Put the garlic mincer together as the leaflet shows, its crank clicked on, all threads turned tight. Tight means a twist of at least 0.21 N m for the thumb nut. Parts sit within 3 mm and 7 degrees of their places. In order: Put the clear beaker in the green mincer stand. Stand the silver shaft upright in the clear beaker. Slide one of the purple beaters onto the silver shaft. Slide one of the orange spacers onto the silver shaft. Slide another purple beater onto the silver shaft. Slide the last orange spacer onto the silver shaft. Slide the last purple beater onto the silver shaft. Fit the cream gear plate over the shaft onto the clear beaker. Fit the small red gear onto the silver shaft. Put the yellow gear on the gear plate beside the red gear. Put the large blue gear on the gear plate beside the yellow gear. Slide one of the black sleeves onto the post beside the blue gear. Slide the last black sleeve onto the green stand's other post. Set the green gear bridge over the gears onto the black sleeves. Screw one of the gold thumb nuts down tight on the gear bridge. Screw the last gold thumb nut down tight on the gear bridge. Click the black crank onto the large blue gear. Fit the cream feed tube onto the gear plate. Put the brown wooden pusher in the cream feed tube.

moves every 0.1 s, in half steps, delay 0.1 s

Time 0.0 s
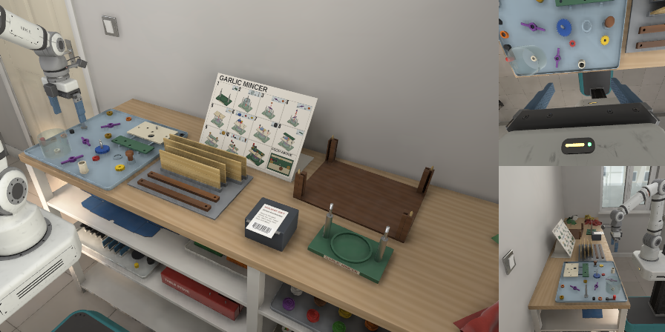C535 R354639511500600499588500452110e346540428

hold
R500494500
R500480500e500482500
R500462500e500464500
R500452500e500452500
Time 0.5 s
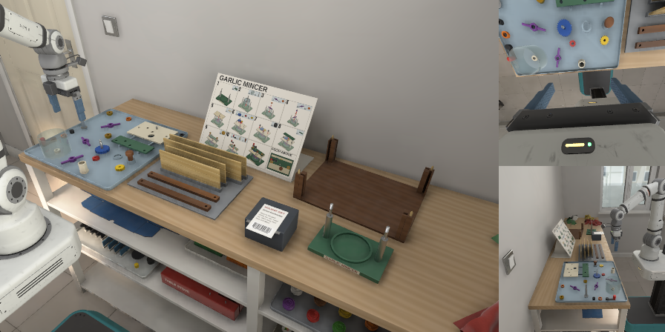C535 R354634512500600500588500452110e346536428

R500452500e500454500
R500460500e501456502
R500474500e501468502
hold
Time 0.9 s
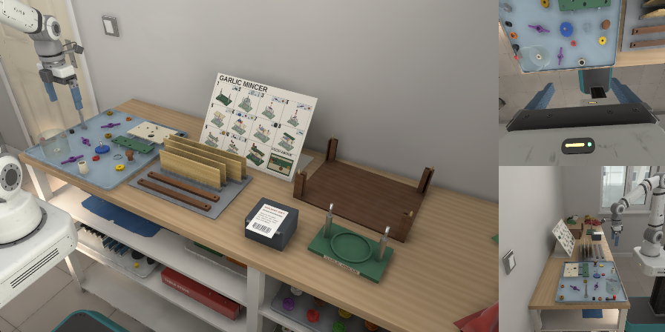C535 R354627512500600499588500452110e346528428

R500500500
hold
hold
hold
R473498519
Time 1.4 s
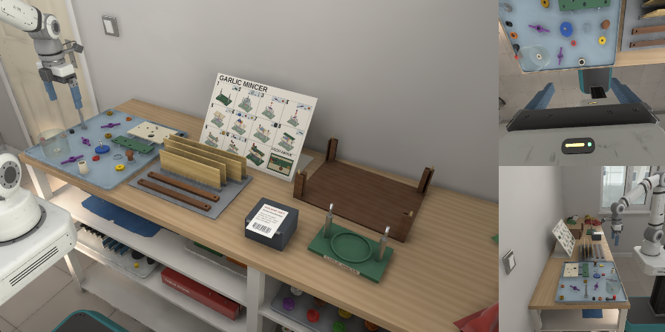C535 R354627512500600499588500452110e346528428

R444500542
R414504565
R401510575
R396524579
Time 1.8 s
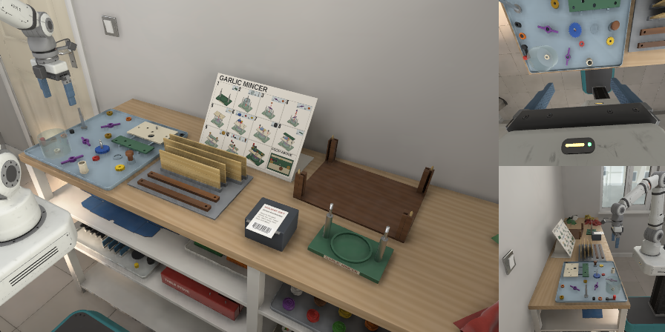C535 R339628523501600499587499452110e344529439

R399544575
R409572569
R424594557503502501500
R446608541
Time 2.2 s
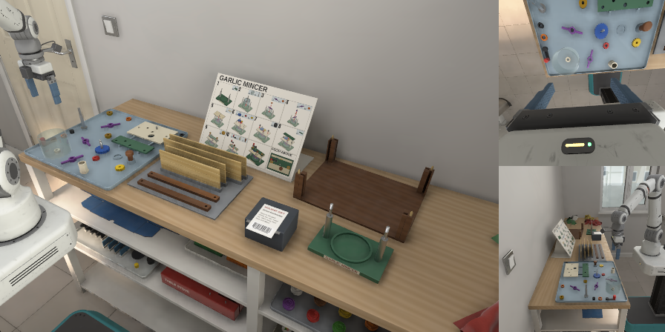C535 R322638536501600499587499452110e337536458

R466610527
R483600516
R492584507
R495558504
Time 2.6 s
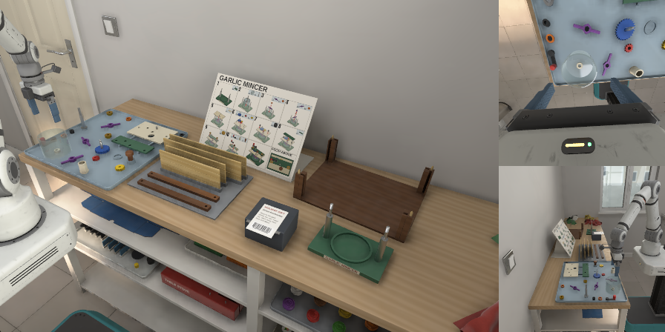C535 R316659541501600500587499451110e332543471

R498538501
R500520500
hold
hold
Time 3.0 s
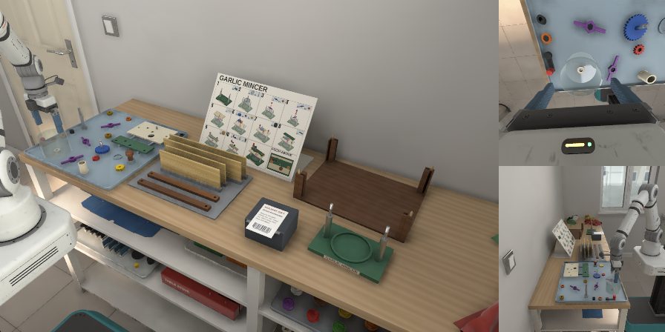C535 R315667541500600500587500451110e332545474

hold
hold
R496518501
R494538502
R494552500
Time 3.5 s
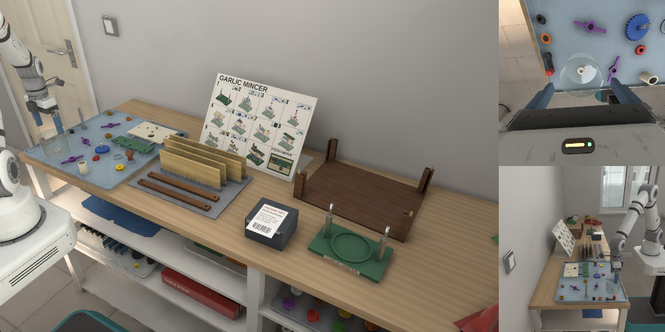C535 R315671542500600500587500451110e331547476

R498552501
R501542497
R500528500
R500514500
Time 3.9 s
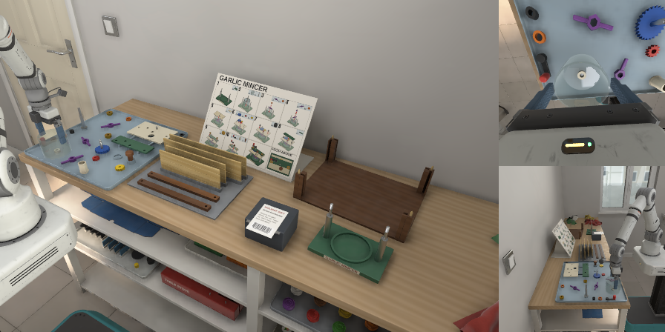C535 R315679541500600500587500451110e330551481

hold
hold
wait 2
R500500500500500500486
hold
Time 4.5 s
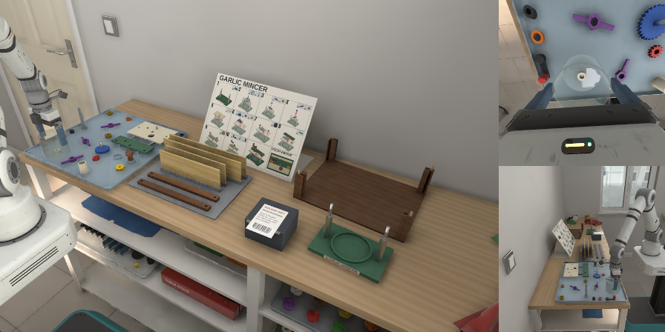C535 R315680541500600500587500451108e329551481

hold
hold
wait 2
R500484500
R500456500
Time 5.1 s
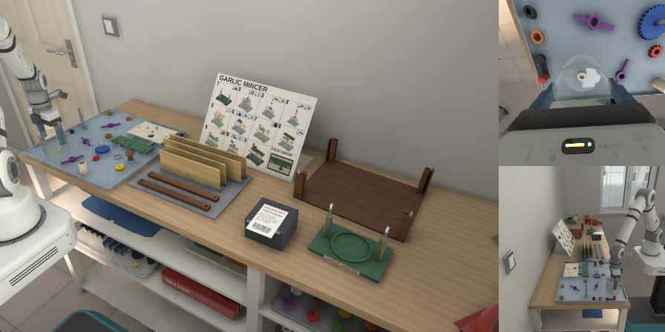C535 R315680541500600500587500451099e330550481

R504418499500502500500
R509384496500504500500
R528370489500510500500
R555374480500514500500
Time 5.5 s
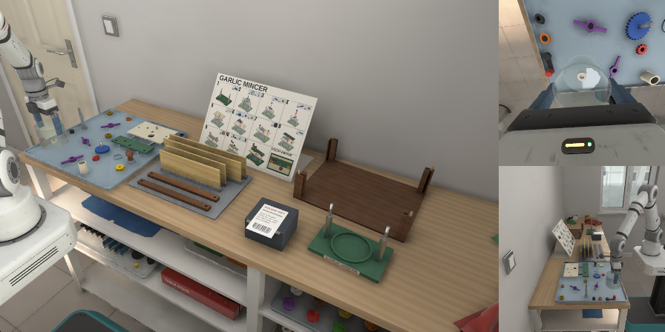C535 R316662541500600500586500449099e333542469

R584394468498518501500
R609420460498520501500
R627446455500522500500
R636468452500524500500
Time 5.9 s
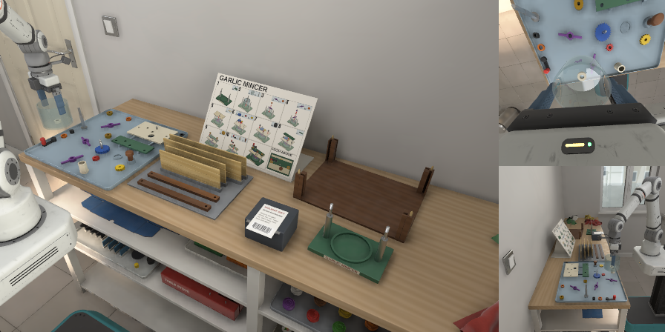C535 R337641533500600500578500437099e343533453

R639484448500524500500
R639494448499526498500
R637500445499528498500
R638502440499530498500
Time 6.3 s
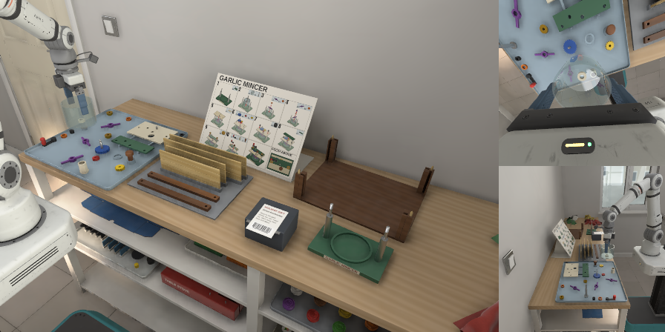C535 R365638522499600500565501424099e350531444

R635502435499530498500
R633500429499530498500
R628502422499532498500
R624502418499532498500
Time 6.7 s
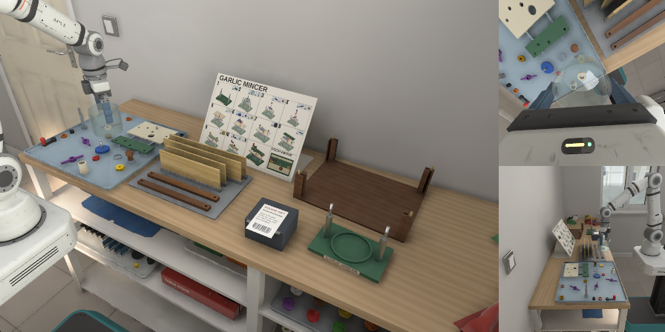C535 R391638508499600500547501412099e355529438

R621502410499532498500
R617500405499534498500
R612500399499534498500
R606502395497534499500
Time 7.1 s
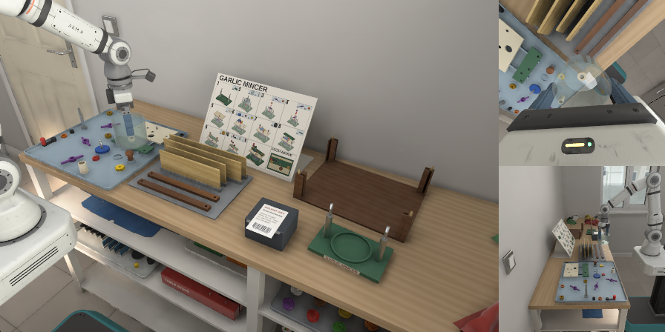C535 R411638491499600501528501404099e359529432

R600502389497534499500
R590502382499536498500
R581502375499536498500
R572502368497536499500
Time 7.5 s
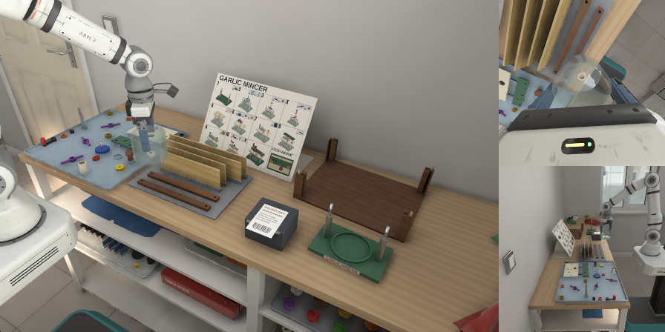C535 R432638465499600501501501400099e363529428

R561502363497534499500
R551502359497534499500
R539500355499534498500
R527500353497534499500
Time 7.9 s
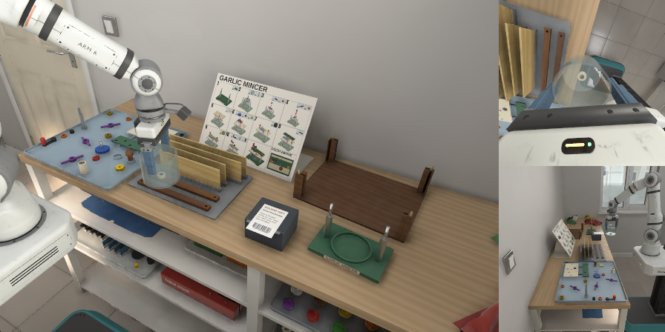C535 R442638437500600501477501403099e365529422

R513502350498532501500
R500502349498532501500
R483502351497532499500
R470500355497532499500
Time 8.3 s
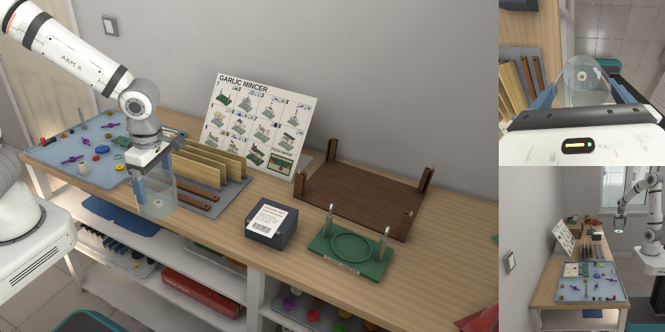C535 R443639411499600501458501409099e364529416

R458500357498530501500
R448500359498528501500
R438502363498528501500
R429502367497526499500
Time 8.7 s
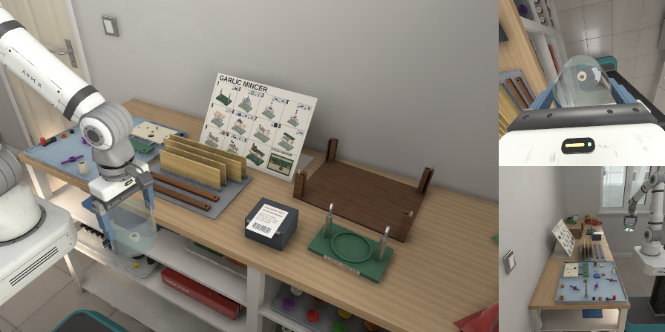C535 R431638379500600501438501421099e360528412

R424502371498524501500
R421500372498524501500
R418500378498522501500
R417500385498520501500
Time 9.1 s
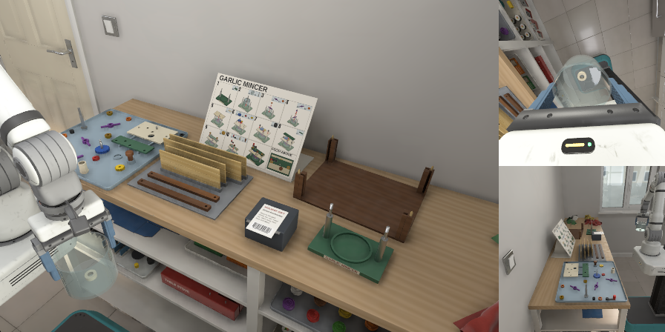C535 R415638354500600501426501433099e358529407

R422502398498516501500
R433502415498512501500
R450502434498508501500
R464500454499506503500
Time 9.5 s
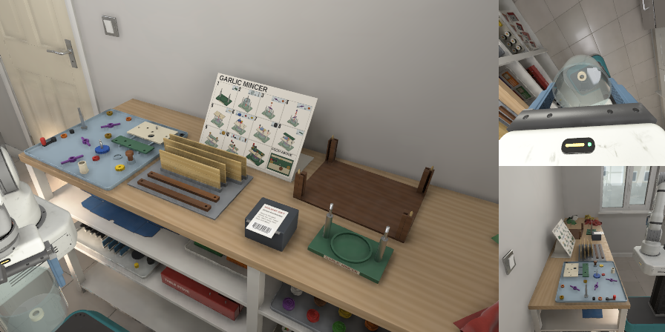C535 R402638339501600501420501439099e357529402

R478502472
hold
R499500496498500501500
hold
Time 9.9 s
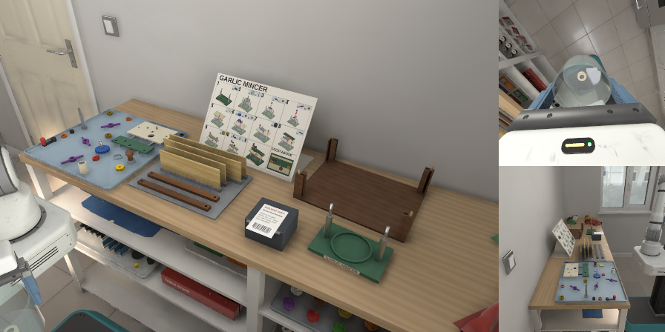C535 R398639334500600501419500441099e357530400

hold
B500500501
B500500505
B500500512
B500500522
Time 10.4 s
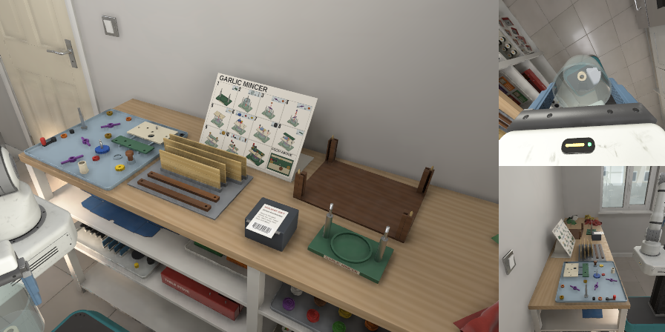C535 R399639334499600500419500441099e357529400

B500500531
R501500502 B500499540
B500499549
B501499557
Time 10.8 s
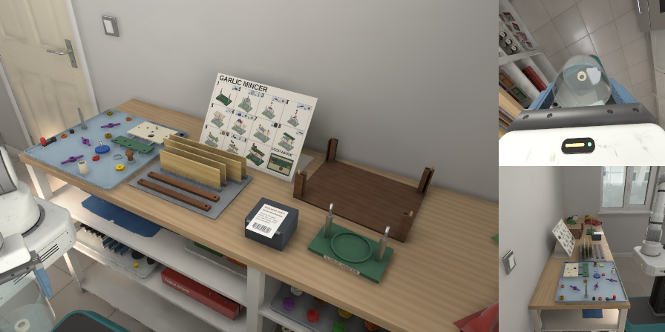C535 R404639339500600500425500434099e357529402

R501498502 B501498565
B500497573
B499496582
B500496589
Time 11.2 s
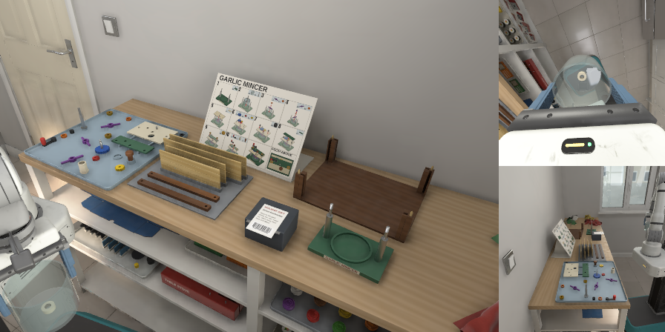C535 R412639350499600500435500424099e357529405

B501495594
B500493598
R502500499 B499491603
B500491610
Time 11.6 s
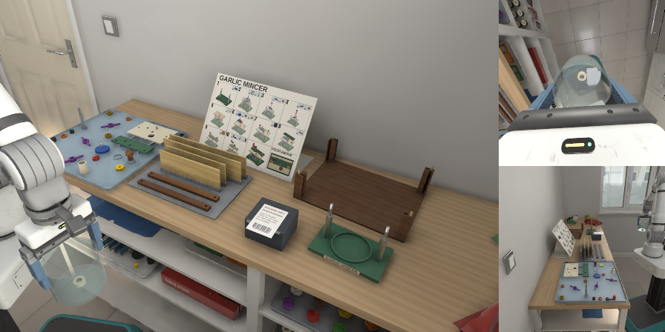C535 R420639364499600500449500414099e355529409

B499489615
B498485614
B499486617
B500486622
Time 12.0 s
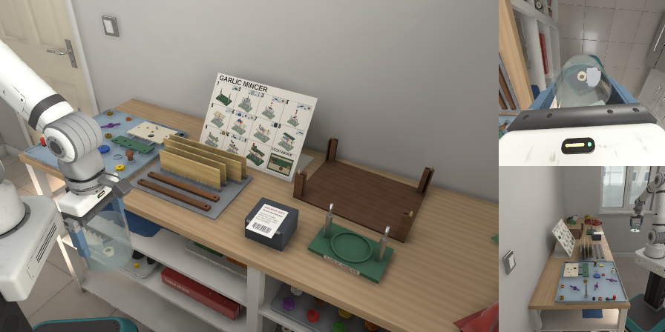C535 R426639386499600500472500404099e352530414

R494496507499498498500 B497481618
B496480614
B500484612
B499479610
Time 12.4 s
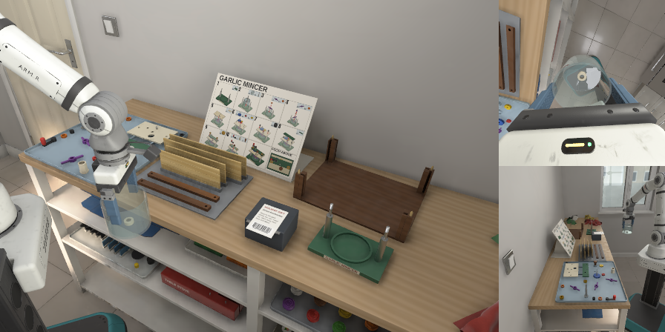C535 R425639412500600500502500400099e347530416

B498474597
B500478596
R487494501 B501477602
B499471592
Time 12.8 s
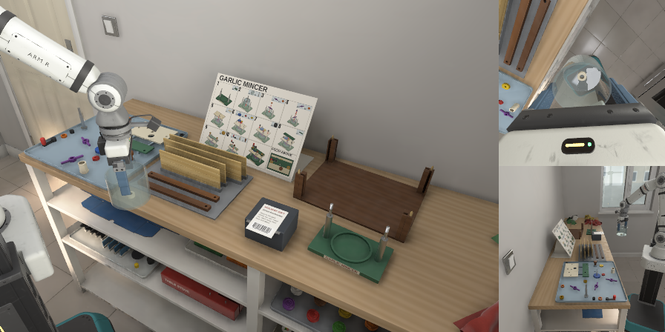C535 R419638436501600500530499405099e344529417

B500472583
R500500500 B503474586
B500469579
B499466568
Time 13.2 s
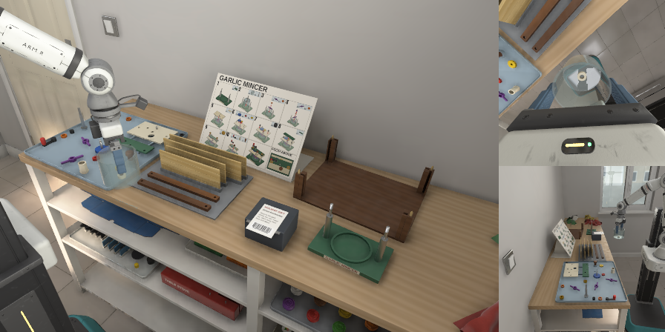C535 R411638451501600500549499413099e341529418

B502470562
B503468563
B502463550
R515506505499502503500 B503464548
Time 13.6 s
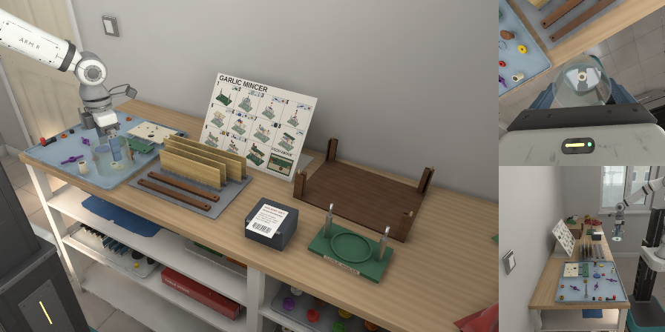C535 R405639462500600499563500422099e339529417

B504464553
B502461550
B502461546
B501461543
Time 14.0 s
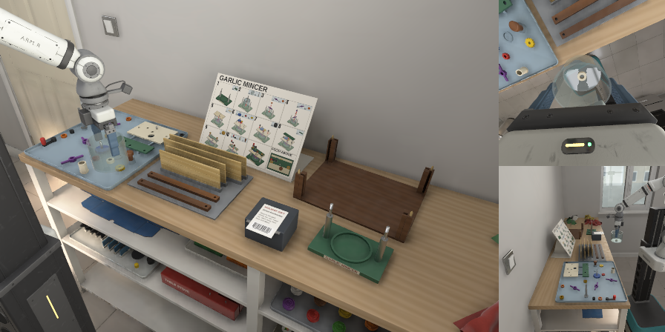C535 R398639467500600499569500427099e337530417

B500460538
B498459532
B497459523
B494459517
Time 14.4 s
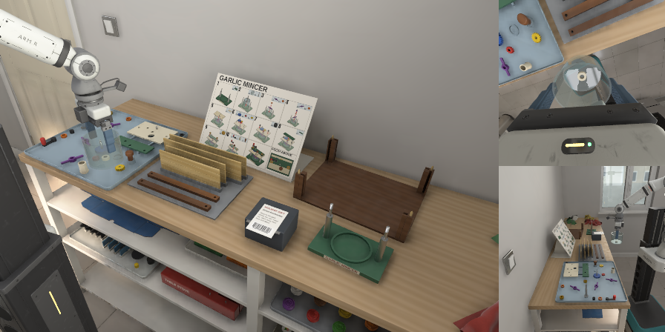C535 R392639470500600499573500432099e335530417

B490458510
B484458499
R504500499 B479459486
B474460479
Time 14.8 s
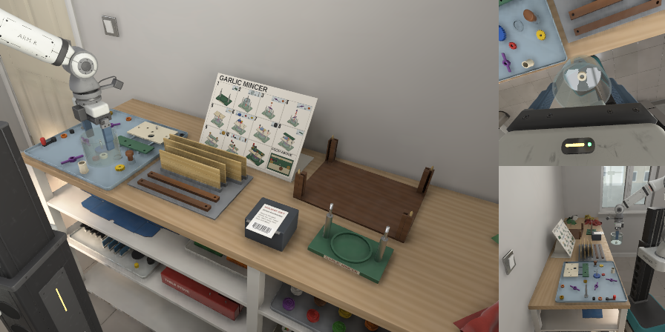C535 R395639471500600499576500435099e338530415

B470460476
B466461472
B462461469
B458462465
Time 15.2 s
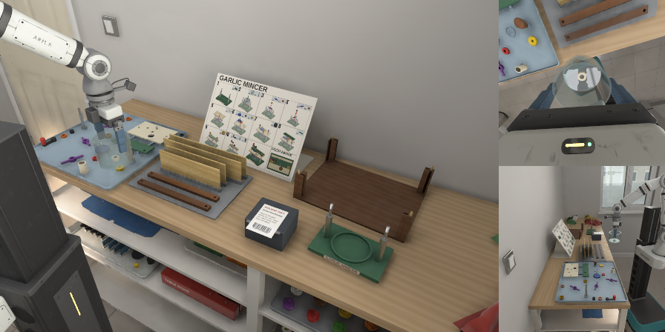C535 R406639467500600499576500435099e349530412

R502500499 B454464461
B451465457
B448466455
B445468454
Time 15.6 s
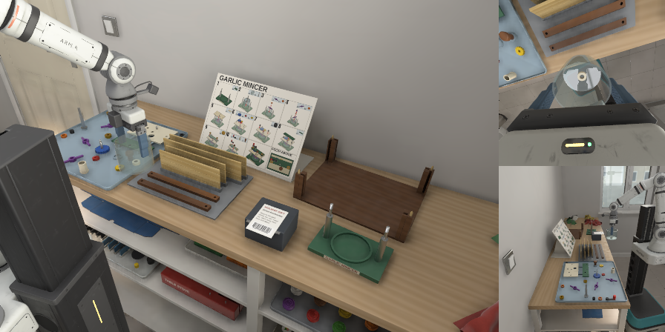C535 R423639462500600499575500433099e366530408

B442469453
B441471452
B440472451
B439474450
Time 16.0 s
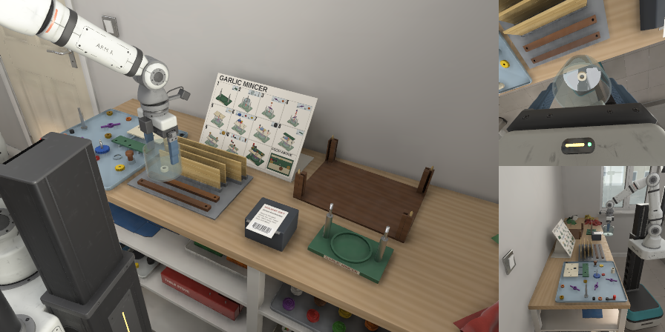C535 R446639454500600499572500431099e387530401

B438476450
B438478450
B439479450
B441481449
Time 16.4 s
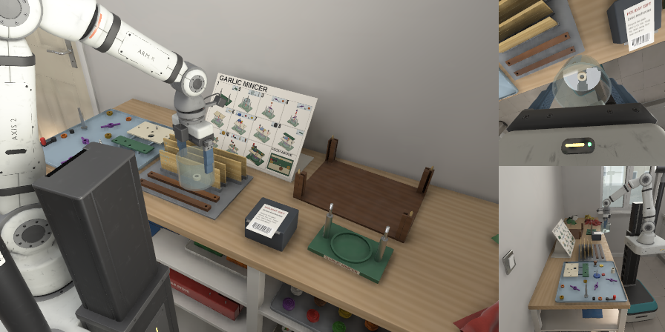C535 R473639443500600499569500428099e410530394

B443483450
B446484451
R499498498 B448486452
B452487453
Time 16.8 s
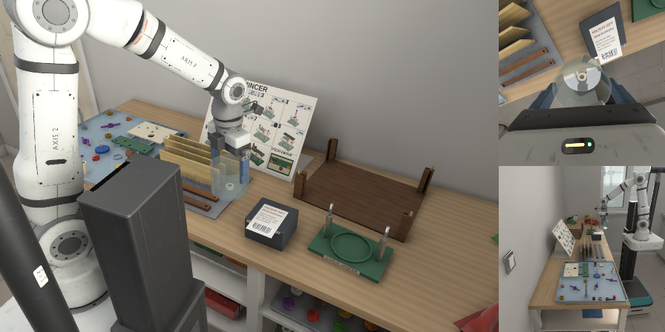C535 R492639434500600499567500426099e430530386

B455489454
B459490455
B463491456
B468492457
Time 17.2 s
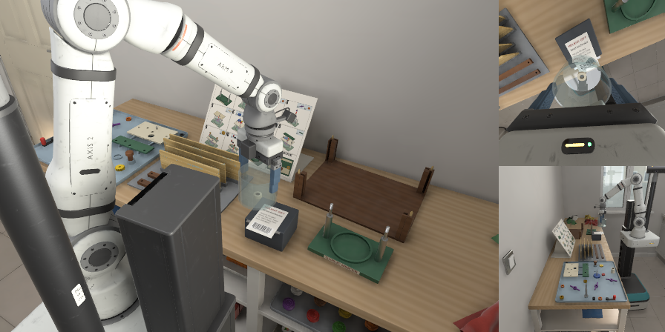C535 R511639425500600500565500424099e446529380

B473493459
B478494460
B483495465
B488495471
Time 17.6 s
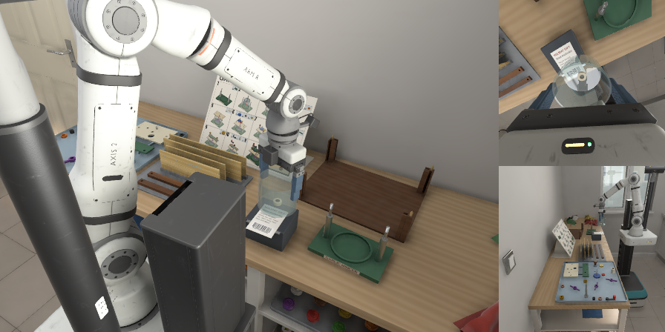C535 R520639420500600500562500421099e455529377

B493496478
hold
R498500501
hold
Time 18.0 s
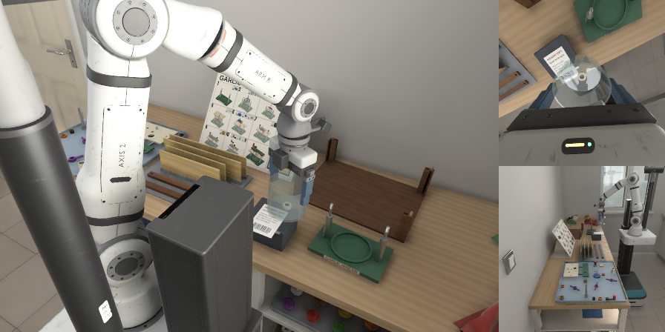C535 R524639418500600500559500420099e457529376

hold
hold
hold
R529498503500502500500 B500500500
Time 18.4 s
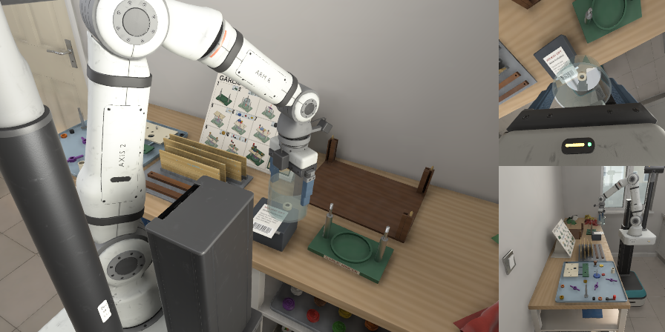C535 R524639418500600499559500420099e457529376

R563498507500506500500
R597500511500512500500
R617500511500516500500
R626500512500520500500
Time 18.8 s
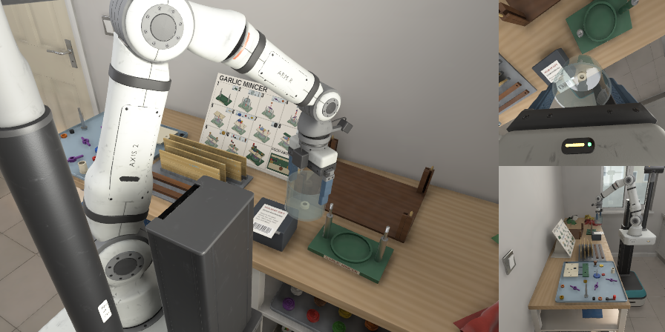C535 R544639419499600500552500415099e470533381

R626500514500520500500
R617500513499518498500
R606500511501514497500
R584508509501510497500
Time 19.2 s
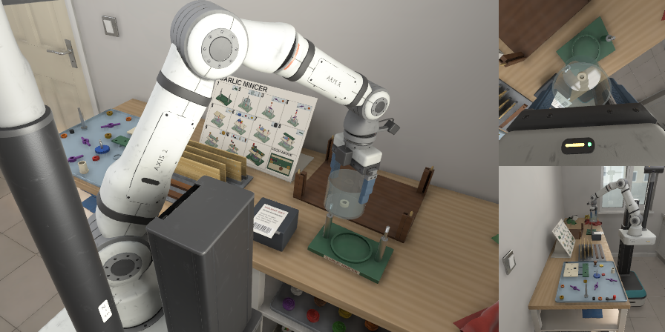C535 R567639422500600500542500409099e487542387

R559516507
R529524503
R510524503500502500500
R500514500
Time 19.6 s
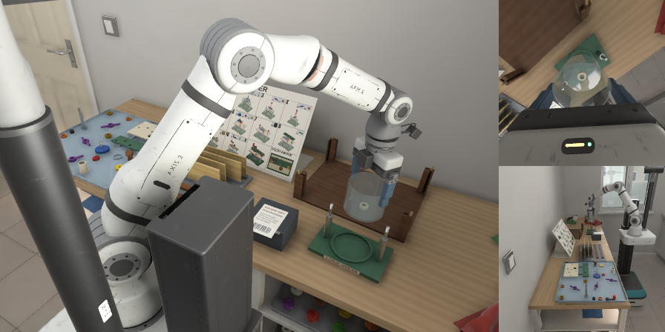C535 R573644422499600500539500408099e494547389

hold
hold
R498500501
hold
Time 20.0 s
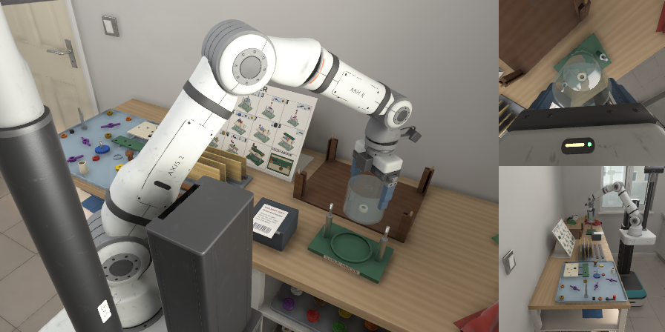C535 R573644422500600500539500408099e495547389

hold
R500498500
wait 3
R491524495
R484552492
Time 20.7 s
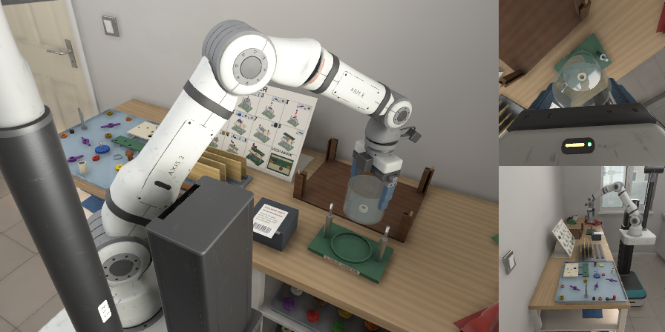C535 R572645422500600500539500408099e495548389

R486584493
R494598496
R499596498
R500580500
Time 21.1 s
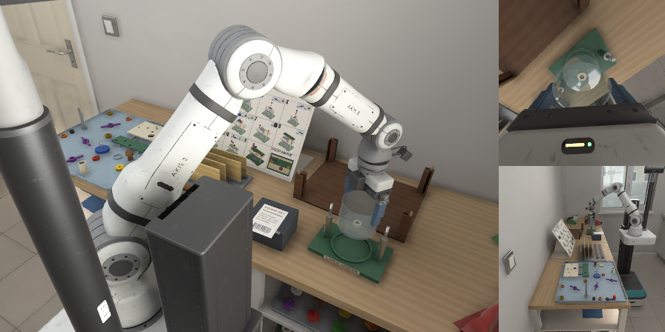C535 R571662421499600500539500408099e500552391

R500556500
R500538500
R500518500
hold
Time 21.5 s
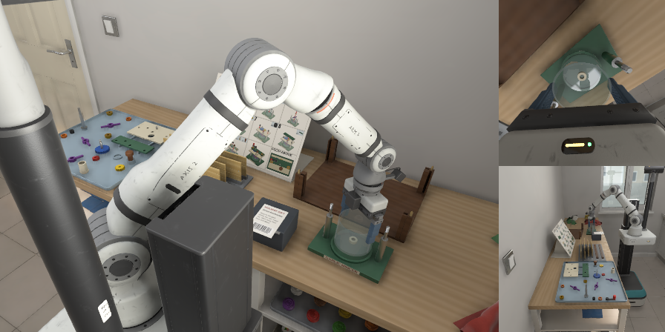C535 R571673421499600500539500408099e504556393

hold
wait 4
R500500500
R501504502
R499508503
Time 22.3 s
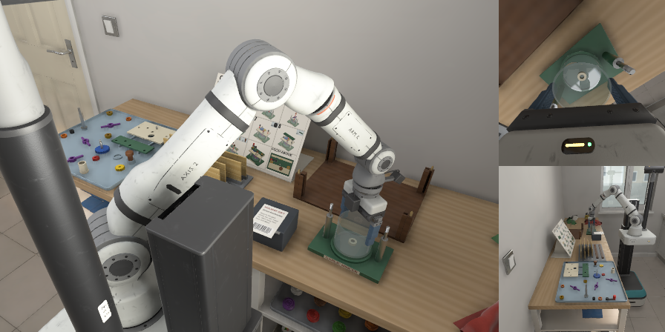C535 R571673421500600500539500408099e504556393

R499510503
R500508500
R500508500
R500508500
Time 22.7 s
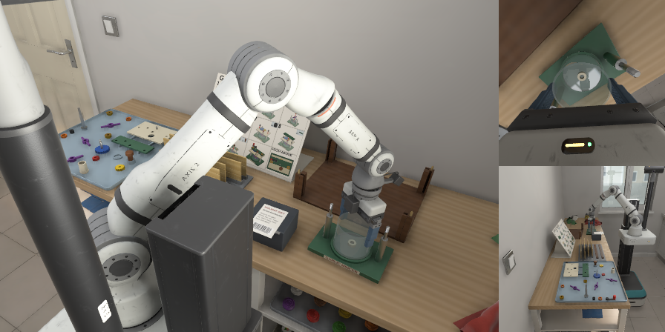C535 R571675421500600500539500408099e505557393

R498508501
R499506498
hold
R500500500
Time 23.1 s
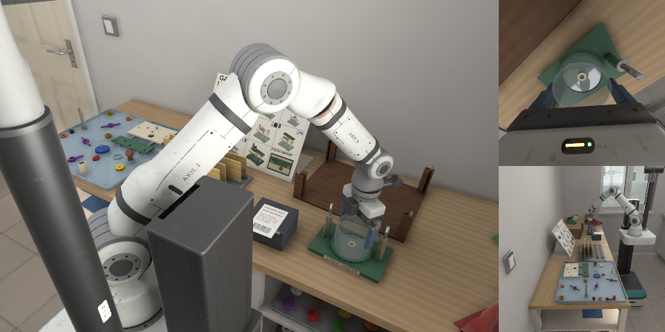C535 R571677421500600500540500408099e505558393

hold
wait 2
R500500500500500500509
hold
hold
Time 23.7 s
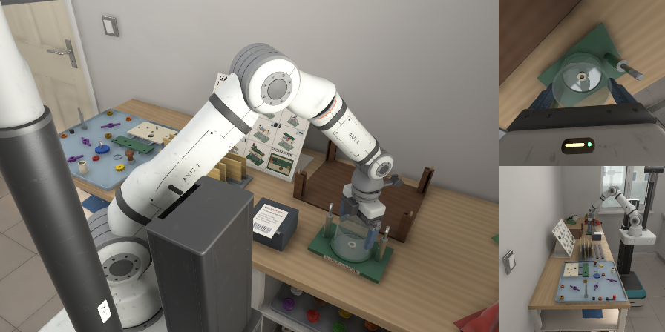C535 R571677421500600500539500408108e505558393

hold
R498496501
R498474501
R496444501
R485412510500498500500
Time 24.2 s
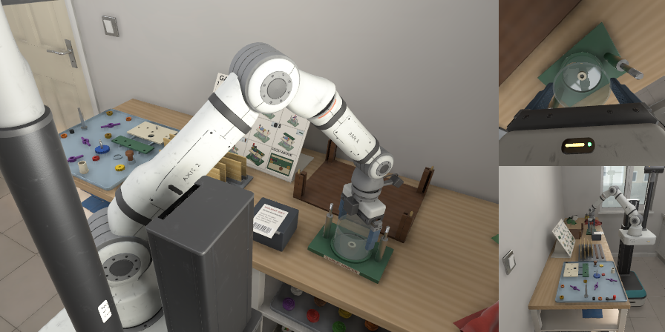C535 R570672421500600500539500408108e503555392

R464396523500494500500
R432410545500492500500
R404440562500492500500
R387472573500490500500
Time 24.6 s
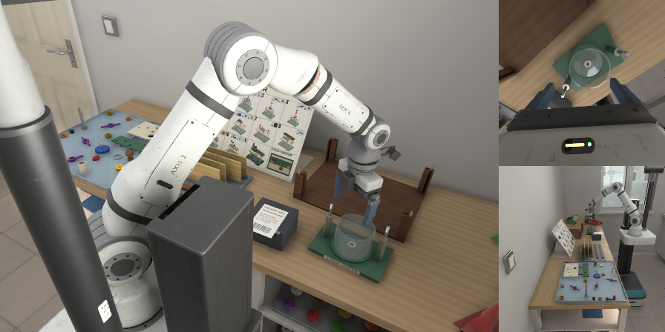C535 R561655427500600500543500410108e489545392

R382490578500490500500
R381498578500488500500
R381500578501488502500
R381500580501488502500
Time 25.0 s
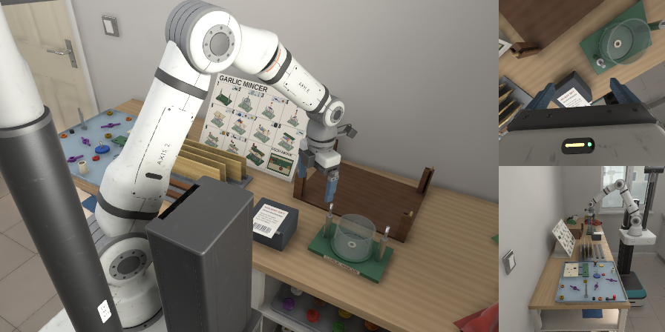C535 R535653445501600500551499414108e476540396

R381502578501486502500
R381502578501486502500
R381502578501486502500
R383500579501484502500
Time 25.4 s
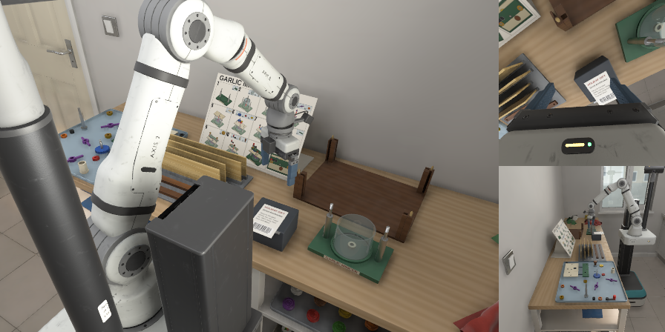C535 R514653459500600500558499418108e466538402

R383500579500484500500
R381500580500484500500
R381502580501484502500
R381502580501484502500
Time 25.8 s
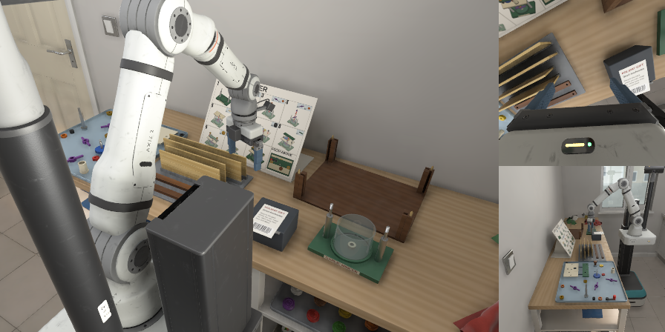C535 R490653476501600499567499425108e457539409

R381500580501484502500
R381500578501484502500
R381502578501484502500
R383502579501486502500
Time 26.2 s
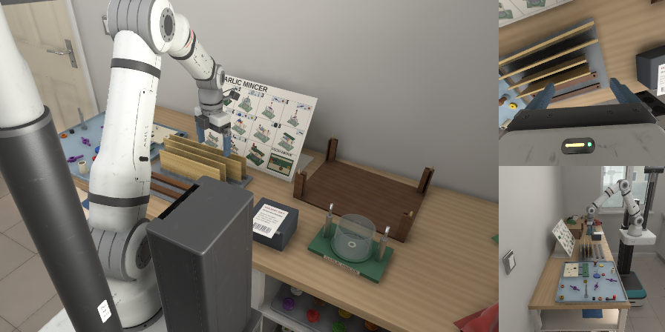C535 R463653494500600499575499434108e449543418

R381500580501486502500
R383500579501486502500
R382500578501486502500
R382500578500486500500
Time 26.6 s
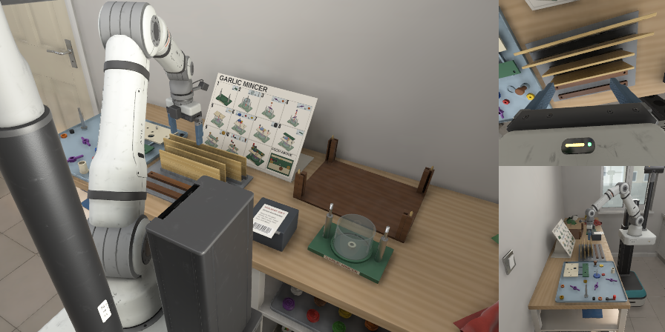C535 R443653508500600499581499441108e439550428

R381500578502486499500
R381502580503488501500
R383500579501490502500
R390500575501490502500
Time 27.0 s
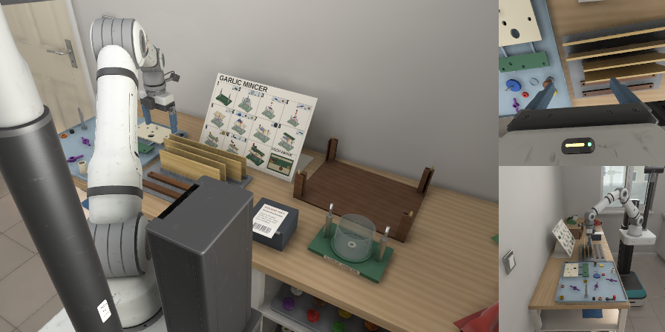C535 R416653527500600499586499449108e428562440

R396500568501492502500
R411500557501494502500
R429500548500494500500
R450500535
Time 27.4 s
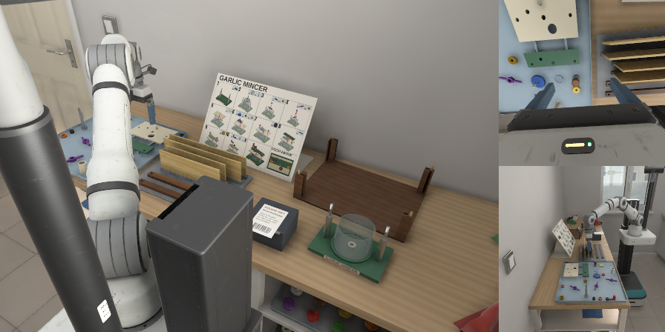C535 R399653538500600499588499453108e418579450

R466500522503498501500
R483500511
hold
R501498502500500500500
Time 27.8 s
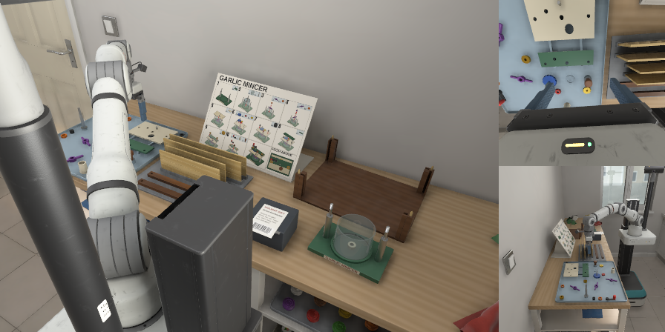C535 R393653542500600500589500455108e416585452

hold
hold
hold
B503500500
B508500500
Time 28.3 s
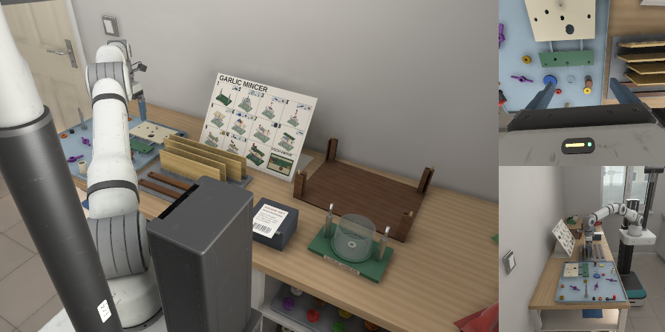C535 R393653542500600500589500455108e415585453

B514500499
B520500499
B526500498
B531500497
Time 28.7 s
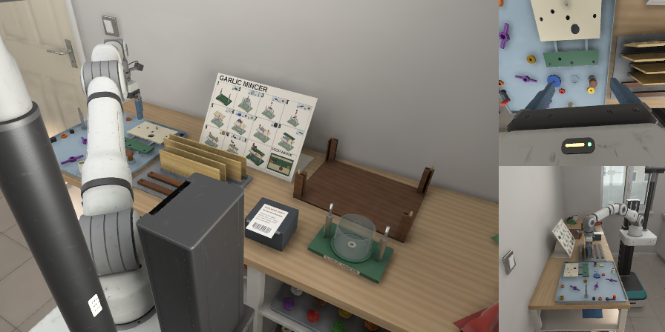C535 R386653546500600500589500455108e409585456

B536500496
B540500495
B544499494
B548499493
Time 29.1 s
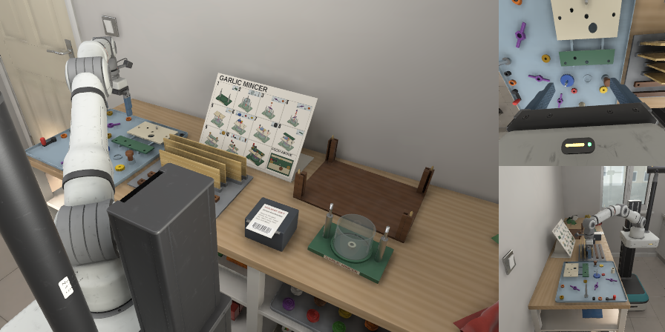C535 R373653554500600500589500454108e395585464

R502500499 B551499494
B552499496
B553499497
B553499497
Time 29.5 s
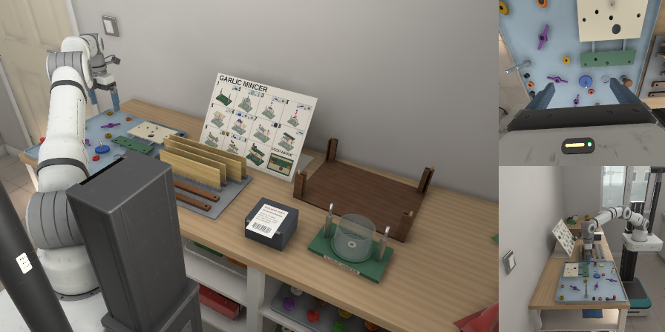C535 R359654563500600500588500453108e378585475

B553498498
B551498499
B549498500
B546498502
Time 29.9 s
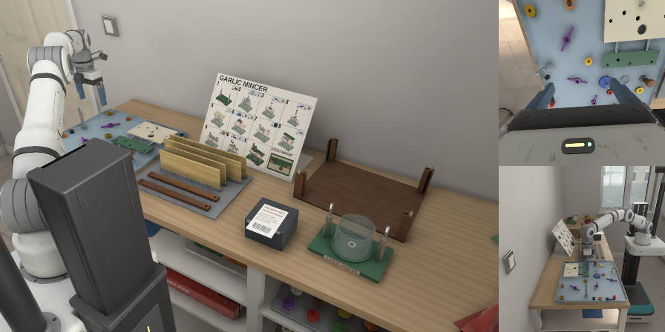C535 R342654576500600500587500451108e362585485

B543498503
B539498503
B535498504
B530498505
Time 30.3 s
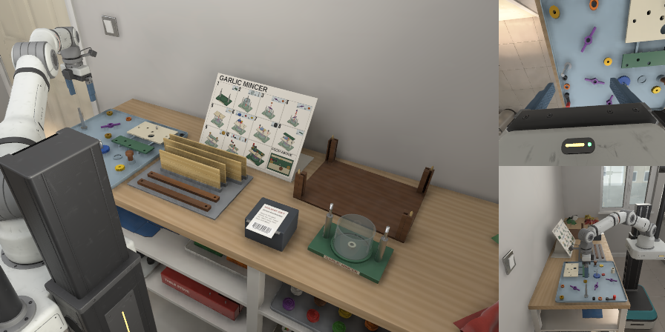C535 R331654584500600500587500450108e349585494

B524497506
B518497507
B512497506
hold
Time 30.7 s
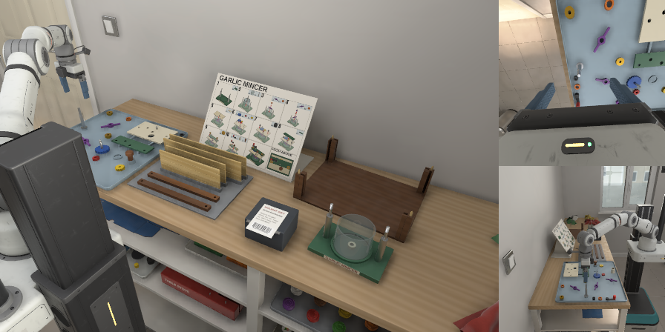C535 R323653589500600500587500450108e342585498

hold
hold
hold
hold
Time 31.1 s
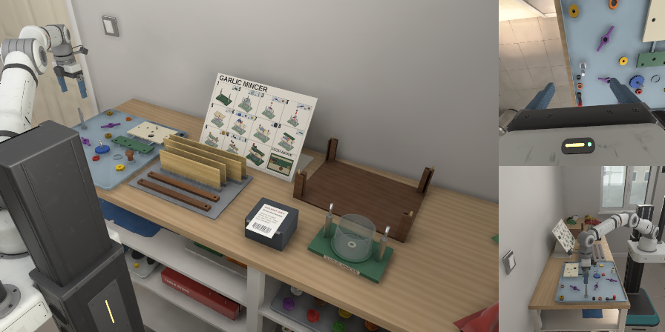C535 R323653589500600500587500451108e341585498

R501530497500498500460 B500500500
R504556494500498500460
R505562496500498500460
R502542499500500500460
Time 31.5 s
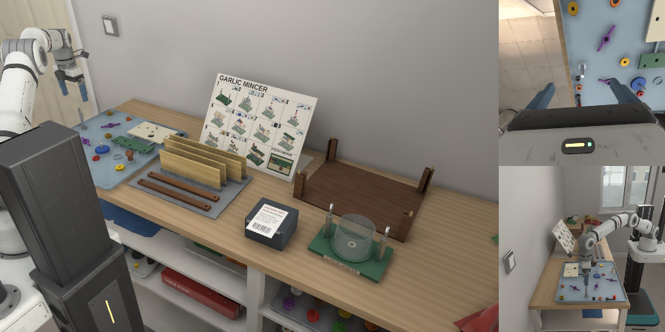C535 R323661588500600500587500451100e342586499

R500522500500500500460
R499508498500500500460
R500502500500500500460
R500498500500500500460
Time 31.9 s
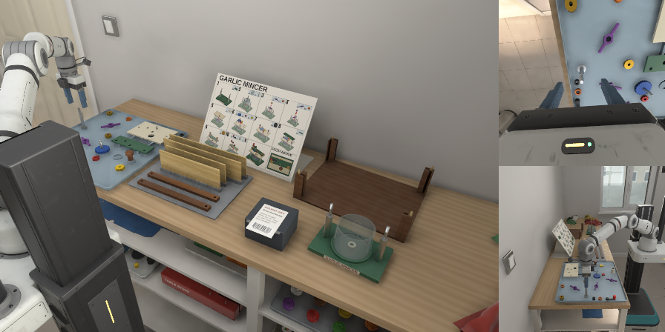C535 R323665588500600500588500452059e341586499

R500500500500500500464
hold
hold
hold
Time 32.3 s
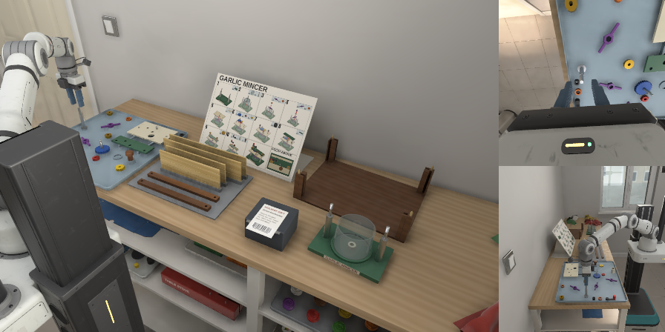C535 R323665588500600500588500452024e341587499

R500522500500506500500
R500542500500512500500
R500550500500510500500
R498534501
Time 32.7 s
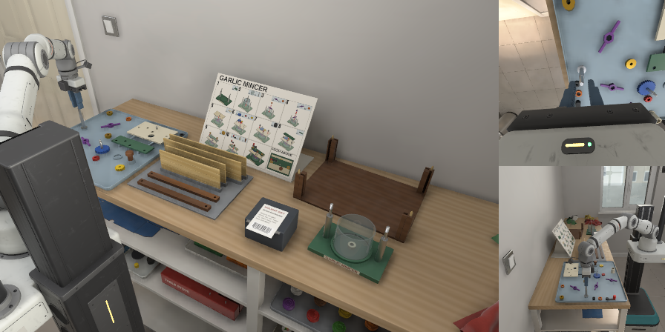C535 R323671588500600500585500447023e341589500

R500518500
R500506500
hold
hold
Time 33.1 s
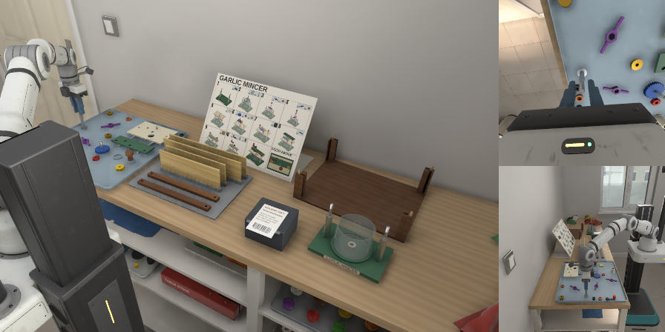C535 R323674588500600500585500447023e341590500

hold
hold
R500500500500500500477
hold
hold
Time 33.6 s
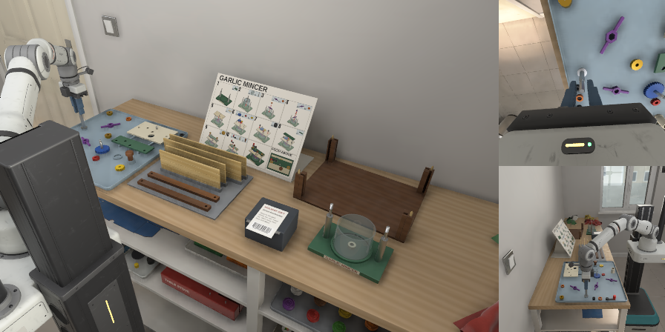C535 R323674588500600500585500447009e341590500

hold
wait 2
R500494500
R500474500
R502446499
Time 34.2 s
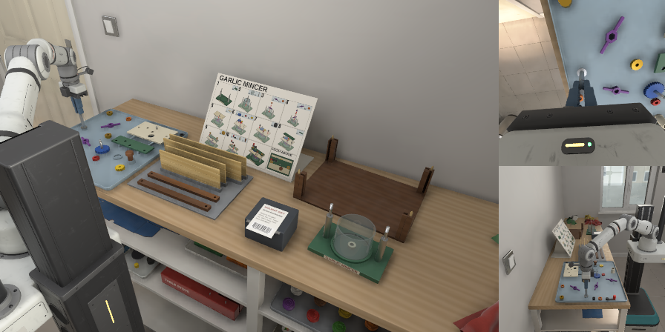C535 R323672588500600500585500447008e341589500

R508410493
R516386485
R536378471
R556388456
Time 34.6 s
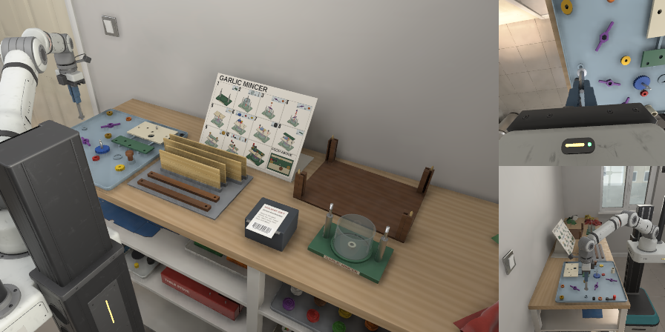C535 R326652585500600500585500447008e344578495

R577408439500502500500
R589428427
R598450422
R603466418
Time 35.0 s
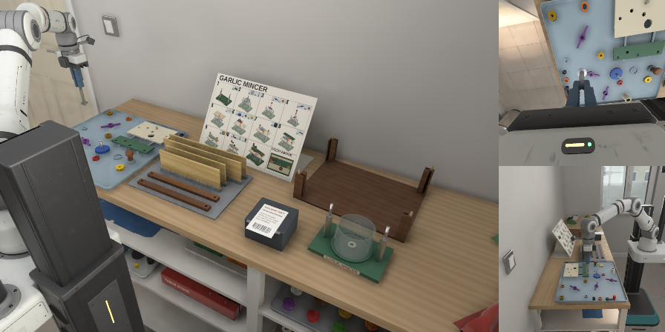C535 R343636571500600501584501446008e353557481

R606480416497502499500
R607486414
R607494414499502498500
R608498415500502500500
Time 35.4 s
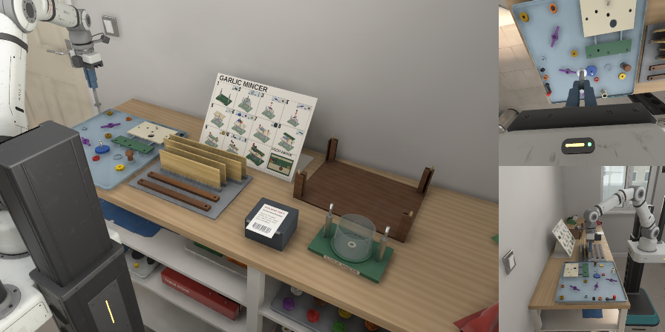C535 R364633554500600500584500445008e362544465

R606500416
R606498416500502500500
R607498414499502498500
R607498414499502498500
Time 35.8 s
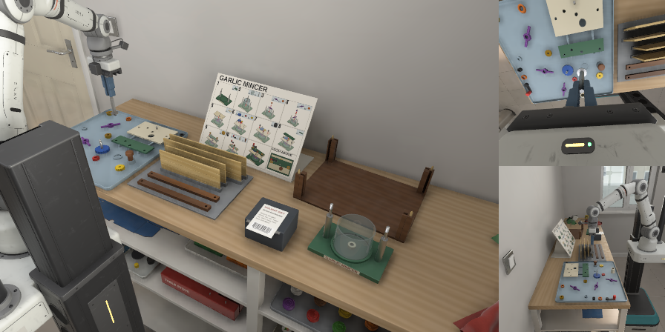C535 R383633538499600501583501444008e369537452

R608500415497502499500
R606500416497502499500
R607498414499502498500
R607498414499502498500
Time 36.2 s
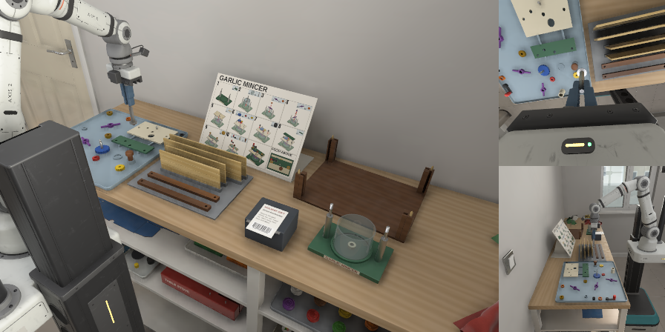C535 R405633521500600500582500443008e374533441

R608498415
R609500417499502498500
R608500415
R607498414499502498500
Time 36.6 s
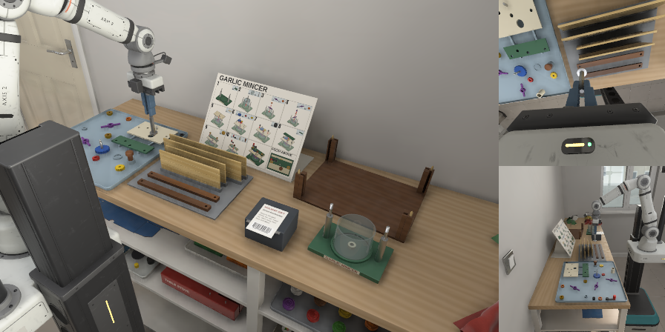C535 R426633503500600500581500442008e379532434

R608498415
R611498417498504501500
R611500417
R610500415499502498500
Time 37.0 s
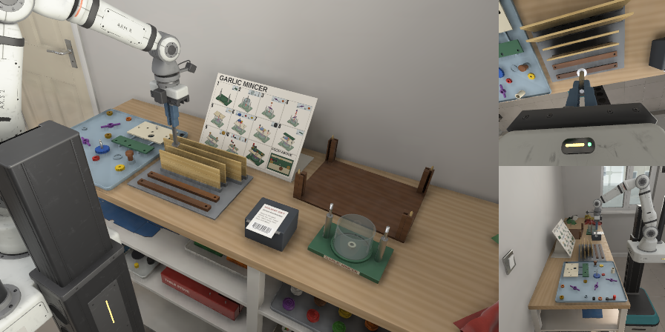C535 R447633485499600500580501440008e386533430

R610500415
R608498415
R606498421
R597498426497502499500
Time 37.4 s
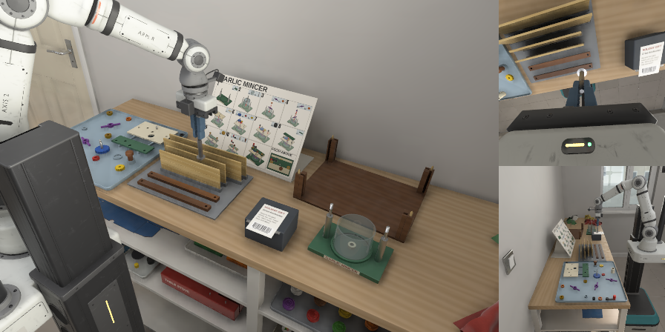C535 R469633467500600500580500440008e396535427

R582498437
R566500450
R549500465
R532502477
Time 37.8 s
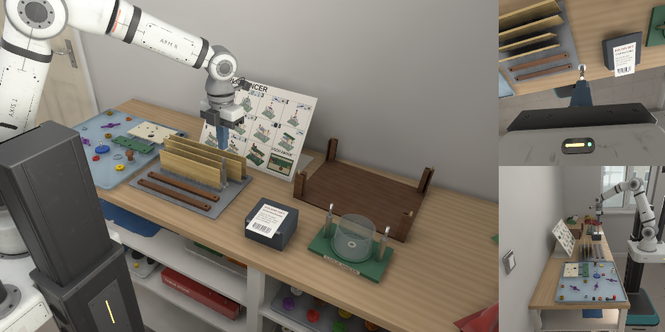C535 R484633455500600500580500439000e404538425

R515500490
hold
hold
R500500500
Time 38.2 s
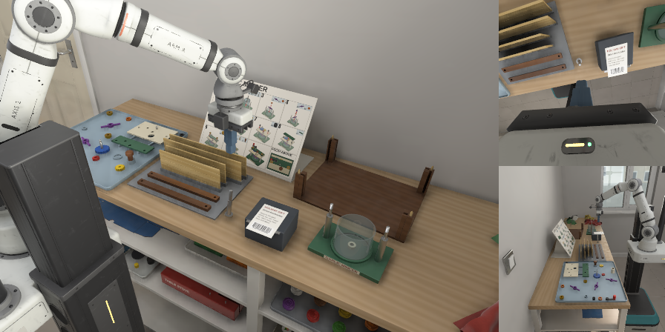C535 R487633453500600499580500439000e405539425

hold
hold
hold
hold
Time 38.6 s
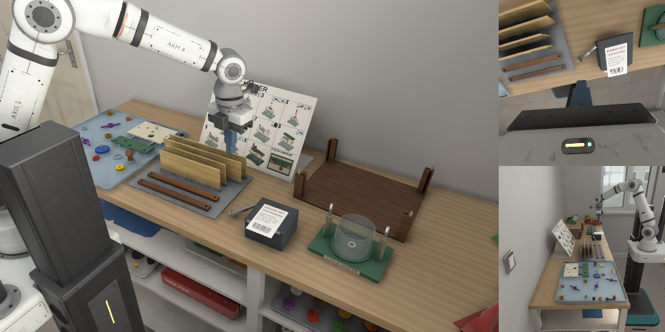C535 R487633452500600499580499440000e405539425

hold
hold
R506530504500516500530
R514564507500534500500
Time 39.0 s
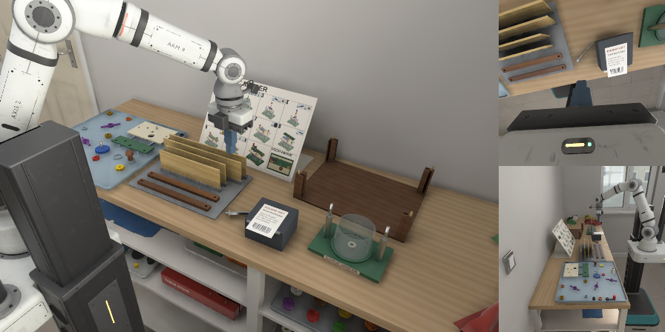C535 R487635453500600499577499437000e406539425

R521594509501554502500
R523602510501568502500
R520608507502576499500
R518608508501576497500
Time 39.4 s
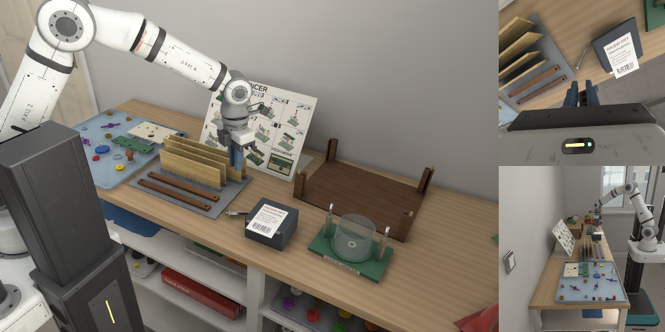C535 R491652454499600500549500413024e417547429

R513610506500560500500
R510606504500540500500
R505596502500520500500
R503578501
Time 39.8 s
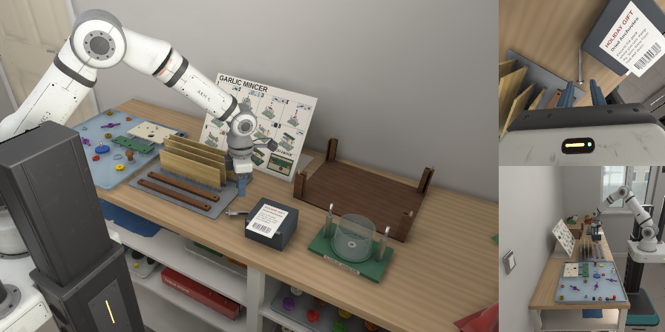C535 R494677455499600500513500401030e428556433

R500556500
R500538500
R500518500
hold
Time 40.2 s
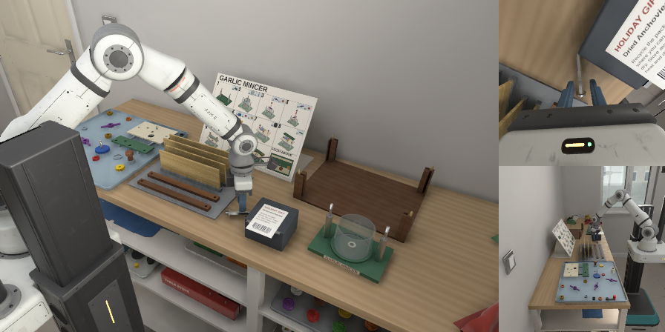C535 R494686455499600500512500401030e432561434

hold
hold
hold
R493518503502504499500
R486536508501506497500
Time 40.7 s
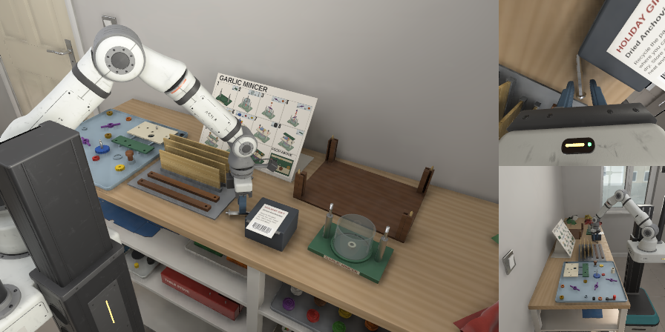C535 R494686455500600500511500401030e432561434

R487544505
R495534504500502500500
R497518499
R500506500
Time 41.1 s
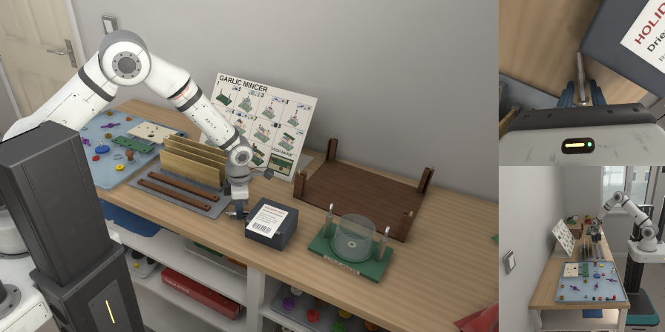C535 R492694456500600500509500400030e434564436

hold
hold
hold
R500498500500500500476
hold
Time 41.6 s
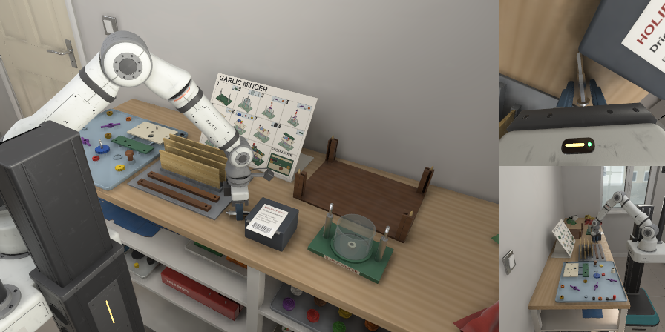C535 R492694456500600500509500400030e434564436

hold
hold
hold
hold
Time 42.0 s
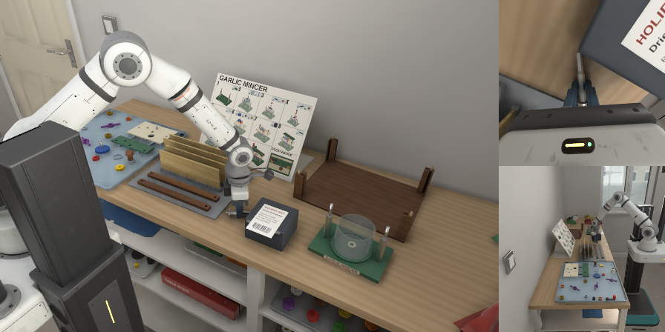C535 R492693456500600500509500400013e434564436

R499496498500494500500
R499486498500482500500
R499482498500468500500
R500484496500456500500
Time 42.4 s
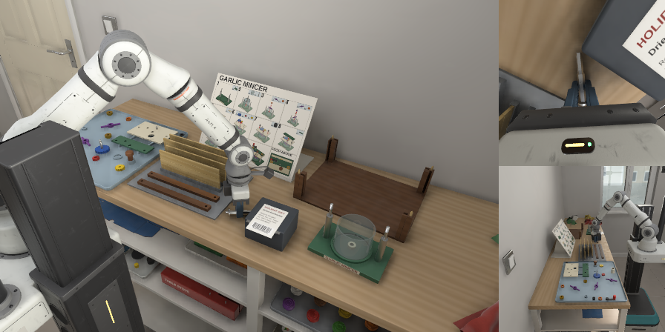C535 R492692456500600501521500402012e433563435

R500492494498450501500
R500496494497448499500
R500498494499446498500
R500498494500446500500
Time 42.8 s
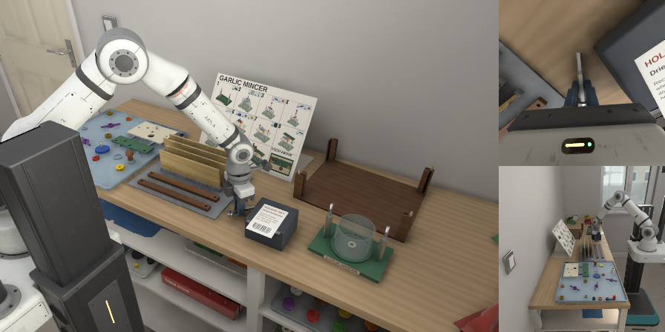C535 R492690455500600500554500416012e433562435

R499502492500448500500
R500504494500448500500
R500508496500456500500
R500514496500472500500
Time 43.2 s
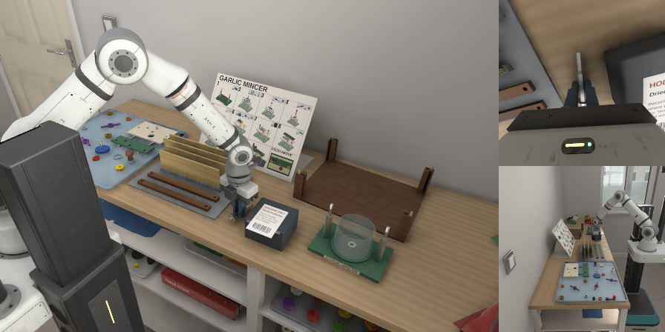C535 R492692453500600500582500442012e433563434

R499516498
hold
hold
hold
R500500500500498500513
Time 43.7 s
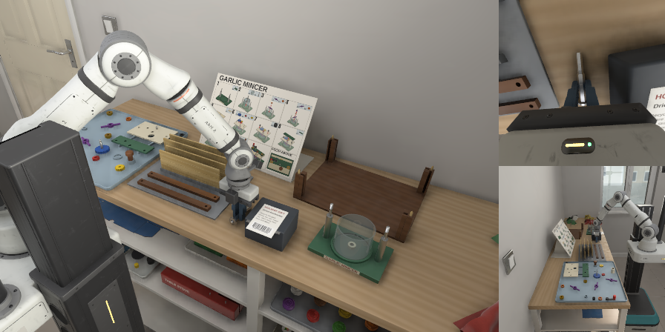C535 R492693453500600500583500444012e434564434

hold
R500500500500500500500
hold
R501496502
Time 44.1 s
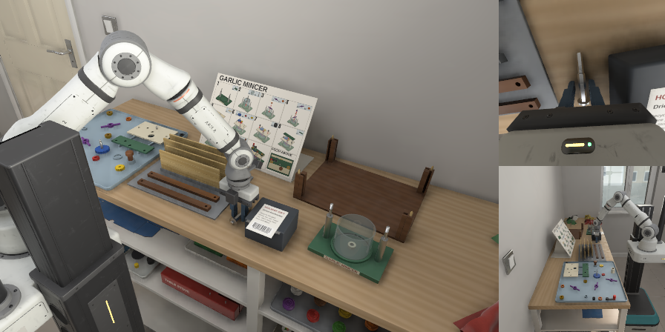C535 R492694453500600500583500445025e434564434

R506484509496500501500
R509472516493500505500
R509472516481500512500
R506476510470500521500
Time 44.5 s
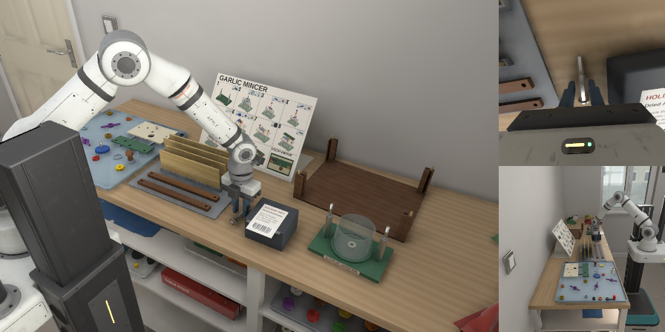C535 R494689456494599491583500445025e434564436

R506482509460500525500
R506484509458500525500
R504490509458500525500
R506494509461500526500
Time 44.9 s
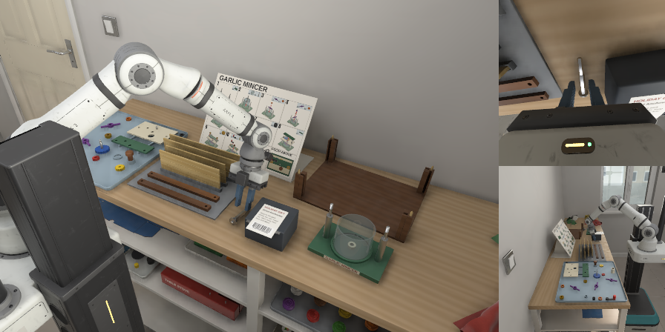C535 R495686457477590464583500445025e439576445

R504498509461500526500
R506500509461500526500
R503508507458500525500
R502516506462500524500
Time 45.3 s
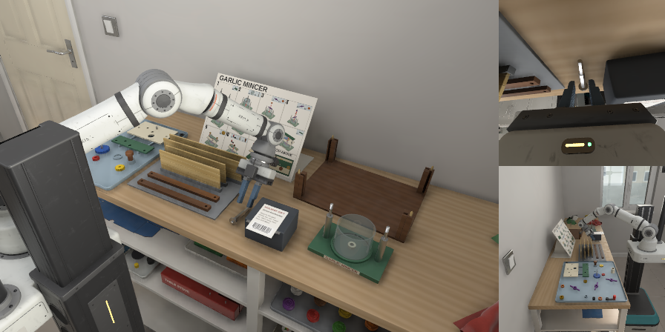C535 R496686459463575444583500445025e445597454

R501524502473500518500
R498524501485500510500
R497516499
hold
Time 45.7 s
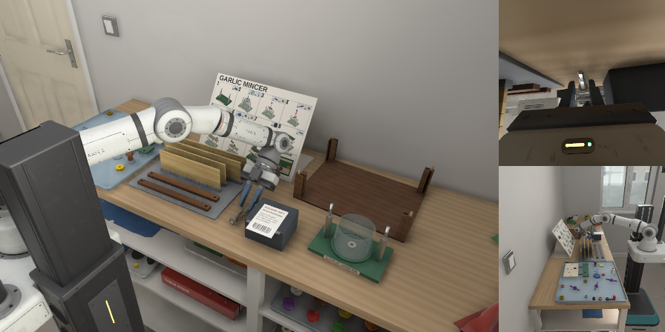C535 R496690459457563435583500444025e448612457

hold
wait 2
R502504499
R502508499
R501510497
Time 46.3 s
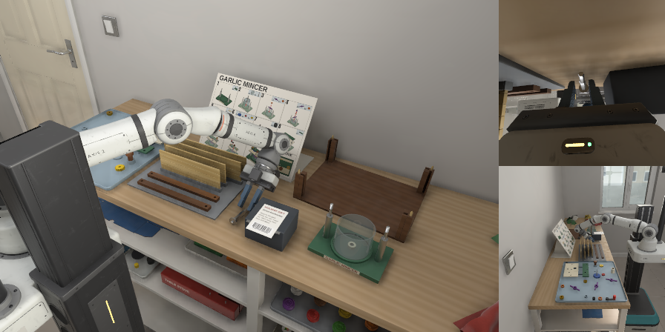C535 R496691459457563435583500445025e448613457

R499508498500498500500
R499506498
hold
hold
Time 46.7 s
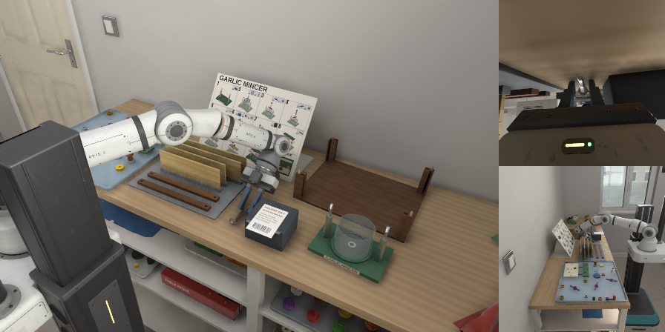C535 R496692459458563435584500445025e448614457

hold
hold
hold
hold
hold
R500502500
hold
R500500500
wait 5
R500500500500500500474
hold
hold
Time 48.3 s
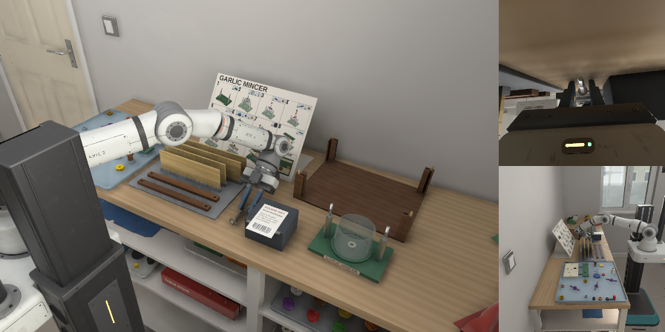C535 R496692459458563435584500445025e448614457

hold
hold
R500500500
hold
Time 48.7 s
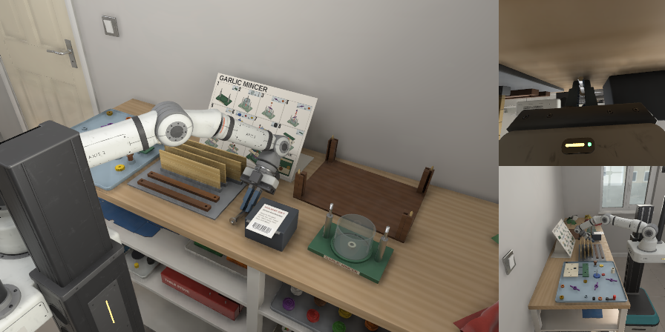C535 R496692459457563435584500445009e448614457

R498490501
R498480501
R500468500
R500466500
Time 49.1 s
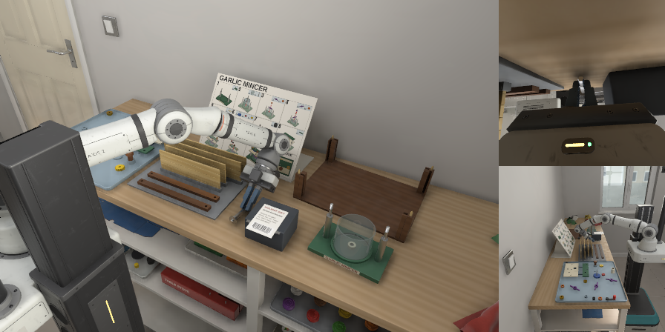C535 R496688459458563435584500445009e447611457

R500466500
R498474501
R500482500
hold
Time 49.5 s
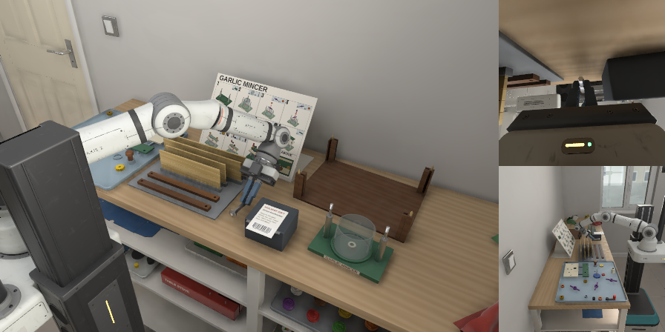C535 R496683459458563435584500445009e447607457

R500498500
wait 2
R499476498
R499450498
R499428498506496498500
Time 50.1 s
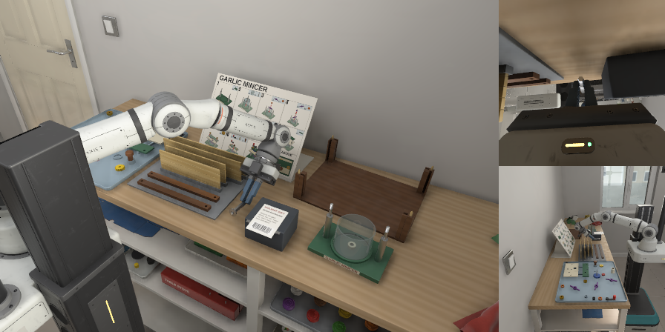C535 R496681459458563435584500445009e446604456

R497424499512492493500
R496420501519490488500
R493420505524488486500
R490424508528484484500
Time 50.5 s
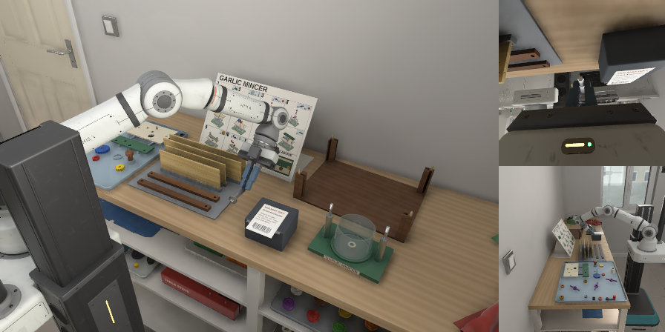C535 R496664459467573441587500451009e440584453

R485430510531484485500
R480434515531484485500
R476440516532484487500
R471444518532482487500
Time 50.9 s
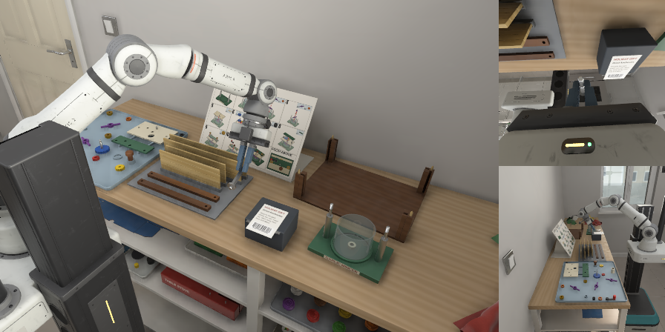C535 R493652461480586453592500460009e427562447

R463448521532482489500
R456454524530484490500
R448462527531484492500
R438472529532484494500
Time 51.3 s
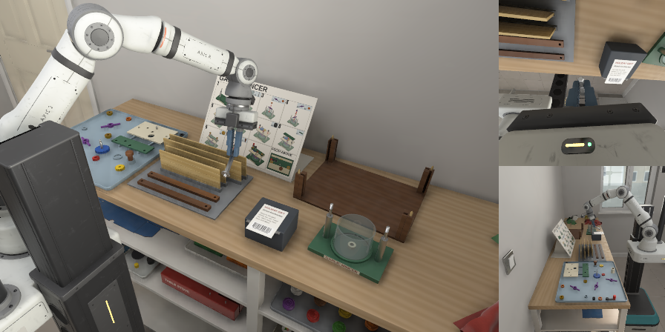C535 R484641467493596474596500473009e413547439

R430478530532484494500
R428486529530486494500
R431492528525488497500
R446496522516492498500
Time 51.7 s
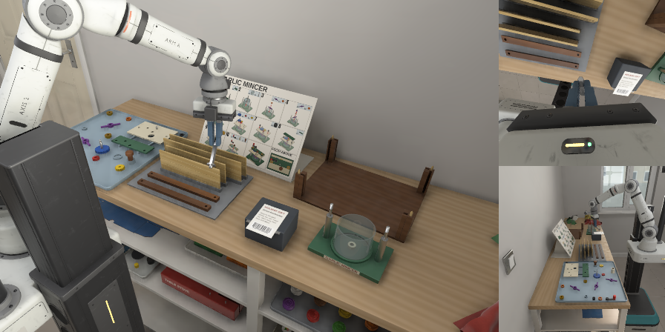C535 R470638473499600495599500483009e399538433

R463498515511494500500
R480498508506496500500
hold
hold
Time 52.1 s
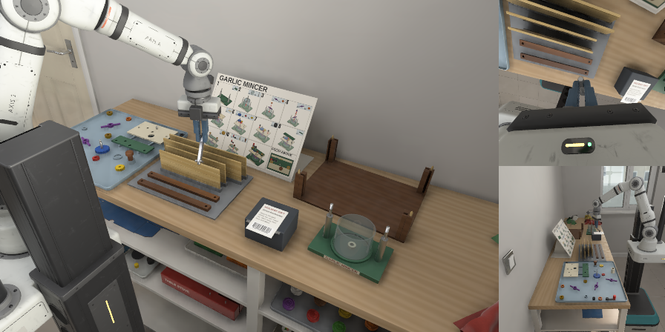C535 R464638475500600500599500486009e394535431

hold
B499500500
B496500500
B491500501
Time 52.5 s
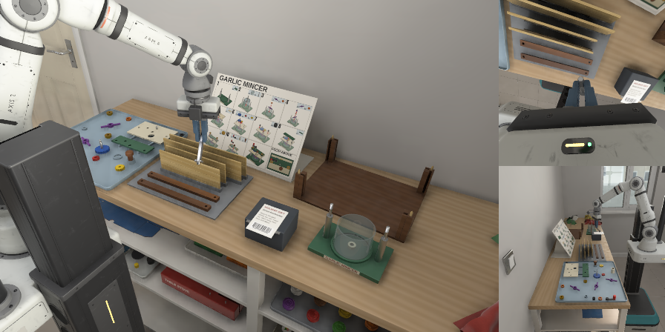C535 R465638475500600500599500486009e395536431

B487500501
B482500502
B477500502
B473500503
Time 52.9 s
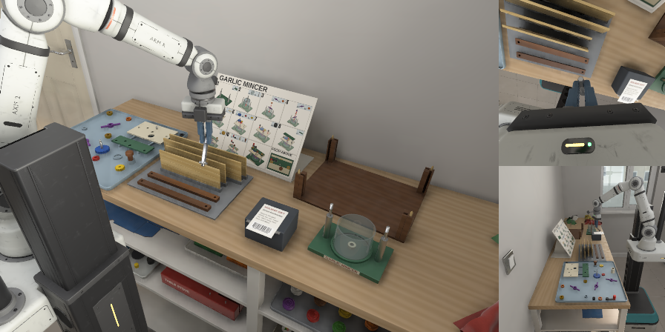C535 R471638471500600500599500486009e401536427

B469500504
B465500505
B461499506
B457499508
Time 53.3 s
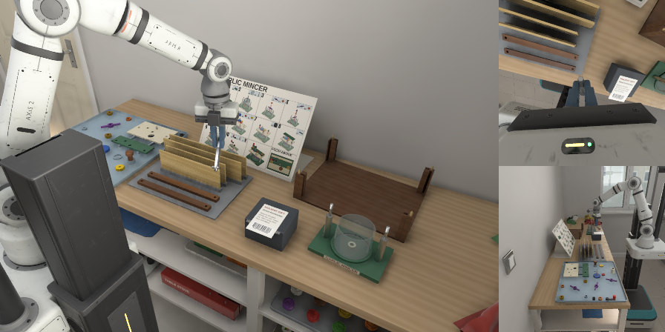C535 R483638464500600500599500486009e413536420

B454499507
R500500500 B452499506
B450499505
B448498505
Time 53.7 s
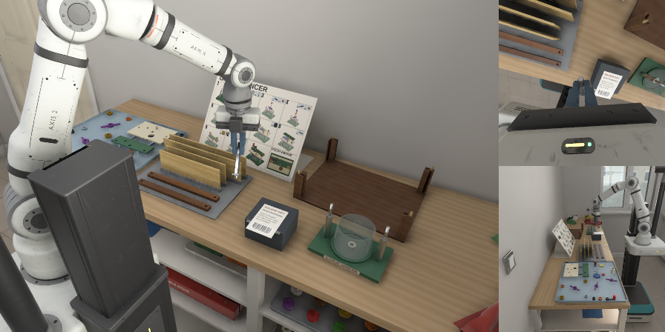C535 R496638456500600500599500488009e429536410

B446498504
B445498503
B445498501
B445498500
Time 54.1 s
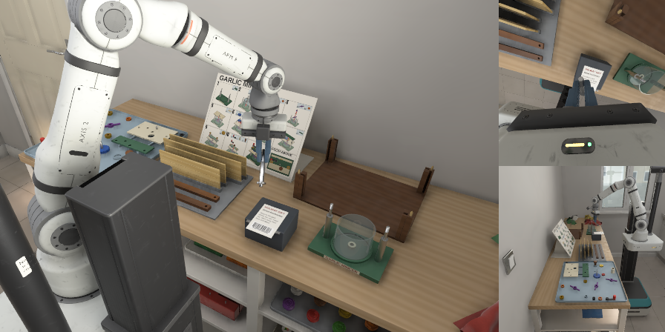C535 R516638446500600500599500490009e447536400

B445498499
B445498499
B447498499
B449498498
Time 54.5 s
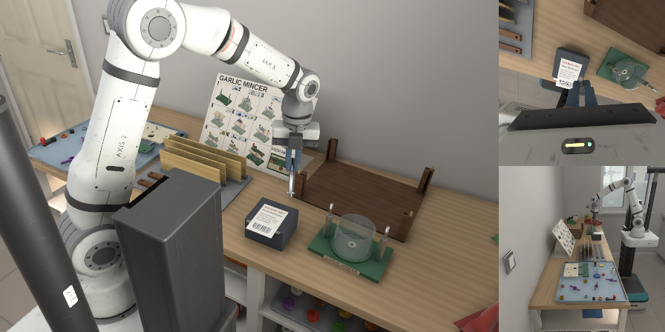C535 R534638436500600500600500491009e466536389

B450498497
B452498497
B455498496
B459497496
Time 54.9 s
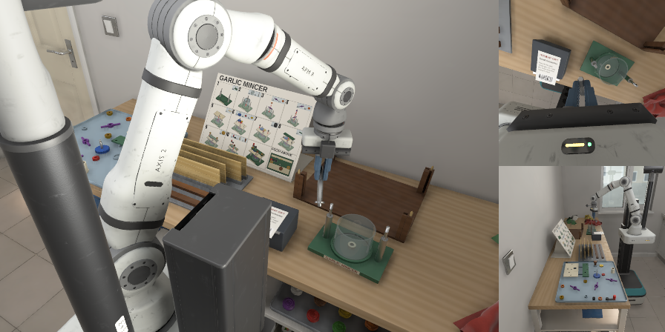C535 R549638429500600500600500492009e483536380

B462497495
B466497493
B470497492
B474497491
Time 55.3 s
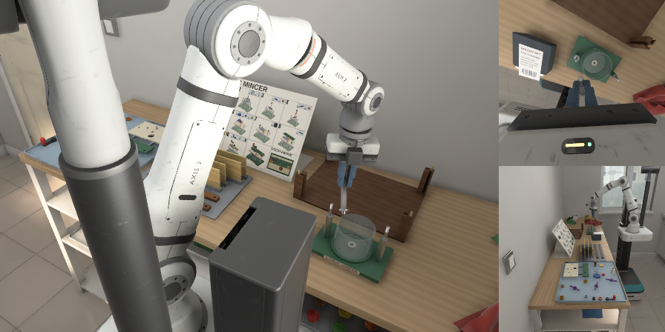C535 R561638423500600500600500493009e495536373

B478497491
B483497492
B488497492
B493497492
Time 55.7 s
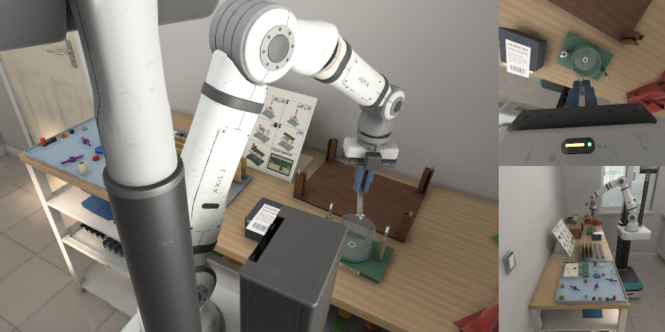C535 R569638419500600500600500494009e502536370

hold
hold
hold
hold
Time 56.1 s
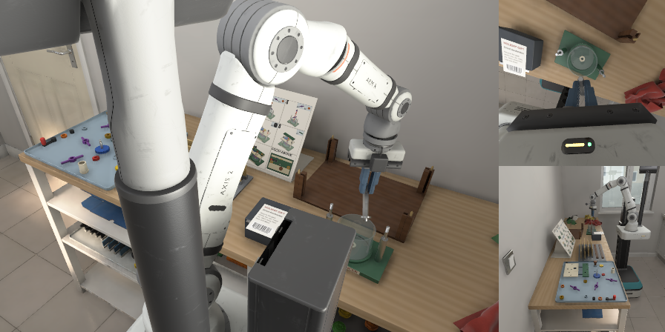C535 R570638418500600500600500493009e503536370

hold
R502498514511500500500 B500500500
R504496526523500499500
R504498526533500497500
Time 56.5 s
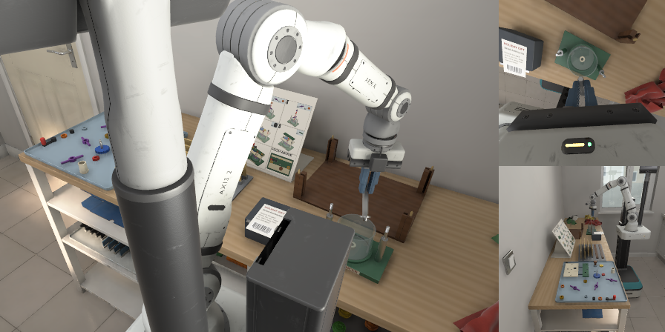C535 R570638420500600504600500493009e503535369

R502502521536500498500
R502508514538500498500
R502514510538500498500
R501518502537500496500
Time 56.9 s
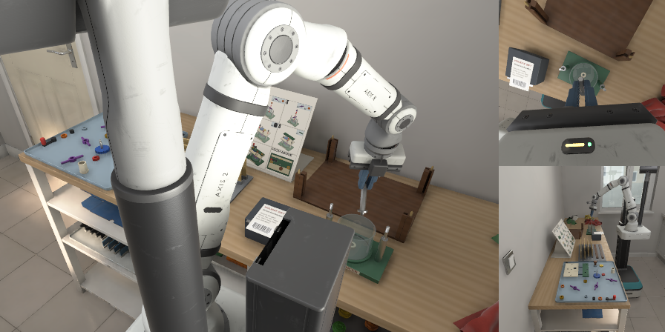C535 R571639424502595530600500493009e502534365

R500522496535500497500
R500528494536500498500
R501532491536500498500
R501538487538500498500
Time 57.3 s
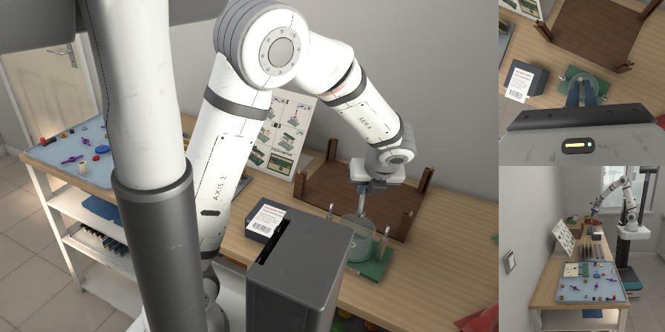C535 R571644423504585553600500492009e505534362

R500544485535500497500
R502552488525500497500
R502556495513500499500
R500558500
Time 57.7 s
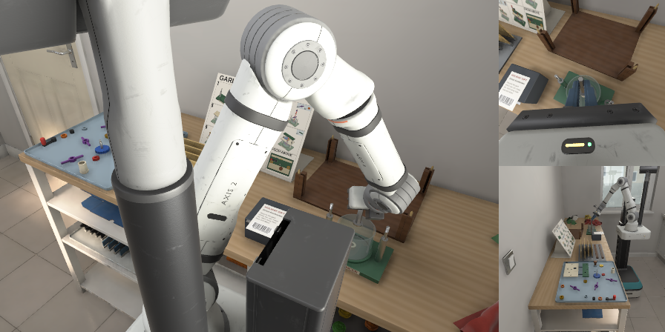C535 R571654421505572569600500492009e515539361

R498556501502500499500
R498546501
R500534500
R500518500
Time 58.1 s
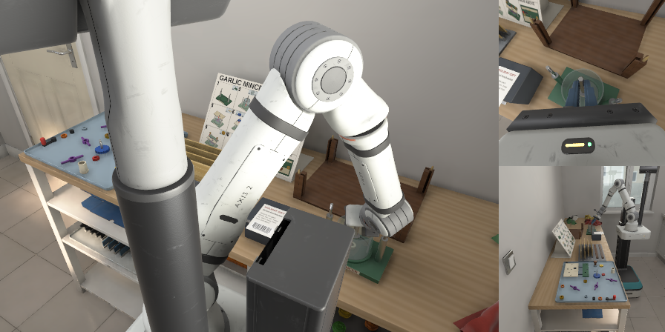C535 R571664421506571570600500492009e522543364

R500506500
hold
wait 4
R500500500
R500504500
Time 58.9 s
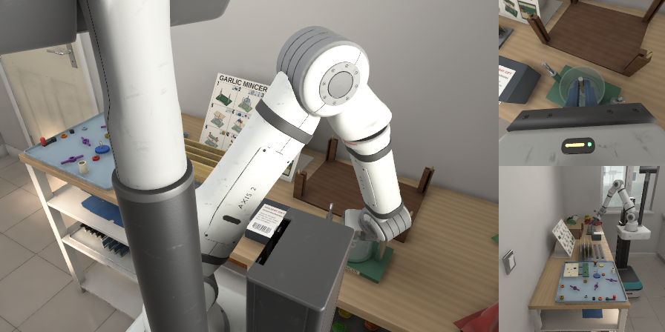C535 R571666421506571570600500492009e523544364

R498506501
R498508501
R498508501
R498508501
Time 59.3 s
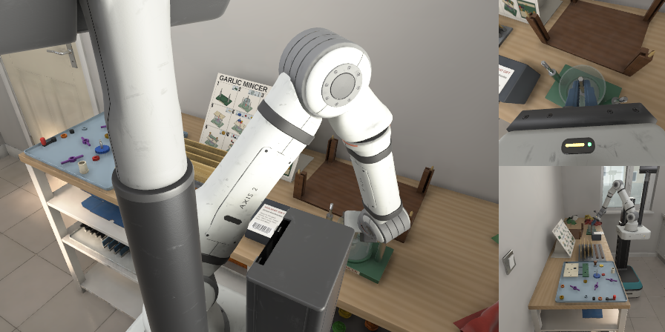C535 R571668421505571570600500492009e524545365

R500506500
R500506500
R500506500
R500506500
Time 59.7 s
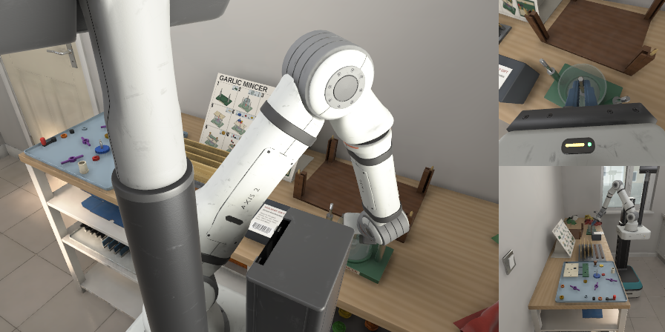C535 R571669421506571570600500492009e525545365

R498506501
R500506500
R500506500
R500506500
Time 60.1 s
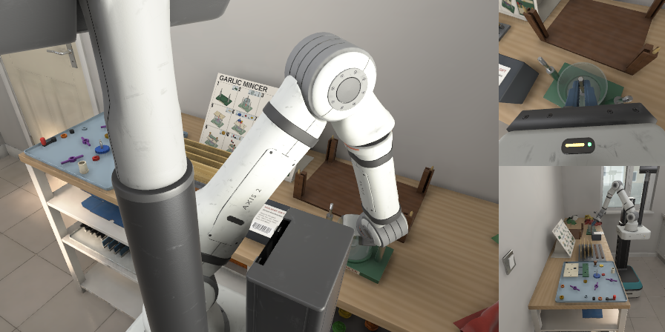C535 R571671421505571570600500492009e526546366

R500504500
hold
hold
R500502500500500500514
hold
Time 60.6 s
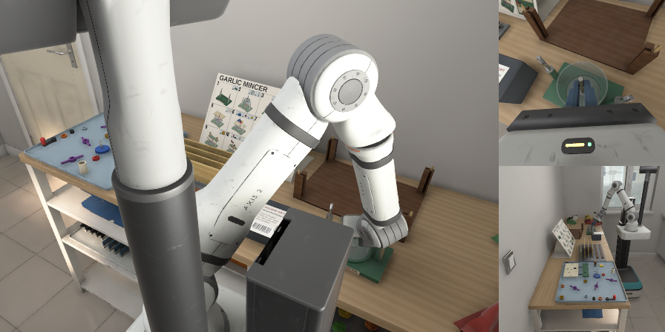C535 R571671421505571570600500492009e527547366

hold
hold
hold
hold
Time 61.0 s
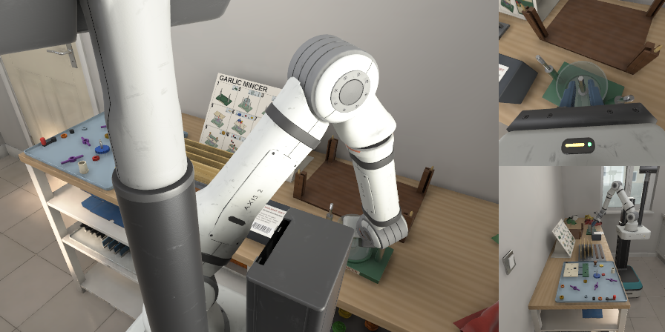C535 R571671421505571570600500492023e527547366

R500486500
R500462500
R497434499494500500500
R495412498481502501500
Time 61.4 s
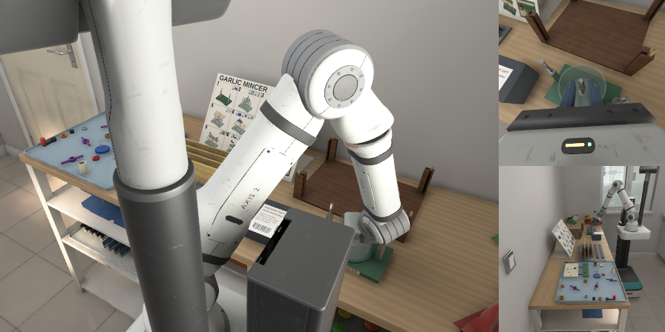C535 R571665421505572569600500492023e521543364

R483412505469502504500
R466434516460504503500
R452462526455506505500
R445484529452506504500
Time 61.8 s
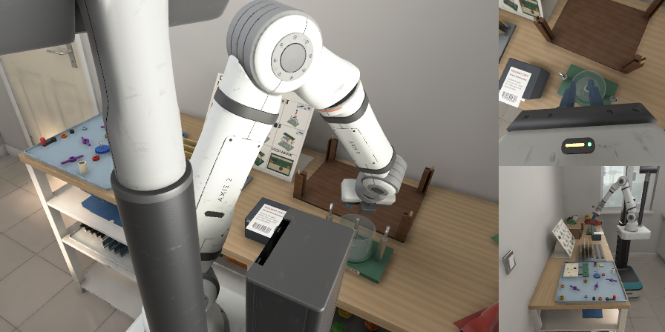C535 R563650424505589545599500489023e503534363

R441496530451506507500
R437502530451506507500
R434504533451506507500
R425502539455506505500
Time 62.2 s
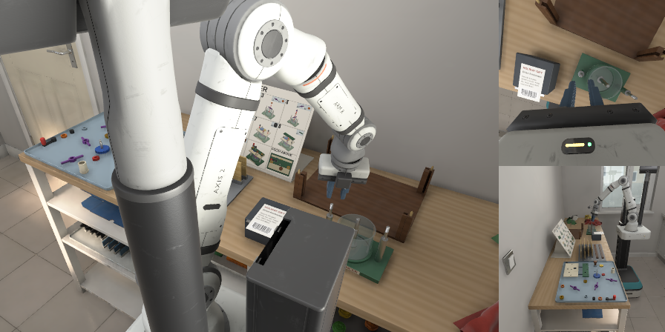C535 R552650430502599516599500486023e497534371

R421502540463506504500
R417500535
R408500533494502502500
R390498538
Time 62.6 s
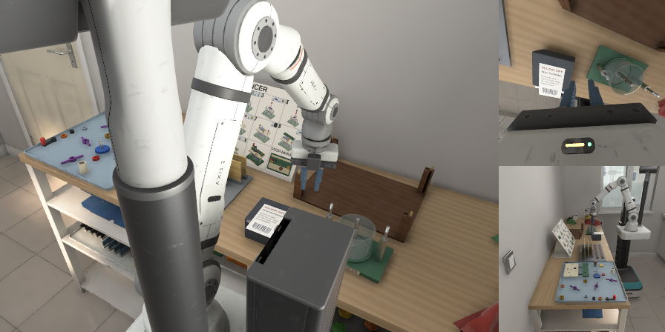C535 R532650439500600500599500484023e492535377

R373502545501502502500
R367502549
R366500548
R366498548501502502500
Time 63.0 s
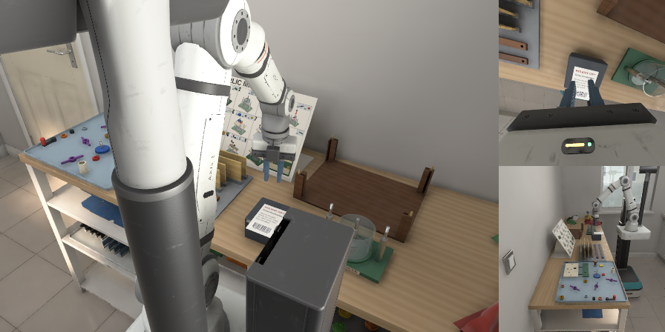C535 R509650448501600500599499483023e483534380

R364500548
R364500548501502502500
R366500548501502502500
R366500548
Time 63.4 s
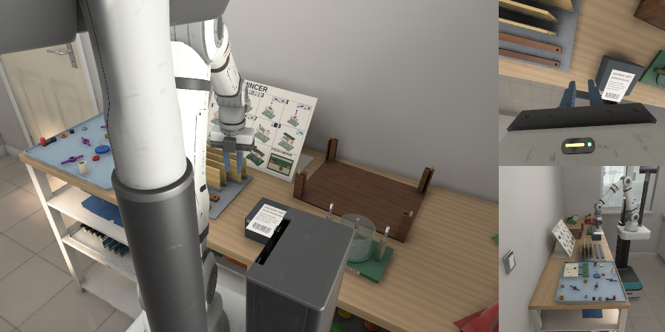C535 R482650458501600500598499482023e474535384

R367500549501502502500
R365500550501502502500
R365500550501504502500
R365500550
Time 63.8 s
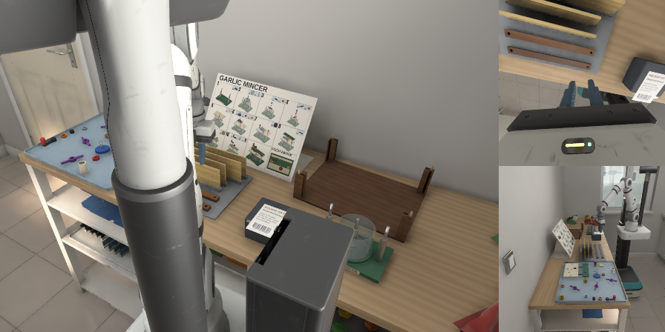C535 R452650469501600500598499479023e464539392

R367500549
R367500549501502502500
R367500549
R365500550501502502500
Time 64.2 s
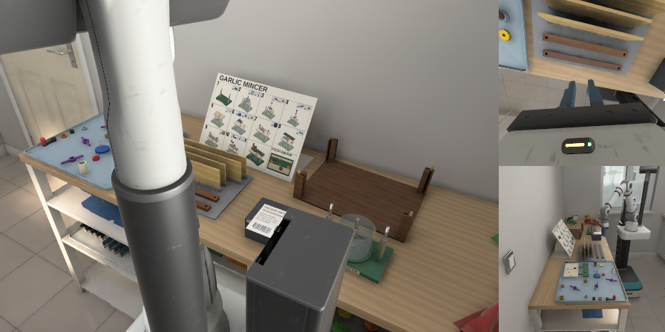C535 R425650479501600500598499478023e452546401

R367500549
R367500549501502502500
R367500549
R366500548501502502500
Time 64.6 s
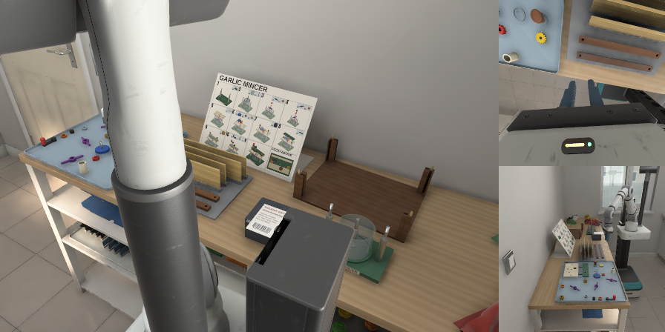C535 R397650489501600500597499477023e438557410

R370500546
R376500546
R388500543
R405500536501502502500
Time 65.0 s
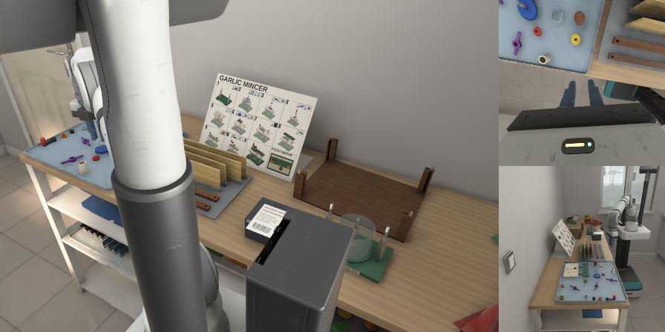C535 R373650498501600500597499477023e424577419

R431504526
R461514516
R483516507
R496510501
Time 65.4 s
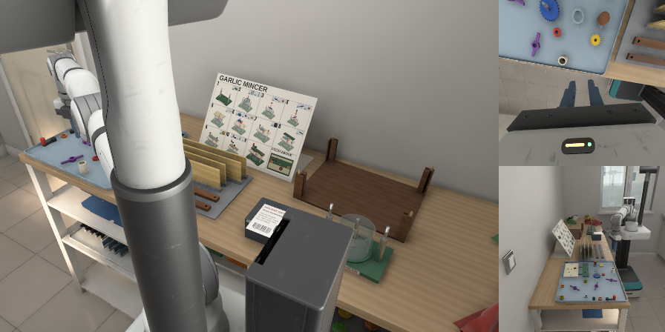C535 R366653501500600500597500476023e417593424

hold
hold
hold
hold
hold
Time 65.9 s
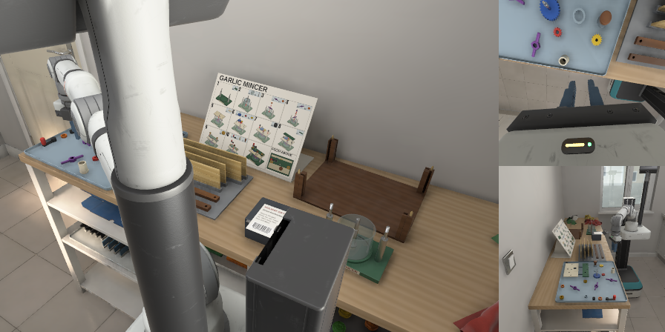C535 R366653501500600500597500476023e417593424

B504500500
B511500499
B519500498
B527500496
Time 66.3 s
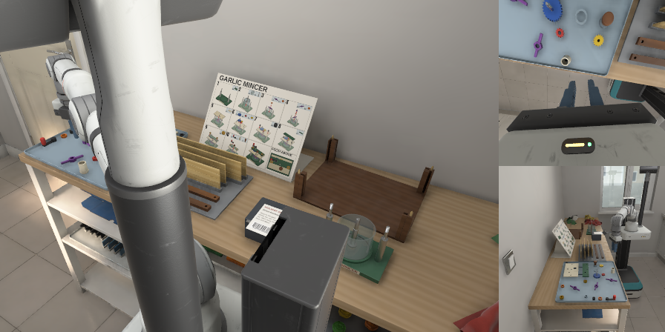C535 R362653503500600500597500476023e414593426

B534500494
B539500492
B543499490
B545499489
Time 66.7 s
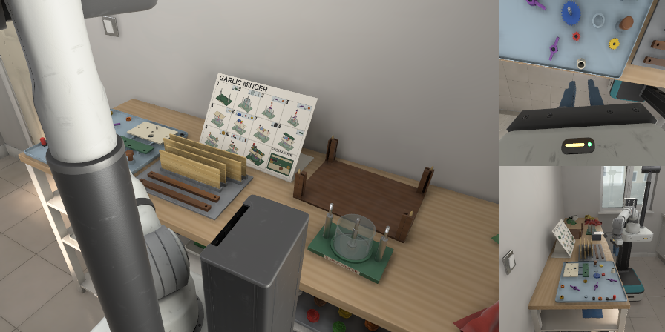C535 R349653512500600500597500474023e401593433

B546498491
B544498493
B540498496
B534497499
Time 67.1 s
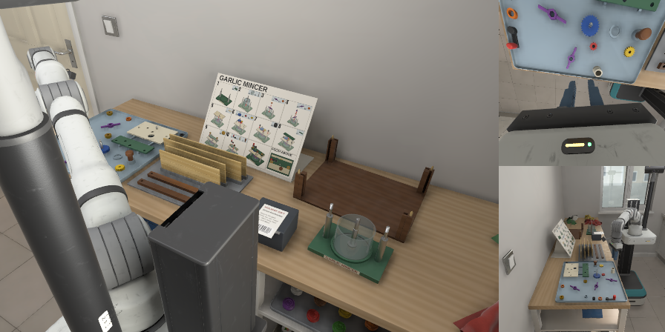C535 R339653523500600500596500472023e388593443

B527497502
B519496506
B510496508
hold
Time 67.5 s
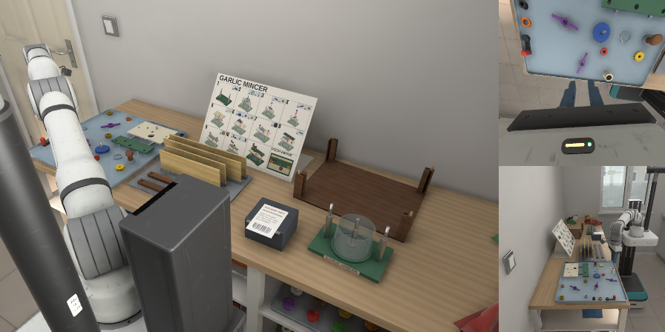C535 R333653528500600500596500471023e382593448

hold
hold
hold
hold
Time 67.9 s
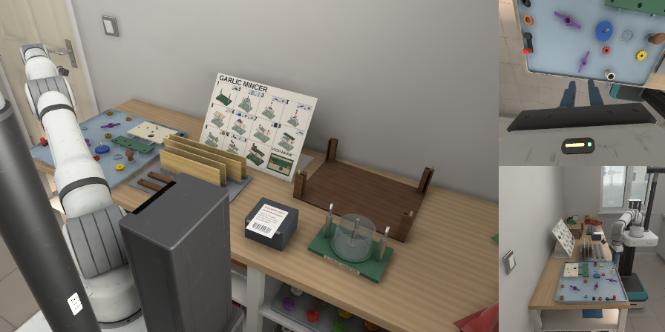C535 R332653527500600500596500472023e381593447

R505530502500500500512 B500500500
R510562504
R511594506
R506600504
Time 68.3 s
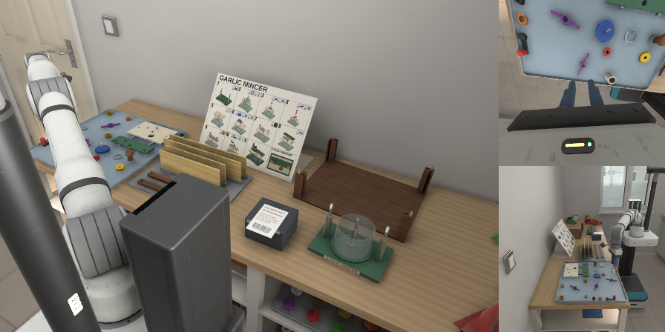C535 R334667528500600500596500472035e381594448

R503594501
R500578500
R502556499
R502538499
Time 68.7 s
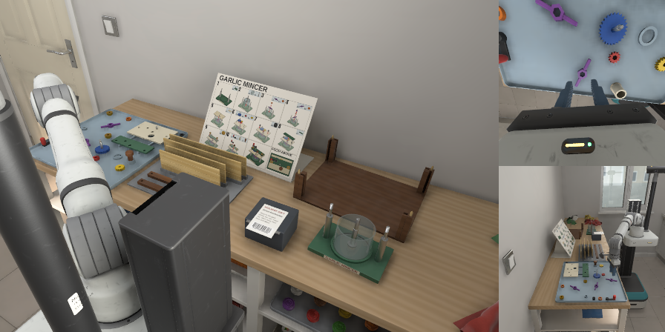C535 R334681528500600500596500472035e381600450

R500516500
hold
hold
hold
R500500500
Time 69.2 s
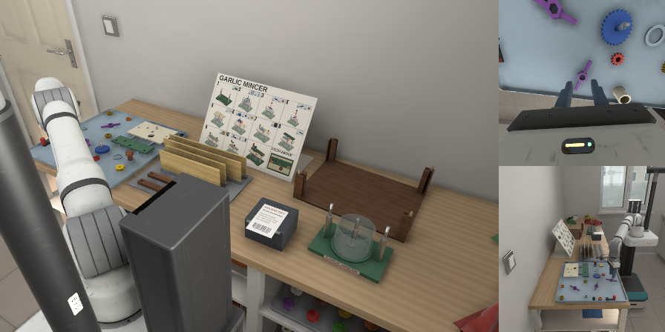C535 R334683528500600500596500472035e381601450

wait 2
R503522501
R503542501500502500500
R503548501500504500500
R501532502
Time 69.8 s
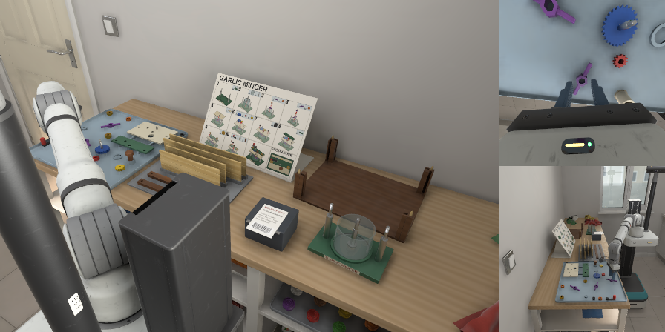C535 R335690528500600500595500470035e380604451

R502518499
hold
hold
hold
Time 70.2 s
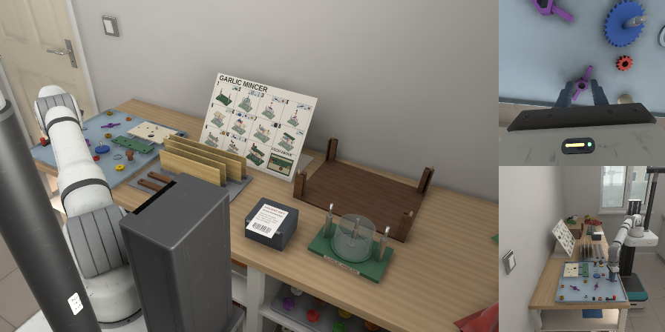C535 R335692528500600500595500470035e380606451

hold
hold
R500498500500500500478
hold
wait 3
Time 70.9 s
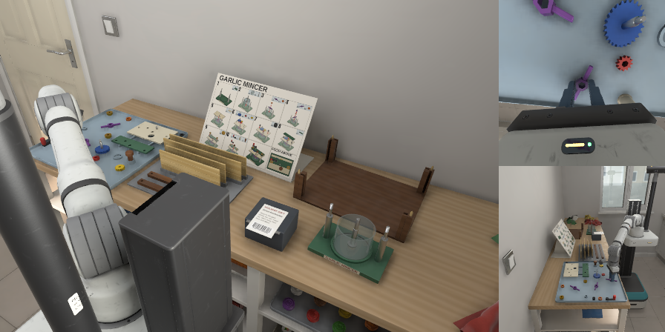C535 R335691528500600500595500470023e380606451

hold
R500484500
R500454500
R509414496500502500500
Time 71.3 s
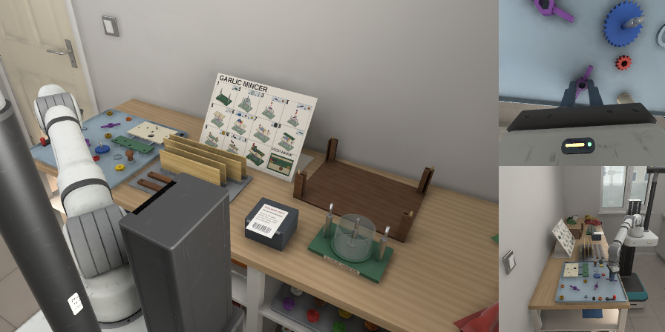C535 R335688528500600500595500470022e380604451

R523382488500506500500
R551372477500510500500
R582382463500514500500
R611410453498516501500
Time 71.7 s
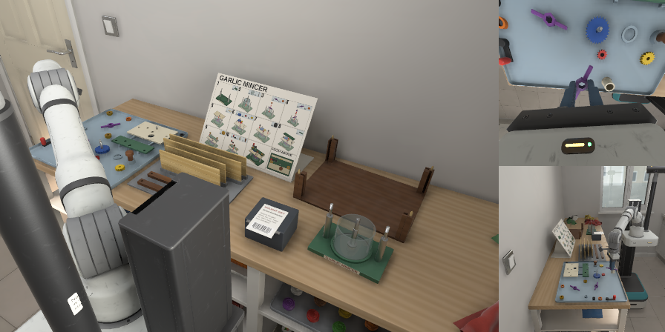C535 R344664524500600501593500464022e387580445

R627436445497518499500
R636462441497518499500
R639480439499520498500
R643490438499522498500
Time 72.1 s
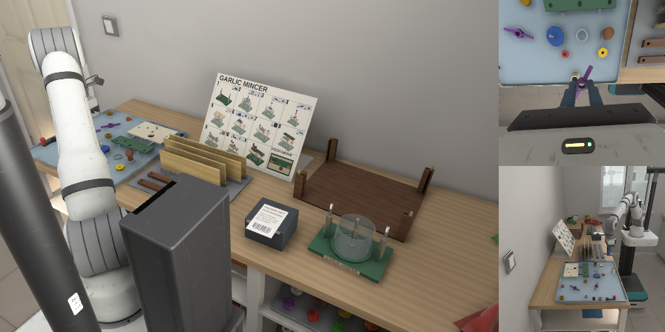C535 R370655512499600500588501452022e403557433

R643498438499522498500
R643500438499524498500
R644502440500524500500
R644500440500526500500
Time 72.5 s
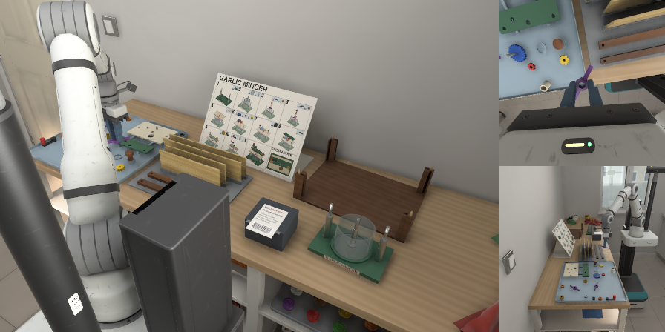C535 R403654497499600501578501437022e417545422

R643500438499526498500
R643500438499526498500
R644500440499526498500
R644500440499526498500
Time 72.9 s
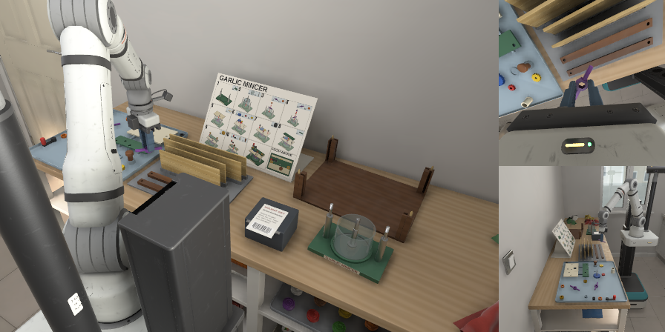C535 R431654484500600501564501424022e430538412

R644500440499528498500
R644500440499528498500
R644500440499528498500
R644500440499526498500
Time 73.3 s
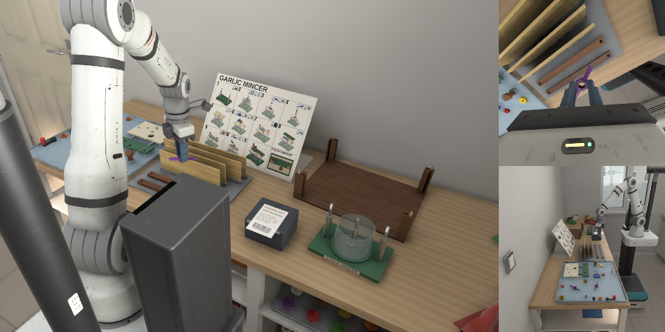C535 R460654471500600501548501412022e440534404

R646502439497526499500
R646500439499526498500
R646500439499526498500
R646500439499526498500
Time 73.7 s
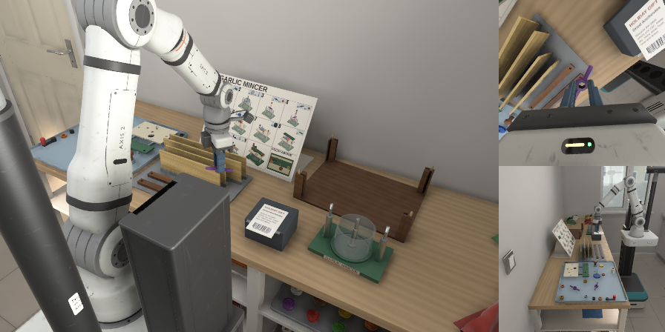C535 R485654460499600501534501406022e449534399

R646500439497526499500
R647500441499524498500
R647500441499522498500
R646500439499522498500
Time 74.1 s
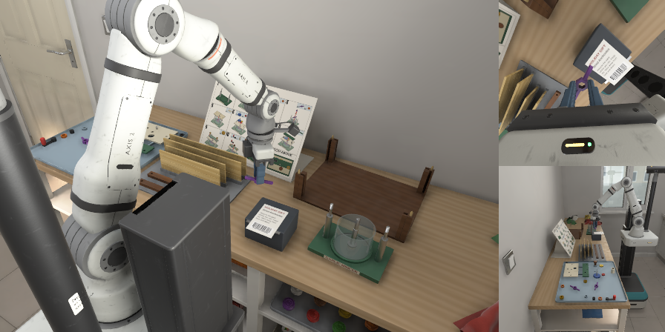C535 R514654447499600501517501402022e461537397

R648500438499522498500
R648500438499520498500
R648500438499518498500
R647500441497516499500
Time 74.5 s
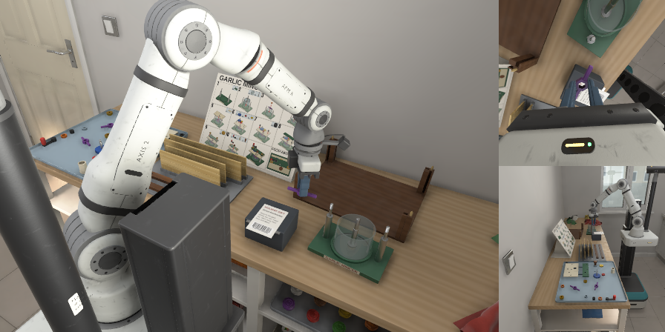C535 R546654432500600501501501400022e476542395

R643500442499514498500
R628504448499512498500
R605510456499510498500
R572518471
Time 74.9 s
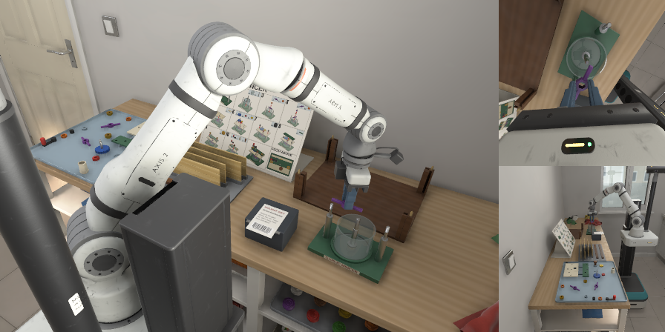C535 R567655423500600500494500400022e491552392

R536528488
R510528498
hold
hold
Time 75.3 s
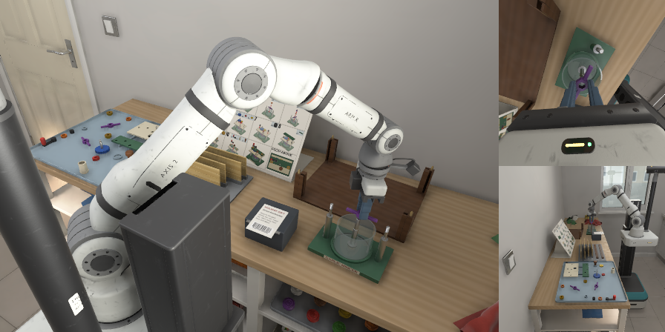C535 R572660421500600500493500400022e496555392

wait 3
R500500500
hold
hold
R498500501500502500500
R496502500
R494504500500504500500
R492506501
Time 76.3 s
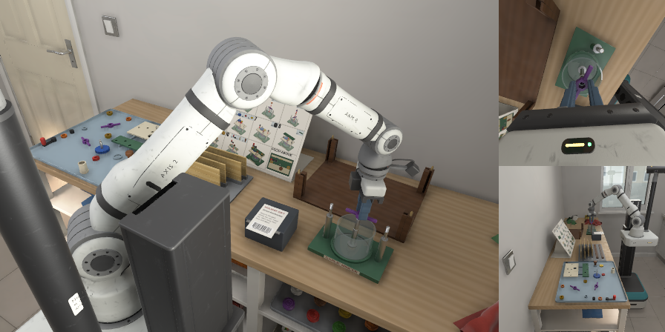C535 R572660421500600500492500400022e495555392

R494508502500502500500
R496510501
R500510500
R500512500
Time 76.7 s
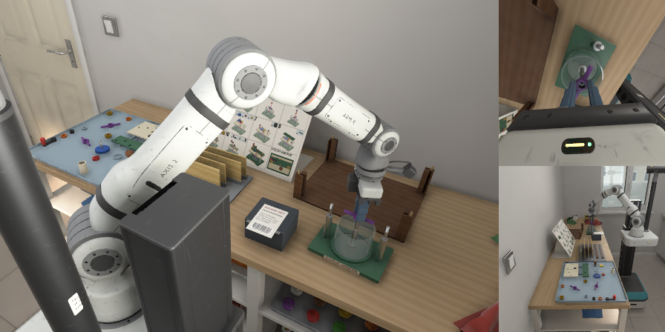C535 R571662421500600500491500400022e496555393

R500512500
R500512500
R500510500
R500510500
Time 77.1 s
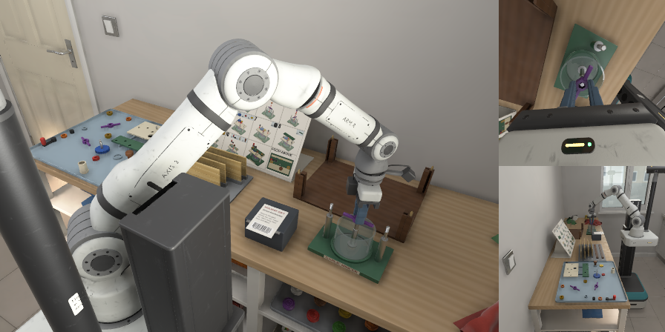C535 R571664421500600500491500400022e497556393

R500512500
R500512500
R500512500
R498510501
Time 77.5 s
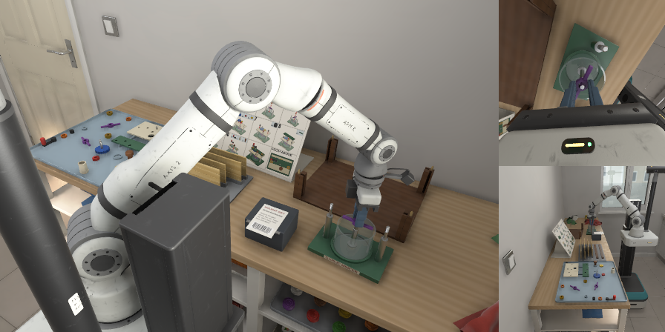C535 R571667421500600500491500400022e497557393

R498512501
R500512500
R500512500
R499512498
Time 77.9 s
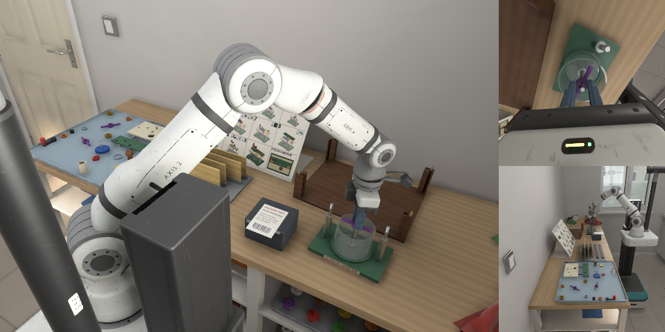C535 R571669421500600500491500400022e498558394

R498512501
R500510500
R500510500
R500510500
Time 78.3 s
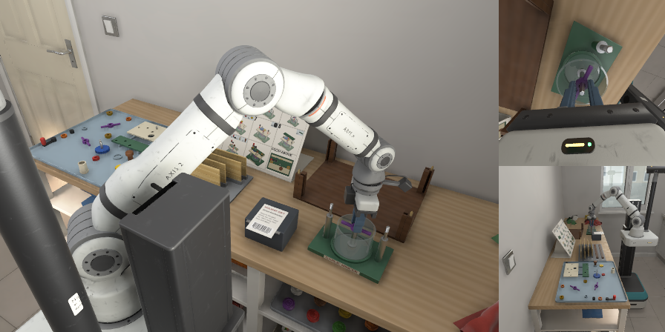C535 R571672421500600500491500400022e499559394

R500512500
R500512500
R500512500
R500512500
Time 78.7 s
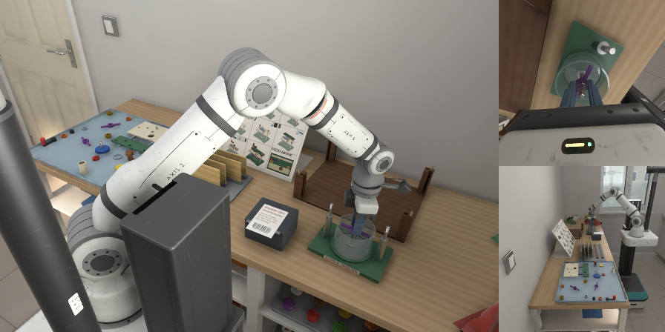C535 R571674421500600500491500400022e500560394

R500512500
R500512500
R500510500
R500510500
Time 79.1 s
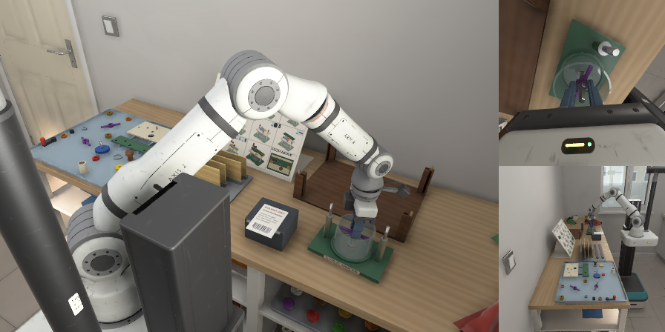C535 R571677421500600500491500400022e501561395

R498510501
R498512501
R500512500
R500512500
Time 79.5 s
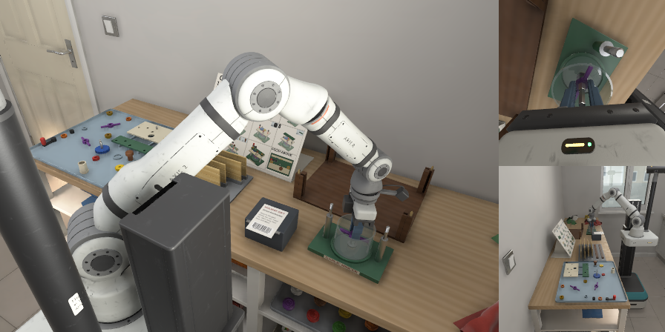C535 R571679421500600500491500400022e502563395

R500512500
R500512500
R500512500
R500510500
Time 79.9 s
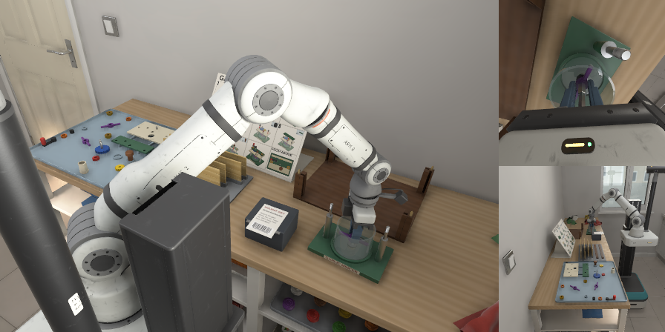C535 R571681421500600500491500400022e503564395

R500510500
R500512500
R500510500
hold
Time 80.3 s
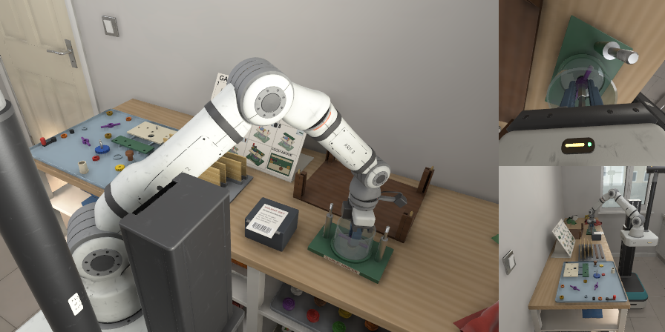C535 R571684421500600500491500400022e504565396

hold
hold
R500500500500500500510
R498500501500500500509
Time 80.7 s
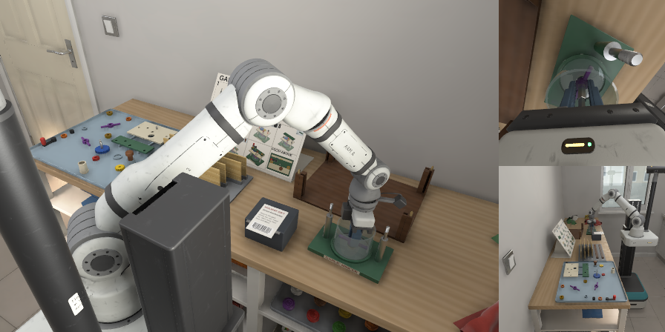C535 R571684421500600500491500400023e504565396

hold
hold
R500486500
R500462500
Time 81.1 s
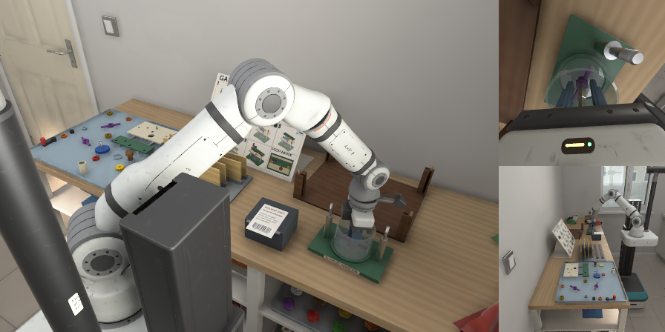C535 R571682421500600500491500400031e504565396

R500428500
R500398500
R491384510
R474386528500496500500
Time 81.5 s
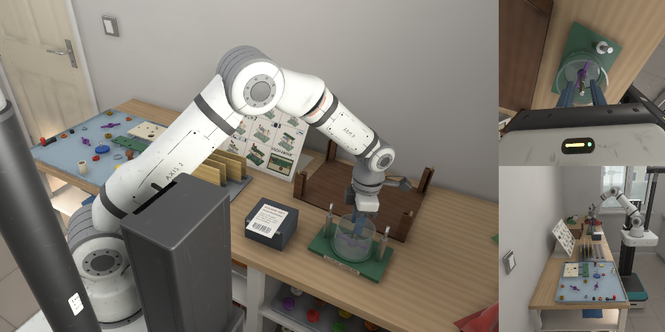C535 R570662422500600500491500400031e496556393

R451412556500490500500
R430450582500486500500
R417484598501484502500
R413498604501482502500
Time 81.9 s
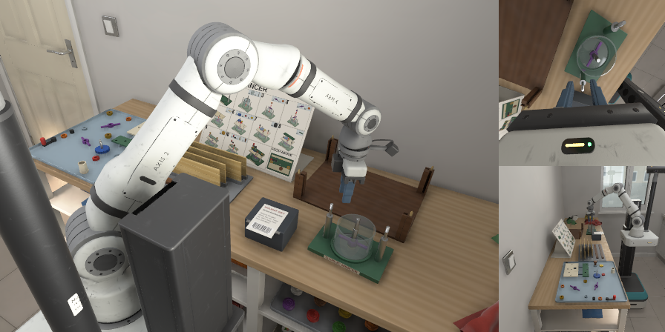C535 R558653437501600500499500400031e486549397

R413500604500480500500
R413500604500480500500
R411500605500478500500
R412500602501476502500
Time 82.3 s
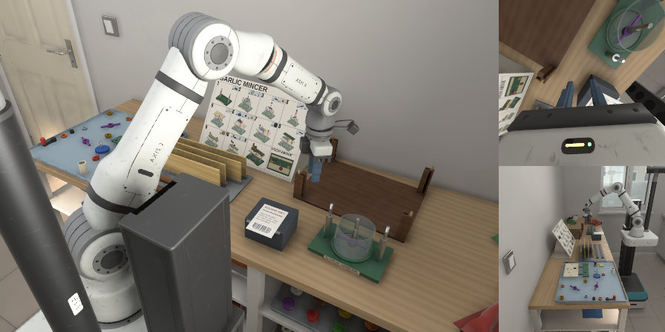C535 R538653461501600500516500401031e478548406

R412498602501474502500
R413498604501474502500
R413500604500474500500
R412502602500474500500
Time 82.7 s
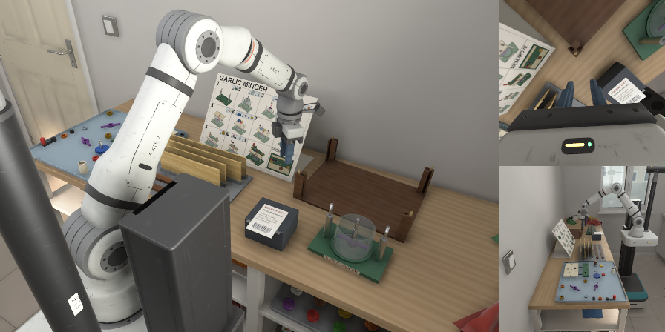C535 R523653479500600500532500405031e470549416

R412500602500474500500
R413498604503474501500
R413500604501474502500
R413500604501476502500
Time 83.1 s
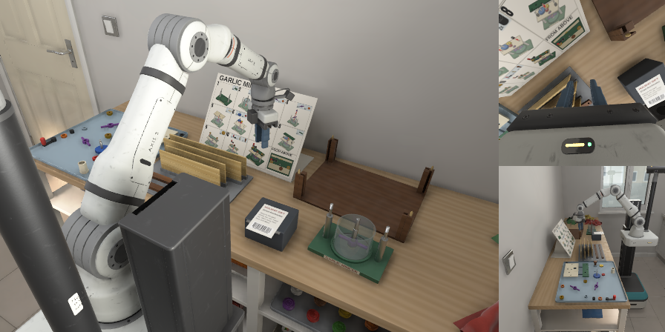C535 R503653503500600499550499414031e464554427

R412500602500476500500
R412500602502478499500
R412500602502478499500
R413500604501480502500
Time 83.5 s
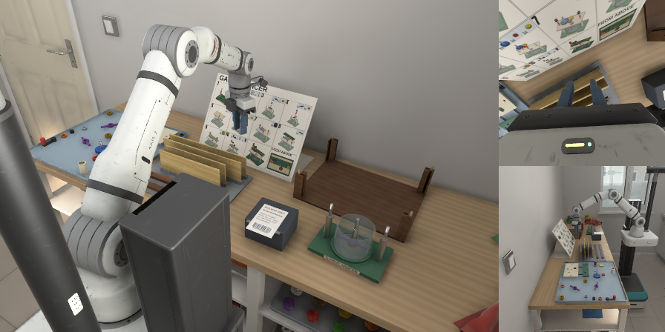C535 R488653522501600500562499421031e457563439

R416500601501480502500
R422500594501484502500
R430500582502488499500
R441500569502490499500
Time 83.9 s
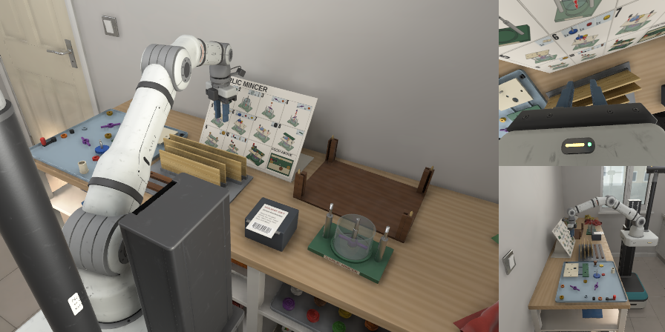C535 R472653541500600500571500429031e450578452

R456500552
R471500535501496502500
R483500522
R493500509500498500500
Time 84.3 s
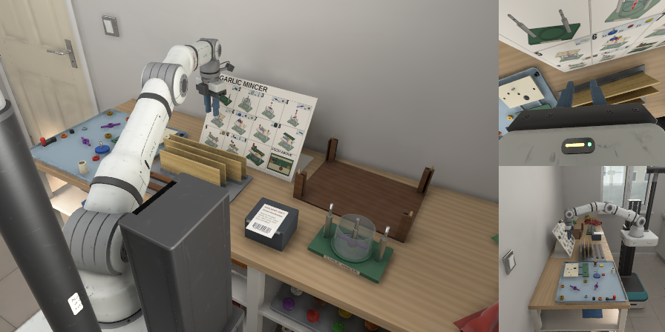C535 R465653550500600500573500432031e447588458

hold
hold
hold
B501500500
B505500500
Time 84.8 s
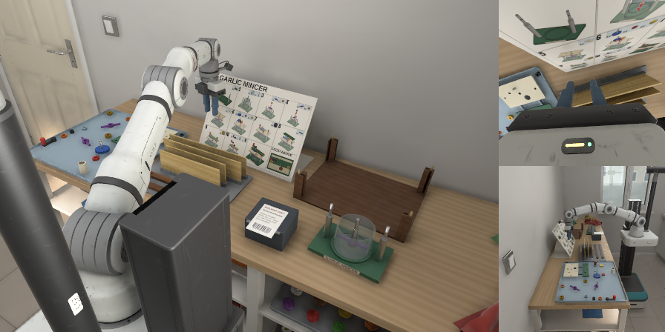C535 R465653550500600500573500432031e447589459

B510500499
B516500499
B521500499
B526500498
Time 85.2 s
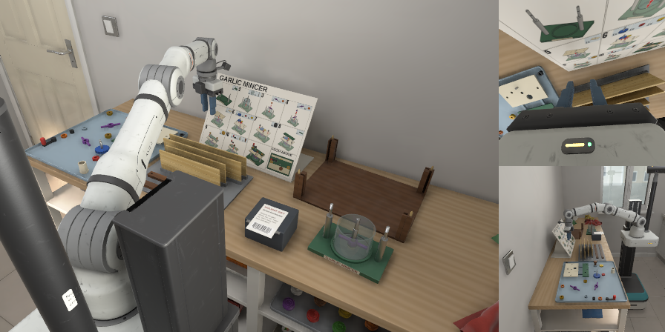C535 R461653552500600500573500432031e442589462

R498500501 B531500498
B537500498
B541500497
B545500496
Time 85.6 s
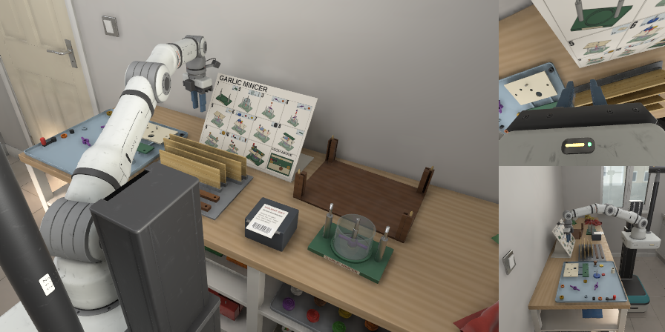C535 R449653559500600500573500432031e430589469

B548500496
B552499495
B554499494
B556499495
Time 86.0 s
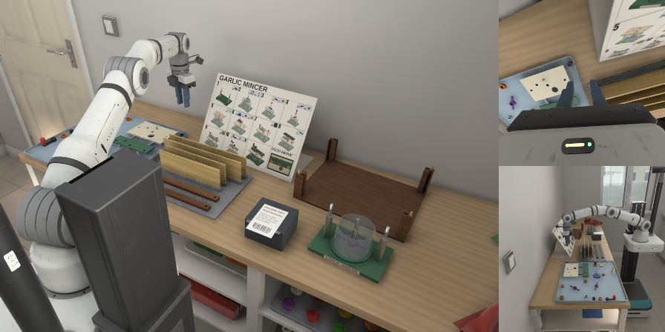C535 R432653569500600500573500432031e412589479

B558499496
B559499497
B559499497
B559499498
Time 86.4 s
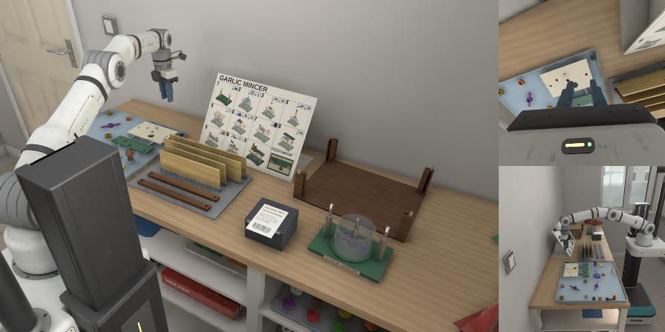C535 R411653582500600500572500431031e393589491

B558499498
B557499499
B555499500
B553499500
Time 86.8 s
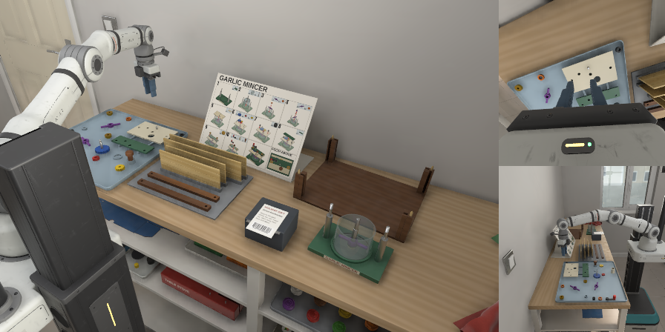C535 R393653593500600500572500430031e374589503

B550499501
B547498501
B542498502
B538498503
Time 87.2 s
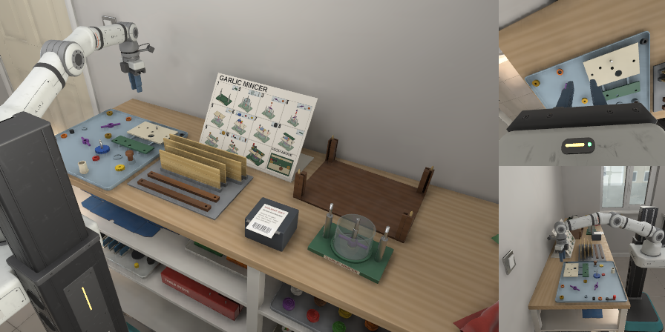C535 R378653603500600500571500430031e358589512

B534498504
B529498504
B524498504
B518498505
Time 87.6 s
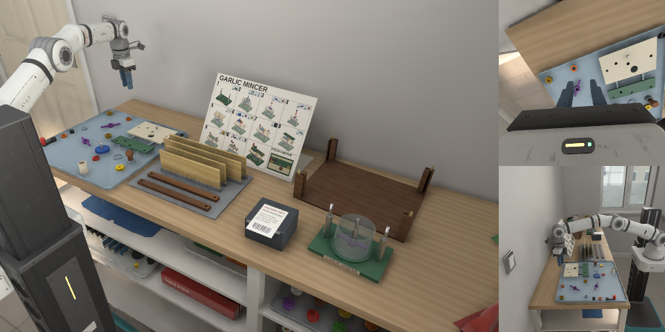C535 R368653609500600500571500429031e348589519

B513498505
B507498505
hold
hold
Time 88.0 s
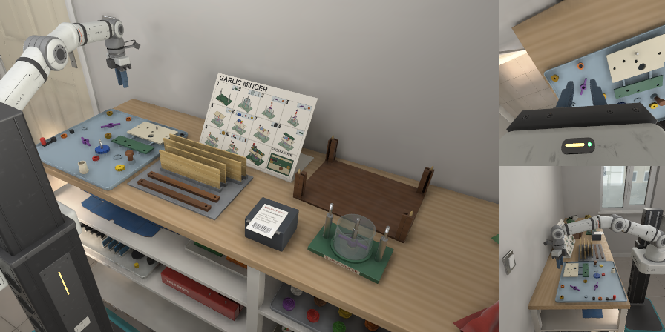C535 R365653611500600500571500430031e345589521

hold
hold
hold
R497532499500500500505 B500500500
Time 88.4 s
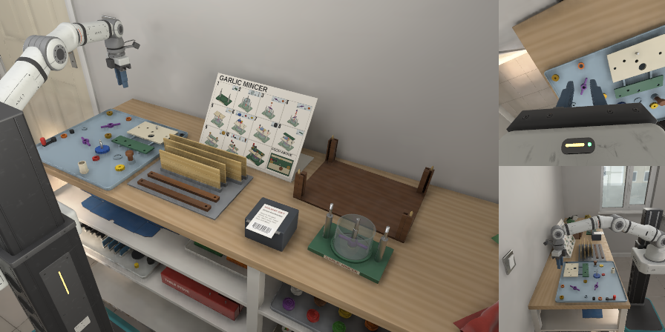C535 R365653611500600500571500430031e345589521

R495566498
R493598499500498500500
R496606501
R498600501
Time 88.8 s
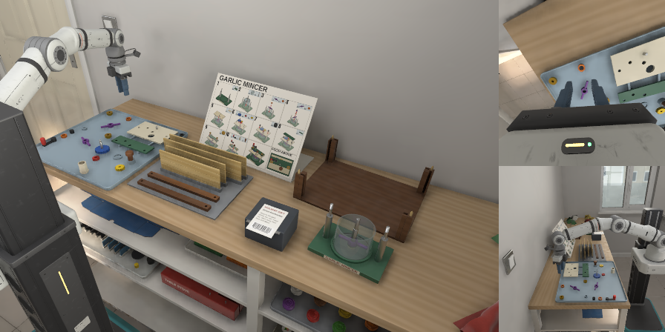C535 R364670611500600500572500430036e344592522

R500582500
R500558500
R500538500
R500518500
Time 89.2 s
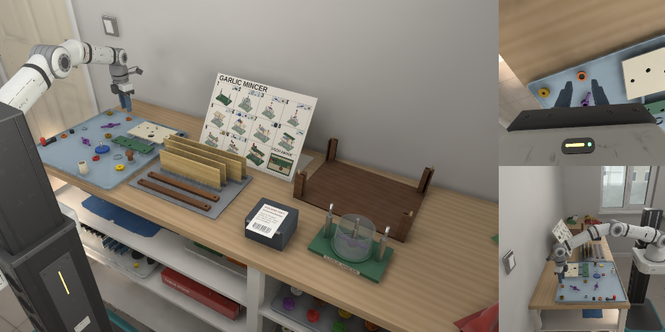C535 R364683611500600500572500430036e345598524

hold
hold
hold
hold
R500522500
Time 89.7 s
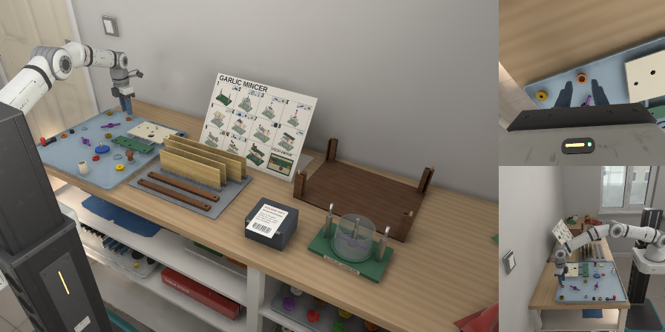C535 R364684611500600500572500430036e345598524

R500542500
R500548500
R498532501
R499518498
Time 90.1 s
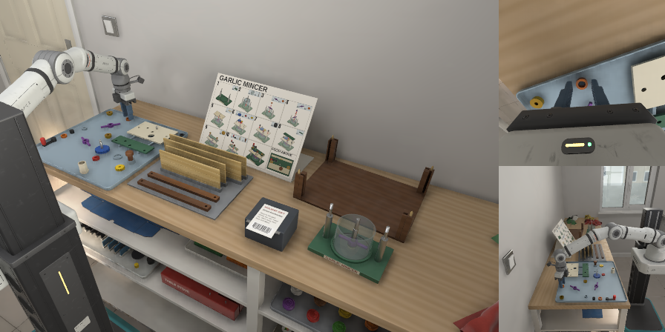C535 R364693611500600500572500430036e345602525

hold
R500500500
hold
hold
hold
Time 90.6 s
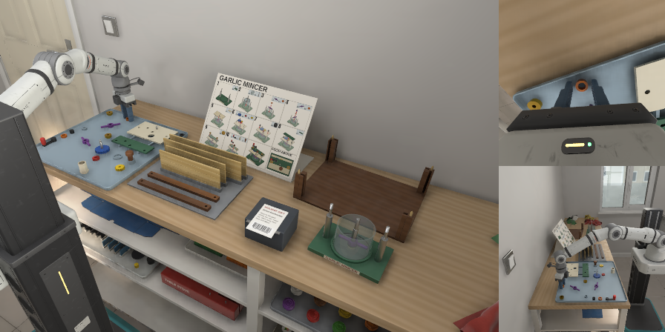C535 R364693611500600500572500430036e345603525

R500498500500500500478
hold
hold
hold
hold
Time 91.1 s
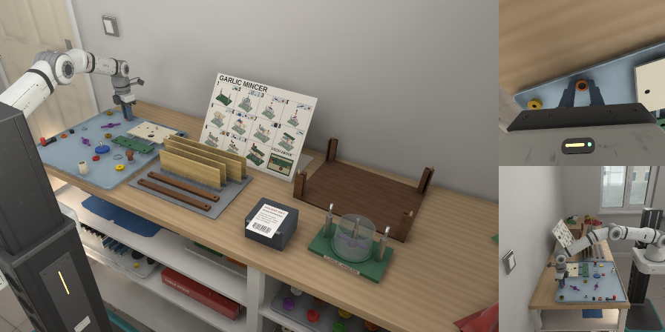C535 R364693611500600500572500430022e345603525

hold
R500486500
R500462500
R502426495500500500490
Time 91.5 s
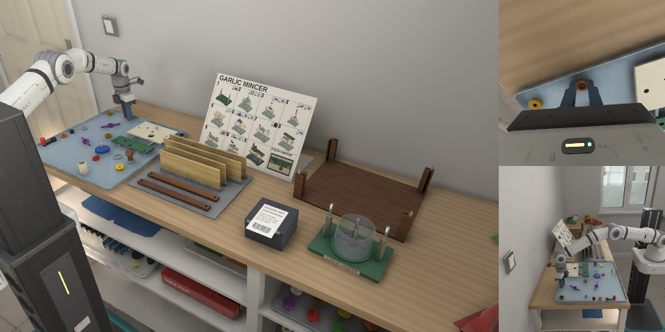C535 R364688611500600500572500430021e345601525

R507398486
R518380471
R532382451
R545398426498502501500
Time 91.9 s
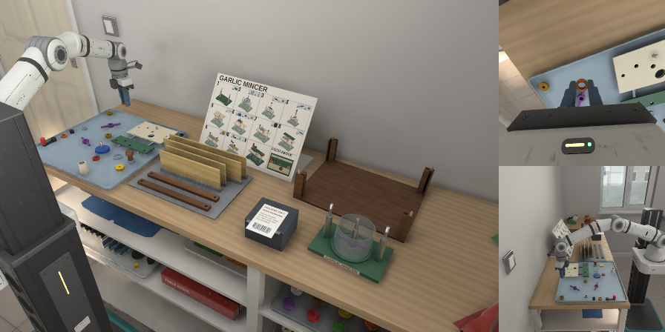C535 R367668606500600500572500430021e346584518

R557420406
R563442395498502501500
R569460388500502500500
R572474385
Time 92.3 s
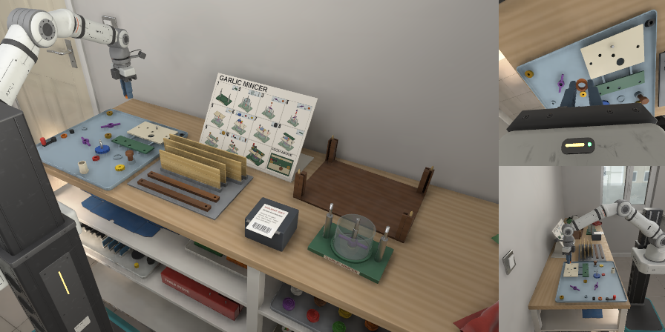C535 R381654582500600501570501429021e350563503

R573484382499504498500
R573492382
R571498383
R573500382498502501500
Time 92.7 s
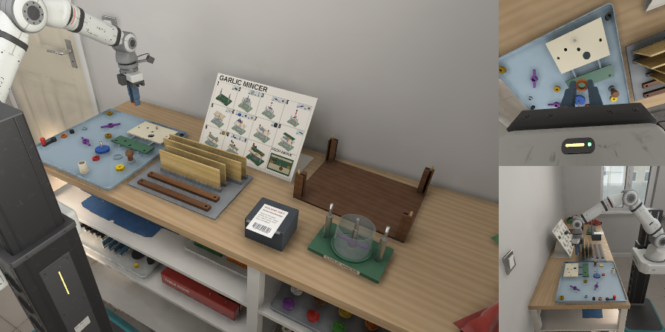C535 R395653558500600501569500428021e355551487

R573500382498504501500
R573500382
R571498383499502498500
R572498380499502498500
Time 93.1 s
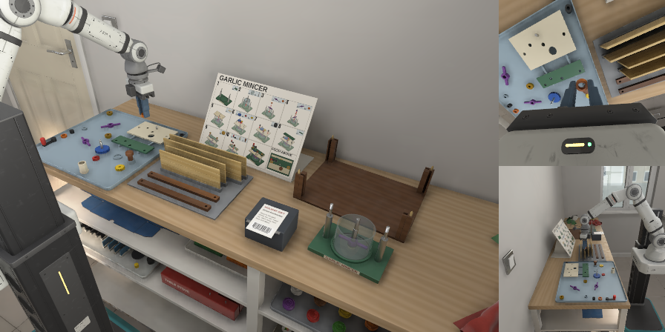C535 R408652537500600500568500427021e359544474

R572498380499504498500
R573500382
R571500383498502501500
R573500382498502501500
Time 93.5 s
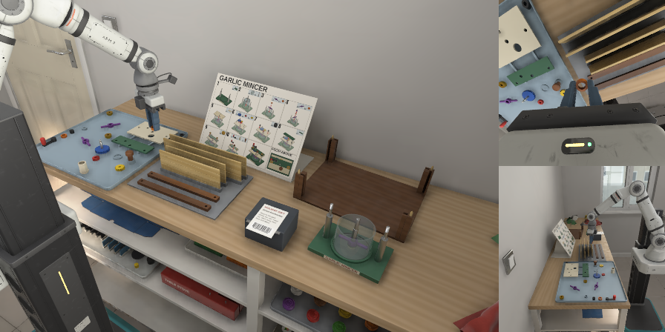C535 R424652509500600501566501425021e363541462

R573500382
R572500385499502498500
R566500391
R560498403497502499500
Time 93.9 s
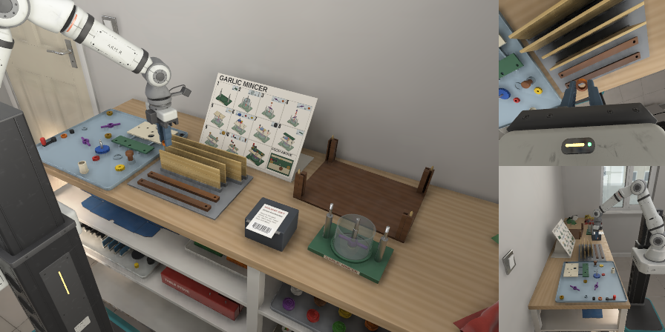C535 R438652486500600501566501424021e368540453

R550498420
R538500439
R527500459
R516500476
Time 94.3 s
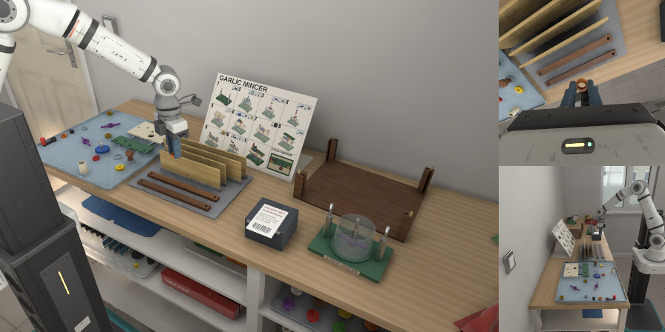C535 R445652474500600500565500424021e372541448

hold
hold
hold
hold
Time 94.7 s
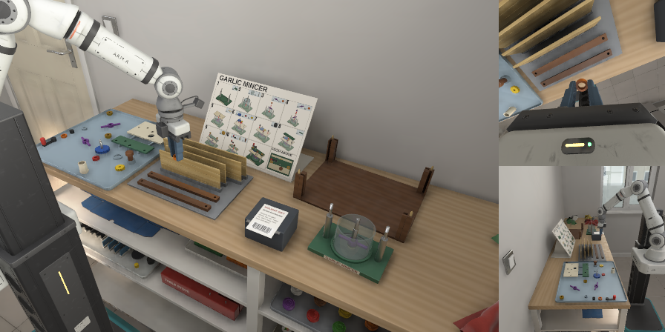C535 R445652474500600500565500424021e373541448

hold
B498500500
B495500500
B490500501
B486500501
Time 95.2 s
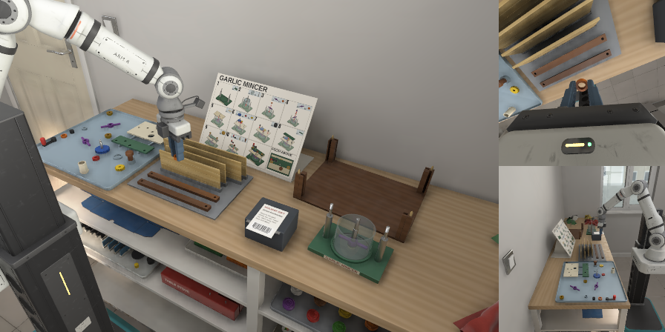C535 R447652472500600500565500424021e374541447

B482500502
B479500503
B475500504
B471500505
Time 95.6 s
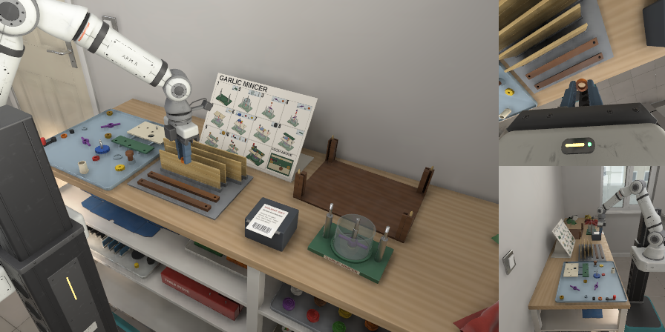C535 R454652468500600500565500424021e381541442

B467500506
B463499506
B460499505
B458499504
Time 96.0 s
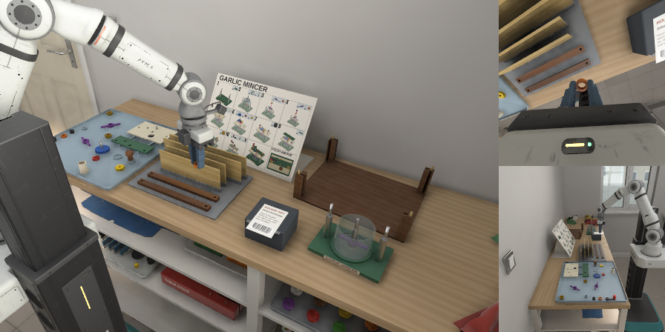C535 R465652462500600500566500425021e393541435

B456499503
B453499503
B451498502
B449498501
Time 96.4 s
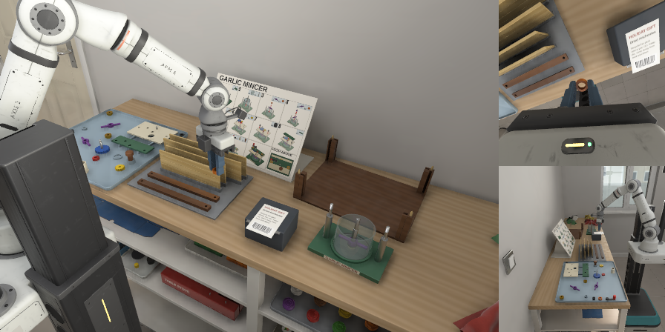C535 R483652453500600500568500426021e409541426

B448498501
B447498500
B446498500
B446498499
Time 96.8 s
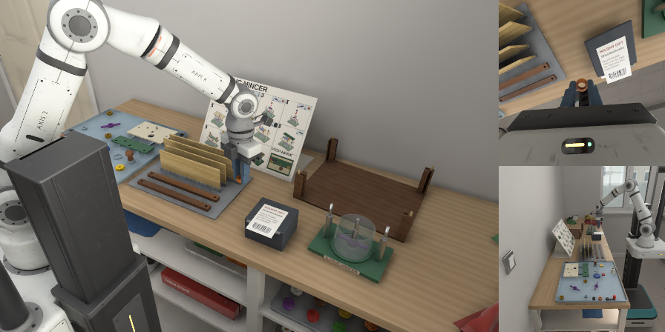C535 R498652445500600500569500427021e427541415

B446498499
B446498498
B447498497
B448498497
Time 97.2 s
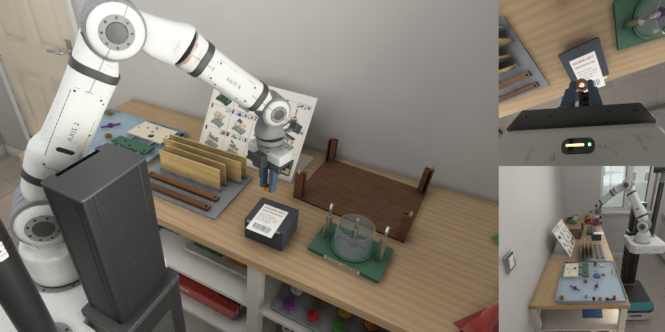C535 R517652436500600500570500428021e446541405

B449498497
B450498497
B452497497
B455497497
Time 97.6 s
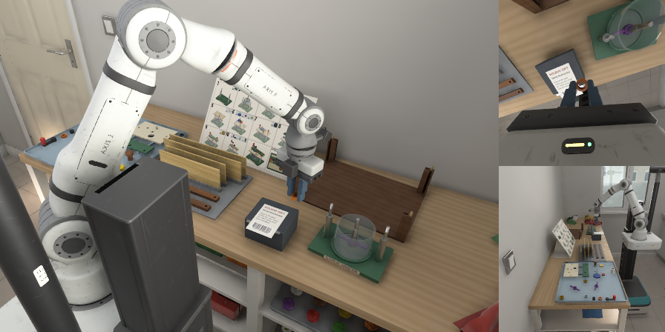C535 R534652427500600500571500429021e463541396

B457497496
B460497494
B462497493
B466497493
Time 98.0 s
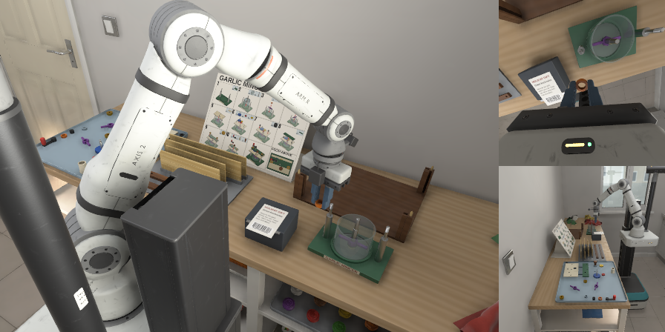C535 R549652420500600500572500430021e478541388

B469497492
B473497492
B476497491
B480497492
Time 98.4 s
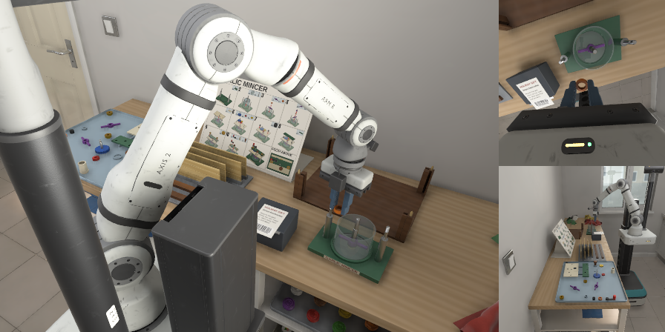C535 R558652416500600500572500431021e488541383

B484497492
B489497492
B493497493
hold
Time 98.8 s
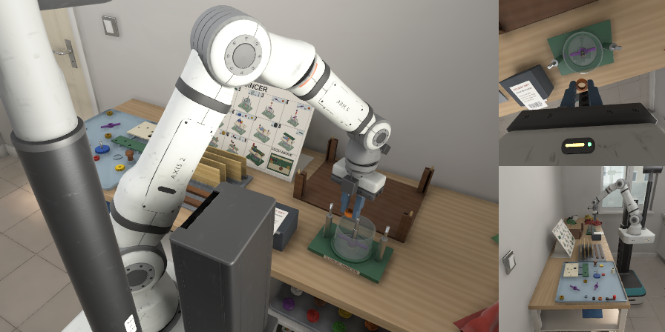C535 R562652414500600500572500431021e492541381

hold
hold
hold
hold
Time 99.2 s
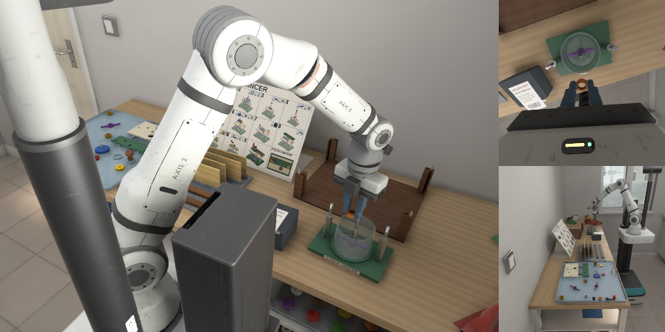C535 R563652413500600500572500430021e493541381

hold
R522500521 B500500500
R540504540
R543524543500502500500
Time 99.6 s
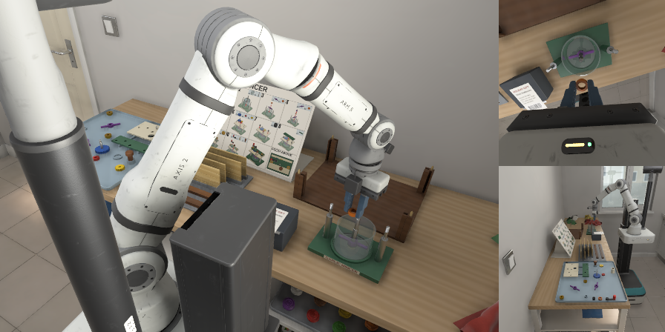C535 R566652417500600500571500430021e496543383

R529542529
R514542514
R505532507
R501518502
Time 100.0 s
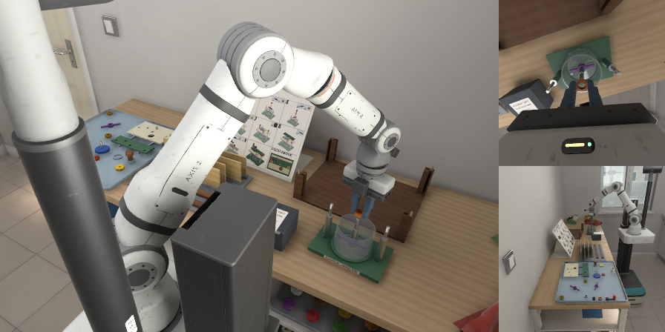C535 R571660421500600500571500429021e502548387

hold
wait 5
R500502500
R500506500
R500508500
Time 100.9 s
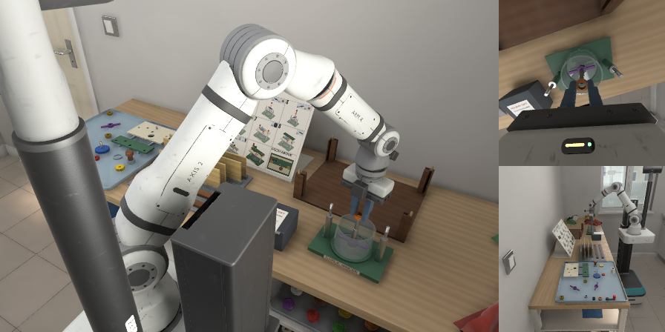C535 R571661421500600500571500429021e502549387

R500510500
R500512500
R499512498
R500512500
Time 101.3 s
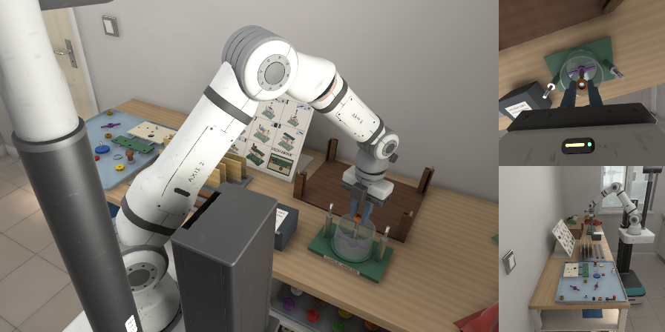C535 R571664421500600500571500429021e503550388

R500512500
R500512500
R500510500
R500510500
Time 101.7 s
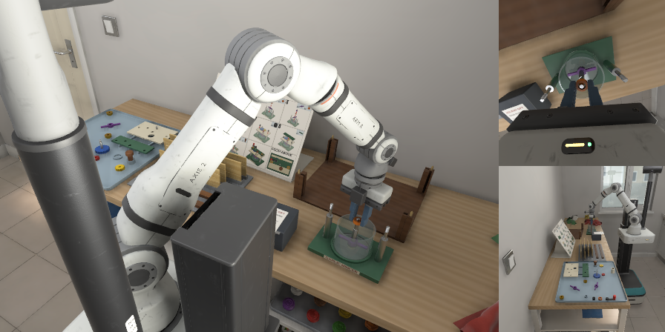C535 R571666421500600500571500429021e504551388

R498512501
R498512501
R500512500
R500512500
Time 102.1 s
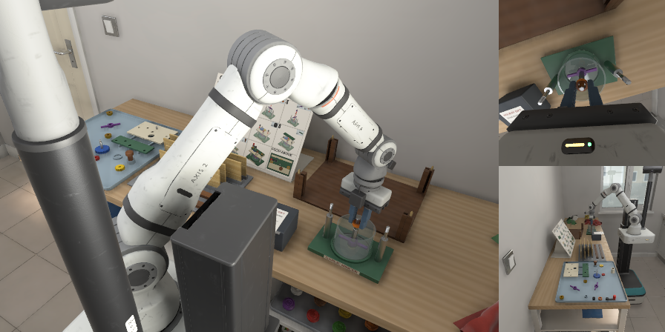C535 R571669421500600500571500429021e505551389

R500512500
R500512500
R500510500
R500510500
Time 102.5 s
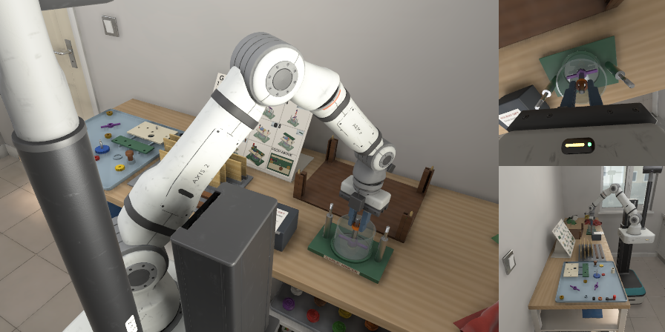C535 R571671421500600500571500429021e506553389

R500512500
R498512501
R500512500
R500512500
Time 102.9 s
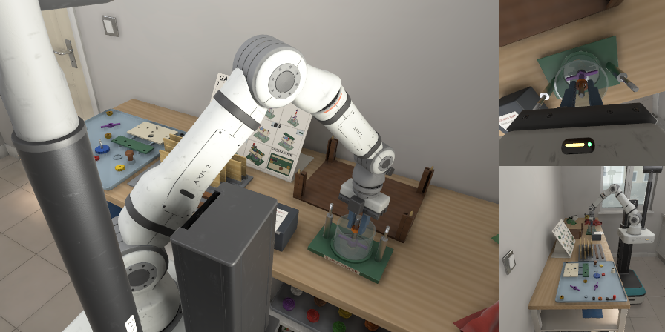C535 R571674421500600500571500429021e507554390

R500512500
R498512501
R498510501
R500510500
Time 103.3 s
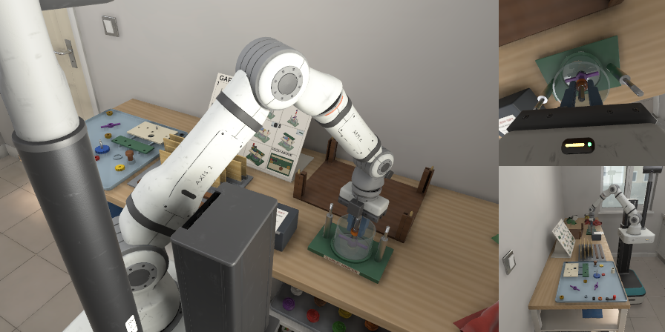C535 R571676421500600500571500429021e508555390

R500512500
R500512500
R500512500
R500512500
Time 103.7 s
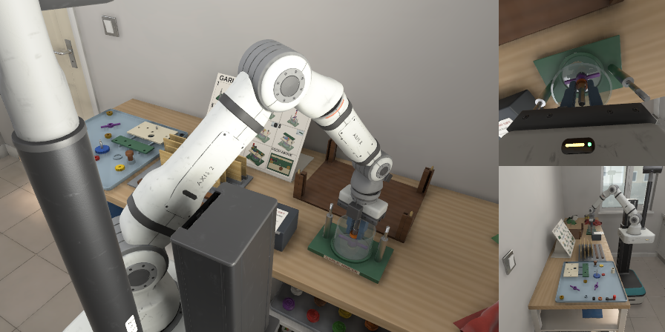C535 R571678421500600500571500429021e509556391

R500512500
R500510500
R500510500
R500512500
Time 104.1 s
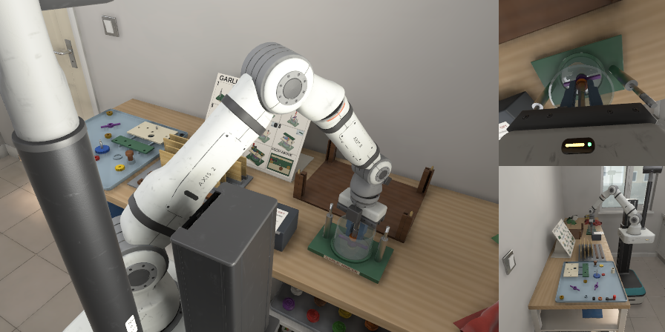C535 R571681421500600500571500429021e511557391

R500512500
R500510500
hold
R500500500
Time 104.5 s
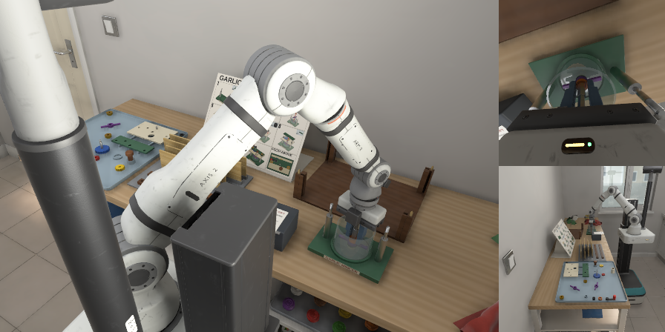C535 R571682421500600500571500429021e511558392

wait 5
R498500501500500500511
hold
hold
hold
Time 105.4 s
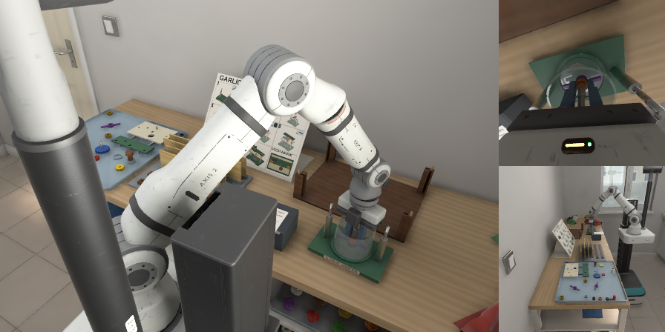C535 R571682421500600500571500429032e511558392

R500494500
R499470498
R500442500
R500408500
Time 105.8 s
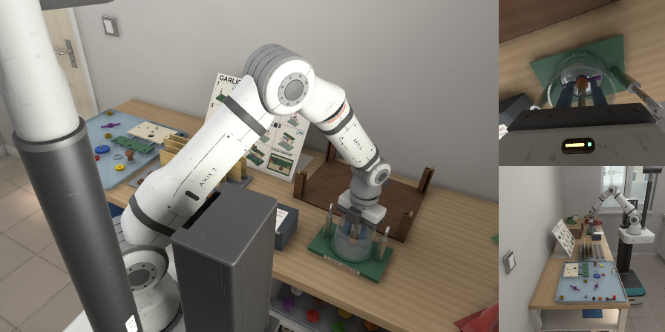C535 R571679421500600500571500429032e509555390

R493388503
R466388518500496500500
R436408534500492500500
R406446551498490501500
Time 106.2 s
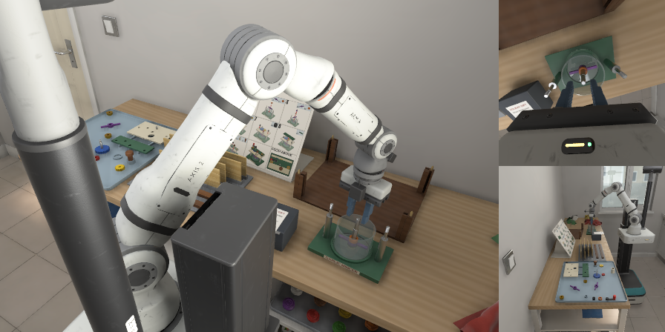C535 R567658423500600500572500431032e496545387

R388478560498488501500
R379498564501486502500
R377500565501484502500
R379502564501484502500
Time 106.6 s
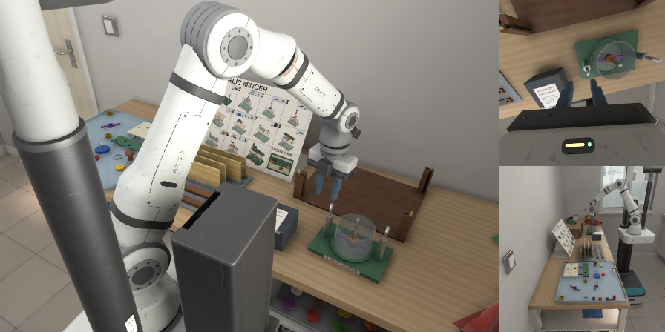C535 R544653435500600500578499437032e483539389

R380502566500484500500
R380502566500482500500
R377500565501480502500
R377500565501480502500
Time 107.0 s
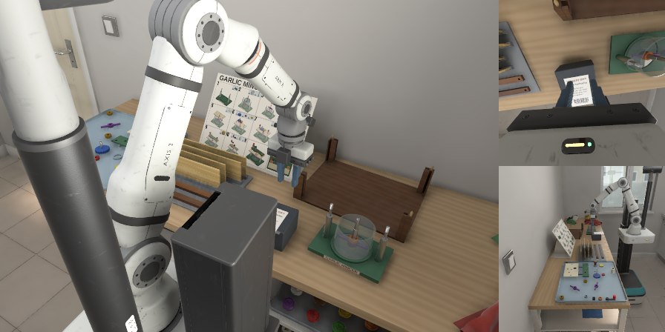C535 R520653449501600499585499447032e472536393

R378500566501480502500
R378500566501480502500
R380502566501478502500
R380502566501478502500
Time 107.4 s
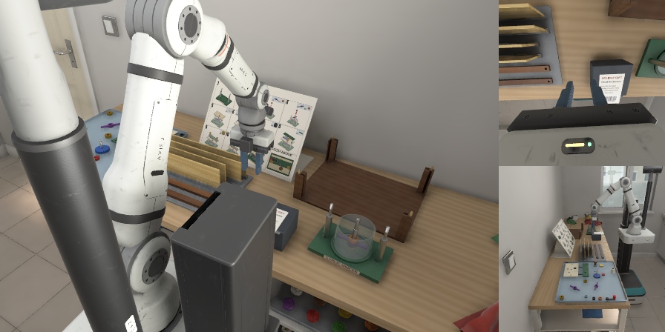C535 R492653464501600499592499462032e463536397

R378502566501478502500
R378500566501478502500
R378500566501478502500
R380500566501478502500
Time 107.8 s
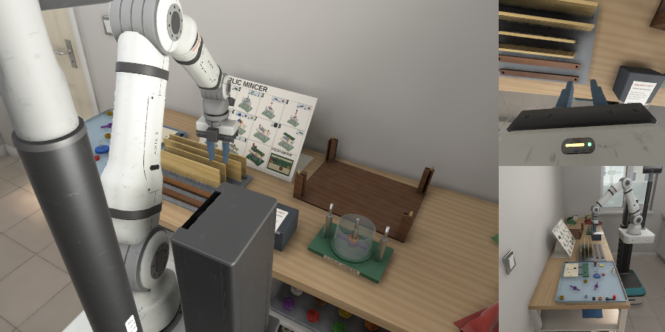C535 R468653477501600499597499476032e455538404

R378500566501478502500
R378500566501478502500
R378500566501478502500
R378502566501478502500
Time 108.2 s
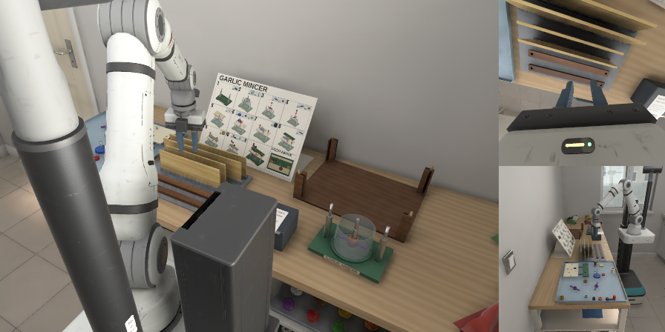C535 R443653491500600499600500492032e445543413

R380502566500480500500
R380500566500480500500
R380500566501480502500
R379500564501482502500
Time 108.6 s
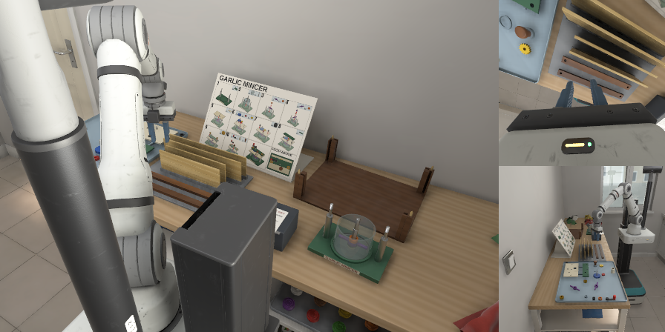C535 R422653503501600499600499504032e434551423

R379500564501484502500
R379500564501484502500
R381500563501484502500
R387502561503486501500
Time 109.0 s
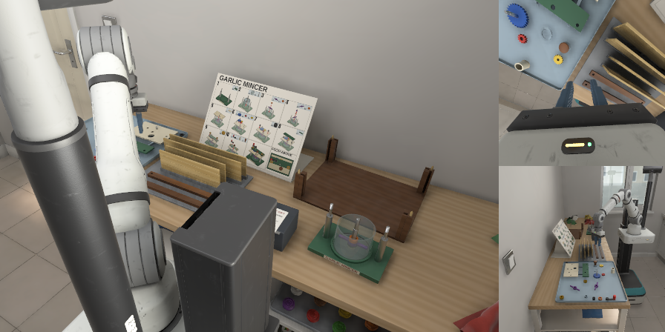C535 R398653516500600499599500516032e422565434

R396502557502490499500
R414500548500492500500
R431498538501494502500
R450498526
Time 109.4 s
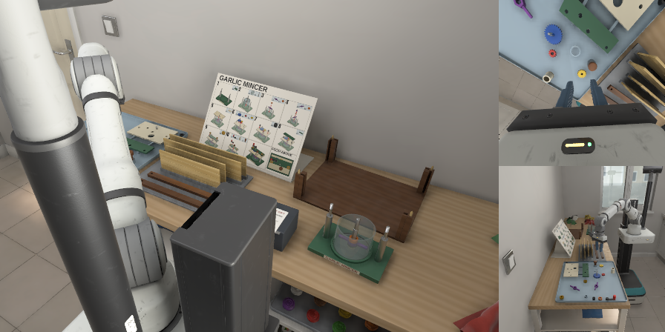C535 R376654528501600499597500524032e412584443

R468498517503498501500
R484500509
R495500504500498500500
hold
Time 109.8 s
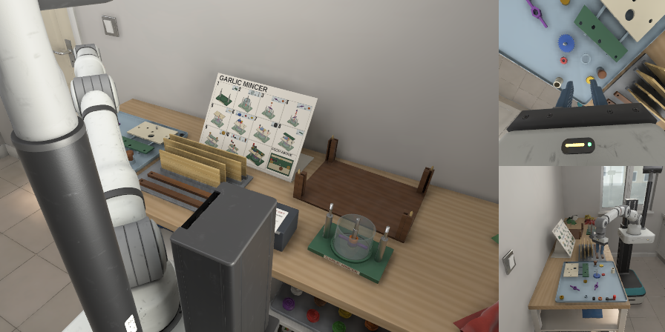C535 R372654530500600500597500525032e409591445

hold
B501500499
B507500496
B516500489
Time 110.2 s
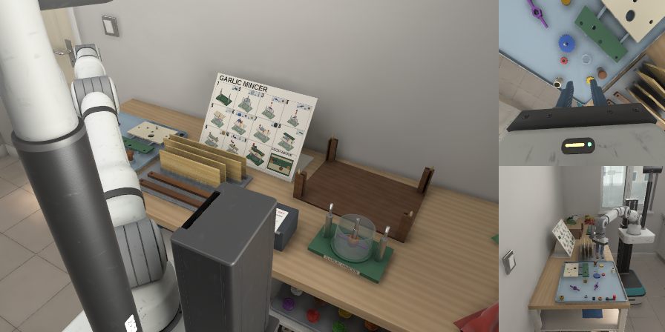C535 R372653530500600500597500525032e408591445

B527499479
R499502503 B535499470
B540498466
B540498465
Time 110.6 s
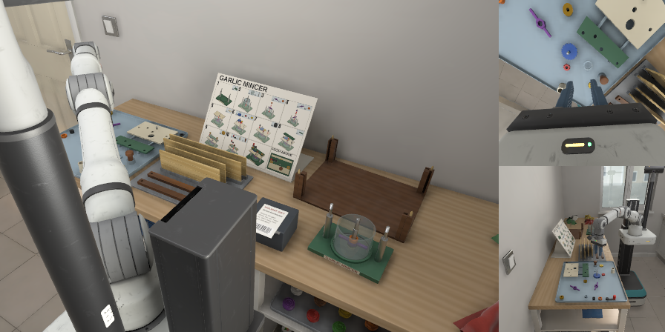C535 R369653539500600500598500521032e401591454

R502500499 B536497467
R502500499 B529496474
B519495486
R497498499 B509493502
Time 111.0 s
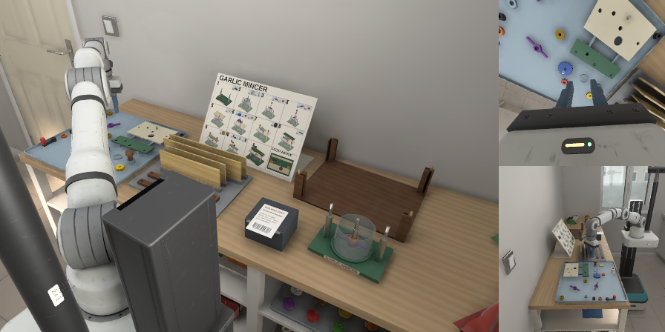C535 R374654552500600500599500512032e399591463

R497498497 B508493510
B517493515
B528494521
R493506503 B535494529
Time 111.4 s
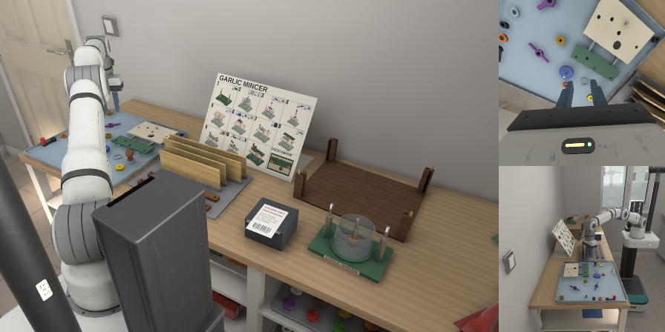C535 R368653556500600500599500512032e393591466

B539495536
B539497543
R499498498 B536498546
B528498542
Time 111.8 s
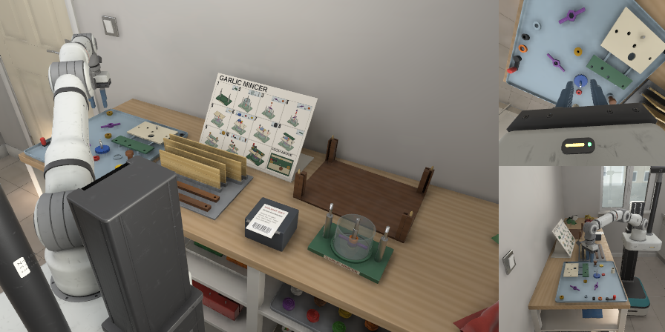C535 R351654562500600500599500514032e377591474

B518499534
hold
R504498500
R507498501
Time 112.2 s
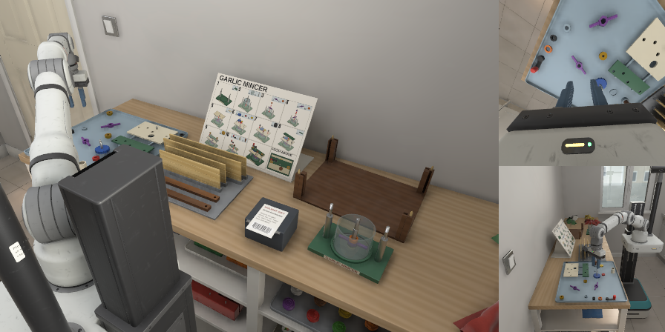C535 R336654562501600500598500520032e369591475

hold
hold
hold
hold
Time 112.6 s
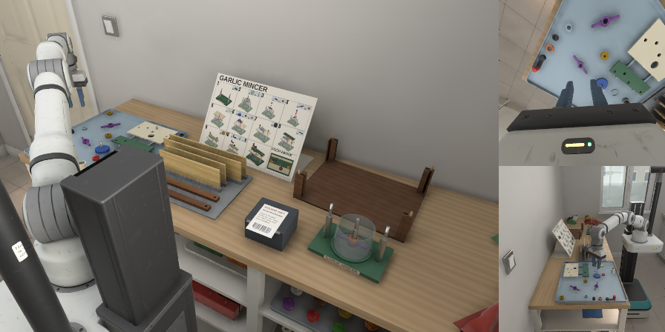C535 R336654562500600500598500521032e369591475

R497532497500500500503 B500500500
R494566496
R494596496
R497602499500498500500
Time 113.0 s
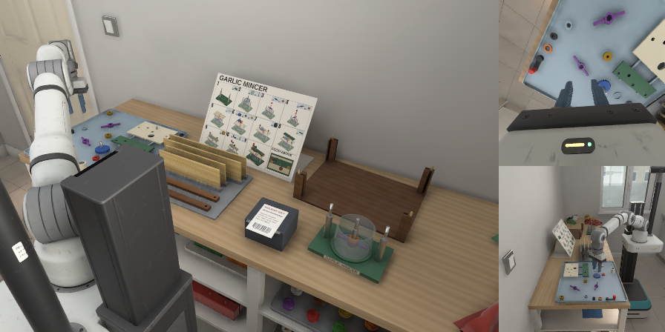C535 R335668561500600499598500521035e368593475

R499596498
R500580500
R500556500
R500538500
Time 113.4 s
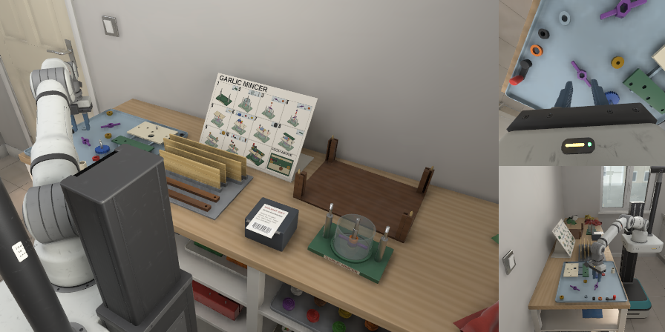C535 R335682561500600499598500522035e367599477

R500518500
hold
hold
hold
hold
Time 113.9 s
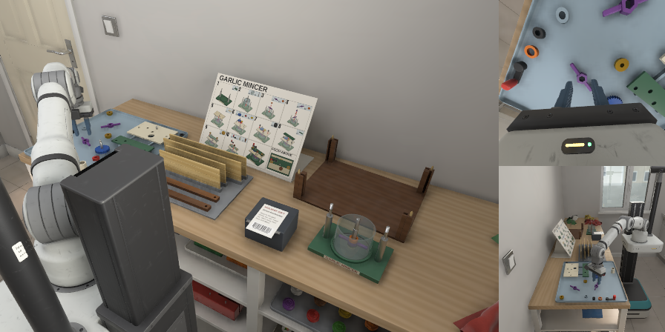C535 R335684561500600499598500521035e367600477

R500520500
R502540499
R502548499
R500534500
R500516500
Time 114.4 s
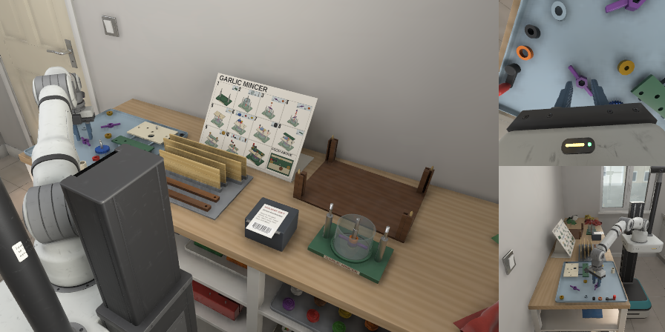C535 R335691561500600499598500521035e367604478

R500506500
hold
hold
hold
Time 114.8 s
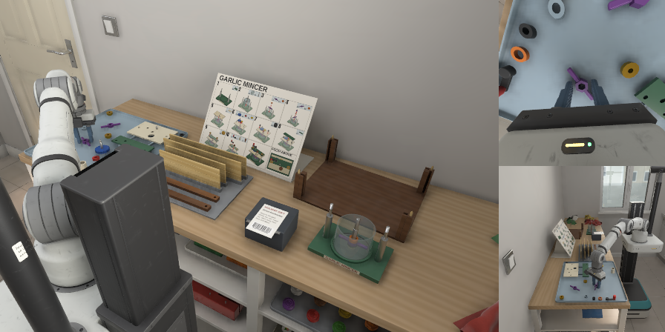C535 R335693561500600499598500521035e367605478

R500500500500500500478
hold
hold
hold
hold
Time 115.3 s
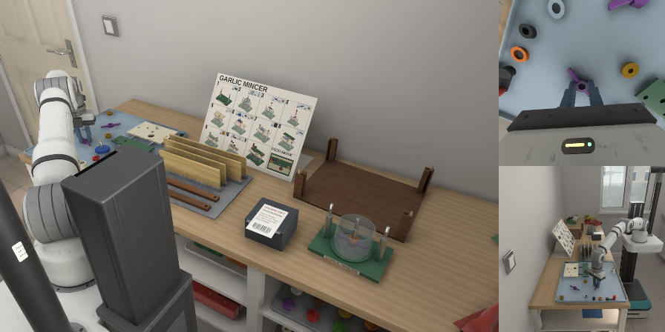C535 R335693561500600499598500521022e367605478

hold
R502484499
R502458499
R507424495500504500500
R517394489500510500500
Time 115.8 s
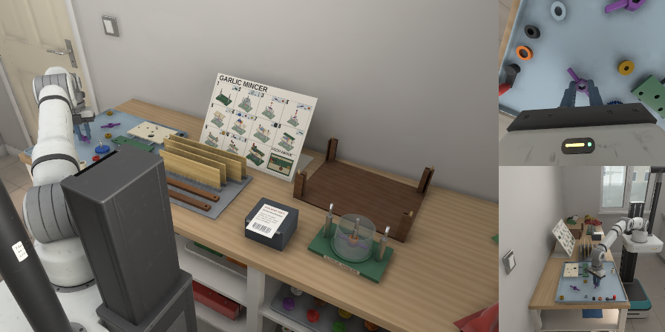C535 R336683560500600500598500520022e367600477

R538380476500516500500
R560384461500520500500
R580402448500522500500
R596420438500524500500
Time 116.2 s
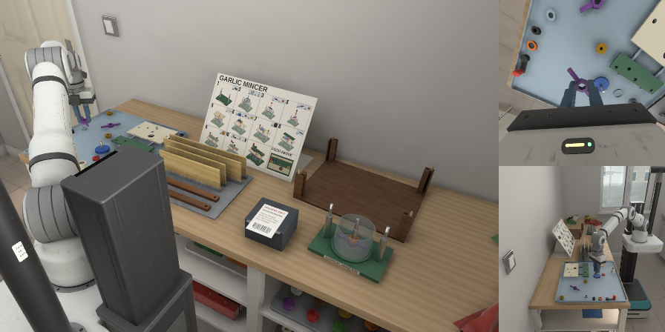C535 R349661552500600500600500506022e374576469

R607442433498526501500
R613458428497528499500
R617474427499528498500
R618484424499530498500
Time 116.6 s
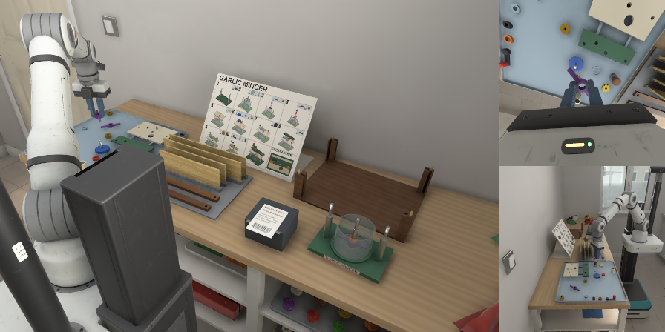C535 R368653539500600500599500489022e387556456

R620492424500532500500
R620496424498534501500
R618498424497534499500
R619500426499534498500
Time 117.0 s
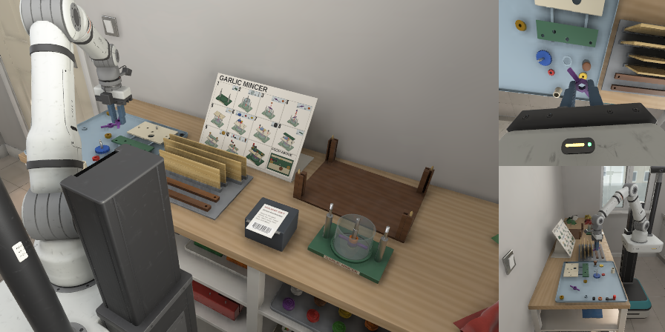C535 R395652521500600500593500463022e398544444

R619500426499536498500
R620500424499536498500
R620498424499536498500
R621498425499536498500
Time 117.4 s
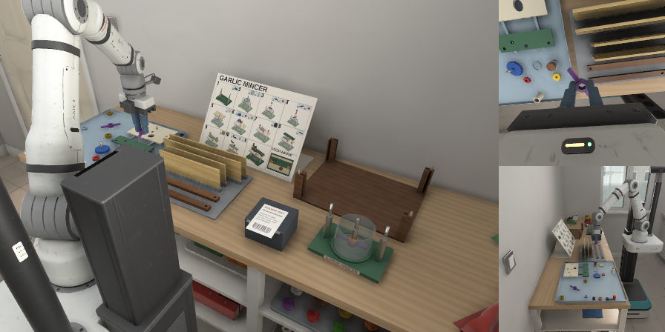C535 R419652505500600500581500441022e408538432

R621500425500538500500
R621500425500538500500
R621500425499536498500
R621498425499536498500
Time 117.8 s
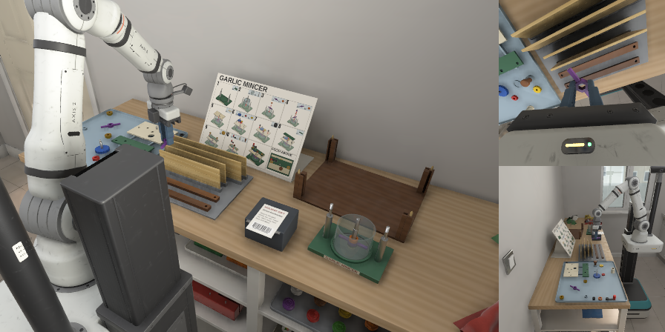C535 R443652489500600500563500422022e415534423

R621500425497536499500
R621498425497536499500
R621500425499534498500
R621498425499534498500
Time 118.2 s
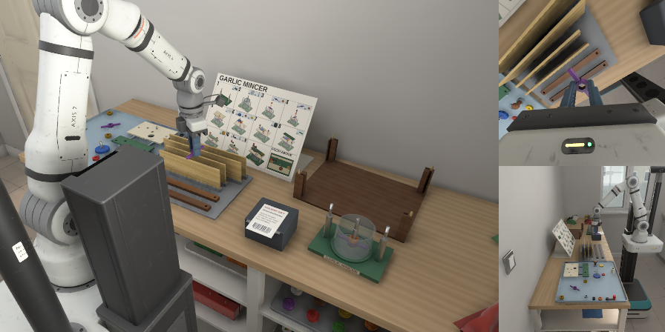C535 R464652476500600500544500410022e423534417

R623498425499534498500
R623500427499532498500
R623500427499530498500
R623498425499528498500
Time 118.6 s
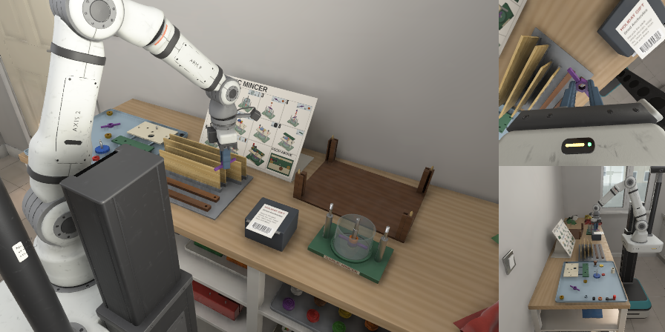C535 R488651460500600500522500403022e432535413

R623498425497528499500
R623500425497526499500
R622500427499524498500
R616500430499520498500
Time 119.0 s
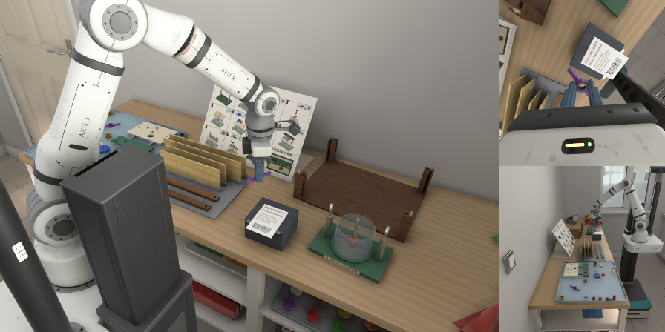C535 R512651444500600500504500400022e444539409

R603498439499516498500
R586500450500512500500
R567500462500508500500
R544500471499506498500
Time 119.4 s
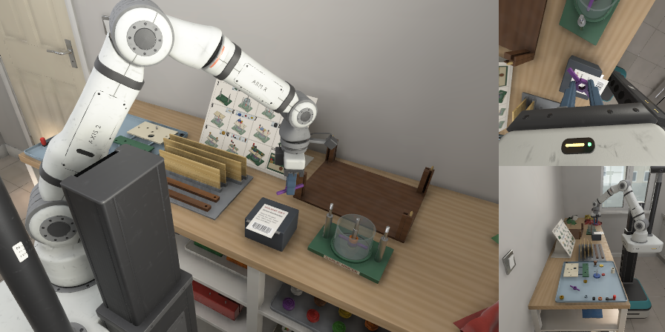C535 R531651432500600500494500400022e455544406

R526498483499504498500
R511498496
hold
hold
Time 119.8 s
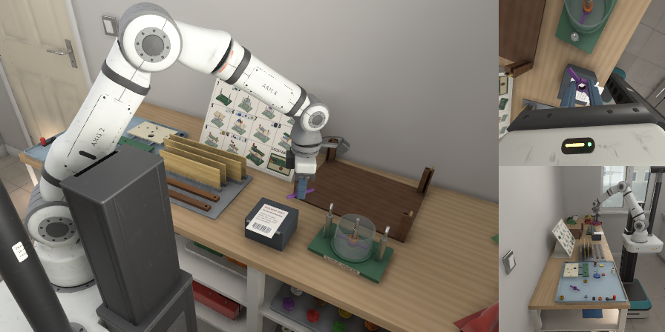C535 R533651431500600500493500400022e457545406

hold
B498500500
B491500500
B482500500
B473500500
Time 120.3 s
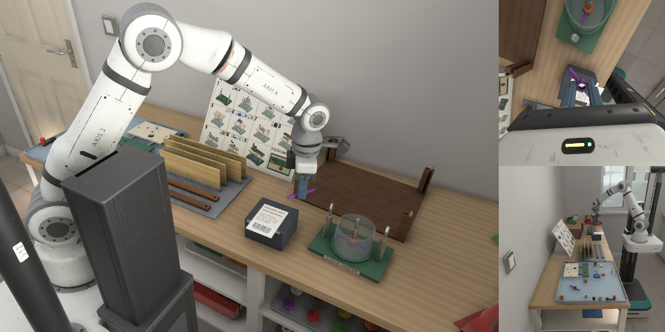C535 R536651429501600500493500400022e460545404

B466500500
B461500500
B458500500
B457500500
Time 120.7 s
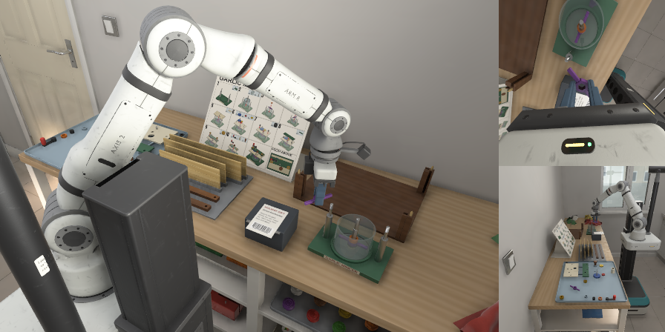C535 R549651422500600500493500400022e473545397

B458500500
B462500501
B469500501
B477500501
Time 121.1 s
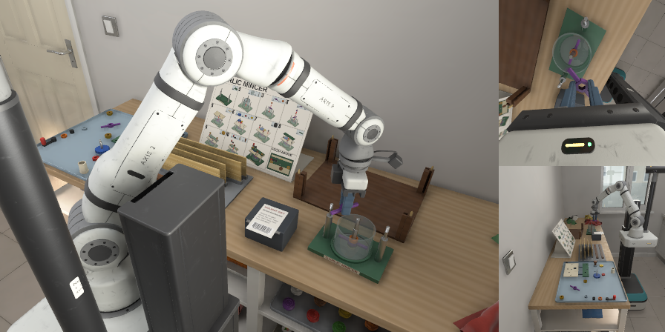C535 R563651414500600500493500400022e486545389

B487500501
hold
hold
hold
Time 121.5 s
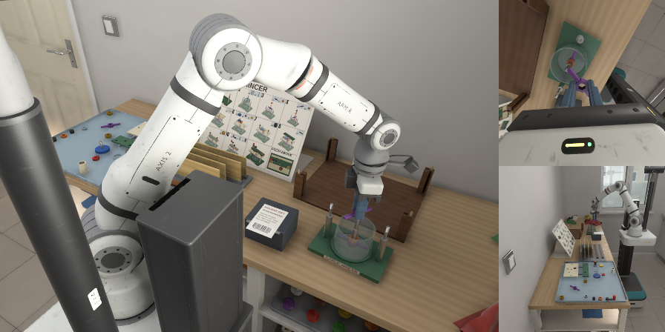C535 R565651413500600500493500400022e489545388

hold
R513504523500502500500 B500500500
R523510547
R526528548500502500500
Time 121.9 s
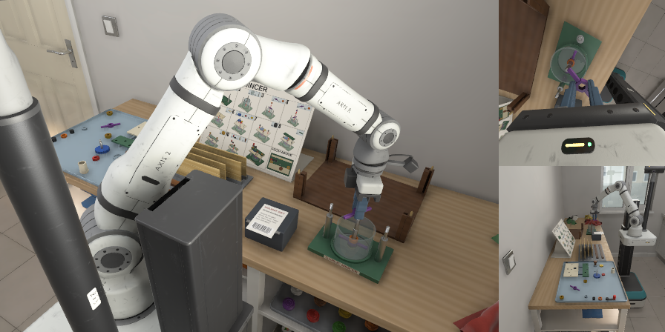C535 R568652417500600500492500400022e492547390

R516544530
R507542512
R502532506
R501516502
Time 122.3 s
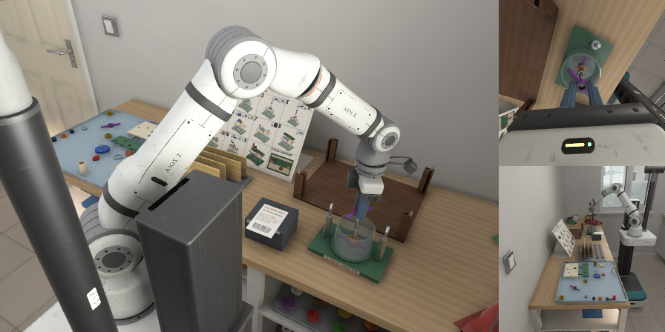C535 R570660421500600500491500400022e496552393

hold
hold
hold
R500500500
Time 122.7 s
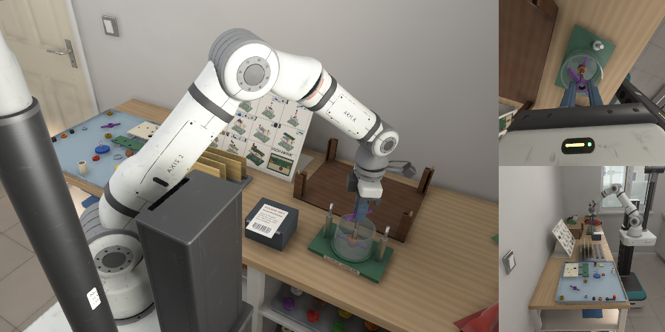C535 R570661421500600500491500400022e496552393

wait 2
R500502500501502502500
R500506500
R502510499500502500500
R500510500
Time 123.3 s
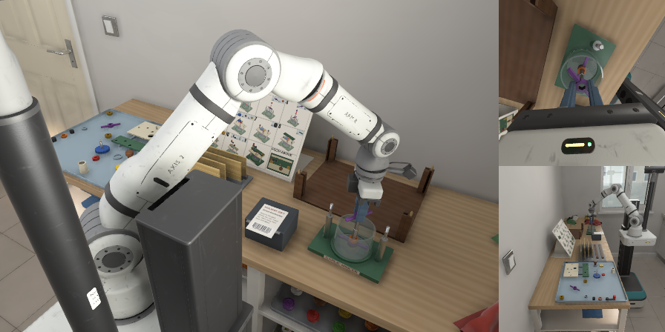C535 R571662421500600500490500400022e497552393

R500512500
R500512500
R500512500
R500512500
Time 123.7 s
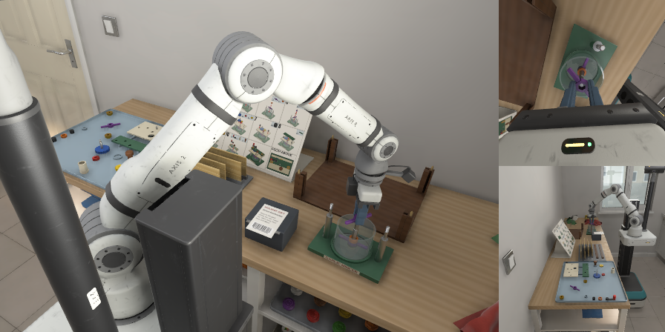C535 R571664421500600500490500400022e498553393

R498512501
R500512500
R500510500
R500510500
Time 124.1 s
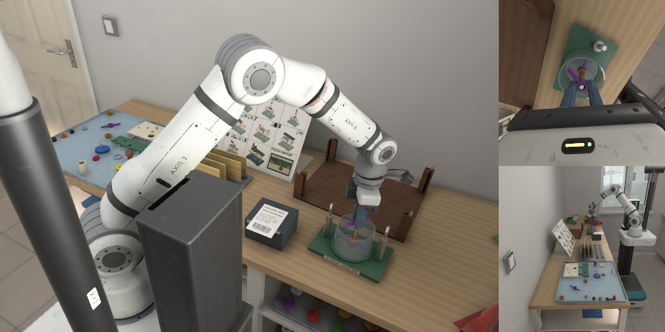C535 R571667421500600500490500400022e499554394

R501510502
R501512502
R500512500
R497512499
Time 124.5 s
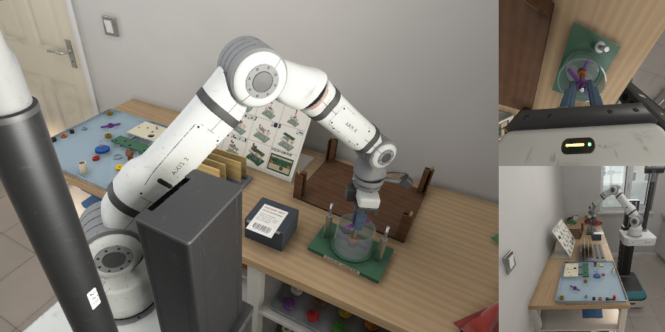C535 R571669421500600500490500400022e500555394

R500512500
R500512500
R500512500
R500510500
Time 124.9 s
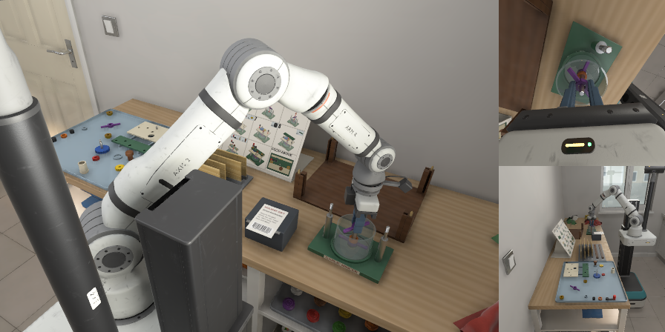C535 R571672421500600500490500400022e501556395

R500510500
R500510500
R498512501
R498512501
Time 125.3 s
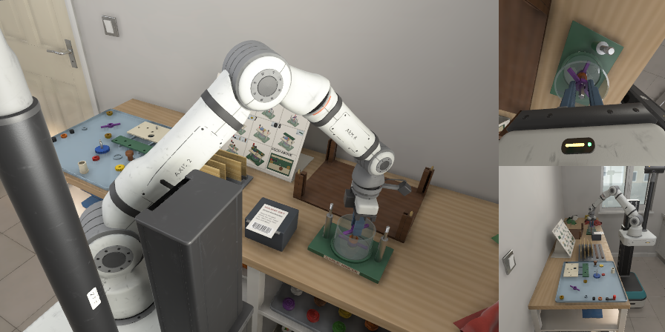C535 R571674421500600500490500400022e502557395

R500512500
R500512500
R500512500
R498512501
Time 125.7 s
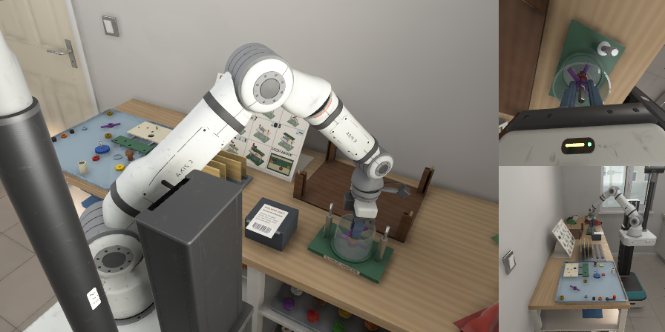C535 R571677421500600500490500400022e503559395

R500510500
R500510500
R500512500
R500512500
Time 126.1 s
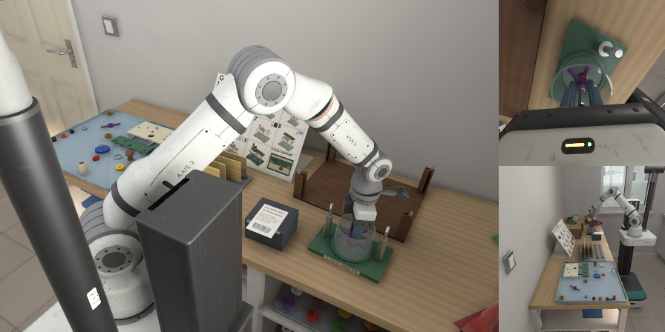C535 R571679421500600500490500400022e504560396

R500510500
hold
hold
R498502501500500500510
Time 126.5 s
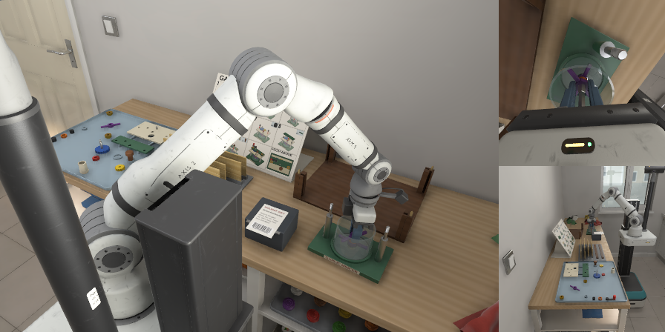C535 R571680421500600500490500400022e504560396

R498502501500500500509
hold
R500498500
R500494500
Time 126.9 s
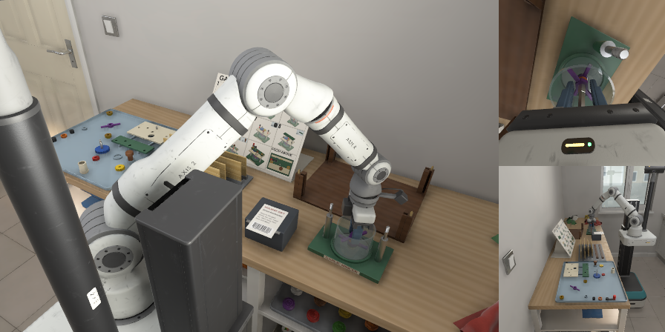C535 R570680421500600500490500400031e504560396

R500472500
R500442500
R498404501
R491384504
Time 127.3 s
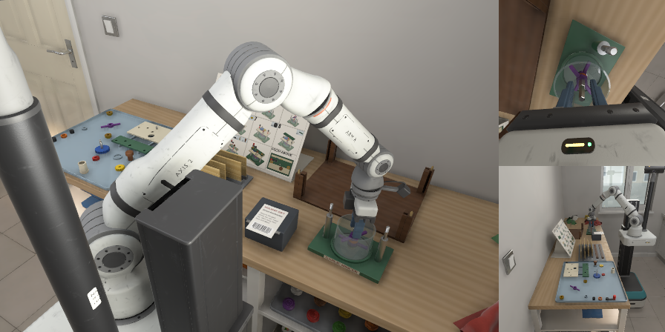C535 R570666421500600500490500400031e500555394

R458394524
R419424546500502500500
R390460564
R379486568
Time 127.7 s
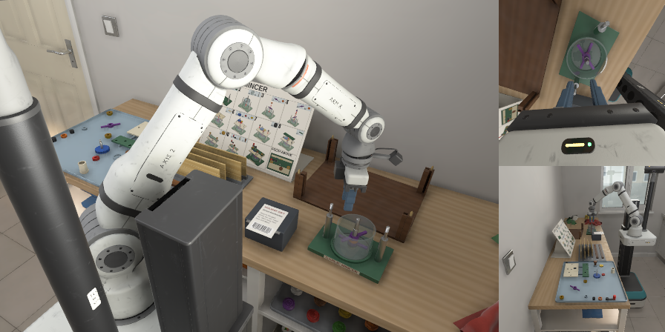C535 R554653431501600500489500401031e486544394

R377500569499502503500
R376500572
R376500572501504502500
R374500572
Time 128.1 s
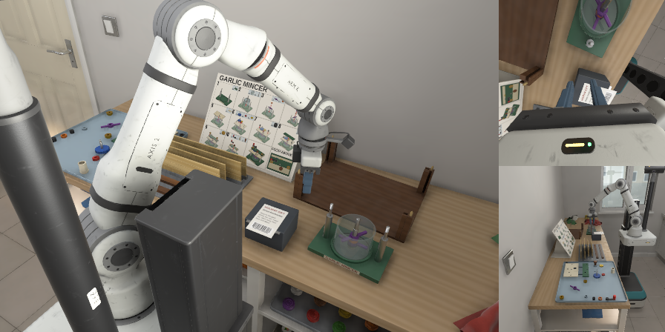C535 R532653444500600500488500401031e472539398

R375500570
R376500572501502502500
R376502572501504502500
R376502572
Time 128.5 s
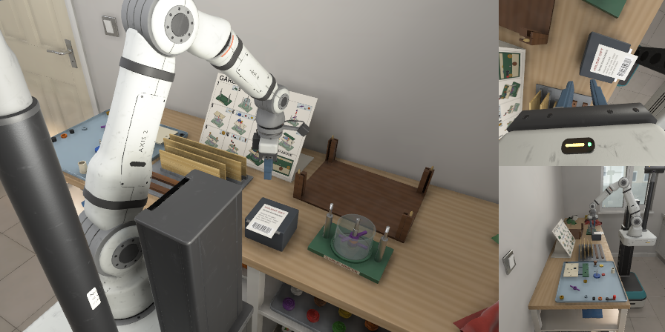C535 R504653460500600500485500401031e461536401

R376500572501504502500
R374500572
R374500572501504502500
R374502572
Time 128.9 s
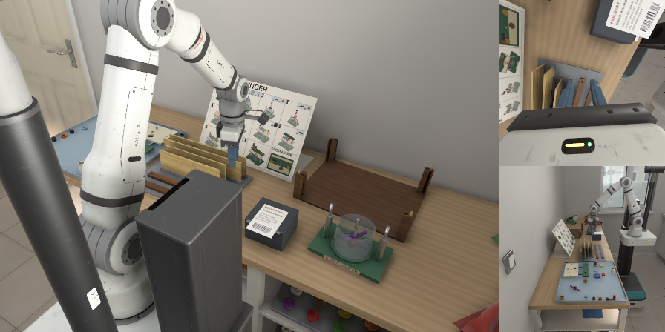C535 R479653474500600499483500401031e452536406

R376500572501504502500
R376500572
R375500574501504502500
R375502574
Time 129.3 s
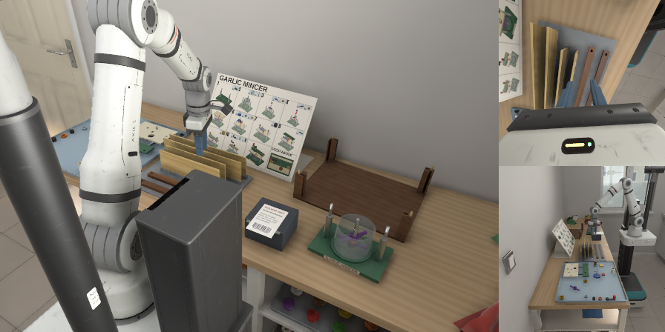C535 R457653487500600499481499402031e443538414

R375502574501504502500
R374500572
R374500572503504501500
R376500572
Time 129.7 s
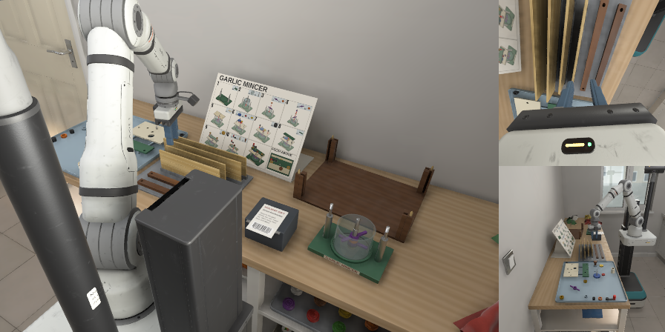C535 R429653504500600500478500402031e433543424

R376500572501502502500
R377500573501502502500
R376502572
R376500572500502500500
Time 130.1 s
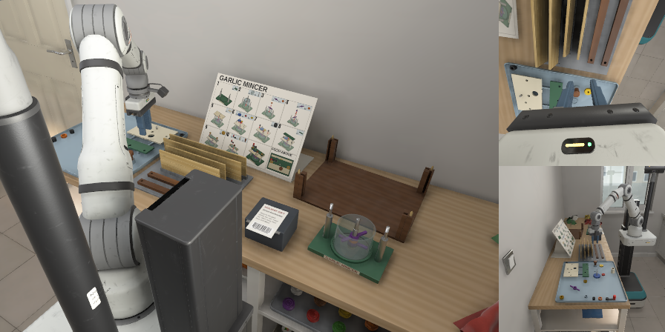C535 R407653517500600500477500403031e422552435

R376500572500504500500
R376500572
R381500568501502502500
R389500562
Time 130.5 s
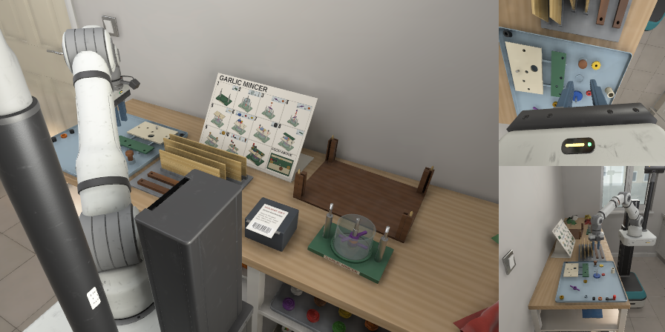C535 R382653531501600500476500403031e409568446

R408500554
R423500544
R446500532
R465500521
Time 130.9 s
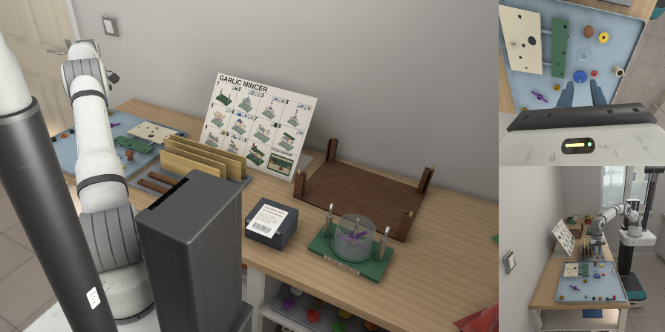C535 R365653541500600500475500403031e400588455

R485498510
hold
hold
R500500500500502500500
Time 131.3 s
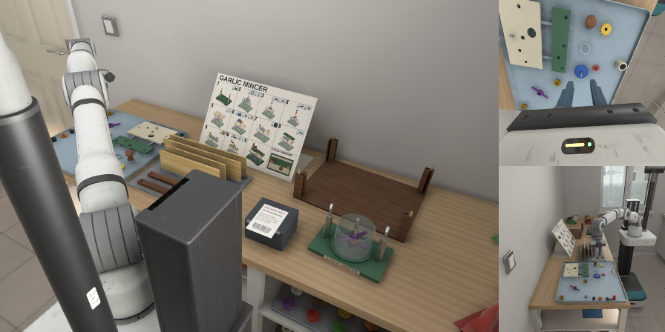C535 R364653542500600500475500403031e399592456

hold
hold
R500500500
B504500500
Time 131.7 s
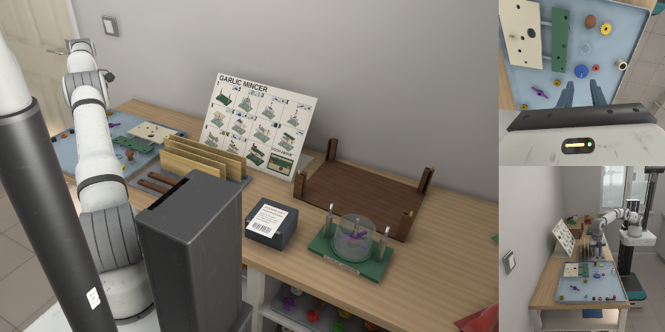C535 R363653542500600500474500403031e399592456

B510500500
B517500500
B524500500
B531500500
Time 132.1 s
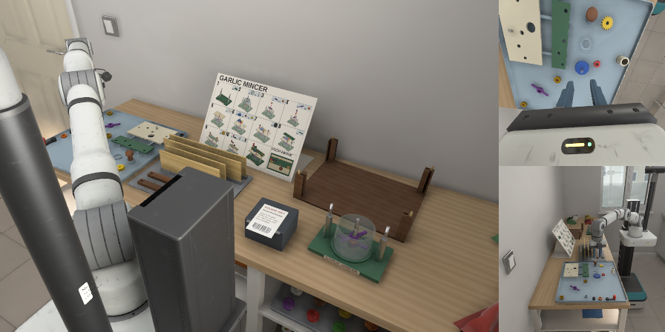C535 R357653546500600500474500403031e393592459

B537500501
B541500501
B545500501
B548500501
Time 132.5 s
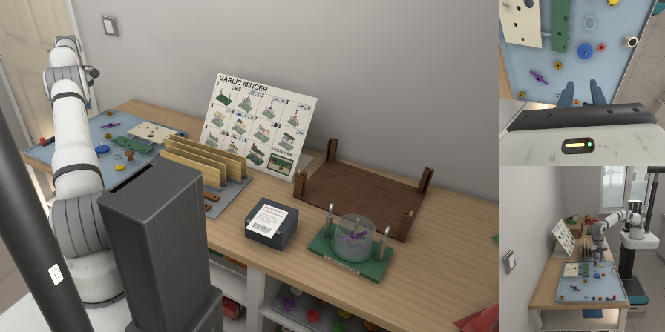C535 R344653553500600500474500403031e379592467

B549500502
B549500502
B548500502
B545500502
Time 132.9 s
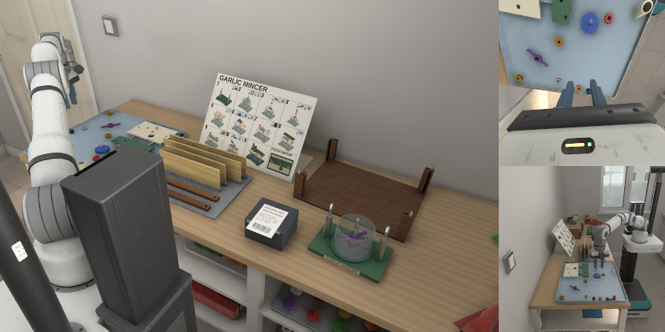C535 R324653564500600500474500403031e362592477

B541500502
B537500503
B532501503
B525501503
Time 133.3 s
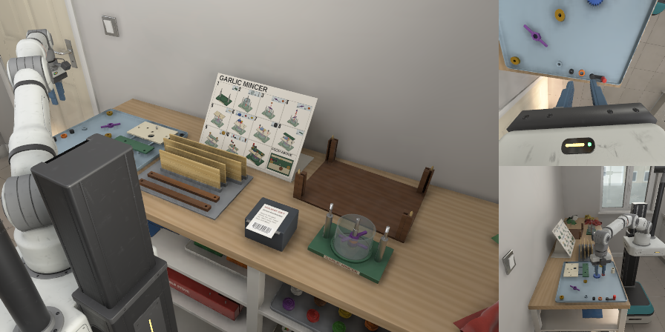C535 R313653570500600500475500403031e348592484

B518501502
B510501500
hold
hold
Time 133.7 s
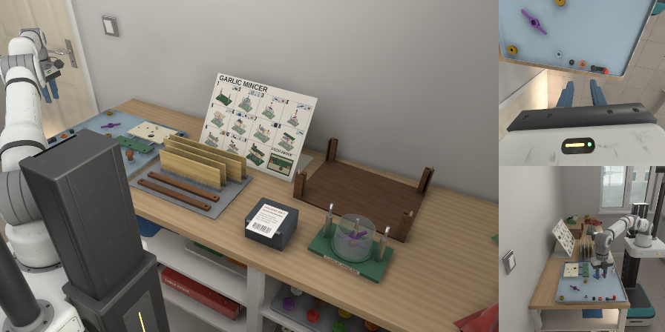C535 R308653573500600500475500403031e344592487

hold
R498532501 B500500500
R494568500
R494600500
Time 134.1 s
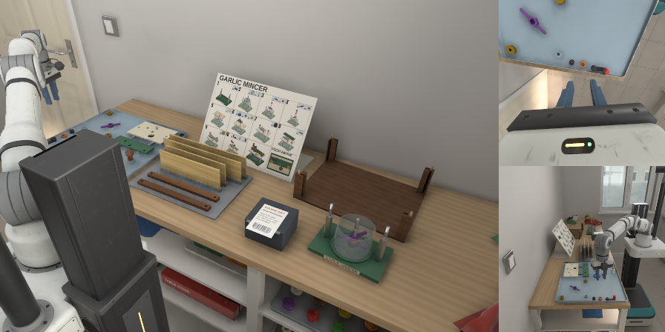C535 R307662573500600500475500403031e343594487

R496606501
R500598500
R500582500
R500558500
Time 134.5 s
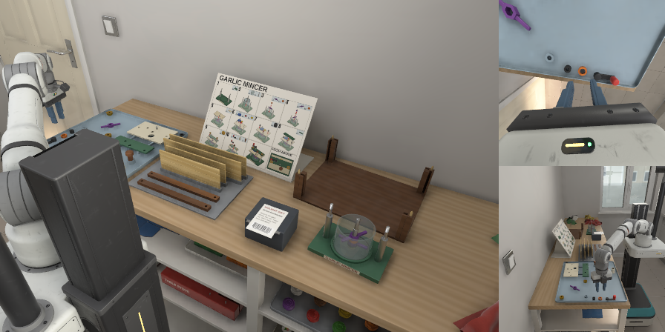C535 R307681572500600500475500403031e342600489

R500538500
R500518500
hold
hold
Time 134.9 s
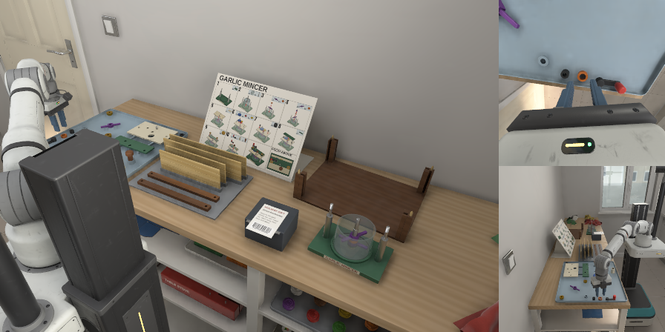C535 R307684572500600500475500403031e342603489

hold
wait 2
R505520496
R509540494
R507546495
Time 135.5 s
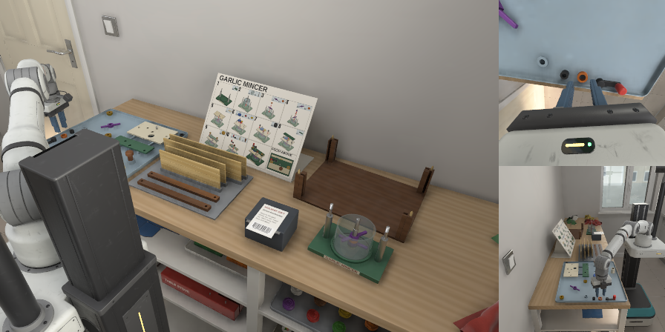C535 R308689572500600500475500403031e342603490

R502536499
R500520500
R500508500
hold
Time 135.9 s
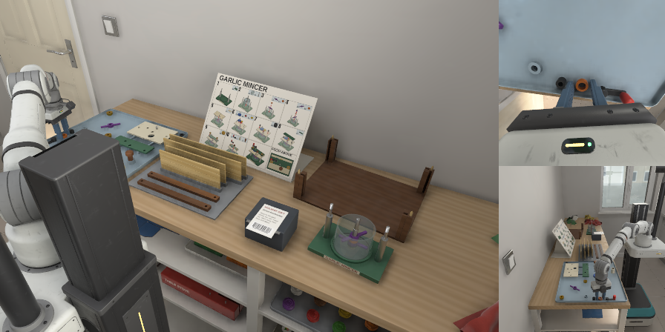C535 R308693572500600500475500403031e342605490

hold
hold
R502498499500500500483
hold
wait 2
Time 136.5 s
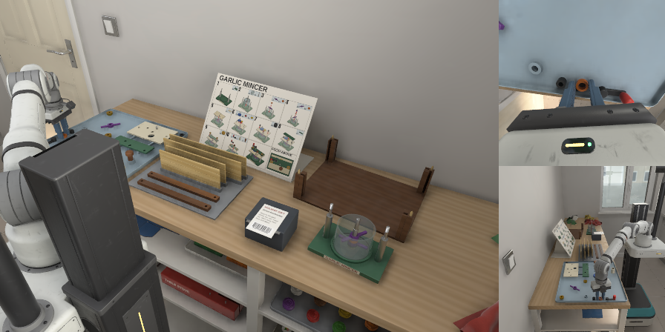C535 R308693572500600500475500403022e342605490

hold
hold
R500486500
R500460500500500500490
R503424497
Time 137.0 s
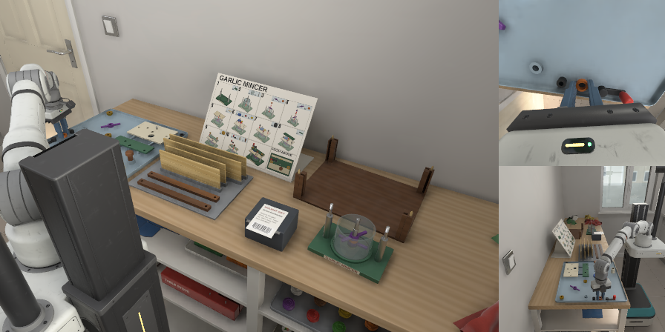C535 R308690572500600500475500403022e342603490

R511394491
R531378481
R556380467
R579398451
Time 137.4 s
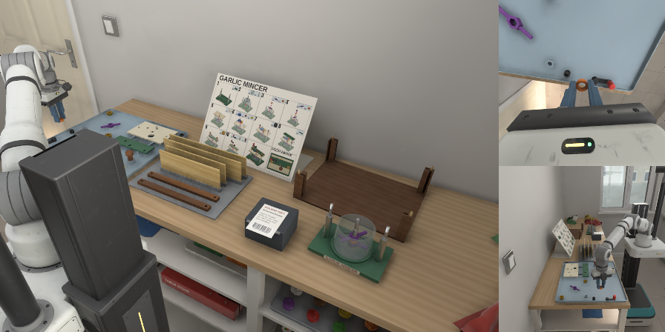C535 R316664567500600500475500403021e347584484

R596420440
R609442432499498498500
R616460430
R620476428
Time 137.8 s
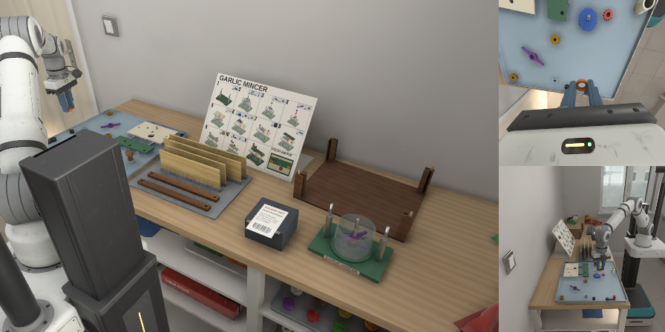C535 R338653553500600501476501403021e359560471

R621488425
R621496425
R623498425
R623500427
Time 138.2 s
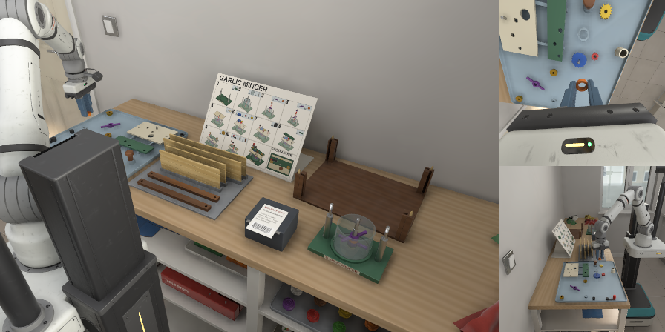C535 R362652537500600500476500403021e371547459

R622500427500498500500
R622500427
R621500425
R623500425
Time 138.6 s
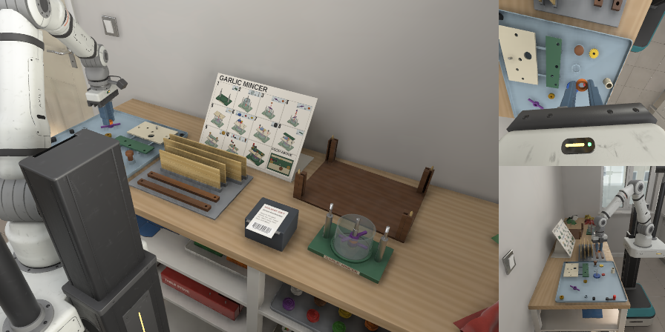C535 R383652524499600501477501403021e382539448

R622500427
R622500427
R622500427499498498500
R623500427
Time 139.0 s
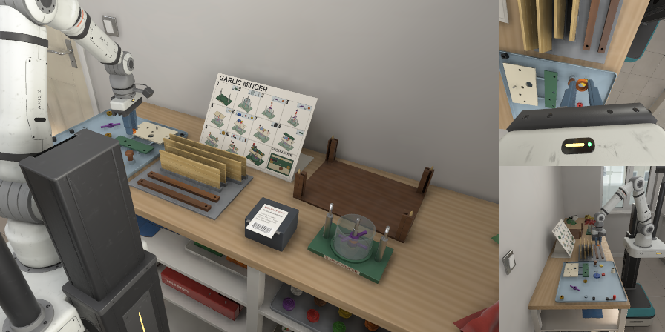C535 R408652508499600501477501403021e390535438

R623498427
R623500427
R623500427497498497500
R623500427
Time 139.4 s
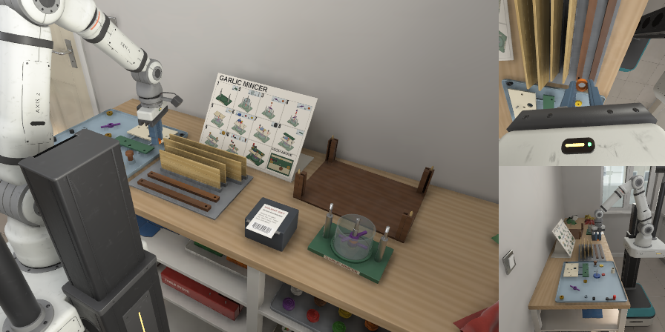C535 R432652493499600500478500402021e397533430

R623500427
R623498427
R623500427
R624500428
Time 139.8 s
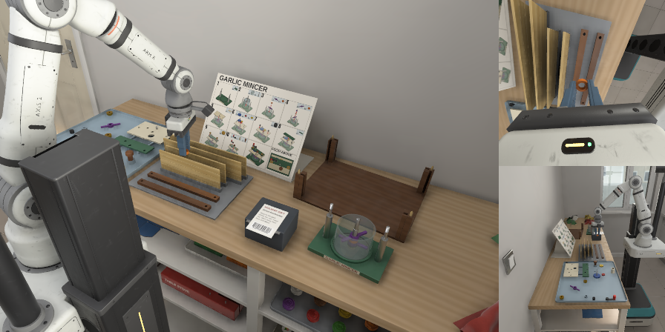C535 R459652475500600500478500402021e406534426

R626500428
R626498428499498498500
R625500426
R622500427
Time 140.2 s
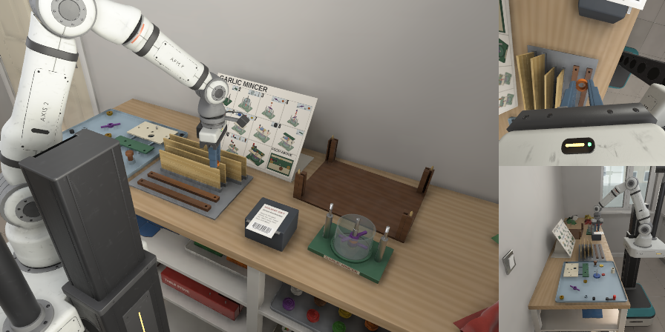C535 R484652460500600500479500402021e417537423

R617500431
R605500438
R589500449
R567500462
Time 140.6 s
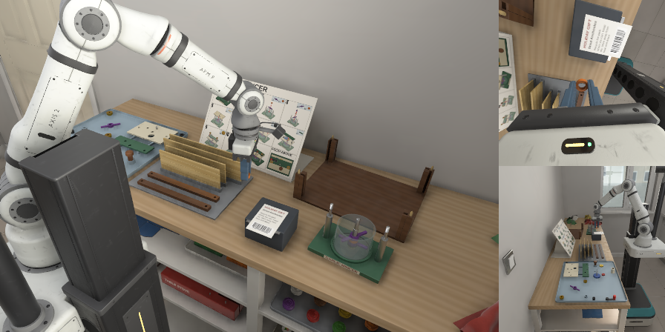C535 R503652448500600500479500402021e429542420

R548500474
R526498485
R512498493
hold
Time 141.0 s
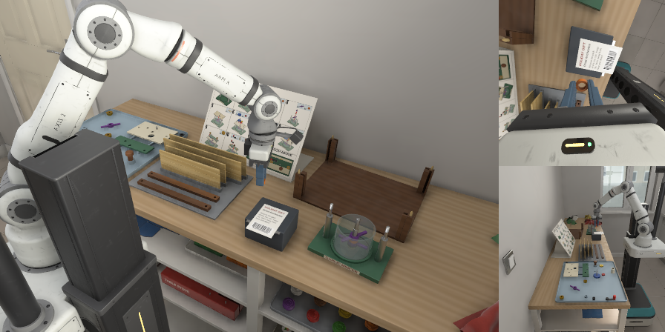C535 R508652445500600500479500402021e433544419

hold
hold
B498500500
B494500500
B487500500
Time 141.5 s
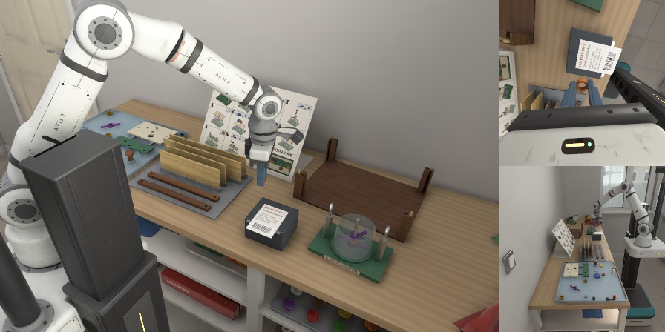C535 R509652444500600500479500402021e434544418

B480500499
B474500499
B468500498
B462500498
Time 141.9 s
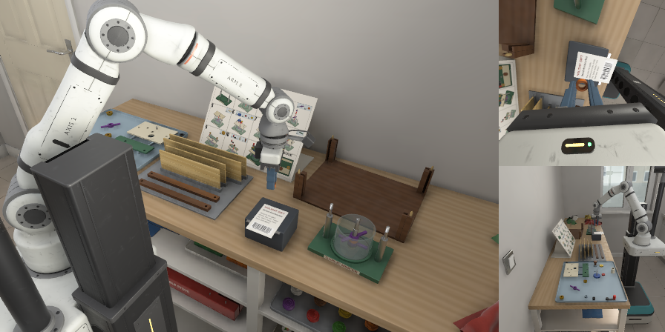C535 R518652439500600500479500402021e443544413

B457500497
B454500497
B452500496
B451501496
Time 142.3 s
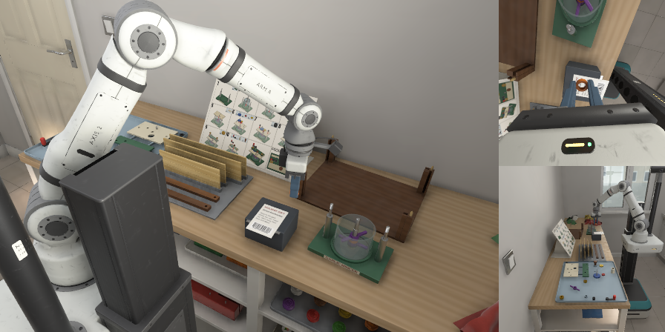C535 R536652429500600500479500402021e459544404

B451501495
B453501497
B455501499
B458501500
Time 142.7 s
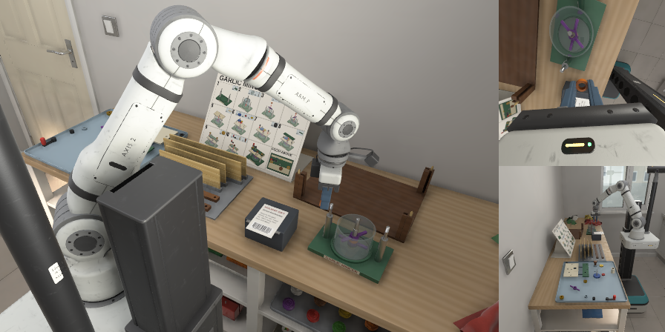C535 R551652420500600500478500402021e476544395

B463502501
B468502501
B474502503
B481502505
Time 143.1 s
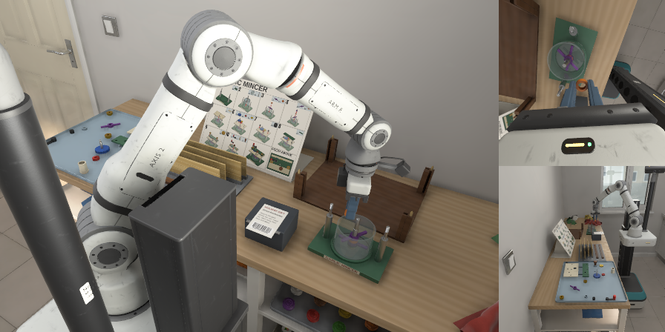C535 R564652412500600500477500403021e488544388

B488502505
hold
hold
hold
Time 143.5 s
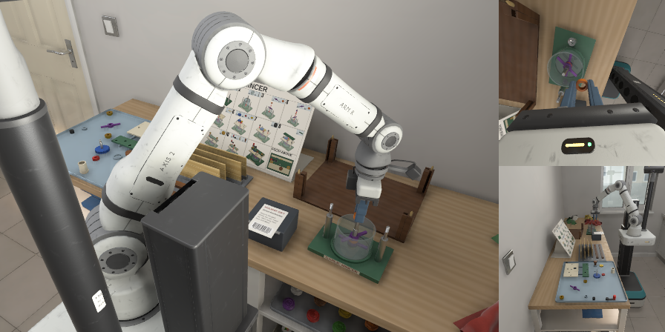C535 R566652411500600500477500403021e490544386

hold
hold
hold
hold
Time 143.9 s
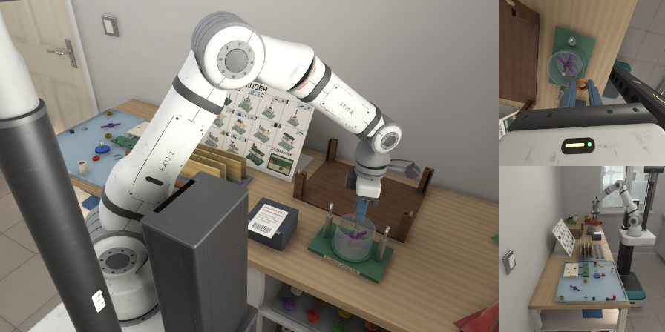C535 R566652411500600500477500403021e490544386

R511500528 B500500500
R523504551500498500500
R526524554
R518542538
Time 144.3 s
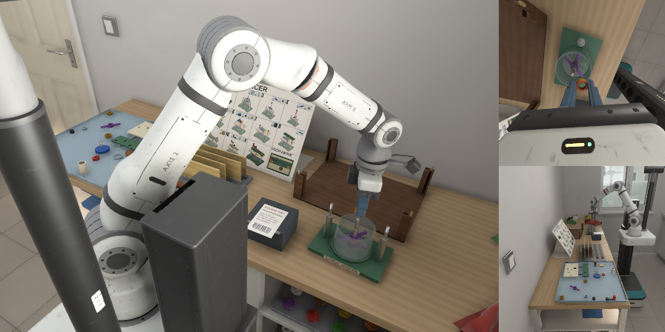C535 R570655419500600499478499402021e494548390

R509544518
R503532507
R501518502
hold
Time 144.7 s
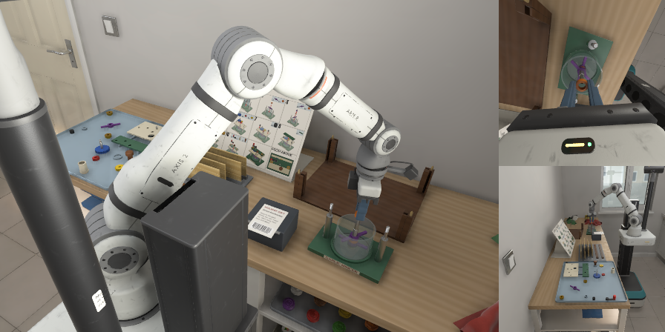C535 R571661421500600500478500402021e498551393

hold
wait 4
R498502501
R498506501
R498508501
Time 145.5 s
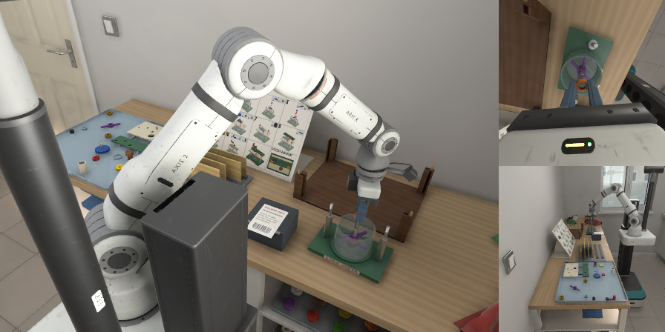C535 R571662421500600500478500402021e498551393

R498510501
R500512500
R500512500
R500510500
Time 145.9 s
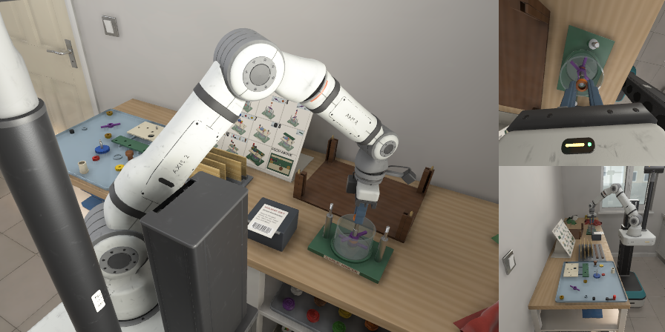C535 R571664421500600500478500402021e499552393

R500510500
R500510500
R501512502
R500512500
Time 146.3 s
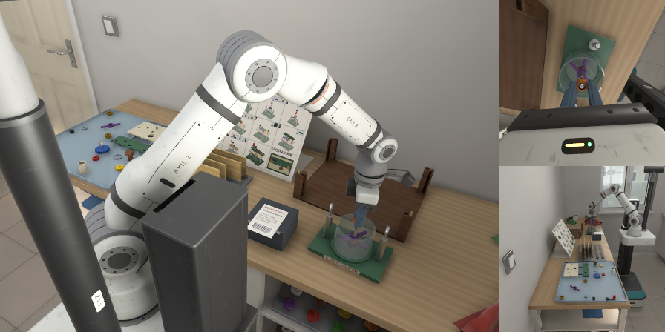C535 R571666421500600500478500402021e500553393

R498512501
R500510500
R500510500
R500510500
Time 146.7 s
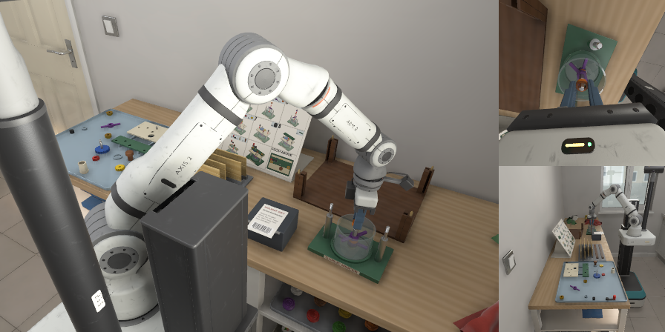C535 R571669421500600500478500402021e501554394

R500512500
R500510500
R500510500
R500510500
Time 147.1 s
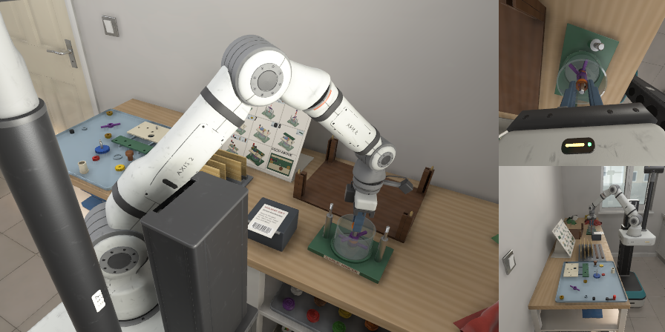C535 R571671421500600500478500402021e502555394

R498512501
R498512501
R500512500
R500512500
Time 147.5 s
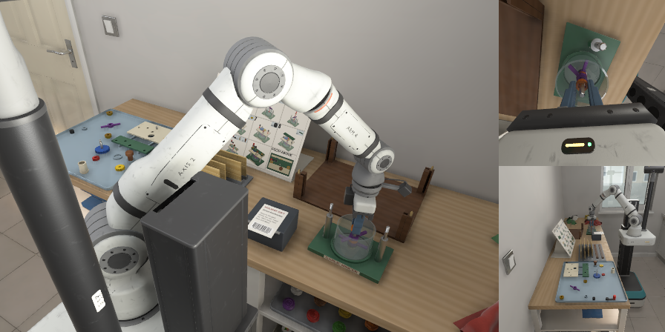C535 R571673421500600500478500402021e503556395

R500512500
R500510500
R500510500
R500510500
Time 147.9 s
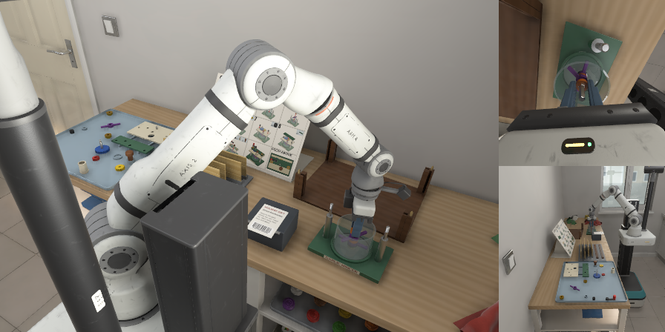C535 R571675421500600500478500402021e504557395

R500512500
R498508501
hold
R500500500
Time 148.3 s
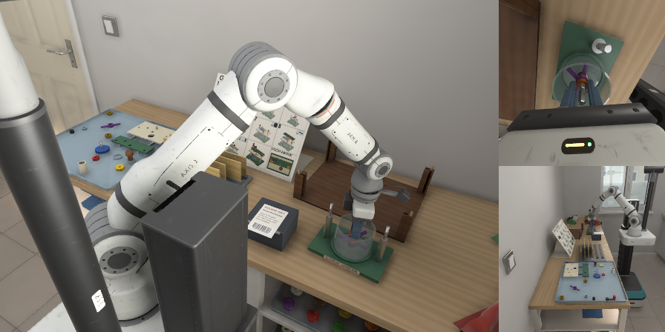C535 R571677421500600500478500402021e504558395

hold
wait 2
R500500500500500500511
hold
hold
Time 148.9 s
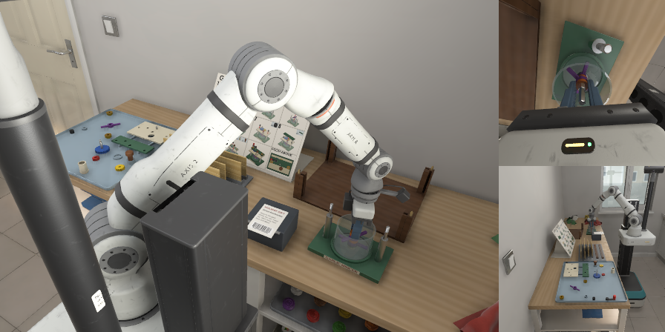C535 R571677421500600500478500402024e504558395

hold
hold
hold
R498486501
R498460501
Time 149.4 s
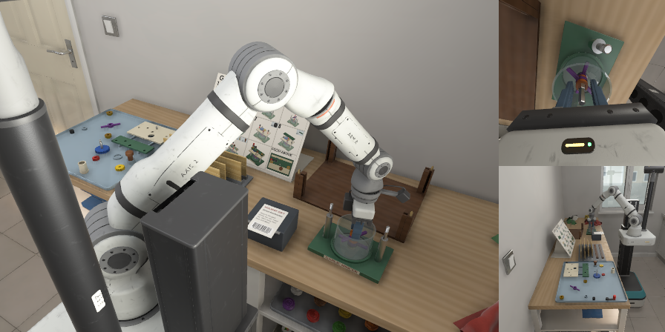C535 R571677421500600500478500402032e504557395

R497424503
R492392507
R470394527
R436422556
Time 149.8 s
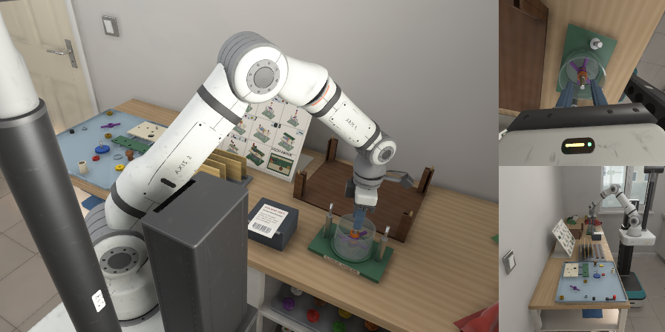C535 R570660422500600500478500402032e495549393

R407460580500498500500
R396486594
R394498595
R394500595501498502500
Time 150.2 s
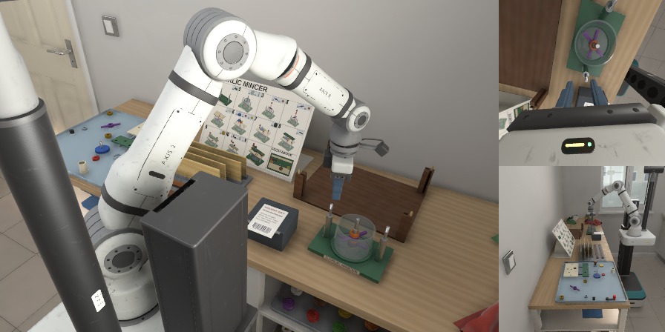C535 R549653441501600500479500402032e483543399

R394500595
R394500595501498502500
R394502595501498502500
R394502596501496502500
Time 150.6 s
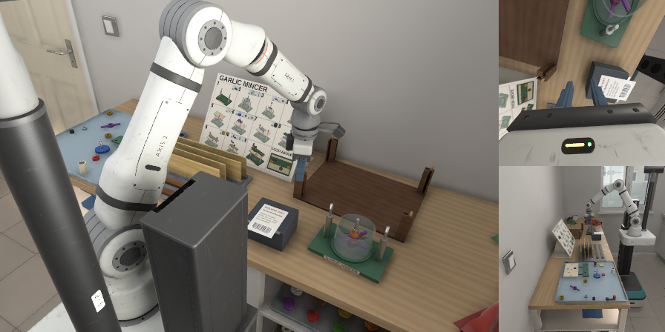C535 R530653458500600500480500402032e473541406

R393500597
R394500595500498500500
R394500595500498500500
R394502595501496502500
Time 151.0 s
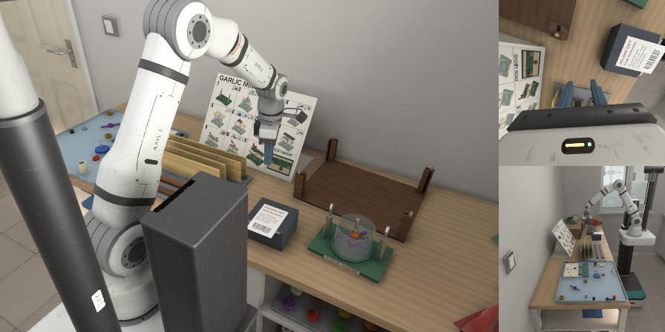C535 R509653478501600499482499402032e465543414

R394500596
R394500596
R394500595501498502500
R394500595502496499500
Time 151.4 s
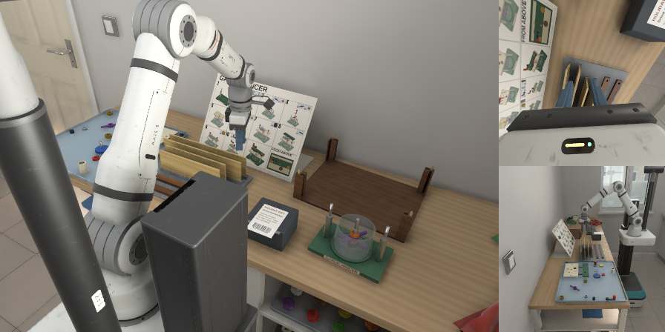C535 R488653497500600499484499401032e457547425

R396500594502496499500
R394500595
R394502595501498502500
R394500595
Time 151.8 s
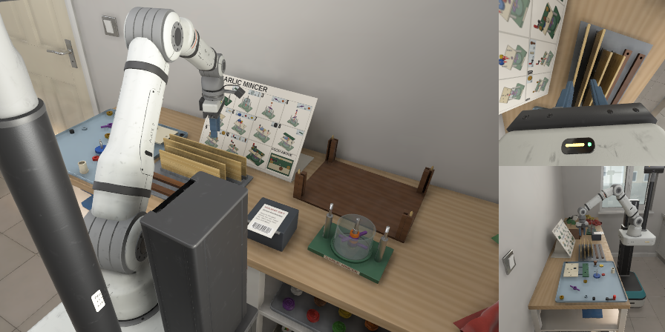C535 R464653519501600499486500401032e449554436

R396500594501498502500
R396500594501496502500
R397502593
R400500590
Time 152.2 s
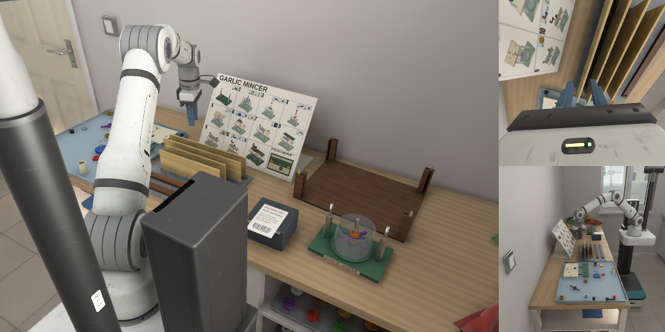C535 R442653539500600499488499401032e439568450

R413500578
R427500566
R445500550
R460498535
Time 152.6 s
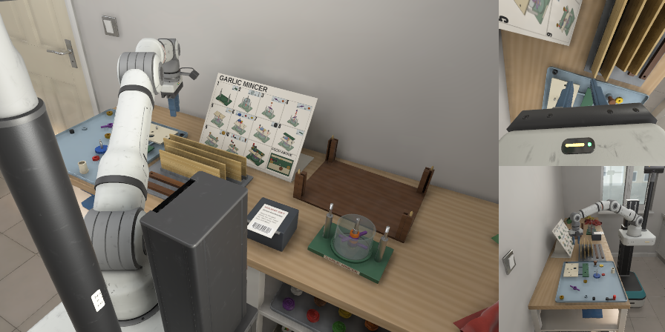C535 R427654553500600499488499401032e432587460

R478498520
R490498508500498500500
R499500503
hold
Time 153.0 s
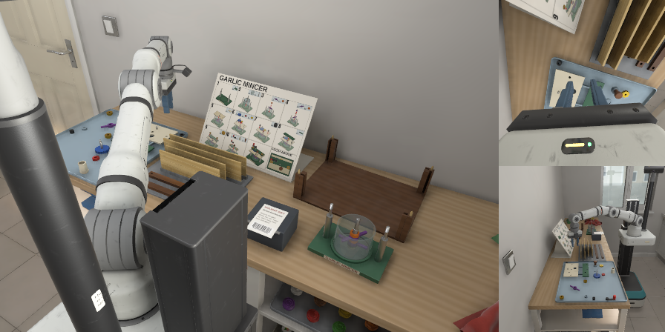C535 R424653555500600499489499401032e430594463

hold
B501500500
B506500500
B512500500
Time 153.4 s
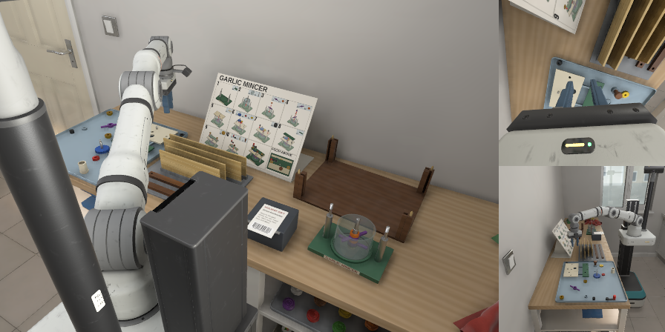C535 R424653556500600499489499401032e430594463

B519500501
B526500501
B532500501
B537500502
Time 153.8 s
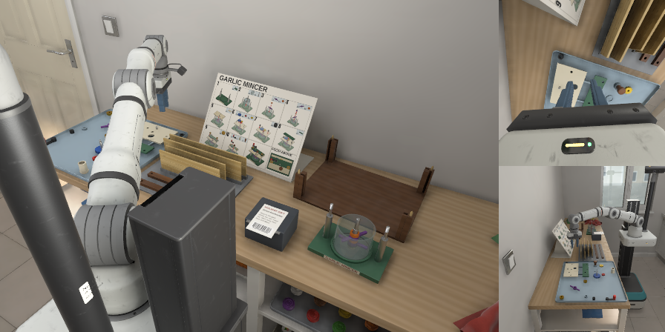C535 R415653561500600499489499401032e421594468

B542500502
B546500503
B549500504
B552501504
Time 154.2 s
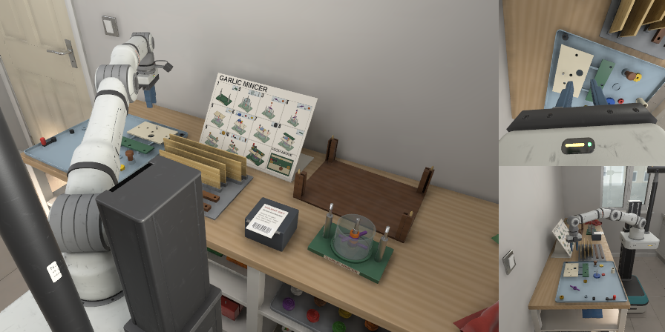C535 R399653570500600499489499401032e405594477

B554501505
B554501503
B553501502
B552501501
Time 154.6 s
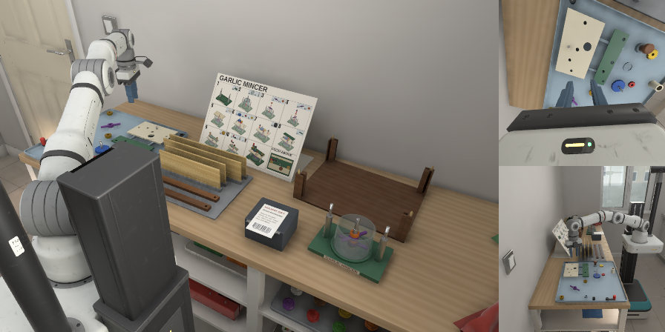C535 R378654581500600499490499400032e385594488

B549501500
B546501499
B543501499
B539502498
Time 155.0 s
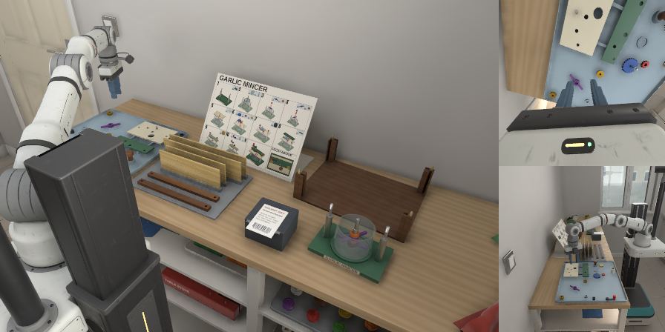C535 R362654589500600499491499400032e368594498

B533502498
B526502497
B520502496
B514502496
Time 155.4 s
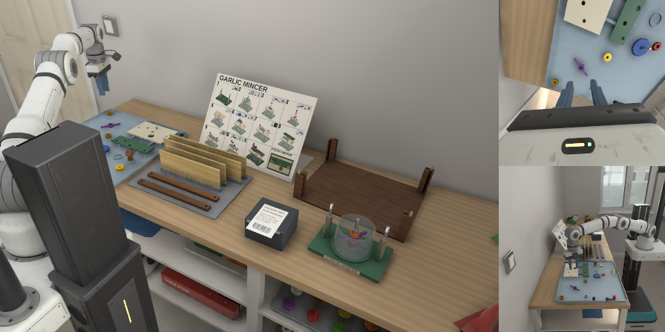C535 R349653595500600499492499400032e357594503

hold
hold
hold
hold
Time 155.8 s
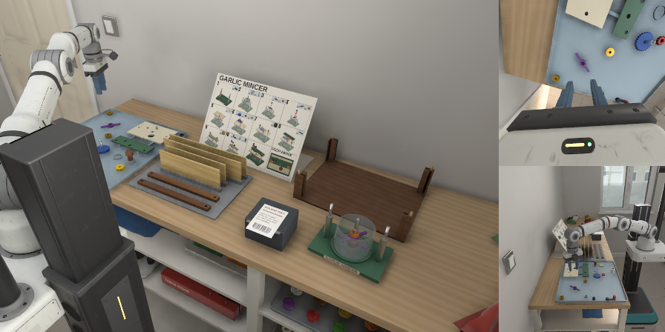C535 R348653596500600499491499400032e356594504

hold
R505530496500500500503 B500500500
R510564494
R509596494
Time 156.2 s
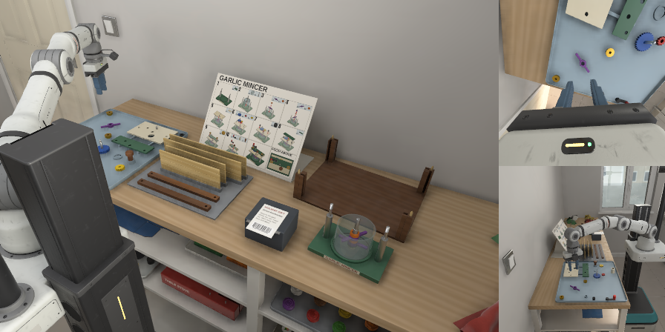C535 R349659595500600499491499400035e357593504

R505604496500502500500
R503598497
R502580499
R500558500
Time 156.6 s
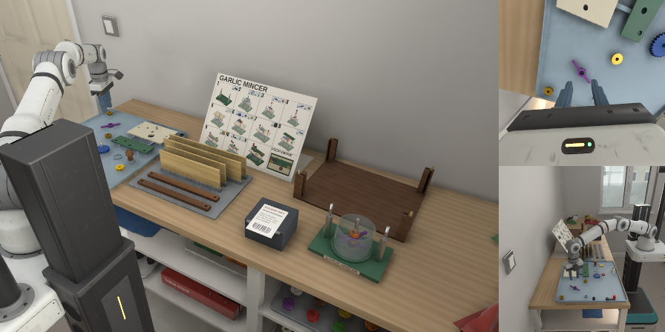C535 R349679595500600499490499400035e357598505

R500538500
R500518500
hold
hold
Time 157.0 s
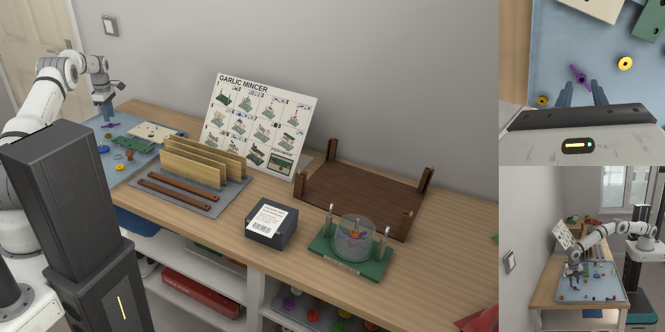C535 R349684595500600499491499400035e357600506

hold
hold
R498522501500498500500
R496542501
R496548501500498500500
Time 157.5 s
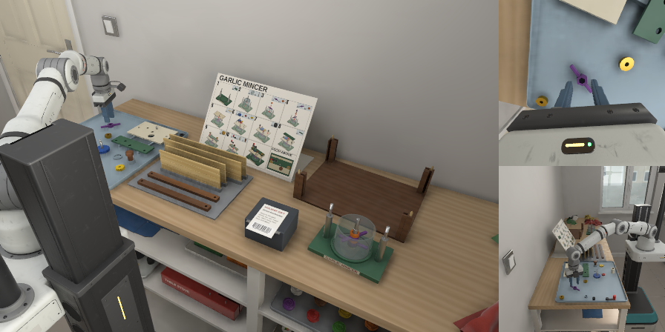C535 R349689595500600499491499400035e357603507

R498534501
R499516498
hold
R500500500
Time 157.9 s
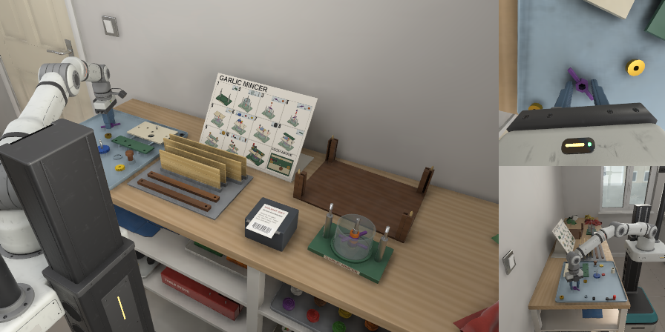C535 R349693595500600499492499400035e356605507

hold
hold
R500500500500500500478
hold
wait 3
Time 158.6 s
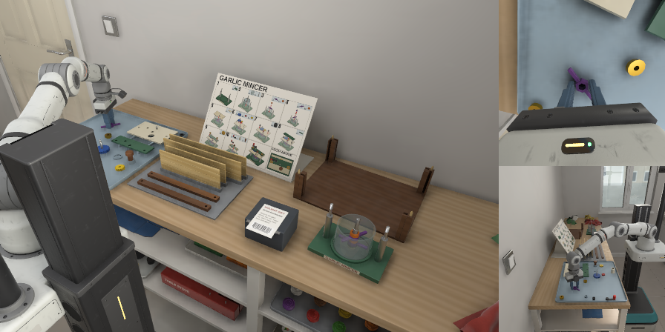C535 R349693595500600499492499400022e356605507

hold
R500484500
R502458499
R506422493500496500500
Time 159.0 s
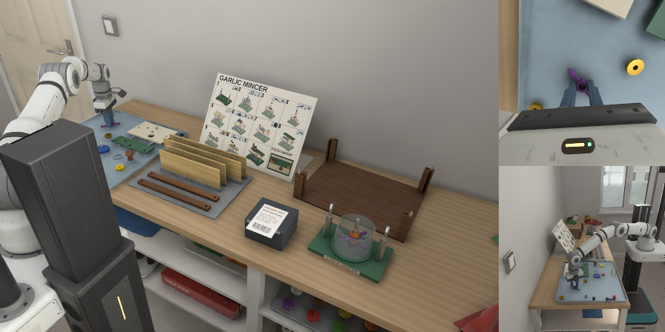C535 R349689595500600499492499400022e356603507

R516394485500492500500
R533378469500488500500
R553382450500486500500
R572400432500486500500
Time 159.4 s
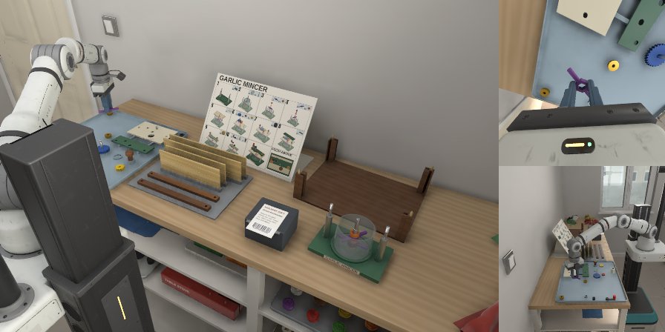C535 R355667589500600500499500400022e360583500

R584422419500484500500
R593444409497482499500
R599460404497480499500
R603474402497478499500
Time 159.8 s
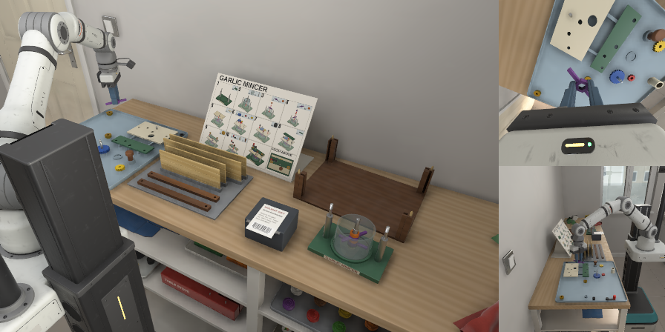C535 R375653569500600500514500401022e369561485

R603484402500478500500
R603492402500476500500
R604496400497476499500
R604500400497476499500
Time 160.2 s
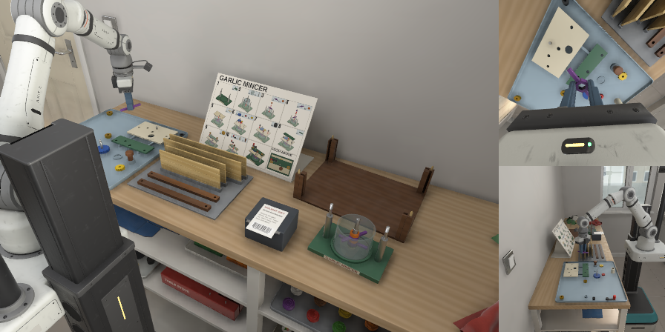C535 R396652548500600500530500405022e377549471

R605500402499476498500
R605500402500476500500
R605498402499474498500
R604500400497474499500
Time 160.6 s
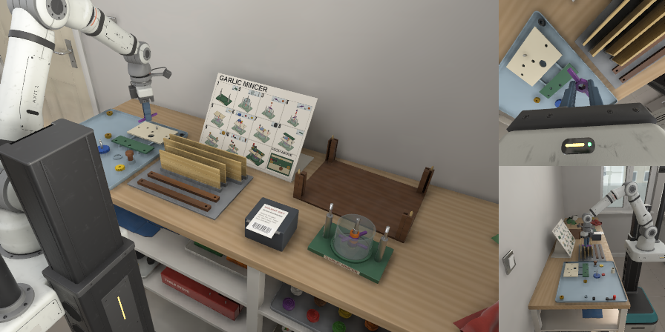C535 R417652528500600500547500412022e385542458

R605498402499476498500
R605498402499476498500
R605500402499476498500
R605500402497476499500
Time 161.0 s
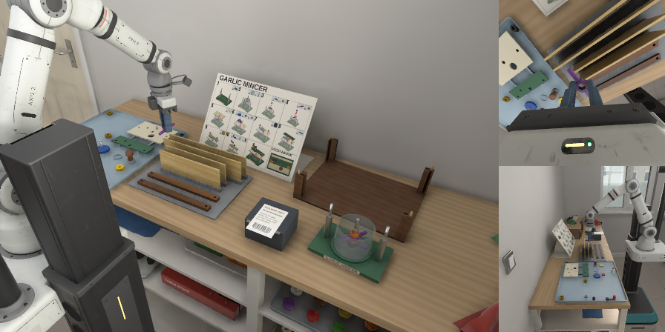C535 R438652507500600500561500421022e392538448

R605500402497476499500
R605498402497478499500
R604498400499480498500
R607498401499480498500
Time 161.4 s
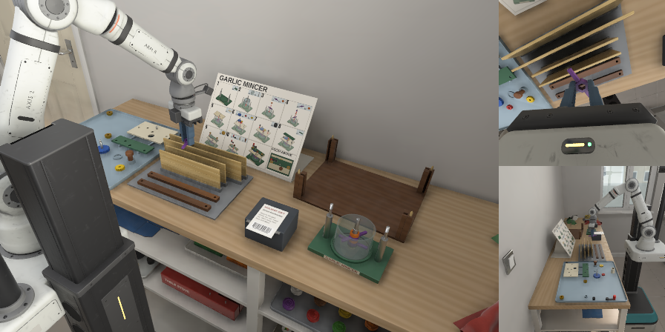C535 R456651489500600500571500430022e399538440

R607500401500480500500
R604500404498482501500
R599498408497486499500
R589498417499488498500
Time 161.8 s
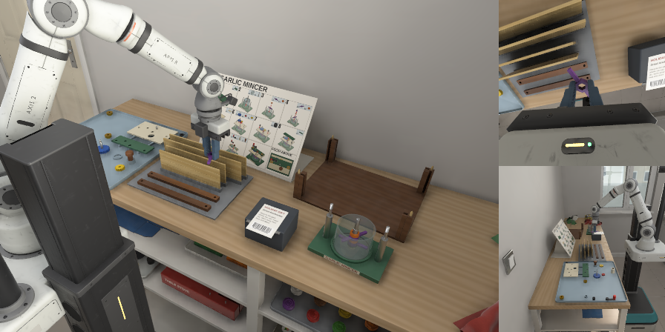C535 R478651467500600500580500440022e408540433

R576498431499492498500
R557500449499494498500
R540500465499496498500
R522500480
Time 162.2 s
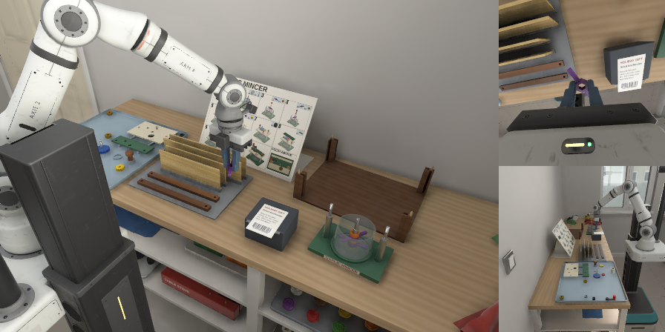C535 R488651458500600500582500443022e415542429

R510500492
R502500499
hold
hold
B499500500
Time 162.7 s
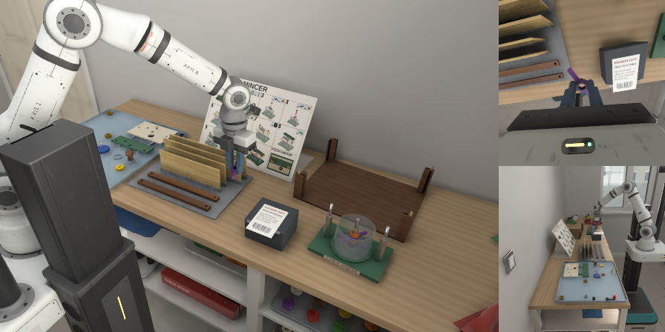C535 R490651456500600500583500443022e415543429

B495500500
B489500500
B483500499
B477500499
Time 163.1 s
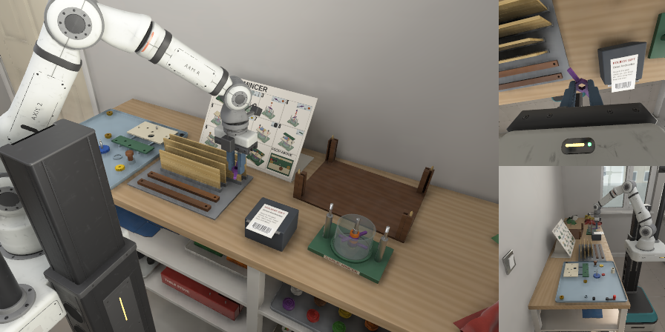C535 R493651455500600500582500443022e419543427

B472500498
B467500498
B462500497
B458500496
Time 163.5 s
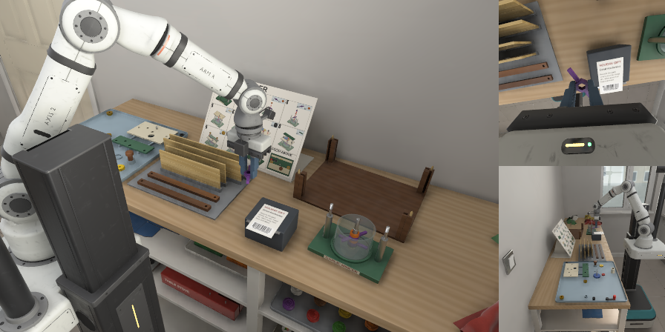C535 R504651448500600500582500443022e430543421

B454500496
B452501496
B450501497
B449501498
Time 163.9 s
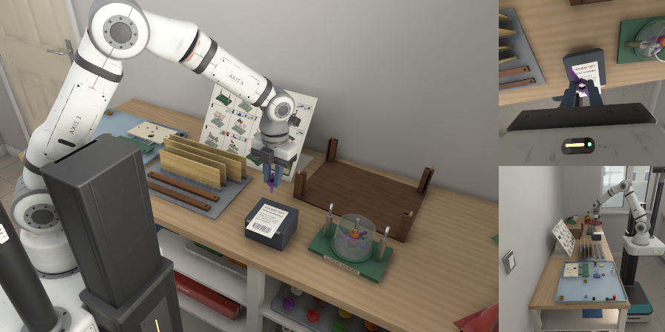C535 R520651439500600500582500442022e448543411

B449501500
B449501500
B451502501
B452502501
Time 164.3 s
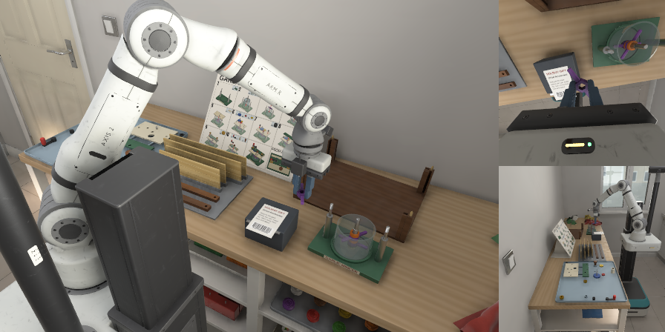C535 R541651427500600500581500442022e466543401

B455502502
B459502504
B463502504
B467502505
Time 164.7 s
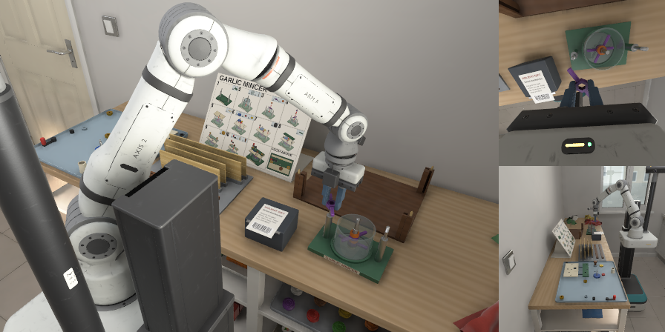C535 R556651417500600500581500441022e481543392

B472502506
B478502507
B484502507
B490502507
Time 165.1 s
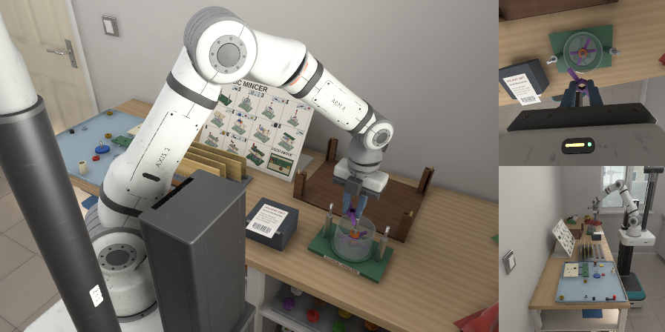C535 R564651412500600500580500441022e489543387

hold
hold
hold
hold
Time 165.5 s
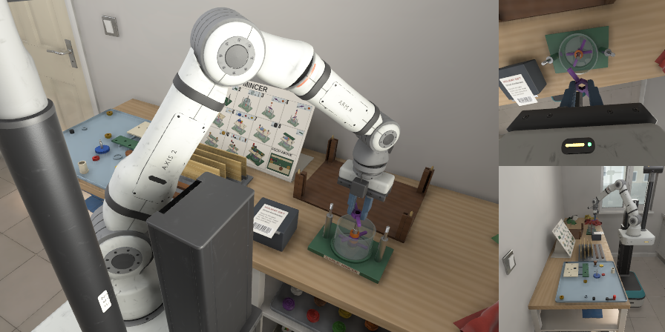C535 R565651412500600500581500441022e490543386

hold
R513502527500498500500 B500500500
R525506550500496500500
R528526553
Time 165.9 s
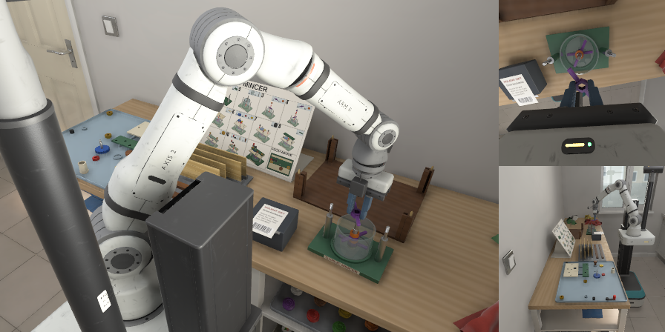C535 R566651415500600500581500442022e492545389

R521544535
R509544516
R502534506
R501518502
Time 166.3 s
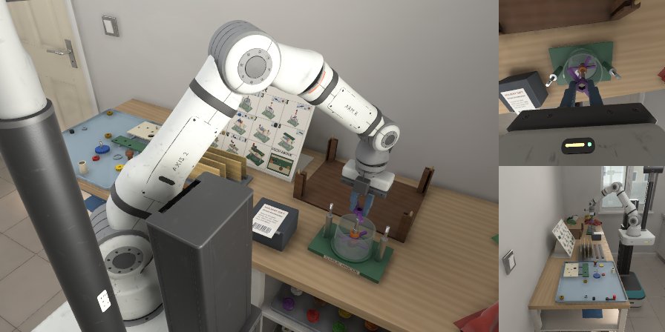C535 R570659421500600500582500443022e498549393

hold
hold
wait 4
R499500498
R501502497
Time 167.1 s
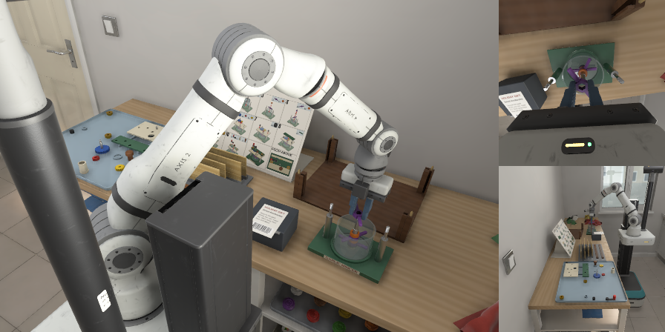C535 R570661421500600500582500443022e498550393

R501504497
R504506499
R502508499
R502508499
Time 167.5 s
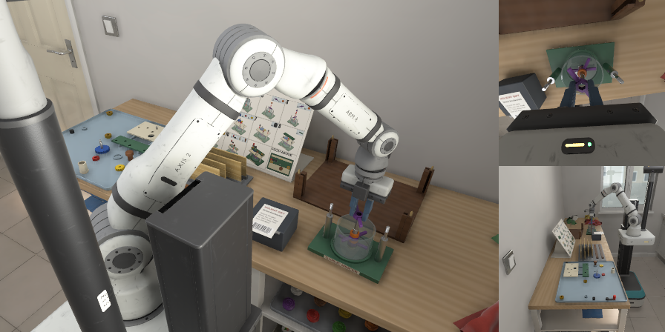C535 R571662421500600500582500442022e499550393

R500510500
R500510500
R500512500
R500512500
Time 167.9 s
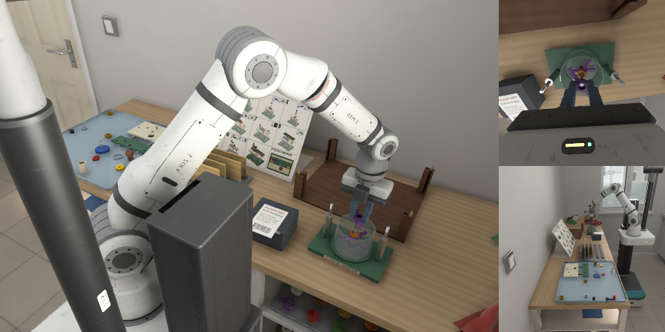C535 R571664421500600500582500442022e500551393

R498512501
R498510501
R500510500
R500510500
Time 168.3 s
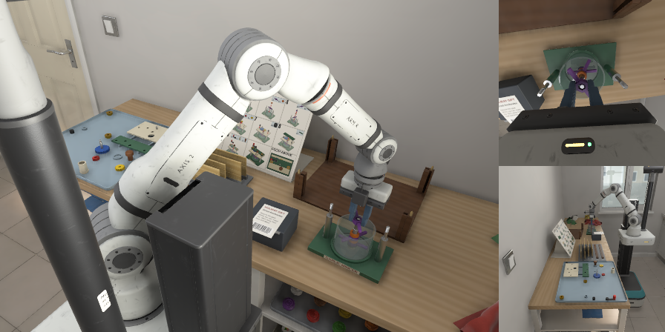C535 R570666421500600500582500443022e501552393

R500512500
R500510500
R500510500
R500510500
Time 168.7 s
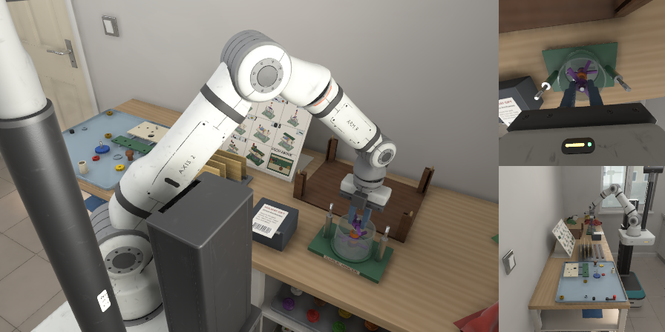C535 R571669421500600500582500443022e502553394

R500512500
R500512500
R500512500
R500510500
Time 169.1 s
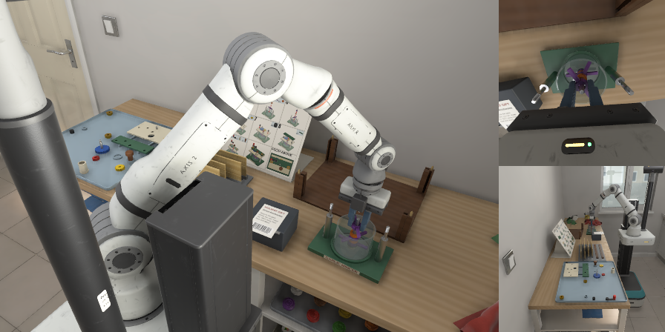C535 R571671421500600500582500443022e503554394

R500510500
R500510500
R498512501
R498512501
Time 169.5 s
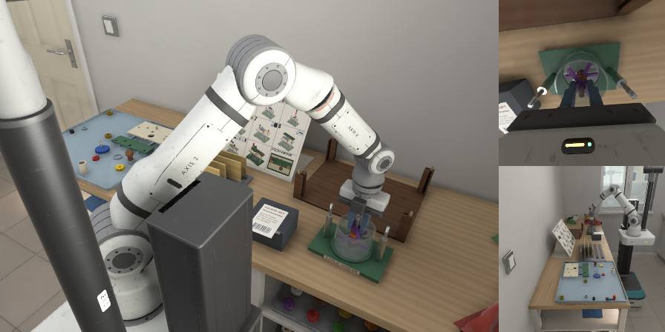C535 R571673421500600500582500442022e504555395

R500510500
R500504500
hold
hold
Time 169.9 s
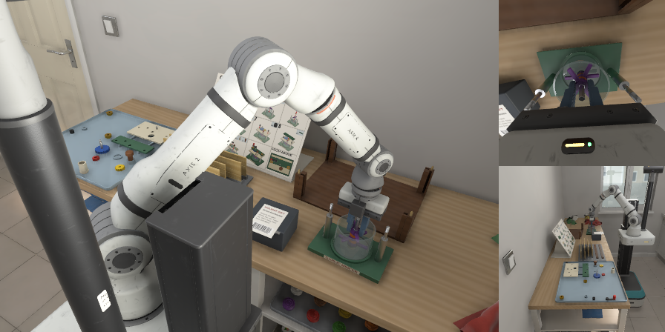C535 R571675421500600500582500443022e504555395

R500500500500500500510
R500500500500500500509
hold
hold
R500484500
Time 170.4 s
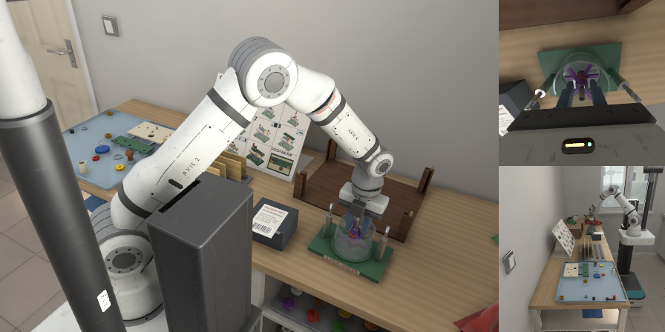C535 R571675421500600500582500443031e504555395

R500458500
R494424507500502500500
R485398517500504500500
R463404541500510500500
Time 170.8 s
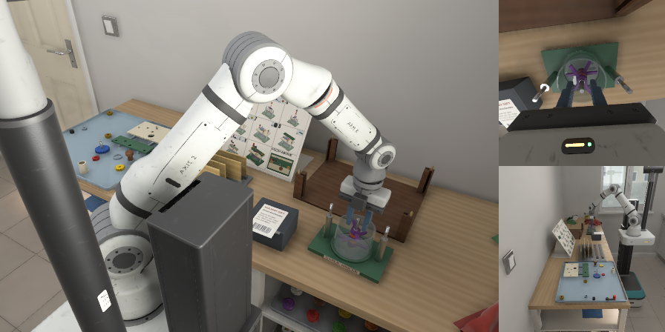C535 R570664422500600500581500442031e498550393

R435436574500518500500
R413472600501524502500
R407492611501528502500
R406500609501532502500
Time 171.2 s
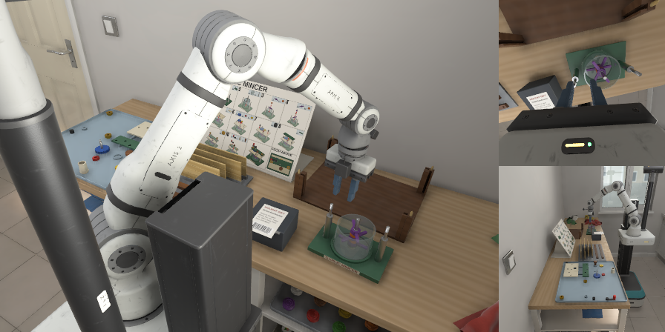C535 R554653440500600500571500430031e487544399

R406500609501534502500
R405500612501536502500
R407500611500540500500
R407502611500542500500
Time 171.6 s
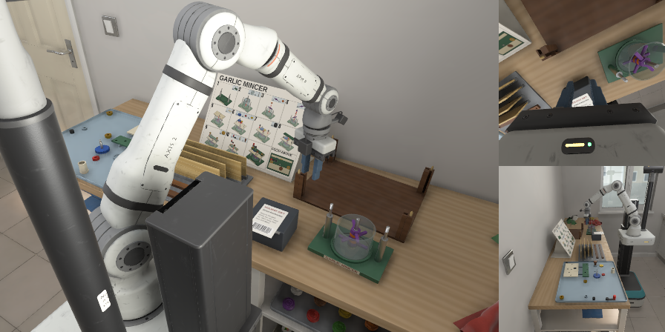C535 R538653460500600500554500416031e479544408

R406502609501542502500
R406500609503542501500
R408500608503544501500
R406500609501544502500
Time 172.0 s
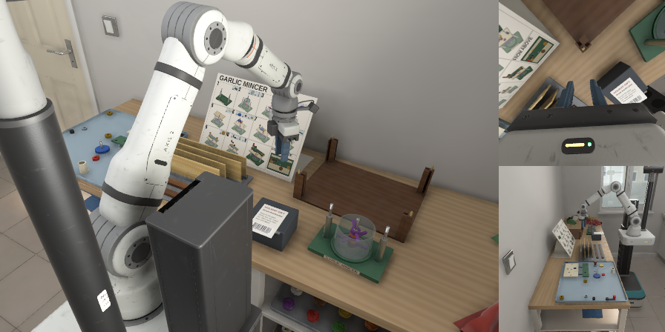C535 R517653485501600500523500403031e472547418

R407500611501544502500
R407500611501544502500
R406500609503542501500
R408500608502540499500
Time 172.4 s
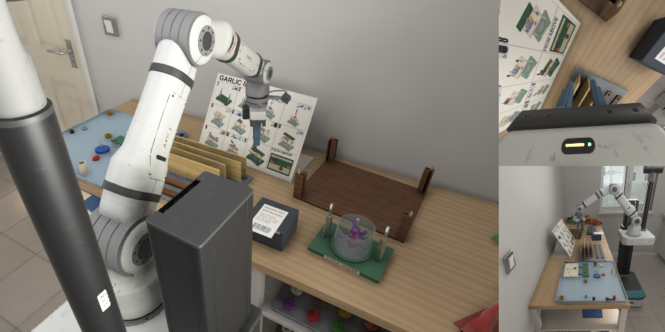C535 R498653508500600499493499400031e465553431

R409500610500540500500
R407500611501538502500
R406500609501536502500
R409500606502532499500
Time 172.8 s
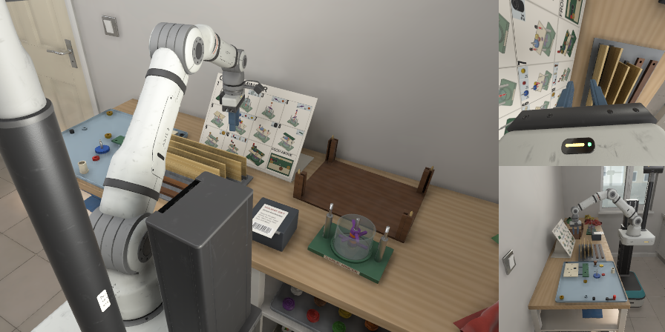C535 R480653530500600499466499406031e458565445

R414500602502528499500
R423500592503522501500
R434500578501518502500
R450500559501512502500
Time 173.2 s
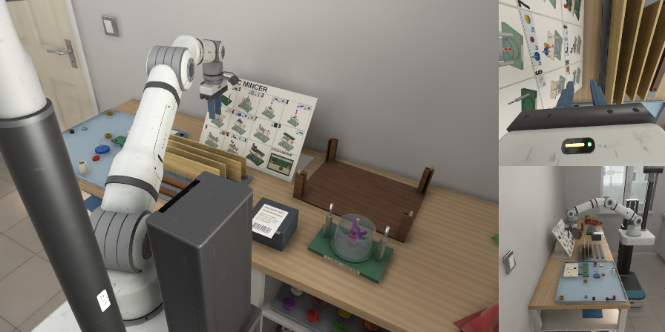C535 R465653548500600500452500412031e451583458

R466500539500508500500
R481498523
R493498509
hold
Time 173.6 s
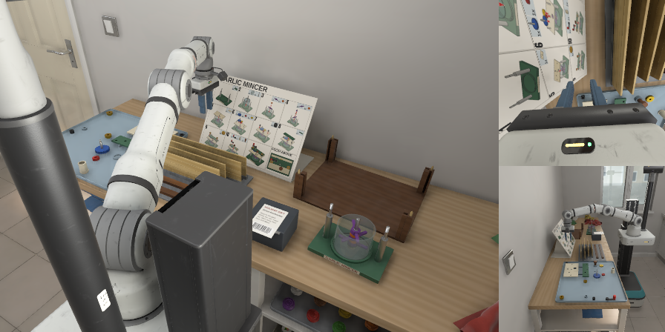C535 R459653555500600499448499415031e449594463

hold
hold
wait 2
R503498501
hold
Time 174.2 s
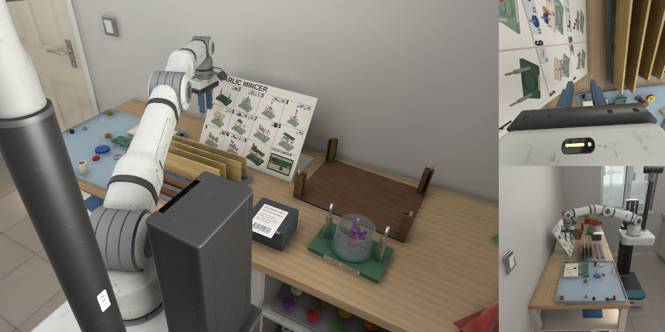C535 R459653555500600499448500415031e449594463

hold
hold
hold
B504500500
B512500501
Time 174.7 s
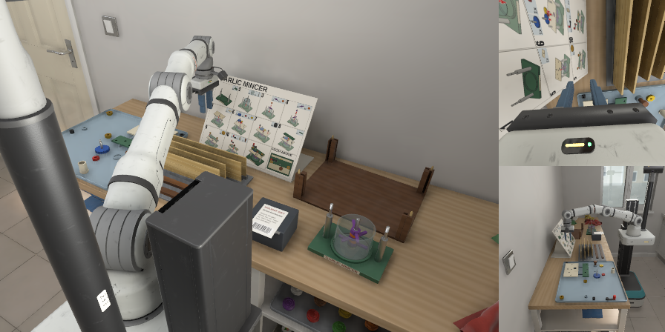C535 R459653555500600499448500415031e449594463

B522500502
B530500503
B537500505
B543500507
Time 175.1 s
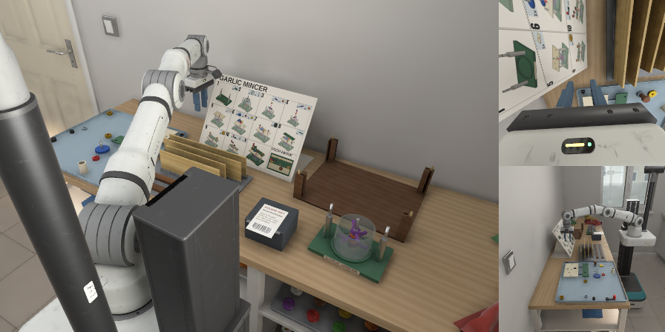C535 R449653561500600499448500415031e439594469

B548501509
B551501511
B553501510
B552501509
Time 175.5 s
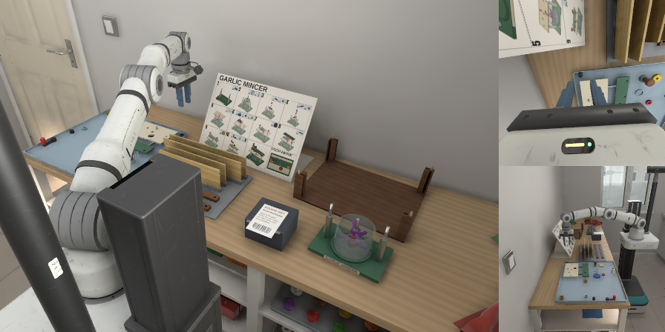C535 R429653572500600499449500414031e420594479

B549501508
B545502507
B539502505
B532502502
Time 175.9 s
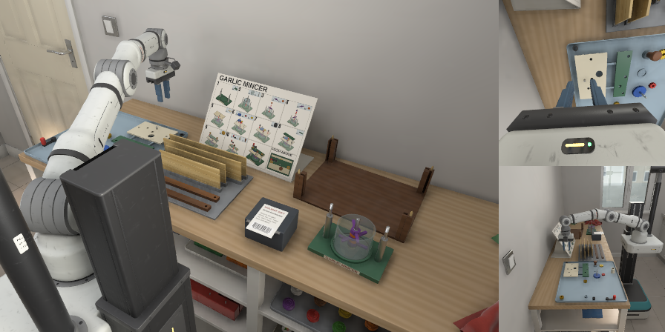C535 R408653581500600499451500413031e401594488

B524502499
B515503497
hold
hold
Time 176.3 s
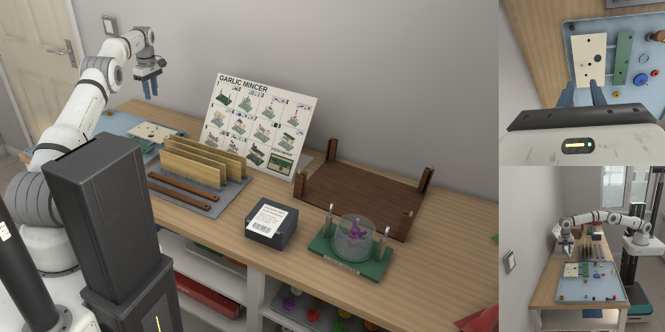C535 R401653584500600499452500412031e395594492

hold
hold
R502530499500500500491 B500500500
R506560498
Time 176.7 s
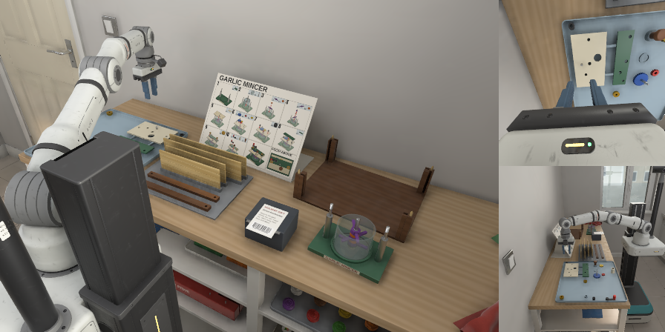C535 R401653584500600500452500412031e395594492

R506586498
R502592499
R501588497
R502572499
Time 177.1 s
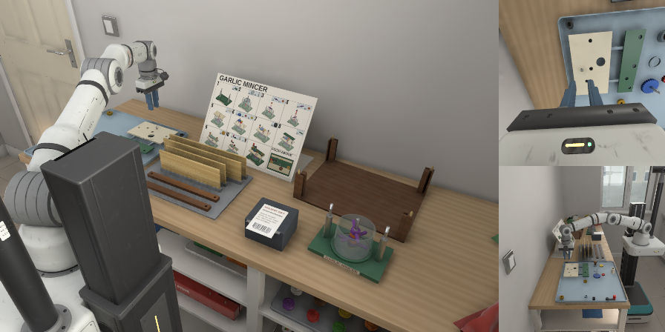C535 R402670584500600499452499412022e395597493

R502550499
R500534500
R500516500
hold
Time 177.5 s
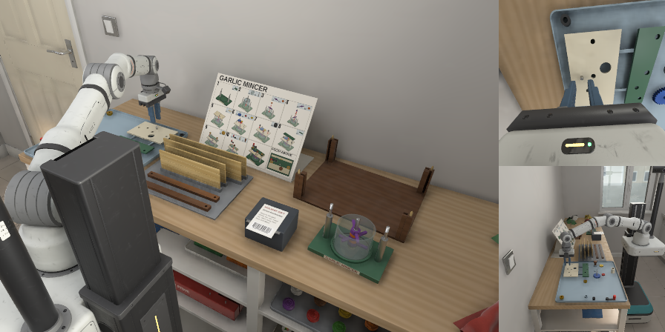C535 R402680584500600499452499412022e396600493

hold
R500498500
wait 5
R497500499
hold
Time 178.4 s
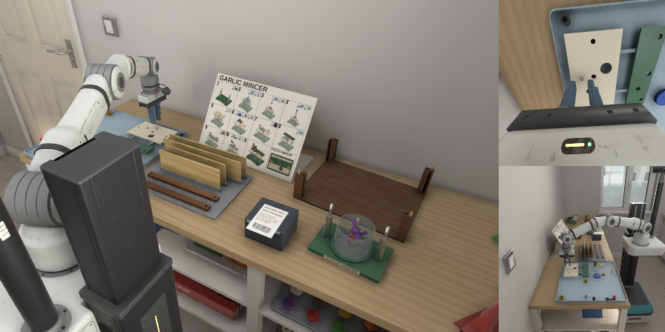C535 R402680584500600499452500412022e396600493

hold
hold
R500520500500502500500
R498542501
R498548501
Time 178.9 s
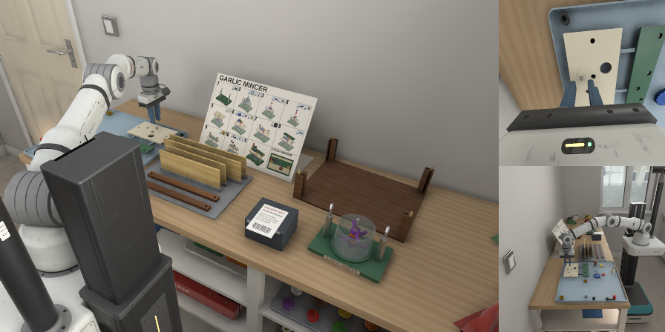C535 R402684583500600499451499413022e395602494

R500534500
R500516500
hold
hold
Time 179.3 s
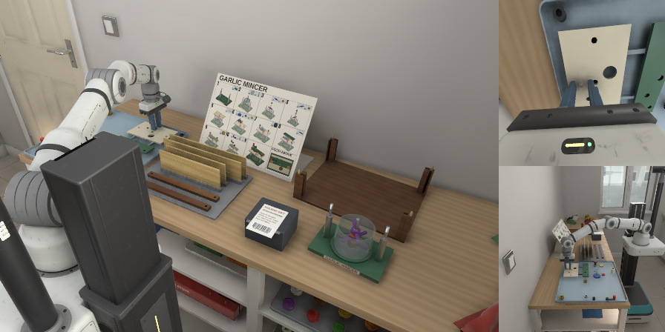C535 R402689584500600499451499413022e395605495

hold
hold
R500500500500500500478
hold
hold
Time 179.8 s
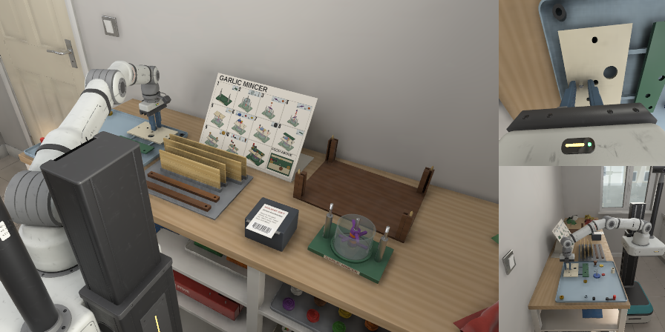C535 R402689584500600499451499413019e395605495

hold
hold
hold
R502486499
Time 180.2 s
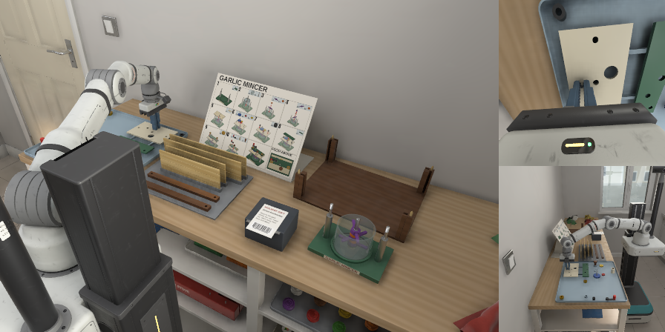C535 R402689584500600499451500413007e395605495

R502462499
R505428496
R510398487
R525382471
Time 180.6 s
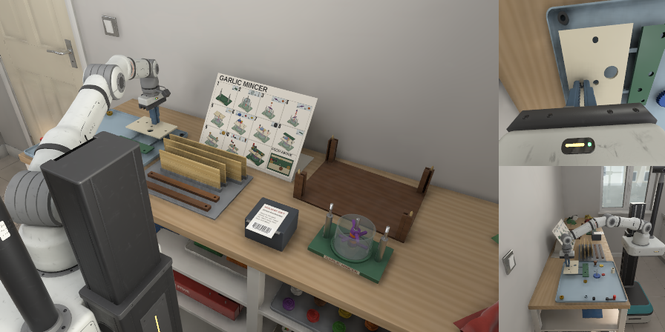C535 R403674582500600500451500413007e396597492

R540386449500502500500
R558404429
R570424416
R578444406
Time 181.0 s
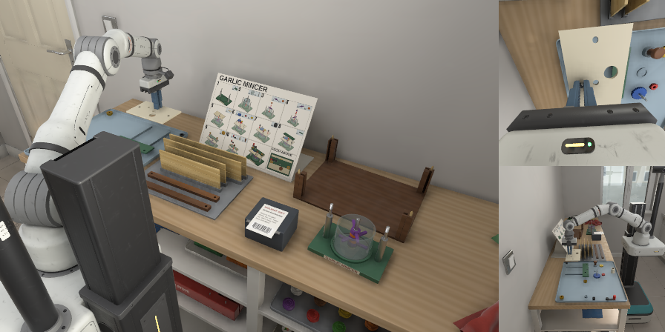C535 R413657570500600500450500413007e400573481

R583462400
R586476397498502501500
R586486397
R587492396
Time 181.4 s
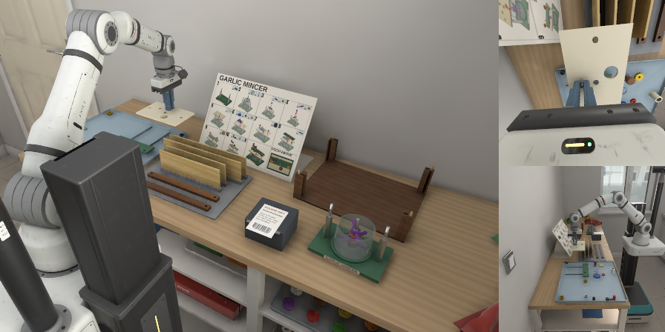C535 R432651546499600500450500414007e408557466

R587496396499502498500
R587498396
R587500396
R587500396498502501500
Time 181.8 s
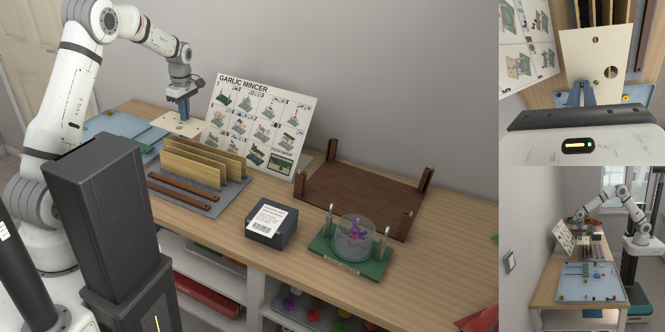C535 R447651527500600500449500414007e414547452

R587498396
R587498396
R587498396499502498500
R587498396
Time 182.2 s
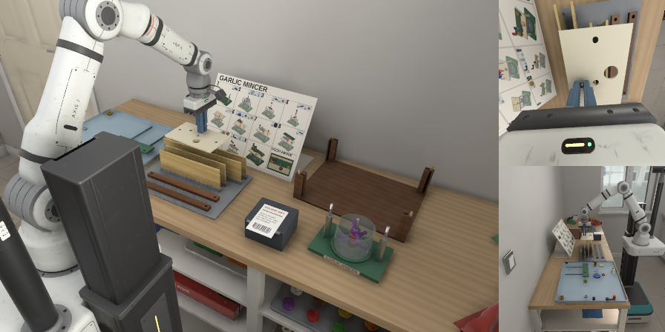C535 R465651506500600500448500415007e420542441

R587498396
R587498396
R588498398497502499500
R588498398
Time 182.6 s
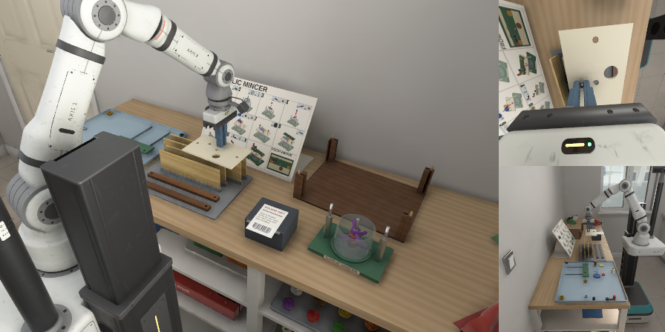C535 R482651484500600500447500415007e425540431

R586500397
R587500396500502500500
R587498396
R584498399
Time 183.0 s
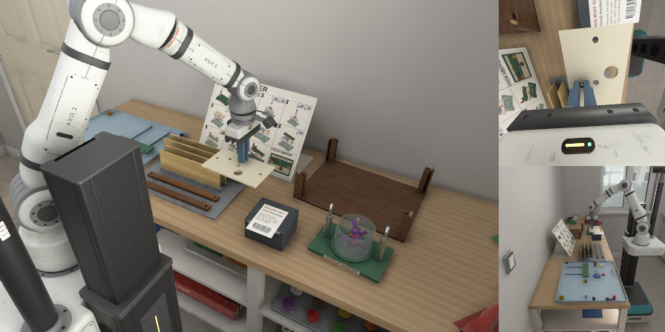C535 R499651463500600500446500416007e432541423

R580498405
R572498417
R560498430
R544500448
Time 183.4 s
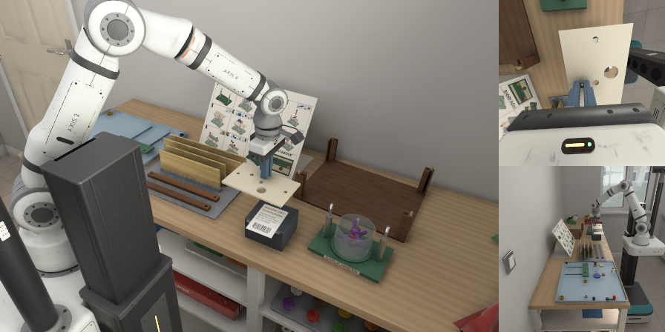C535 R514651445500600500446500416007e440543417

R531498464
R518498480
hold
hold
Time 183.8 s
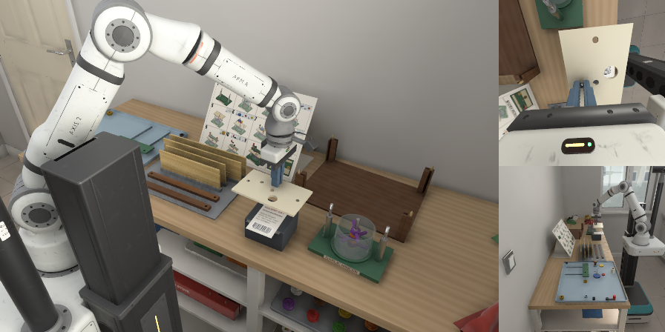C535 R518650440500600500446500416007e442544415

hold
hold
R500500500500502500500
hold
B496500500
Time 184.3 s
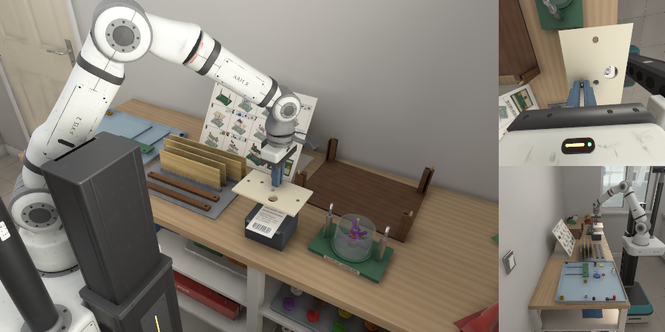C535 R518651440500600500446500416007e442544415

B489500499
B480500498
B473500497
B466500495
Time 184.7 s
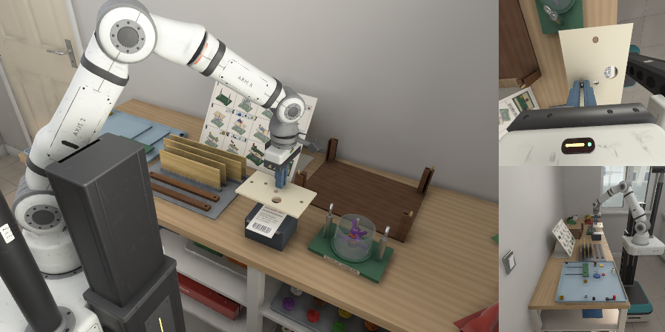C535 R523651437500600500445500416007e448544411

B461500493
B457501492
B454501492
R498498501 B453501494
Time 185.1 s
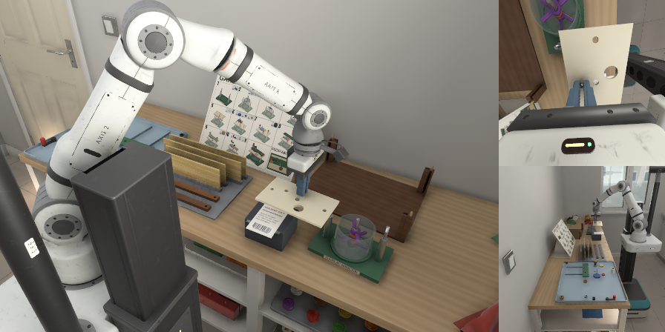C535 R540651427500600500444500417007e464544403

B454502496
B457502497
B461502500
B467503503
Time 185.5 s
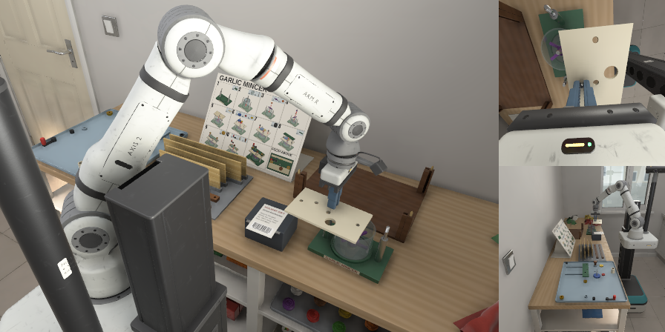C535 R556651417500600500442500418007e480544394

B474503504
B482503505
B490503506
hold
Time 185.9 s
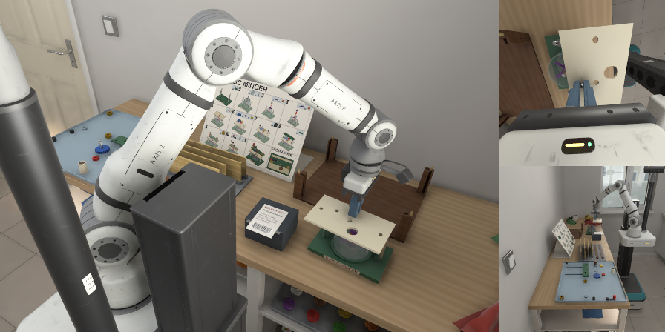C535 R564651411500600500442500419007e487544390

hold
hold
hold
hold
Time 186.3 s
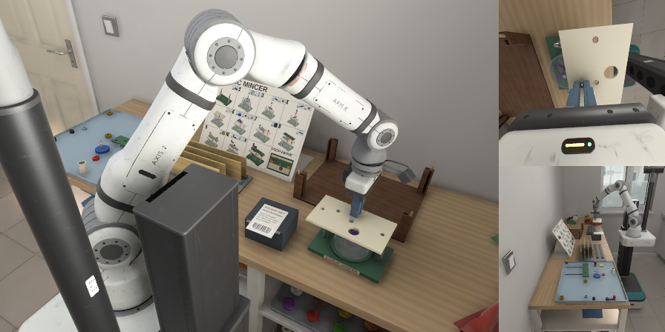C535 R564651412500600500442500419007e487544390

R496510500500498500500 B500500500
R492518501500496500500
R494516500
hold
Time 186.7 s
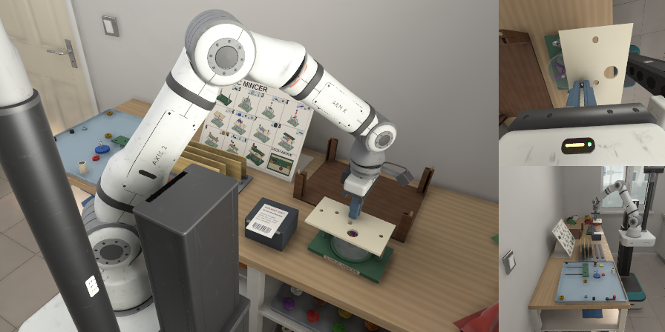C535 R563653412500600500443500418007e488544390

hold
hold
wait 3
R518498527
R538498556
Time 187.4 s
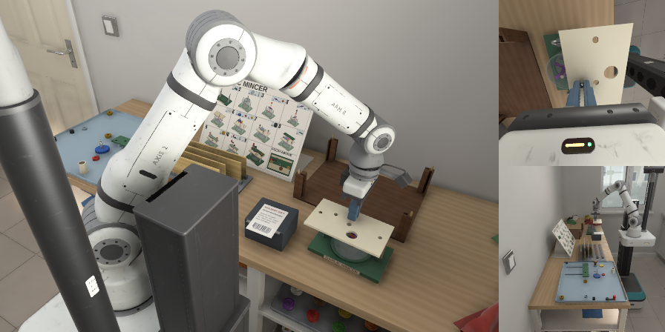C535 R563653412500600500443500418007e488545391

R550500570
R546502566
R531508544
R517516526
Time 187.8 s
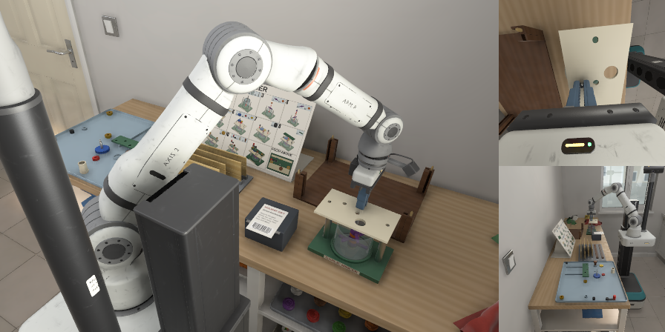C535 R573654425500600500443500417007e496552397

R506514510
hold
hold
hold
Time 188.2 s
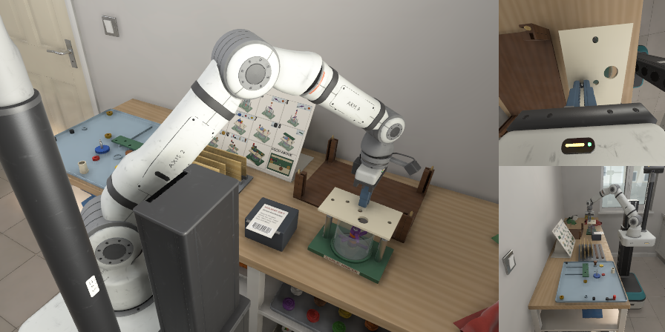C535 R574656427500600500444500417007e497553398

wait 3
R500502500
R499504498
R499508498
R500510500
R500510500
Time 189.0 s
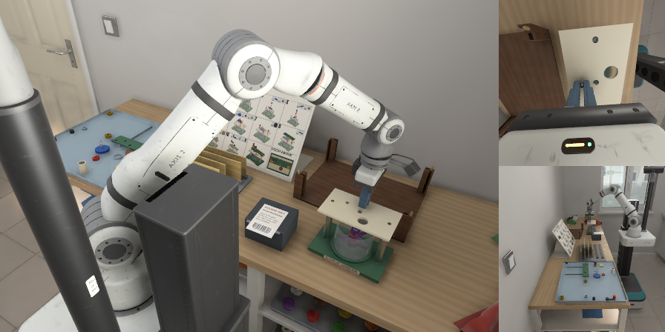C535 R574658427500600500444500417007e497554398

R500510500
R500510500
R500510500
R500510500
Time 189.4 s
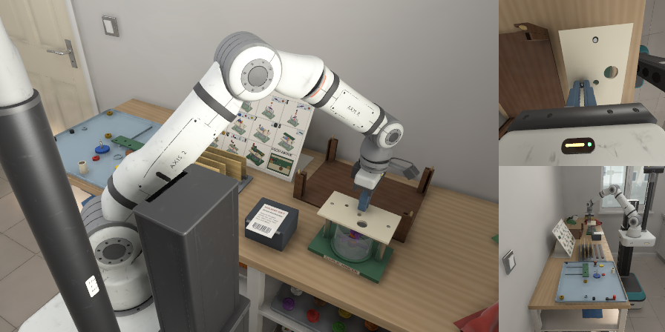C535 R574660427500600500444500417007e498555399

R500510500
R500510500
R498510501
R498510501
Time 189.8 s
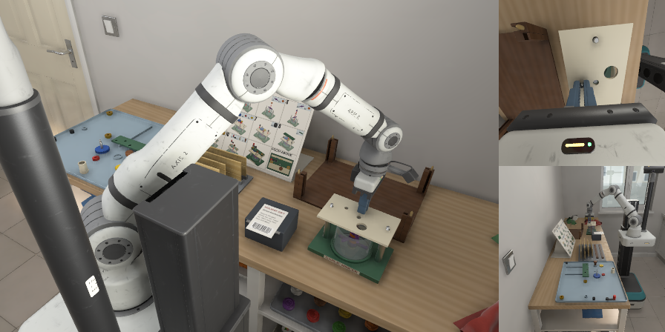C535 R574662427500600500444500417007e499555399

R498510501
R500498500
hold
hold
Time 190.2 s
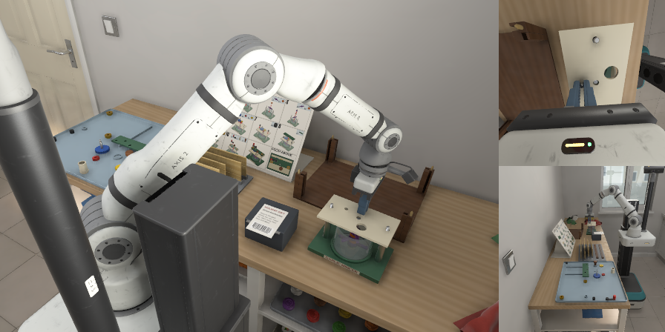C535 R574662427500600500444500417007e499556399

hold
hold
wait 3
R497498499
hold
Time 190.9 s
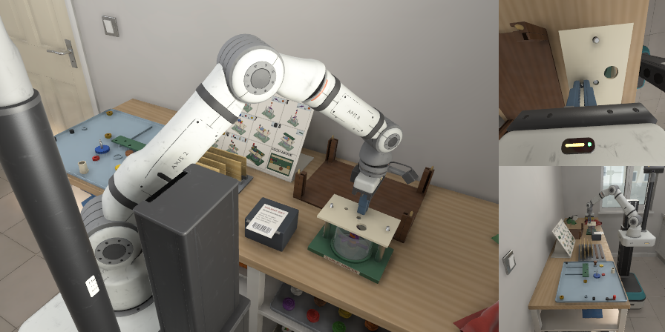C535 R574662427500600500444500417007e499555399

R500500500
hold
R501502504
R499500503
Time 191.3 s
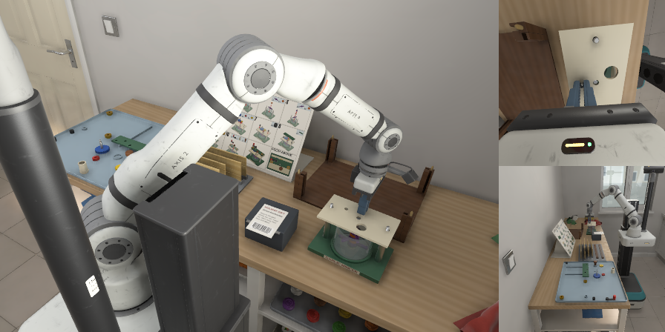C535 R574662427500600500444500417007e499556399

R495502498
R497502497
R503502497
R504500500
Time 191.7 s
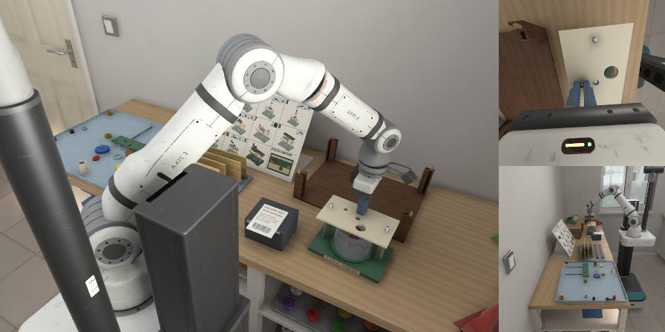C535 R574663427500600500444500417007e499556399

R499500503
hold
R499500496
hold
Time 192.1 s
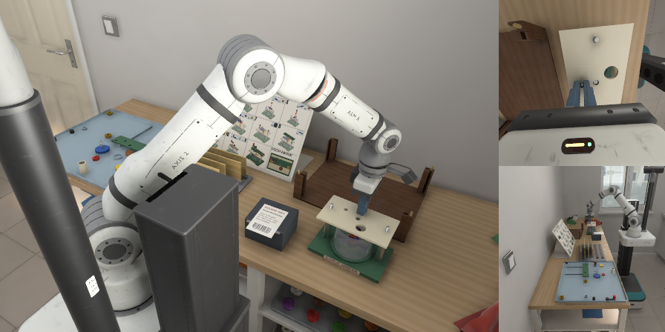C535 R574663427500600500444500417007e499556399

R500502500
R501504502
R501508502
R500508500
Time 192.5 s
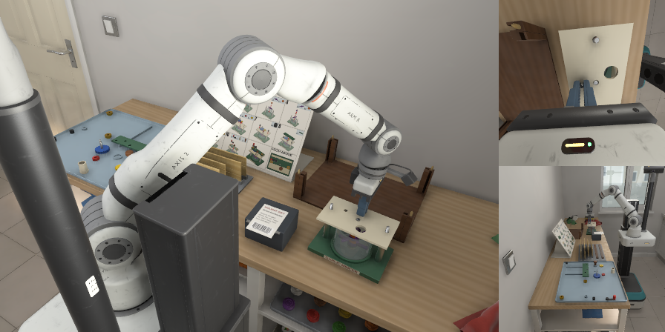C535 R574664427500600500444500417007e500556399

R500510500
R500508500
R500510500
R499508498
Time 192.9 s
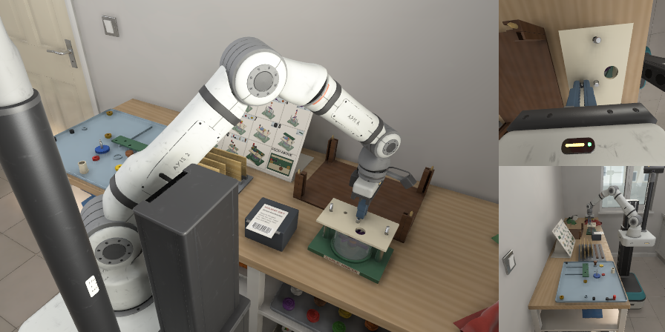C535 R574666427500600500443500418007e500557399

R499510498
R500508500
R500510500
R500506500
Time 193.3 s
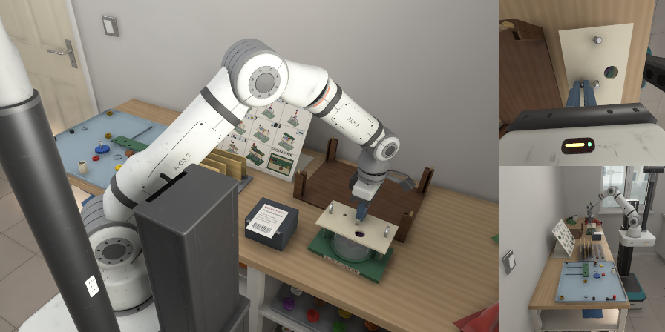C535 R574668427500600500443500418007e501558400

hold
hold
R500502500500500500510
R500502500500500500509
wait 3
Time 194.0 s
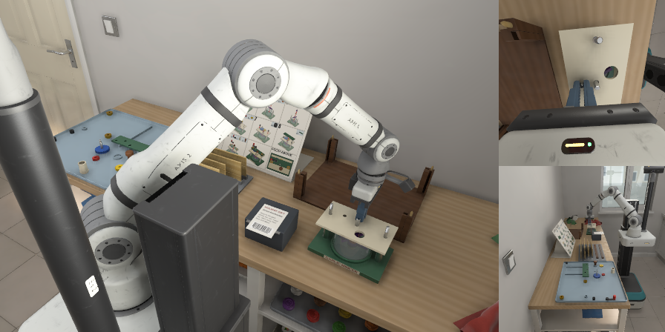C535 R574668427500600500443500417011e501558400

hold
hold
hold
R498492501
R498468501
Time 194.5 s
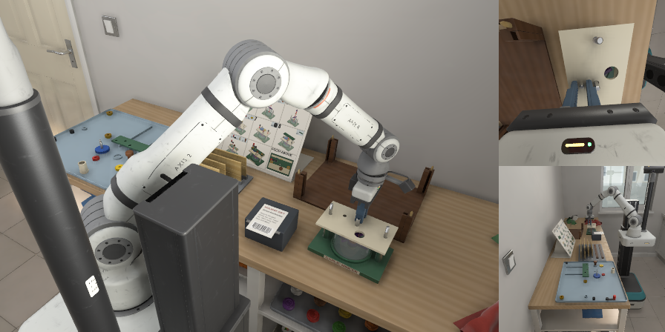C535 R574668427500600500443500417016e501558400

R487446505
R456438520500496500500
R420448537500490500500
R392470552500484500500
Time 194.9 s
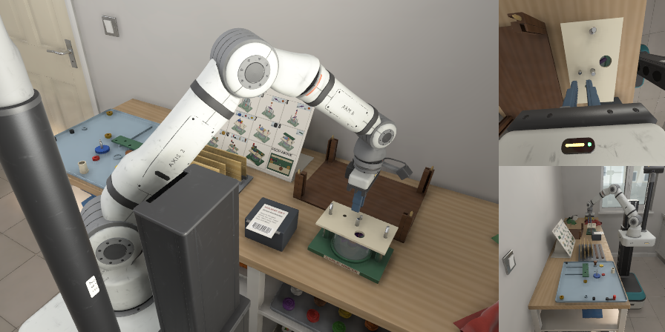C535 R564657432500600500447500415016e493550399

R379490558500482500500
R375500559500480500500
R375500559500480500500
R374500557501478502500
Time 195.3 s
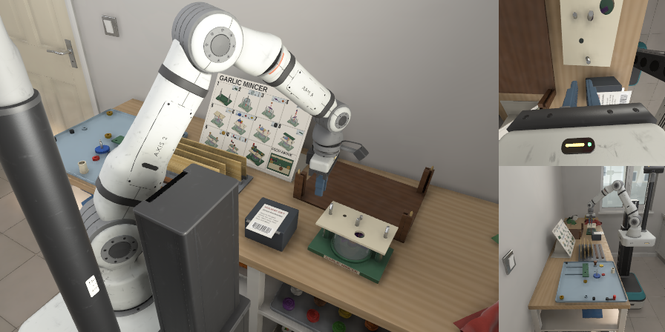C535 R542656443501600500458500409016e478542402

R374500557501476502500
R373500560501474502500
R373500560500472500500
R373500560501472502500
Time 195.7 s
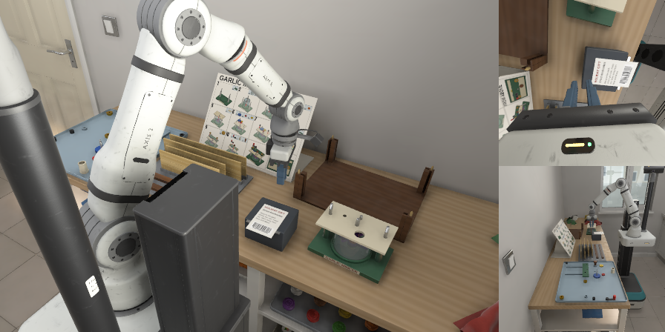C535 R513656456501600500477500403016e465537405

R375500559501472502500
R375500559501470502500
R373500560499468503500
R374500562501468502500
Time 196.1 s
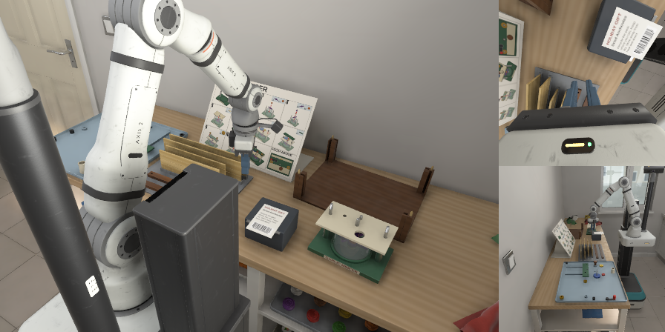C535 R491656467500600500495500400016e454535408

R376500561501468502500
R376500561500468500500
R374500562500468500500
R372500562501468502500
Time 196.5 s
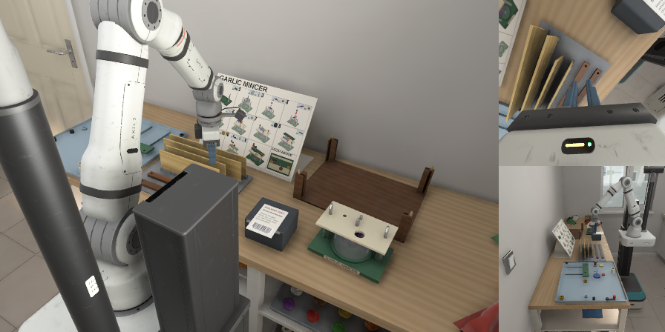C535 R466656479501600500518499402016e445536412

R373500560501468502500
R373500560501468502500
R374500562501468502500
R374500562501468502500
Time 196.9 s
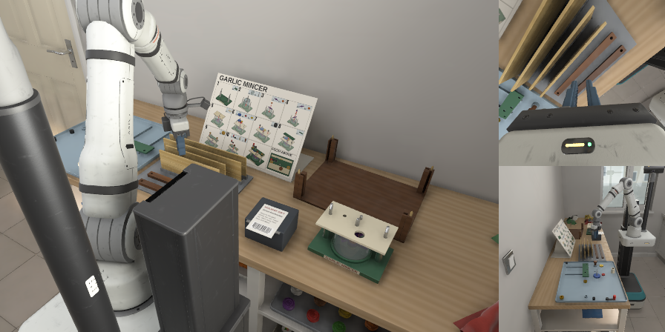C535 R437656493501600500542500409016e436538419

R374500562501468502500
R374500562501470502500
R374500562501470502500
R374500562501470502500
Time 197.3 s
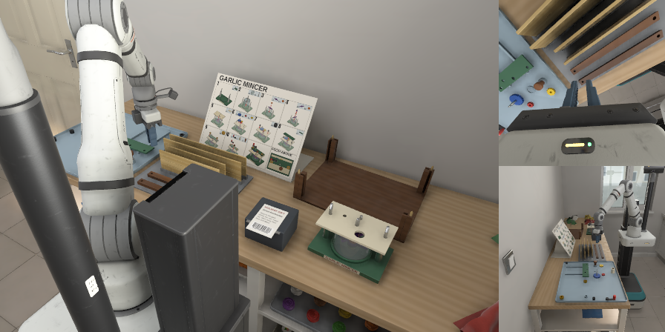C535 R415656503501600500558500419016e425543428

R373500560500472500500
R373500560500474500500
R373502560501474502500
R375508559501476502500
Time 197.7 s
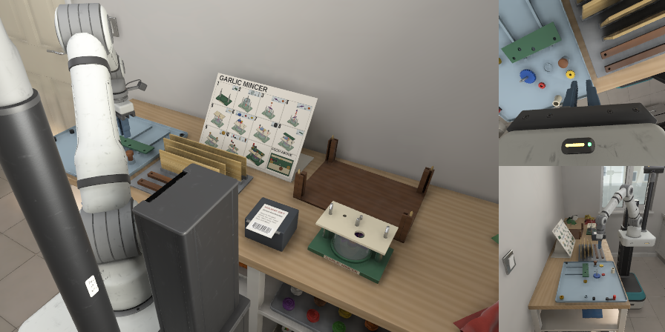C535 R386657517501600500574500433016e413553438

R377516558501478502500
R381534557500478500500
R391552550500480500500
R413576541501482502500
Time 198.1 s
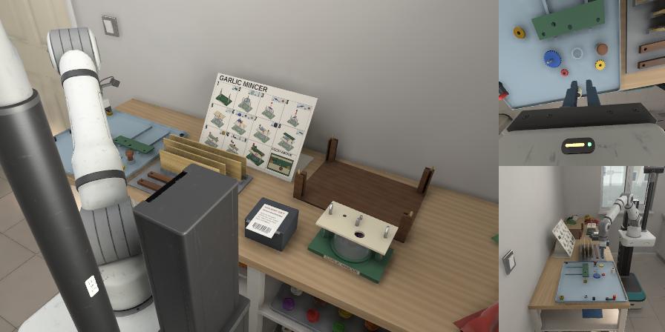C535 R363665528501600499583499445016e400569448

R437588532501486502500
R466588518501490502500
R484576509
R497554503
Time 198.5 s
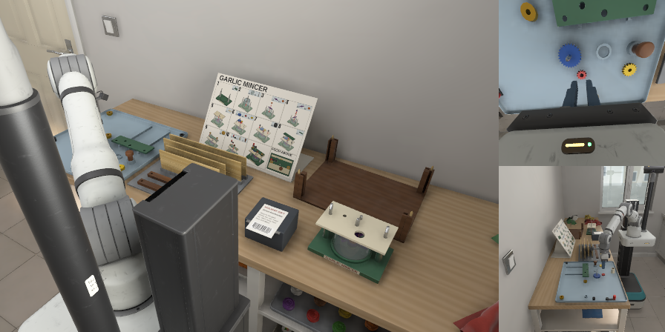C535 R356680532500600499586499450016e393584455

R501536502
hold
R502506499
hold
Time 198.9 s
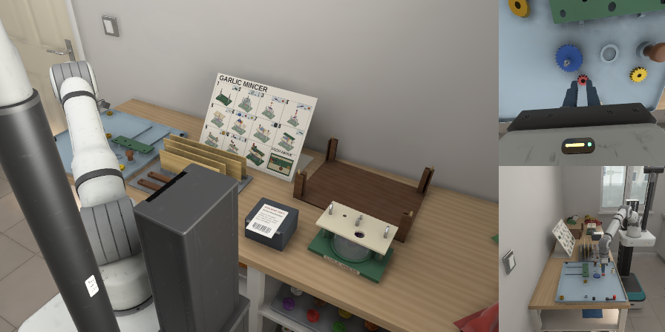C535 R356685532500600500586500450016e393586456

hold
hold
R500498500500500500520
hold
hold
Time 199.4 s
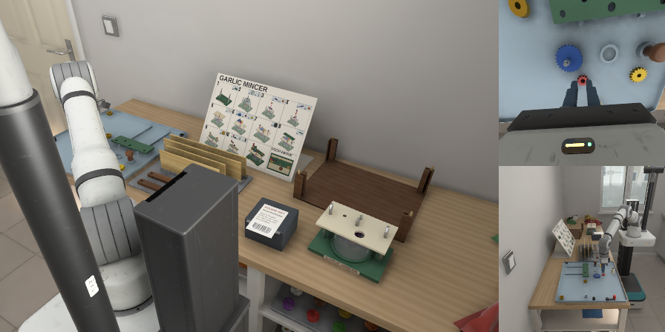C535 R356685532500600500586500449026e393586456

hold
hold
hold
R501506497
R500524494
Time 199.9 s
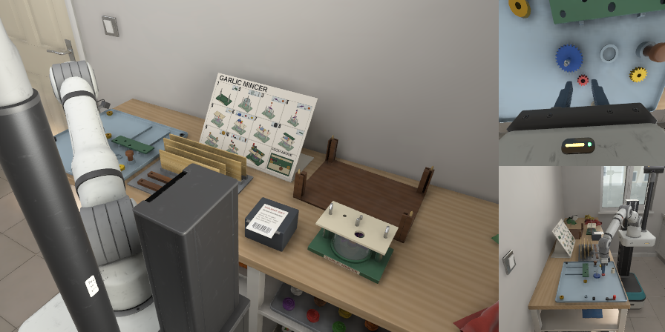C535 R356685532500600500586500449036e393586456

R499540492
R500540494
R499530498
hold
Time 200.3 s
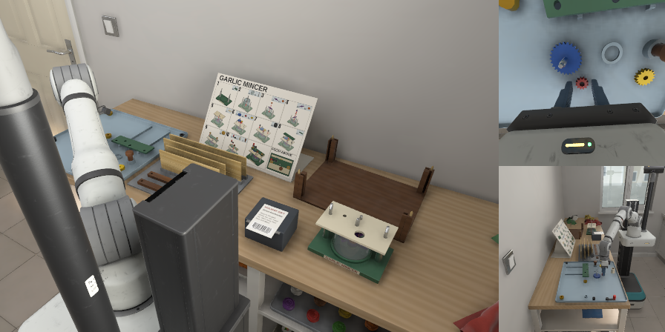C535 R356692531500600500586500450036e392589457

R500506500
hold
hold
hold
R500498500500500500474
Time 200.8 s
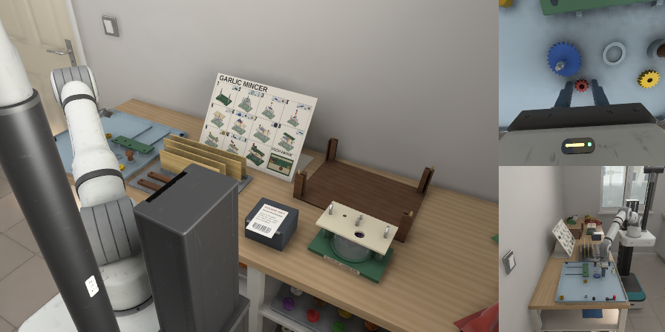C535 R356693531500600500586500449036e392590457

hold
hold
hold
hold
hold
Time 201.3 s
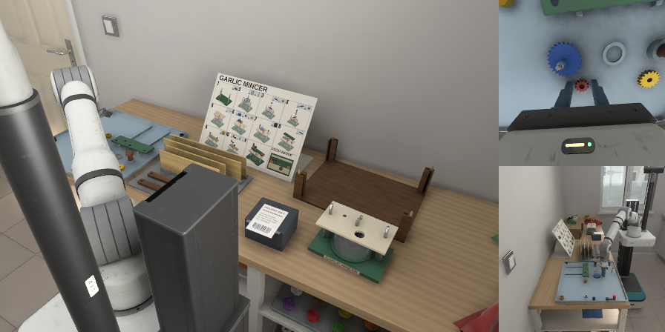C535 R356693531500600500586500450027e392590457

hold
hold
R500492500
R500466500
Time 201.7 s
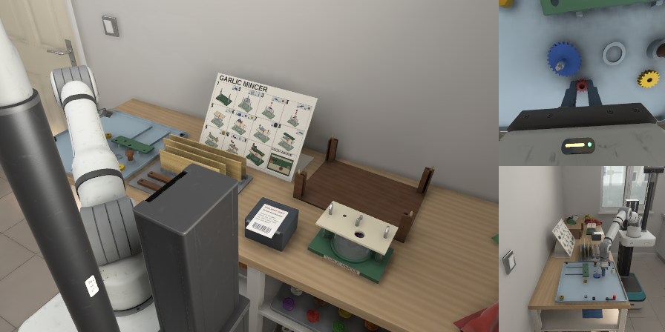C535 R356692531500600500586500449019e392590457

R502432499
R503394497
R514372492
R539370480
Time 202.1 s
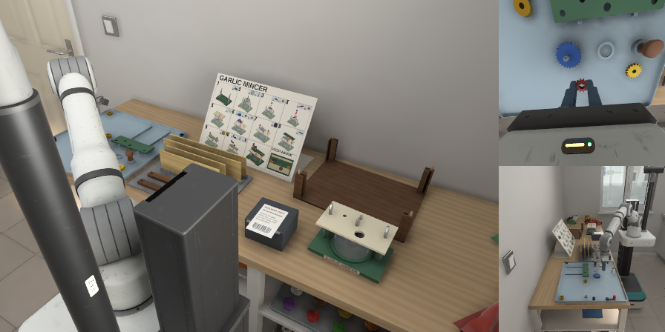C535 R358670530500600500586500450019e395579453

R572390465
R603422450500502500500
R620454439
R631480434499502498500
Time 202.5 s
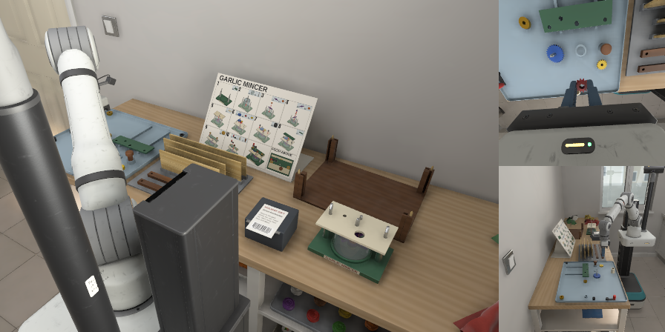C535 R375657521499600501586501449019e406559442

R633492434
R635500435497502499500
R635500435
R635502433499502498500
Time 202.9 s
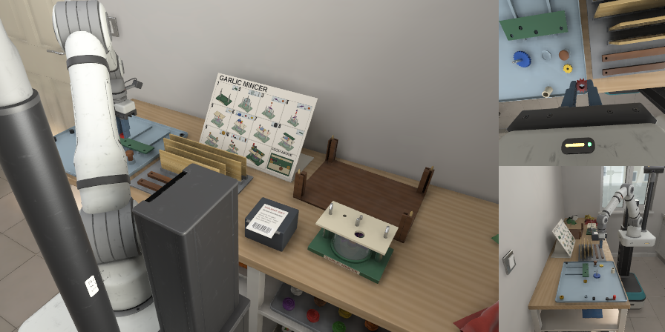C535 R405655505499600500585500448019e420546431

R633500434
R633500434499502498500
R634500435
R634502435499504498500
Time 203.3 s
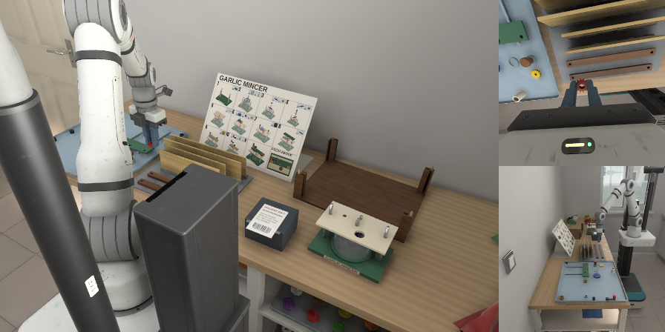C535 R429655493500600500585500447019e432538420

R634500435
R634500435
R635500435500502500500
R635500435
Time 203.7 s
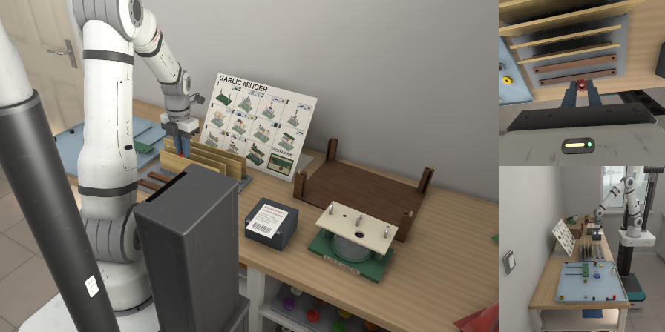C535 R455655479499600500584501445019e441535411

R635500435499502498500
R634500435499502496500
R634502435
R636500437499502498500
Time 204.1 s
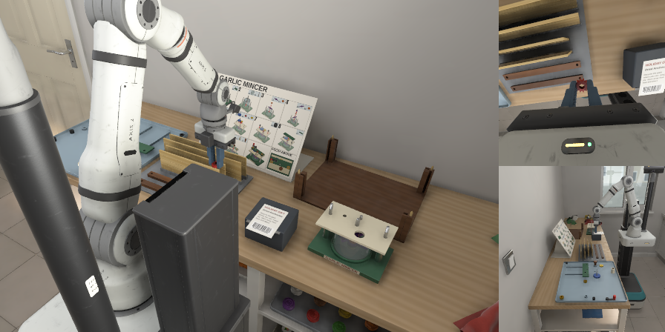C535 R485656464500600500583500444019e450533405

R638500436499504498500
R637500434
R635500435499502498500
R636500437
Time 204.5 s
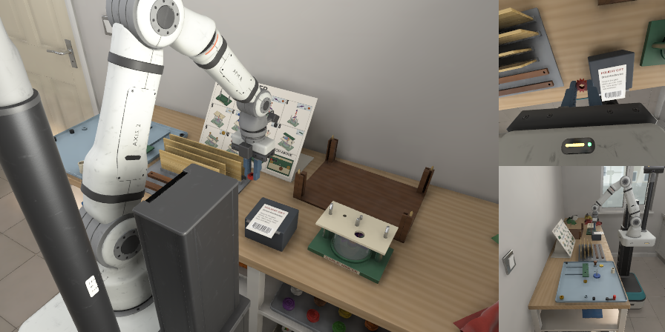C535 R512655450499600501582501442019e460535401

R638500436499502498500
R637500434
R637500434
R637500434499502498500
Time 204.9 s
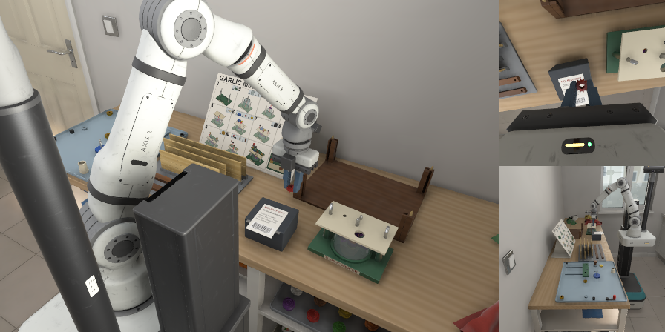C535 R535655438499600501581501442019e473539399

R636500437
R632500438
R621502442
R601508451
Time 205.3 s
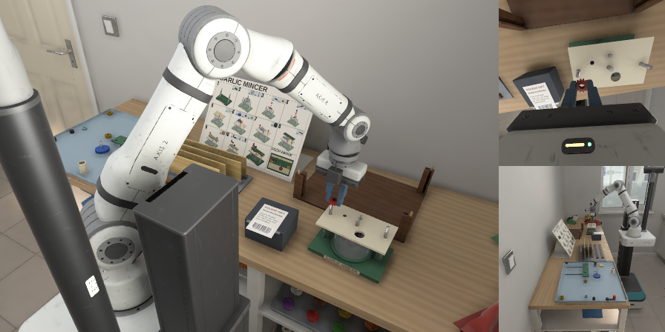C535 R561655425499600501581501441019e488546396

R575516466
R540526482
R513530495499502498500
hold
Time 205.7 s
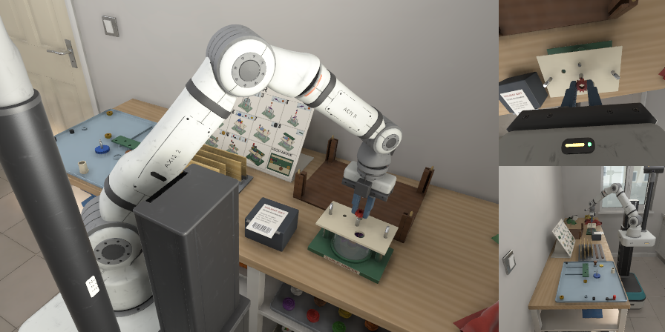C535 R571660420500600500580500441019e496551395

R499506503
R501500502
hold
hold
hold
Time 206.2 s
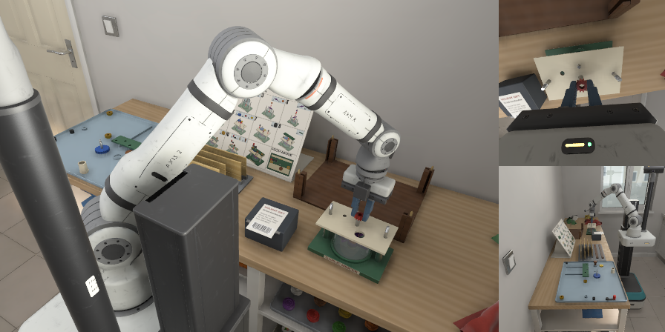C535 R571661420500600500580500440019e496552395

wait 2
R499502503
R500506504
R500508504
R500506504
R499506503
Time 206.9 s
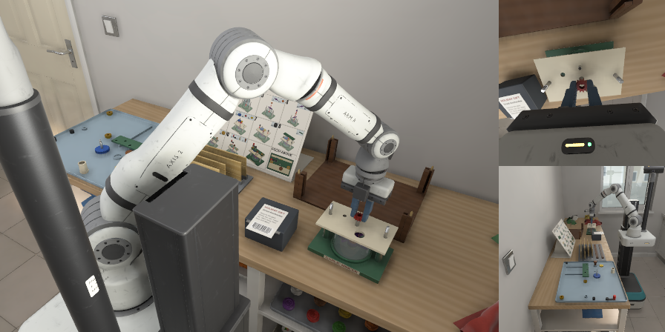C535 R571662421500600500580500440019e496552396

R499508503
R500510500
R500510500
R500510500
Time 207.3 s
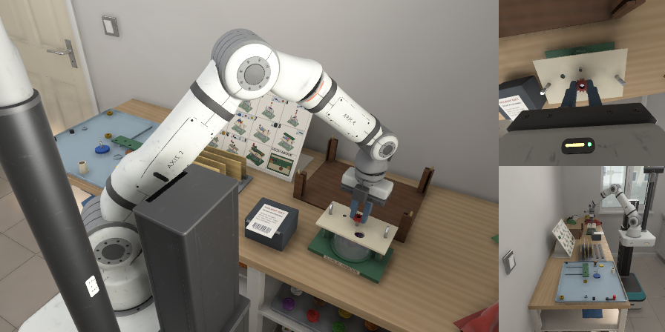C535 R571664421500600500580500440019e497553396

R500510500
R500510500
R500510500
R500510500
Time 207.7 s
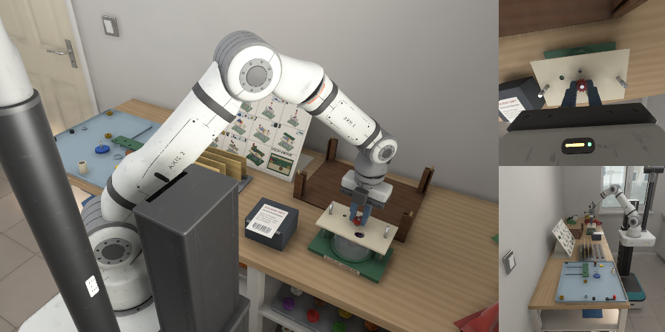C535 R571666421500600500580500440019e498554396

R500510500
R500510500
R500508500
hold
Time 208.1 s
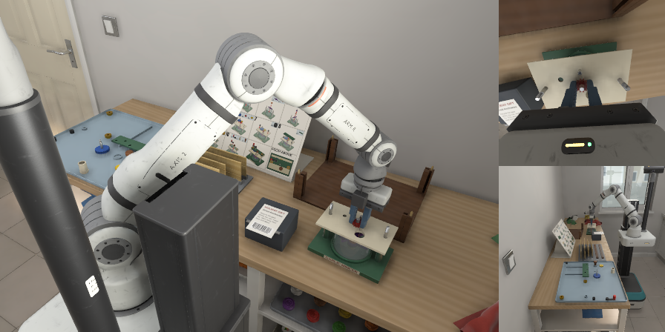C535 R571668421500600500580500440019e499555397

R498502501
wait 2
R500502500498498501510
R500502500498498501509
R500502500500500500500
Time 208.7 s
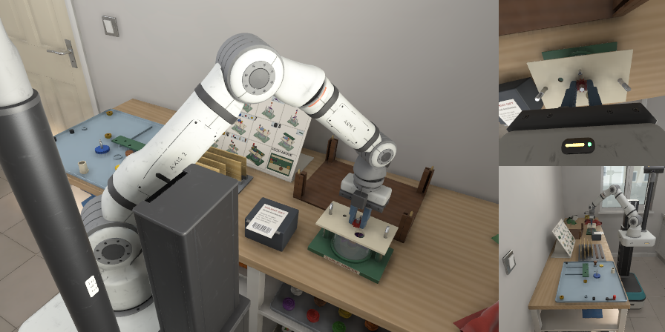C535 R571668421500600500581500441028e499555397

hold
R498490501
R498466501
R488446507
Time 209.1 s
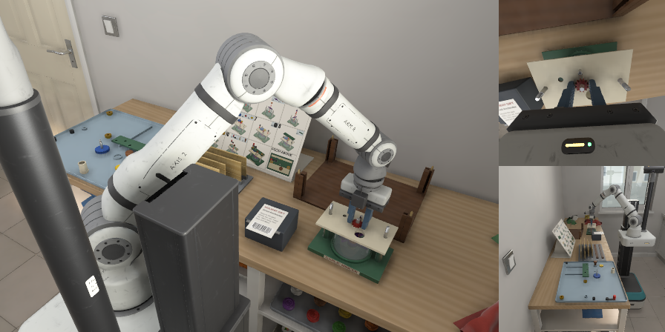C535 R571666421500600500580500441028e498554396

R453440523
R413452541
R387472556500498500500
R376490561
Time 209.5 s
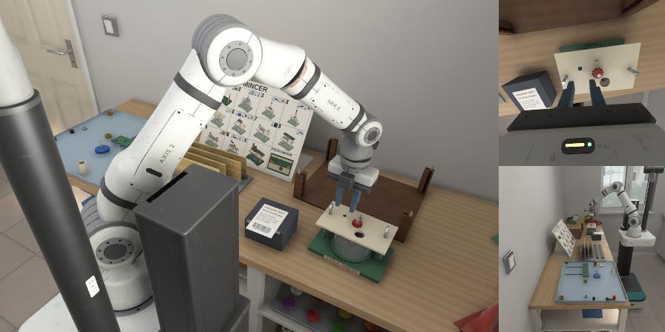C535 R556656429501600500581499441028e485545397

R372500562
R370500563501498502500
R370500563
R372500562501498502500
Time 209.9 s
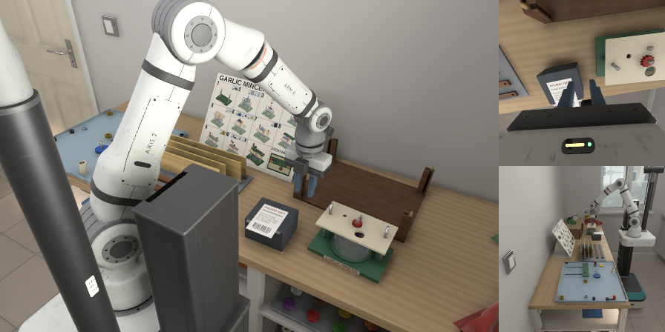C535 R527656443501600500581499442028e471538400

R373502564
R373502564501498502500
R370500563
R370500563501498502500
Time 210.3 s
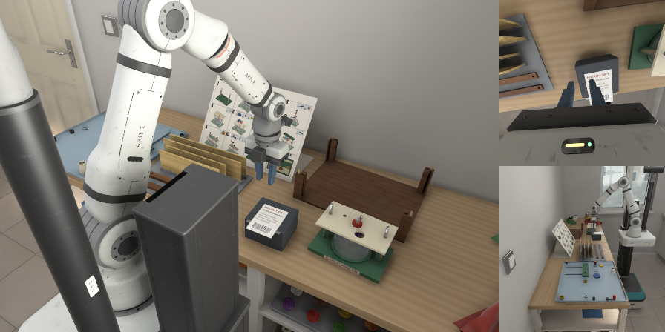C535 R505656455501600500582499443028e459535403

R371500565
R372500567501498502500
R371500565501496502500
R370500563
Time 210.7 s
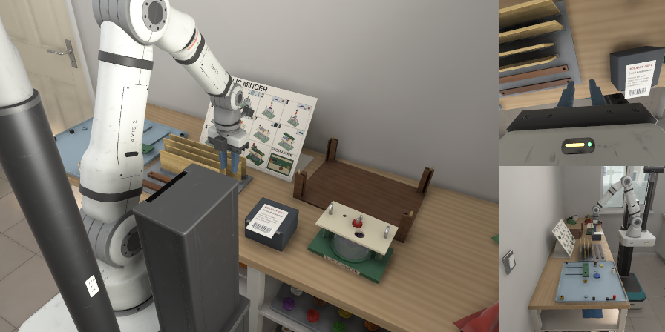C535 R479656468501600500583499444028e449534406

R371500565
R371500565501498502500
R371502565
R371500565501498502500
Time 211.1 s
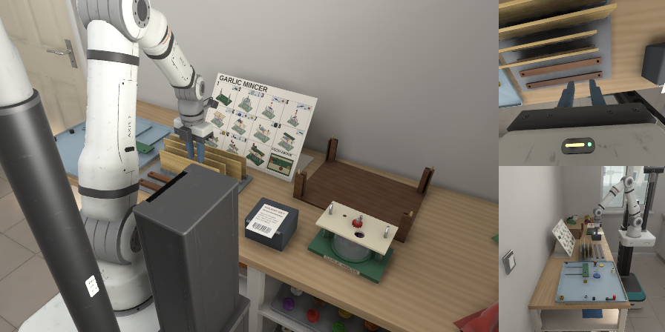C535 R453656481501600500584499445028e440535412

R371500565
R372500567501498502500
R371502565
R371502565501498502500
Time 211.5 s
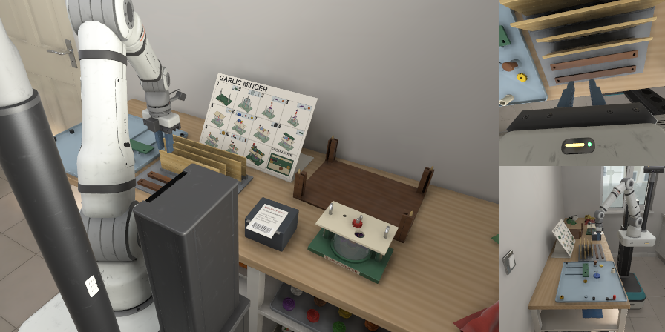C535 R427656494501600500584499446028e431539421

R371500565501498502500
R372504567
R372512567501498502500
R376528563
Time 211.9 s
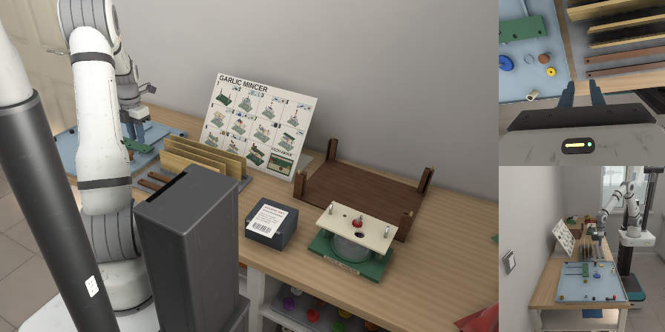C535 R401657507501600500585500447028e419546431

R392554554
R418574542501498502500
R450582526
R476574516
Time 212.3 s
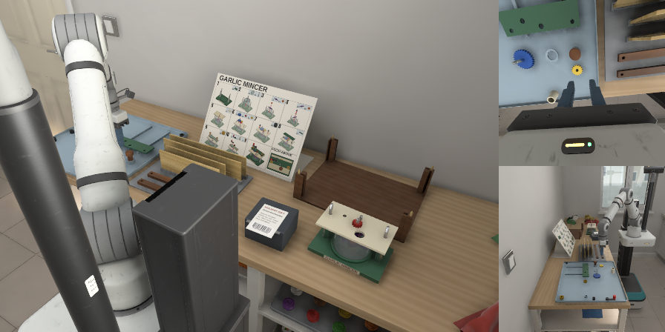C535 R384670515500600500586500448028e409558443

R494558507
R499538503500500500500
R500518500
hold
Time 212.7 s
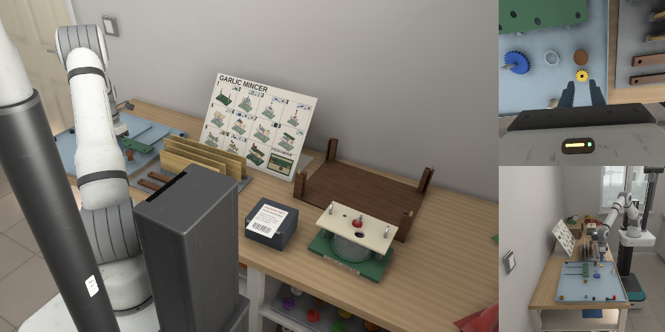C535 R383679516500600500586500448028e408563446

hold
hold
hold
R500500500500500500516
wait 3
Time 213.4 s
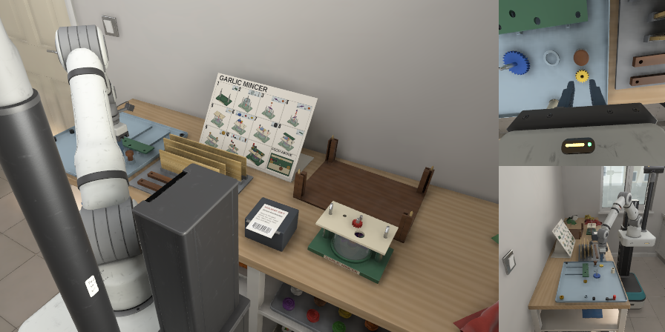C535 R383679516500600500586500448034e408563447

hold
hold
R502506499
R499524498
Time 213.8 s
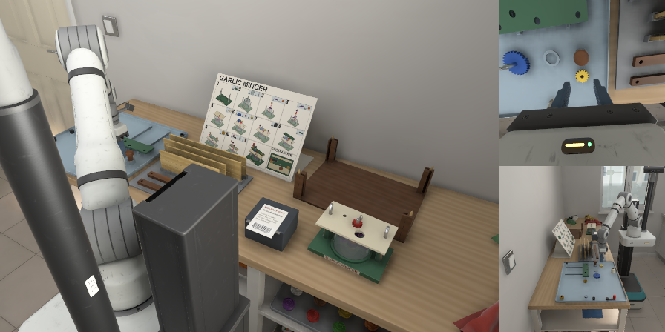C535 R383679516500600500586500448044e408563447

R499544496
R499556496
R499554498
R500542500
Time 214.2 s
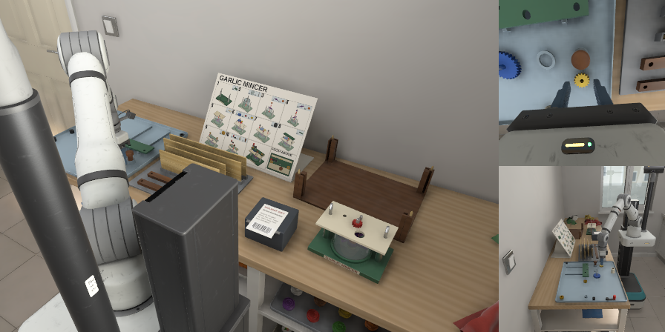C535 R383689516500600500586500448044e406568450

R500528500
hold
R500504500
hold
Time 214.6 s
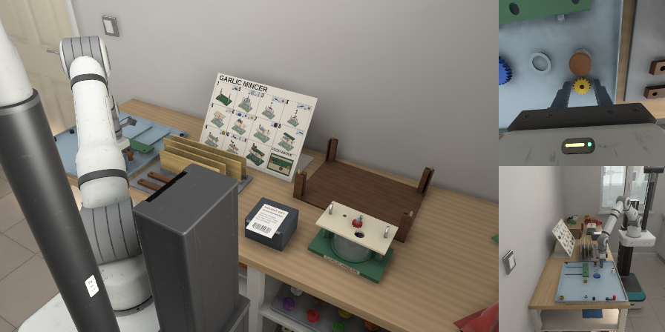C535 R383693516500600500586500448044e406570452

hold
hold
R502498499500500500476
hold
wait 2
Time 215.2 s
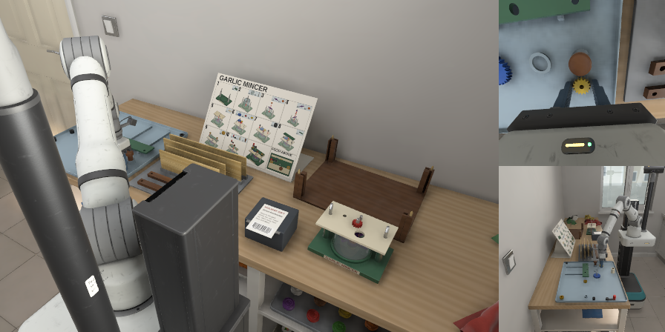C535 R383693516500600500586500448029e406570451

hold
hold
R500492500
R500468500
R500436500
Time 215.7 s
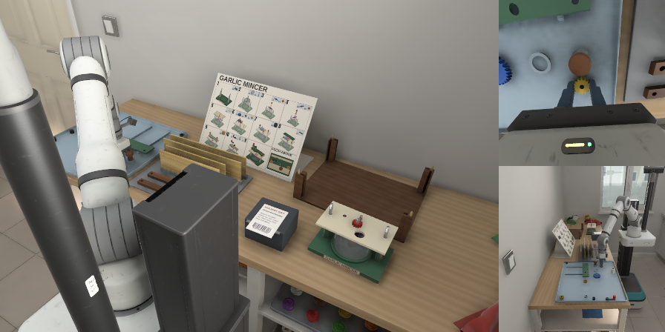C535 R383691516500600500586500448028e406569451

R502402499
R512380493
R538376482500502500500
R567392469
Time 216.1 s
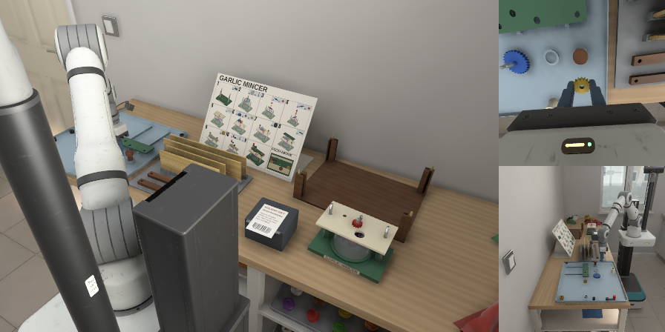C535 R386669514500600500585500448028e411557441

R595420457500504500500
R614448450498504501500
R625472445497506499500
R628488442
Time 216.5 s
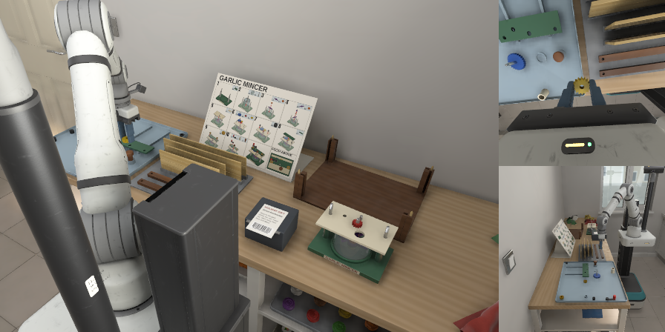C535 R407656504499600500584501445028e423544429

R629498441499504498500
R629500441500506500500
R630500443499506498500
R630500443499506498500
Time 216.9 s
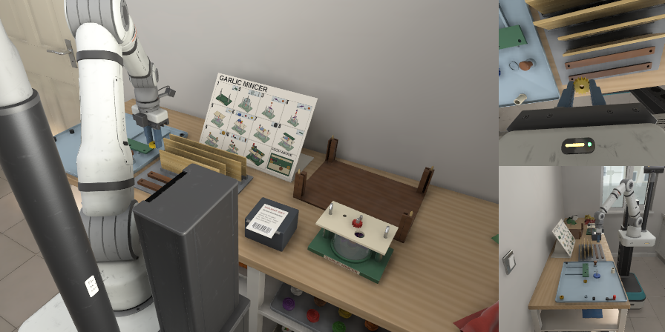C535 R430656494499600500582501443028e434538420

R630502443499506498500
R629502441499506498500
R630500443499506498500
R630500443499506498500
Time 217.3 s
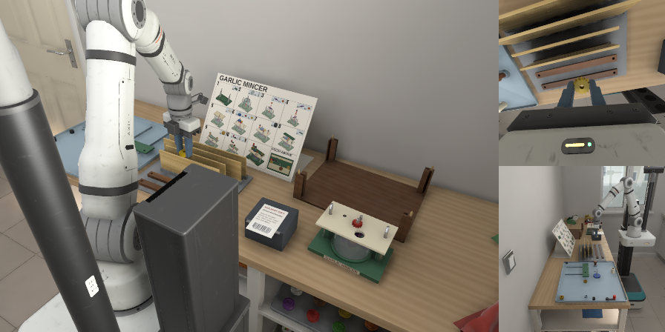C535 R456656482499600500580500439028e443535412

R630500443499506498500
R630500443499506498500
R629500441499506498500
R631502441499506498500
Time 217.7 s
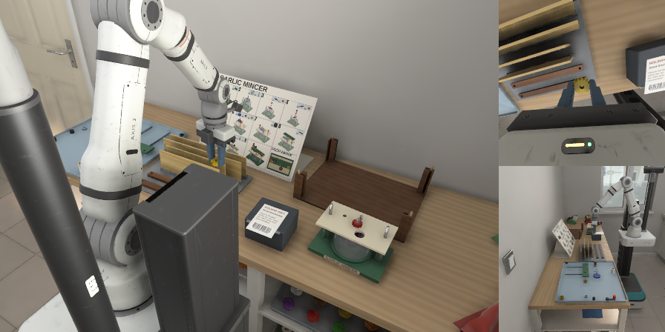C535 R485656468499600500577501436028e452534407

R632502442499508498500
R633500444499508498500
R632500442499506498500
R632500442499504498500
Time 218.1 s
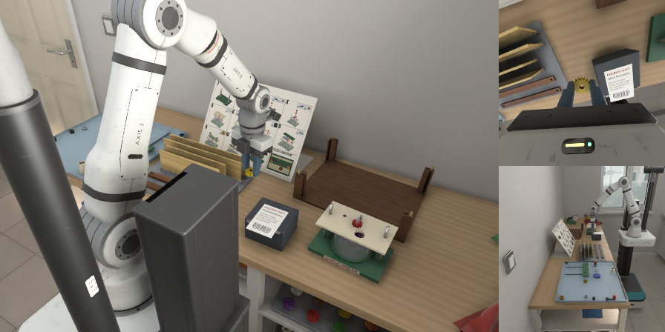C535 R508656457499600500574501432028e462536404

R632502442499506498500
R632500442499506498500
R632500442499506498500
R632500442499504498500
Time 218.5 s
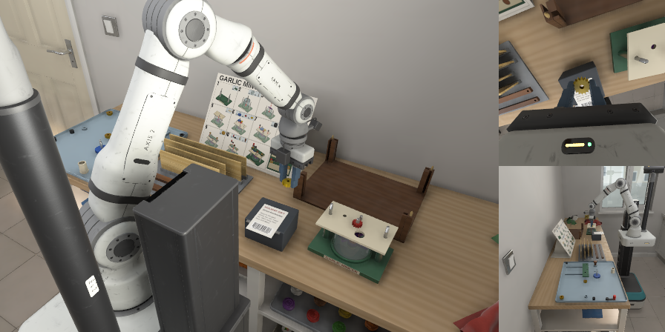C535 R534655445499600500571501430028e475540402

R633502444499504498500
R630502443499504498500
R625500445
R610506451499502498500
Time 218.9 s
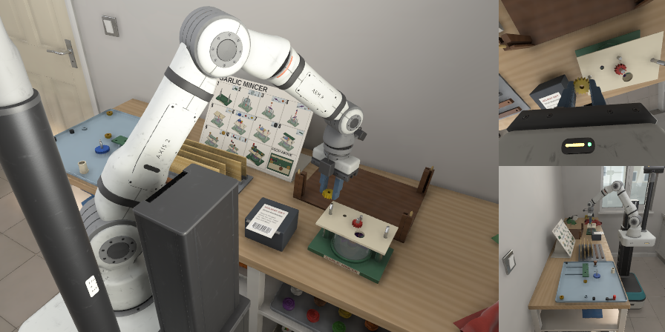C535 R563655432499600500569501427028e490548399

R581520465
R550534480
R523538493
R507532497
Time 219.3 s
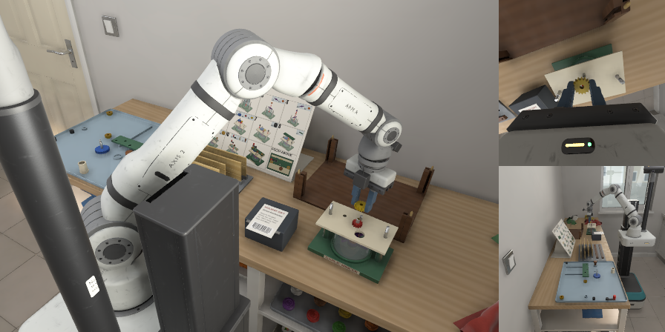C535 R574660426500600500568500427028e499555398

R500516500
hold
R501500502
hold
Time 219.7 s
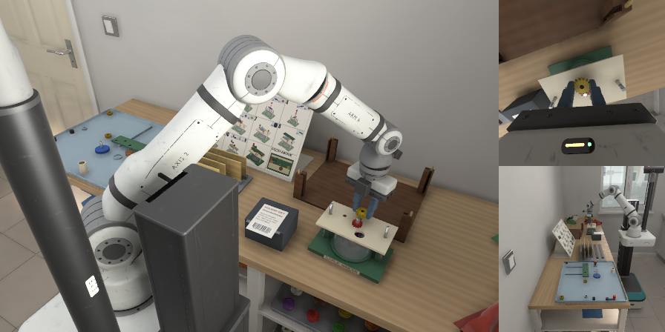C535 R575663426500600500568500427028e500556399

R500500500
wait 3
R500500500500502500500
R499502503
R499504503
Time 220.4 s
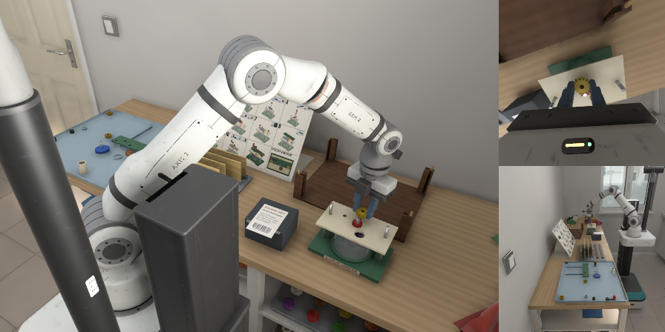C535 R575663426500600500568500427028e500556399

R499506503
R501506502
R501508502500502500500
R500508500
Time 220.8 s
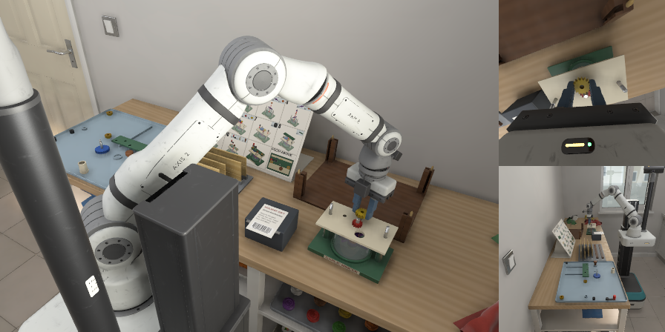C535 R575665427500600500568500426028e500557399

R498510501
R500510500
R500510500
R500508500
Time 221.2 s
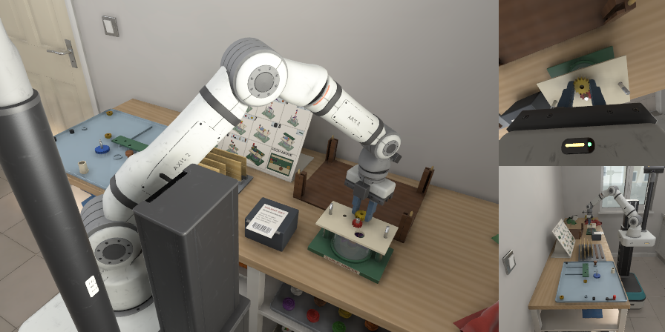C535 R575667427500600500567500426028e501558399

R498508501
R500508500
R500506500
hold
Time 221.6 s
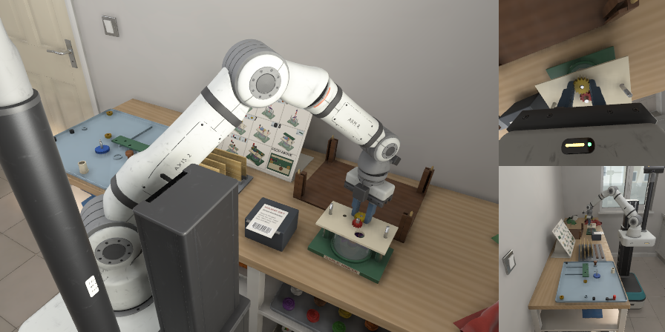C535 R575668427500600500567500426028e502558400

R500500500
hold
hold
hold
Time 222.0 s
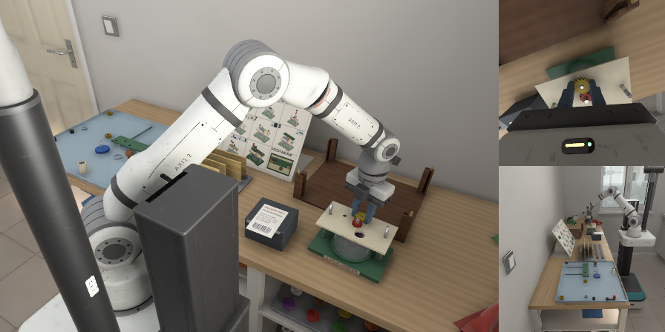C535 R575668427500600500567500426028e502558400

hold
hold
R498500501500500500510
hold
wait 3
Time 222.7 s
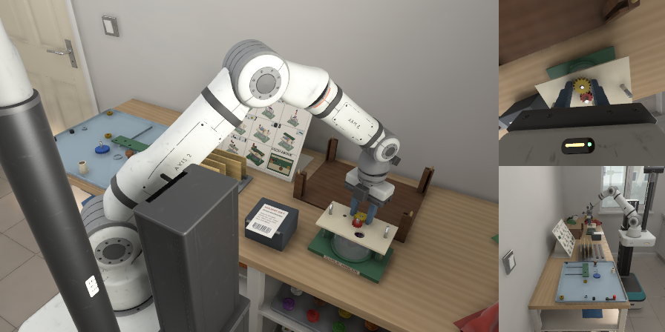C535 R574668427500600500567500426038e501558400

hold
R500486500
R500460500
R480442510
R443440529
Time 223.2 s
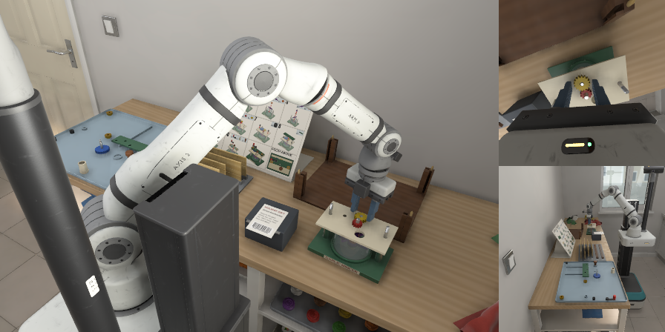C535 R572660428500600500567500426038e498555399

R407458548
R388478560
R381494563
R377500565
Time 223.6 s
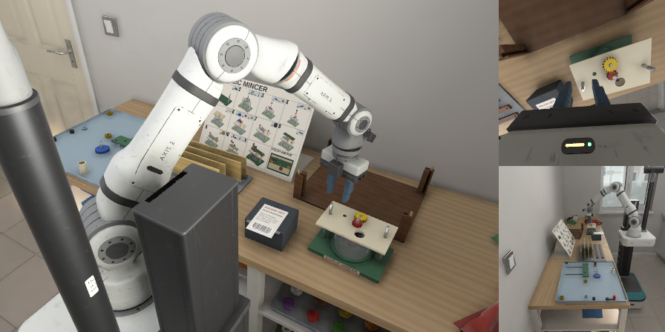C535 R550656440501600500567499426038e484545402

R375500565
R375500565
R377500565
R377500565
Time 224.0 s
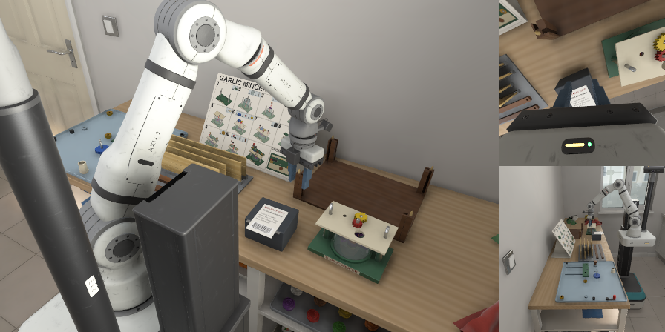C535 R525656454501600500567499426038e471540405

R376500567
R376500567
R378500566
R377500565501502502500
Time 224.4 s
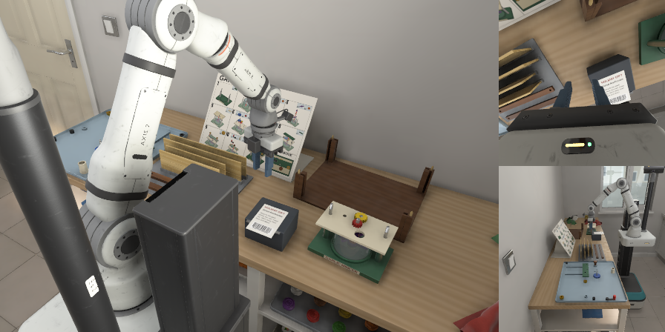C535 R500656467501600499567499426038e460537409

R377500565
R376500567
R377500569
R376500567
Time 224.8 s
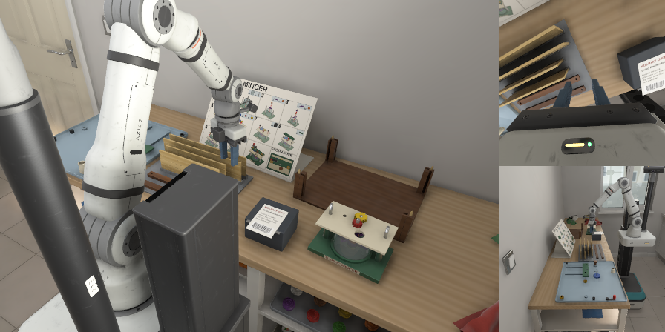C535 R478656479501600499566499425038e450537414

R378500566
R376500567
R376500567
R376500567
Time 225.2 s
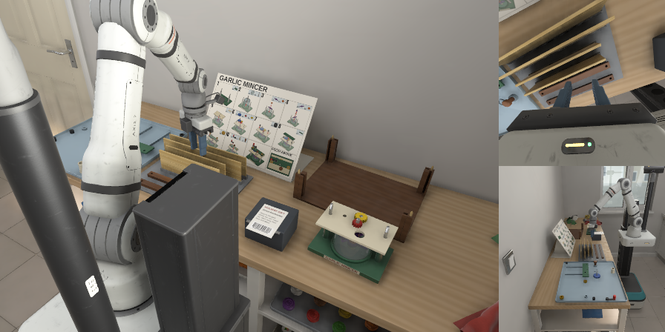C535 R453656492501600499566499425038e441539421

R376500567501502502500
R376500567
R376500567
R378500566
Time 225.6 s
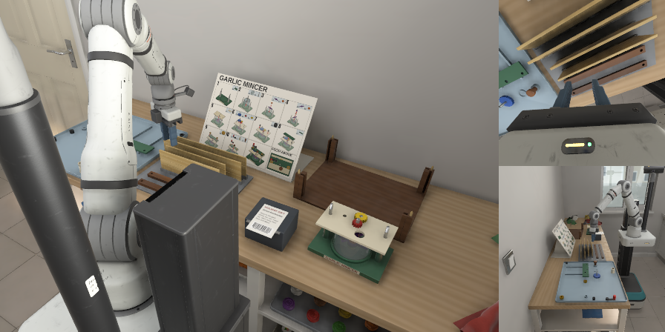C535 R426656508501600500566499425038e431544430

R376500567
R376502567
R376502567501500502500
R377500565
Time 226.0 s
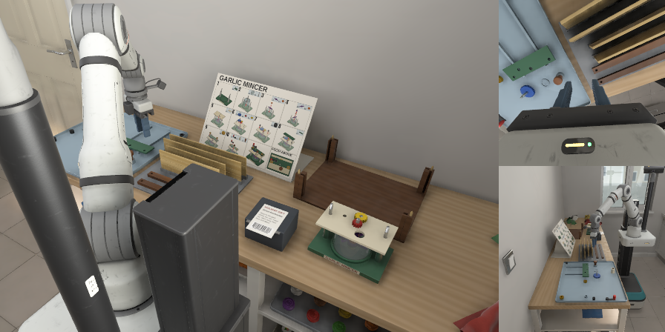C535 R401656521501600499566499425038e420553440

R377500565
R377500565
R378504566
R380512566
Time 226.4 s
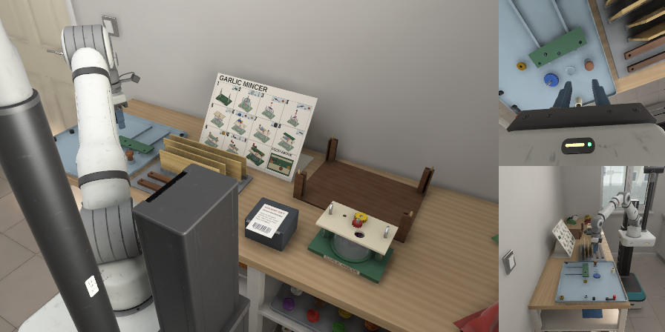C535 R376657535501600499566499425038e407568450

R388530560
R404554550
R431570537
R461576522
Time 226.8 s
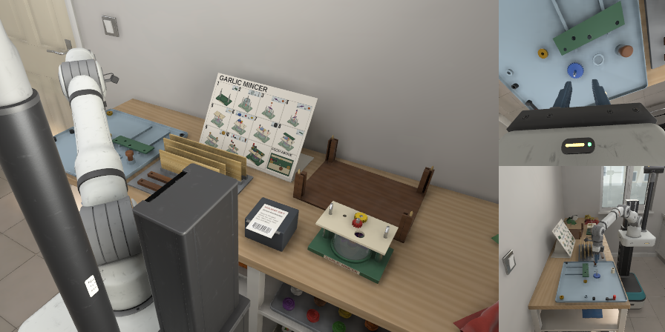C535 R358668544501600499566499425038e396592460

R485566510
R497548503
R501528502
hold
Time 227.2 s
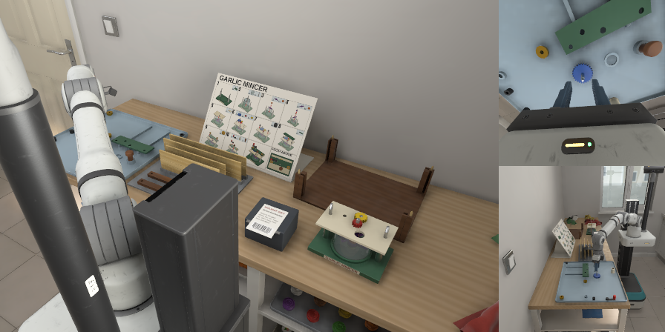C535 R357677545500600500566500425038e394599462

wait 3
R500500500
hold
hold
R501516497500502500484
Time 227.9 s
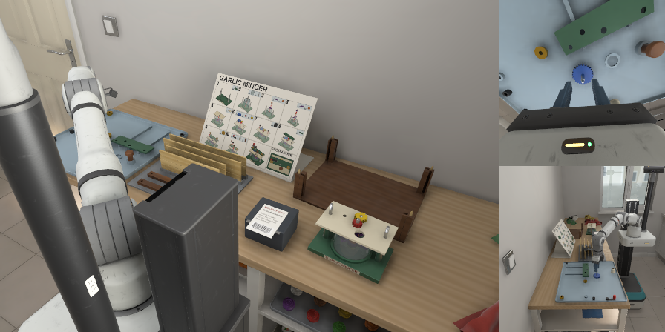C535 R357677545500600500566500425038e394599462

R503534497
R501546497
R500546500
R500536500
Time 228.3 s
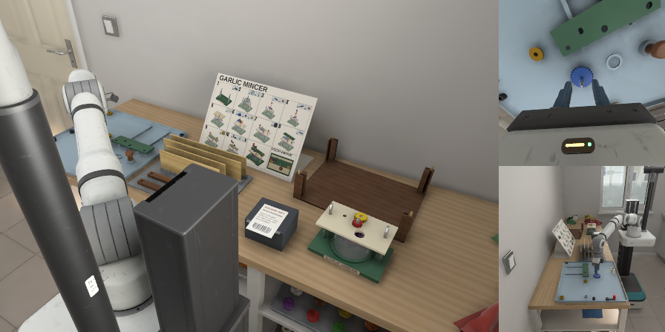C535 R357684545500600500565500424038e394602462

R502524499
R502512499
hold
hold
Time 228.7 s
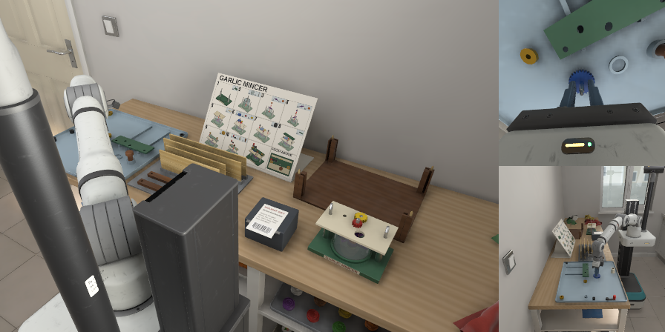C535 R358689545500600500565500424022e394604463

hold
R500498500
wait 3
R500500500500500500477
hold
hold
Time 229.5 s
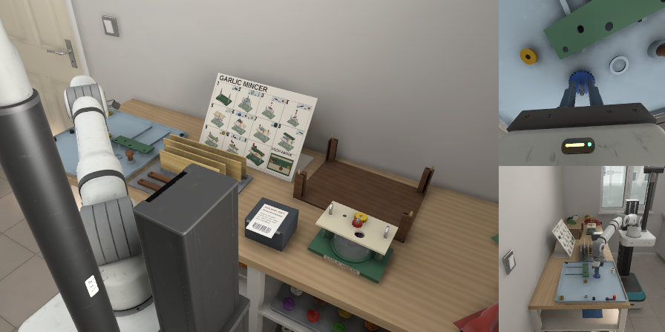C535 R357688545500600500565500424022e394604463

hold
hold
hold
R500484500
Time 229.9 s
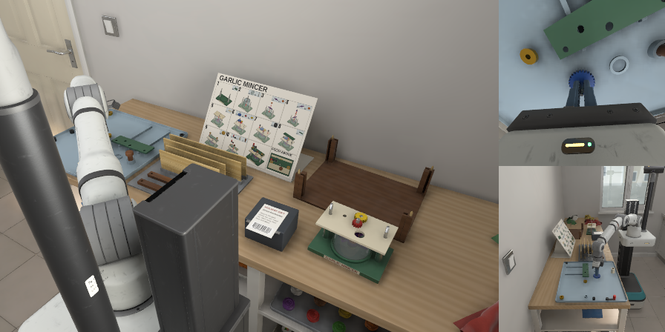C535 R357689545500600500565500424007e394604463

R500456500
R505420496
R515388490
R539376478
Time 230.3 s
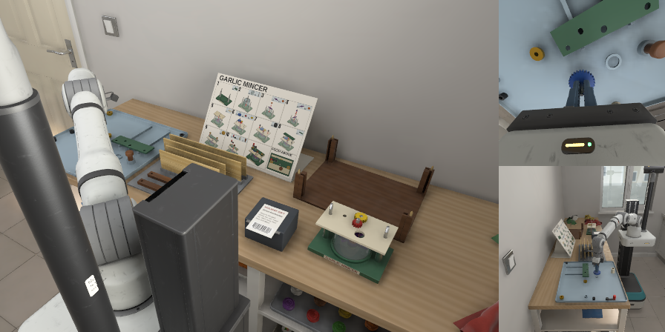C535 R359671544500600500565500424007e395595461

R566382465
R592406450
R610432441
R622456434500502500500
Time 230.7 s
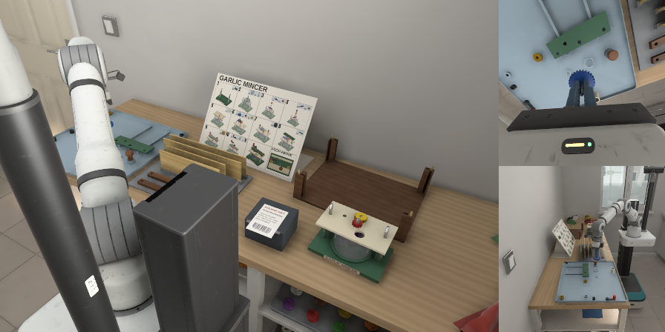C535 R375655535500600500565500424007e405569451

R628474431
R629486431497502499500
R629494431497502499500
R628500433
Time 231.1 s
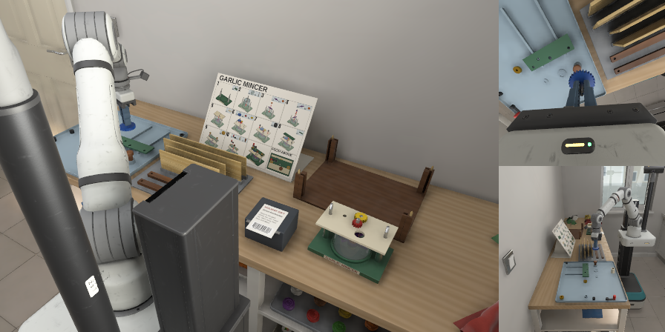C535 R404651519499600500564501423007e419552438

R629500431499502498500
R629500431499502498500
R629500431499502498500
R629500431499502498500
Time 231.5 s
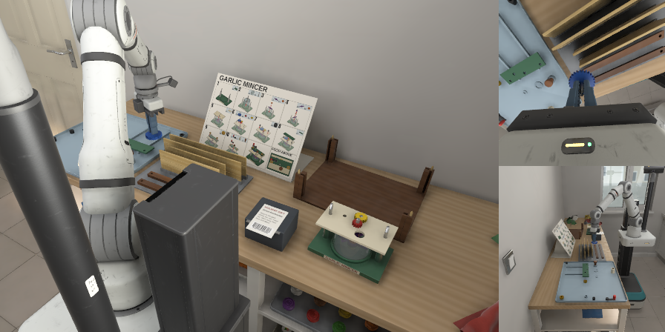C535 R430651504500600500563500422007e431542427

R629500431
R628500433499502498500
R630500432
R630500432499502498500
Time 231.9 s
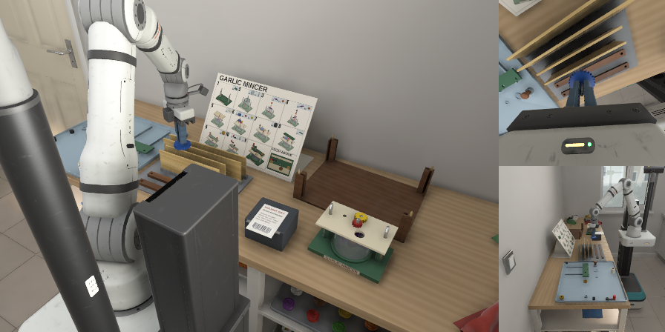C535 R456651490500600500562500422007e441537417

R630498432
R630498432499502498500
R630500432
R630500432499502498500
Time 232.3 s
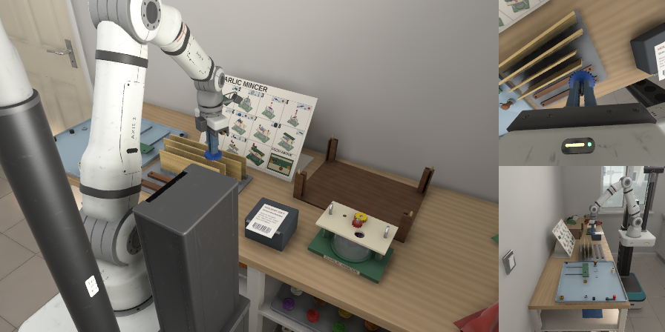C535 R479651477500600500561500421007e449535409

R630500432499502498500
R632500432
R632500432499502498500
R632500432
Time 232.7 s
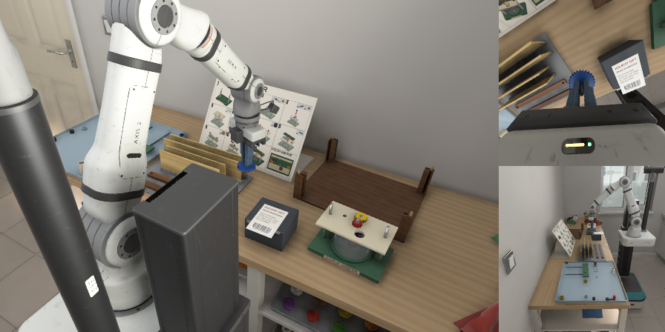C535 R508651461500600501560500420007e458535405

R632498432497502499500
R632498432498502501500
R633500434500502500500
R632500432499502498500
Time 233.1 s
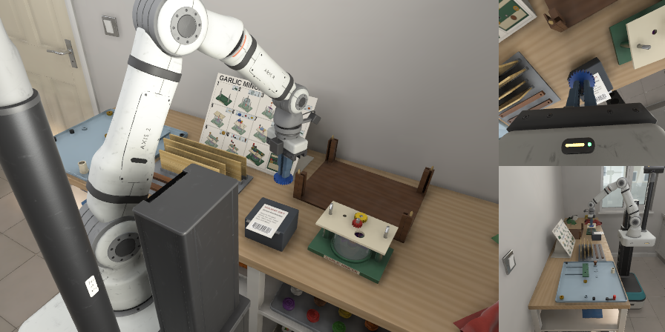C535 R530651448499600500559501419007e470538402

R632500432
R630500432
R627500436
R602514448499502498500
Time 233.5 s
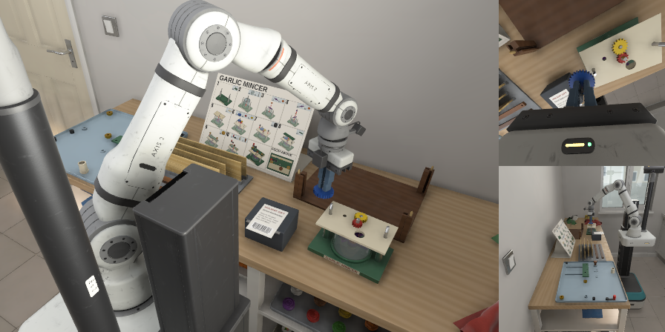C535 R559651432500600500558500419007e484544399

R563542470
R528556489
R510548498
R503530501
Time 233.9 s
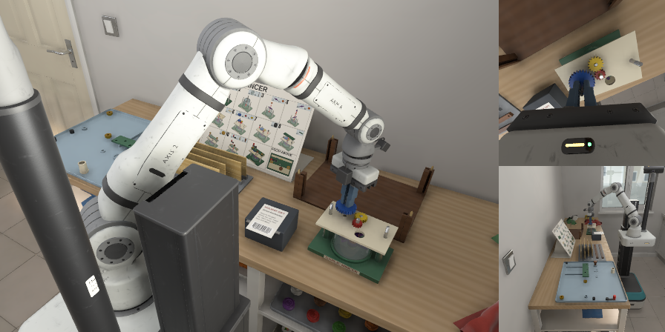C535 R564660429500600500558500418007e492550399

R500514500
hold
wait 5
R501500502
R501502502
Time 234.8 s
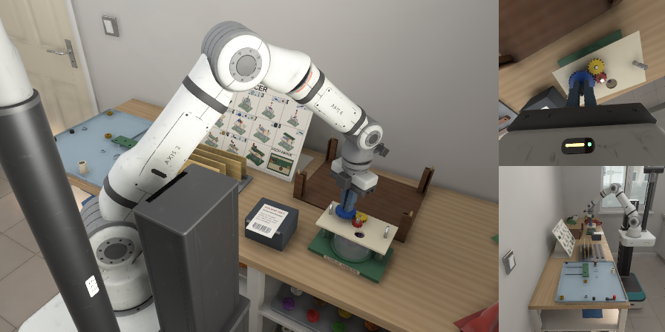C535 R564662429500600500558500418007e493551399

R501504504
R500506504
R499508503
R500508500
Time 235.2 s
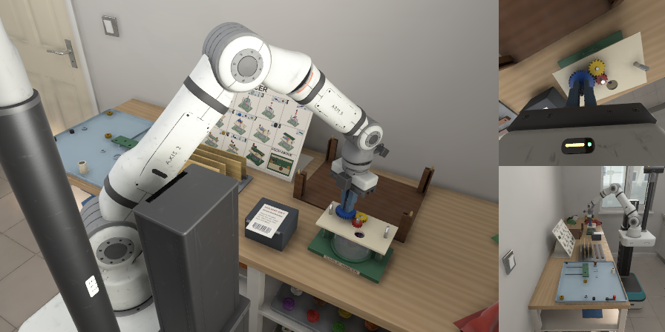C535 R564663430500600500558500418007e494551400

R500510500
R500510500
R500508500
hold
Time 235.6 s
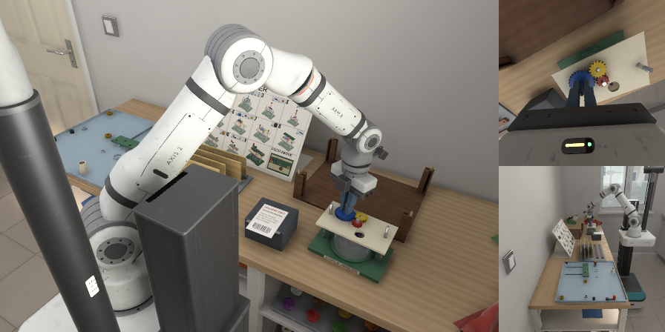C535 R565665430500600500558500418007e494552400

R500500500
hold
hold
R500500500500500500510
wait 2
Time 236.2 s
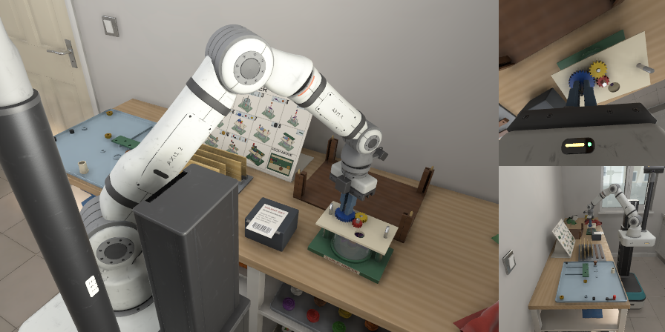C535 R565665430500600500558500418016e494552400

hold
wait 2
R498486501
R498462501
R499430503
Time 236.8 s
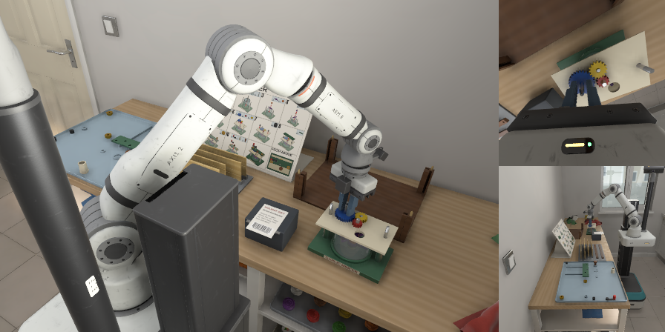C535 R565662430500600500558500418017e493551400

R497400503
R478406526500502500500
R446444563500508500500
R422484594501516502500
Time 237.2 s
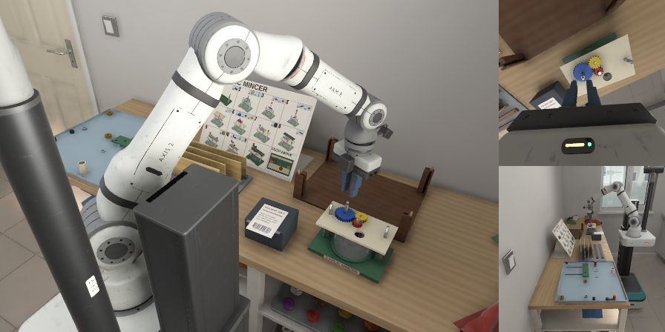C535 R560645435501600500556500417017e485545399

R413498606501520502500
R413500606500522500500
R413500604500524500500
R413502606501528502500
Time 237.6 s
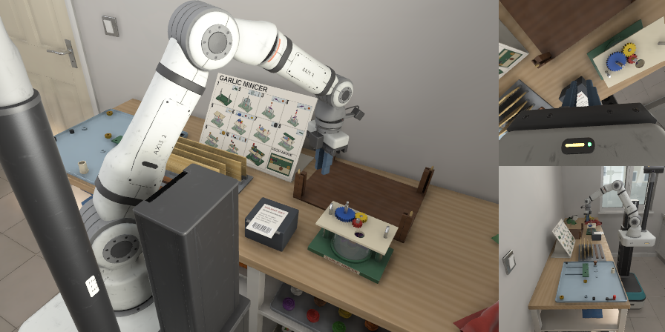C535 R543645457501600499543499410017e477543407

R414500603501530502500
R414500603503530501500
R413500604502532499500
R413500606501532502500
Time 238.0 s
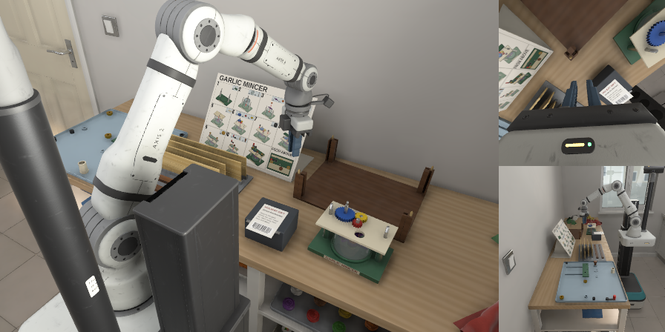C535 R525645479501600500522500403017e470544416

R415500605501534502500
R415500605501534502500
R413500604500534500500
R413500604502534499500
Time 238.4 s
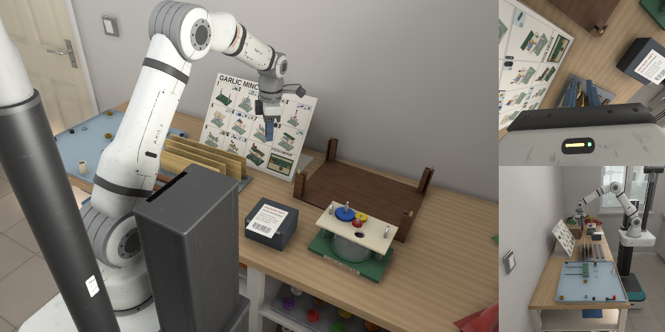C535 R510645498500600499502499400017e465548427

R414500603503532501500
R414500603501532502500
R415500605501532502500
R415500605502530499500
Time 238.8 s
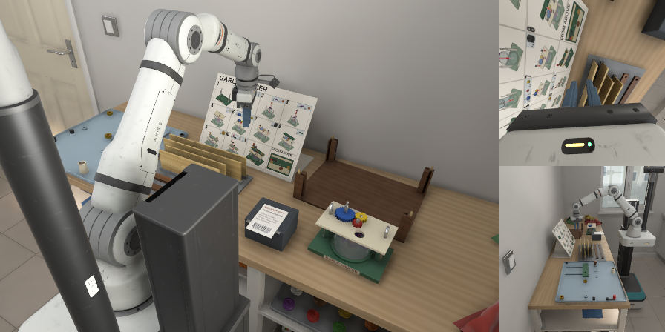C535 R491645522500600499476499403017e459556440

R414500603502528499500
R414500603501526502500
R415500605501524502500
R419500599501522502500
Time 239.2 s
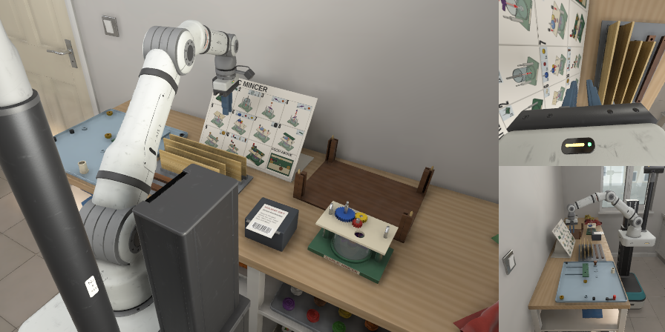C535 R476645541500600499460499408017e452570454

R427500587502518499500
R439504574502512499500
R455520555502508499500
R472534537
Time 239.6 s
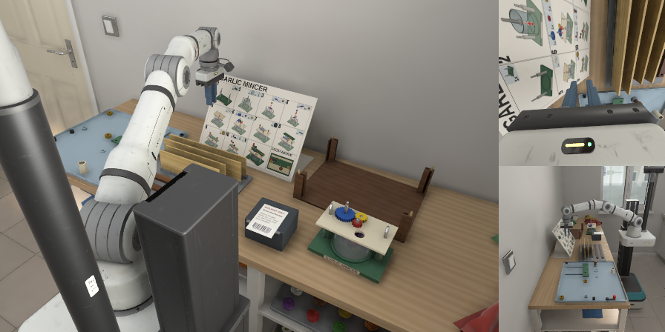C535 R461647559500600499449500414017e447592467

R488536518
R496530506501500502500
R500516500
hold
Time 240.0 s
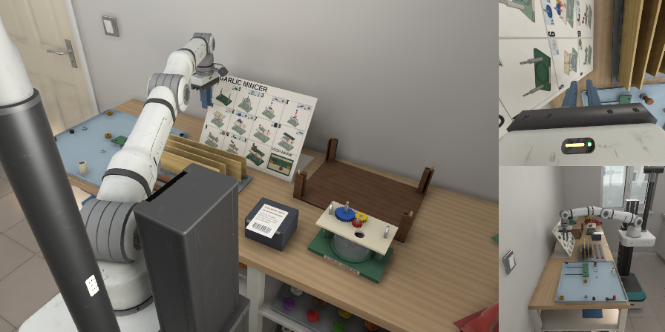C535 R459653561500600500449500414017e446598469

hold
hold
B501500500
B507500501
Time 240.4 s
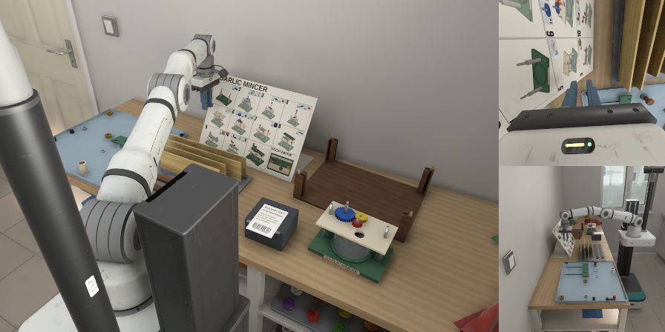C535 R459653561500600500449500414017e446598469

B518500503
B530500505
B538500508
B542501510
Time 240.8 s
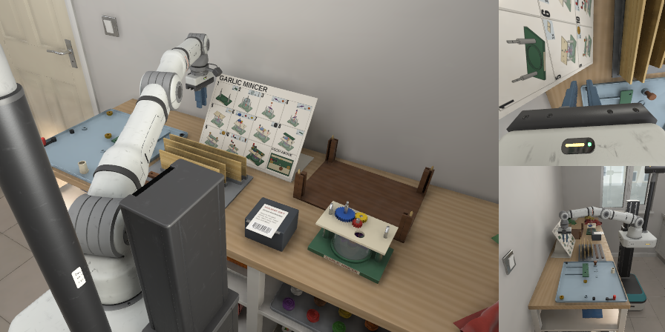C535 R450653567500600500449500414017e437598474

B542501512
B537501511
B529501510
B517502508
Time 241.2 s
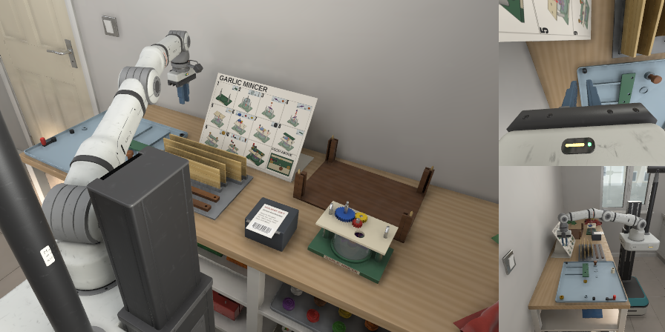C535 R432653575500600500451500413017e422598482

hold
hold
hold
hold
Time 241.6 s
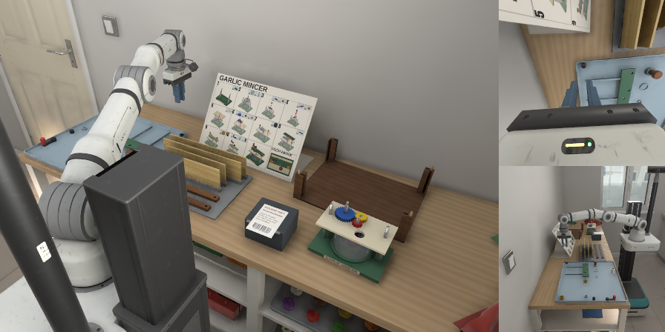C535 R431653575500600500451500413017e421598483

R495532498500500500506 B500500500
R496566495
R493596494
R495606498
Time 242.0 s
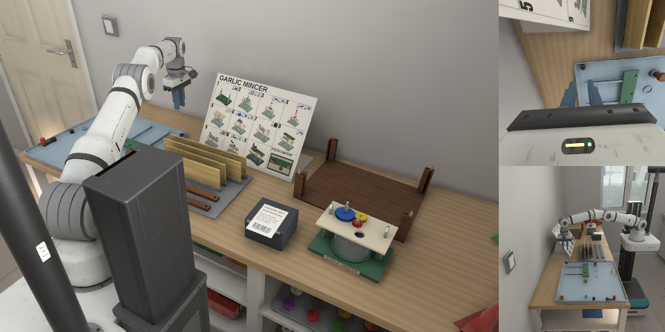C535 R430667574500600500451500413023e420596483

R497598499
R500582500
R500558500
R500538500
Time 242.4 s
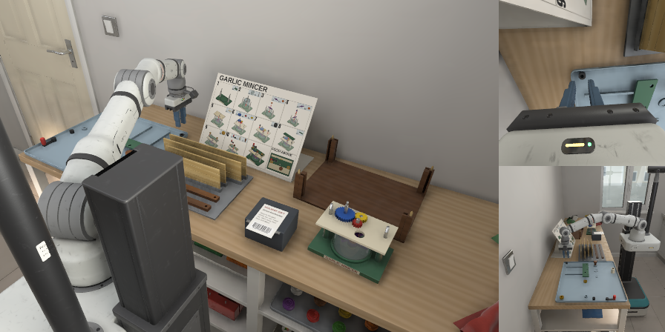C535 R430683574500600500451500413023e420602484

R500518500
hold
hold
hold
hold
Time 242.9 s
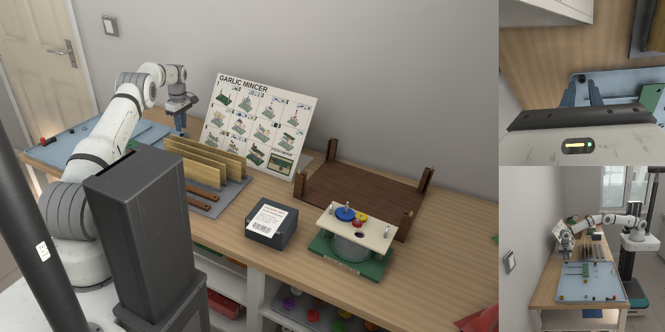C535 R430684574500600500451500413023e420603484

R498520501
R496540501
R496548501
R498536501
R500518500
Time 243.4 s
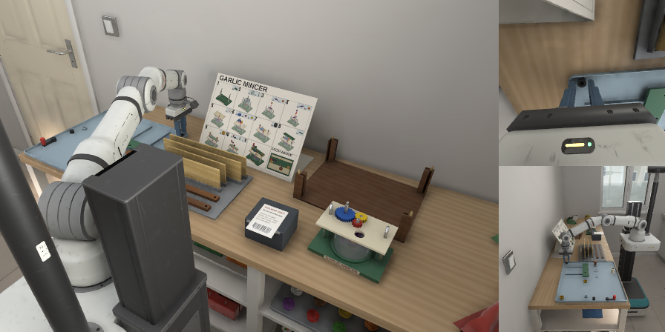C535 R429692575500600500451500413023e420608486

hold
hold
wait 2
R500500500500500500486
hold
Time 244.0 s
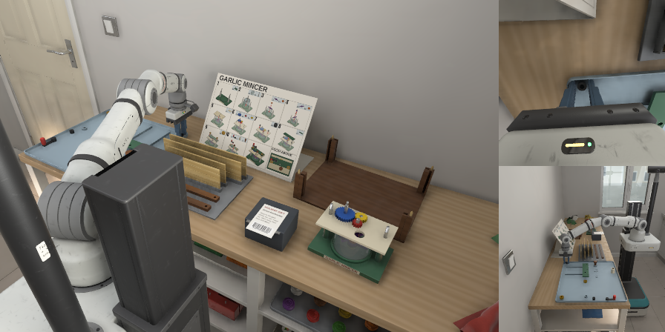C535 R429693575500600500451500413023e420608486

hold
hold
hold
hold
R500484500
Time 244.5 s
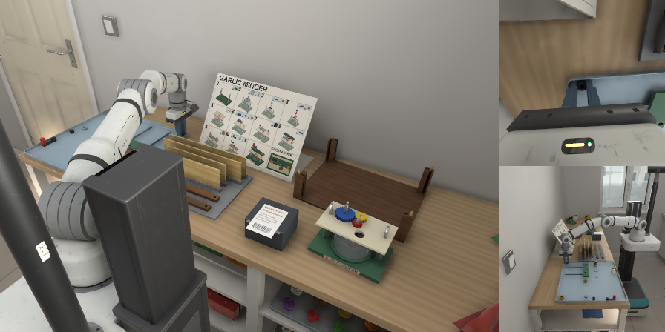C535 R429693575500600500451500413017e420608486

R500458500
R504424494
R510394487500498500500
R526378472500496500500
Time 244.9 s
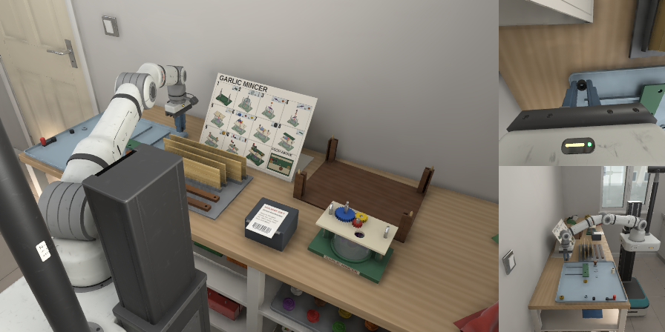C535 R430679574500600500451500413017e420599483

R543380452
R562398430500496500500
R576418415498496501500
R587442405497496499500
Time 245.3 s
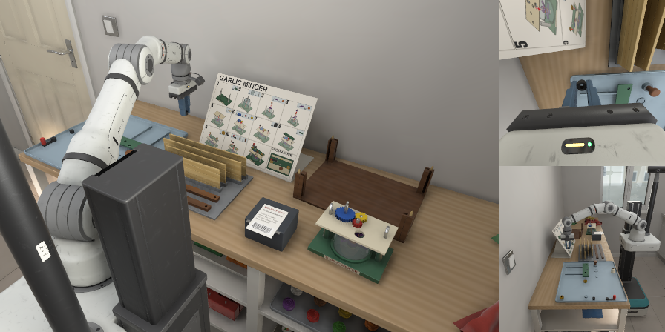C535 R443657559499600500454500411017e425575472

R591462401497496499500
R594478395500494500500
R596488395500494500500
R596494395499494498500
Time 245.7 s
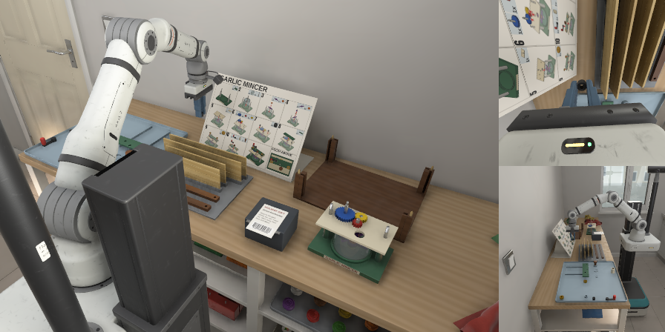C535 R462652537500600501458500409017e433559457

R596498395497494499500
R596498395497494499500
R596500395500494500500
R596500395500494500500
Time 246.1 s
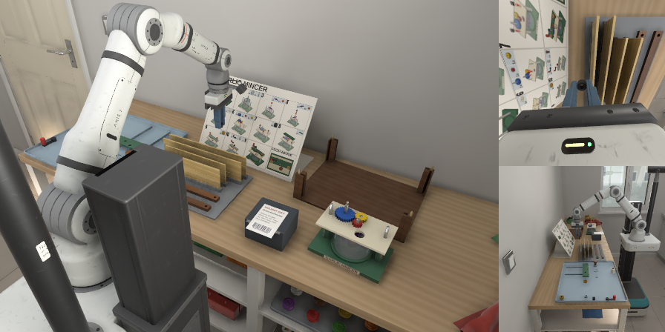C535 R479652518500600500461500408017e440551445

R595500393500494500500
R596498395497494499500
R596500395497494499500
R596500395499494498500
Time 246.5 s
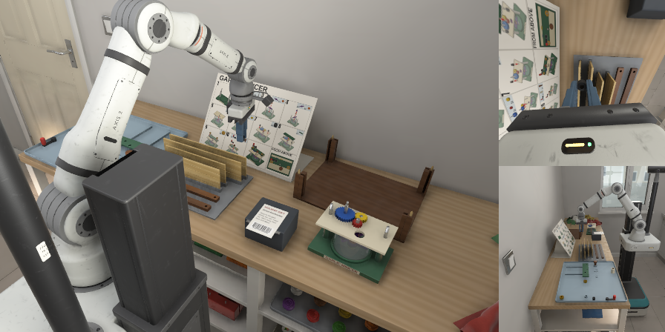C535 R501652493499600500466500406017e447547434

R596500395499494498500
R596498395499494498500
R596500395497494499500
R596500395498494501500
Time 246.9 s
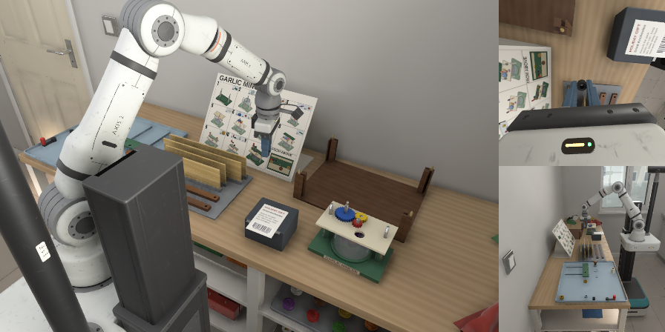C535 R520652472500600500470500405017e455545424

R596500395500494500500
R596500395
R596500395499496498500
R594498397497496499500
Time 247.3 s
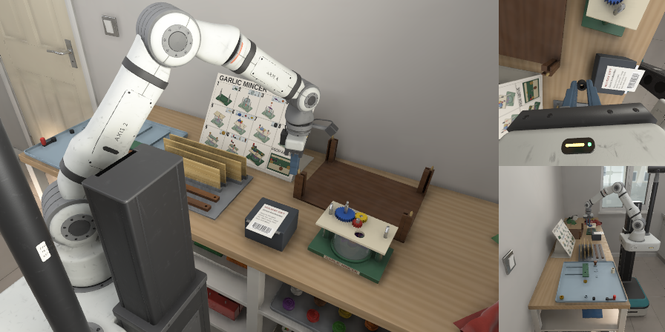C535 R539652450500600501473500404017e464548415

R590500401497496499500
R577504413
R560510430499498498500
R540518456
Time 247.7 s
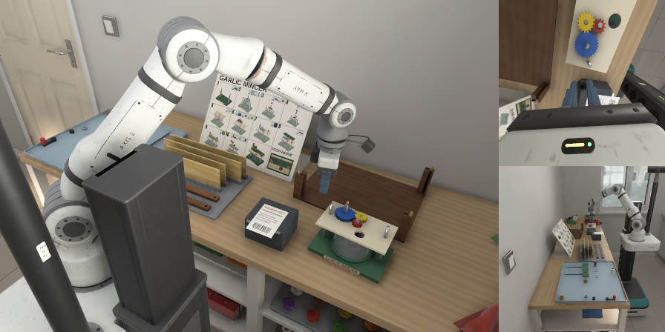C535 R552653434500600500475500403017e473552409

R519526482
R505524496
R498512501
hold
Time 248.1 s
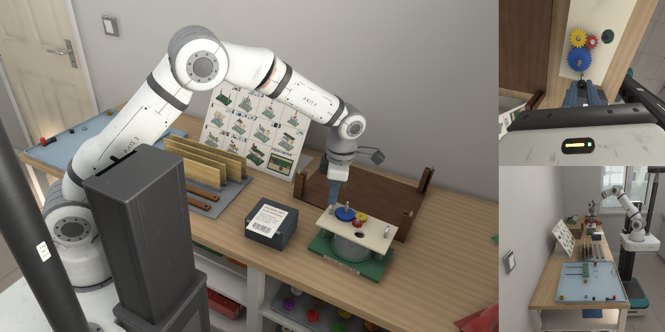C535 R555657432500600500475500403017e476554408

hold
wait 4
R500502500
R500508500
R500512500
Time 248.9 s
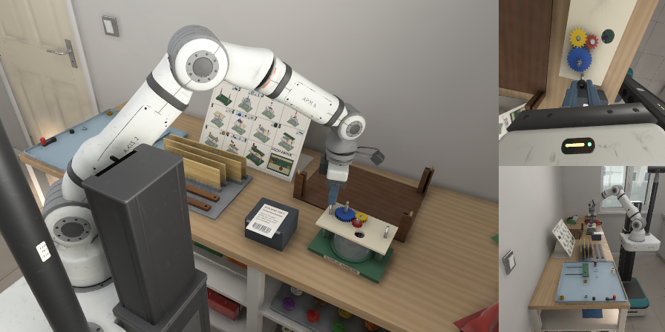C535 R555658432500600500475500403017e476555408

R500512500
R500512500
R500512500
R500514500
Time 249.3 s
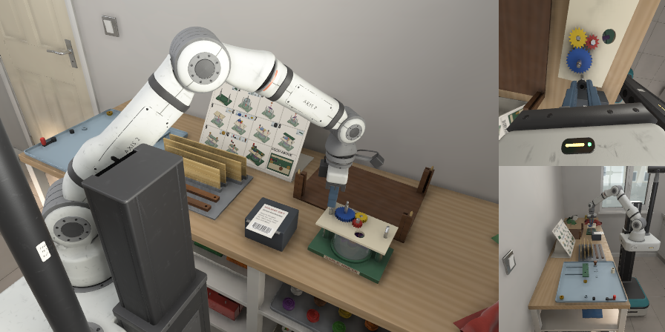C535 R555660432500600500475500403017e477556408

R500512500
R498512501
R498512501
R499508503
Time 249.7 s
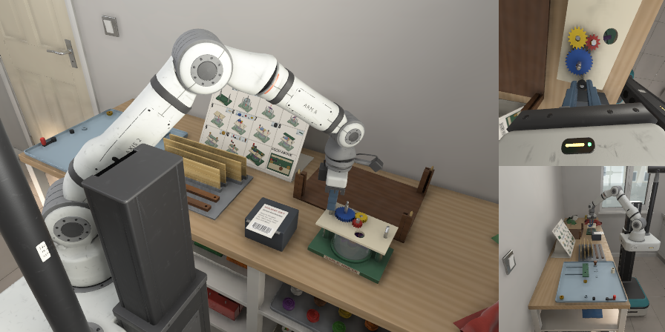C535 R555663432500600500475500403017e478556409

R501504504
R501502502
R497502499
R499502498
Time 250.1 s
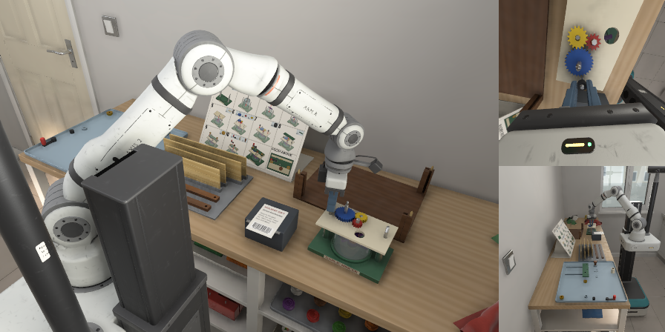C535 R555663432500600499475500403017e478557409

R502504499
R503504501
R499502503
R496500501
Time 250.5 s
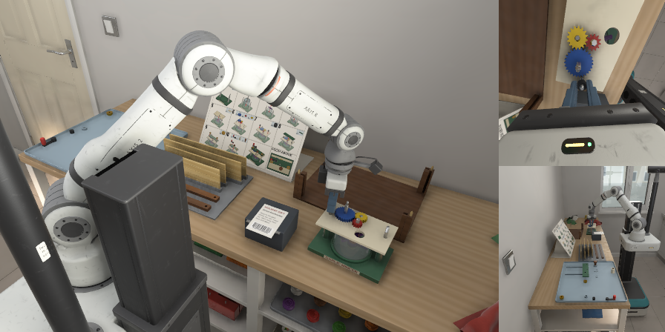C535 R555664432500600500475500403017e478557409

R499500498
R501500497
R502502499
R501504502
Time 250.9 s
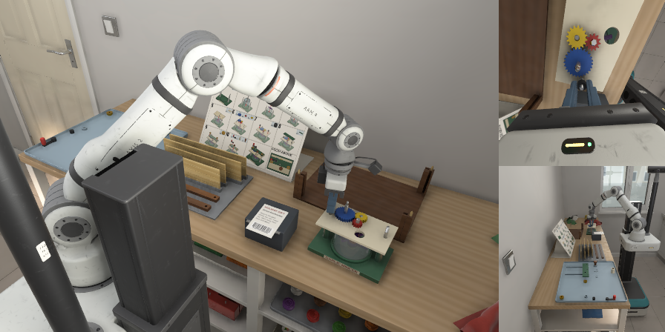C535 R555664431500600500475500403017e478557409

R499508503
R499508503
R500510500
R500510500
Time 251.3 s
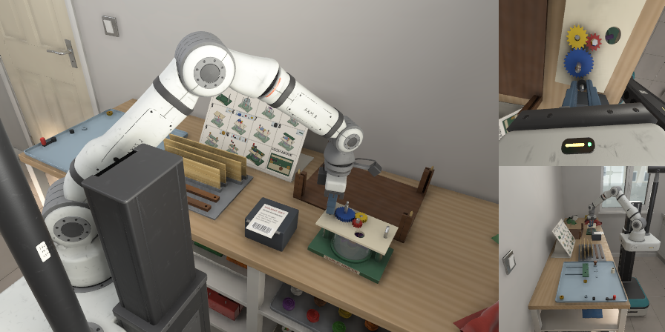C535 R555666432500600500475500403017e479558409

R500510500
R498508501
R500508500
R500506500
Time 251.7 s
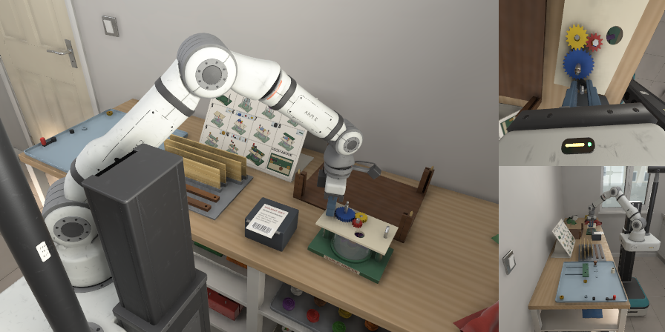C535 R555668432500600500475500403017e480558409

hold
R500502500
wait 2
R500502500500500500510
R500502500500500500509
hold
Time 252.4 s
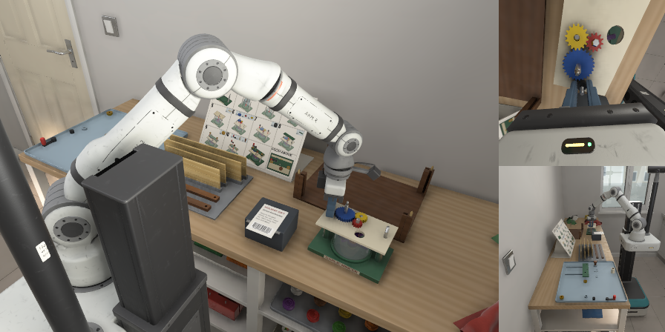C535 R555668432500600500475500403021e480558409

hold
hold
hold
R500484500
R500460500
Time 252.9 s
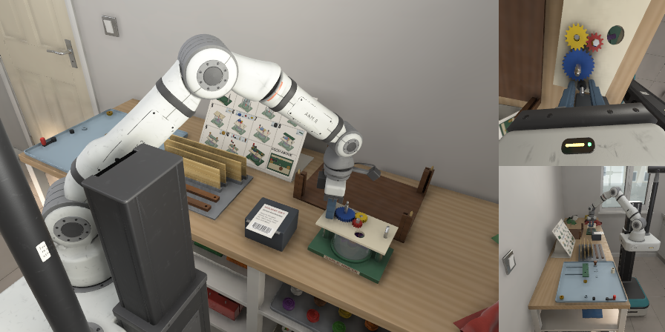C535 R555668432500600500475500403026e479558409

R493430505
R482408509
R457416526
R419454550
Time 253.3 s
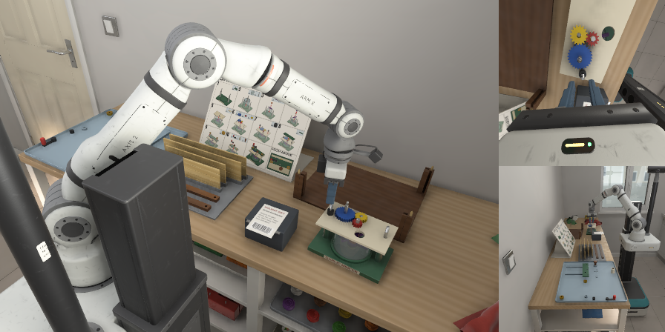C535 R551652434500600500475500403026e472551408

R390488568
R381500574
R381500569501502502500
R381500569
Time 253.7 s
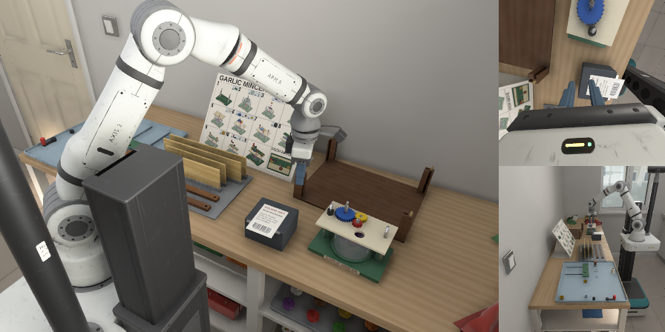C535 R525650450500600500474500403026e457542412

R380500572
R381500574
R380500572
R382500571501502502500
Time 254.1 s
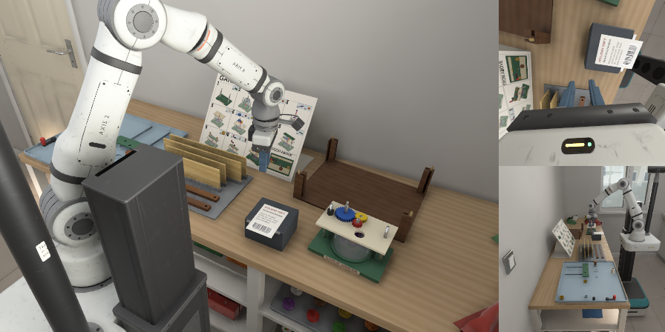C535 R501650465500600500474500403026e445538416

R383500573
R381500574
R381500574500502500500
R380500572
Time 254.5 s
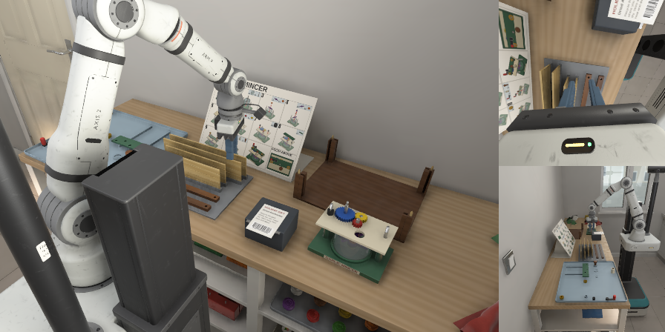C535 R477650480501600499473499404026e434535419

R383500573501502502500
R383500573
R381500574503502501500
R381500574
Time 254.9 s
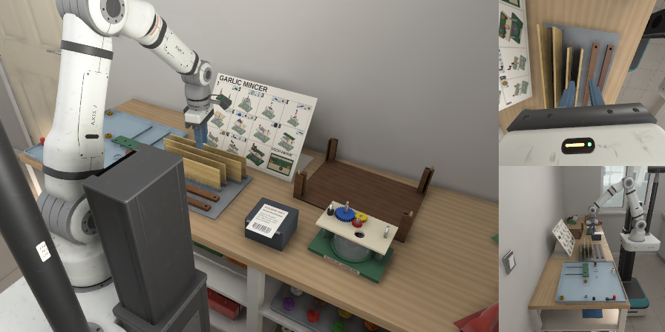C535 R457650493500600499472500404026e426536425

R381500574501502502500
R381500574
R382500576501502502500
R381498574
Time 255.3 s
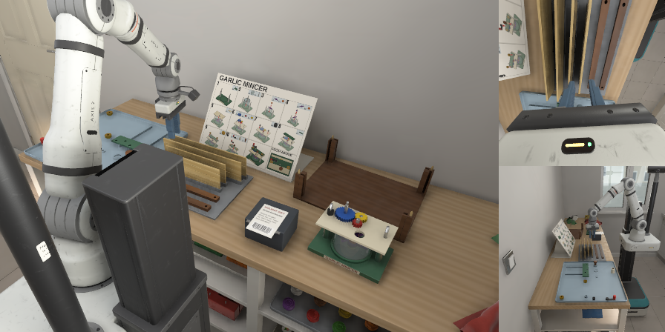C535 R433650507500600499471500404026e418538432

R381500574501502502500
R381500574501502502500
R382500576
R381500574501502502500
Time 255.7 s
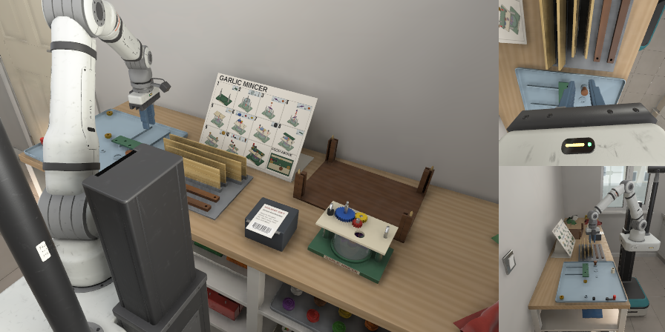C535 R409650522500600500470500405026e409543442

R381500574
R381500574
R381500574500502500500
R382500571
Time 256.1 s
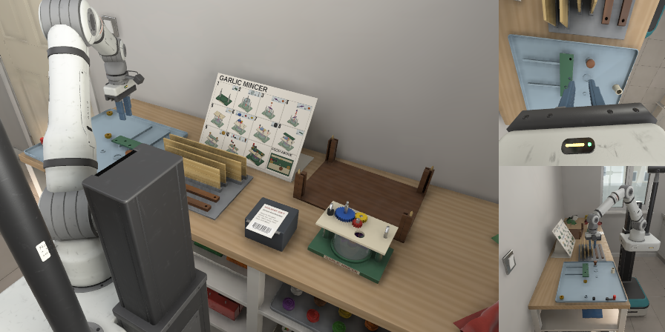C535 R382650539501600499468499405026e399553454

R383500573
R382500571
R386500570503502501500
R391500568
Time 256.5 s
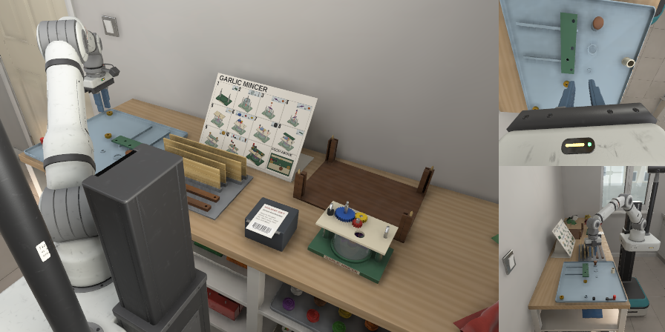C535 R361650552501600499468500405026e386569466

R405500560
R421500549501500502500
R443506536
R469516519
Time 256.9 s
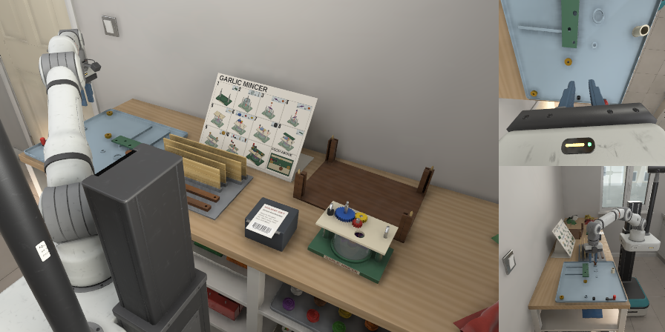C535 R344651563500600500467500406026e377592475

R489516509
R499508503
hold
hold
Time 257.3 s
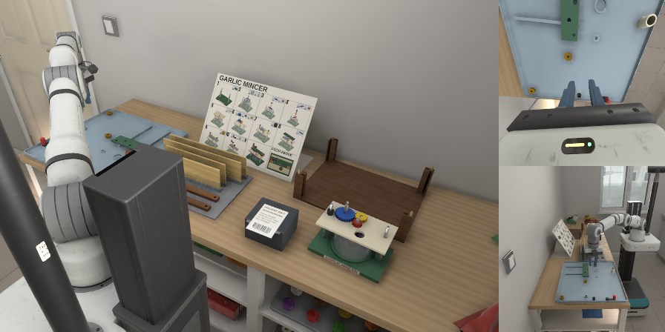C535 R343653564500600500467500406026e376596477

hold
R500498500
hold
B505500500
B514500500
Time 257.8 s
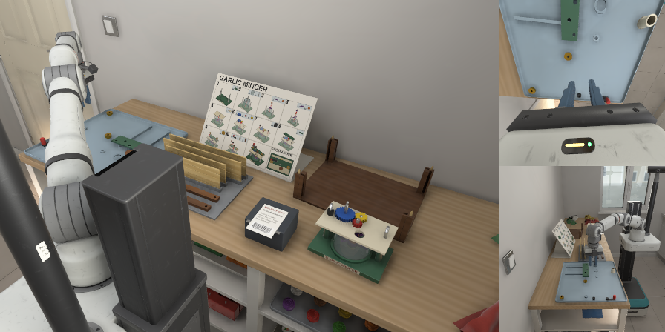C535 R342653564500600500467500406026e375596477

B524500500
B532500500
B538500500
B542500500
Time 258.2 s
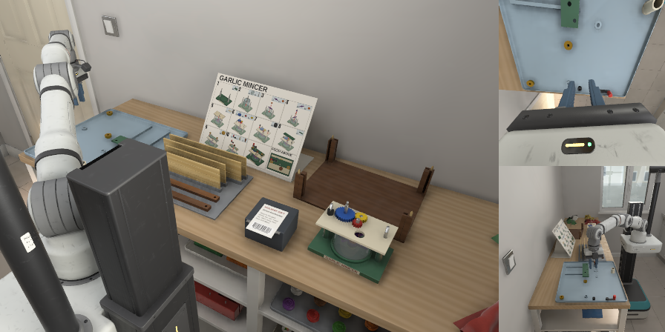C535 R330653571500600500467500406026e365596483

B544500500
B542500500
B537500500
B530500500
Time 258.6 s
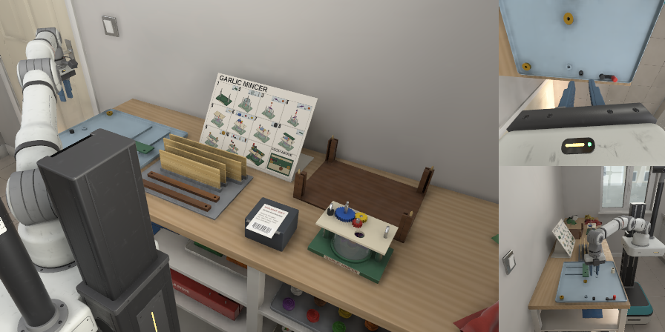C535 R317653578500600500467500406026e350596491

B521500500
B511500500
hold
hold
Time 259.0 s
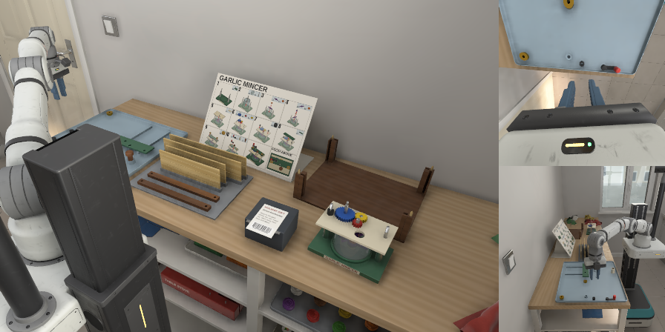C535 R312653581500600500467500406026e345596493

hold
hold
R502532499500500500504
R504566499
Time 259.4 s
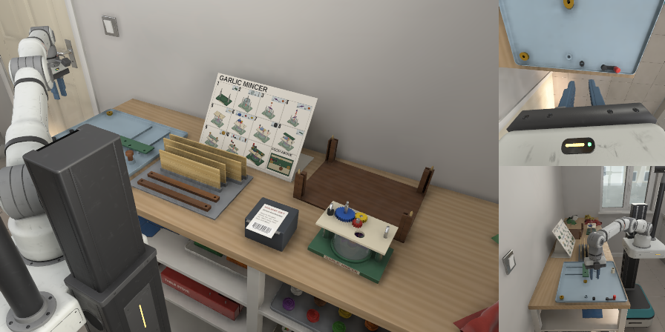C535 R313657580500600500467500406030e345596493

R502598499
R501606502
R500600500
R500582500
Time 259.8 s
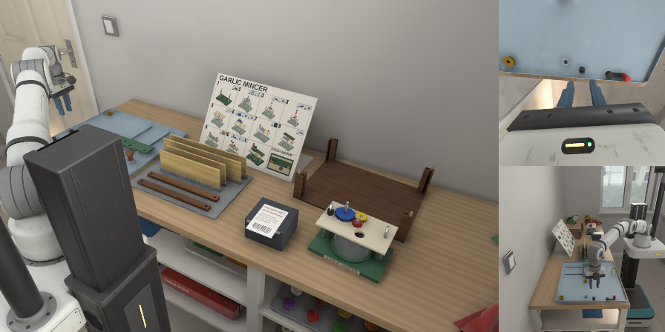C535 R313677580500600500467500406030e345600495

R500556500
R500538500
R500518500
hold
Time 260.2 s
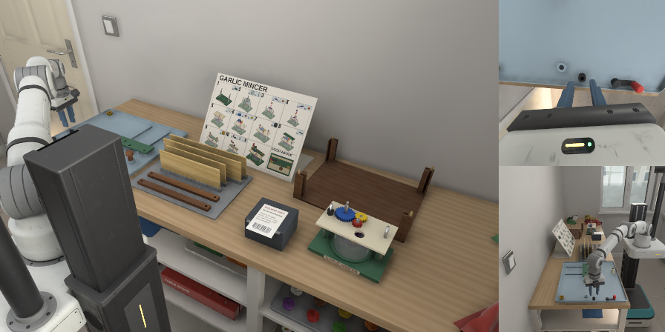C535 R313684580500600500467500406030e345604496

hold
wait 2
R500522500
R500542500
R500548500
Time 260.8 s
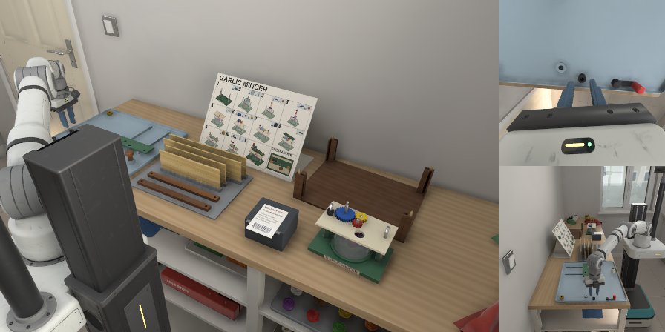C535 R313688580500600500467500406030e344606496

R500532500
R502516499
R500506500
R500500500
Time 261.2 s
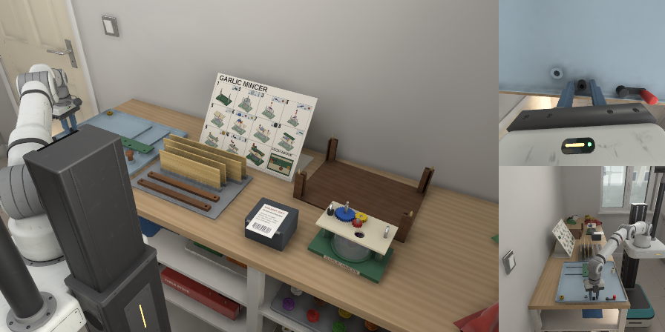C535 R313693580500600500467500406030e344608497

hold
hold
hold
R500500500500500500479
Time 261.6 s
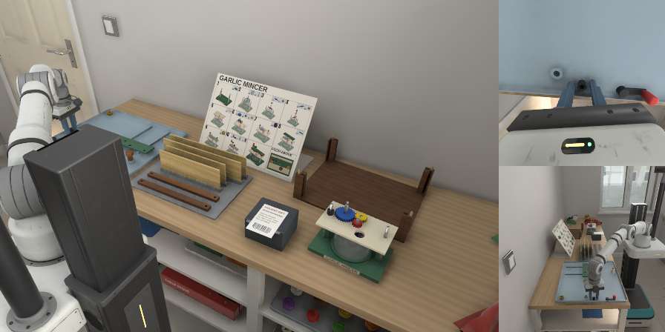C535 R313693580500600500467500406030e344608496

hold
hold
hold
hold
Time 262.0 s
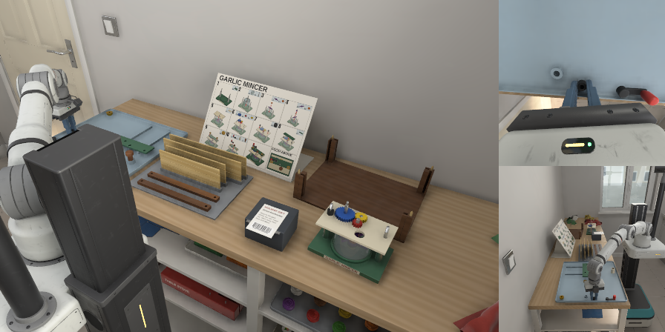C535 R313693580500600500467500406016e344608496

hold
R500496500
R500474500
R502446499
R507410495
R516388487
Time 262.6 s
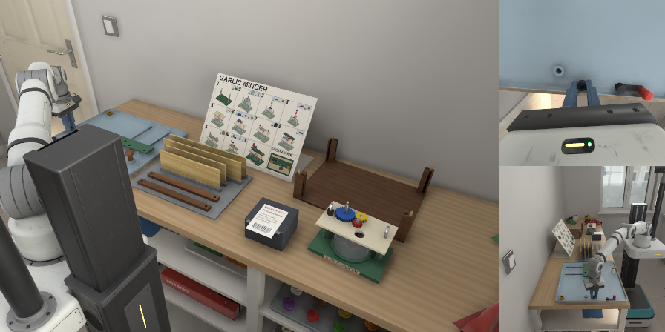C535 R313683580500600500467500406016e345602495

R535380475500498500500
R556386462
R577404450
R592422439
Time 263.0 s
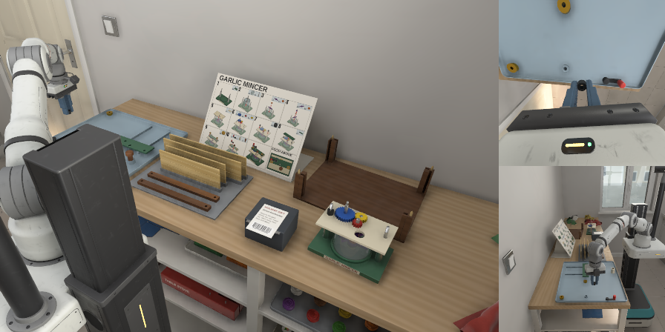C535 R321663575500600501468501405016e352578487

R602444431497498499500
R606460427
R612476425499498498500
R614486424500498500500
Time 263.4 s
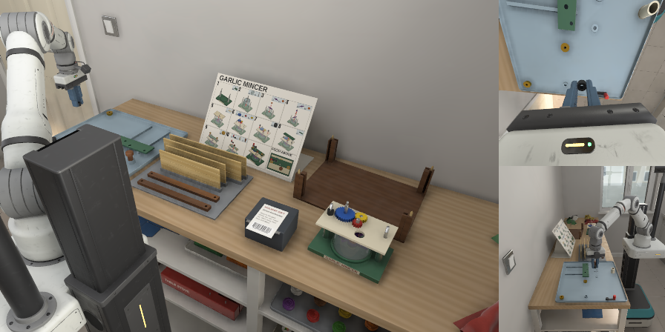C535 R344652559500600500469500405016e363557474

R613492422500498500500
R614498424499498498500
R614500424499496498500
R614500424
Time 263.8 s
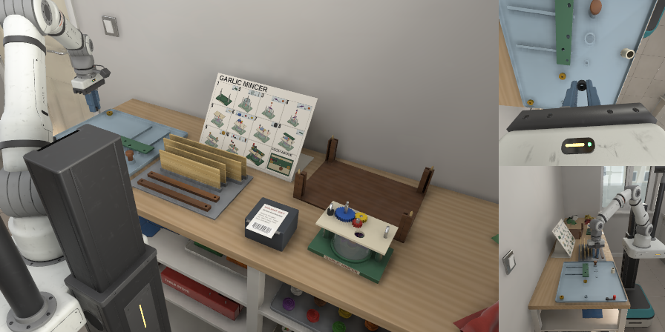C535 R364651544500600501470501404016e374545462

R614500424
R612500425499498498500
R612500425
R614500424497498499500
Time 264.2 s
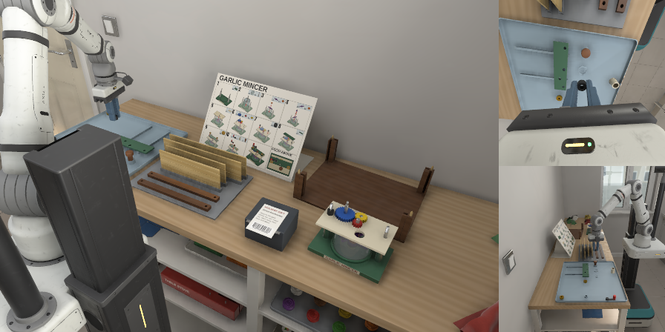C535 R387651529500600501472501404016e383538450

R613500422497498499500
R614500424499496498500
R614500424
R614500424499498498500
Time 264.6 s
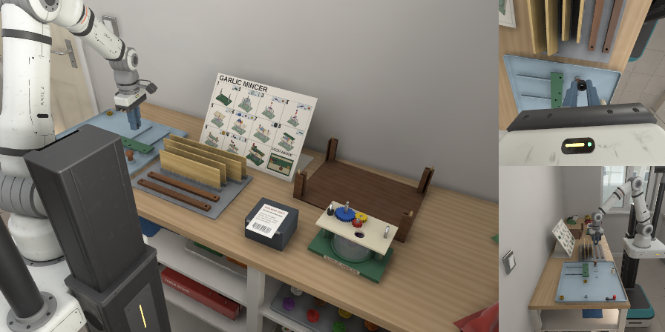C535 R412651510500600501474500403016e391534440

R614500424499498498500
R615498426
R615500426499498498500
R615500426
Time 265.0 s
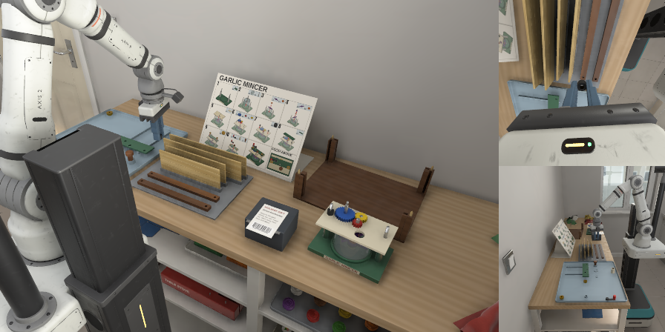C535 R435651495500600501476501403016e397533433

R614500424497496499500
R616498423
R616500425
R616500425
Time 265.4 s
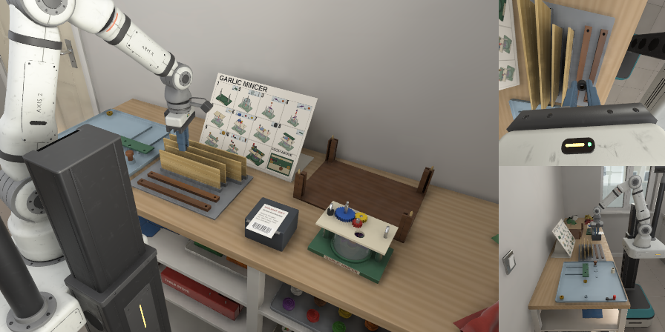C535 R458651479499600500477500403016e405534429

R609500428499498498500
R600500434
R586500446
R571500456
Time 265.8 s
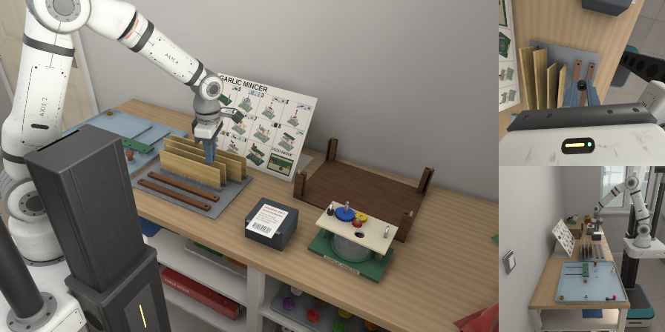C535 R477651465499600500478500402016e414536426

R552498468
R535500479
R518500491
R506500498
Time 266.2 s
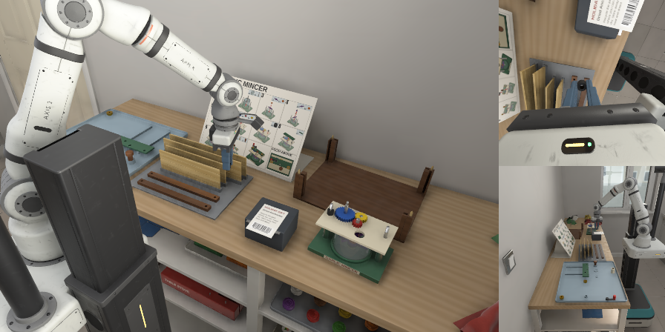C535 R485651460500600500478500402016e418537425

hold
hold
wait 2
B498500500
B493500500
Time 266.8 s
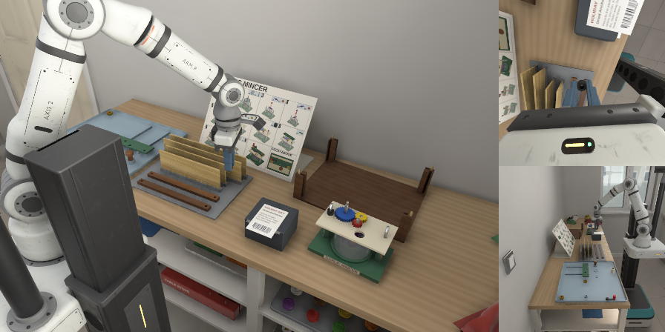C535 R485651460500600500478500402016e419537425

B488500499
B483500499
B478500498
B472500498
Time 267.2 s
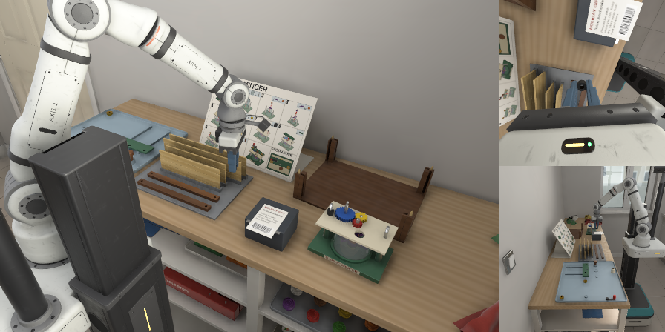C535 R490651457500600500478500402016e424537422

B468500497
B464500496
B460500495
B456501494
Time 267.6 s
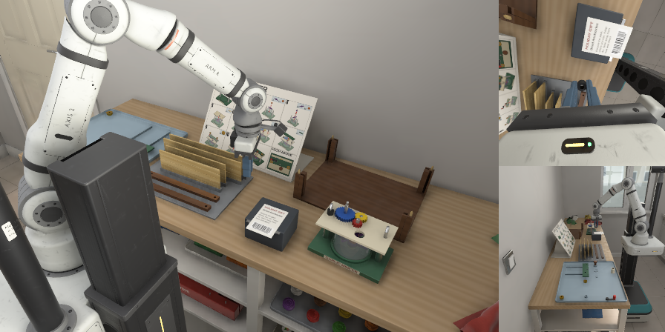C535 R502651451500600500478500402016e437537415

B453501493
B451501494
B449501495
B447502496
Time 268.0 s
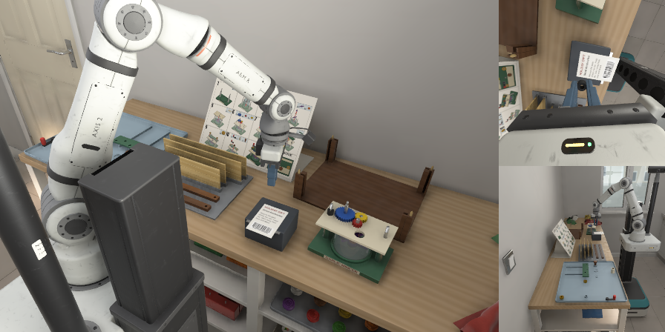C535 R522651439500600500477500403016e455537405

B446502497
B446502499
B447502500
B448502501
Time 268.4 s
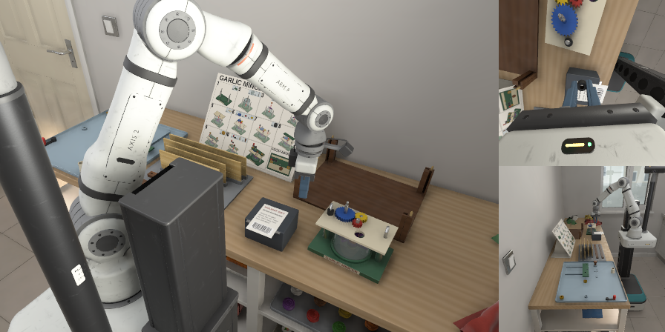C535 R542651426500600500475500403016e474537394

B449502502
B450502502
B453502503
B456502503
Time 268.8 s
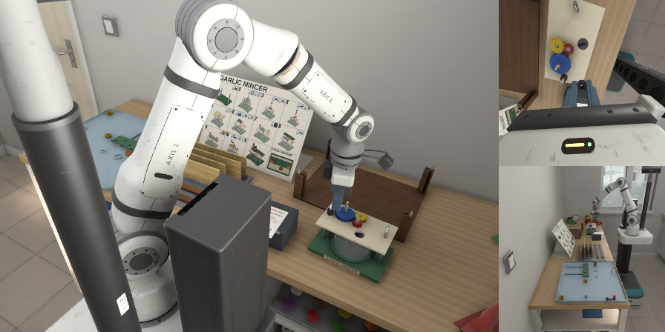C535 R559651416500600500474500403016e492537383

B460502505
B463502505
B467502506
B472502506
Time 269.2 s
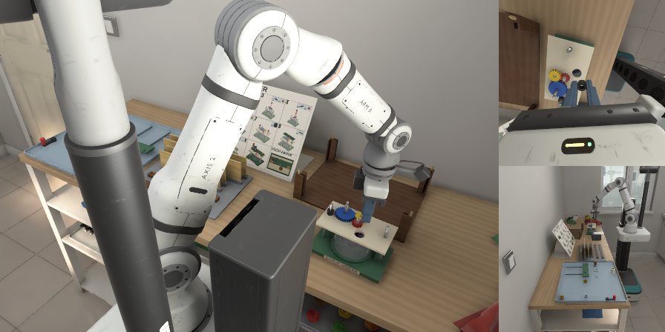C535 R574651406500600500473500404016e505537375

B477502507
B481502507
B486502507
B492502507
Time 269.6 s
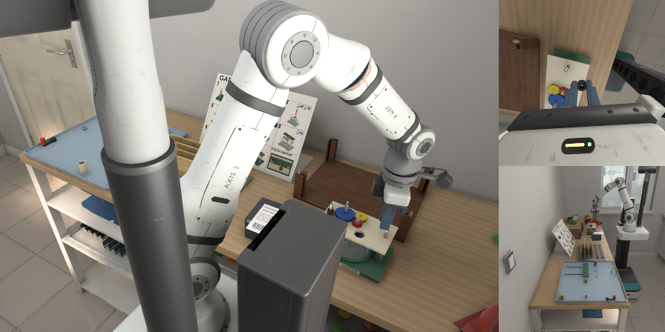C535 R581651402500600500473500404016e512537371

hold
hold
hold
hold
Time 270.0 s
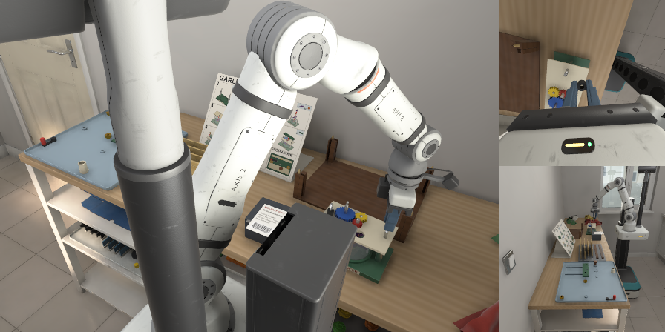C535 R581651402500600500474500404016e512537370

hold
R512500523 B500500500
R521502546
R522516549500498500500
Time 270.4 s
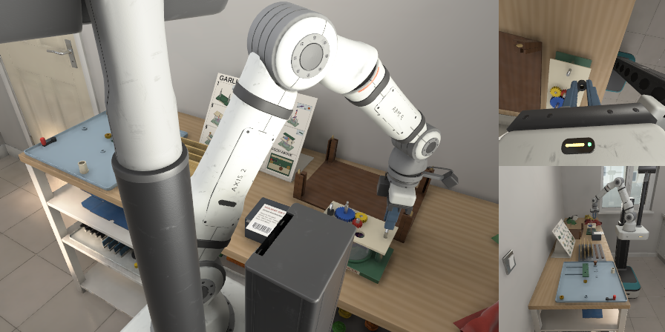C535 R584651408500600500474500404016e515539373

R517528536
R509530518
R503526507
R500516500
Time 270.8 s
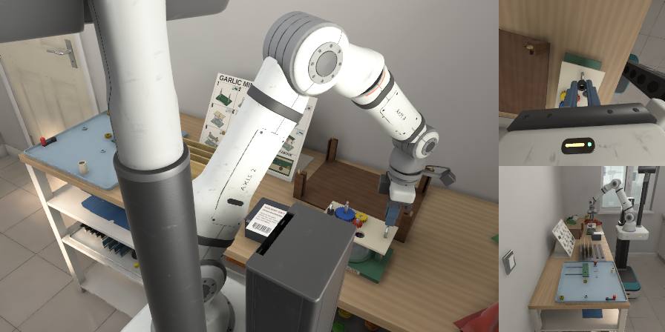C535 R586656411500600500474500403016e519542376

hold
hold
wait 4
R500502500
R501506497
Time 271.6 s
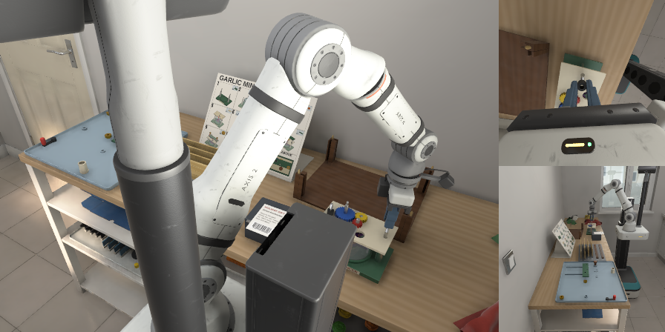C535 R586657411500600500474500403016e520542376

R501510497
R501510497
R500510500
R500512500
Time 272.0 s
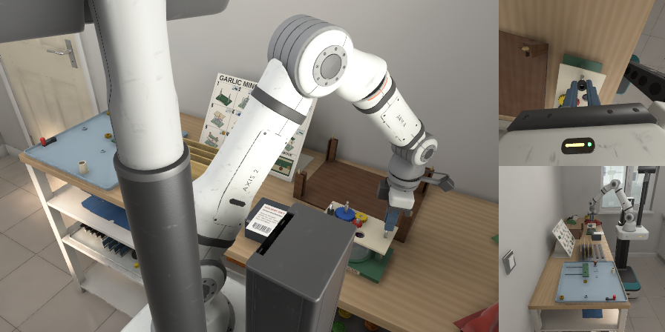C535 R586660410500600500474500403016e521543377

R500512500
R500512500
R500512500
R500512500
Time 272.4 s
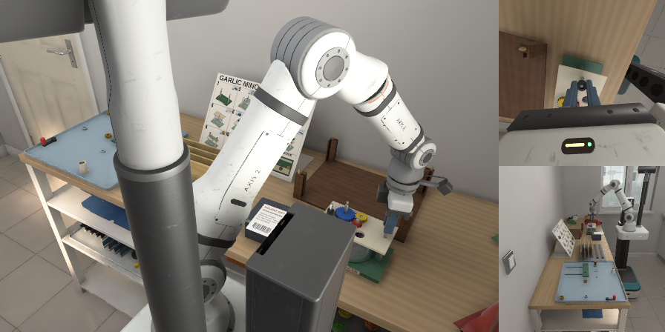C535 R586662410500600500474500403016e522544377

R501510502
R500504504
R499500503
R497500497
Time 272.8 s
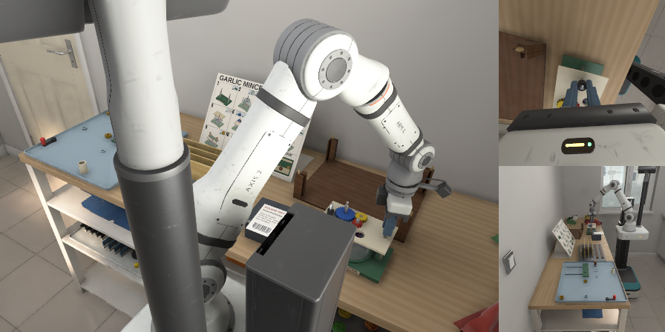C535 R586663411500600500474500403016e522544378

R499500496
R504500499
R503502501
R499502503
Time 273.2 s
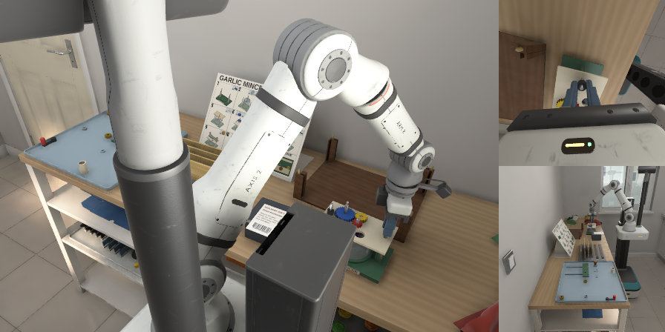C535 R586664410500600500474500403016e523544378

R496502501
R499500496
R503500497
R502502499
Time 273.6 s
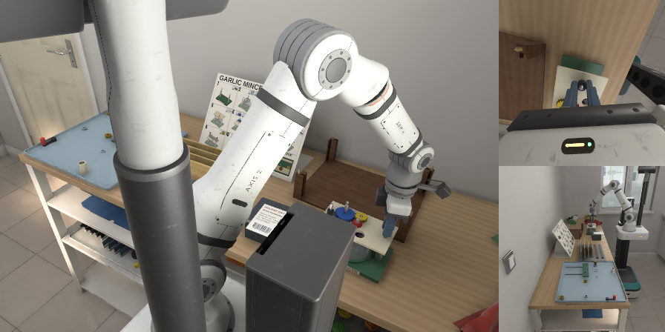C535 R586664410500600501474501403016e523544378

R500504500
R498508501
R498508501
R500510500
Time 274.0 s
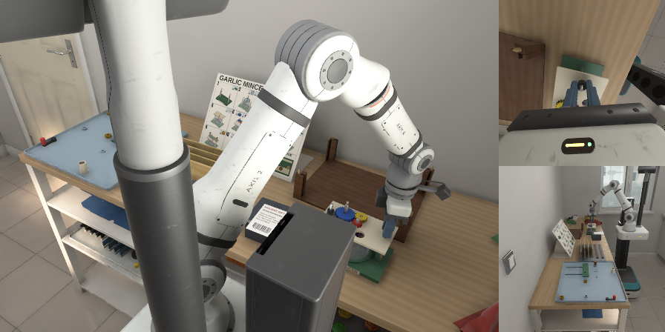C535 R586665410500600500474500403016e523545378

R500510500
R500510500
R500508500
R500508500
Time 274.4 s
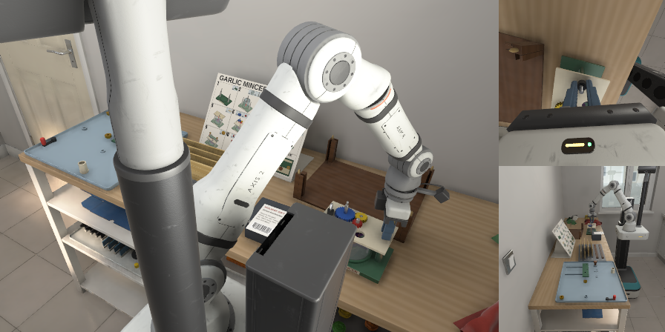C535 R586667410500600500474500403016e524546379

R500506500
R500504500
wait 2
R500502500500500500510
hold
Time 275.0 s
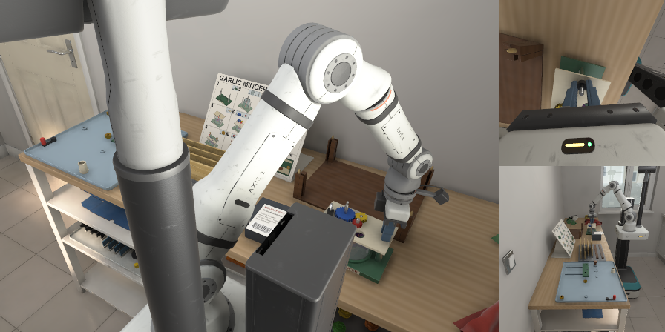C535 R586668410500600500474500403016e525546379

hold
hold
hold
R498498501
R498484501
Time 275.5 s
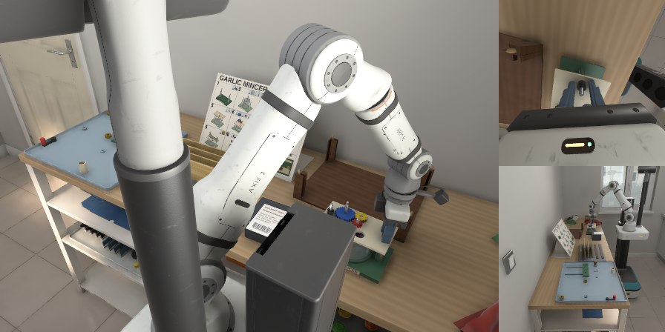C535 R586668410500600500474500403026e525546379

R498460501
R493432505
R481412516
R453424538500502500500
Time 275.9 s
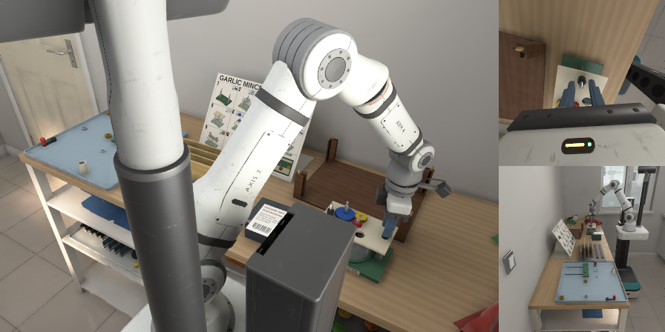C535 R584656412500600500474500403026e518541376

R420458563
R397490580499504503500
R391500589501506502500
R390502590500506500500
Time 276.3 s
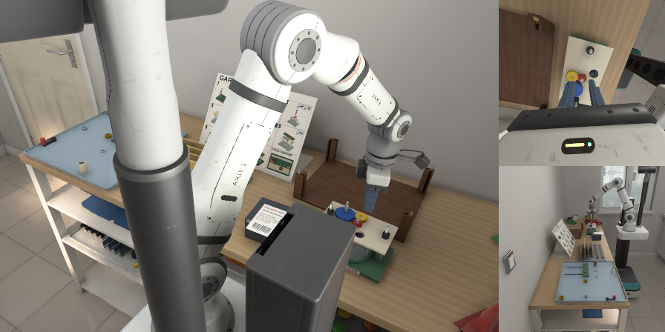C535 R569651424500600500472500404026e507537380

R389502588500506500500
R389500588501506502500
R391500587501506502500
R391500587501506502500
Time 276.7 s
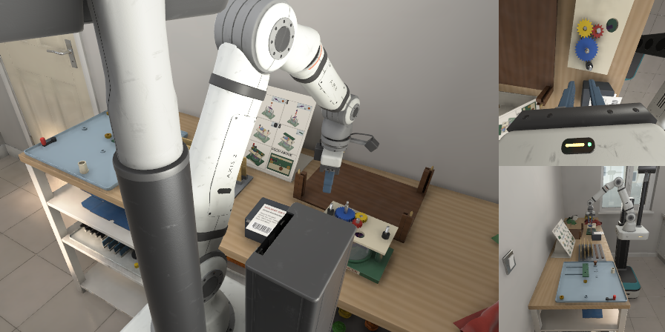C535 R544651445500600499468500405026e498536386

R390500590503508501500
R390500590503508501500
R389500588501508502500
R389502588501508502500
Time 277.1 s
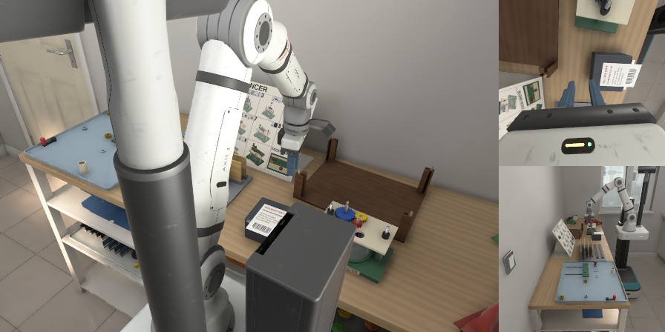C535 R522651463500600500463500407026e491538393

R390502590501508502500
R390500590501508502500
R391500589501508502500
R391502589500506500500
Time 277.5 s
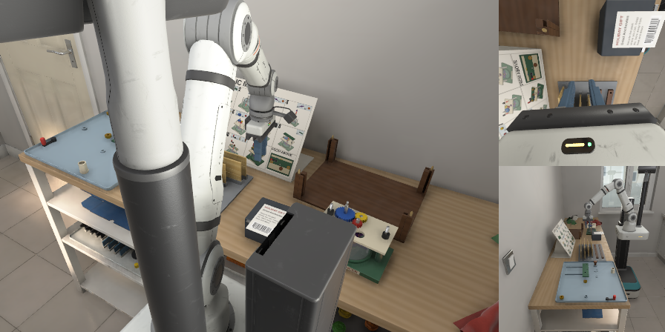C535 R503651479500600500458500409026e483542404

R391500587500506500500
R389500588503508501500
R389500588503508501500
R391500587501506502500
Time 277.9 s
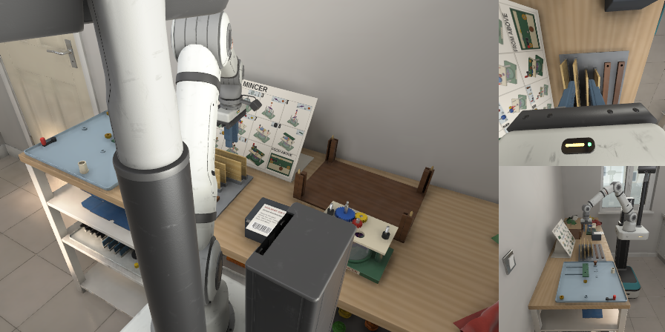C535 R478651499501600500453500412026e475550416

R391500589501506502500
R391500589501506502500
R391500587500506500500
R394502584500506500500
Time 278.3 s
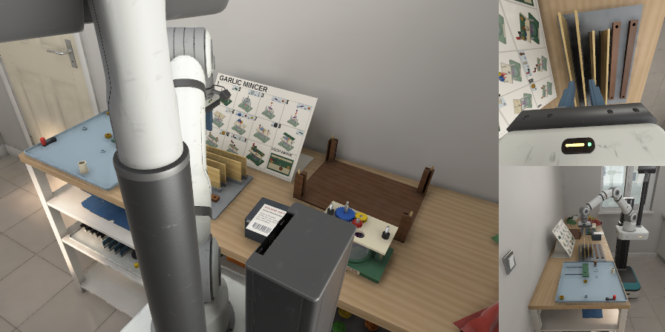C535 R458651515500600500450500413026e464564429

R399502582
R411500573503504501500
R426498562
R444502544
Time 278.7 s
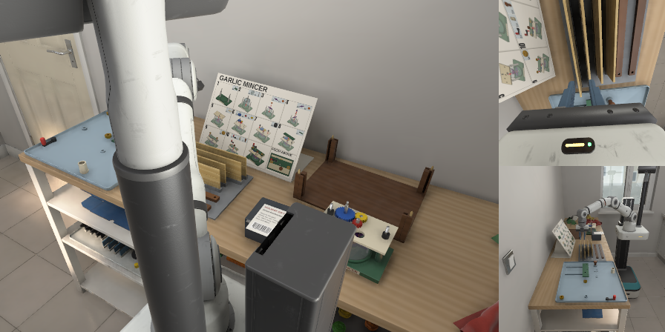C535 R439651531501600499447500415026e455585441

R466510529
R484510515
hold
hold
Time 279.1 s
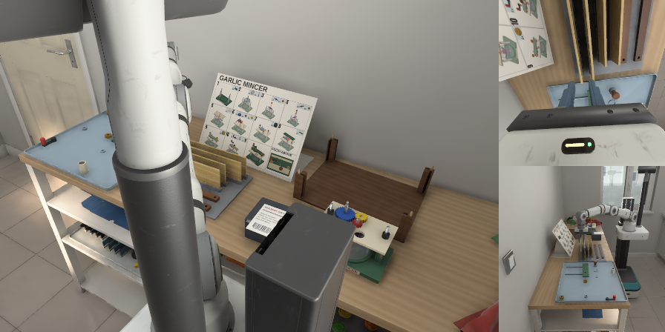C535 R433653536500600500447500415026e452596445

hold
hold
hold
R503500501
hold
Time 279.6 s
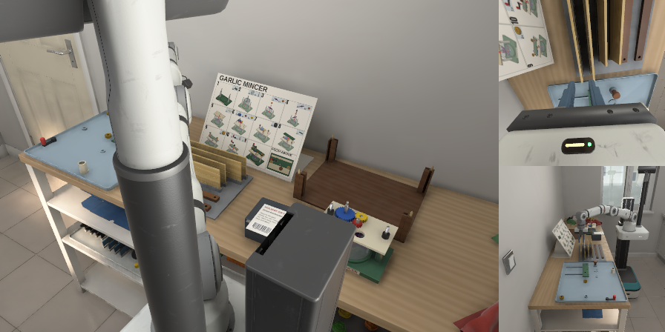C535 R433653536500600500447500415026e452596445

hold
hold
hold
B505500501
B513500502
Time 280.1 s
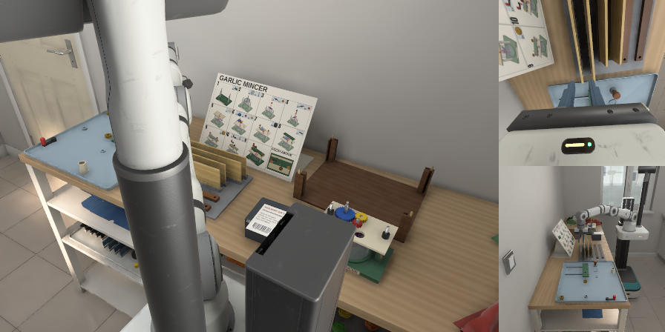C535 R433653536500600500447500415026e452596445

B522500505
B531500507
B538500511
B543501514
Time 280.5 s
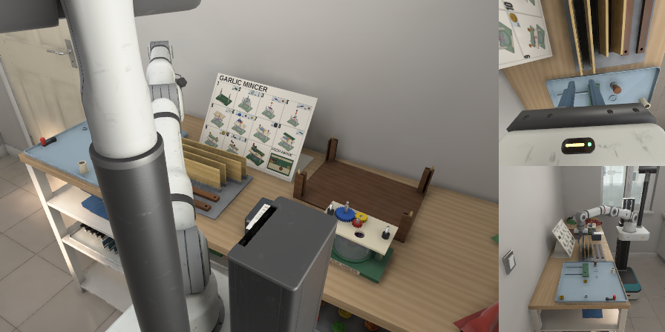C535 R422653542500600500447500415026e441596451

B545501516
B546502515
B545502513
B541502510
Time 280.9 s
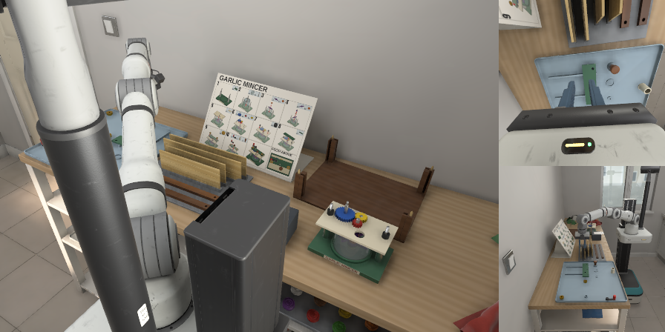C535 R399653550500600500450500413026e422596460

B535503506
B527503502
B518504497
hold
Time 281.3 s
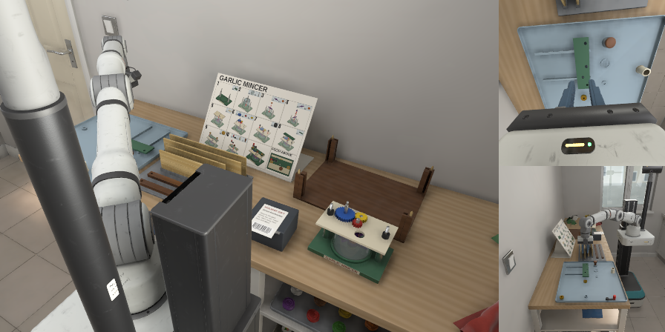C535 R383653554500600500453500412026e409597465

hold
hold
hold
hold
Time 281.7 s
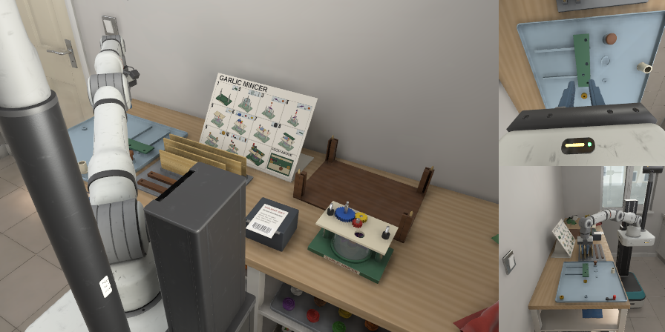C535 R384653555500600500452500412026e409596465

hold
hold
R501530497500500500537 B500500500
R500564494
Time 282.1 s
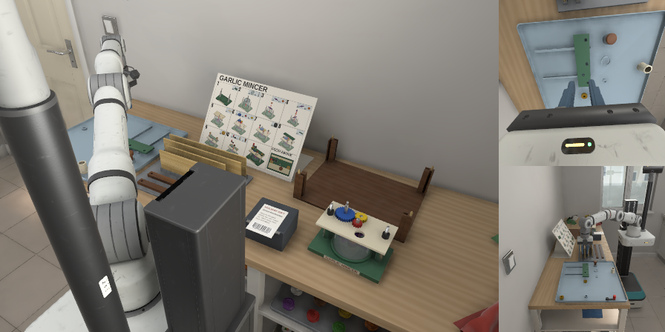C535 R384653555500600500452500412026e409596465

R500592494
R499598498500502500500
R500594500
R500578500
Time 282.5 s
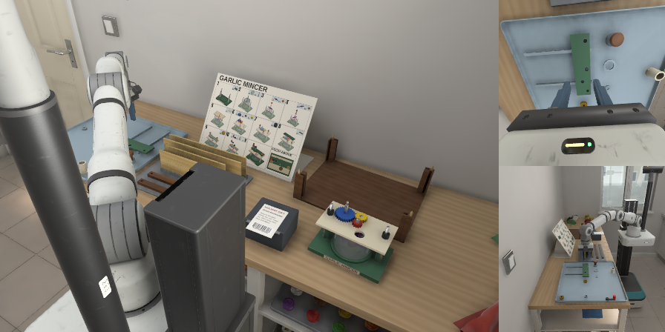C535 R384671554500600500452500412053e409599466

R500554500
R502534499
R500518500
hold
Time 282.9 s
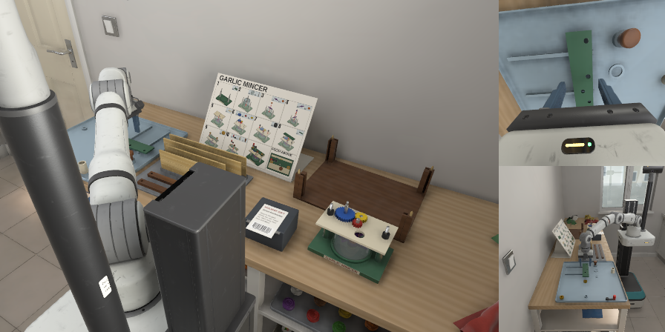C535 R385682554500600500452500413063e409602466

hold
hold
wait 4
R498498501
hold
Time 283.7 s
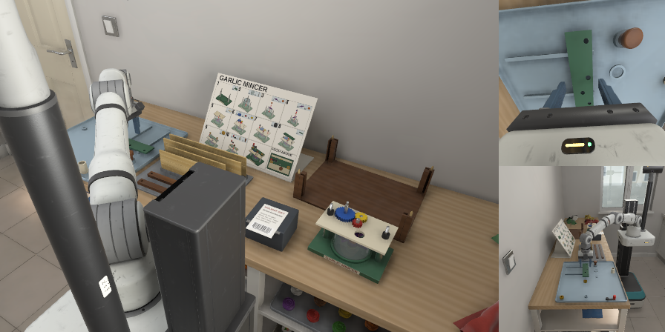C535 R384682554500600500452500413063e409602466

R499500498
hold
R500502500
R500522500
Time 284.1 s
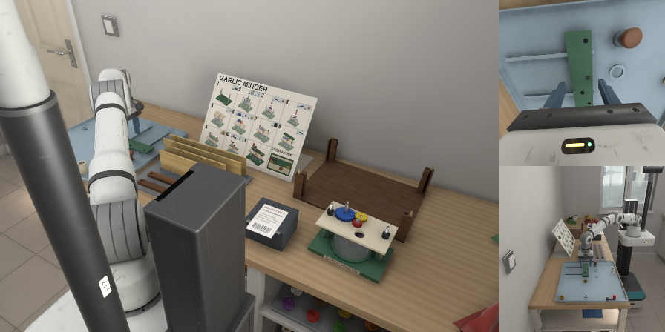C535 R384683554500600500452500413063e409602466

R502542499500502500500
R502546499
R500534500
R500518500
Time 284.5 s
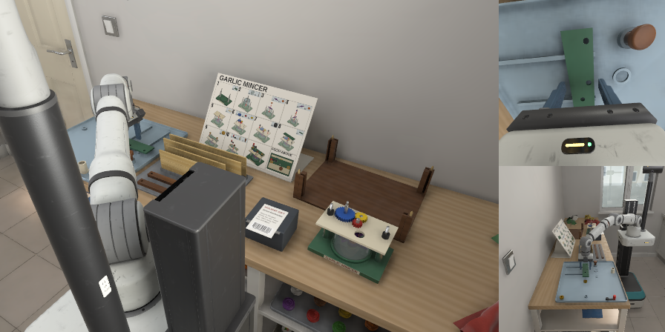C535 R384691553500600500451500413063e408606467

hold
hold
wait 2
R499500498500500500476
hold
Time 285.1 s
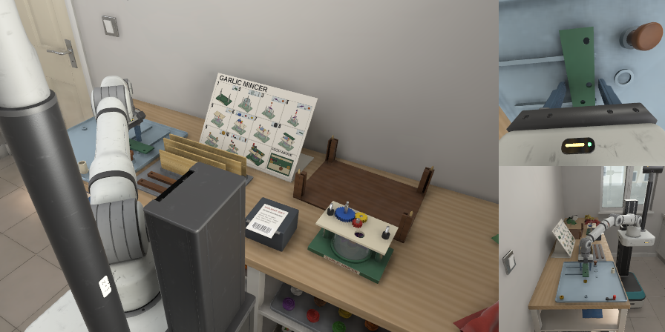C535 R384691553500600500451500413057e408606467

R500500500
hold
hold
hold
R500486500
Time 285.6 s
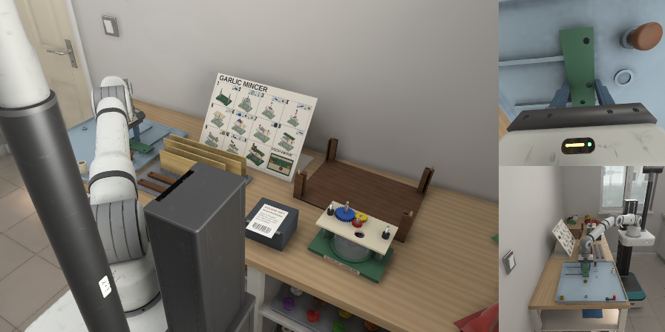C535 R384691553500600500451500413049e408606467

R500460500
R502424499
R505392496
R520378485
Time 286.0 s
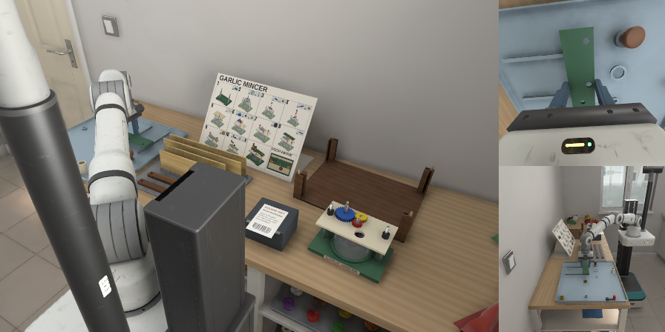C535 R385678553500600500451500413049e409599466

R544378469
R569396453
R590420440500502500500
R603450430
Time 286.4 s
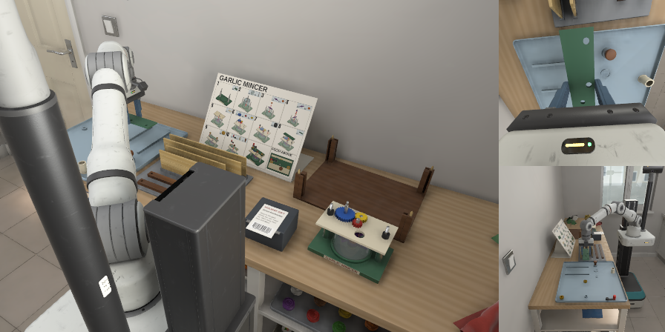C535 R397657545500600501451501413049e417575456

R612470425
R616484423
R618492422499502498500
R618498422
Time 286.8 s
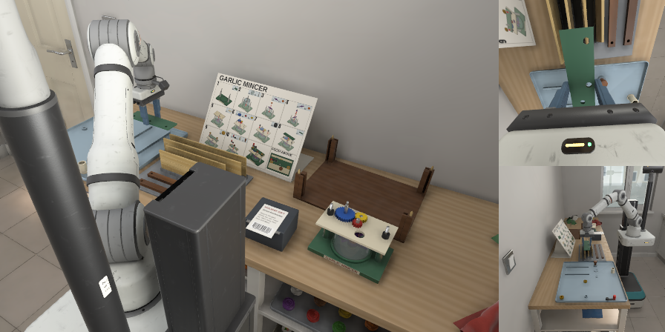C535 R423653527500600501450501414049e428556444

R615500421498502501500
R616500423498502501500
R616498423
R616498423499502498500
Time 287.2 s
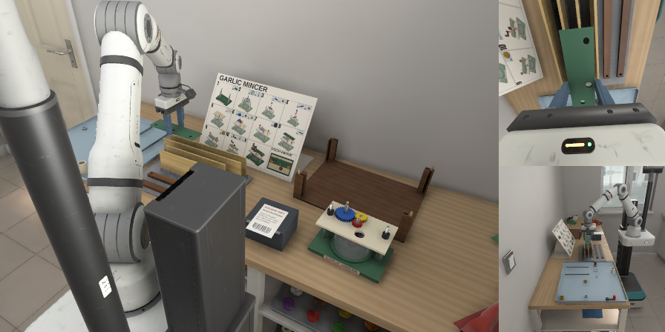C535 R446653511499600500449500414049e439547432

R616498423
R616500423499502498500
R616500423
R616500423499504498500
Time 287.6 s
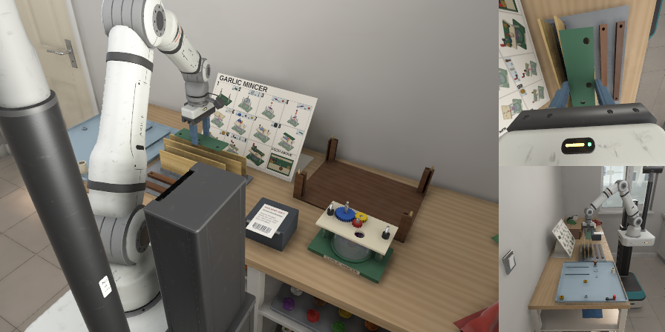C535 R466653497500600500448500415049e448541422

R616498423
R616498423
R616498423
R618500424500502500500
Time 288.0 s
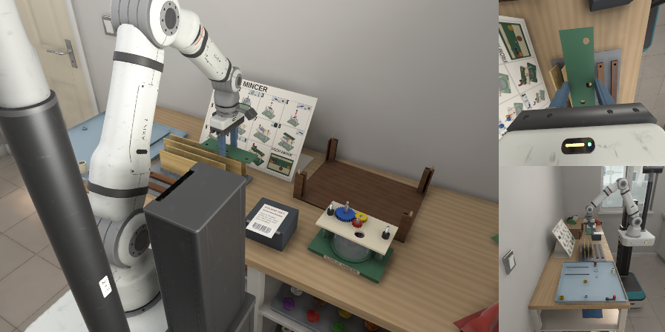C535 R492653479500600501446500416049e456538414

R618500424
R618498422499502498500
R616498423497502499500
R616498425497502499500
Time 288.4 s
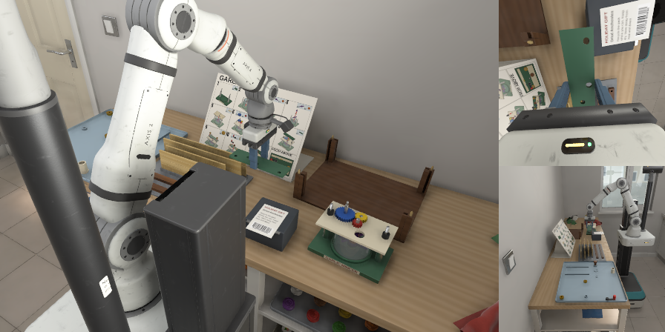C535 R515653462499600500445500417049e465538407

R618500424499502498500
R620500424499502498500
R618500422499502498500
R618500424
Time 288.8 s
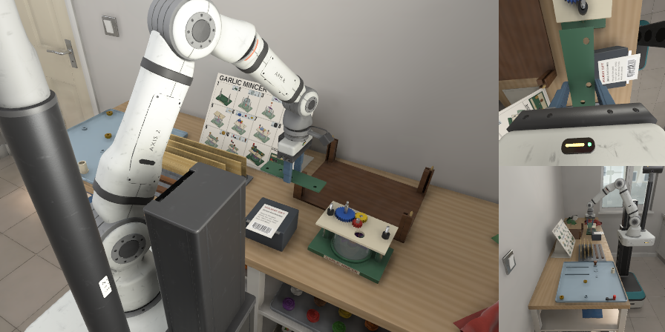C535 R539653446500600501444500417049e475540403

R618498424
R616498425499502498500
R610498430
R596498440
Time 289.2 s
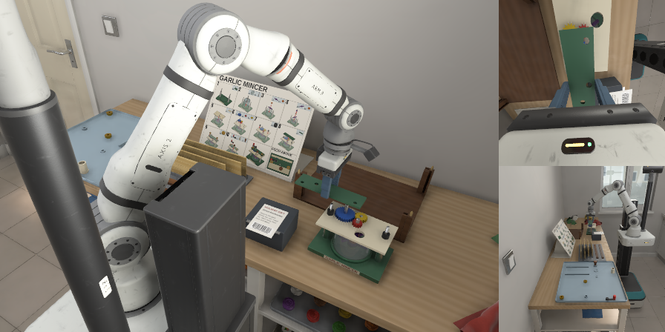C535 R561653431500600501443500418049e487545398

R580498448
R560502463
R538508476
R519510488
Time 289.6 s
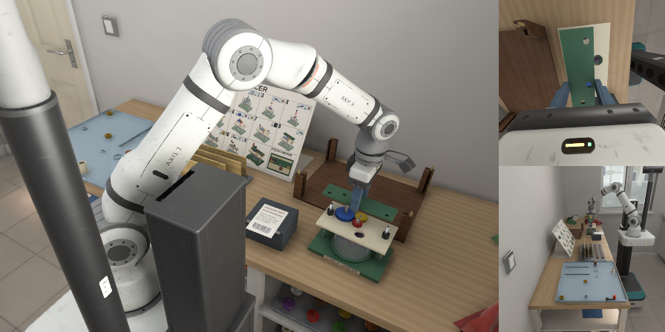C535 R571654424500600500443500418049e495549396

hold
hold
hold
hold
hold
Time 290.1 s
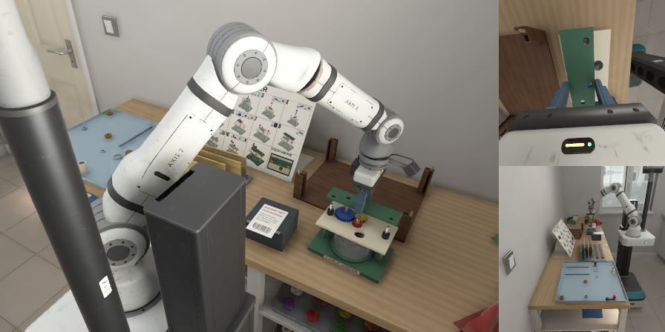C535 R572654424500600500443500418049e495550395

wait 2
R501500502
R501504502
R499508503
R498510501
R498510501
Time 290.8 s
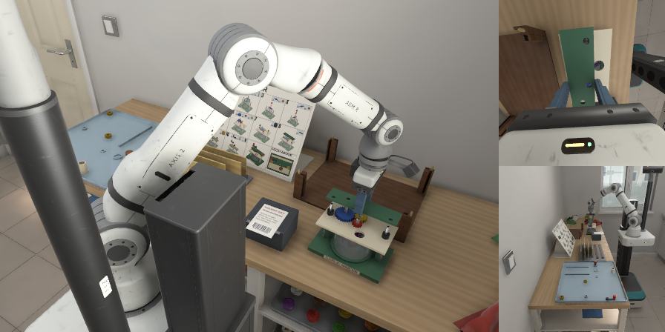C535 R572656424500600500443500418049e496550396

R500510500
R500510500
R500510500
R500510500
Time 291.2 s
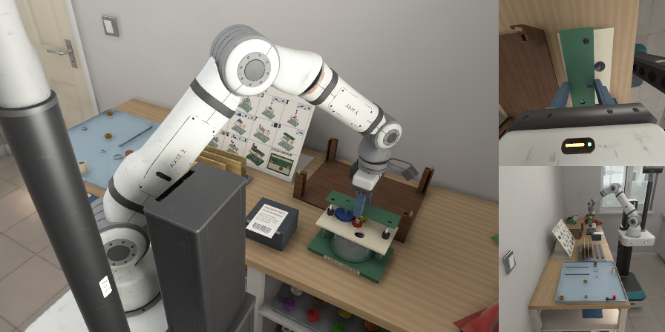C535 R572658424500600500443500418049e497551396

R500510500
R500510500
R500508500
R500510500
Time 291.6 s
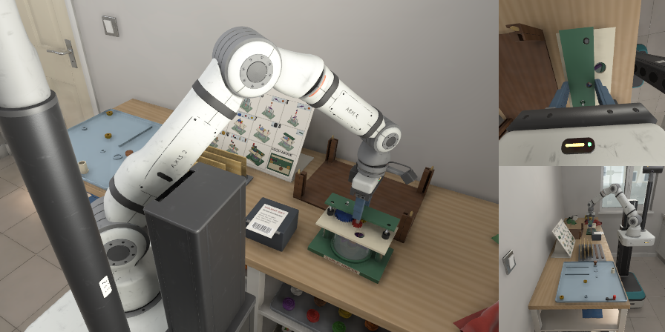C535 R572661424500600500443500418049e498552396

R498510501
R498510501
R500508500
R500510500
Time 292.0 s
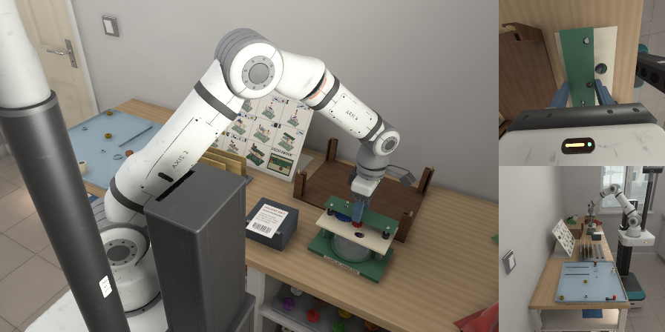C535 R572663424500600500443500418049e499553397

R500510500
R498510501
R500510500
R500510500
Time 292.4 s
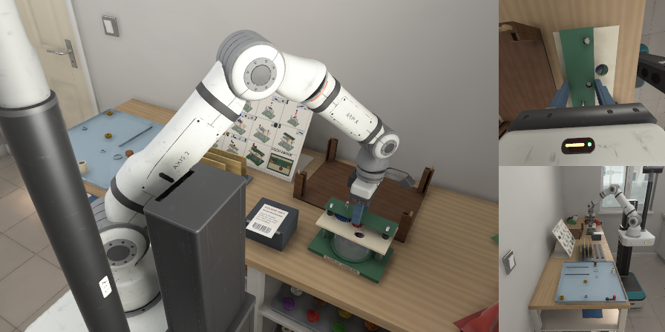C535 R572665424500600501443500418049e499554397

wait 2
R500504500
R500500500
R500498500
R500496500
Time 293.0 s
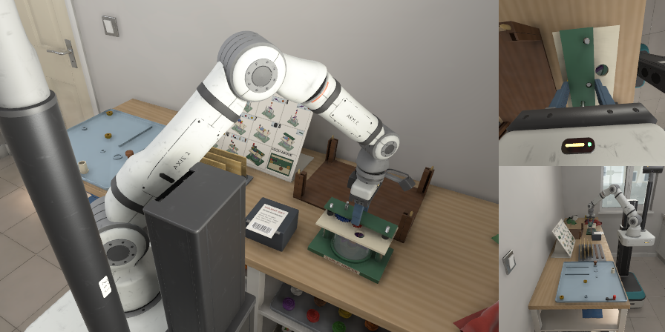C535 R572665424500600500443500418049e499554397

hold
R500498500
R500502500
R500506500
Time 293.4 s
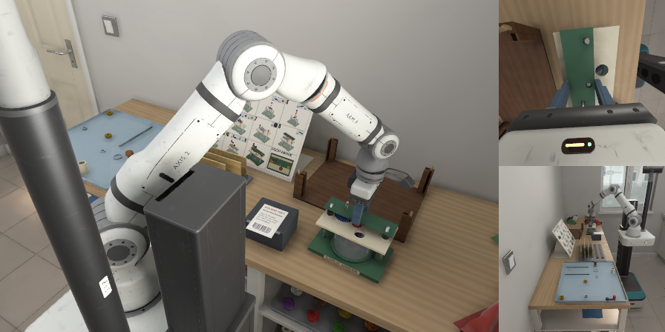C535 R572665424500600500443500418049e499554397

hold
hold
hold
R500500500497500497500
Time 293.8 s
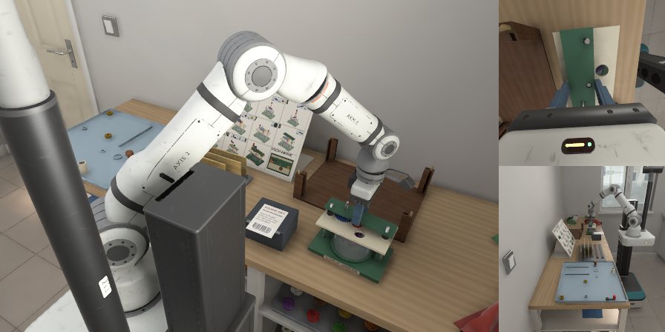C535 R572665424500600500443500418049e500554397

R500498500496500495500
R500498500496500495500
R500502500
R501504502
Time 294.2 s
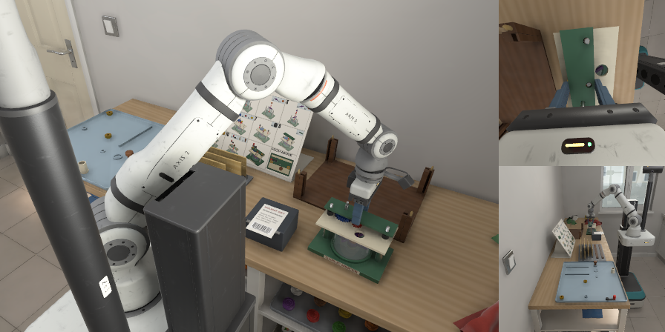C535 R572664424502600498443500418049e499553398

hold
R498502501
R497502499
R499502498
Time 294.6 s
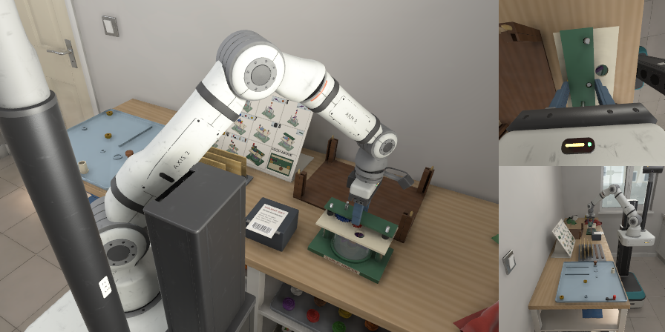C535 R572665424502600498443499418049e499553398

R504502499
R503502501
R497502503
R498502501
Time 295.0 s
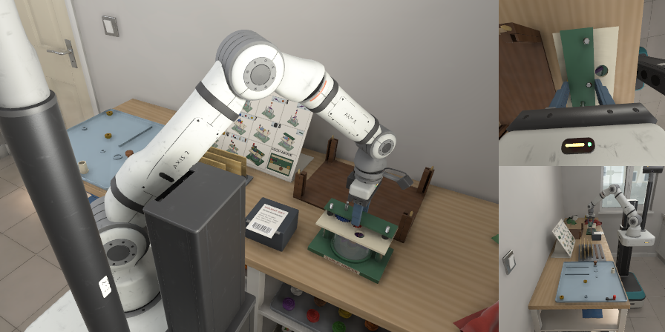C535 R572665424503600498443499418049e499553398

R499502498
hold
R500502500
hold
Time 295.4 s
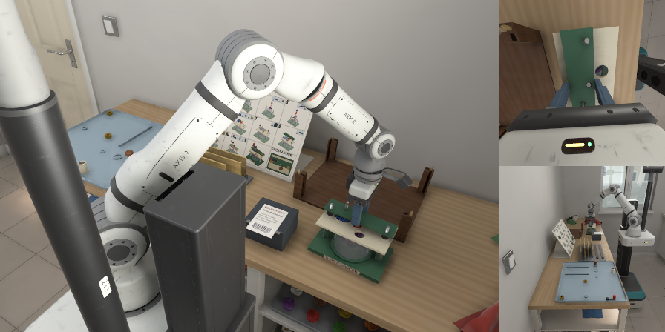C535 R572665424503600498443500418049e499553398

hold
hold
R500502500503500501510
R500502500503500501508
hold
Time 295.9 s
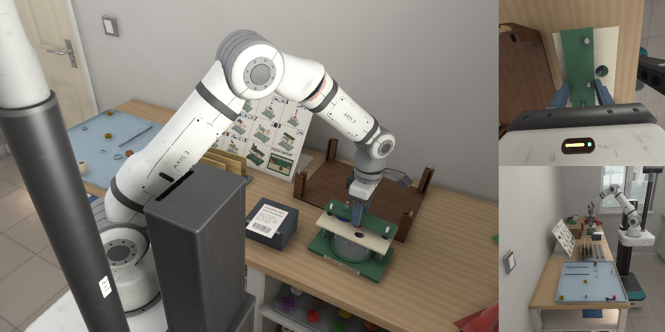C535 R572665424503600498443500418051e499553398

hold
hold
hold
R498486501
R498460501
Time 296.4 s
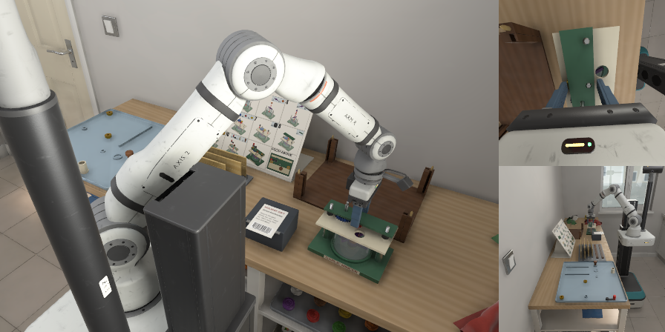C535 R572665424502600499443500418057e499553397

R485442510500498500500
R458438530500494500500
R426454551500486500500
R400476566500478500500
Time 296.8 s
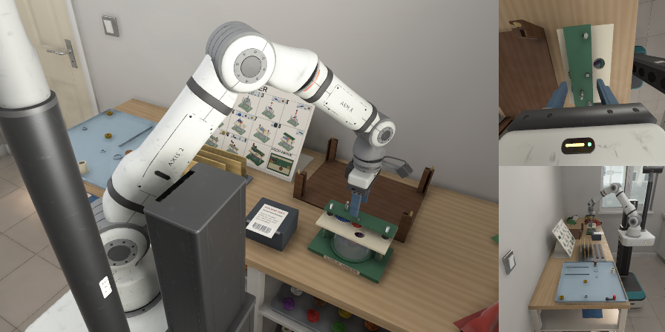C535 R565654429503600499447500415057e490547398

R387494573498470501500
R384500577498466501500
R385500579501464502500
R384500577501462502500
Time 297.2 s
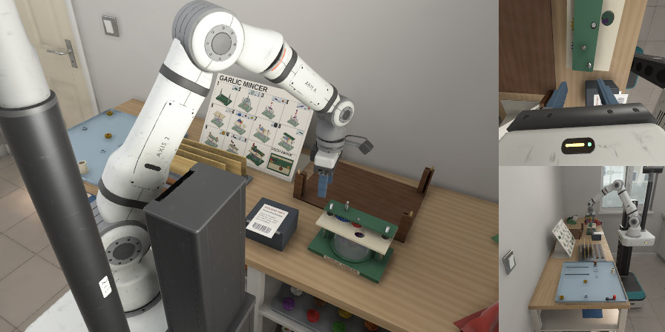C535 R542653445503600499467500405057e477541402

R384500577501458502500
R383500579501456502500
R383500579501454502500
R382500578501452502500
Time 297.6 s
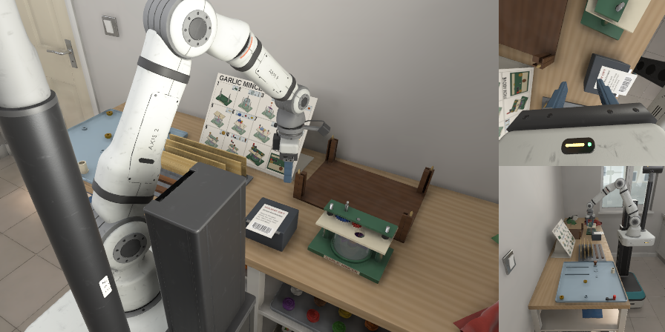C535 R521653459503600499493500400057e466538407

R384500577501450502500
R384500577501450502500
R383500579501448502500
R383500579501446502500
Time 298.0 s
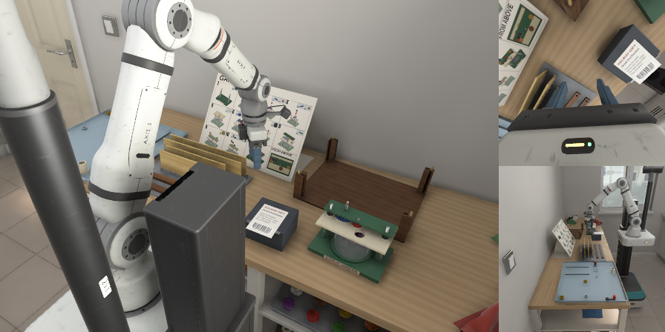C535 R495653477502600500532499405057e457538412

R383500579501446502500
R385500579501446502500
R385500579501446502500
R383500579501446502500
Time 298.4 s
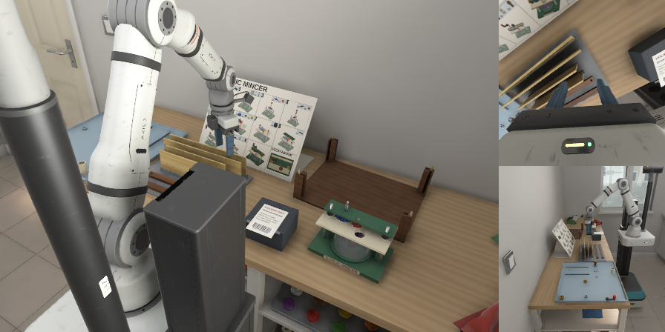C535 R472653493502600501565499424057e449540420

R383500579501448502500
R382500578500448500500
R385500579500448500500
R385500579499450503500
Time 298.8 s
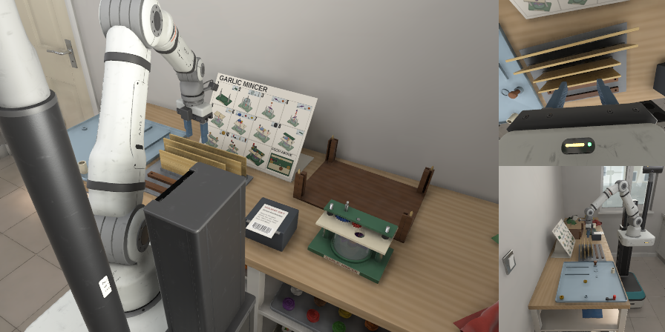C535 R448653509502600501588499453057e440545430

R385500579499452503500
R384500577501452502500
R384500577500454500500
R384500577500456500500
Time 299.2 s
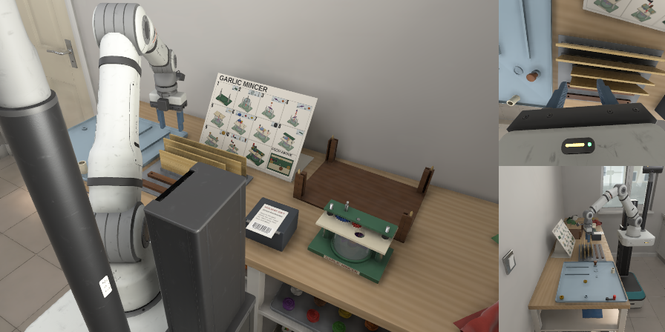C535 R425653525501600500599499485057e431554441

R384500577501460502500
R384500577501462502500
R387498573501466502500
R393500571500470500500
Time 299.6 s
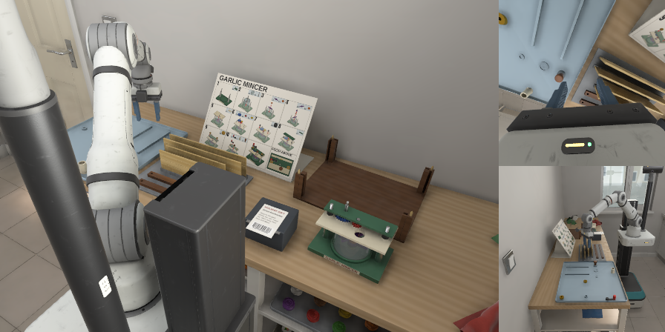C535 R402653541500600500599500512057e419569453

R407500563500476500500
R422500553503480501500
R441500541503486501500
R459498527503492501500
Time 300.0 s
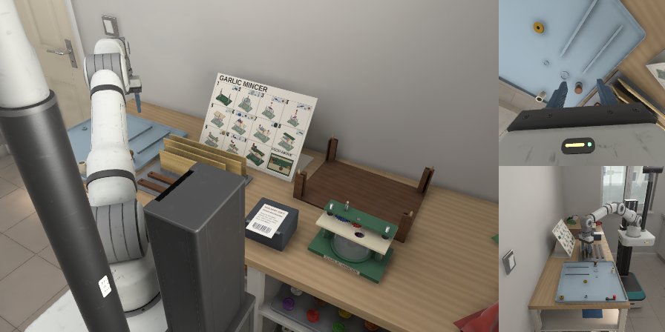C535 R385653552500600500596500527057e410589462

R477500518500496500500
hold
hold
hold
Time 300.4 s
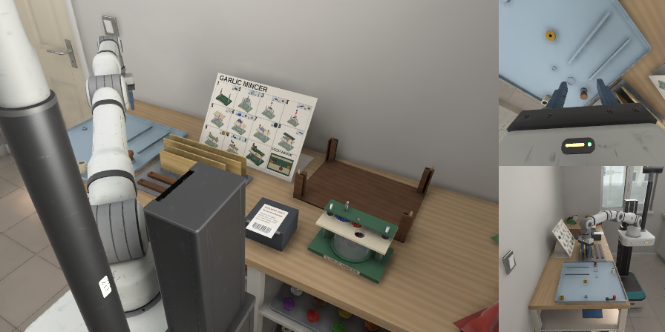C535 R382653554501600500596500529057e408598465

hold
R500500500 B502500500
B509500500
B519500499
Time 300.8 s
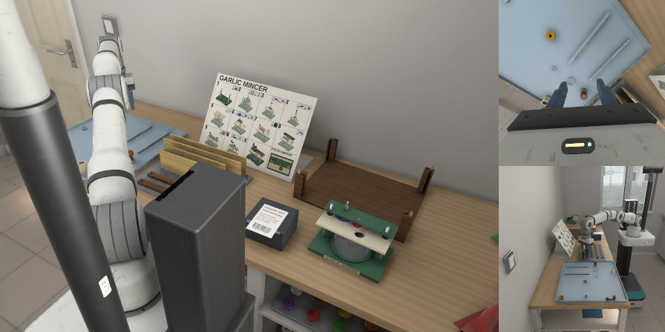C535 R381653555500600500596500528057e407597465

B529500498
B537500497
B542500495
B544500494
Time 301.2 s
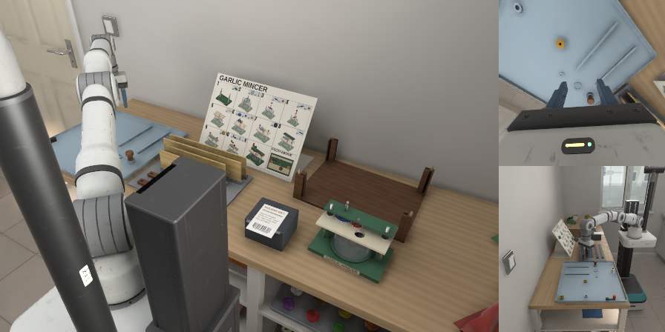C535 R371653560500600500596500528057e395597472

B543499493
B540499493
B533499494
B525498497
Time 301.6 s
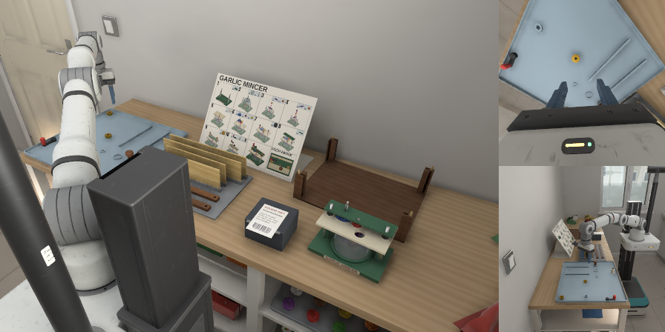C535 R358653569500600500596500527057e382597480

B514498498
hold
hold
hold
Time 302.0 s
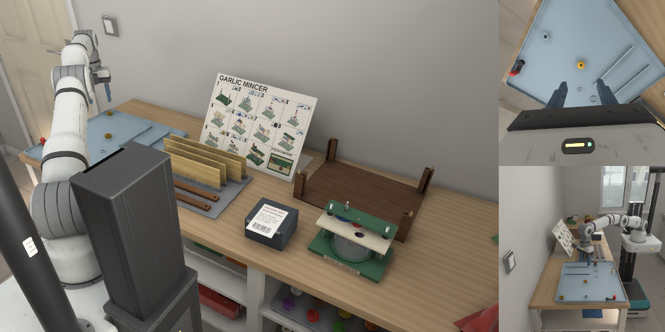C535 R355653571500600500596500527057e379597482

hold
hold
hold
R498532501500500500483 B500500500
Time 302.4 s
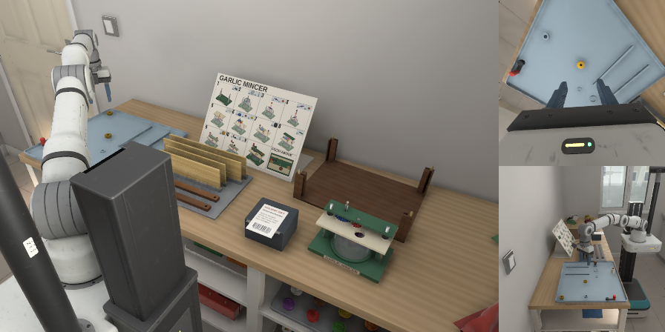C535 R355653571500600500596500527057e379597482

R494566502
R494596500
R496602501
R500594500
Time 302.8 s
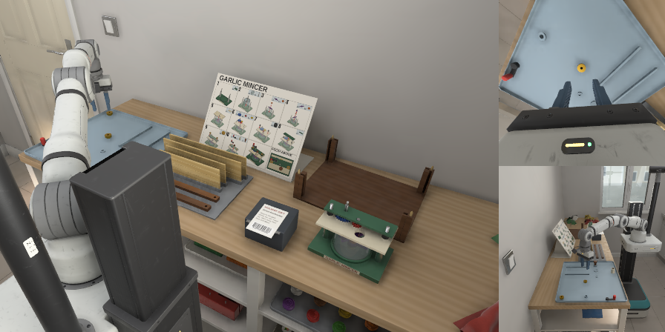C535 R354670572500600500596500527040e379601482

R500578500
R500556500
R500536500
R502520499
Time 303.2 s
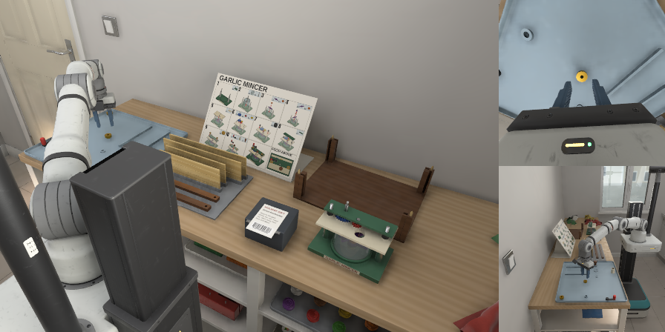C535 R354683572500600500596500527040e378605484

hold
R500498500
hold
hold
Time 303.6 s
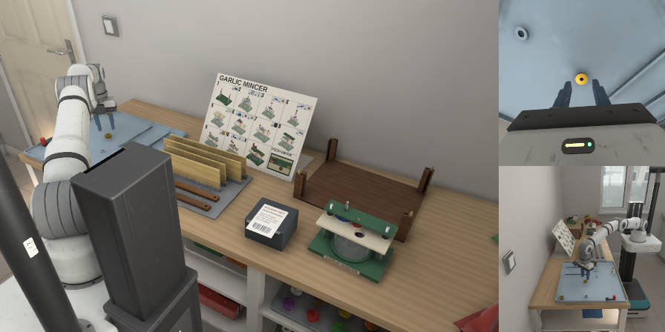C535 R354683571500600500596500527040e378605484

hold
R500520500
R500542500
R500548500
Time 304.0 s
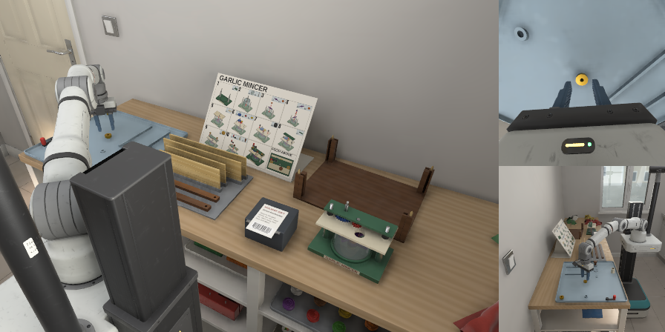C535 R354689572500600500596500527040e378608484

R500534500
R500516500
hold
hold
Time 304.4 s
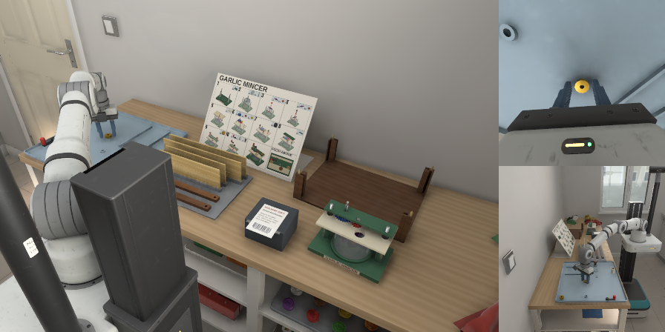C535 R354692572500600500596500527040e378610485

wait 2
R500500500500498500478
hold
R500500500500500500500
hold
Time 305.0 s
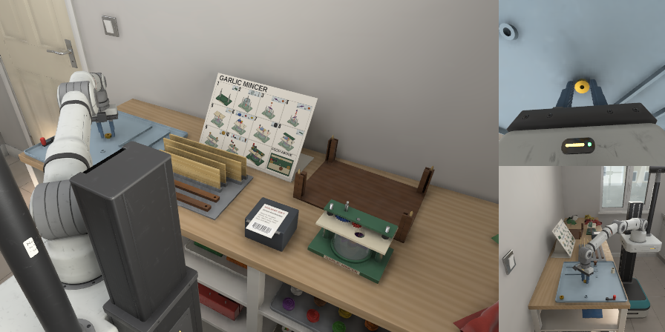C535 R354692572500600500596500527027e378610485

hold
hold
R502484499
R502456499
R509418494500496500500
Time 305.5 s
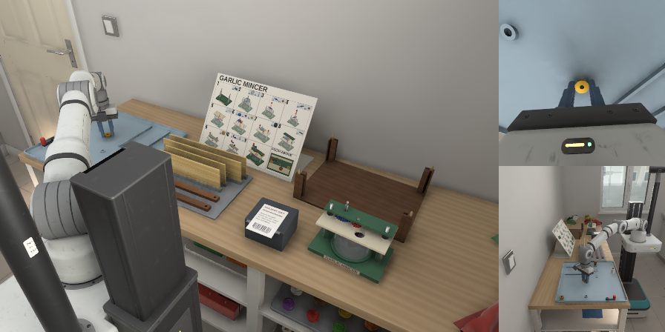C535 R354689572500600500596500527026e378608484

R520388485500492500500
R541376473500490500500
R565380457500488500500
R586400441500486500500
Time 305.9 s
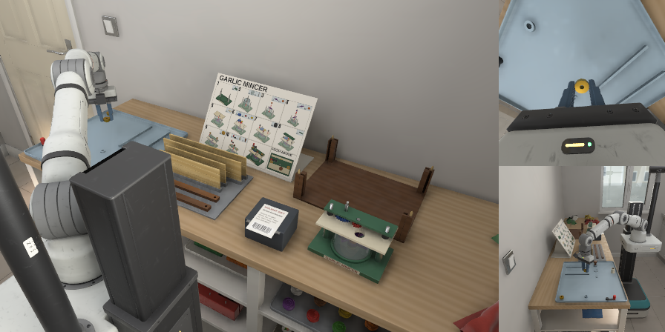C535 R362666567500600501594500533026e383586478

R601422429500484500500
R611444423497482499500
R617462421497482499500
R620478419499480498500
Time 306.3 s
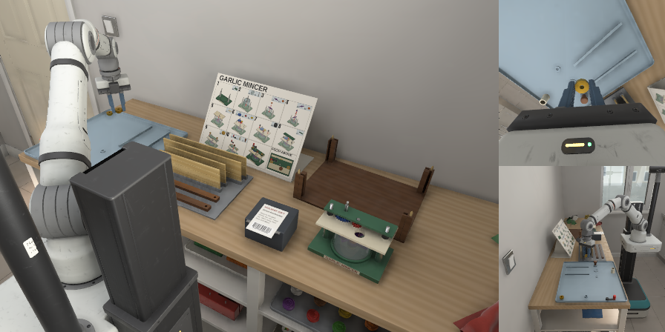C535 R383653551500600500590500545026e395562464

R622488416499480498500
R622492416499480498500
R622498418497478499500
R624500418500476500500
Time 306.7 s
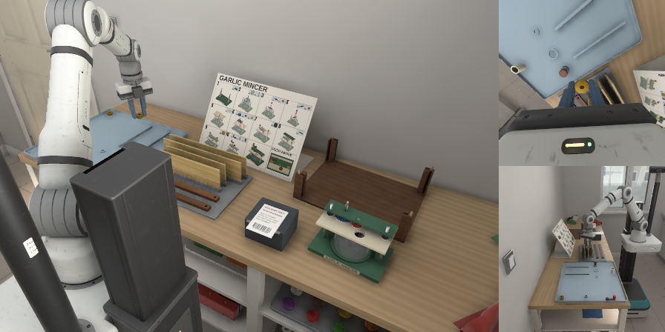C535 R407651534500600500582500557026e406549451

R624500418500476500500
R622498416499478498500
R622500418499478498500
R622500418499476498500
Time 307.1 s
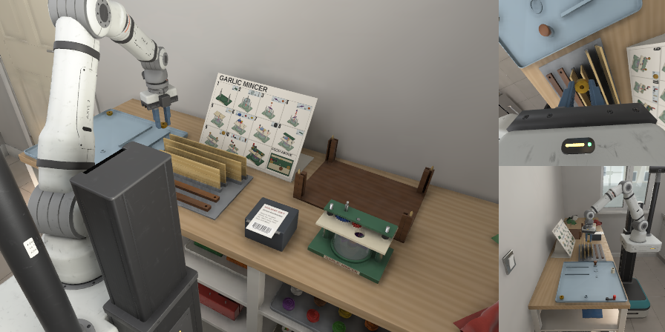C535 R435651515500600501570500571026e416541440

R624500418499474498500
R622500418499476498500
R622500418499476498500
R624500418497476499500
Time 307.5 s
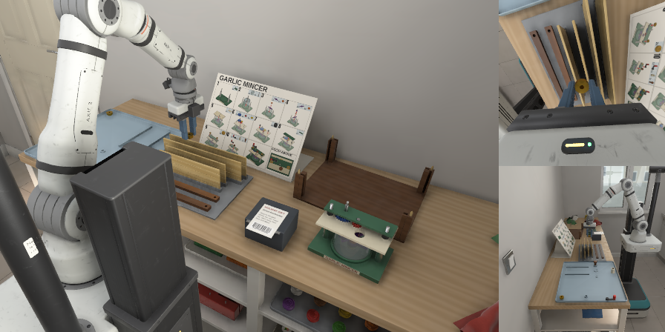C535 R456651499500600501558499581026e424538431

R624498418497476499500
R624498418499476498500
R624500418499476498500
R624500418499478498500
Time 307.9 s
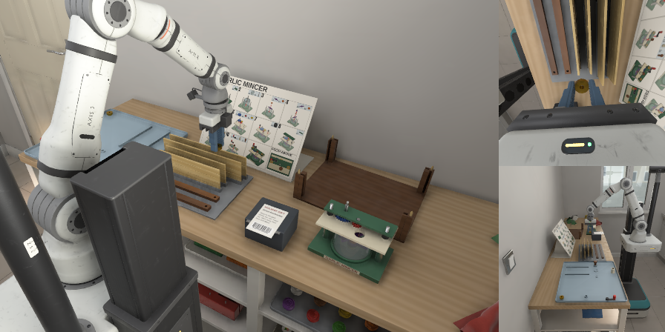C535 R481651482500600501544500590026e433537424

R625500419499478498500
R625498419499478498500
R624498418499478498500
R626500417499480498500
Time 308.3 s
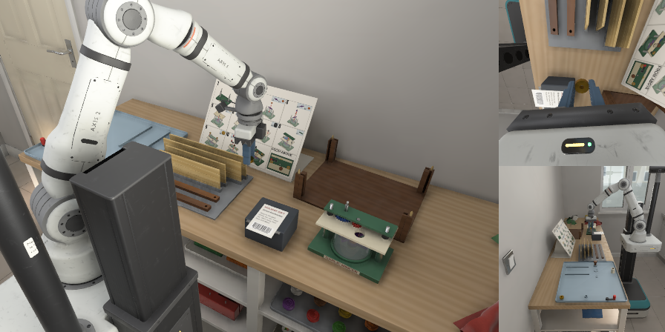C535 R508651463500600501527499596026e444540418

R627500419497482499500
R627500419497484499500
R625500419499484498500
R622500418499484498500
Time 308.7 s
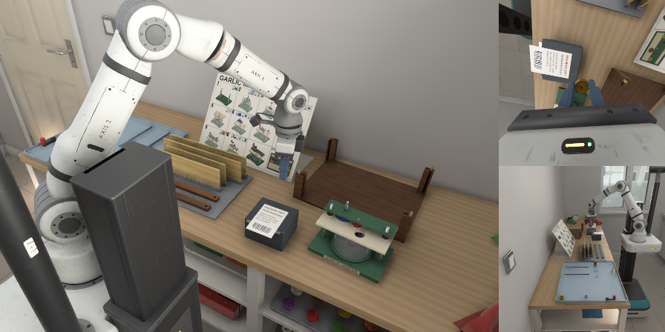C535 R533651446500600500516500599026e457545414

R619498420499486498500
R606502431499490498500
R585508444499492498500
R556518462
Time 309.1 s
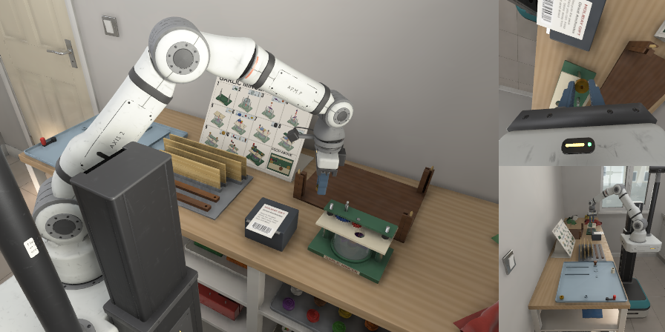C535 R553652432500600500509500600026e470553409

R526526483
R507524497
R499514503
hold
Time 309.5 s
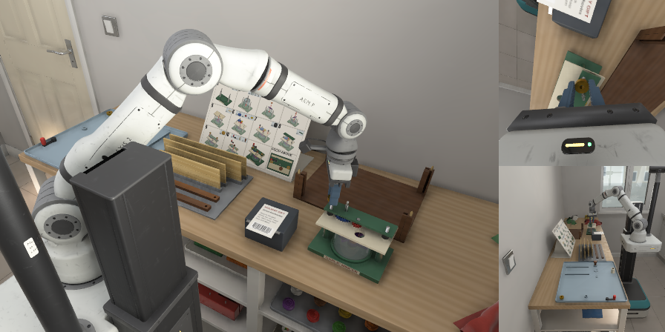C535 R554656431500600500509500600026e473556409

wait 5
R501500502
R501504502
R501508504
R501508504
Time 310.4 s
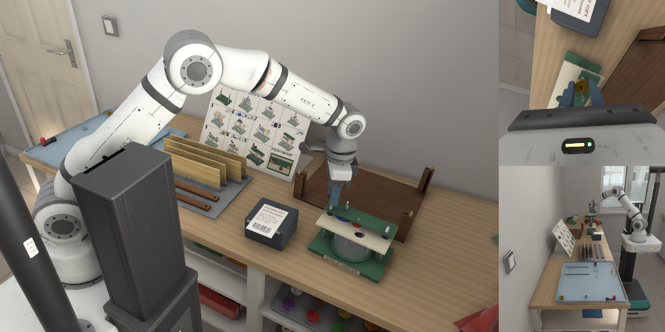C535 R555657431500600500509500600026e474557409

R501508504
R499508503
R498510501
R500510500
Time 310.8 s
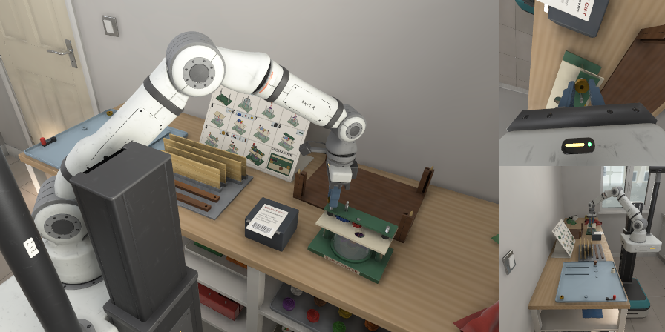C535 R555658432500600500509500600026e474558409

R500512500
R500510500
R501508502
R501508502
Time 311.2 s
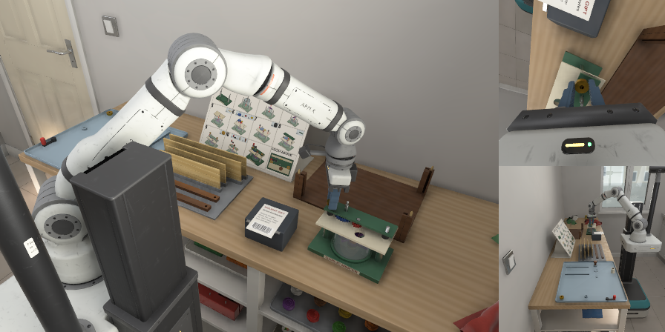C535 R555661432500600500509500600026e475558409

R500506500
R500500500
R501500502
hold
hold
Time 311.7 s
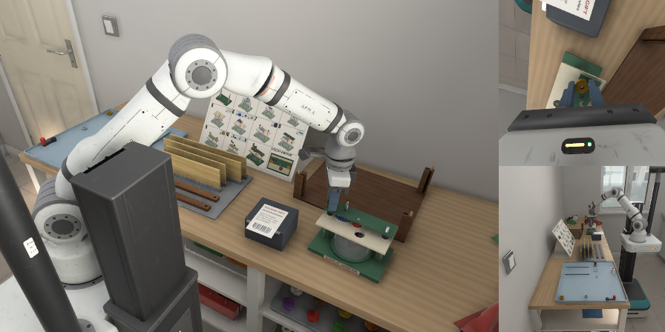C535 R555661432500600500509500600026e475559410

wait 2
R501500502500508500500
R501500502502544499500
R501500502502586499500
R501500502502610499500
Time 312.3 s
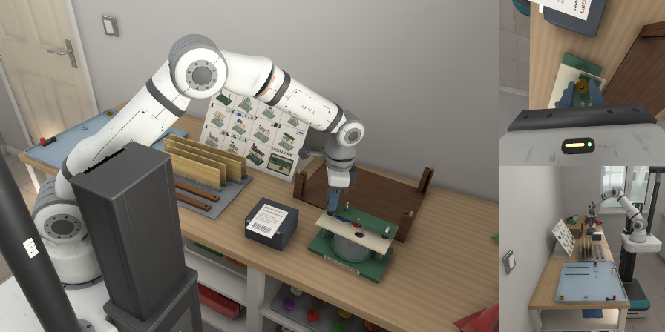C535 R555661432500600500537500593026e475559410

R501500502502614499500
R501500502503614501500
R500500500503616501500
R500500500500616500500
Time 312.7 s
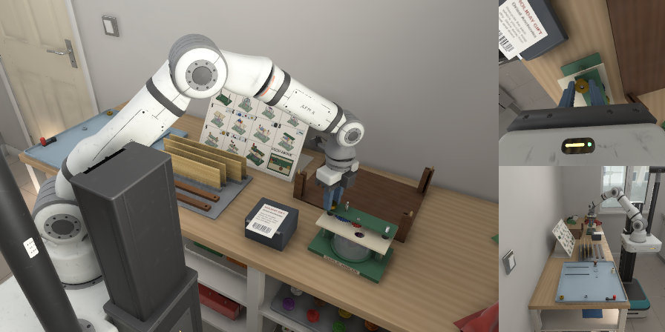C535 R555661432500600500588500547026e475559409

R500500500500616500500
R500500500500614500500
R500500500500616500500
R498500501501616502500
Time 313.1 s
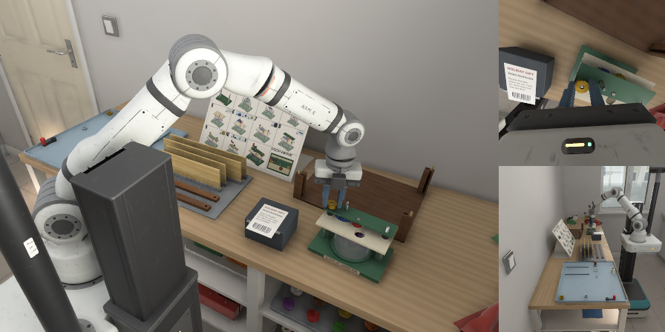C535 R555662432500600500591499459026e475559410

R498500501503616501500
R498500501502614499500
R498500501503614501500
R498500501503616501500
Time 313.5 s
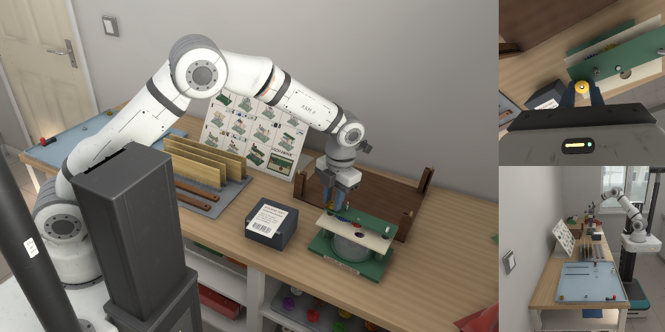C535 R555662432501600500534500406026e475559409

R498500501501616502490
R499500503501616502500
R499500503503614501500
R499500503502614499500
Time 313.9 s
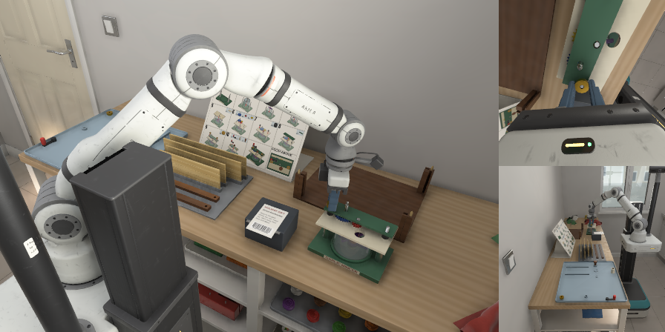C535 R555662431500600500455500411025e475559410

R499500503502616499500
R499500503502616499500
R499500503502616499500
R499500503502616499500
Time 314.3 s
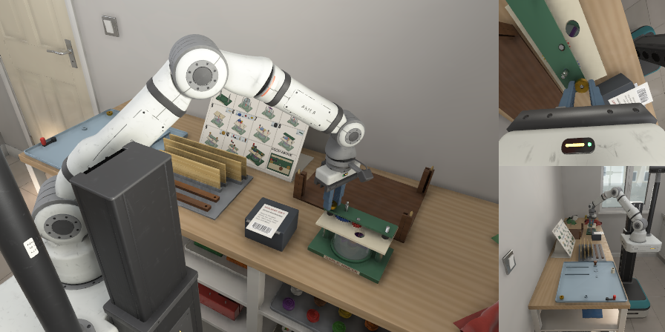C535 R555662431500600499408500461025e475559410

R499500503502616499500
R499500503502614499500
R499500503502614499500
R499500503502616499500
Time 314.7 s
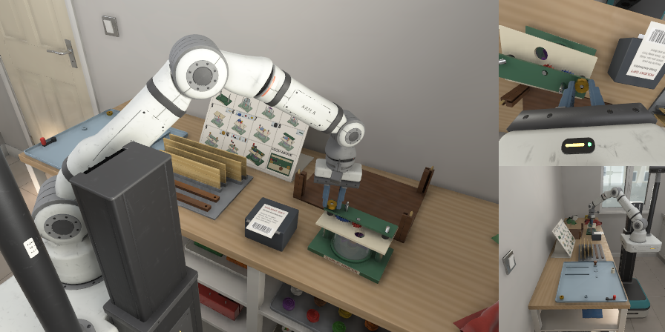C535 R555662431500600499408500540025e475559410

R499500503502608499500
R499500503502570499500
R499500503502528499500
R499500503502506499500
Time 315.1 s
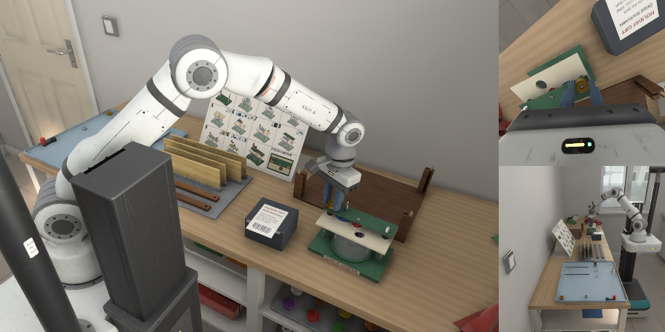C535 R555662431500600499448501586025e475559410

hold
hold
R499500503502494499510
R499500503502484499509
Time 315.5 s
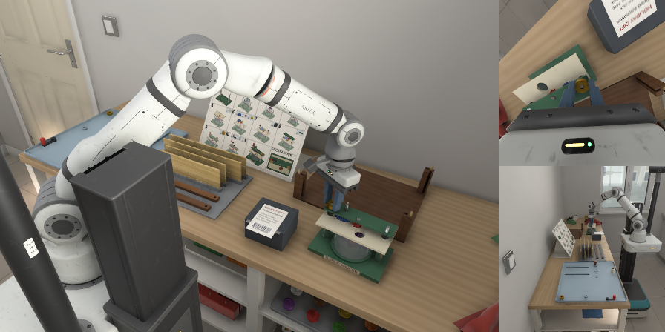C535 R555662431500600499449501586025e475559410

R499500503500446500500
R501500502500408500500
R500500500500384500500
R500500500500380500500
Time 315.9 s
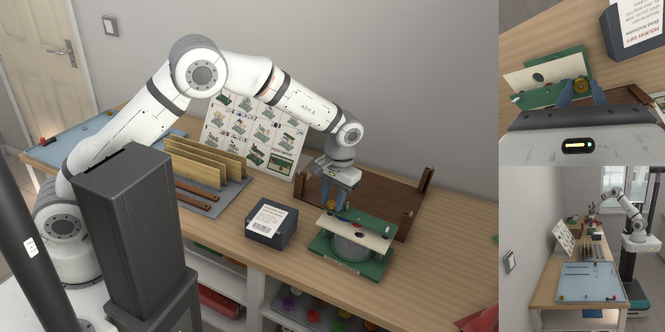C535 R555662432500600500411500546034e475559410

R500500500500380500500
R500500500500380500500
R500500500500380500500
R500498500499380498500
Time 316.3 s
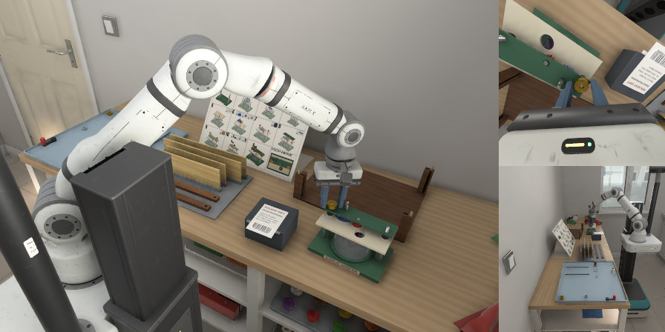C535 R555662432500600500403500475034e476559410

R500498500499380498500
R500498500497380499500
R500500500498380501500
R498500501498380501500
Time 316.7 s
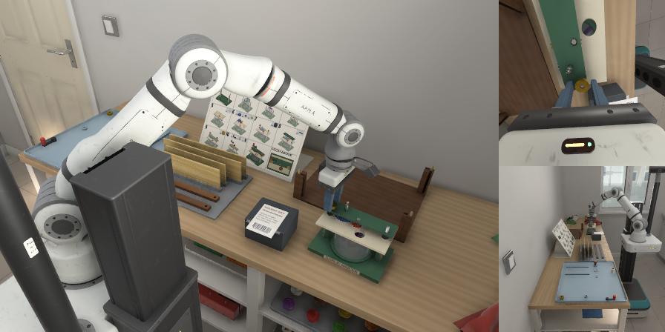C535 R555662432501600500454500411034e475559410

R500500500500380500500
R500500500500380500500
R500500500500382500500
R500500500499382498500
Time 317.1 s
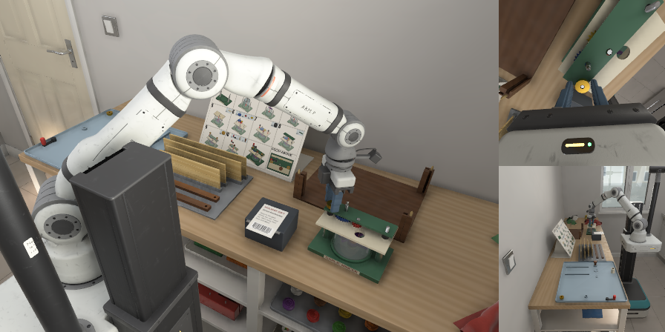C535 R555662432500600500545500411034e476559410

R500498500499380498500
R498498501497380499500
R498500501498380501500
R500500500500380500500
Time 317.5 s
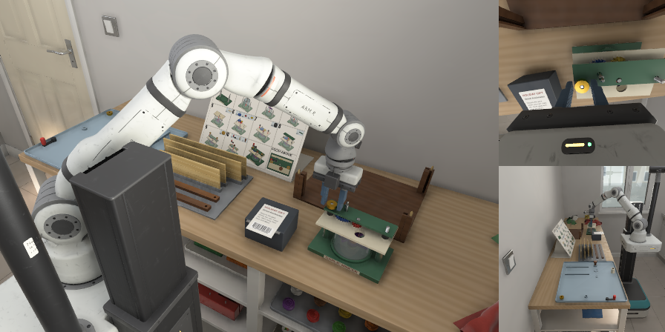C535 R555662432500600500593500464034e475559410

R500500500500380500500
R500500500499380498500
R498500501499380498500
R500498500499380498500
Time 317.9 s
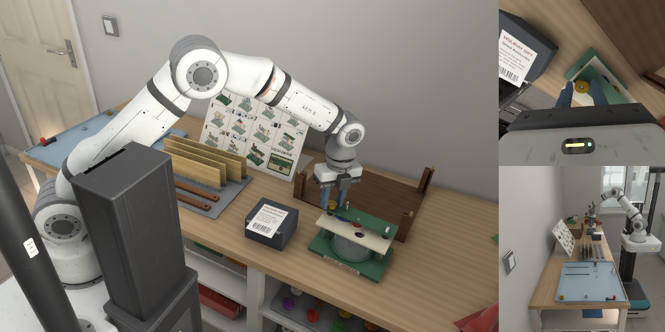C535 R555662432500600500589500546034e475559410

R500498500500380500500
R500500500498388501500
R500500500500428500500
R500500500500470500500
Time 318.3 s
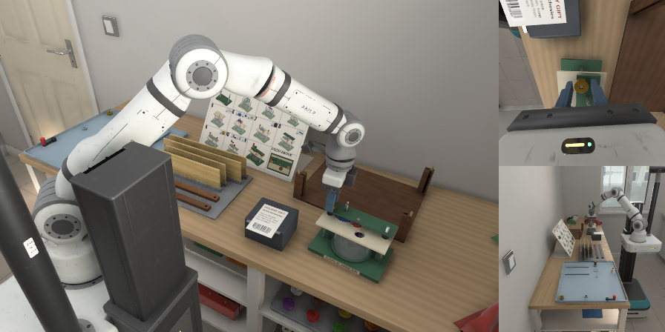C535 R555662432500600500526500596034e476559410

hold
hold
R500500500499504498483
R500500500500514500500
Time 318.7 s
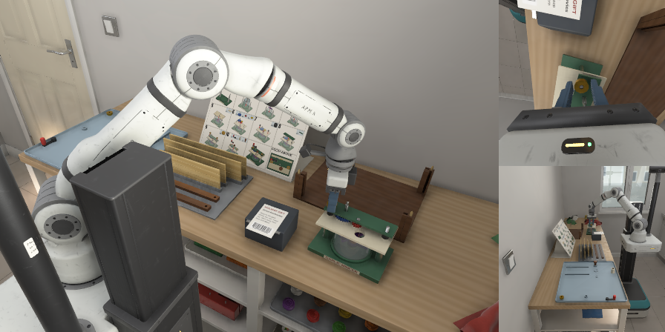C535 R555662432500600500525500597034e476559410

R498498501500550500500
R500500500500586500500
R501500502502606499500
R501500502502612499500
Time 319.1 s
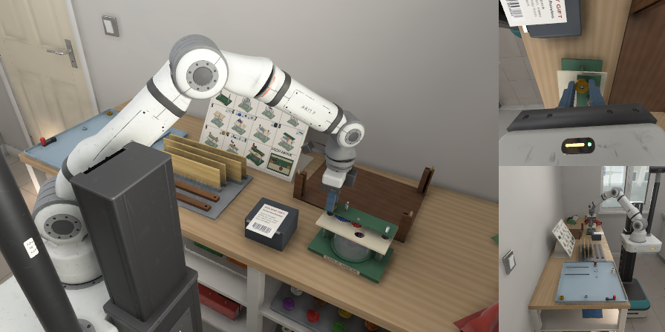C535 R555662432500600500561500579026e475559410

R501500502502612499500
R500500500500612500500
R500500500500612500500
R500500500502612499500
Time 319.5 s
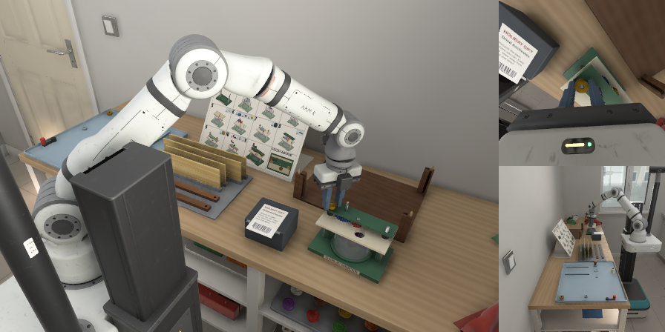C535 R555662432500600500600500503025e475559410

R498500501503610501500
R498500501503610501500
R498500501501612502500
R498500501501612502500
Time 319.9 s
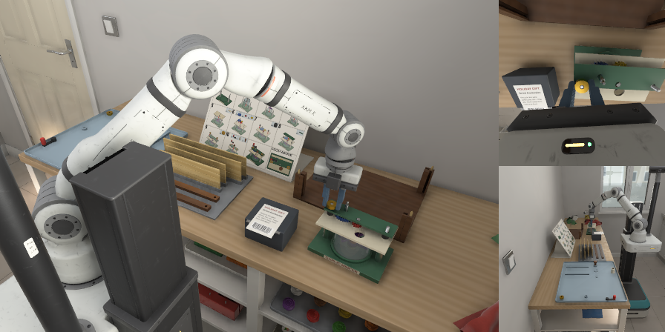C535 R555662432501600500580499440025e475559410

R498500501503612501500
R498500501503612501500
R498500501503612501500
R499500503503612501500
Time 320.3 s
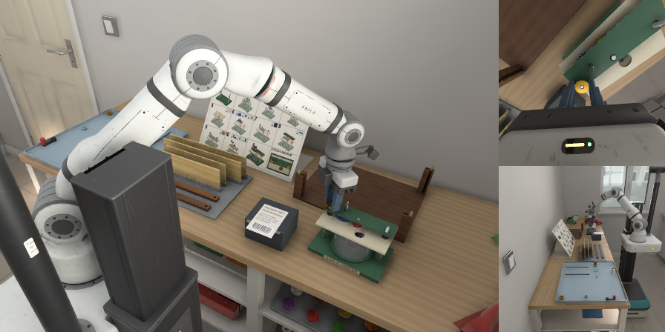C535 R555662431500600499504499400025e475559410

R499500503503612501500
R499500503502612499500
R499500503502610499500
R499500503502610499500
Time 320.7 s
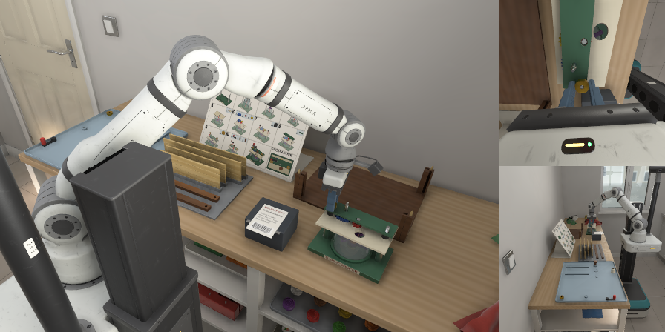C535 R555662431500600499433499426025e476559410

R499500503502612499500
R499500503502612499500
R499500503502612499500
R499500503502612499500
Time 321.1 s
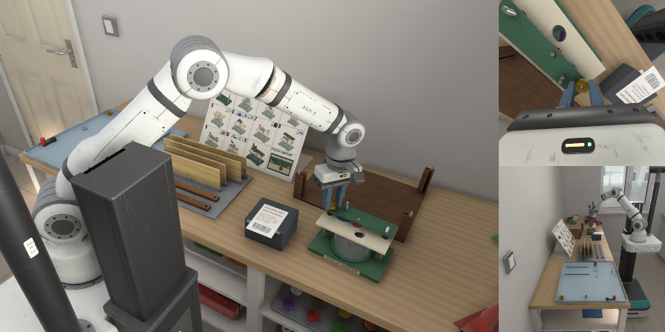C535 R555662431500600499400500495025e476559410

R499500503502612499500
R499500503502612499500
R499500503501612497500
R499500503501604497500
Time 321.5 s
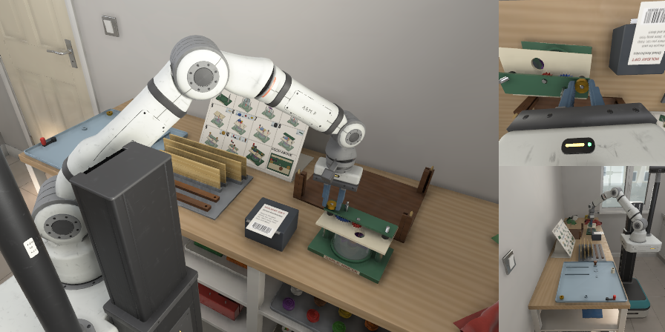C535 R555662431500600500426500567025e476559410

R499500503502568499500
hold
hold
hold
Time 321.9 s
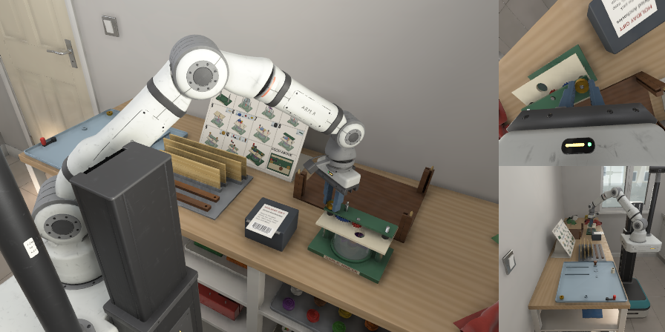C535 R555662431500600500449500586025e476559410

R501500502500496500510
R501500502500486500509
R501500502502446499500
R500500500502406499500
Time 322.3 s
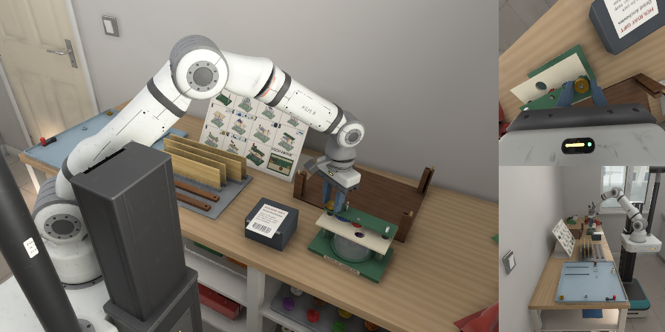C535 R555662432500600500430500571034e476559410

R500498500500386500500
R498498501497382499500
R498500501499380498500
R500500500500380500500
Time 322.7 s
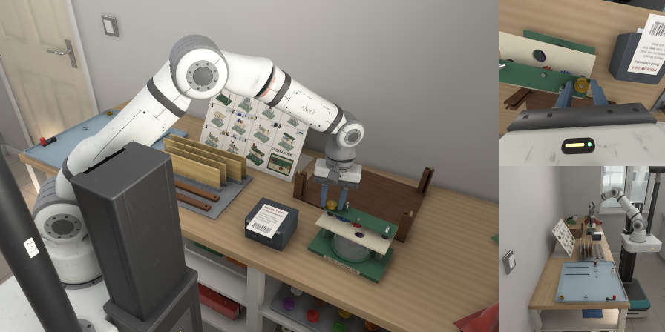C535 R555662432501600500400501496034e475559410

R500500500500380500500
R500500500498380501500
R498500501498380501500
R500498500500380500500
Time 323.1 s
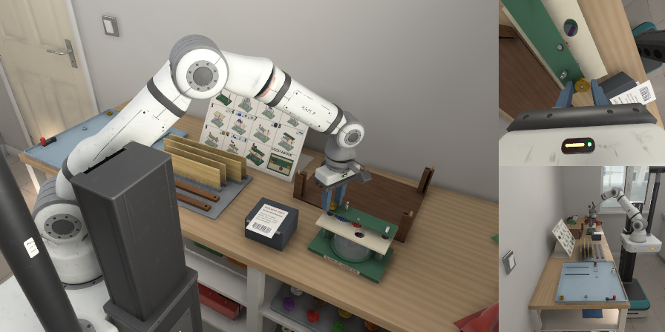C535 R555662432500600500428500430034e476559410

R500500500500380500500
R500500500499380498500
R500500500499380498500
R500498500499380498500
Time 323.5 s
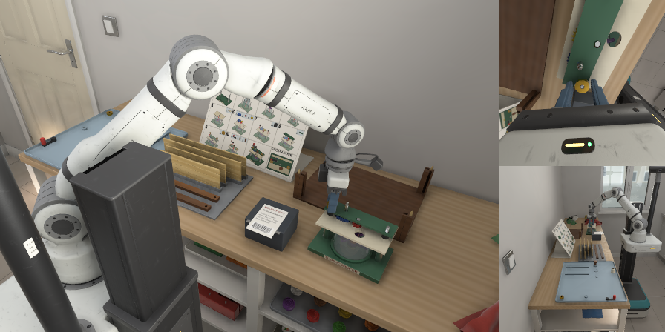C535 R555662432500600500515500401034e476559410

R500498500498380501500
R498500501498380501500
R498500501500380500500
R500500500499380498500
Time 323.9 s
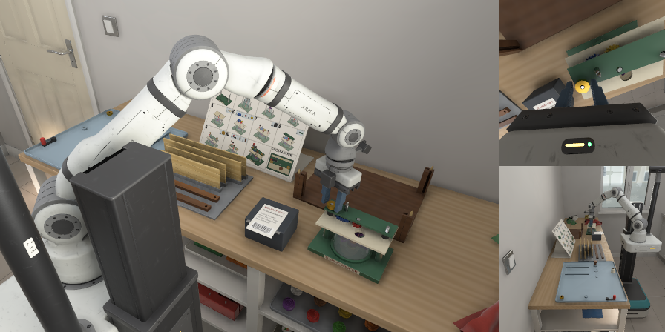C535 R555662432500600500584500445034e476559410

R500498500499380498500
R500500500497380499500
R500500500498382501500
R500500500500380500500
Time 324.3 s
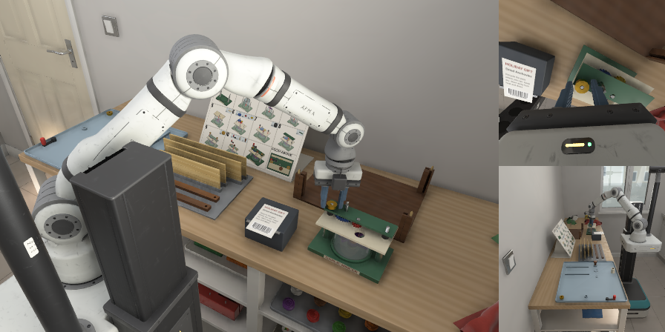C535 R555662432500600500597500525034e476559410

R500500500500380500500
R500500500499380498500
R500498500499380498500
R498498501500388500500
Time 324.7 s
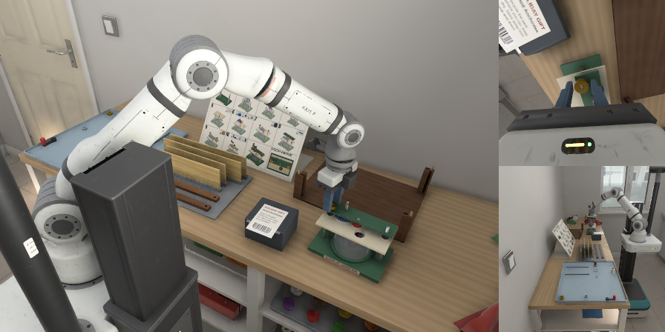C535 R555662432501600500554500584034e476559410

R498500501500428500500
R500500500500470500500
R500500500
hold
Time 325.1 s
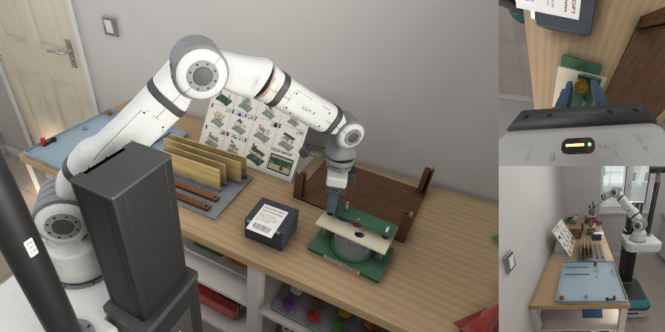C535 R555662432500600500524500597034e476559410

R500500500500502500483
R500500500500504500500
R500500500500514500500
R498500501500550500500
R499500503500586500500
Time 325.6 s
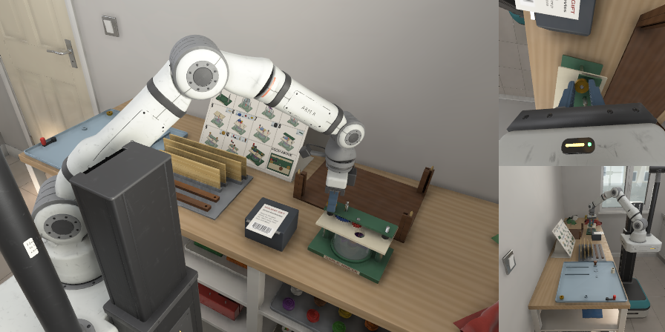C535 R555662432500600500538500592025e476559409

R499500503500606500500
R499500503500610500500
R499500503502612499490
R499500503502612499500
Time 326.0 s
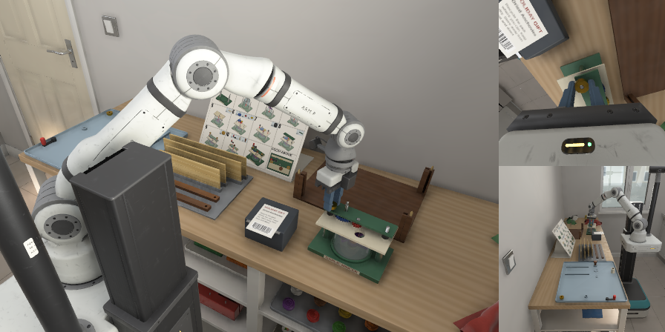C535 R555662432500600500591500541025e475559410

R499500503503612501500
R499500503503612501500
R499500503502612499500
R499500503502612499500
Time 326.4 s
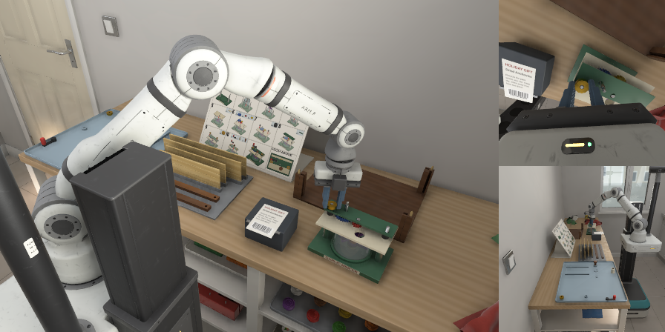C535 R555662432500600500593500464025e476559410

R499500503503612501500
R499500503503612501500
R499500503502610499500
R499500503502610499500
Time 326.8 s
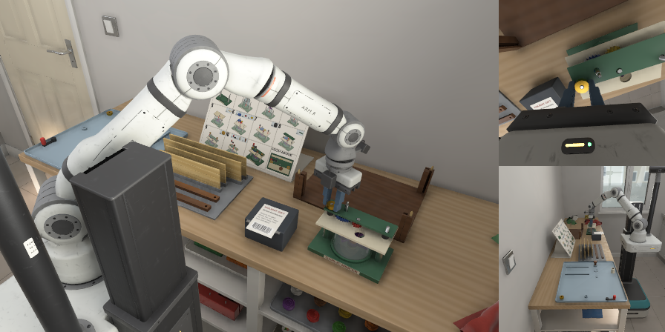C535 R555662431500600499550499413025e476559410

R499500503502612499500
R499500503502612499500
R499500503504612499500
R499500503504612499500
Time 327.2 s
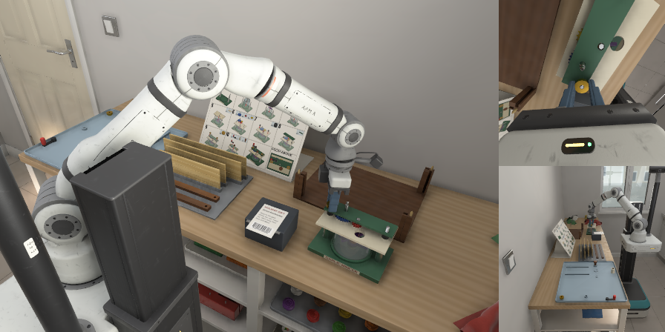C535 R555662431500600499465499406025e476559410

R499500503504612499500
R499500503502610499500
R499500503502610499500
R499500503504612499500
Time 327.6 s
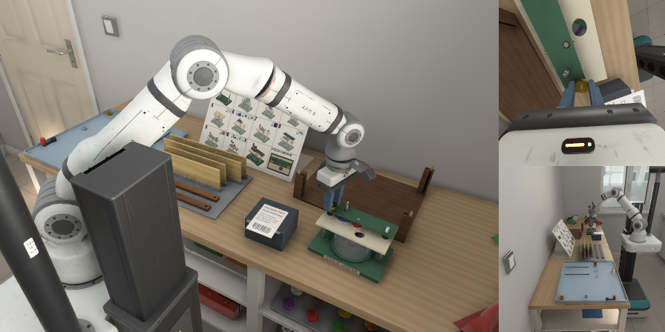C535 R555662431500600499409499457025e476559410

R499500503504612499500
R499500503502612499500
R499500503502612499500
R499500503502612499500
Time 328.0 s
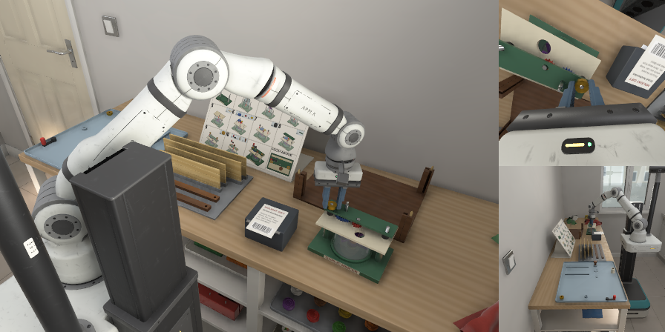C535 R555662431500600499406500534025e476559410

R499500503502610499500
R499500503502604499500
R499500503502568499500
R499500503502528499500
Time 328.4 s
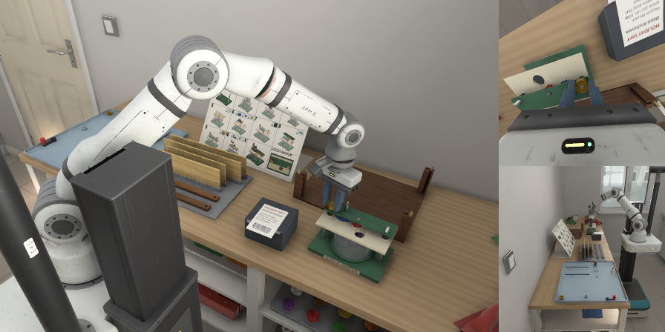C535 R555662431500600499445500583025e476559410

hold
hold
R499500503502496499510
R499500503502484499509
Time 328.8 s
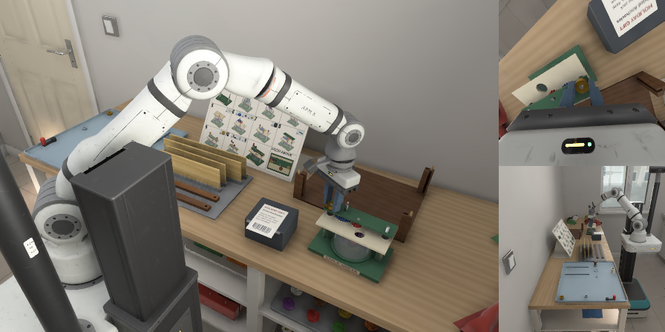C535 R555662431500600499449500586025e476559410

R499500503502446499500
R501500502500406500500
R500500500500386500500
R500500500500380500500
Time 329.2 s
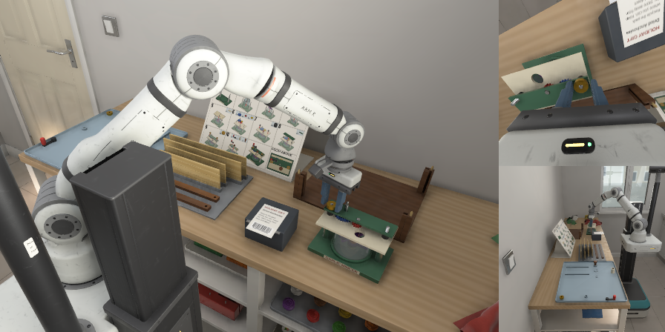C535 R555662432500600500417500556034e476559410

R500500500500380500500
R500498500499380498500
R500500500499380498500
R498498501500380500500
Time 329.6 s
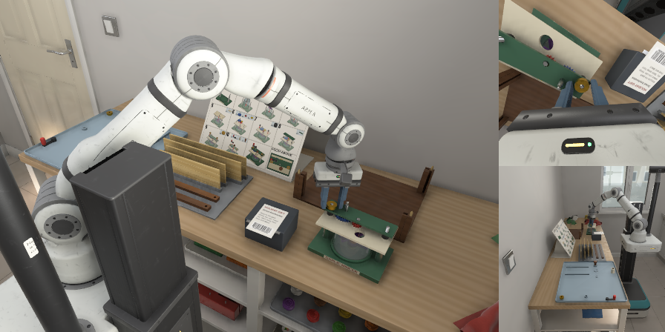C535 R555663432501600500403501476034e476559410

R499500498500380500500
R500500500500380500500
R500500500498380501500
R498498501497380499500
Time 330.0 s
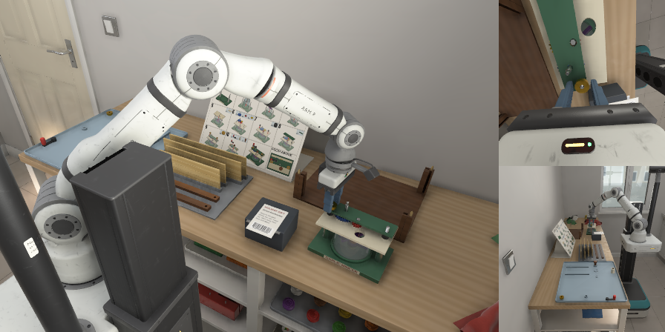C535 R555663432500600501454501411034e476559410

R500500500499380498500
R500500500500380500500
R500500500498380501500
R500500500498380501500
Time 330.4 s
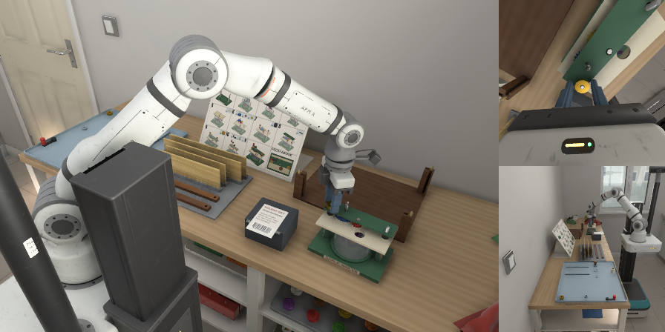C535 R555663432500600500535500406034e476559410

R498498501499382498500
R500498500500382500500
R500500500500380500500
R500500500500380500500
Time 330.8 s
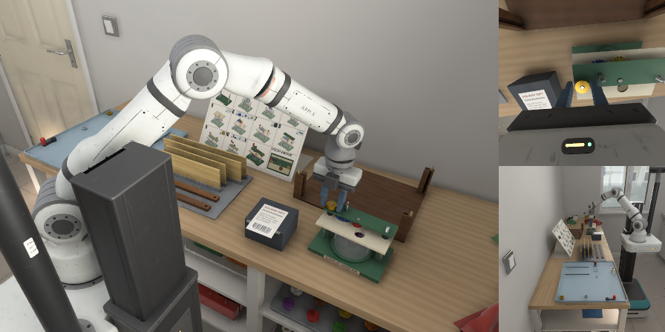C535 R555662432500600500593500463034e476559410

R500500500499380498500
R500498500499380498500
R498500501499380498500
R498500501499380498500
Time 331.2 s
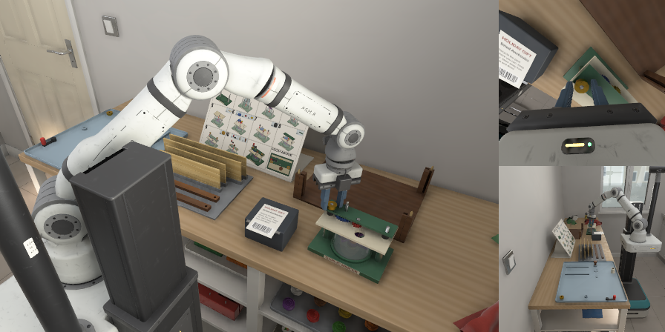C535 R555662432500600500589500545034e476559410

R500500500497380499500
R500498500498388501500
R500500500500426500500
hold
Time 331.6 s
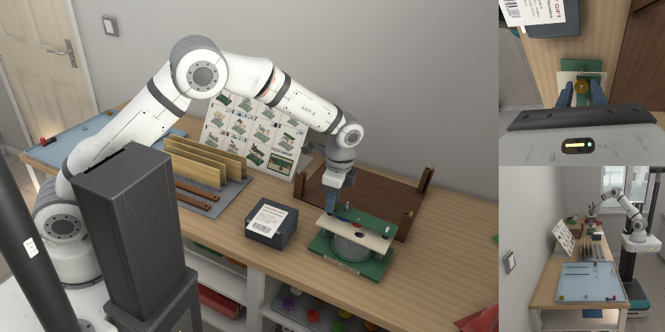C535 R555662432500600500530500595034e476559410

hold
hold
R500500500500504500483
R500498500500514500500
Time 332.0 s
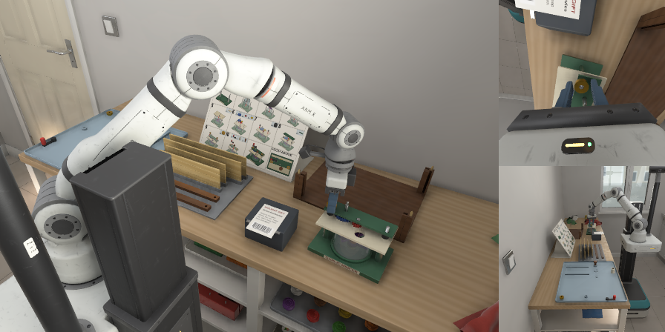C535 R555663432500600500526500597034e476559410

R498500501500550500500
R499500503500586500500
R499500503501606502500
R499500503501612502500
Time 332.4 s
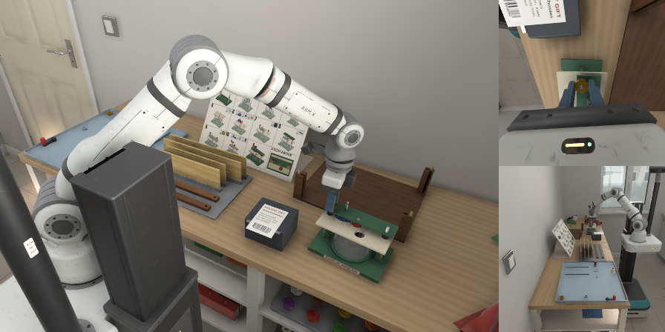C535 R555663432500600500569500572025e476559410

R499500503501612502500
R499500503502612499500
R499500503502612499500
R499500503502612499500
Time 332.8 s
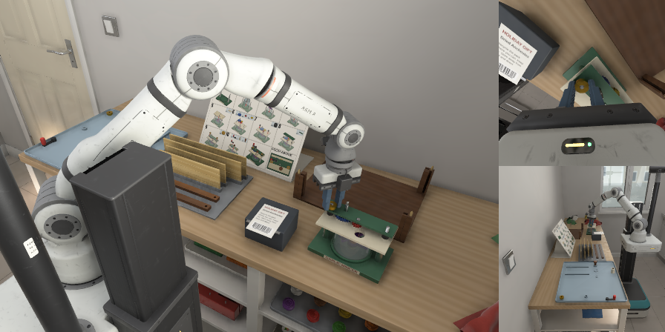C535 R555663432500600500599500512025e476559410

R499500503502612499500
R499500503502612499500
R499500503502612499500
R499500503502612499500
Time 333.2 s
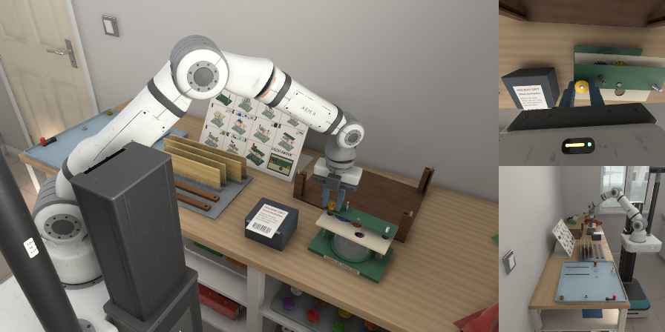C535 R555663431500600499573499431025e476559410

R499500503502610499500
R499500503502610499500
R499500503502612499500
R499500503502612499500
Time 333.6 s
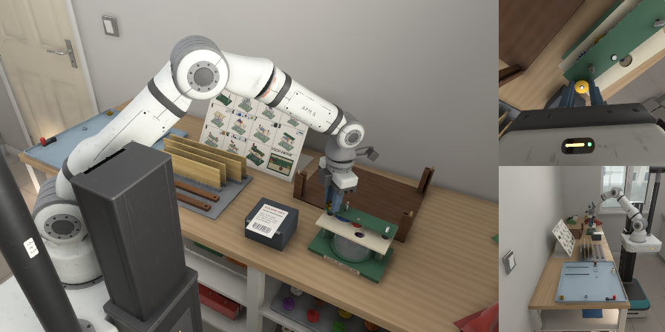C535 R555663431500600499514499401025e476559410

R499500503502612499500
R499500503504612499500
R499500503504612499500
R499500503502612499500
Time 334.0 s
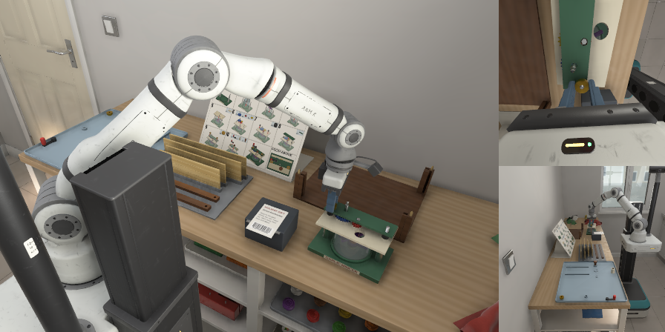C535 R555663431500600499432499426025e476559410

R499500503502612499500
R499500503502612499500
R499500503502612499500
R499500503502612499500
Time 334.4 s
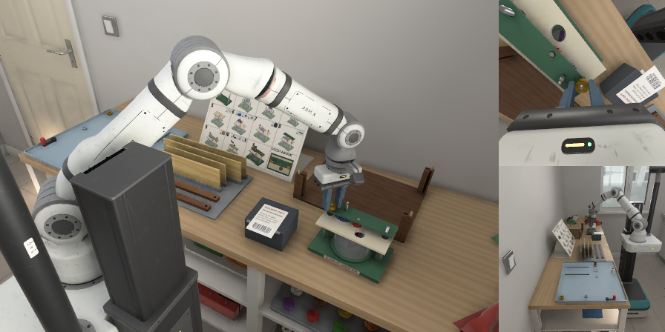C535 R555663431500600499400500496025e476559410

R499500503502610499500
R499500503502610499500
R499500503501612497500
R499500503501606497500
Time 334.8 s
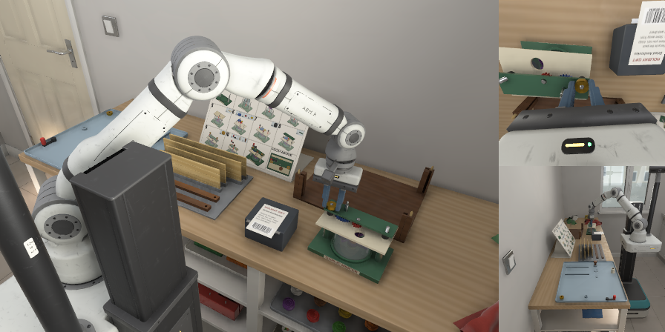C535 R555663431499600499426500567025e476559410

R499500503501568497500
R499500503502528499500
hold
hold
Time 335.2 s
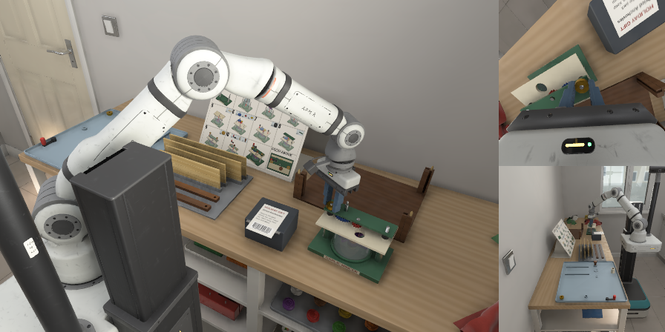C535 R555663431500600500450500586025e476559410

R499500503502496499510
R499500503502484499509
R499500503500446500500
R500500500500406500500
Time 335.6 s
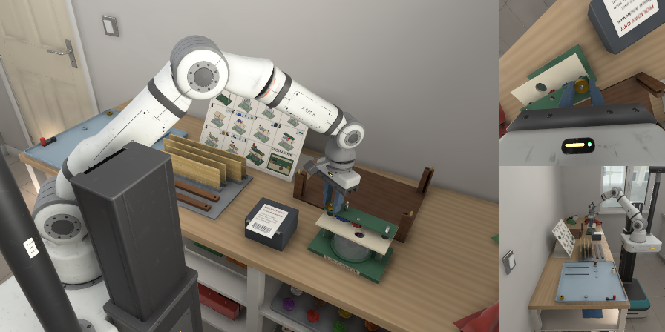C535 R555663432500600500437500578034e476559410

R500500500500384500500
R500500500500380500500
R500500500499378498500
R500500500499378498500
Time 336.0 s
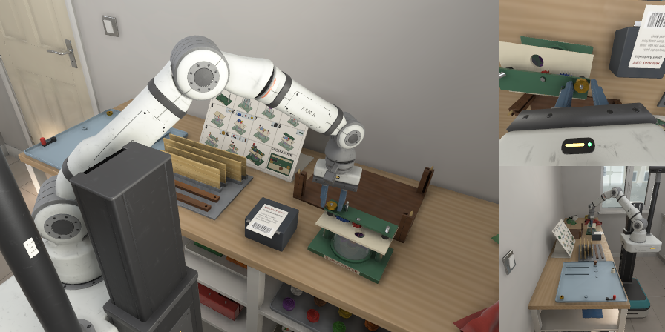C535 R555663432500600500400500506034e476559410

R500498500500378500500
R500498500500380500500
R500500500500380500500
R498500501497378499500
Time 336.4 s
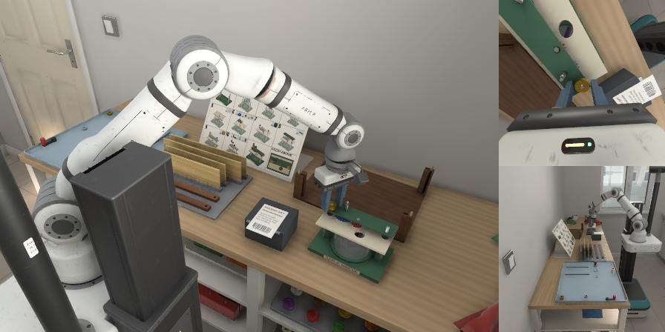C535 R555663432500600500429501429034e476559410

R498500501497378499500
R500500500500378500500
R499500498500380500500
R500498500498380501500
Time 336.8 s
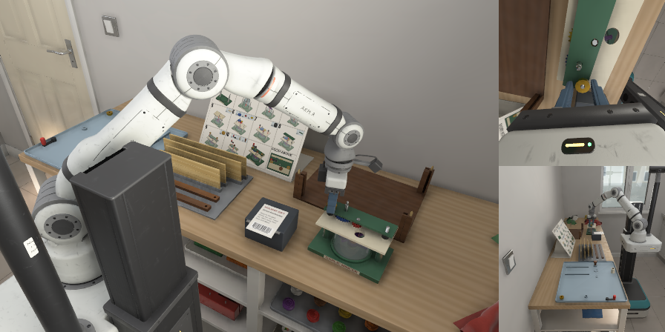C535 R555663432500600501507501400034e476559409

R498498501497378499500
R501500502500378500500
R500500500500378500500
R500500500500380500500
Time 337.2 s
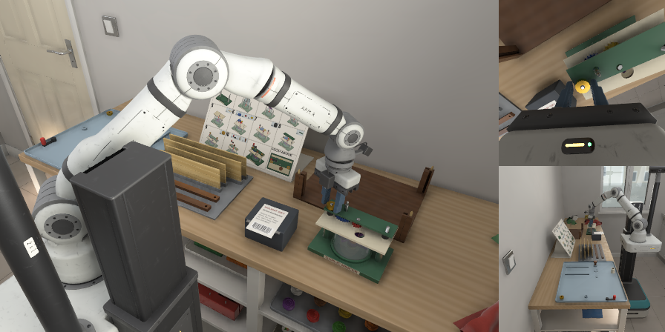C535 R555663432500600500580500440034e476559410

R498500501499380498500
R500500500499378498500
R500498500499378498500
R500498500497386499500
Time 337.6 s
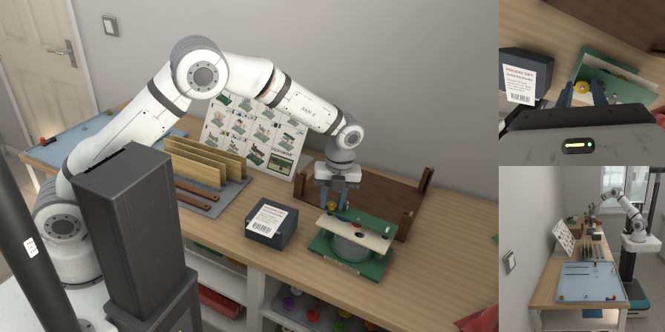C535 R555663432500600500600500510034e476559410

R500500500498426501500
R500500500500470500500
hold
hold
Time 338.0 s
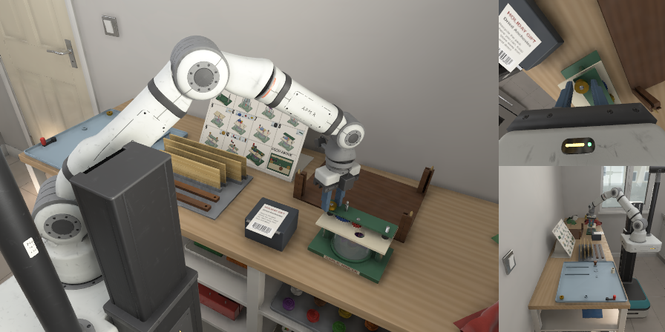C535 R555663432500600500586500551034e476559410

R498500501500504500483
R500500500500514500500
R500500500500552500500
R500498500500592500500
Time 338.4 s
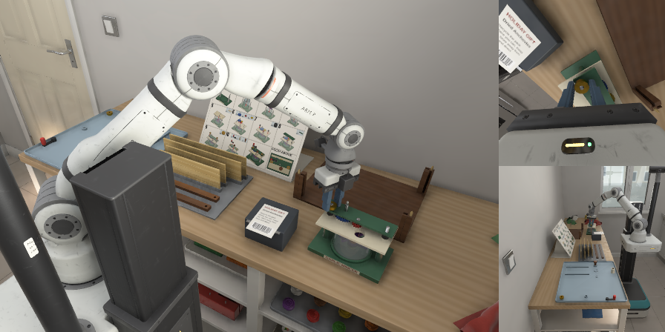C535 R555663432500600500593500537025e476559410

R500498500500614500500
R500498500500618500500
R500498500503620501500
R498498501503620501500
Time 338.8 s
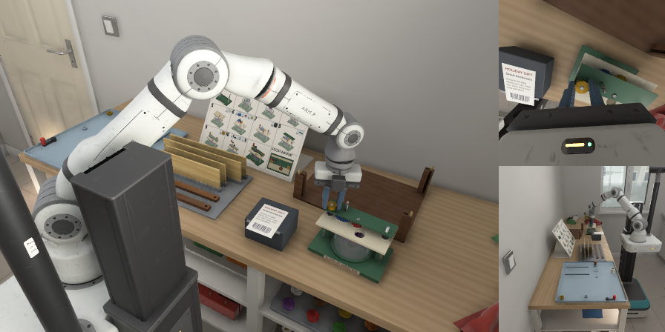C535 R555663432500600500595500468025e476559410

R498498501502620499500
R498498501501618502500
R498498501503618501500
R498498501503620501500
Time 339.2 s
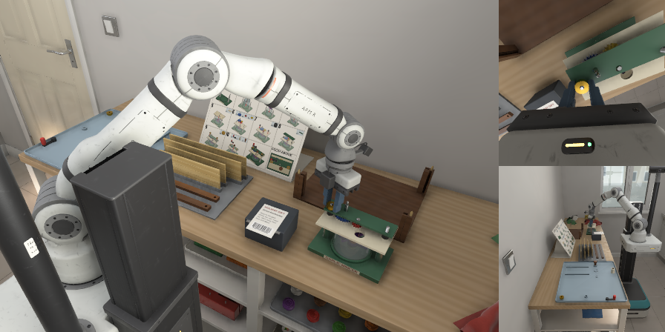C535 R555663432500600499540499408025e476559410

R498500501503620501500
R496500501503618501500
R497500503503618501500
R497500503502620499500
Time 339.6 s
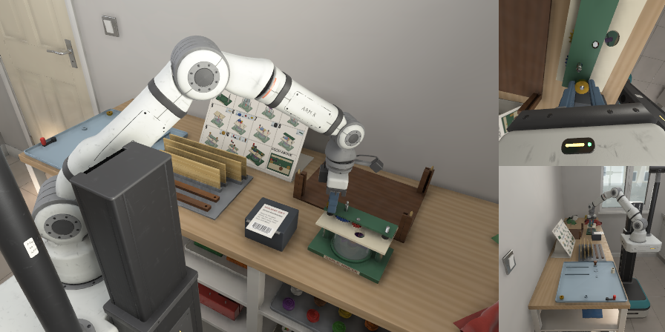C535 R555663431500600499459499409025e476559410

R497500503502620499500
R497500503504612499500
R497500503504574499500
hold
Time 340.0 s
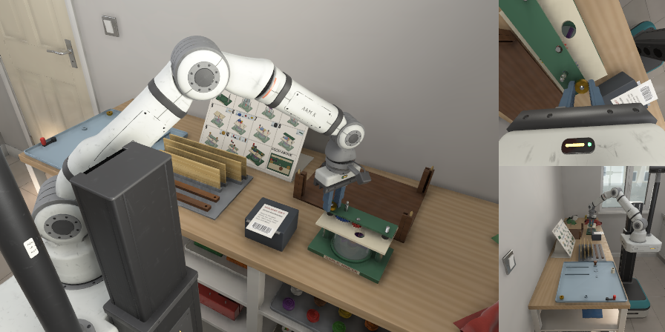C535 R555663431500600500407500463025e476559410

R499498503501510502500
hold
hold
R499498503502502499510
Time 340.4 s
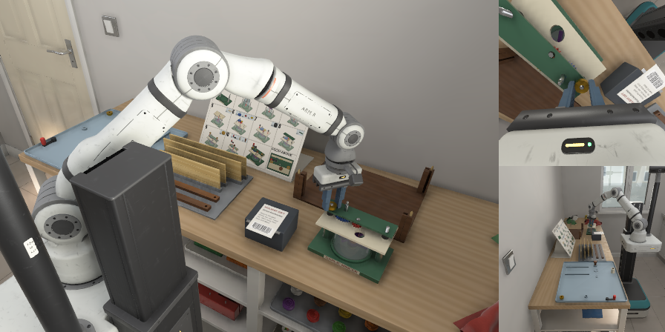C535 R555663432500600500405500469026e476559410

hold
hold
R500500500500502500500
R499496498
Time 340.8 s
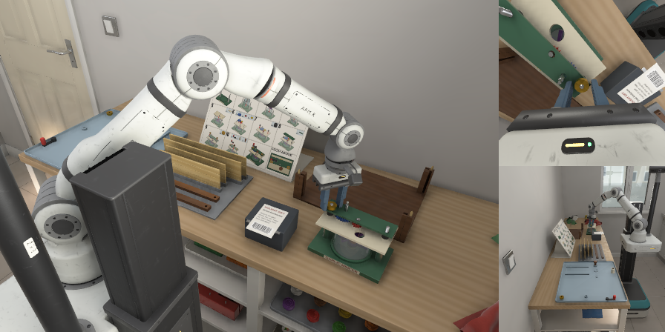C535 R555663432500600500405501470036e476559410

R499474498
R493452505500498500500
R470448534500488500500
R443464566500476500500
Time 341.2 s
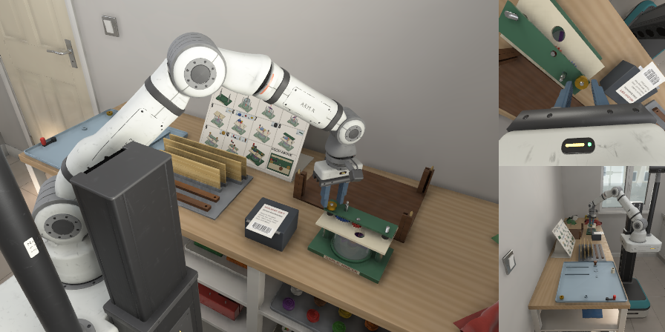C535 R553656434500600500405501467036e472556410

R421480592500462500500
R409492601500452500500
R406500603500444500500
R406502605500438500500
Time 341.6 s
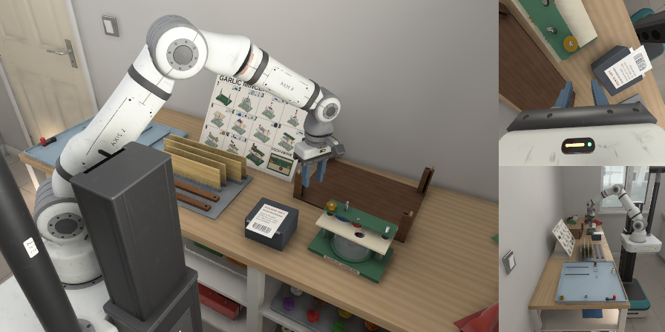C535 R536653454501600500420501440036e462550418

R408500604498432501500
R408500604498428501500
R408500604501424502500
R408500604501422502500
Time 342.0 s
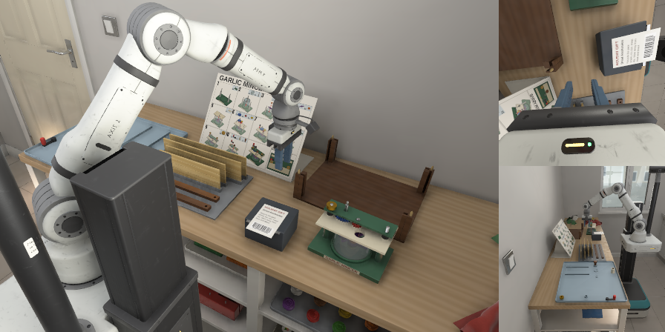C535 R517653475501600500459500409036e453547426

R409500601500420500500
R411500601500418500500
R410500599501418502500
R412500598501418502500
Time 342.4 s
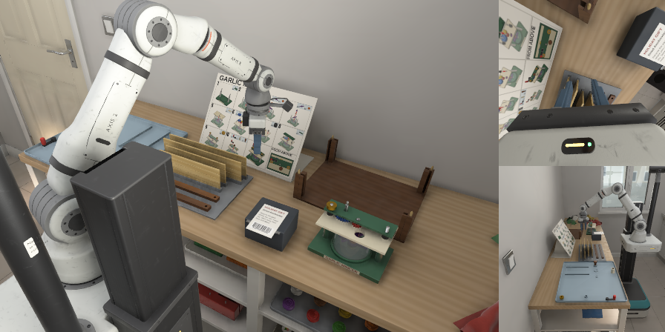C535 R502653493501600500509500400036e445548436

R414500597500418500500
R414498597500418500500
R412500598500420500500
R411500601501420502500
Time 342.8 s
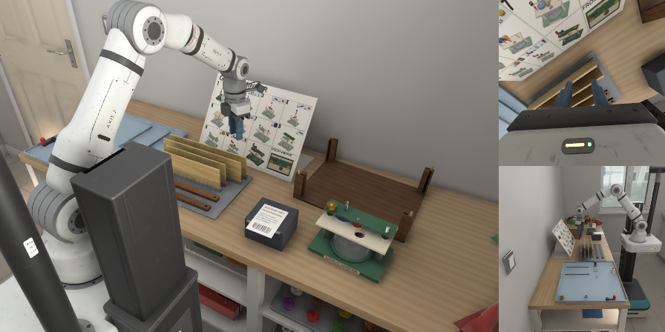C535 R484653513501600499562499422036e439551445

R409500601501420502500
R410500603500420500500
R408500604502422499500
R408500604502426499500
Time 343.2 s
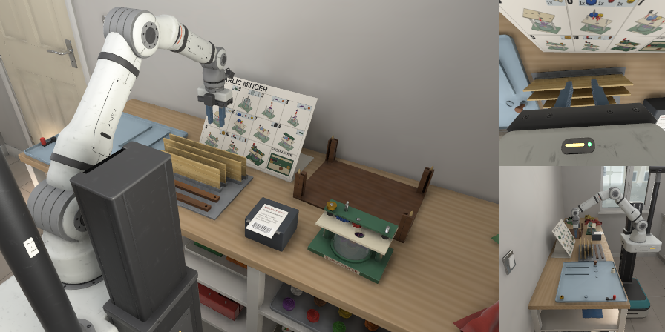C535 R466653534501600499594499467036e432559457

R407500602500430500500
R409500601500436500500
R412500598501444502500
R418500591501452502500
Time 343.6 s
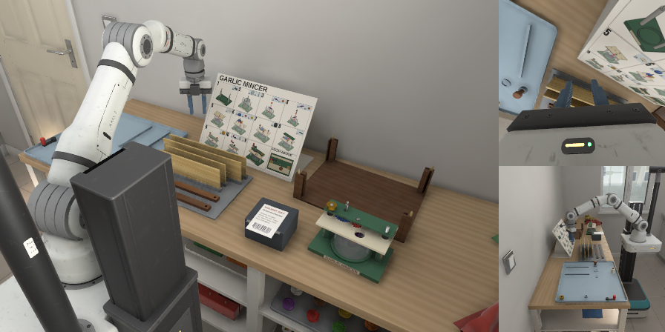C535 R448653556501600500599499514036e424571470

R432500577500462500500
R444502564502472499500
R460500546503482501500
R473500530501490502500
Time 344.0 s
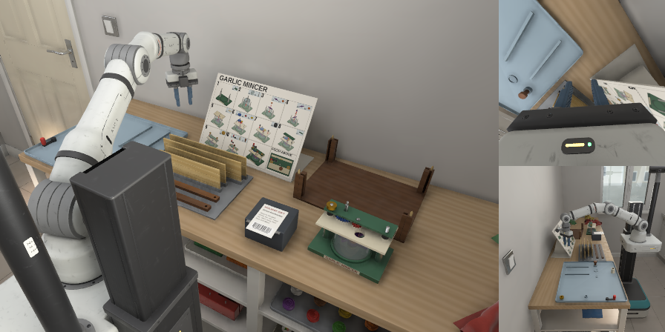C535 R433654572500600500592500540036e419587480

R489500515500496500500
hold
hold
hold
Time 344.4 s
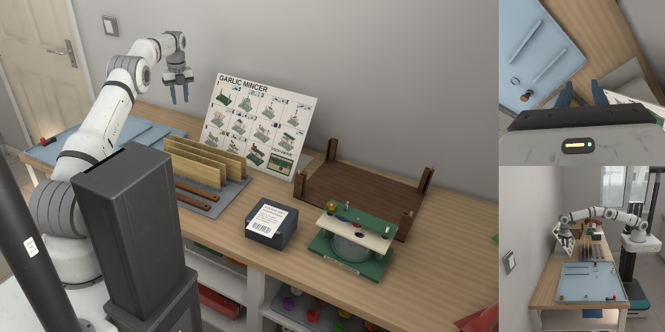C535 R432654574500600500591500542036e418590482

hold
hold
B501500500
B505500500
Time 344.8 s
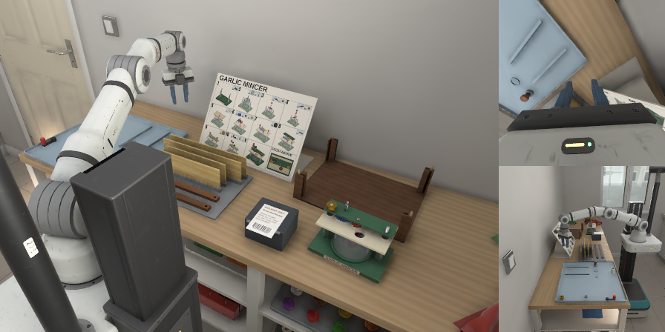C535 R432654574500600500591500541036e418590482

B511500500
B518500500
B524500501
B530500501
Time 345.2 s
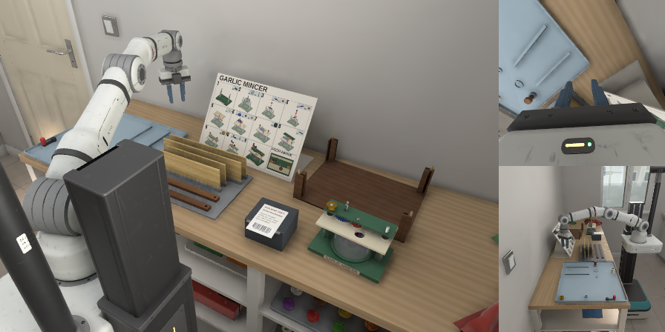C535 R425654578500600500591500541036e412590485

B535500501
B540500502
B545500502
B549500502
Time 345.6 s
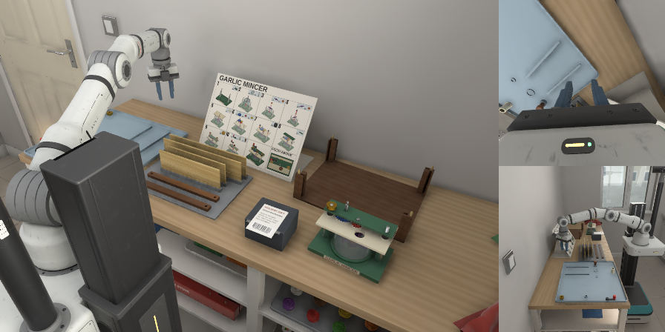C535 R413654585500600500591500541036e398590493

B552500503
B554500503
B556501504
B558501504
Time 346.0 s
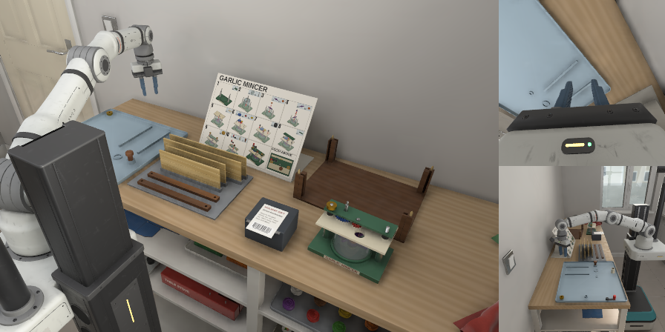C535 R393654595500600500591500542036e379590503

B558501503
B557501502
B556501502
B555501502
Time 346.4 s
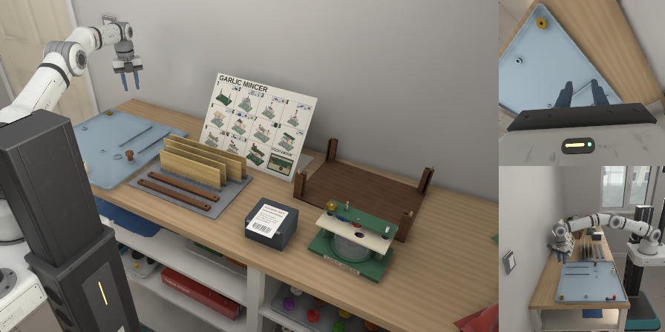C535 R368654608500600500591500542036e358590515

B552501501
B549501500
B545501499
B541501498
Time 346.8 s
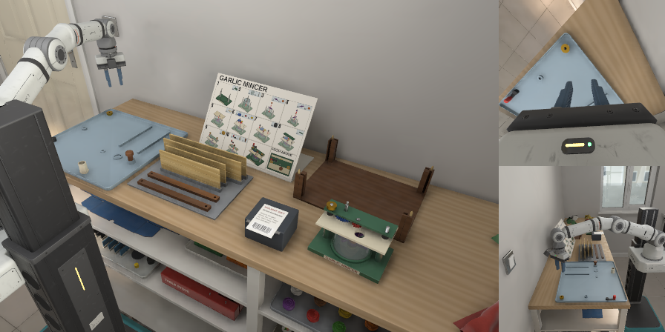C535 R352654616500600500590500543036e340590524

B535501498
B530501498
B524501498
B519501498
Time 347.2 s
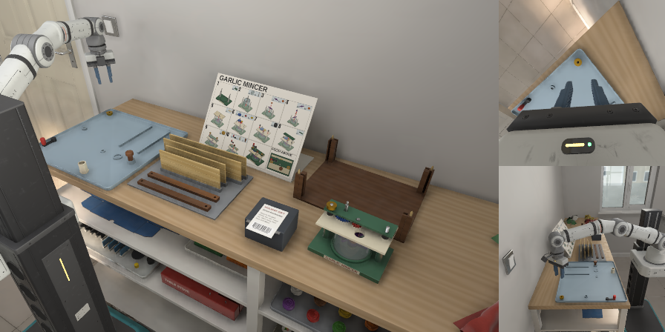C535 R340654623501600500590500543036e328590530

B512501498
hold
hold
hold
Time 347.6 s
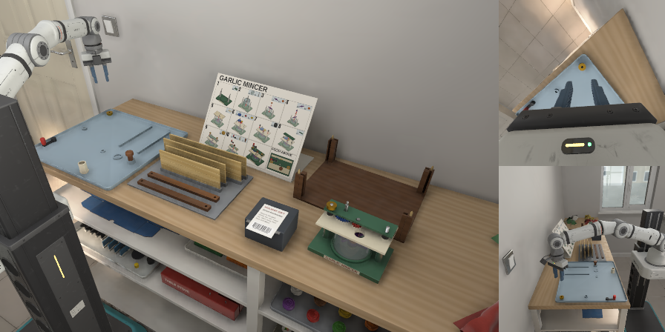C535 R338654624500600500590500543036e326590532

hold
hold
hold
R503530497500500500504 B500500500
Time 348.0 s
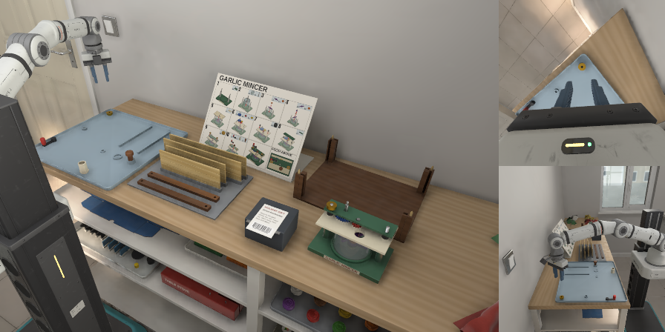C535 R338654624500600500590500543036e326590532

R503564492
R503594492
R503600497
R502596499
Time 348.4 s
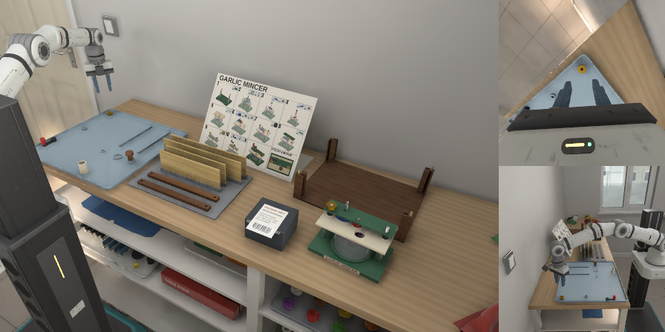C535 R339670623500600500590500543040e326592532

R502580499
R502556499
R501536497
R500516500
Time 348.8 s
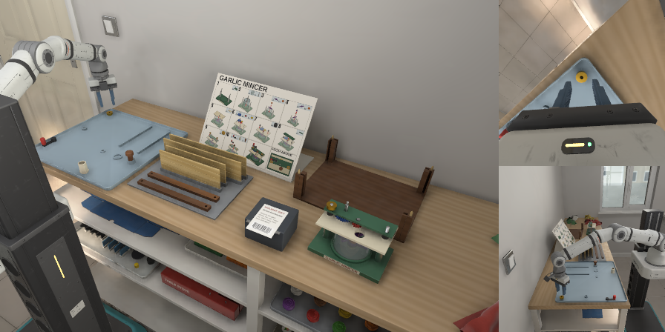C535 R339683622500600500590500543040e327597534

hold
hold
R500500500
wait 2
R500522500
R500542500
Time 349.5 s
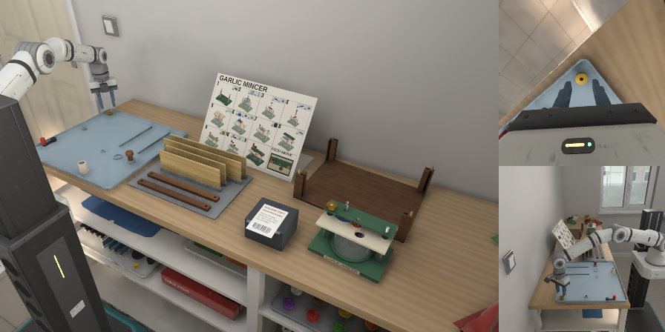C535 R339684622500600500590500543040e327598534

R500548500
R500534500
hold
R500506500
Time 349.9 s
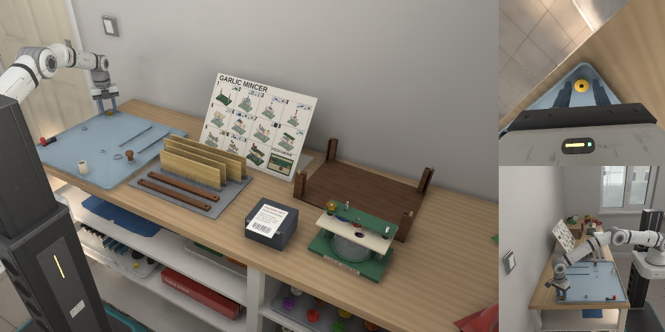C535 R339692622500600500590500543040e327602536

hold
hold
hold
R500500500500500500478
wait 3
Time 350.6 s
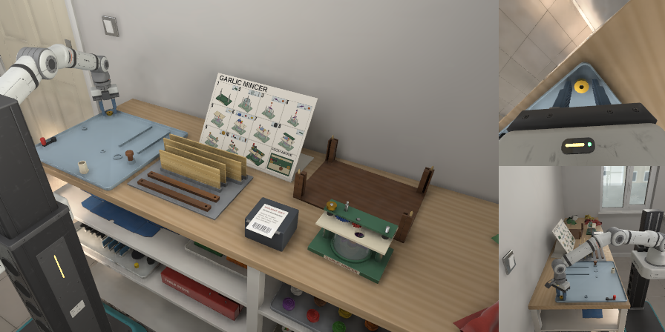C535 R339692622500600500590500543027e327602536

hold
hold
R500484500
R500460500
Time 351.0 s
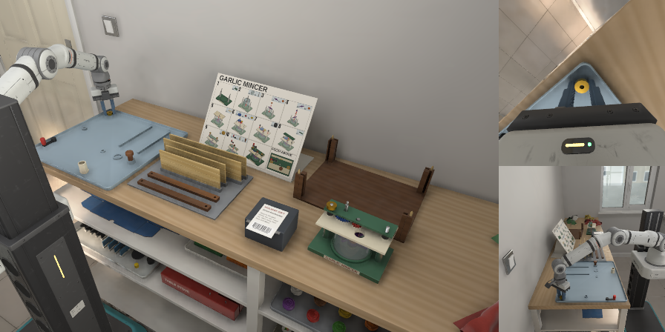C535 R339692622500600500590500543026e327602535

R503428497500498500500
R506400489500494500500
R518382475500488500500
R532380457500484500500
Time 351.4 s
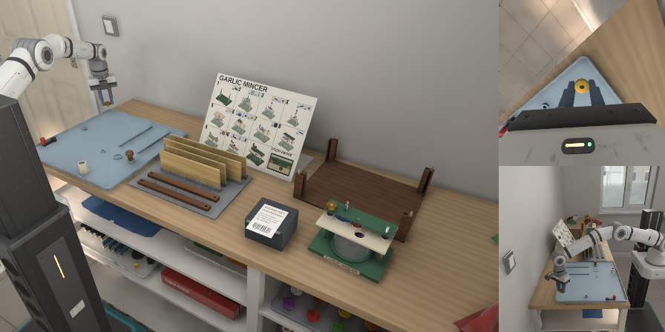C535 R340673620501600500588499547026e327590531

R548396437500482500500
R558414420498480501500
R568434408498478501500
R576450400498476501500
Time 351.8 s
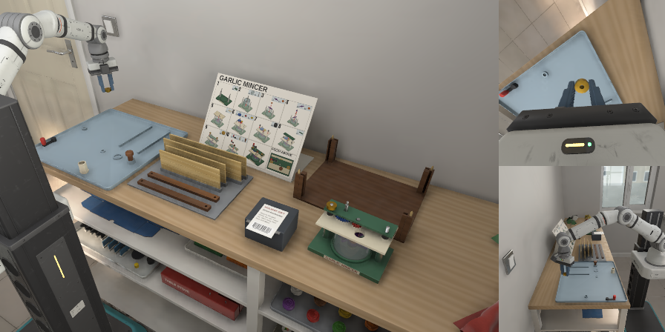C535 R351655605500600500581500559026e332568518

R580466394499474498500
R582480394499472498500
R581490392499472498500
R582494394498472501500
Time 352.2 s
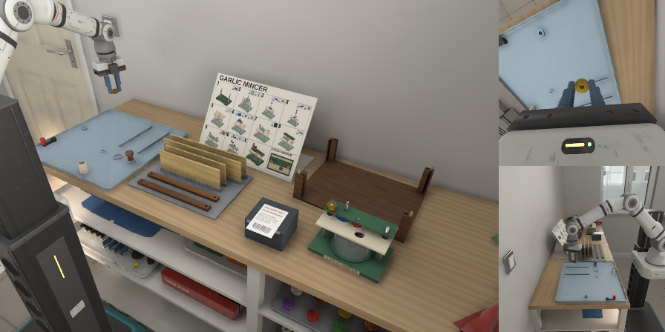C535 R368650584500600500568499573026e338554503

R581496392498470501500
R581498392499470498500
R582500394499470498500
R582500394499470498500
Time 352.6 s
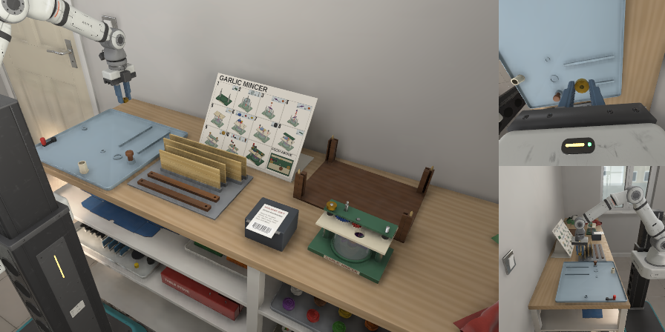C535 R384650561500600500552500586026e343546490

R584500393497470499500
R583498391499470498500
R581498392500470500500
R581498392500472500500
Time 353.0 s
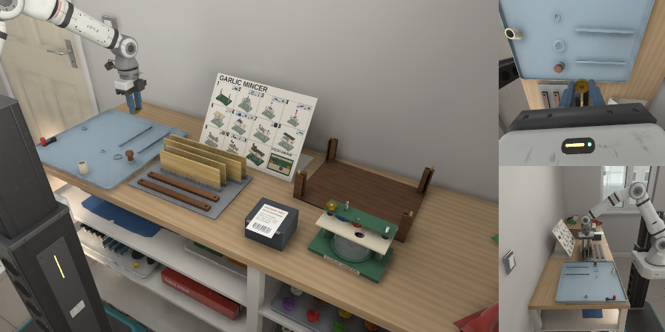C535 R403650536500600501530499595026e348542479

R582500394497472499500
R582500394497474499500
R581500392497474499500
R583498391499476498500
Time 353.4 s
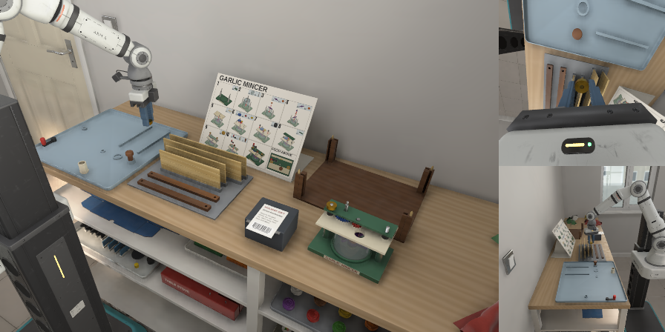C535 R417650517500600500514500599026e354541470

R581498396499478498500
R577498402500482500500
R566500413500486500500
R555500428499490498500
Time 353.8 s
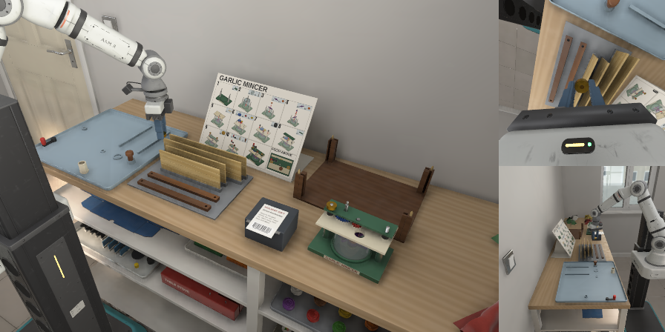C535 R432650497500600501501499600026e361542462

R541498447497492499500
R528500463497494499500
R517500478
hold
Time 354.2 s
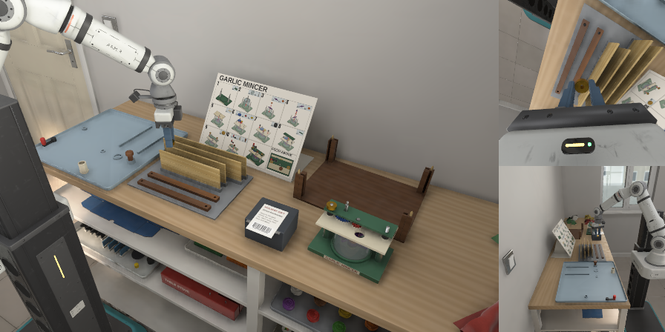C535 R439650488500600500497500600026e364543459

hold
hold
hold
hold
B498500500
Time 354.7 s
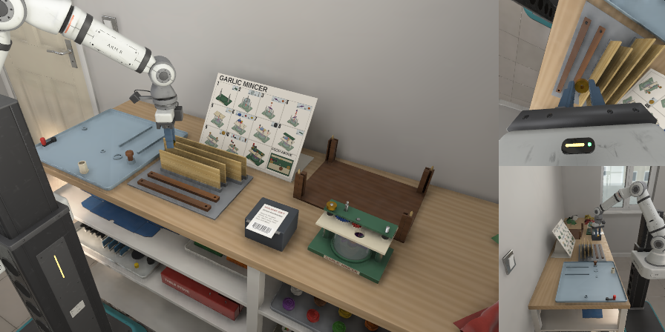C535 R439650488500600500497500600026e364543459

B495500500
R502500499 B492500500
B488500499
B484500499
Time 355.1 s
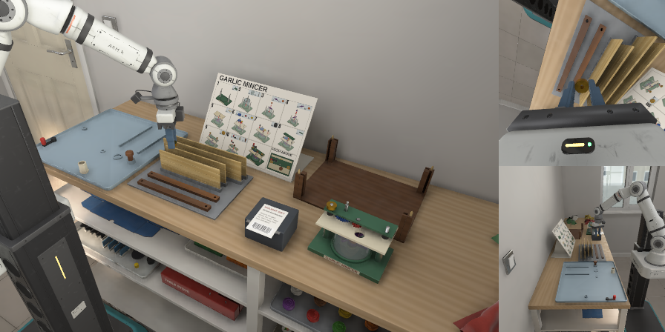C535 R441650487501600500497500600026e367543457

B481500498
B477500498
B474500497
B470500496
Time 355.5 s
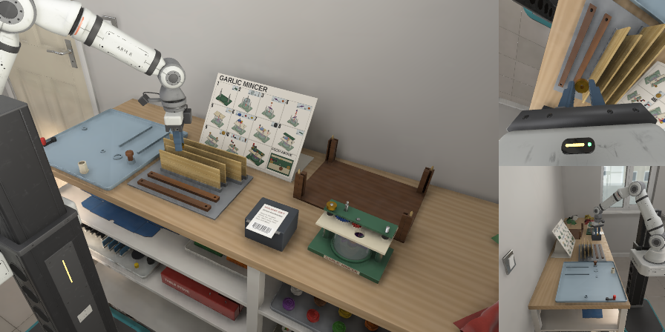C535 R449650482501600500497500600026e375543453

B467500496
B464501496
B462501497
B460501498
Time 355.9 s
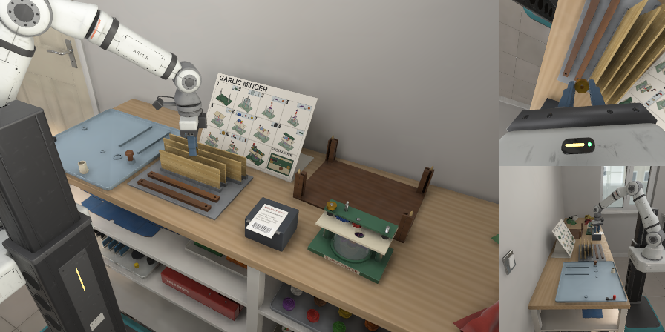C535 R463650474501600500498500600026e388543446

B457501499
B455501499
B453502500
B451502500
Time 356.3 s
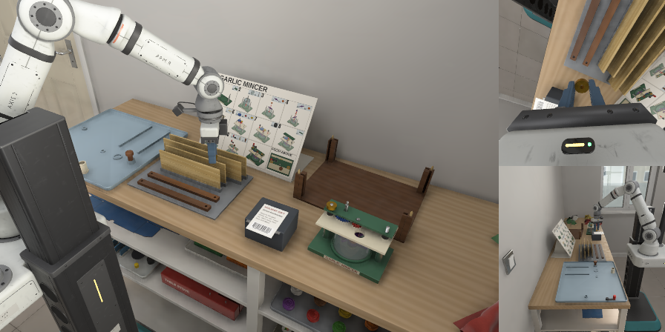C535 R477650465500600500499500600026e404543437

B449502501
B448502502
B447502502
B447502502
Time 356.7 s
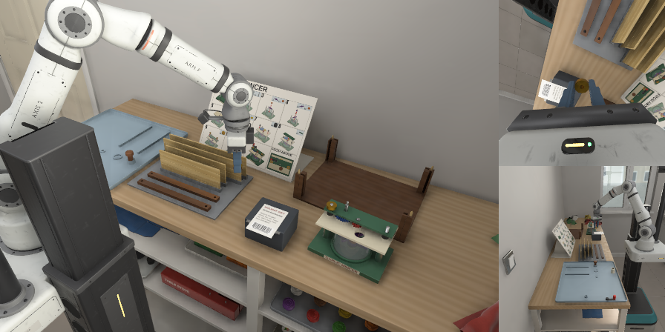C535 R496650454500600500500500600026e423543426

B446502503
B446502504
B446502504
B446502504
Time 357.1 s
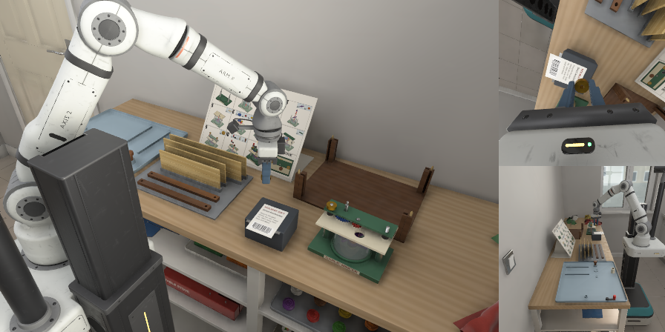C535 R516650442500600500501500600026e442543415

B447502505
B448502505
B449502505
B450502505
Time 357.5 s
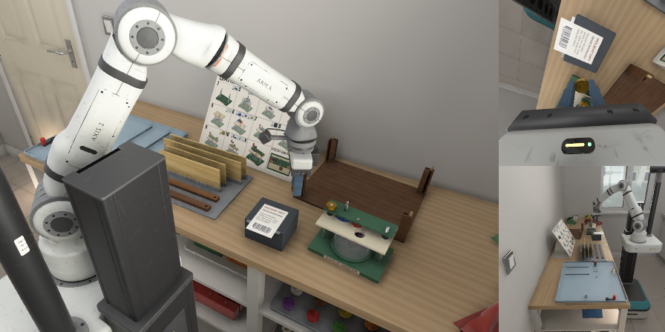C535 R537650428500600500502500600026e461543404

B451502505
B453502506
B455502506
B458501506
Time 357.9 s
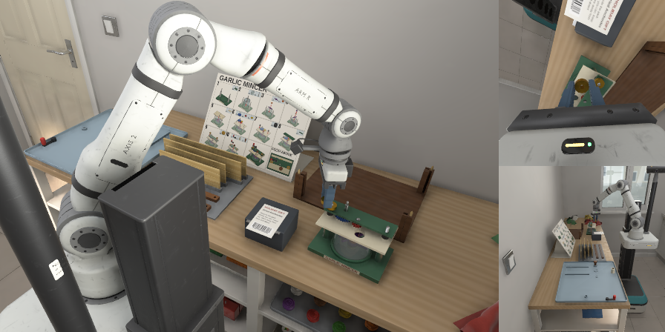C535 R554650417500600500503500600026e477543394

B460501506
B463501506
B465501505
B468501504
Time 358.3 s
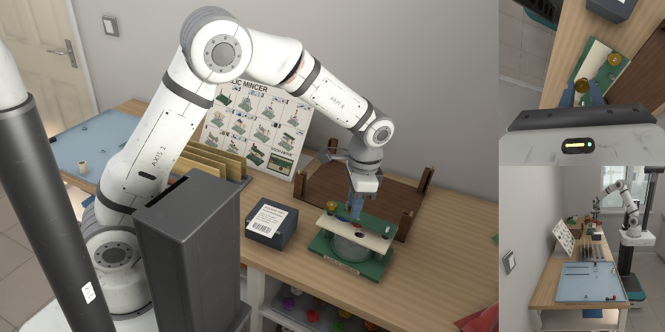C535 R566650410500600500503500600026e490543386

B472501504
B475501505
B478501505
B482501505
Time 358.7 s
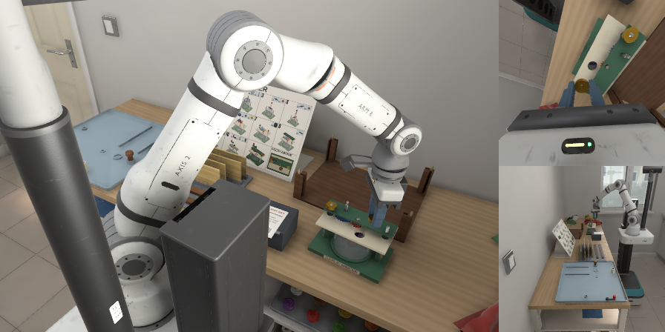C535 R576650403500600500504500600026e500543380

B486501504
B489501504
B493501504
B496501504
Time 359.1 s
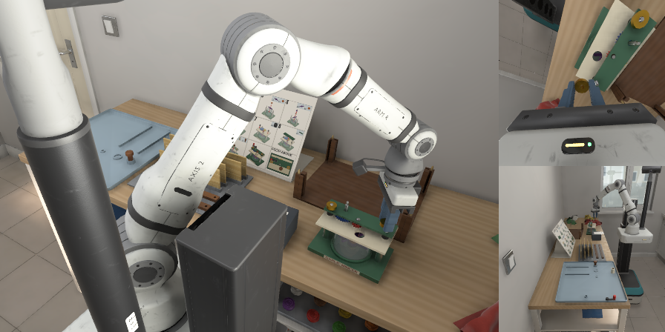C535 R580650401500600500504500600026e503543377

hold
hold
hold
hold
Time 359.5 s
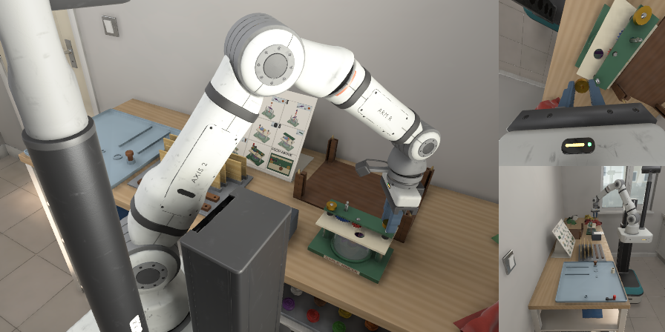C535 R581650401500600500504500600026e504543377

R512500525 B500500500
R526502548500498500500
R529516555
R521532541500498500500
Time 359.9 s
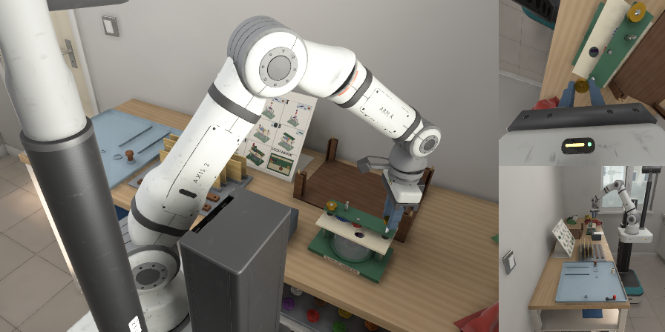C535 R584651408500600499503501600026e508546381

R510536520
R505528507
R500516500
hold
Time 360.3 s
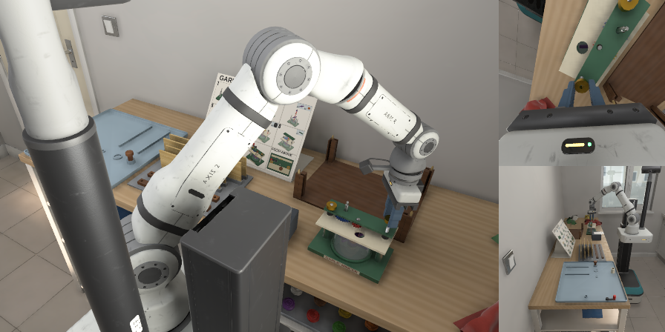C535 R586657411500600500502500600026e511549383

hold
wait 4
R500502500
R500506500
R499510498
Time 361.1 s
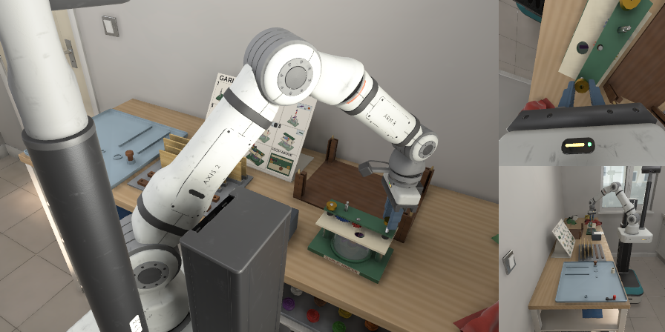C535 R586657411501600500502500600026e511549383

R499510498
R500508500
R500508500
R500510500
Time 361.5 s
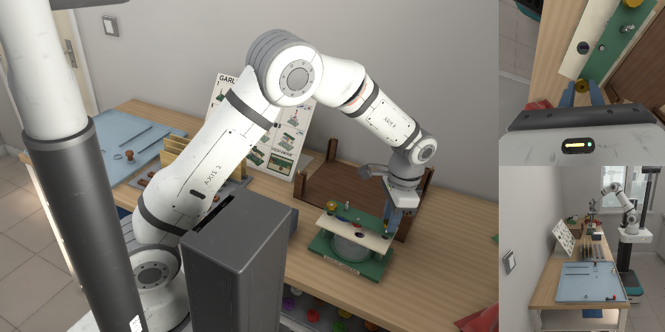C535 R586659410500600500502500600026e512550383

R500510500
R500508500
R500508500
R500506500
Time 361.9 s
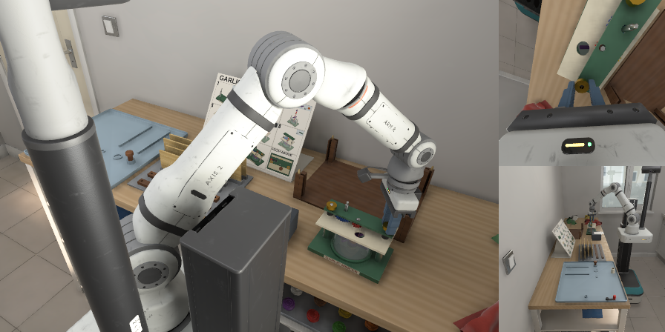C535 R586661410500600500502500600026e513550384

hold
R500502500
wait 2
R500502500500544500500
R500502500500590500500
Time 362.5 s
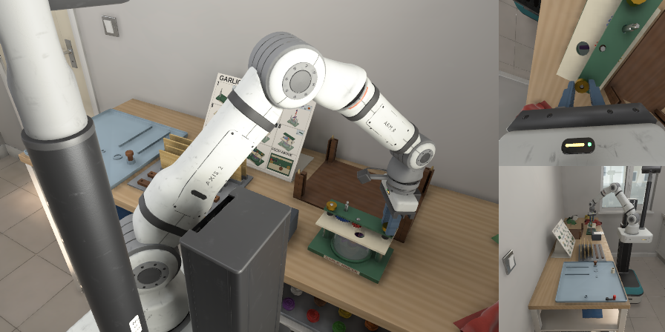C535 R586662410500600500504500600026e513551384

R500502500500614500500
R500502500502616499500
R500502500502616499500
R500502500502616499500
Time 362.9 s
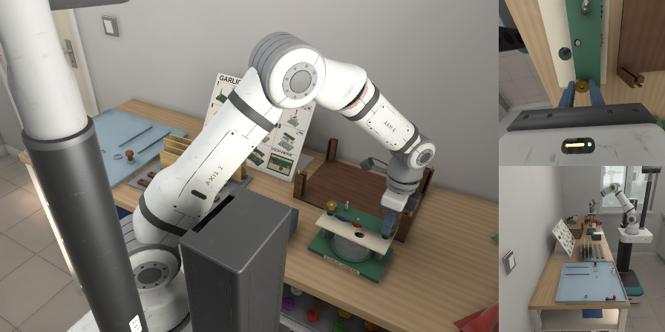C535 R586662410501600499572500569026e513551384

R500502500502616499500
R500502500502616499500
R500502500502616499500
R500502500502616499500
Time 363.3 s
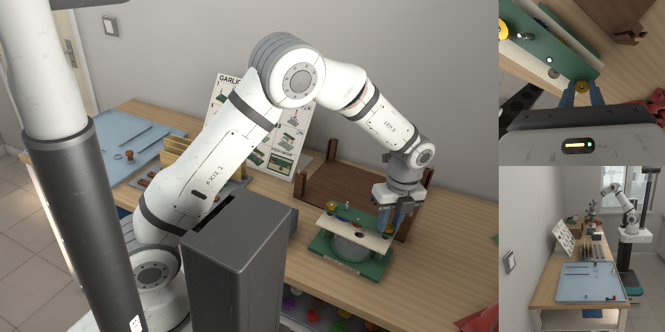C535 R586662411500600499600500495026e513551384

R500502500502616499500
R500502500500616500500
R500502500500616500500
R500502500502616499500
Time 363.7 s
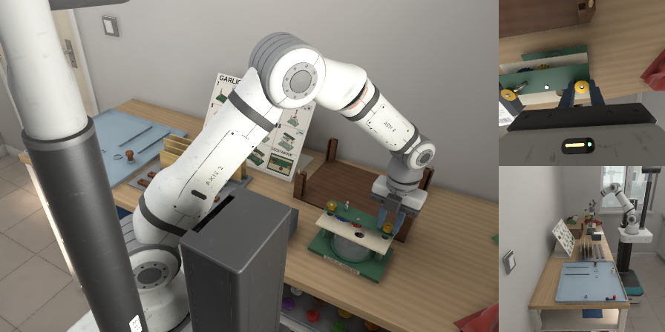C535 R586662410500600499566499425026e513551384

R500502500502616499500
R500502500502616499500
R500502500500614500500
R500502500502614499500
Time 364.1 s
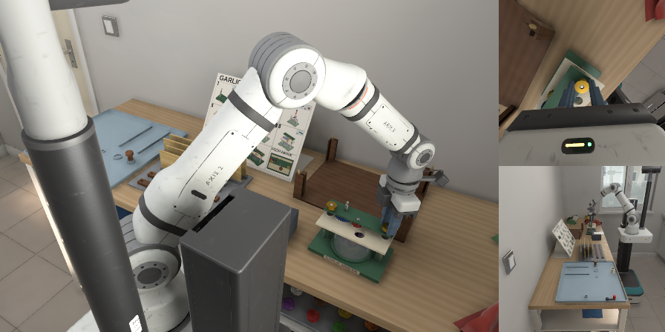C535 R586662410501600499481499402026e513551384

R500502500503614501500
R500502500503616501500
R500502500502616499500
R500502500502614499500
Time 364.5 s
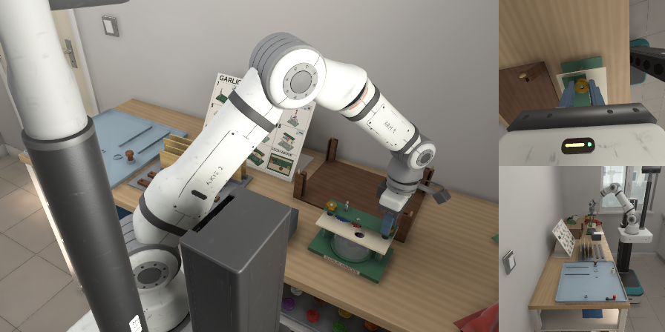C535 R586662410500600499422500438026e513551384

R500502500502614499500
R500502500502616499500
R500502500500616500500
R500502500500614500500
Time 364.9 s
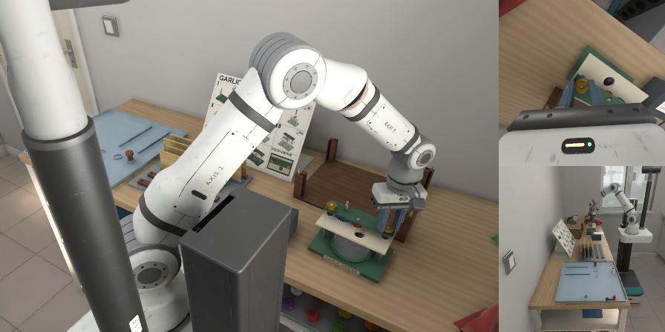C535 R586662410500600500403500523026e513551384

R500502500500614500500
R500502500502608499500
R500502500499570498490
R500502500499530498500
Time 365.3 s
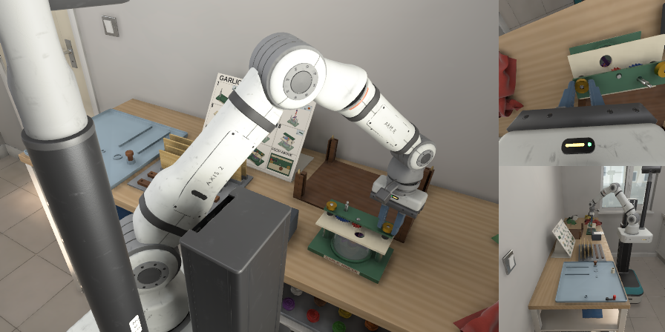C535 R586662410500600500439500580025e513551384

hold
R500502500500500500500
hold
hold
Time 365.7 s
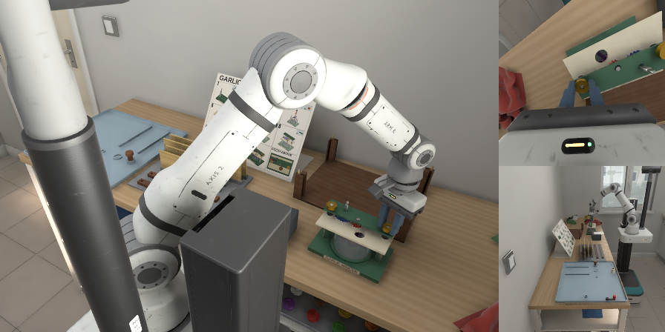C535 R586662410500600500442500581025e513551384

R500502500500494500510
R500502500500484500509
R500502500500446500500
R500502500499406498500
R500500500499384498500
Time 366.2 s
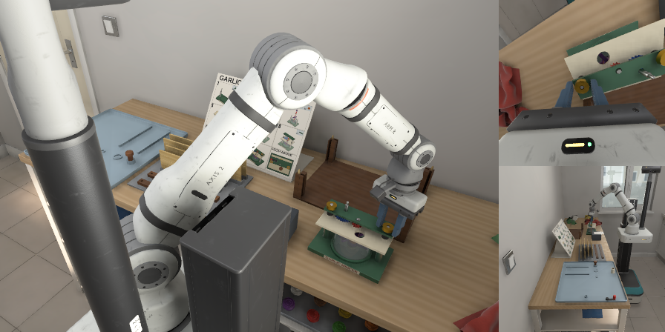C535 R586662410500600500418501557034e513551384

R500498500498380501500
R500498500498380501500
R500500500500380500500
R498500501500380500500
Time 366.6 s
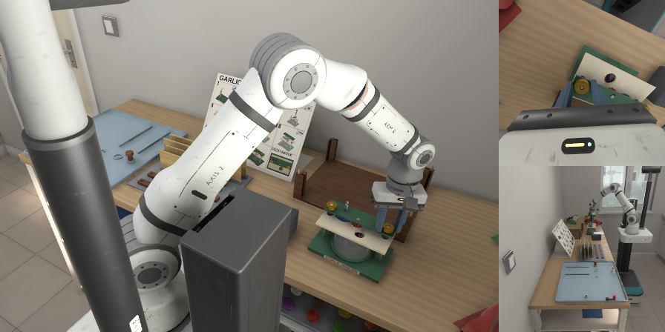C535 R586662410500600499401500487034e513551384

R500500500498382501500
R500500500498380501500
R500500500500380500500
R498498501500380500500
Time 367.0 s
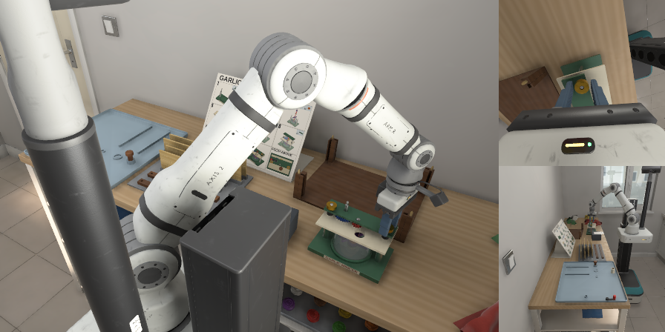C535 R586662410500600500453500412034e513551384

R500498500498380501500
R500500500498380501500
R500500500500380500500
R500500500500380500500
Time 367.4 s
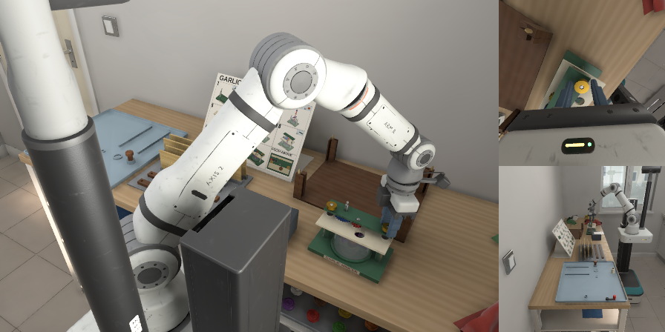C535 R586662410500600500524500403034e513551384

R500500500499380498500
R498500501497380499500
R498500501498382501500
R500500500498382501500
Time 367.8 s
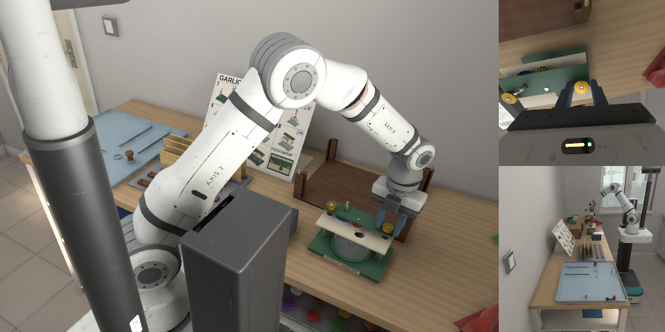C535 R586662410501600500588499453034e513551384

R500500500500380500500
R500498500500380500500
R500498500500380500500
R500500500497380499500
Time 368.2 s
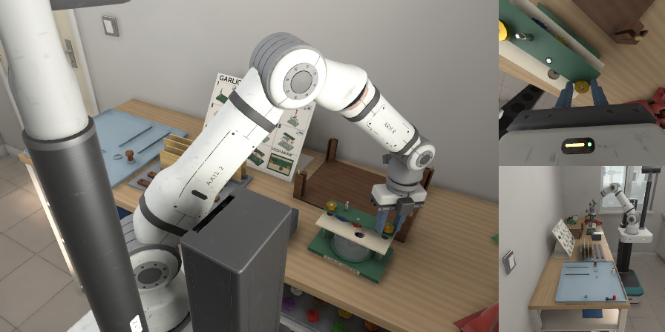C535 R586662410500600500594500534034e513551384

R500500500497380499500
R498500501500380500500
R500500500500388500500
R500500500500426500500
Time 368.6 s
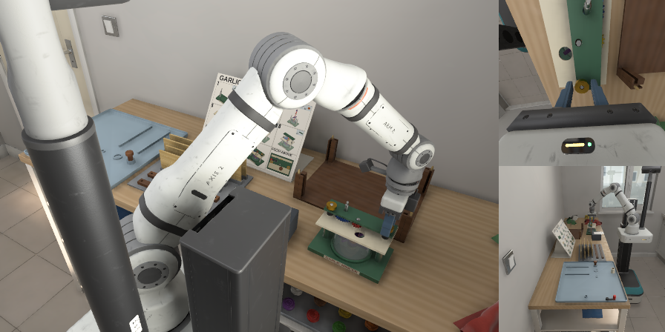C535 R586662410500600500537500593034e513551384

hold
hold
hold
R500500500500504500483
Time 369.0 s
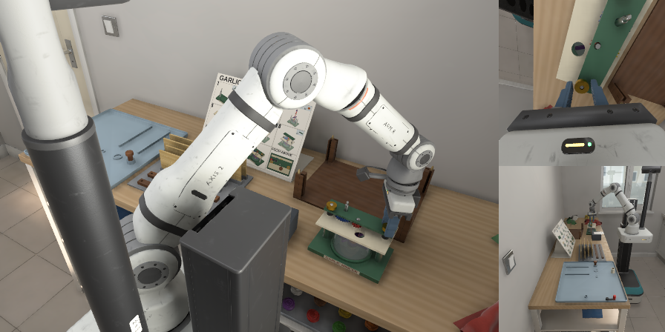C535 R586662410500600500516500599034e513551384

R500500500500514500500
R500500500500550500500
R500500500500586500500
R500500500500606500500
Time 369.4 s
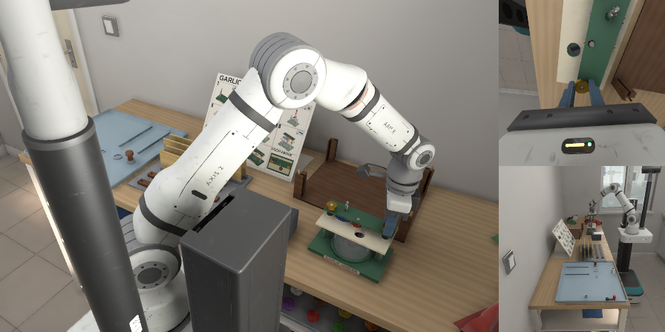C535 R586662410500600500554500584025e513551384

R500500500500610500500
R500500500502612499500
R500500500502612499500
R500500500502612499500
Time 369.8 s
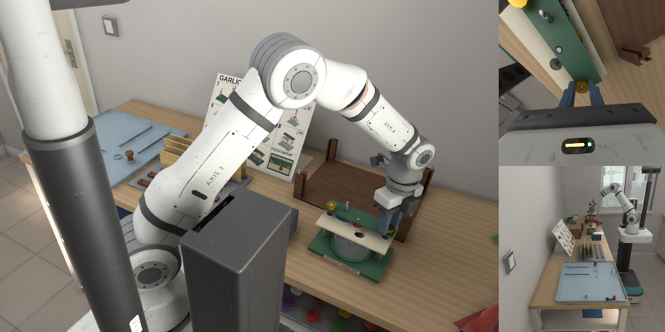C535 R586662410500600499598500522025e513551384

R500500500502612499500
R500500500502612499500
R500500500502612499500
R500500500502610499500
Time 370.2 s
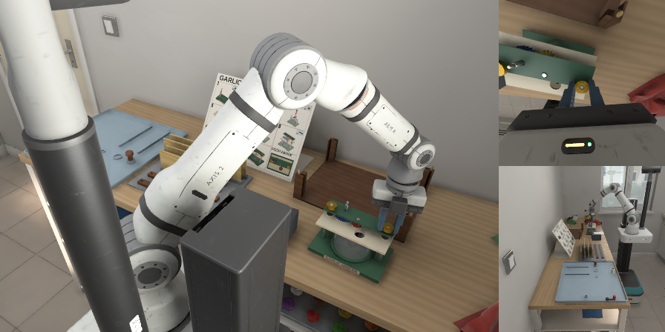C535 R586662410500600499584500446025e514551384

R500500500502610499500
R500500500502612499500
R500500500502612499500
R500500500502612499500
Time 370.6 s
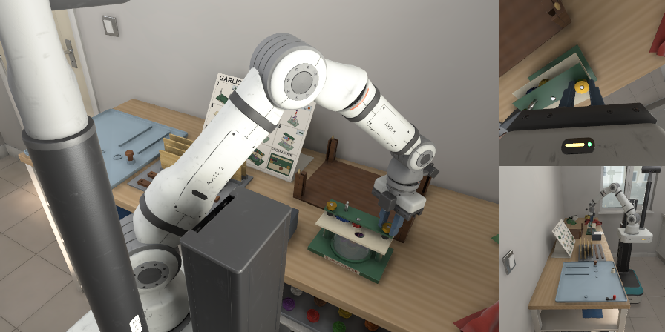C535 R586662410500600499522499403025e514551384

R500500500501612497500
R500500500501612497500
R500500500502610499500
R500500500502610499500
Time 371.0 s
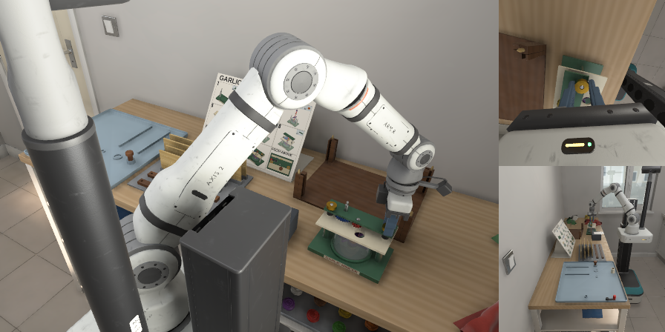C535 R586662410500600499447499415025e514551384

R500500500502612499500
R500500500502612499500
R500500500502612499500
R500500500502612499500
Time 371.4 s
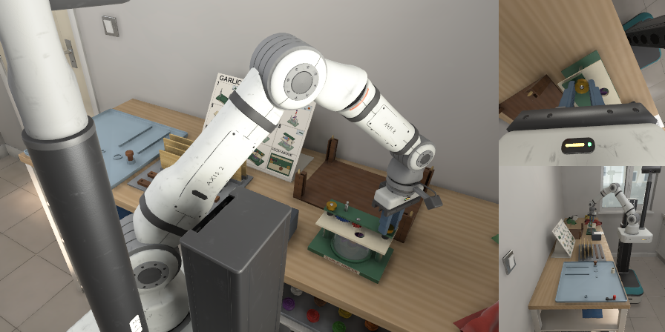C535 R586662410500600499403499477025e514551384

R500500500501612497500
R500500500501612497500
R500500500501610497500
R500500500501610497500
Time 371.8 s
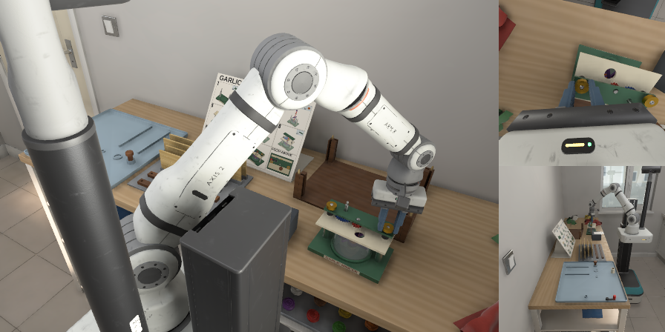C535 R586662410500600499415500552025e514551384

R500500500501604497500
R500500500501568497500
R500500500499528498500
R500500500500506500500
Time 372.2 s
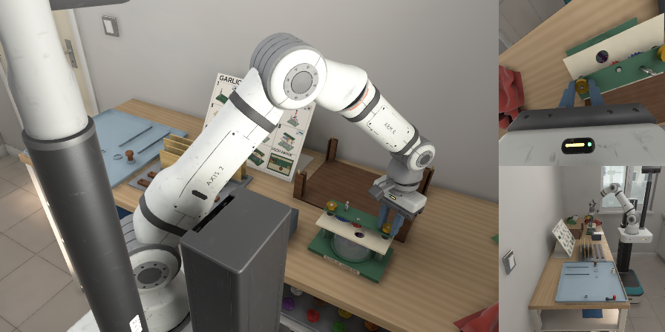C535 R586663410500600499442500581025e514551384

hold
hold
R500500500500496500510
R500500500500484500509
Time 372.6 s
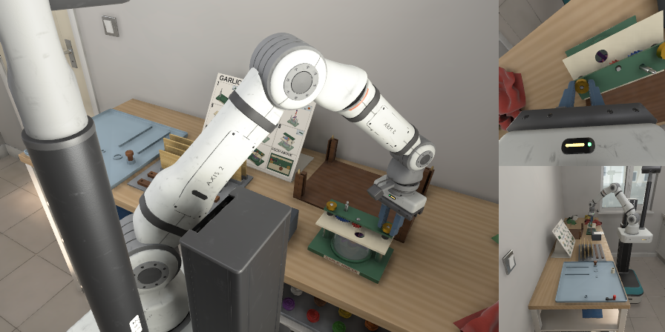C535 R586663410500600500441500581027e514551384

R500500500500446500500
R500500500499408498500
R500500500499386498500
R498500501498382501500
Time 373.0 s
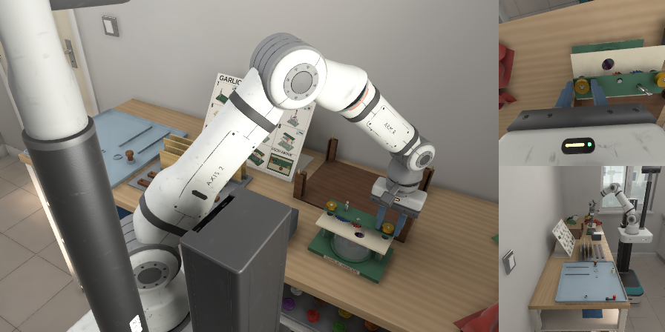C535 R586663410501600500408501539034e513551384

R500500500498380501500
R500500500500380500500
R500498500500380500500
R500498500498380501500
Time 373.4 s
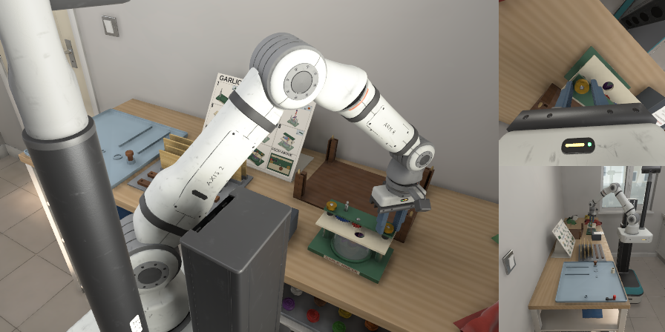C535 R586663410501600500409500458034e513551384

R500500500498380501500
R500500500498380501500
R500500500500380500500
R498500501500380500500
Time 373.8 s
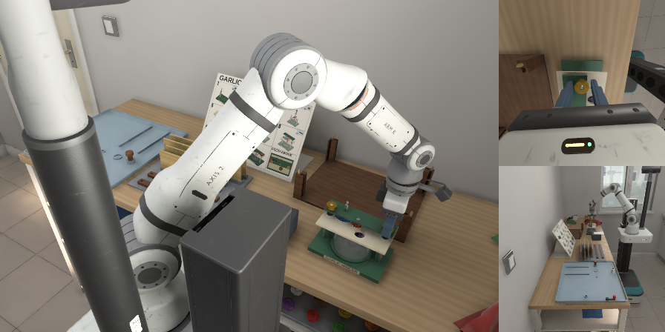C535 R586663410500600500471500404034e514551384

R498500501500380500500
R500500500498380501500
R500500500498380501500
R500500500498380501500
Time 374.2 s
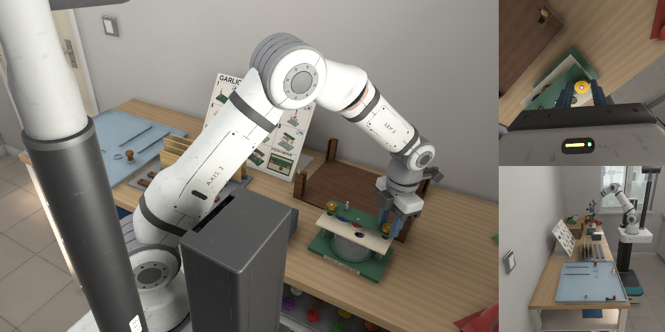C535 R586663410500600500561500421034e514551384

R500498500500380500500
R500498500500380500500
R500500500499382498500
R500500500499382498500
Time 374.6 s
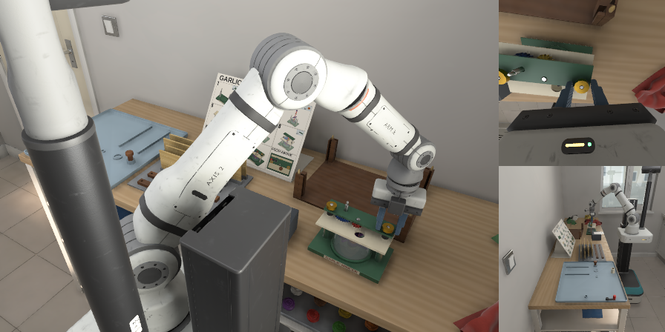C535 R586663410501600500600499492034e514551384

R498500501498380501500
R500500500498380501500
R500500500500380500500
R500500500500380500500
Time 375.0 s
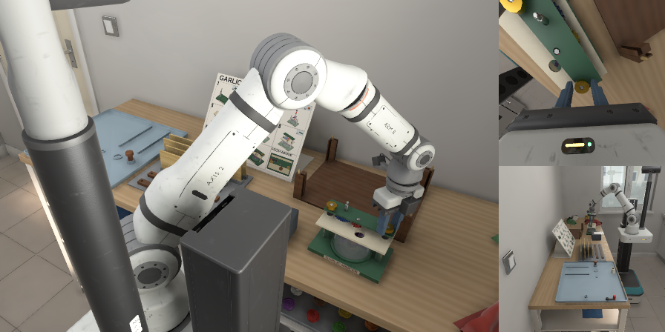C535 R586663410500600500572500569034e514551384

R500498500500380500500
R500500500497388499500
R500500500499426498500
R498500501500470500500
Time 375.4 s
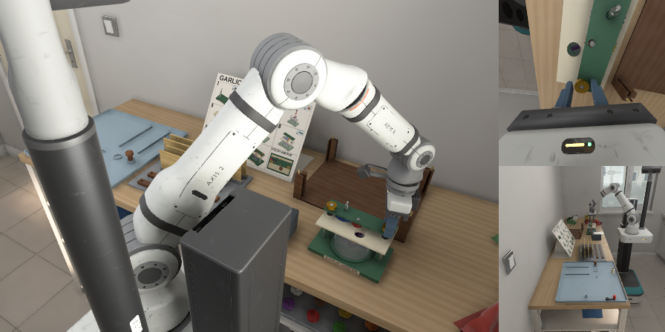C535 R586663410501600500516500599034e513551384

hold
hold
R500500500500504500483
R500498500500514500500
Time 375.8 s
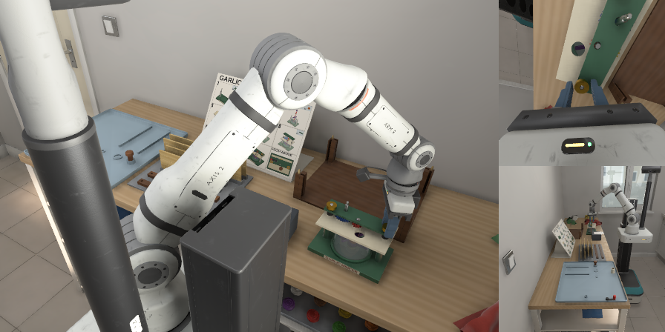C535 R586663410500600500517500599034e514551384

R500500500500550500500
R500500500500586500500
R500500500502606499500
R500500500502610499500
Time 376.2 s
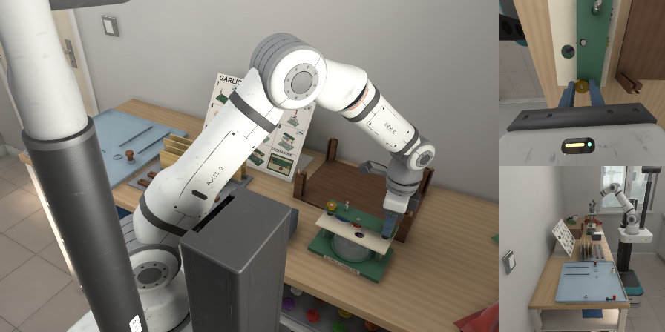C535 R586663410500600500562500578026e514551384

R500500500500612500500
R500500500500612500500
R500500500502612499500
R500500500502610499500
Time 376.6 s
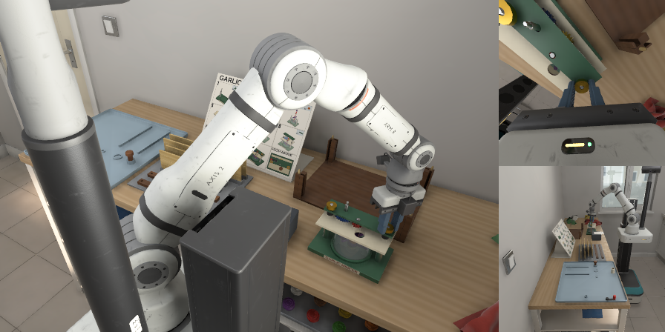C535 R586663410500600500599500511026e514551384

R500500500502610499500
R500500500500612500500
R500500500500612500500
R500500500500612500500
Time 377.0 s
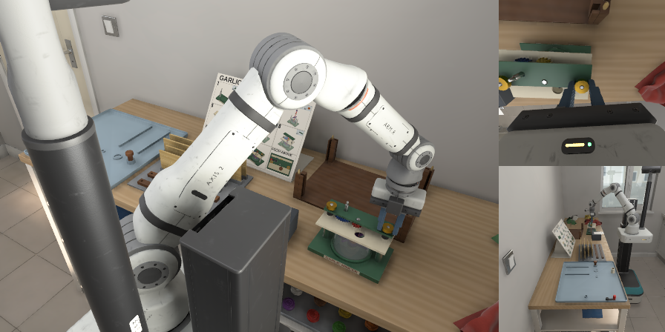C535 R586663410500600499572499431026e514551384

R500500500502610499500
R500500500502610499500
R500500500502612499500
R500500500502612499500
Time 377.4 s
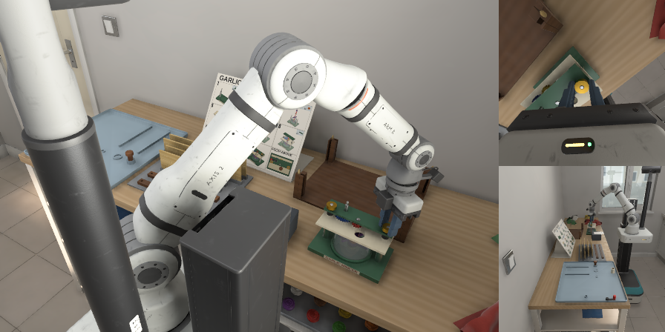C535 R586663410501600499513499401026e513551384

R500500500502612499500
R500500500502612499500
R500500500502612499500
R500500500502610499500
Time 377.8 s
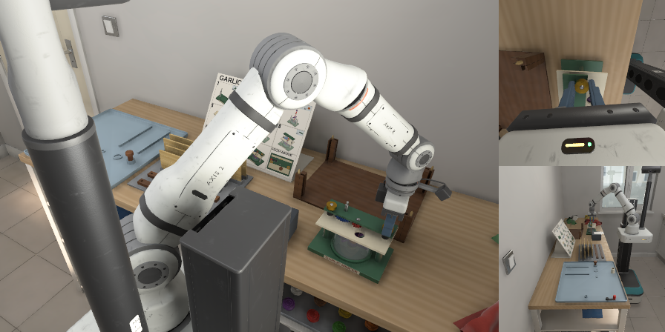C535 R586663410500600499439499421025e514551384

R500500500502610499500
R500500500502612499500
R500500500502612499500
R500500500501612497500
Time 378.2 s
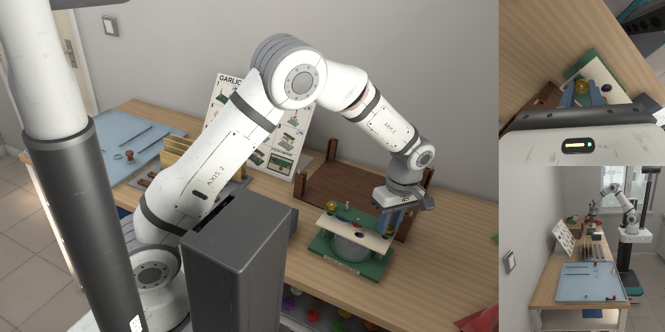C535 R586663410500600499400500496025e514551384

R500500500501610497500
R500500500501610497500
R500500500501612497500
R500500500502604499500
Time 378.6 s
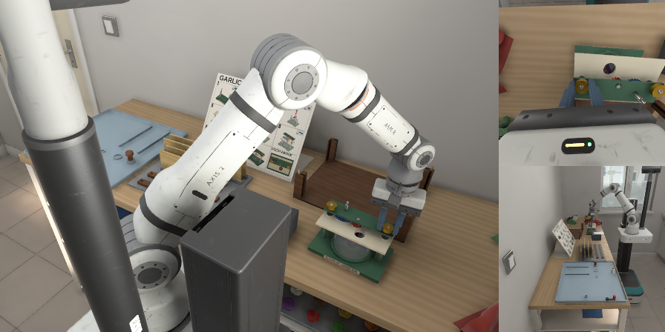C535 R586663410500600500426500567025e514551384

R500500500502568499500
R500500500500528500500
hold
hold
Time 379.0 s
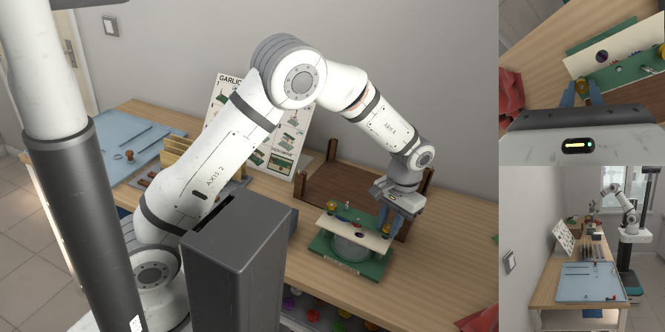C535 R586663410500600500442500581025e514551384

R500500500500496500510
R500500500500486500509
R500500500500448500500
R500500500500408500500
R500500500500384500500
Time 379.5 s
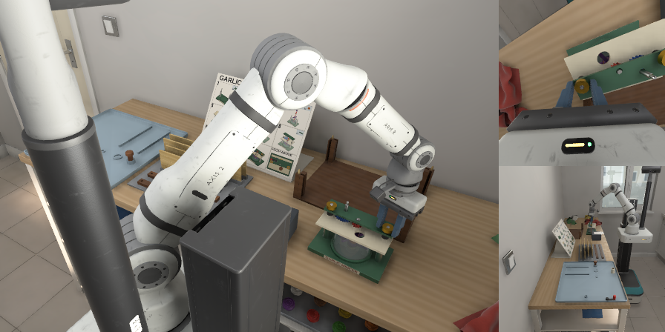C535 R586663410500600500424500565034e514551384

R500500500500380500500
R500500500500380500500
R498500501497380499500
R498500501497380499500
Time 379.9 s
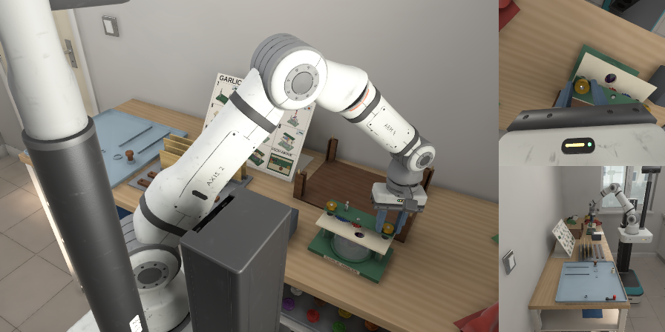C535 R586663410500600500401500487034e514551384

R498498501500380500500
R500500500500380500500
R502500499498380501500
R500500500498380501500
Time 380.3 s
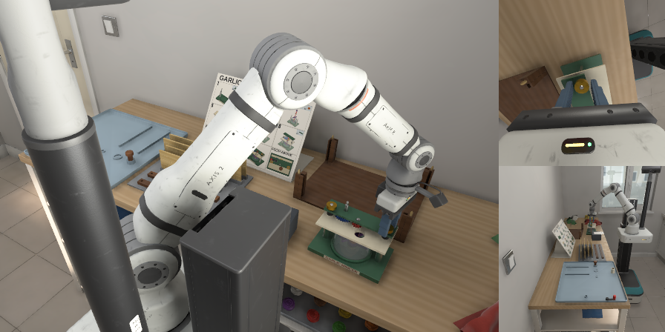C535 R586663410501600500443500418034e514551384

R500500500498380501500
R499500498500380500500
R500498500500380500500
R500498500498382501500
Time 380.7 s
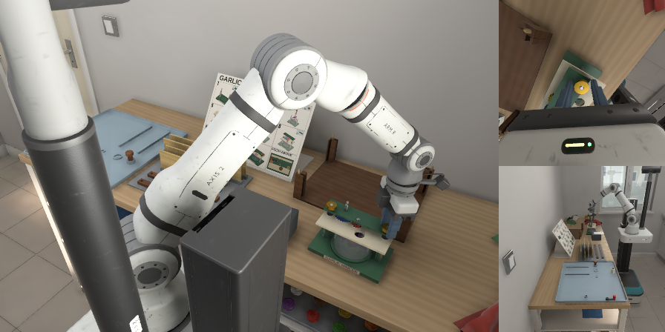C535 R586663410500600500534500406034e514551384

R498500501498382501500
R498500501500380500500
R500500500500380500500
R500500500499380498500
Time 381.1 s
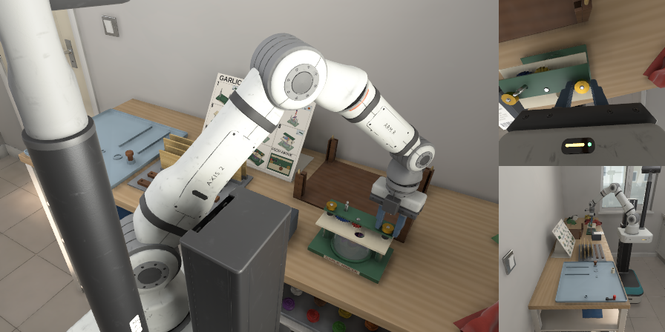C535 R586663410500600500588500453034e514551384

R500500500497380499500
R500498500498380501500
R500498500498380501500
R500500500500380500500
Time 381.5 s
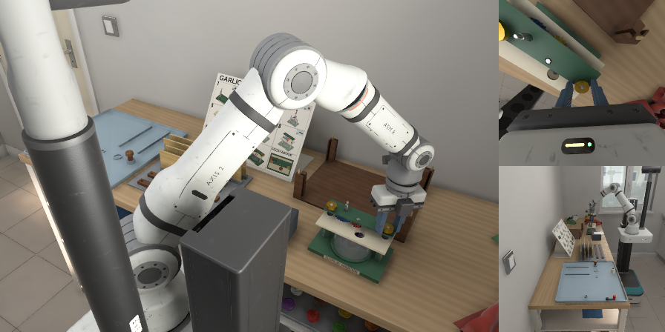C535 R586663410500600499594500534034e514551384

R498500501500380500500
R500500500500380500500
R500500500500388500500
R500500500500428500500
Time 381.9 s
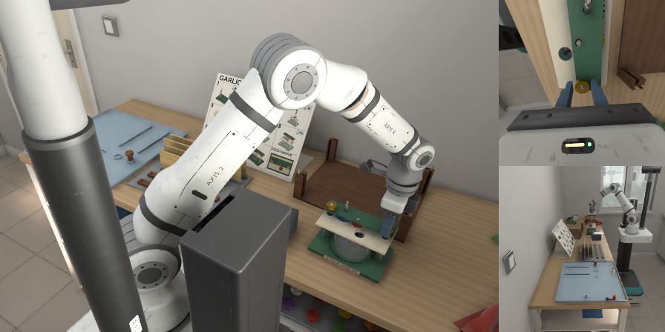C535 R586663410500600500529500596034e514551384

R500500500500470500500
hold
hold
R498500501500504500483
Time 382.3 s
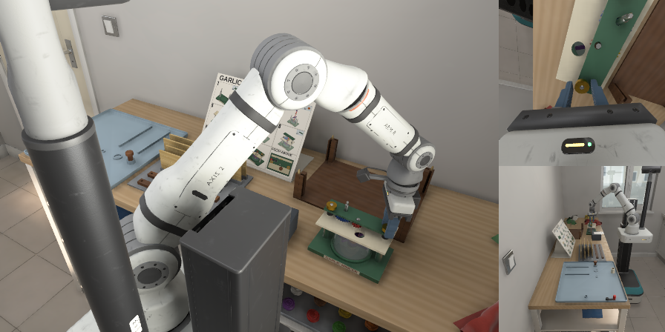C535 R586663410500600500516500599034e514551384

R498498501500514500500
R500498500500550500500
R500498500500586500500
R500500500500608500500
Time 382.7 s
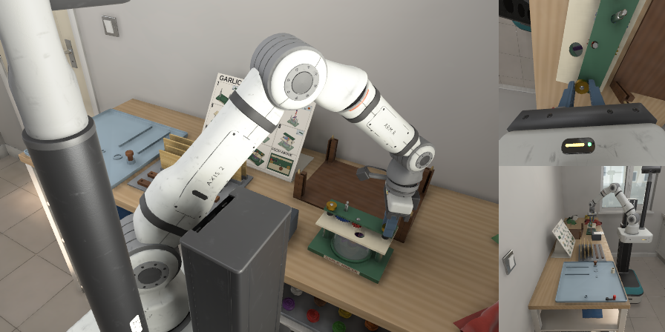C535 R586663410500600500538500593025e514551384

R500500500500612500500
R500500500500612500490
R500500500502610499500
R500500500502610499500
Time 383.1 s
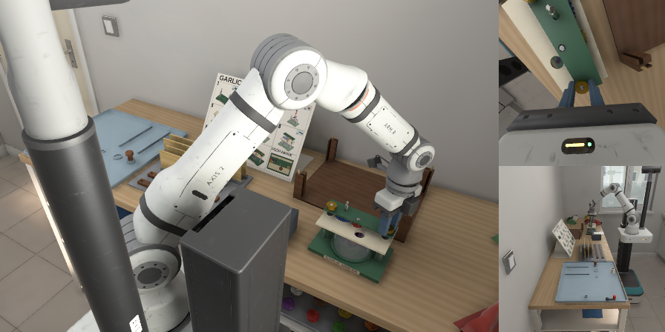C535 R586663411500600499592500540025e514551384

R500500500502612499500
R500500500502612499500
R499500498502612499500
R499500498502612499500
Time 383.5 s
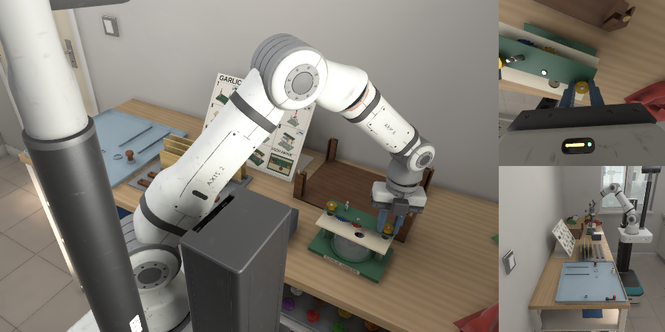C535 R586663411500600500589500455025e514551384

R499500498500612500500
R499500498500612500500
R499500498500612500500
R500500500500610500500
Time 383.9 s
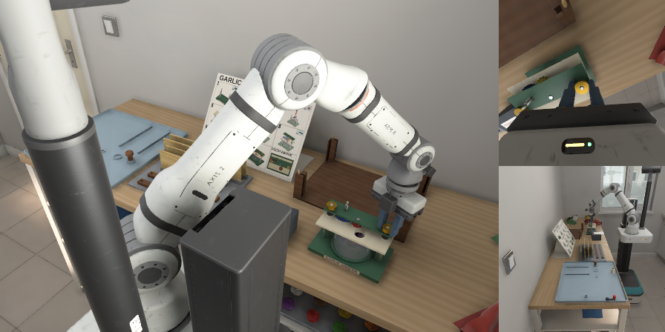C535 R586663410500600500531500405025e514551384

R500500500502610499500
R500500500502612499500
R500500500502612499500
R498500501502612499500
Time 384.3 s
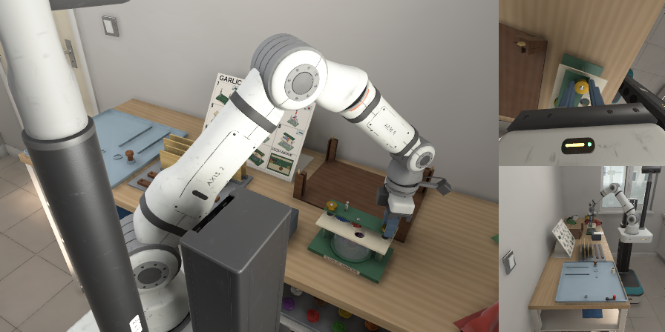C535 R586663410500600499464499407025e514551384

R498500501502612499500
R500500500502612499500
R500500500502610499500
R500500500501610497500
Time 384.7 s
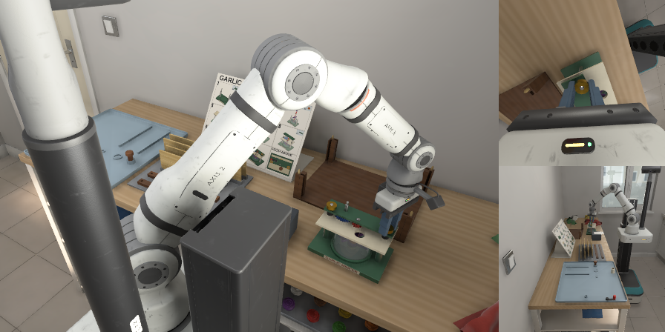C535 R586663410500600499409499459025e514551384

R500500500501612497500
R500500500501612497500
R500500500501612497500
R500500500501612497500
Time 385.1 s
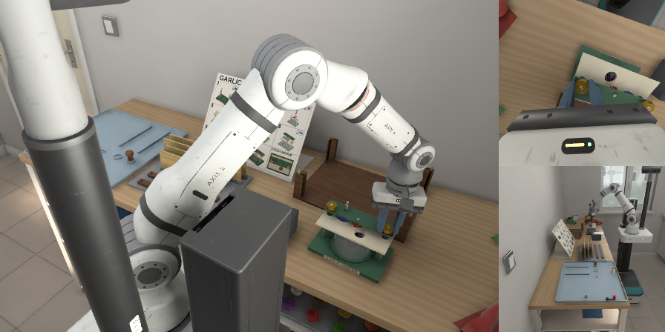C535 R586663410500600499410500544025e514551384

R500500500501604497500
R500500500501568497500
hold
hold
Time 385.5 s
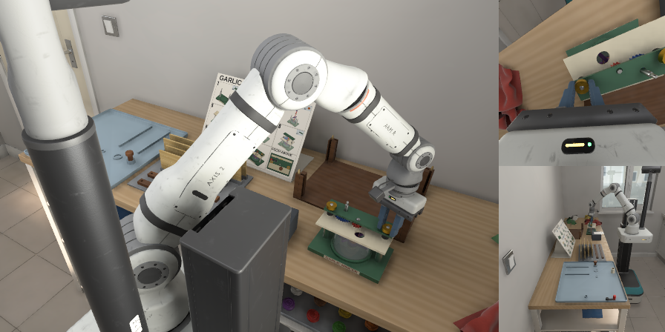C535 R586663410500600500442500581025e514551384

R500500500500500500500
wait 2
R500500500500496500510
R500500500500486500509
R500500500500448500500
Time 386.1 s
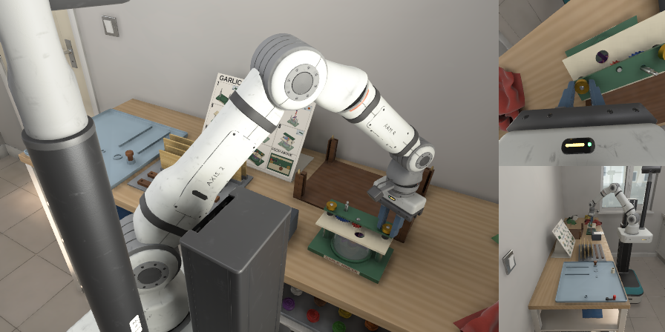C535 R586663410500600500439500579035e514551384

R500498500499408498500
R500498500499384498500
R500500500498378501500
R500500500498378501500
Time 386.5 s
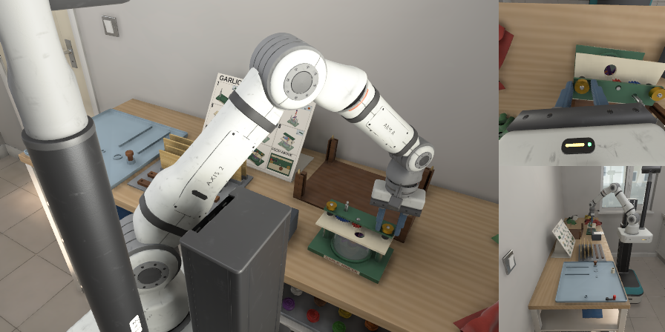C535 R586663410501600500402501519034e514551384

R500500500498378501500
R498498501500380500500
R498500501500380500500
R500500500500378500500
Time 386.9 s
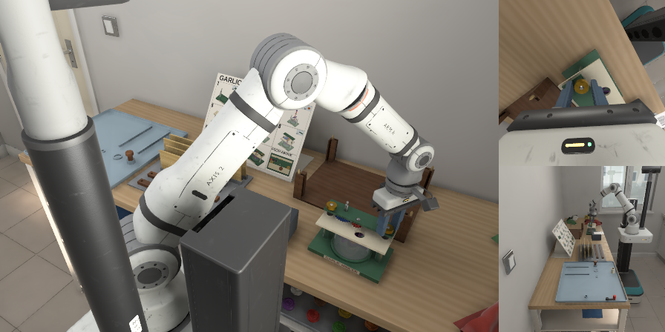C535 R586663410501600500428500431034e514551384

R500500500498378501500
R500500500498378501500
R500500500498378501500
R500500500500380500500
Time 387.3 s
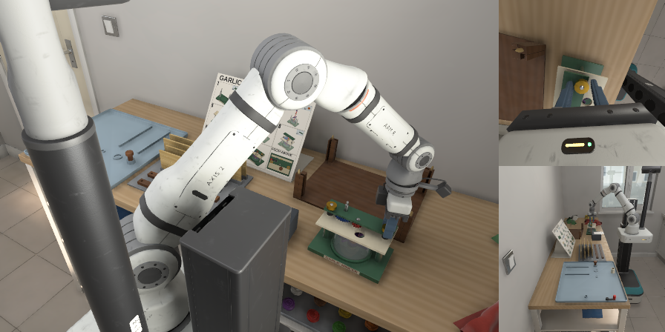C535 R586663410500600500505499400034e514551384

R500500500500380500500
R500500500500378500500
R500500500497378499500
R500498500497380499500
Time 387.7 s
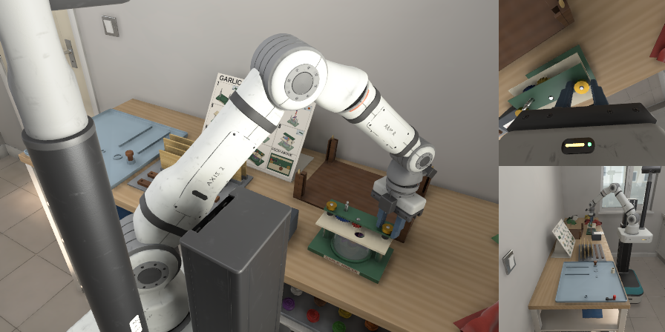C535 R586663410501600499578499438034e514551384

R498498501498380501500
R500500500500378500500
R500500500500378500500
R500500500500378500500
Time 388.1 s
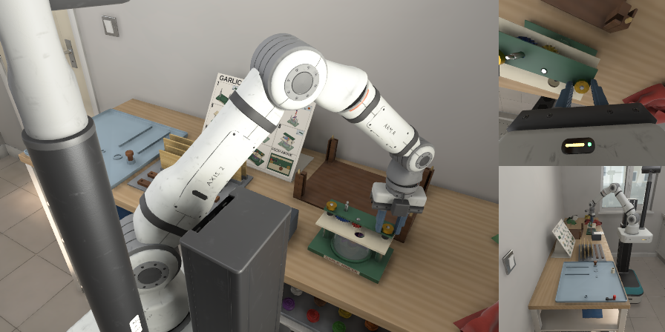C535 R586663410500600500600500507034e514551384

R498500501498386501500
R500500500498426501500
R500500500499470498500
hold
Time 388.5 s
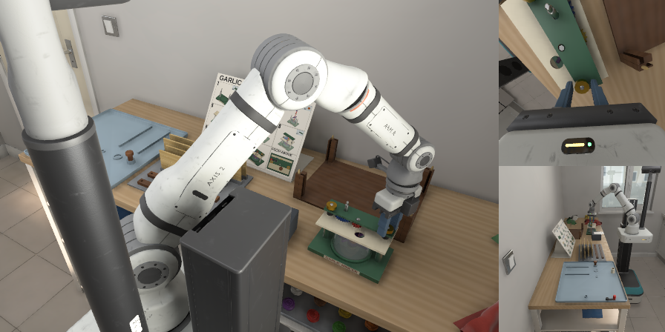C535 R586663410501600499581500558034e514551384

hold
R500498500500504500483
R500500500501514502500
R500500500500548500500
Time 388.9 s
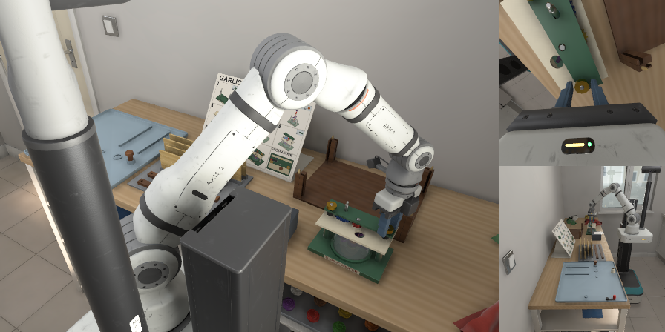C535 R586663410500600500585500552029e514551384

R500500500500584500500
R498500501500602500500
R498500501502606499500
R500500500502608499500
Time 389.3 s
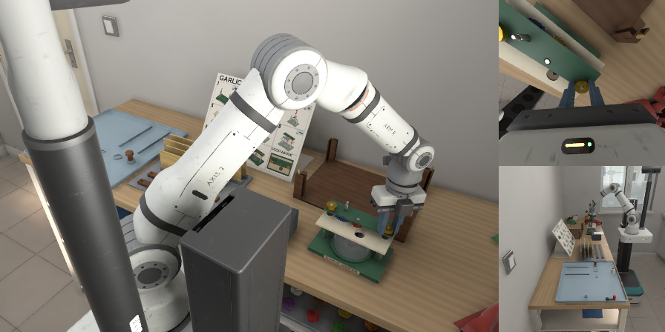C535 R586663410500600499600500494025e514551384

R500500500502608499500
R500500500502606499500
R500500500502606499500
R500500500502608499500
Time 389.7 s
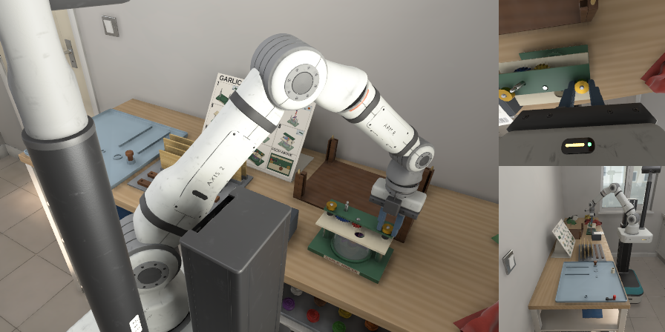C535 R586663410500600499569499427025e514551384

R500500500502608499500
R500500500502608499500
R500500500502606499500
R500500500502606499500
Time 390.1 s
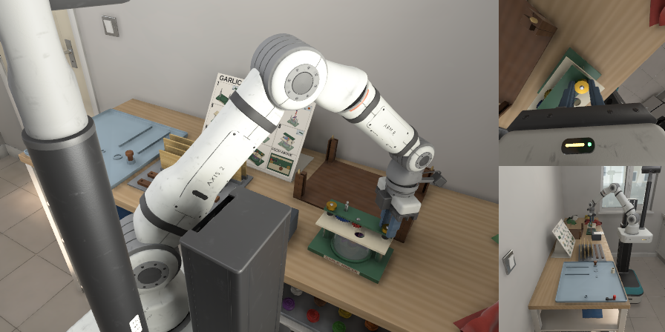C535 R586663410500600499500499400025e514551384

R500500500502606499500
R502500499502608499500
R502500499501608497500
R502500499501608497500
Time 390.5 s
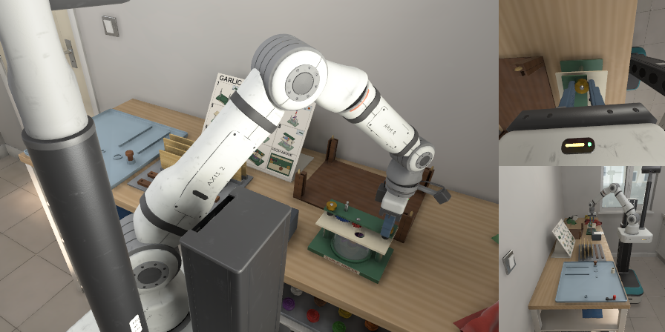C535 R586664411500600499432499427025e514552384

R500500500501600497500
R500500500501566497500
hold
hold
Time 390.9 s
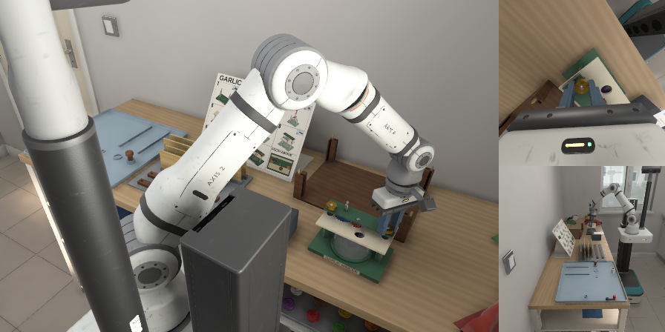C535 R586664411500600499406500465025e514551384

hold
R499500498502502499511
hold
hold
hold
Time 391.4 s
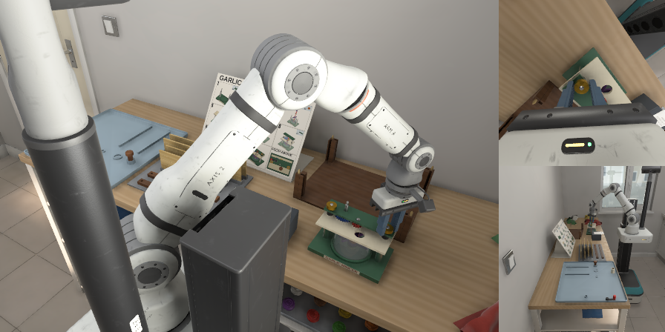C535 R586664410500600500406500466036e514551384

hold
hold
R498484501
R497458503
R474446517500492500500
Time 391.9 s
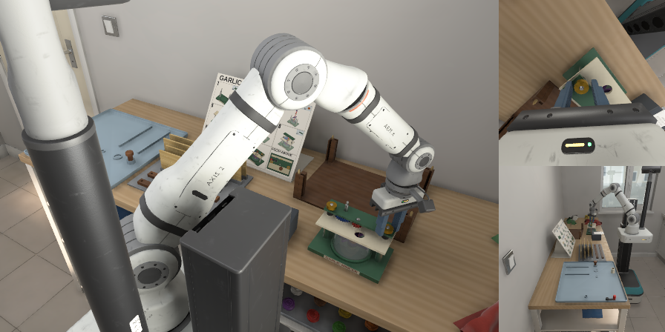C535 R586662410500600500406500466036e512550383

R435452537500480500500
R398470558498466501500
R381486569498458501500
R378498571500450500500
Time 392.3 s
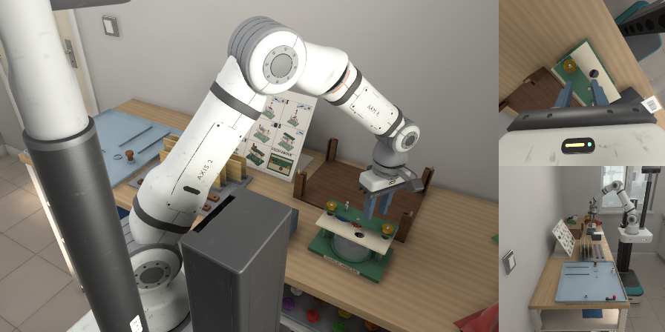C535 R572653419501600499413500451036e500542386

R377502569500446500500
R375500570500442500500
R374500572501438502500
R376502572499434503500
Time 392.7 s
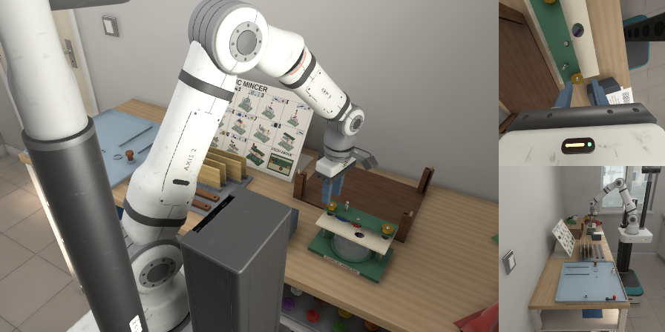C535 R543653435501600500442500418036e486537389

R376502572499432503500
R377500573501430502500
R376500572501426502500
R376500572501424502500
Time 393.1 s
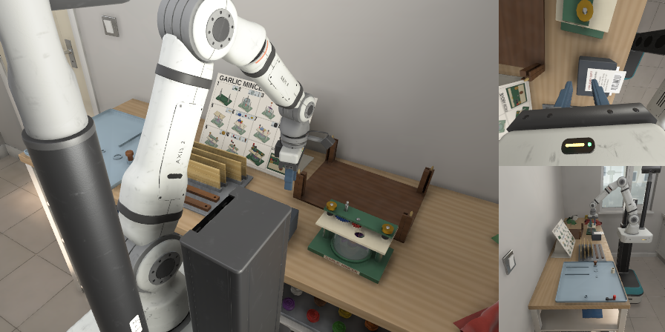C535 R522654448501600499481500402036e476535393

R376502572501422502500
R377502573500420500500
R377502573500420500500
R375500574499420503500
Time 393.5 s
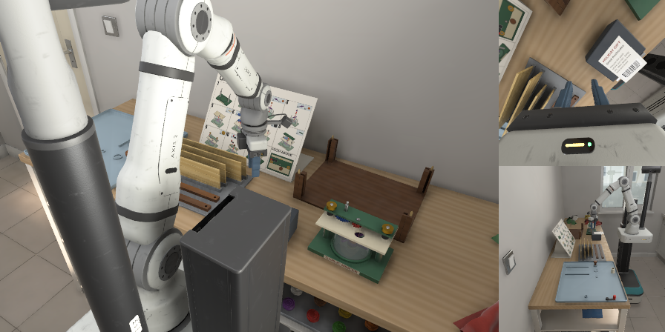C535 R494654465502600499542499409036e467535398

R374500572499418503500
R377500573501418502500
R377502573501418502500
R377502573501420502500
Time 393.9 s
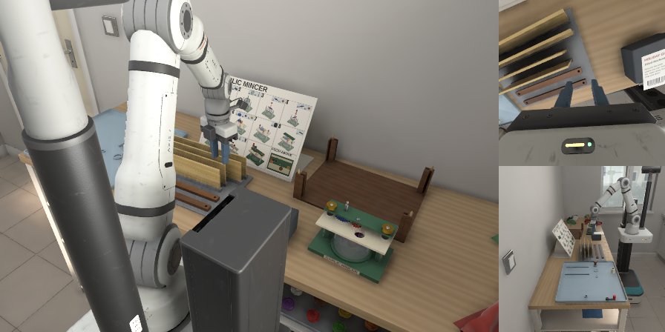C535 R472654478501600500580499440036e459538406

R375502574501420502500
R374500572501422502500
R376500572500424500500
R377502573500426500500
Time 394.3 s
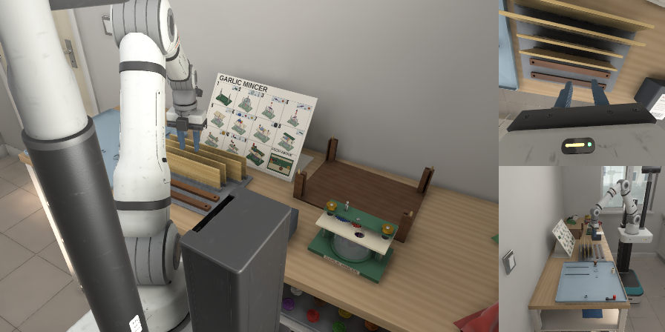C535 R447654492501600500600499491036e449544417

R377502573501428502500
R376502572501432502500
R376500572501436502500
R376500572500438500500
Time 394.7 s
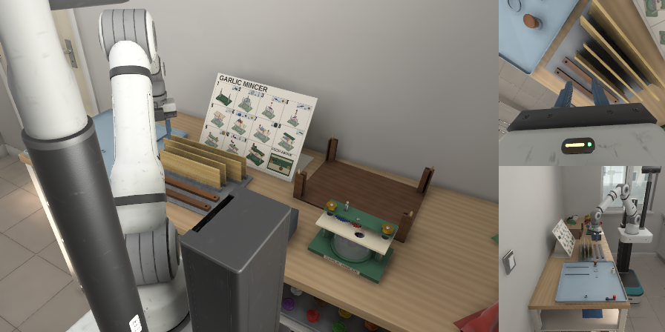C535 R419654509501600500589500545036e437554428

R376502572500442500500
R381502569501448502500
R386500565501454502500
R398500558501462502500
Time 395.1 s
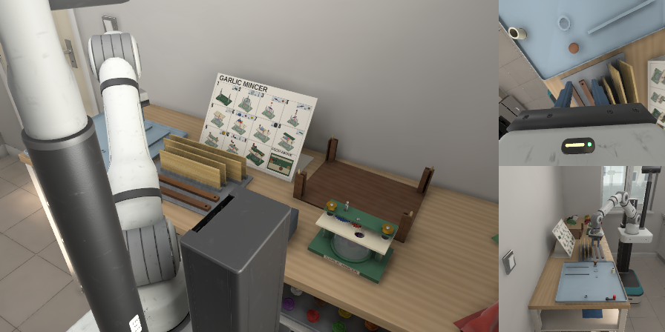C535 R395654524501600499566500575036e424571439

R412500550501470502500
R436500539501480502500
R457500526501488502500
R476500516502494499500
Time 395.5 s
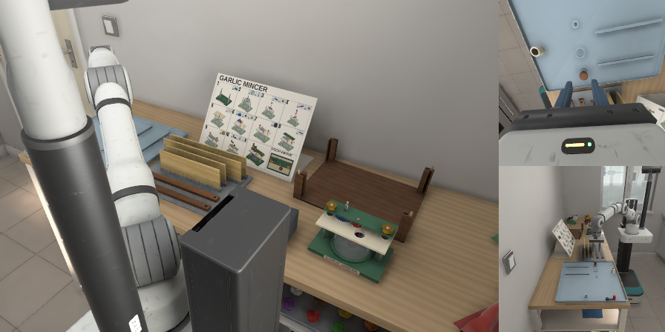C535 R381655531501600499553501584036e416590447

R490500506
hold
R500498500501500502500
hold
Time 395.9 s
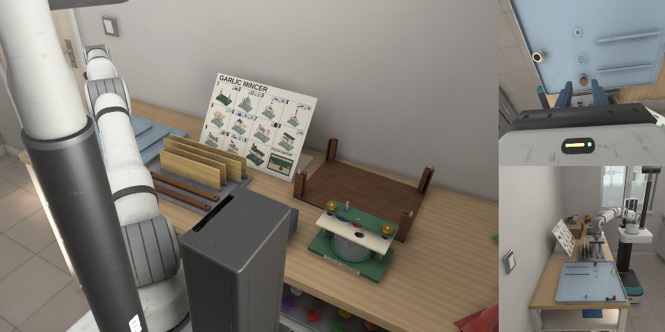C535 R379655533501600500552500585036e415593447

hold
B501500500
B506500501
B512500502
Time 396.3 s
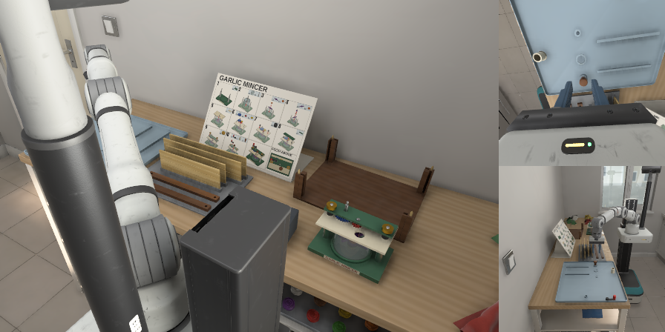C535 R379655533500600500552500585036e415593448

B518500503
B524500505
B530500507
B535500509
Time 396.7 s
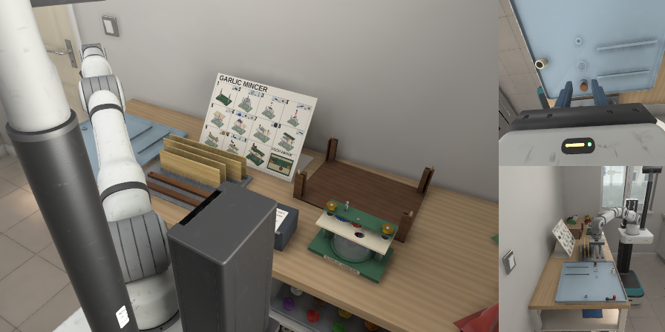C535 R370655538500600500552500586036e406593453

B540501510
B544501511
B547502510
B549502509
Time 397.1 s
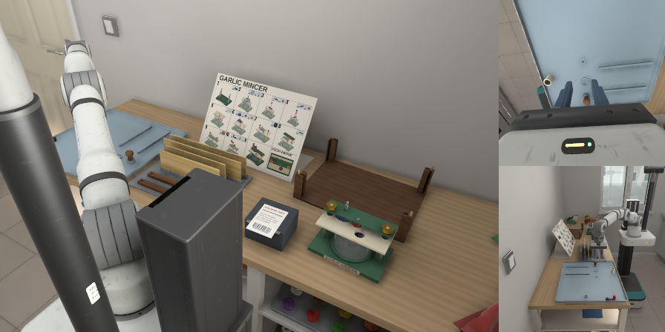C535 R354655544500600500550500586036e390593461

B550502508
B550503506
B550503505
B548503503
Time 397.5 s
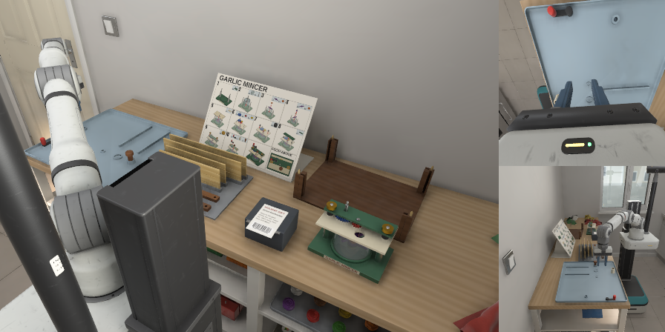C535 R331655552500600500547500588036e369593469

B546503500
R502500499 B542503499
B538504497
B533504495
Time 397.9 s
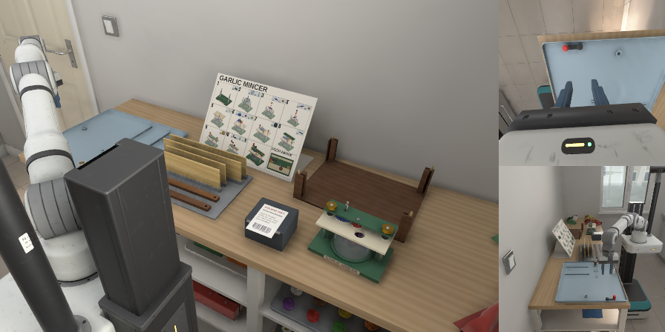C535 R308655559501600500545500589036e352593477

B527504493
B521505491
B516505491
B510505491
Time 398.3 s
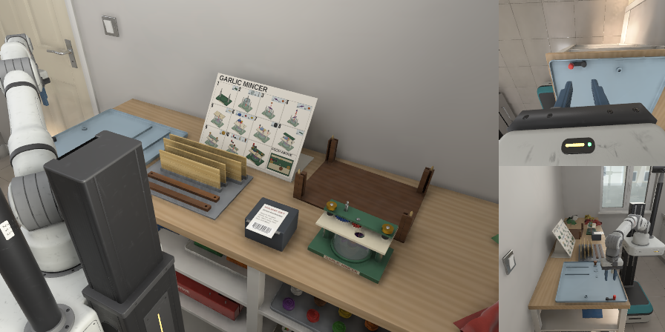C535 R300655562500600500544500590036e343593481

hold
hold
hold
hold
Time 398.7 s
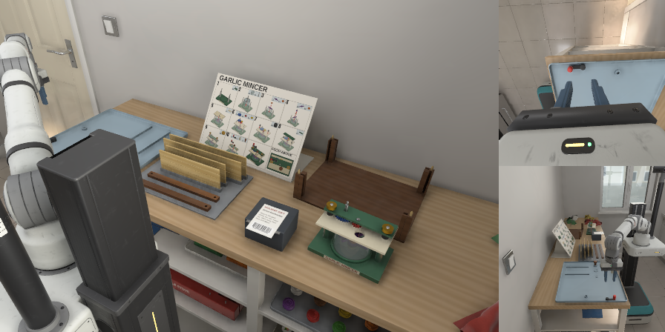C535 R300655564500600500545500589036e343593481

hold
hold
hold
hold
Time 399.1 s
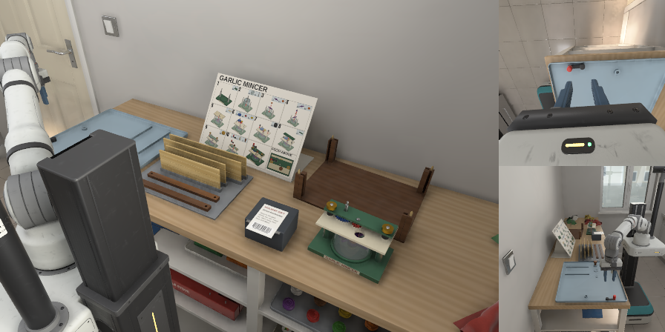C535 R300655564500600500545500589036e343593481

hold
R504528499500500500489 B500500500
R508558499
R508586499
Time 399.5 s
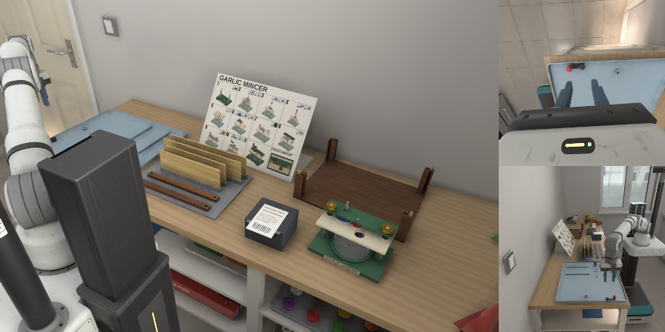C535 R301660564500600500545500589032e343593481

R504592500
R502586499
R501570502501500502500
R501550502
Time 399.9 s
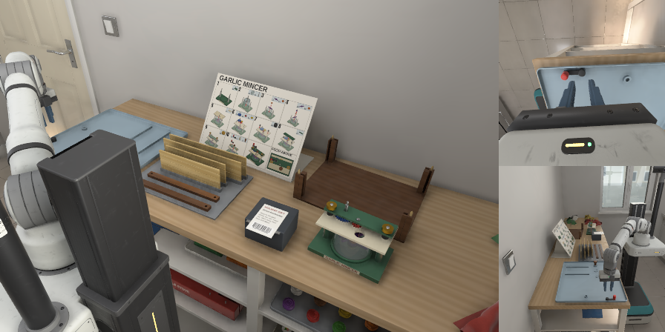C535 R301679564500600500545500589025e343597483

R502532499
R501516497
R500506500
hold
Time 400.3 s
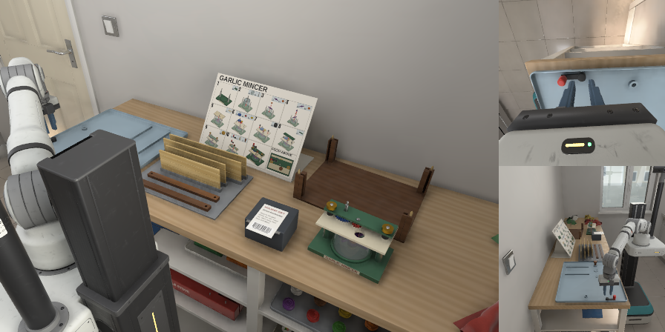C535 R301682564500600500545500589025e343599484

hold
hold
R500522500500502500500
R498544501500504500500
R498552501
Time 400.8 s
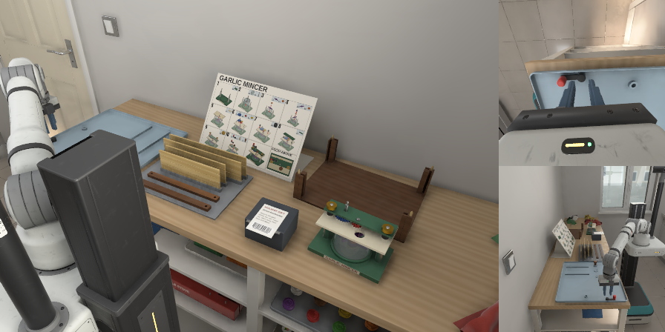C535 R301685564500600500546500589025e342601484

R498538501
R501520497
hold
R500500500
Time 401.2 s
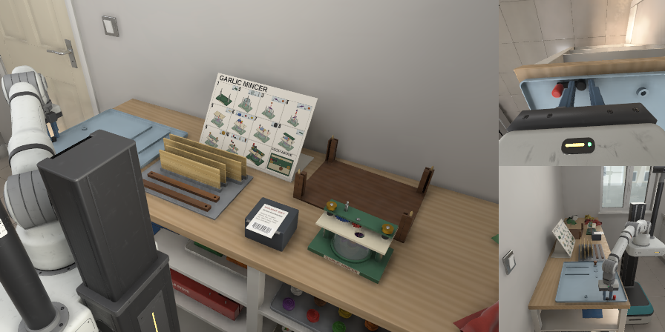C535 R301692564500600500547500589025e342604485

hold
R500500500
hold
hold
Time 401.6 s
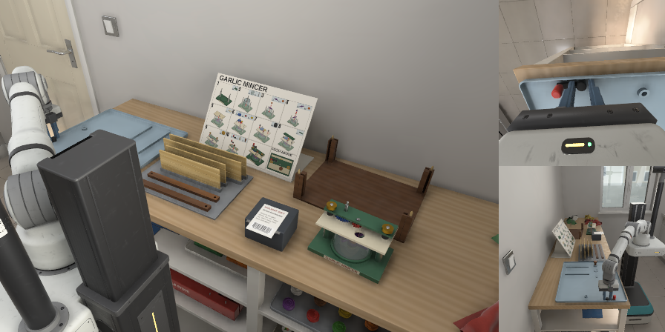C535 R301692564500600500547500589025e342604485

hold
R500500500500500500485
hold
hold
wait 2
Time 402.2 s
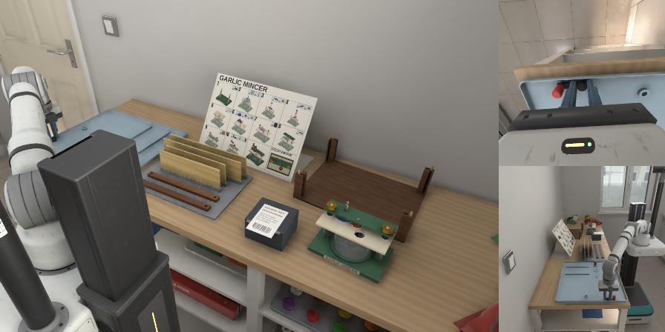C535 R301692564500600500547500589019e342604485

hold
R502486499
R502460499
R506424498500502500500
R512392493500506500500
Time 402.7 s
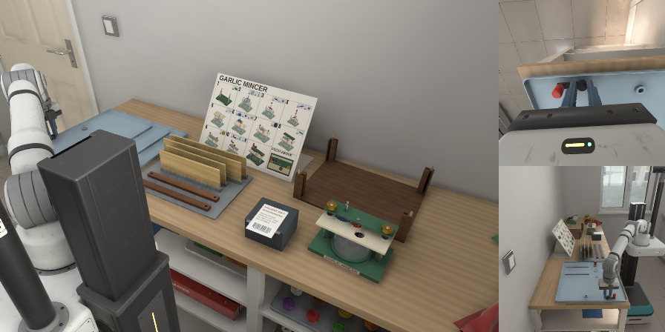C535 R301684564500600500547500588019e343600484

R528378484500510500500
R552380473500514500500
R578394462499516498500
R595414453499518498500
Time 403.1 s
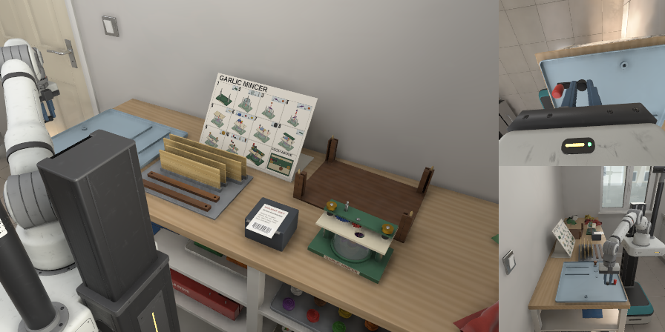C535 R313659557500600501556500583019e349578477

R608436446498520501500
R618454440498522501500
R624470437499522498500
R624482437499522498500
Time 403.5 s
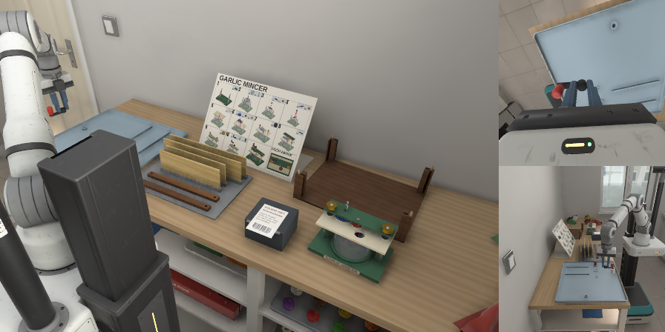C535 R334651547500600501566500575019e363556465

R624492437499524498500
R625496437498526501500
R625498437500526500500
R625500437499526498500
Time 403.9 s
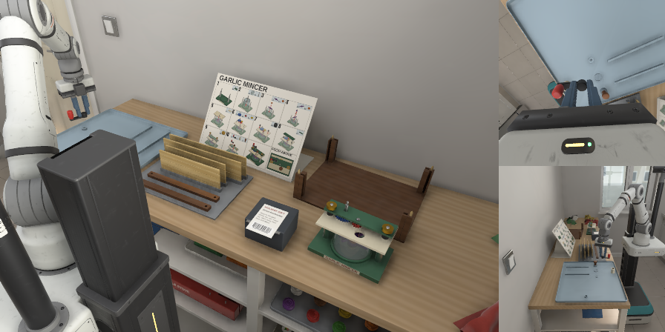C535 R362649532499600501580500560019e376544453

R625500437499526498500
R625500437497528499500
R625500437499528498500
R626500438499528498500
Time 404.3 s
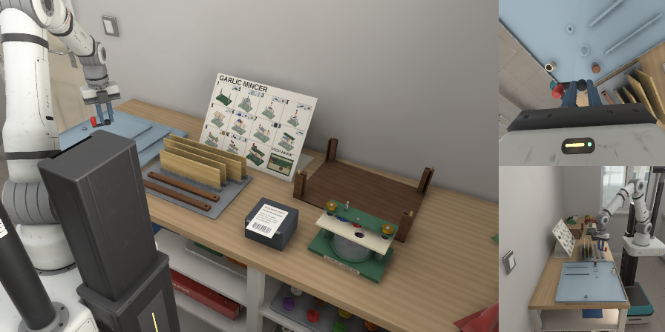C535 R387649518500600500590500544019e386538443

R624500439500530500500
R626500438500530500500
R625500437499530498500
R625498437499530498500
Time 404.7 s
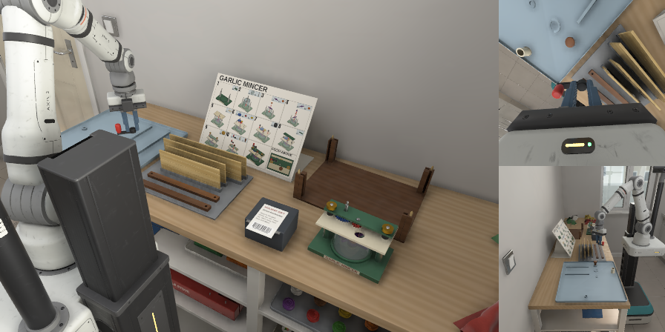C535 R409650507499600501597501526019e394534434

R626498438499530498500
R628500438499528498500
R628500438497528499500
R626500438499528498500
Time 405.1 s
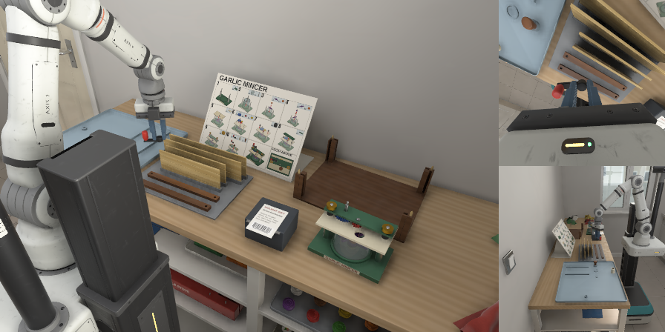C535 R434649493499600500600501506019e402533428

R627500440499528498500
R629500440499528498500
R629500440499528498500
R628500438499526498500
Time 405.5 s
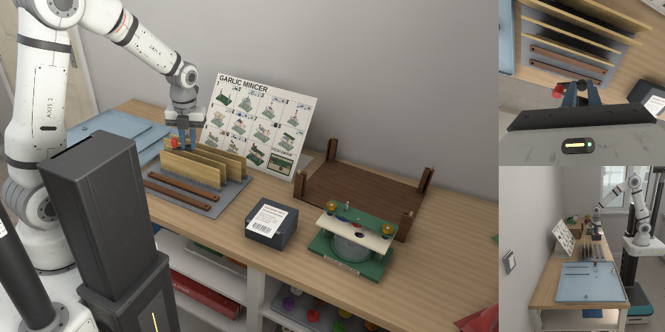C535 R459649480499600501599501486019e411534425

R628498438499524498500
R628498438497524499500
R630500437497524499500
R630500437499522498500
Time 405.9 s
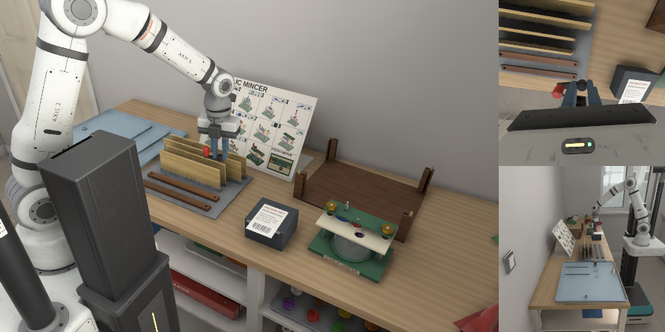C535 R485649467499600500595501469019e422537423

R630500437499520498500
R628500438499520498500
R625500441499518498500
R619500443500516500500
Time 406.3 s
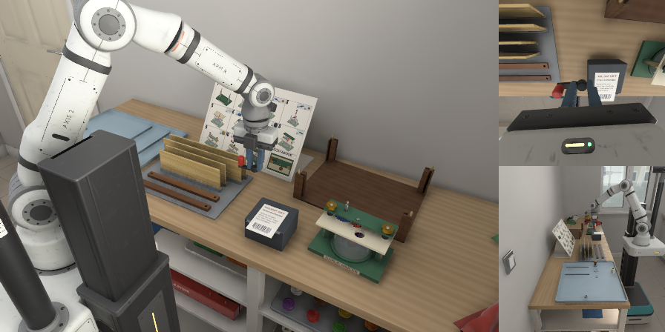C535 R513649452500600500589500455019e436543421

R606500448500514500500
R589500458499510498500
R565500469499506498500
R545500478499504498500
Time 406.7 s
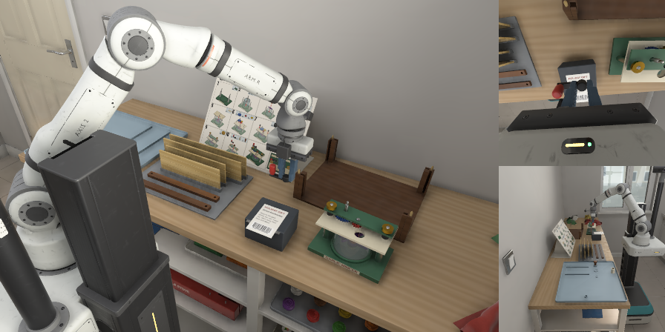C535 R529649444500600500586500449019e448550418

R527500487
hold
hold
hold
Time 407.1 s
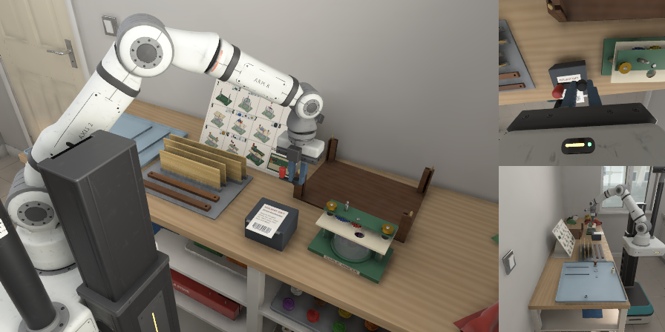C535 R531649442500600500586500448019e450552418

hold
R500500500
B495500499
B486500497
B476500493
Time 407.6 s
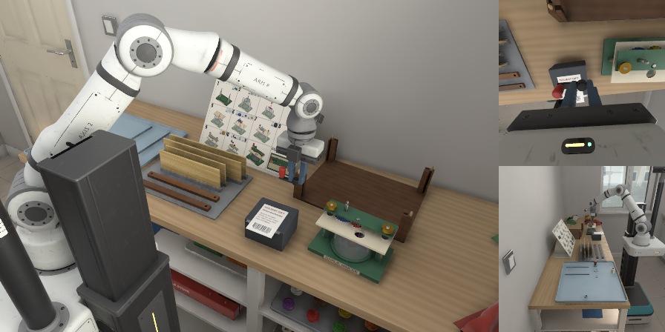C535 R533649442500600500586500448019e452552417

B468500490
B462501487
B459501486
B460502487
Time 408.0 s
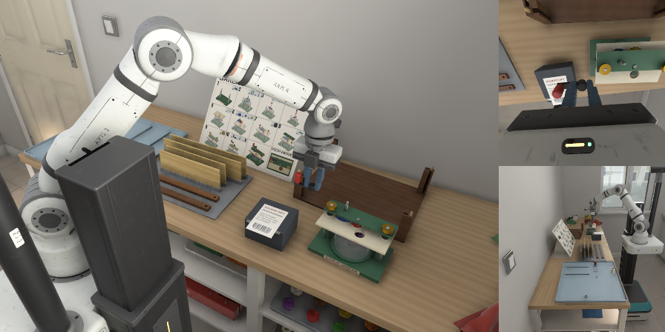C535 R548649432500600500584500446019e466552409

B464502489
B470503493
B479504500
B489504504
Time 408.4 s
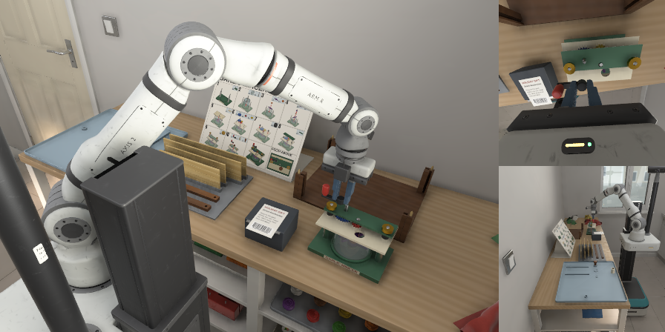C535 R561650421500600500582500443019e478552401

hold
hold
hold
hold
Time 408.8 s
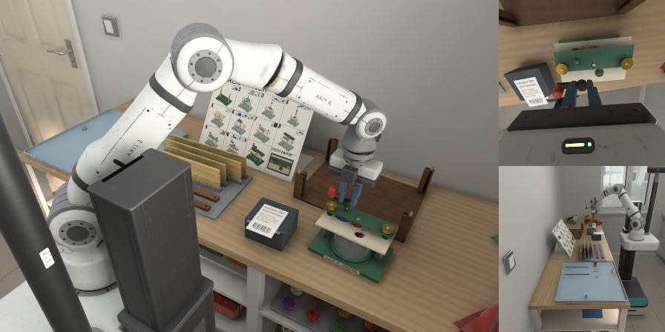C535 R561650421500600500583500444019e478552401

R506500521500498500500 B500500500
R513500542
R516504552500498500500
R515508542500498500500
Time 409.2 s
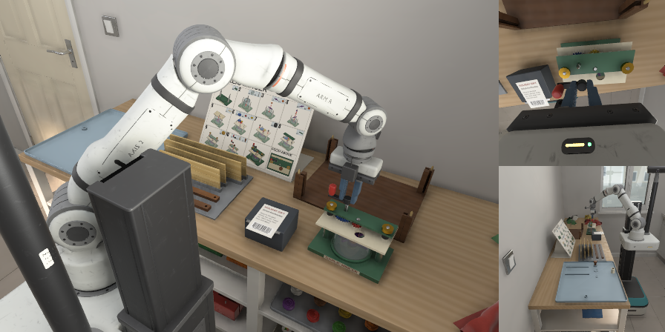C535 R563650426500600500583500444019e481554404

R507514523
R504516509
R501512502
hold
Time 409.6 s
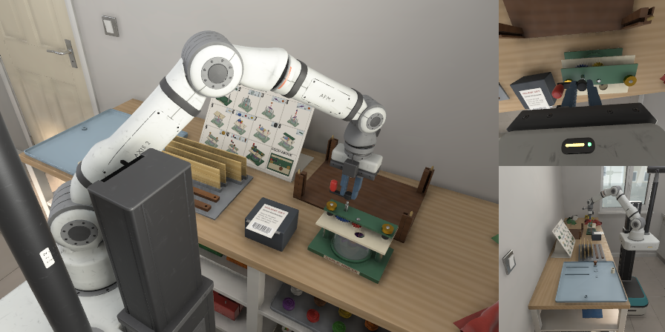C535 R565653431500600500584500445019e482557406

hold
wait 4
R499502498
R499504498
R499504498
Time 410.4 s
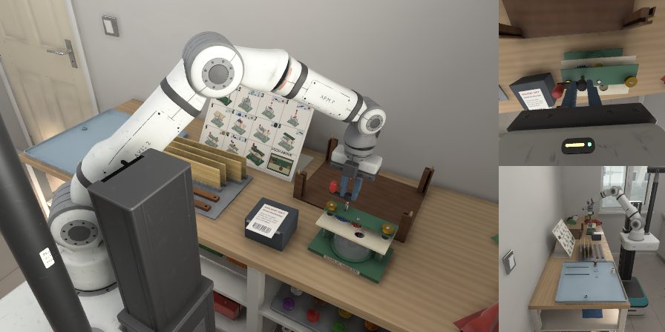C535 R564653431500600500584500445019e482557406

R501504497
R501506497
R499510498
R500512500
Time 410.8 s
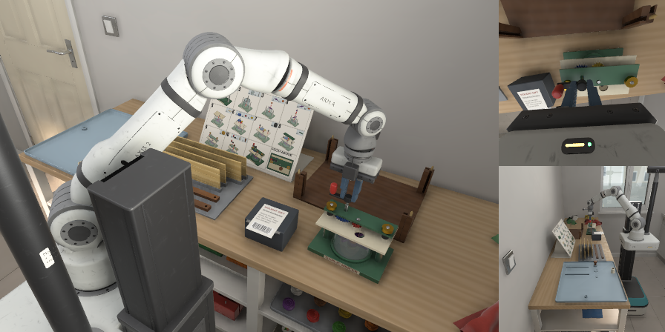C535 R565654430500600500584500445019e483557406

R500512500
R500512500
R500512500
R500510500
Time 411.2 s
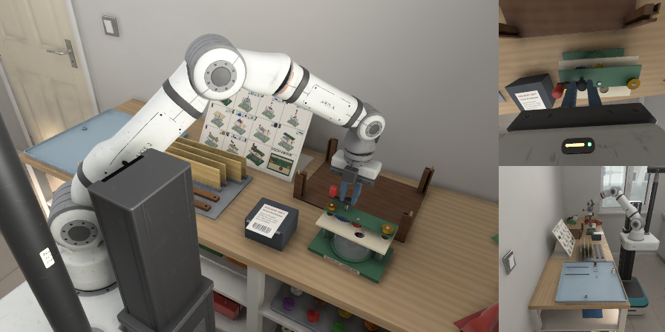C535 R565657430500600500584500445019e484558406

R500512500
R500518500
R500522500
R500526500
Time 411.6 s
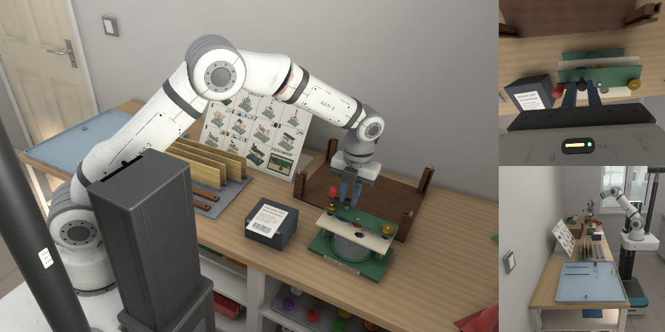C535 R565657430501600500584499445019e484558406

R500532500
R500534500
R500538500
R500542500
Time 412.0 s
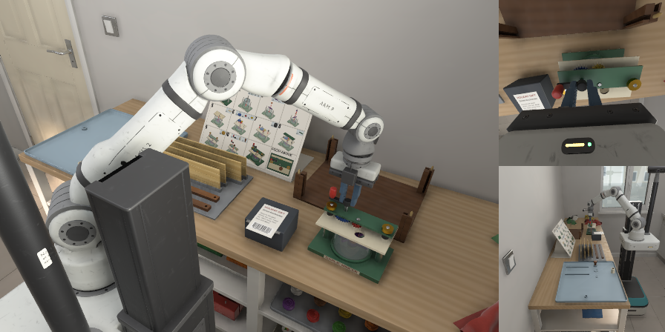C535 R565657430501600500584499445019e484558406

R500548500
R503502501
hold
hold
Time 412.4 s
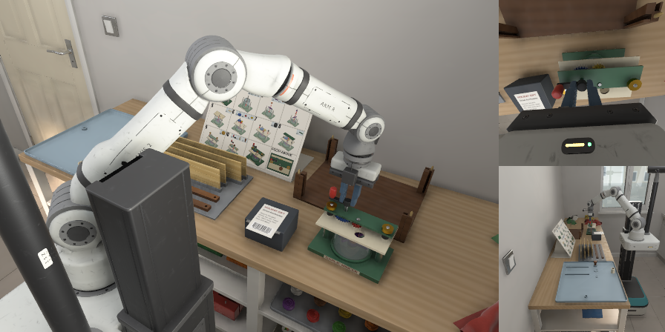C535 R565657430500600500584500445019e484558406

R498504501501500497500
hold
hold
R500500500
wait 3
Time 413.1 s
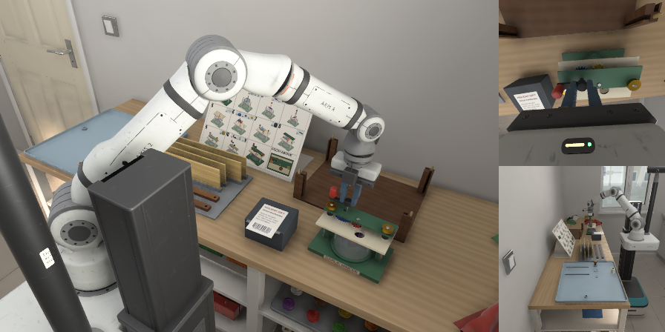C535 R565657430500600500584500445019e484558406

R500500500500500500510
R500500500500500500509
hold
hold
R500498500
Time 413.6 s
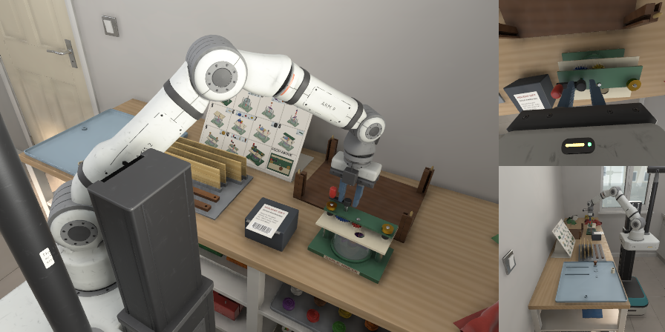C535 R565657430500600500584500445028e484558406

R498478501
R494452500
R470438510
R437440521
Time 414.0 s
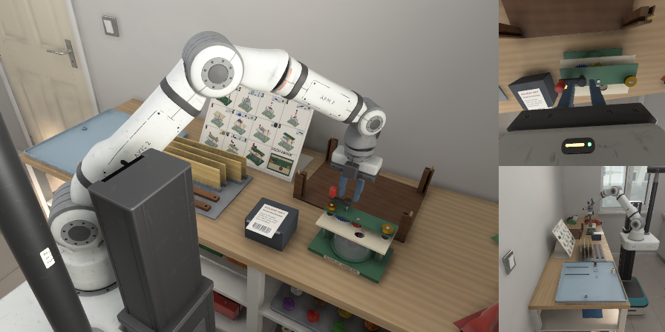C535 R563650431501600500583500445028e480554406

R402460535
R380482544
R369498549
R366502548
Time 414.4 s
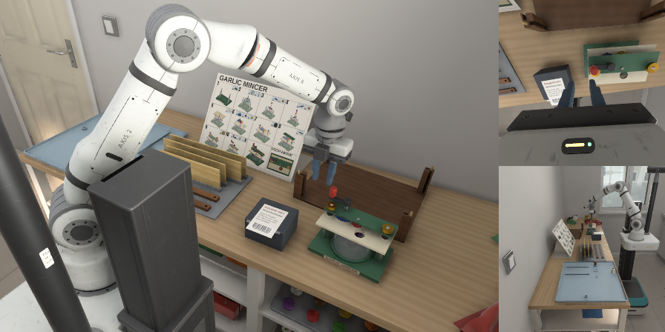C535 R537644440501600500584499445028e464543407

R366502548
R366500548
R369500549
R366500548
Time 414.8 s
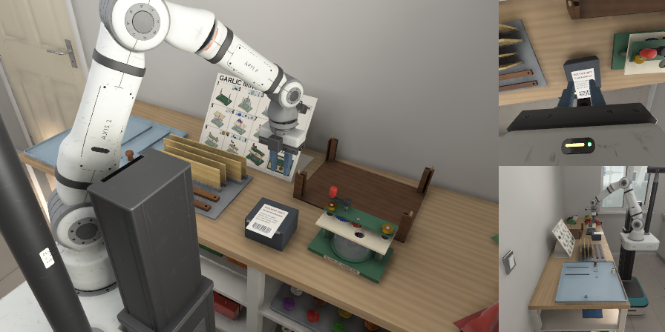C535 R511645450501600500583499445028e447535407

R366500548
R366500548
R367500549
R367500549
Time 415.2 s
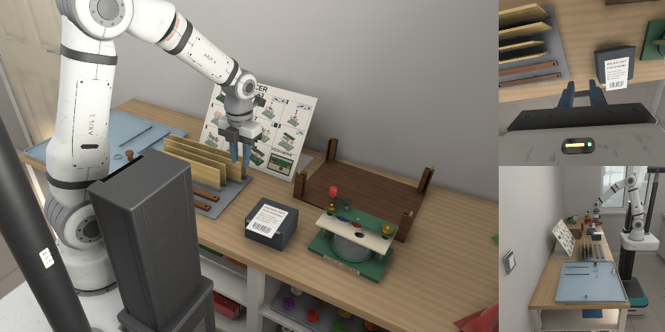C535 R487645459501600500583499445028e433531405

R367500549
R367500549501502504500
R367500549
R367500549
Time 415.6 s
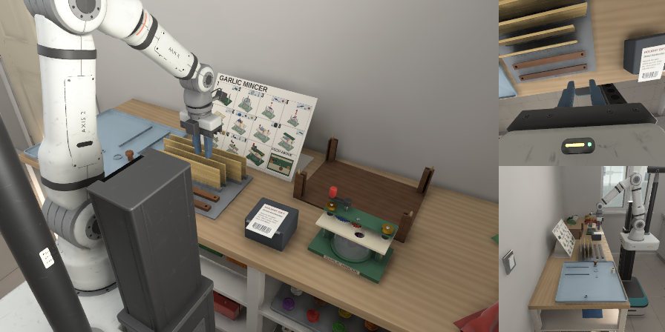C535 R457645470501600500583499444028e424529403

R367502549
R365500550
R365500550
R365500550
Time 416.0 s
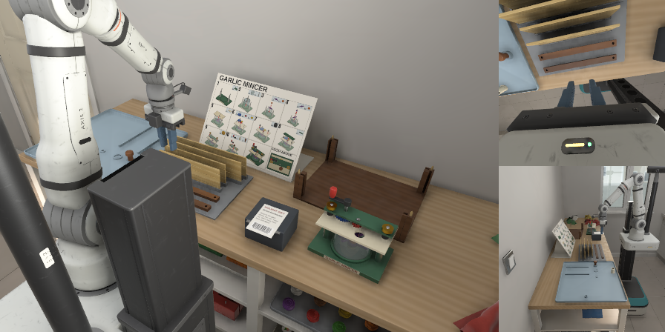C535 R430645480501600500583499444028e418529406

R365500550
R366500552499500503500
R366500552
R366500552
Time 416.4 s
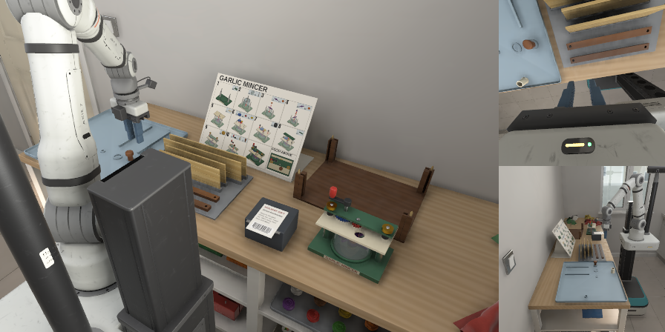C535 R406645489501600500583499444028e412531414

R365504550
R365508550
R367518549
R369530549
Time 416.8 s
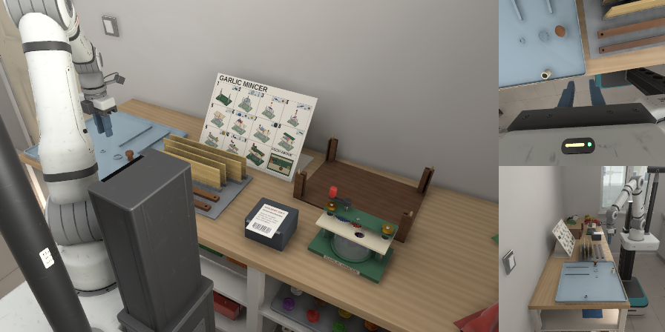C535 R377647500501600500583499444028e402536424

R375552548
R384570544
R409590537501502502500
R435602526
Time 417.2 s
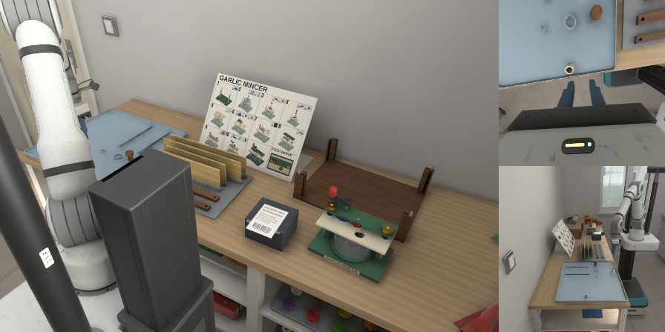C535 R357659507501600499583499444028e389546438

R462600518
R480588510
R493566505
R498544501
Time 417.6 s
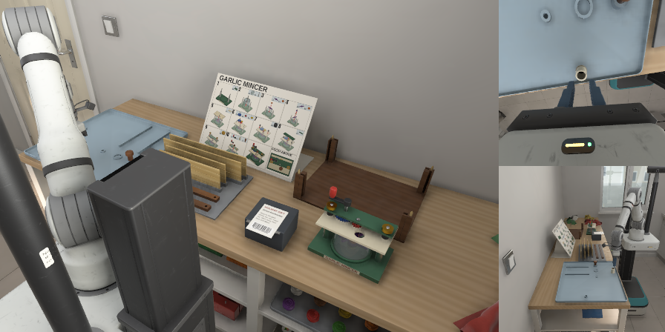C535 R352678509500600500582500443028e383555448

R501522502
R500508500
hold
hold
hold
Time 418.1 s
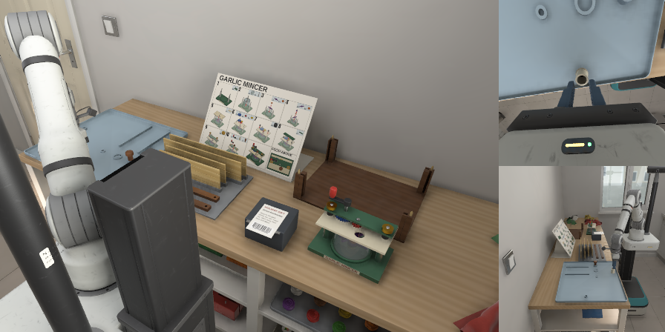C535 R352680509500600500582500443028e382557449

R500500500500500500511
hold
hold
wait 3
R503508501
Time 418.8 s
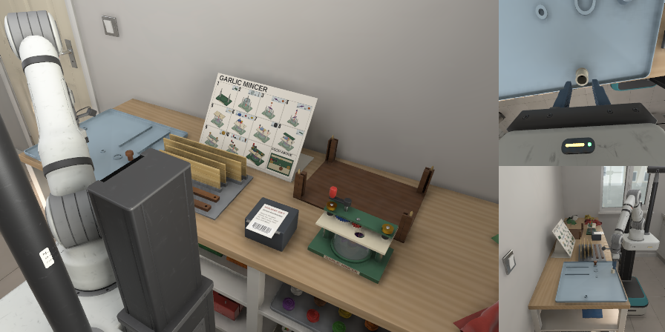C535 R352680509500600500582500443039e382557449

R504526505
R505538507
R504538505
R501526502
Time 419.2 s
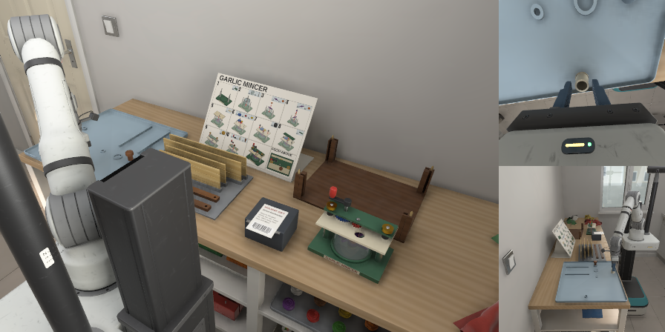C535 R353687510500600500582500443039e381560452

hold
R500502500
hold
hold
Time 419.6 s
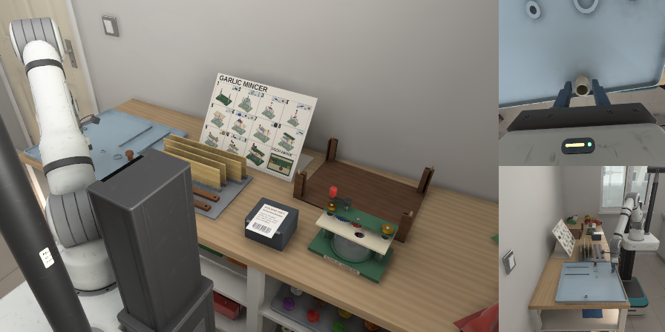C535 R353688510500600500582500443039e381561453

R500500500
hold
hold
hold
R500500500500500500478
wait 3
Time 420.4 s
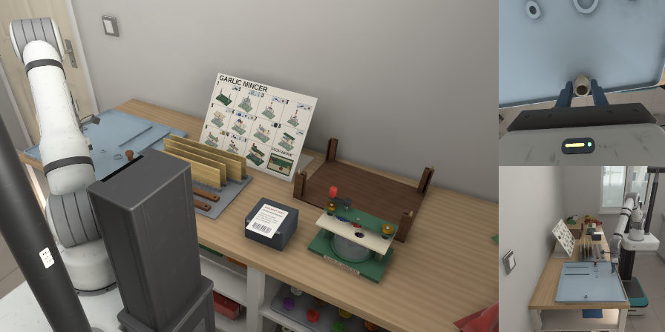C535 R353688510500600500582500443026e381561453

hold
hold
R500488500
R500462500
R503430497
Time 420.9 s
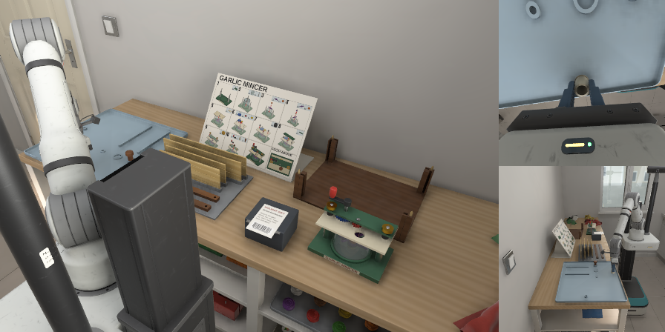C535 R353687510500600500582500443025e381560452

R509400494
R523380488
R541376479
R561384469
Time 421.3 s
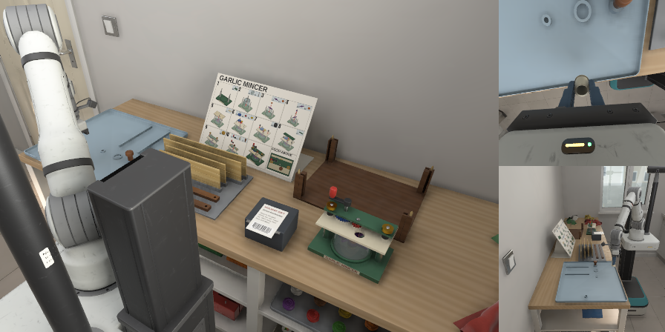C535 R357663508500600500582500443025e388548440

R581400461
R595418453
R608436448
R615452443
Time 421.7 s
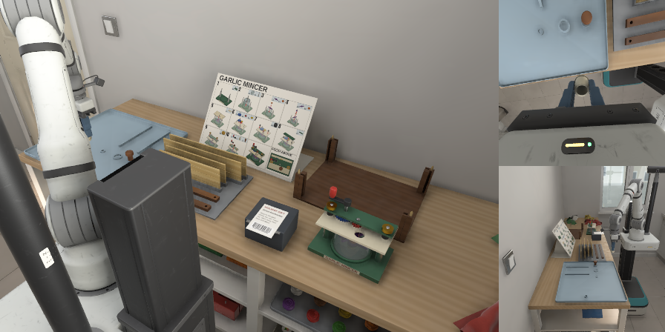C535 R372647500500600500582501443025e401536424

R621468441
R624478439
R625486441499498498500
R625492441
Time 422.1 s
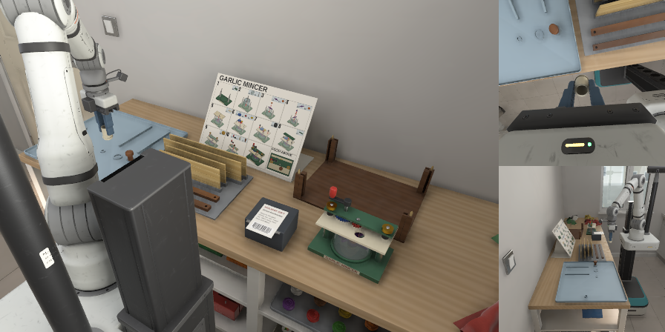C535 R396640488499600500582501443025e411530409

R625498441
R626500438
R626502438
R627502440
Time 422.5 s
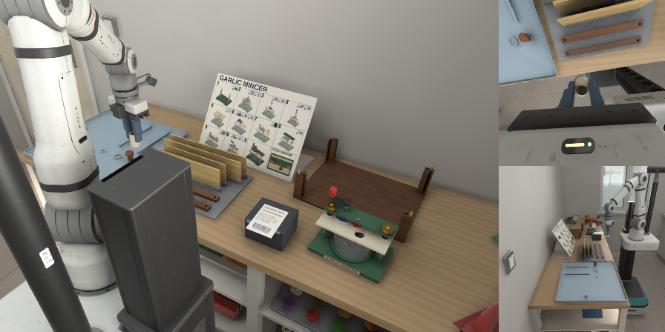C535 R421639475499600500583501444025e416528397

R627502440
R627502440
R626500438
R626500438
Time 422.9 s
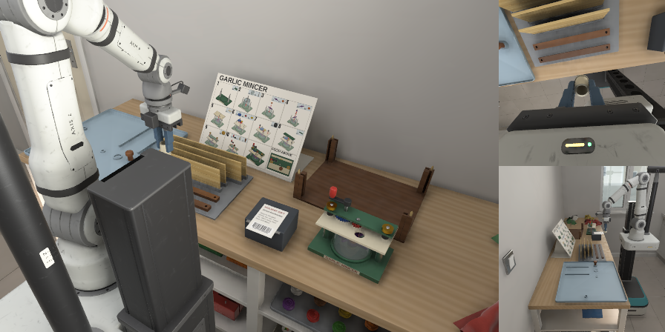C535 R449639461499600500583501444025e417527391

R629500440
R629502440
R629502440499500496500
R627500440
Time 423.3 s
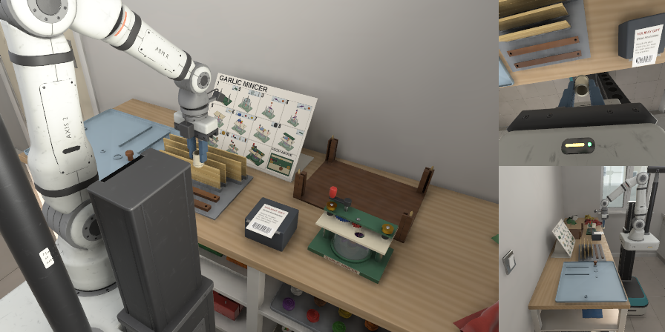C535 R471639450499600500583501444025e421528393

R627500440
R629502440
R630502437
R628500438
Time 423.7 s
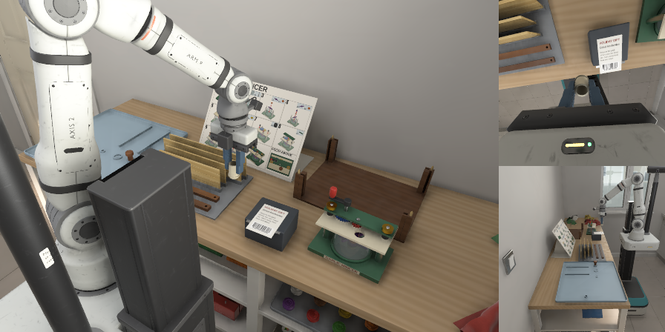C535 R496639437499600500583501444025e432529396

R628500438
R625502441
R619502443
R606502448
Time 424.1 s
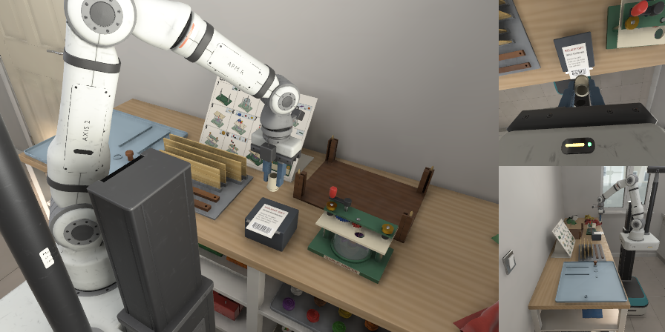C535 R523639423499600500583501444025e447533397

R591502457
R571502467
R549500478
R529500486
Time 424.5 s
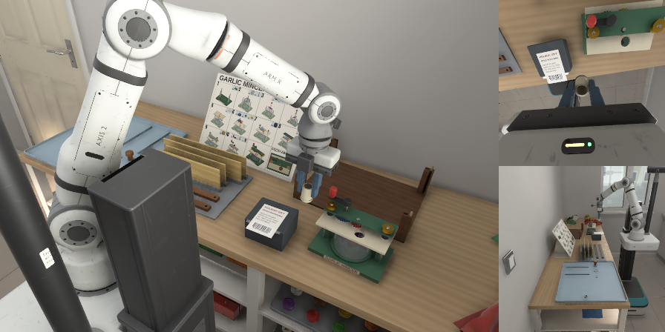C535 R537639416500600500583500444025e458538396

R513500495
hold
hold
hold
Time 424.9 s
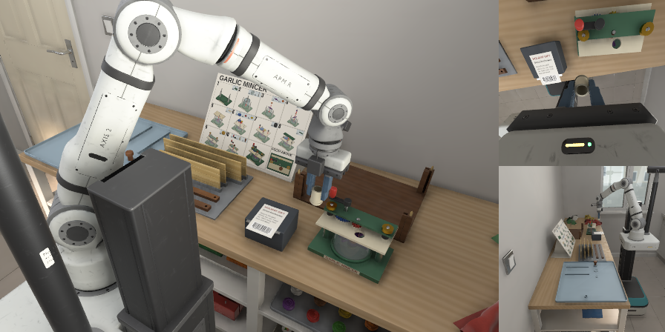C535 R540639415500600500583500444025e459538396

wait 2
B495500501
B487500502
B476500504
B468500506
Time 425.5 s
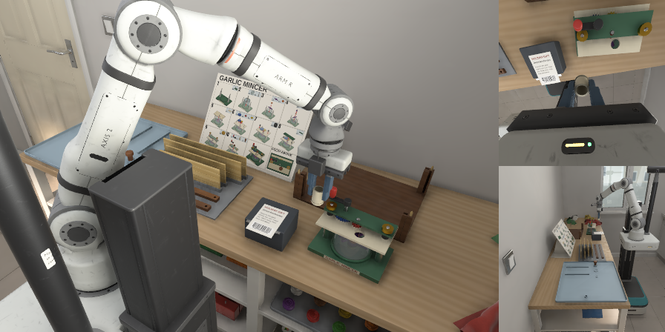C535 R544639412500600500583500444025e463538393

B462500508
B460499510
R498500501 B460499511
B463498509
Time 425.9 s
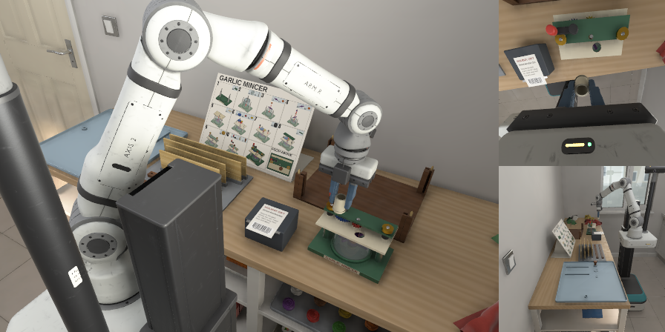C535 R557639406500600500584500445025e476538386

B469498505
B479498501
B490497497
hold
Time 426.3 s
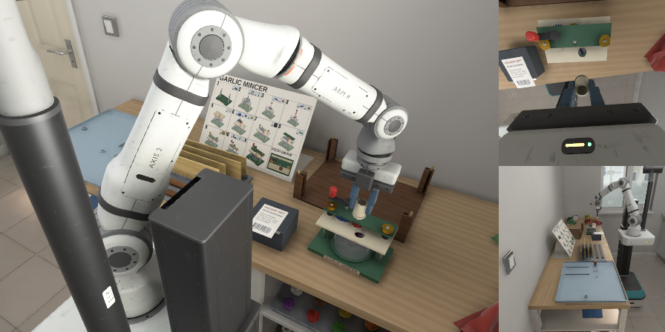C535 R564640403500600500585500447025e484538381

hold
hold
R515500520 B500500500
R525500540
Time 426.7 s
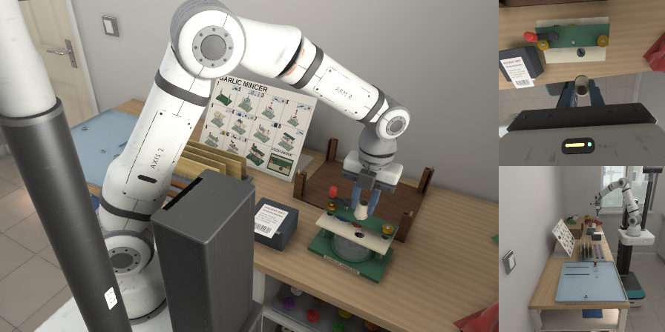C535 R565639404500600500585500447025e485539382

R529506546500502500500
R523514536
R513518521
R506520509
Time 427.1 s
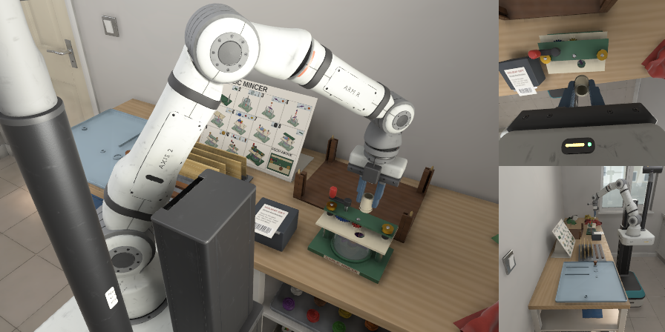C535 R570642412500600500584500446025e490542386

R501514502
hold
hold
hold
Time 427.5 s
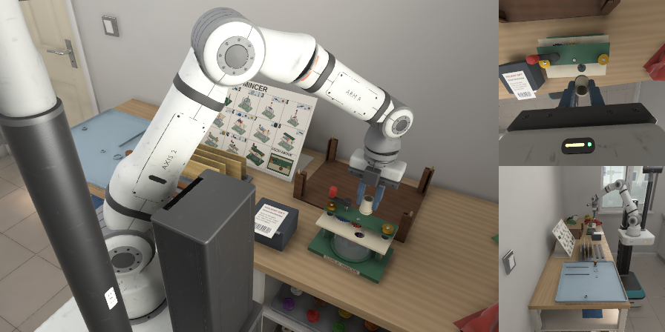C535 R570643412500600500584500446025e490543386

hold
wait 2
R500530500
R502562499
R502580499
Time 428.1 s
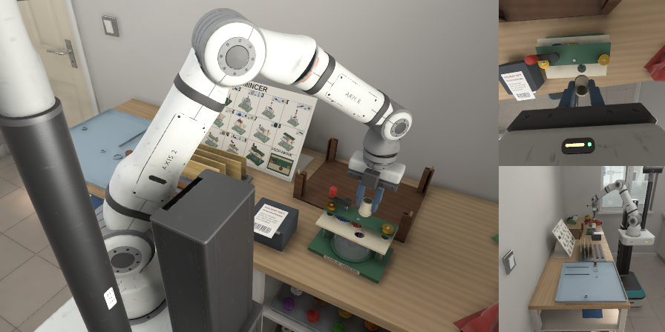C535 R570651412500600500584500446025e493544387

R502572499
R498556501
R500538500
R500520500
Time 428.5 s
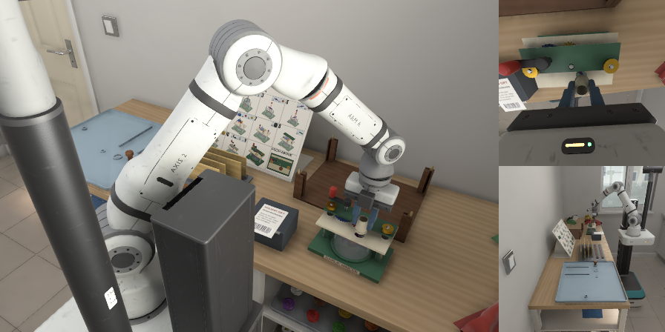C535 R570661412500600500584500446025e498548388

hold
hold
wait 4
R501500502
R501500504
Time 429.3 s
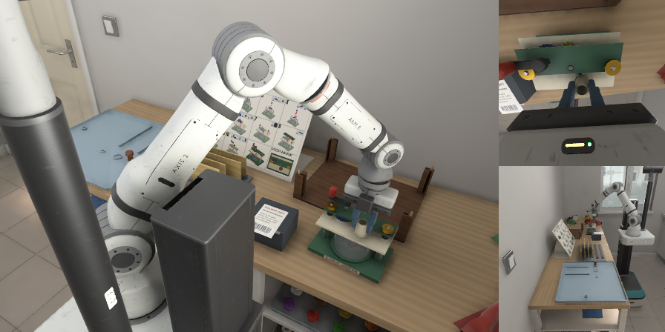C535 R570662412500600500584500446025e498548388

R502502506
R500504506
R500506504
R501508502
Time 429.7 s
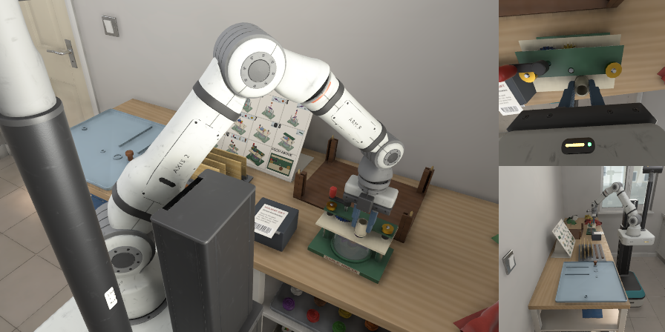C535 R570663413500600500584500446025e499549389

R500508500
R500510500
R500508500
hold
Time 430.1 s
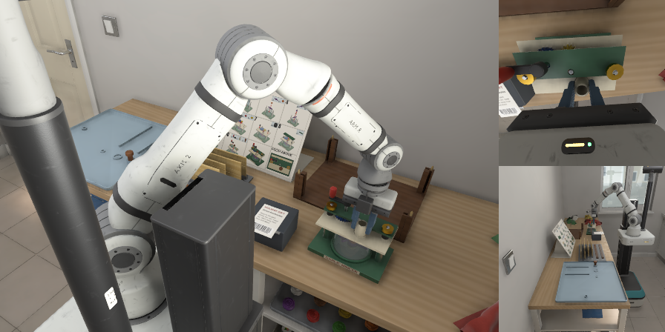C535 R570665413500600500584500446025e500550389

hold
R500502500500500500516
hold
hold
hold
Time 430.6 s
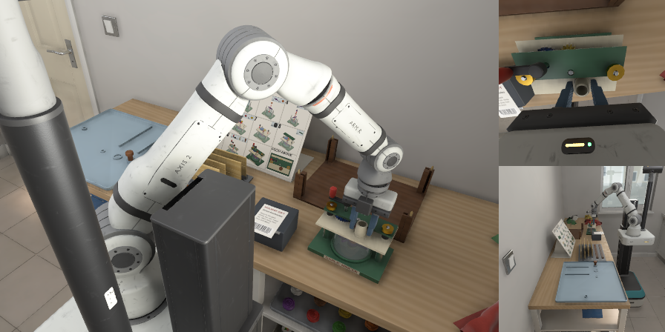C535 R570665413500600500584500446041e500550389

hold
hold
R500484500
R500458500
R486432508
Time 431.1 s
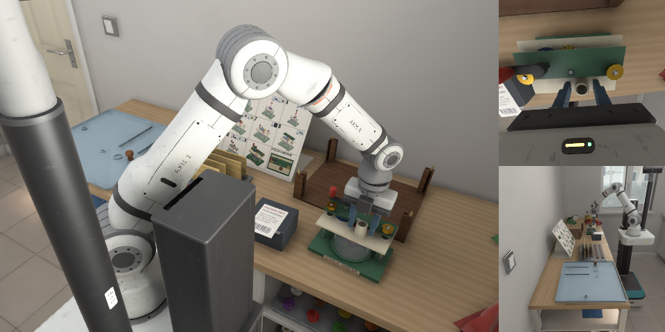C535 R571662413500600500584500446041e498548389

R461414522
R431422543
R404450560
R388480571
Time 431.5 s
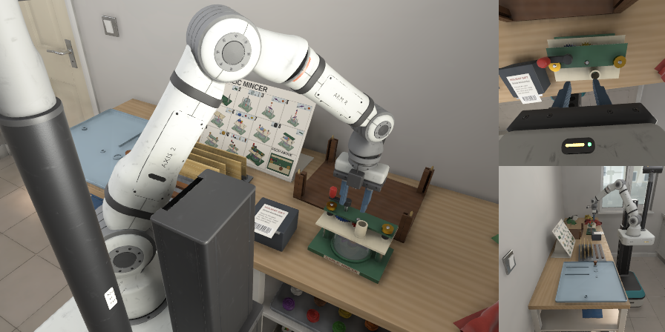C535 R558647420500600500584500446041e485540389

R383494573
R379500575
R379500575
R379500575
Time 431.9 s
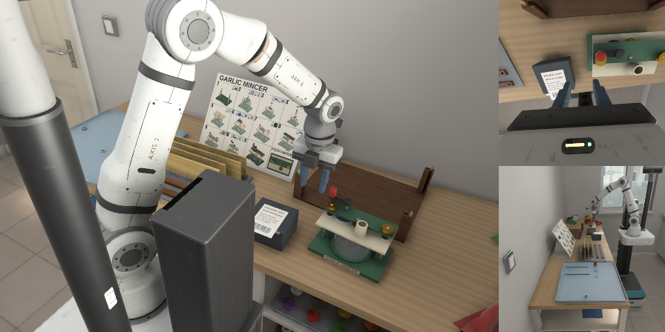C535 R535647436501600500584499446041e471535392

R381500574501502502500
R379502575
R379502575
R379502575
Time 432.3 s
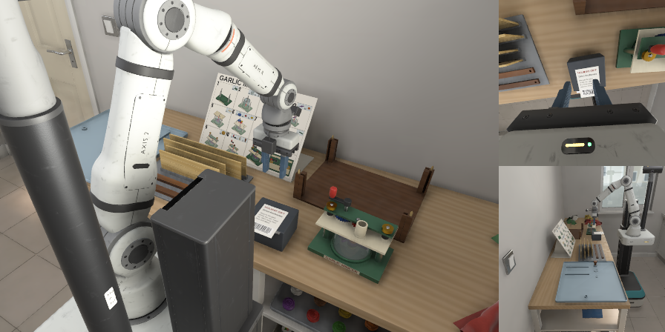C535 R507646453501600499584499445041e461533394

R380500576
R380500576
R380500576501502502500
R379502575
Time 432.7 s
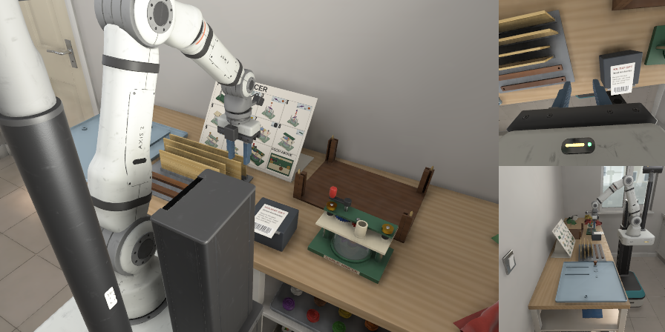C535 R486646466501600499583499445041e454532398

R379502575
R380502576
R380500576
R380500576
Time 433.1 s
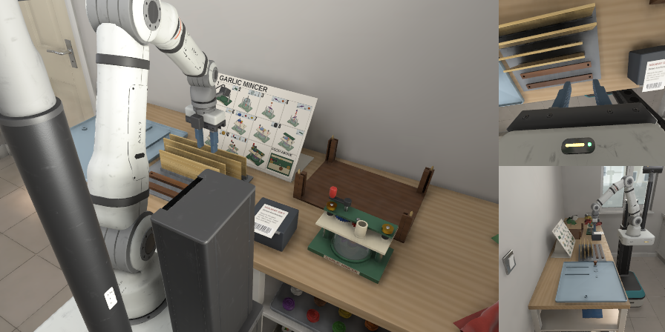C535 R462647481501600499583499445041e447535406

R380500576
R380502576501502502500
R378502577
R378502577
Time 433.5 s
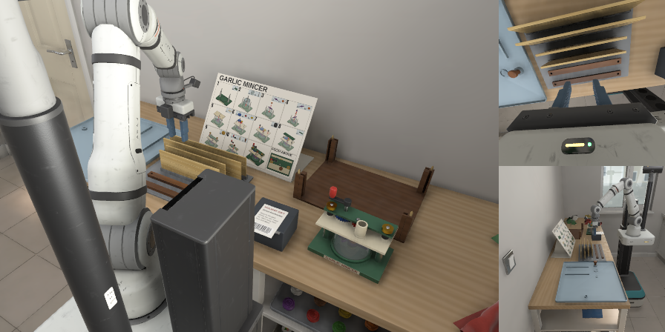C535 R435646499501600499583499444041e439539417

R380502576
R381506574
R381510574
R381522574
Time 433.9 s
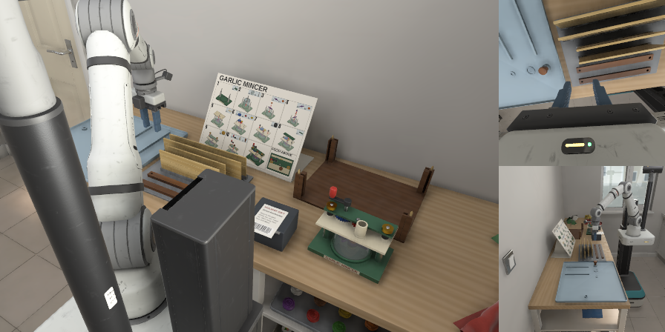C535 R411648514501600499583499444041e429548429

R387540572
R401564564
R423584550501502502500
R449592534
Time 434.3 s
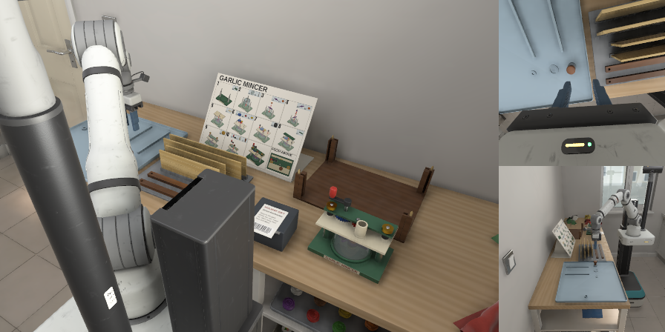C535 R393661526500600499582499443041e418563443

R473588518
R489572509
R497552503
R501530502
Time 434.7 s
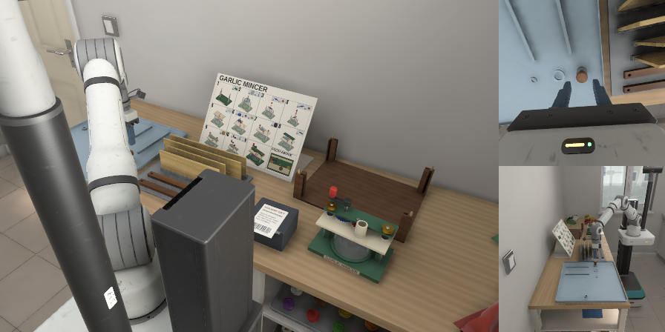C535 R390675527500600499582500443041e415571449

R502512499
hold
hold
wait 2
R499520496
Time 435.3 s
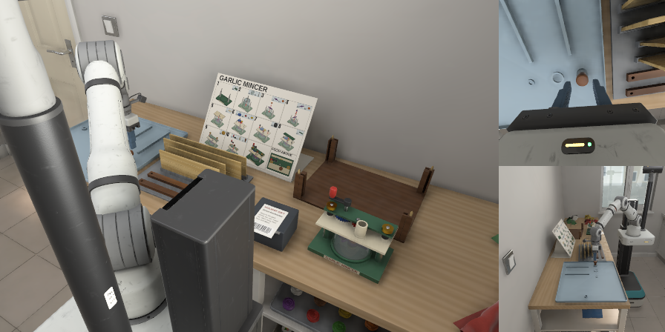C535 R391676527500600500582500443041e415572449

R497540493
R498546494
R499534498
R500518500
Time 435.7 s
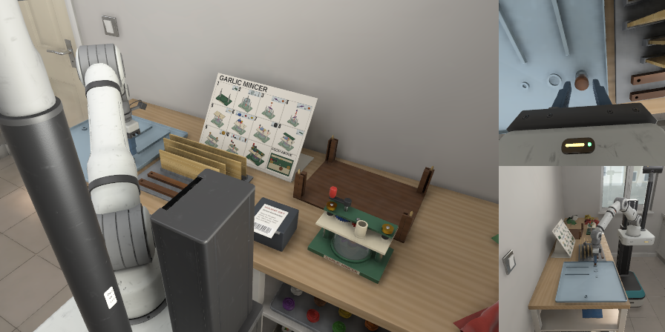C535 R390684526500600500582500443041e414575451

hold
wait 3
R500500500500500500478
hold
hold
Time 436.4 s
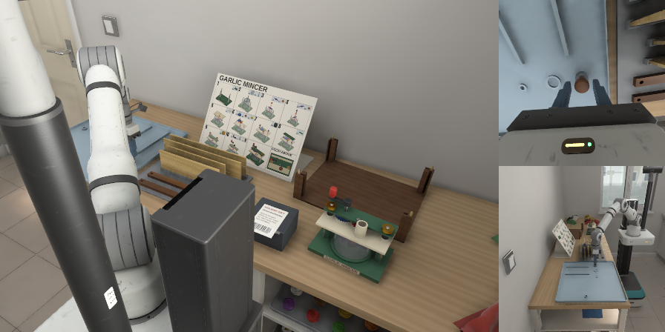C535 R390684526500600500582500443038e414575451

hold
hold
hold
R500486500
R499460498500500500490
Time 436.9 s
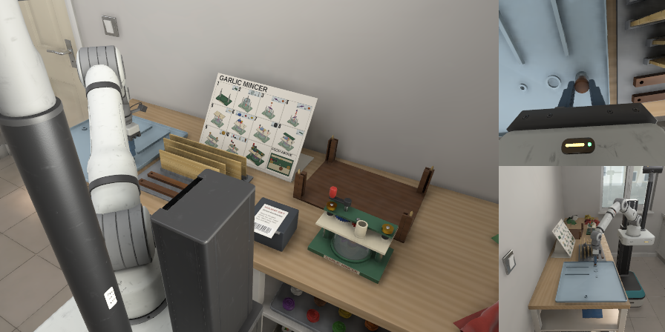C535 R390683526500600500582500443027e414575451

R503426497
R509396494500502500500
R523380487500504500500
R538376476500506500500
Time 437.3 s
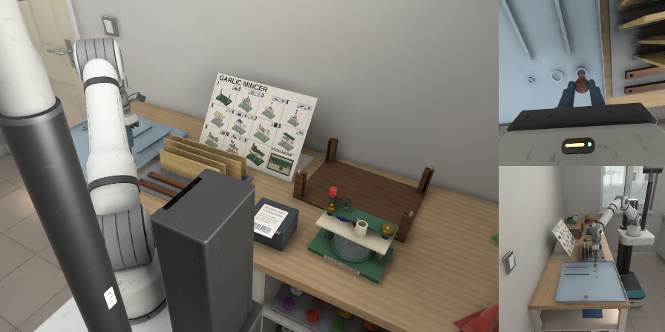C535 R391668526500600500582500442027e416565445

R560386463500508500500
R580402453500508500500
R595424442499510498500
R604442437497510499500
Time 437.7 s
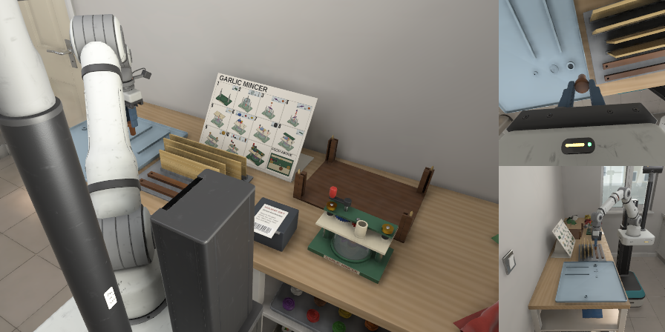C535 R404646518500600501579501438027e425550431

R610458432497512499500
R614472430500512500500
R618482429499512498500
R618490429499512498500
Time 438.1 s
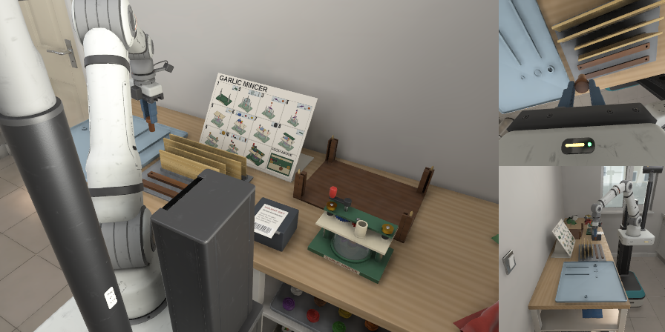C535 R429638501500600501573501431027e436539417

R618496429499512498500
R618500429500512500500
R617500427499514498500
R618500429499514498500
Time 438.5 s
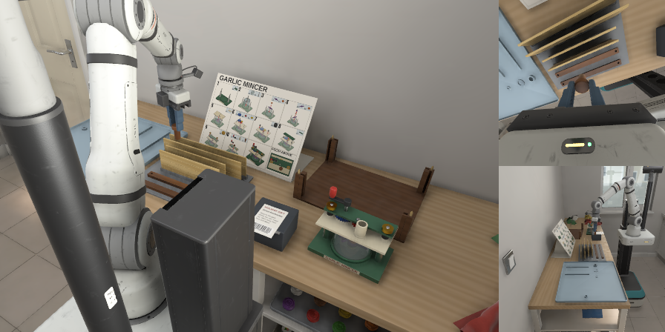C535 R450637488499600501567501426027e444534405

R618500429497514499500
R620500428497514499500
R620500428499514498500
R618500429499514498500
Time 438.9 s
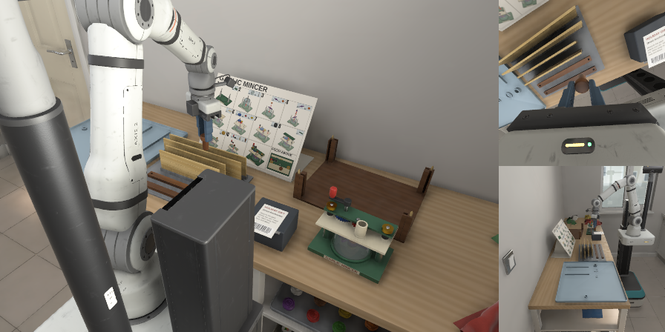C535 R476637471500600500558500419027e449531396

R618500429499514498500
R621502430499514498500
R621500430499514498500
R620500428499512498500
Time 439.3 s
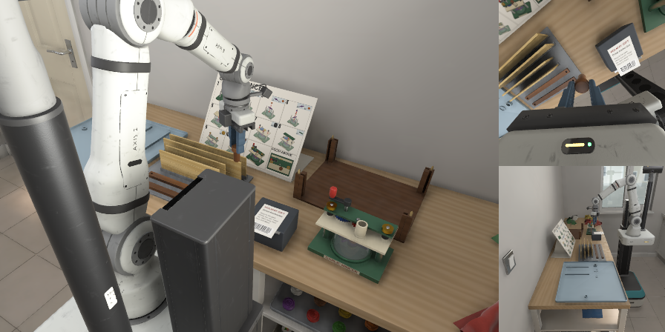C535 R500637457500600500550500414027e454530390

R620500428499512498500
R621500430499512498500
R621500430499512498500
R620500428497512499500
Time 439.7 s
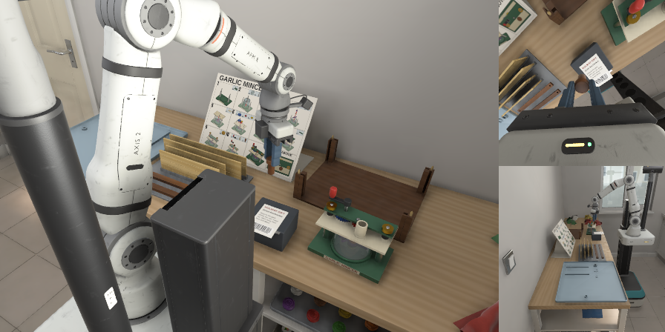C535 R520637443500600501544501410027e462532389

R620500428497512499500
R622500429499510498500
R622502429499508498500
R621502430499508498500
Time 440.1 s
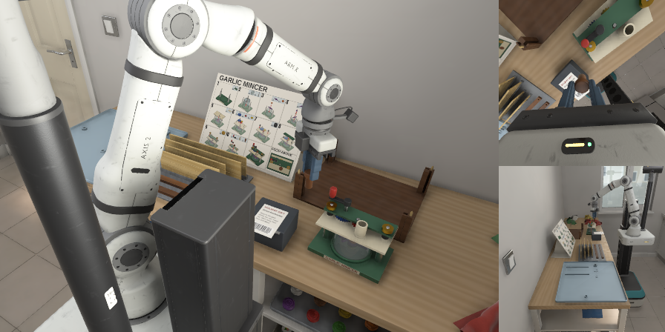C535 R547637427500600500536500407027e474535388

R617502431499508498500
R611504434500506500500
R587520448500504500500
R548548474
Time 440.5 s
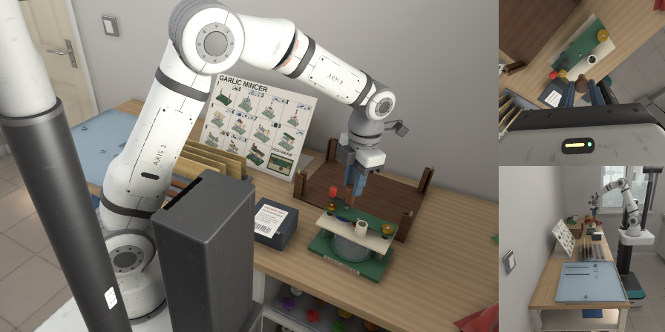C535 R568638413499600501532501405027e488541386

R515558494
R501548502
R500528500
R500514500
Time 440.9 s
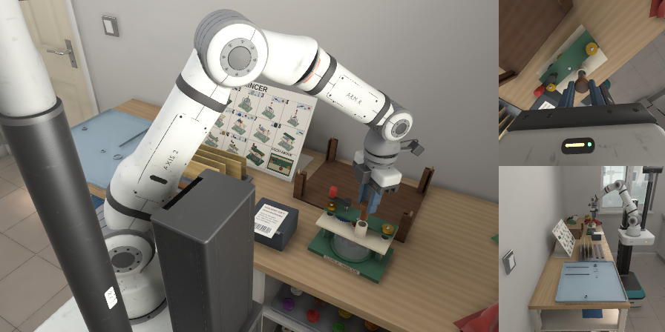C535 R570647412500600500532500405027e492544387

hold
hold
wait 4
R500500500
R501504502
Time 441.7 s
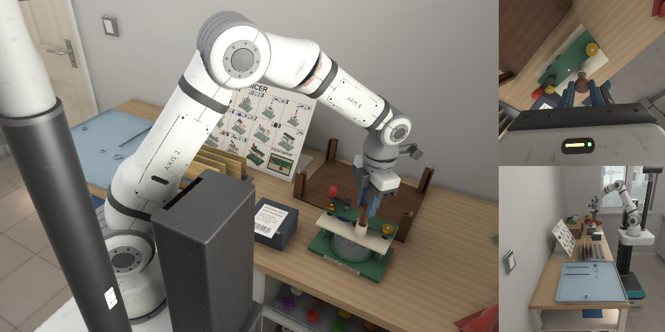C535 R570648412500600500532500405027e493544387

R501506502
R501508502
R501508502
R500510500
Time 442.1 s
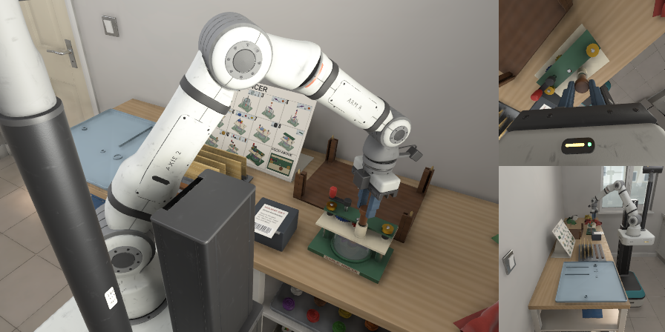C535 R570650413500600500532500405027e493545387

R500510500
R500510500
R500510500
R500512500
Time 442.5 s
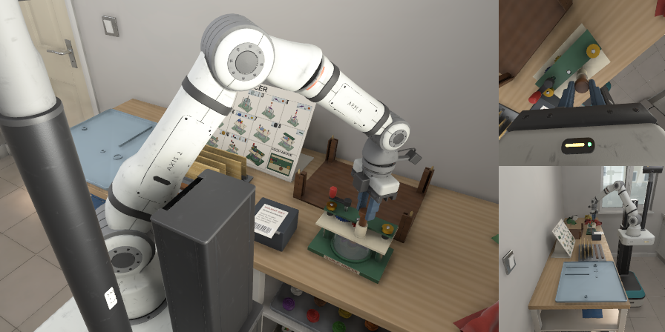C535 R570652413500600500532500405027e494545388

R500512500
R500512500
R500512500
R500512500
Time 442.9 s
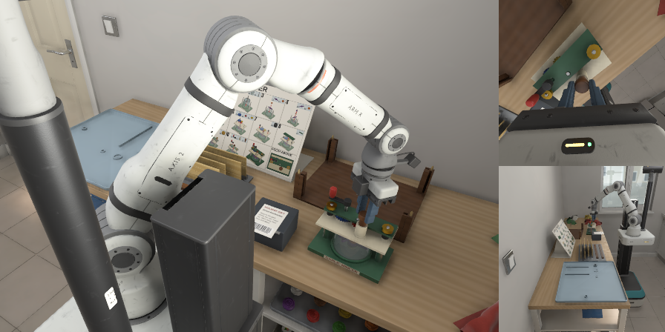C535 R571655413500600500532500405027e495546388

R500512500
R498512501
R498512501
R500510500
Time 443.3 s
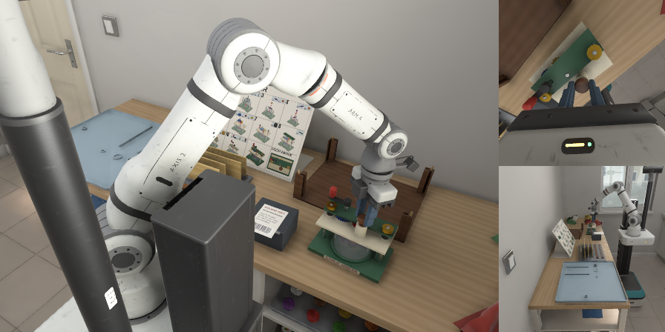C535 R570657413500600500532500405027e496547388

R500510500
R500512500
R498510501
hold
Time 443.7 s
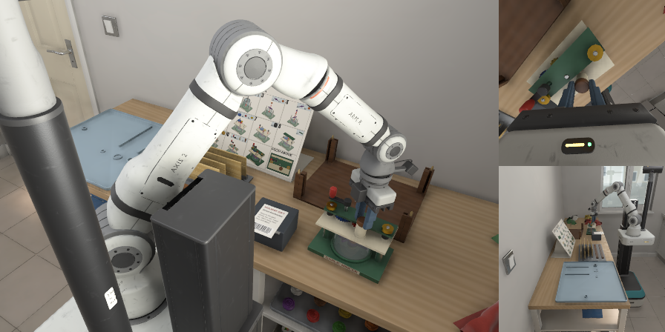C535 R570659413500600500532500405027e497548389

hold
R500500500500500500518
hold
hold
hold
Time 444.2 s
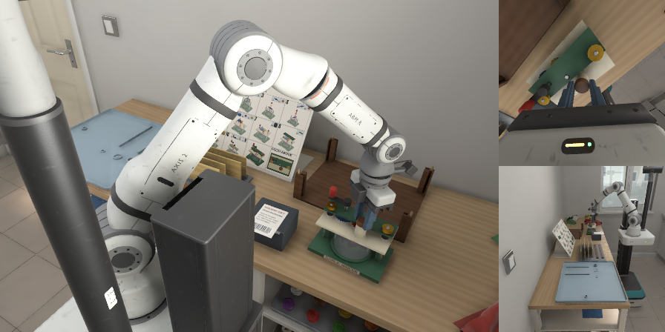C535 R570659413500600500532500405037e497548389

R500500500
hold
R500496500
R500474500
R499446498
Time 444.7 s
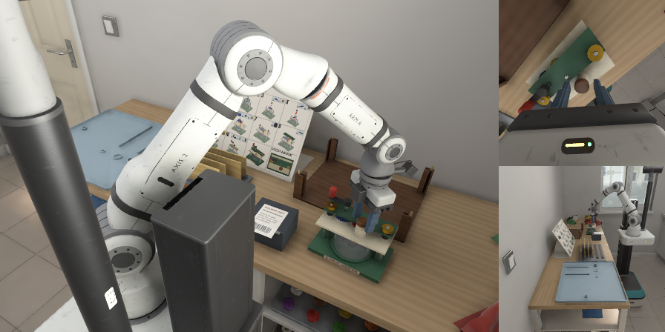C535 R571658413500600500532500405045e497547388

R494418490
R487408479
R479422463
R472450453
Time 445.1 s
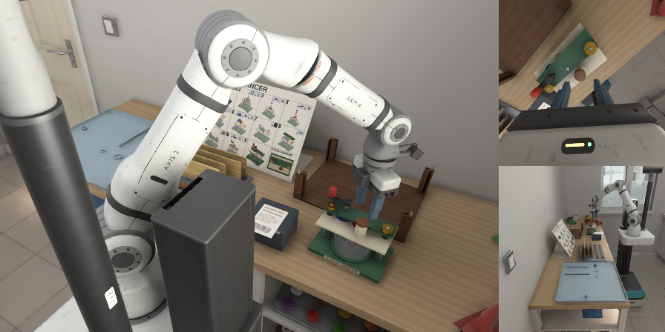C535 R569643410500600500532500405045e488541384

R474476457
R482492466
R491498484
R498500494
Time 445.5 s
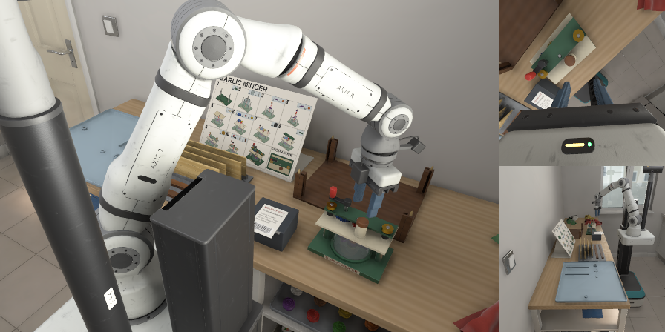C535 R564638402500600501532501405045e483538381

hold
hold
hold
hold
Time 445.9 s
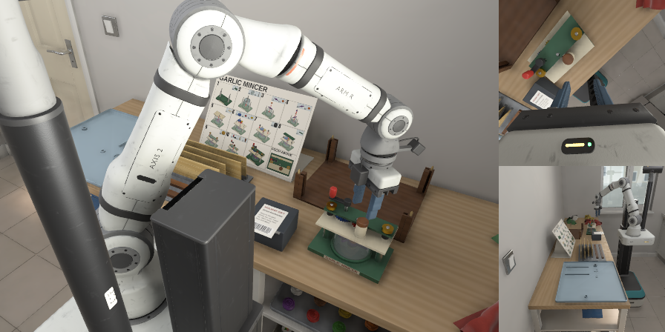C535 R564638402500600500532500405045e483538381

hold
hold
hold
hold
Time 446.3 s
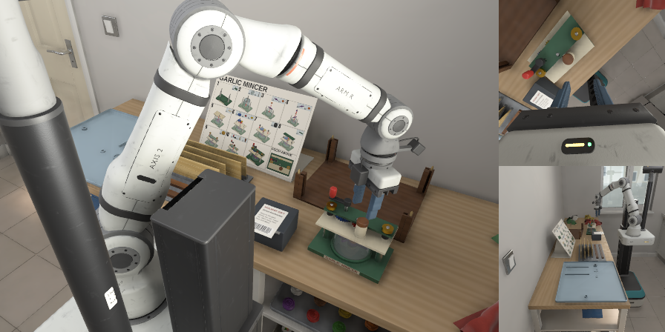C535 R564638402500600500532500405045e483538381

done
